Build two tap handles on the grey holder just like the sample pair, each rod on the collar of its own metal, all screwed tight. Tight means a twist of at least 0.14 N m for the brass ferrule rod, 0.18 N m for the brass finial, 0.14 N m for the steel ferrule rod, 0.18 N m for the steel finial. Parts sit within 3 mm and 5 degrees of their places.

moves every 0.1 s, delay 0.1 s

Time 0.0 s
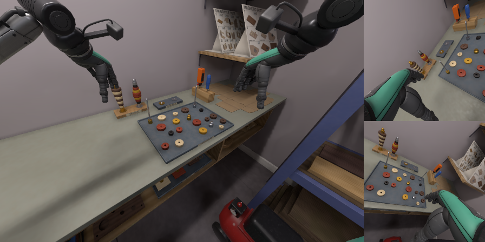C536 R551539339499600500483500599096t515488623i521606624m504606625r487607622l472604602e617506258 L440545352500600499517499401096t515512623i521394624m504394625r487393622l472396602e395537271

hold
R500496499 L500496499
R500489499e498485495 L500488499e506501503
R500480498501500500500e497473492 L500479498501500500500e511498504
R501473498e496465491 L500473498e513492503
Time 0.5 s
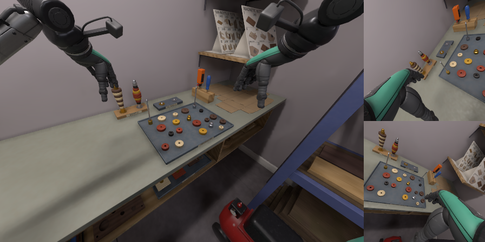C535 R551538340499600500483500599096t515488623i521606624m504606625r487607622l472604602e617506258 L439543352500600499517499401096t515512623i521394624m504394625r487393622l472396602e396539272

R501473498e496466493 L500473498e513488502
R500474500e496468495 L501475500e512486502
R500479501e496471496 L500480501e510485501
R500481502e497473497 L500482502e509487500
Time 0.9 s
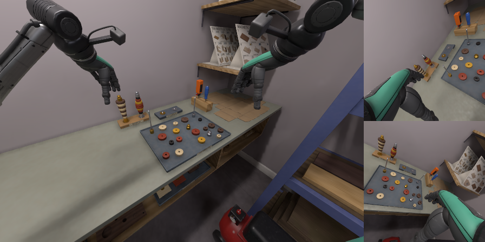C533 R550538344499600501483499599096t515488623i521606624m504606625r487607622l472604602e614503260 L439543356500600500517500401096t515512623i521394624m504394625r487393622l472396602e400546278

R500483501e498474498 L499484501e510489500
R499488501500500500500e498476499 L499488501499500500500e510493500
L500497500e508501501
R500501500499500500500
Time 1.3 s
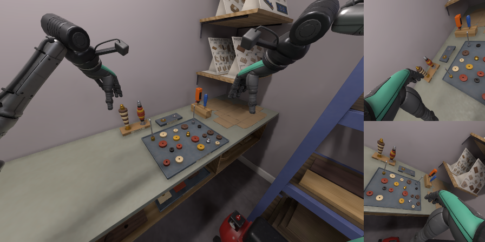C532 R549541348500600501483499599096t515488623i521606624m504606625r487607622l472604602e613501262 L438547360500600499517499401096t515512623i521394624m504394625r487393622l472396602e403550281

hold
hold
hold
B501500501
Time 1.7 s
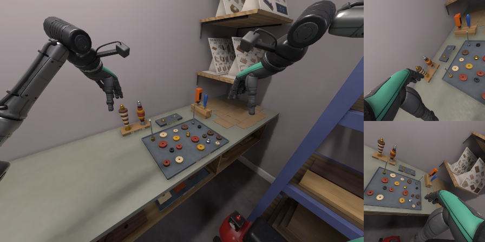C532 R549542347500600500483500599096t515488623i521606624m504606625r487607622l472604602e613500261 L438547360500600499517499401096t515512623i521394624m504394625r487393622l472396602e404551281

B505500507
B511500517
B518501528
B525501538
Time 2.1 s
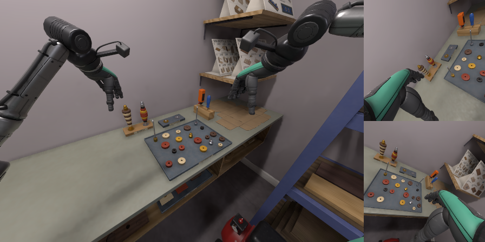C531 R549541348499600500483500599096t515488623i521606624m504606625r487607622l472604602e613501261 L438547360500600499517499401096t515512623i521394624m504394625r487393622l472396602e405551283

B531502546
B536502553
B538503557
B539502560
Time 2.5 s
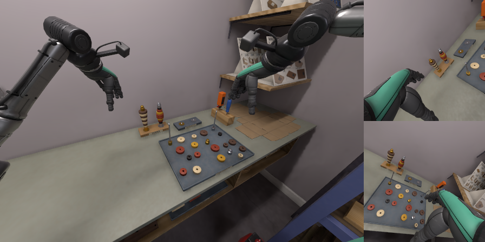C532 R549541347499600500483500599096t515488623i521606624m504606625r487607622l472604602e613501257 L438547360500600499517499401096t515512623i521394624m504394625r487393622l472396602e406551281

B539503560
B538502557
B535502552
B531501546
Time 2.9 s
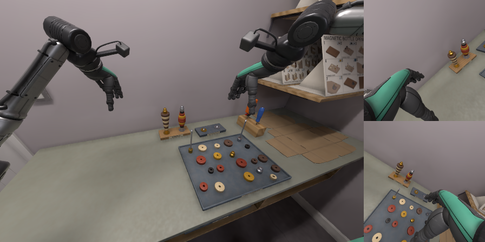C532 R549541347500600500483500599096t515488623i521606624m504606625r487607622l472604602e613500257 L438547360500600499517499401096t515512623i521394624m504394625r487393622l472396602e406551281

B525502538
B518501527
B511500516
hold
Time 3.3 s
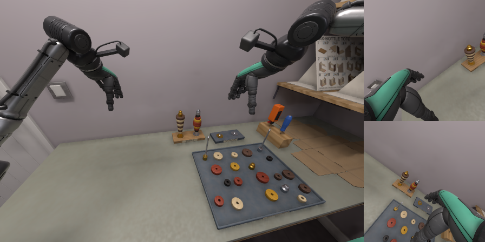C532 R549542347500600499483500599096t515488623i521606624m504606625r487607622l472604602e613500259 L438548359500600498517498401096t515512623i521394624m504394625r487393622l472396602e405551280

hold
hold
hold
hold
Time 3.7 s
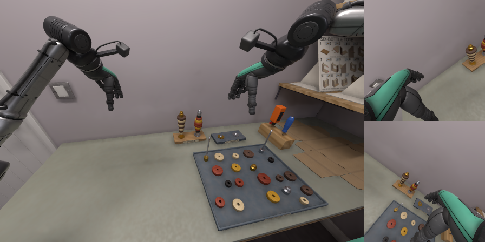C532 R549541348499600500483500599096t515488623i521606624m504606625r487607622l472604602e612500262 L438547360500600499517499401096t515512623i521394624m504394625r487393622l472396602e404551282

hold
Ri499500500m500496500
Ri497500500m500476497r500484501l500495502
Ri496500500m501449480r500456492l502471507
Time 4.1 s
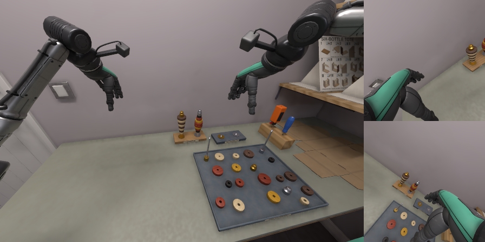C532 R549541347500600500483500599096t515488623i521606624m504603625r487606622l472604602e613500261 L438547360500600499517499401096t515512623i521394624m504394625r487393622l472396602e404551281

Ri495500500m502445456r502438465l506442491
Rm502466457r503453448l507442463
Rm501488474r502479458l505468455
Rm501498492l501493470
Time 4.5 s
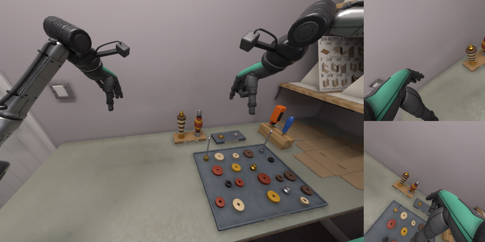C532 R549541347500600500483500599072t515488623i515605624m506545581r490540579l479539582e613500262 L438547360500600499517499401096t515512623i521394624m504394625r487393622l472396602e404551281

Rm500499495l500501487
Rr500500498
Rr500500498l500501497
Rl500500499
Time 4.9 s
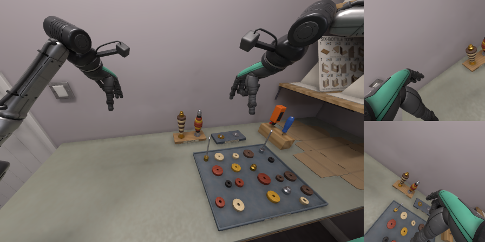C532 R549541347499600500483500599072t515488623i515605624m506543575r490539568l479539560e612500262 L438547360500600499517499401096t515512623i521394624m504394625r487393622l472396602e404551281

Rr500500498
hold
Rr500501499
Rr500501499
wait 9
R500506502500501501500t500504501i500491502
R501515506499502503500t500509502i500485502
R502529511499503506500t500511501i500484501
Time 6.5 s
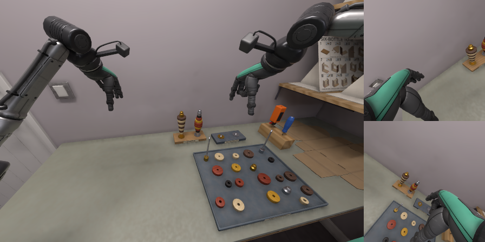C532 R549543348499600500484500599067t515490624i515600625m506543575r490540566l478539560e613501262 L438547360500600499517499401096t515512623i521394624m504394625r487393622l472396602e404551281

R503540515499504509500t500513500i500488500
R502547517499504510500t500510500i500489500
R502549518499504510500t500511500i500488500
R502550518500505510500t500512500i500489500
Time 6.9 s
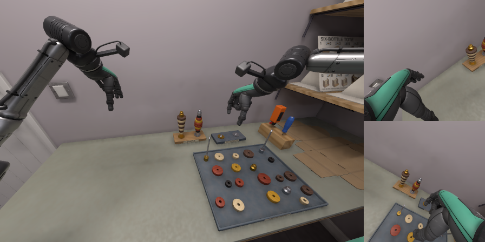C532 R550560354487599498489500599043t515505625i515583626m506543575r490540566l478539560e615506265 L438547360500600499517499401096t515512623i521394624m504394625r487393622l472396602e404551281

R501550517500505510500t500511500i500490500
R500550516500505509500t500510500i500495500
R499550515500504509500t500509500i500496500
R497551513500503508500t500502499i500494499m500500499l501500499
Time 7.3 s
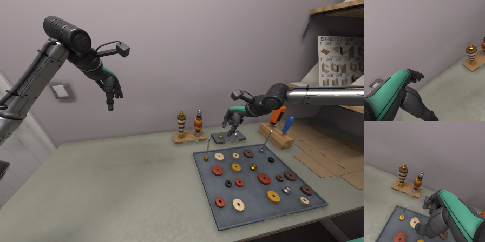C532 R549581361473596498496501600025t515518625i515572626m506543574r490540566l478539560e615512272 L438547360500600499517499401096t515512623i521394624m504394625r487393622l472396602e404551281

R496551511501503506500t501511498i502484497m500500497r500500498l501501498
R493551509501503505500t500502500i499500500m500501500r501500500l501500500
R491551507501502504500t500507499i500497499m500501500r500500499l500500499
R490549505501502503500t499498501i499508501m500500502r500500501l500500501
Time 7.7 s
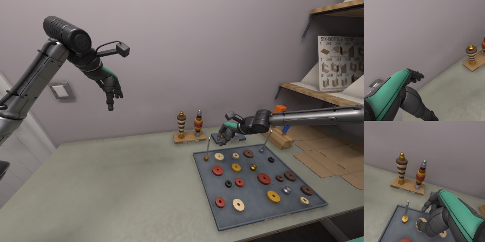C532 R547602366465594499499500600014t516525624i516565625m506544573r490540565l479539559e611516281 L438547360500600499517499401096t515512623i521394624m504394625r487393622l472396602e404551281

R490546503501501502500
R492535502501501502500l500500501
R494522501e494512510
R497510501e495503506
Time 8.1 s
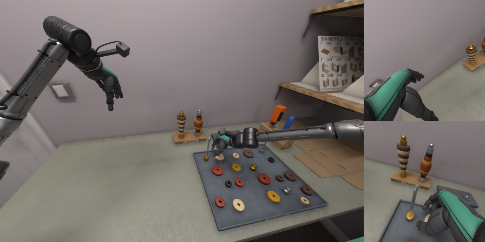C532 R543619367463593500501500600018t515524624i515570625m506543574r490540566l479539560e608526289 L438547360500600499517499401096t515512623i521394624m504394625r487393622l472396602e404551281

Re499503502
R500499500500500500500
hold
hold
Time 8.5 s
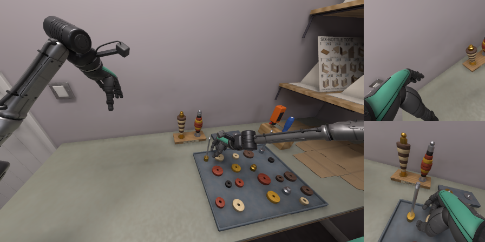C532 R543621367463593500501500600018t515524625i515570625m506543574r490540566l479539560e607527291 L438547360500600499517499401096t515512623i521394624m504394625r487393622l472396602e404551281

R495503500
R490507499
R486513498e491505510
R484516498t500504500i499498500e485503515
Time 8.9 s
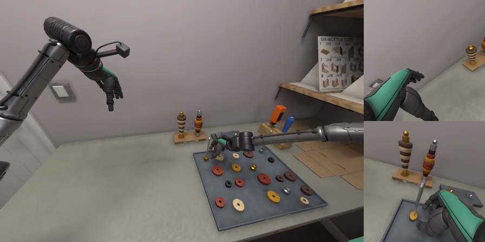C532 R540623367463593500500500600018t515524625i515570625m506543574r490540566l479539560e606529292 L438547360500600499517499401096t515512623i521394624m504394625r487393622l472396602e404551281

R486516498t500506500i499496500e483499515
R490512499t500506500i500496500e484498513
R496507499t500503500i500495500e491498507
R499502500t500499500i500495500
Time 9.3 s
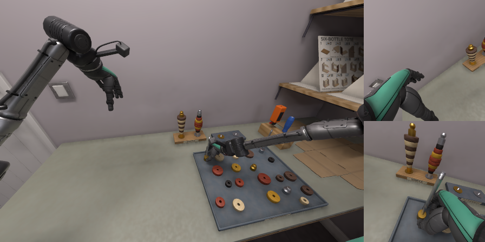C532 R535629366463593500500500600012t515528625i515566625m506543574r490540566l479539560e600528297 L438547360500600499517499401096t515512623i521394624m504394625r487393622l472396602e405551281

Ri500495500
Rt501506498i501496499
Rt501515496i502489496m500500497r500500498l500500498
Rt502522493i503482493r500500497l501500497
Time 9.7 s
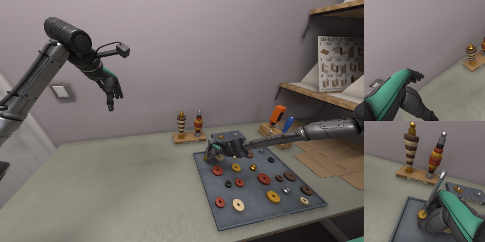C532 R535629366463593500501500600011t515528624i515564625m506543574r490540566l479539560e599529298 L438548360500600499517499401096t515512623i521394624m504394625r487393622l472396602e404551281

Rt502522493i503480493m500500497
Ri503481493m500500497r500500497l501501497
Rm500500497r500500497
Rm500500497l500500498
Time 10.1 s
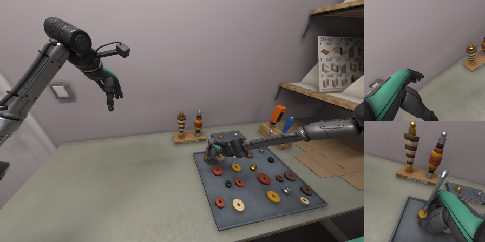C532 R535629366463593500501500600008t515530624i515563625m506544570r490540562l479540556e599529298 L438547360500600499517499401096t515512623i521394624m504394625r487393622l472396602e404551281

R500498500m500500497r500500497l500500498
hold
Rm500500497r500501497l500501498
hold
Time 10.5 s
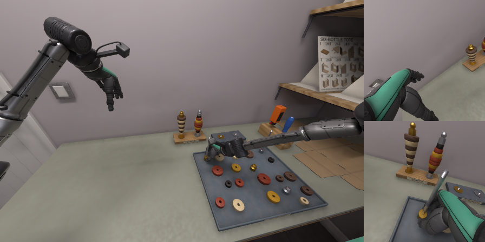C532 R535629366463593500501500600008t514530624i515563625m506544566r490540559l479540553e599529298 L438547360500600499517499401096t515512623i521394624m504394625r487393622l472396602e404551281

Rt503521493m500500497l500501498
Rm500501498r499501498
R500497500
R500492500
R500488500m500501499r500502499
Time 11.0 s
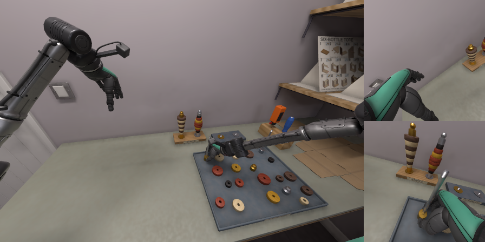C532 R535629366463593500501500600009t514530624i515563625m506544563r490541556l478541551e599528298 L438547360500600499517499401096t515512623i521394624m504394625r487393622l472396602e404551281

R500485500
R503480502500501500500
R507474506500503500500
R515476514500506500500
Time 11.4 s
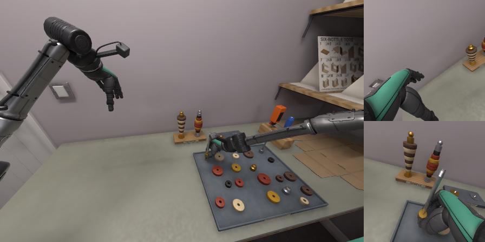C532 R536621367462593501502500600009t514530624i515563625m507545562r490543556l478541551e599523296 L438547360500600499517499401096t515512623i521394624m504394625r487393622l472396602e404551281

R525486524500510499500
R533497531500512499500
R535502534500513500500
R536504534500514500500
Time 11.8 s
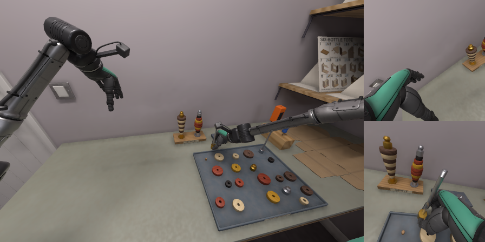C532 R547617377463593506516500599009t514530624i515563625m507545562r490543556l478541551e597517296 L438547360500600499517499401096t515512623i521394624m504394625r487393622l472396602e404551281

R536501534500514500500e482498511
R536500533500514499500e479498512
R535497534500514499500e480502512
R533496532500513500500e482506512
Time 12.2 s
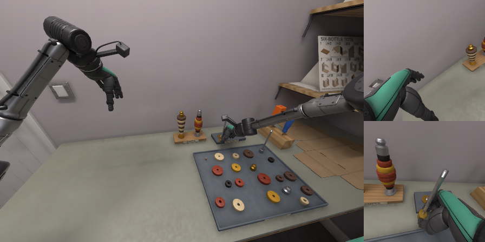C532 R562618392465593513535500594009t514530624i515563625m507545562r490543556l478541551e590517301 L438547360500600499517499401096t515512623i521394624m504394625r487393622l472396602e404551281

R530495529501512500500e486508510
R523495523501509500500e495511506
R516496516500507500500e503512502
R510498509t504520493l500501500e507511500
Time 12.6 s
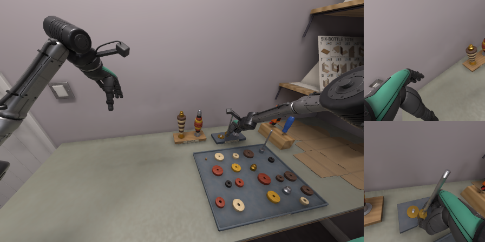C532 R573616403467593518548500588009t514530624i515563625m507545562r490543556l478541551e584520304 L438547360500600499517499401096t515512623i521394624m504394625r487393622l472396602e404551281

R505497504
hold
hold
hold
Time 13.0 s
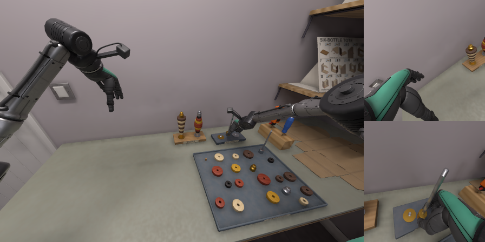C532 R575617404467593519550500586009t516530624i515563625m507545562r490543556l478542551e586524305 L438548360500600499517499401096t515512623i521394624m504394625r487393622l472396602e404551281

hold
R494501503500500499500
R489502506
R487503508e485504507
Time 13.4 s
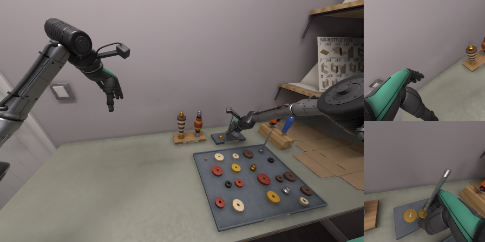C532 R573617405468593519550500587009t516530624i515563625m507545562r490543556l478542551e585524305 L438548360500600499517499401096t515512623i521394624m504394625r487393622l472396602e404551281

R493501505e489501505
hold
hold
hold
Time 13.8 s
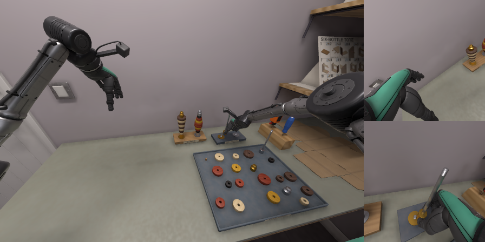C532 R571617407468593519550500586009t516530624i515563625m507545562r490543556l478542551e582525307 L438548360500600499517499401096t515512623i521394624m504394625r487393622l472396602e405551281

hold
hold
R500499498500501500500 B501499502
R502499494 B503497505
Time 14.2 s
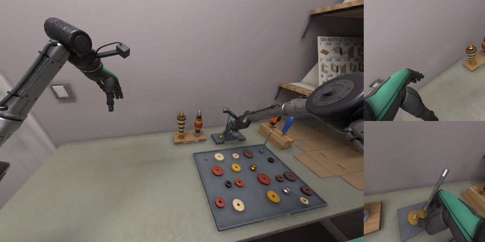C532 R571617407468593519550500586009t516530624i515563625m507545562r490543556l478542551e581525307 L438548360500600499517499401096t515512623i521394624m504394625r487393622l472396602e404551281

R505499490500501500500 B504494507
R507500488500502500500 B506492509
R509500485500503500500e508490494 B507490512
R508500483500503500500e515492491 B508489514
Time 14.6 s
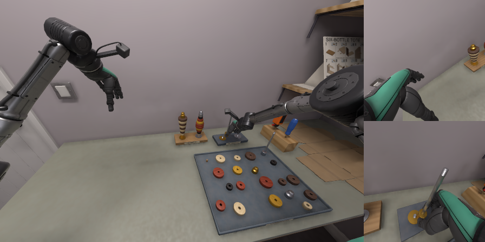C532 R573617403469593520552500585009t516530624i515563625m507545562r490543556l478542551e581521306 L438548360500600499517499401096t515512623i521394624m504394625r487393622l472396602e404551281

R508500482499503500500e520495489 B509489514
R507498482500503500500e521496488 B509489514
R506499483500502500500e519498489 B508489513
R505500485500502500500 B507490512
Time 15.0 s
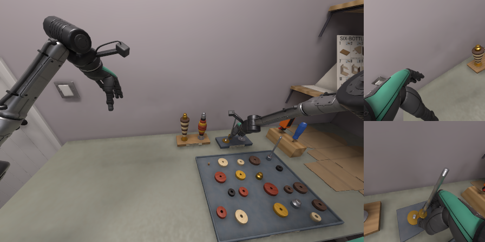C532 R576617395470593521556500583009t516530624i515563625m507545562r490543556l478542551e588518301 L438547360500600499517499401096t515512623i521394624m504394625r487393622l472396602e404551281

R504499487 B506492509
R502499492500501500500 B504495507
R501499495t501520494 B502497504
hold
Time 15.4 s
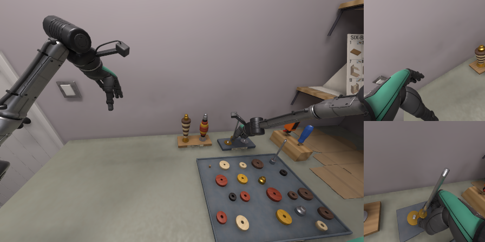C532 R577617391470593522558500581009t516530624i515563625m507545562r490543556l478542551e594518297 L438547360500600499517499401096t515512623i521394624m504394625r487393622l472396602e404551281

hold
hold
hold
hold
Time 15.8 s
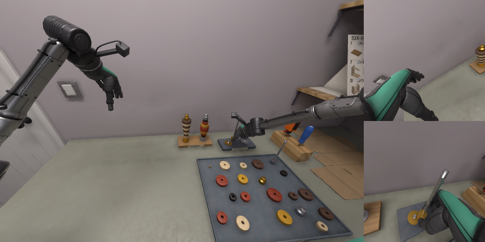C532 R578617391470593521558500582009t514530624i515563625m507545562r490543556l478542551e594518298 L438547360500600499517499401096t515512623i521394624m504394625r487393622l472396602e404551281

R495501504
R490503507e494507507
R489507508e498513506
R493510506
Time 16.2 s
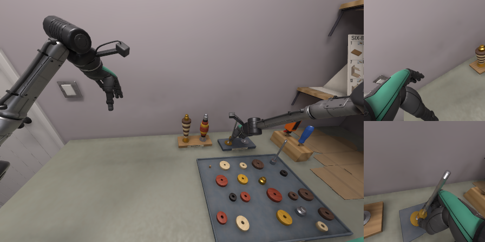C532 R575618393470593521558500582009t514530624i515563625m507545562r490543556l478542551e593519299 L438547360500600499517499401096t515512623i521394624m504394625r487393622l472396602e404551281

R497511502t504520493
R499508500
R500506500
R500505500
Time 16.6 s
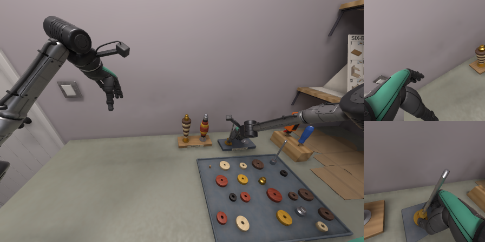C532 R574623394470593521558500582009t515530624i515563625m507545562r490543556l478542551e592524301 L438547360500600499517499401096t515512623i521394624m504394625r487393622l472396602e404551281

hold
hold
hold
R500501500500505500500
R499501500500511500500
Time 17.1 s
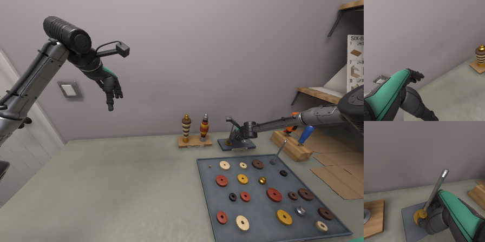C532 R574623394470593522558500581009t515530624i515563625m507545562r490543556l478542551e593525301 L438547360500600499517499401096t515512623i521394624m504394625r487393622l472396602e404551281

R499501499500515500500
R499501499500516500500t502516495i502486495
R499501500500516500500t501505499i501495499
R499501500500513500500t500499500i500501500
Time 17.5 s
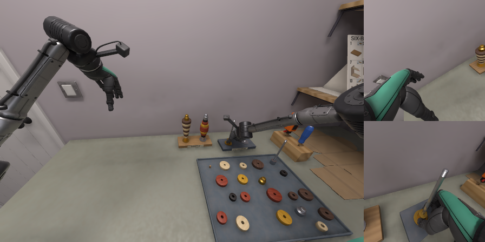C532 R574623394475593527572499569009t515530624i515563625m507545562r490543556l478542551e591525302 L438547360500600499517499401096t515512623i521394624m504394625r487393622l472396602e404551281

R500501500499508500500t501499500i500501500
R500501500t501498500i500502500
R500500500500501500500t501498500i500502500
Rt500496500i500504500
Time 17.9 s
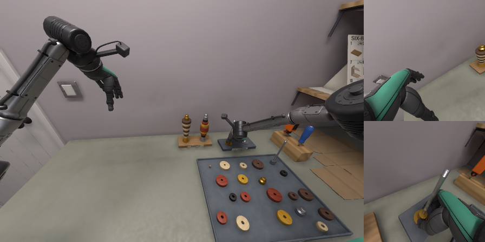C532 R574624394478593529580500560013t515527624i515565625m507545562r490543556l478542551e589526304 L438547360500600499517499401096t515512623i521394624m504394625r487393622l472396602e404551281

Rt500497500i500502500
R500499499t500497500i500502500m500499504r500498504l501498502
R502493497i500502500m500498507l500499503
R505486492m500498507r500498507l501498505
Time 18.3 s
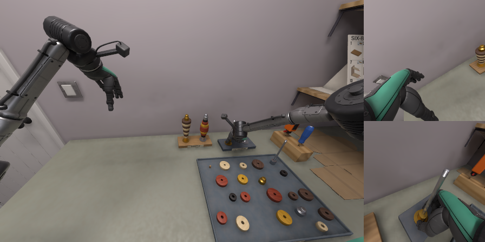C532 R574624394478593530580500560017t515524624i515568625m506545563r490543556l478542551e589526304 L438547360500600499517499401096t515512623i521394624m504394625r487393622l472396602e404551281

R514479482m500499507l500499503
R523477471500501500500m500500502e528479474
R529480464500502500500m500500502r500500502l500500502e533483468
R531486460500503500500m500500502r500500502
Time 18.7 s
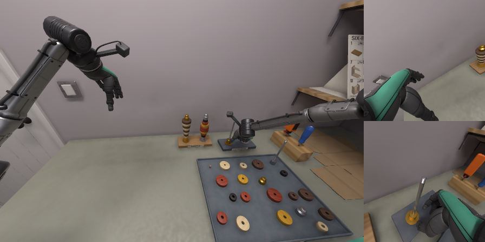C532 R579616387479593530581499559018t515523624i515570625m507543572r490541563l478540556e597519297 L438547360500600499517499401096t515512623i521394624m504394625r487393622l472396602e405551281

R533491458499503500500r500500502
R534494458499503500500m500501502r500500502l500500502
R534497459500503500500e536510450
R532500459500502500500e524502457
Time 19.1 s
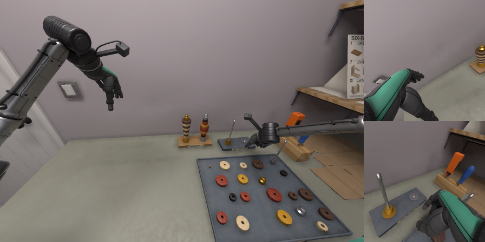C532 R593611371480593531583500556018t515523624i515570625m507543574r490541565l478540558e613518279 L438547360500600499517499401096t515512623i521394624m504394625r487393622l472396602e404551281

R531501458500502500500l501499501e511486465
R531501456499503500500e501473472
R530501453499504500500e496468474
R529501452e494470475
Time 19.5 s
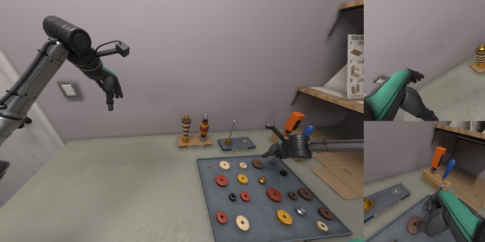C532 R605612354480593532585500553019t515523624i515570625m507544574r490541566l479539560e619514264 L438547360500600499517499401096t515512623i521394624m504394625r487393622l472396602e404551281

R527501451500503500500e494475473
R524501449500504500500e498483466
R521501448499504500500e502492458
R517500448499503500500e502497452
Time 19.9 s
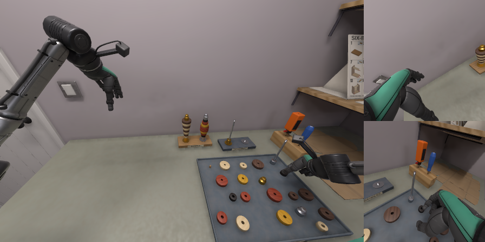C532 R616612334482593533587500550019t515523624i515570625m507544574r490540566l479539560e617504252 L438547360500600499517499401096t515512623i521394624m504394625r487393622l472396602e404551281

R514501448500503500500e500500449
R511502447500503500500e496502447
R508502447e491500448
R505502447499502500500e486497453
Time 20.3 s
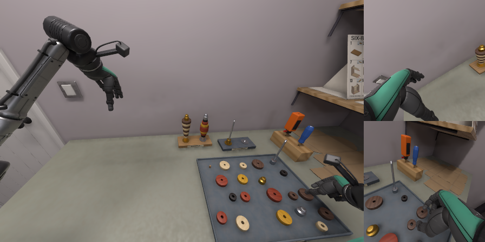C532 R622612312483593534589499546019t515523624i515570625m507544574r490540566l479539560e617504230 L438547360500600499517499401096t515512623i521394624m504394625r487393622l472396602e404551281

R504506449500503500500e485498460
R504510454500503500500e487502466
R503515470499502501500
R502516486499502501500
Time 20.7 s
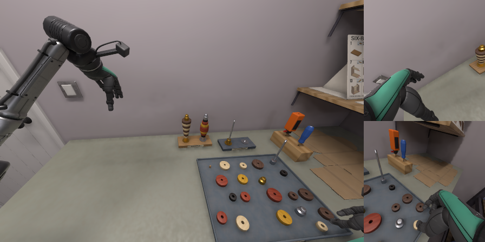C532 R624615291485593535590499543019t515523624i515570625m507544574r490540566l479539560e612504213 L438547360500600499517499401096t515512623i521394624m504394625r487393622l472396602e405551281

R501512496
hold
hold
hold
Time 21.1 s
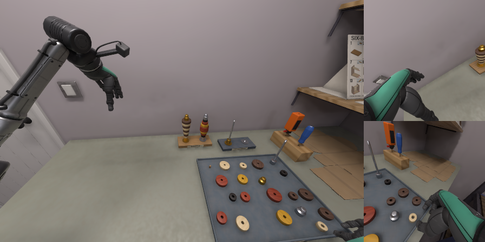C532 R624620288484593534591500541019t515523624i515570625m507544574r490540566l479539560e613507210 L438547360500600499517499401096t515512623i521394624m504394625r487393622l472396602e404551281

hold
Re498507490
Re496515480
Re495520475
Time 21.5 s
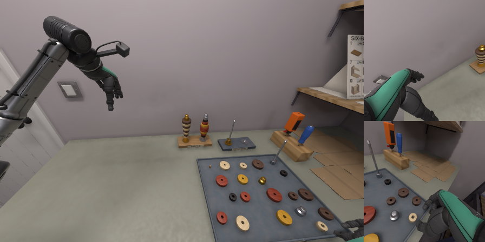C532 R624619288485593534591500541019t515523624i515570625m507544574r490540566l479539560e613508209 L438547360500600499517499401096t515512623i521394624m504394625r487393622l472396602e404551281

Re494521475
Re493522476
Re492523477
R499500500e493518483
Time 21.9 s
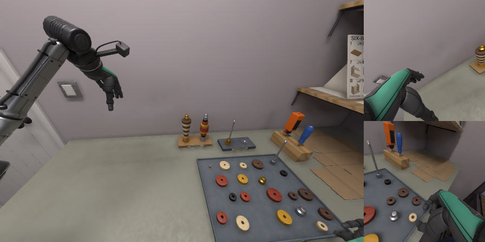C532 R624619288485593534591500541019t515523624i515570625m507544574r490540566l479539560e610517199 L438547360500600499517499401096t515512623i521394624m504394625r487393622l472396602e404551281

hold
hold
hold
R498504504
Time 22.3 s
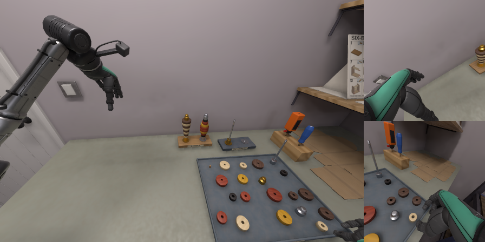C532 R624619287485593534591500541019t515523624i515570625m507544574r490540566l479539560e608521195 L438547360500600499517499401096t515512623i521394624m504394625r487393622l472396602e404551281

R496509508e511507510
R495515511e516510516
R494519511t500503500i500499500e517513520
R495519508t500505500i500497500e515510519
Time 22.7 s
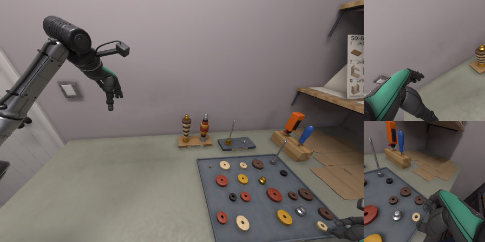C532 R623623290485593534591500541019t515523624i515570625m507544574r490540566l479539560e612524199 L438547360500600499517499401096t515512623i521394624m504394625r487393622l472396602e404551281

R497515505e511506514
R499508502t500504500i500497500
Rt500504500i500497500
Ri500496500
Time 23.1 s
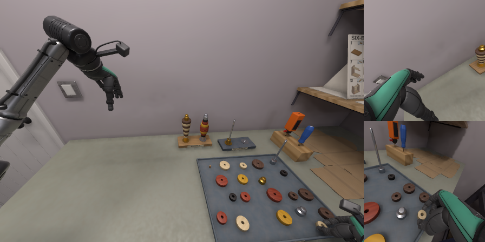C532 R621629293484593534591500541013t515528624i515567625m507544574r490540566l479539560e617527204 L438547360500600499517499401096t515512623i521394624m504394625r487393622l472396602e404551281

Rt500501500i500499500
Rt501507498i501493498m500500498r500500498l500501498
Rt501512496i502488496m500500497r500500497l501500497
Rt501513496i502487496m500500497l501500497
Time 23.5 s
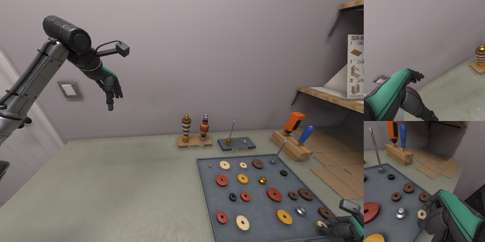C532 R622629293485593534591500541011t515529624i515566625m507544574r490540566l479539559e617527204 L438547360500600499517499401096t515512623i521394624m504394625r487393622l472396602e404551281

Rt501514496m500500497r500500497l501500497
Rm500500497r500500497
R500500499m500500497r500500497l500500498
Rm500500497r500500497l500500498
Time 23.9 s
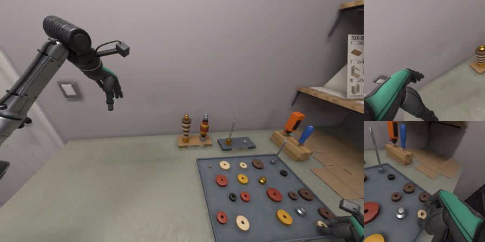C532 R622629293485593534591500541010t515530624i516565625m507544570r490540562l479539555e617527204 L438547360500600499517499401096t515512623i521394624m504394625r487393622l472396602e404551281

R500500500
Rm500500497r500501497l500501498
hold
R500496500m500500497l500501498
R500489500m500501498r499501498
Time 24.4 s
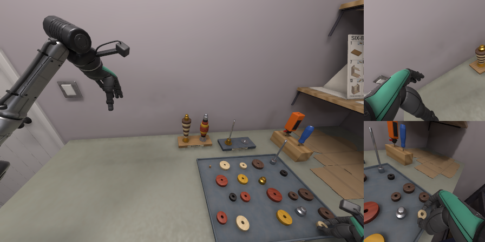C532 R622629293485593534591500541010t515530624i516565625m507544565r490541558l479540553e617527204 L438547360500600499517499401096t515512623i521394624m504394625r487393622l472396602e404551281

R500477503500499500500
R499465510500497500500
R499461521500495500500m500500499r500502499l500501500
R498466534500493500500
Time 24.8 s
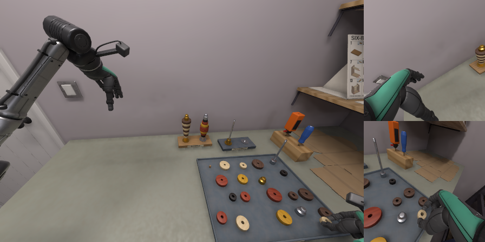C532 R622620294484593534590500543010t515530624i516565625m507545563r490542556l478541551e614521204 L438547360500600499517499401096t515512623i521394624m504394625r487393622l472396602e404551281

R497473544500491500500
R497477549500490500500
R495479550501490500500
R493479549501490500500
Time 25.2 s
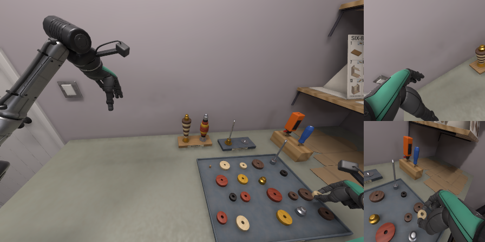C532 R620608311480593531585500553010t515530624i516565625m507545563r490543556l478542551e617513214 L438547360500600499517499401096t515512623i521394624m504394625r487393622l472396602e404551281

R490479548501490500500
R487478547500489499500
R484479547500489499500
R482479546501489500500
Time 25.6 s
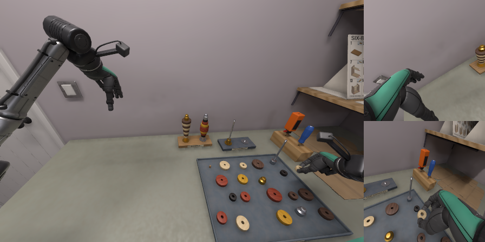C532 R616600331476593528576500565010t515530624i516565625m507545563r490543556l478542551e621512228 L438547360500600499517499401096t515512623i521394624m504394625r487393622l472396602e404551281

R480479544501490500500t503513497i501488497
R477478543501490500500
R474478542500490500500
R472479540500489500500
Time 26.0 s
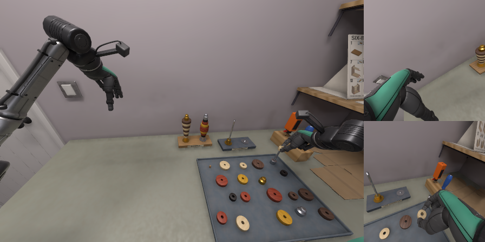C532 R607591350472593524565500576010t516530624i515566625m507545563r490543556l478542551e624518240 L438547360500600499517499401096t515512623i521394624m504394625r487393622l472396602e404551281

R470480539501490500500
R469481540501490500500
R470482541501490500500
R472484543501490500500t500512496i502487496
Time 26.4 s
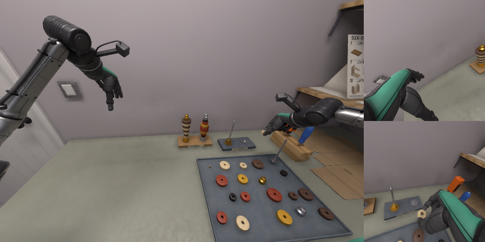C532 R595583366468593520553500585010t517531624i515566625m507545563r490543556l478542551e626532255 L438547360500600499517499401096t515512623i521394624m504394625r487393622l472396602e404551281

R475486544501490500500
R477488545501490500500
R481491539501492499500e472524543
R486494528501495499500e479509530
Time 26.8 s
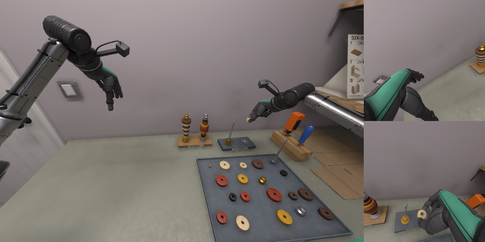C532 R584577384465593515540501592010t516530624i515565625m507545563r490543556l478542551e618553275 L438547360500600499517499401096t515512623i521394624m504394625r487393622l472396602e404551281

R492496516501497499500
hold
hold
hold
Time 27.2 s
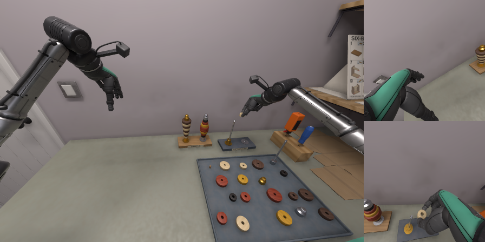C532 R580576392465593513534500594010t516530624i515565625m507545563r490543556l478542551e611556284 L438547360500600499517499401096t515512623i521394624m504394625r487393622l472396602e405551281

hold
R495503502
R489507504
R484511505
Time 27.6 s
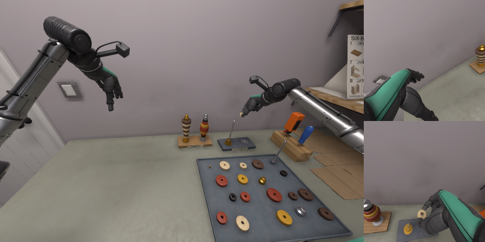C532 R580576392465593513535500594010t516530624i515565625m507545563r490543556l478542551e611556284 L438547360500600499517499401096t515512623i521394624m504394625r487393622l472396602e404551281

R483514505
R488515503
R495515501
R500517500
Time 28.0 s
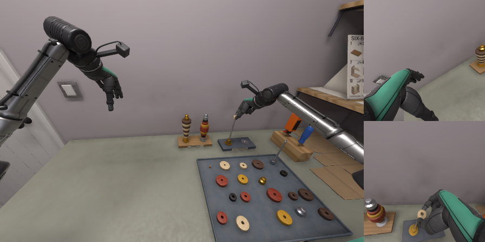C532 R574582394465593513535500594010t516530624i515565625m507545563r490543556l478542551e609559286 L438547360500600499517499401096t515512623i521394624m504394625r487393622l472396602e404551281

R500522500
R500531500
R500540500
R501545500
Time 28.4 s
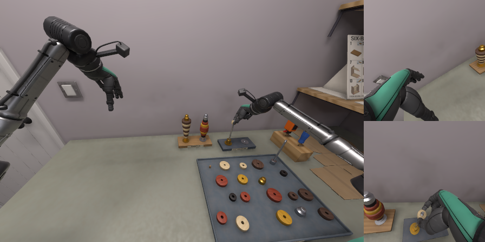C532 R573591394465593513535500594010t516530624i515565625m507545563r490543556l478542551e609562285 L438547360500600499517499401096t515512623i521394624m504394625r487393622l472396602e404551281

R500546500
R500543500
R500538500t500510498i501491498
R500526500t500503499i500497499
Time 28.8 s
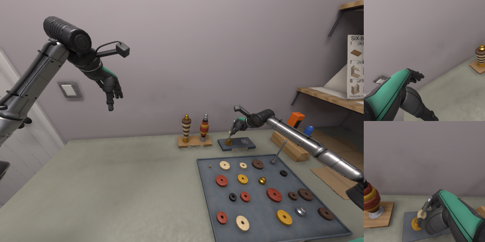C532 R573610394465593513535500594010t516530624i515565625m507545563r490543556l478542551e608567283 L438547360500600499517499401096t515512623i521394624m504394625r487393622l472396602e404551281

R500515500t500499500i500501500
R500506500t500499500
Rt500499500i500502500
Rt500498500i500502500
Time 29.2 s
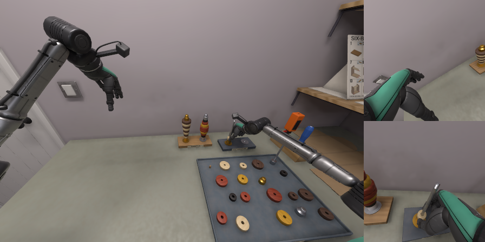C532 R573618394465593513535500594013t515528624i515567625m507545563r490543556l478542551e606570283 L438547360500600499517499401096t515512623i521394624m504394625r487393622l472396602e404551281

Rt500498500i500502500
Ri500501500e503495501
Rt500497500m500499505r500500503l500500502e505488503
Ri500501500m500499506r500498506l500499503e506484503
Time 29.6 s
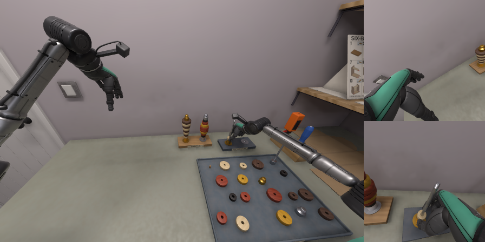C532 R573618394465593513535499594016t515526624i515569625m507545563r490543556l478542551e607569283 L438547360500600499517499401096t515512623i521394624m504394625r487393622l472396602e404551281

R501499499m500500506r500499504l501498506e507480502
Rm499500506r500498505l500499504e506480504
Rm499500506r500499504l500500503e504481504
R500500500m500499504r500498503l500500502e503483504
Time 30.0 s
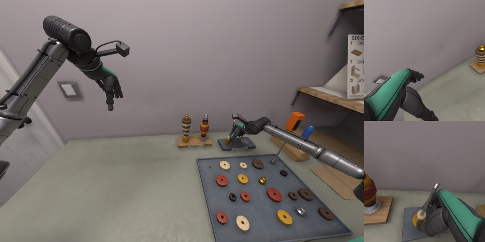C532 R573617394465593513535499594018t515524624i515570625m507544570r490542561l478540556e609562284 L438547360500600499517499401096t515512623i521394624m504394625r487393622l472396602e404551281

R500500500m500500502r500500502e502483504
Rr500500502e502483503
R500499500500500501500l501500501e501484504
R500500499e500485504
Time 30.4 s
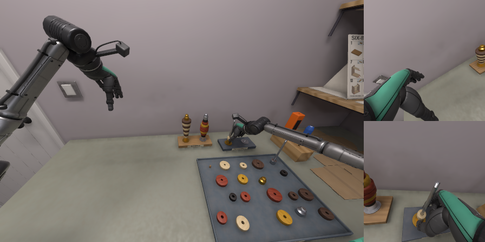C532 R573618394466593514535499594018t515524624i515570625m506543574r490540565l478540558e610554286 L438547360500600499517499401096t515512623i521394624m504394625r487393622l472396602e404551281

Rl501499501e500485503
Re499484505
Re498485505
Re497484506
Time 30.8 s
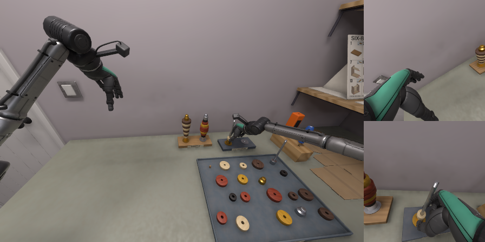C532 R573618394465593514535499594018t515524624i515570625m506543574r490540566l479539559e610548287 L438547360500600499517499401096t515512623i521394624m504394625r487393622l472396602e404551281

Re496484507
R500501499e496485506
Re497489504
hold
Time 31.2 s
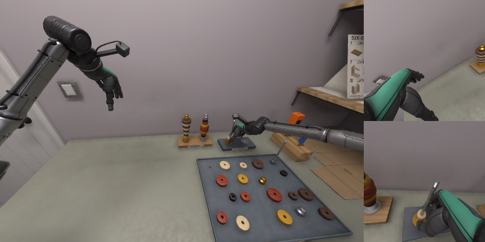C532 R573618394465593514534499594018t515524624i515570625m506543574r490540566l479539560e609542290 L438547360500600499517499401096t515512623i521394624m504394625r487393622l472396602e404551281

hold
hold
R504492498
R509483496t500498500i500502500
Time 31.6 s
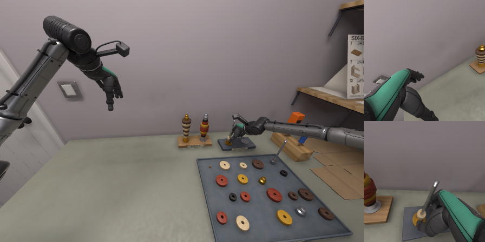C532 R573618394465593514534499594018t515524624i515570625m506543574r490540566l479539560e609540290 L438547360500600499517499401096t515512623i521394624m504394625r487393622l472396602e404551281

R520473490500498500500
R528471480499495500500
R526479465500492500500t500499500
R518491453500491501500
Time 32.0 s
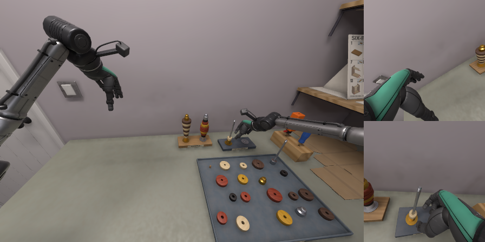C532 R581609390465593512532500595021t515522624i515572625m506543574r490540566l479539560e615539282 L438547360500600499517499401096t515512623i521394624m504394625r487393622l472396602e405551281

R513501445499491501500
R511504444499491500500
R513505444500490500500
R516506445500490501500e509515445
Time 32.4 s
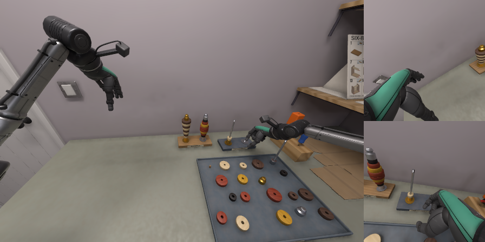C532 R587607369464593508520499598021t515522624i515572625m506543574r490540566l479539560e624542262 L438547360500600499517499401096t515512623i521394624m504394625r487393622l472396602e404551281

R521506447499491501500
R524506449499490501500
R529506451499490500500
R533506453500491500500e494513456
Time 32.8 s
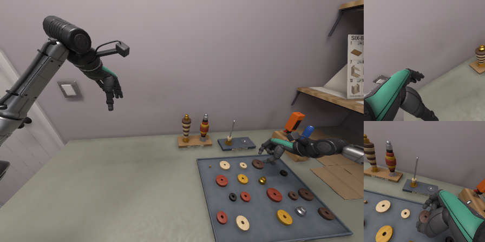C532 R596609347463593503507499600021t515522624i515572625m506543574r490540566l479539560e627547239 L438547360500600499517499401096t515512623i521394624m504394625r487393622l472396602e404551281

R537506456500491500500e492514462
R539507459499491501500e491515469
R540509462499491501500e492513478
R537514466499491500500e493513485
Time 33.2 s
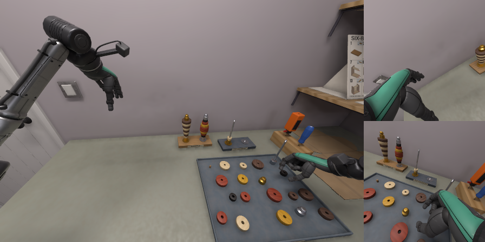C532 R611612329463593499495499600021t515522624i515572625m506543574r490540566l479539560e624553223 L438547360500600499517499401096t515512623i521394624m504394625r487393622l472396602e404551281

R525517478500493500500e496509494
R511518490500495500500
R503512497
hold
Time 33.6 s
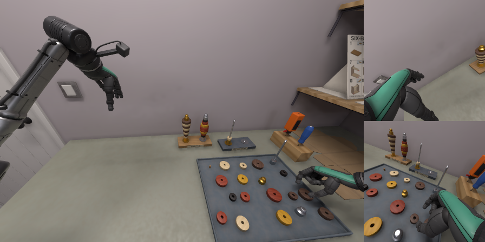C532 R621618319463593495485499599021t515522624i515572625m506543574r490540566l479539560e622557219 L438547360500600499517499401096t515512623i521394624m504394625r487393622l472396602e404551281

hold
hold
R496504500
R493509500
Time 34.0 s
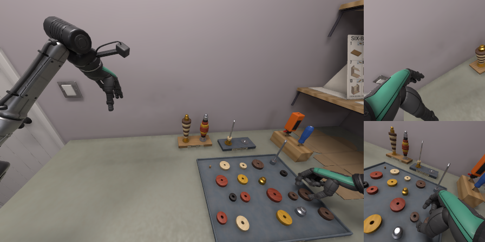C532 R622619318463593494484500599021t515522624i515572625m506543574r490540566l479539560e622557219 L438547360500600499517499401096t515512623i521394624m504394625r487393622l472396602e404551281

R490516500
R489521500t500503500i500499500
R491520500t500505500i500497500
R495515500500499500500
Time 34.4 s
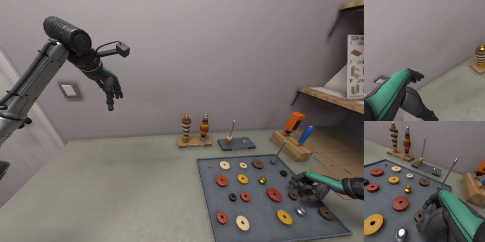C532 R617627318463593494484500599020t515523624i515572625m506543574r490540566l479539560e622558220 L438547360500600499517499401096t515512623i521394624m504394625r487393622l472396602e404551281

R499508499t500504500i500497500
R500502500500500500500t500504500i500497500
Rt499500500i499500500
Rt500505499i500495499m500500499r500500499l500500499
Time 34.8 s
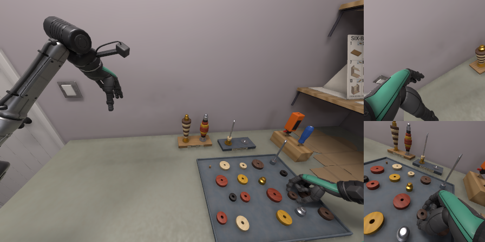C532 R617630318463593494483500599015t515527625i515570625m506543574r490540566l479539560e622559221 L438547360500600499517499401096t515512623i521394624m504394625r487393622l472396602e404551281

Rt501510497i501489497m500500497r500500497l500500497
Rt502513496i502487497
Rm500500497r500500497l501500497
Rt501513497i502487497m500500497r500500497l501501497
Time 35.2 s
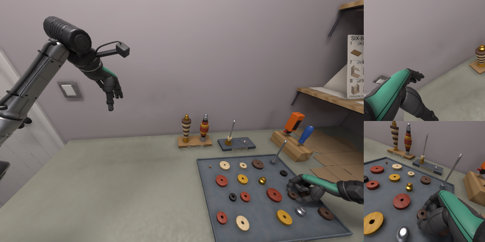C532 R617630318463593494483500599013t516528624i516568625m506543571r490540563l479539557e623559221 L438547360500600499517499401096t515512623i521394624m504394625r487393622l472396602e404551281

R500499500t500512497m500500497
R500493500m500500497r500500497l500500498
R499484500t500513497m500500497r500500497l500500498
R497470504500501500500
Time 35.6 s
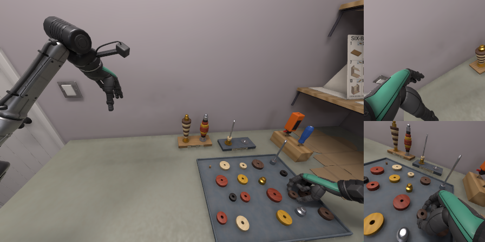C532 R617628319463593494483500599013t516528624i516568625m506543567r490540560l479540554e622558221 L438547360500600499517499401096t515512623i521394624m504394625r487393622l472396602e404551281

R495461510500502500500m500500497r500501498l500501498e502491499
R490459521500504500500e504491506
R485463530499506500500e506491514
R481468537499508500500m500501498r499501499l500501499
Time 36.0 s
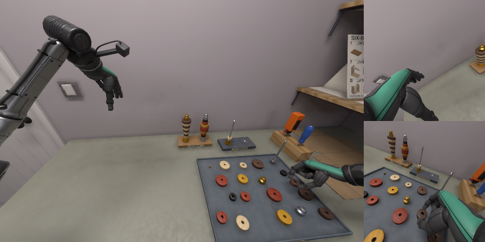C532 R614612325463593496488500599013t515528624i516568625m506543564r490541558l479541552e623554220 L438547360500600499517499401096t515512623i521394624m504394625r487393622l472396602e404551282

R480472539500509500500
R480473539500509500500
R480473539500508500500m500501500r500501499
R480472540501508500500
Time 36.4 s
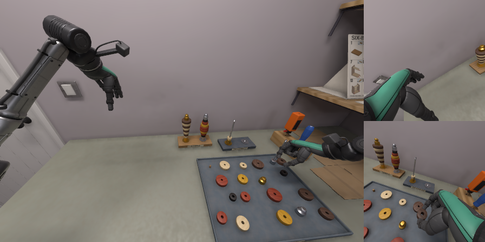C532 R605600341463593499500501600013t515528624i516568625m506544563r490542557l478541551e626549231 L438547360500600499517499401096t515512623i521394624m504394625r487393622l472396602e404551281

R480473540501509500500
R480473539500509500500
R480473539500509500500
R480475540500509500500
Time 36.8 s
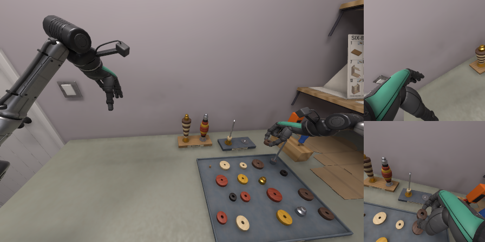C532 R597589358463593504512501599014t515528624i516568625m506545563r490542556l478541551e627544245 L438547360500600499517499401096t515512623i521394624m504394625r487393622l472396602e404551281

R479477542500509500500
R478479543501509499500
R478481543501509499500
R479485542500508500500e483485542 Le500500500
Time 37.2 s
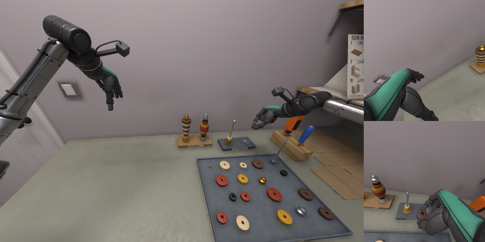C532 R588580375464593509524500597014t515528624i516568625m506545563r490542556l478541551e624539263 L438547360500600499517499401096t515512623i521394624m504394625r487393622l472396602e404551281

R480488540500508500500
R485491531501506499500
R490496520501504499500
R496498509
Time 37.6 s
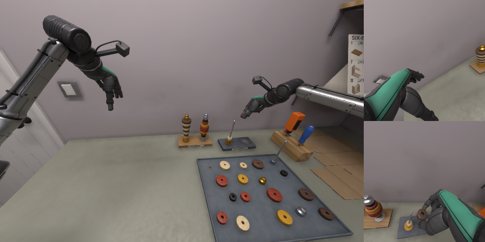C532 R580576390465593512533501594014t515528624i516568625m506545563r490542556l478541551e617534278 L438547360500600499517499401096t515512623i521394624m504394625r487393622l472396602e405551281

hold
hold
hold
R494504502
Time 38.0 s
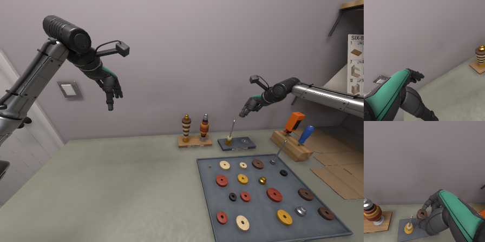C532 R580575392465593513534500594014t515528624i516568625m506545563r490542556l478541551e615533281 L438547360500600499517499401096t515512623i521394624m504394625r487393622l472396602e404551281

R487508505
R484513506
R485516505
R490517503
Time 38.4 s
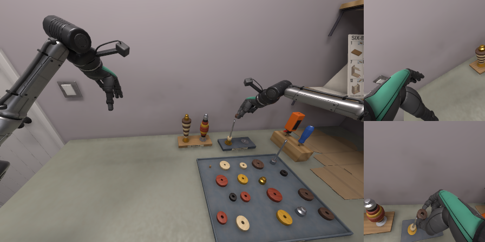C532 R575579394465593513534500594014t515528624i516568625m506545563r490542556l478541551e614534283 L438547360500600499517499401096t515512623i521394624m504394625r487393622l472396602e405551281

R496516501
R500522500
R501530499
R501540499e498505503
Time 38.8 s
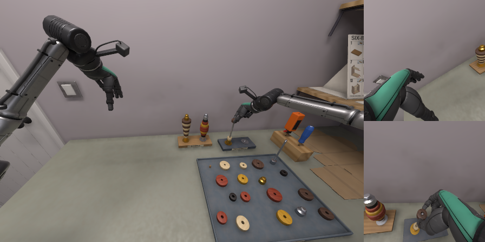C532 R573588394465593513534500594013t515528624i516568625m506545563r490542556l478541551e613535285 L438547360500600499517499401096t515512623i521394624m504394625r487393622l472396602e404551281

R500546500
R500546500
R500543500t501510498i501490498
R500530500t500503499i500497499
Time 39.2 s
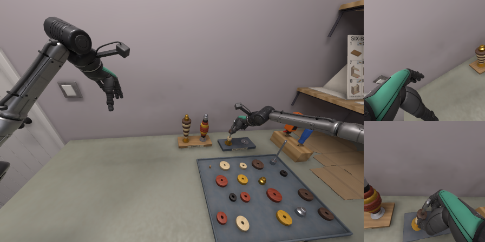C532 R573607394465593513534500594013t515528624i516568625m506545563r490542556l478541551e611539287 L438547360500600499517499401096t515512623i521394624m504394625r487393622l472396602e404551281

R500518499t500499500i500501500
Rt500499500i500501500
R500501500t500498500i500502500
Rt500498500i500502500
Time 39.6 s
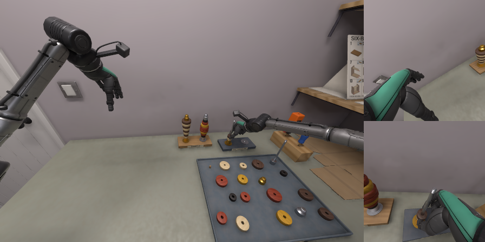C532 R573614394465593513534500594016t515526624i516570625m506545563r490542556l478541551e610542288 L438547360500600499517499401096t515512623i521394624m504394625r487393622l472396602e404551281

R500500500t500498500i500502500
R501499500t500496500m500499504r500499502l500499502
R503494498m500499506r500499504l501498505
R507486497t500496500i500502500m500500506l500499504
R516477493t500497500m500500506r500499506
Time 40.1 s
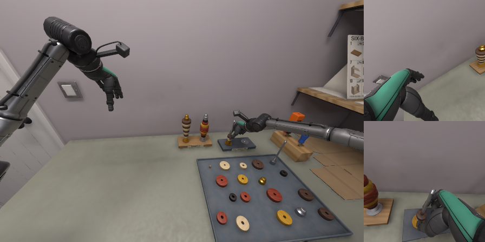C532 R574613394465593513534500594021t515523624i516572625m506544566r490541558l478540553e610542288 L438547360500600499517499401096t515512623i521394624m504394625r487393622l472396602e404551281

R524473487m500499505l500500502
R523481473m500499504r500499505
R517494461t500499500r500500502
R510506454r500500502l500500502
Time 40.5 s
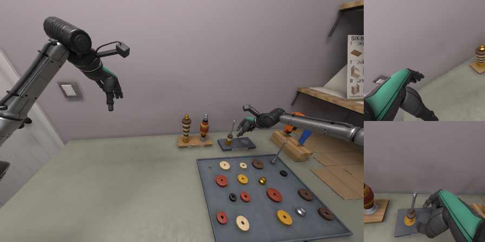C532 R582604388465593513534499594024t515520624i516574625m506543573r490540564l478540556e617540279 L438547360500600499517499401096t515512623i521394624m504394625r487393622l472396602e404551281

R504512452
R501516451i499500500
R500517451l501500501
R500520456499500501500
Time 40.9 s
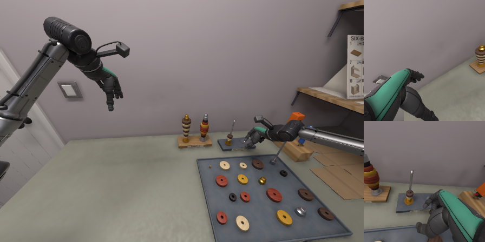C532 R585608369465593514535499594024t515519624i515574625m506543574r490540566l478540558e624542262 L438547360500600499517499401096t515512623i521394624m504394625r487393622l472396602e404551281

R500523463e504505472
R500523477l500499501e501506485
R500518490500500500500
R500510498
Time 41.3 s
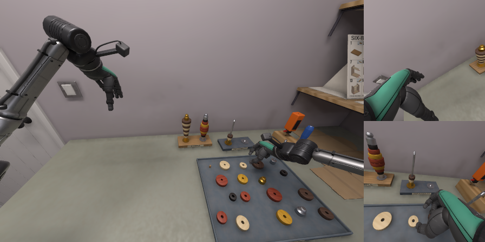C532 R585616354465593513535500594024t515519624i515574625m506543574r490540566l479539559e627543251 L438547360500600499517499401096t515512623i521394624m504394625r487393622l472396602e404551282

hold
hold
hold
R496504500
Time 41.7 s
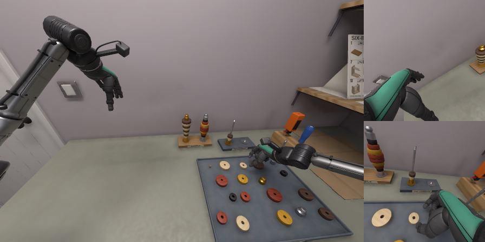C532 R585619353465593513535500594024t515519624i515574625m506543574r490540566l478539560e627544251 L438547360500600499517499401096t515512623i521394624m504394625r487393622l472396602e404551281

R492509501
R490516502
R490520503t500503500i500498500
R492519502t500505500i500496500
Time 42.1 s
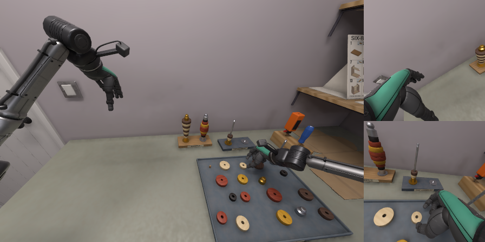C532 R582623354465593513535500594024t515519624i515574625m506543574r490540566l478539560e626544254 L438547360500600499517499401096t515512623i521394624m504394625r487393622l472396602e404551281

R495514501i500496500
R498508500t500504500i500496500
Rt500504500i500496500
Rr500500499
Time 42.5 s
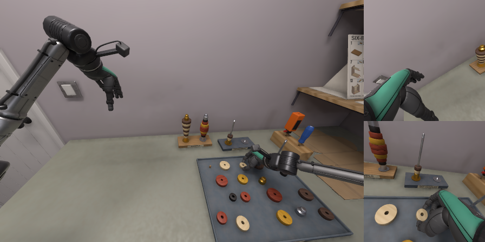C532 R580629354465593513535500594018t515524624i515571625m506543574r490540566l478539560e625544259 L438547360500600499517499401096t515512623i521394624m504394625r487393622l472396602e404551281

Rt500508498i501491498m500500497r500500497l501501498
Rt501513497i502487497
Rm500500497r500500497l501501497
R500498500t501514497i502486497m500500497r500500497
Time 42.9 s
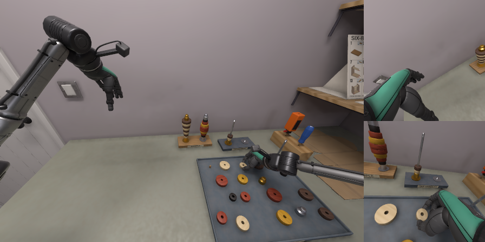C532 R580629354465593513535500594016t515526624i515569625m506543571r490540564l479539558e625544259 L438547360500600499517499401096t515512623i521394624m504394625r487393622l472396602e404551281

R500492500m500500497r500500497l500500498
R500483500m500500497r500500497l500500498
R500470502m500500497r500500497l500500498
R500458506
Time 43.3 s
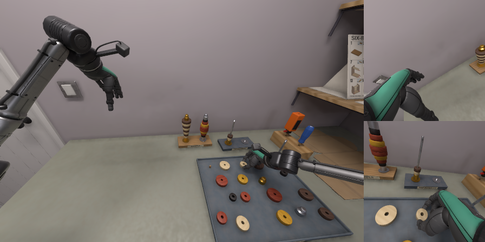C532 R580626354465593513535500594015t515526624i515569625m506543568r490540561l479540555e626544257 L438547360500600499517499401096t515512623i521394624m504394625r487393622l472396602e404551281

R499452511t502514496m500500497r500501497l500501498
R499451516
R500452520
R500453524m500501498r500501499l500501498
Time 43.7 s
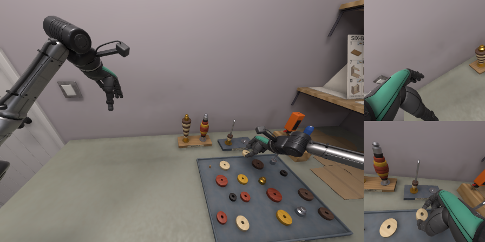C532 R580608359465593514535500594015t515526624i515569625m506544564r490541558l478541553e626543255 L438547360500600499517499401096t515512623i521394624m504394625r487393622l472396602e404551281

R500455526
R500456529
R500460534m500501500r499501499
R500466538
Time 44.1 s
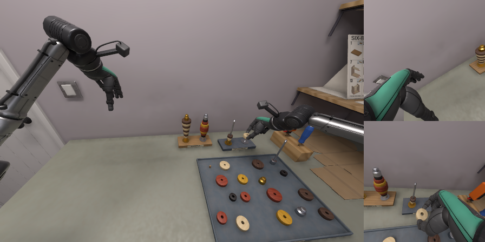C532 R580589369465593513535500594016t515526624i515569625m506544563r490542557l478542551e625540261 L438547360500600499517499401096t515512623i521394624m504394625r487393622l472396602e404551281

R501473542e484486536 Le500500500
R501480543
R501487534
R500495522
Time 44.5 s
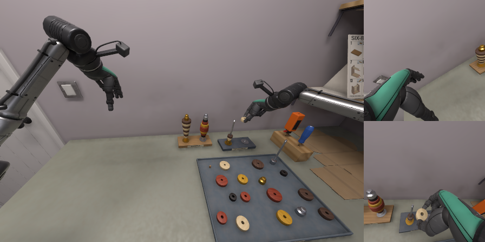C532 R580577386465593513535500594016t515526624i515569625m506545563r490542556l478542551e619535276 L438547360500600499517499401096t515512623i521394624m504394625r487393622l472396602e404551281

R501497511
hold
hold
hold
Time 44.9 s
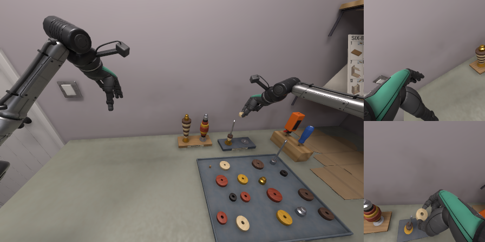C532 R580575392465593513535500594016t515526624i515569625m506545563r490542556l478542551e615534281 L438547360500600499517499401096t515512623i521394624m504394625r487393622l472396602e404551281

R494504501
R488508503
R483512505
R483515506
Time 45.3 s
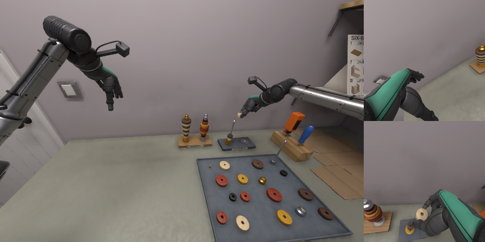C532 R578577393465593513535500594016t515526624i515569625m506545563r490542556l478542551e615534282 L438547360500600499517499401096t515512623i521394624m504394625r487393622l472396602e404551281

R489516504
R496515501
R500518499
R500524499
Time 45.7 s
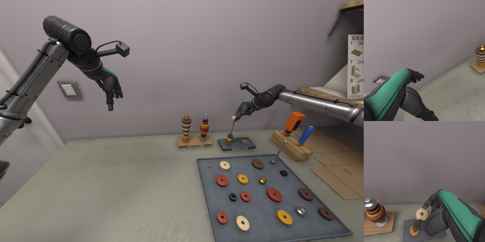C532 R573583394465593513535500594016t515526624i515569625m506545563r490542556l478542551e613535284 L438547360500600499517499401096t515512623i521394624m504394625r487393622l472396602e405551281

R500534500e498504503
R500542500
R500543500
R501540499t502510498i501489497
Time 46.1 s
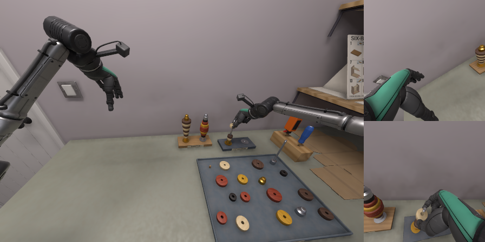C532 R573597394465593513535500594016t515526624i515569625m506545563r490542556l478542551e612538286 L438547360500600499517499401096t515512623i521394624m504394625r487393622l472396602e404551281

R500527500t500503499i500496499
R500515500t500499500i500501500
R500506500i500501500
Rt500499500i501502500
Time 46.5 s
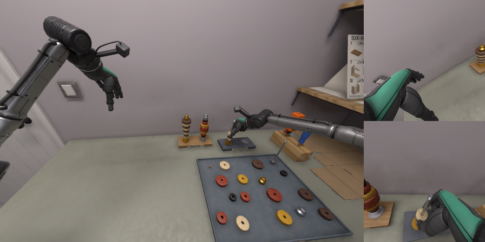C532 R573609394465593513535500594018t515525624i515570625m506545563r490542556l478542551e611541287 L438547360500600499517499401096t515512623i521394624m504394625r487393622l472396602e404551281

Rt500498500i501502500
Rt500496500i500504500
Rt500496500i500503500m500500501r500500501l500500501
R500498499m500499505r500500503l500498504
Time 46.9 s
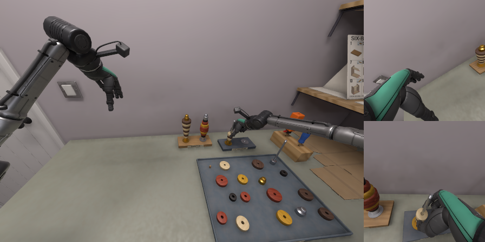C532 R573610394465593513535500594022t515523624i516573625m506545563r490542556l478542551e611541288 L438547360500600499517499401096t515512623i521394624m504394625r487393622l472396602e404551281

R503492498m500498507r500499503l500499503
R509484496t500497500i499502500m500498508r500498507l501498505
R520475490500497500500m500500506l501500503
R529471482500495500500m500500504r500500504l500500503
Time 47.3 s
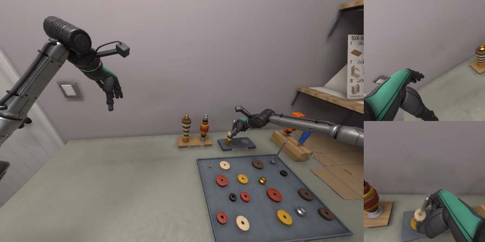C532 R575607394465593513535500594025t515520624i516575625m506543570r490541560l478540555e612541286 L438547360500600499517499401096t515512623i521394624m504394625r487393622l472396602e404551281

R530480467500492500500r500500502l500500502
R525493455499491500500r500500502
R520503448499491501500l501500501
R517507447500491501500l501500501
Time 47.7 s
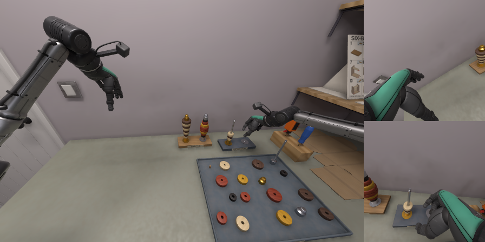C532 R586599381464593510526500597027t515518624i515577625m506543574r490540565l478540558e621540272 L438547360500600499517499401096t515512623i521394624m504394625r487393622l472396602e404551281

R517509446500491500500
R519509447499490500500e509507449
R522509448499490501500e505508450
R525509449499490501500e502509451
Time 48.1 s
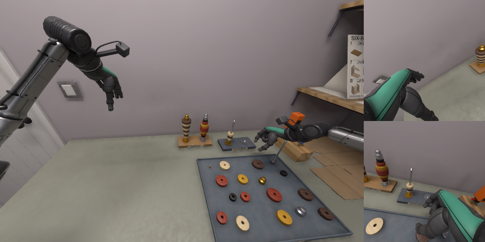C532 R594602359464593506514499599027t515518624i515577625m506543574r490540566l479540559e627542250 L438547360500600499517499401096t515512623i521394624m504394625r487393622l472396602e404551281

R527508451500491501500e498510454
R529510452500491500500
R531510454499490500500
R534510455499490500500
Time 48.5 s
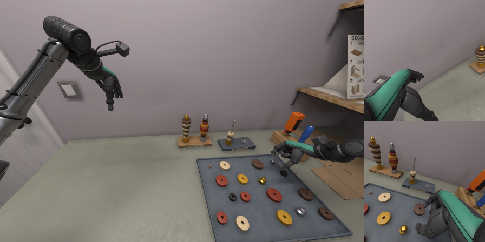C532 R605605339463593501501499600027t515518624i515577625m506543574r490540566l479540559e627546231 L438547360500600499517499401096t515512623i521394624m504394625r487393622l472396602e404551281

R537509458499491501500
R538509459500491501500e492513478
R540509460500491500500e493513484
R541510462500491500500
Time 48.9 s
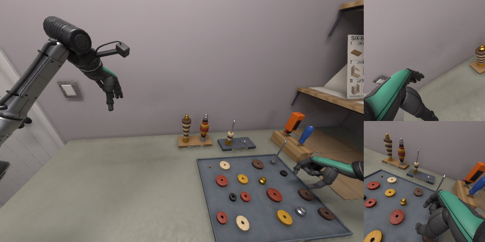C532 R620609321463593496488499599027t515518624i515577625m506543574r490540566l479540559e624551219 L438547360500600499517499401096t515512623i521394624m504394625r487393622l472396602e404551281

R540512465499491500500
R536516469499491500500
R524519480499493500500
R511518491499495500500
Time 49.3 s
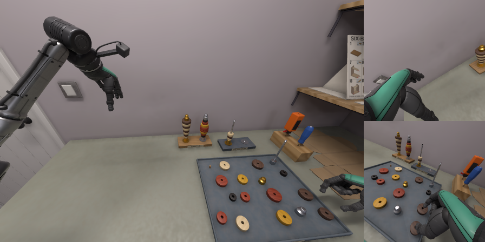C532 R636614306463593491475499597027t515518624i515577625m506543574r490540566l479540559e622554216 L438547360500600499517499401096t515512623i521394624m504394625r487393622l472396602e404551281

R503512498
R500504499500499499500
hold
hold
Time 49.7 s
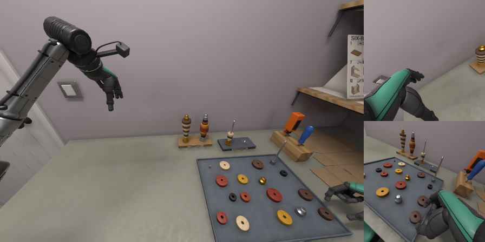C532 R639620303464593489471500596027t515518624i515577625m506543574r490540566l479540559e622555218 L438547360500600499517499401096t515512623i521394624m504394625r487393622l472396602e404551281

R497504500
R494509500
R491516499
R490520499t500503500i500497500
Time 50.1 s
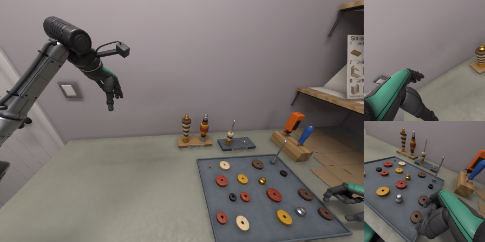C532 R638621303464593489471500596027t515518624i515577625m506543574r490540566l479540559e622556218 L438547360500600499517499401096t515512623i521394624m504394625r487393622l472396602e404551281

R492519499t500505500i500495500
R496514499i500495500
R498508500t500504500i500495500
Rt500503500i500495500
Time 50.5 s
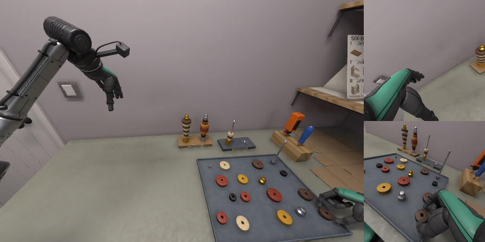C532 R635629303464593489471500596022t515521624i515573625m506543574r490540566l479540559e622558218 L438547360500600499517499401096t515512623i521394624m504394625r487393622l472396602e404551281

R500500500t500502500i500497500
Rt500507498i501492498m500500499r500500498l500500499
Rt501513497i502487497m500500497r500500497l500500497
Rt501514497i502487497
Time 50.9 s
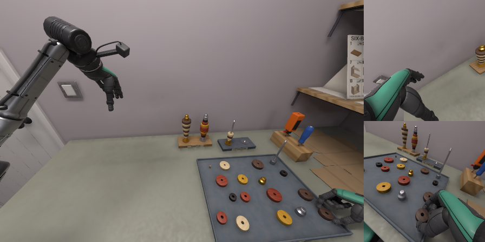C532 R635630303464593489471500596020t515522624i515570625m506543573r490540565l479540558e622558218 L438547360500600499517499401096t515512623i521394624m504394625r487393622l472396602e404551281

R500498500t501515497i502486497m500500497r500500497l501501498
R500491500m500500497r500500497l501501498
R499482501t501514497m500500497l501501498
R496469507500501500500m500500497r500500497l500500498
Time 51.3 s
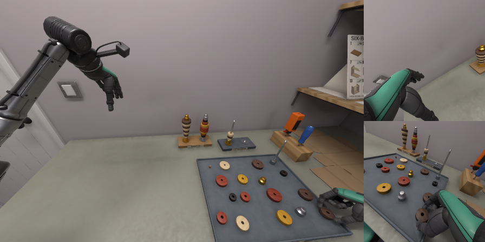C532 R635627303464593489471500596019t515523624i515570625m507543569r490540561l479541555e622558218 L438547360500600499517499401096t515512623i521394624m504394625r487393622l472396602e404551281

R491459514500503500500
R484460525500506500500m500500497r500501497l500500498e503491502
R478468535500508500500e504493507
R475473542500509501500
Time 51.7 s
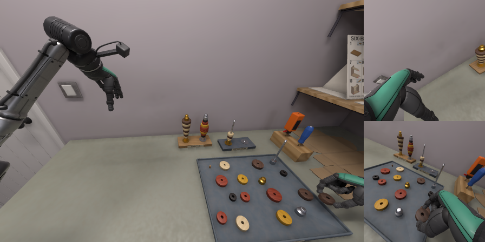C532 R630612311464593492477500597019t515523624i515570625m507543566r490541558l478541553e622553216 L438547360500600499517499401096t515512623i521394624m504394625r487393622l472396602e404551281

R474476543500509501500m500501498r500501498l500501499
R474477543500509500500
R473478542500509500500
R473477543500510500500m500501499r500501499l500500499
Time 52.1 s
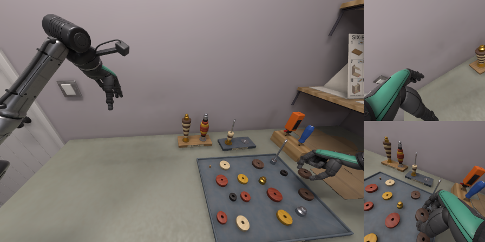C532 R619602328463593496489500599019t515523624i515570625m507544563r490542556l478542551e625549223 L438547359500600499517499401096t515512623i521394624m504394625r487393622l472396602e404551281

R473477543500510500500
R473477543500509500500
R474477543501509500500
R474477543501510500500
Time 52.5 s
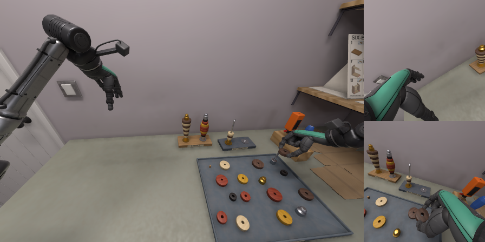C532 R608593347462593501503500600019t515523624i515570625m507545563r490542556l478542551e627544236 L438547359500600499517499401096t515512623i521394624m504394625r487393622l472396602e405551281

R474477543500510499500
R474478543500510499500
R473479543500510500500
R473481544501510500500
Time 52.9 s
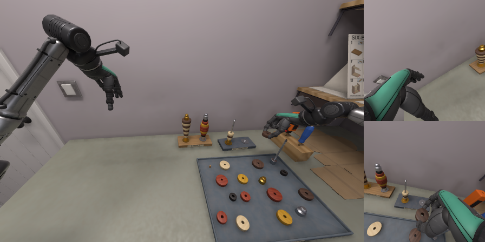C532 R597583365463593506516500599019t515523624i515570625m507545563r490543556l478542551e627541252 L438547359500600499517499401096t515512623i521394624m504394625r487393622l472396602e404551281

R473483545501510500500e487492545
R473486544500509499500e484490545
R474488542500509499500e481488543
R480492533501507499500
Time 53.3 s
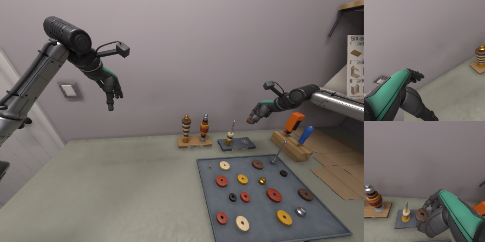C532 R585578384464593510529501596019t515523624i515570625m507545563r490543556l478542551e621538271 L438547360500600499517499401096t515512623i521394624m504394625r487393622l472396602e404551281

R487495522501505500500
R494498510
hold
hold
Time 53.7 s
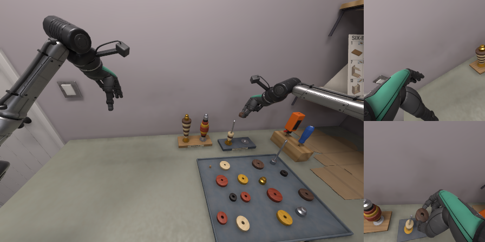C532 R580576392465593513535500594019t515523624i515570625m507545563r490543556l478542551e616535280 L438547360500600499517499401096t515512623i521394624m504394625r487393622l472396602e405551281

hold
R495502502
R489506504
R483511506
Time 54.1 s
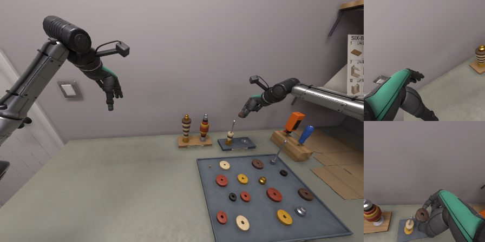C532 R579576392465593513535500594019t515523624i515570625m507545563r490543556l478542551e615536281 L438547360500600499517499401096t515512623i521394624m504394625r487393622l472396602e404551281

R482513506
R487514504
R494514502t502514497
R499516500
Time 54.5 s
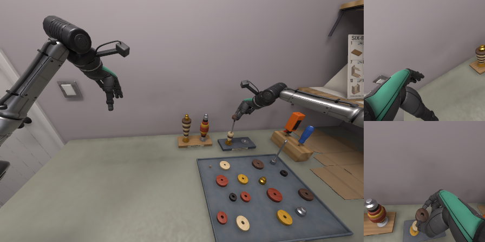C532 R573582394465593513535500594019t515523624i515570625m507545563r490543556l478542551e613536284 L438547360500600499517499401096t515512623i521394624m504394625r487393622l472396602e405551281

R500519500
R500527499
R500536500
R501540500
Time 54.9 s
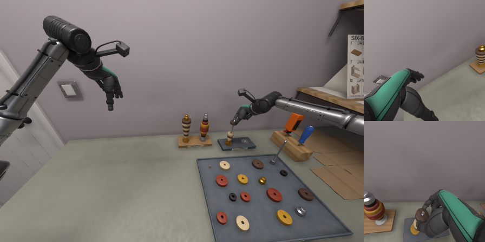C532 R573591394465593513535500594019t516523624i515570625m507545563r490543556l478542551e613538285 L438547360500600499517499401096t515512623i521394624m504394625r487393622l472396602e404551281

R500536500t501511498i501490498
R500525499t500504499i500496499
R500514499t500499500i500501500e498500503
Rt500499500i500501500
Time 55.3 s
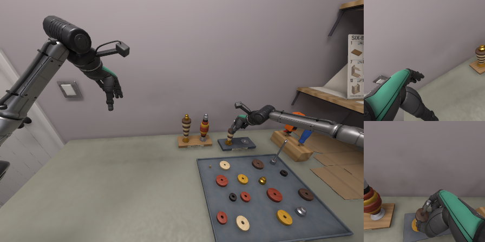C532 R573605394465593513535500594020t516523624i515571625m507545563r490543556l478542551e612542286 L438547360500600499517499401096t515512623i521394624m504394625r487393622l472396602e404551281

R500500500t500498500i500502500
R500500500t500498500i500502500
Rt500496500i500504500
Rt500497500m500499503r500499502l500499501
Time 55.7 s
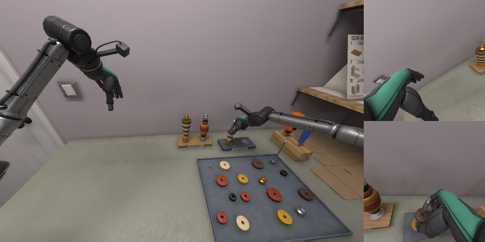C532 R573606394465593513535500594024t516520624i515573626m507545563r490543556l478542551e611542287 L438547360500600499517499401096t515512623i521394624m504394625r487393622l472396602e404551281

R500498500m500499506r500498506l501498505
R503493498t499499500r500499505l501499504
R508485496t499498500i500502500m500500506r500499503l501498504
R517476492500496500500t499498500m500500506r500500502l500499504
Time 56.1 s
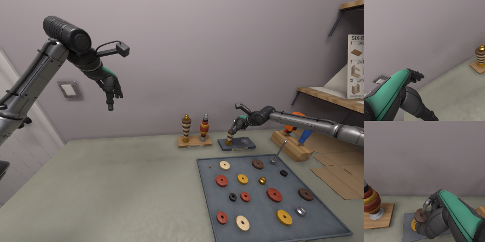C532 R574604394465593513535500594028t516518624i515576626m507544568r490541561l479540555e612542286 L438547360500600499517499401096t515512623i521394624m504394625r487393622l472396602e404551281

R523472485500492500500t500498500r500500502
R517480471500488500500r500500502l500501503
R505493458500485500500r500500502l501500502
R494504451499485500500r500500502
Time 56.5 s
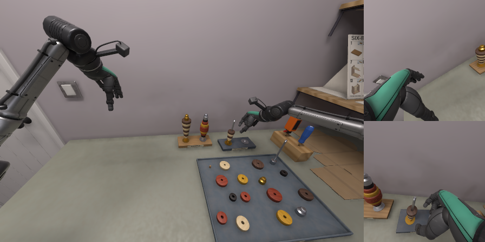C532 R581595385464593509523499597030t515516624i515578626m507544574r490541563l478539559e617540278 L438547360500600499517499401096t515512623i521394624m504394625r487393622l472396602e404551281

R488508450499485501500r500500502
R485511450499485501500r500500502
R485512450500485500500
R485512450500486500500
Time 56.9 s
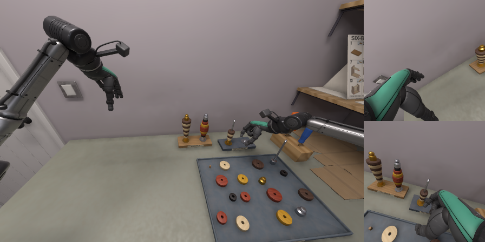C532 R576598365463593501502500600031t515515624i515578626m507544574r490541566l479539560e624541263 L438547360500600499517499401096t515512623i521394624m504394625r487393622l472396602e404551281

R485511450499486501500
R485511450499485501500e505502469
R485511450499485501500e504502468
R485512450499485500500e503503469
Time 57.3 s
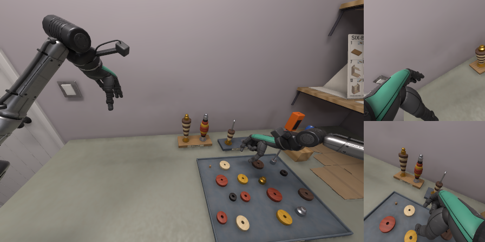C532 R571602344464593494482499598031t515515624i515578626m507544574r490541566l479539560e627541249 L438547359500600499517499401096t515512623i521394624m504394625r487393622l472396602e404550281

R484510450499486500500e500500470
R484511450499486501500e499500471
R485512449499486501500e498499469
R485511450500485500500e496501471
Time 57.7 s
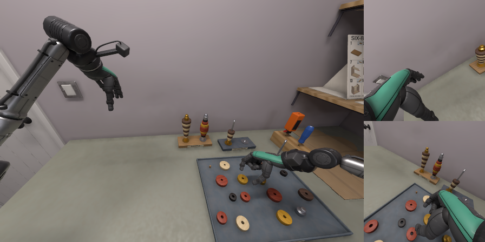C532 R565607323466593487463500593031t515515624i515578626m507544574r490541566l479539560e628542236 L438547360500600499517499401096t515512623i521394624m504394625r487393622l472396602e404551281

R485512451500485500500
R485515454499485501500
R488519460499486501500
R492520474499489500500
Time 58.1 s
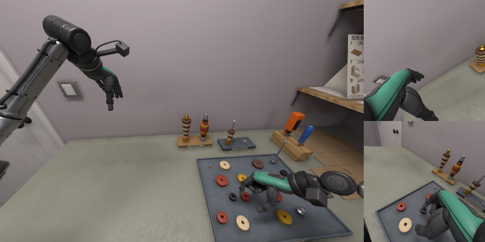C532 R559613303469593480444499583031t515515624i515578626m507544574r490541566l479539560e626541224 L438547360500600499517499401096t515512623i521394624m504394625r487393622l472396602e404551281

R496518489499493500500
R499511498500496500500
hold
hold
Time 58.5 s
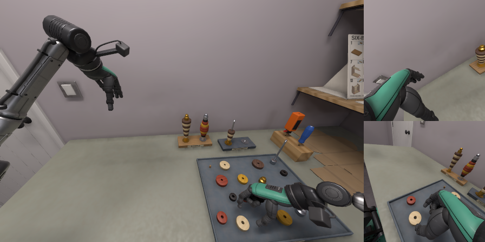C532 R557619298471593477436499577031t515515624i515578626m507544574r490541566l479539560e626541225 L438547360500600499517499401096t515512623i521394624m504394625r487393622l472396602e404551281

R500499499
R500500499
R498504498
R495510496
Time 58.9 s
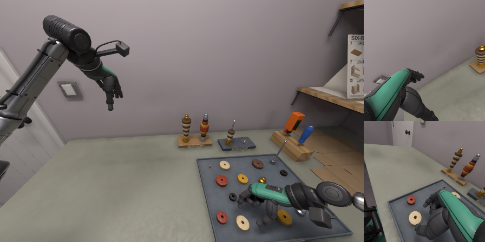C532 R557619298471593477436499577031t515515624i515578626m507544574r490541566l479539560e626541225 L438547360500600499517499401096t515512623i521394624m504394625r487393622l472396602e404551281

R493517494499500500500
R493521494t500503500i500497500
R495519496t500505500i500495500e502504510
R498515498i500495500
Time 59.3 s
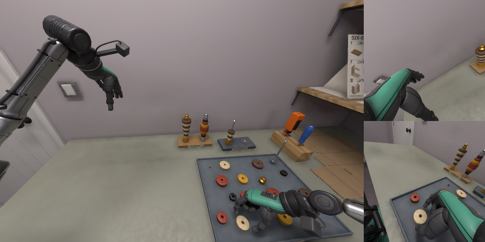C532 R555627296471593476436500577029t515517624i515576626m507544574r490541566l479539560e627541229 L438547360500600499517499401096t515512623i521394624m504394625r487393622l472396602e404551281

R499508499t500504500i500495500
Rt500504500i500494500
Rt500502500i500496499
Rt500508499i501491498m500500498r500500498l500501498
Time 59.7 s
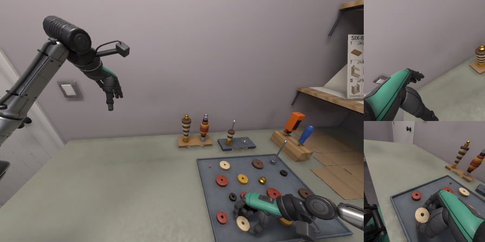C532 R554630295471593476436500577024t515520624i515572626m507544574r490541566l479539560e627542231 L438547360500600499517499401096t515512623i521394624m504394625r487393622l472396602e404551281

Rt501514497i502486496m500500497r500500497l501500497
Ri502487497m500500497l501500497
R500498500t501515497i502486497m500500497r500500497l501500497
R500492500m500500497r500500497
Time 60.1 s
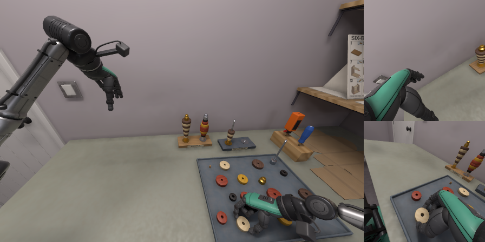C532 R554630295471593476436500577022t515520624i516571625m507544571r490540563l480539557e627542231 L438547360500600499517499401096t515512623i521394624m504394625r487393622l472396602e404551281

R500483501i501486497m500500497l500500498
R502470507500502500500m500500497r499500497l500500498
R504460515500505500500
R507461526500509500500m500500497r500501497l500501498
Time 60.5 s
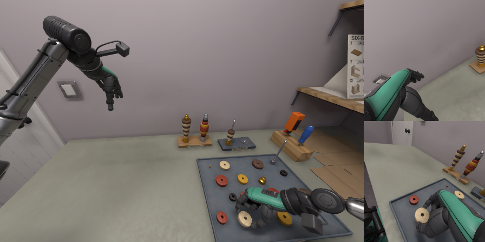C532 R555620297471593477438500579022t515521624i515571625m507544567r490540560l479539554e626541227 L438547360500600499517499401096t515512623i521394624m504394625r487393622l472396602e404551281

R511467536500512500500e500504506
R513473544500514500500m500500497r500501498l500501498e502505516
R514476547500514500500e504503519
R513477547500515500500
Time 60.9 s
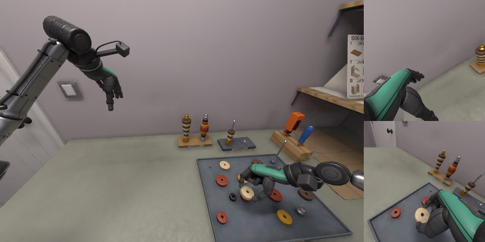C532 R559607313467593483453500588022t515521624i515571625m507544564r490541557l479540552e627542228 L438547360500600499517499401096t515512623i521394624m504394625r487393622l472396602e404551281

R513477546500515500500m500501499r500501499l500501499
R514477546500515500500
R514477546500515500500
R514477546501516500500
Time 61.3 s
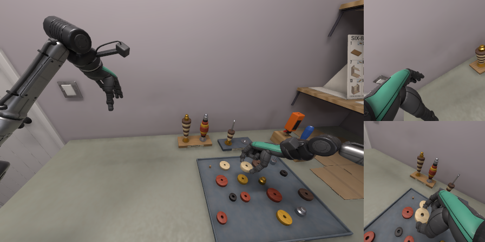C532 R565598333464593489472500596023t515521624i515571625m507545562r490542556l478541551e628541238 L438547360500600499517499401096t515512623i521394624m504394625r487393622l472396602e404551281

R513477546501516499500
R513477546500515499500
R513477546500515499500
R514478547501515500500
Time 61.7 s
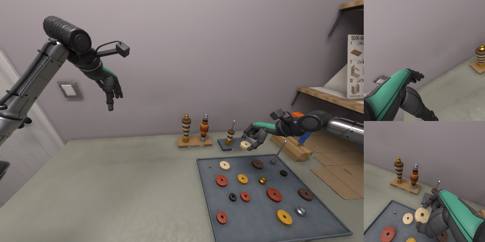C532 R570588352462593497494501600023t515521624i515571625m507545562r490542556l478541551e627541251 L438547360500600499517499401096t515512623i521394624m504394625r487393622l472396602e404551281

R514480547501515500500
R514482548500516499500
R514483549500516499500
R514486548501515499500e486494536
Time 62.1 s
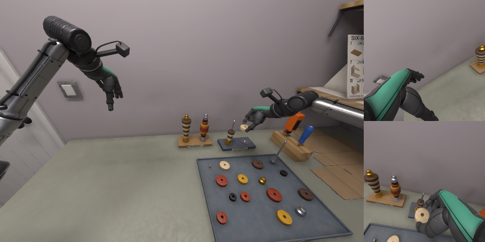C532 R576580373463593505516501599023t515521624i515571625m507545562r490542556l478541551e624540265 L438547360500600499517499401096t515512623i521394624m504394625r487393622l472396602e404551281

R513489545501514499500e484493533
R510492535501511499500
R507496523500507499500
R504498511501504499500
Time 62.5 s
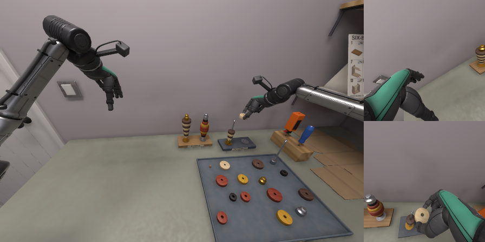C532 R580575389464593512533501594023t515521624i515571625m507545562r490542556l478541551e617537278 L438547359500600499517499401096t515512623i521394624m504394625r487393622l472396602e404551281

hold
hold
hold
R494504502
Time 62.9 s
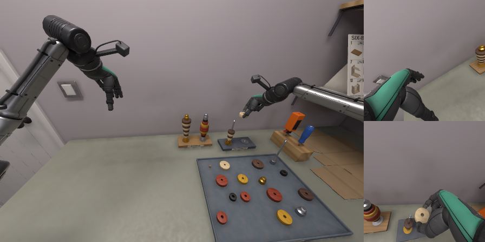C532 R581575391465593514535500594023t515521624i515571625m507545562r490542556l478541551e616537280 L438547360500600499517499401096t515512623i521394624m504394625r487393622l472396602e404551281

R487507505
R481511507
R480514508
R487516505
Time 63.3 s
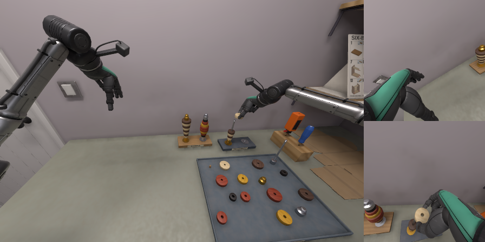C532 R575579394465593513535500594023t515521624i515571625m507545562r490542556l478541551e614537283 L438547360500600499517499401096t515512623i521394624m504394625r487393622l472396602e404551281

R495516502
R500520500
R500526499
R500535499
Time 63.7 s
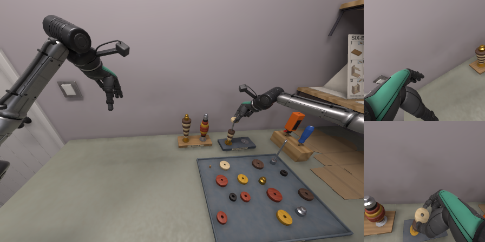C532 R573587395465593513535500594023t515521624i515571625m507545562r490542556l478541551e613539285 L438547360500600499517499401096t515512623i521394624m504394625r487393622l472396602e404551281

R500539500t500511498i501489498r500501500e498507502
R500531500t500504500i500496500
R500517500t500499500i500501500r500499500
R500507499t500499500r500499500
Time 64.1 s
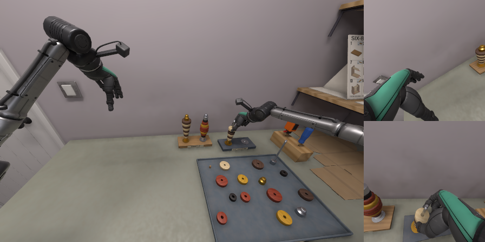C532 R573601395465593513535500594024t515520624i514572626m507545562r490543556l478541551e612542286 L438547360500600499517499401096t515512623i521394624m504394625r487393622l472396602e404551281

Rt500498500i500502500
Rt500498500i500502500
Rt500496500i500504500
Rt500497500m500500501r500500501l500500501
Ri500503500m500499505r500500503l500499503
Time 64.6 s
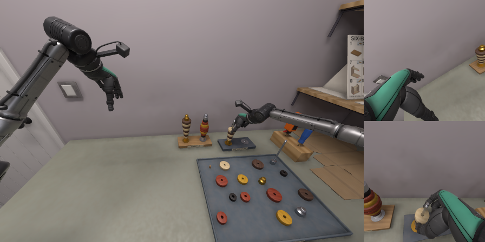C532 R573602395465593514535500594028t515517624i515575625m507545562r491542556l478541551e612543286 L438547360500600499517499401096t515512623i521394624m504394625r487393622l472396602e404551281

R502497499m500498507r500499503
R505490498m500498508r500499507l501498505
R512481495t500498500i500503500m500500506l500500504
R523473488m500500504l500500502
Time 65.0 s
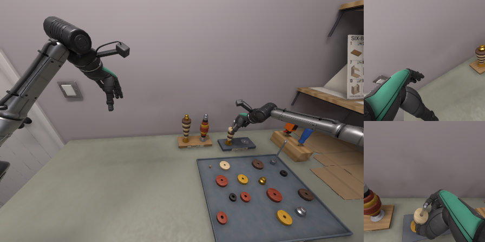C532 R574600394465593514535500594030t515515624i515578625m507543569r491541560l478540554e613542285 L438547360500600499517499401096t515512623i521394624m504394625r487393622l472396602e404551281

R530474477500499500500m500501503r499500502l500500502
R528487463500498500500r499500502
R524502453499497501500
R520510448499497501500r500500501l500500501
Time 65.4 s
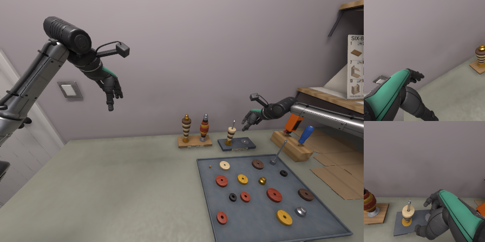C532 R584591385465593514534499594034t515514624i515580625m507544574r490540565l478540558e620541274 L438547360500600499517499401096t515512623i521394624m504394625r487393622l472396602e404551281

R519514448
R520515449500498500500l501500501
R523516450499497500500e509502449
R526515451499497500500e505503450
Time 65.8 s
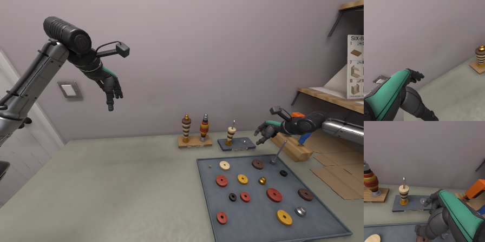C532 R593596364465593513532499595034t515513624i515581625m507544574r490540566l478540559e627540253 L438547360500600499517499401096t515512623i521394624m504394625r487393622l472396602e404551281

R528516453
R532514455500498501500
R535517457499497501500
R538515460500497500500e494502464
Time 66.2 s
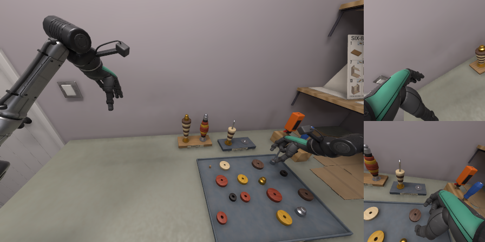C532 R605602345464593511529500596034t515513624i515581625m507544574r490540566l479539559e627541233 L438547360500600499517499401096t515512623i521394624m504394625r487393622l472396602e404551281

R540515463500498500500e492507466
R542514465500498500500e492510472
R542517467499498500500e492516477
R540516471500497500500e494515484
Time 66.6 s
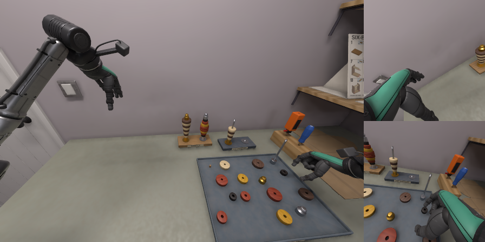C532 R622608328464593510526500597034t515513624i515581625m507544574r490540566l479540559e624542219 L438547359500600498517498401096t515512623i521394624m504394625r487393622l472396602e405551281

R534523475
R520522485500498500500
R508518494
R502509499
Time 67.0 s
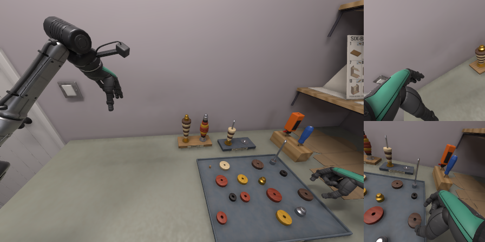C532 R635617319463593509523500597034t515513624i515581625m507544574r490540566l479539559e622549215 L438547360500600499517499401096t515512623i521394624m504394625r487393622l472396602e404551282

hold
hold
hold
R496504501
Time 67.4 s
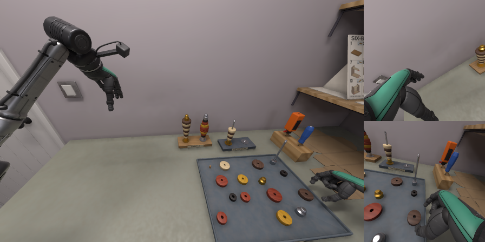C532 R636619318464593509522500597034t515513624i515581625m507544574r490540566l479539559e622550215 L438547360500600499517499401096t515512623i521394624m504394625r487393622l472396602e404551281

R493509502
R490516503
R489520503t500503500i500497500
R492519502t500505500i500495500
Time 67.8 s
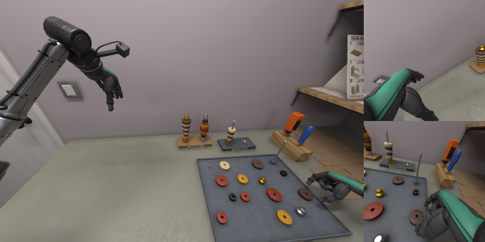C532 R633623319464593509523500597034t515513624i515581625m507544574r490540566l479539559e623550216 L438547360500600499517499401096t515512623i521394624m504394625r487393622l472396602e404551281

R496514501i500495500
R498508500t500504500i500495500
Rt500499500i500494500
Rt500503500i501496500
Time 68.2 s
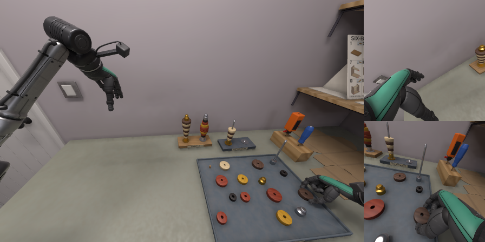C532 R631629320464593509523500597028t515517624i515576625m507544574r490540566l479539559e623551218 L438547360500600499517499401096t515512623i521394624m504394625r487393622l472396602e404551281

Rt500509499i501492499m500500498r500500498l500500499
Rt501516497i502488497m500500497r500500497l500500497
Rm500500497
R500498500t501516497i501485497m500500497r500500497l501500498
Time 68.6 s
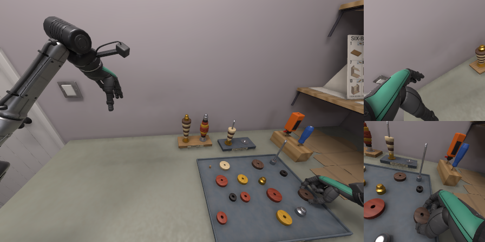C532 R631630320464593509522500597026t515518624i515574625m507544573r490540564l479540558e623551218 L438547360500600499517499401096t515512623i521394624m504394625r487393622l472396602e404551281

R500492500i501484497m500500497r500500497l501501498
R500483501m500500497l501501498
R497469505m500500497r500500497l500500498
R492459511500501500500m500500497l500500498
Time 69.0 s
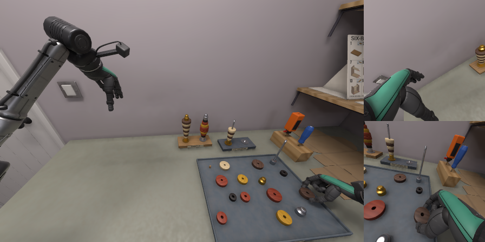C532 R631626320464593509523500597025t515519624i514574625m507544569r490540561l479540555e623550217 L438547360500600499517499401096t515512623i521394624m504394625r487393622l472396602e404551281

R485459522
R479465531500501500500m500500497r500501497l500501498e506488516
R475470537500502500500e507491523
R474472539e507492527
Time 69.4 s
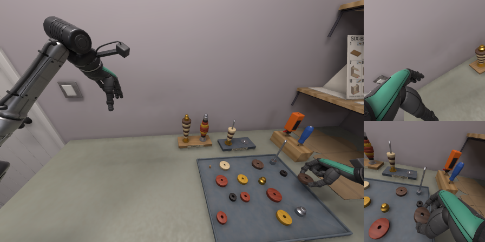C532 R625610328464593509524499597025t515519624i514574625m507544565r490540559l479541553e625544220 L438547360500600499517499401096t515512623i521394624m504394625r487393622l472396602e404551282

R473473539500502500500m500501498r500501499l500501499e507494532
R473473539500502500500e505496532
R473472539500502500500e504497533
R473476538500502500500r499501499
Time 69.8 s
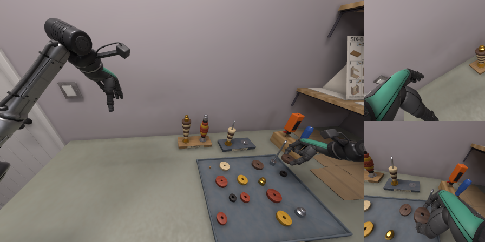C532 R614600345464593510527500596025t515519624i514574625m507545563r490542557l478542551e627542232 L438547360500600499517499401096t515512623i521394624m504394625r487393622l472396602e404551281

R473472540501503500500
R473474539
R473475539500502500500
R473476539500502500500
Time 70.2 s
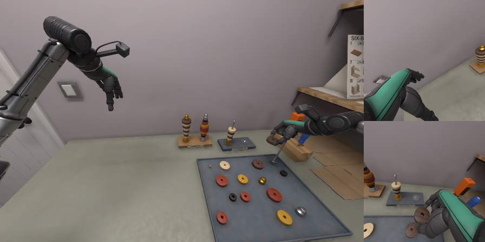C532 R603588361464593511530500595025t515519624i514574625m507545562r490542556l478542551e627540247 L438547360500600499517499401096t515512623i521394624m504394625r487393622l472396602e404551281

R472479540500502499500
R471481542500502499500
R471484542501503500500
R473488539
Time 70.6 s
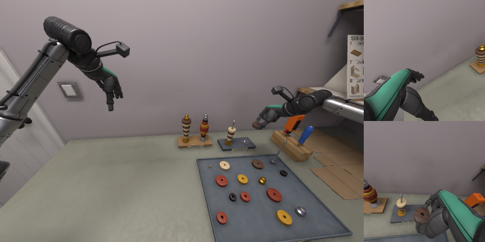C532 R591580378465593512532500595025t515519624i514574625m507545562r489542556l478542551e623540266 L438547360500600499517499401096t515512623i521394624m504394625r487393622l472396602e404551281

R479491530501502500500
R486495520
R494498509
R499499502
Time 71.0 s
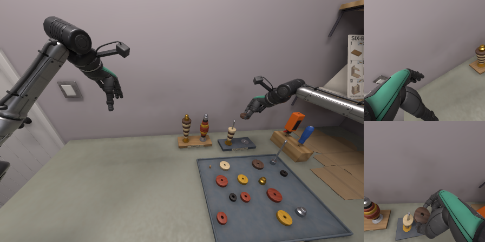C532 R582576391465593513535500594025t515519624i514574625m507545562r489542556l478542551e617539279 L438547360500600499517499401096t515512623i521394624m504394625r487393622l472396602e405551281

hold
hold
R494503502
R487506505
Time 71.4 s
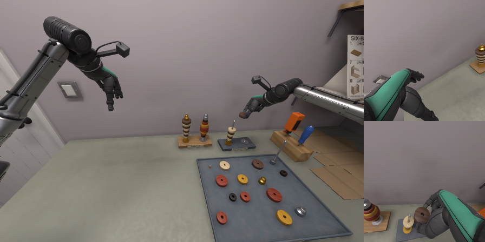C532 R581576391465593513535500594025t515519624i514574625m507545562r489542556l478542551e616539280 L438547360500600499517499401096t515512623i521394624m504394625r487393622l472396602e404551281

R481510507
R480512507e493499510
R485514505
R493514503
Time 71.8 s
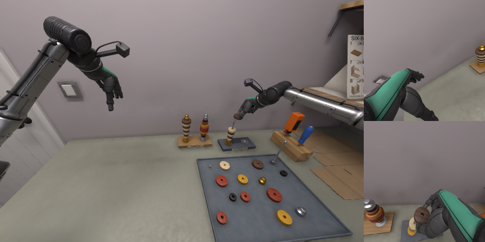C532 R575580394465593513535500594025t515519624i514574625m507545562r489542556l478542551e614539284 L438547360500600499517499401096t515512623i521394624m504394625r487393622l472396602e404551281

R499517500
R500520499t500515497i503485497r500501500
R500527499
R500532500t500512498i502488498
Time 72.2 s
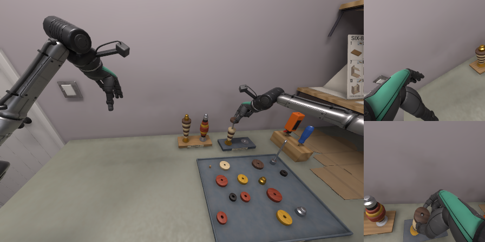C532 R573587394465593513535500594025t515519624i514574625m507545562r489543556l478542551e613540285 L438547360500600499517499401096t515512623i521394624m504394625r487393622l472396602e404551281

R500526500t500504500i500496500r500499500
R500516500t501499500i499500500
R500506500t501499500i499501500
Rt500498500i499502500
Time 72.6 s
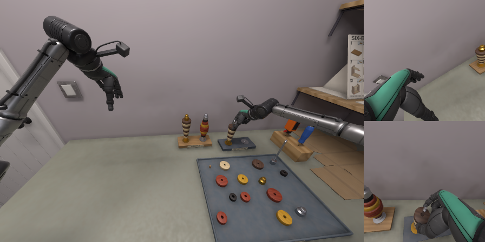C532 R573597394465593513535500594027t515518625i515575626m507545562r490542556l478542551e613543285 L438547360500600499517499401096t515512623i521394624m504394625r487393622l472396602e404551281

Rt500498500i500502500
Rt500496500i500505500m500499502r500500501l500499501
Rm500499506r500498503l500500503
Ri501503500r500499506l500499503
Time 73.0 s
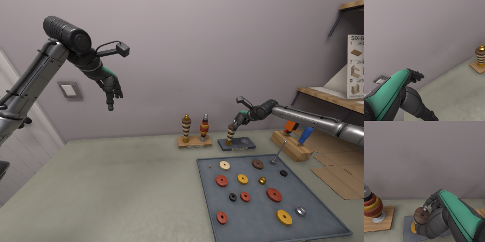C532 R573598395465593513535500594031t515515624i514578626m507545563r490542556l478542551e612543285 L438547360500600499517499401096t515512623i521394624m504394625r487393622l472396602e404551281

R501497499m500500506r500499504l501498506
R504492498m499500506r500500503
R510484495500501500500t500498500i500502500r500500502l500500503
R519475490500502500500m500500503r500500502l500500502
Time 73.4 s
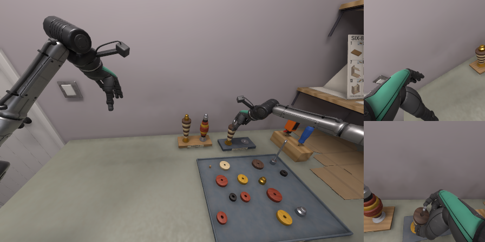C532 R574596394465593513535500594034t515513624i515581626m506544571r490540562l478540557e613543285 L438547360500600499517499401096t515512623i521394624m504394625r487393622l472396602e404551281

R521477482500504500500r500500502
R508494470499506500500r500500502
R492512462499507500500m500500501r500500502
R482523460499506500500
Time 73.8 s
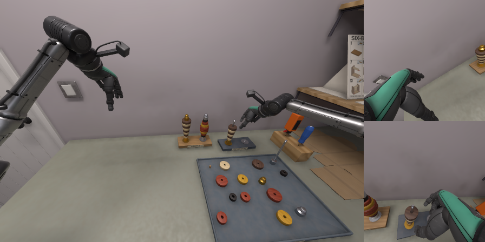C532 R580589387466593515540500592037t515511624i515582626m506544574r490540564l478540559e618541277 L438547360500600499517499401096t515512623i521394624m504394625r487393622l472396602e404551281

R477527462500505500500
R476528462500505500500
R476528462499506500500
R477528462499506500500
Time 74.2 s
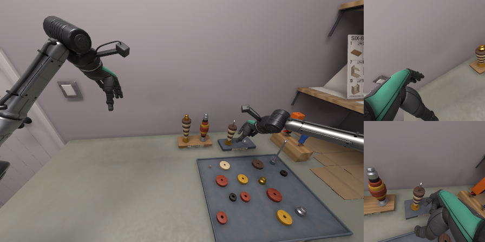C532 R572599371467593519548499588037t515511624i515582626m506544574r490540566l478540559e622543269 L438547360500600499517499401096t515512623i521394624m504394625r487393622l472396602e404551281

R478529464499505500500
R480531468500505500500
R484530476500505500500
R490525486499504500500
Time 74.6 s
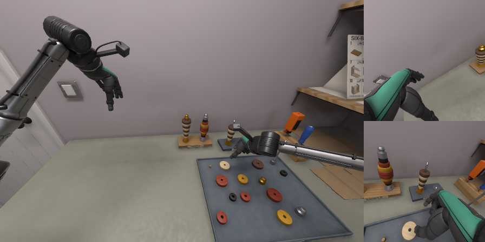C532 R563612356469593521555499584037t515511624i515582626m506544574r490540566l478540559e623544267 L438547360500600499517499401096t515512623i521394624m504394625r487393622l472396602e404551281

R496517495
R500509499500501500500
hold
hold
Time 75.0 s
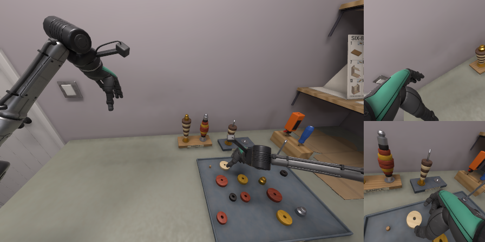C532 R560619353470593522558500581037t515511624i515582626m506544574r490540566l478540559e622546269 L438547360500600499517499401096t515512623i521394624m504394625r487393622l472396602e404551281

hold
R497504501e498498506
R493509503
R491515504
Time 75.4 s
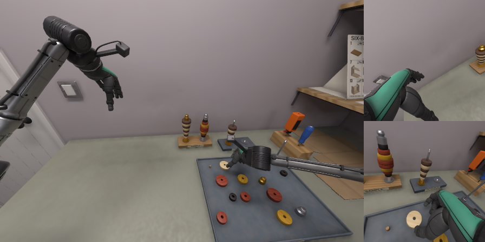C532 R560620353470593522558500581037t515511624i515582626m506544574r490540566l478540559e621546270 L438547360500600499517499401096t515512623i521394624m504394625r487393622l472396602e404551281

R491521504t500503500i500498500
R493519503t500505500i500496500
R496514501i500496500
R499508500t500504500i500495500
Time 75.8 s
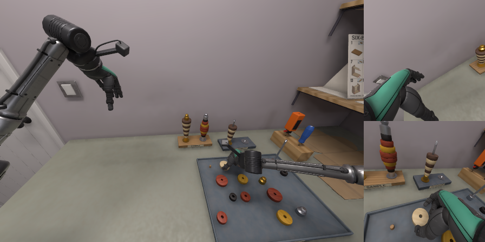C532 R556627354470593522558500581034t515514624i515581626m506544574r490540566l478540559e618548275 L438547359500600499517499401096t515512623i521394624m504394625r487393622l472396602e404551281

Rt500504500i500495500
Rt500499500i500499500
Rt500505499i500494499m500500499
Rt500511498i501489498m500500497r500500497l501500498
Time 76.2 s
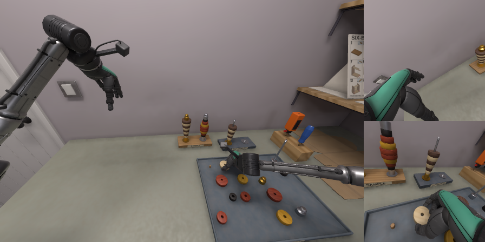C532 R556629354470593522558500581030t515516625i515578626m506544574r490540566l478540559e618549276 L438547360500600499517499401096t515512623i521394624m504394625r487393622l472396602e404551281

Rt501515498i502486498
R500498500m500500497r500500497l501501497
R500491500t501515498i502485498m500500497r500500497
R500482500i501485497m500500497l500500498
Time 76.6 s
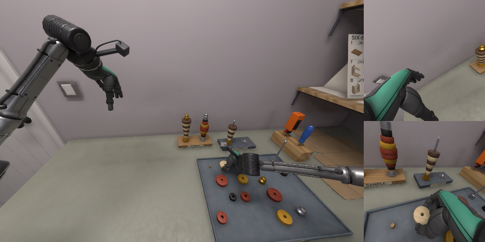C532 R556629354470593522558500581028t515517624i516576625m506544571r490540563l479540557e618549276 L438547360500600499517499401096t515512623i521394624m504394625r487393622l472396602e404551281

R502467503500499500500m500500497r500500497l500500498
R505456507500498500500
R509450513500496500500m500500497r500501497l500501498
R513451518500495500500
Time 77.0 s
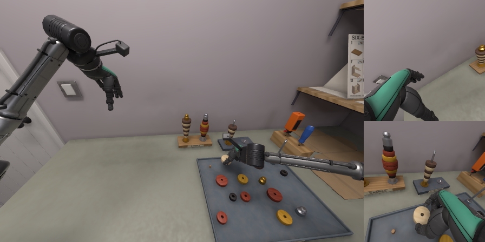C532 R557617356470593522557499582028t515517624i515576625m506544568r490540560l479540554e620546272 L438547360500600499517499401096t515512623i521394624m504394625r487393622l472396602e405551281

R517452523500494500500m500500497r500501498l500501498
R518454525500494500500
R519455527500494500500m500501498r500501498l500501498
R520457528500493500500
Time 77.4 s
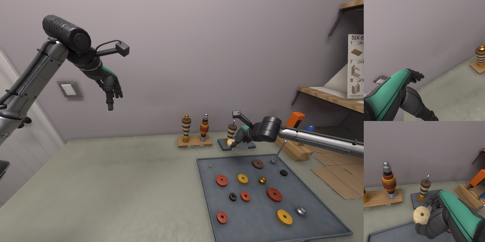C532 R563597365468593519551499586028t515517624i515576625m506544564r490541557l478542552e622542269 L438547360500600499517499401096t515512623i521394624m504394625r487393622l472396602e404551281

R522462532500493500500
R525467536500493500500
R527474539500493500500e491494519
R527480538501494500500e490493519
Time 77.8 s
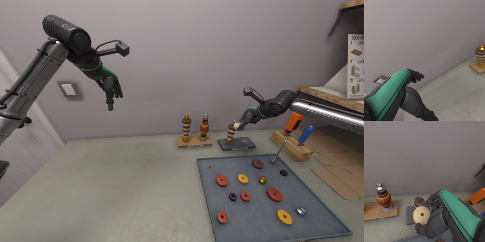C532 R572581378466593515542500591028t515517624i515576625m506545563r490542556l478542551e620540272 L438547360500600499517499401096t515512623i521394624m504394625r487393622l472396602e404551281

R522488530501496500500
R516494520501497499500
R508498510
hold
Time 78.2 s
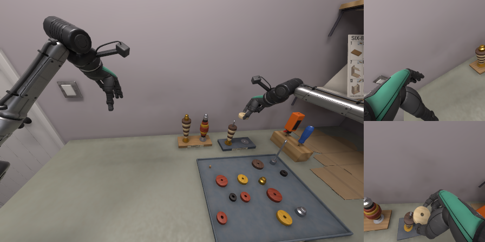C532 R581576390465593513535500594028t515517624i515576625m506545563r490542556l478542551e617538279 L438547360500600499517499401096t515512623i521394624m504394625r487393622l472396602e404551281

hold
hold
R494503501
R488506504
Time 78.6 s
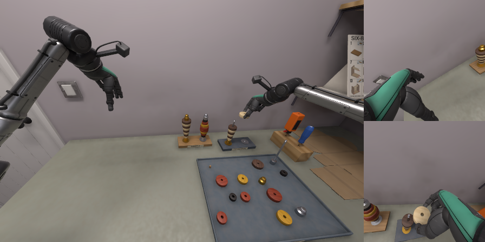C532 R582575391465593514535499594028t515517624i515576625m506545563r490542556l478542551e616538280 L438547360500600499517499401096t515512623i521394624m504394625r487393622l472396602e404551281

R482509506
R480511508
R483513506
R490514503
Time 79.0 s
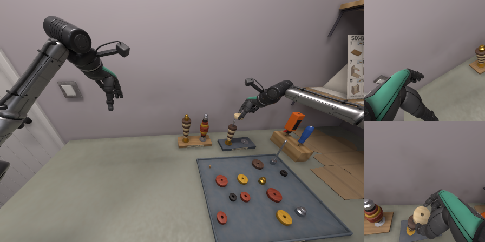C532 R576579394465593513535499594028t515517624i515576625m506545563r490542556l478542551e614539283 L438547360500600499517499401096t515512623i521394624m504394625r487393622l472396602e404551281

R497514501
R500515500
R500520500
R500525499t501512498i501489498r500501500
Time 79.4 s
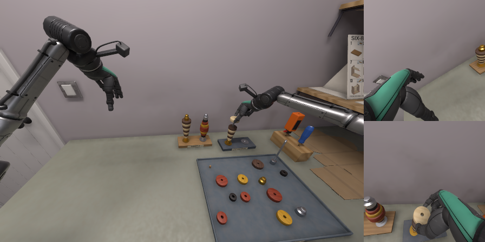C532 R573585395466593514535499594028t515517624i515576625m506545563r490542556l478542551e613541285 L438547360500600499517499401096t515512623i521394624m504394625r487393622l472396602e404551281

R500521500t500504500i500496500
R500513500t500499500i500501500r500499500
Rt500499500i500501500r500499500
R500501499t500498500i500502500
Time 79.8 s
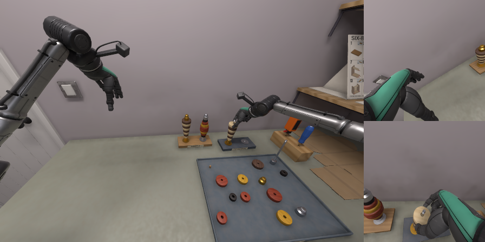C532 R573593395465593514535499594030t515516625i515577625m506545563r490542556l478542551e613543285 L438547360500600499517499401096t515512623i521394624m504394625r487393622l472396602e404551281

Rt500498500i500502500
Rt500495500i500505500m500500502r500500501l500499501
Rt500497500i500504500m500499505r500499504l501497503
Rm500500506r500499507l500499504
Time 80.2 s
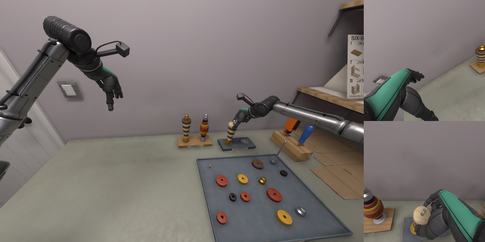C532 R573594395465593514535499594036t515512625i515581625m506545564r490541556l478542551e613543285 L438547360500600499517499401096t515512623i521394624m504394625r487393622l472396602e404551281

R501497499m500500506l501498504
R504491498m500500505r500499504l501499505
R511483495500501500500t500498500i500502500m500499504r500500502
R521475491500504500500m500499503r500500502l500500503
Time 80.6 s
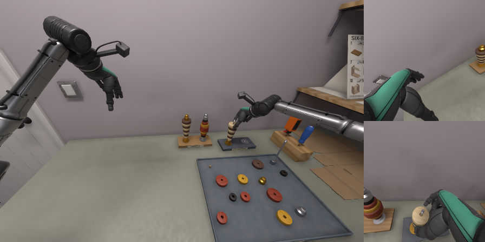C532 R574592394466593514535499594037t515511625i515582625m506544572r491540563l479539557e613543284 L438547360500600499517499401096t515512623i521394624m504394625r487393622l472396602e404551281

R529477483500507500500r500500502
R531494473500511500500l500500501
R528514465499513500500
R524526462499512501500
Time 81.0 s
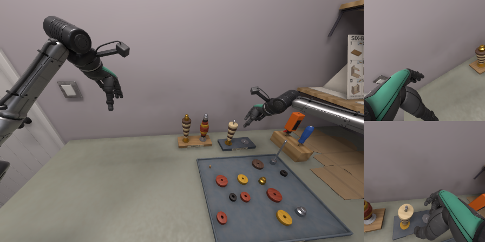C532 R586586386468593518546499589039t515509625i515584625m506543574r491540565l479539559e619541276 L438547360500600499517499401096t515512623i521394624m504394625r487393622l472396602e404551281

R521531462500511501500
R520533462500512500500
R519533462499512500500
R519532462499511500500
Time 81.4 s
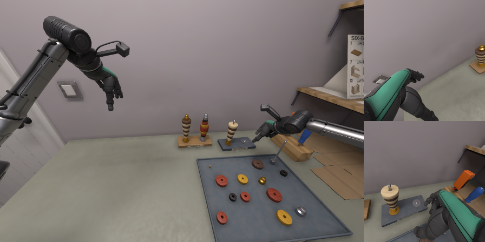C532 R595599370471593524561499579039t515509625i515584625m506543574r491540566l479539559e625541261 L438547360500600499517499401096t515512623i521394624m504394625r487393622l472396602e404551281

R518533464499511500500e505500474
R517534468500512500500e503502480 Le500502501
R513534475500511500500
R507526486500508500500
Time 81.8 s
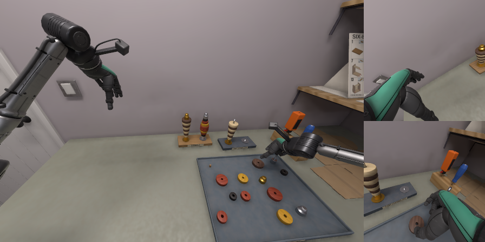C532 R603612356475593528573499568039t515509625i515584625m506543574r491540566l479539559e627540251 L438546359500600499517499401096t515512623i521394624m504394625r487393622l472396602e405551281

R503519494499504500500
R500509498499502500500
R500502500
hold
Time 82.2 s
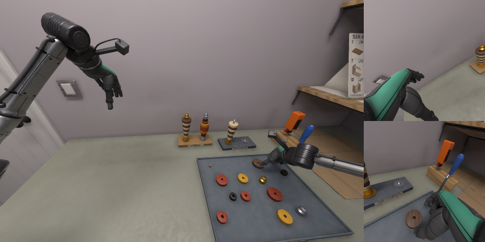C532 R604619353476593529577500563039t515509625i515584625m506543574r491540566l479539559e627541251 L438546359500600499517499401096t515512623i521394624m504394625r487393622l472396602e405550281

hold
R497503502
R494509505
R492516507
R493521507t500502500i500497500
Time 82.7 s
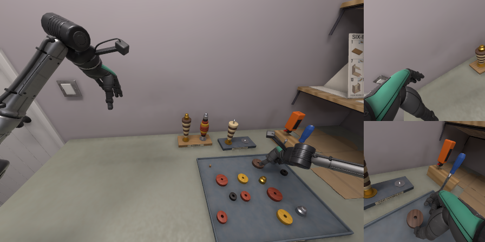C532 R603620355476593529577500564039t515509625i515584625m506543574r491540566l479539559e627541253 L438546359500600499517499401096t515512623i521394624m504394625r487393622l472396602e405550281

R495520505t500504500i500495500
R497514503
R498507501t500504500i500495500
Rt500503500i500495500
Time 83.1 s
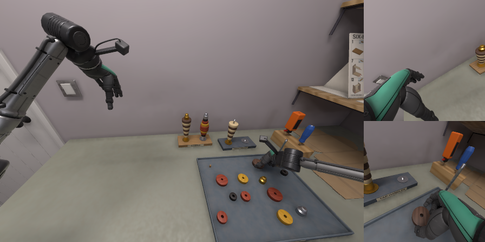C532 R600628357476593528577500564034t515512625i515580625m506543574r491540566l479539559e625543258 L438546359500600499517499401096t515512623i521394624m504394625r487393622l472396602e405550281

Rt500499500i501500500
Rt500504500i501495500m500500499
Rt500510499i501490499m500500497r500500498l500501498
Rt501515498i501486498r500500497l501500497
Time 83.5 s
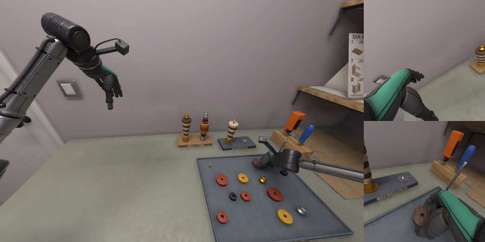C532 R600629357476593529577500564033t515513625i515578626m506543574r491540566l479539559e625544259 L438546359500600499517499401096t515512623i521394624m504394625r487393622l472396602e405550281

R500499500m500500497l501500497
R500492500t501516498i501484498m500500497r500500497l501500498
R500483500m500500497r500500497l500500498
R499469502501498500500i502484497m500500497l500500498
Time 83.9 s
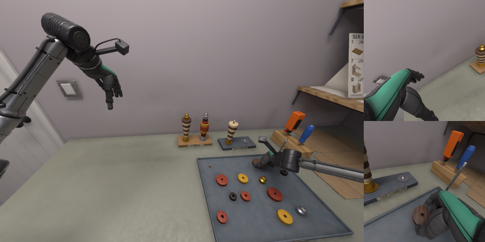C532 R600628357476593529577500564031t515514624i515577625m506543570r491540562l479539556e625543258 L438546359500600499517499401096t515512623i521394624m504394625r487393622l472396602e405550281

R497458505500496500500m500500497r499500497l500500498
R495452510500494500500
R492451515500491500500m500500497r500501497l500501498
R491452519500489500500
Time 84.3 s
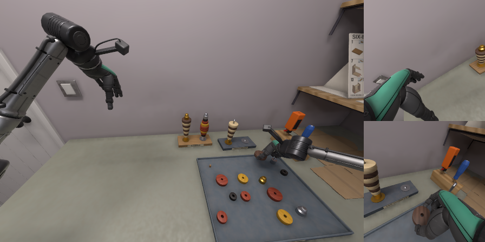C532 R599612359475593528574500567031t515514625i515576625m506544566r490540559l479539554e626541254 L438546359500600499517499401096t515512623i521394624m504394625r487393622l472396602e405550281

R490453522500487500500
R488454524500487500500m500501498r499501499l500501499
R487455526500486500500
R484460531500486500500e493497527
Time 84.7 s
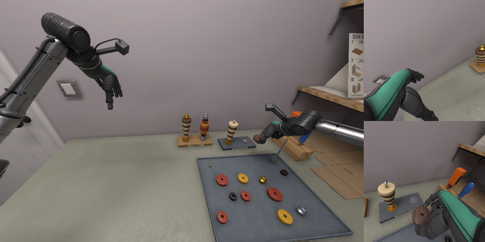C532 R595592368471593523562500579031t515514625i515576625m506544564r490541557l479541552e626540257 L438546359500600499517499401096t515512623i521394624m504394625r487393622l472396602e405550281

R482465536500486500500r500502499l500501499e490495533
R480473539501486500500e486493538
R481481538501487500500e484495536
R485488531501490500500
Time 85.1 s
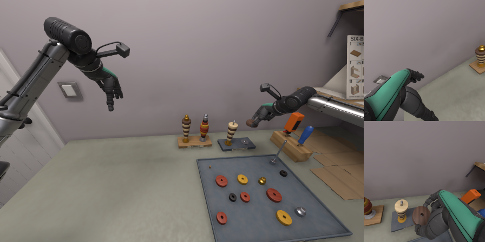C532 R587579382466593516544500590031t515514625i515576625m506545563r490543556l478542551e621540271 L438548360500600499517499401096t515512623i521394624m504394625r487393622l472396602e404551281

R490494521500494500500
R495497510
hold
hold
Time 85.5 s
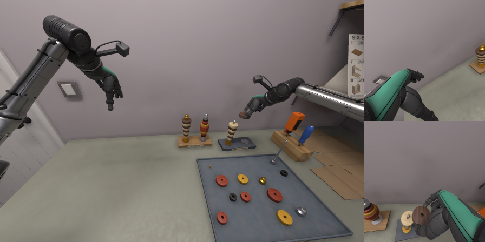C532 R582575391465593513535501594031t515514625i515576625m506545563r490543556l478542551e616538280 L438547359500600499517499401096t515512623i521394624m504394625r487393622l472396602e404551281

hold
R494503502
R487506505
R480510508
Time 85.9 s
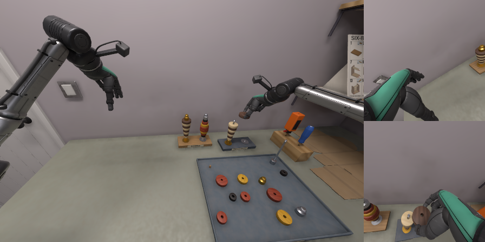C532 R582576391465593513535500594031t515514625i515576625m506545563r490543556l478542551e616538280 L438547360500600499517499401096t515512623i521394624m504394625r487393622l472396602e404551281

R478512509
R484514506
R492515503
R499517501
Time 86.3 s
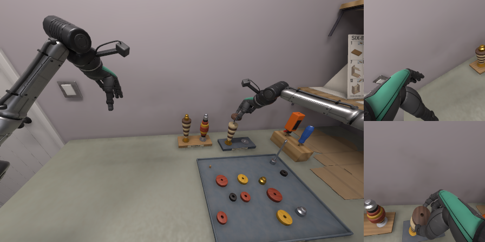C532 R574581394465593513535500594031t515514625i515576625m506545563r490543556l478542551e613539284 L438547360500600499517499401096t515512623i521394624m504394625r487393622l472396602e405551281

R500518500t502512498i501489498
R500515500t500504500i500496500
R500512499t499500500i500501500
R500506500t499499500i500501500
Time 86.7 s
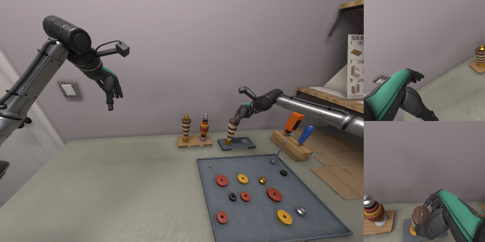C532 R573588395465593513535500594032t516514624i515577625m506545563r490543556l478542551e613541285 L438547360500600499517499401096t515512623i521394624m504394625r487393622l472396602e404551281

Rt500498500i500502500
Rt500498500i500502500
Rt500495500i500506500m500500502r500499501l500499501
Rt500497500m500499506r500499502
Rt500499500r500498506l501498505
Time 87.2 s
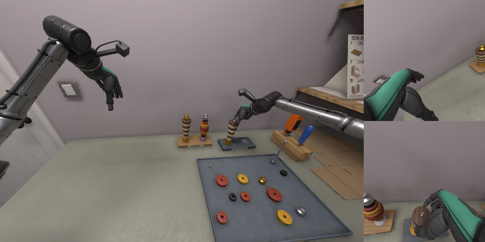C532 R573589395465593513535500594038t515510625i515581626m506545563r490543556l478542551e613542285 L438547360500600499517499401096t515512623i521394624m504394625r487393622l472396602e404551281

R501498499m500500506r500499504l501499503
R503493498m500500506r500498504l501499506
R507485497r500498503
R512476495r500499503l500499504
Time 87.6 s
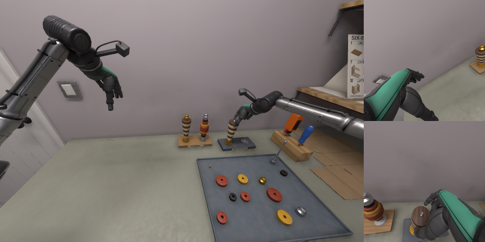C532 R574588394465593513535500594040t515509625i515584625m506544571r490541561l479540555e613541284 L438547360500600499517499401096t515512623i521394624m504394625r487393622l472396602e404551281

R515473494m500500501r500500502
R512478495
R508486497r500501502
hold
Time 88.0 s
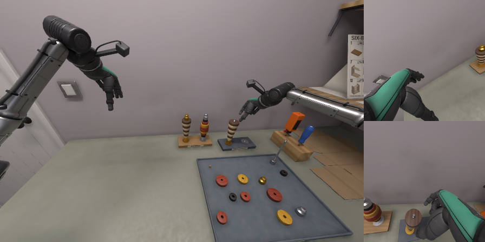C532 R579579393465593513535500594040t515509625i515584625m506543574r490539564l478539559e615540282 L438547360500600499517499401096t515512623i521394624m504394625r487393622l472396602e404551281

hold
hold
hold
R500499499
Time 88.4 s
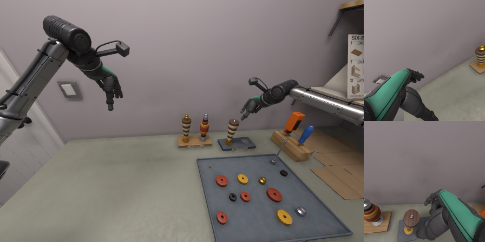C532 R580578392465593513535500594040t515509625i515584625m506543574r490540566l478539559e615539281 L438547360500600499517499401096t515512623i521394624m504394625r487393622l472396602e404551281

Rt500499500i501502500m500500503
Rt500493501i503509501m499502518
Rt500485500i505516500m498521540
Rt500482498i506516499m499545544
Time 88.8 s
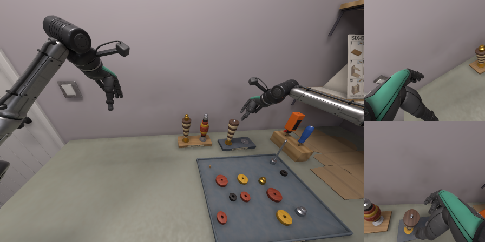C532 R580577392465593513535500594048t515505625i517591626m506543586r490540566l478539559e615539281 L438547360500600499517499401096t515512623i521394624m504394625r487393622l472396602e404551281

Rt500486498i506510499m501554532
Ri504506498
Rm501523501
hold
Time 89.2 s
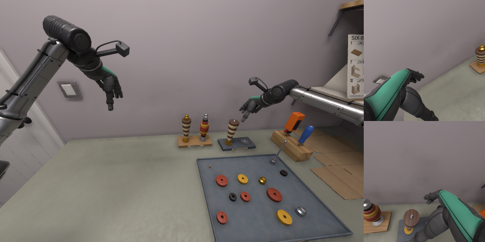C532 R580577392465593513535500594096t515488623i524603625m506599627r490540566l478539559e615539281 L438547360500600499517499401096t515512623i521394624m504394625r487393622l472396602e404551281

hold
hold
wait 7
R501503494500497499500t500506502i500501500m500498500
R503507487499494498500t500512501i500495500m500492500
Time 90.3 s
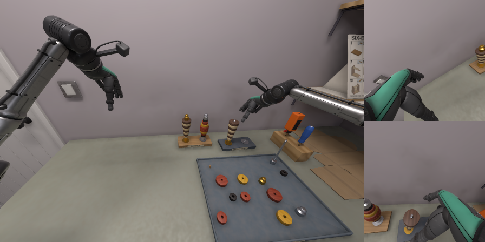C532 R580577392465593513535500594096t515488623i524602626m506606625r490540566l478539559e615539281 L438547360500600499517499401096t515512623i521394624m504394625r487393622l472396602e404551281

R506513476499490496500t500515501i500491500m500488500
R507518467498487495500t500511500i500490499m500488500
R508521462498484494500t500510499i500491499m500488500
R508521461499483493500t500512500i500489500m500488500
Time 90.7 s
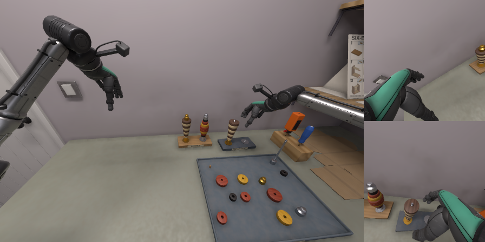C532 R582583383469595507523500597076t515503625i523593626m506595625r490540566l478539559e620540274 L438547360500600499517499401096t515512623i521394624m504394625r487393622l472396602e404551281

R508522461499483493500t500513500i500487500m500488500
R507522461499484493500t500512500i500488500m500488500
R508522461500484494500t500510500i500488500m500488500
R508522460500483494500t500500499i500499500m500499500
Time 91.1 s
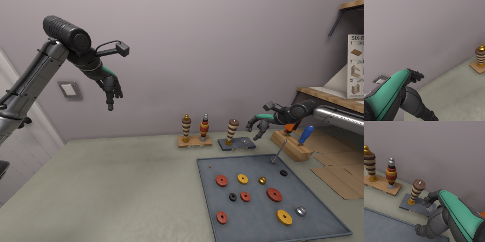C532 R585592367478598500499500600047t515517624i523578625m506580625r490540566l478539559e625541262 L438547360500600499517499401096t515512623i521394624m504394625r487393622l472396602e404551281

R508522460501483494500t500505499i500497499m500498499r500500499l501500499e507500469
R507522460501484494500t500501500i500497500m500496500r499500500l501500500e505500469
R508522460501484494500m500495500r500500501e504501468
R507521462502483494500t500501501m500496501r500500501
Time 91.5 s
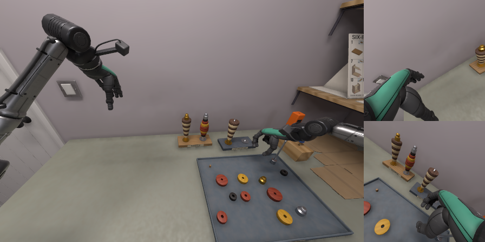C532 R589601350487599498476499597036t515522624i523572625m506574625r490540565l479539559e627539248 L438547359500600499517499401096t515512623i521394624m504394625r487393622l472396602e404551281

R506525465502483494500t500505500m500499500r500500499
R505528471502485494500t500501500r500500499
R503524483502488495500r500501500
R501518492501492497500r500500501
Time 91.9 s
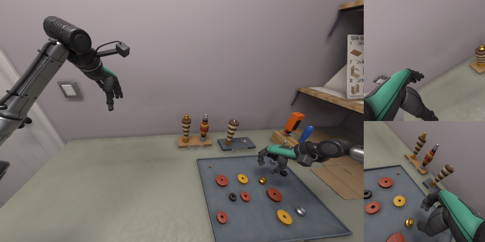C532 R592612336497600499454499589030t515525624i523570625m506571625r490540566l479539559e628540238 L438547360500600499517499401096t515512623i521394624m504394625r487393622l472396602e404551281

R501510498501495499500
hold
R500500500500500500500
hold
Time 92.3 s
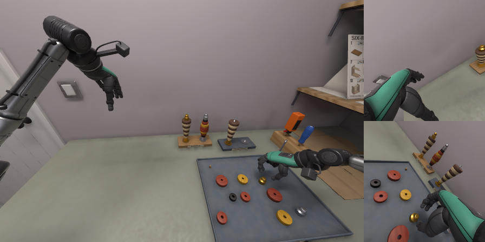C532 R593617334500600501446499584032t515523624i523570625m506571625r490540566l479539559e628540238 L438547360500600499517499401096t515512623i521394624m504394625r487393622l472396602e404551281

hold
R499506500
R499513501
R500521501
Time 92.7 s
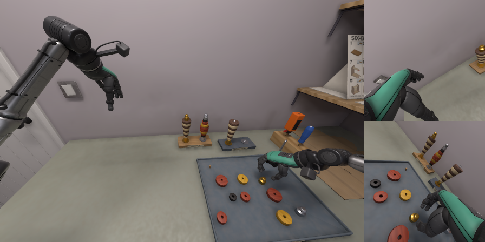C532 R593617334500600500447500585032t515523624i523570625m506571625r490540566l479539559e628540238 L438547360500600499517499401096t515512623i521394624m504394625r487393622l472396602e404551281

R500525500t500503500i500497500m500498500
R499524500t500505500i500495500m500495500
R500518500i500495500
R500509500t500504500i500495500m500495500
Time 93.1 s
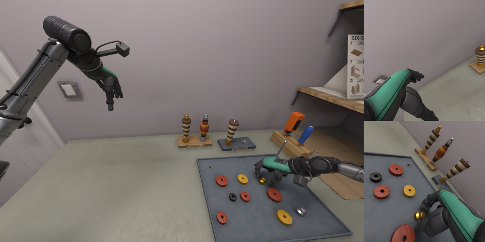C532 R593627334500600500447500585028t515526624i523567625m506569625r490540566l479539559e628540243 L438547360500600499517499401096t515512623i521394624m504394625r487393622l472396602e404551281

Rt500499500i500495500m500495500
Ri500499500m500495500
Rt500504499i500498499m500499499r500500499
Rt501513497i499496498m500498498r500500498l500500498
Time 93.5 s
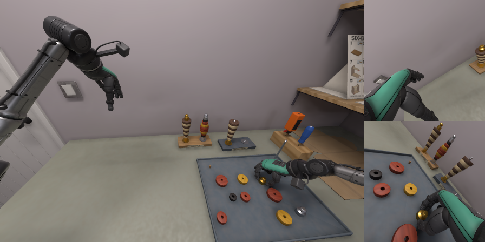C532 R593629334500600500447500585023t515526624i524563626m506563626r490540566l479539559e628540244 L438547360500600499517499401096t515512623i521394624m504394625r487393622l472396602e404551281

Rt502518496i499493498m500496498r500500497l500500497
Rt502516496m500495498r500500497l501500497
Ri499492498m500494498r500500497l501501497
R500498500i499491497m500493497r500500497
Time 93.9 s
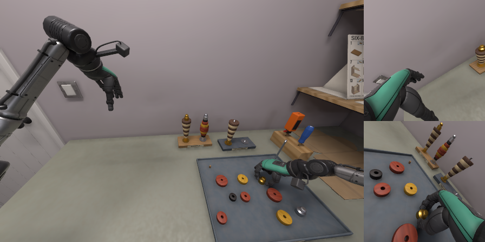C532 R593629334500600500447500585020t515529624i524564625m506564625r490540563l479539557e628540244 L438547360500600499517499401096t515512623i521394624m504394625r487393622l472396602e404551281

R500491500r500500497l500500498
R499481501r500500497l500500498
R498466506500499500500t502516496l500500498
R496454512500497500500t502516495r500501497l500501498
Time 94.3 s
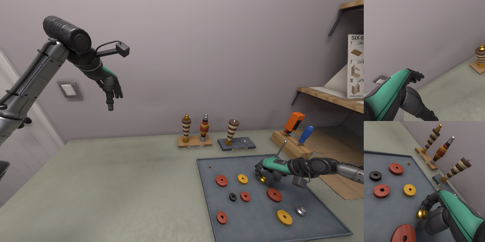C532 R593626334500600500447500585020t515529624i524563625m506564625r490540560l479540554e628540242 L438547360500600499517499401096t515512623i521394624m504394625r487393622l472396602e404551281

R492451523500494500500l500501498
R489455532500492500500
R488459538500491500500
R488461540500491500500r499501499l500501499
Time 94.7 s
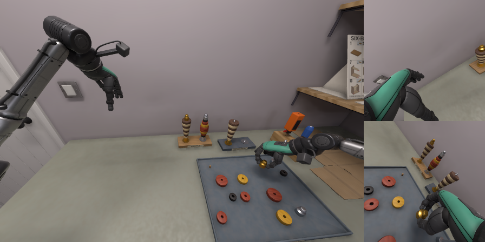C532 R590607343500600501441499581019t515529624i524564625m506564625r490541557l479541552e628540246 L438547360500600499517499401096t515512623i521394624m504394625r487393622l472396602e404551282

R487461540500491500500
R486460540500490500500
R486461541500490499500i498491497r500502499
R486463542500491499500e481493548
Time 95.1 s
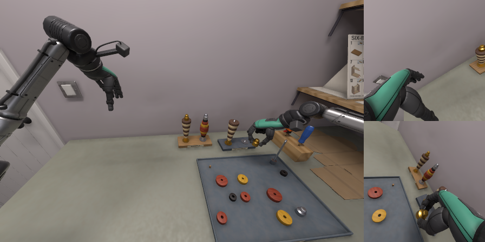C532 R584591360499600500430500572019t515529624i524564625m506564625r490541556l478542551e624540263 L438547360500600499517499401096t515512623i521394624m504394625r487393622l472396602e404551281

R486467545501491500500e475490549
R486471548501490500500e467489552
R485478549500490499500
R485482548501491499500
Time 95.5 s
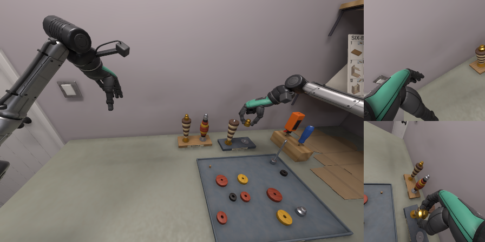C532 R578578378499600500421500561020t515529624i524564625m506564625r490543556l478542551e614537284 L438547360500600499517499401096t515512623i521394624m504394625r487393622l472396602e404551281

R487489537501494500500
R492494525501496500500
R497497512
hold
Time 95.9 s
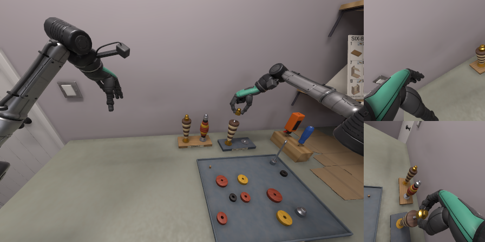C532 R573573394499600500415499553020t515529624i524564625m506564625r490543556l478542551e595535301 L438548360500600499517499401096t515512623i521394624m504394625r487393622l472396602e405551281

hold
hold
R500507500
R500515500
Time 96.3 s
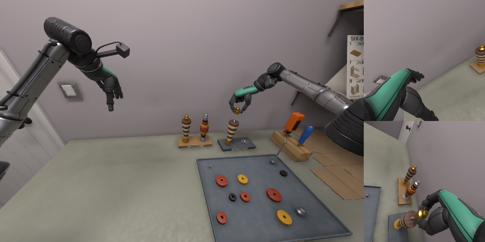C532 R573573395500600500415499552020t515529624i524564625m506564625r490543556l478542551e593535302 L438547360500600499517499401096t515512623i521394624m504394625r487393622l472396602e404551281

R500521499
R500522499
R500518499
R500512500
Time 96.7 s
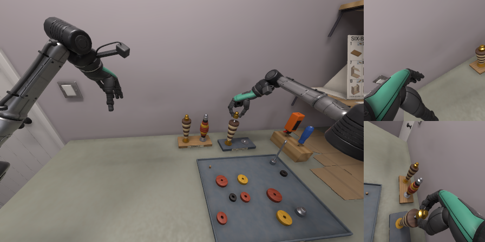C532 R573580395500600500415500552020t515529624i524564625m506564625r490543556l478542551e595538302 L438548360500600499517499401096t515512623i521394624m504394625r487393622l472396602e404551281

R500508499
R500506499
R500503500
hold
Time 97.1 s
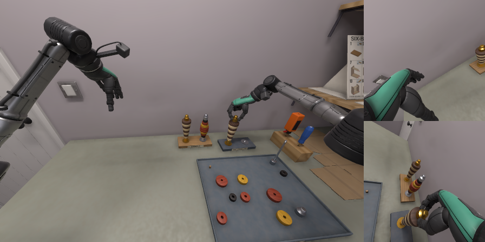C532 R573585395500600500415499552019t515529624i524564625m506564625r490543556l478542551e596540301 L438548360500600499517499401096t515512623i521394624m504394625r487393622l472396602e404551281

hold
hold
R501500500499519500500e519495487
R500500500499538500500
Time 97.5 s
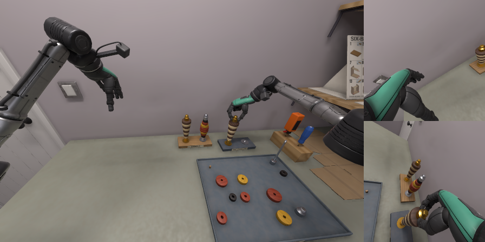C532 R573585395500600500416500554019t515529624i524564625m506564624r490543556l478542551e595540302 L438548360500600499517499401096t515512623i521394624m504394625r487393622l472396602e404551281

R500500499500547500500
R500500499501546500500
R500500500501546500500e511488488
R500500500500547500500
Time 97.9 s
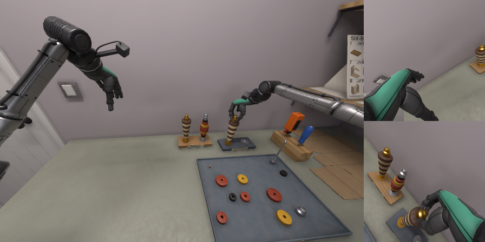C532 R573584395501600500466500594019t515530624i524564625m506564624r490543556l478542551e606537292 L438547360500600499517499401096t515512623i521394624m504394625r487393622l472396602e404551281

R500500500500548500500
R500501500500551500500
R500501501500555500500e476490521
R501500501500557500500
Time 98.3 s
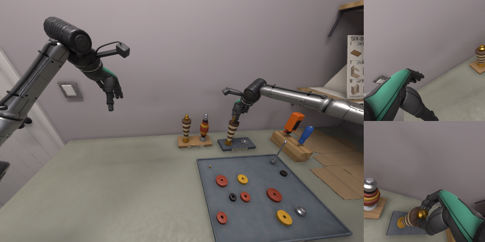C532 R573585395500600500534500594019t515530624i524564625m506564624r490543556l478542551e605533294 L438547360500600499517499401096t515512623i521394624m504394625r487393622l472396602e404551281

R501500501499558499500
R501500501499557499500
R501500501499555499500e442503529
R501500501500543500500t501509498i499496499m500497499
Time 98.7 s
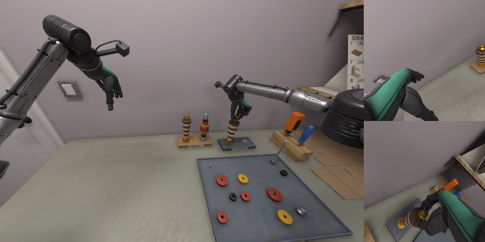C532 R573584395500600500592500540020t514528624i524563625m506563624r490543556l478542551e589531305 L438547360500600499517499401096t515512623i521394624m504394625r487393622l472396602e405551281

R501499500500525500500t501501500i500501500m500501500
R501500499499510500500t502500500i500502500
R501500500499503500500t502499500i500503500m500502500
Rt502499500i500503500m500502500
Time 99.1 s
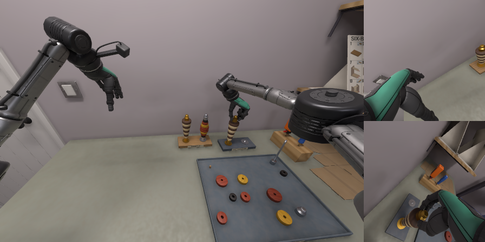C532 R573584395500600500600500509023t513526624i524564625m506564624r490543556l478542551e575532311 L438547360500600499517499401096t515512623i521394624m504394625r487393622l472396602e405551281

Ri500503500m500503500
hold
R500500499t501500499
R500500499500497500500
R500500499500479500500
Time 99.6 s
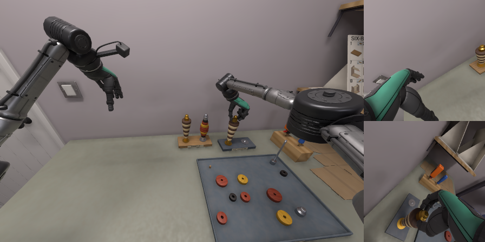C532 R573585395500600500600500509028t515524624i524567625m506567624r490543556l478542551e574533311 L438547360500600499517499401096t515512623i521394624m504394625r487393622l472396602e404551281

R500500499500460500500e548492480
R500500498500448501500i500501500r500499502l500499501
R500501498500443501500m500501500
R499500498500441501500r500500503l500499501e546503469
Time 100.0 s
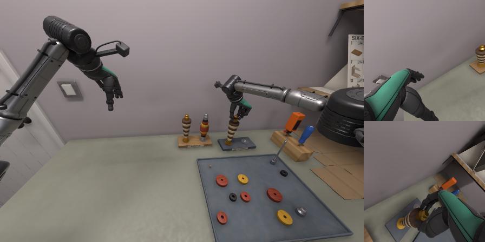C532 R573585395501600500584500553028t515524623i524567625m506567624r490543556l478541551e590530304 L438547360500600499517499401096t515512623i521394624m504394625r487393622l472396602e405551281

R499501498500441501500t500500501m500501501r500500504l501499505
R499500499500444501500i500501501m500501501r500499503l501499505
R500500500501448501500r500499503l501499503
R501499501501451501500m500501500l500500502
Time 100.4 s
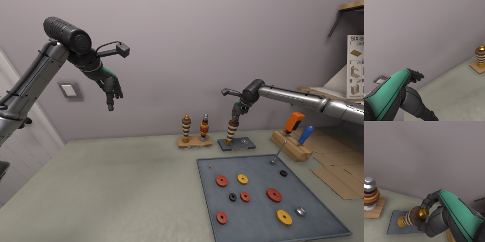C532 R572586394501600499518501598029t515524624i524568625m506568625r490542561l478540555e605533293 L438547360500600499517499401096t515512623i521394624m504394625r487393622l472396602e404551281

R502499501501454501500r500500502l500500502e501507501
R501499501501455501500t500502500i500497500m500498500r500499504l500500503
R500498502501454501500t500505500i500494500m500495500r500499504
R500498502500453501500t500505500i500494500
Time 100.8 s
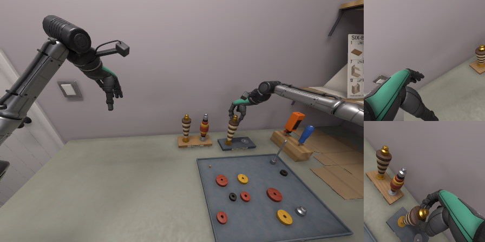C532 R573585394501600500453501588029t515525624i524568626m506569625r490541563l478539558e606536292 L438547359500600499517499401096t515512623i521394624m504394625r487393622l472396602e404551281

R499499501500460501500t500505500i500498500m500495500
R499500500501477501500t500504500m500495500
Rt500502500i499496499m500499500
Rt500509497i499493498m500498498r500500499l501500499
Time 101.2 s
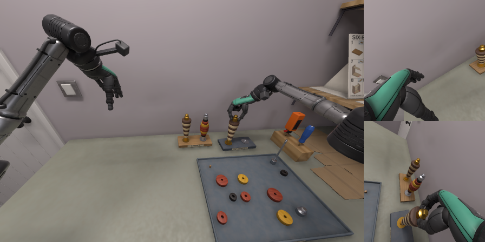C532 R573585394500600500415500553021t516528625i524566626m506563626r490540566l478539559e596539301 L438547359500600499517499401096t515512623i521394624m504394625r487393622l472396602e405551281

Rt500513496i499491498m500496498r500500497l501500497
R500500499m500495498
R500499499499507499500t500512497i499491498m500494498r500500497
R500500499499525499500r500500497l501500498
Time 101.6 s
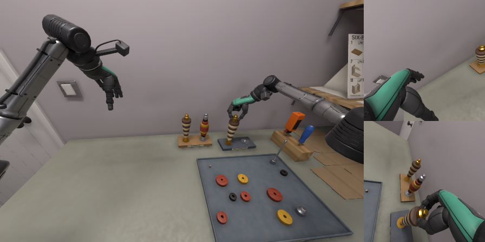C532 R573585395500600501415499552019t516530624i524564626m506563625r490540564l479539557e595539301 L438547359500600499517499401096t515512623i521394624m504394625r487393622l472396602e404551281

R500500499500540500500l501501498
R501500498501546500500t502514496r500500497l500500498
R500500498501546500500t503516495i498491497r500500497l500500498
R499500499500546500500t504517495i498490497m500493497l500500498
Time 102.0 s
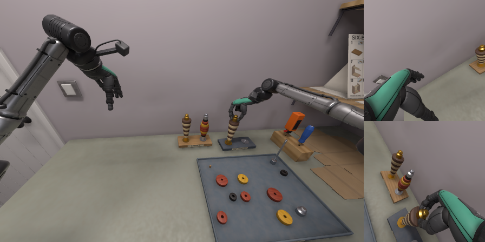C532 R573585395501600500448501586018t514530624i525564626m506563625r490540561l479540554e605537293 L438547359500600499517499401096t515512623i521394624m504394625r487393622l472396602e404551281

R499500499500547500500m500492497r500501497l500501498
R499500499500549500500
R499500499500552500500l500501499e483491516
R499500500499556499500r499501499l500501499
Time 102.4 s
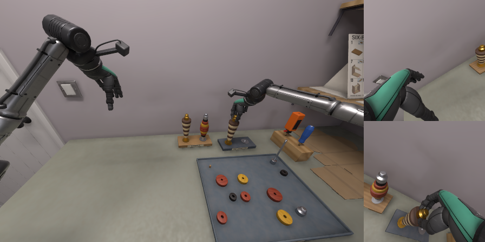C532 R573585394500600500513500599018t514531624i525564626m506563625r490541557l479541552e606534292 L438547359500600499517499401096t515512623i521394624m504394625r487393622l472396602e404551281

R499500500499558499500
R499499500499558499500e454494531
R500499500499557499500t504517495r500502499
R500499501499554499500t503514496i498492498m500494498r500501499e439499529
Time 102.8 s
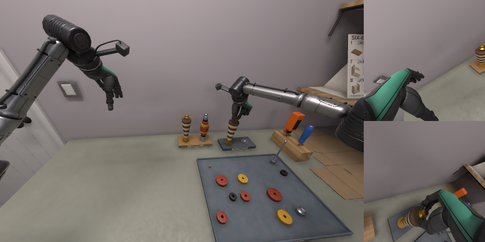C532 R572585394499600501580500560018t515530624i525563626m506563625r490542556l478542551e593532302 L438547360500600499517499401096t515512623i521394624m504394625r487393622l472396602e405551281

R499499500499537499500t501506498i499497499m500498499r500500499
R499498500499518499500t500501500i500501500m500501500r500499500
R500499500499506500500t501499500i500502500m500501500
Rt501499500i500502500m500502500
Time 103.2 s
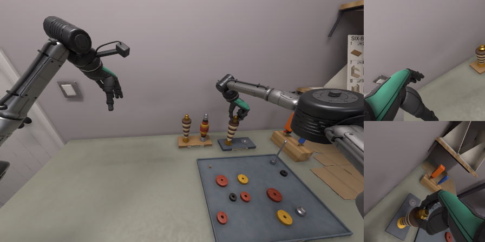C532 R572585394500600500599500510020t514529624i525564626m506563625r490542556l478542551e576532310 L438547360500600499517499401096t515512623i521394624m504394625r487393622l472396602e405551281

Rt501498500i500503500m500502500
Rt501496500i500506500m500505500r500500501l500500501
Ri499504500r500499502l500499504
Rt501498500r500499506l500499503
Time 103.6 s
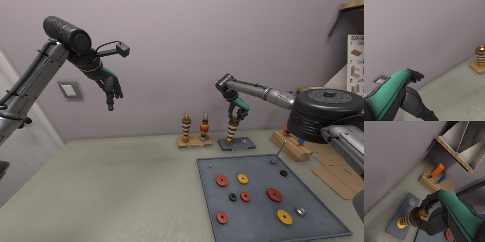C532 R572585394500600500600500509026t514526625i525568626m506566625r490542556l478542551e575533311 L438547360500600499517499401096t515512623i521394624m504394625r487393622l472396602e404551281

Rr500499504l501498505
R501500500500491500500l500500503
R501500499500471500500r500501504l500500503
R501500499500454500500l500500502
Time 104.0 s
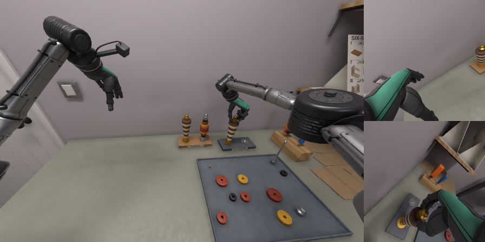C532 R572585394500600499599500513031t515524625i524570626m506569625r490540561l478540556e576532310 L438547360500600499517499401096t515512623i521394624m504394625r487393622l472396602e405551281

R501500498500445501500e556496470
R501500498500442501500r500500502
R500500499500442501500r500499501l501500501
R499499500501443501500r500499501e534506472
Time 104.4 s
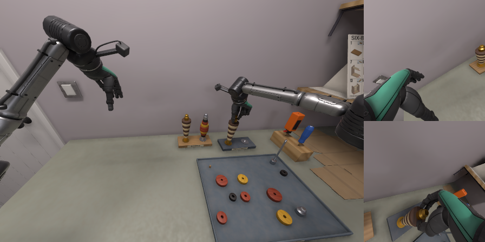C532 R573585394501600499565500576031t515524625i524570626m506569625r490541565l478540558e597531300 L438547360500600499517499401096t515512623i521394624m504394625r487393622l472396602e404551281

R500499500501446501500
R501499500501449501500l500499501
R501499501501452501500
R501499501500454501500
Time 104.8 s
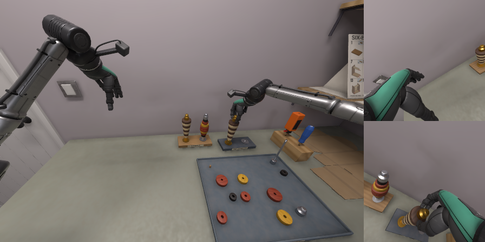C532 R573585394501600499494501600031t515524625i524570626m506569625r490540566l479539559e607534291 L438547359500600499517499401096t515512623i521394624m504394625r487393622l472396602e404551281

R501499501500455501500t500505500i500494499m500496500
R500499502500454501500t500506500i500493499m500495500
R500499502501454501500i500494500m500495500
R499500501501466501500t500505500i499500500m500495500
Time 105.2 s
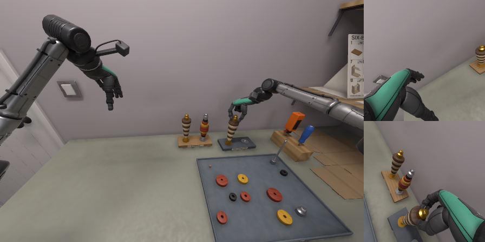C532 R573585394501600500434501575024t515527625i524566625m506566625r490540566l478539560e603538296 L438547359500600499517499401096t515512623i521394624m504394625r487393622l472396602e404551281

Rt500500499m500495500
Rt500503499i499497499m500499500
Rt500510497i500493498m500498498r500500499l500500498
Rt500513497i500492499m500496498r500500497l501500497
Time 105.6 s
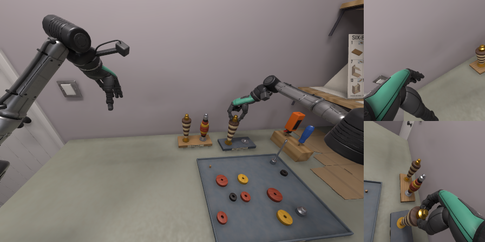C532 R573585395500600500415499553022t516528624i523566626m506563626r490540566l478539560e595540301 L438547359500600499517499401096t515512623i521394624m504394625r487393622l472396602e405551281

hold
R501499499500513499500t501512497i499493498m500495498r500500497l501501497
R500500499500532499500t501512497i498493498r500500497
R500500498500544500500t501513497i498493498m500495498l501501498
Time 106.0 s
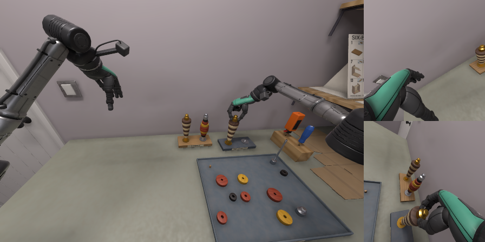C532 R573585395500600500419500558019t515530624i525564626m506563625r490540563l479539557e598540300 L438547359500600499517499401096t515512623i521394624m504394625r487393622l472396602e405551281

R500500498500546501500t502515496i498492498m500494498r500500497l500500498
R500500499500546501500t502516495i498491497m500493497l500500498
R499500499500547500500t503516495i498490497m500492497r500501497l500500498
R499500499500548500500l500501498e497488502
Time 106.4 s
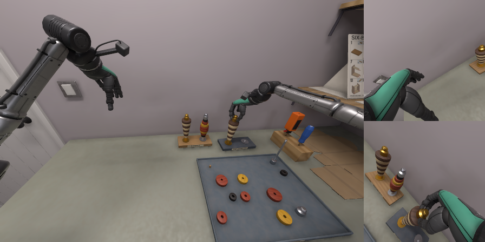C532 R573585394500600500469500595018t514531624i524564626m506563625r490540560l479540554e607537291 L438547360500600499517499401096t515512623i521394624m504394625r487393622l472396602e404551281

R499500499500550500500r500501498
R499500500499553499500l500501499
R499499500499556499500t503516495r499501499l500501499
R499499500499558499500e460493529
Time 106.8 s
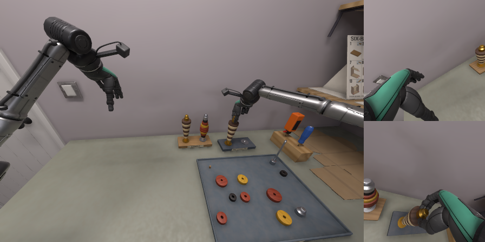C532 R572586394499600500538500592018t515530624i524564626m506563625r490541557l479541552e603534295 L438547360500600499517499401096t515512623i521394624m504394625r487393622l472396602e404551281

R500499501499558499500
R500499501499557499500i498490497r500501499e442498531
R499498500499549499500t502511497i499494498m500496498
R499498500500530499500t501503500i499500500m500499500r500499500
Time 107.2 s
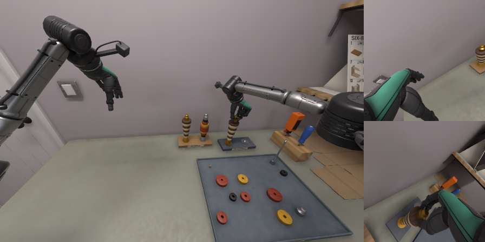C532 R573585394499600500593501536018t514529624i524563625m506562625r490542557l478542551e585532307 L438547360500600499517499401096t515512623i521394624m504394625r487393622l472396602e405551281

R500498500500513500500t501500500i500502500m500501500r500499501
Rt501499500i500502500m500502500
Rt502499500i500503500m500503500
Rt501499500i500503500m500503500
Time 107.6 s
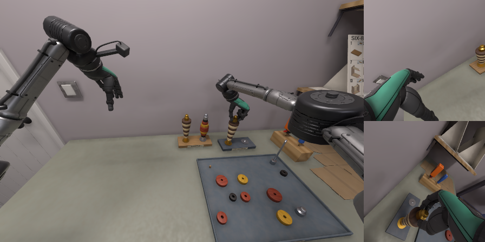C532 R572585394500600501600500509023t513527625i524565625m506564625r490541557l478542551e575533311 L438547360500600499517499401096t515512623i521394624m504394625r487393622l472396602e404551281

Rt501497499i500504500m500504500r500500502l500499502
Rr500498503l500499503
Rt501498500r500499506l501497504
R500500499500487500500m500501500l501499505
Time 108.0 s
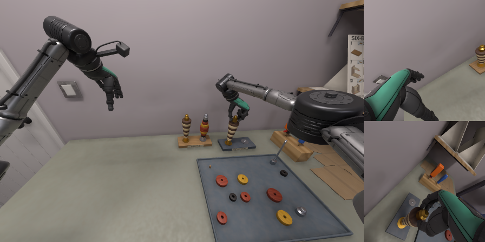C532 R572585394500600500600500509029t515524624i524569625m506568625r490541559l478541553e575533311 L438547360500600499517499401096t515512623i521394624m504394625r487393622l472396602e404551281

R500501499500466500500r500499503l500500503
R501501499500451500500t500501500r500500502l500500503e553493476
R501500498500445500500r500500502
R501500498500443500500i500499500
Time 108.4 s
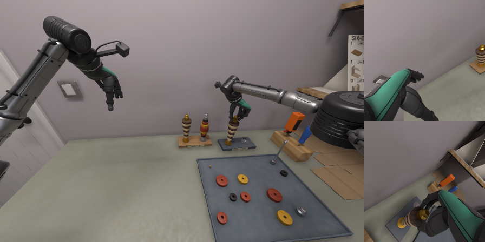C532 R572585394500600500588500547031t515524625i524570626m506569625r490539564l478540557e588532305 L438547360500600499517499401096t515512623i521394624m504394625r487393622l472396602e405551281

R500499499500441501500r500500502l500500501
R500500500500443501500e531506474
R500500500500447501500
R501499501501450501500
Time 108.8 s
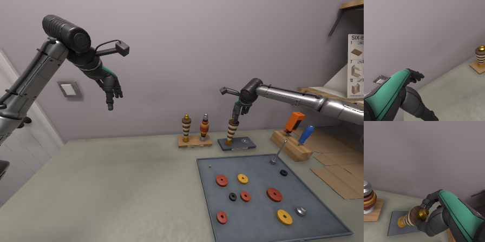C532 R572585394501600499526501597030t515524624i524569625m506569625r490540566l478539559e604533294 L438547360500600499517499401096t515512623i521394624m504394625r487393622l472396602e404551281

R501500501501452501500
R501499501501453501500
R501499501500453501500t500505500i500495500m500495500
R501499501500453501500
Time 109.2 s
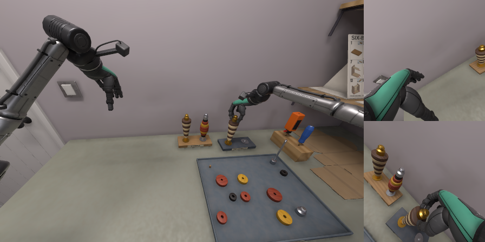C532 R573585394501600500458501591030t515524624i524569625m506569625r490540566l478539559e607537292 L438547360500600499517499401096t515512623i521394624m504394625r487393622l472396602e404551281

R500500501500456501500t500505500i500494500m500495500
R499500500501472501500t500505500i500499500m500495500
R499500500501489500500t499500500i499497499m500499500
Rt500507498i499496499m500498499r500501499
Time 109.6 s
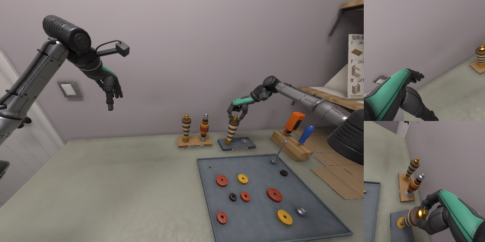C532 R573585394500600500416500554021t515528625i524565626m506563625r490540566l478539559e596540301 L438547359500600499517499401096t515512623i521394624m504394625r487393622l472396602e405551281

Rt501513496i499492498m500495498r500500497l501500497
Rt501516495i499492498m500494497
R500500500499503500500i499490497m500493497r500500497
R500500499499519500500t500515495r500500497l501501498e519494486
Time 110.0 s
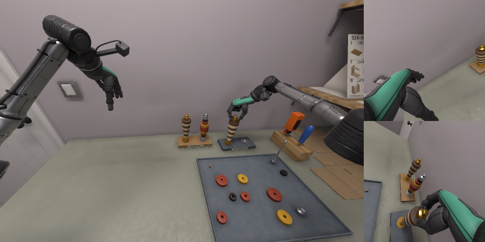C532 R573585395500600501415500553019t516530624i524565626m506563625r490540564l479539557e595540301 L438547360500600499517499401096t515512623i521394624m504394625r487393622l472396602e404551281

R500499498500536500500r500500497l501501498
R500499498501545500500t502516495r500500497l500501498
R500500498500547500500t503517495m499492497r500500497l500500498
R499500499500547500500l500500498
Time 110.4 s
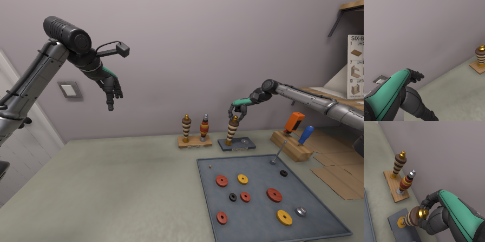C532 R573586395500600500444500583018t514530624i525564625m507563625r490540560l479540555e605538294 L438547360500600499517499401096t515512623i521394624m504394625r487393622l472396602e404551281

R499500499500547500500r500501497l500501498e502488498
R499499499500547500500t504516495i497490497l500501498
R499499499500551499500
R499499500499555499500
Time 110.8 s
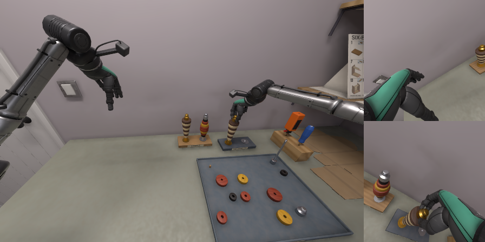C532 R573585394499600500507500600018t514531624i525564625m506563625r490541557l479541552e607533291 L438547359500600499517499401096t515512623i521394624m504394625r487393622l472396602e404551281

R500499500499557499500r499502499l500501499e465491528
R500499500499558499500
R499498501500557498500
R499498501499556498500m500494498
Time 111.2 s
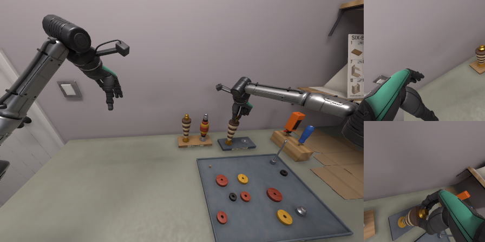C532 R573585394499600500576501565018t515530624i524564625m505562625r490542556l478542551e594530301 L438547360500600499517499401096t515512623i521394624m504394625r487393622l472396602e404551281

R500498501499543499500t501508498i499496499m500497499
R500498500500524500500t501500500i500501500m500501500
R500498499500509500500t501499500i500502500
Rt502499500i500502500m500502500
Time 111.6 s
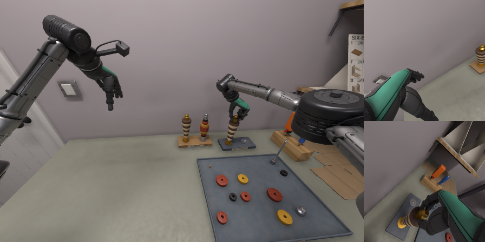C532 R572585394500600500599500511020t513529624i524564625m505562625r490542556l478542551e577533310 L438547359500600499517499401096t515512623i521394624m504394625r487393622l472396602e405551281

Rt501499500i500503500m500502500
Rt501498500i500503500m500503500
Rt501497500i500503500m500503500
hold
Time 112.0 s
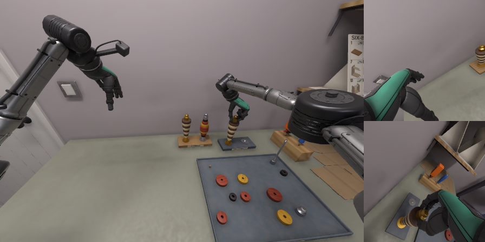C532 R572585394500600500600500509025t515526624i524567625m505565625r490542556l478542551e575533311 L438547360500600499517499401096t515512623i521394624m504394625r487393622l472396602e404551281

R501500500500487500500t500499500m500502500r500498504l500500503e516493494
R501501500500465500500m501502500r500499504l500499504
R501500499500449500500r500500505l501498506
R501500498500443500500r500499505l501498503
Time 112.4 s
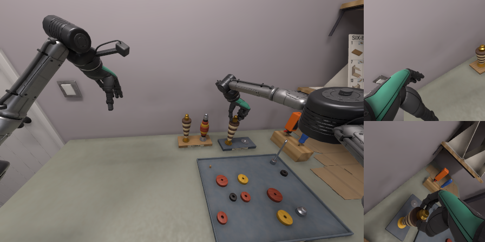C532 R573585394500600500595500531029t515524624i524569625m506568625r490541559l478542553e583531307 L438547359500600499517499401096t515512623i521394624m504394625r487393622l472396602e405551281

R501499499500442501500m500501500r500499505l500499502e547502470
R500500499500442501500r500499503l500500502
R500499500501444501500r500500502
R500500500501447501500e521506481
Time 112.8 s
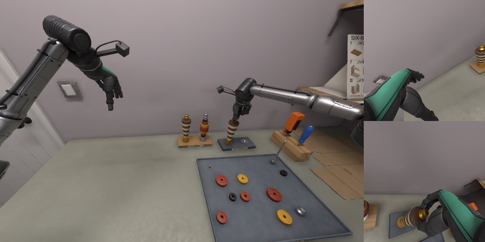C532 R572585394501600499543501590030t515524624i524569625m506569625r490540565l478540557e602532296 L438547360500600499517499401096t515512623i521394624m504394625r487393622l472396602e404551281

R501499500501450501500r500500501l501500501
R501498501501453501500
R501499501501454501500l500499501
R501499502501454501500t500505500i500495500m500495500l500499501
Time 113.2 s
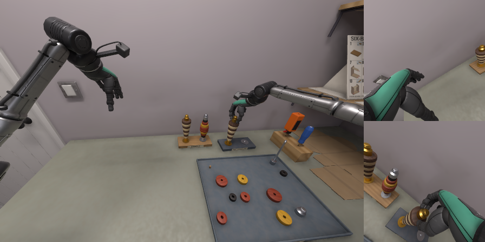C532 R573586394501600499473501596030t515524624i524569625m506569625r490540566l479540559e607535292 L438547360500600499517499401096t515512623i521394624m504394625r487393622l472396602e404551281

R501499502500454500500
R500499501500457500500t500505500i500494500
R499500500500472501500t500505500i500499500m500495500
R499500499500488501500t500499500
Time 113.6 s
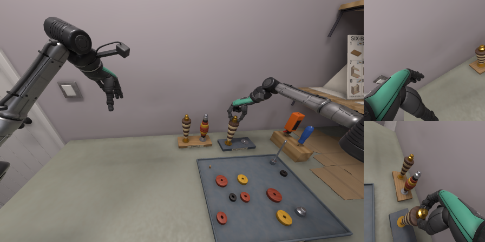C532 R573586395501600500421501561022t515528625i524566626m506565625r490540566l478539559e598539299 L438547360500600499517499401096t515512623i521394624m504394625r487393622l472396602e404551281

Rm500498500
Rt500508498i499494499m500499499r500500499
Rt501514497i499491498m500496498r500500497l501500497
R500500500500504500500t501519494i498489497m500492496
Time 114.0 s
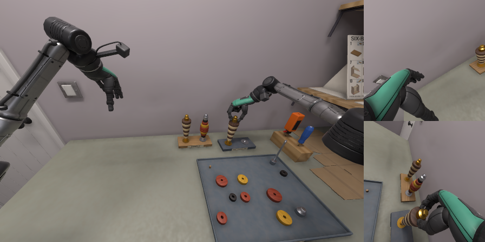C532 R573586395500600500415500552021t515528625i524565626m506563626r490540566l478539559e595540302 L438547360500600499517499401096t515512623i521394624m504394625r487393622l472396602e404551281

R501500500500519499500t501512497i499492498m500494498r500500497
R500500499500535499500m500495498r500500497l501501497
R500500498501544500500
R500500498501546501500t502514496m500495498r500500497
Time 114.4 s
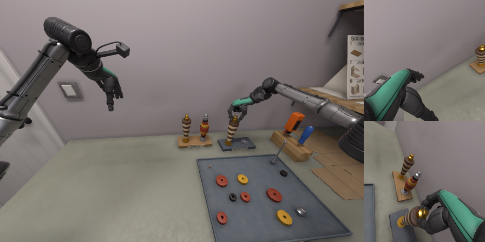C532 R573586395501600500430501572019t515530624i524564626m506562625r490540562l479539556e602539297 L438547360500600499517499401096t515512623i521394624m504394625r487393622l472396602e405551281

R500500499500546501500t502515495i498491497m500494497r500501497l500500498
R499500499500546500500t503516495i498490497m500493497l500500498
R499500499500547500500r500501497l500500498
R499500500499551500500l500501498e486491513
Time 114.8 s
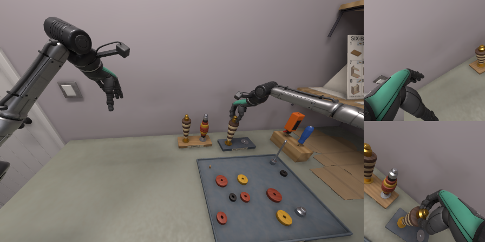C532 R573586394500600500488500599018t514530624i525564626m506563625r490541559l479540553e607536291 L438547360500600499517499401096t515512623i521394624m504394625r487393622l472396602e404551281

R499499500499555500500r500501498
R499499500499557499500
R499499501499558499500e456494532
R499499501499557499500r499502499l500501500
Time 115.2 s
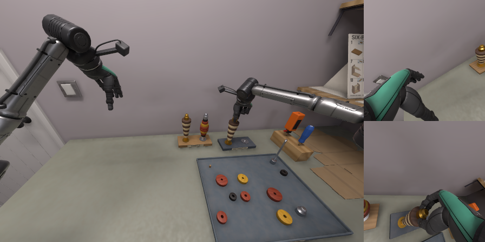C532 R572585394499600500560500580018t514530624i525564626m506563625r490541556l478541551e599533298 L438547359500600499517499401096t515512623i521394624m504394625r487393622l472396602e404551281

R499499501499555499500e442498529
R499498500499545499500t503510498i499495499m500496499r500501500
R499498500499527499500t501501500i500499500m500499500r501499500l500499500
R500498500499511500500t501499500i500501500m500501500
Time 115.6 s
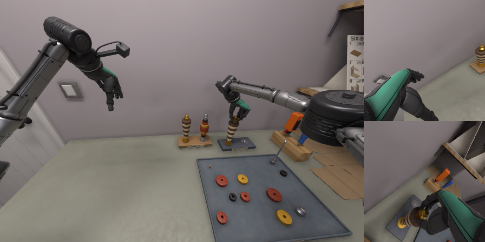C532 R572586395500600500598500519019t513529624i525563626m506562625r490543556l478542551e579533309 L438547360500600499517499401096t515512623i521394624m504394625r487393622l472396602e405551281

Rt501499500i500502500m500502500r500499500
R500499499500501500500t501499500i500503500
Rt501499500i500503500m500503500
Rt500497500i500504500m500504500
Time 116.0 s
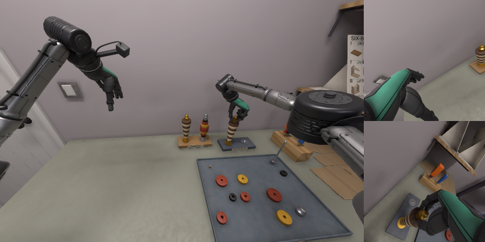C532 R572585394500600500600500509024t514526625i525565626m506565625r490542556l478541551e575533311 L438547360500600499517499401096t515512623i521394624m504394625r487393622l472396602e404551281

hold
Rt500498500i500503500r500499502l501500501
R500499500500499500500t501500500i499501500r500497503l501499503
R500499500500485500500r500499506l501498504
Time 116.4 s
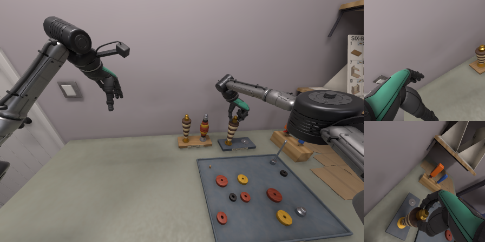C532 R572586394500600500600500508030t514524625i525569626m506568625r490541556l478541551e575533311 L438547360500600499517499401096t515512623i521394624m504394625r487393622l472396602e404551281

R500500500500465500500m500501500l500499505
R501501499500450500500r500500503e554492475
R501501498500444501500r500500502l501499503
R501500498499442501500r500500502l500500502
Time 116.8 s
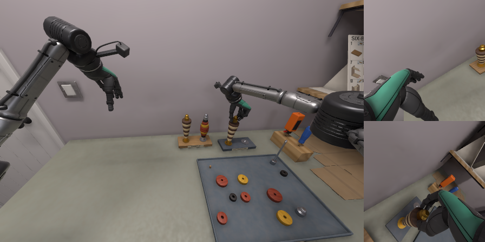C532 R572585395501600500587499549030t515524625i524570626m506569625r490540562l478539557e589531305 L438547360500600499517499401096t515512623i521394624m504394625r487393622l472396602e405551281

R500499499500442501500r500500502l500500502
R500500500501444501500r500500502e530505475
R500500500501447501500
R501499500501450501500
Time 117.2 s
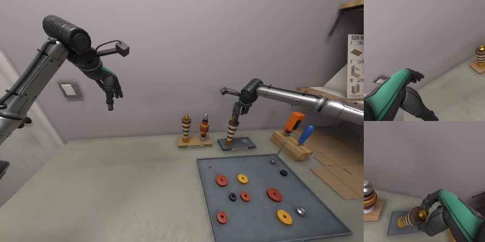C532 R572586394500600499524501597030t515524625i524570626m506569625r490540565l478539559e604533294 L438547360500600499517499401096t515512623i521394624m504394625r487393622l472396602e404551281

R501500500501453501500
R501500501501454501500
R501500502500454500500t500506500i500493500m500495500
R500500502500454500500
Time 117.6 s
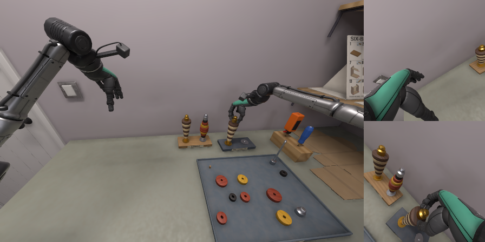C532 R573586395501600500457500590030t515524625i524570626m506569625r490540565l478539559e606537292 L438548360500600499517499401096t515512623i521394624m504394625r487393622l472396602e404551281

R499499501500457501500t500506500i500493500m500495500
R499499500501472501500t500503500i500498499m500495500
Rt500500499m500495500
R501500499500498500500t500504499i499496499m500499500
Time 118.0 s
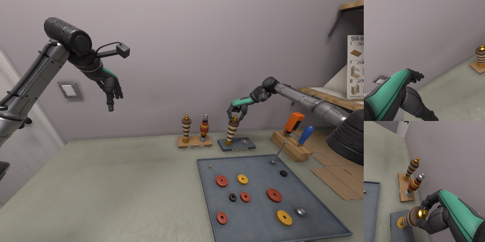C532 R573586395500600500416500554021t515528625i524565626m506564625r490540565l478539559e596540301 L438548360500600499517499401096t515512623i521394624m504394625r487393622l472396602e404551281

Rt500511497i499493498m500498498l501500499
Rt501516496i499491498m500496497r500500497l501500497
R501500500500503499500i499491498m500495497
R501499500500518499500r500500497
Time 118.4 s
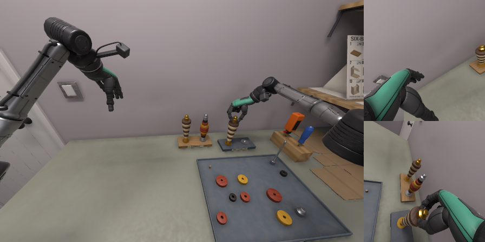C532 R573586395500600500415500552019t515529625i524564626m506563625r491540565l479539558e595540302 L438548360500600499517499401096t515512623i521394624m504394625r487393622l472396602e404551281

R500500499500535500500r500500497l501501498e532492475
R500500498500544501500l501501498
R500500498500546501500t501515495i498491497m499495498r500500497l500500498
R499500499500546500500t503516495i498489497m499493498r500500497l500500498
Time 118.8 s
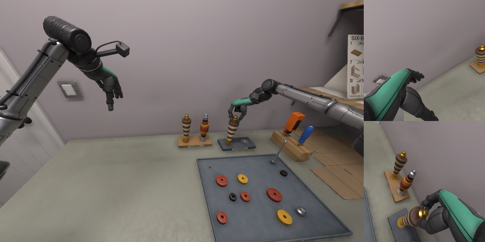C532 R573585395500600500443500582018t514530624i525564626m506563625r491540561l479540555e605537294 L438547360500600499517499401096t515512623i521394624m504394625r487393622l472396602e404551281

R499500499500547500500t504518494m500492497l500500498
R499500499500548500500r499501498l500501498
R499500500499551500500t504517495i497489496e486489512
R499500500499554499500i497488496l500501499
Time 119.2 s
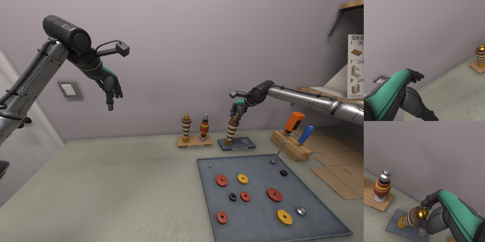C532 R573585394500600500506500600017t514531624i525563626m506563625r491540558l479540553e607534291 L438547360500600499517499401096t515512623i521394624m504394625r487393622l472396602e404551281

R499499500499557499500r500501499l500501499
R499499500499558499500e456494532
R499499501499557499500
R500498501499555499500t504518495i497489497r500502499
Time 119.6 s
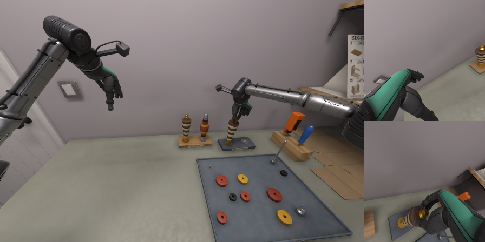C532 R573585394499600500575500566018t514530624i525563626m506562624r490541557l478541551e595531301 L438547360500600499517499401096t515512623i521394624m504394625r487393622l472396602e404551281

R499498500499545500500t502511498i498494499m500497499r500501500
R499498500499527500500t501502500i500501500m500500499r500499500
R499498500500511500500t501500500i501502500m500501500
R500499499t502499500i501502500m500502500r500499500
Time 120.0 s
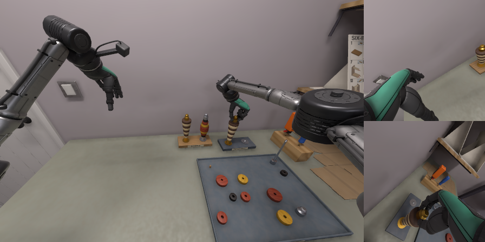C532 R572585394500600500599500512019t513529625i525563626m506563625r490542556l478541551e576533310 L438547360500600499517499401096t515512623i521394624m504394625r487393622l472396602e405551281

R500499499499501500500t502499499i500503500m500502500
Rt501499499i500503500m500503500
Rt501497499i499505499m500504500r500500503l500499501
Rr500499504l500498505
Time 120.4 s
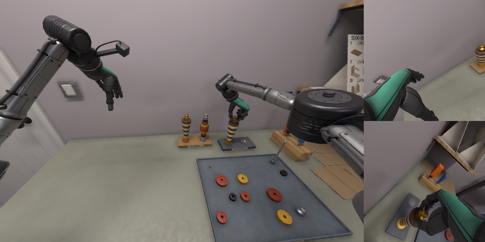C532 R572585395500600500600500509025t514526624i525566626m506566625r490541556l478541551e574533311 L438547360500600499517499401096t515512623i521394624m504394625r487393622l472396602e404551281

Rt501498500r500500507l500499504
R500500499500498500500t501500500r500500505l500499503
R500500499500481500500l500500502e525493491
R500500499500461500500i499500500r500500502
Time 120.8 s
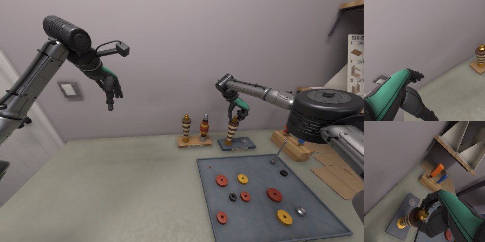C532 R572585394500600500600500510031t515523624i524570625m506569625r490540563l478540555e575533311 L438547360500600499517499401096t515512623i521394624m504394625r487393622l472396602e404551281

R501501498500448501500r500500502l501500502
R501500498500444501500e554498468
R501500498500442501500l500500502
R499499499500441501500l500500502
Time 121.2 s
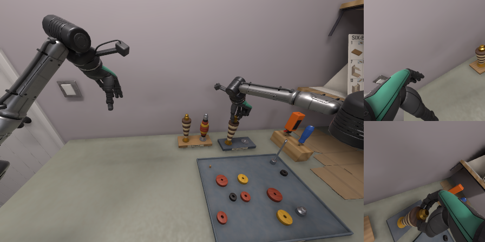C532 R572586394501600499573500568030t515524624i523570625m506569625r490540565l479539558e594531301 L438547360500600499517499401096t515512623i521394624m504394625r487393622l472396602e404551281

R499500500500444501500
R500499501501448501500e519506483
R501499501501451501500
R501498501501453501500
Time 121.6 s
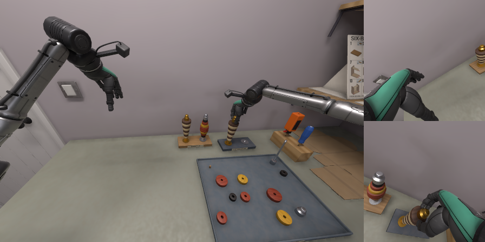C532 R572586394501600499503501600030t515524624i523570625m506569625r490540566l479539560e606533292 L438547360500600499517499401096t515512623i521394624m504394625r487393622l472396602e404551281

R501498501501454501500
R501499501501454501500t500504500i500496500m500496500
R500499502500454501500
R500499502500459501500t500504500i500496500
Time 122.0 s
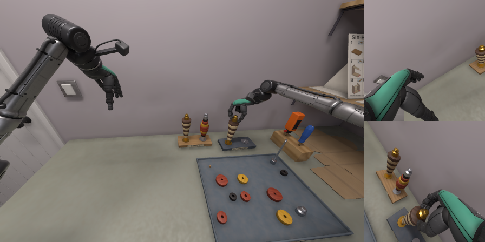C532 R573585394501600500441501580029t515525624i523569625m506568625r490540566l479539560e604537294 L438547359500600499517499401096t515512623i521394624m504394625r487393622l472396602e404551281

R499500500500475501500t500503500i500501500m500496500
Rt500503500
Rt500499500m500496500
Rt500504499i500497500m500500499
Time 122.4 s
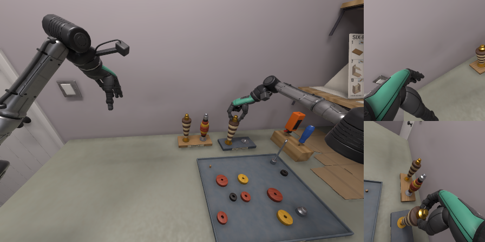C532 R573585394500600500415500552023t515528624i523568625m506563625r490540566l479539560e595539301 L438547359500600499517499401096t515512623i521394624m504394625r487393622l472396602e405551281

Rt501509497i500494499m500497498r500500498l500500498
R500500500500506499500t501515496i499492498m500494497r500500497l501500497
R500499500500523499500t501512497i499494498
R500499499500539500500t501509498i499495499m500495499r500500497l501501497
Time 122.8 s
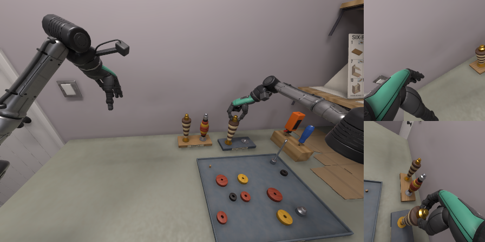C532 R573585394500600500416500555020t515530624i524566625m506563624r490540564l479539558e596539301 L438547359500600499517499401096t515512623i521394624m504394625r487393622l472396602e405551281

R500499498501546501500t502511497r500500497
R499499498501546501500t502512497i499494499l500500498
R498500499500546500500t502513496i499493498m499493497r500500497l500500498
R498500499500547500500t503514496i499492498l500500498
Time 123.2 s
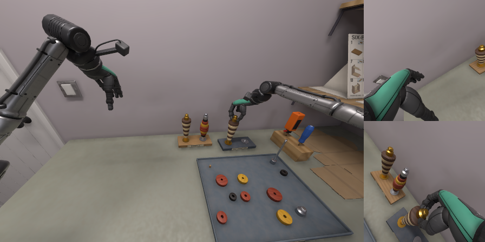C532 R573585394500600500462500592019t514531624i524566625m507563625r491540560l479540555e607537292 L438547359500600499517499401096t515512623i521394624m504394625r487393622l472396602e404551281

R499499499500548500500r499501497l500501498e492489508
R499499500500552499500l500501498
R499499500499555499500
R499499501499558499500
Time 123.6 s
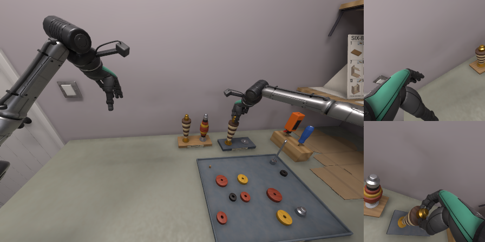C532 R573586394499600500529500596018t514531624i524565625m506562624r490541557l479541552e605534294 L438547360500600499517499401096t515512623i521394624m504394625r487393622l472396602e404551281

R499498501499558499500r500502499l500501499e454495532
R499498501499557499500
R500498501499555499500t503512496i499494498m500496498e440501529
R499498501499540499500t502506499i500498500m500498500r500499500
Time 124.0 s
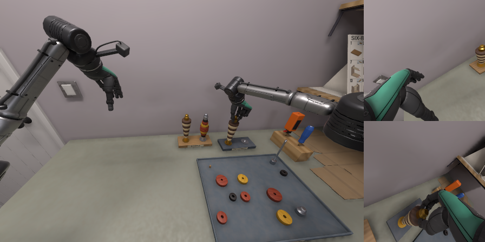C532 R572586394499600500589501545018t514530624i524565625m506562624r490542556l478542551e588532305 L438547360500600499517499401096t515512623i521394624m504394625r487393622l472396602e405551281

R499498500500520499500t501500500i500501500m500501500l500499501
R500498500500507499500t501499500i500502500m500501500
Rt501499500i500502500m500501499
Rt501499500i500503500m500502500
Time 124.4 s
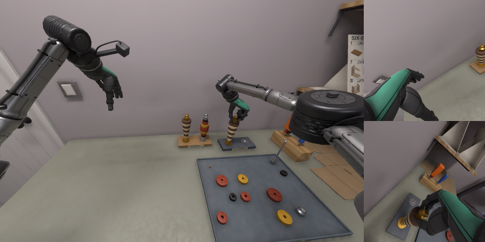C532 R572586394500600501600500509022t513528624i524565625m506563625r490541556l478541552e575533310 L438547360500600499517499401096t515512623i521394624m504394625r487393622l472396602e405551281

Rt501498500i500503500m500502500
R500499499499499500500i500501500m500502500
R501500499499483500500
R501501499500463501500m500502500r500498502l501500502e545490482
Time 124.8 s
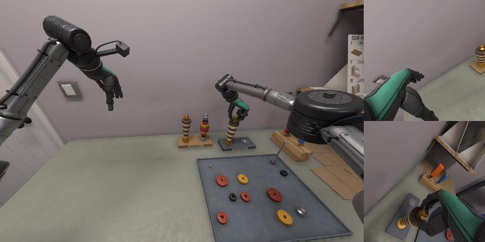C532 R572585394501600500600499509026t514526624i524569625m506566625r490541556l478541552e575533311 L438547360500600499517499401096t515512623i521394624m504394625r487393622l472396602e405551281

R501501499500449501500i500501500m500502500r500499506
R501500498500444501500t501499500l501497503
R500499498500442501500m501502500r500500504l501498503
R500499499500441501500r500500502l500499502
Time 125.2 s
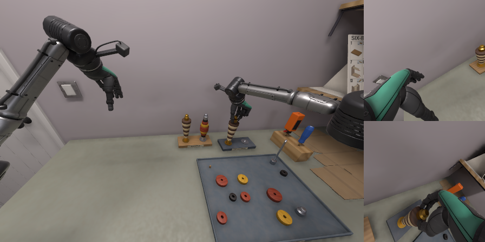C532 R572586394500600499575500567028t514525624i524569625m506568625r490540561l479540554e594531302 L438547360500600499517499401096t515512623i521394624m504394625r487393622l472396602e404551281

R500500500501443501500r500500502l500500502e530506475
R501500500501448501500r500500502l500500502
R500499500501451501500r500500502
R501499501501453501500r500500502l500500502
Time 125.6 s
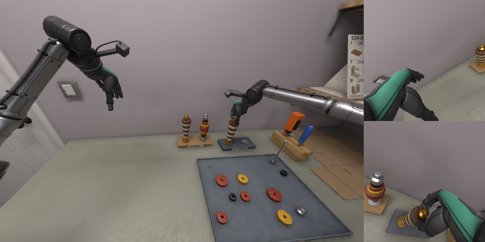C532 R572586394501600499504501600030t515525624i524569625m507569625r490540564l479539557e606533292 L438547360500600499517499401096t515512623i521394624m504394625r487393622l472396602e404551281

R501499502501454501500l500500502
R500499502501454501500t500504500i500496500m500496500
R500499501500454500500
R500499501500458500500t500504500i500496500
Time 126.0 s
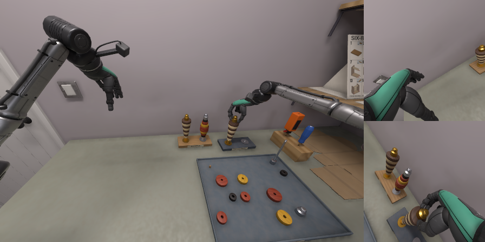C532 R573586395501600500442501581028t515525624i524569625m507569625r490540566l478539559e604538294 L438547360500600499517499401096t515512623i521394624m504394625r487393622l472396602e404551281

R499500500500473501500t500503500m500496500
Rt500501500i499500500m500496501
Rt500499500i500501500m500496501
R501499499t500502500i500499500m500501500
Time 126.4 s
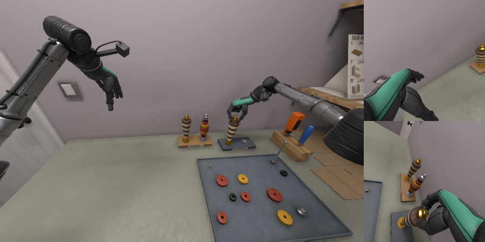C532 R573586394500600500415500552022t515528624i524566625m507564625r490540566l478539559e595540301 L438547360500600499517499401096t515512623i521394624m504394625r487393622l472396602e405551281

Rt501509498i500495499m500498498r500501499l501500499
R500500500500505500500t501513496i499493498m499495497r500500497l501500497
R500500500500521499500t501510498i499495499
R500499499500538500500t501510497i499494498r500500497l501500497
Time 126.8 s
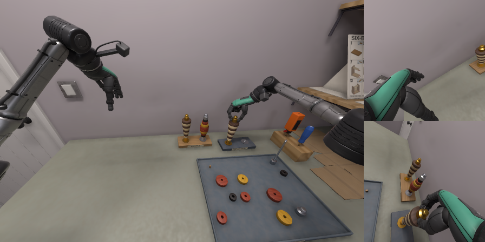C532 R573586395500600500416500554020t515530624i524565625m506563625r490540565l479539558e596540301 L438547360500600499517499401096t515512623i521394624m504394625r487393622l472396602e404551281

R500499498501545500500t501511497m500497499r500500497l501501497
R499499498501546501500t502512497i499493498m500496499r500500497
R498499499500546500500t502513496i499492498m500495498r500500497l500500498
R498499499500547500500t503514496i498491498m500494498r500500497l500500498
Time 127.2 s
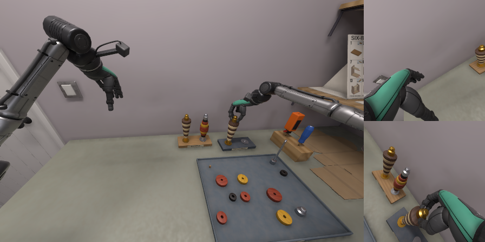C532 R573586394500600500460500592018t514531624i524565625m506563625r490540561l479540555e607538292 L438547360500600499517499401096t515512623i521394624m504394625r487393622l472396602e404551281

R499499499500548500500l500500498e493488507
R499499500500552500500t504515496i498490498m500493498r500501498l500501498
R499499500500555499500
R499499500499557499500
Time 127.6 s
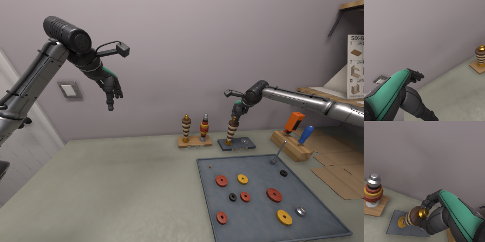C532 R573586394500600500527500596018t514531624i524565625m506562625r491540558l479540552e605534293 L438547360500600499517499401096t515512623i521394624m504394625r487393622l472396602e404551281

R499499501499558499500i499491497r499501499l500501499
R499498501499557499500e448498531
R499498501499555499500m500495498e440497529
R499498501499542499500t502508498i499497499m500498499
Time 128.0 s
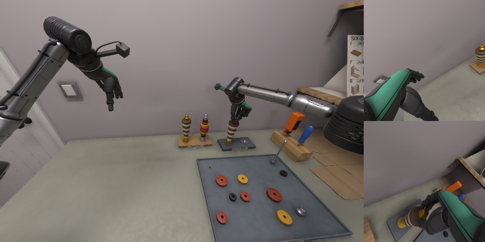C532 R572586394500600500588500547018t514530624i524563625m506561625r490541557l478541551e589533305 L438547360500600499517499401096t515512623i521394624m504394625r487393622l472396602e404551281

R499498500500523499500t501500500i500501500m500501500r501500501l500499500
R500498500500509500500t501499500i500501500
Rt502498500i500502500m500501500
Rt501499499i500503500m500502499
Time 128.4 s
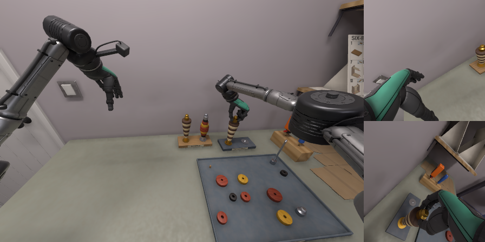C532 R572586394500600501600500509021t513528624i524565625m506563625r491541557l478541551e576533310 L438547360500600499517499401096t515512623i521394624m504394625r487393622l472396602e405551281

Rt501498499i500504500m500503499
Rt501497500m500505500r500499502l500500501
Ri500502500r499499504l501499505
R500500499499495500500
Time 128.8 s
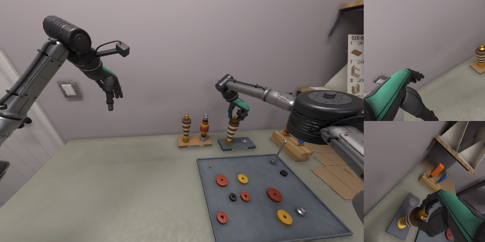C532 R572586394500600500600500508027t514525624i524568625m506567625r491541558l478540551e575533311 L438547360500600499517499401096t515512623i521394624m504394625r487393622l472396602e405551281

R501500499500477500500t501500500
R501500499500458500500r500500502l500500502
R502500498500447501500r500500502e555493473
R501500498500443501500r500500502l500500502
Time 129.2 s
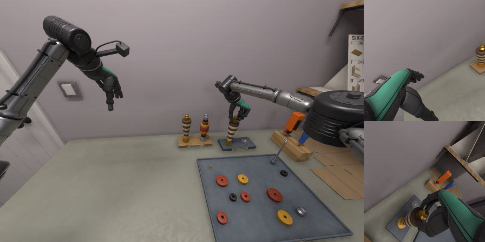C532 R572586394501600500592500538030t515524624i524569625m506569625r490540562l479539556e586532306 L438547360500600499517499401096t515512623i521394624m504394625r487393622l472396602e405551281

R500501498500442501500r500500502
R500500499500442501500r500500502l500500502
R500500500501445501500r500500502
R501499501501448501500e516506486
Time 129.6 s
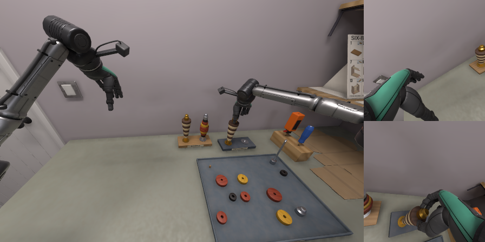C532 R572586394500600499536501593030t515524624i524569625m506569625r490540565l478539558e603533295 L438547360500600499517499401096t515512623i521394624m504394625r487393622l472396602e404551281

R501500501501451501500
R501499501501454501500
R501499501501455501500t500501500i500498500m500498500l501500501
R501499501500454501500t500504500i500495500m500496500
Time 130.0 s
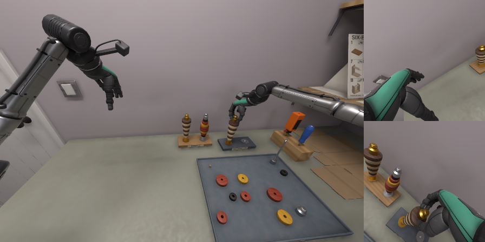C532 R573586394501600499466501594030t515524624i524569625m506569625r490540566l478539559e607536291 L438547359500600499517499401096t515512623i521394624m504394625r487393622l472396602e404551281

R501499502500454500500m500496500
R499500501501462500500t500504500i500495500m500496500
R499500500501479501500t500503500i500499500m500496500
R500500499500493500500t500499500i500501500m500496500
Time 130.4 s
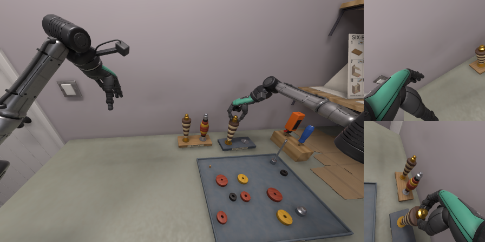C532 R573585395500600500418500558023t515528624i524565626m506565625r490540566l479539560e597540300 L438547359500600499517499401096t515512623i521394624m504394625r487393622l472396602e404551281

Rm500496500
Rt500502500i499497500m500499500
Rt500509498i499494498m500497498r500500498l500500498
R500500500500509500500r500500497
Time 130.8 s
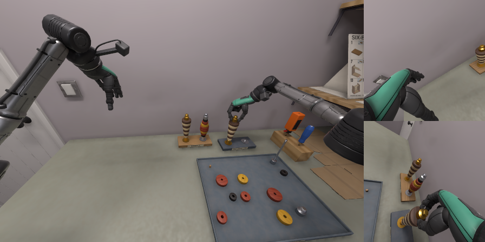C532 R573585395500600500415500552022t515527624i524566626m506562626r490540566l479539560e595540301 L438547359500600499517499401096t515512623i521394624m504394625r487393622l472396602e404551281

R501500499500527500500t501509498i499494498m500496498l500500497
R501499498500541500500t501510497m500496498r500500497
R500499498500546500500t502512497i499494499m500495498r500500497l501500498
R499500498501546501500t502513497i499492498m500494498r500500497l501501498
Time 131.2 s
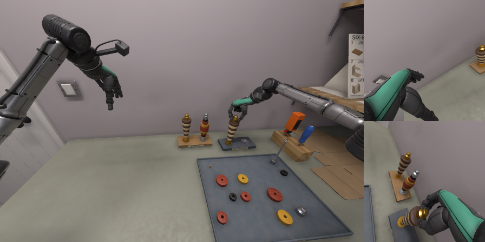C532 R573586394501600500436501577019t514530624i524564625m506562625r490540563l479539557e603539295 L438547359500600499517499401096t515512623i521394624m504394625r487393622l472396602e405551281

R499500499501547500500t503514496i499491497m500492497r500500497l501501498
R499500499500547500500t503514496i499490497l500500498
R499499499500549500500r500501497l500500498e490489510
R499499499500552499500i498491498l500500498
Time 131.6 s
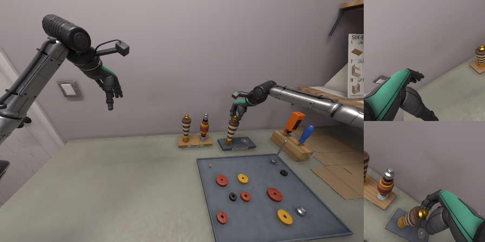C532 R573586394500600500497500600018t514531624i524564625m506562625r490540559l479540554e607536291 L438547359500600499517499401096t515512623i521394624m504394625r487393622l472396602e404551281

R498499500499556499500
R499499500499558499500r500501499l500501498
R499499501499558499500e453495531
R499499501499557499500
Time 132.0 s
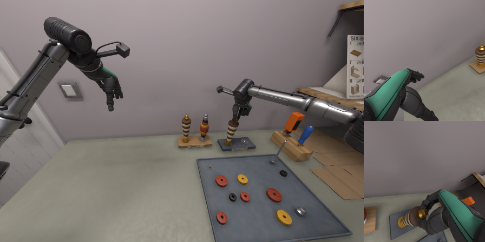C532 R573586394499600500568501573018t515530624i524564625m506562625r490541557l479540552e597534300 L438547360500600499517499401096t515512623i521394624m504394625r487393622l472396602e404551281

R499498501499552499500t502512497i499494498m500495498
R499498500500535499500t501505499i500499500m500499500
R499498500500517499500t501500500i500501500m500501500e476499508
Rt502499500i500502500m500501500
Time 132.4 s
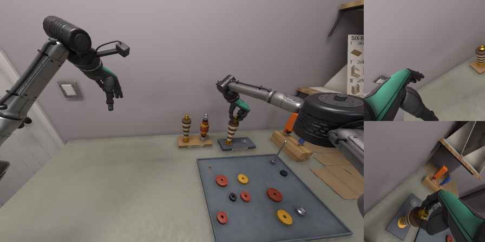C532 R572586394499600500599500514019t513529624i523563625m506562625r490542557l478541551e578534310 L438547360500600499517499401096t515512623i521394624m504394625r487393622l472396602e405551281

Rt502499500i500503500m500502500
Rt502499500i500503500m500502500
Rt501497499i500504500m500504499
Rm500503499
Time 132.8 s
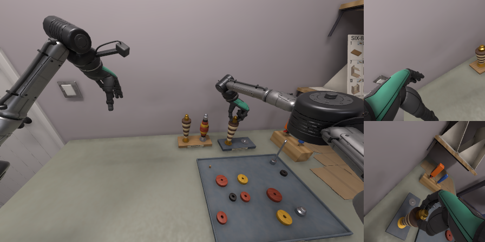C532 R572586394500600500600500509024t514527624i524567626m506564625r490542557l478541551e575534311 L438547360500600499517499401096t515512623i521394624m504394625r487393622l472396602e404551281

Rt500498500m500503500r500499501l500499501
R501500500500489500500r500498503l501498503
R501500500500469500500m500502501r500499506l500498505
R501500499500453500500
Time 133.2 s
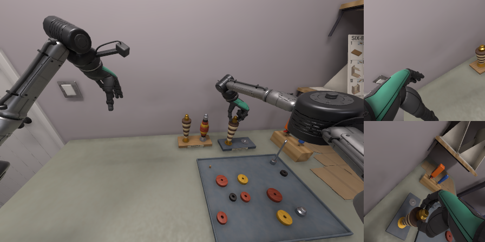C532 R572586394500600500599500514030t515524624i524569625m506568625r491540558l479540552e577534310 L438547360500600499517499401096t515512623i521394624m504394625r487393622l472396602e405551281

R501500498500445500500r500499503e553497472
R501500498500443501500r500500502l501500502
R500500498500442501500r500500502
R500501499500443501500l500500502e532506474
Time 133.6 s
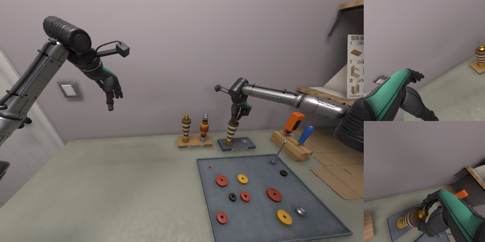C532 R572586395501600500564500577030t515524624i524569625m506569625r491539563l478539556e597533300 L438547360500600499517499401096t515512623i521394624m504394625r487393622l472396602e404551281

R500500500500446501500r499500502l500500502
R500499501501449501500
R501499501501452501500
R501499501501453501500
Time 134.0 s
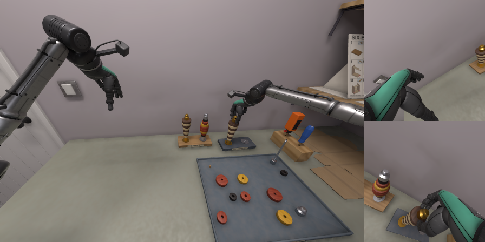C532 R572586394501600499492501600030t515524624i524569625m506569625r490540566l479539559e607535291 L438547359500600499517499401096t515512623i521394624m504394625r487393622l472396602e404551281

R501499501500453501500t500505500i500495500m500495500
R500499501500453501500
R500500501500456501500i500495500m500494500
R499500501501470501500t500504500i500499500m500494500
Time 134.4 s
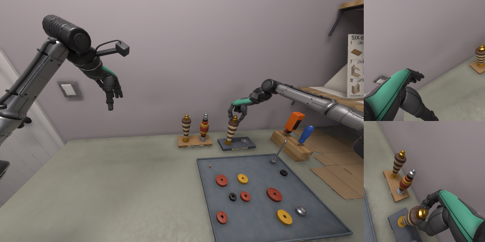C532 R573586395501600500432501573024t515527624i524566626m506566626r490540566l479539559e602539296 L438547360500600499517499401096t515512623i521394624m504394625r487393622l472396602e404551281

R499500500501487500500t500504500m500494500
Rt500501500i500498500m500499500
Rt501507498i500495499m500498498r500500499
Rt501513496i499492498m500494497r500500497l501500498
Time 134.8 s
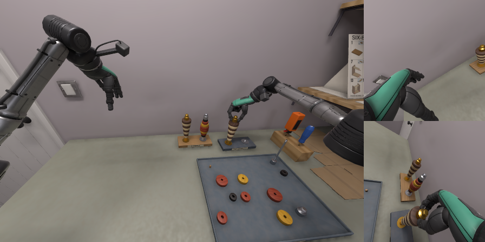C532 R573586395500600501415500552021t515528625i524565626m506562626r490540566l479539559e595540301 L438547359500600499517499401096t515512623i521394624m504394625r487393622l472396602e405551281

R500500500500502500500t502515495i499491497m500492496e502496499
R500499499499517500500t501515495r500500497l501500497
R501499498499535500500r500500497
R500499498500545500500l501500497
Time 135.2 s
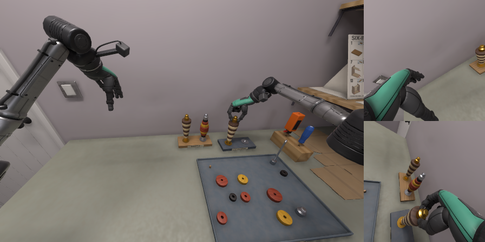C532 R573586395501600500420501560018t515530624i524563625m507561625r490540563l479539557e598540299 L438547360500600499517499401096t515512623i521394624m504394625r487393622l472396602e405551281

R500499498501547500500t503516496r500500497
R499499498501547500500e513488486
R499499499500547500500m499492497r500501497l500501498
R499499499500547500500
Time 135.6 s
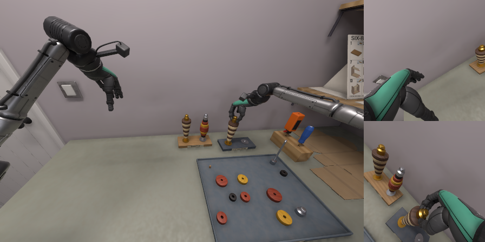C532 R573586394500600500473500596018t514531624i524564625m507562625r490539560l479539554e607536291 L438547360500600499517499401096t515512623i521394624m504394625r487393622l472396602e404551281

R499499499500550499500
R499499500500555499500t504515495i498491497r500501498l500501499e476489521
R499499500500558499500
R499498501500558499500
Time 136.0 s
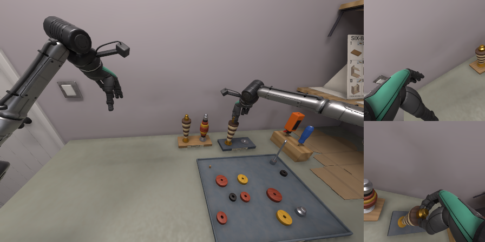C532 R573586394499600500542501591017t514531624i524564625m506562625r490540558l479540552e602533295 L438547360500600499517499401096t515512623i521394624m504394625r487393622l472396602e404551281

R499498501499556499500i498491498r500501499l500501499
R499498501499555499500
R499498501500545499500t502509498i499496499m500496499e446504525
R499497500500527499500t501501500i500500499m500499500r500499500l500499501
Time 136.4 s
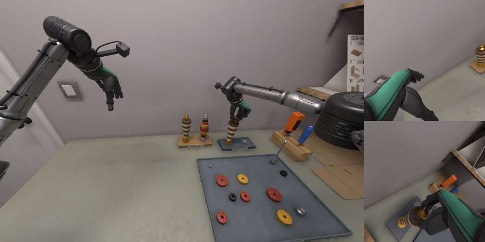C532 R573586394499600500595501533018t514529624i523563625m506561625r490542556l478542551e584533307 L438547360500600499517499401096t515512623i521394624m504394625r487393622l472396602e404551281

R499497500500511499500t501500500i501501500m500501500
R500498500t501499500i500502500m500501500
Rt501499500i500503500m500502499
Rt501498500i500503500m500502499
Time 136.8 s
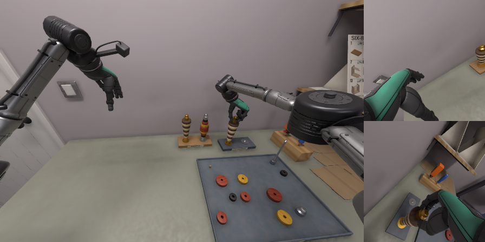C532 R572586394500600500600500509022t514527624i524565625m506563626r490541556l478541552e575533311 L438547360500600499517499401096t515512623i521394624m504394625r487393622l472396602e404551281

Rt501497499m500504499
hold
Rt500499500m500502500r500500501
R501500500500485500500i500501500m500502501r500500504l500500503
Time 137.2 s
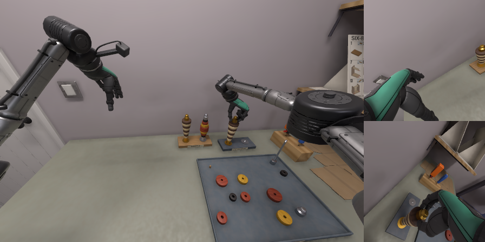C532 R572586394500600500600500509028t515524624i524567625m506566625r490541556l478541552e575533311 L438547360500600499517499401096t515512623i521394624m504394625r487393622l472396602e404551281

R501501500500464500500m500502501r500499504l501499503
R501501499500450501500i500501500r500500506e555492474
R501500498500445501500i500501500l501498503
R500500498500442501500r500501503
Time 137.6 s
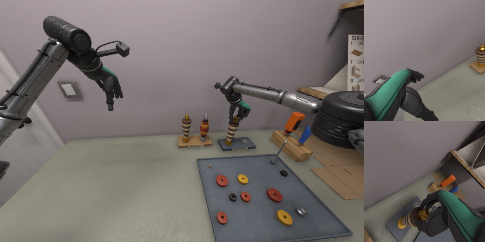C532 R572586395500600500587500549029t515524624i524568625m506569625r490540561l479540555e589532305 L438547360500600499517499401096t515512623i521394624m504394625r487393622l472396602e405551281

R500500499500441500500r500500502l500499502
R500500500500443500500r500500502l500500502
R500499500501447501500e520506483
R501499500501451502500
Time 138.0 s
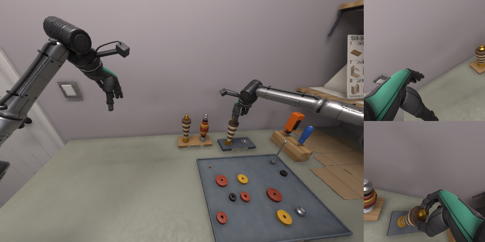C532 R572586394501600499524501597030t515524624i524569625m506569626r491540565l479538558e604534294 L438547360500600499517499401096t515512623i521394624m504394625r487393622l472396602e404551281

R501499501501453501500l500501501
R501499501501454501500
R500499501501455501500t500505500i500495500m501495500
R500499502500454501500
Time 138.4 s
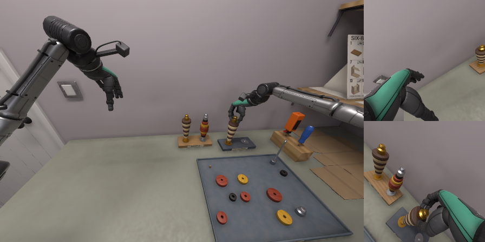C532 R573586395501600500457501590030t515524624i524569625m506569626r490540566l479539559e606537292 L438547360500600499517499401096t515512623i521394624m504394625r487393622l472396602e404551281

R500499501500456500500t500505500i500495500m500494500
R499500500500471501500t500504500i499500500m500494500
Rt500499500m500494500
Rt501506498i499496499m500498498
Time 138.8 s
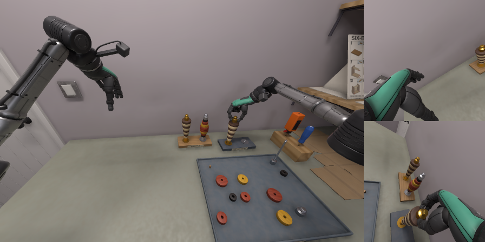C532 R573586395500600500416500554021t515528625i524565626m506563626r490540566l479539559e596540301 L438547360500600499517499401096t515512623i521394624m504394625r487393622l472396602e404551281

Rt501512496i500493498m500497497r500500497l500500497
Rt501512497i500494499l501500497
R500499500500503499500t501511497m500495498
R500499499500519499500i499494498r499500497l501501498
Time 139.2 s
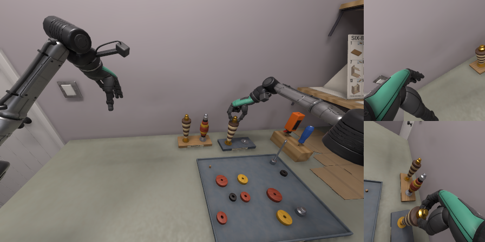C532 R573586395500600500415500553019t515530624i524564625m507562625r491540563l479539557e595540302 L438547360500600499517499401096t515512623i521394624m504394625r487393622l472396602e404551281

R500499498500537500500i499494498l501501498
R500499498501545500500r500500497l500500498
R500499498501546500500t502513497i499493498m499495498r500501497l500500498
R499499499500546500500t503514496m499493497l500500498
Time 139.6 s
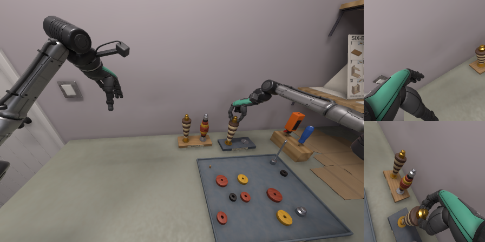C532 R573586395501600500444501583018t514530624i524564625m507562625r490540560l479540555e605539294 L438547360500600499517499401096t515512623i521394624m504394625r487393622l472396602e404551281

R499499499500547500500t503515496i498491498r500501497l500501498
R499499499500548500500l500501498e495489504
R499499499500551500500r500501498
R499499500500555499500l500501499
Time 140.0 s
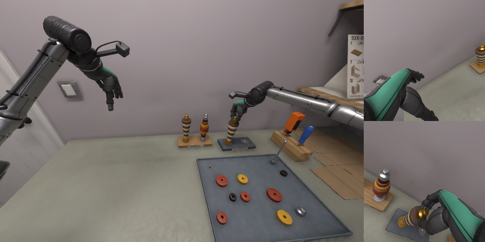C532 R573586394500600499507501600018t514531624i524564625m506562625r490541557l478541552e607536292 L438547360500600499517499401096t515512623i521394624m504394625r487393622l472396602e404551281

R499499501500558499500
R499498501500558499500e457495531
R499498501499556499500
R499498501499554498500t504516495m500494498r499501499e441498530
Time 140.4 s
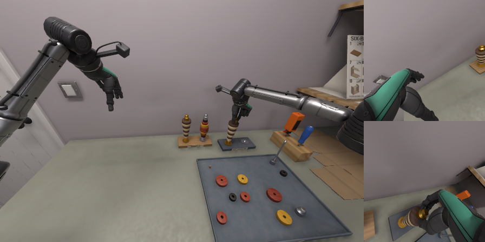C532 R573587394499600500576501565018t514530624i523564625m506562625r490542556l478542551e595534302 L438547360500600499517499401096t515512623i521394624m504394625r487393622l472396602e404551281

R499498501499543499500t503508498i499496499m500497499r500501500
R499498501500525499500t501500500i500501500m500501500r500499500
R500498500500510499500t501499500i500501500r500499500
Rt501499500i500502500m500501500
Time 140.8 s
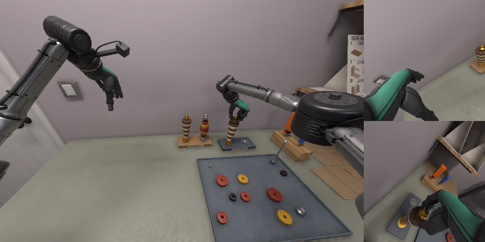C532 R572586394500600500599500511019t513529624i523564626m506562625r490542556l478542551e576534310 L438547360500600499517499401096t515512623i521394624m504394625r487393622l472396602e405551281

R500498500500501500500t501499500i500502500m500502500
Rt501498500i500503500m500503500
Rt501497500i500504500m500504500
hold
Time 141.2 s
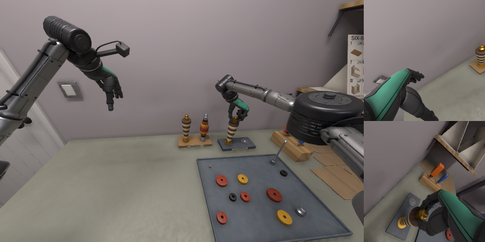C532 R572586394500600500600500508025t513526624i523567626m506565625r490542556l478542551e575534311 L438547360500600499517499401096t515512623i521394624m504394625r487393622l472396602e404551281

R500500500499496500500m500502500r500500502l500499503
R501501500500479500500t501500500m500502500r500499506
R501501499500460500500r500499504l501498506
R502500498500448500500l500499503e556493472
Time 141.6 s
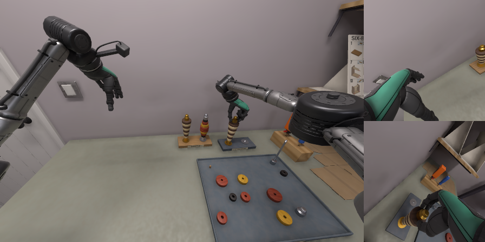C532 R572586395500600500598500520030t514524624i523570626m506568625r490541558l478541553e579533309 L438547360500600499517499401096t515512623i521394624m504394625r487393622l472396602e405551281

R501500498500443501500r500498503l500500503
R500500498500442501500l500500502
R500500499500442501500r500499503
R500500500500444501500e527506477
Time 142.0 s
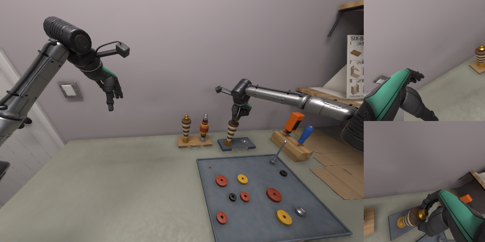C532 R572587394501600499556500583030t515524624i523570626m506569625r490539563l478540557e599533298 L438547360500600499517499401096t515512623i521394624m504394625r487393622l472396602e404551281

R500500500501448501500r500501501l501500501
R500499501501451501500r500501501
R501499501501454501500r500501501
R501499501501455501500t500502500i500498500m500498500r500501502l500499501
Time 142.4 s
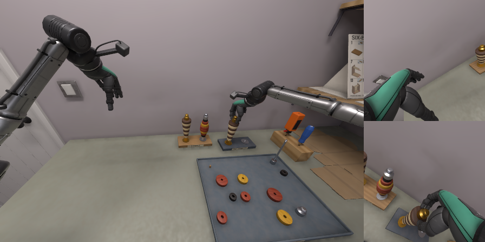C532 R572586394501600499484501599030t515524624i523570626m506569625r490540565l479540559e607535291 L438547359500600499517499401096t515512623i521394624m504394625r487393622l472396602e404551281

R501499501500454501500t500505500i500494500m500495500
R500498502500453501500r500500501
R499499501500460501500t500505500i500494500m500495500
R499500500501477501500t500501500i500499499m500495500
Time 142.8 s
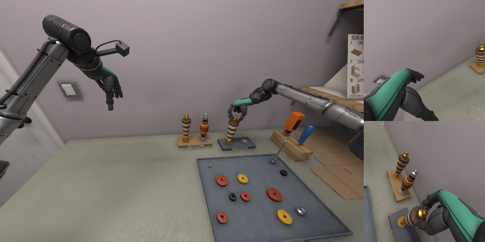C532 R573586395501600500427501568023t515528624i524566626m506565625r490540566l479539560e601539297 L438547360500600499517499401096t515512623i521394624m504394625r487393622l472396602e404551281

R500500499t500499500m500495500
Rm500495500
Rt501506499i500496500m500499499r500500499
Rt501512497i499493499m500496497r500500497l501501498
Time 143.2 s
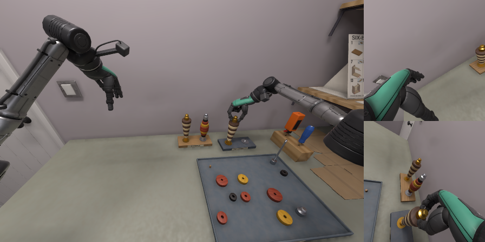C532 R573586395499600501415499552022t515527625i524565625m506562626r490540566l478539560e595540301 L438547359500600499517499401096t515512623i521394624m504394625r487393622l472396602e405551281

R500500500499507499500t502518495i499491498m500493496
R500500499499525499500t501515496r500500497l501500497
R500499498500540500500r500500497l501500497
R500499498501546500500t502516495r500500497
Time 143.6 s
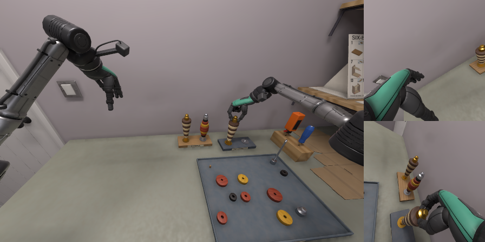C532 R573586395501600499424501564018t514530624i524564625m506561625r490540563l479539558e599540298 L438547359500600499517499401096t515512623i521394624m504394625r487393622l472396602e405551281

R500500498501547500500t503517495i498491497m500492497r500500497l500500498
R499500499500547500500t504516495r500500497l500500498
R499500499500547500500l500500498
R499500499500548500500r500501497l500501498e492491508
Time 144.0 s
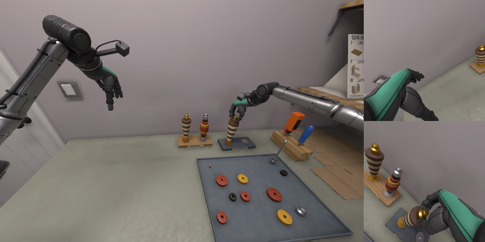C532 R573586394500600500479500598018t514530624i524564625m507562625r490540560l479539554e607537291 L438547360500600499517499401096t515512623i521394624m504394625r487393622l472396602e404551281

R499499499500552499500
R499499500499555499500
R499499501499558499500m499492497r499501499l500501499e462492529
R498499501500558499500
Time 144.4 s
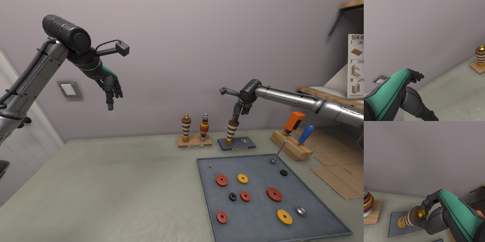C532 R573586394499600500550500587018t515530624i524564625m507561625r491541557l479540552e602535296 L438547359500600499517499401096t515512623i521394624m504394625r487393622l472396602e404551281

R499498501500556499500
R499498501499553499500t503515496i499493498m500494498r500501499l500501499e440501529
R499498501499538499500t502506498i500497499m500498499l500500499
R499498500499519499500t501500500i500501500m500501500r500499500l500499500
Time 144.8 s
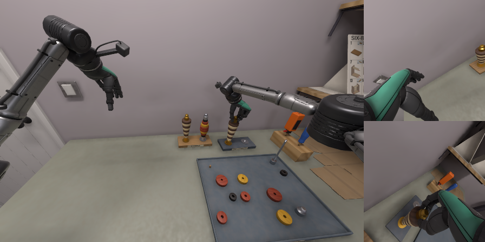C532 R572586394499600500597501526018t514529624i523563625m506561625r490542556l478541551e582534308 L438547360500600499517499401096t515512623i521394624m504394625r487393622l472396602e404551281

R500498500500506500500t501499500i500502500m500501500r500499501l500499501
R500498500500502500500t501499500i500502500m500501500
Rt501498500i500503500m500502500
Rt501497500i500504500m500504500
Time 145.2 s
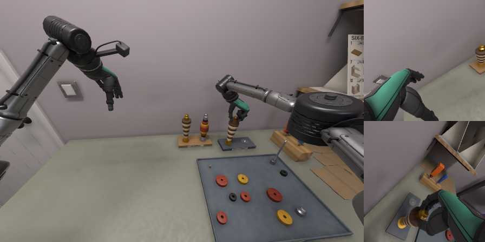C532 R572586394500600500600500508022t513527624i524565625m506563625r490541557l478541552e575534311 L438547360500600499517499401096t515512623i521394624m504394625r487393622l472396602e404551281

Rt501497500i500502500m500504499
R500500500500498500500t500499500i500501500
R500500500500483500500m500503500r500499504l501500502
R501500499500463500500t501500500i500501500l501497503
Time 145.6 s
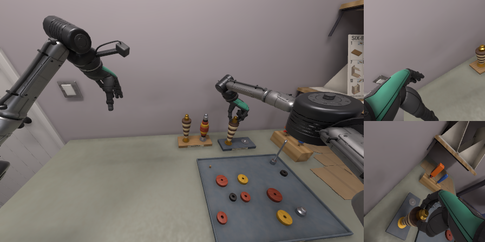C532 R572586394500600500600500509029t514524624i524568625m506567625r490541557l478541552e575534311 L438547360500600499517499401096t515512623i521394624m504394625r487393622l472396602e405551281

R502500498500450500500r500501505l501499505e555494474
R501500498500444501500r500500505
R500501499500442501500l500500503
R500500500500441501500r500500502l500500502e538503471
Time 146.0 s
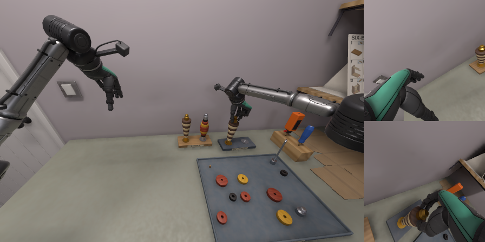C532 R572586394500600500575500566030t515524624i524569625m506569625r490541563l479539557e594533302 L438547360500600499517499401096t515512623i521394624m504394625r487393622l472396602e404551281

R500500500500444500500r500500502l500500502
R500499500501448501500
R501500500501450501500
R502499501501452501500
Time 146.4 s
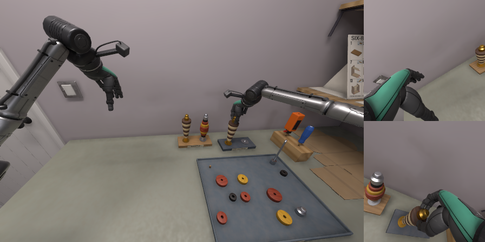C532 R572587394501600499505501600030t515524624i524569625m506569625r490540566l478539559e606535292 L438547360500600499517499401096t515512623i521394624m504394625r487393622l472396602e404551281

R501499501501453501500t500501500m500499500
R501499501500453501500t500505500i500496500m500495500
R501499501500453500500
R500500501500459501500t500505500i500496500m500495500
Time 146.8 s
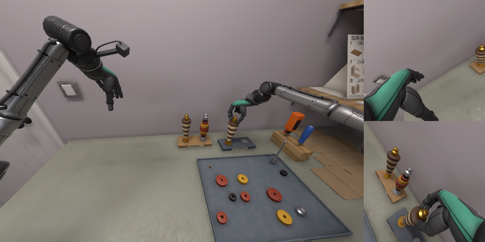C532 R573586395501600500441501581028t515525624i524568625m506568625r490540566l478539559e604539294 L438547360500600499517499401096t515512623i521394624m504394625r487393622l472396602e404551281

R499500500500475501500t500504500i500501500m500495500
Rt500499500m500495500
R500499499t500501500i500499500m501500500
Rt500508497i500495499m500498498r500500499l501500499
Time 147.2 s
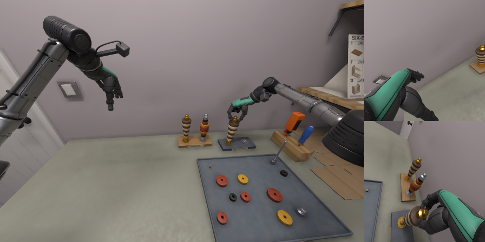C532 R573587394500600500415500552021t515528625i524567625m506562626r490540566l478539559e595541301 L438547360500600499517499401096t515512623i521394624m504394625r487393622l472396602e405551281

Rt501513497i499494499m500496498r500500497l501500497
R500499500500506500500t501508498i499496499m500496498
R500499500500523500500t501509498i499496499m500495498r500500497e524494482
R500499499500539500500t501511497i499495499m500494498r500500497l500500498
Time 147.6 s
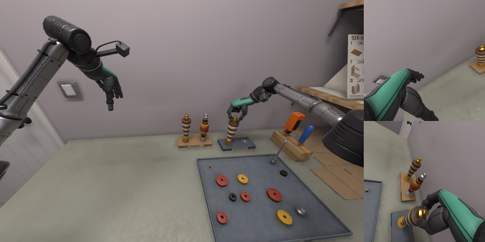C532 R573587395500600500416500555019t515530624i524565625m506563625r490540564l479539557e596541301 L438547360500600499517499401096t515512623i521394624m504394625r487393622l472396602e404551281

R499500497501546500500m500495498l500500498
R499499498501546500500t502513496i499494498r500500497l500501498
R498500499500546500500t503514496i499493498m499493497r500500497l501501498
R498500499500547500500t503515496i499492498m499492497l500501498
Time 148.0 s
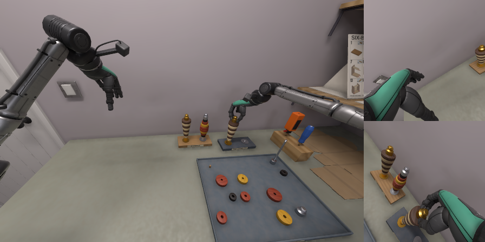C532 R573586395500600500462500592018t514531624i523565625m507562625r490540561l479540555e607537292 L438547360500600499517499401096t515512623i521394624m504394625r487393622l472396602e404551281

R498499499500548500500r500501497l500501498e493489506
R498499500500552500500t503515495l500501498
R498499501499555499500
R499499501499557499500r499501499l500501499
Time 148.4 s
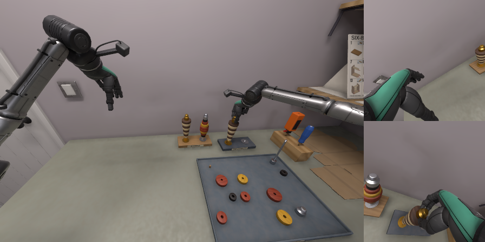C532 R573586394499600500529500596017t514531624i523565625m506562625r490541557l479541552e604533294 L438547360500600499517499401096t515512623i521394624m504394625r487393622l472396602e404551281

R499499501500558499500e455494531
R499498501500557499500
R499498502499554499500t504515496i499494498m500495498r500501500
R499498501499540499500t502507498i500498499m500498499
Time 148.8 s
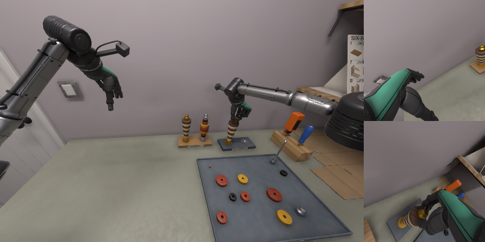C532 R573587394499600501589500545018t514530624i523564625m506561625r490541556l478542551e588532305 L438547360500600499517499401096t515512623i521394624m504394625r487393622l472396602e405551281

R499498500499521499500t501500500i500501500m500501500r500499500
Rt501499500i500501500r500499500
R500498500499502500500t501499500i500502500m500501500
Rt501499500i500503500m500502500
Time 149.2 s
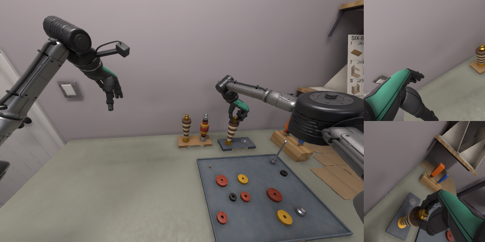C532 R572586394500600500600500509021t513528624i523565625m506563625r490541557l478542551e576534311 L438547360500600499517499401096t515512623i521394624m504394625r487393622l472396602e405551281

Rt501498499i500504500m500503499
Ri500502500m500503499
Rt501498500
R501500500500485500500m500502500r500500501l500499501
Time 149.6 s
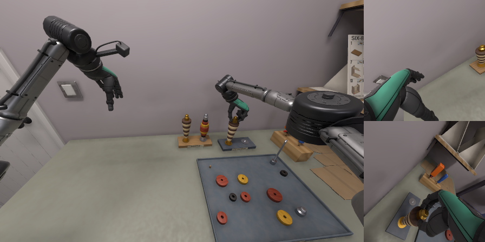C532 R572586394500600500600500509026t514526623i523569625m506566624r490541556l478542551e575534311 L438547360500600499517499401096t515512623i521394624m504394625r487393622l472396602e405551281

R501500500500465500500m500502501r500499504l500498503e542492484
R502500499500450500500l501497504
R501501498500444501500i500501501r500500506l501499505
R501500498500442501500t501500500i500501500m501501500
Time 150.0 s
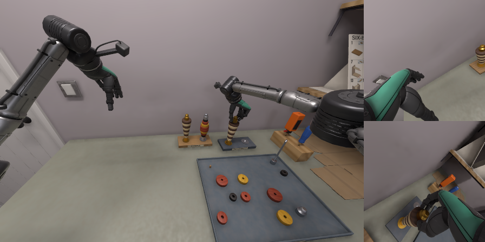C532 R572586395501600499588500548029t514524624i523568625m506568625r490540560l478540554e588532305 L438547359500600499517499401096t515512623i521394624m504394625r487393622l472396602e405551281

R500500499500442501500r500500504l500500503e539503471
R500500500500444501500
R500499500501447501500r500500502l500500502
R501500500501450501500l500500501
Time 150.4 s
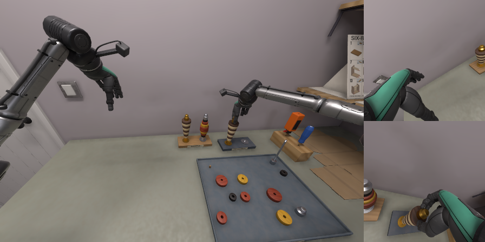C532 R572587394501600499525501597030t515524624i523569625m507569625r490540565l478539558e604533294 L438547360500600499517499401096t515512623i521394624m504394625r487393622l472396602e404551281

R501499501501453501500
R501499501501454501500
R501499501501454501500t500504500i500496500m500495500
R500499502500454501500l501500501
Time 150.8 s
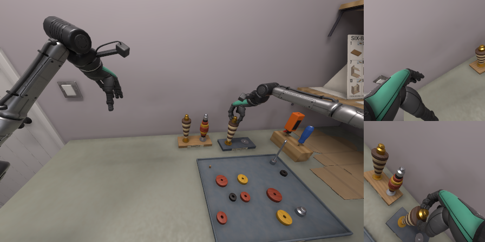C532 R573587394501600500458501591030t515524624i523569625m507569625r490540566l478539559e606537292 L438547360500600499517499401096t515512623i521394624m504394625r487393622l472396602e404551281

R500499502500457501500m500495500
R499500500500472501500t500503500i500501500m500495500
R499500499500488500500t500503500m500495500
Rt500499500m500498500
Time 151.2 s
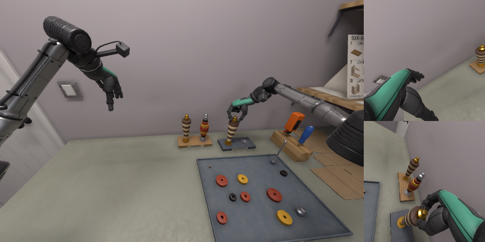C532 R573587395500600500416500554022t515528624i523566625m507563625r490540566l479539560e596541301 L438547360500600499517499401096t515512623i521394624m504394625r487393622l472396602e404551281

Rt500504499i500497500m499499499l500500499
Rt501510497i500494499m499496498r500500497l500500497
R500500500500504500500t501512497i500494499
R500500500500520500500m500494498r500500497l501500497
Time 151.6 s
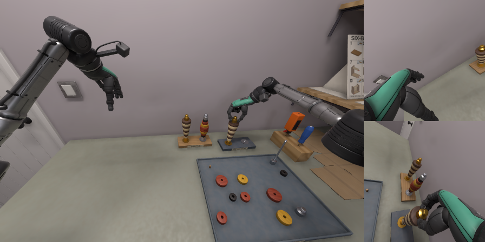C532 R573587395500600500415500552020t515529624i523565625m506563625r490540565l479539559e595541302 L438547360500600499517499401096t515512623i521394624m504394625r487393622l472396602e404551281

R500499499500537500500i499496499r500500497l501500498
R500499498501545500500i499496499l501500498
R499499498501546500500t501512497i499495499m500494498r500500497l500500498
R499499499500546500500t502514496i499494498m500493497r500500497l500500498
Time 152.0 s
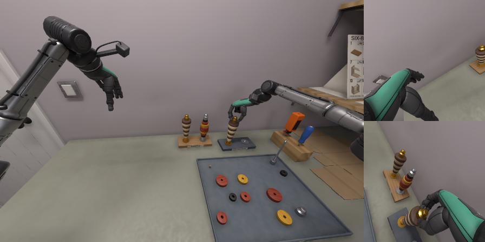C532 R573587395501600500444501583018t515530624i524565625m506562625r490540561l479540555e605540294 L438547360500600499517499401096t515512623i521394624m504394625r487393622l472396602e404551281

R498499499500547501500t502515496i499493498m500492496l500500498e502489498
R499499499500548500500r500501497l500501498
R498499500500551500500t503515496l500501498
R498499500500555499500
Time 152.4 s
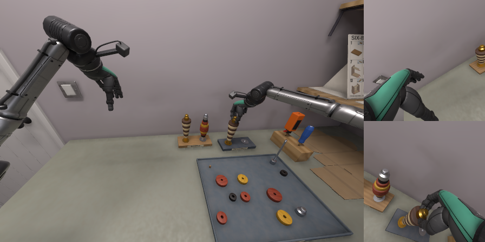C532 R573586394500600500508500600018t514531624i524564625m506562625r490540558l479540553e607536292 L438547360500600499517499401096t515512623i521394624m504394625r487393622l472396602e404551281

R499499501499557499500e465493528
R499499501499558499500r499501499l500501499
R499498501499557499500e449497531
R499498502499555499500
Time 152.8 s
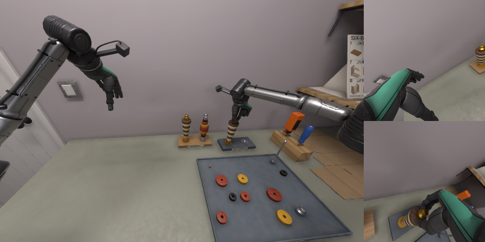C532 R573587394499600500576501565018t514530624i524564625m506562625r490541557l479541551e594534302 L438547360500600499517499401096t515512623i521394624m504394625r487393622l472396602e404551282

R499498502499543499500t502508498i499497499m500496499e446502523
R499498501500524499500t501500500i500501500m500499500r501500500l500499500
R500498500500510499500t501499500i500501500m500501500
Rt502499500i500502500m500501499
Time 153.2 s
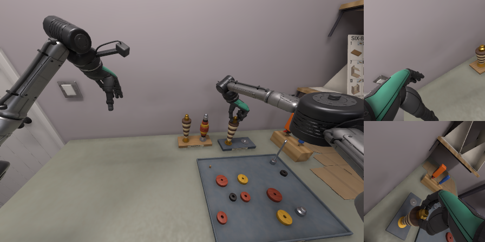C532 R572587394500600500599500511019t512529624i523564625m506563625r490542556l478541551e576534310 L438547360500600499517499401096t515512623i521394624m504394625r487393622l472396602e405551281

Rt502499500i500503500m500502499
Rt502498500i500503500m500502500
Rm500503500
Ri501500500m500502500
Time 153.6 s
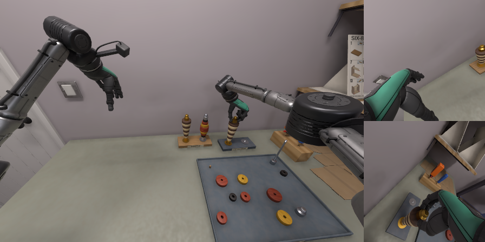C532 R572586394500600500600500508025t514526624i524567625m506565625r491542556l478541551e575534311 L438547360500600499517499401096t515512623i521394624m504394625r487393622l472396602e404551281

R500500500500489500500i500499500m500502500r499499501l501500501
R501500500500468500500i500501500m500502500r499499502l500500503
R502500499500452500500t500499500r500499506l500499503e554492476
R501500498500445501500l501499506
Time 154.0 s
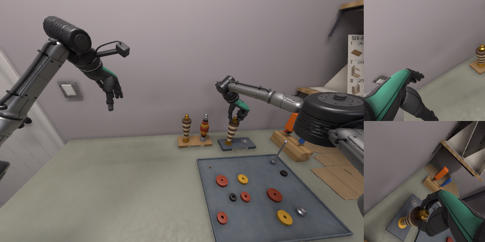C532 R572587395500600500596500528027t514525624i524567625m506568625r490541557l478541552e582534308 L438547360500600499517499401096t515512623i521394624m504394625r487393622l472396602e405551281

R500501497500443501500m500501500l501499504
R500500499500442500500r500500502l500500503
R500500500500443500500r500500502l500500502e532506473
R501499500500446501500t501500500
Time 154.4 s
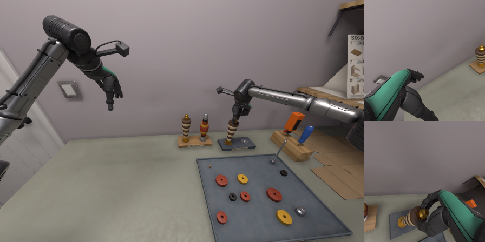C532 R572587394501600499547500588029t514524624i524569625m506569625r491540563l479539557e601534297 L438547360500600499517499401096t515512623i521394624m504394625r487393622l472396602e404551281

R501499500501450501500r500500502
R501499501501452501500r500500502l500500501
R501499501501454501500
R501499501501455501500t500504500i500497500m500496500e490506510
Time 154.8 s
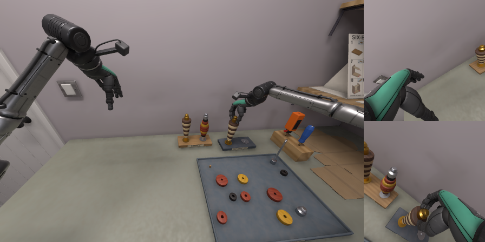C532 R573586394501600499476501597030t515524624i524569625m506569625r491540565l479539559e607536291 L438547359500600499517499401096t515512623i521394624m504394625r487393622l472396602e404551281

R501499501500454501500t500505500
R500498502500455501500i500497500m500496500
R499500501500468501500t500504500i500502500m500496500
Rt500499500m500496500
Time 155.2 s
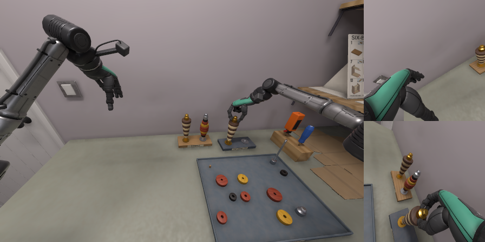C532 R573586395500600500422500563023t515528624i524567625m506566625r491540566l478539559e599539299 L438547359500600499517499401096t515512623i521394624m504394625r487393622l472396602e404551281

R500500499500497500500m500496500
Rm500498500
Rt500506499i500498500m500499499
R500499500500501499500t501510498i499497500m500497499r500500497l501500497
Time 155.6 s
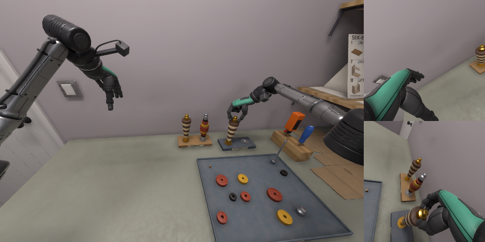C532 R573586395500600500415500553024t515527624i524569625m506563626r491540566l478539559e595540301 L438547359500600499517499401096t515512623i521394624m504394625r487393622l472396602e404551281

R501499500500516499500m500497498
R500499499500534500500i500498499m500496498
R499499498500544501500t500507498i500498499r499500497l500500498e531489473
R499499498501546500500t500509498i500497499m499495498l500500498
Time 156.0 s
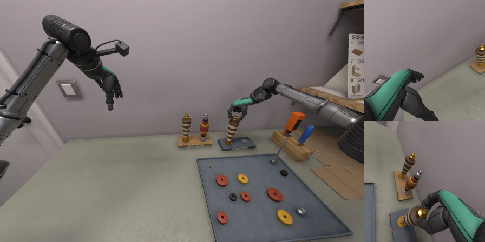C532 R573586395501600499429501571020t515530624i523567625m507563625r491540563l479539557e602539296 L438547359500600499517499401096t515512623i521394624m504394625r487393622l472396602e405551281

R498499499501546500500t501510498m499493498r500500497l500500498
R498500499500547500500t502512497i499496499r500501497l501501498
R498499500500548500500t503513496i499495499m500492497l501501498
R498499500500550500500t503515496i499494499m500491497r500501497l500501498
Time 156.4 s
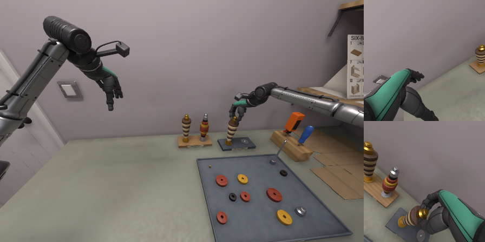C532 R573587394500600500487500599019t514531624i523566624m506563625r490540560l479540554e607535291 L438547360500600499517499401096t515512623i521394624m504394625r487393622l472396602e404551281

R499499500500554499500t503515495m500491496l500500498
R499499501500557499500r500501498l500501498e467491527
R499499502499558499500
R499498502499557499500
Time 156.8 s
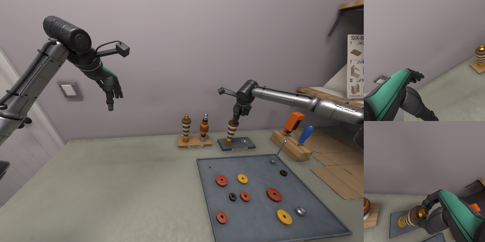C532 R572587394499600500558500581018t515531624i523565625m506562625r490541557l479541552e599532298 L438547360500600499517499401096t515512623i521394624m504394625r487393622l472396602e404551281

R499498502499555499500t503517495m500493497r499502499
R499498502500546499500t502510497i500498499m500495498r500501500
R500498501500529499500t501502500i500499500m500499500r500499500
R500498500499513499500t501499500i500501500m500501500
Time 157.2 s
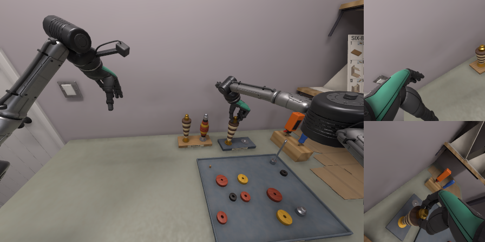C532 R572587394499600500598501520018t514530624i523565625m506562625r490543556l479542551e580533309 L438547360500600499517499401096t515512623i521394624m504394625r487393622l472396602e405551281

Rt502499500i500502500m500501500
Rt502499499i500503500m500502499
Rt501499499i500503500m500502499
Rt501498500i500502500m500502500
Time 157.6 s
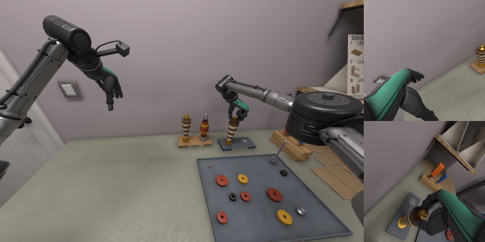C532 R572586394500600500600500508024t514527624i523567625m506564625r490541556l479542551e574534311 L438547360500600499517499401096t515512623i521394624m504394625r487393622l472396602e404551281

R500500500500492500500i500499500m500502500e510494496
R501500500500473500500m500501500
R502500499500456500500i500499500m500502500r500500502l500499501
R502501498500446501500i500501500r500499506l500499504
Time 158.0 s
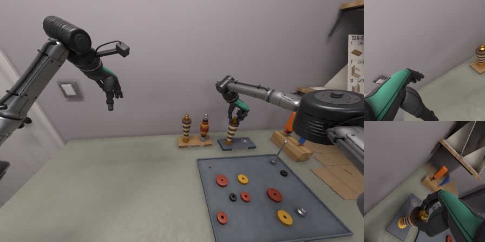C532 R572587395501600500597500524027t514525624i523567625m506567625r490541556l479542551e580532309 L438547360500600499517499401096t515512623i521394624m504394625r487393622l472396602e405551281

R500500498500442501500r500500505l500499503e551499469
R500500499500441501500m500501500r500500503l500499505
R499499499500442501500i501501500r500500502l500500503
R500499500501446501500r500500502l500500503
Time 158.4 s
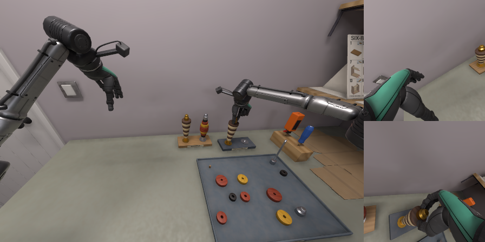C532 R572587394501600499550500586029t515525624i523568625m506568625r490541561l478540555e600532297 L438547360500600499517499401096t515512623i521394624m504394625r487393622l472396602e404551281

R501499501501449501500
R502499501501452501500r500500502l500500501e506505495
R501499501501454501500r500500502l500500501
R501498501501455501500t500503500i500499500m500498500r500500503l501499502
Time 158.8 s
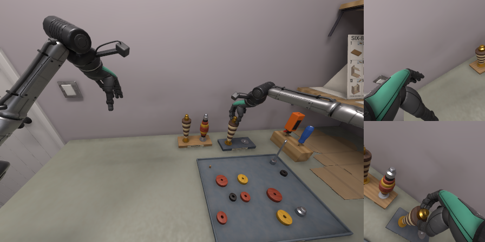C532 R573587394501600499479501598029t515525624i524569625m506569625r490541564l478540558e607536291 L438547360500600499517499401096t515512623i521394624m504394625r487393622l472396602e404551281

R500499501500454500500t500505500i500497500m500496500
R501499502500454500500i500497501
R499500501500465501500t500504500m500496500
R499500500500483501500t500499500i499501500m500496500
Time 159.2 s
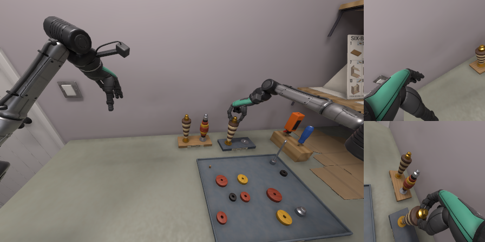C532 R573587395501600500424501565023t515528624i524567625m506566625r490540566l479539560e599539298 L438547360500600499517499401096t515512623i521394624m504394625r487393622l472396602e404551281

Rm500496501
R500499499500499500500m500496500
Rt501506499i500497500m500500499r500500499
Rt501510498i500494499m500498498r500500497l500500498
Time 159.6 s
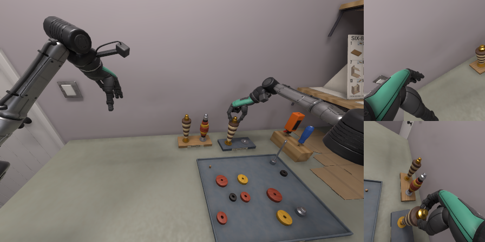C532 R573587395500600500415500553023t515527624i523568625m506562626r490540566l479539560e595540302 L438547360500600499517499401096t515512623i521394624m504394625r487393622l472396602e404551281

R501500500500513500500t501509498i500495499
R500500499500531500500m500496498r500500497l501500497
R500499498500543500500t501509497i499496499m500495498r500500497
R499499498501546500500t501510497i499495499l501500497
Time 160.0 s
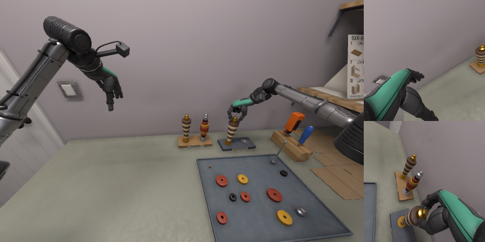C532 R573587395501600499427501568019t515530624i524565625m506563625r491540563l479539558e601540297 L438547360500600499517499401096t515512623i521394624m504394625r487393622l472396602e405551281

R499500499501546500500t502512497i499494499m500494498r499500497
R498500499500547500500t502513496i499493498m500493497l500500498
R498499499500548500500t503515496i499492498m499492497r500500497l500500498
R499499500500549500500l500500498
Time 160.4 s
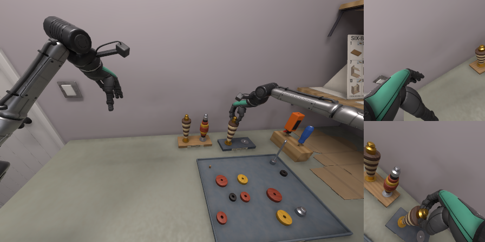C532 R573587394500600500484500599018t514531624i524565625m507563625r490540560l479539555e607537291 L438547360500600499517499401096t515512623i521394624m504394625r487393622l472396602e404551281

R499499500500553499500r500501498l500501498
R499499500500556499500r500501498e469492527
R499499501500558499500
R499498501499557499500r500501499l500501499
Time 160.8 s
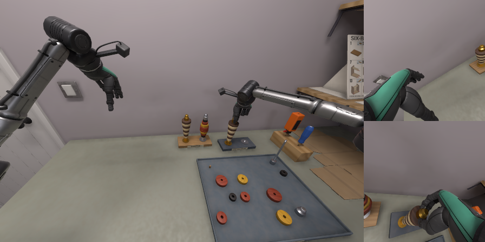C532 R573587394499600500555500584018t514530624i524564625m506562624r490541558l479540552e600534297 L438547360500600499517499401096t515512623i521394624m504394625r487393622l472396602e404551281

R499499501499556499500e444498531
R499498502499550499500t503512497i499495499m500496499
R500498501499532499500t501504500i500499500m500499500
R500498501499515499500t501500500i500501500m500501500r500499500l500499501
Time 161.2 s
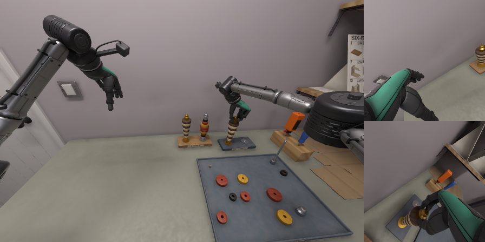C532 R572587394500600500598500521018t513530624i524563625m505562625r490542557l478541551e580533309 L438547360500600499517499401096t515512623i521394624m504394625r487393622l472396602e405551281

Rt501499500i500502500
R500499500t502499499i500503499m500502499
R500499499500500500500t502499499i500503500m500502499
Rt502498499m500503499
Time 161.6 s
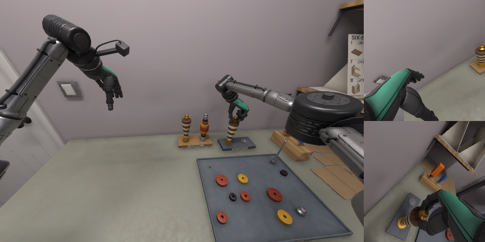C532 R572586394500600500600500508023t512527624i524566625m505564625r491541557l478540552e574534311 L438547360500600499517499401096t515512623i521394624m504394625r487393622l472396602e404551281

Rt501498500m500502500
R500500500500495500500
R501501500500477500500i500501500m500502501r500499502l500500502
R501501499500458500500r500501505l501500503e549492479
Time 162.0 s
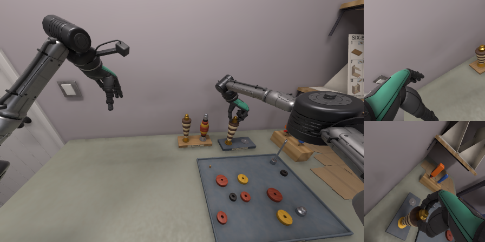C532 R572586394500600500599500511028t514525624i524568625m506567624r491541557l478540552e576534310 L438547359500600499517499401096t515512623i521394624m504394625r487393622l472396602e405551281

R501500498500447501500t501500500i500501500r500500505
R500500498499443501500m501501500l501498503
R501500499500442500500r499500502l501498503e543504471
R500500500500442501500r499500502
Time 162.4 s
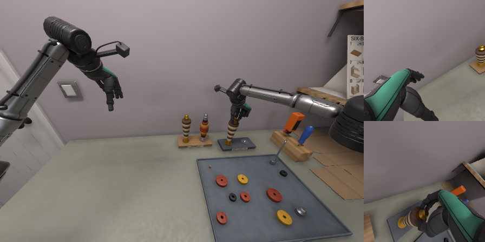C532 R572587395500600499570500571029t514524624i524569625m506568625r491540562l479540556e595533301 L438547360500600499517499401096t515512623i521394624m504394625r487393622l472396602e404551281

R500500500500445501500r500500502l500500502
R500499500501449501500r500500502
R501499500501452501500r500500502e508505493
R502499501501454501500l500501501
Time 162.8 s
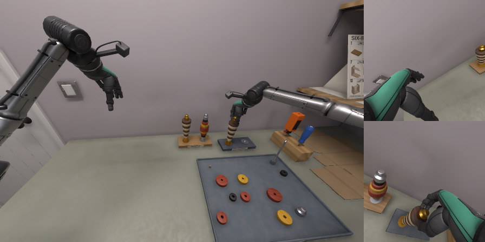C532 R572587394501600499499501600029t515525624i524569625m506569625r490540564l479538559e607536292 L438547360500600499517499401096t515512623i521394624m504394625r487393622l472396602e404551281

R501498501501454501500t500501500i500499500m500498500r500500501
R500499501500454501500t500504500i500496500m500496500
R500499502500454501500m500496500
R500500501500462501500i500495500m500496500
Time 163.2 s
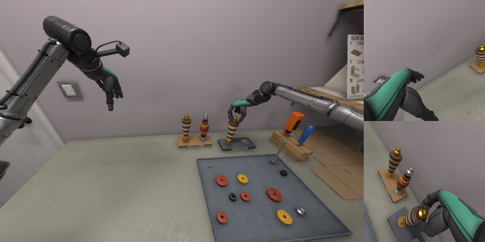C532 R573587395501600500438501579027t515526624i524568625m506567625r490540566l479539559e604539295 L438547360500600499517499401096t515512623i521394624m504394625r487393622l472396602e404551281

R499500500501479501500t500503500i500501500m500496500
R499500499500493500500t500498500i500501500m500496500
Rm500495500
Rt500503500i500497500m500499500
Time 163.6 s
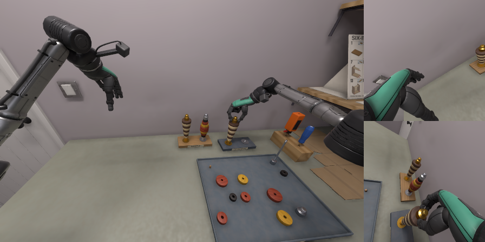C532 R573587395500600500415500553022t515528624i524567625m506563625r490540566l479539559e595540301 L438547360500600499517499401096t515512623i521394624m504394625r487393622l472396602e405551281

Rt501509498i499495499m500497498r500500498l500500498
R501500500500509500500t501514497i499493498m499495497r500500497l501500497
R501500499500527500500t501511497
R501499498500541500500t501511497r500500497l501501497
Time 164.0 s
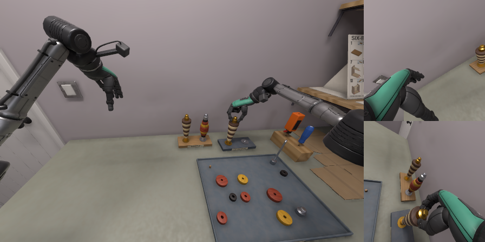C532 R573587395500600500417500556019t515529624i523564625m506562625r490540564l479539558e596540300 L438547360500600499517499401096t515512623i521394624m504394625r487393622l472396602e405551281

R500499498501546500500t501511497i499494499m500494498r500500497
R499499499501546500500t502512497l500500498
R499500499500546500500t502514496i499492498m500492497r500500497l500500498
R499500499500547500500t502515496l500500498
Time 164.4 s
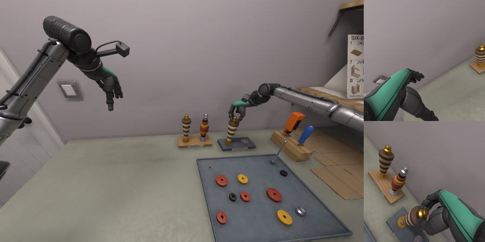C532 R573587395500600500465500594018t514530624i524564625m506562625r490540561l479540555e607538292 L438547360500600499517499401096t515512623i521394624m504394625r487393622l472396602e404551281

R499500499500549500500r500501497l500501498
R499499500500553499500i499492498l500501498e482491516
R499499500499556499500
R499499501499558499500r500501499l500501499
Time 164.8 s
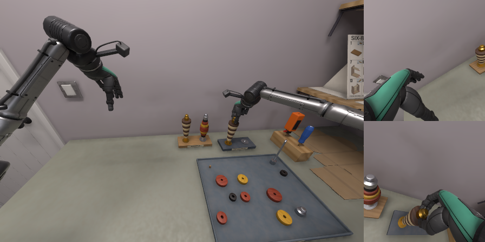C532 R573587394499600500533500594018t514530624i524564625m506562625r490541558l479541552e604535294 L438547360500600499517499401096t515512623i521394624m504394625r487393622l472396602e404551281

R499499501499558499500
R499499501499556499500e446497530
R499498501499552499500t503513496i499495498m500495498r499501499
R499498501500536499500t501505499i500498499m500498499r500500499
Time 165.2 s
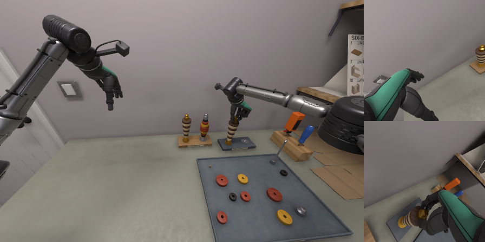C532 R573587394499600500591501541018t513529624i524563625m506561625r490542557l478542551e587534306 L438547360500600499517499401096t515512623i521394624m504394625r487393622l472396602e405551281

R499498500500518499500t501500500i500501500m500501500r500499500
R500498500t501499500i500501500m500501500r500499501
Rt502498500i500502500m500501500
Rt502498500i500503500m500502500
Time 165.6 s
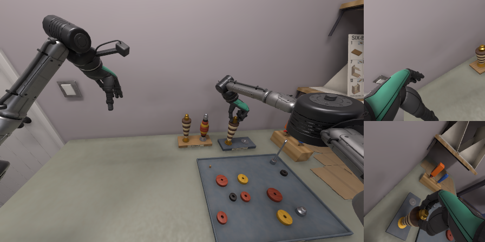C532 R572587394500600500600500508022t512527624i524564625m506563625r490541557l478542551e575535311 L438547360500600499517499401096t515512623i521394624m504394625r487393622l472396602e405551281

Rt501497499i500504500m500504499
hold
R500500500499498500500t500499500i500502500m500503500r500500502l500499501
R501500500500481500500t501500501m500502501r500499504l500500503e523495493
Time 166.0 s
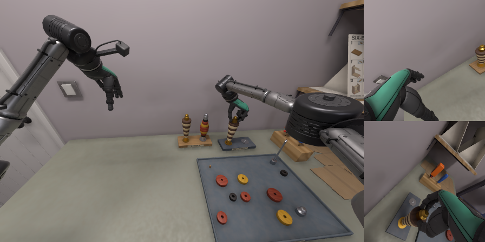C532 R572586394500600500600500508028t513524624i524568625m506567624r490541557l478542551e575535311 L438547360500600499517499401096t515512623i521394624m504394625r487393622l472396602e405551281

R501500499500461500500l500499504
R501500498500449501500r500500506l501497504
R501501498500444501500m500501500l501498504e552497470
R500500498500442501500t501500500l501499504
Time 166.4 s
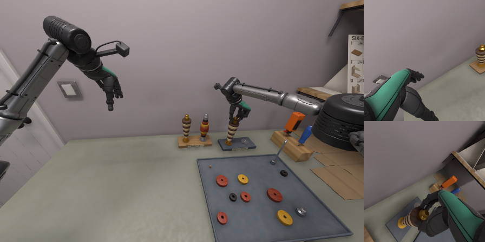C532 R572587395500600499586500552030t514524624i524569625m506569625r490540562l478540555e590533305 L438547360500600499517499401096t515512623i521394624m504394625r487393622l472396602e405551281

R500500499500441501500r500500502
R500500500500444501500
R501499500501448501500
R500499500501451501500
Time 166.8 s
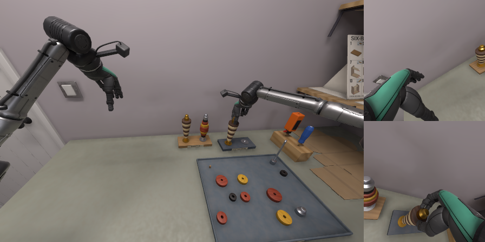C532 R573587394501600499521501598030t515524624i524569625m506569625r490540566l479539559e605535294 L438547360500600499517499401096t515512623i521394624m504394625r487393622l472396602e404551281

R501499501501453501500e502505498
R501499501501454501500t500501500m500499500
R501498502501454501500t500505500i500496500m500495500
R500499502500454501500
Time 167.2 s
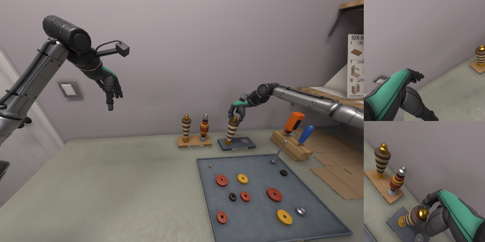C532 R573587394501600500455501589030t515524624i524569625m506569625r490540566l479539559e606537292 L438547360500600499517499401096t515512623i521394624m504394625r487393622l472396602e404551281

R499499501500459501500t500505500i500496500m500495500
R499500500501475501500t500505500i499501500m500495500
Rt500499500m500495500
Rm500495500
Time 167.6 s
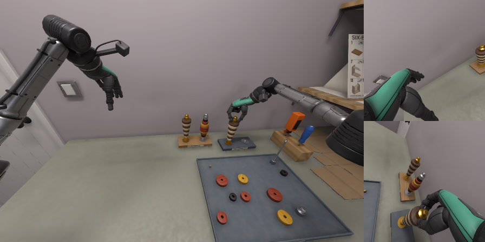C532 R573587395500600500416500554021t515528625i524566625m506563625r490540566l479539559e596540301 L438547359500600499517499401096t515512623i521394624m504394625r487393622l472396602e405551281

R500499499t500507498i500497499m500498498
Rt501514496i500493499m500495497r500500497l500501498
R501500499499506499500t502520494i499491498m500492496l500500497
R500499499499523499500t502518495i499492498r500500497
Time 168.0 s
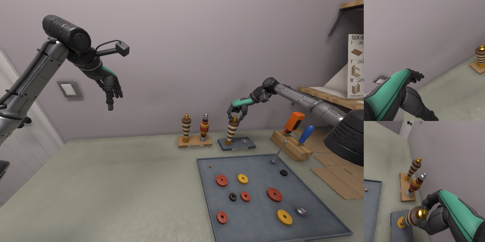C532 R573587395500600501415500553019t515529624i524565625m506562625r490540565l479539559e595541301 L438547359500600499517499401096t515512623i521394624m504394625r487393622l472396602e404551281

R500499499500539500500t502512497i499495499m500493497r500500497l501501498e532491473
R500499498501546501500r500500497l501501498
R499500498501546501500t502514496i499494498r500500497l501501498
R498500499500546500500t502516496i499492498m499492497r500500497l500500498
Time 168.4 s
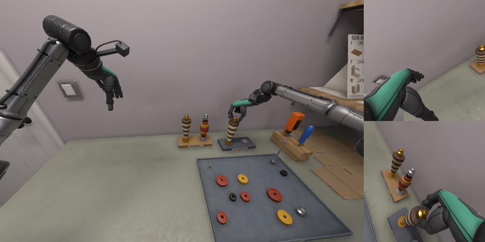C532 R573587395501600500447500585018t515530624i524565625m506562625r490540561l479540555e605538293 L438547360500600499517499401096t515512623i521394624m504394625r487393622l472396602e404551281

R498500499500547500500t502516495m499491496l500500498
R499499499500548500500r500501497l500500498
R499500500499552500500l500501498e482491517
R499499500499555499500
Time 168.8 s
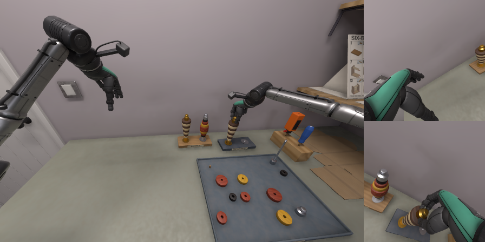C532 R573587394499600500511500599018t514531624i524565625m506562625r490540558l479540553e607535292 L438547360500600499517499401096t515512623i521394624m504394625r487393622l472396602e404551281

R499499501499558498500
R499499501500558499500m500492497r499501499l500501499e454496533
R499498501500556499500
R499498501499554499500t503516496i499494498m500493498
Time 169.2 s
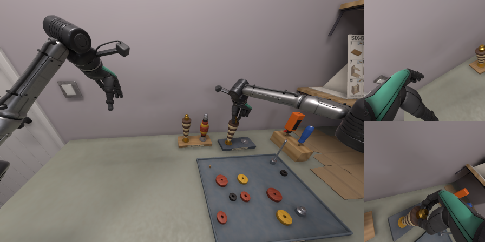C532 R573587394499600500579500561018t514530624i524564625m506561625r490541556l478541551e593532302 L438547360500600499517499401096t515512623i521394624m504394625r487393622l472396602e405551281

R499498501499540499500t502507498i499498499m500497499
R499498501499521499500t501500500i500501500m500500499r501499501l500499501
R500498500499508500500t501499500i500501500m500501499
Rt502499500i500502500m500501499
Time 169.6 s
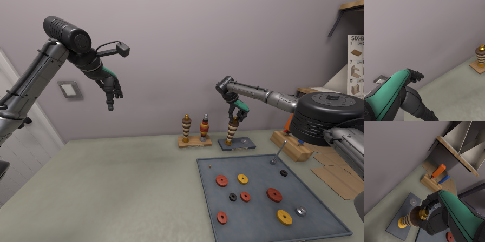C532 R572587394500600500599500510020t512528624i523564625m506562625r490542556l478542551e576534310 L438547360500600499517499401096t515512623i521394624m504394625r487393622l472396602e405551281

Rt502499500i500503500m500502500
Rt501497500i500504500m500504500
hold
R500500500500499500500i500501500m500503500r500500501
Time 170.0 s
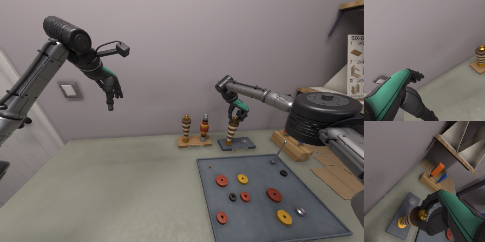C532 R572587394500600500600500508025t514526625i524567625m506565625r491541557l478541552e574534311 L438547360500600499517499401096t515512623i521394624m504394625r487393622l472396602e404551281

R501500500500485500500i500501500m500502500r500498503l501499504e519494494
R501501500500465500500t501500500r499499506l501499503
R501501498500450500500r499500504l500499502
R501500498500444501500m501501500r500500503l501498503e555497469
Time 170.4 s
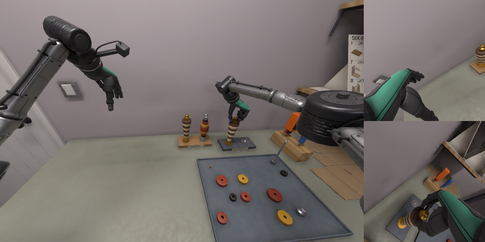C532 R573587395500600499595500531030t514524625i524569625m506569625r491539560l479540555e583533308 L438547360500600499517499401096t515512623i521394624m504394625r487393622l472396602e405551281

R501499498500442501500r500500502
R500500499500442501500r500500502
R499500500501444501500r500500502l500500502
R500499501501447501500e520505482
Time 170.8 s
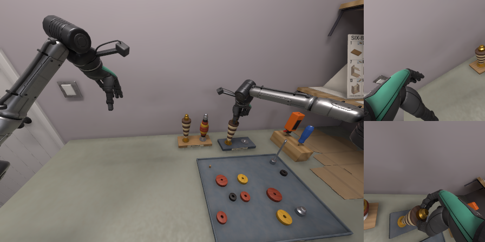C532 R572587394501600499543501590030t515524625i524569625m507569625r490540564l479538557e602533296 L438547360500600499517499401096t515512623i521394624m504394625r487393622l472396602e404551281

R501499501501450501500r500501502
R501498501501453501500l500501501
R501500500501454501500
R501499501500455501500t500506500i500496500m500496500
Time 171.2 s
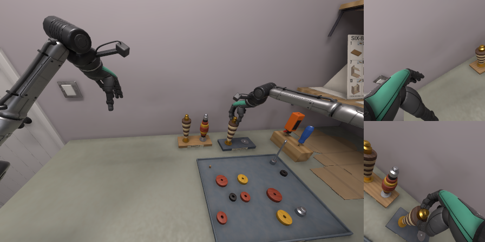C532 R573587394501600499473501596030t515524625i524569625m507569625r490540566l479538559e607536292 L438547360500600499517499401096t515512623i521394624m504394625r487393622l472396602e404551281

R501498502500454501500
R500498502500456501500t500506500m500496500
R499500501501472501500t500505500i500501500m500496500
R498500500501489500500t500500499m500496500
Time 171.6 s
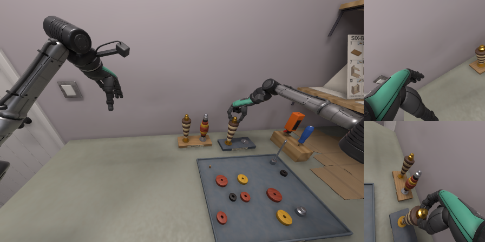C532 R573587395500600500421500561022t515529625i524567625m507566625r490540566l479539559e598540299 L438547360500600499517499401096t515512623i521394624m504394625r487393622l472396602e404551281

Rt500500499m500496500
R500499499t501503499m499500500
Rt501511498i500497499m500498499r500500499l500500499
R500500500500503500500t502517496i499493499m500495498r500500497l500500497
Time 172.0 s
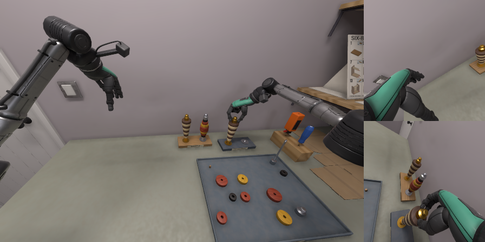C532 R573587395500600501415500553022t514528624i524568625m506563625r490540566l479539559e595541301 L438547360500600499517499401096t515512623i521394624m504394625r487393622l472396602e404551281

R500500500499519500500t502519494i499492498m500492496l501500497
R499500499499537500500r500500497
R499499498500545500500r500500497l501501498
R499499498501546500500t502517495l500500498
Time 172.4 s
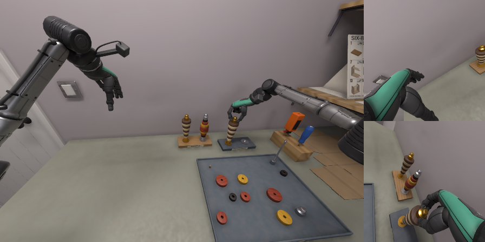C532 R573587395501600499432501573017t514532624i524565625m507562624r490540563l479539557e602540296 L438547360500600499517499401096t515512623i521394624m504394625r487393622l472396602e404551281

R498499499501546500500m499492497r500500497l500500498
R498499500500547500500t503516495r500500497l500500498
R498499500500548500500
R498499501500551500500r500501497l500501498e485491514
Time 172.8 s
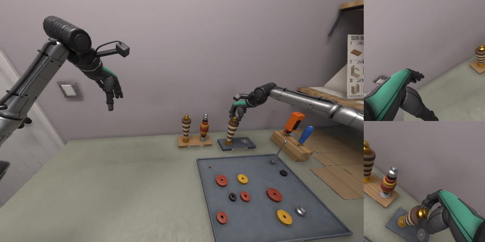C532 R573587394500600499491501600017t513532624i524566625m506563625r491540560l479539554e607537291 L438547360500600499517499401096t515512623i521394624m504394625r487393622l472396602e404551281

R499499501500555499500
R499499501500557499500
R499499502500558499500t504517495r499501499l500501499e456496532
R500498502499557499500
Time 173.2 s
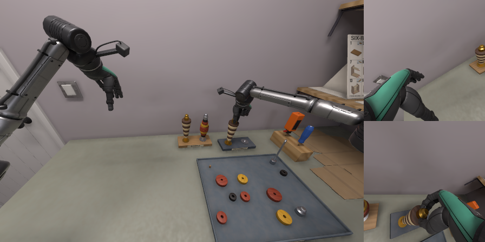C532 R572587394499600500562500579017t513532624i524565625m506563625r491541557l479540552e599534299 L438547360500600499517499401096t515512623i521394624m504394625r487393622l472396602e404551282

R500498502499555499500e441499530
R500498501499544499500t504509498i499498500m500496499
R500498501499525499500t502500500i500501500m500499500r501500500
R500498500500510499500t503499500i500502500m500501500
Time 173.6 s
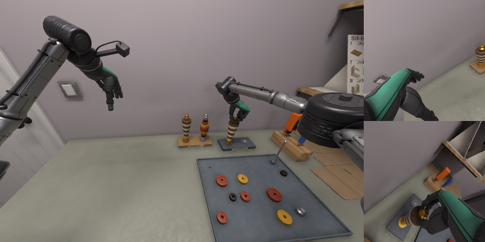C532 R572587394499600500599501517018t509531624i524564625m506564625r490542557l478541551e579534310 L438547360500600499517499401096t515512623i521394624m504394625r487393622l472396602e405551281

Rt504499500i500502500
R500499500499501500500t503499500i500503500m500502499
Rt502499500i500503500m500502499
Rt501498500i500502500m500503500
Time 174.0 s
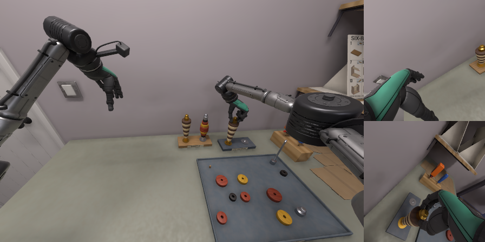C532 R572587395500600500600500508023t511528624i524567625m506565625r491542557l478541551e575535311 L438547360500600499517499401096t515512623i521394624m504394625r487393622l472396602e404551281

Ri500499500m500502500
R501500499500489500500r499499501l500499501
R501501499500470500500t502498500i500499500m500501500r499499502l500500503
R502501499500455500500i500501501r499499506l500499503e551492478
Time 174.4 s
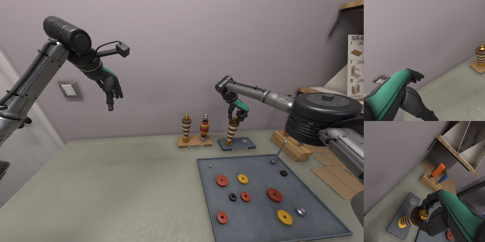C532 R572587394500600500599500514027t512526624i524567625m506568625r491542557l478541551e577535310 L438547360500600499517499401096t515512623i521394624m504394625r487393622l472396602e405551281

R501500499500450501500t502499500r500499505l501498506
R500501498500449501500t502500500
R500500499500448501500i500501500m501501501r500500502l500499504
R500501499500448501500t501500500r500500502l500500502e532504475
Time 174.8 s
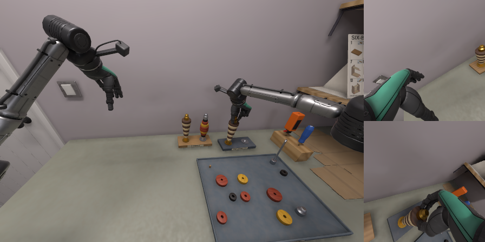C532 R572587394500600499569500572029t514524624i524569626m506568625r490540563l479539557e596533301 L438547360500600499517499401096t515512623i521394624m504394625r487393622l472396602e404551281

R501501500501449501500r500500502
R501501500501450501500t500505500i500495500m500495500r500500502
R501501500501453501500m500494500
R501501501501460501500t500505500i500495500m500495500
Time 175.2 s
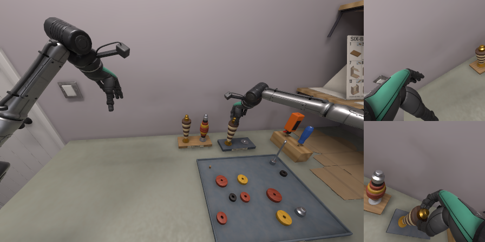C532 R572588395501600499503501600028t515525624i524568625m507568625r490540565l479539559e606536292 L438548360500600499517499401096t515512623i521394624m504394625r487393622l472396602e404551281

R501501501500476501500t500504500i500500499m500500499
Rt500507498i500496499m500496498
R501501500500499500500t500520493i499490497m499490496r500501498l500501498
Rt502530487i498484495m499484494r500500497l501500497
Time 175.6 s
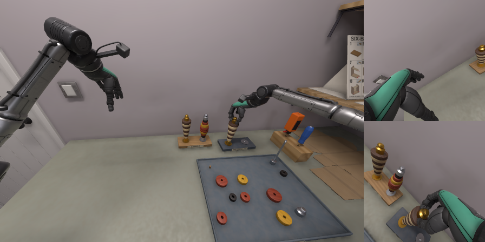C532 R573588395500600500466500594021t516529625i524565625m507565625r490540566l479539559e607538292 L438548360500600499517499401096t515512623i521394624m504394625r487393622l472396602e404551281

Rt501527489i498486495m499486494r500500497l501501497
Rt500524491i498488496m500488495r500500497l501501498
Rt500527489i498487495m500487494r500500497l500500498
R501500500500505500500t501530487i497485495m499485493r500500497l500500498
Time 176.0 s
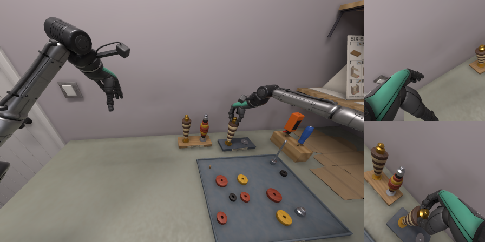C532 R573588395500600500466500594017t517531624i524563625m506563625r490540562l479540556e607538292 L438548360500600499517499401096t515512623i521394624m504394625r487393622l472396602e404551281

R500500500500520500500r500500497l500500498
R500500500500534500500i497486495r500501497l500501498e499491501
R501500500500541500500t503527489i498488496m500486494l500501498
R502500500500543500500t505525490i498489496m500486494r500501498l500501498
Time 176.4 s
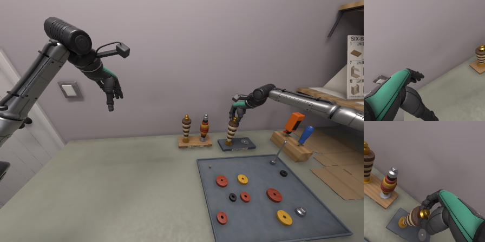C532 R572588394500600500491500600017t512531624i523562625m505564625r490541559l479540553e607536291 L438547360500600499517499401096t515512623i521394624m504394625r487393622l472396602e404551281

R502500500500543500500t507526490i498488496m500485494l500501498
R502500500500538500500t509529488i497487496m500483493r499501499e481492517
R502500500500523499500t509530487i497487495
R502500500499509499500t510530487r500501499
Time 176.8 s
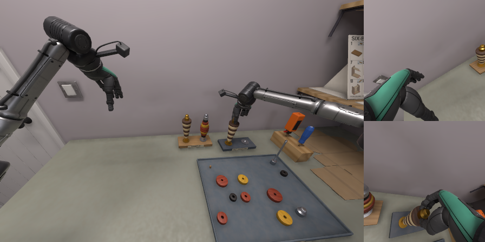C532 R572588394500600501547500588016t510532623i525561625m506564625r490542557l478542551e602534296 L438547360500600499517499401096t515512623i521394624m504394625r487393622l472396602e405551281

R502500500499502500500t511530487r500501499
hold
Rt508520493i498492497m499489495
Rt502505499i499498499m500497499
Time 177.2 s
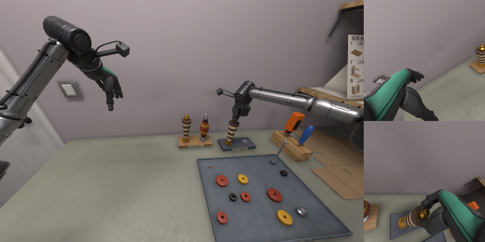C532 R572588394501600500553499585016t510532623i525561624m506564625r490543556l478542551e600533297 L438547360500600499517499401096t515512623i521394624m504394625r487393622l472396602e405551281

Rt500499500i500501500m500501500
R502500499t500499500i500501500m500502500
Rt500499500i500501500m500503500
Rt500499500i499502500m500503500
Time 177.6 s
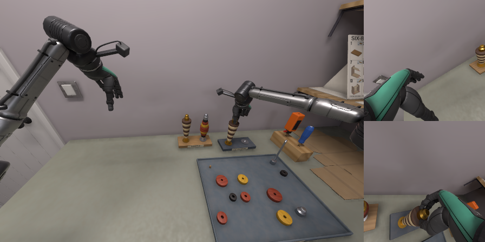C532 R573588394501600500554499584020t510529624i526564625m506565625r490543556l478542551e600533297 L438547360500600499517499401096t515512623i521394624m504394625r487393622l472396602e405551281

Rt501494500i499505500m500505500r500498502l500499501
Rt503493500i499507500m500503500r500497504l501497503
Rt504493500i499505500r500499506l501498505
Rt504496500i499502500r500500504
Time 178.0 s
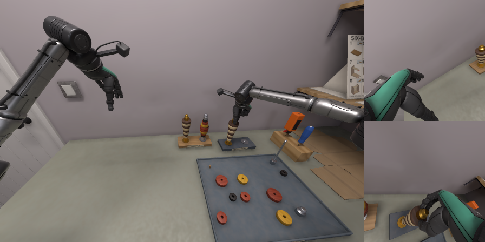C532 R573588394501600500554500584030t512525624i525569625m506570625r490541558l478540552e600533297 L438547360500600499517499401096t515512623i521394624m504394625r487393622l472396602e404551281

R499500500500495500500t502500500r500500502l500500502
R500500500500480500500t500502500m500501500r500500502l500500502
R500500500500465501500r500500502
R501500500500458501500i500499501r500500502
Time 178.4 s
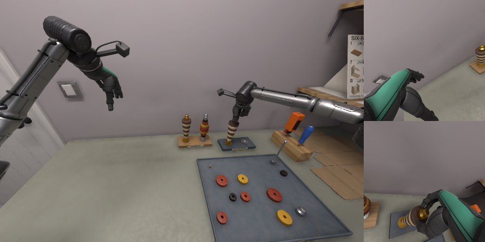C532 R573588394501600500544500590034t515522624i524571625m506570625r490540562l478539556e602533296 L438547360500600499517499401096t515512623i521394624m504394625r487393622l472396602e405551281

R501500500500457500500t500503501i500497501m500497501r500500503l500500503
R501500500500458500500t500503500i500496500m500496500
R500501500501463501500t500504500i500494500m500495500
R500501501501478501500t500505500i500494500m500494500
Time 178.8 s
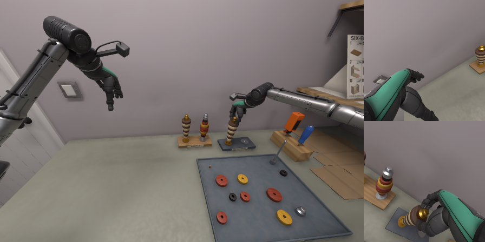C532 R573588395501600500485501599029t515525624i524569626m506568626r490540565l478539559e607536292 L438547360500600499517499401096t515512623i521394624m504394625r487393622l472396602e404551281

Ri500495500
Rt500504500i500499500m500495500
Rt500499500m500494500
R500501499t501508498i499494498m500496498l501500499
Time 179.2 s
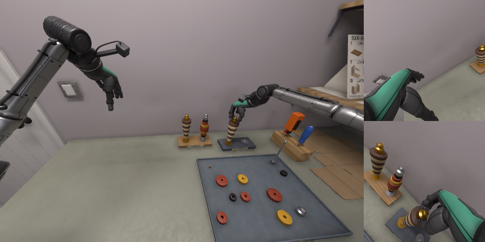C532 R573588395500600501466499594021t515528625i524565626m506563626r490540566l478539560e607537291 L438547360500600499517499401096t515512623i521394624m504394625r487393622l472396602e404551281

Rt502521493i498487496m500491495r500500497l501500497
Rt504532487i498482494m499486492
R500500499500504500500t504533486i497481493m499485492r500500497l501500497
R500500499499519500500r500500497l501500498e500493500
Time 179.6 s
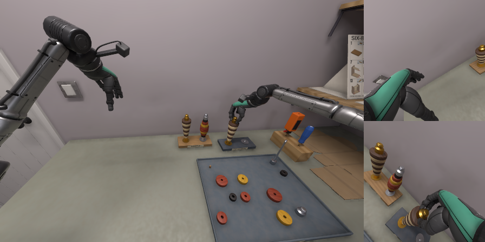C532 R573588395500600501467499594017t515530624i524564625m505560625r490540563l479539557e607537291 L438547360500600499517499401096t515512623i521394624m504394625r487393622l472396602e404551281

R500501499499534500500t504531487m500486493l501500498
R500501499499542500500r500500497l500500498
R500500499500543499500t508531487r500500497l500500498
R500500499499543499500
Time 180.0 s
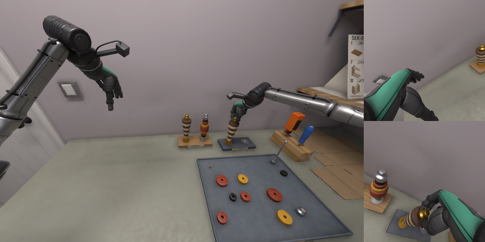C532 R573588394499600500514500599015t509531623i523562625m505561625r490540560l479539554e607535292 L438547360500600499517499401096t515512623i521394624m504394625r487393622l472396602e405551281

R501500499499538499500t513530487i498484494m501484493r500501497l500501498e481494516
R501500499500523499500
hold
Rt515531487m498484492r499501499l500501499
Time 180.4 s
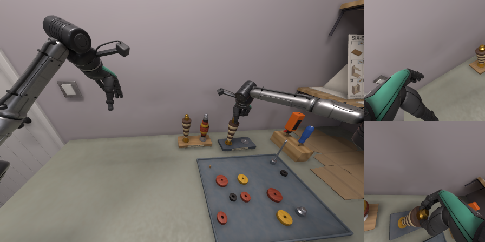C532 R573588394500600501553499585014t508532623i525561625m508561625r490541557l479540552e601533297 L438547360500600499517499401096t515512623i521394624m504394625r487393622l472396602e405551281

hold
Rt511521493i497490496m498489495r500501499
Rt502505499i499498499m500497499r501500500l500499500
Rt500499500i500501500m501501500l500499501
Rt500499500i500501500m501501500r500499501
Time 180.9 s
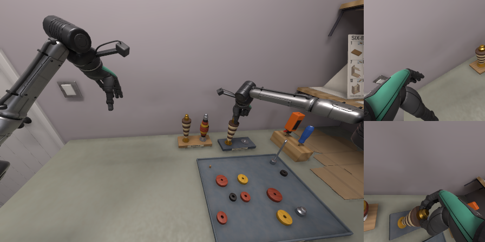C532 R573588394501600501553499585016t508531623i525562625m507562625r491542557l478541551e601533297 L438547360500600499517499401096t515512623i521394624m504394625r487393622l472396602e405551281

Rt500498500i500501500m500502500
Rt500498500i500502500m500502500
Rt502493500i500507500m500507500r500500502l501500502
Rt505494501i500508500m499508500r500499504l501498503
Rt506496501i499508500m499507500l501499505
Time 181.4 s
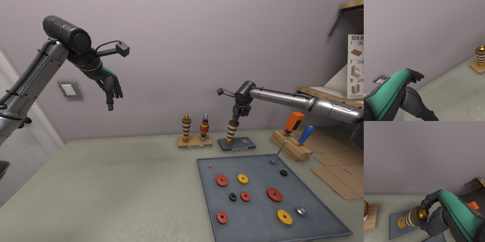C532 R573588394501600500553499585023t508527623i525565625m508566625r490541558l478540553e601533297 L438547360500600499517499401096t515512623i521394624m504394625r487393622l472396602e405551281

Rt506498501i498504500m498503500r500498503
R500500500500495500500r500500502l500500503
R500500500499480500500t501500500i499500501m499500501r500500502
R500500500499466501500r500500502l500500502
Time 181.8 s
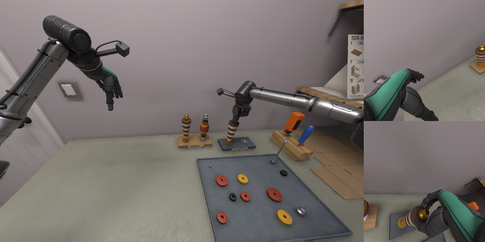C532 R573588394501600500551499586035t515523624i524572625m506572625r491539562l479539558e601533297 L438547360500600499517499401096t515512623i521394624m504394625r487393622l472396602e405551281

R500500499500459501500m500499501r500500502e517504485
R500501499501458501500t500504500i500497500m500497500r499501503
R500501500501457501500i500498500m501495500
R498501501500462501500t500504500i501498499m501495500
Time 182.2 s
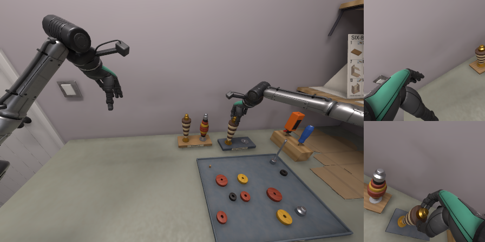C532 R573587394501600500501500600034t515523624i523574626m506570625r490540565l479539559e607534292 L438547359500600499517499401096t515512623i521394624m504394625r487393622l472396602e404551281

R496500500500477500500t500504500m500495500
R495500498500491500500m500495500
Rt501504500i501500500m500495500
Rt501501499m500499499
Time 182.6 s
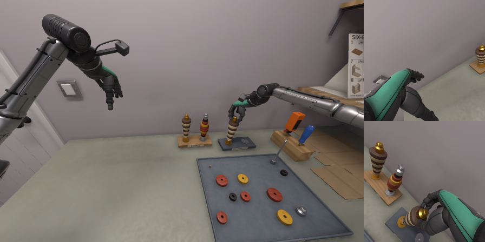C532 R573587394501600500466500594026t514528624i523572625m506564626r490540566l479539560e607536291 L438547359500600499517499401096t515512623i521394624m504394625r487393622l472396602e405551281

R500501500t502514496i499494499m500493496r500500498l500500499
Rt503526491i498487497m499487494r500500497l501500497
Rt503531487i498485496m499484493
R499500500500505500500m499483493r500500497l501501497
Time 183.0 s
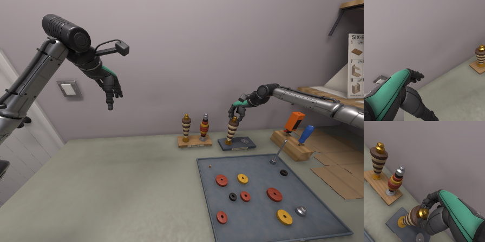C532 R573587394500600500466500594020t515531624i523567624m506564625r490540565l479539558e607537291 L438547359500600499517499401096t515512623i521394624m504394625r487393622l472396602e404551281

R499500500500520500500t502529488i499489497m500482493r500500497l501501497
R499500500499535500500m500482492e498490501
R499500500499542500500t504529488r500500497l500500498
R500501500500543500500t507529487m498481491l500500498
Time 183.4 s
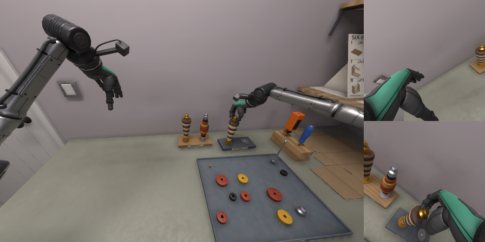C532 R573587394500600500491500600018t512532623i524565624m507564625r490540561l479540555e607535291 L438547359500600499517499401096t515512623i521394624m504394625r487393622l472396602e404551281

R499500500500543500500t509529488r500501497l500500498
R499500500500538500500
R499499501500523499500t512528488r500501498l500501498
R498499500
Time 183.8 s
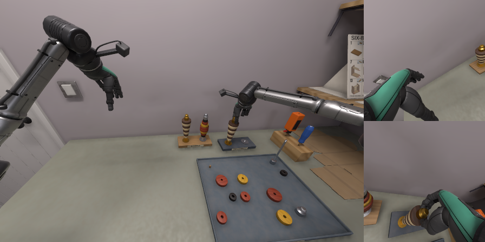C532 R573588394500600500547500588014t508534623i524564624m507561624r490541558l479540553e602533296 L438547360500600499517499401096t515512623i521394624m504394625r487393622l472396602e404551281

Rt515527488i498490497m498484493r500501499
hold
Rt510518494i499493498m499492496l500501500
Rt499503499i500497499m501505501l500501500
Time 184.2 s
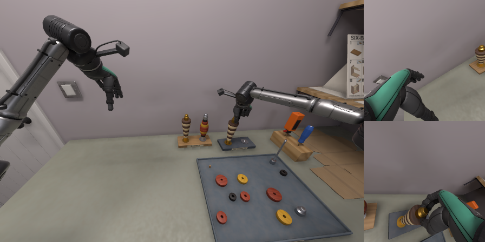C532 R573588394501600500553499585009t512536622i523566624m506554622r490542557l478541551e601533297 L438547360500600499517499401096t515512623i521394624m504394625r487393622l472396602e404551282

Rt495497501i500498500m501512505r500499500l500499500
Rt496496500i500499499m501512504l500499500
Rt498496500i500501500m501510503
Rt500497500i500502500m501505501
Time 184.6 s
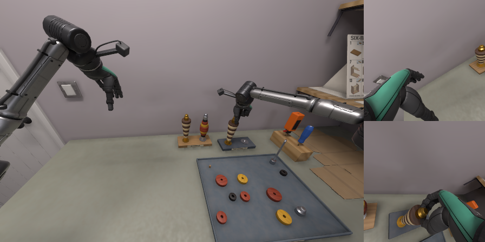C532 R573588394501600500553499585016t507533623i524567624m506561624r490541557l478541551e601533297 L438547360500600499517499401096t515512623i521394624m504394625r487393622l472396602e404551281

Rt503492501i500505501m501507501r500500502l501500501
Rt506491502i500505501m500507501r500499504l501498503
Rt507493501m500507500l501499505
Rt505498500i500500501m499505500r500500506
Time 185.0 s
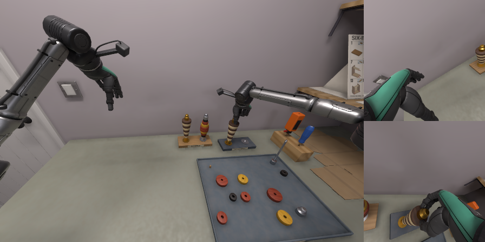C532 R573588394500600500553500585030t510525624i524571625m507569625r490540559l478540552e601533297 L438547360500600499517499401096t515512623i521394624m504394625r487393622l472396602e404551281

R500498501t502500500i500498500l500500502
R500492500t501501500m500499500l500500502e500494499
R501483499m500497501r500500502
R505471498m500497500l500500502
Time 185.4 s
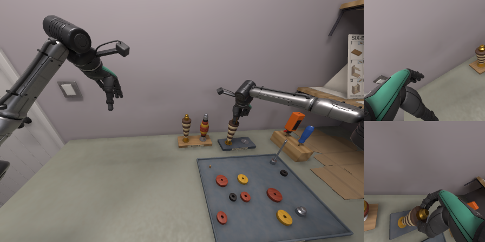C532 R573586394500600500553500585034t514523624i524570625m506573625r490540564l478539557e600532297 L438547360500600499517499401096t515512623i521394624m504394625r487393622l472396602e404551281

R512469494500500501500
R526483485501499502500l500500502
R535501475502499503500
R533511465502498504500
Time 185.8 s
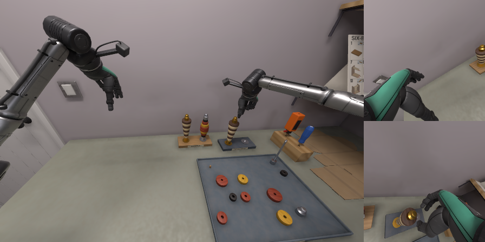C532 R578577392499600501553500585032t515524624i524570625m506570625r490540565l478539559e605530293 L438547360500600499517499401096t515512623i521394624m504394625r487393622l472396602e405551281

R522512459502498504500l501500500
R507511455501498504500
R495509458501499503500
R491507469500499502500
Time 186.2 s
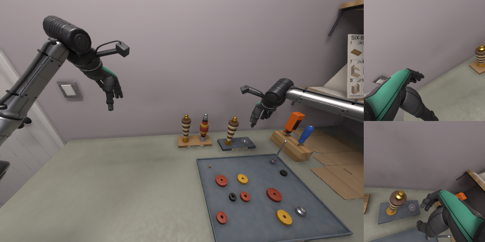C532 R587581376494600504551499586032t515524624i524570625m506570625r490540566l479539559e618535276 L438547360500600499517499401096t515512623i521394624m504394625r487393622l472396602e404551281

R493504482500499501500
R496502492
hold
R500500500
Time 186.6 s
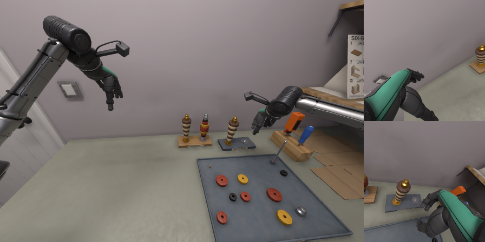C532 R585583367492600505550499587032t515524624i524570625m506570625r490540566l479539559e622537269 L438547360500600499517499401096t515512623i521394624m504394625r487393622l472396602e405551281

hold
B499499502
B496492512
B491482527
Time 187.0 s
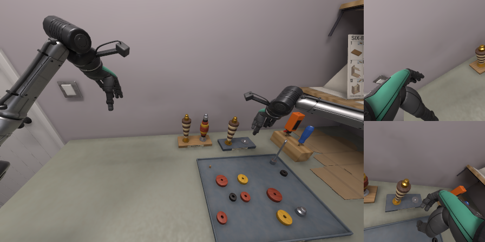C532 R585583367492600505550500587032t515524624i524570625m506570625r490540566l479539559e622537269 L438547360500600499517499401096t515512623i521394624m504394625r487393622l472396602e405551281

B487473541
B485469546
B486470544
B489477534
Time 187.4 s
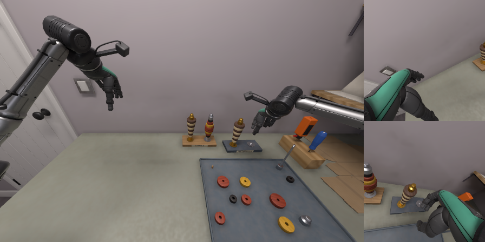C532 R585583367492600505550500587032t515524624i524570625m506570625r490540566l479539559e622537269 L438547360500600499517499401096t515512623i521394624m504394625r487393622l472396602e405551281

B495488519
hold
hold
hold
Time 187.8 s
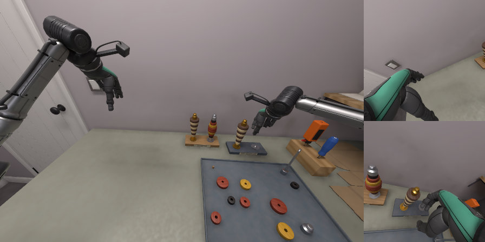C532 R585583367492600505550500587032t515524624i524570625m506570625r490540566l479539559e621537269 L438547360500600499517499401096t515512623i521394624m504394625r487393622l472396602e404551281

hold
hold
hold
hold
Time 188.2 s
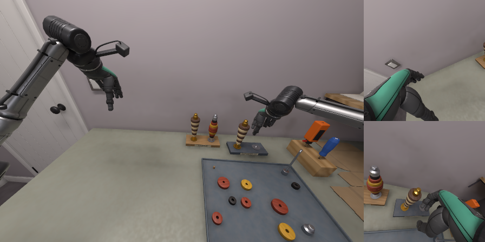C532 R585583367492600505550500587032t515524624i524570625m506570625r490540566l479539559e622537269 L438547360500600499517499401096t515512623i521394624m504394625r487393622l472396602e404551282

hold
hold
hold
Rt501499501i500501501
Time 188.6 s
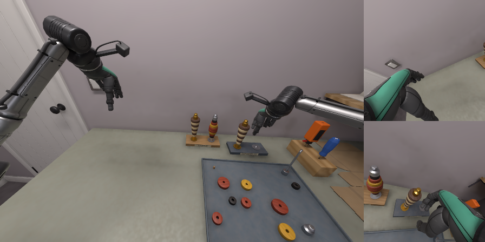C532 R585583367492600505550500587032t515524624i524570625m506570625r490540566l479539559e622537269 L438547360500600499517499401096t515512623i521394624m504394625r487393622l472396602e405551281

Rt500493502i499508502m499494497
Rt500482502i496521502m499482482
Rt500473500i494526500m499474462
Rt500473498i493525497m500481460
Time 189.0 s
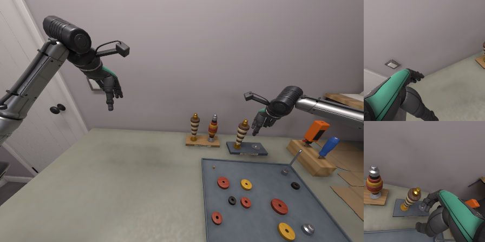C532 R585583367492600505550500587040t515516626i523580628m506562619r490540566l479539559e622537269 L438547360500600499517499401096t515512623i521394624m504394625r487393622l472396602e404551281

Rt501481497i495515496m501493470
Rm501499489
Rt500497499m501500495
Rm500500497
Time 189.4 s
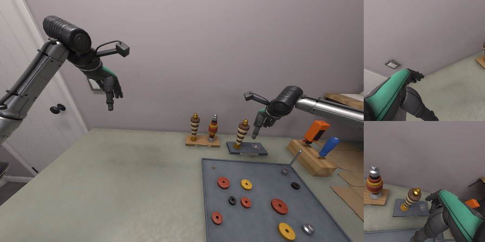C532 R585583367492600505550500587069t516489623i516603625m506543577r490540566l479539559e622537269 L438547360500600499517499401096t515512623i521394624m504394625r487393622l472396602e404551281

hold
hold
hold
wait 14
R506501497501500501500t500509501i500495501
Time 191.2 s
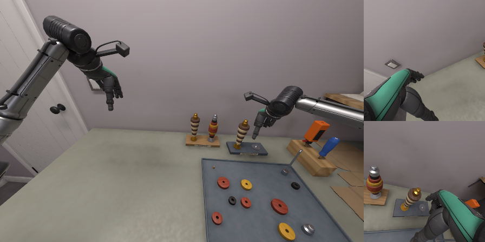C532 R585583367492600505550500587070t515488623i516603625m506543574r490540566l479539559e622537269 L438547360500600499517499401096t515512623i521394624m504394625r487393622l472396602e404551281

R514502493501499502500t500515501i500489501
R527504486502498503500t500515501i500489500
R538506481503497505500t500512500i500493499
R545507478503497506500t500513500i500492499
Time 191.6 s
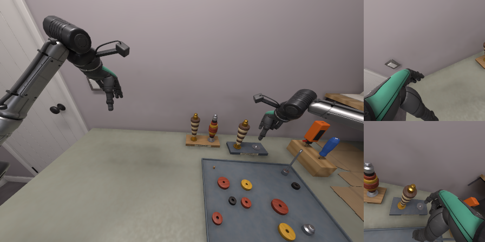C532 R592584363489599507548499588049t515503624i516591626m506543574r490540566l479539559e624539263 L438547360500600499517499401096t515512623i521394624m504394625r487393622l472396602e405551281

R547507477503497506500t500514500i500488500
R547507477503497506500t500512500i500488500
R547508477503498506500t500510500i500488500e501511460
R546510478503498506500t500500499i500497500e499512466
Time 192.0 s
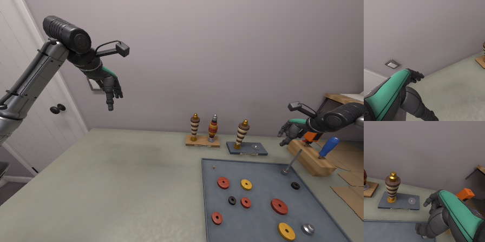C532 R612587354480597510544500590028t515518624i516578625m506543574r490540566l479539559e627543244 L438547360500600499517499401096t515512623i521394624m504394625r487393622l472396602e404551281

R545512478503497506500t501511498i501487498m500500498r500500499l500500499e498510472
R543518479503497506500t500501500i499496500m500501500r500500501l500500501e497508477
R539526481503497506500t500502500i499497500m500500501l500500501e497509483
R530536485502498505500t500505499i500494499m500500501r499500500l500500499
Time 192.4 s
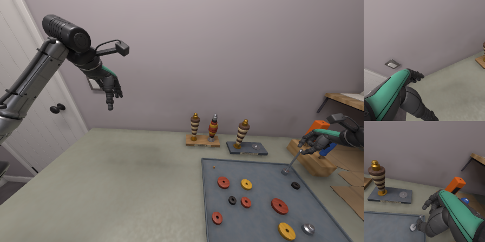C532 R630594345471595513541500591017t516524624i516569625m506544573r490540566l479539560e627547232 L438547360500600499517499401096t515512623i521394624m504394625r487393622l472396602e404551281

R521545489501498504500t501517496i502482495m500500497r500500497l500500497
R510547495501499503500t500500501i500499500m500501500r500501500l500500499
R502545499t499493502i499508502m500500501r500500501l500500501
R497534501501500500500m500500502
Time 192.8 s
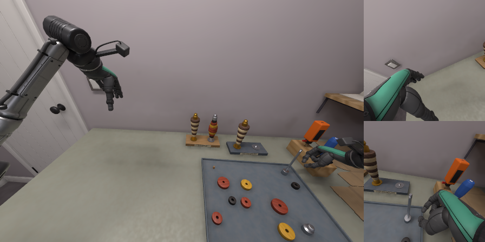C532 R637612341465593514538500592007t516531623i516562624m506544573r490540565l479539558e626550231 L438547360500600499517499401096t515512623i521394624m504394625r487393622l472396602e404551281

R496522501e500504505
R497510500
hold
hold
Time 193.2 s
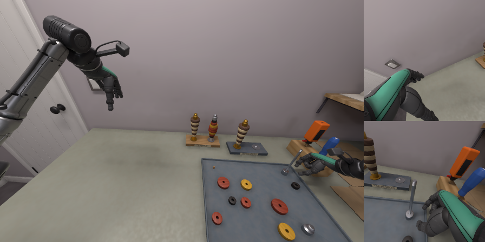C532 R636620342466593515538500592018t515523624i515570625m506544574r490540566l478539559e626551233 L438547360500600499517499401096t515512623i521394624m504394625r487393622l472396602e404551281

hold
R495503502
R490507504
R484513506
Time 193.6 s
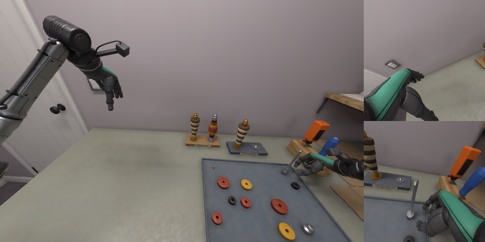C532 R635621342466593515538500592019t515523624i515570625m506544574r490540566l478539559e626551233 L438547360500600499517499401096t515512623i521394624m504394625r487393622l472396602e404551281

R482517507t501504500i500497500
R484516506t501506500i500495500
R490512504t500506500i500495500
R495507502t500505500i500495500
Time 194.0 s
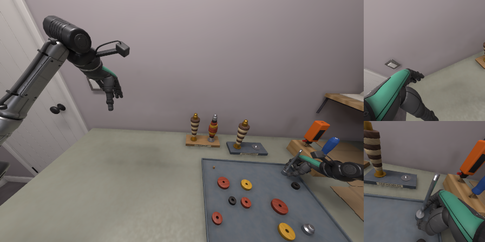C532 R628627345466593515538500592013t515527624i515567626m506544574r490540566l478539559e627549237 L438547360500600499517499401096t515512623i521394624m504394625r487393622l472396602e404551281

Rt500502500i500494500
Rt500504499i500496499
Rt501512496i501488496m500500498r500501498l500500498
Rt502520493i503481493m500500497r500500497l501500497
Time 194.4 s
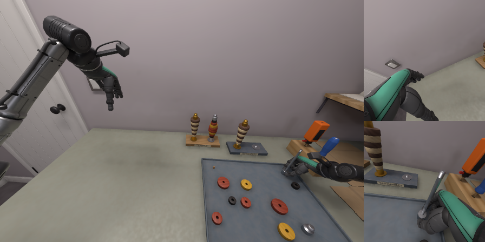C532 R627628345466593515538500592010t515529625i515564626m506544574r490540566l478539559e627549239 L438547360500600499517499401096t515512623i521394624m504394625r487393622l472396602e404551281

Rt502521493i503480493m500500497r500500497
Rt502522493i504479493m500500497r500500497l501501497
Rt502521493i504479492m500500497r500500497
R500498500m500500497r500500497l500500498
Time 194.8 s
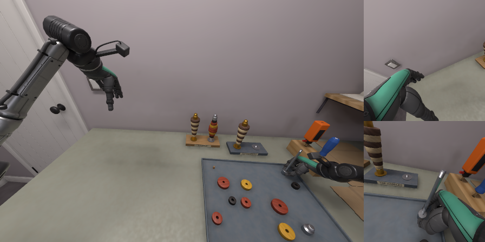C532 R627629345466593515538500592008t515530624i516564626m506544570r490540562l479540555e627549239 L438547360500600499517499401096t515512623i521394624m504394625r487393622l472396602e404551281

R500495500m500500497r500500497l500500498
R500491500
R500487500m500500497r500501497l500501498
R500484501
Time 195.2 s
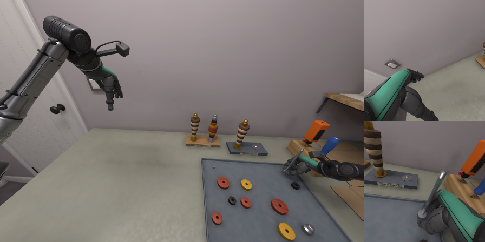C532 R627626345466593515538500592009t515530624i517563625m506544567r490540559l479540553e627549238 L438547360500600499517499401096t515512623i521394624m504394625r487393622l472396602e404551281

R499478502t503521493m500500497l500501498
R499475506500499500500
R496481520500498500500m500501498r500501499l500501499
R493491535500496501500
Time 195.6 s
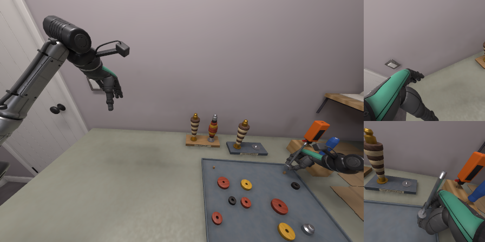C532 R627618347466593514538500593009t515530624i517563625m506544564r490541557l478541551e627548236 L438547360500600499517499401096t515512623i521394624m504394625r487393622l472396602e404551281

R492498545500496500500
R493502547500496500500r499502499
R492501546500496499500
R492498545500496499500
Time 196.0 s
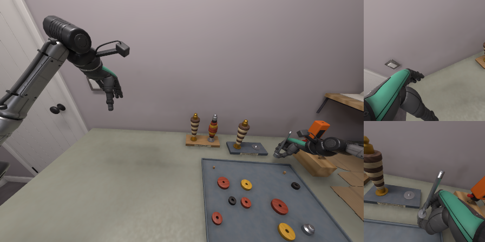C532 R624617365464593512532500595009t515530624i517563625m506545563r490543556l478542551e626544254 L438547360500600499517499401096t515512623i521394624m504394625r487393622l472396602e404551281

R492496541500496499500
R494495535501497500500e484501536
R496496524501498500500
R498498514
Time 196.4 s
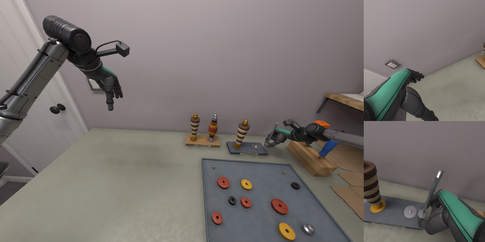C532 R620616381463592510527500596009t515530624i517563625m506545563r490543556l478542551e620541273 L438547360500600499517499401096t515512623i521394624m504394625r487393622l472396602e405551281

R499498507t504522493
hold
R500499500
hold
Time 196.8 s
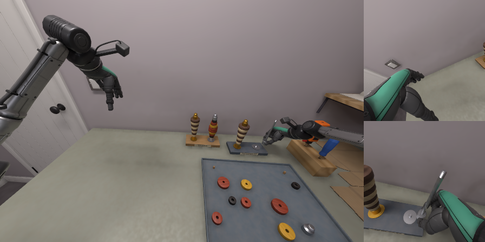C532 R620616384463593510526500597009t516530624i517563625m506545563r490543556l478542551e618542277 L438547360500600499517499401096t515512623i521394624m504394625r487393622l472396602e404551281

R499499500
R495500501
R489501502
R483503503
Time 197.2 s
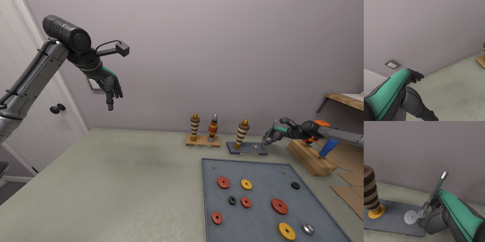C532 R618616384464593510526500596009t516530624i517563625m506545563r490543556l478542551e618542277 L438547360500600499517499401096t515512623i521394624m504394625r487393622l472396602e404551281

R482505504
R487508503
R493510501
R498509500
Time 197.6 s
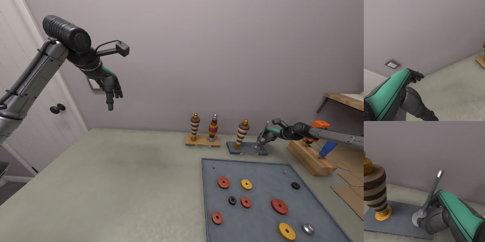C532 R612619385464593510526500596009t516530624i517563625m506545563r490543556l478542551e617542279 L438547360500600499517499401096t515512623i521394624m504394625r487393622l472396602e405551281

R500507500
R501506500
R500505500
hold
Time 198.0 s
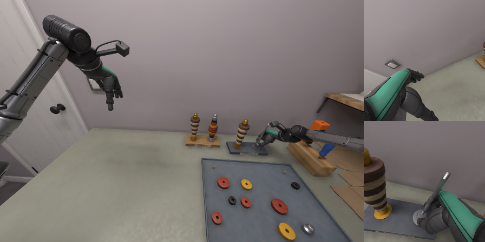C532 R612622385463593510526500596009t517530624i517563625m506545563r490543556l478542551e616544280 L438547360500600499517499401096t515512623i521394624m504394625r487393622l472396602e404551281

hold
hold
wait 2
R500500499500505500500
R500500499500511500500
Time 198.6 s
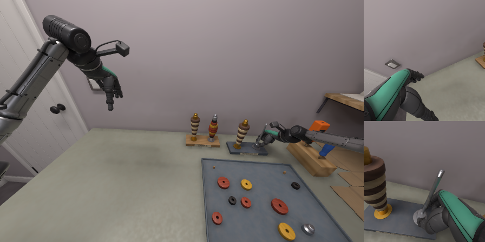C532 R612623386464593510527500596009t517530624i517563625m506545563r490543556l478542551e616544280 L438547360500600499517499401096t515512623i521394624m504394625r487393622l472396602e405551281

R500500498500515500500e503492497
R499501498499516500500t501517495i501485495e502493496
R499501498499516500500t500506499i500495499
R500501499500513500500t500499500i501500500e502501496
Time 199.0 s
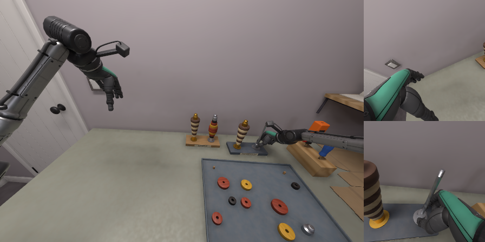C532 R612623385467593517546500589009t517530624i516564625m506545563r490543556l478542551e617541279 L438547360500600499517499401096t515512623i521394624m504394625r487393622l472396602e404551281

R500500500500508500500t500498500i501501500
Rt500498500i500501500
R500499501t500498500i500502500
Rt500495500i500505500m500500502r500499501l500499501
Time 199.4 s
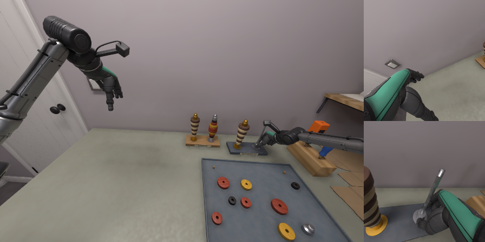C532 R612623385468593520555500584013t517527625i516566626m506545563r490543556l478542551e617541278 L438547360500600499517499401096t515512623i521394624m504394625r487393622l472396602e404551281

Rt499495500i499504500m500499506r500499502
Rt499497500m500498507r500498506l501498505
Rm500499507r500499504l501499503
R501497499t499500500m500500505r500499506l501499506
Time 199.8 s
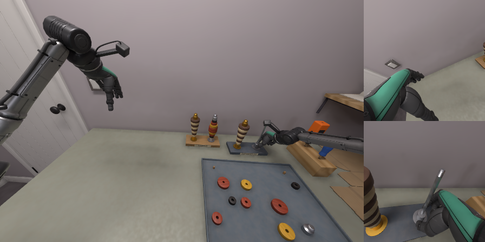C532 R612623385468593520554500584019t516523625i516570626m506543569r490541560l478540554e617541278 L438547360500600499517499401096t515512623i521394624m504394625r487393622l472396602e404551281

R504490497m500500502r500499505
R510480492501498500500t499499500i499501500m500500502l500499504
R518472483501494500500m500500502r500500502
R513472474500490500500r500500501
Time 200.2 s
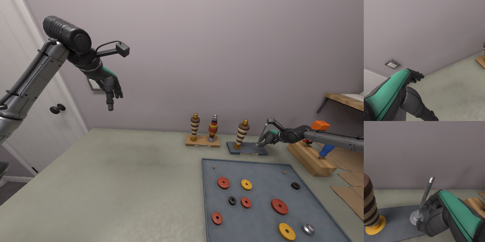C532 R615618383468593520553500585019t515523625i515571626m506543573r490540565l478539559e619541275 L438547360500600499517499401096t515512623i521394624m504394625r487393622l472396602e405551281

R494481466500486500500
R475491463500484500500
R465498462500484500500
R460500462499485501500
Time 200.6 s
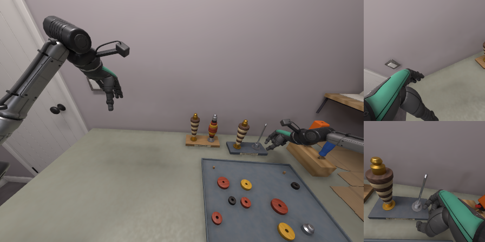C532 R611611369465593514536499593020t515522625i515571626m506543574r490540566l478539559e625542260 L438547360500600499517499401096t515512623i521394624m504394625r487393622l472396602e404551281

R459501461499485501500
R459502461500485501500
R460502462500485501500
R459502462499485500500
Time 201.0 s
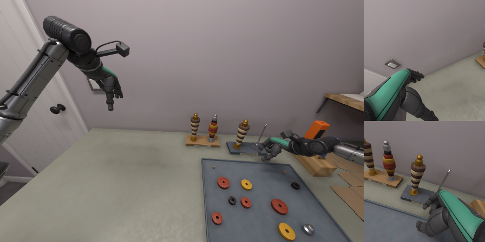C532 R595611353463593507516499599020t515522625i515571626m506543574r490540566l478539559e627545247 L438547360500600499517499401096t515512623i521394624m504394625r487393622l472396602e404551281

R459502462499485500500e500505477
R459502462499485501500
R459501462500485501500
R459501461500486500500
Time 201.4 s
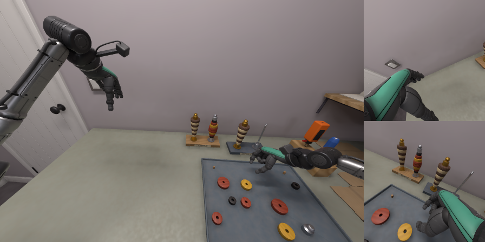C532 R578612337463593499495499600020t515522625i515571626m506543574r490540566l478539559e627546238 L438547360500600499517499401096t515512623i521394624m504394625r487393622l472396602e404551281

R460502461499486500500e499500485
R461504463499485501500e499501490
R462507465499484501500e500499496
R470512472499486500500e500499503
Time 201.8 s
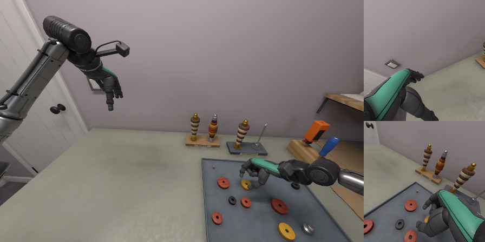C532 R562613321464593491474499597020t515522625i515571626m506543574r490540566l478539559e627546232 L438547360500600499517499401096t515512623i521394624m504394625r487393622l472396602e404551281

R482516484500490500500
R493515494500494501500
hold
hold
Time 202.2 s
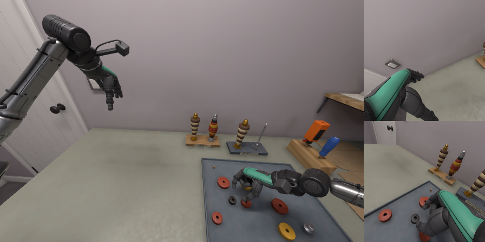C532 R556619315465593486462499592020t515522625i515571626m506543574r490540566l478539559e627546233 L438547359500600499517499401096t515512623i521394624m504394625r487393622l472396602e405551281

R500500500
hold
R499502499
R497506498
R494512497e501496510
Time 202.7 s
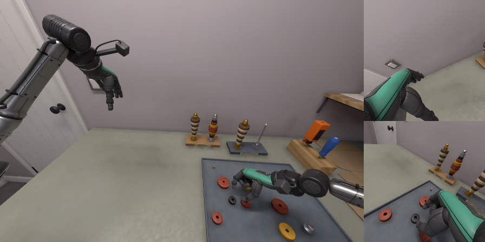C532 R556619315465593486462500593020t515522625i515571626m506543574r490540566l478539559e627545234 L438547359500600499517499401096t515512623i521394624m504394625r487393622l472396602e405551281

R492518497e502493517
R493520497t500506500i500493500e501494520
R495518498e500497516
R498512499t500506500i500493500e500499510
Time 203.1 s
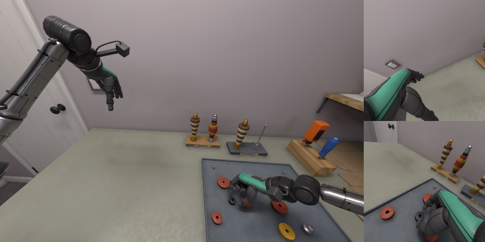C532 R553626314465593486462500592018t515523625i515570626m506543574r490540566l478539559e628544240 L438547360500600499517499401096t515512623i521394624m504394625r487393622l472396602e404551281

Rt500505500i500498500
Rt500506498i501493498
Rt501510497i502488496m500500497r500500497l501501498
Rt501510497i502487496
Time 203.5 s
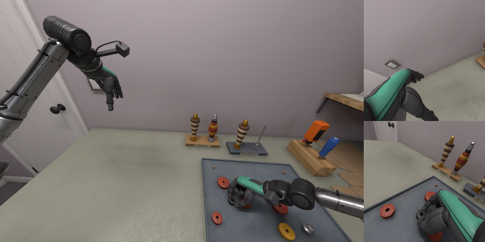C532 R552629313465593486462500592012t515527625i515566626m507543574r490540566l478539559e628543243 L438547360500600499517499401096t515512623i521394624m504394625r487393622l472396602e404551281

Rt501513497i502487497m500500497r500500497l501501497
Rt501515496i502486496m500500497r500500497
R500496500t501516496i502485496m500500497l500500498
R500490500m500500497r500500497l500500498
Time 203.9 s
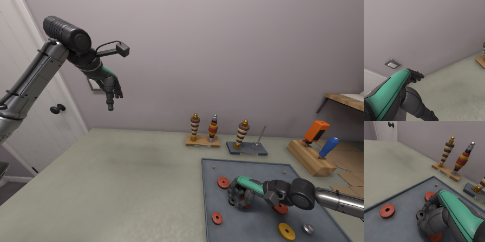C532 R552629313465593486462500593012t515527624i515564626m507543570r490540562l479540556e628543243 L438547360500600499517499401096t515512623i521394624m504394625r487393622l472396602e404551281

R502479502
R506466506500501499500t502516496m500500497r500501497l500501498
R512460513500503499500
R521463522500506500500m500500497r500501498l500501498
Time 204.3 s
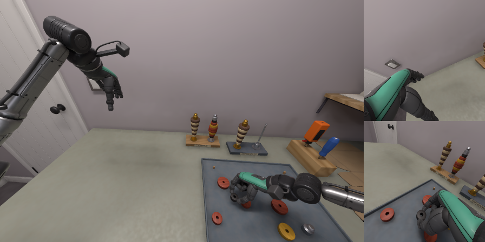C532 R553621315465593486463500593012t514527624i515564626m507544567r490540559l478540554e628542238 L438547360500600499517499401096t515512623i521394624m504394625r487393622l472396602e404551281

R528469529500508501500e499503495
R532474533500509500500m500501498r500501498l500501498e499504501
R532476534500509500500e500503506
R532477534500509500500e501502509
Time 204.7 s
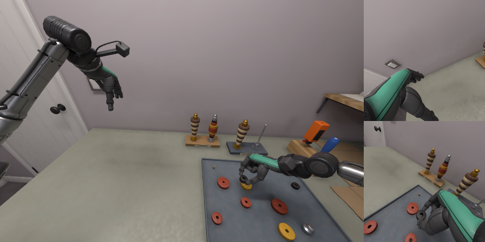C532 R564607326464593490473499596012t515527624i515564626m507544564r490541557l478541552e627543235 L438547360500600499517499401096t515512623i521394624m504394625r487393622l472396602e404551281

R533477535500510500500
R533477535500510500500
R533477534500510500500
R533477534500510499500
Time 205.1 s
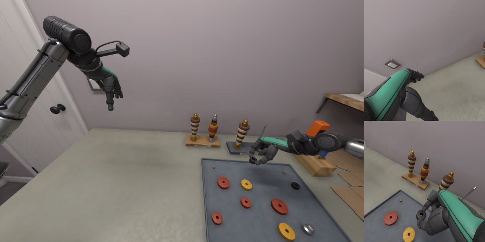C532 R577598340463593495486500599012t515527624i515564626m507545563r490542556l478542551e628543240 L438547360500600499517499401096t515512623i521394624m504394625r487393622l472396602e404551281

R533477534500509499500
R532477534500509500500
R532477534501510500500
R533478535501510499500
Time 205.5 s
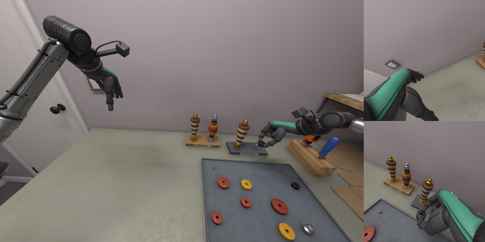C532 R591588355462593499499500600012t515527624i515564626m507545563r490542556l478542551e627542248 L438547360500600499517499401096t515512623i521394624m504394625r487393622l472396602e404551281

R534480535500510499500
R534482536500510499500
R534485536500510499500
R534488535501509499500
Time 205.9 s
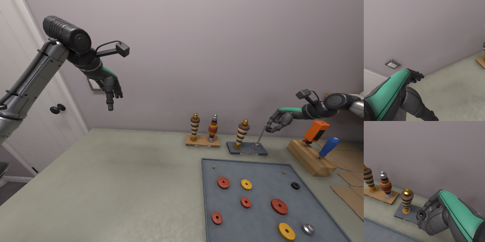C532 R605580370463593505514500599012t515527624i515564626m507545563r490542556l478542551e625540258 L438547360500600499517499401096t515512623i521394624m504394625r487393622l472396602e404551281

R530491531501508500500
R522494522501506500500
R512497513500504499500t503516496m500501499r500501500
R505499505
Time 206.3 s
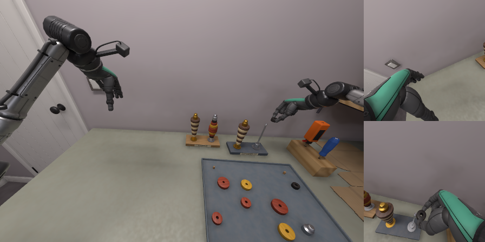C532 R617576382463592509524500597012t515527624i515564626m507545563r490542556l478542551e621538270 L438547360500600499517499401096t515512623i521394624m504394625r487393622l472396602e404551281

hold
hold
hold
R494504502
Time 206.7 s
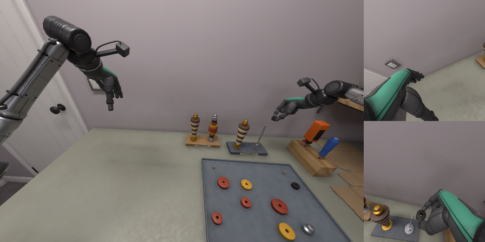C532 R618575384464593509526500597012t516528625i515564626m507546562r490543556l478542551e621538271 L438547360500600499517499401096t515512623i521394624m504394625r487393622l472396602e404551281

R487509504
R484514504
R487517503
R493517502
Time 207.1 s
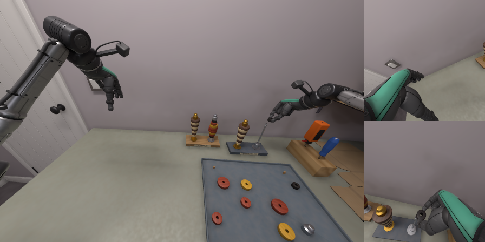C532 R614579385464593509526500597012t516528625i515564626m507546562r490543556l478542551e621539272 L438547360500600499517499401096t515512623i521394624m504394625r487393622l472396602e404551281

R498518501
R500526500e500502501
R500537499e500502502
R500545500
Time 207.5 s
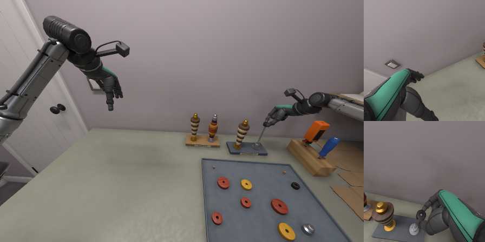C532 R612588386464593509526500597012t516528625i515564626m507546562r490543556l478542551e620540273 L438547360500600499517499401096t515512623i521394624m504394625r487393622l472396602e404551281

R500549500
R500549500
R501545500t501512497i502488497
R500533500t500504499i500496499
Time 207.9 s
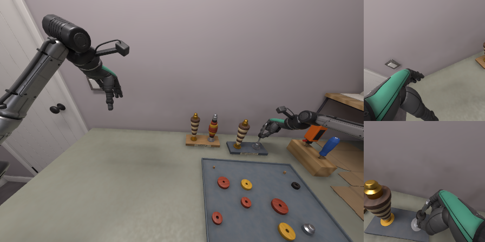C532 R612607386464593509525500597012t516528625i515564626m507546562r490543556l478542551e619543275 L438547359500600499517499401096t515512623i521394624m504394625r487393622l472396602e405551281

R500519499t500499500i500501500
R500507500t500499500i500501500
Rt500498500i500501500
Rt500498500i500502500
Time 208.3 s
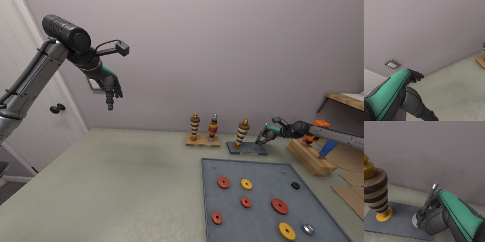C532 R612617386464593509526500597015t515526625i515566626m507546562r490543556l478542551e618545277 L438547359500600499517499401096t515512623i521394624m504394625r487393622l472396602e404551281

Rt500495500i500506500m500500502r500499501l500499501
Rm500498506r500499504l500500503
Rt500498500i500503500m500498507l500499504
Rm499499508r500499507l501498506
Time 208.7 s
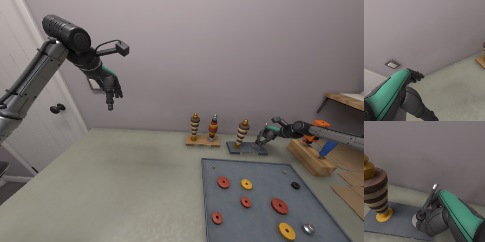C532 R612617386464593510526500597021t515522625i515571626m507545565r490542557l478541552e618545277 L438547359500600499517499401096t515512623i521394624m504394625r487393622l472396602e404551281

R502496499t500501500i500499499m499500506
R505490498m500500502r500499505l500500502
R512481495500499500500t500497500i500503500m500500502l500500502
R521472490500497500500i500504500
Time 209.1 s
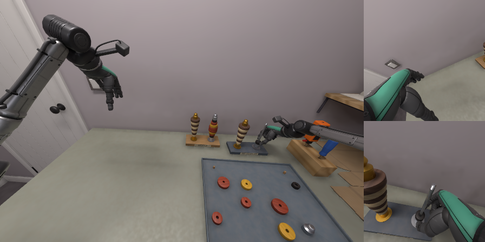C532 R613615385464593510526500597021t515522625i515571625m506543573r490541565l478540558e618545277 L438547359500600499517499401096t515512623i521394624m504394625r487393622l472396602e405551281

R522472479500494500500
R509483464500492500500l501499501
R495495453500492500500
R485501448500492501500
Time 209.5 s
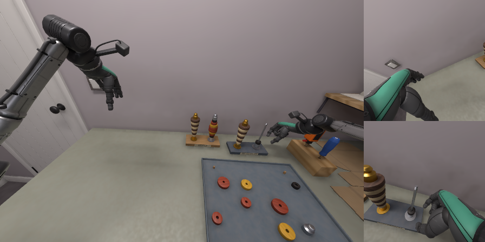C532 R620606377464593507519500598025t515519625i515575625m506543574r490540566l478539560e622543268 L438547359500600499517499401096t515512623i521394624m504394625r487393622l472396602e404551281

R480504448500492501500
R476505450499492501500
R473505452499492501500
R470506454499491501500e502498462
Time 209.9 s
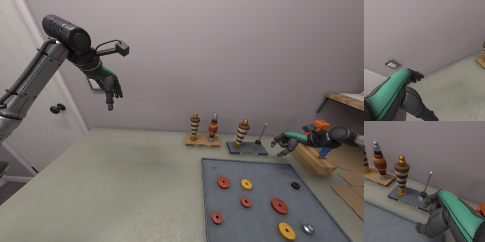C532 R613607356463593504508499600026t515519625i515575625m506543574r490540566l479539560e627540248 L438547360500600499517499401096t515512623i521394624m504394625r487393622l472396602e404551281

R467506456500491501500
R464505458500492501500
R462506459499492500500
R460505462499492500500
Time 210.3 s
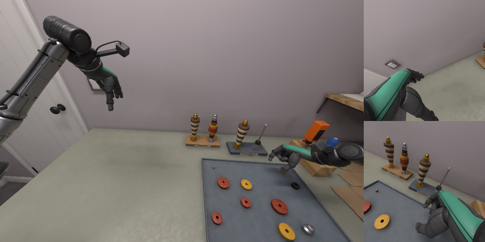C532 R600609337463593499496499600026t515519625i515575625m506543574r490540566l479539560e627539233 L438547360500600499517499401096t515512623i521394624m504394625r487393622l472396602e404551281

R458505465499492501500
R456505468500492501500e497495485
R456507470500492501500e498495490
R458511472500492500500e499496497
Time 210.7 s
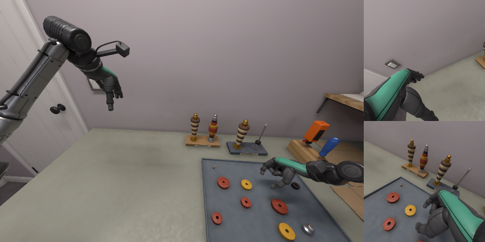C532 R583611322464593495485499599026t515519625i515575625m506543574r490540566l479539560e626536225 L438547360500600499517499401096t515512623i521394624m504394625r487393622l472396602e404551281

R466515478500493500500
R480517488500494501500
R492514496499496501500
R499508499
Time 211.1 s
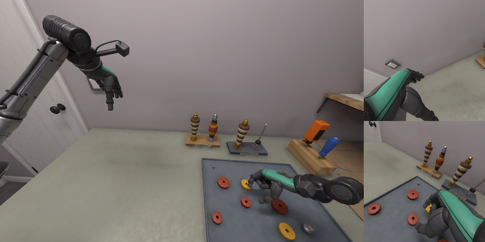C532 R569617313464593492475499597026t515519625i515575625m506543574r490540566l479539560e626535226 L438547360500600499517499401096t515512623i521394624m504394625r487393622l472396602e405551281

hold
hold
hold
R497504500
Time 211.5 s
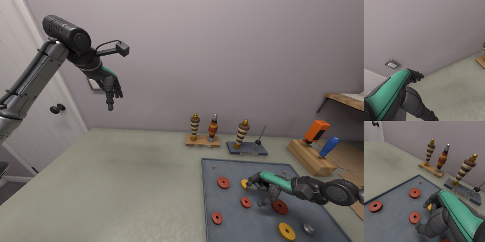C532 R569619313464593490474500597026t515519625i515575625m506543574r490540566l479539560e626535227 L438547360500600499517499401096t515512623i521394624m504394625r487393622l472396602e404551281

R494509499
R491517498
R491521498t500504500i500497500
R493520498t500506500i500495500
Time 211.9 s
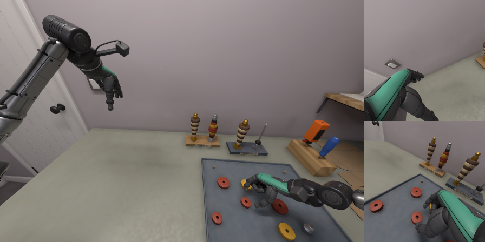C532 R567623312464593490474500597026t515519625i515575625m506543574r490540566l479539560e627535230 L438547360500600499517499401096t515512623i521394624m504394625r487393622l472396602e404551281

R496514498i500495500
R498507499t500505500i500495500
Rt500501500i500499500
Rt500506499i501494499m500500499r500500499l500500499
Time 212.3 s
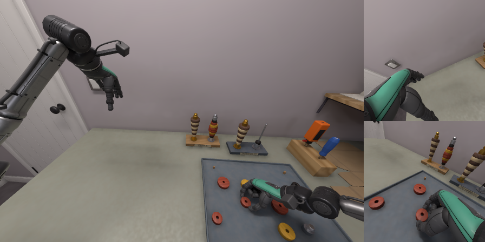C532 R565629312464593490474500597019t515524625i515572626m506543574r490540566l479539560e627537235 L438547360500600499517499401096t515512623i521394624m504394625r487393622l472396602e404551281

Rt500511497i501489497m500500497r500500497l500500497
Rt501515496i502485496l501500497
Rm500500497r500500497
R500499500t501515496m500500497r500500497l501501497
R500492500i501486497m500500497
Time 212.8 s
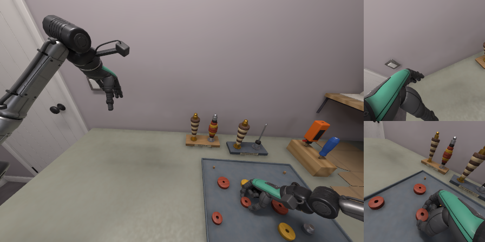C532 R565629312464593490474500597017t515525624i516570625m506543571r491540563l479539557e627537235 L438547360500600499517499401096t515512623i521394624m504394625r487393622l472396602e404551281

R501482501m500500497r500500497l500500498
R504469505500501500500m500500497r499500497l500500498e498495481
R509459511500503500500
R517459522500505500500t501513497m500500497r500501498l500501498
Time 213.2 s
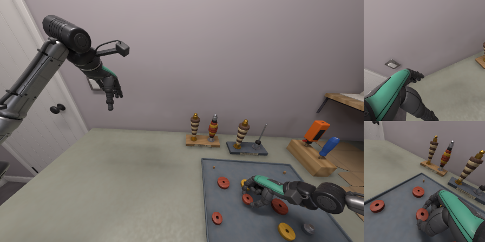C532 R565622313464593491475500597016t515526624i515570625m506543567r490540559l479539554e627535231 L438547360500600499517499401096t515512623i521394624m504394625r487393622l472396602e404551281

R524465531500507500500
R528471537500508500500
R530473539500508500500m500501498r499501499l500501499
R530474539500508500500
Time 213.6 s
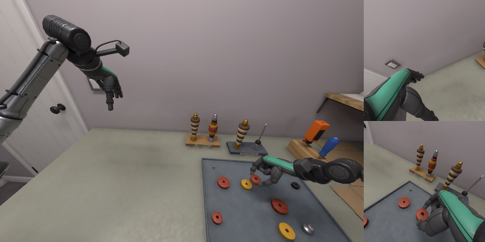C532 R574607324463593494484500599016t515526624i515570625m506543564r491541558l479540552e627535229 L438547360500600499517499401096t515512623i521394624m504394625r487393622l472396602e405551281

R530474539500508500500
R529474538500508500500m500501500r500501499l500501499
R529474538501509500500
R530473539501509499500
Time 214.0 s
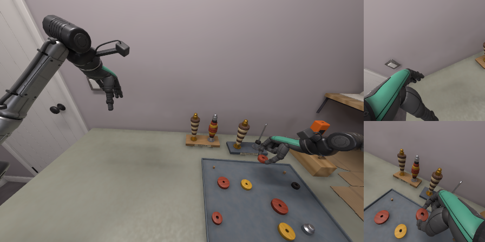C532 R587596341462593498495500600017t515526624i515570625m506545563r490542557l478541551e628537237 L438547360500600499517499401096t515512623i521394624m504394625r487393622l472396602e404551281

R530474539500509499500
R530475539500508500500
R530477539500508500500
R531478540501509499500
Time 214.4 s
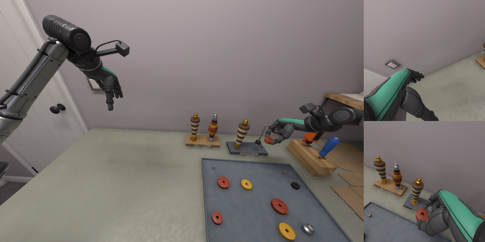C532 R599586357462593503507500600017t515526624i515570625m506545563r490542556l478542551e627538247 L438547360500600499517499401096t515512623i521394624m504394625r487393622l472396602e404551281

R531481541501509499500
R532484541500509499500
R530488539500508499500
R523492530501506499500
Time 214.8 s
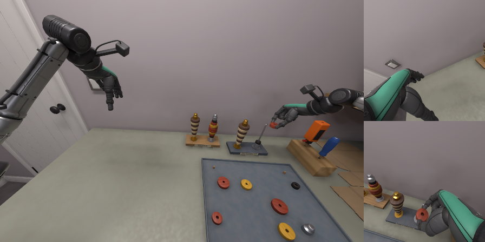C532 R612578374463593507519500598017t515526624i515570625m506545563r490542556l478542551e624540262 L438547360500600499517499401096t515512623i521394624m504394625r487393622l472396602e404551281

R515495520501504499500
R508498509e497497509
R503499503
R501499500501501499500
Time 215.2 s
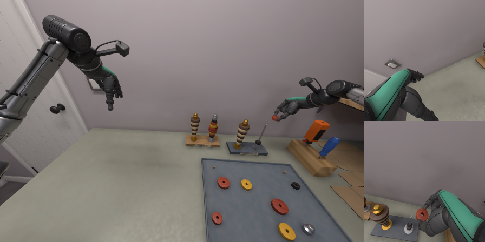C532 R619575383464593509525500597017t515526624i515570625m506545563r490542556l478542551e621540271 L438547359500600499517499401096t515512623i521394624m504394625r487393622l472396602e404551281

hold
hold
R493503502
R486507503
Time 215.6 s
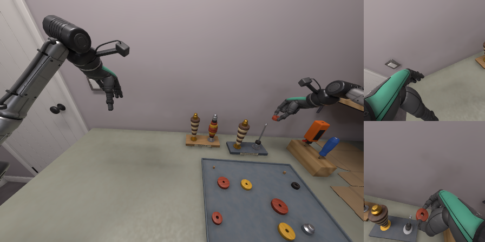C532 R619575384464593510526499597017t515526624i515570625m506545563r490542556l478542551e621539271 L438547360500600499517499401096t515512623i521394624m504394625r487393622l472396602e404551281

R481512503
R482515503
R488516502
R495516501
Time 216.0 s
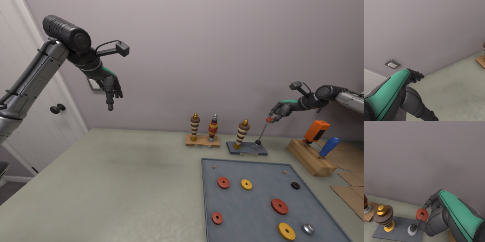C532 R613580385465593510526499597017t515526624i515570625m506545563r490542556l478542551e621540272 L438547360500600499517499401096t515512623i521394624m504394625r487393622l472396602e405551281

R499521500
R500530500
R500539500
R500546500
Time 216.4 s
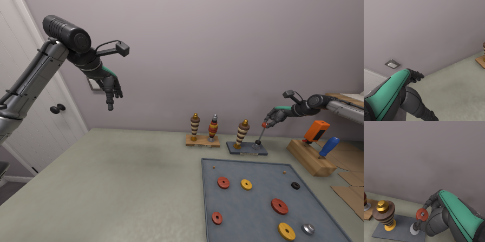C532 R611589385465593510526499597017t515526624i515570625m506545563r490542556l478542551e621542272 L438547360500600499517499401096t515512623i521394624m504394625r487393622l472396602e404551281

R500547500
R501544500t500510498i502489498r500501500
R500531500t500503499i501496499
R501518499t500499500i500501500r500499500
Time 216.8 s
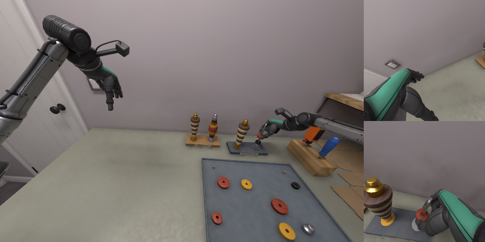C532 R611608385464593510526500597017t515525624i515570625m506545563r490542556l478542551e619546274 L438547360500600499517499401096t515512623i521394624m504394625r487393622l472396602e404551281

R500507500t500499500i499501500r500499500
Rt500499500i499502500
Rt500498500i500502500
Rt500496500i500504500
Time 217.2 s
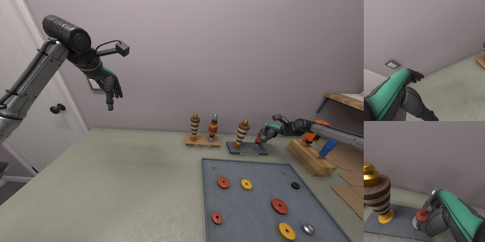C532 R611613386464593510526499597020t515523624i514572625m506545563r490542556l478542551e619547275 L438547360500600499517499401096t515512623i521394624m504394625r487393622l472396602e404551281

Rt500496500m500500501
Ri500501500m500499505r500498503l500499501
R502495499t500498500m500500506r500499506l501498505
R506488498i501500500m500500506r500499505l500498504
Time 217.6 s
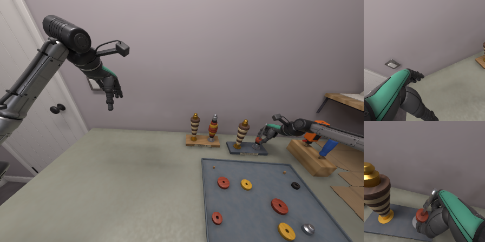C532 R611613386464593510526499597026t515519624i514576625m506545564r490541557l478542551e619547275 L438547360500600499517499401096t515512623i521394624m504394625r487393622l472396602e404551281

R514479493500498500500t500495500i500504500m500500505r500500503l501498506
R523471487500495500500i500504500m500499505r500500502
R521474474500492500500i500503500r500500502l501500504
R506487459500490500500m500499502r500500502l500500502
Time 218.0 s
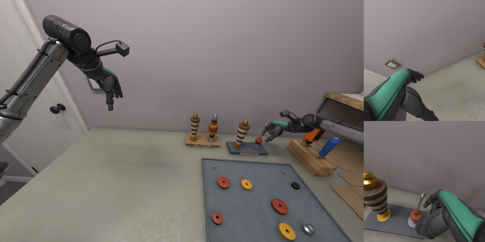C532 R617606383464593509523499597031t515516624i515578625m506544572r490540562l479539557e621545272 L438547360500600499517499401096t515512623i521394624m504394625r487393622l472396602e405551281

R492499449500490500500r500500502
R485505446499490501500r500500502
R482507446499490501500e509487457
R481508446499490501500e505488457
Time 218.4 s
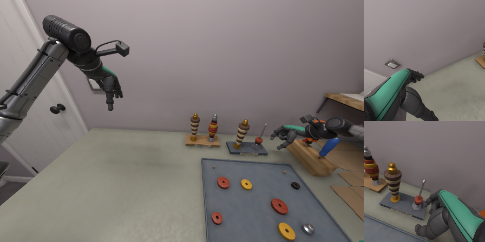C532 R616603364464593505510499600032t515514624i515579625m506543574r490540565l479539559e626540255 L438547360500600499517499401096t515512623i521394624m504394625r487393622l472396602e404551281

R481508446499490501500e503491459
R481508445499490501500
R481507446500490501500
R481509445499490501500
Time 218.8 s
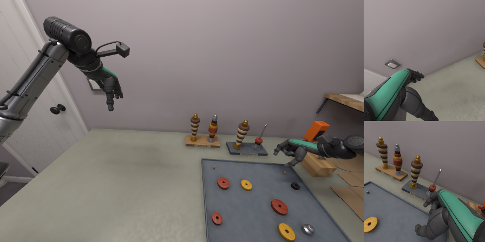C532 R609606342463593500496499600032t515514624i515579625m506543574r490540566l479539559e628536238 L438547360500600499517499401096t515512623i521394624m504394625r487393622l472396602e404551281

R481507447499490501500
R481508447499490501500
R481508446500490501500
R481508446500490501500
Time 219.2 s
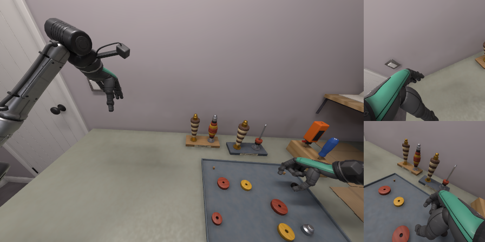C532 R602610319464593494482499598032t515514624i515579625m506543574r490540566l479539559e625533221 L438548360500600499517499401096t515512623i521394624m504394625r487393622l472396602e404551281

R482509447499489501500
R482513450499489501500
R486517461499491501500
R492520478499493500500
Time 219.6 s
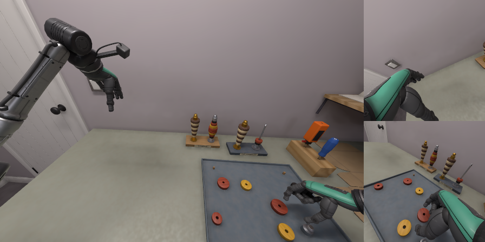C531 R595614298465593489468499595032t515514624i515579625m506543574r490540566l479539559e618532206 L438548360500600499517499401096t515512623i521394624m504394625r487393622l472396602e404551281

R497516492
R500508499500498500500
R500502500
hold
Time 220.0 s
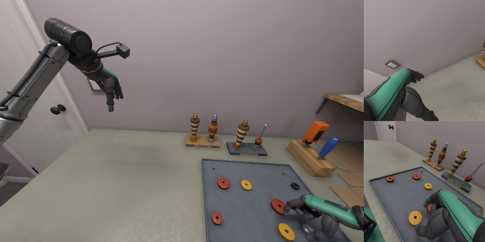C532 R593620292466593486462500593032t515514624i515579625m506543574r490540566l479539559e618534204 L438548360500600499517499401096t515512623i521394624m504394625r487393622l472396602e404551281

hold
hold
R497504499
R494509498
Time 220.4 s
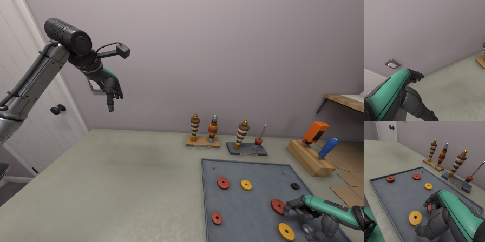C532 R593620292466593486462499592032t515514624i515579625m506543574r490540566l479539559e618534205 L438548360500600499517499401096t515512623i521394624m504394625r487393622l472396602e404551281

R492516497
R492521498t500503500i500497500
R494520498t500505500i500495500
R497515499499500500500t500505500i500495500
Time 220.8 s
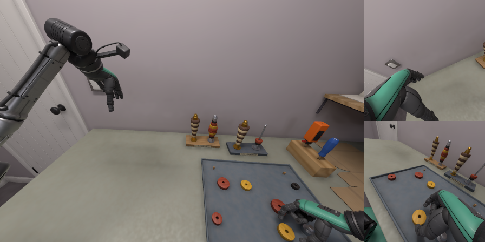C532 R590626291465593486462499592031t515515624i515579625m506543574r490540566l479539559e619536206 L438548360500600499517499401096t515512623i521394624m504394625r487393622l472396602e404551281

R499508499t500504500i500495500
R499502500500500500500t501500500i500499500
Rt501505499i501494499m500500499l500500499
Rt501511498i502489498m500500497r500500497l501500497
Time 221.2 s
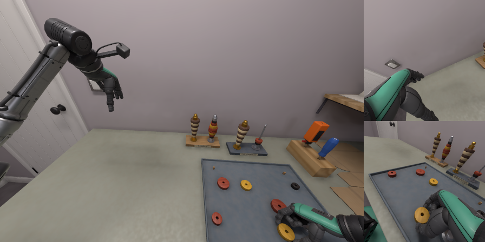C532 R589630290465593485462500592026t515518624i515575626m506543574r490540566l479539559e620537208 L438548360500600499517499401096t515512623i521394624m504394625r487393622l472396602e404551281

Rt500514497i501486497
Rm500500497r500500497l501501497
R500499500t500514498i501485497m500500497r500500497l501501497
R500492500t501514498m500500497
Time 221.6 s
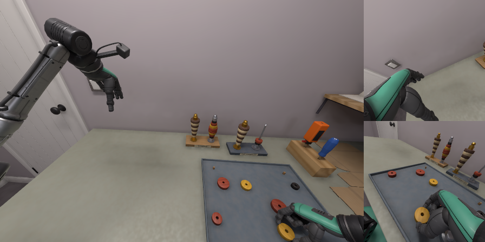C532 R589630290465593486462500592023t515520624i515573625m506543571r490540563l479539556e620537208 L438548360500600499517499401096t515512623i521394624m504394625r487393622l472396602e404551281

R501483501m500500497r500500497l500500498
R502470506500501500500i502486497m500500497r500500497l500500498
R505461513500503500500
R508461525500505500500m500500497r500501498l500501498
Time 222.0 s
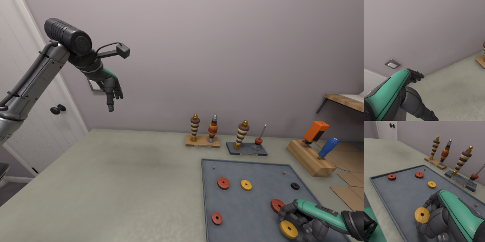C532 R589623291465593486462500593023t515520624i515573625m506543567r491540559l479540553e619534206 L438548360500600499517499401096t515512623i521394624m504394625r487393622l472396602e404551281

R513467536500508500500
R515473543500509500500
R516476545500509500500m500501499r499501499l500501499
R516477545500509500500
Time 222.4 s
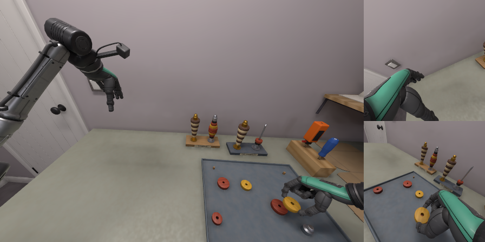C532 R594609305464593490472500596023t515520624i515573625m506543564r491541557l479541552e621531211 L438548360500600499517499401096t515512623i521394624m504394625r487393622l472396602e404551281

R516477545500510500500
R515476545500510500500m500501499r500501499
R515477545500510500500
R516477546501509500500
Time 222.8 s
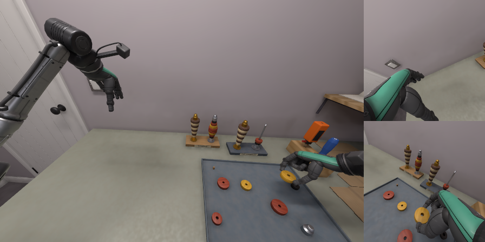C532 R600599324463593494485500599024t515520624i515573625m506545563r490542556l478542551e625530223 L438548360500600499517499401096t515512623i521394624m504394625r487393622l472396602e404551281

R516477546501509500500
R516476545500510499500
R515477545500510499500
R515478546501510499500
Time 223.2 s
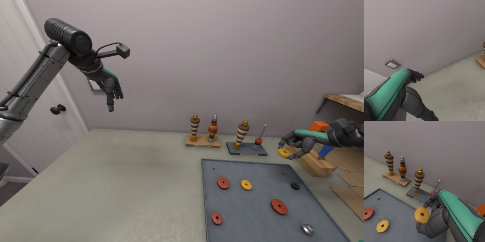C532 R606590343462593499498501600024t515520624i515573625m506545562r490542556l478542551e627531236 L438548360500600499517499401096t515512623i521394624m504394625r487393622l472396602e404551281

R516479546501510499500
R517481547501510499500
R517483547500510499500
R516486547500509499500
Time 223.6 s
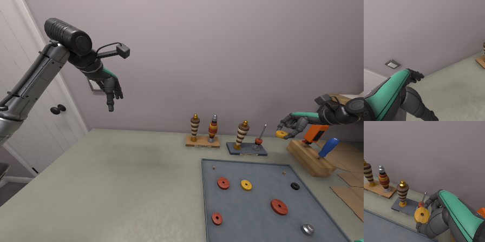C532 R613581363463593504512500599024t514520624i515573625m506545562r490542556l478542551e627536252 L438548360500600499517499401096t515512623i521394624m504394625r487393622l472396602e404551281

R515488545501509499500
R512492535501507499500
R508495523501505499500
R504498510
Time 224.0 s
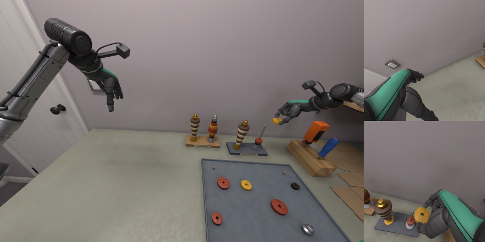C532 R619577381463592509524501597024t515520624i515573625m506545562r490542556l478542551e622542269 L438548360500600499517499401096t515512623i521394624m504394625r487393622l472396602e404551281

hold
hold
hold
R494503502
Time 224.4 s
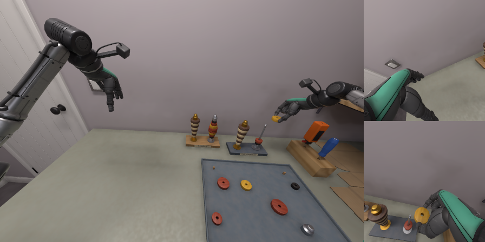C532 R620576384464593510526500597024t514520624i515573625m506545562r490542556l478542551e621543272 L438548360500600499517499401096t515512623i521394624m504394625r487393622l472396602e404551281

R487506504
R481510505t503515497r500501500
R479513505
R485515503
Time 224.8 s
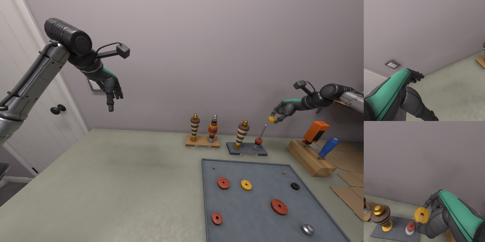C532 R615579385464593510526500597024t515520624i515573625m506545562r490542556l478542551e620544272 L438548360500600499517499401096t515512623i521394624m504394625r487393622l472396602e404551281

R493515501
R499518500
R500523500
R500533500t500514497
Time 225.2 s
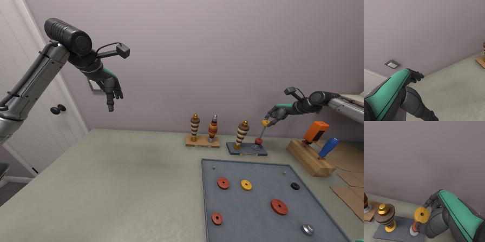C532 R611585386464593510526500597024t516520624i515573625m506545562r490543556l478542551e620545272 L438548360500600499517499401096t515512623i521394624m504394625r487393622l472396602e404551281

R500542500
R500545500
R500541500t501511498i501489498
R500529500t500504500i500496500
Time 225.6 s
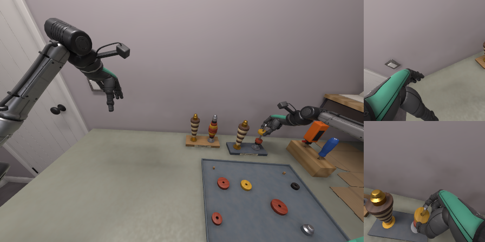C532 R611601386464593510526500597024t515520624i515573625m506545562r490543556l478542551e620548273 L438548360500600499517499401096t515512623i521394624m504394625r487393622l472396602e404551281

R500517499t500499500i500501500
R500506499i500501500
Rt500498500i500502500
Ri500502500
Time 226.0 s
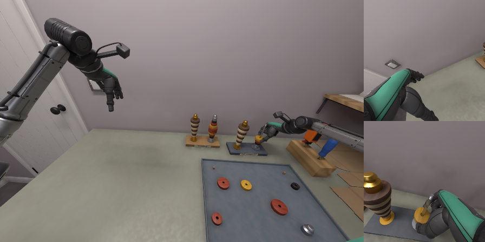C532 R611610386464593510526500597027t515518624i515575625m506545562r490543556l478542551e619551274 L438548360500600499517499401096t515512623i521394624m504394625r487393622l472396602e404551281

Rt501496500i501504500
Ri500503500m500499503r500499502l500499501
Rt500498500i500502500m500499506r500500504l501497503
R502496500i500501500r500499504l500498505
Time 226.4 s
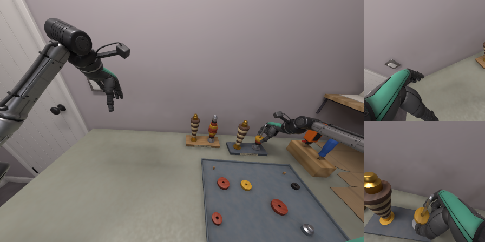C532 R611610386464593510526500597032t516515624i515578625m506545563r490543557l478541551e619551274 L438548360500600499517499401096t515512623i521394624m504394625r487393622l472396602e404551281

R505489499m500500506r500497504
R513480495t500496500i500505500m500500506r500498504l500500502
R522472489500499500500r500499505l501500502
R517475478
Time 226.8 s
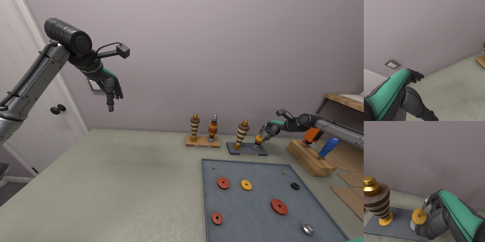C532 R614606385464593510526500597033t515514624i515580625m506544571r490540562l478539556e620549273 L438548360500600499517499401096t515512623i521394624m504394625r487393622l472396602e404551281

R499487465500498500500m500500501l500500502
R481501457499497500500l500500502
R472507455e512478462
R467509457499498501500l500500502e508483465
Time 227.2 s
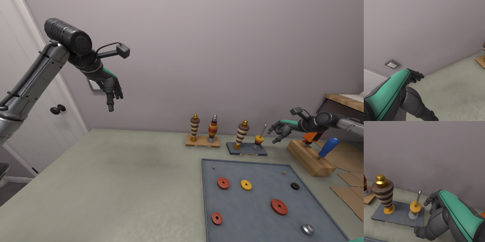C532 R615600373464593509524499597038t515510624i515583625m506544574r490540566l478539558e625541261 L438548360500600499517499401096t515512623i521394624m504394625r487393622l472396602e404551281

R464510460500498501500e504484470
R461509463500497501500
R459512464
R457510467499498501500
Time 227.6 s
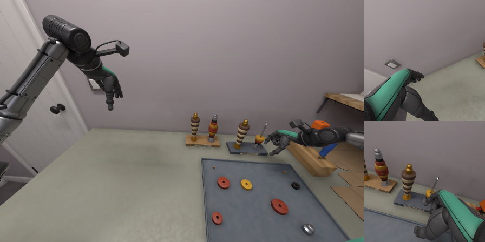C532 R601603355464593509521499598039t515510624i515583625m506544574r490540566l478539560e627533247 L438547360500600499517499401096t515512623i521394624m504394625r487393622l472396602e404551281

R455510470499498501500
R454510473500497500500
R452510476500497500500
R451510479
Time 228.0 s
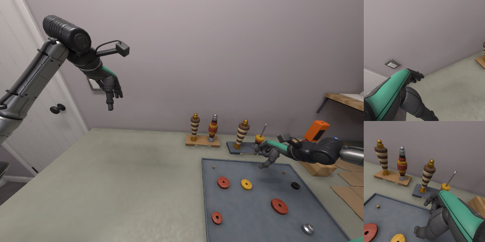C532 R583607343464593507518499598039t515510624i515583625m506544574r490540566l478539560e627529243 L438547360500600499517499401096t515512623i521394624m504394625r487393622l472396602e405551281

R450509482500498501500
R451511484500498501500
R455516486499498500500
R466518490500498500500
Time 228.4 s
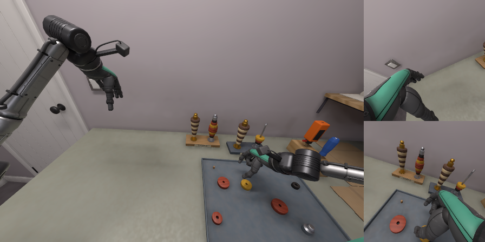C532 R562611335463593506515499599039t515510624i515583625m506544574r490540566l478539560e627533247 L438547360500600499517499401096t515512623i521394624m504394625r487393622l472396602e404551281

R481519494
R493515497500499500500
hold
hold
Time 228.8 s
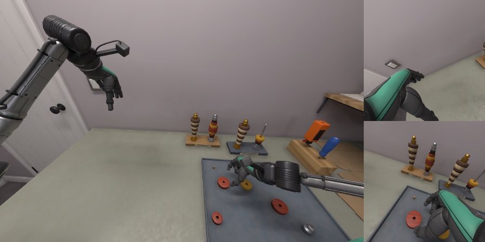C532 R553619332463593505513500599039t515510624i515583625m506544574r490540566l478539560e627539253 L438547360500600499517499401096t515512623i521394624m504394625r487393622l472396602e405551281

hold
hold
R497504500
R493509500
R490517500
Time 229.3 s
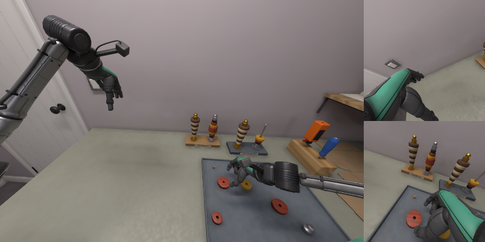C532 R552620332463593505513500599039t515510624i515583625m506544574r490540566l478539560e626540254 L438547360500600499517499401096t515512623i521394624m504394625r487393622l472396602e404551281

R490521501t499503500i500497500
R492520501t499505500i500495500
R496515500t500505500i500495500
R499508499t500504500i500495500
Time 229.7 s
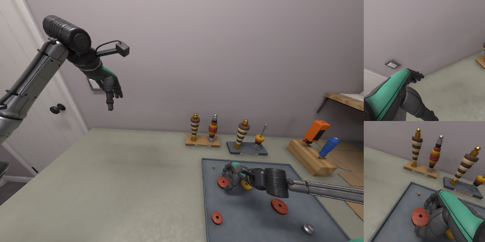C532 R548627332463593505513500599035t515512624i515581625m506544574r490540566l478539560e625545259 L438547360500600499517499401096t515512623i521394624m504394625r487393622l472396602e404551281

Rt501500500i500499500
Rt501505499i501493499m500500499r500500499l501500499
Rt501511499i502488499m500500497r500500497l501500497
Rt500515498i501486498
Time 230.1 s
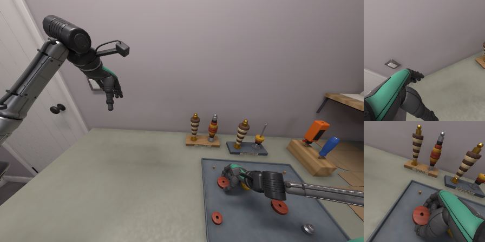C532 R548629332463593505513500599033t515514624i515579625m506544574r490540566l478539560e625546260 L438547360500600499517499401096t515512623i521394624m504394625r487393622l472396602e404551281

Ri501487498m500500497r500500497l501500497
R500498500t500516498i501485498m500500497r500500497l501500497
R500492500m500500497
R501482501m500500497r500500497l500500498
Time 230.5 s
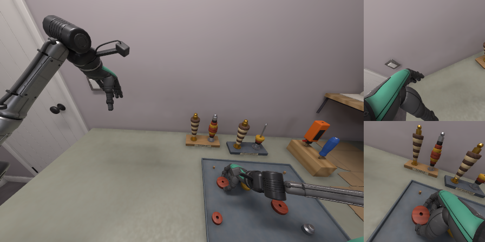C532 R548629332463593505513500599030t515515624i515577625m506544570r490540562l479539556e625546260 L438547360500600499517499401096t515512623i521394624m504394625r487393622l472396602e404551281

R505469504t501515498m500500497r500500497l500500498
R512459508500501500500
R523459515m500500497r499501498l500501498
R532465522499502500500
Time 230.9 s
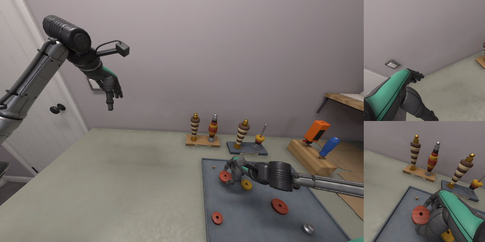C532 R550618333463593506514499599030t515516624i515577626m506544566r491540558l479539553e626541256 L438547360500600499517499401096t515512623i521394624m504394625r487393622l472396602e405551281

R537470526
R539472528500502500500m500501498r500501499l500501499e501494490
R540473528e501499492
R540474528500502500500e500499497
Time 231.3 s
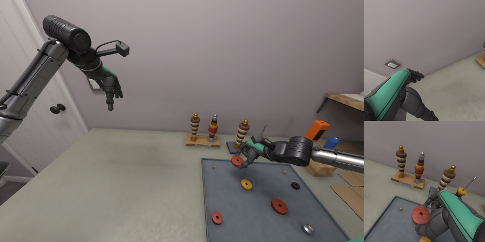C532 R565605344463593506516500599030t515516624i515577626m506544564r490541557l479540552e627535250 L438547360500600499517499401096t515512623i521394624m504394625r487393622l472396602e404551281

R539474527500503500500r500502499l500501499
R539474527
R539473528501502500500
R540474528500502500500
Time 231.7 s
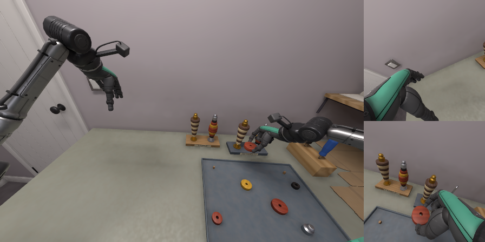C532 R581594355463593507519500598030t515516624i515577626m506545562r490543556l478542551e627535250 L438547360500600499517499401096t515512623i521394624m504394625r487393622l472396602e404551281

R540475528500502500500
R541476528501503500500
R541479528
R542481529500502499500
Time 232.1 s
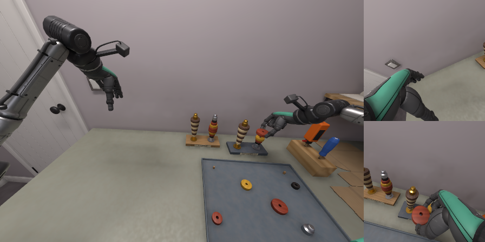C532 R598583367463593508522500598030t515516624i515577626m506545562r490543556l478542551e626537255 L438547360500600499517499401096t515512623i521394624m504394625r487393622l472396602e404551281

R542484530500502499500
R540487528500503499500
R531491522
R520495514
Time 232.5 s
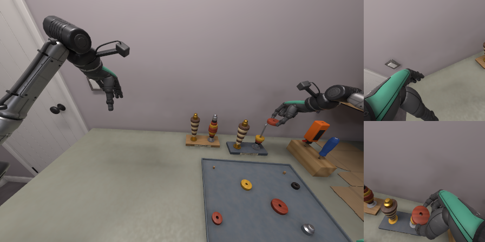C532 R615577379463593509525500597030t515516624i515577626m506545562r490543556l478542551e623542267 L438547360500600499517499401096t515512623i521394624m504394625r487393622l472396602e404551281

R510498507
R503499502501501500500
hold
hold
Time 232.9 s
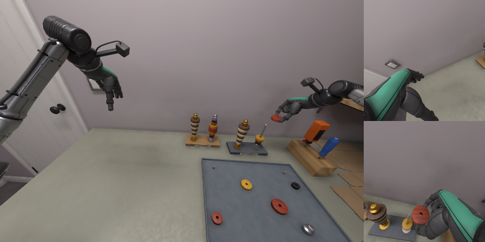C532 R621576383464593510526500597030t515516624i515577626m506545562r490543556l478542551e621543272 L438547360500600499517499401096t515512623i521394624m504394625r487393622l472396602e404551281

R495502501
R488506503
R481509505
R479512505
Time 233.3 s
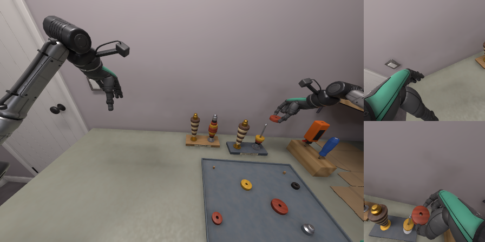C532 R618577384464593510526500597030t515516624i515577626m506545562r490543556l478542551e621543272 L438547360500600499517499401096t515512623i521394624m504394625r487393622l472396602e404551281

R485513504
R493515502
R498516500
R499518500
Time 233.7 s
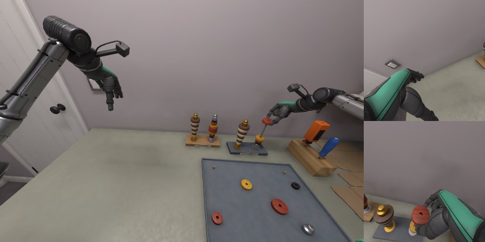C532 R613582385464593510526500597030t515516624i515577626m506545562r490543556l478542551e621545272 L438547360500600499517499401096t515512623i521394624m504394625r487393622l472396602e405551281

R500527500
R500536500
R500540500
R500537500t501512498i501489498e498506503
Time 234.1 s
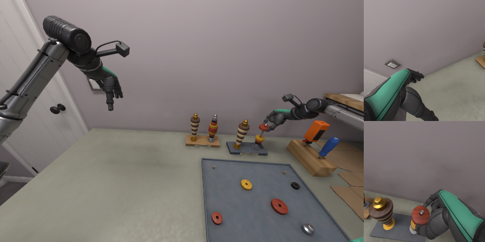C532 R612593385464593510526500597030t515516624i515577626m506545562r490543556l478542551e620547272 L438547360500600499517499401096t515512623i521394624m504394625r487393622l472396602e404551281

R500526499t500504500i500496500e499502503
R501514500500500500500t500499500i500501500
Rt500499500i500501500
R499501500t500498500i500502500
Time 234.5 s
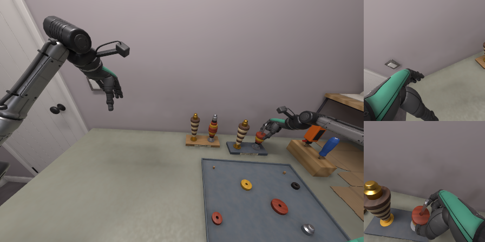C532 R612605385464593510526500597032t514514624i515578626m506545562r490543556l478542551e619548273 L438547360500600499517499401096t515512623i521394624m504394625r487393622l472396602e404551281

Rt500498500i500502500
Rt500495500i500505500m500499502r500499501l500499501
Rt500497500m500499506r500499502
Rr500498506l501498505
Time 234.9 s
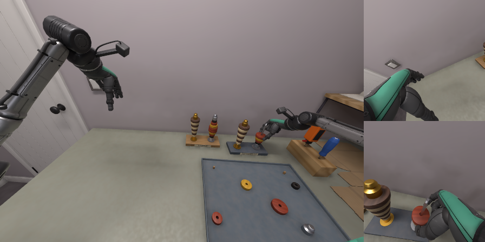C532 R612605385464593510526500597036t514512624i515581626m506545563r490543556l478542551e619549273 L438547360500600499517499401096t515512623i521394624m504394625r487393622l472396602e404551281

R502497499t501500500m500500506r500499504l501499504
R505490498m500500506r500497504l501499506
R511482495r500498503
R521473489m500500503r500499503l500499504
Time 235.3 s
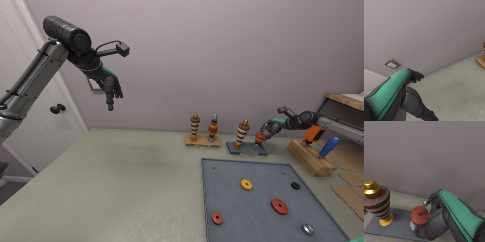C532 R613604385464593510526500597039t515510624i515584626m506544571r490540561l479540556e620548273 L438547360500600499517499401096t515512623i521394624m504394625r487393622l472396602e404551281

R524474479r500500502l500500502
R512487464m500500501r500500502
R497503452r500501501
R488510447r500501501
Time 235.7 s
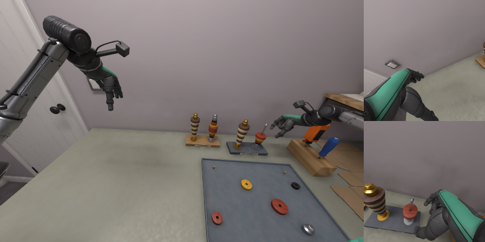C532 R620595377464593510526500597039t515510624i515584626m506544574r490539565l478539559e624543264 L438547360500600499517499401096t515512623i521394624m504394625r487393622l472396602e404551281

R484513447r500501501
R483514448
R483515448e499476462
R483514448e496477464
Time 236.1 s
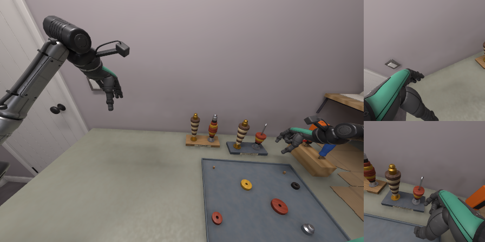C532 R615600355464593510526499597039t515510624i515584626m506544574r490540566l479539560e627531245 L438547360500600499517499401096t515512623i521394624m504394625r487393622l472396602e404551281

R483514448e494479465
R483514448
R483514449
R483515449
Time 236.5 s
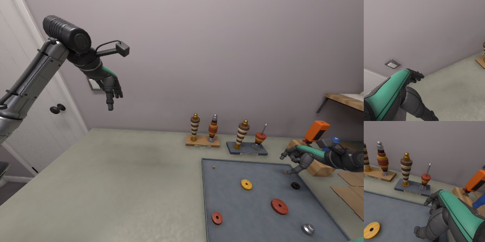C532 R608606334464593510526499597039t515510624i515584626m506544574r490540566l479539560e625521230 L438547360500600499517499401096t515512623i521394624m504394625r487393622l472396602e404551281

R484516450
R485519453e490488480
R487521462e495506476
R491521478e500523478
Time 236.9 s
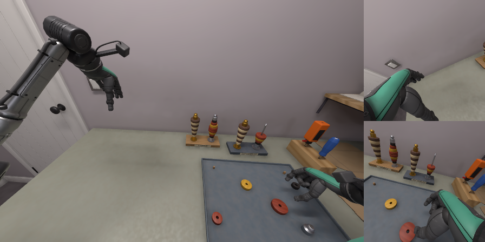C532 R602612313464593510526499597039t515510624i515584626m506544574r490540566l479539560e620513221 L438547360500600499517499401096t515512623i521394624m504394625r487393622l472396602e405551281

R495518492e503525487
R498510499e503513497
Re501503500
R500500500e500500500
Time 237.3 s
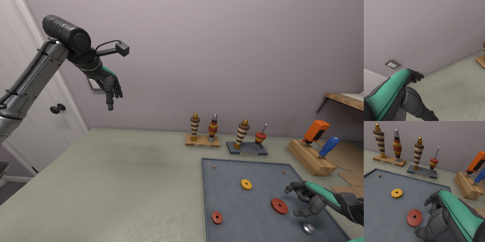C532 R600619307464593510526500597039t515510624i515584626m506544574r490540566l479539560e620521214 L438547360500600499517499401096t515512623i521394624m504394625r487393622l472396602e404551281

Re500500500
hold
hold
R497505501
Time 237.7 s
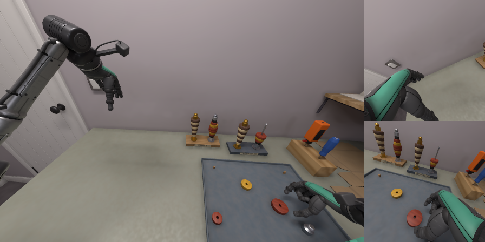C532 R600619307464593510526500597039t515510624i515584626m506544574r490540566l479539560e620521214 L438547360500600499517499401096t515512623i521394624m504394625r487393622l472396602e405551281

R493510502
R491516503500501500500
R490520503t500502500i501498500
R492519503t500505500i501496500
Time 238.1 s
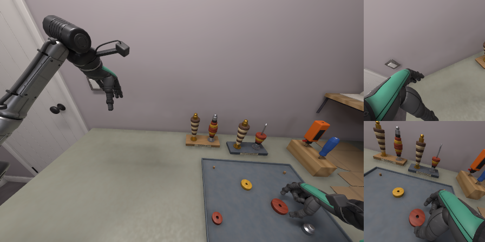C532 R598623307464593510526500597039t515510624i515584626m506544574r490540566l479539560e621529211 L438547360500600499517499401096t515512623i521394624m504394625r487393622l472396602e405551281

R496515501i500496500
R499508500t500504500i500495500
Rt500504500i500495500
Ri500495500
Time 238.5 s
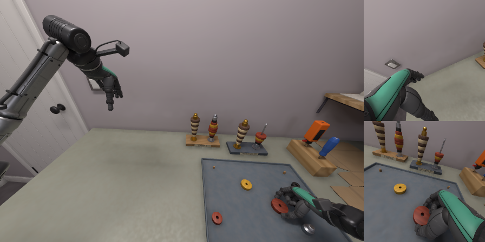C532 R596629308464593510526500596032t515514624i515579626m506544574r490540566l479539560e621538211 L438547360500600499517499401096t515512623i521394624m504394625r487393622l472396602e404551281

Rt500502500i500497500
Rt501507499i501492499m500500498r500500498l500500498
Rt501513498i502487498m500500497r500500497
Rt501514498i502486497m500500497l501500497
Rt501515498i501484497m500500497r500500497
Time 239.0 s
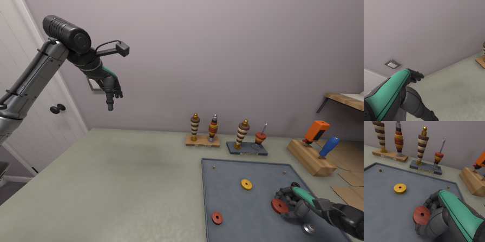C532 R596629308464593510526500596029t515516624i516577626m506544572r490540564l478539558e621538211 L438547360500600499517499401096t515512623i521394624m504394625r487393622l472396602e404551281

R500498500m500500497r500500497l501501498
R500491500t501516498m500500497l501500498
R500482501m500500497r500500497l500500498
R503468507
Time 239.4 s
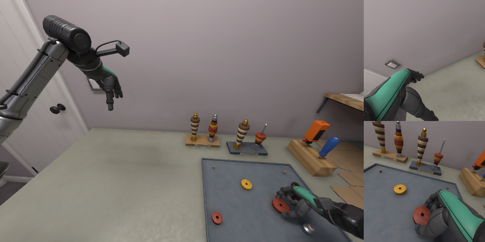C532 R596627308464593510527500596029t515516624i515576625m506544568r491540561l479540555e621537211 L438547360500600499517499401096t515512623i521394624m504394625r487393622l472396602e404551281

R506458514m500500497r500500497l500500498
R508457526e502471516
R511462537m500500497r499501498l500501498e505488520
R514467543e508502522
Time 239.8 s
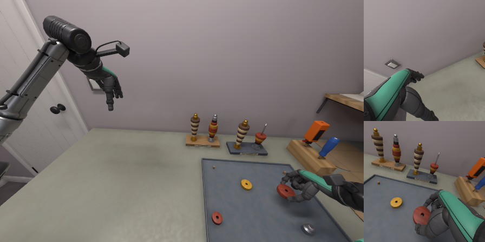C532 R598611316464593510527500596029t515516625i515576625m506544565r491540558l479540553e621525214 L438547360500600499517499401096t515512623i521394624m504394625r487393622l472396602e405551282

R516470544
R516468545m500501499r500502499l500501499
R516469545
R515469545
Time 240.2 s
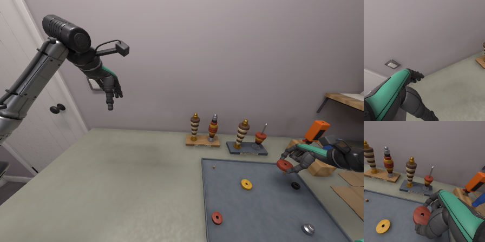C532 R604598335464593510526500596029t515516625i515576625m506545563r490542556l478541552e625527224 L438547359500600499517499401096t515512623i521394624m504394625r487393622l472396602e404551281

R515470545
R516471545
R517472546501500499500
R517474548
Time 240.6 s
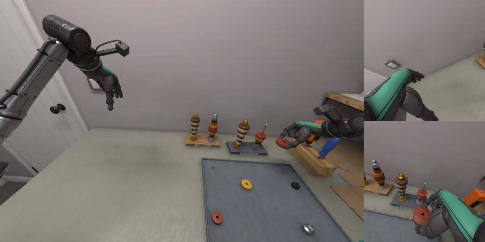C532 R611586354463593510526500596030t515516625i515576625m506545563r490542556l478542551e627532238 L438547359500600499517499401096t515512623i521394624m504394625r487393622l472396602e404551281

R517478549
R517482550
R516486548
R513491537
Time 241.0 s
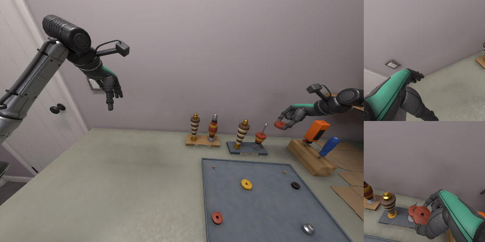C532 R618577374463593510526500597030t515516625i515576625m506545563r490542556l478542551e625539258 L438547359500600499517499401096t515512623i521394624m504394625r487393622l472396602e404551281

R509495524
R505497512
hold
hold
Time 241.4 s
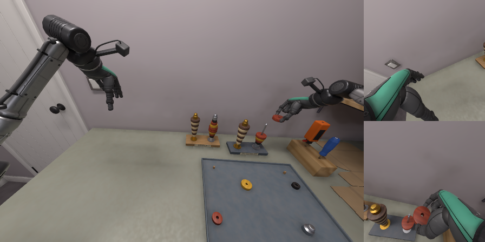C532 R621575383464593510526500597030t515516625i515576625m506545563r490542556l478542551e621542271 L438547359500600499517499401096t515512623i521394624m504394625r487393622l472396602e404551281

hold
R493503502
R485507504t500515498
R478511506
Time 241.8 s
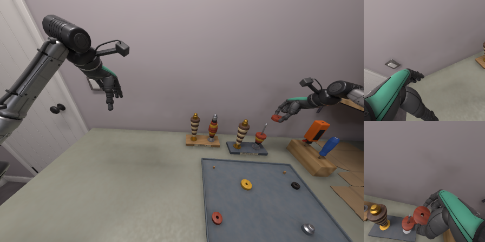C532 R619576384464593510526500596030t515516625i515576625m506545563r490542556l478542551e621542271 L438547360500600499517499401096t515512623i521394624m504394625r487393622l472396602e404551281

R478513506
R484514504
R493516502e500499500
R499521500
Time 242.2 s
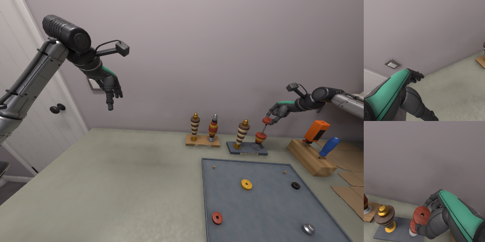C532 R612582386464593510526500596030t515516625i515576625m506545563r490542556l478542551e621543272 L438547359500600499517499401096t515512623i521394624m504394625r487393622l472396602e405551281

R500525500
R500535499
R500539500t500512498i501489498
R500532500t500504500i500496500
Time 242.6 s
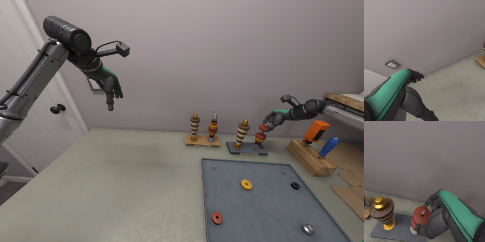C532 R611594386464593510526500596030t515516625i515576625m506545563r490542556l478542551e620545272 L438547360500600499517499401096t515512623i521394624m504394625r487393622l472396602e404551281

R500519500t500499500i500501500
R500507499t500499500i500501500
Rt500498500i500502500
Rt500498500i500502500
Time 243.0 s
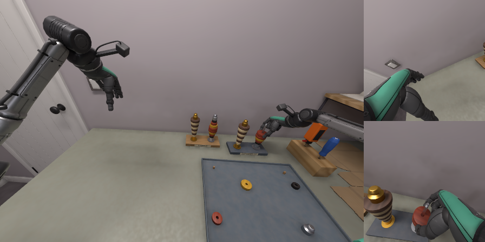C532 R611602386464593510526500596033t514514625i515578625m506545563r490542556l478542551e620547273 L438547360500600499517499401096t515512623i521394624m504394625r487393622l472396602e404551281

Rt500495500i500505500m500499502r500499501l500499501
Rt500497500m500499506r500497503l500499504
Rm500498507r500498506l500499503
R502497499m500499507l501499505
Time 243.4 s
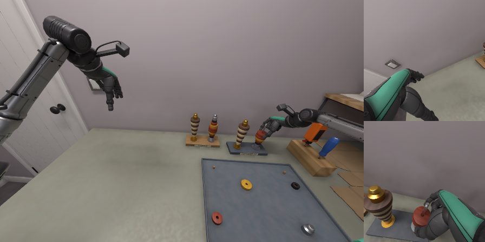C532 R611602386464593510526500596038t514510625i515583625m506544567r490540558l478541554e620547273 L438547360500600499517499401096t515512623i521394624m504394625r487393622l472396602e404551281

R505490499t501500500m500500505r500500503l501499504
R512481496m500501504r500500505l501499505
R521473491t501505500i501495500r500500503l500500502
R522475480t500501500i500498500r500500503l500500501
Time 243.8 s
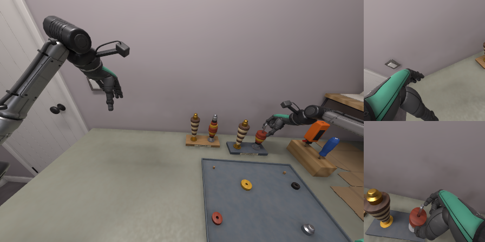C532 R615596384464593510526500596038t515510625i515583625m506544573r490540565l479539559e620546272 L438547360500600499517499401096t515512623i521394624m504394625r487393622l472396602e404551281

R512489465t500501500
R498504454t500506499i500493499m500500499r500500499
R488513450t500499500i500499500m500500501r500501500
R481516451t500505500i501494500m500500499r500500499
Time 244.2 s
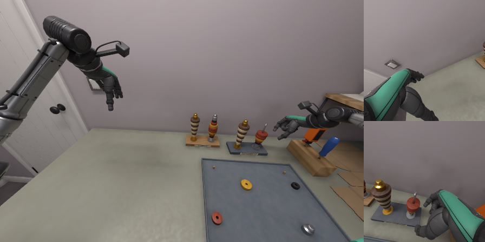C532 R618593370465593511527499596031t515515624i515577625m506544574r490540565l479539559e625540259 L438547360500600499517499401096t515512623i521394624m504394625r487393622l472396602e404551281

R477517454t500499500i500503500m500500501r500500501e504484461
R473518457i500502500
R469518459
R465518461
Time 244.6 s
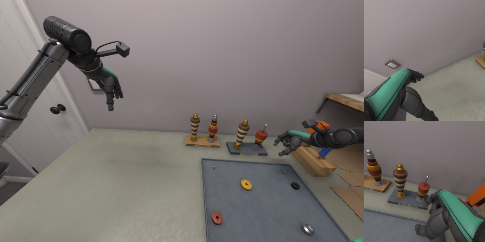C532 R609601351465593511527499596032t515515624i515579625m506544574r490540566l479539559e627533243 L438547360500600499517499401096t515512623i521394624m504394625r487393622l472396602e404551281

R462517465
R459517469
R457518472
R457518475
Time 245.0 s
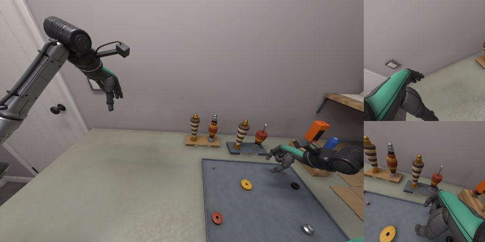C532 R593608337465593511526499596032t515514624i515579625m506544574r490540566l479539559e626527235 L438547360500600499517499401096t515512623i521394624m504394625r487393622l472396602e404551281

R460521479
R468523484
R482521492
R494516497
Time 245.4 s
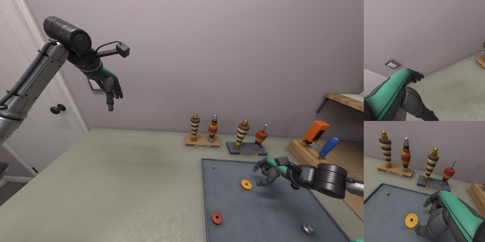C532 R578617329464593510526499596032t515514624i515579625m506544574r490540566l479539559e627532235 L438547360500600499517499401096t515512623i521394624m504394625r487393622l472396602e404551281

hold
R500502500
hold
hold
R497504500
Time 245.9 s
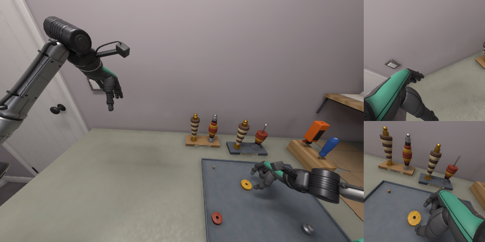C532 R577620329464593510526499597032t515514624i515579625m506544574r490540566l479539559e627534236 L438547360500600499517499401096t515512623i521394624m504394625r487393622l472396602e404551281

R493509501
R490516502
R490520503t500503500i500497500
R493519502t500505500i500495500
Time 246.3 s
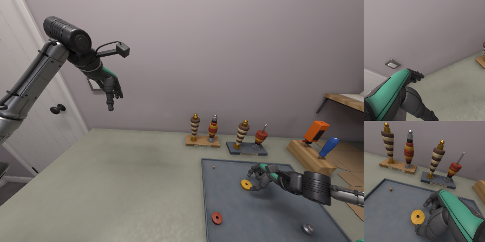C532 R574625329464593510526499597032t515514624i515579625m506544574r490540566l479539559e628536239 L438547360500600499517499401096t515512623i521394624m504394625r487393622l472396602e404551281

R496515500t500505500
R498508499t500504500i500495500
R500502500500500500500t500504500i500499500
Rt500502500i500497500
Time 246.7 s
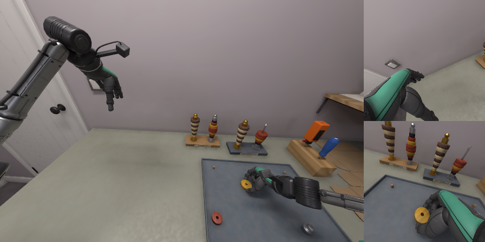C532 R573630329464593510526499597026t515519624i515574625m506544574r490540566l479539559e628539244 L438547360500600499517499401096t515512623i521394624m504394625r487393622l472396602e404551281

R500500500t500508499i501492499m500500497r500500498l500500499
Rt501513497i502486497r500500497l501500497
Rt501513497m500500497
R500498500t500515497i501485497m500500497r500500497l501501497
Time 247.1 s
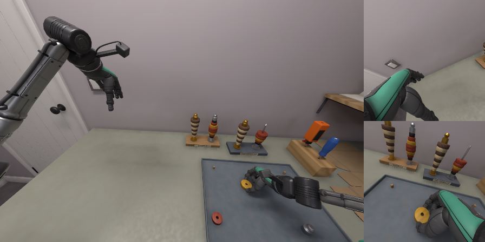C532 R573630329464593510526500597023t515520624i516573625m506544572r490540564l479539557e628539244 L438547360500600499517499401096t515512623i521394624m504394625r487393622l472396602e404551281

R500492500t501515497m500500497r500500497
R501483500m500500497r500500497l500500498
R503470504m500500497r500500497l500500498e500492485
R508460509e499489484
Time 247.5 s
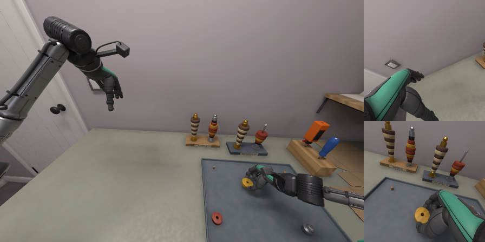C532 R573625330464593510526500596023t515520624i515573625m506544568r490540561l479540555e628538242 L438547360500600499517499401096t515512623i521394624m504394625r487393622l472396602e404551281

R515457517m500500497r500501497l500501498e499490487
R522460524
R526464530m500500497l500501498
R528468532m500501498r499501499
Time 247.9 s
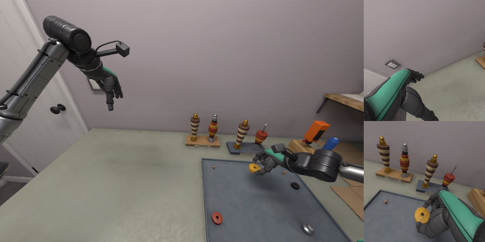C532 R580608338464593510526499596023t515520624i515573625m507544565r491541558l479541552e627534238 L438547360500600499517499401096t515512623i521394624m504394625r487393622l472396602e405551281

R528469533
R528468532
R528468532m500500499r500501499
R529468533
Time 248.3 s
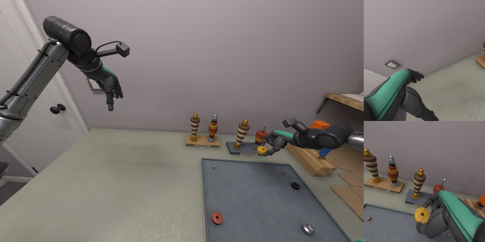C532 R592595351464593510526500597024t515520624i515573625m506545563r490541557l478541551e627533241 L438547360500600499517499401096t515512623i521394624m504394625r487393622l472396602e404551281

R530470533
R530472534
R531476535
R532479537
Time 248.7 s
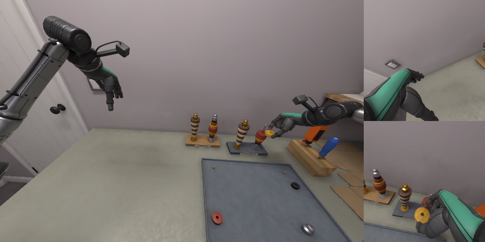C532 R604583365464593510526500597024t515520624i515573625m507545562r490542556l478541551e627537251 L438547360500600499517499401096t515512623i521394624m504394625r487393622l472396602e404551281

R533482537
R531486535
R524491527
R515496518
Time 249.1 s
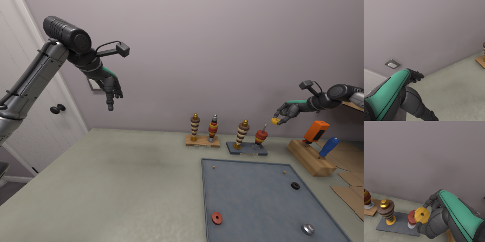C532 R617576380463592509526500597024t515520624i515573625m507545562r490542556l478541551e623541266 L438547360500600499517499401096t515512623i521394624m504394625r487393622l472396602e404551281

R508498509
R503499502
hold
hold
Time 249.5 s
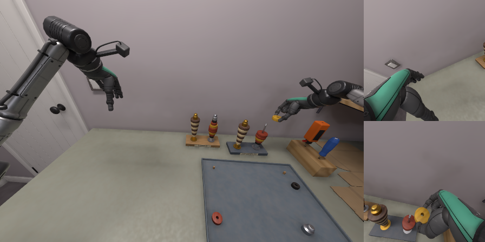C532 R620576383464593510526500597024t515520624i515573625m507545562r490542556l478541551e621542272 L438547360500600499517499401096t515512623i521394624m504394625r487393622l472396602e404551281

R494503502
R487506504
R481510505
R480512505
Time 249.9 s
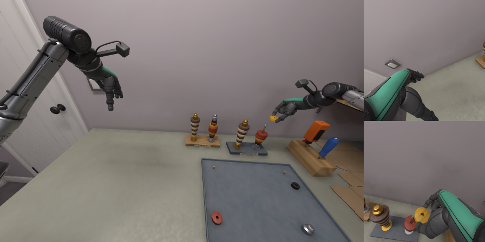C532 R617577384464593510526500596024t515520624i515573625m507545562r490542556l478541551e621542272 L438547360500600499517499401096t515512623i521394624m504394625r487393622l472396602e404551281

R485514503
R493515501
R499517500
R500520500
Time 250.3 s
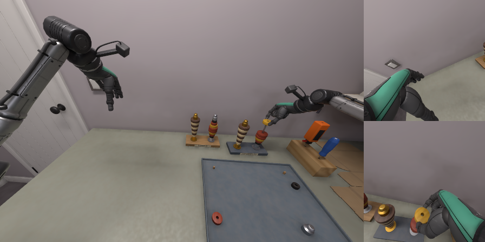C532 R612584386464593510526500596024t515520624i515573625m507545562r490542556l478541551e621544272 L438547360500600499517499401096t515512623i521394624m504394625r487393622l472396602e405551281

R500527500
R500532500t501511498i502489498r500501500
R500526500t500504500i500496500
R500515500t500499500i500501500r500499500
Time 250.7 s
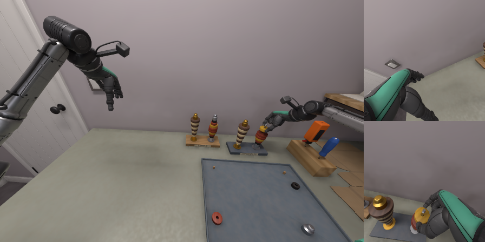C532 R612595386464593510526500596024t515520624i515573625m507545562r490542556l478541551e620546272 L438547360500600499517499401096t515512623i521394624m504394625r487393622l472396602e404551281

R500506500t500499500i500501500r500499500
Rt500498500i500502500
Rt500498500i500502500
Rt500496500i500504500
Rt500497500m500499502r500500502l500499501
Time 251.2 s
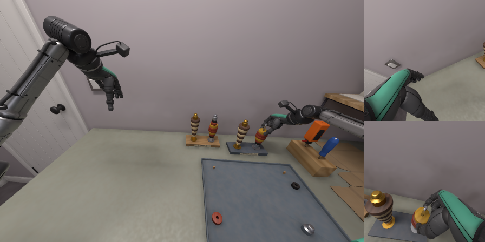C532 R612598386464593510526500596028t515517624i515576625m507545562r490542556l478541551e620547273 L438547360500600499517499401096t515512623i521394624m504394625r487393622l472396602e404551281

Rm500499506r500500504l500499503
R501496499m500500507r500499503l500499503
R505490498m500500506r500499506l501499506
R512481495500498500500t500501500i500499500m500500507r500499507l501499506
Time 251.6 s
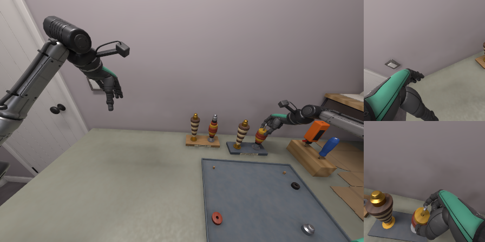C532 R612597386464593510526500596032t515515624i515579625m507544568r490541560l478540554e620546272 L438547360500600499517499401096t515512623i521394624m504394625r487393622l472396602e404551281

R521473490500495500500t501506500i501494500m500500504r500500504l501499504
R519474481500491500500t500502500i500498500m500500503r500500502l500500502
R503487468500488500500t500503500i500497500
R485501458499487500500t499500500i499500500
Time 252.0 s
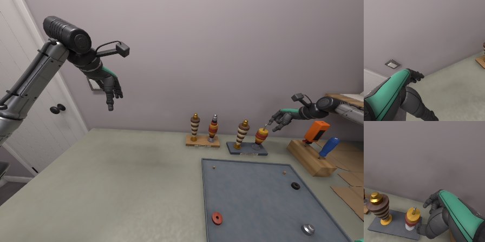C532 R618588381464593508520500598026t515518624i515575625m507544574r490540565l479539559e622544269 L438547360500600499517499401096t515512623i521394624m504394625r487393622l472396602e404551281

R476509454499487501500t500501500
R471511455500488501500e509486464
R470513456500488501500e507489466
R469513457499488501500e504491468
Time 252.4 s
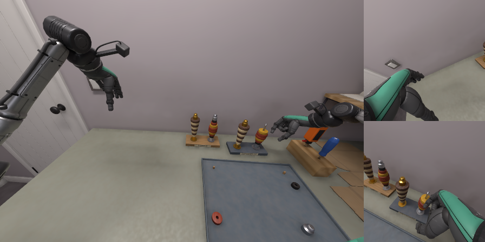C532 R610590364463593501502499600026t515518624i514575625m507544574r490540566l479539560e626537255 L438547360500600499517499401096t515512623i521394624m504394625r487393622l472396602e404551281

R467511459499488501500e502488473
R465515459499488500500e501491475
R464514460499488501500i501500500e500493477
R463512462499488501500e499493481
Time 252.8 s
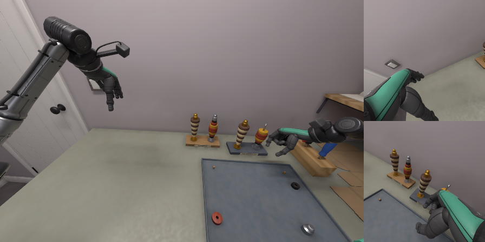C532 R597596346464593495485500599026t515519624i514575625m507544574r490540566l479539560e627534243 L438547360500600499517499401096t515512623i521394624m504394625r487393622l472396602e404551281

R462514463499487501500
R460512466500487501500
R458512467500488500500
R457512468500488500500
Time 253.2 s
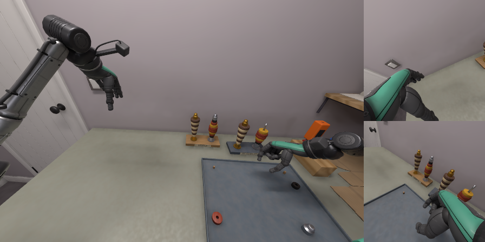C532 R582600331465593488468500595026t515519624i515575625m507544574r490540566l479539560e627531236 L438547359500600499517499401096t515512623i521394624m504394625r487393622l472396602e405551281

R456513470499488500500
R456513472499488501500
R455512473500488501500
R454511474500488500500
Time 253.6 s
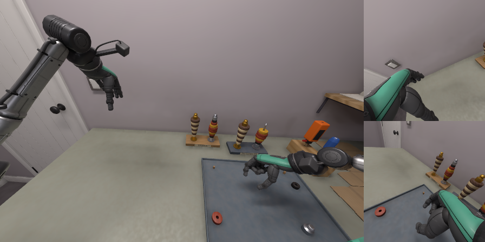C532 R564606318467593482453500588026t515519624i515575625m507544574r490540566l479539560e627530236 L438547360500600499517499401096t515512623i521394624m504394625r487393622l472396602e405551281

R454511475500489500500
R455513477500489500500
R458517478500488500500
R467520483500489500500
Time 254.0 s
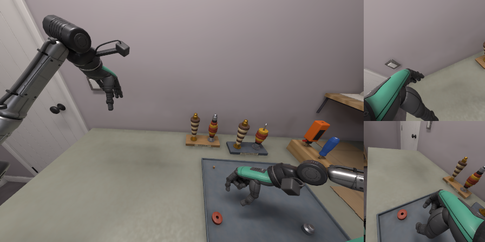C532 R545611307471593477439500579026t515519624i515575625m507544574r490540566l479539560e627532243 L438547360500600499517499401096t515512623i521394624m504394625r487393622l472396602e405551281

R482520490500492501500
R493515496500496500500
R499508499
hold
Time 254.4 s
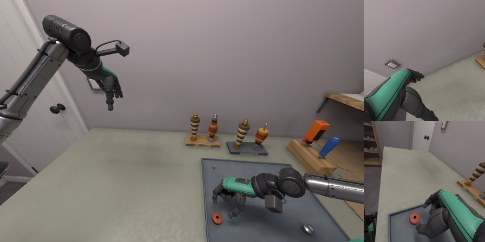C532 R536619302473593474430500571026t515519624i515575625m507544574r490540566l479539560e627538252 L438547359500600499517499401096t515512623i521394624m504394625r487393622l472396602e405551281

hold
R500499500
R499501499
R497505497
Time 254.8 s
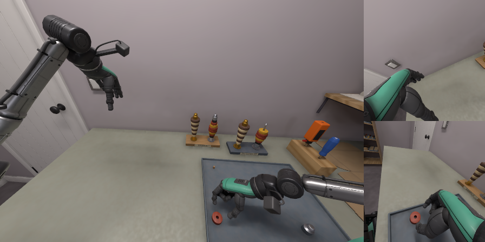C532 R536619302474593474430500571026t515519624i515575625m507544574r490540566l479539560e627538252 L438547360500600499517499401096t515512623i521394624m504394625r487393622l472396602e405551281

R494511495500499501500
R493518494
R494520494500500500500t500505500i500495500
R496517496
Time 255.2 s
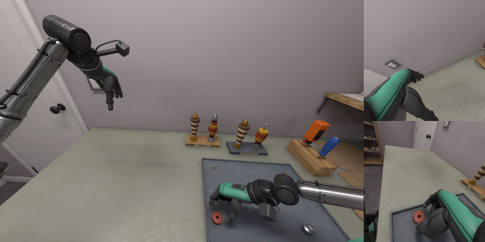C532 R533625300473593473429500570026t515519624i515575625m507544574r490540566l479539560e626540255 L438547360500600499517499401096t515512623i521394624m504394625r487393622l472396602e405551281

R498511498i500495500
R500505499t500504500i500495500
Rt500501500i500498500
Rt500506499i500493498m500500499r500500499l500500499
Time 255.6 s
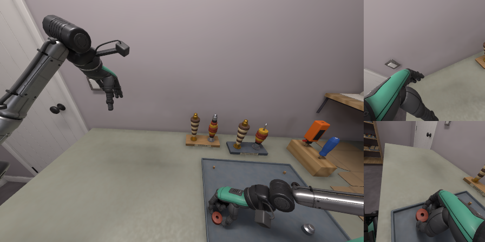C532 R533629299473593474429500571019t515523624i515570626m507544574r490540566l479539560e626543257 L438547360500600499517499401096t515512623i521394624m504394625r487393622l472396602e404551281

Rt501512497i501488496m500500497r500500497l500500497
Rt501514496i502486496l501500497
R500500500t501515497i502486497m500500497r500500497
R500496500m500500497r500500497l501501498
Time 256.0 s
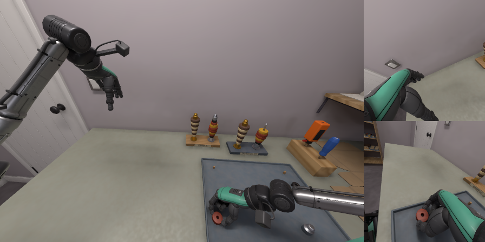C532 R533629299473593474429500571017t515524624i515569625m507544571r490540563l479539557e626543257 L438547360500600499517499401096t515512623i521394624m504394625r487393622l472396602e404551281

R500488500t501514497m500500497l500500498
R503476503500501500500m500500497r500500497l500500498
R509463509500503500500m500500497r500500497l500500498
R518459517500506500500
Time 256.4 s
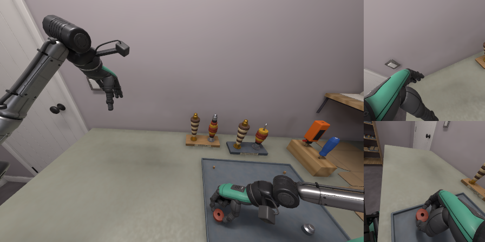C532 R534622300473593474430500571017t515524624i515569625m507544568r491540560l479540554e626540255 L438547360500600499517499401096t515512623i521394624m504394625r487393622l472396602e404551281

R527466526500510500500m500500497r500501498l500501498e502484477
R535474533500512500500e502490478
R538478537500513500500
R539480537500513500500m500501498r499501499l500501499
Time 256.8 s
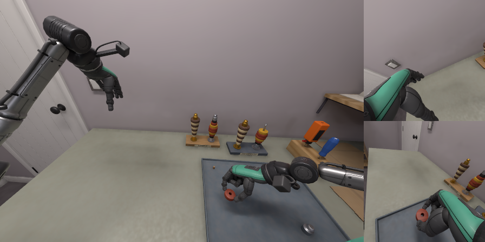C532 R546609312470593478441500581017t515524624i515569625m507544564r491541557l479541552e627534246 L438547360500600499517499401096t515512623i521394624m504394625r487393622l472396602e404551281

R539480537500513500500
R539480537500514500500
R538481536500514500500r500501499
R538480536500514500500
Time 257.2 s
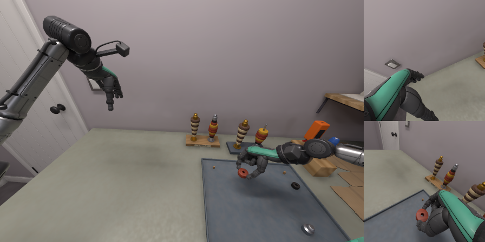C532 R562601327466593484458500591018t515524624i515569625m507545563r490542557l478542552e627532242 L438547360500600499517499401096t515512623i521394624m504394625r487393622l472396602e404551281

R539480537500513500500
R539480537500513500500
R538480537500513499500
R538480536500514499500
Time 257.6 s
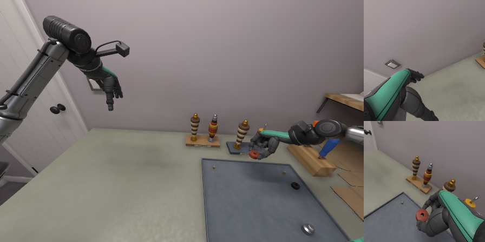C532 R578592343463592491476500597018t515524624i515569625m507545563r490542556l478542551e627533244 L438547360500600499517499401096t515512623i521394624m504394625r487393622l472396602e404551281

R538480536501514500500
R538481536501514500500
R539481537500514499500
R539482538500514499500
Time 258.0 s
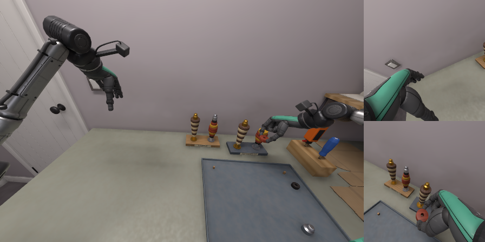C532 R593584359462592498496500600018t515524624i515569625m507545563r490542556l478542551e627535250 L438547360500600499517499401096t515512623i521394624m504394625r487393622l472396602e404551281

R539483538501513499500
R539485537501513499500
R539487537500514499500
R534490533500512499500
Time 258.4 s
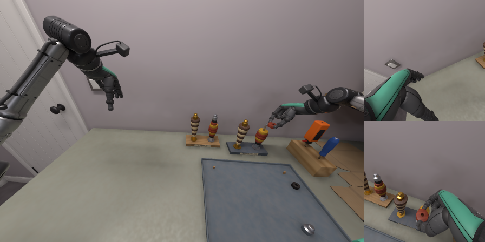C532 R610578374462593505515500599018t515524624i515569625m507545563r490542556l478542551e625540261 L438547360500600499517499401096t515512623i521394624m504394625r487393622l472396602e404551281

R524494524500509499500
R514497515501505499500
R506498506
R502499501501501499500
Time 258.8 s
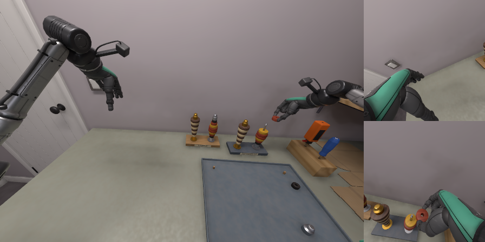C532 R619576384463593509525500597018t515524624i515569625m507545563r490542556l478542551e621543272 L438547360500600499517499401096t515512623i521394624m504394625r487393622l472396602e404551281

hold
hold
R493503502
R486508504
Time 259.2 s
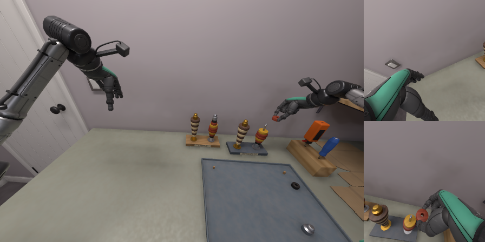C532 R619576384464593510526500597018t515524624i515569625m507545563r490542556l478542551e621543272 L438547360500600499517499401096t515512623i521394624m504394625r487393622l472396602e404551281

R481512505
R482515504
R488516503e500499500
R495516501
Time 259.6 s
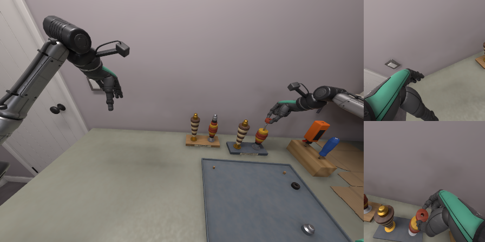C532 R612581385464593510526500597018t515524624i515569625m507545563r490542556l478542551e620544272 L438547360500600499517499401096t515512623i521394624m504394625r487393622l472396602e405551281

R500520500
R500527499t501510498i501489498
R500524500t500504499i500496499
R500516500t500499500i500501500
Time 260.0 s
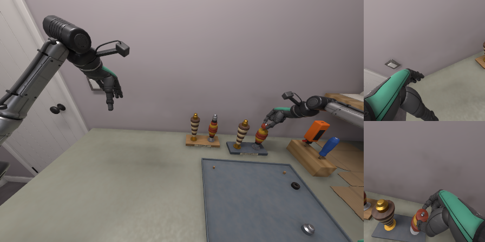C532 R611590386464593510526500597018t515524624i515569626m507545563r490542556l478542551e620545272 L438547360500600499517499401096t515512623i521394624m504394625r487393622l472396602e404551281

R500507500t500499500
Rt500498500i500502500
Rt500498500i500502500
Rt500496500i500504500
Rm500499502r500499502l500499501
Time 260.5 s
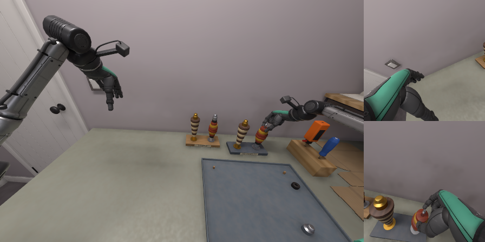C532 R611593386464593510526499597022t515522624i515572625m507545563r490542556l478542551e620546272 L438547360500600499517499401096t515512623i521394624m504394625r487393622l472396602e404551281

Rm500499506r500499504
R502497499m500498507l501498505
R505491498m500499507r500499506l500500504
R512482496t500502500i500499500m499500506r500499507l501499506
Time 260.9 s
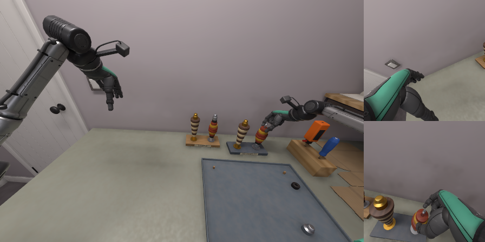C532 R611593386464593510526500597026t514519624i515575626m507543568r490541559l478540553e620546272 L438547360500600499517499401096t515512623i521394624m504394625r487393622l472396602e404551281

R522474492t501506499i501494499m500501503r500499504
R528477482t500502500i500498500m500501502r500500503
R525494468t500502500i500498500r500500501l500500501
R519511458t500506499i500494499m500500499r500500499l500500499
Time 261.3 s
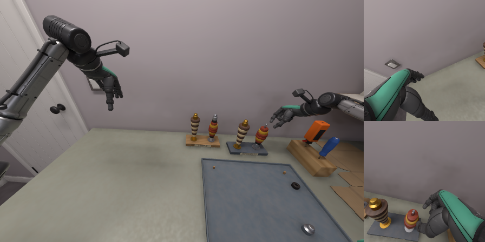C532 R619584382464593510526499597020t515522624i516572625m506543573r490540566l479539559e622543269 L438547360500600499517499401096t515512623i521394624m504394625r487393622l472396602e405551281

R513522454t500501500i500499500m500500501r499500500l500500501
R509525454t500505499i500494499m500500499r500500499l500500499
R508527454t500497501i500503501m500500501r500500501l500500501
R508527454499500501500
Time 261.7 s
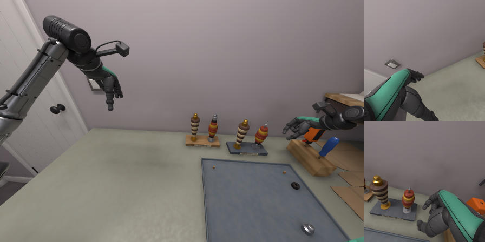C532 R626592364465593510526499597017t515525624i515569625m507543574r490540566l479539559e627536252 L438547360500600499517499401096t515512623i521394624m504394625r487393622l472396602e404551281

R508527454
R508526455
R508526455
R507528456
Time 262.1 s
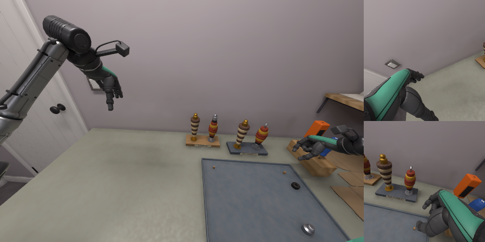C532 R629603345464593510526500597020t515523624i516571626m507543574r490540566l479539560e627530238 L438547360500600499517499401096t515512623i521394624m504394625r487393622l472396602e404551281

R506530460
R505530470
R503525484
R501517494500500500500
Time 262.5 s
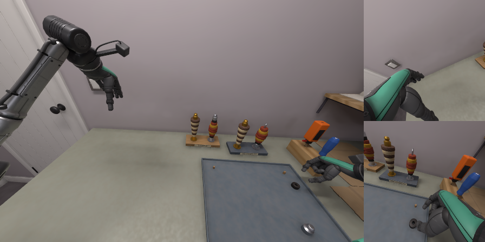C532 R632615329464593510526500597020t515522624i516571626m507543574r490540566l479539560e626530229 L438547360500600499517499401096t515512623i521394624m504394625r487393622l472396602e404551281

R500508499
hold
hold
hold
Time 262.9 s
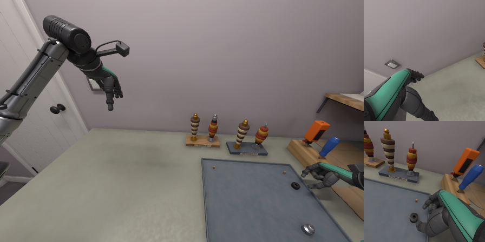C532 R632619327464593510526500597020t515522624i516571626m507543574r490540566l479539560e626532229 L438547360500600499517499401096t515512623i521394624m504394625r487393622l472396602e404551281

R497503501
R493509502
R490516503
R489521503t500504500i499496500
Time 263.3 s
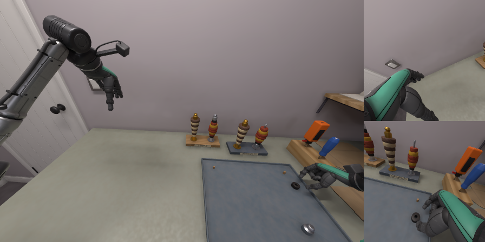C532 R630622328464593510526500597020t515522624i516571626m507543574r490540566l479539560e626533230 L438547360500600499517499401096t515512623i521394624m504394625r487393622l472396602e404551281

R492519502t500506500i499494500
R495514501t500506500i500494500
R498507500t500505500i501493500
R499503500t500502499i501496499
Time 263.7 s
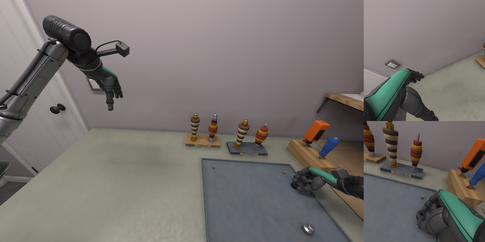C532 R627629329464593510526500597013t515527625i515567626m507543574r490540566l479539560e627536233 L438547360500600499517499401096t515512623i521394624m504394625r487393622l472396602e404551281

Rt500507498i501491497m500500499r500500498l500500499
Rt501513496i502486495m500500497r500500497l501500497
Rt502516496i502486496
Rm500500497r500500497l501501497
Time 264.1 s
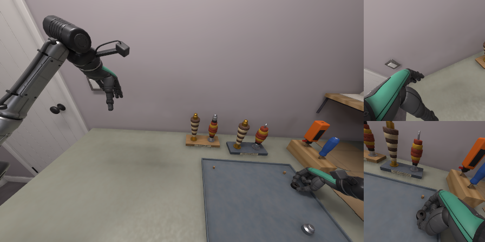C532 R627629329464593510526500597012t515527624i516565625m507544572r490540564l479539558e627536233 L438547360500600499517499401096t515512623i521394624m504394625r487393622l472396602e404551281

R500498500m500500497r500500497l501500497
R500492500m500500497r500500497l500500498
R500484500t502514496i502486496m500500497r500500497l500500498
R500470504
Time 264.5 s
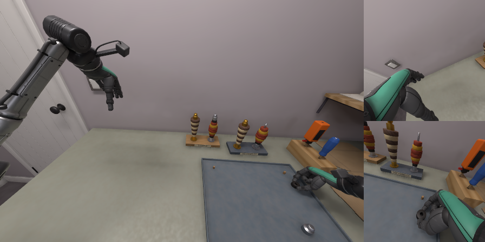C532 R627627329464593510526500597011t515528624i516565625m507544569r490540561l479539555e627535233 L438547360500600499517499401096t515512623i521394624m504394625r487393622l472396602e404551281

R499458509m500500497r500501497l500501498
R496454518
R495456526m500500497l500501498
R494459533r500501499
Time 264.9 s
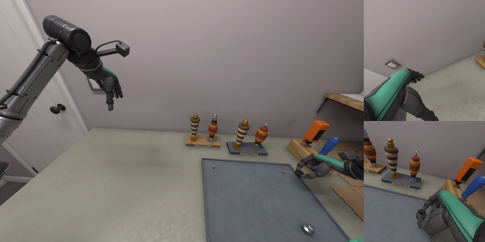C532 R626611334464593510526499597011t515528624i516565625m507544565r490541558l479540553e626528232 L438547360500600499517499401096t515512623i521394624m504394625r487393622l472396602e405551282

R495461535
R494462536m500501499r499501499l500501499
R494462536
R493463538
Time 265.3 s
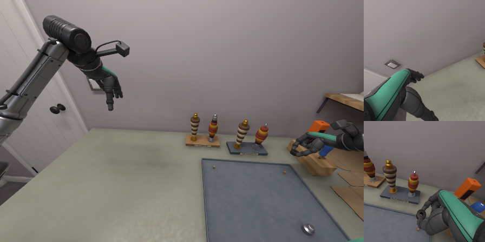C532 R624595349464593510526500597012t515528624i516565625m507544563r490542557l478541551e626526238 L438547360500600499517499401096t515512623i521394624m504394625r487393622l472396602e404551281

R493465540r500502499
R493469543
R493474545
R492480547
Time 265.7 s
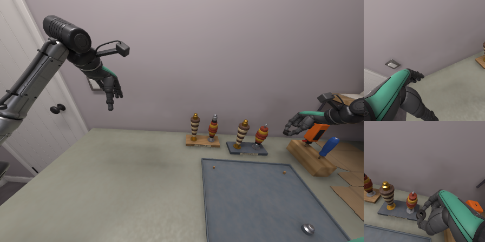C532 R621581366463593510526500597012t515528624i516565625m507545563r490543556l478542551e627533251 L438547360500600499517499401096t515512623i521394624m504394625r487393622l472396602e404551281

R492485545
R494490535501500499500
R496494523e489510526
R498497511e495500512
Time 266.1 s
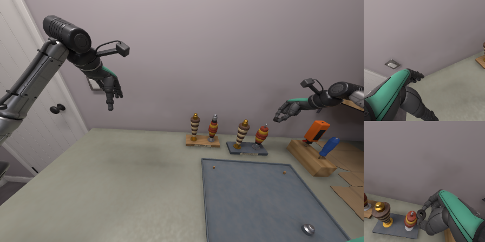C532 R618576382463593509526500597012t515528624i516565625m507545563r490543556l478542551e622544269 L438547359500600499517499401096t515512623i521394624m504394625r487393622l472396602e404551281

Re499497504
hold
hold
R495503502
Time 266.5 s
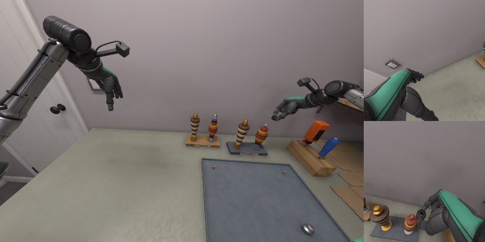C532 R618575384464593510526500597012t515528624i516565625m507545563r490543556l478542551e620545272 L438547360500600499517499401096t515512623i521394624m504394625r487393622l472396602e404551281

R489507503
R485512503
R486515503
R491515502
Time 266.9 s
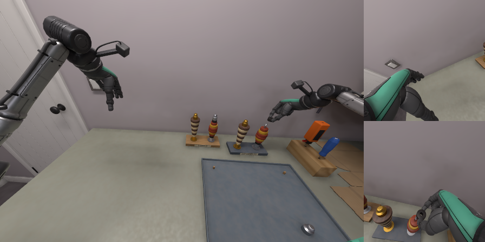C532 R614579385464593510526499597012t515528624i516565625m507545563r490543556l478542551e620545272 L438547360500600499517499401096t515512623i521394624m504394625r487393622l472396602e404551281

R496514501
R500516499t503514496i501486496
R500517499t503510497i501489497
R500514500t500504499i500496499
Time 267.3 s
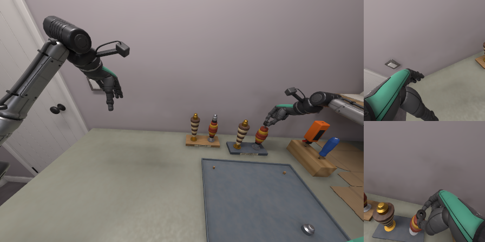C532 R612586385464593510526500597012t516528624i515565625m507545563r490543556l478542551e620547272 L438547360500600499517499401096t515512623i521394624m504394625r487393622l472396602e404551281

R500510500t499500500i501501500
R500506500t499499500
Rt500498500i501502500
Rt499498500i500502500
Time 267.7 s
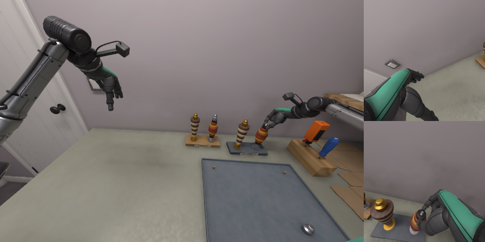C532 R612590385464593510526499597015t516526624i516567626m507545563r490543556l478542551e620547272 L438547360500600499517499401096t515512623i521394624m504394625r487393622l472396602e404551281

Rt500496500i500504500
Rm500499503r500499502l500499501
R501498499t500498500m500500506r500496504l501497503
R503494499i499501500m500499507r500499505l500499504
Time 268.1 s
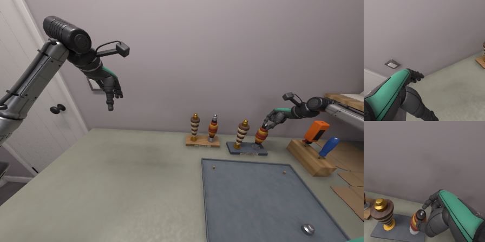C532 R612590385464593510526499597020t516523624i516571626m507544565r490543557l478541551e620548272 L438547360500600499517499401096t515512623i521394624m504394625r487393622l472396602e404551281

R506488498i499500500m499500506r500499503l500499503
R511479497m499500505r500501504l500501504
R515473495m500500502l501499504
R513475496m500500502r500501503l501499504
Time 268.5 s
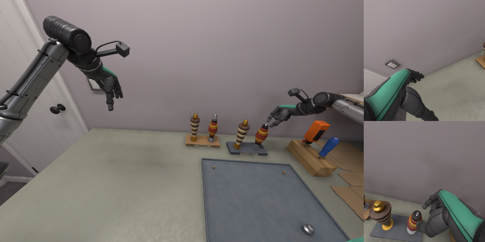C532 R616584384464593510526499597020t515523624i515572626m506544572r490541562l478540556e621546271 L438547360500600499517499401096t515512623i521394624m504394625r487393622l472396602e404551281

R509483497r500500502
R505491499
Rm500500501r500499501
Rr500499501
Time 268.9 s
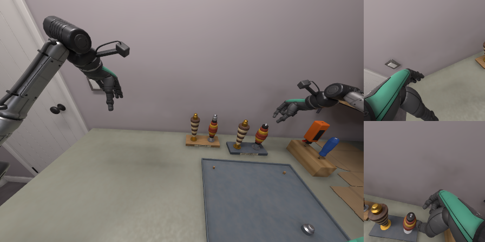C532 R619578383464593510526499597020t515522624i515572626m506543574r490541565l479539559e621545271 L438547360500600499517499401096t515512623i521394624m504394625r487393622l472396602e404551281

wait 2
Rt499496501i500505501m500500504
Rt499486502i501516502m499505523
Rt500475501i504523501m498528544
Rt501473498i506524498m498551544
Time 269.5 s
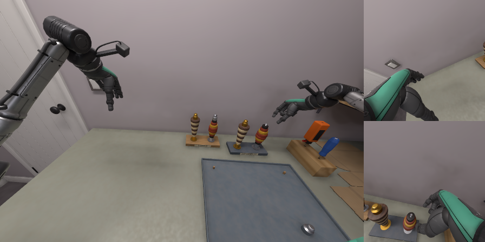C532 R619578383464593510526499597035t515514626i516583628m506544589r490540566l479539559e621545271 L438547360500600499517499401096t515512623i521394624m504394625r487393622l472396602e404551281

Rt500479497i506519497m500551526
Ri505511497m502536507
Rm502518500
hold
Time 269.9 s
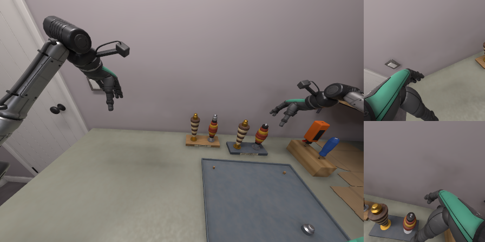C532 R619578383464593510526499597096t515489623i523604625m505601626r490540566l479539559e621545271 L438547360500600499517499401096t515512623i521394624m504394625r487393622l472396602e404551281

hold
hold
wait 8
R498503492499498499500t500504501i500501500m500499500
R497506482499495498500t500511501i500495500m500494500
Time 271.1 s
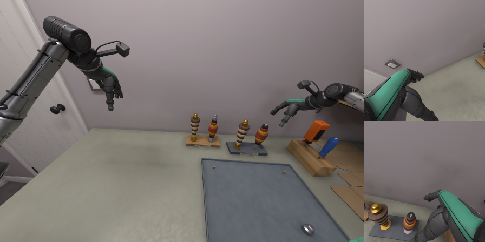C532 R619578383464593510526499597096t515488623i523602625m506606625r490540566l479539559e621545271 L438547360500600499517499401096t515512623i521394624m504394625r487393622l472396602e404551281

R496511467499491496500t500516501i500490500m500488500
R494515455499488495500t500514501i500489500m500488500
R493517448499486495500t500512500i500490500m500488500
R492518446499486495500t500513500i500489500m500488500
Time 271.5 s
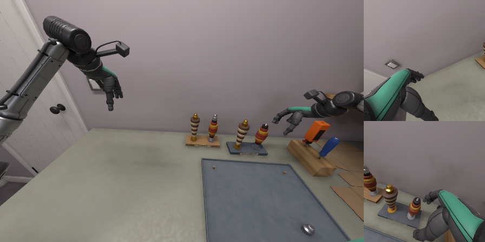C532 R617583369469595504512499599073t515505625i523591626m506594625r490540566l479539559e625539260 L438547360500600499517499401096t515512623i521394624m504394625r487393622l472396602e404551281

R492519446499486495500t500512500i500490500m500488500
R492519446499485495500t500511500i500490500m500488500e499476460
R492518446500485495500t500509500i500489500m500488500e497482461
R492519446500485495500t500499500i500499500m500499500e496487461
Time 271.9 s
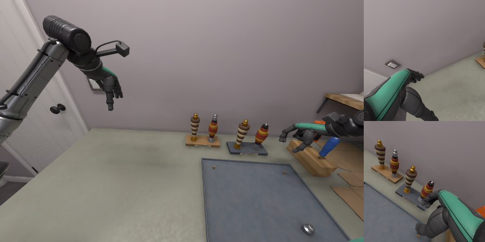C532 R614591346477597498492500600045t515519625i523578626m506579625r490540566l479539559e627526243 L438547360500600499517499401096t515512623i521394624m504394625r487393622l472396602e405551281

R492518446501485495500t501505499i500496499m500497499r500500499l500500499
R492518445501485495500t500502500i500496500m500495500r500500501l500501500
R492519445501485495500t501504499i500495499m500496499r500500501
R492519446501485495500t500499500i500499500m500499500l500500501
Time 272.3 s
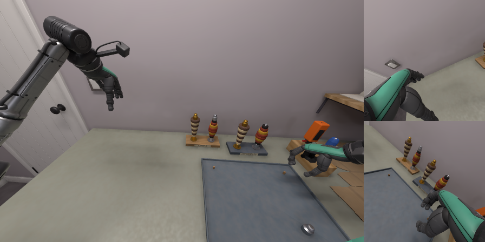C532 R611599324486599496471499596035t515523624i523572625m506573625r490540566l478539559e624522226 L438547360500600499517499401096t515512623i521394624m504394625r487393622l472396602e404551281

R492519447502485494500t500501500i500499500m500499500
R492519447502485495500t500505500i500497500m500497500r500500499l501500499
R492522449503485495500t500501500i500499500m500499500r500499500l501500500
R493525454503485495500t500502500i500499500m500499500r500500499
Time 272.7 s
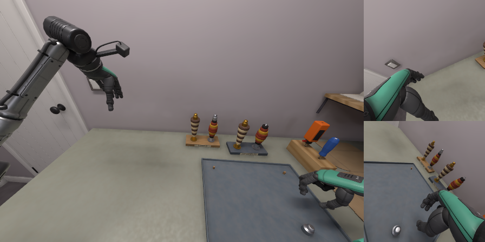C532 R609607302495600497452500588030t515525624i523570625m506570625r490540566l479539559e618522210 L438547360500600499517499401096t515512623i521394624m504394625r487393622l472396602e404551281

R495524470502488496500t500497500i500501500r500500501
R498520487501492498500
R499512497500496499500
R500505500
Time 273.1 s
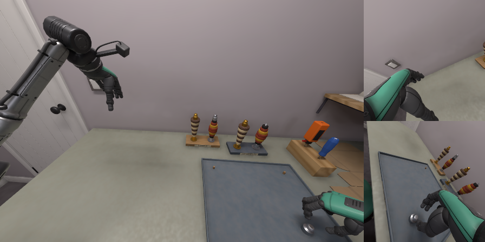C532 R607616291500600501439499580032t515523624i523570625m506570625r490540567l479539560e615525202 L438547360500600499517499401096t515512623i521394624m504394625r487393622l472396602e405551281

hold
Rr500500499
R500500499
R501506500
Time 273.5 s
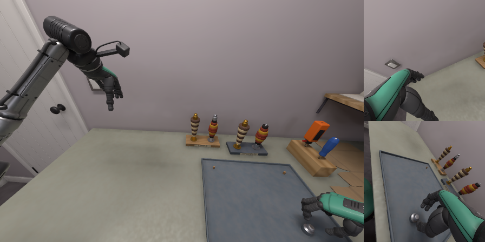C532 R607617291500600500439500579032t515523624i523571625m506570625r490540566l479539560e615526202 L438547360500600499517499401096t515512623i521394624m504394625r487393622l472396602e404551281

R501513501
R500521501
R500525501t500502500i500498500m500498500
R500523500t500504500i500496500m500496500
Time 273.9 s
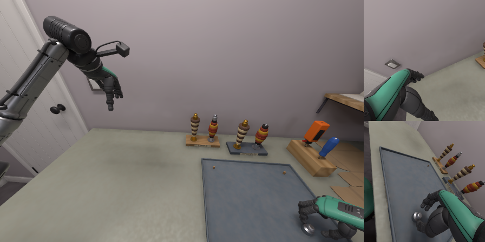C532 R607623291500600500439500579032t515523624i523571625m506570625r490540566l479539560e617528204 L438547360500600499517499401096t515512623i521394624m504394625r487393622l472396602e404551281

R500517500m500496500
R500509500t500504500i500496500m500496500
Rt500503500i500496500m500496500
Rt500503500i500496500m500496500
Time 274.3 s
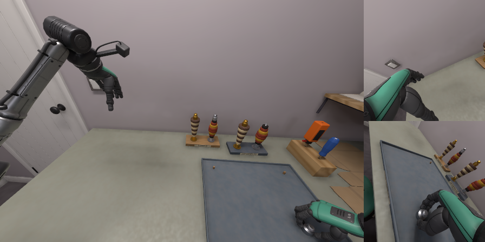C532 R607629291500600500439500579024t515527624i523566625m506565625r490540566l479539560e619531207 L438547360500600499517499401096t515512623i521394624m504394625r487393622l472396602e404551281

Rt500499500i501500500m501500500
Rt500506499i500498499m500498499r500500499l500500499
Rt501513496i499495498m500495497r500500497l500500497
Rt501517495i499492498m499493497
Rr500500497l501500497
Rt501515496i499492498m500492498r500500497l501501497
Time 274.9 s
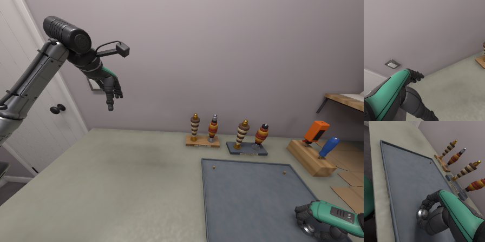C532 R607629291500600500439500579020t515529624i524565625m506564625r490540564l479539557e619531207 L438547360500600499517499401096t515512623i521394624m504394625r487393622l472396602e404551281

R500492500
R500483501m500492497r500500497l500500498
R500470506r500500497l500500498
R500461513
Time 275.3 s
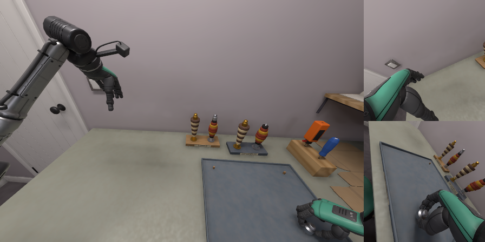C532 R607626291500600500439500579020t515529624i524564625m506564625r490540560l479540554e618530206 L438547360500600499517499401096t515512623i521394624m504394625r487393622l472396602e404551281

R501460524500499500500
R502465535500498500500m500493497r500501498l500501498
R502470543
R502473546500498500500
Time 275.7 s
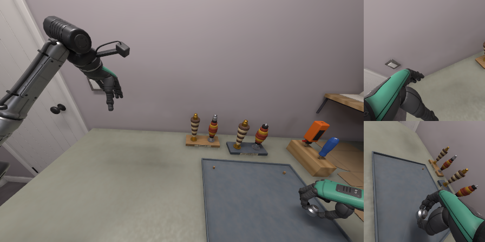C532 R608611301500600500438500579020t515529624i524564625m506563625r491540558l479540552e619526209 L438547360500600499517499401096t515512623i521394624m504394625r487393622l472396602e405551282

R503475547r499502499l500501499
R503475547500499500500
R502474546500499500500
R502474546501498500500
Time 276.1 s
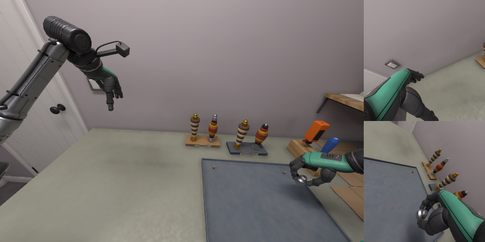C532 R609600320500600500437500577020t515529624i524564625m506563625r490542556l478542551e624528223 L438547360500600499517499401096t515512623i521394624m504394625r487393622l472396602e404551281

R502474546501498500500
R502474546
R502474546500499499500
R502474547500498499500
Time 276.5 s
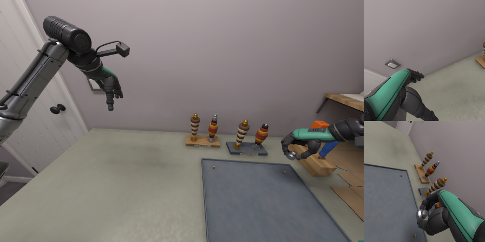C532 R609589339499600500435500576020t515529624i524564625m506563625r490542556l478542551e627532240 L438547360500600499517499401096t515512623i521394624m504394625r487393622l472396602e404551281

R502475548
R502477548501498500500
R503480549
R503482550501498499500
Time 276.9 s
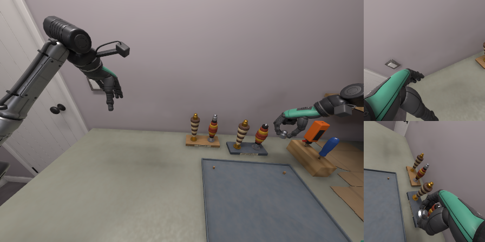C532 R610580359499600500433500574020t515529624i524564625m506563625r490542556l478542551e625539260 L438547360500600499517499401096t515512623i521394624m504394625r487393622l472396602e404551281

R502484550
R502487547501499499500
R501491536501499499500t502515495r500501500
R501494523
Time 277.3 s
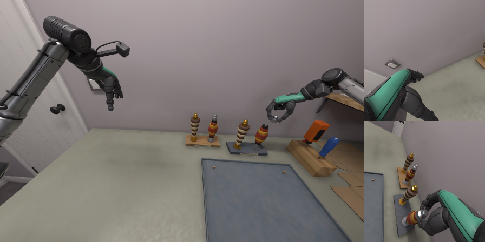C532 R611573379499600500431499573020t515529624i524564625m506563625r490542556l478542551e613542285 L438547360500600499517499401096t515512623i521394624m504394625r487393622l472396602e404551281

R501497511
R502498503
hold
hold
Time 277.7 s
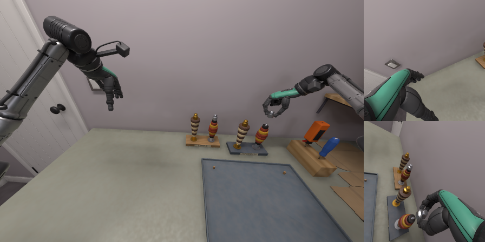C532 R611572386499600500431500572020t516529624i524564625m506563625r490543556l478542551e606540293 L438547360500600499517499401096t515512623i521394624m504394625r487393622l472396602e404551281

R499506500
R499514500
R500520500
R500521500
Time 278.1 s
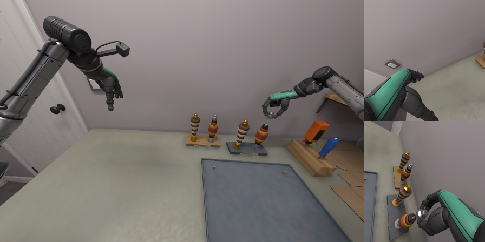C532 R611575386500600500431500572020t516529624i524564625m506563625r490543556l478542551e606542292 L438547360500600499517499401096t515512623i521394624m504394625r487393622l472396602e404551281

R500518500
R500512500
R500508500
R499506500
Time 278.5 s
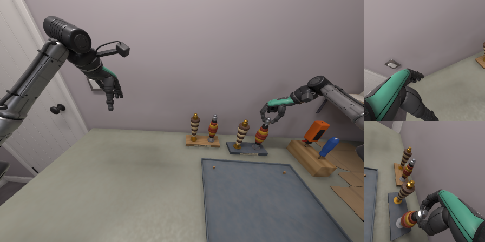C532 R611583386500600500431500572020t516529624i524564625m506563625r490543556l478542551e607545291 L438547360500600499517499401096t515512623i521394624m504394625r487393622l472396602e404551281

hold
R500500500
hold
hold
R501500500500518500500e518498481
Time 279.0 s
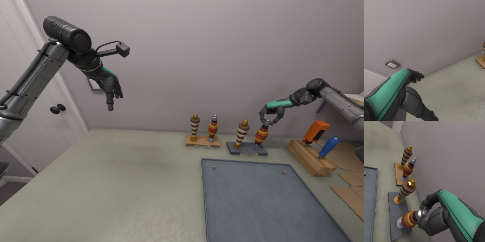C532 R611584386500600500431500572020t516529624i524564625m506563625r490543556l478542551e607545291 L438547360500600499517499401096t515512623i521394624m504394625r487393622l472396602e404551281

R500499500500535500500
R499500498500544500500
R499500499500547500500
R499500500500549500500
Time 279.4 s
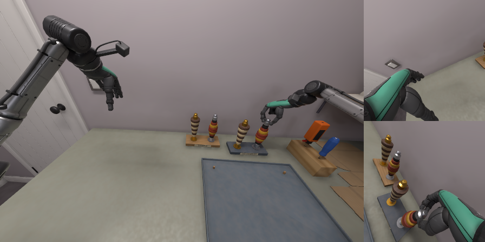C532 R611584386501600500464500593020t516529624i524564625m506563624r490543556l478542551e615544281 L438547360500600499517499401096t515512623i521394624m504394625r487393622l472396602e404551281

R499500500500551500500
R500500500500553500500
R500500501500555500500
R500500501500556500500
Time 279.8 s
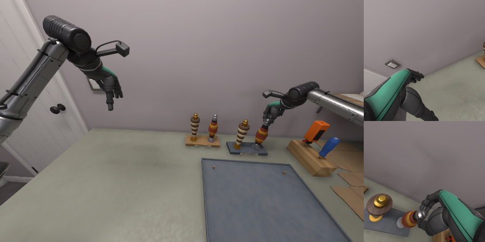C532 R611584386500600500535500594020t516529624i524564625m506563624r490543556l478542551e617544279 L438547360500600499517499401096t515512623i521394624m504394625r487393622l472396602e405551281

R500499501500557500500
R501499501500558500500e465499540
R501499501499556499500
R501499501499553499500t502516496m500495498
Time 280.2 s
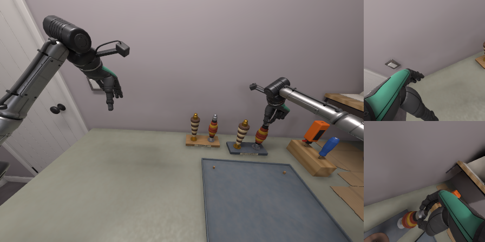C532 R611584386499600501592500540020t515528624i524563625m506563624r490543556l478542551e607545292 L438547360500600499517499401096t515512623i521394624m504394625r487393622l472396602e405551281

R501499501499540500500t502508498i499498499m500498499
R500499500499522500500t501500500i500501500m500501500
R500499499499508500500t502499500i500502500
R501500499t502499500i501503500m500501500
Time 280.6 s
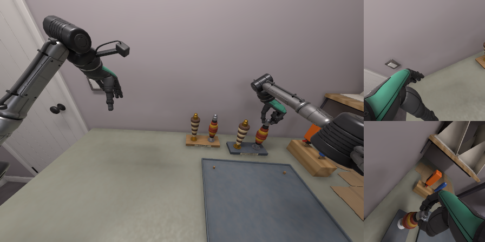C532 R611584386500600500599500486021t513527624i523563625m506564625r490543556l478542551e591544304 L438547360500600499517499401096t515512623i521394624m504394625r487393622l472396602e405551281

Rt501499500i500503500m500502500
Rt501499500
hold
R499501499i500501500
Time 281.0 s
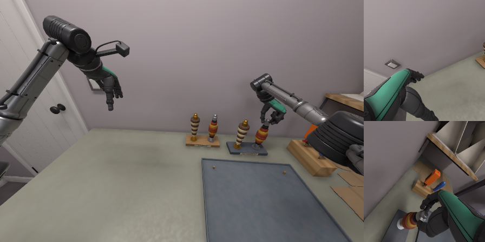C532 R611584386500600500599500484027t514524624i524566625m506566625r490543556l478542551e590543305 L438547360500600499517499401096t515512623i521394624m504394625r487393622l472396602e405551281

R498502499
R498502499500488500500t500501500i500502500m500502500r500499502l500499501
R498501499500468500500r500500504l500498505
R501501498500453500500m500502500r500500504e548503464
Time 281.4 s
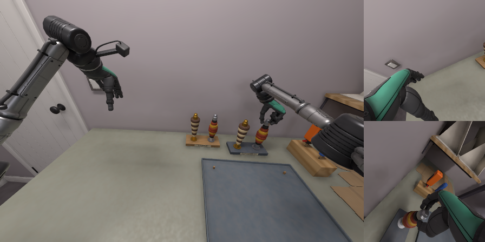C532 R611585386500600499600500496028t515524624i524568625m506567625r490542557l478541551e593544303 L438547360500600499517499401096t515512623i521394624m504394625r487393622l472396602e405551281

R502500497500446500500r500499504l500499503
R501500498500443501500t500499500i500501500r500499502l501500502
R500499499500442501500r500500502
R500499500500442501500m500501500r500500502l501500502
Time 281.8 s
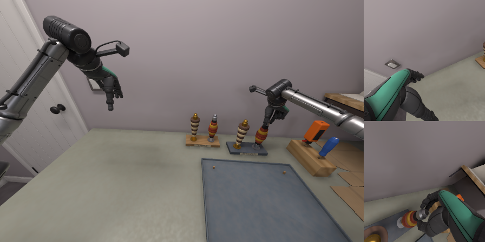C532 R611585386501600499575500567029t515525624i524569625m506569625r490542562l478540556e610545288 L438547360500600499517499401096t515512623i521394624m504394625r487393622l472396602e404551281

R500499500500444501500i500500501l500500502
R501498500501447501500r500500502
R502498500501449501500r500500502l500500502
R502498501501450501500i500498500r500498502e495500507
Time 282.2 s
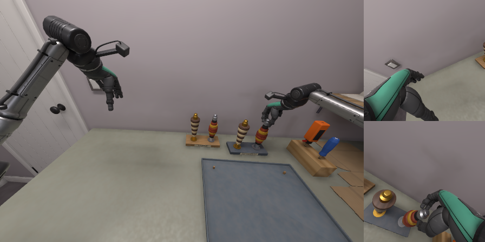C532 R611585385501600499506501600030t515524624i524569626m506569625r490542564l478540558e617545278 L438547360500600499517499401096t515512623i521394624m504394625r487393622l472396602e404551281

R501499502501452501500t500504501i500494500m500496501
R501499502501454501500i500494500r500499501
R501499502501459501500t500505500i500498499m500495500
R500499500501475500500t500506499i500500499m500494499
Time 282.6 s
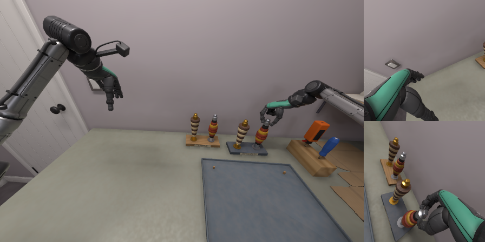C532 R611585386500600500442500582024t515527625i524565626m506566626r490540566l479540559e613545285 L438547360500600499517499401096t515512623i521394624m504394625r487393622l472396602e404551281

R499499499500490500500t500501500m500494500
R500499499m500495500
R500499500500500500500t501505499i499497500m500498499
Rt501513496i499495499m500496497r500500497l500500498
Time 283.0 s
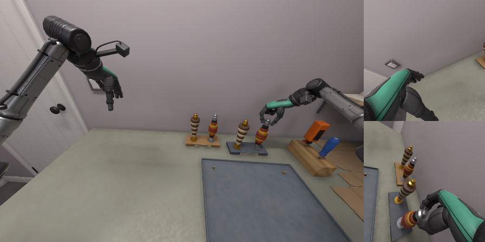C532 R611585386500600500430500572022t515527625i524566625m506562626r490540566l479540559e607545292 L438547360500600499517499401096t515512623i521394624m504394625r487393622l472396602e404551281

R500500499500505499500t502519494i499492498m500493496
R500500499500520499500r500500497l501500497
R500499499500535500500t502518495i499492498m499492497r500500497
R499499498500543501500t502517495r500500497l501501498
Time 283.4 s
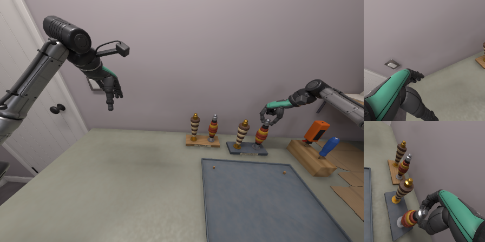C532 R611585386501600500445501583019t515530624i524564625m507563625r490540563l479540557e610545287 L438547360500600499517499401096t515512623i521394624m504394625r487393622l472396602e404551281

R499500498501547501500r500500497l501501498
R498500499500550500500
R498500499500551500500m500491496r500501497l500500498e502495498
R498500500500552500500
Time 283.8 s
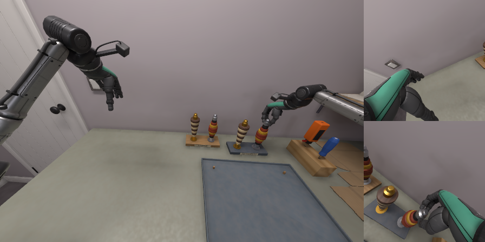C532 R611585385500600500509500600018t514530624i524565625m505563625r490540560l479541554e618545277 L438547360500600499517499401096t515512623i521394624m504394625r487393622l472396602e404551281

R499500500500554500500r500501497l500500498
R499500500500557500500
R499500501500558499500e471502539
R499499502499558499500m500492497r499501499l500501499
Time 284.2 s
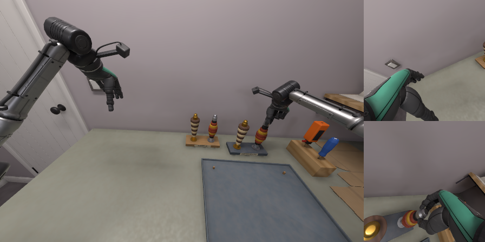C532 R611585385499600501577500564018t515530624i524564625m506562625r490541557l479541552e614545284 L438547360500600499517499401096t515512623i521394624m504394625r487393622l472396602e404551281

R499499502499556500500
R500499502499553500500t502515496i499494498m500493498
R500499501499538500500t502506499i500498500m500497499
R499499500499520499500t501500500i500501500m500500499r501499500l500499501
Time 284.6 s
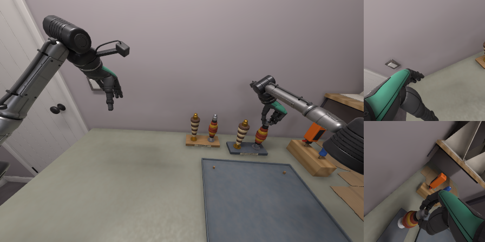C532 R611585386500600500600500494019t512529624i524563625m506563625r490542556l478542551e597545300 L438547360500600499517499401096t515512623i521394624m504394625r487393622l472396602e405551281

Rt502499500i500502500m500501499
R500500500499502500500t502499500i500502500m500501500
Rt502498500i500503500m500501500
Rt501497500i500504500m500503500
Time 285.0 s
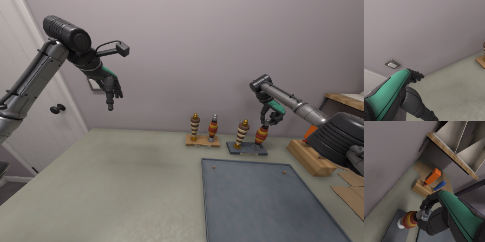C532 R611585386500600500599500483024t514527625i524566625m506565625r491541556l478541552e590544304 L438547360500600499517499401096t515512623i521394624m504394625r487393622l472396602e404551281

Ri500503500m500503500
R500499499500499500500i500501500r500500501
R500500499500484500500m500502500r499500503l500500502e522500486
R501500499500464500500r499499503l500499503
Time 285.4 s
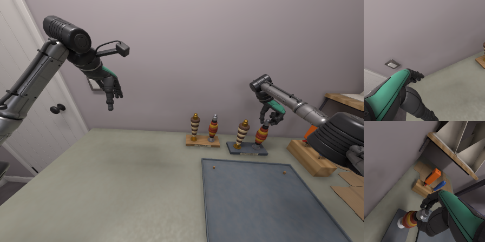C532 R611585386500600500599500486029t514524625i524569625m506568625r491541557l478541552e591544304 L438547360500600499517499401096t515512623i521394624m504394625r487393622l472396602e405551281

R502501497500451500500r500499506
R501500497500445501500m501501500l501498503
R500499498500442501500t501500500r500500503l501499503
R500499499500441500500r500500502
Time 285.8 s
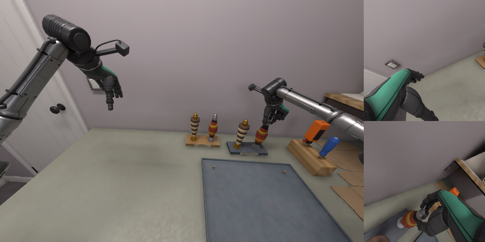C532 R611585385500600499585500553030t514524625i524569625m506569625r491540563l478539556e608545291 L438547360500600499517499401096t515512623i521394624m504394625r487393622l472396602e404551281

R500499500500443500500r500500502l501500502
R501498500501445501500r500500502
R501498501501447501500l500500501e508495487
R502498501501449501500l500501501
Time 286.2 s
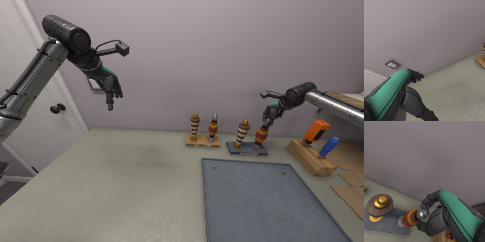C532 R611585385501600499521501598030t515524625i524569625m507569625r490540565l479538559e617544278 L438547359500600499517499401096t515512623i521394624m504394625r487393622l472396602e405551281

R502498501501451501500t500503500i500498500m500498500r500500501
R501499501501452501500t500506500i500495500m500495500
R501498502501454501500
R500498502501461501500t500505500i499500500m500495500
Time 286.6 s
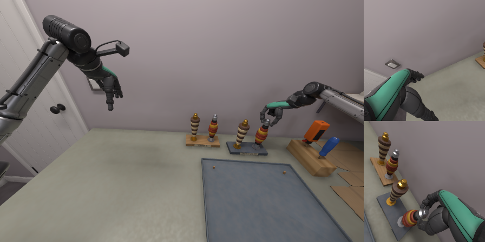C532 R611585386501600500453501588024t515528625i524566626m507566625r490540566l479539559e615545282 L438547360500600499517499401096t515512623i521394624m504394625r487393622l472396602e404551281

R499499500501478500500t499500500i500501500m500495500
Rm500498500
Rt500509498i500495499m500499499r500500499
R501500499t502516496i499492498m499496498r500500497l500500497
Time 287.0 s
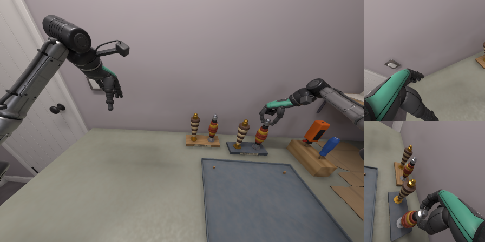C532 R611585386500600501431499572023t515527625i524567626m507564626r490540566l479539560e608545290 L438547359500600499517499401096t515512623i521394624m504394625r487393622l472396602e404551281

Rt502517495i499492498m499494497
R500499500499506500500t502513496r500500497
R500499500499523500500r500500497l501501498
R499500499500537500500l501501498
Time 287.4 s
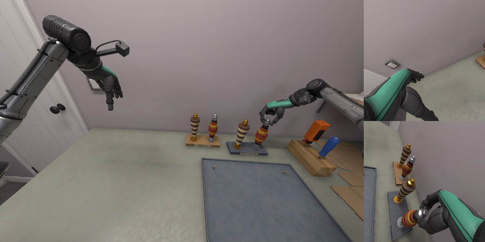C532 R611585386500600500436501577019t515530624i524565625m506563625r491540563l479539557e608545290 L438547359500600499517499401096t515512623i521394624m504394625r487393622l472396602e404551281

R499499498501545500500t501513496r500500497l501501498
R499500498501548500500t501515496i499492498r500500497l500500498
R499500499500550500500t502517495m500493497l500500498
R498500500500551500500i498491497m500492497r499501497l500500498e501494498
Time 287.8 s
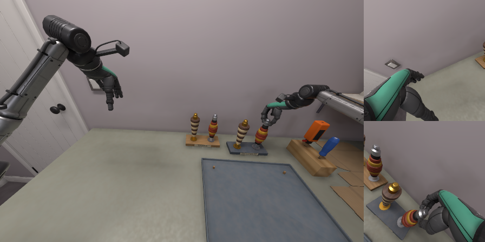C532 R611585385501600500495500600019t514531624i524565625m506564625r491540559l479540554e617544278 L438547360500600499517499401096t515512623i521394624m504394625r487393622l472396602e404551281

R499500500500553500500l500500498
R499500500500555500500t503517495l500501498
R499500501500557500500
R499499501500558499500r500502499l500501499
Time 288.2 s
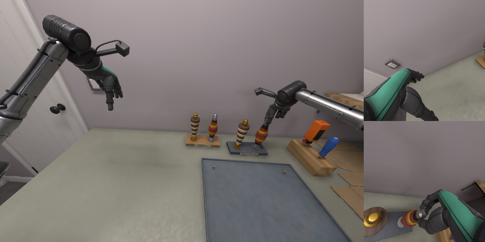C532 R611585385500600500565500576018t515531624i524565625m506563625r490541557l479541551e616543281 L438547360500600499517499401096t515512623i521394624m504394625r487393622l472396602e404551281

R500499501499558499500
R500499501499556500500
R500499501499551500500t502513496i499493498m500495498
R500499501499534499500t501505499i500498500m500498500
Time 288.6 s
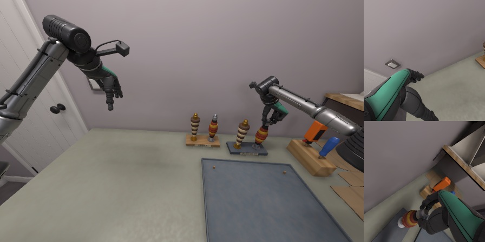C532 R611585385499600500600501506018t514530624i524564625m506563624r490542556l478542551e602545297 L438547360500600499517499401096t515512623i521394624m504394625r487393622l472396602e405551281

R500499500499516499500t501500500i500501500m500501500r500499500
Rt501499500i500502500m500501500
R501499499499502500500t502499500i500503500m500502500
Rt502498500i500503500m500502500
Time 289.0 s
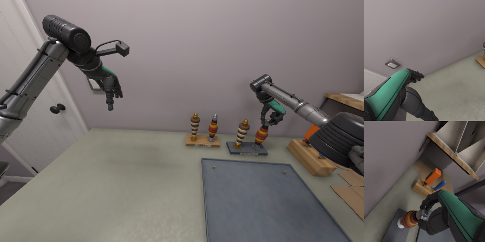C532 R611585385500600500599500484023t513528625i524566625m506564625r490541556l478542551e591544304 L438547360500600499517499401096t515512623i521394624m504394625r487393622l472396602e405551281

Rt502498500i500503500m500503500
R499500500i500501500
R499500500500496500500
R500500500500479500500t500499500m500501500r500499504l500499501e525502483
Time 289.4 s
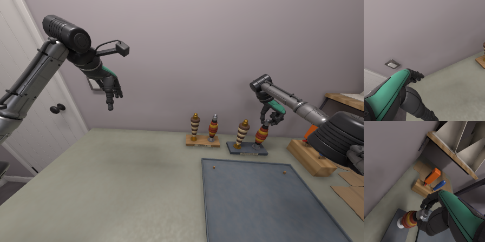C532 R611585385500600499599500484028t515525625i524569625m506567625r490541556l478542551e591544304 L438547359500600499517499401096t515512623i521394624m504394625r487393622l472396602e405551281

R501500499500460500500m500501500l501498505
R502501498500448500500i500501500r500499507l500499504
R501500498500443501500m500501500l500500504
R500499498500441501500r500499503l500499504e538495457
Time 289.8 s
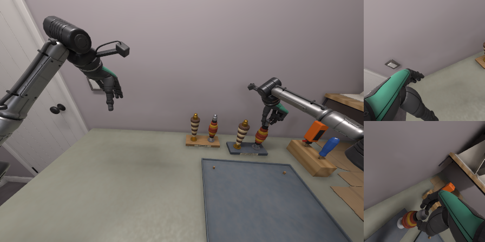C532 R611586386501600499592500540029t515525625i524569625m506568625r490540562l478540555e604545294 L438547360500600499517499401096t515512623i521394624m504394625r487393622l472396602e404551281

R500499499500441501500r500500502l501499504
R500500500500443501500r500500502
R500499500501445501500
R501498500501448501500
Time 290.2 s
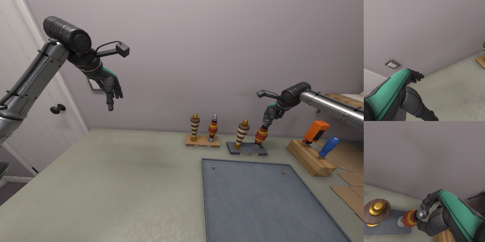C532 R611586386501600498533501594030t515525625i524569625m506569625r490540565l479539559e616544280 L438547360500600499517499401096t515512623i521394624m504394625r487393622l472396602e404551281

R502498501501450501500
R501499501501451501500t500505500i500497500m500497500
R501499501501453501500t500506500i500496500m500496500
R501499502501455501500t500506500i500496500m500496500
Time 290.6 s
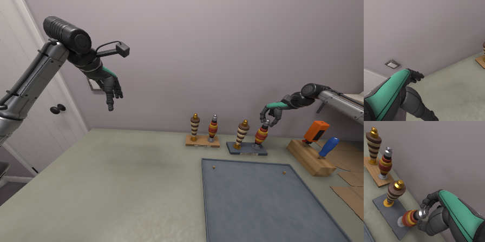C532 R611585385501600499463501593026t515527625i524568625m506568625r490540565l479539559e616545280 L438547360500600499517499401096t515512623i521394624m504394625r487393622l472396602e404551281

R500499501501466501500t500505500i500495500m500495500
R499499500500483500500t500500499i500501500
Rt500500499i500501500m501495500
Rt501508498i499497499m500499499
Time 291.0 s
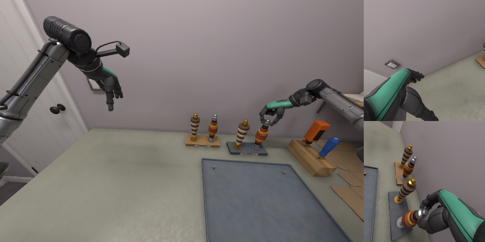C532 R611585386500600500430500572022t515528625i524567626m506563626r490540565l479539559e607545291 L438547360500600499517499401096t515512623i521394624m504394625r487393622l472396602e404551281

Rt501515497i499493499m500497498r500501498l500500498
Rt501516496i499493498m500496497r500500497
R499500500500511500500t501514496i499493498m500494497r500500497l501500497
R499500500500528500500r500500497e525498469
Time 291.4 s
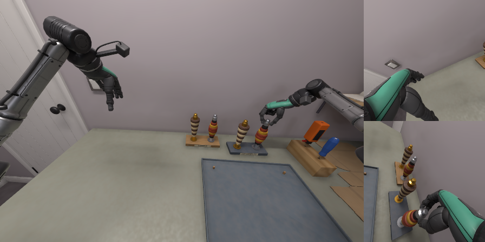C532 R611585386500600500432500573019t514531624i524566625m506564625r490540563l479539557e607545291 L438547360500600499517499401096t515512623i521394624m504394625r487393622l472396602e404551281

R499499498501540500500t502514496r500500497l501501498
R499500498501546501500t503515496r500500497l500500498
R498500499500549501500t503516495i499492498m500493498r500500497l500500498
R498500500500551500500t504518495i499491498l500500498
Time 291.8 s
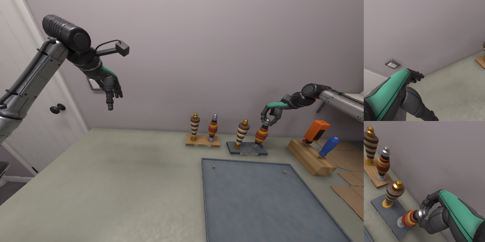C532 R611585385500600500482500598018t514531624i524565625m506563625r490540560l479540555e616544279 L438547360500600499517499401096t515512623i521394624m504394625r487393622l472396602e404551281

R498500500500552500500r500501498l500501498
R498500500500553500500m499492497l500501498
R498500501500555499500r499501498
R499500501499557499500
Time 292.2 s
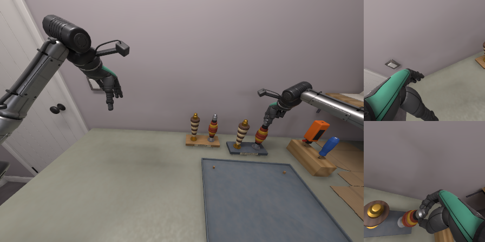C532 R611585385499600500554500584018t514531624i524565625m506563625r491541558l479541552e617543279 L438547360500600499517499401096t515512623i521394624m504394625r487393622l472396602e404551282

R499500502499558499500
R499499502499558500500r500502499l500501499e459499542
R500499502499556499500
R500499502499547499500t503511497i499495499m500496499r500501500
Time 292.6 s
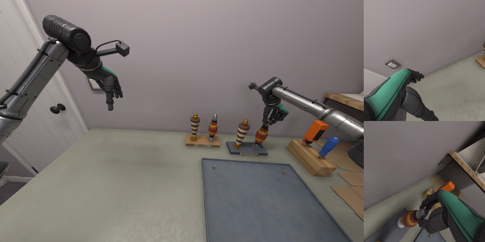C532 R611585385499600500598501519018t513531625i524564625m506563625r490542556l478541551e605545294 L438547360500600499517499401096t515512623i521394624m504394625r487393622l472396602e405551282

R500499501499528499500t501502500i500499500m500499500r500499500l500499501
R500499500500512500500t501500500i500501500m500501500
R501500500500504500500t502499500i500502500r500499500
Rt502499500i500503500m500502500
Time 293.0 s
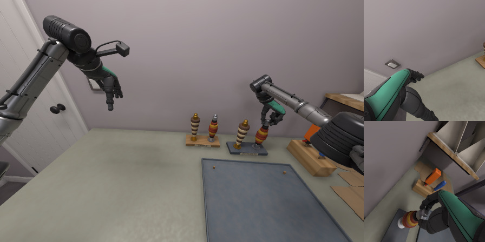C532 R611585386500600501599500484021t512528625i524565626m506564625r490541556l478541552e592543304 L438547360500600499517499401096t515512623i521394624m504394625r487393622l472396602e405551281

Rt502499500i500503500m500502500
R499499499499500500500t502495500i500504500m500505500r500499502l501500502
Rt502496499i500502500r500499503l501499504
Rm501502500r500501505l500499503
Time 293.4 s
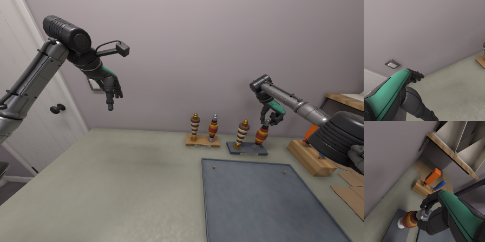C532 R611585385500600500599500483029t514525625i524569626m506568625r490540558l478540553e591543304 L438547360500600499517499401096t515512623i521394624m504394625r487393622l472396602e405551281

Rt501500500r500500506l500499505
R501500500500493500500t500501500
R501501500500474500500r500499504l501500503
R501501499500457500500
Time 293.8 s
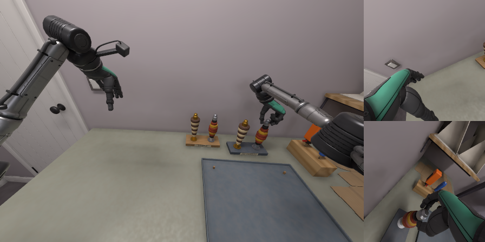C532 R611585386500600500600500491030t515524625i524570626m506569625r490540564l478539558e592544303 L438547360500600499517499401096t515512623i521394624m504394625r487393622l472396602e405551281

R501500498500447500500m500501500e548500458
R501500498500443501500l500500501
R500500498500442501500
R500499499500442500500
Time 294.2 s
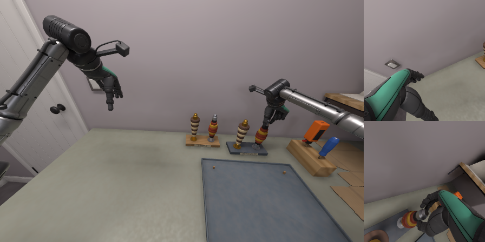C532 R611585386500600499579500562030t515524624i524570626m507570625r490540566l479539559e609544289 L438547360500600499517499401096t515512623i521394624m504394625r487393622l472396602e404551281

R500499500500444500500
R501499500501446501500
R502499500501448501500
R502498501501450501500
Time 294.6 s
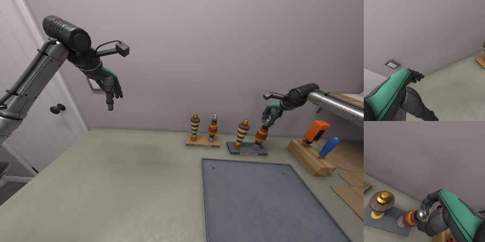C532 R611585385501600499511501599031t515524624i524570626m507570625r490540566l479539560e618544278 L438547360500600499517499401096t515512623i521394624m504394625r487393622l472396602e404551281

R501499501501451501500t500505500i500494500m500495500
R501499502501453501500e482501527
R501499502500456500500t500505500i500494500m500495500
R500498501500470500500t500505500i499500499m500495500
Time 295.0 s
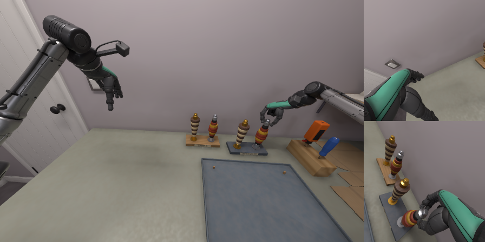C532 R612585386500600500446500584023t515528625i524566626m507566625r490540566l479539560e614545283 L438547360500600499517499401096t515512623i521394624m504394625r487393622l472396602e404551281

R498499499500486500500t500499500m500495500
Rm500495500
R500499499500500500500t501507498i500494499m500498499l500500499
Rt501515496i500492499m500496497r500501498l500500497
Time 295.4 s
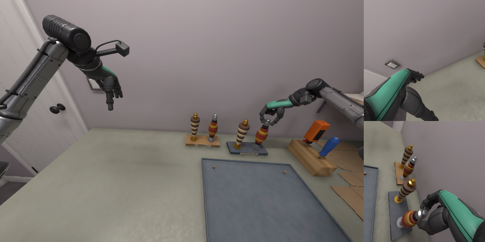C532 R611585386500600500430500572022t515527625i523567625m507562626r490540566l479539560e607544291 L438547359500600499517499401096t515512623i521394624m504394625r487393622l472396602e404551281

R500500499500501500500t502519495i499489498m499492496r500500497l501500497
R500500499500514500500m499491496r500500497
R500499499500531500500r500500497l501501498
R500499498500542500500m500493497r500500497l501500498
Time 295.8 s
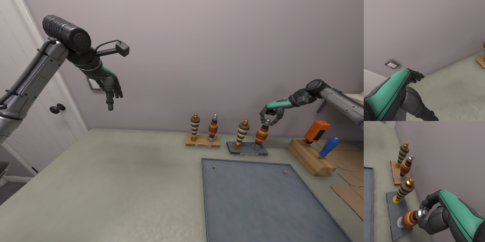C532 R611585386500600500441500581018t514530624i524564626m506562625r490540563l479539557e609545289 L438547359500600499517499401096t515512623i521394624m504394625r487393622l472396602e405551281

R499500498501547500500r500500497l500500498
R499500499501549500500r500500497l500500498
R499500499500551500500
R499500499500552500500t503517495r500501497l500501498e497498506
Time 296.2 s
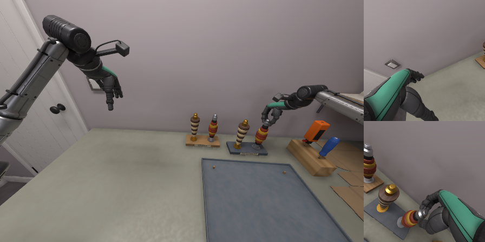C532 R611585385500600500504500600018t514530624i524564626m506562625r491540559l479540554e618544277 L438547360500600499517499401096t515512623i521394624m504394625r487393622l472396602e404551281

R498501500500554500500
R499500500500556500500
R499500501499557499500i498490497r499501499l500501499e473502536
R499500501499558499500
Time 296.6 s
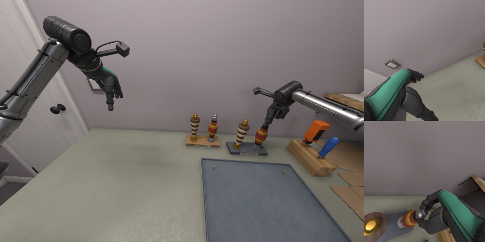C532 R611585385499600501573500569018t514530624i524564626m506562625r491541557l479541552e614544283 L438547360500600499517499401096t515512623i521394624m504394625r487393622l472396602e404551282

R499500501499557499500
R500500502499555500500r500502499
R500499501499543500500t502509498i499496499m500497499r500501500
R500500500499525499500t501501500i500501500m501500500r500499500
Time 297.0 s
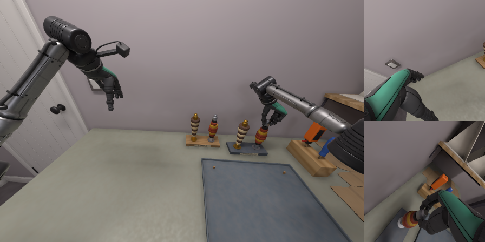C532 R611586386499600500600501498018t512529624i524563625m506562625r490542556l478542551e599545299 L438547360500600499517499401096t515512623i521394624m504394625r487393622l472396602e405551281

R500500500499510499500t501499500i500502500m500501500
Rt502499500i500502500m500501500
Rt502499500i500502500m500502500
Rt502498500i500503500m500503500
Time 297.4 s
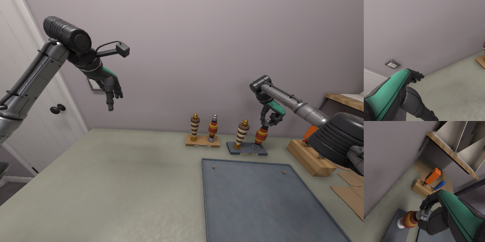C532 R611586385500600500599500483023t513527625i524565625m506564625r490541557l478542551e591544304 L438547360500600499517499401096t515512623i521394624m504394625r487393622l472396602e404551281

Rt502496500i500504500m500505500r500500502l501498502
Rt502497499r500499506l501497503
R500499500t501499500r500500505l500499505
R500499500500498500500r500500503l500500504
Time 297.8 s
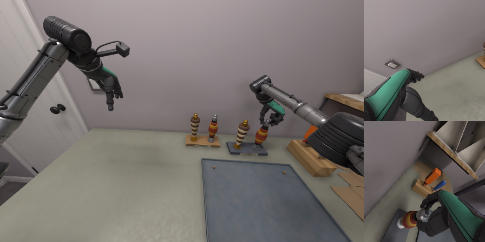C532 R611586385500600499599500483030t515524624i524569625m506569625r490540560l479539554e591544304 L438547360500600499517499401096t515512623i521394624m504394625r487393622l472396602e404551281

R500500500500482500500r500500502l500499503e523499485
R500500499500463500500r500500502l501499502
R501500498500450500500r500500502l500500502
R501499498500445501500r500500502
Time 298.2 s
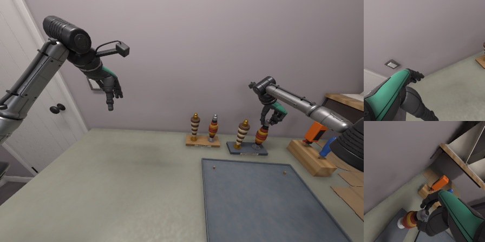C532 R611585386501600499598499518030t515524625i524570625m506569625r490540563l479538558e599544298 L438547360500600499517499401096t515512623i521394624m504394625r487393622l472396602e405551281

R501500498500442501500r500500502
R500500499500441501500r500500502
R500499499500442501500l501500501
R501498500501445501500
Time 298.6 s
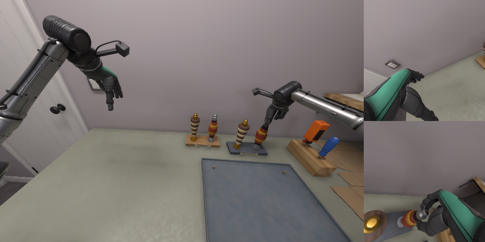C532 R611586385501600499554501584030t515524625i524570625m506569625r490540566l478539559e614544283 L438547360500600499517499401096t515512623i521394624m504394625r487393622l472396602e404551281

R502498500501447501500e507497489
R501498501501449501500
R501498501502451501500t500504500i500497500m500497500
R501499501501453501500t500507500i500495500m500495500
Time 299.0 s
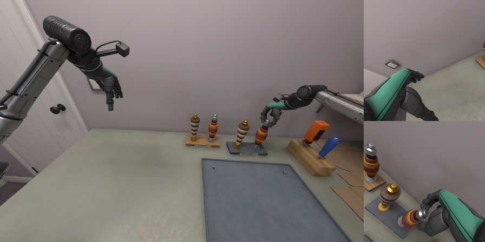C532 R611586386501600499483501598030t515524625i524569625m506569625r490540566l479539560e617544278 L438547360500600499517499401096t515512623i521394624m504394625r487393622l472396602e404551281

R501499502501455500500i500495500m500495500
R500499501501463500500t500506500i500499500m500494500
R499499500501479500500t500504499i500497499m500499499
R499499499500493500500t501510496i499495498m500497498r500500498l500500498
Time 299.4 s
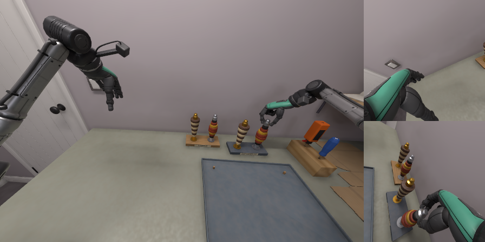C532 R611586386500600501432500574021t515529625i524566626m506563626r490540566l479539560e609545289 L438547360500600499517499401096t515512623i521394624m504394625r487393622l472396602e404551281

R500499499t501513495i499493498m500496497r500500497l500500497
Rt501512496m500496498l501500497
Rm500496499r500500497l501500497
R500498500500509500500r500500497
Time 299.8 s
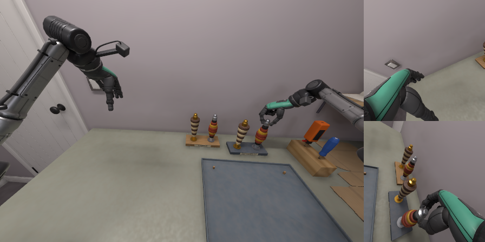C532 R611586386500600500430500572019t515531624i524565625m506563624r490540563l479539557e607545291 L438547360500600499517499401096t515512623i521394624m504394625r487393622l472396602e404551281

R500498499500525500500l500500498e522500474
R499498498500538500500t501512497r500500497l500500498
R499499498500544500500t501513497l500500498
R499499499500547500500t502514496i499493498m499495498r500501497l500501498
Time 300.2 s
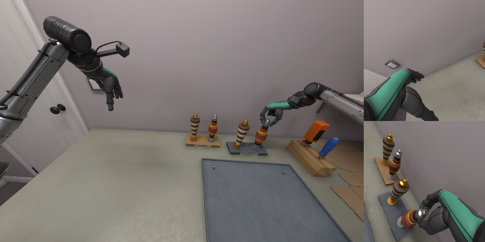C532 R611586386501600500463500593019t514530624i524565625m507563625r490540560l479539554e614545283 L438547360500600499517499401096t515512623i521394624m504394625r487393622l472396602e404551281

R498499499500549500500t503516495i499492498m499493497l500501498
R498499500500550500500i498491498r500501498
R499499500500552500500t503516495l500501499e494498510
R499499500500555500500r499501499
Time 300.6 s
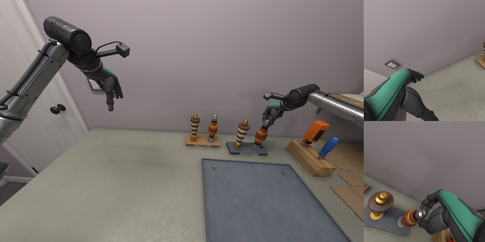C532 R611586385500600499531501595018t514531624i524565625m506563625r490541557l479540552e618544277 L438547360500600499517499401096t515512623i521394624m504394625r487393622l472396602e404551281

R499499501500557499500
R499499501500558499500
R500499501499558499500t503517495r500501499l500501499e461500543
R500499501499556500500
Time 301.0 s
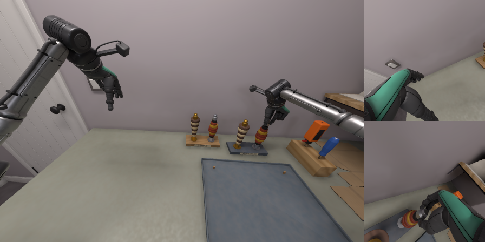C532 R611586385500600501590500544018t514530624i523564625m506562624r490542557l478541551e610544288 L438547360500600499517499401096t515512623i521394624m504394625r487393622l472396602e405551281

R500498502499551500500t503513496i500494498m500496498
R500498501499535500500t501505499i500499500m500499500l500499501
R500499500499517499500t501500500i500501500m500501500r500499501
Rt502499500i500502500m500501500
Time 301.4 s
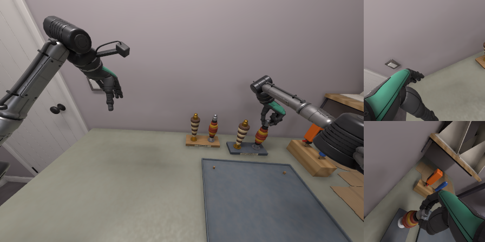C532 R611586385500600500599500486020t512529624i524564625m506563625r490542556l478541551e593544303 L438547360500600499517499401096t515512623i521394624m504394625r487393622l472396602e405551281

Rt502499500i500503500m500502500
Rt502499500i500503500m500502500
Rt502498500i500503500m500503500
Rt501497500
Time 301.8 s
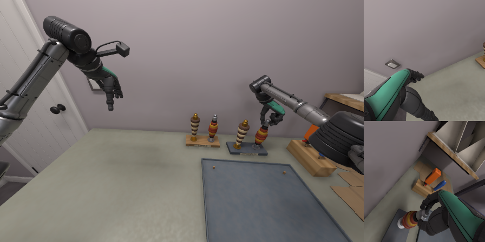C532 R611586386500600500599500484025t513526625i523567625m506566625r490541557l478541552e591543304 L438547360500600499517499401096t515512623i521394624m504394625r487393622l472396602e404551281

hold
R500499500500493500500m500501500r500499502l501500502
R500500499500474500500t501500500m500501500r500500504
R501500498500457500500m501502500r500499503l501499505e546501467
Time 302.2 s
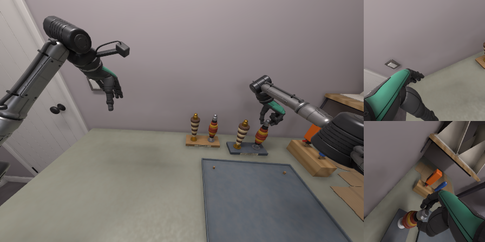C532 R611585386501600500600499491029t514524625i524569625m506568625r490541558l478541553e592544303 L438547360500600499517499401096t515512623i521394624m504394625r487393622l472396602e405551281

R502500497500448501500r500500506
R501500498500444501500l500500503
R500500499500442501500r500500504l500500502
R499499500500441500500r500500502l500500502
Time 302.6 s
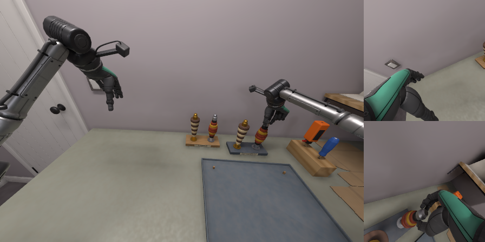C532 R611586386501600500579500561030t515524625i524569625m507569625r490540564l478540557e610544289 L438547360500600499517499401096t515512623i521394624m504394625r487393622l472396602e404551281

R500499500500443500500
R501499500501445501500
R502498500501448501500l500499501
R502498501501450501500
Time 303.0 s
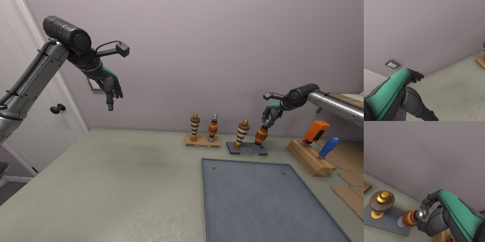C532 R611586385501600499511501599030t515524625i524569625m507569625r490540566l478540559e618544278 L438547360500600499517499401096t515512623i521394624m504394625r487393622l472396602e404551281

R500499501501452501500t500506500i500495500m500496500e491500516
R500499502501454501500
R501498502501456501500t500506500i501500500m500496500l501500500
R500499501500469501500t500502500i500502500m500495500
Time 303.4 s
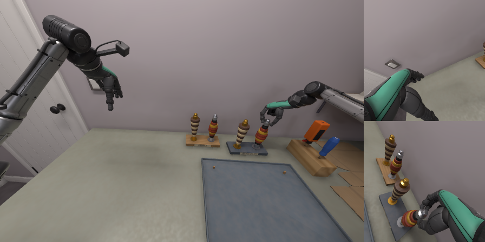C532 R612585386501600500446500584023t515528625i524566626m507566625r490540566l478539560e614544283 L438547359500600499517499401096t515512623i521394624m504394625r487393622l472396602e404551281

R499500500500486500500t500500499
Rm500498500
Rt501509498i499496499m500499499
Rt501515496i499492498m499496498r500500497l500500498
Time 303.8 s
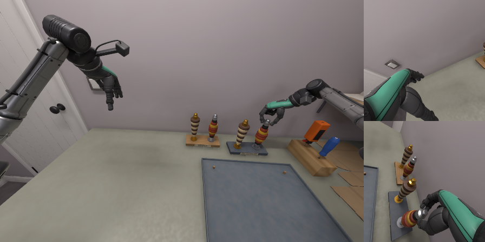C532 R611585386500600500431500572023t515528624i524568626m507563625r490540566l479539560e608544291 L438547359500600499517499401096t515512623i521394624m504394625r487393622l472396602e405551281

R500499499500501500500t502519495i499490498m499493497
R500499500500514500500t501516496i499492498r500500497l501500497
R499499499500531500500t501511497i499495499m500495498r500500497l501501497
R499499498500542500500t501512497r500500497
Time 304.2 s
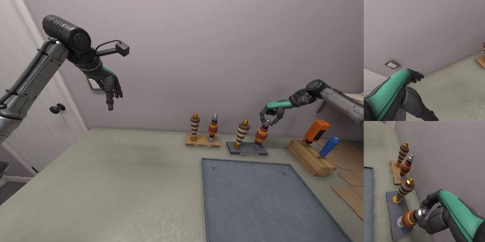C532 R612585386500600500441501581018t515531624i524566625m506563625r490540563l479539557e610544288 L438547359500600499517499401096t515512623i521394624m504394625r487393622l472396602e404551281

R499500498501546500500t502513496i499494498r500500497l500500498
R499500499500547500500t502515495i499493498m500494497r500500497l500500498
R498500500500549500500t502517495i499492498m500493497l500500498
R498500500500551500500t502516495r500501497l500501498
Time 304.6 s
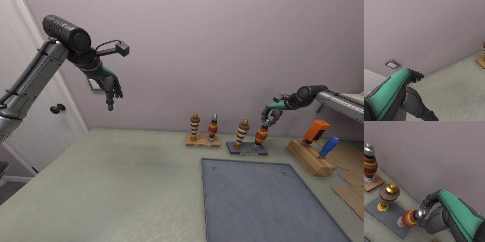C532 R611585385501600499502501600018t514532624i524566625m506563625r490540559l479540554e618543277 L438547360500600499517499401096t515512623i521394624m504394625r487393622l472396602e404551281

R499500500500554500500l500501498e491499514
R499500501500556500500t503516495
R499499501500558500500r499501499l500501499
R500499502500558499500
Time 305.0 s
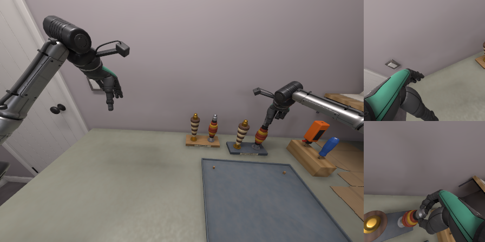C532 R611586385500600500571500570018t514531624i524565625m506563624r490541557l479541552e615543282 L438547360500600499517499401096t515512623i521394624m504394625r487393622l472396602e404551282

R500499502499557499500e458498545
R500499502499555500500t504517495r500502499
R501499501499545500500t503510498i499497499m500496499r500501500
R501499501499527499500t501501500i500500499m500499500r500499500
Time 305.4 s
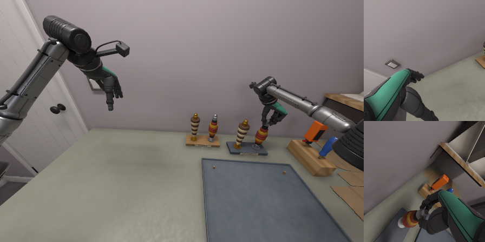C532 R611586386499600501600501500018t512530624i524564625m506563624r490543556l478541551e600544298 L438547360500600499517499401096t515512623i521394624m504394625r487393622l472396602e405551281

R501499500499512499500t501500500i500501500m500501500
Rt501499499i500502500m500502499
Rt502499499i500503500m500502499
Rt502499500i500503500m500503500
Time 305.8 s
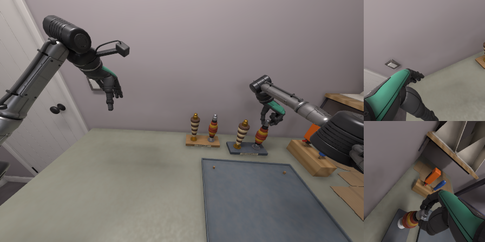C532 R611586386500600500599500483023t511527624i523566625m506565624r490541556l478541551e591543304 L438547360500600499517499401096t515512623i521394624m504394625r487393622l472396602e404551281

Rt502498500
R500500500499491500500
R500500500500472500500
R501500499500456501500t501499500m500501500r500500503l500499501
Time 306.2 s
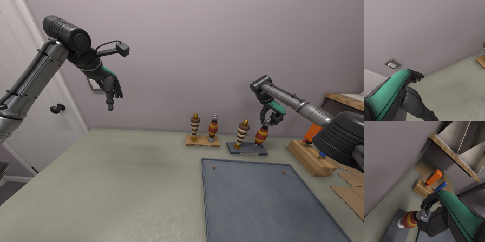C532 R611586386501600499600499492028t513525624i523568625m506567625r490541556l478541551e592543303 L438547360500600499517499401096t515512623i521394624m504394625r487393622l472396602e405551281

R501500497500447501500r500499504l500499503e547499460
R500500498500443500500m500502500r500501505l500499503
R500500498500441500500r500499505l501499505
R500499499500442501500t501500500r500499504
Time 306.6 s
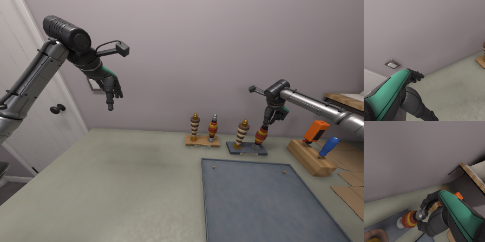C532 R611586386501600499578500563029t514525624i523568625m506569625r490541561l478540554e610544288 L438547360500600499517499401096t515512623i521394624m504394625r487393622l472396602e404551281

R500498500500444501500r500499503l500500503
R500499501501446501500r500500502l500500502
R501499501501448501500r500500502
R502498501501450501500
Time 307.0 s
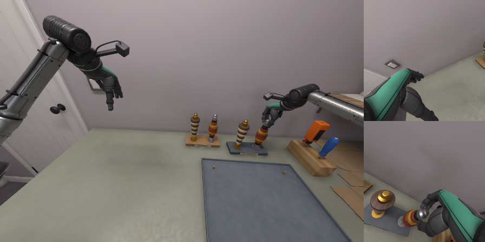C532 R611586385501600499510501600029t515525624i523569625m506569625r490540565l478540558e618543278 L438547360500600499517499401096t515512623i521394624m504394625r487393622l472396602e404551281

R501498501501452501500t500504500i500497500m500496500l501499501
R501498502501453501500e481501528
R500499502500456501500t500504500i500501500
R499499501501471501500t500504500i500502500m500496500
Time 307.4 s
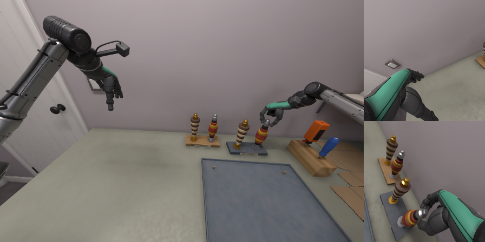C532 R612586386501600500445500583024t515528624i524567625m506566625r490540566l479539559e614545283 L438547360500600499517499401096t515512623i521394624m504394625r487393622l472396602e404551281

hold
R500499499500498500500t500499500m500496500
Rt500502499i500499500m501500500
Rt501508498i500497500m500498499r500501498l500501499
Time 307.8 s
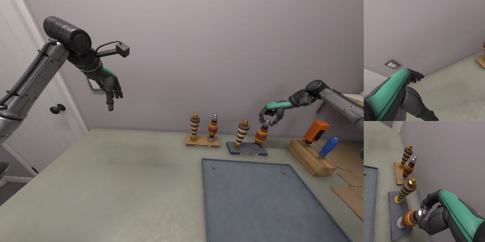C532 R611586386500600500431499572024t515528624i524569625m506564625r490540566l479539559e608544291 L438547360500600499517499401096t515512623i521394624m504394625r487393622l472396602e404551281

R500500500500502499500t501513497i499495499m500496498r500500497l500500497
R500499500500516499500t501509498i499497499l501500497
R500499499500532500500t501509498i500497499m500495498r500500497l501500497
R499499498500542501500t501511497i500497499m500495498r500500497
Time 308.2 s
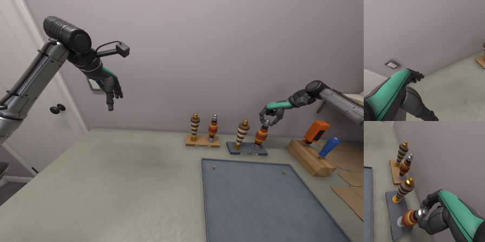C532 R612586386501600500442501582020t515530624i523567625m506564625r490540563l479539557e610544288 L438547360500600499517499401096t515512623i521394624m504394625r487393622l472396602e404551281

R498499498500546500500t501512497i500496499m500494498r500500497l500500498
R498500499500548500500t502514496i499495499m499493497r500500497l500500498
R498500500501549500500t502515496i499494499m499492497l500500498
R498500500501551500500r500501497l500501498e498497504
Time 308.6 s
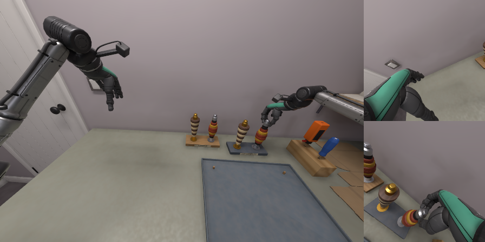C532 R611586385500600499504500600019t514531624i524567625m506563625r490540560l479539554e618544277 L438547360500600499517499401096t515512623i521394624m504394625r487393622l472396602e404551281

R499500501500554500500m500492497l500501498
R499499501499556500500i499494498
R499499502499558499500
R499499502500558499500t503515495r499501499l500501499e466500541
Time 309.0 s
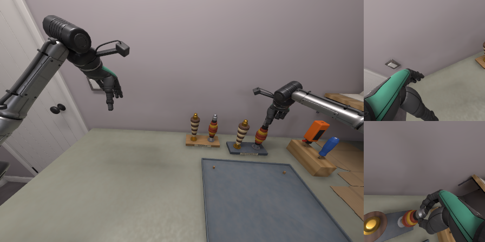C532 R611586385499600500572501569018t514531624i523566625m506563624r490541557l479540552e615543282 L438547360500600499517499401096t515512623i521394624m504394625r487393622l472396602e404551282

R500499502500557499500
R500499502499555499500
R500499501499544500500t502509498i500498500m500497499
R500499501499525500500t500501500i500501500m500501500r501500500l500499500
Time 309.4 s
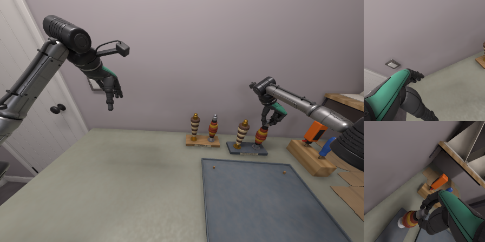C532 R611586386500600500600500498019t513530624i523565624m506562624r490541556l478541551e599543299 L438547360500600499517499401096t515512623i521394624m504394625r487393622l472396602e405551282

R501499501499510499500t501499500i500501500
R501499500t501499500i500502500m500501500
Rt502499500i500503500m500501500
Rt501499500i500503500m500502500
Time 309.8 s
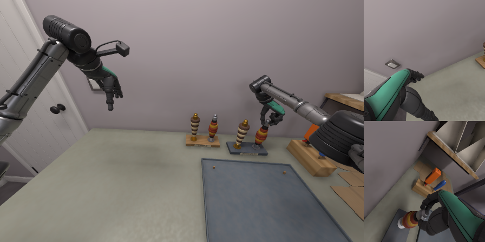C532 R611586386500600500599500483024t512527624i523567624m506565625r491541557l478540551e591543304 L438547360500600499517499401096t515512623i521394624m504394625r487393622l472396602e404551281

Rt502499500i500501500
R500500500500489501500i500498500
R501500499500470501500i500497500
R502501498500455500500t500499500m500501500r499499501l501500501e547501464
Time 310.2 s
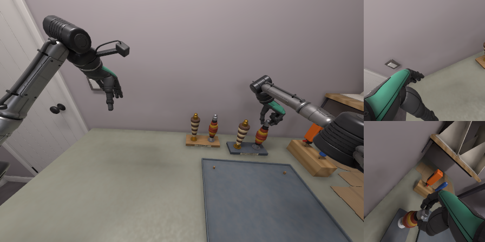C532 R611586386500600500600500494026t514526624i523568624m506566625r491541557l478540551e593543303 L438547360500600499517499401096t515512623i521394624m504394625r487393622l472396602e405551281

R501500498500447500500t500498500i500501500m500502500r500498503
R500500498500443501500l500500502
R500499499500441501500t501499500i500502501r500501504l500499505
R500499499500442501500r499501504
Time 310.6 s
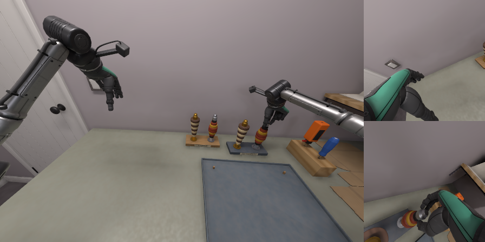C532 R611586385500600499576500565029t514524624i523568624m506568625r491539559l478540553e610544288 L438547360500600499517499401096t515512623i521394624m504394625r487393622l472396602e404551281

R500499500501445501500r500500503l500500502
R501499500501448501500i500501500m501501500r500500502l500500502
R501498501501450501500r500500502
R501498501501451501500r500500502e497498505
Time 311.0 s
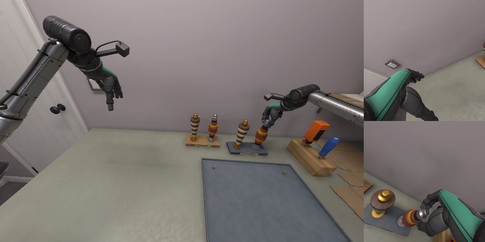C532 R611586385501600499509501600030t515524624i523569625m506569625r490540563l478539557e618543277 L438547360500600499517499401096t515512623i521394624m504394625r487393622l472396602e404551281

R501499502501452501500t500506500i500495500m500496500r500500503l501500502
R502497502501453501500i500495500r500500502
R500498502501456501500i500495500m500496500
R499499501501471500500t500505500i500501500m500496500
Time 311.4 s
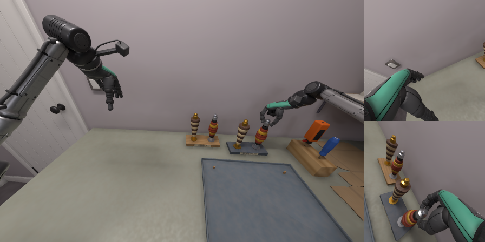C532 R612585386500600500445501583023t515529625i523567626m507566625r490540566l479539559e614543283 L438547359500600499517499401096t515512623i521394624m504394625r487393622l472396602e404551281

R499500500501488500500t500499500m500496501
R500499499m500495500
Rt501507498i500495499m500498499r500500499
Rt501515496i499491498m499496497r500500497l500500498
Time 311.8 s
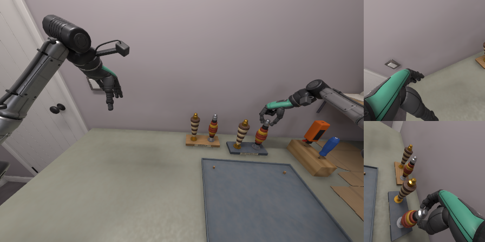C532 R611585386500600501431499572023t515528625i523568626m507563626r490540566l479539559e608544290 L438547359500600499517499401096t515512623i521394624m504394625r487393622l472396602e404551281

R500500499499502500500t502520494i499489497m499493496
R500499499499516500500t502516495i499493498m500494497r500500497l501500497
R500499499500532500500t502512497i499494499m500495498r500500497
R499499498501542500500r500500497l501501498
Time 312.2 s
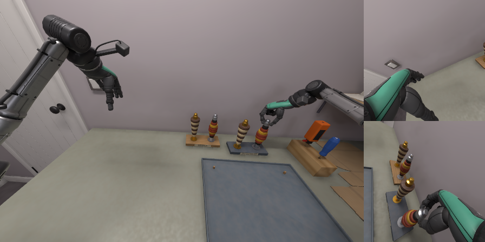C532 R612586385500600499442501582018t514531624i524565625m506563625r490540563l479539557e610544288 L438547359500600499517499401096t515512623i521394624m504394625r487393622l472396602e405551281

R499499498501546500500t502514496i499493498m500494498r500500497l500500498
R499500499500548500500t502515495m500493497r500500497l500500498
R498500500500549500500t502517495i499491498m500492497l500500498
R498500500500551500500i499491498r500501497l500501498
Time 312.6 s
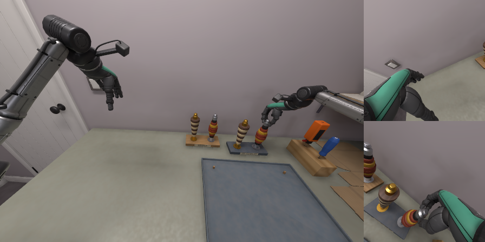C532 R611586385501600500504500600018t514531624i524565625m506563625r491540559l479540554e618543277 L438547360500600499517499401096t515512623i521394624m504394625r487393622l472396602e404551281

R499500500500554500500l500501498e490499516
R499500501500557500500
R499500501499558500500t503517495r499501499l500501499
R500500501499558500500
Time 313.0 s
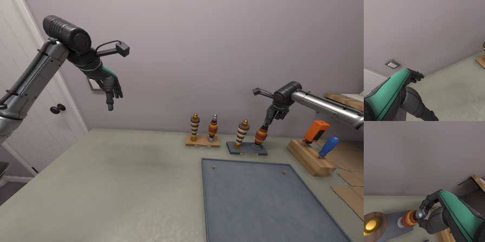C532 R611586385500600501573500569018t514531624i524564626m507563625r491541557l479541552e615543282 L438547360500600499517499401096t515512623i521394624m504394625r487393622l472396602e404551282

R500499501499557499500e458497544
R500499502499555499500t504518494r500502499
R500499501499543499500t502509498i499497499m500497499r500501500
R500499500499525500500t501500500i500501500m501500500r500499500
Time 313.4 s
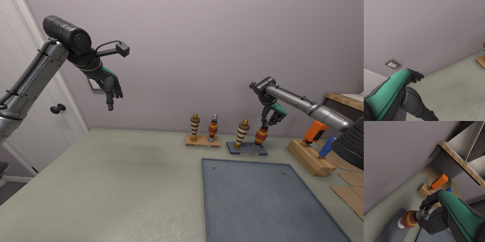C532 R611586386500600500600500498018t512530624i524563625m506563625r490542556l478541551e599543299 L438547360500600499517499401096t515512623i521394624m504394625r487393622l472396602e405551281

R501499500499510500500t501499500i500501500m500501500
Rt502499500i500502500m500501500
Rt502499500i500503500m500502500
Rt502499500i500503500m500503500
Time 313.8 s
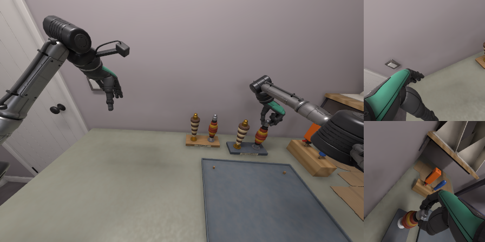C532 R611586386500600500599500483023t512527625i524566625m507565625r490541556l478542551e591542304 L438547360500600499517499401096t515512623i521394624m504394625r487393622l472396602e404551281

Rt502496500i500503500m500504500r500500502l500498502
Rt502497499r500499506l501497503
Rr500500505l500498505
R500500500500498500500t501500500r500500503
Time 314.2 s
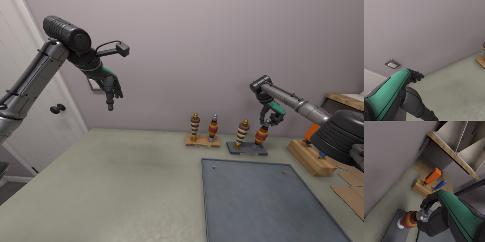C532 R611586385500600500599500483030t514524624i524569625m507568625r490540560l479539554e591542304 L438547360500600499517499401096t515512623i521394624m504394625r487393622l472396602e404551281

R500500500500482500500r500500502l500500503
R500500499500463500500r500500502
R501500498500450500500r500500502l501500502
R501500498500445500500r500500502e544498458
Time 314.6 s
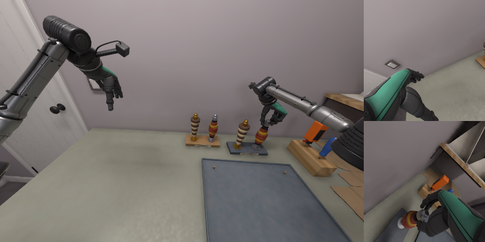C532 R611586385500600499598500518030t515524624i524569625m507569625r490540563l478539557e599543298 L438547360500600499517499401096t515512623i521394624m504394625r487393622l472396602e405551281

R500500498500442501500r500500502l501500502
R499499499500441501500r500500502l500500501
R500499500500443501500
R500499500501447501500
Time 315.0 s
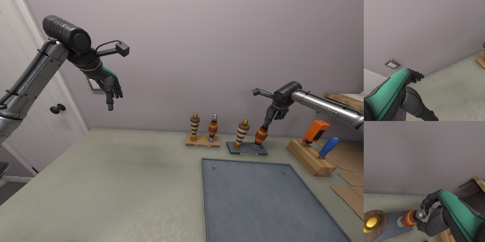C532 R611586385501600499554501584030t515524625i524569625m507569625r490540566l479539559e614543283 L438547360500600499517499401096t515512623i521394624m504394625r487393622l472396602e404551281

R501499500501449501500
R502498500501450501500
R502498501501451501500t500503500i500497500m500498500
R500499502501453501500t500506500i500495500m500495500
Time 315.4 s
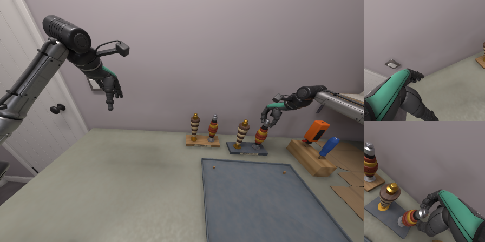C532 R611586385501600499485501599030t515524625i524569625m507569625r490540566l479539559e618543278 L438547360500600499517499401096t515512623i521394624m504394625r487393622l472396602e404551281

R500499502501454501500i500495500
R500499501501461500500t500505500i499500500m500495500
R500499500501478500500t500501500i499498500m500499500
R499499499500493500500t501508498i499494499m499497499r500500499l500501499
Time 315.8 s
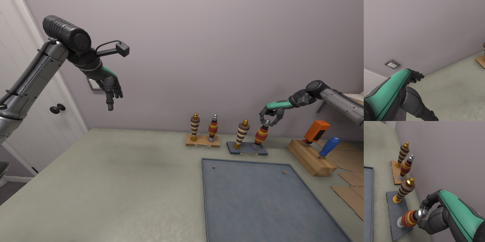C532 R611586386500600501433500574022t515528625i524567626m507564626r490540566l479539559e610545288 L438547359500600499517499401096t515512623i521394624m504394625r487393622l472396602e404551281

R500499499t501514496i499491498m499495498r500500497l501500497
Rt501512496i500493498l501501497
Rt501513497i499492498m500494498r500500497
R500499500500507500500r500500497l501501498e508496492
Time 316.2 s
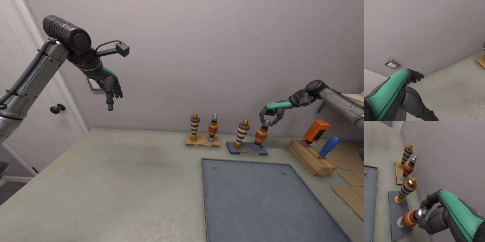C532 R611586386500600500431500572019t515530624i524565626m506563625r490540563l479539557e608544291 L438547360500600499517499401096t515512623i521394624m504394625r487393622l472396602e404551281

R500499499500523500500t501512497l500500498
R500499498500537500500t502513496r500500497l500500498
R499500498500544500500t502514496l500500498
R499500498500546500500t502515495i499492497m500494497r500501497l500501498
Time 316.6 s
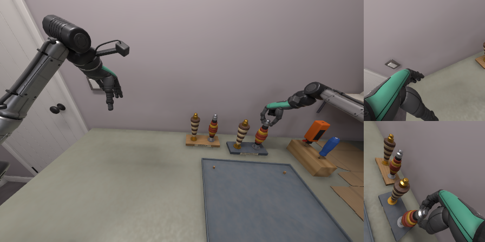C532 R612586386501600500461500592019t515530624i524565626m506563625r490540560l479540554e614543283 L438547360500600499517499401096t515512623i521394624m504394625r487393622l472396602e404551281

R499500499500548500500t502517495i499490497m500493497l500501498
R499500499500550500500m500492497r500501498l500501498
R498500500500552500500r500501498
R499500500500555500500t503517495l500501499
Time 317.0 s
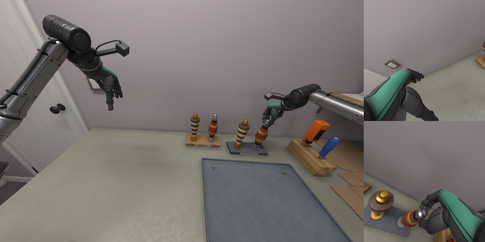C532 R611586385500600500529500596018t514531624i524564626m507563625r490541557l478541552e618542277 L438547360500600499517499401096t515512623i521394624m504394625r487393622l472396602e404551281

R499500500500557499500e479500531
R499500501499558499500r499501499
R499499501499558499500
R499499501499556500500
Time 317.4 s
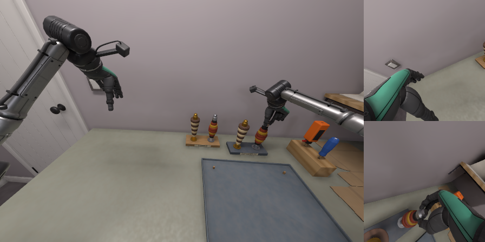C532 R611586385499600501589500545018t514530624i524564625m507562625r490542556l478542551e611543288 L438547360500600499517499401096t515512623i521394624m504394625r487393622l472396602e404551282

R500499502499552500500t503515496i498493498m499494498
R500499501499536499500t502506498i499498499m500498499
R500499500499518499500t501500500i500501500m500501500
Rt502499500i501502500
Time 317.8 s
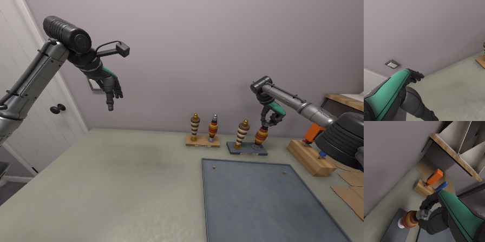C532 R611586385500600500599500486020t512529624i524564625m506563625r490543556l478542551e594543303 L438547360500600499517499401096t515512623i521394624m504394625r487393622l472396602e405551281

Rt502499500i501502500m500502500
Rt502499500i500503500m500502500
Rt501496500i500505500m500505500r500499501l500500501
Rt502497500r500499504l501498503
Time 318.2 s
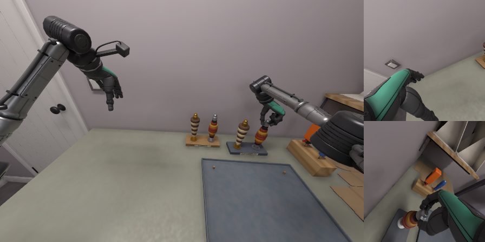C532 R611586386500600500599500484025t513526625i524567625m506565625r490543556l478542551e591543304 L438547360500600499517499401096t515512623i521394624m504394625r487393622l472396602e404551281

Ri500502500l501497504
R500500500500495500500t501500500r500499507l500499504
R500500499500477500500l500499503e528499482
R500501499500459500500i499500500r500499505
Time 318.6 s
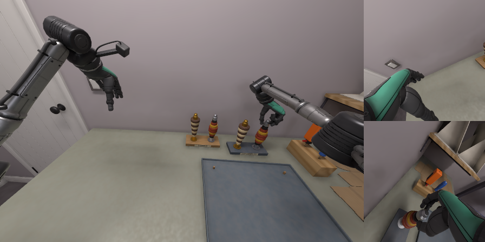C532 R611586386500600500599500490031t515523625i524570625m506569625r490541562l478540555e592543303 L438547360500600499517499401096t515512623i521394624m504394625r487393622l472396602e405551281

R501501497500448500500r500500502l501500502
R500500498500443501500r500500502l501500502
R500499499500441501500
R500499500500441501500l500500502
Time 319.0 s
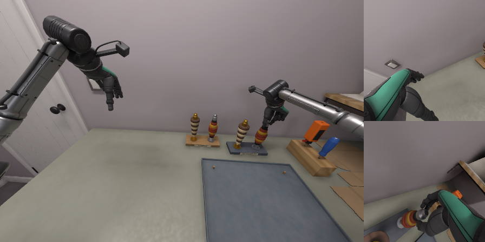C532 R611586385500600499580500560031t515524625i523570625m506569625r490540566l479539558e609543289 L438547360500600499517499401096t515512623i521394624m504394625r487393622l472396602e404551281

R500499500500444500500
R500498500501447501500e512496481
R501498500501449501500
R502498501501451501500
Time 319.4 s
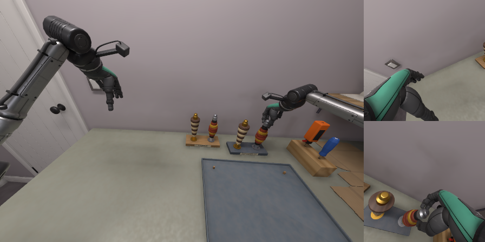C532 R611586385501600499515501599031t515524625i523570625m506569625r490540566l478539560e618543278 L438547360500600499517499401096t515512623i521394624m504394625r487393622l472396602e404551281

R501499501501452501500t500505500i500496500m500496500
R500498502501453501500t500506500i500495500m500495500
R500499502501454501500t500506500i500495500m500495500
R499500501501466501500t500506500i500500499m500495500
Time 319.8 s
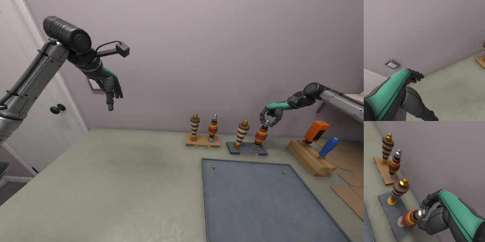C532 R611586386501600500449501586023t515528625i524567626m506565625r490540566l478539560e614544282 L438547360500600499517499401096t515512623i521394624m504394625r487393622l472396602e404551281

R499499500501483500500t500502499i500498499m500499499
Rt501509497i500496499m500498498r500500499l501500499
R500499499t501513496i499493499m500496498r500500497l501500497
R500499499
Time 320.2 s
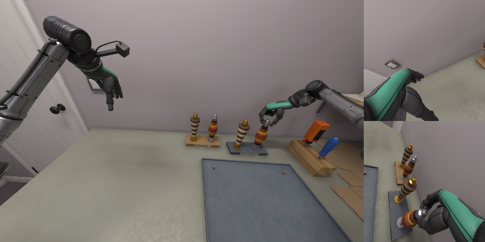C532 R611586386500600501431500572020t515530624i524566625m506564625r490540566l479539559e608544291 L438547360500600499517499401096t515512623i521394624m504394625r487393622l472396602e404551281

Rm500495499r500500497l501500497
R500499500499511500500t502511497r500500497l501500498
R500499499499528500500l500500498
R499499498500541500500r500500497l500500498e527496465
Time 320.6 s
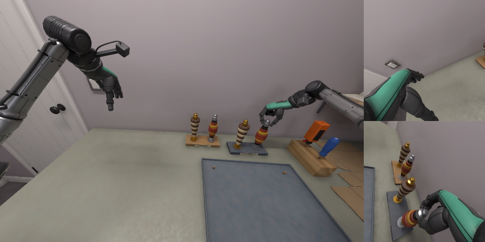C532 R612586386500600499439501579019t515530624i523565625m507563625r490540562l479539555e609544289 L438547360500600499517499401096t515512623i521394624m504394625r487393622l472396602e405551281

R499500498501545500500t502513496i499494498l500500498
R499500498501547500500t502514496i499493498m499495498r500501497l500501498
R498500499500548500500t502516495i499492498m499493497r500501497l500501498
R498500500500549500500i499491498
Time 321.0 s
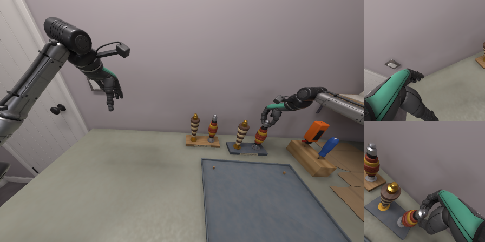C532 R611587385500600500499500600018t515531624i523565625m506563625r490541559l479540553e618543278 L438547360500600499517499401096t515512623i521394624m504394625r487393622l472396602e404551281

R499500500500551500500t503516495r500501498l500501499
R499500500500554500500l500501499e486499523
R499499501499557499500
R499499501499558499500r499501499
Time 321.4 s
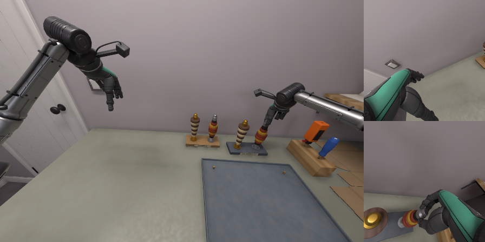C532 R611586385499600501567500575018t514531624i524565625m506563625r490542556l478541551e616542281 L438547360500600499517499401096t515512623i521394624m504394625r487393622l472396602e404551281

R500499501499558499500
R500499501499556499500
R500499501499550500500t503512497i499495499m500496499r500501500e450495540
R500499501499532500500t501504499i500499500m500499500r501500500
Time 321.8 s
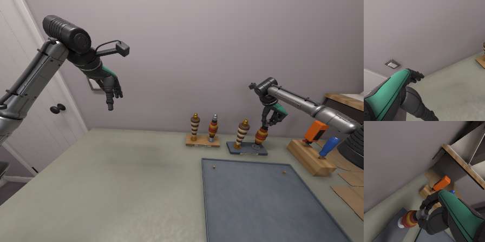C532 R611586385500600500600500504018t513530624i524564625m506562625r489542556l478541551e601543297 L438547360500600499517499401096t515512623i521394624m504394625r487393622l472396602e405551281

R500499500499515499500t501500500i500501500m500501500
Rt501499500i500502500m500501500r500499500
Rt502499500i500503500m500502500
Rt502498500i500503500m500503500
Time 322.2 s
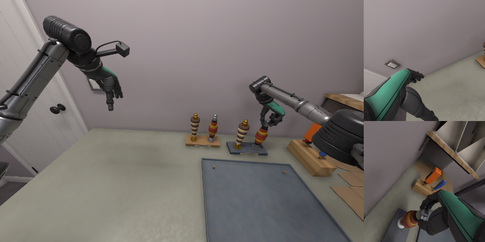C532 R611586385500600500599500483022t513528624i524566626m506564625r490542556l478541551e591542304 L438547360500600499517499401096t515512623i521394624m504394625r487393622l472396602e404551281

R500499500t502497500i500503500m500504500
hold
R500500500500495500500r500500501l500500501
R501500500500477500500m500501500r500500503l500499504
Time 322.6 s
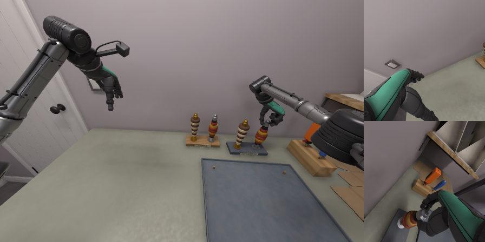C532 R611586385500600500599500484029t515525624i524569626m506568625r490542556l478541551e591542304 L438547360500600499517499401096t515512623i521394624m504394625r487393622l472396602e405551281

R501500499500458500500r500499504l500499503
R501500498500447501500r500499507l501498505
R501500498500443501500r500499505l500500503
R501499498500442501500m500501500r500500504l500500503
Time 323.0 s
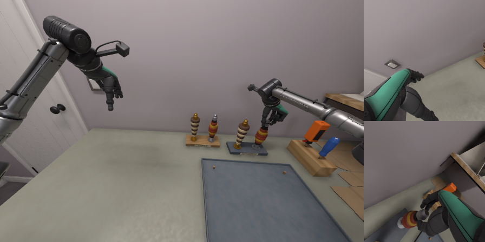C532 R611586386500600499591500542029t515525624i524569626m506569625r490540562l478540556e605543293 L438547360500600499517499401096t515512623i521394624m504394625r487393622l472396602e404551281

R500500499500442500500r500500502l500500502e528496462
R500499500501444500500r500500502
R500499500501447501500
R501499500501449501500l501500501
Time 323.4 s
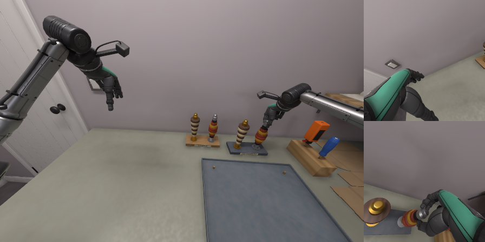C532 R611586385501600499532500595030t515524624i524569626m506570625r490540566l478540558e617542279 L438547360500600499517499401096t515512623i521394624m504394625r487393622l472396602e405551281

R501499501501450501500
R501498501501452501500t500504500i500496500m500496500l501499501
R500499502500453501500t500505500i500494500m500495500
R501499502500455500500t500505500
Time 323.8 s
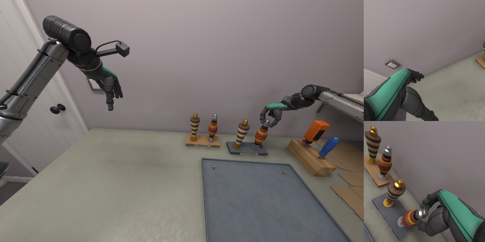C532 R611586386501600500464500593026t515526624i524568626m506568625r490540566l479539559e616543279 L438547360500600499517499401096t515512623i521394624m504394625r487393622l472396602e404551281

R500499501501466500500t500505500i500500499m500495500
R499499500501483500500t500499500m500495500
Rm500495500
Rt500506499i500497500m500499500
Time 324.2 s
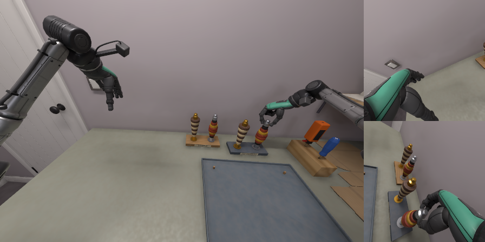C532 R611586386500600501431500572022t515528625i524567625m506562626r490540566l479539560e608544290 L438547360500600499517499401096t515512623i521394624m504394625r487393622l472396602e405551281

Rt501514497i499494499m500498498r500500498l500501498
Rt501512497m500496497r500500497l501500497
R500500499500511500500t501511497i499494499m500494497
R500500499500528500500t502511497r500500497l501500497e524497472
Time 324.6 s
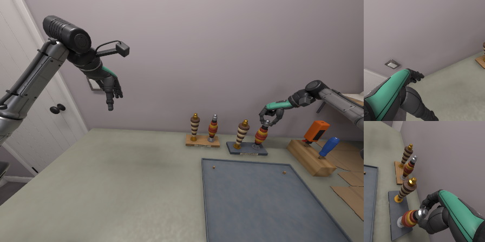C532 R611586386500600500432500573019t514530624i524565625m506562625r490540564l479539557e608544291 L438547360500600499517499401096t515512623i521394624m504394625r487393622l472396602e404551281

R500499498500540500500t502512497r500500497
R499500498500545501500t502513496i499494498m500494498l500500498
R499500499500547501500t502514496i499493498r500500497l500500498
R498500499500548500500t502516495i499492497m500492497l500500498
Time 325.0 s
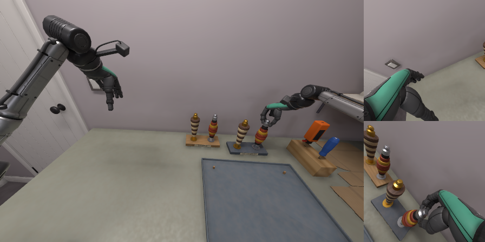C532 R611586386500600500482500598018t514531624i524565625m506562625r490540561l479539555e616543279 L438547360500600499517499401096t515512623i521394624m504394625r487393622l472396602e404551281

R498500500500549500500r500501497l500501498
R499500500500551500500t503516495l500501498
R499500500500555499500
R499499501500557499500r499501498l500501499e477499534
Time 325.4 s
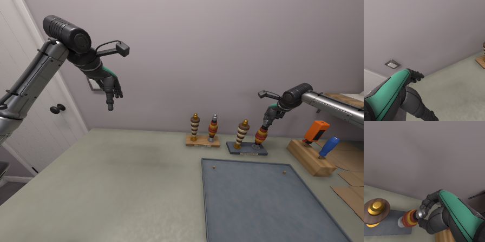C532 R611586385499600500550500586018t514531624i524565625m506562625r491541558l479540552e617542279 L438547360500600499517499401096t515512623i521394624m504394625r487393622l472396602e404551281

R499499501499558499500
R499499502499557499500
R500499502499554499500r500502499l500501499
R500498502500549500500t503513497i499495499m499495498r500501500l500501500
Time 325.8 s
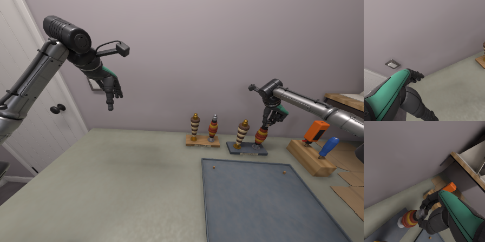C532 R611586385500600500597500523018t513530624i524564625m506562625r490541556l478541551e606542293 L438547360500600499517499401096t515512623i521394624m504394625r487393622l472396602e405551281

R500498501500533500500t502505499i500499500m500498499l500500501
R500499501499516499500t502500500i500501500m500501500r500499500l500499501
Rt502499500i500502500m501501500r500499500
R500499500499502500500t502499500i500503500m500502500
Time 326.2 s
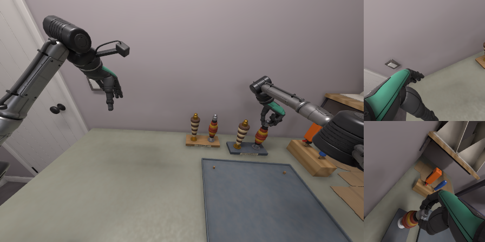C532 R611586386500600500599500484021t512528625i524565625m506563625r490542556l478541552e592542304 L438547360500600499517499401096t515512623i521394624m504394625r487393622l472396602e405551281

Rt502499500i500503500m500502500
Rt502498500i500503500m500503500
Ri500501500
R500499500500496500500i500499500
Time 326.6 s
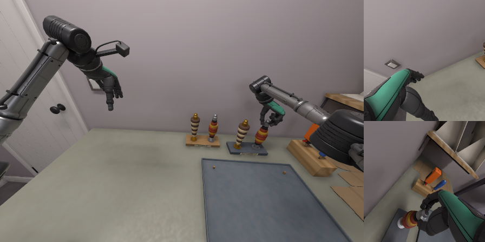C532 R611586385500600499599500483027t514526625i524568625m506566625r490541557l478541552e591542304 L438547360500600499517499401096t515512623i521394624m504394625r487393622l472396602e405551281

R500500500500480500500t500499500i500499500m500502500r500499502l501499502e525499483
R501501499500462500500i500501501m500502500r500499506l501498503
R501501497500449501500m500502500l501499505
R501500498500444501500i500501500
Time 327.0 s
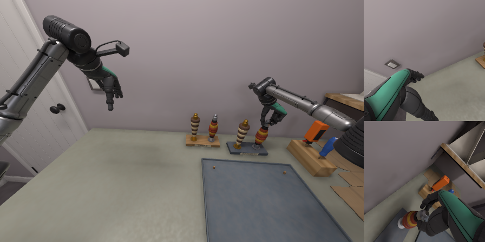C532 R611586386501600499598499519029t514525625i524568625m506568625r490540560l478539554e600542298 L438547360500600499517499401096t515512623i521394624m504394625r487393622l472396602e405551281

R501499498500442501500r500500502l501499503
R500499499500442500500t501500500r500500502l500500502
R500500499501443500500r500500502l500500502e522495469
R500500500501446501500r500500502
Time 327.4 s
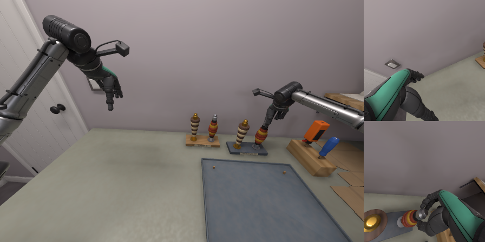C532 R611586385501600499553500585030t515524625i524569625m506569625r490540564l479539558e615543282 L438547360500600499517499401096t515512623i521394624m504394625r487393622l472396602e404551281

R501499500501449501500r500500502l500500501
R502499501501451501500
R502499501501451501500t500504500i500498500m500497500
R501499501501452501500t500506500i500496500m500495500
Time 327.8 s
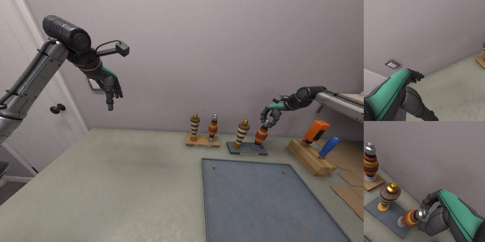C532 R611586386501600500484500599029t515524625i524569625m506569625r490540566l478539559e618542277 L438547360500600499517499401096t515512623i521394624m504394625r487393622l472396602e404551281

R501499502500454500500t500506500m500495500
R500499501500463500500t500505500i500501500m500495500
R498499500500480501500t500500499m500495500
Rt500502499i500499500m500499500
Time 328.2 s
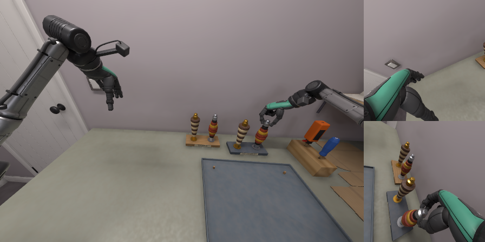C532 R612586386500600500432500574021t515529625i524568625m506563626r490540566l478539559e609543289 L438547359500600499517499401096t515512623i521394624m504394625r487393622l472396602e404551281

Rt500509498i499495500m500498499r500500499
Rt501516496i499492499m500496498r500500497l501501498
Rt502519494i499492497m499492496
R500499500500508499500i499492497r500500497l501501497
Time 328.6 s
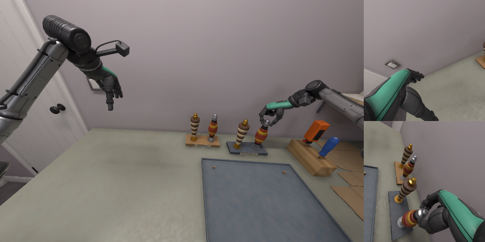C532 R611586386500600500431500572019t515531624i524566626m506563626r490540564l479540558e607543291 L438547360500600499517499401096t515512623i521394624m504394625r487393622l472396602e404551281

R500499499500524499500t501513496i499494498m500493497r500500497
R499499499501538500500m500494498l500500498
R499499498501545501500t501514496r500500497l500500498
R499499499500547501500t502516496i499493499m500493498l500500498
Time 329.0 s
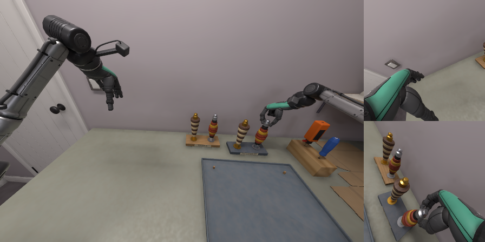C532 R612586386501600500463500593018t515531624i524565625m506563625r490540561l479540555e614544282 L438547360500600499517499401096t515512623i521394624m504394625r487393622l472396602e404551281

R498500500500548500500t502517495i499492498m500492497r500501497l500501498
R498500500500549500500t503518495i499491498r500501497l500501498e501494498
R499500500500550500500m500491496l500501498
R499500501500554500500r500501498l500501498
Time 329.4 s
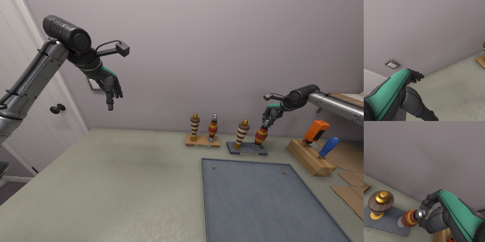C532 R611586385500600500530500595018t514531624i524565625m506563625r490541558l478541553e618542277 L438547360500600499517499401096t515512623i521394624m504394625r487393622l472396602e404551281

R499500501500557500500
R499499501499558499500
R500499502499557499500i498493498m499492497r499502499
R500499502499555499500e456498542
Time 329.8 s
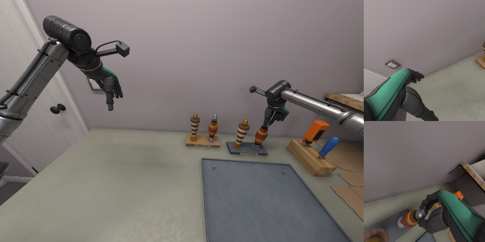C532 R611586385500600500589500545018t514531625i524564625m507562625r490542556l478542551e611542288 L438547360500600499517499401096t515512623i521394624m504394625r487393622l472396602e405551282

R500499502499551500500t504516495i499494498m499493497r500501500
R500499501499537500500t502507498i500498499m500497499r500499500
R500499500499519500500t501500500i501500500m501500500
R501499500499507499500t501499500i500501500m501501500r500499500
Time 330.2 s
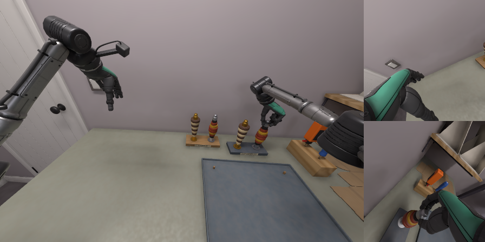C532 R611586385500600500599500486019t512529625i524564625m506563625r490542556l478542551e594542303 L438547360500600499517499401096t515512623i521394624m504394625r487393622l472396602e405551281

R501499500t502499500i500502500m501502499
Rt502499500i500503500m500502499
Rt502497500i500505500m500504500r500500501
Rt502496499m500505500r500500503l500500503
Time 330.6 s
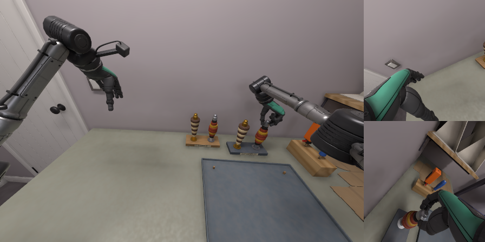C532 R611586386501600500599499483025t513526625i524567625m507565625r490542556l478542551e591542304 L438547360500600499517499401096t515512623i521394624m504394625r487393622l472396602e404551281

Rt502497499i500501500m500503500r500499504l501498505
R500500499500494501500t501499499r500499507l501497504
R500500499500476501500t501501500r500499505l501498504
R501500499500459500500r500499504l500500503
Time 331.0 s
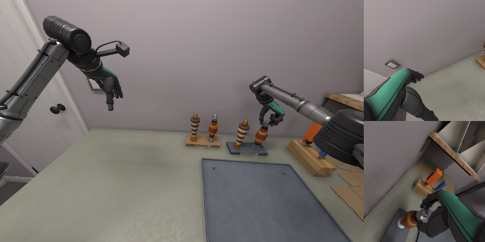C532 R611586386500600499599500490031t515523624i524569625m507569625r490541562l479539556e592542303 L438547360500600499517499401096t515512623i521394624m504394625r487393622l472396602e405551281

R501500498500448500500r500500502l500500503e547499460
R500500498500444501500i500501500r500500502
R500500498500442501500
R500500499500441501500
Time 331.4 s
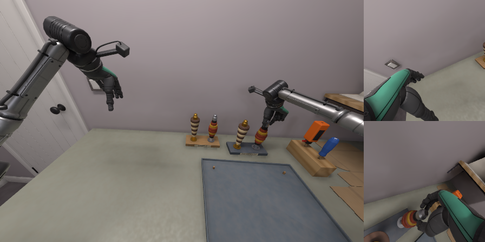C532 R611587386500600499580500559030t515524624i524569625m507569625r490540565l479539559e609542289 L438547360500600499517499401096t515512623i521394624m504394625r487393622l472396602e404551281

R500499500501444501500
R501499500501447501500
R501498501501449501500
R501498501501450501500
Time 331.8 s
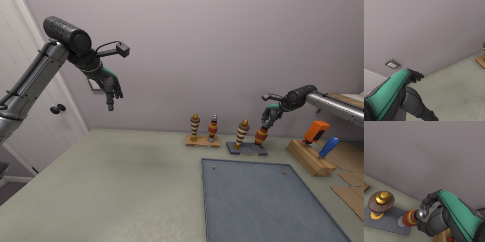C532 R611587385501600499515501599030t515524624i524570625m507569625r490540566l479539559e618542278 L438547360500600499517499401096t515512623i521394624m504394625r487393622l472396602e404551281

R501499501501452501500t500503500i500497500m500497500
R501499502501453501500t500504500i500496500m500496500e484502523
R501499502501455501500t500504500i500496500m500496500
R500498501501466501500t500504500i500501500m500496500
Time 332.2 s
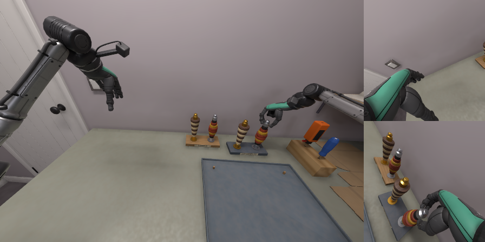C532 R611587386501600500449501586024t515527624i524567625m507566625r490540566l479539559e614543282 L438547360500600499517499401096t515512623i521394624m504394625r487393622l472396602e404551281

R499499500500483500500t500504500m500496500
Rt500499500m500496500
R500499499500500500500t500504499i499497500m499499500
Rt500510497i499494499m499497498r500500498l500500498
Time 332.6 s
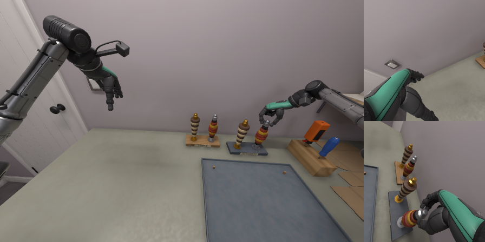C532 R611586386500600500431500572023t515528625i524568625m507563626r490540566l479539559e608543291 L438547360500600499517499401096t515512623i521394624m504394625r487393622l472396602e404551281

Rt501516495i499492498m499495497r500500497l501500497
R500499500500511499500t501514496m500494497
R499499499500528500500t501510497i499494499m500495498r500500497l501501497
R499499498500540500500i499495499r500500497
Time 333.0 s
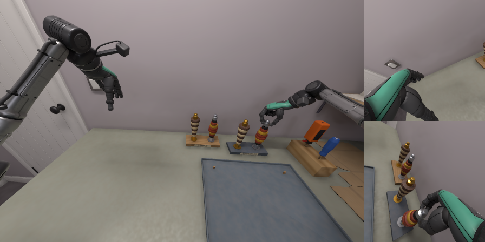C532 R612587386501600500439501579019t515530624i524565625m506563624r490540563l479539556e609543289 L438547360500600499517499401096t515512623i521394624m504394625r487393622l472396602e404551281

R499499498500545500500t502511497l500500498
R499499499500547500500t502513496i499493498m500494498r500500497l500500498
R498500500501548500500t502514496m500493498l500500498
R498500500501549500500t502515496i499492498r500501497l500501498e500495501
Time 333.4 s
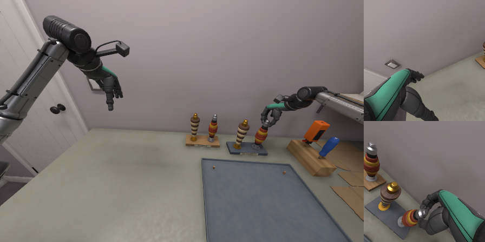C532 R611586385500600499499501600019t515531624i524565625m506563625r491540559l479540553e617543278 L438547360500600499517499401096t515512623i521394624m504394625r487393622l472396602e404551281

R499499500500551500500l500501498
R499499500499554500500m500493497
R499499501499557499500t503515495r499501499l500501499
R499499501499558499500
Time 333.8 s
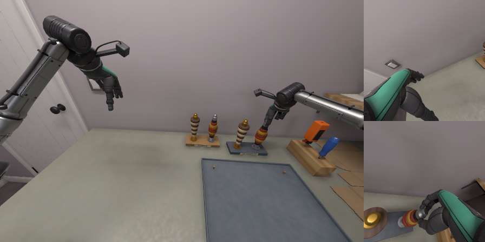C532 R611586385499600500567501575018t514531624i524565625m506562625r491541557l479541551e615542281 L438547360500600499517499401096t515512623i521394624m504394625r487393622l472396602e404551281

R499499501500557499500e462498543
R500498502499555499500t504516495i499494498m500494498r500502499
R500498502499549499500t503513497i499496499m500496499r500501499
R500498501499533499500t502505499i500499500m500499500r500499500
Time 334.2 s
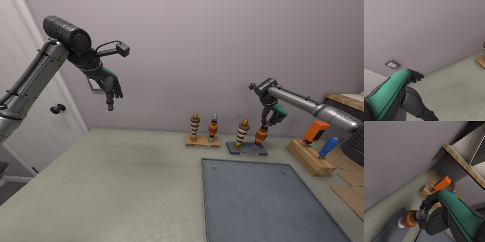C532 R611587386500600500600500505018t513529624i524564625m506562624r490543556l478542551e602542297 L438547360500600499517499401096t515512623i521394624m504394625r487393622l472396602e405551282

R500498500499516500500t501500500i500501500m500501500
Rt501499500i500502500
R500499500500502500500t502499500i500502500m500501499
Rt502499500i500503500m500502499
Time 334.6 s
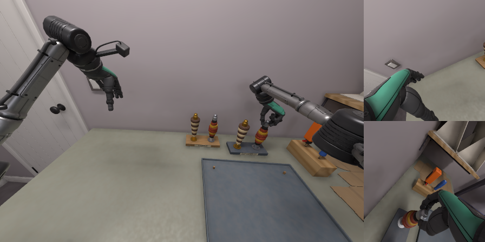C532 R611586385500600500599500484023t512527624i524566625m506564625r490541556l478542551e591541304 L438547360500600499517499401096t515512623i521394624m504394625r487393622l472396602e404551281

Rt501498500m500503500
Ri500501500
R500500500499496500500m500501500
R501500500500480500500t501499500m500502500r500499502l500498504
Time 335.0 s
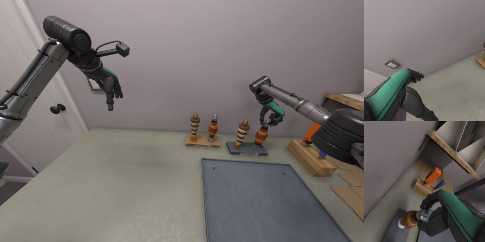C532 R611586386500600500599500483027t514525624i524568625m506567625r490541556l478542551e591541304 L438547360500600499517499401096t515512623i521394624m504394625r487393622l472396602e405551281

R501501499500461500500i500501500r500499506l500499503
R501500497500449500500e549499460
R501499497500444500500l501499504
R500500498500442501500r500500502l501499504
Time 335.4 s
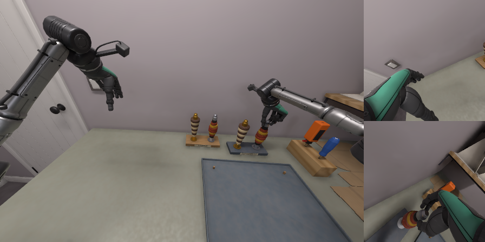C532 R611586386501600499592499538029t515525624i524569625m506568625r490540562l478540554e604542294 L438547360500600499517499401096t515512623i521394624m504394625r487393622l472396602e404551281

R500500499500442501500r500500502l501499504
R500499500500444501500m500501500r500500502l500500502
R500499500501446501500r500500502l500500502
R501499501501448501500r500500502
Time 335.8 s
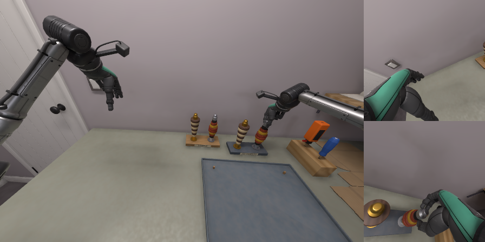C532 R611587385501600499536501593029t515525624i524569625m506569625r490540564l479539559e616542280 L438547360500600499517499401096t515512623i521394624m504394625r487393622l472396602e404551281

R502498501501450501500
R501498501501451501500t500503500i500498500m500498500
R500498501501453501500t500505500i500496500m500496500e487499520
R501499502501454500500
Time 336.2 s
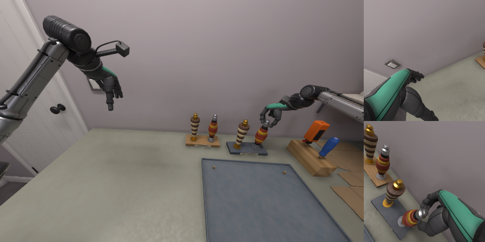C532 R611586385501600499467501594027t515526624i524568625m506568625r490540566l479539560e617543279 L438547360500600499517499401096t515512623i521394624m504394625r487393622l472396602e404551281

R501498502501463500500t500504500i500501500m500496500
R499499500501480501500t500504500m500496501
Rt500499500m500496501
R500499499500499500500m500498500
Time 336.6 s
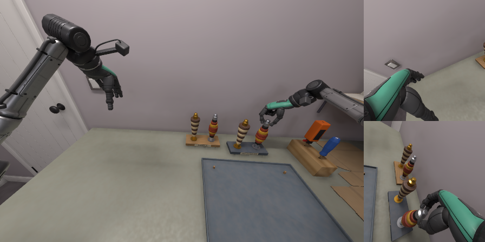C532 R612586386500600501431499573022t515529625i524568625m506564626r490540566l479539560e609542290 L438547359500600499517499401096t515512623i521394624m504394625r487393622l472396602e405551281

Rt501507498i499497499m500497498l500500499
Rt501514497i499494499m500495497r500500497l500500497
R500500500500509500500t501511498i499495500m500496498l501500497
R500500499500525500500t501511497i500496499m500495498r500500497
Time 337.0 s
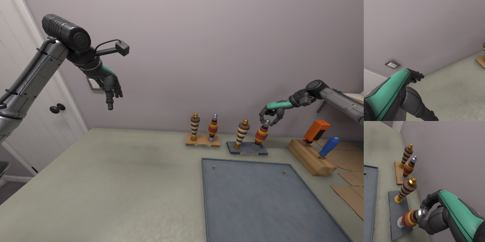C532 R612586386500600500431500573020t515530624i523567625m506563625r490540564l478539558e608542290 L438547359500600499517499401096t515512623i521394624m504394625r487393622l472396602e405551281

R499500498500538500500t501512497i500496499r500500497l501501498
R499500498500544500500i499495499m500494498l501500498
R498500499500547500500t502513496i499494498m499493497r500500497l500500498
R498500500500548500500t503515495i499493498m499492497r500500497l500500498
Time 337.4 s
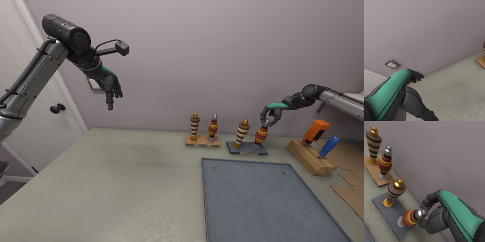C532 R612586385500600500479500598019t514531624i524566625m507564625r490540561l479540555e616542280 L438547359500600499517499401096t515512623i521394624m504394625r487393622l472396602e404551282

R498500500500549500500i499493498l500500498
R499500500500550500500t504515495r500501497l500501498
R499500501500554499500l500501498e487496520
R499500501500556499500
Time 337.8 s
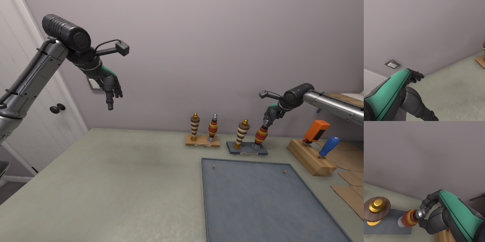C532 R611586385499600500547500588018t514532624i524566625m505562625r490540558l479540553e617541278 L438547359500600499517499401096t515512623i521394624m504394625r487393622l472396602e404551282

R499499502500558499500
R499499502499558499500i499493498m500495498r500502499l500501499
R500499502499555499500
R500499503499551499500t504514496i499495498
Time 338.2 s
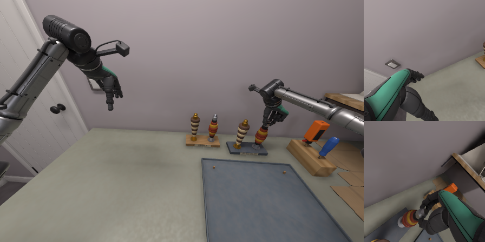C532 R611586385500600500596500526018t513531624i524565625m505562624r490542556l478541551e607541292 L438547360500600499517499401096t515512623i521394624m504394625r487393622l472396602e405551282

R500499502499536499500t502506499i499498500m500498500r500499500
R501499501499519499500t501500500i500501500m500501500l500499501
R501499501500507500500t501499500i500501500
R501499500t502499500i500502500m500502499
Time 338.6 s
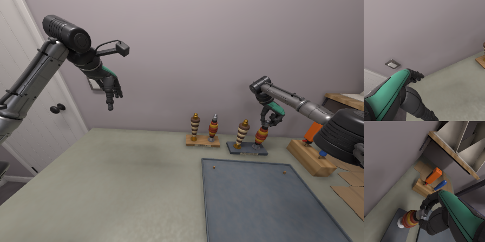C532 R611586385500600500599500484021t511529624i524566625m505563625r491541556l478541551e592541304 L438547360500600499517499401096t515512623i521394624m504394625r487393622l472396602e405551281

Rt502499500i500503500m500502500
Rt502498500i500503500m500502500
R500500500500498500500t502499500i500501500
R500500500500484500500i500499500
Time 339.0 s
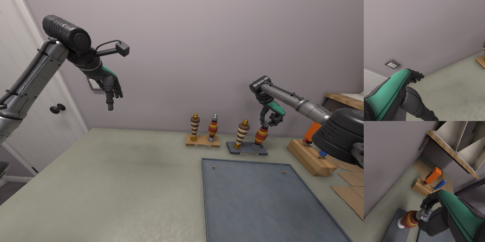C532 R611586385500600500599500483026t513526624i524569625m505565625r491541556l478541552e591541304 L438547359500600499517499401096t515512623i521394624m504394625r487393622l472396602e405551281

R501500499500465500500t501499500m500502500r500499502l501500502e539498473
R502500498500451500500r500500503
R501500498500445500500i500501500m501502500r500500504
R500500499500442501500l500500502
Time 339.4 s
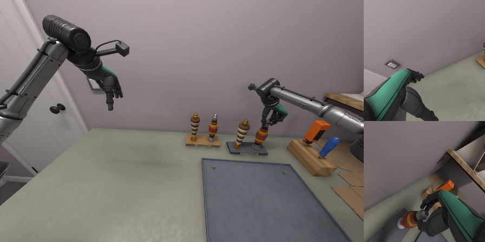C532 R611586386501600500594499534027t514525624i524568625m505567625r491541559l479541553e604541295 L438547360500600499517499401096t515512623i521394624m504394625r487393622l472396602e404551281

R500500499500441501500
R500500499500443500500m500501500r500500502
R500499500501446500500t501499500r500499504l500500502
R501498501501449501500r500499504
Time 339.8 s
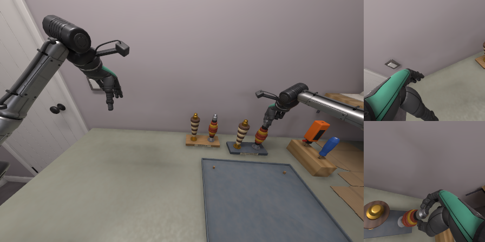C532 R611587385501600499539500592028t514525624i524569625m506568625r491541562l478541555e616542280 L438547360500600499517499401096t515512623i521394624m504394625r487393622l472396602e404551281

R502499501501450501500
R501499501501451501500t501501500m500499500r499500502l501498503e495498509
R501499501501452501500t500505500i500497500m500496500
R502497502501454501500
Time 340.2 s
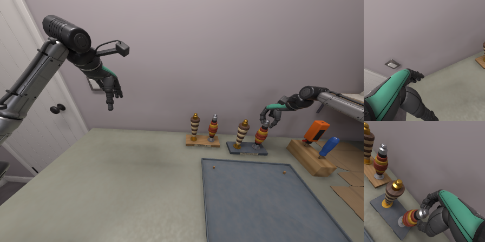C532 R611587385501600500470501595029t515525624i524569625m506568625r490540566l479539558e617542278 L438547360500600499517499401096t515512623i521394624m504394625r487393622l472396602e404551281

R500500502500460500500t500504500m500496500l500500501
R499500501500476500500t500504500i500502500m500496500
Rt500499500m500496500
Rm500496500
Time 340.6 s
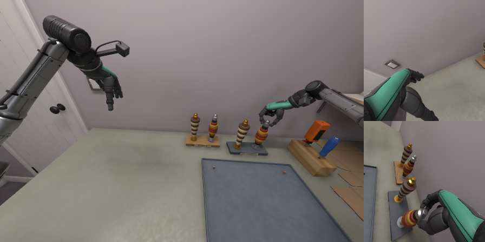C532 R612586386500600500431500572022t515529625i524568625m506563625r490540566l479539560e608542290 L438547359500600499517499401096t515512623i521394624m504394625r487393622l472396602e405551281

Rt501505499i500497500m500499499
Rt501513497i499494499m500496498r500500497l500500498
R500500499500506500500t502518495i499491499m500493497l501500497
R500500499500521500500t501515496r500500497
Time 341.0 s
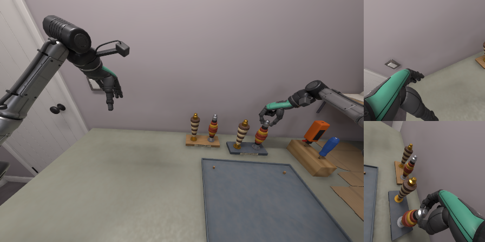C532 R612586386500600500431500573020t515530624i523567625m506563625r490540565l479539558e608542291 L438547360500600499517499401096t515512623i521394624m504394625r487393622l472396602e404551281

R499500499500536500500t501510497i500495499m500494498r500500497l501501497
R498499498500544500500m500496498r500500497
R498500498500546500500t502512497i499495498m500495498r500500497l500500498
R498500500501547501500t503514496i498493498m500493497r500501497l500500498
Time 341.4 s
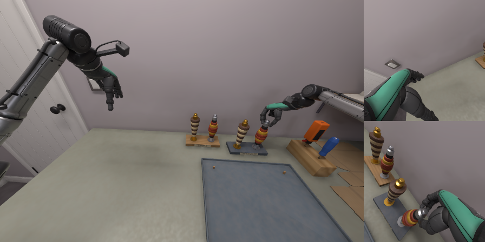C532 R612586386501600499476501597018t513531624i524566625m506562625r490540561l479540555e616542280 L438547360500600499517499401096t515512623i521394624m504394625r487393622l472396602e404551282

R498500500501549500500t504515496l500500498
R498500500500550500500r500501497l500501498
R498500501500553500500l500501498e488497520
R498500502499556500500r500501498
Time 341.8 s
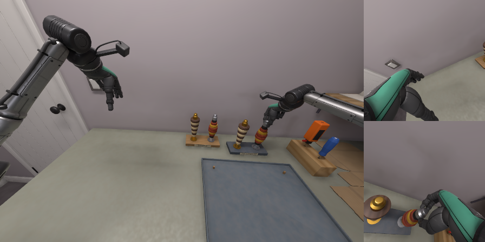C532 R611587385500600500544500590018t514531624i524566625m506562625r490541558l478540553e618542278 L438547360500600499517499401096t515512623i521394624m504394625r487393622l472396602e404551282

R499499502499558499500
R499499502499558499500
R500499503500555499500t504516495r500502499l500501499e458498543
R500499503500552499500t504516495m500495498r500501499
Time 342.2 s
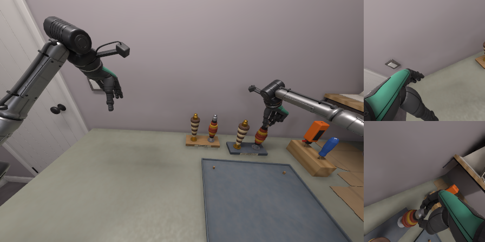C532 R611587385500600500595500530018t513530624i523565625m506561624r490541557l478541551e608542291 L438547360500600499517499401096t515512623i521394624m504394625r487393622l472396602e405551282

R500499502499540499500t503508498i500497499m500498499
R500499501499523500500t501500500i500501500m500501500r500499501l500499501
R501499501t501499500i500501500r500499501
R501499501500502500500t502498500i500502500m500501500
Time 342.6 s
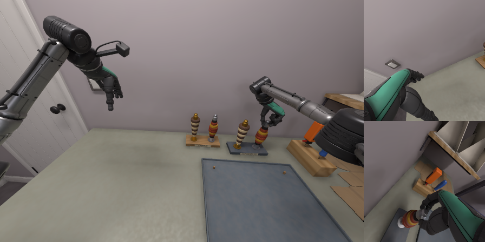C532 R611587385500600500599500484021t511529624i524566625m506563625r490542556l478541551e592541303 L438547360500600499517499401096t515512623i521394624m504394625r487393622l472396602e405551281

Rt502499500i500503500m500501500
R500500500t502498500i500504500m500503500
Ri500502500m500503499
R500500500500488500500i500499500
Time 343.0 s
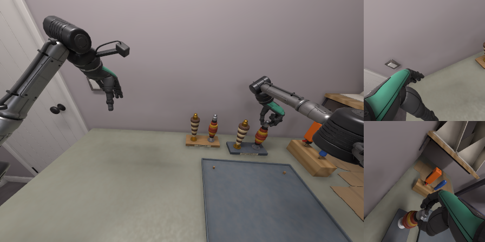C532 R611587386500600500599500483027t513526624i524569625m506565625r490541557l478541552e591541304 L438547360500600499517499401096t515512623i521394624m504394625r487393622l472396602e404551281

R500500499500468500500t501499500m500502500r500499502l501500502
R501500498500453500500i500499500m500502501l501499504
R501500497500446500500r500499506l501499503e545499460
R501500498499443501500i500501501r500500504
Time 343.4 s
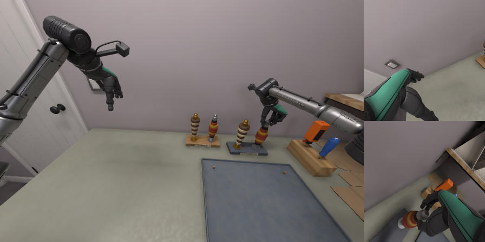C532 R611587386501600500595499531028t514525624i524568625m506568625r490540559l478540554e603542296 L438547360500600499517499401096t515512623i521394624m504394625r487393622l472396602e404551281

R500500499499442501500m501501500r500500503l500500502
R500500500500442501500r500500502
R500499500501445501500r500500502
R501498500501448501500r500500502l500500502
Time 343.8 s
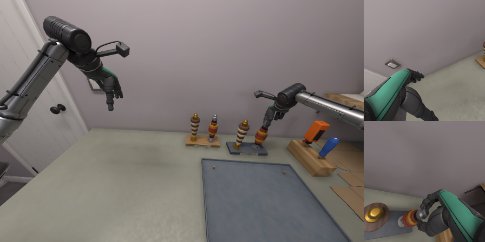C532 R611587385501600498543501590030t514525624i524569626m507569625r490540563l478540557e616542281 L438547360500600499517499401096t515512623i521394624m504394625r487393622l472396602e405551281

R502498500501451501500r500500502
R502499501501452501500l500500502
R501499502501453501500t501505500i500493499m500495500l501499502e490499515
R500499502501454501500
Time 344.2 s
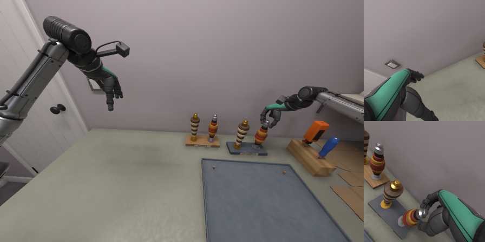C532 R611587386501600499474501597029t514525624i524569626m507569625r490540565l478540559e617542278 L438547360500600499517499401096t515512623i521394624m504394625r487393622l472396602e404551281

R501497502501457501500t500505500i500494500m500495500
R500499500501471501500t500504500i499500500m500495500
Rt500500499m500495500
Rt500502499i500497499m499500500
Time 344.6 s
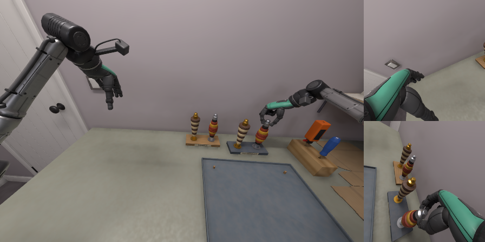C532 R612586386500600501431499573022t515528625i524566626m507563625r490540566l479539560e609542289 L438546359500600499517499401096t515512623i521394624m504394625r487393622l472396602e405550281

Rt500508498i500492498m499498498l500501499
Rt501514497i499489498m500494497r500500497l500500497
R499500500500502499500t502518495i498488497m500491496
R500499499499516499500t501512497i499491498m500494498r500500497l501500497
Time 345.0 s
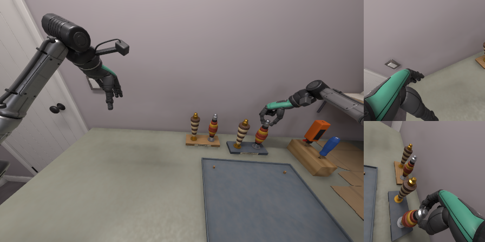C532 R612586386500600501431499573019t515530624i524565626m506563625r491540564l479539558e608542290 L438546359500600499517499401096t515512623i521394624m504394625r487393622l472396602e405551281

R500500499499532500500t502512497r500500497l501501497
R500500498500542501500t503513496
R499500498501546500500t503515496i498491497r500500497l500500498
R499501499501547500500t504517495i497490496m500493497r499500497l500500498
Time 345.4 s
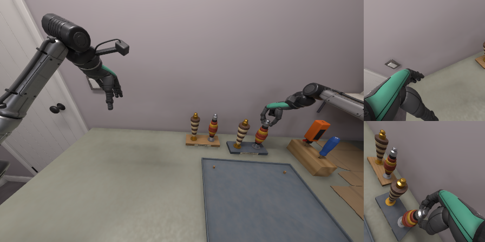C532 R612586386500600499471501596018t514530624i525564626m506562625r491540561l479540555e615541281 L438546359500600499517499401096t515512623i521394624m504394625r487393622l472396602e405551281

R498501499500548500500i497489496l500500498
R498500499500550500500i498489497r500501498l500501498
R499500500500552500500
R499500501500555499500e483498525
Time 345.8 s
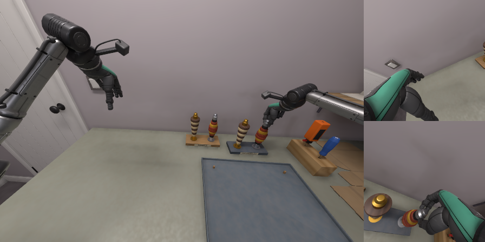C532 R611586385500600500539500592018t514530624i524565626m506562625r490540558l479540552e618541277 L438546359500600499517499401096t515512623i521394624m504394625r487393622l472396602e404551281

R499500501499557499500r499501499l500501499
R499500501499558499500
R499500502499556499500e459498543
R499500502499554499500m500494498r500502499
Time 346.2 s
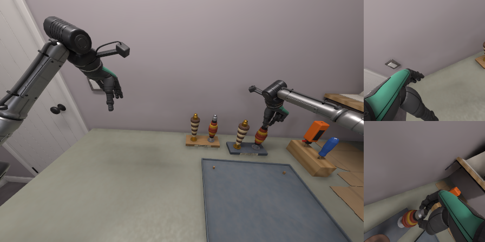C532 R611587385499600500593501536018t514529624i525564626m506561624r490541557l478541551e609541290 L438547360500600499517499401096t515512623i521394624m504394625r487393622l472396602e405551282

R500499502500545499500t503511498i499494499m500497499r500501500
R500500501500527499500t502502500i500499500m500499500r500499500
R500500501500512500500t502500500i500502500m500501500
Rt502499500i500503500
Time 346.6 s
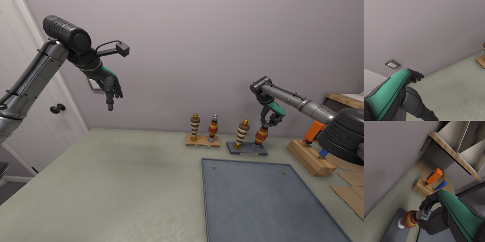C532 R611587385500600500599500485020t512528625i525563626m506562625r490541557l478541551e593540303 L438547360500600499517499401096t515512623i521394624m504394625r487393622l472396602e405551281

Rt502499500i500503500m500502500
Rt501498500i500503500m500502500
Rt501497500i500504500m500504500
Rt500497499m500504499
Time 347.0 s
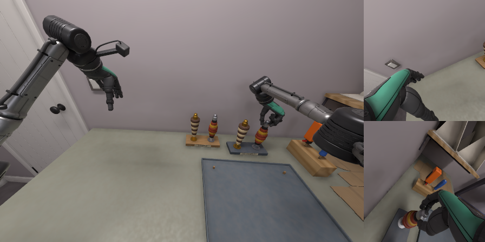C532 R611587386500600500599500483025t514526625i525567626m506565625r490541557l478541551e591540304 L438547360500600499517499401096t515512623i521394624m504394625r487393622l472396602e404551281

Rt500499500r500500501l500500501
Rm500501500r500500504
R500499499499487500500t501501500i499500500m500501501r500499504l501498505
R500500499499468500500r500499506l500499503
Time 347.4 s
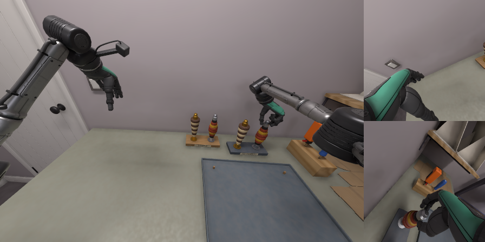C532 R611587386500600500599500484030t514524625i525570626m506568624r490541559l478541552e591540304 L438547360500600499517499401096t515512623i521394624m504394625r487393622l472396602e404551281

R501500498500453500500r500500504l501497504e548499462
R501500498501446500500r500501503l501498503
R501500498500443501500r500500502l501499503
R500500499500442501500r500500502
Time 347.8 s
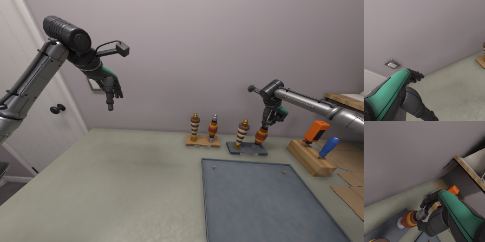C532 R611587386501600499587500549030t515525624i524569626m506569625r490540564l479538557e607541291 L438547360500600499517499401096t515512623i521394624m504394625r487393622l472396602e404551281

R500499500501443501500r500500502
R500499500501445501500l500501501
R501498500501448501500
R502498501501451501500
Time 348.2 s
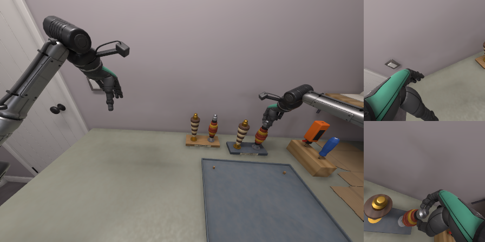C532 R611587385501600499525501597030t515525624i524569626m506569625r490540566l479539559e617541278 L438547360500600499517499401096t515512623i521394624m504394625r487393622l472396602e404551281

R501498501501452501500e496500507
R500499502501453501500t500505500i500493499m500495500
R501498502501455501500
R501500501501457501500i500494500m500495500
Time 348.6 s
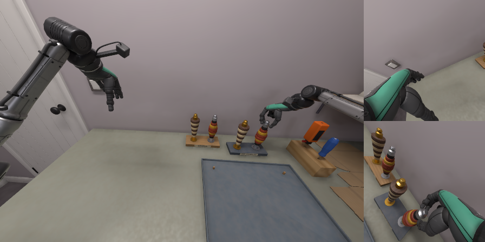C532 R611587386501600500459501591025t515527624i524566625m506567625r490540566l479539559e616542280 L438548360500600499517499401096t515512623i521394624m504394625r487393622l472396602e404551281

R500499500501471500500t500504500i499500500m500495500
R499499500500488500500t500499500m500495500
R500499499t500502499i500496499m500499499
R500499499500500500500t501508498i500492498m500497498r500500498l500500499
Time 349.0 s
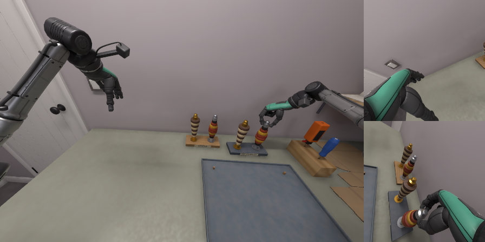C532 R611587386500600500431500573022t515528625i523567626m506562626r490540566l479539559e608543290 L438548360500600499517499401096t515512623i521394624m504394625r487393622l472396602e404551281

Rt501514496i499491498m500496497r500500497l500500497
R500499499500502500500t501515496i498491498m500494498l501500497
R500499499500516500500t501512497i499492498m500495498r500500497
R500499499500532500500i499492498r500500497l501501498
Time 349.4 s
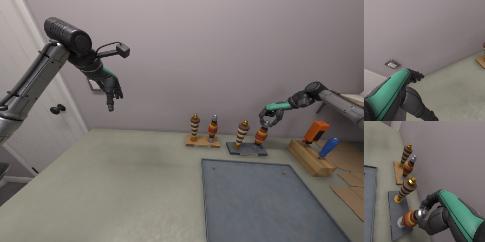C532 R611587386500600500434500575019t515530624i524565626m506562625r490540563l479539557e608543290 L438548360500600499517499401096t515512623i521394624m504394625r487393622l472396602e404551281

R500500498500542500500m500495498l500500498
R500500498500546500500t502514496i498491498m500494498r500500497l500500498
R499500498500547500500t503516495i498490497m500493497l500500498e511494484
R499500499500548500500r500501497l500501498
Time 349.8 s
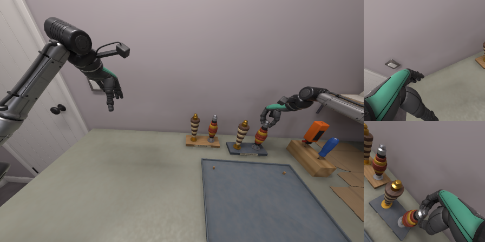C532 R611587386500600500487500599019t514530624i525565626m506563625r490540560l479540554e617543279 L438548360500600499517499401096t515512623i521394624m504394625r487393622l472396602e404551281

R499500499500550500500l500501498
R499500499500552500500r500501498
R499500500499555499500e483497525
R499500501499557499500r499501499l500501499
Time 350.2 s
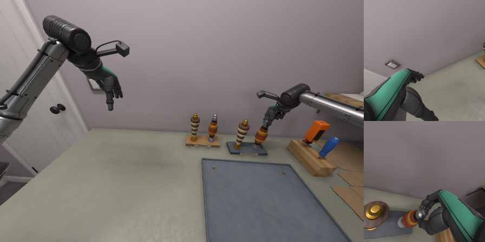C532 R611587385499600501556500583018t514530624i525564626m506562625r490541557l478541552e617541279 L438547360500600499517499401096t515512623i521394624m504394625r487393622l472396602e404551281

R499500501499558499500
R500500501499557499500
R500499501499554499500t504517495r500501499e453497542
R500499501499545500500t503511498i499495499m500496499
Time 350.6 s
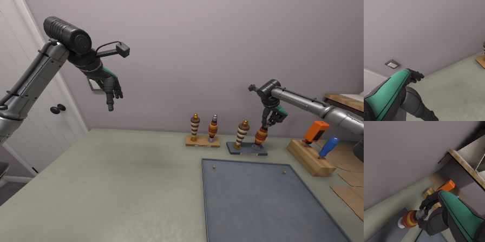C532 R611587386500600501599500517018t513529624i524563625m506562625r490542557l478542551e605541294 L438547360500600499517499401096t515512623i521394624m504394625r487393622l472396602e405551281

R500499500499527500500t501502500i500499500m500499500r500499500
R500499500499512500500t501500500i500502500m500501500r500499501
Rt501499500i500502500m500502500
Rt501499500i500503500m500503500
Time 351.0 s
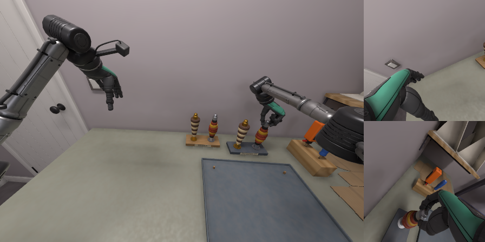C532 R611587385500600500599500483022t513527625i525564625m506563625r490541557l478542551e592540303 L438547360500600499517499401096t515512623i521394624m504394625r487393622l472396602e405551281

Rt501498500i500503500m500503500
Rt501497499i500504500m500503500
hold
Rt501500500m500503500r500500502l500499501
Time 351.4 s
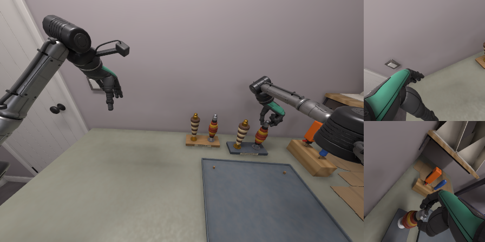C532 R611587385500600500599500483028t514524624i525568625m506566625r490541557l478542551e591540304 L438547360500600499517499401096t515512623i521394624m504394625r487393622l472396602e405551281

R500500500500487500500r500500504l501498505
R500500500500468500500i499500500r500499503l500499504
R501500498500454500500t501500500r500498504l500499503
R501500498500446500500r500498503l500500502
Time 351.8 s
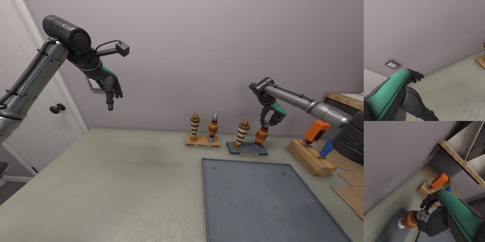C532 R611587386500600499599500512029t514525624i524569625m507569625r490541561l478540555e598540299 L438547359500600499517499401096t515512623i521394624m504394625r487393622l472396602e405551281

R500500498500443501500r500499503e540498456
R500500499500442501500r500500502l501500502
R500499499500442501500
R500499500501445501500r500501502l500500502
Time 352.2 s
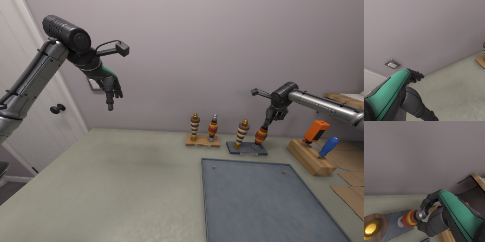C532 R611587385501600499560501580030t515524624i524569625m506569625r490539564l479540557e614540284 L438547360500600499517499401096t515512623i521394624m504394625r487393622l472396602e404551281

R501499500501448501500
R502499501501451501500
R502499501501452501500
R501499501501453501500t500504500i500495500m500495500l501499501
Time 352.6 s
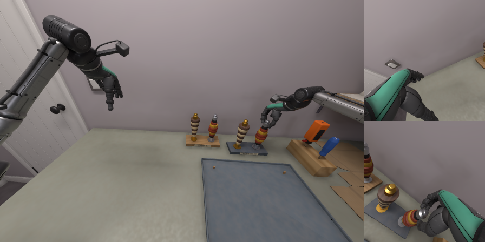C532 R611587385501600499491501600030t515524624i524569625m506569625r490540566l478540559e618541277 L438547360500600499517499401096t515512623i521394624m504394625r487393622l472396602e404551281

R500499501501455501500
R500499501501457500500t500504500i500495500m500495500
R500499501501471500500t500504500i500500499m500495500
R499500500500488500500t500504500m500501500
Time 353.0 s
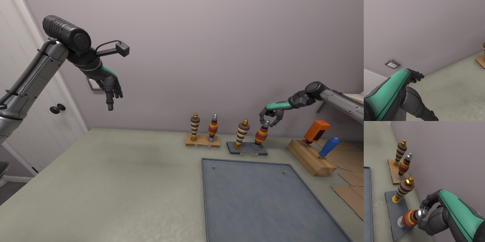C532 R611587386500600501435500576022t515528624i524566626m506564625r490540566l479539560e611543287 L438547359500600499517499401096t515512623i521394624m504394625r487393622l472396602e404551281

R500499499t500505499i500496499m500499499
R500499499500500500500t501510497i499491499m500496498r500500497l500500498
Rt501516495i498488498m499491497l501500497
R500499500500502500500r500500497e502497497
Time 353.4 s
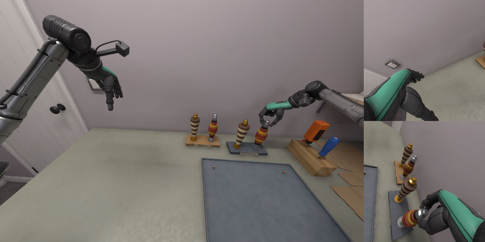C532 R611587386500600500431500573020t515530624i524566626m506563625r490540564l479539559e608543290 L438547360500600499517499401096t515512623i521394624m504394625r487393622l472396602e404551281

R500499499500516500500t502516495i498489497r500500497l501501497e516496482
R500500498500532500500r500500497
R500500497500542500500r500500497l500500498
R500500498500546500500r500500497l500500498
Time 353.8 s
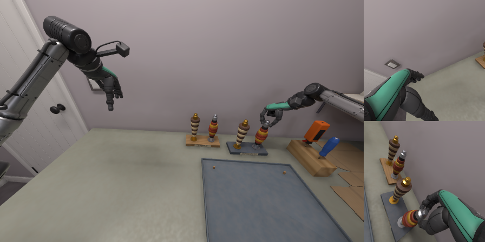C532 R612587386500600500456500590018t514530624i524565626m505561625r490540561l479540555e614542284 L438547360500600499517499401096t515512623i521394624m504394625r487393622l472396602e405551281

R499500499500548500500
R499500499500549500500r500501497l500501498
R499500499500549500500
R499500499500552499500
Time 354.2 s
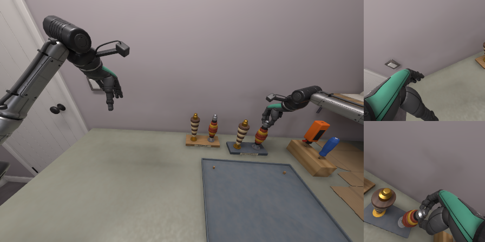C532 R611587385500600500522500598018t514530624i524565626m505562625r490540558l479540553e618541277 L438547360500600499517499401096t515512623i521394624m504394625r487393622l472396602e404551281

R499500500499555499500t504516495r500501499l500501499e483496526
R499500500499557499500
R499499501499558499500
R499499502499557499500t507515496r499501499l500501499
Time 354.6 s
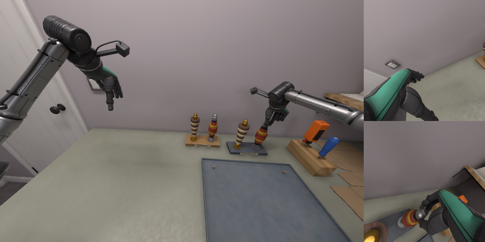C532 R611587385499600500584500554017t512531624i524564626m506561624r490541557l478541552e612540285 L438547360500600499517499401096t515512623i521394624m504394625r487393622l472396602e404551281

R499498502499554499500
R499498502499545499500t506510498i499495499m500497499r500501500
R499498501499527499500t502503499i500501500m500499500r501500501l500499501
R500498500499512500500t501500500i500502500m500500499r501499501
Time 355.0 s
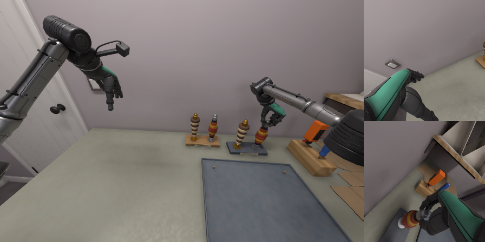C532 R611587386500600500599500489018t509529624i524562625m506562625r490542556l478542551e595540301 L438547360500600499517499401096t515512623i521394624m504394625r487393622l472396602e405551281

Rt502499500i500503500m500500499r500499500
Ri500503500m500501499
Rt502499500i500504500m500502500
Rt502497499i500504500m500503500
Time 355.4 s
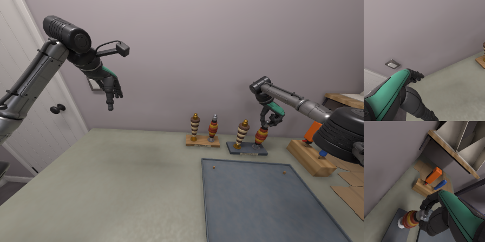C532 R611587386500600500599500483023t510527624i524566625m506564625r490541557l478541552e591540304 L438547360500600499517499401096t515512623i521394624m504394625r487393622l472396602e404551281

Rm500503500
hold
R500500499500487500500t501500500m500502500r500499502l500500502e517497490
R500501499500468500500t502500501r500499506l501497503
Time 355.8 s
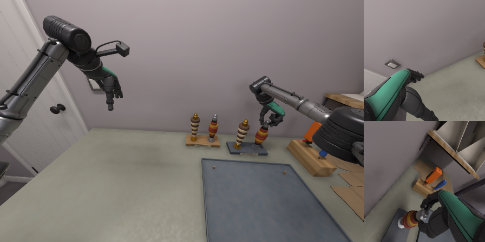C532 R611587386500600499599500485029t512524623i524569626m506567625r490541557l478541552e591540304 L438547360500600499517499401096t515512623i521394624m504394625r487393622l472396602e405551281

R500501498500454500500t503500501m500502501l501498505
R500501498500450500500l500500503
R500501498500449501500r500500502l500500503
R500501499500448501500m501500500r500500502l500500503e531500462
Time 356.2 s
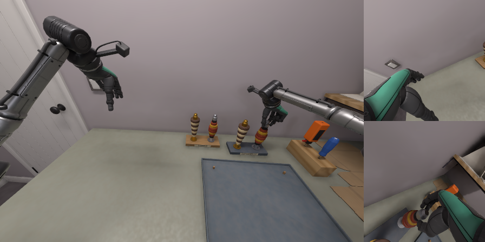C532 R611587386501600499589500546030t514524624i524569626m506569625r490540562l478539556e606540292 L438547360500600499517499401096t515512623i521394624m504394625r487393622l472396602e404551281

R500500500501448501500l501499502
R501499500501449501500i500499500m500499500r500500503l501500502
R502500500501450501500t500504500i500495500m500495500
R502499500501452501500m500495500
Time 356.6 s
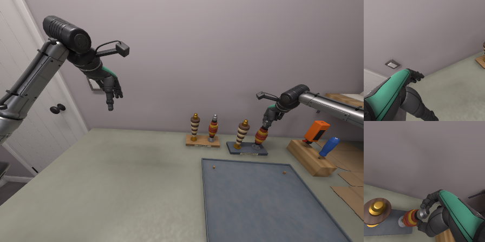C532 R611588385501600499535501594029t515524624i524569626m506568625r491540565l479539559e617541279 L438547360500600499517499401096t515512623i521394624m504394625r487393622l472396602e405551281

R501499501501461500500t500504500i500494500m500495500
R500498501501479500500t500504501i500499500m500500499
R500499500501493501500t500503500
Rt501509497i499493498m500495498r500500499l500500499
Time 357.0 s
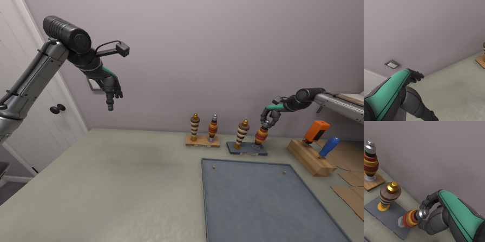C532 R611588386501600500491500600022t515528625i524565626m506564625r491540566l479539560e618541277 L438547360500600499517499401096t515512623i521394624m504394625r487393622l472396602e404551281

Rt502521492i498487496m499488496r500500497l500500497
Rt503522492i498486496m499487496
Ri498486496r500500497l501500497
Rt503523492r500500497l501501497
R500499499500508500500t504526490i498485495m500488495
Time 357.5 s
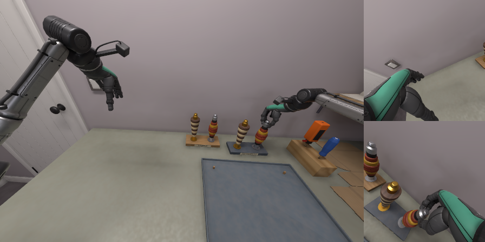C532 R611588386500600500491500600017t514530624i524563626m506562625r491540563l479539557e618541277 L438547360500600499517499401096t515512623i521394624m504394625r487393622l472396602e404551281

R500500499499524500500r499500497l500500498
R499500499499537500500r499500497l500500498e499495502
R499500499500542499500t506529488i497484494m499486493l500500498
R500500499500542499500t508530487i497484494m499484493r500501498l500501498
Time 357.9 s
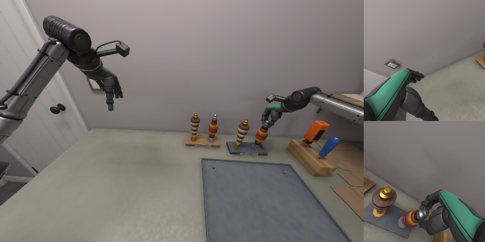C532 R611588386500600500520500598017t511531624i525562625m506563625r490540560l479540554e618541277 L438547360500600499517499401096t515512623i521394624m504394625r487393622l472396602e404551281

R500500499500542500500t510530487m499483492r500501498
R500499500500535500500t512529488i496484494l500501499
R500499500499520500500t513529488r500501499l500501499
R500499499499507500500
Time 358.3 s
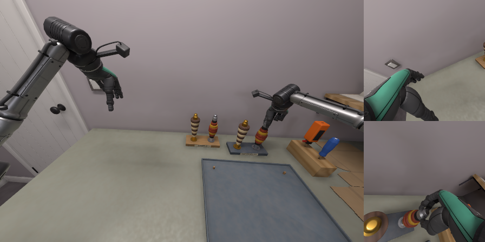C532 R611588385500600501569499573015t508532623i526561625m506563625r490541557l479541552e614541283 L438547360500600499517499401096t515512623i521394624m504394625r487393622l472396602e405551281

R501499499t515530488r500502499l500501499
hold
Rt509517495i497491497m500490496r500501500
Rt501502500i500499500m500499500r500499501l500499500
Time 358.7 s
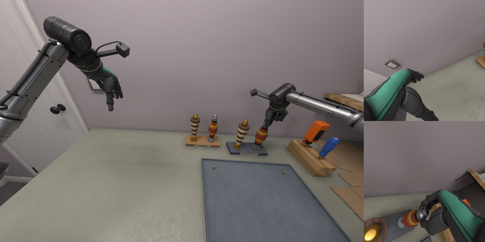C532 R611588385500600500573500569015t508532623i525561625m506562625r490542556l478542551e613541284 L438547360500600499517499401096t515512623i521394624m504394625r487393622l472396602e404551281

Rt500499500i500501500m500501500
Rt500499500i500501500m500502500r500499500
Rt500499500i500502500m500503500
Rt500498500i500502500m500503500
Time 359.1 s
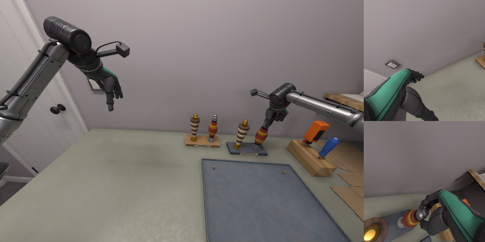C532 R611588385500600500573500568020t508529623i526564626m506564625r490541557l478541551e613541284 L438547360500600499517499401096t515512623i521394624m504394625r487393622l472396602e404551281

Rt503493500i500507499m500506500r500499502l501499502
Rt505494500i498507499r500499506l501499505
Rt505496501i498504500l501499504
Rt504499500
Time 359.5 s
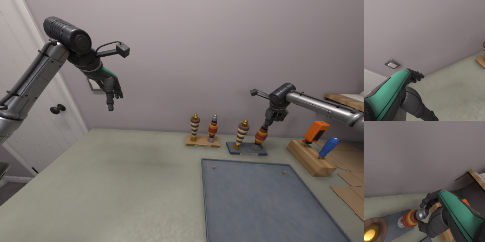C532 R611588385500600500573500568032t512523624i525571625m506570625r490540560l478540554e613541284 L438547360500600499517499401096t515512623i521394624m504394625r487393622l472396602e404551281

R499500500500492500500t502500500r500500502l500500502
R500500500500476500500r500500502
R501500500500464500500t501500501r500500502l500500502
R501499499500459500500r500500502l500500502
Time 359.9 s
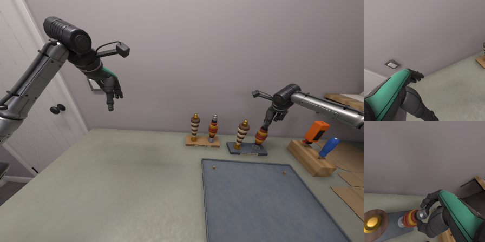C532 R611588385501600499557500582032t514523624i524571625m506570625r490540564l478540557e615541282 L438547360500600499517499401096t515512623i521394624m504394625r487393622l472396602e405551281

R500499499501458501500t501504500i500495500m500495500r500500502l501499503
R500499500501457501500t500506500
R501499501501465501500i500494500m500495500
R500498501501481501500t500504500i500499500m500495500
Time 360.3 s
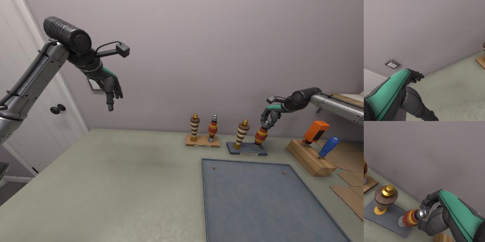C532 R611588385501600500501500600025t515527624i524567626m506566625r490540566l479539560e618541277 L438547360500600499517499401096t515512623i521394624m504394625r487393622l472396602e404551281

R500499500t500504500m500495500
Rt500501500i499498500m501500500
Rt501512496i499492498m500495497r500500499l500501499
Rt502524491i498486496m500489495r500500497l500500497
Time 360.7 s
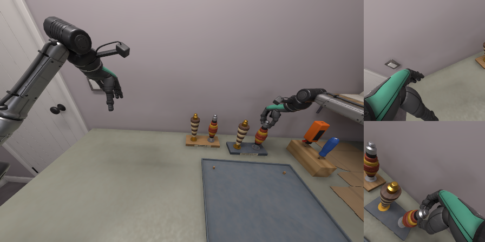C532 R611588386500600500491500600022t515528625i524566626m506565626r490540566l479539560e618542277 L438547360500600499517499401096t515512623i521394624m504394625r487393622l472396602e404551281

Rt503528489i498485495m499486494
Rt502522492i498488496m500489495r500500497l501500497
R499499500500507499500r500500497l501501497e501496499
R499500500500523499500m500490496
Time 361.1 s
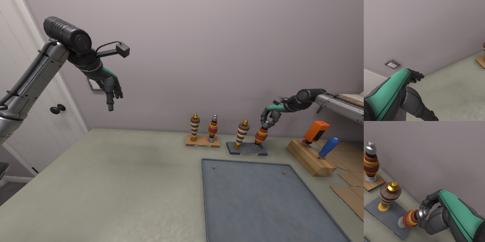C532 R611588386500600500492500600018t516531624i524564625m506563625r491540562l479539556e618542277 L438547360500600499517499401096t515512623i521394624m504394625r487393622l472396602e404551281

R499500499500536500500r500500497l500500498
R500500499500542500500t504523491m499489495r499500497l500500498
R501500500500543500500t508523492m499488495l500500498
R500499500500543500500t510525490i497486495m499487494r500501498l500501498
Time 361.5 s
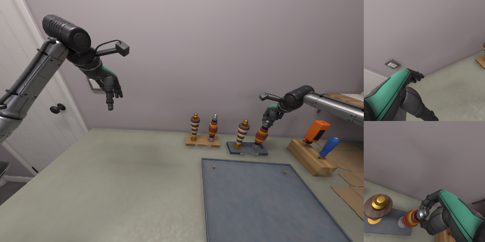C532 R611588385501600500541500591015t510532623i525563625m506562624r490540559l479540553e618540277 L438547359500600499517499401096t515512623i521394624m504394625r487393622l472396602e405551281

R498499500500535500500t511528489i497484495
R498499501500519500500t512528488i496483494r500501499l500501499
Rt514528488r499501499l500501499
R499498500499501500500t516528488i495483493
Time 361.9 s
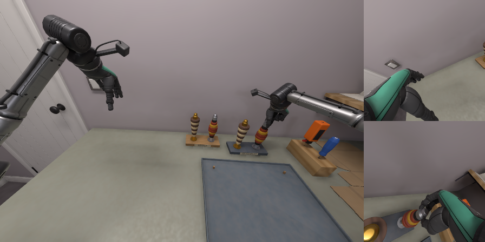C532 R611588385501600501573499569011t507534622i525563625m505558623r490541557l479541552e614540283 L438547359500600499517499401096t515512623i521394624m504394625r487393622l472396602e405551281

hold
Rt517528488i496482493r500502499
R498498501t510516495i498489497m500496498r500501500
Rt498501500i501499500m500504502r500499500
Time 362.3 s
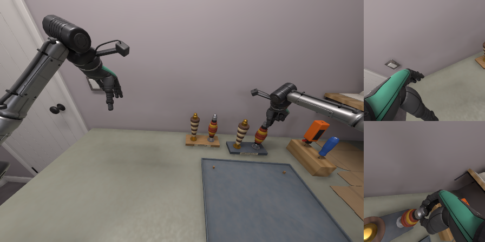C532 R612588385501600500573499568009t511535623i524564625m505553621r490542556l478541551e613540284 L438547360500600499517499401096t515512623i521394624m504394625r487393622l472396602e404551282

R496499503t496499500i501500500m500506503
Rt497498500i501501500m500506502
Rt500498499i500501499m500504500
Ri500502500m500503500
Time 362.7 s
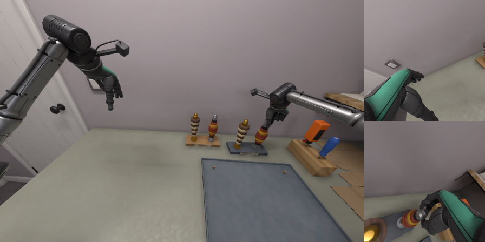C532 R611587385501600500573499568016t506531623i525565626m505560623r490541557l478541551e613540284 L438547359500600499517499401096t515512623i521394624m504394625r487393622l472396602e404551281

Rt504492500i500506500m500509501r500500503l500499501
Rt507491501i499505500m501511501r500499504l500498505
Rt508492502i499503500m501509502r500501505
Rt505498501i499500500m501502501r500500505
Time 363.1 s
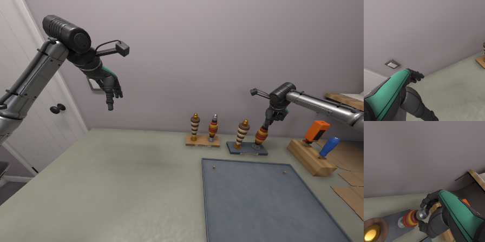C532 R611587385501600500573500568032t511524623i525570625m506570624r490540560l478540554e613540284 L438547360500600499517499401096t515512623i521394624m504394625r487393622l472396602e404551281

R500500500500492500500r500500504l501500502
R500500499500476500500r500499503e510497486
R501500499500464500500r500500502l500500502
R501499499500459501500r500500502l500500502
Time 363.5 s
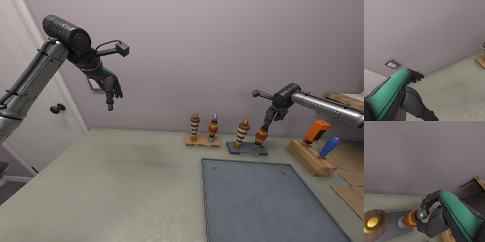C532 R611588385501600500557500582033t515523624i524570625m506571625r490540565l479539557e615540282 L438547360500600499517499401096t515512623i521394624m504394625r487393622l472396602e405551281

R501499500500458501500t500504500i500495500m500495500l500500502
R501499500501457501500
R500499501501465500500i500495500m500495500
R500499501501481500500t500503500i500499500m500495500
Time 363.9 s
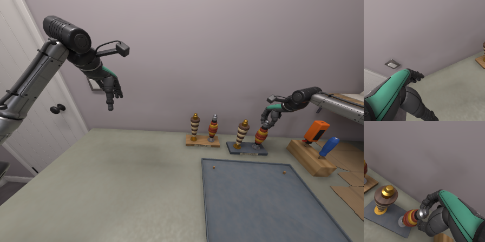C532 R611588385501600500501500600026t515526624i524567626m506566625r490540566l478539559e618541277 L438547360500600499517499401096t515512623i521394624m504394625r487393622l472396602e404551281

R500499500t500503500m500495500
Rt500503500i500501500m500498500
Rt500504499i499496499m500497499
Rt501516495i498490497m500491496r500500497l501500498
Rt503527490i498484495m499485493
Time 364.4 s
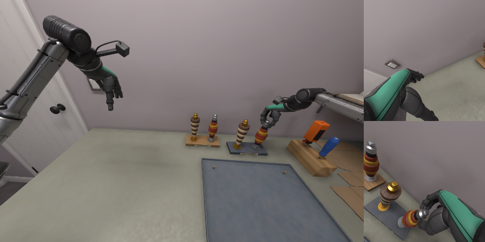C532 R611588386501600500491500600021t515528624i524565625m506564626r490540566l478539559e618541277 L438547360500600499517499401096t515512623i521394624m504394625r487393622l472396602e404551281

Rt502523492i498487496m499487494r500500497l501500497
R500499499500508500500t502520493i498489497m499489495r500500497
R500499499500523500500r500500497l501500498
R499499499500536500500t502520493r500500497l500500498
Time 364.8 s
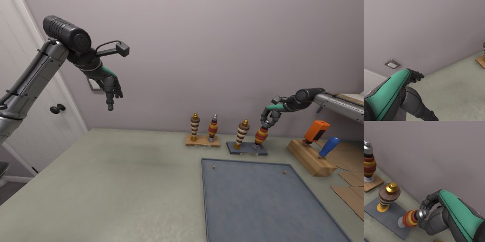C532 R611588386500600500499500600018t515530624i524564625m505562625r490540562l479539556e618541277 L438547360500600499517499401096t515512623i521394624m504394625r487393622l472396602e404551281

R500500499500541500500r500500497l500500498
R500500499500543500500t507522492i498488496m500488495l500500498e492496514
R499499500500543500500t508525491i498485495m500489495r500501497l500501498
R498498500500535500500t509527489i497483494m500488495l500501498
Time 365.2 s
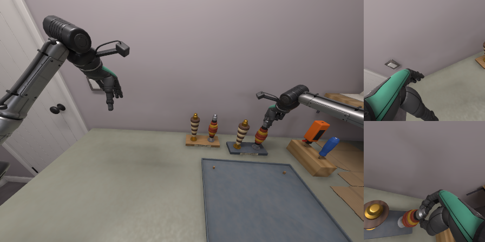C532 R611588385500600500554500584014t510532623i524564625m505559624r490540559l479540553e617540279 L438547360500600499517499401096t515512623i521394624m504394625r487393622l472396602e404551281

R497498501500519500500t511526489i496483493m500491496
Rt513526489r500501499l500501499
R497498501t514526489i497483493m500494496
hold
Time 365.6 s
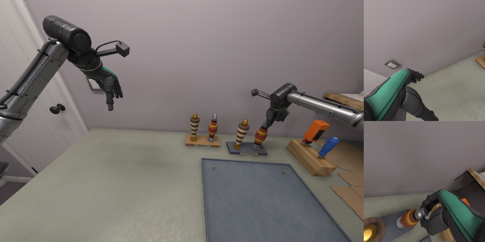C532 R612588385500600501573499568010t510534622i523563625m506555622r490541557l478541551e614540284 L438547360500600499517499401096t515512623i521394624m504394625r487393622l472396602e404551281

Rt507514495i499490497m500498499
Rt499501500i500499500m500501501
Rt499499500i500501500m500502501
Rt499499500i499501500m500503501
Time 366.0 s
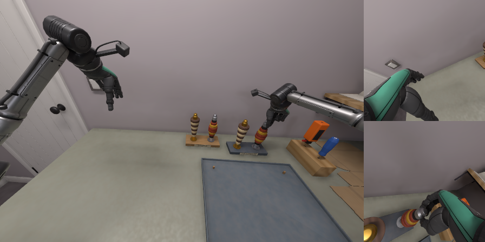C532 R612588385501600500573499568012t510533623i524564625m506554622r490542557l478541551e614540284 L438547360500600499517499401096t515512623i521394624m504394625r487393622l472396602e404551282

Rt500498500i499502500m500504501
Rt501498500i500502500m500504501
Rt504493501i500506500m500511501r500499502l500498502
Rt506492501i501505500m501513502r500499504l500499503
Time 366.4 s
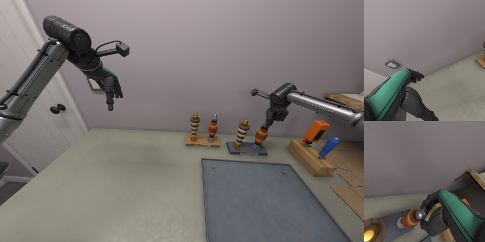C532 R612588385501600500573499568019t508530623i523567625m505560623r490542557l478541551e613540284 L438547360500600499517499401096t515512623i521394624m504394625r487393622l472396602e404551281

Rt507492501i501502500m501513502l500499503
R500500500499500500500t504497501m501504501r500500506l501499505
R500497499t501500501
R500492499m500498500r500500504l501500504
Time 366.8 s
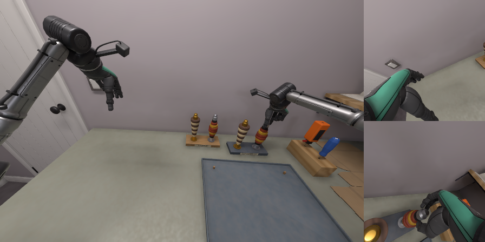C532 R611588385500600500573500568035t515522624i524570625m507572625r491540563l479539556e613540284 L438547360500600499517499401096t515512623i521394624m504394625r487393622l472396602e404551281

R499482499l500500502
R499470497
R497462492t500495500i500506500m500505500
R493461482t500490500i500511500m500510500
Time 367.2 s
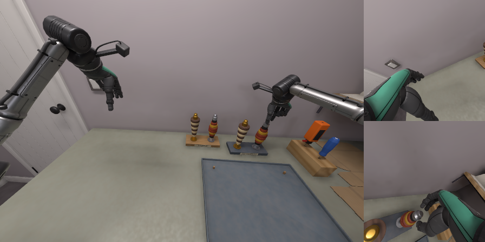C532 R611578385500600500573500568033t515523625i524570625m506571625r490540565l479539559e613538284 L438547360500600499517499401096t515512623i521394624m504394625r487393622l472396602e404551281

R489466473t500487500i500513500m500513500
R488473468m500509500
R489480470
R492487478
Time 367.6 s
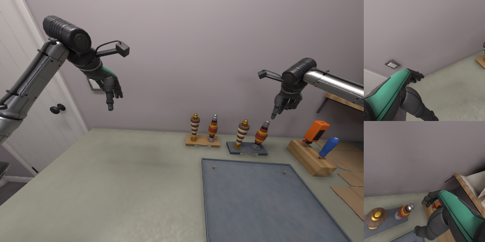C532 R607565374501600500573499568059t515510625i524583625m506584625r490540565l479539559e617536279 L438547360500600499517499401096t515512623i521394624m504394625r487393622l472396602e405551281

R495493487
R497497495
hold
hold
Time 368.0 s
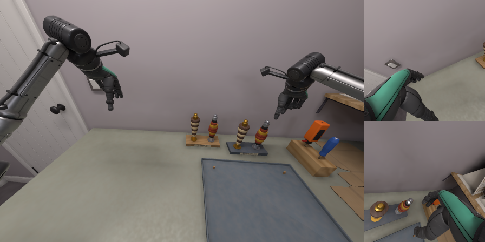C532 R605563369500600500573500568060t515509625i524584625m507584625r490540565l479539559e619536275 L438547360500600499517499401096t515512623i521394624m504394625r487393622l472396602e404551281

hold
hold
hold
hold
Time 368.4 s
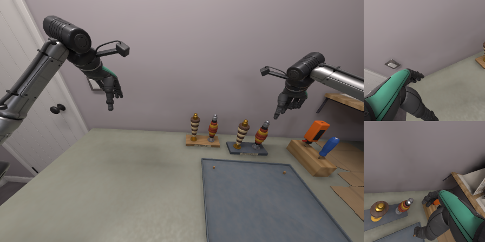C532 R605563369500600500573500568060t515509625i524584625m507584625r490540565l479539559e619536275 L438547360500600499517499401096t515512623i521394624m504394625r487393622l472396602e404551281

hold
hold
hold
hold
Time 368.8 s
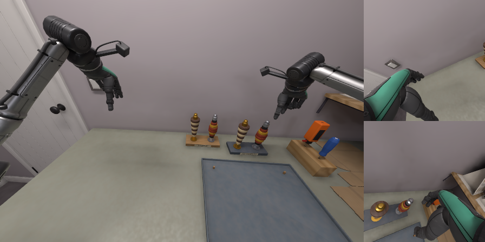C532 R605563369500600500573500568060t515509625i524584625m507584625r490540565l479539559e619536275 L438547360500600499517499401096t515512623i521394624m504394625r487393622l472396602e404551281

done
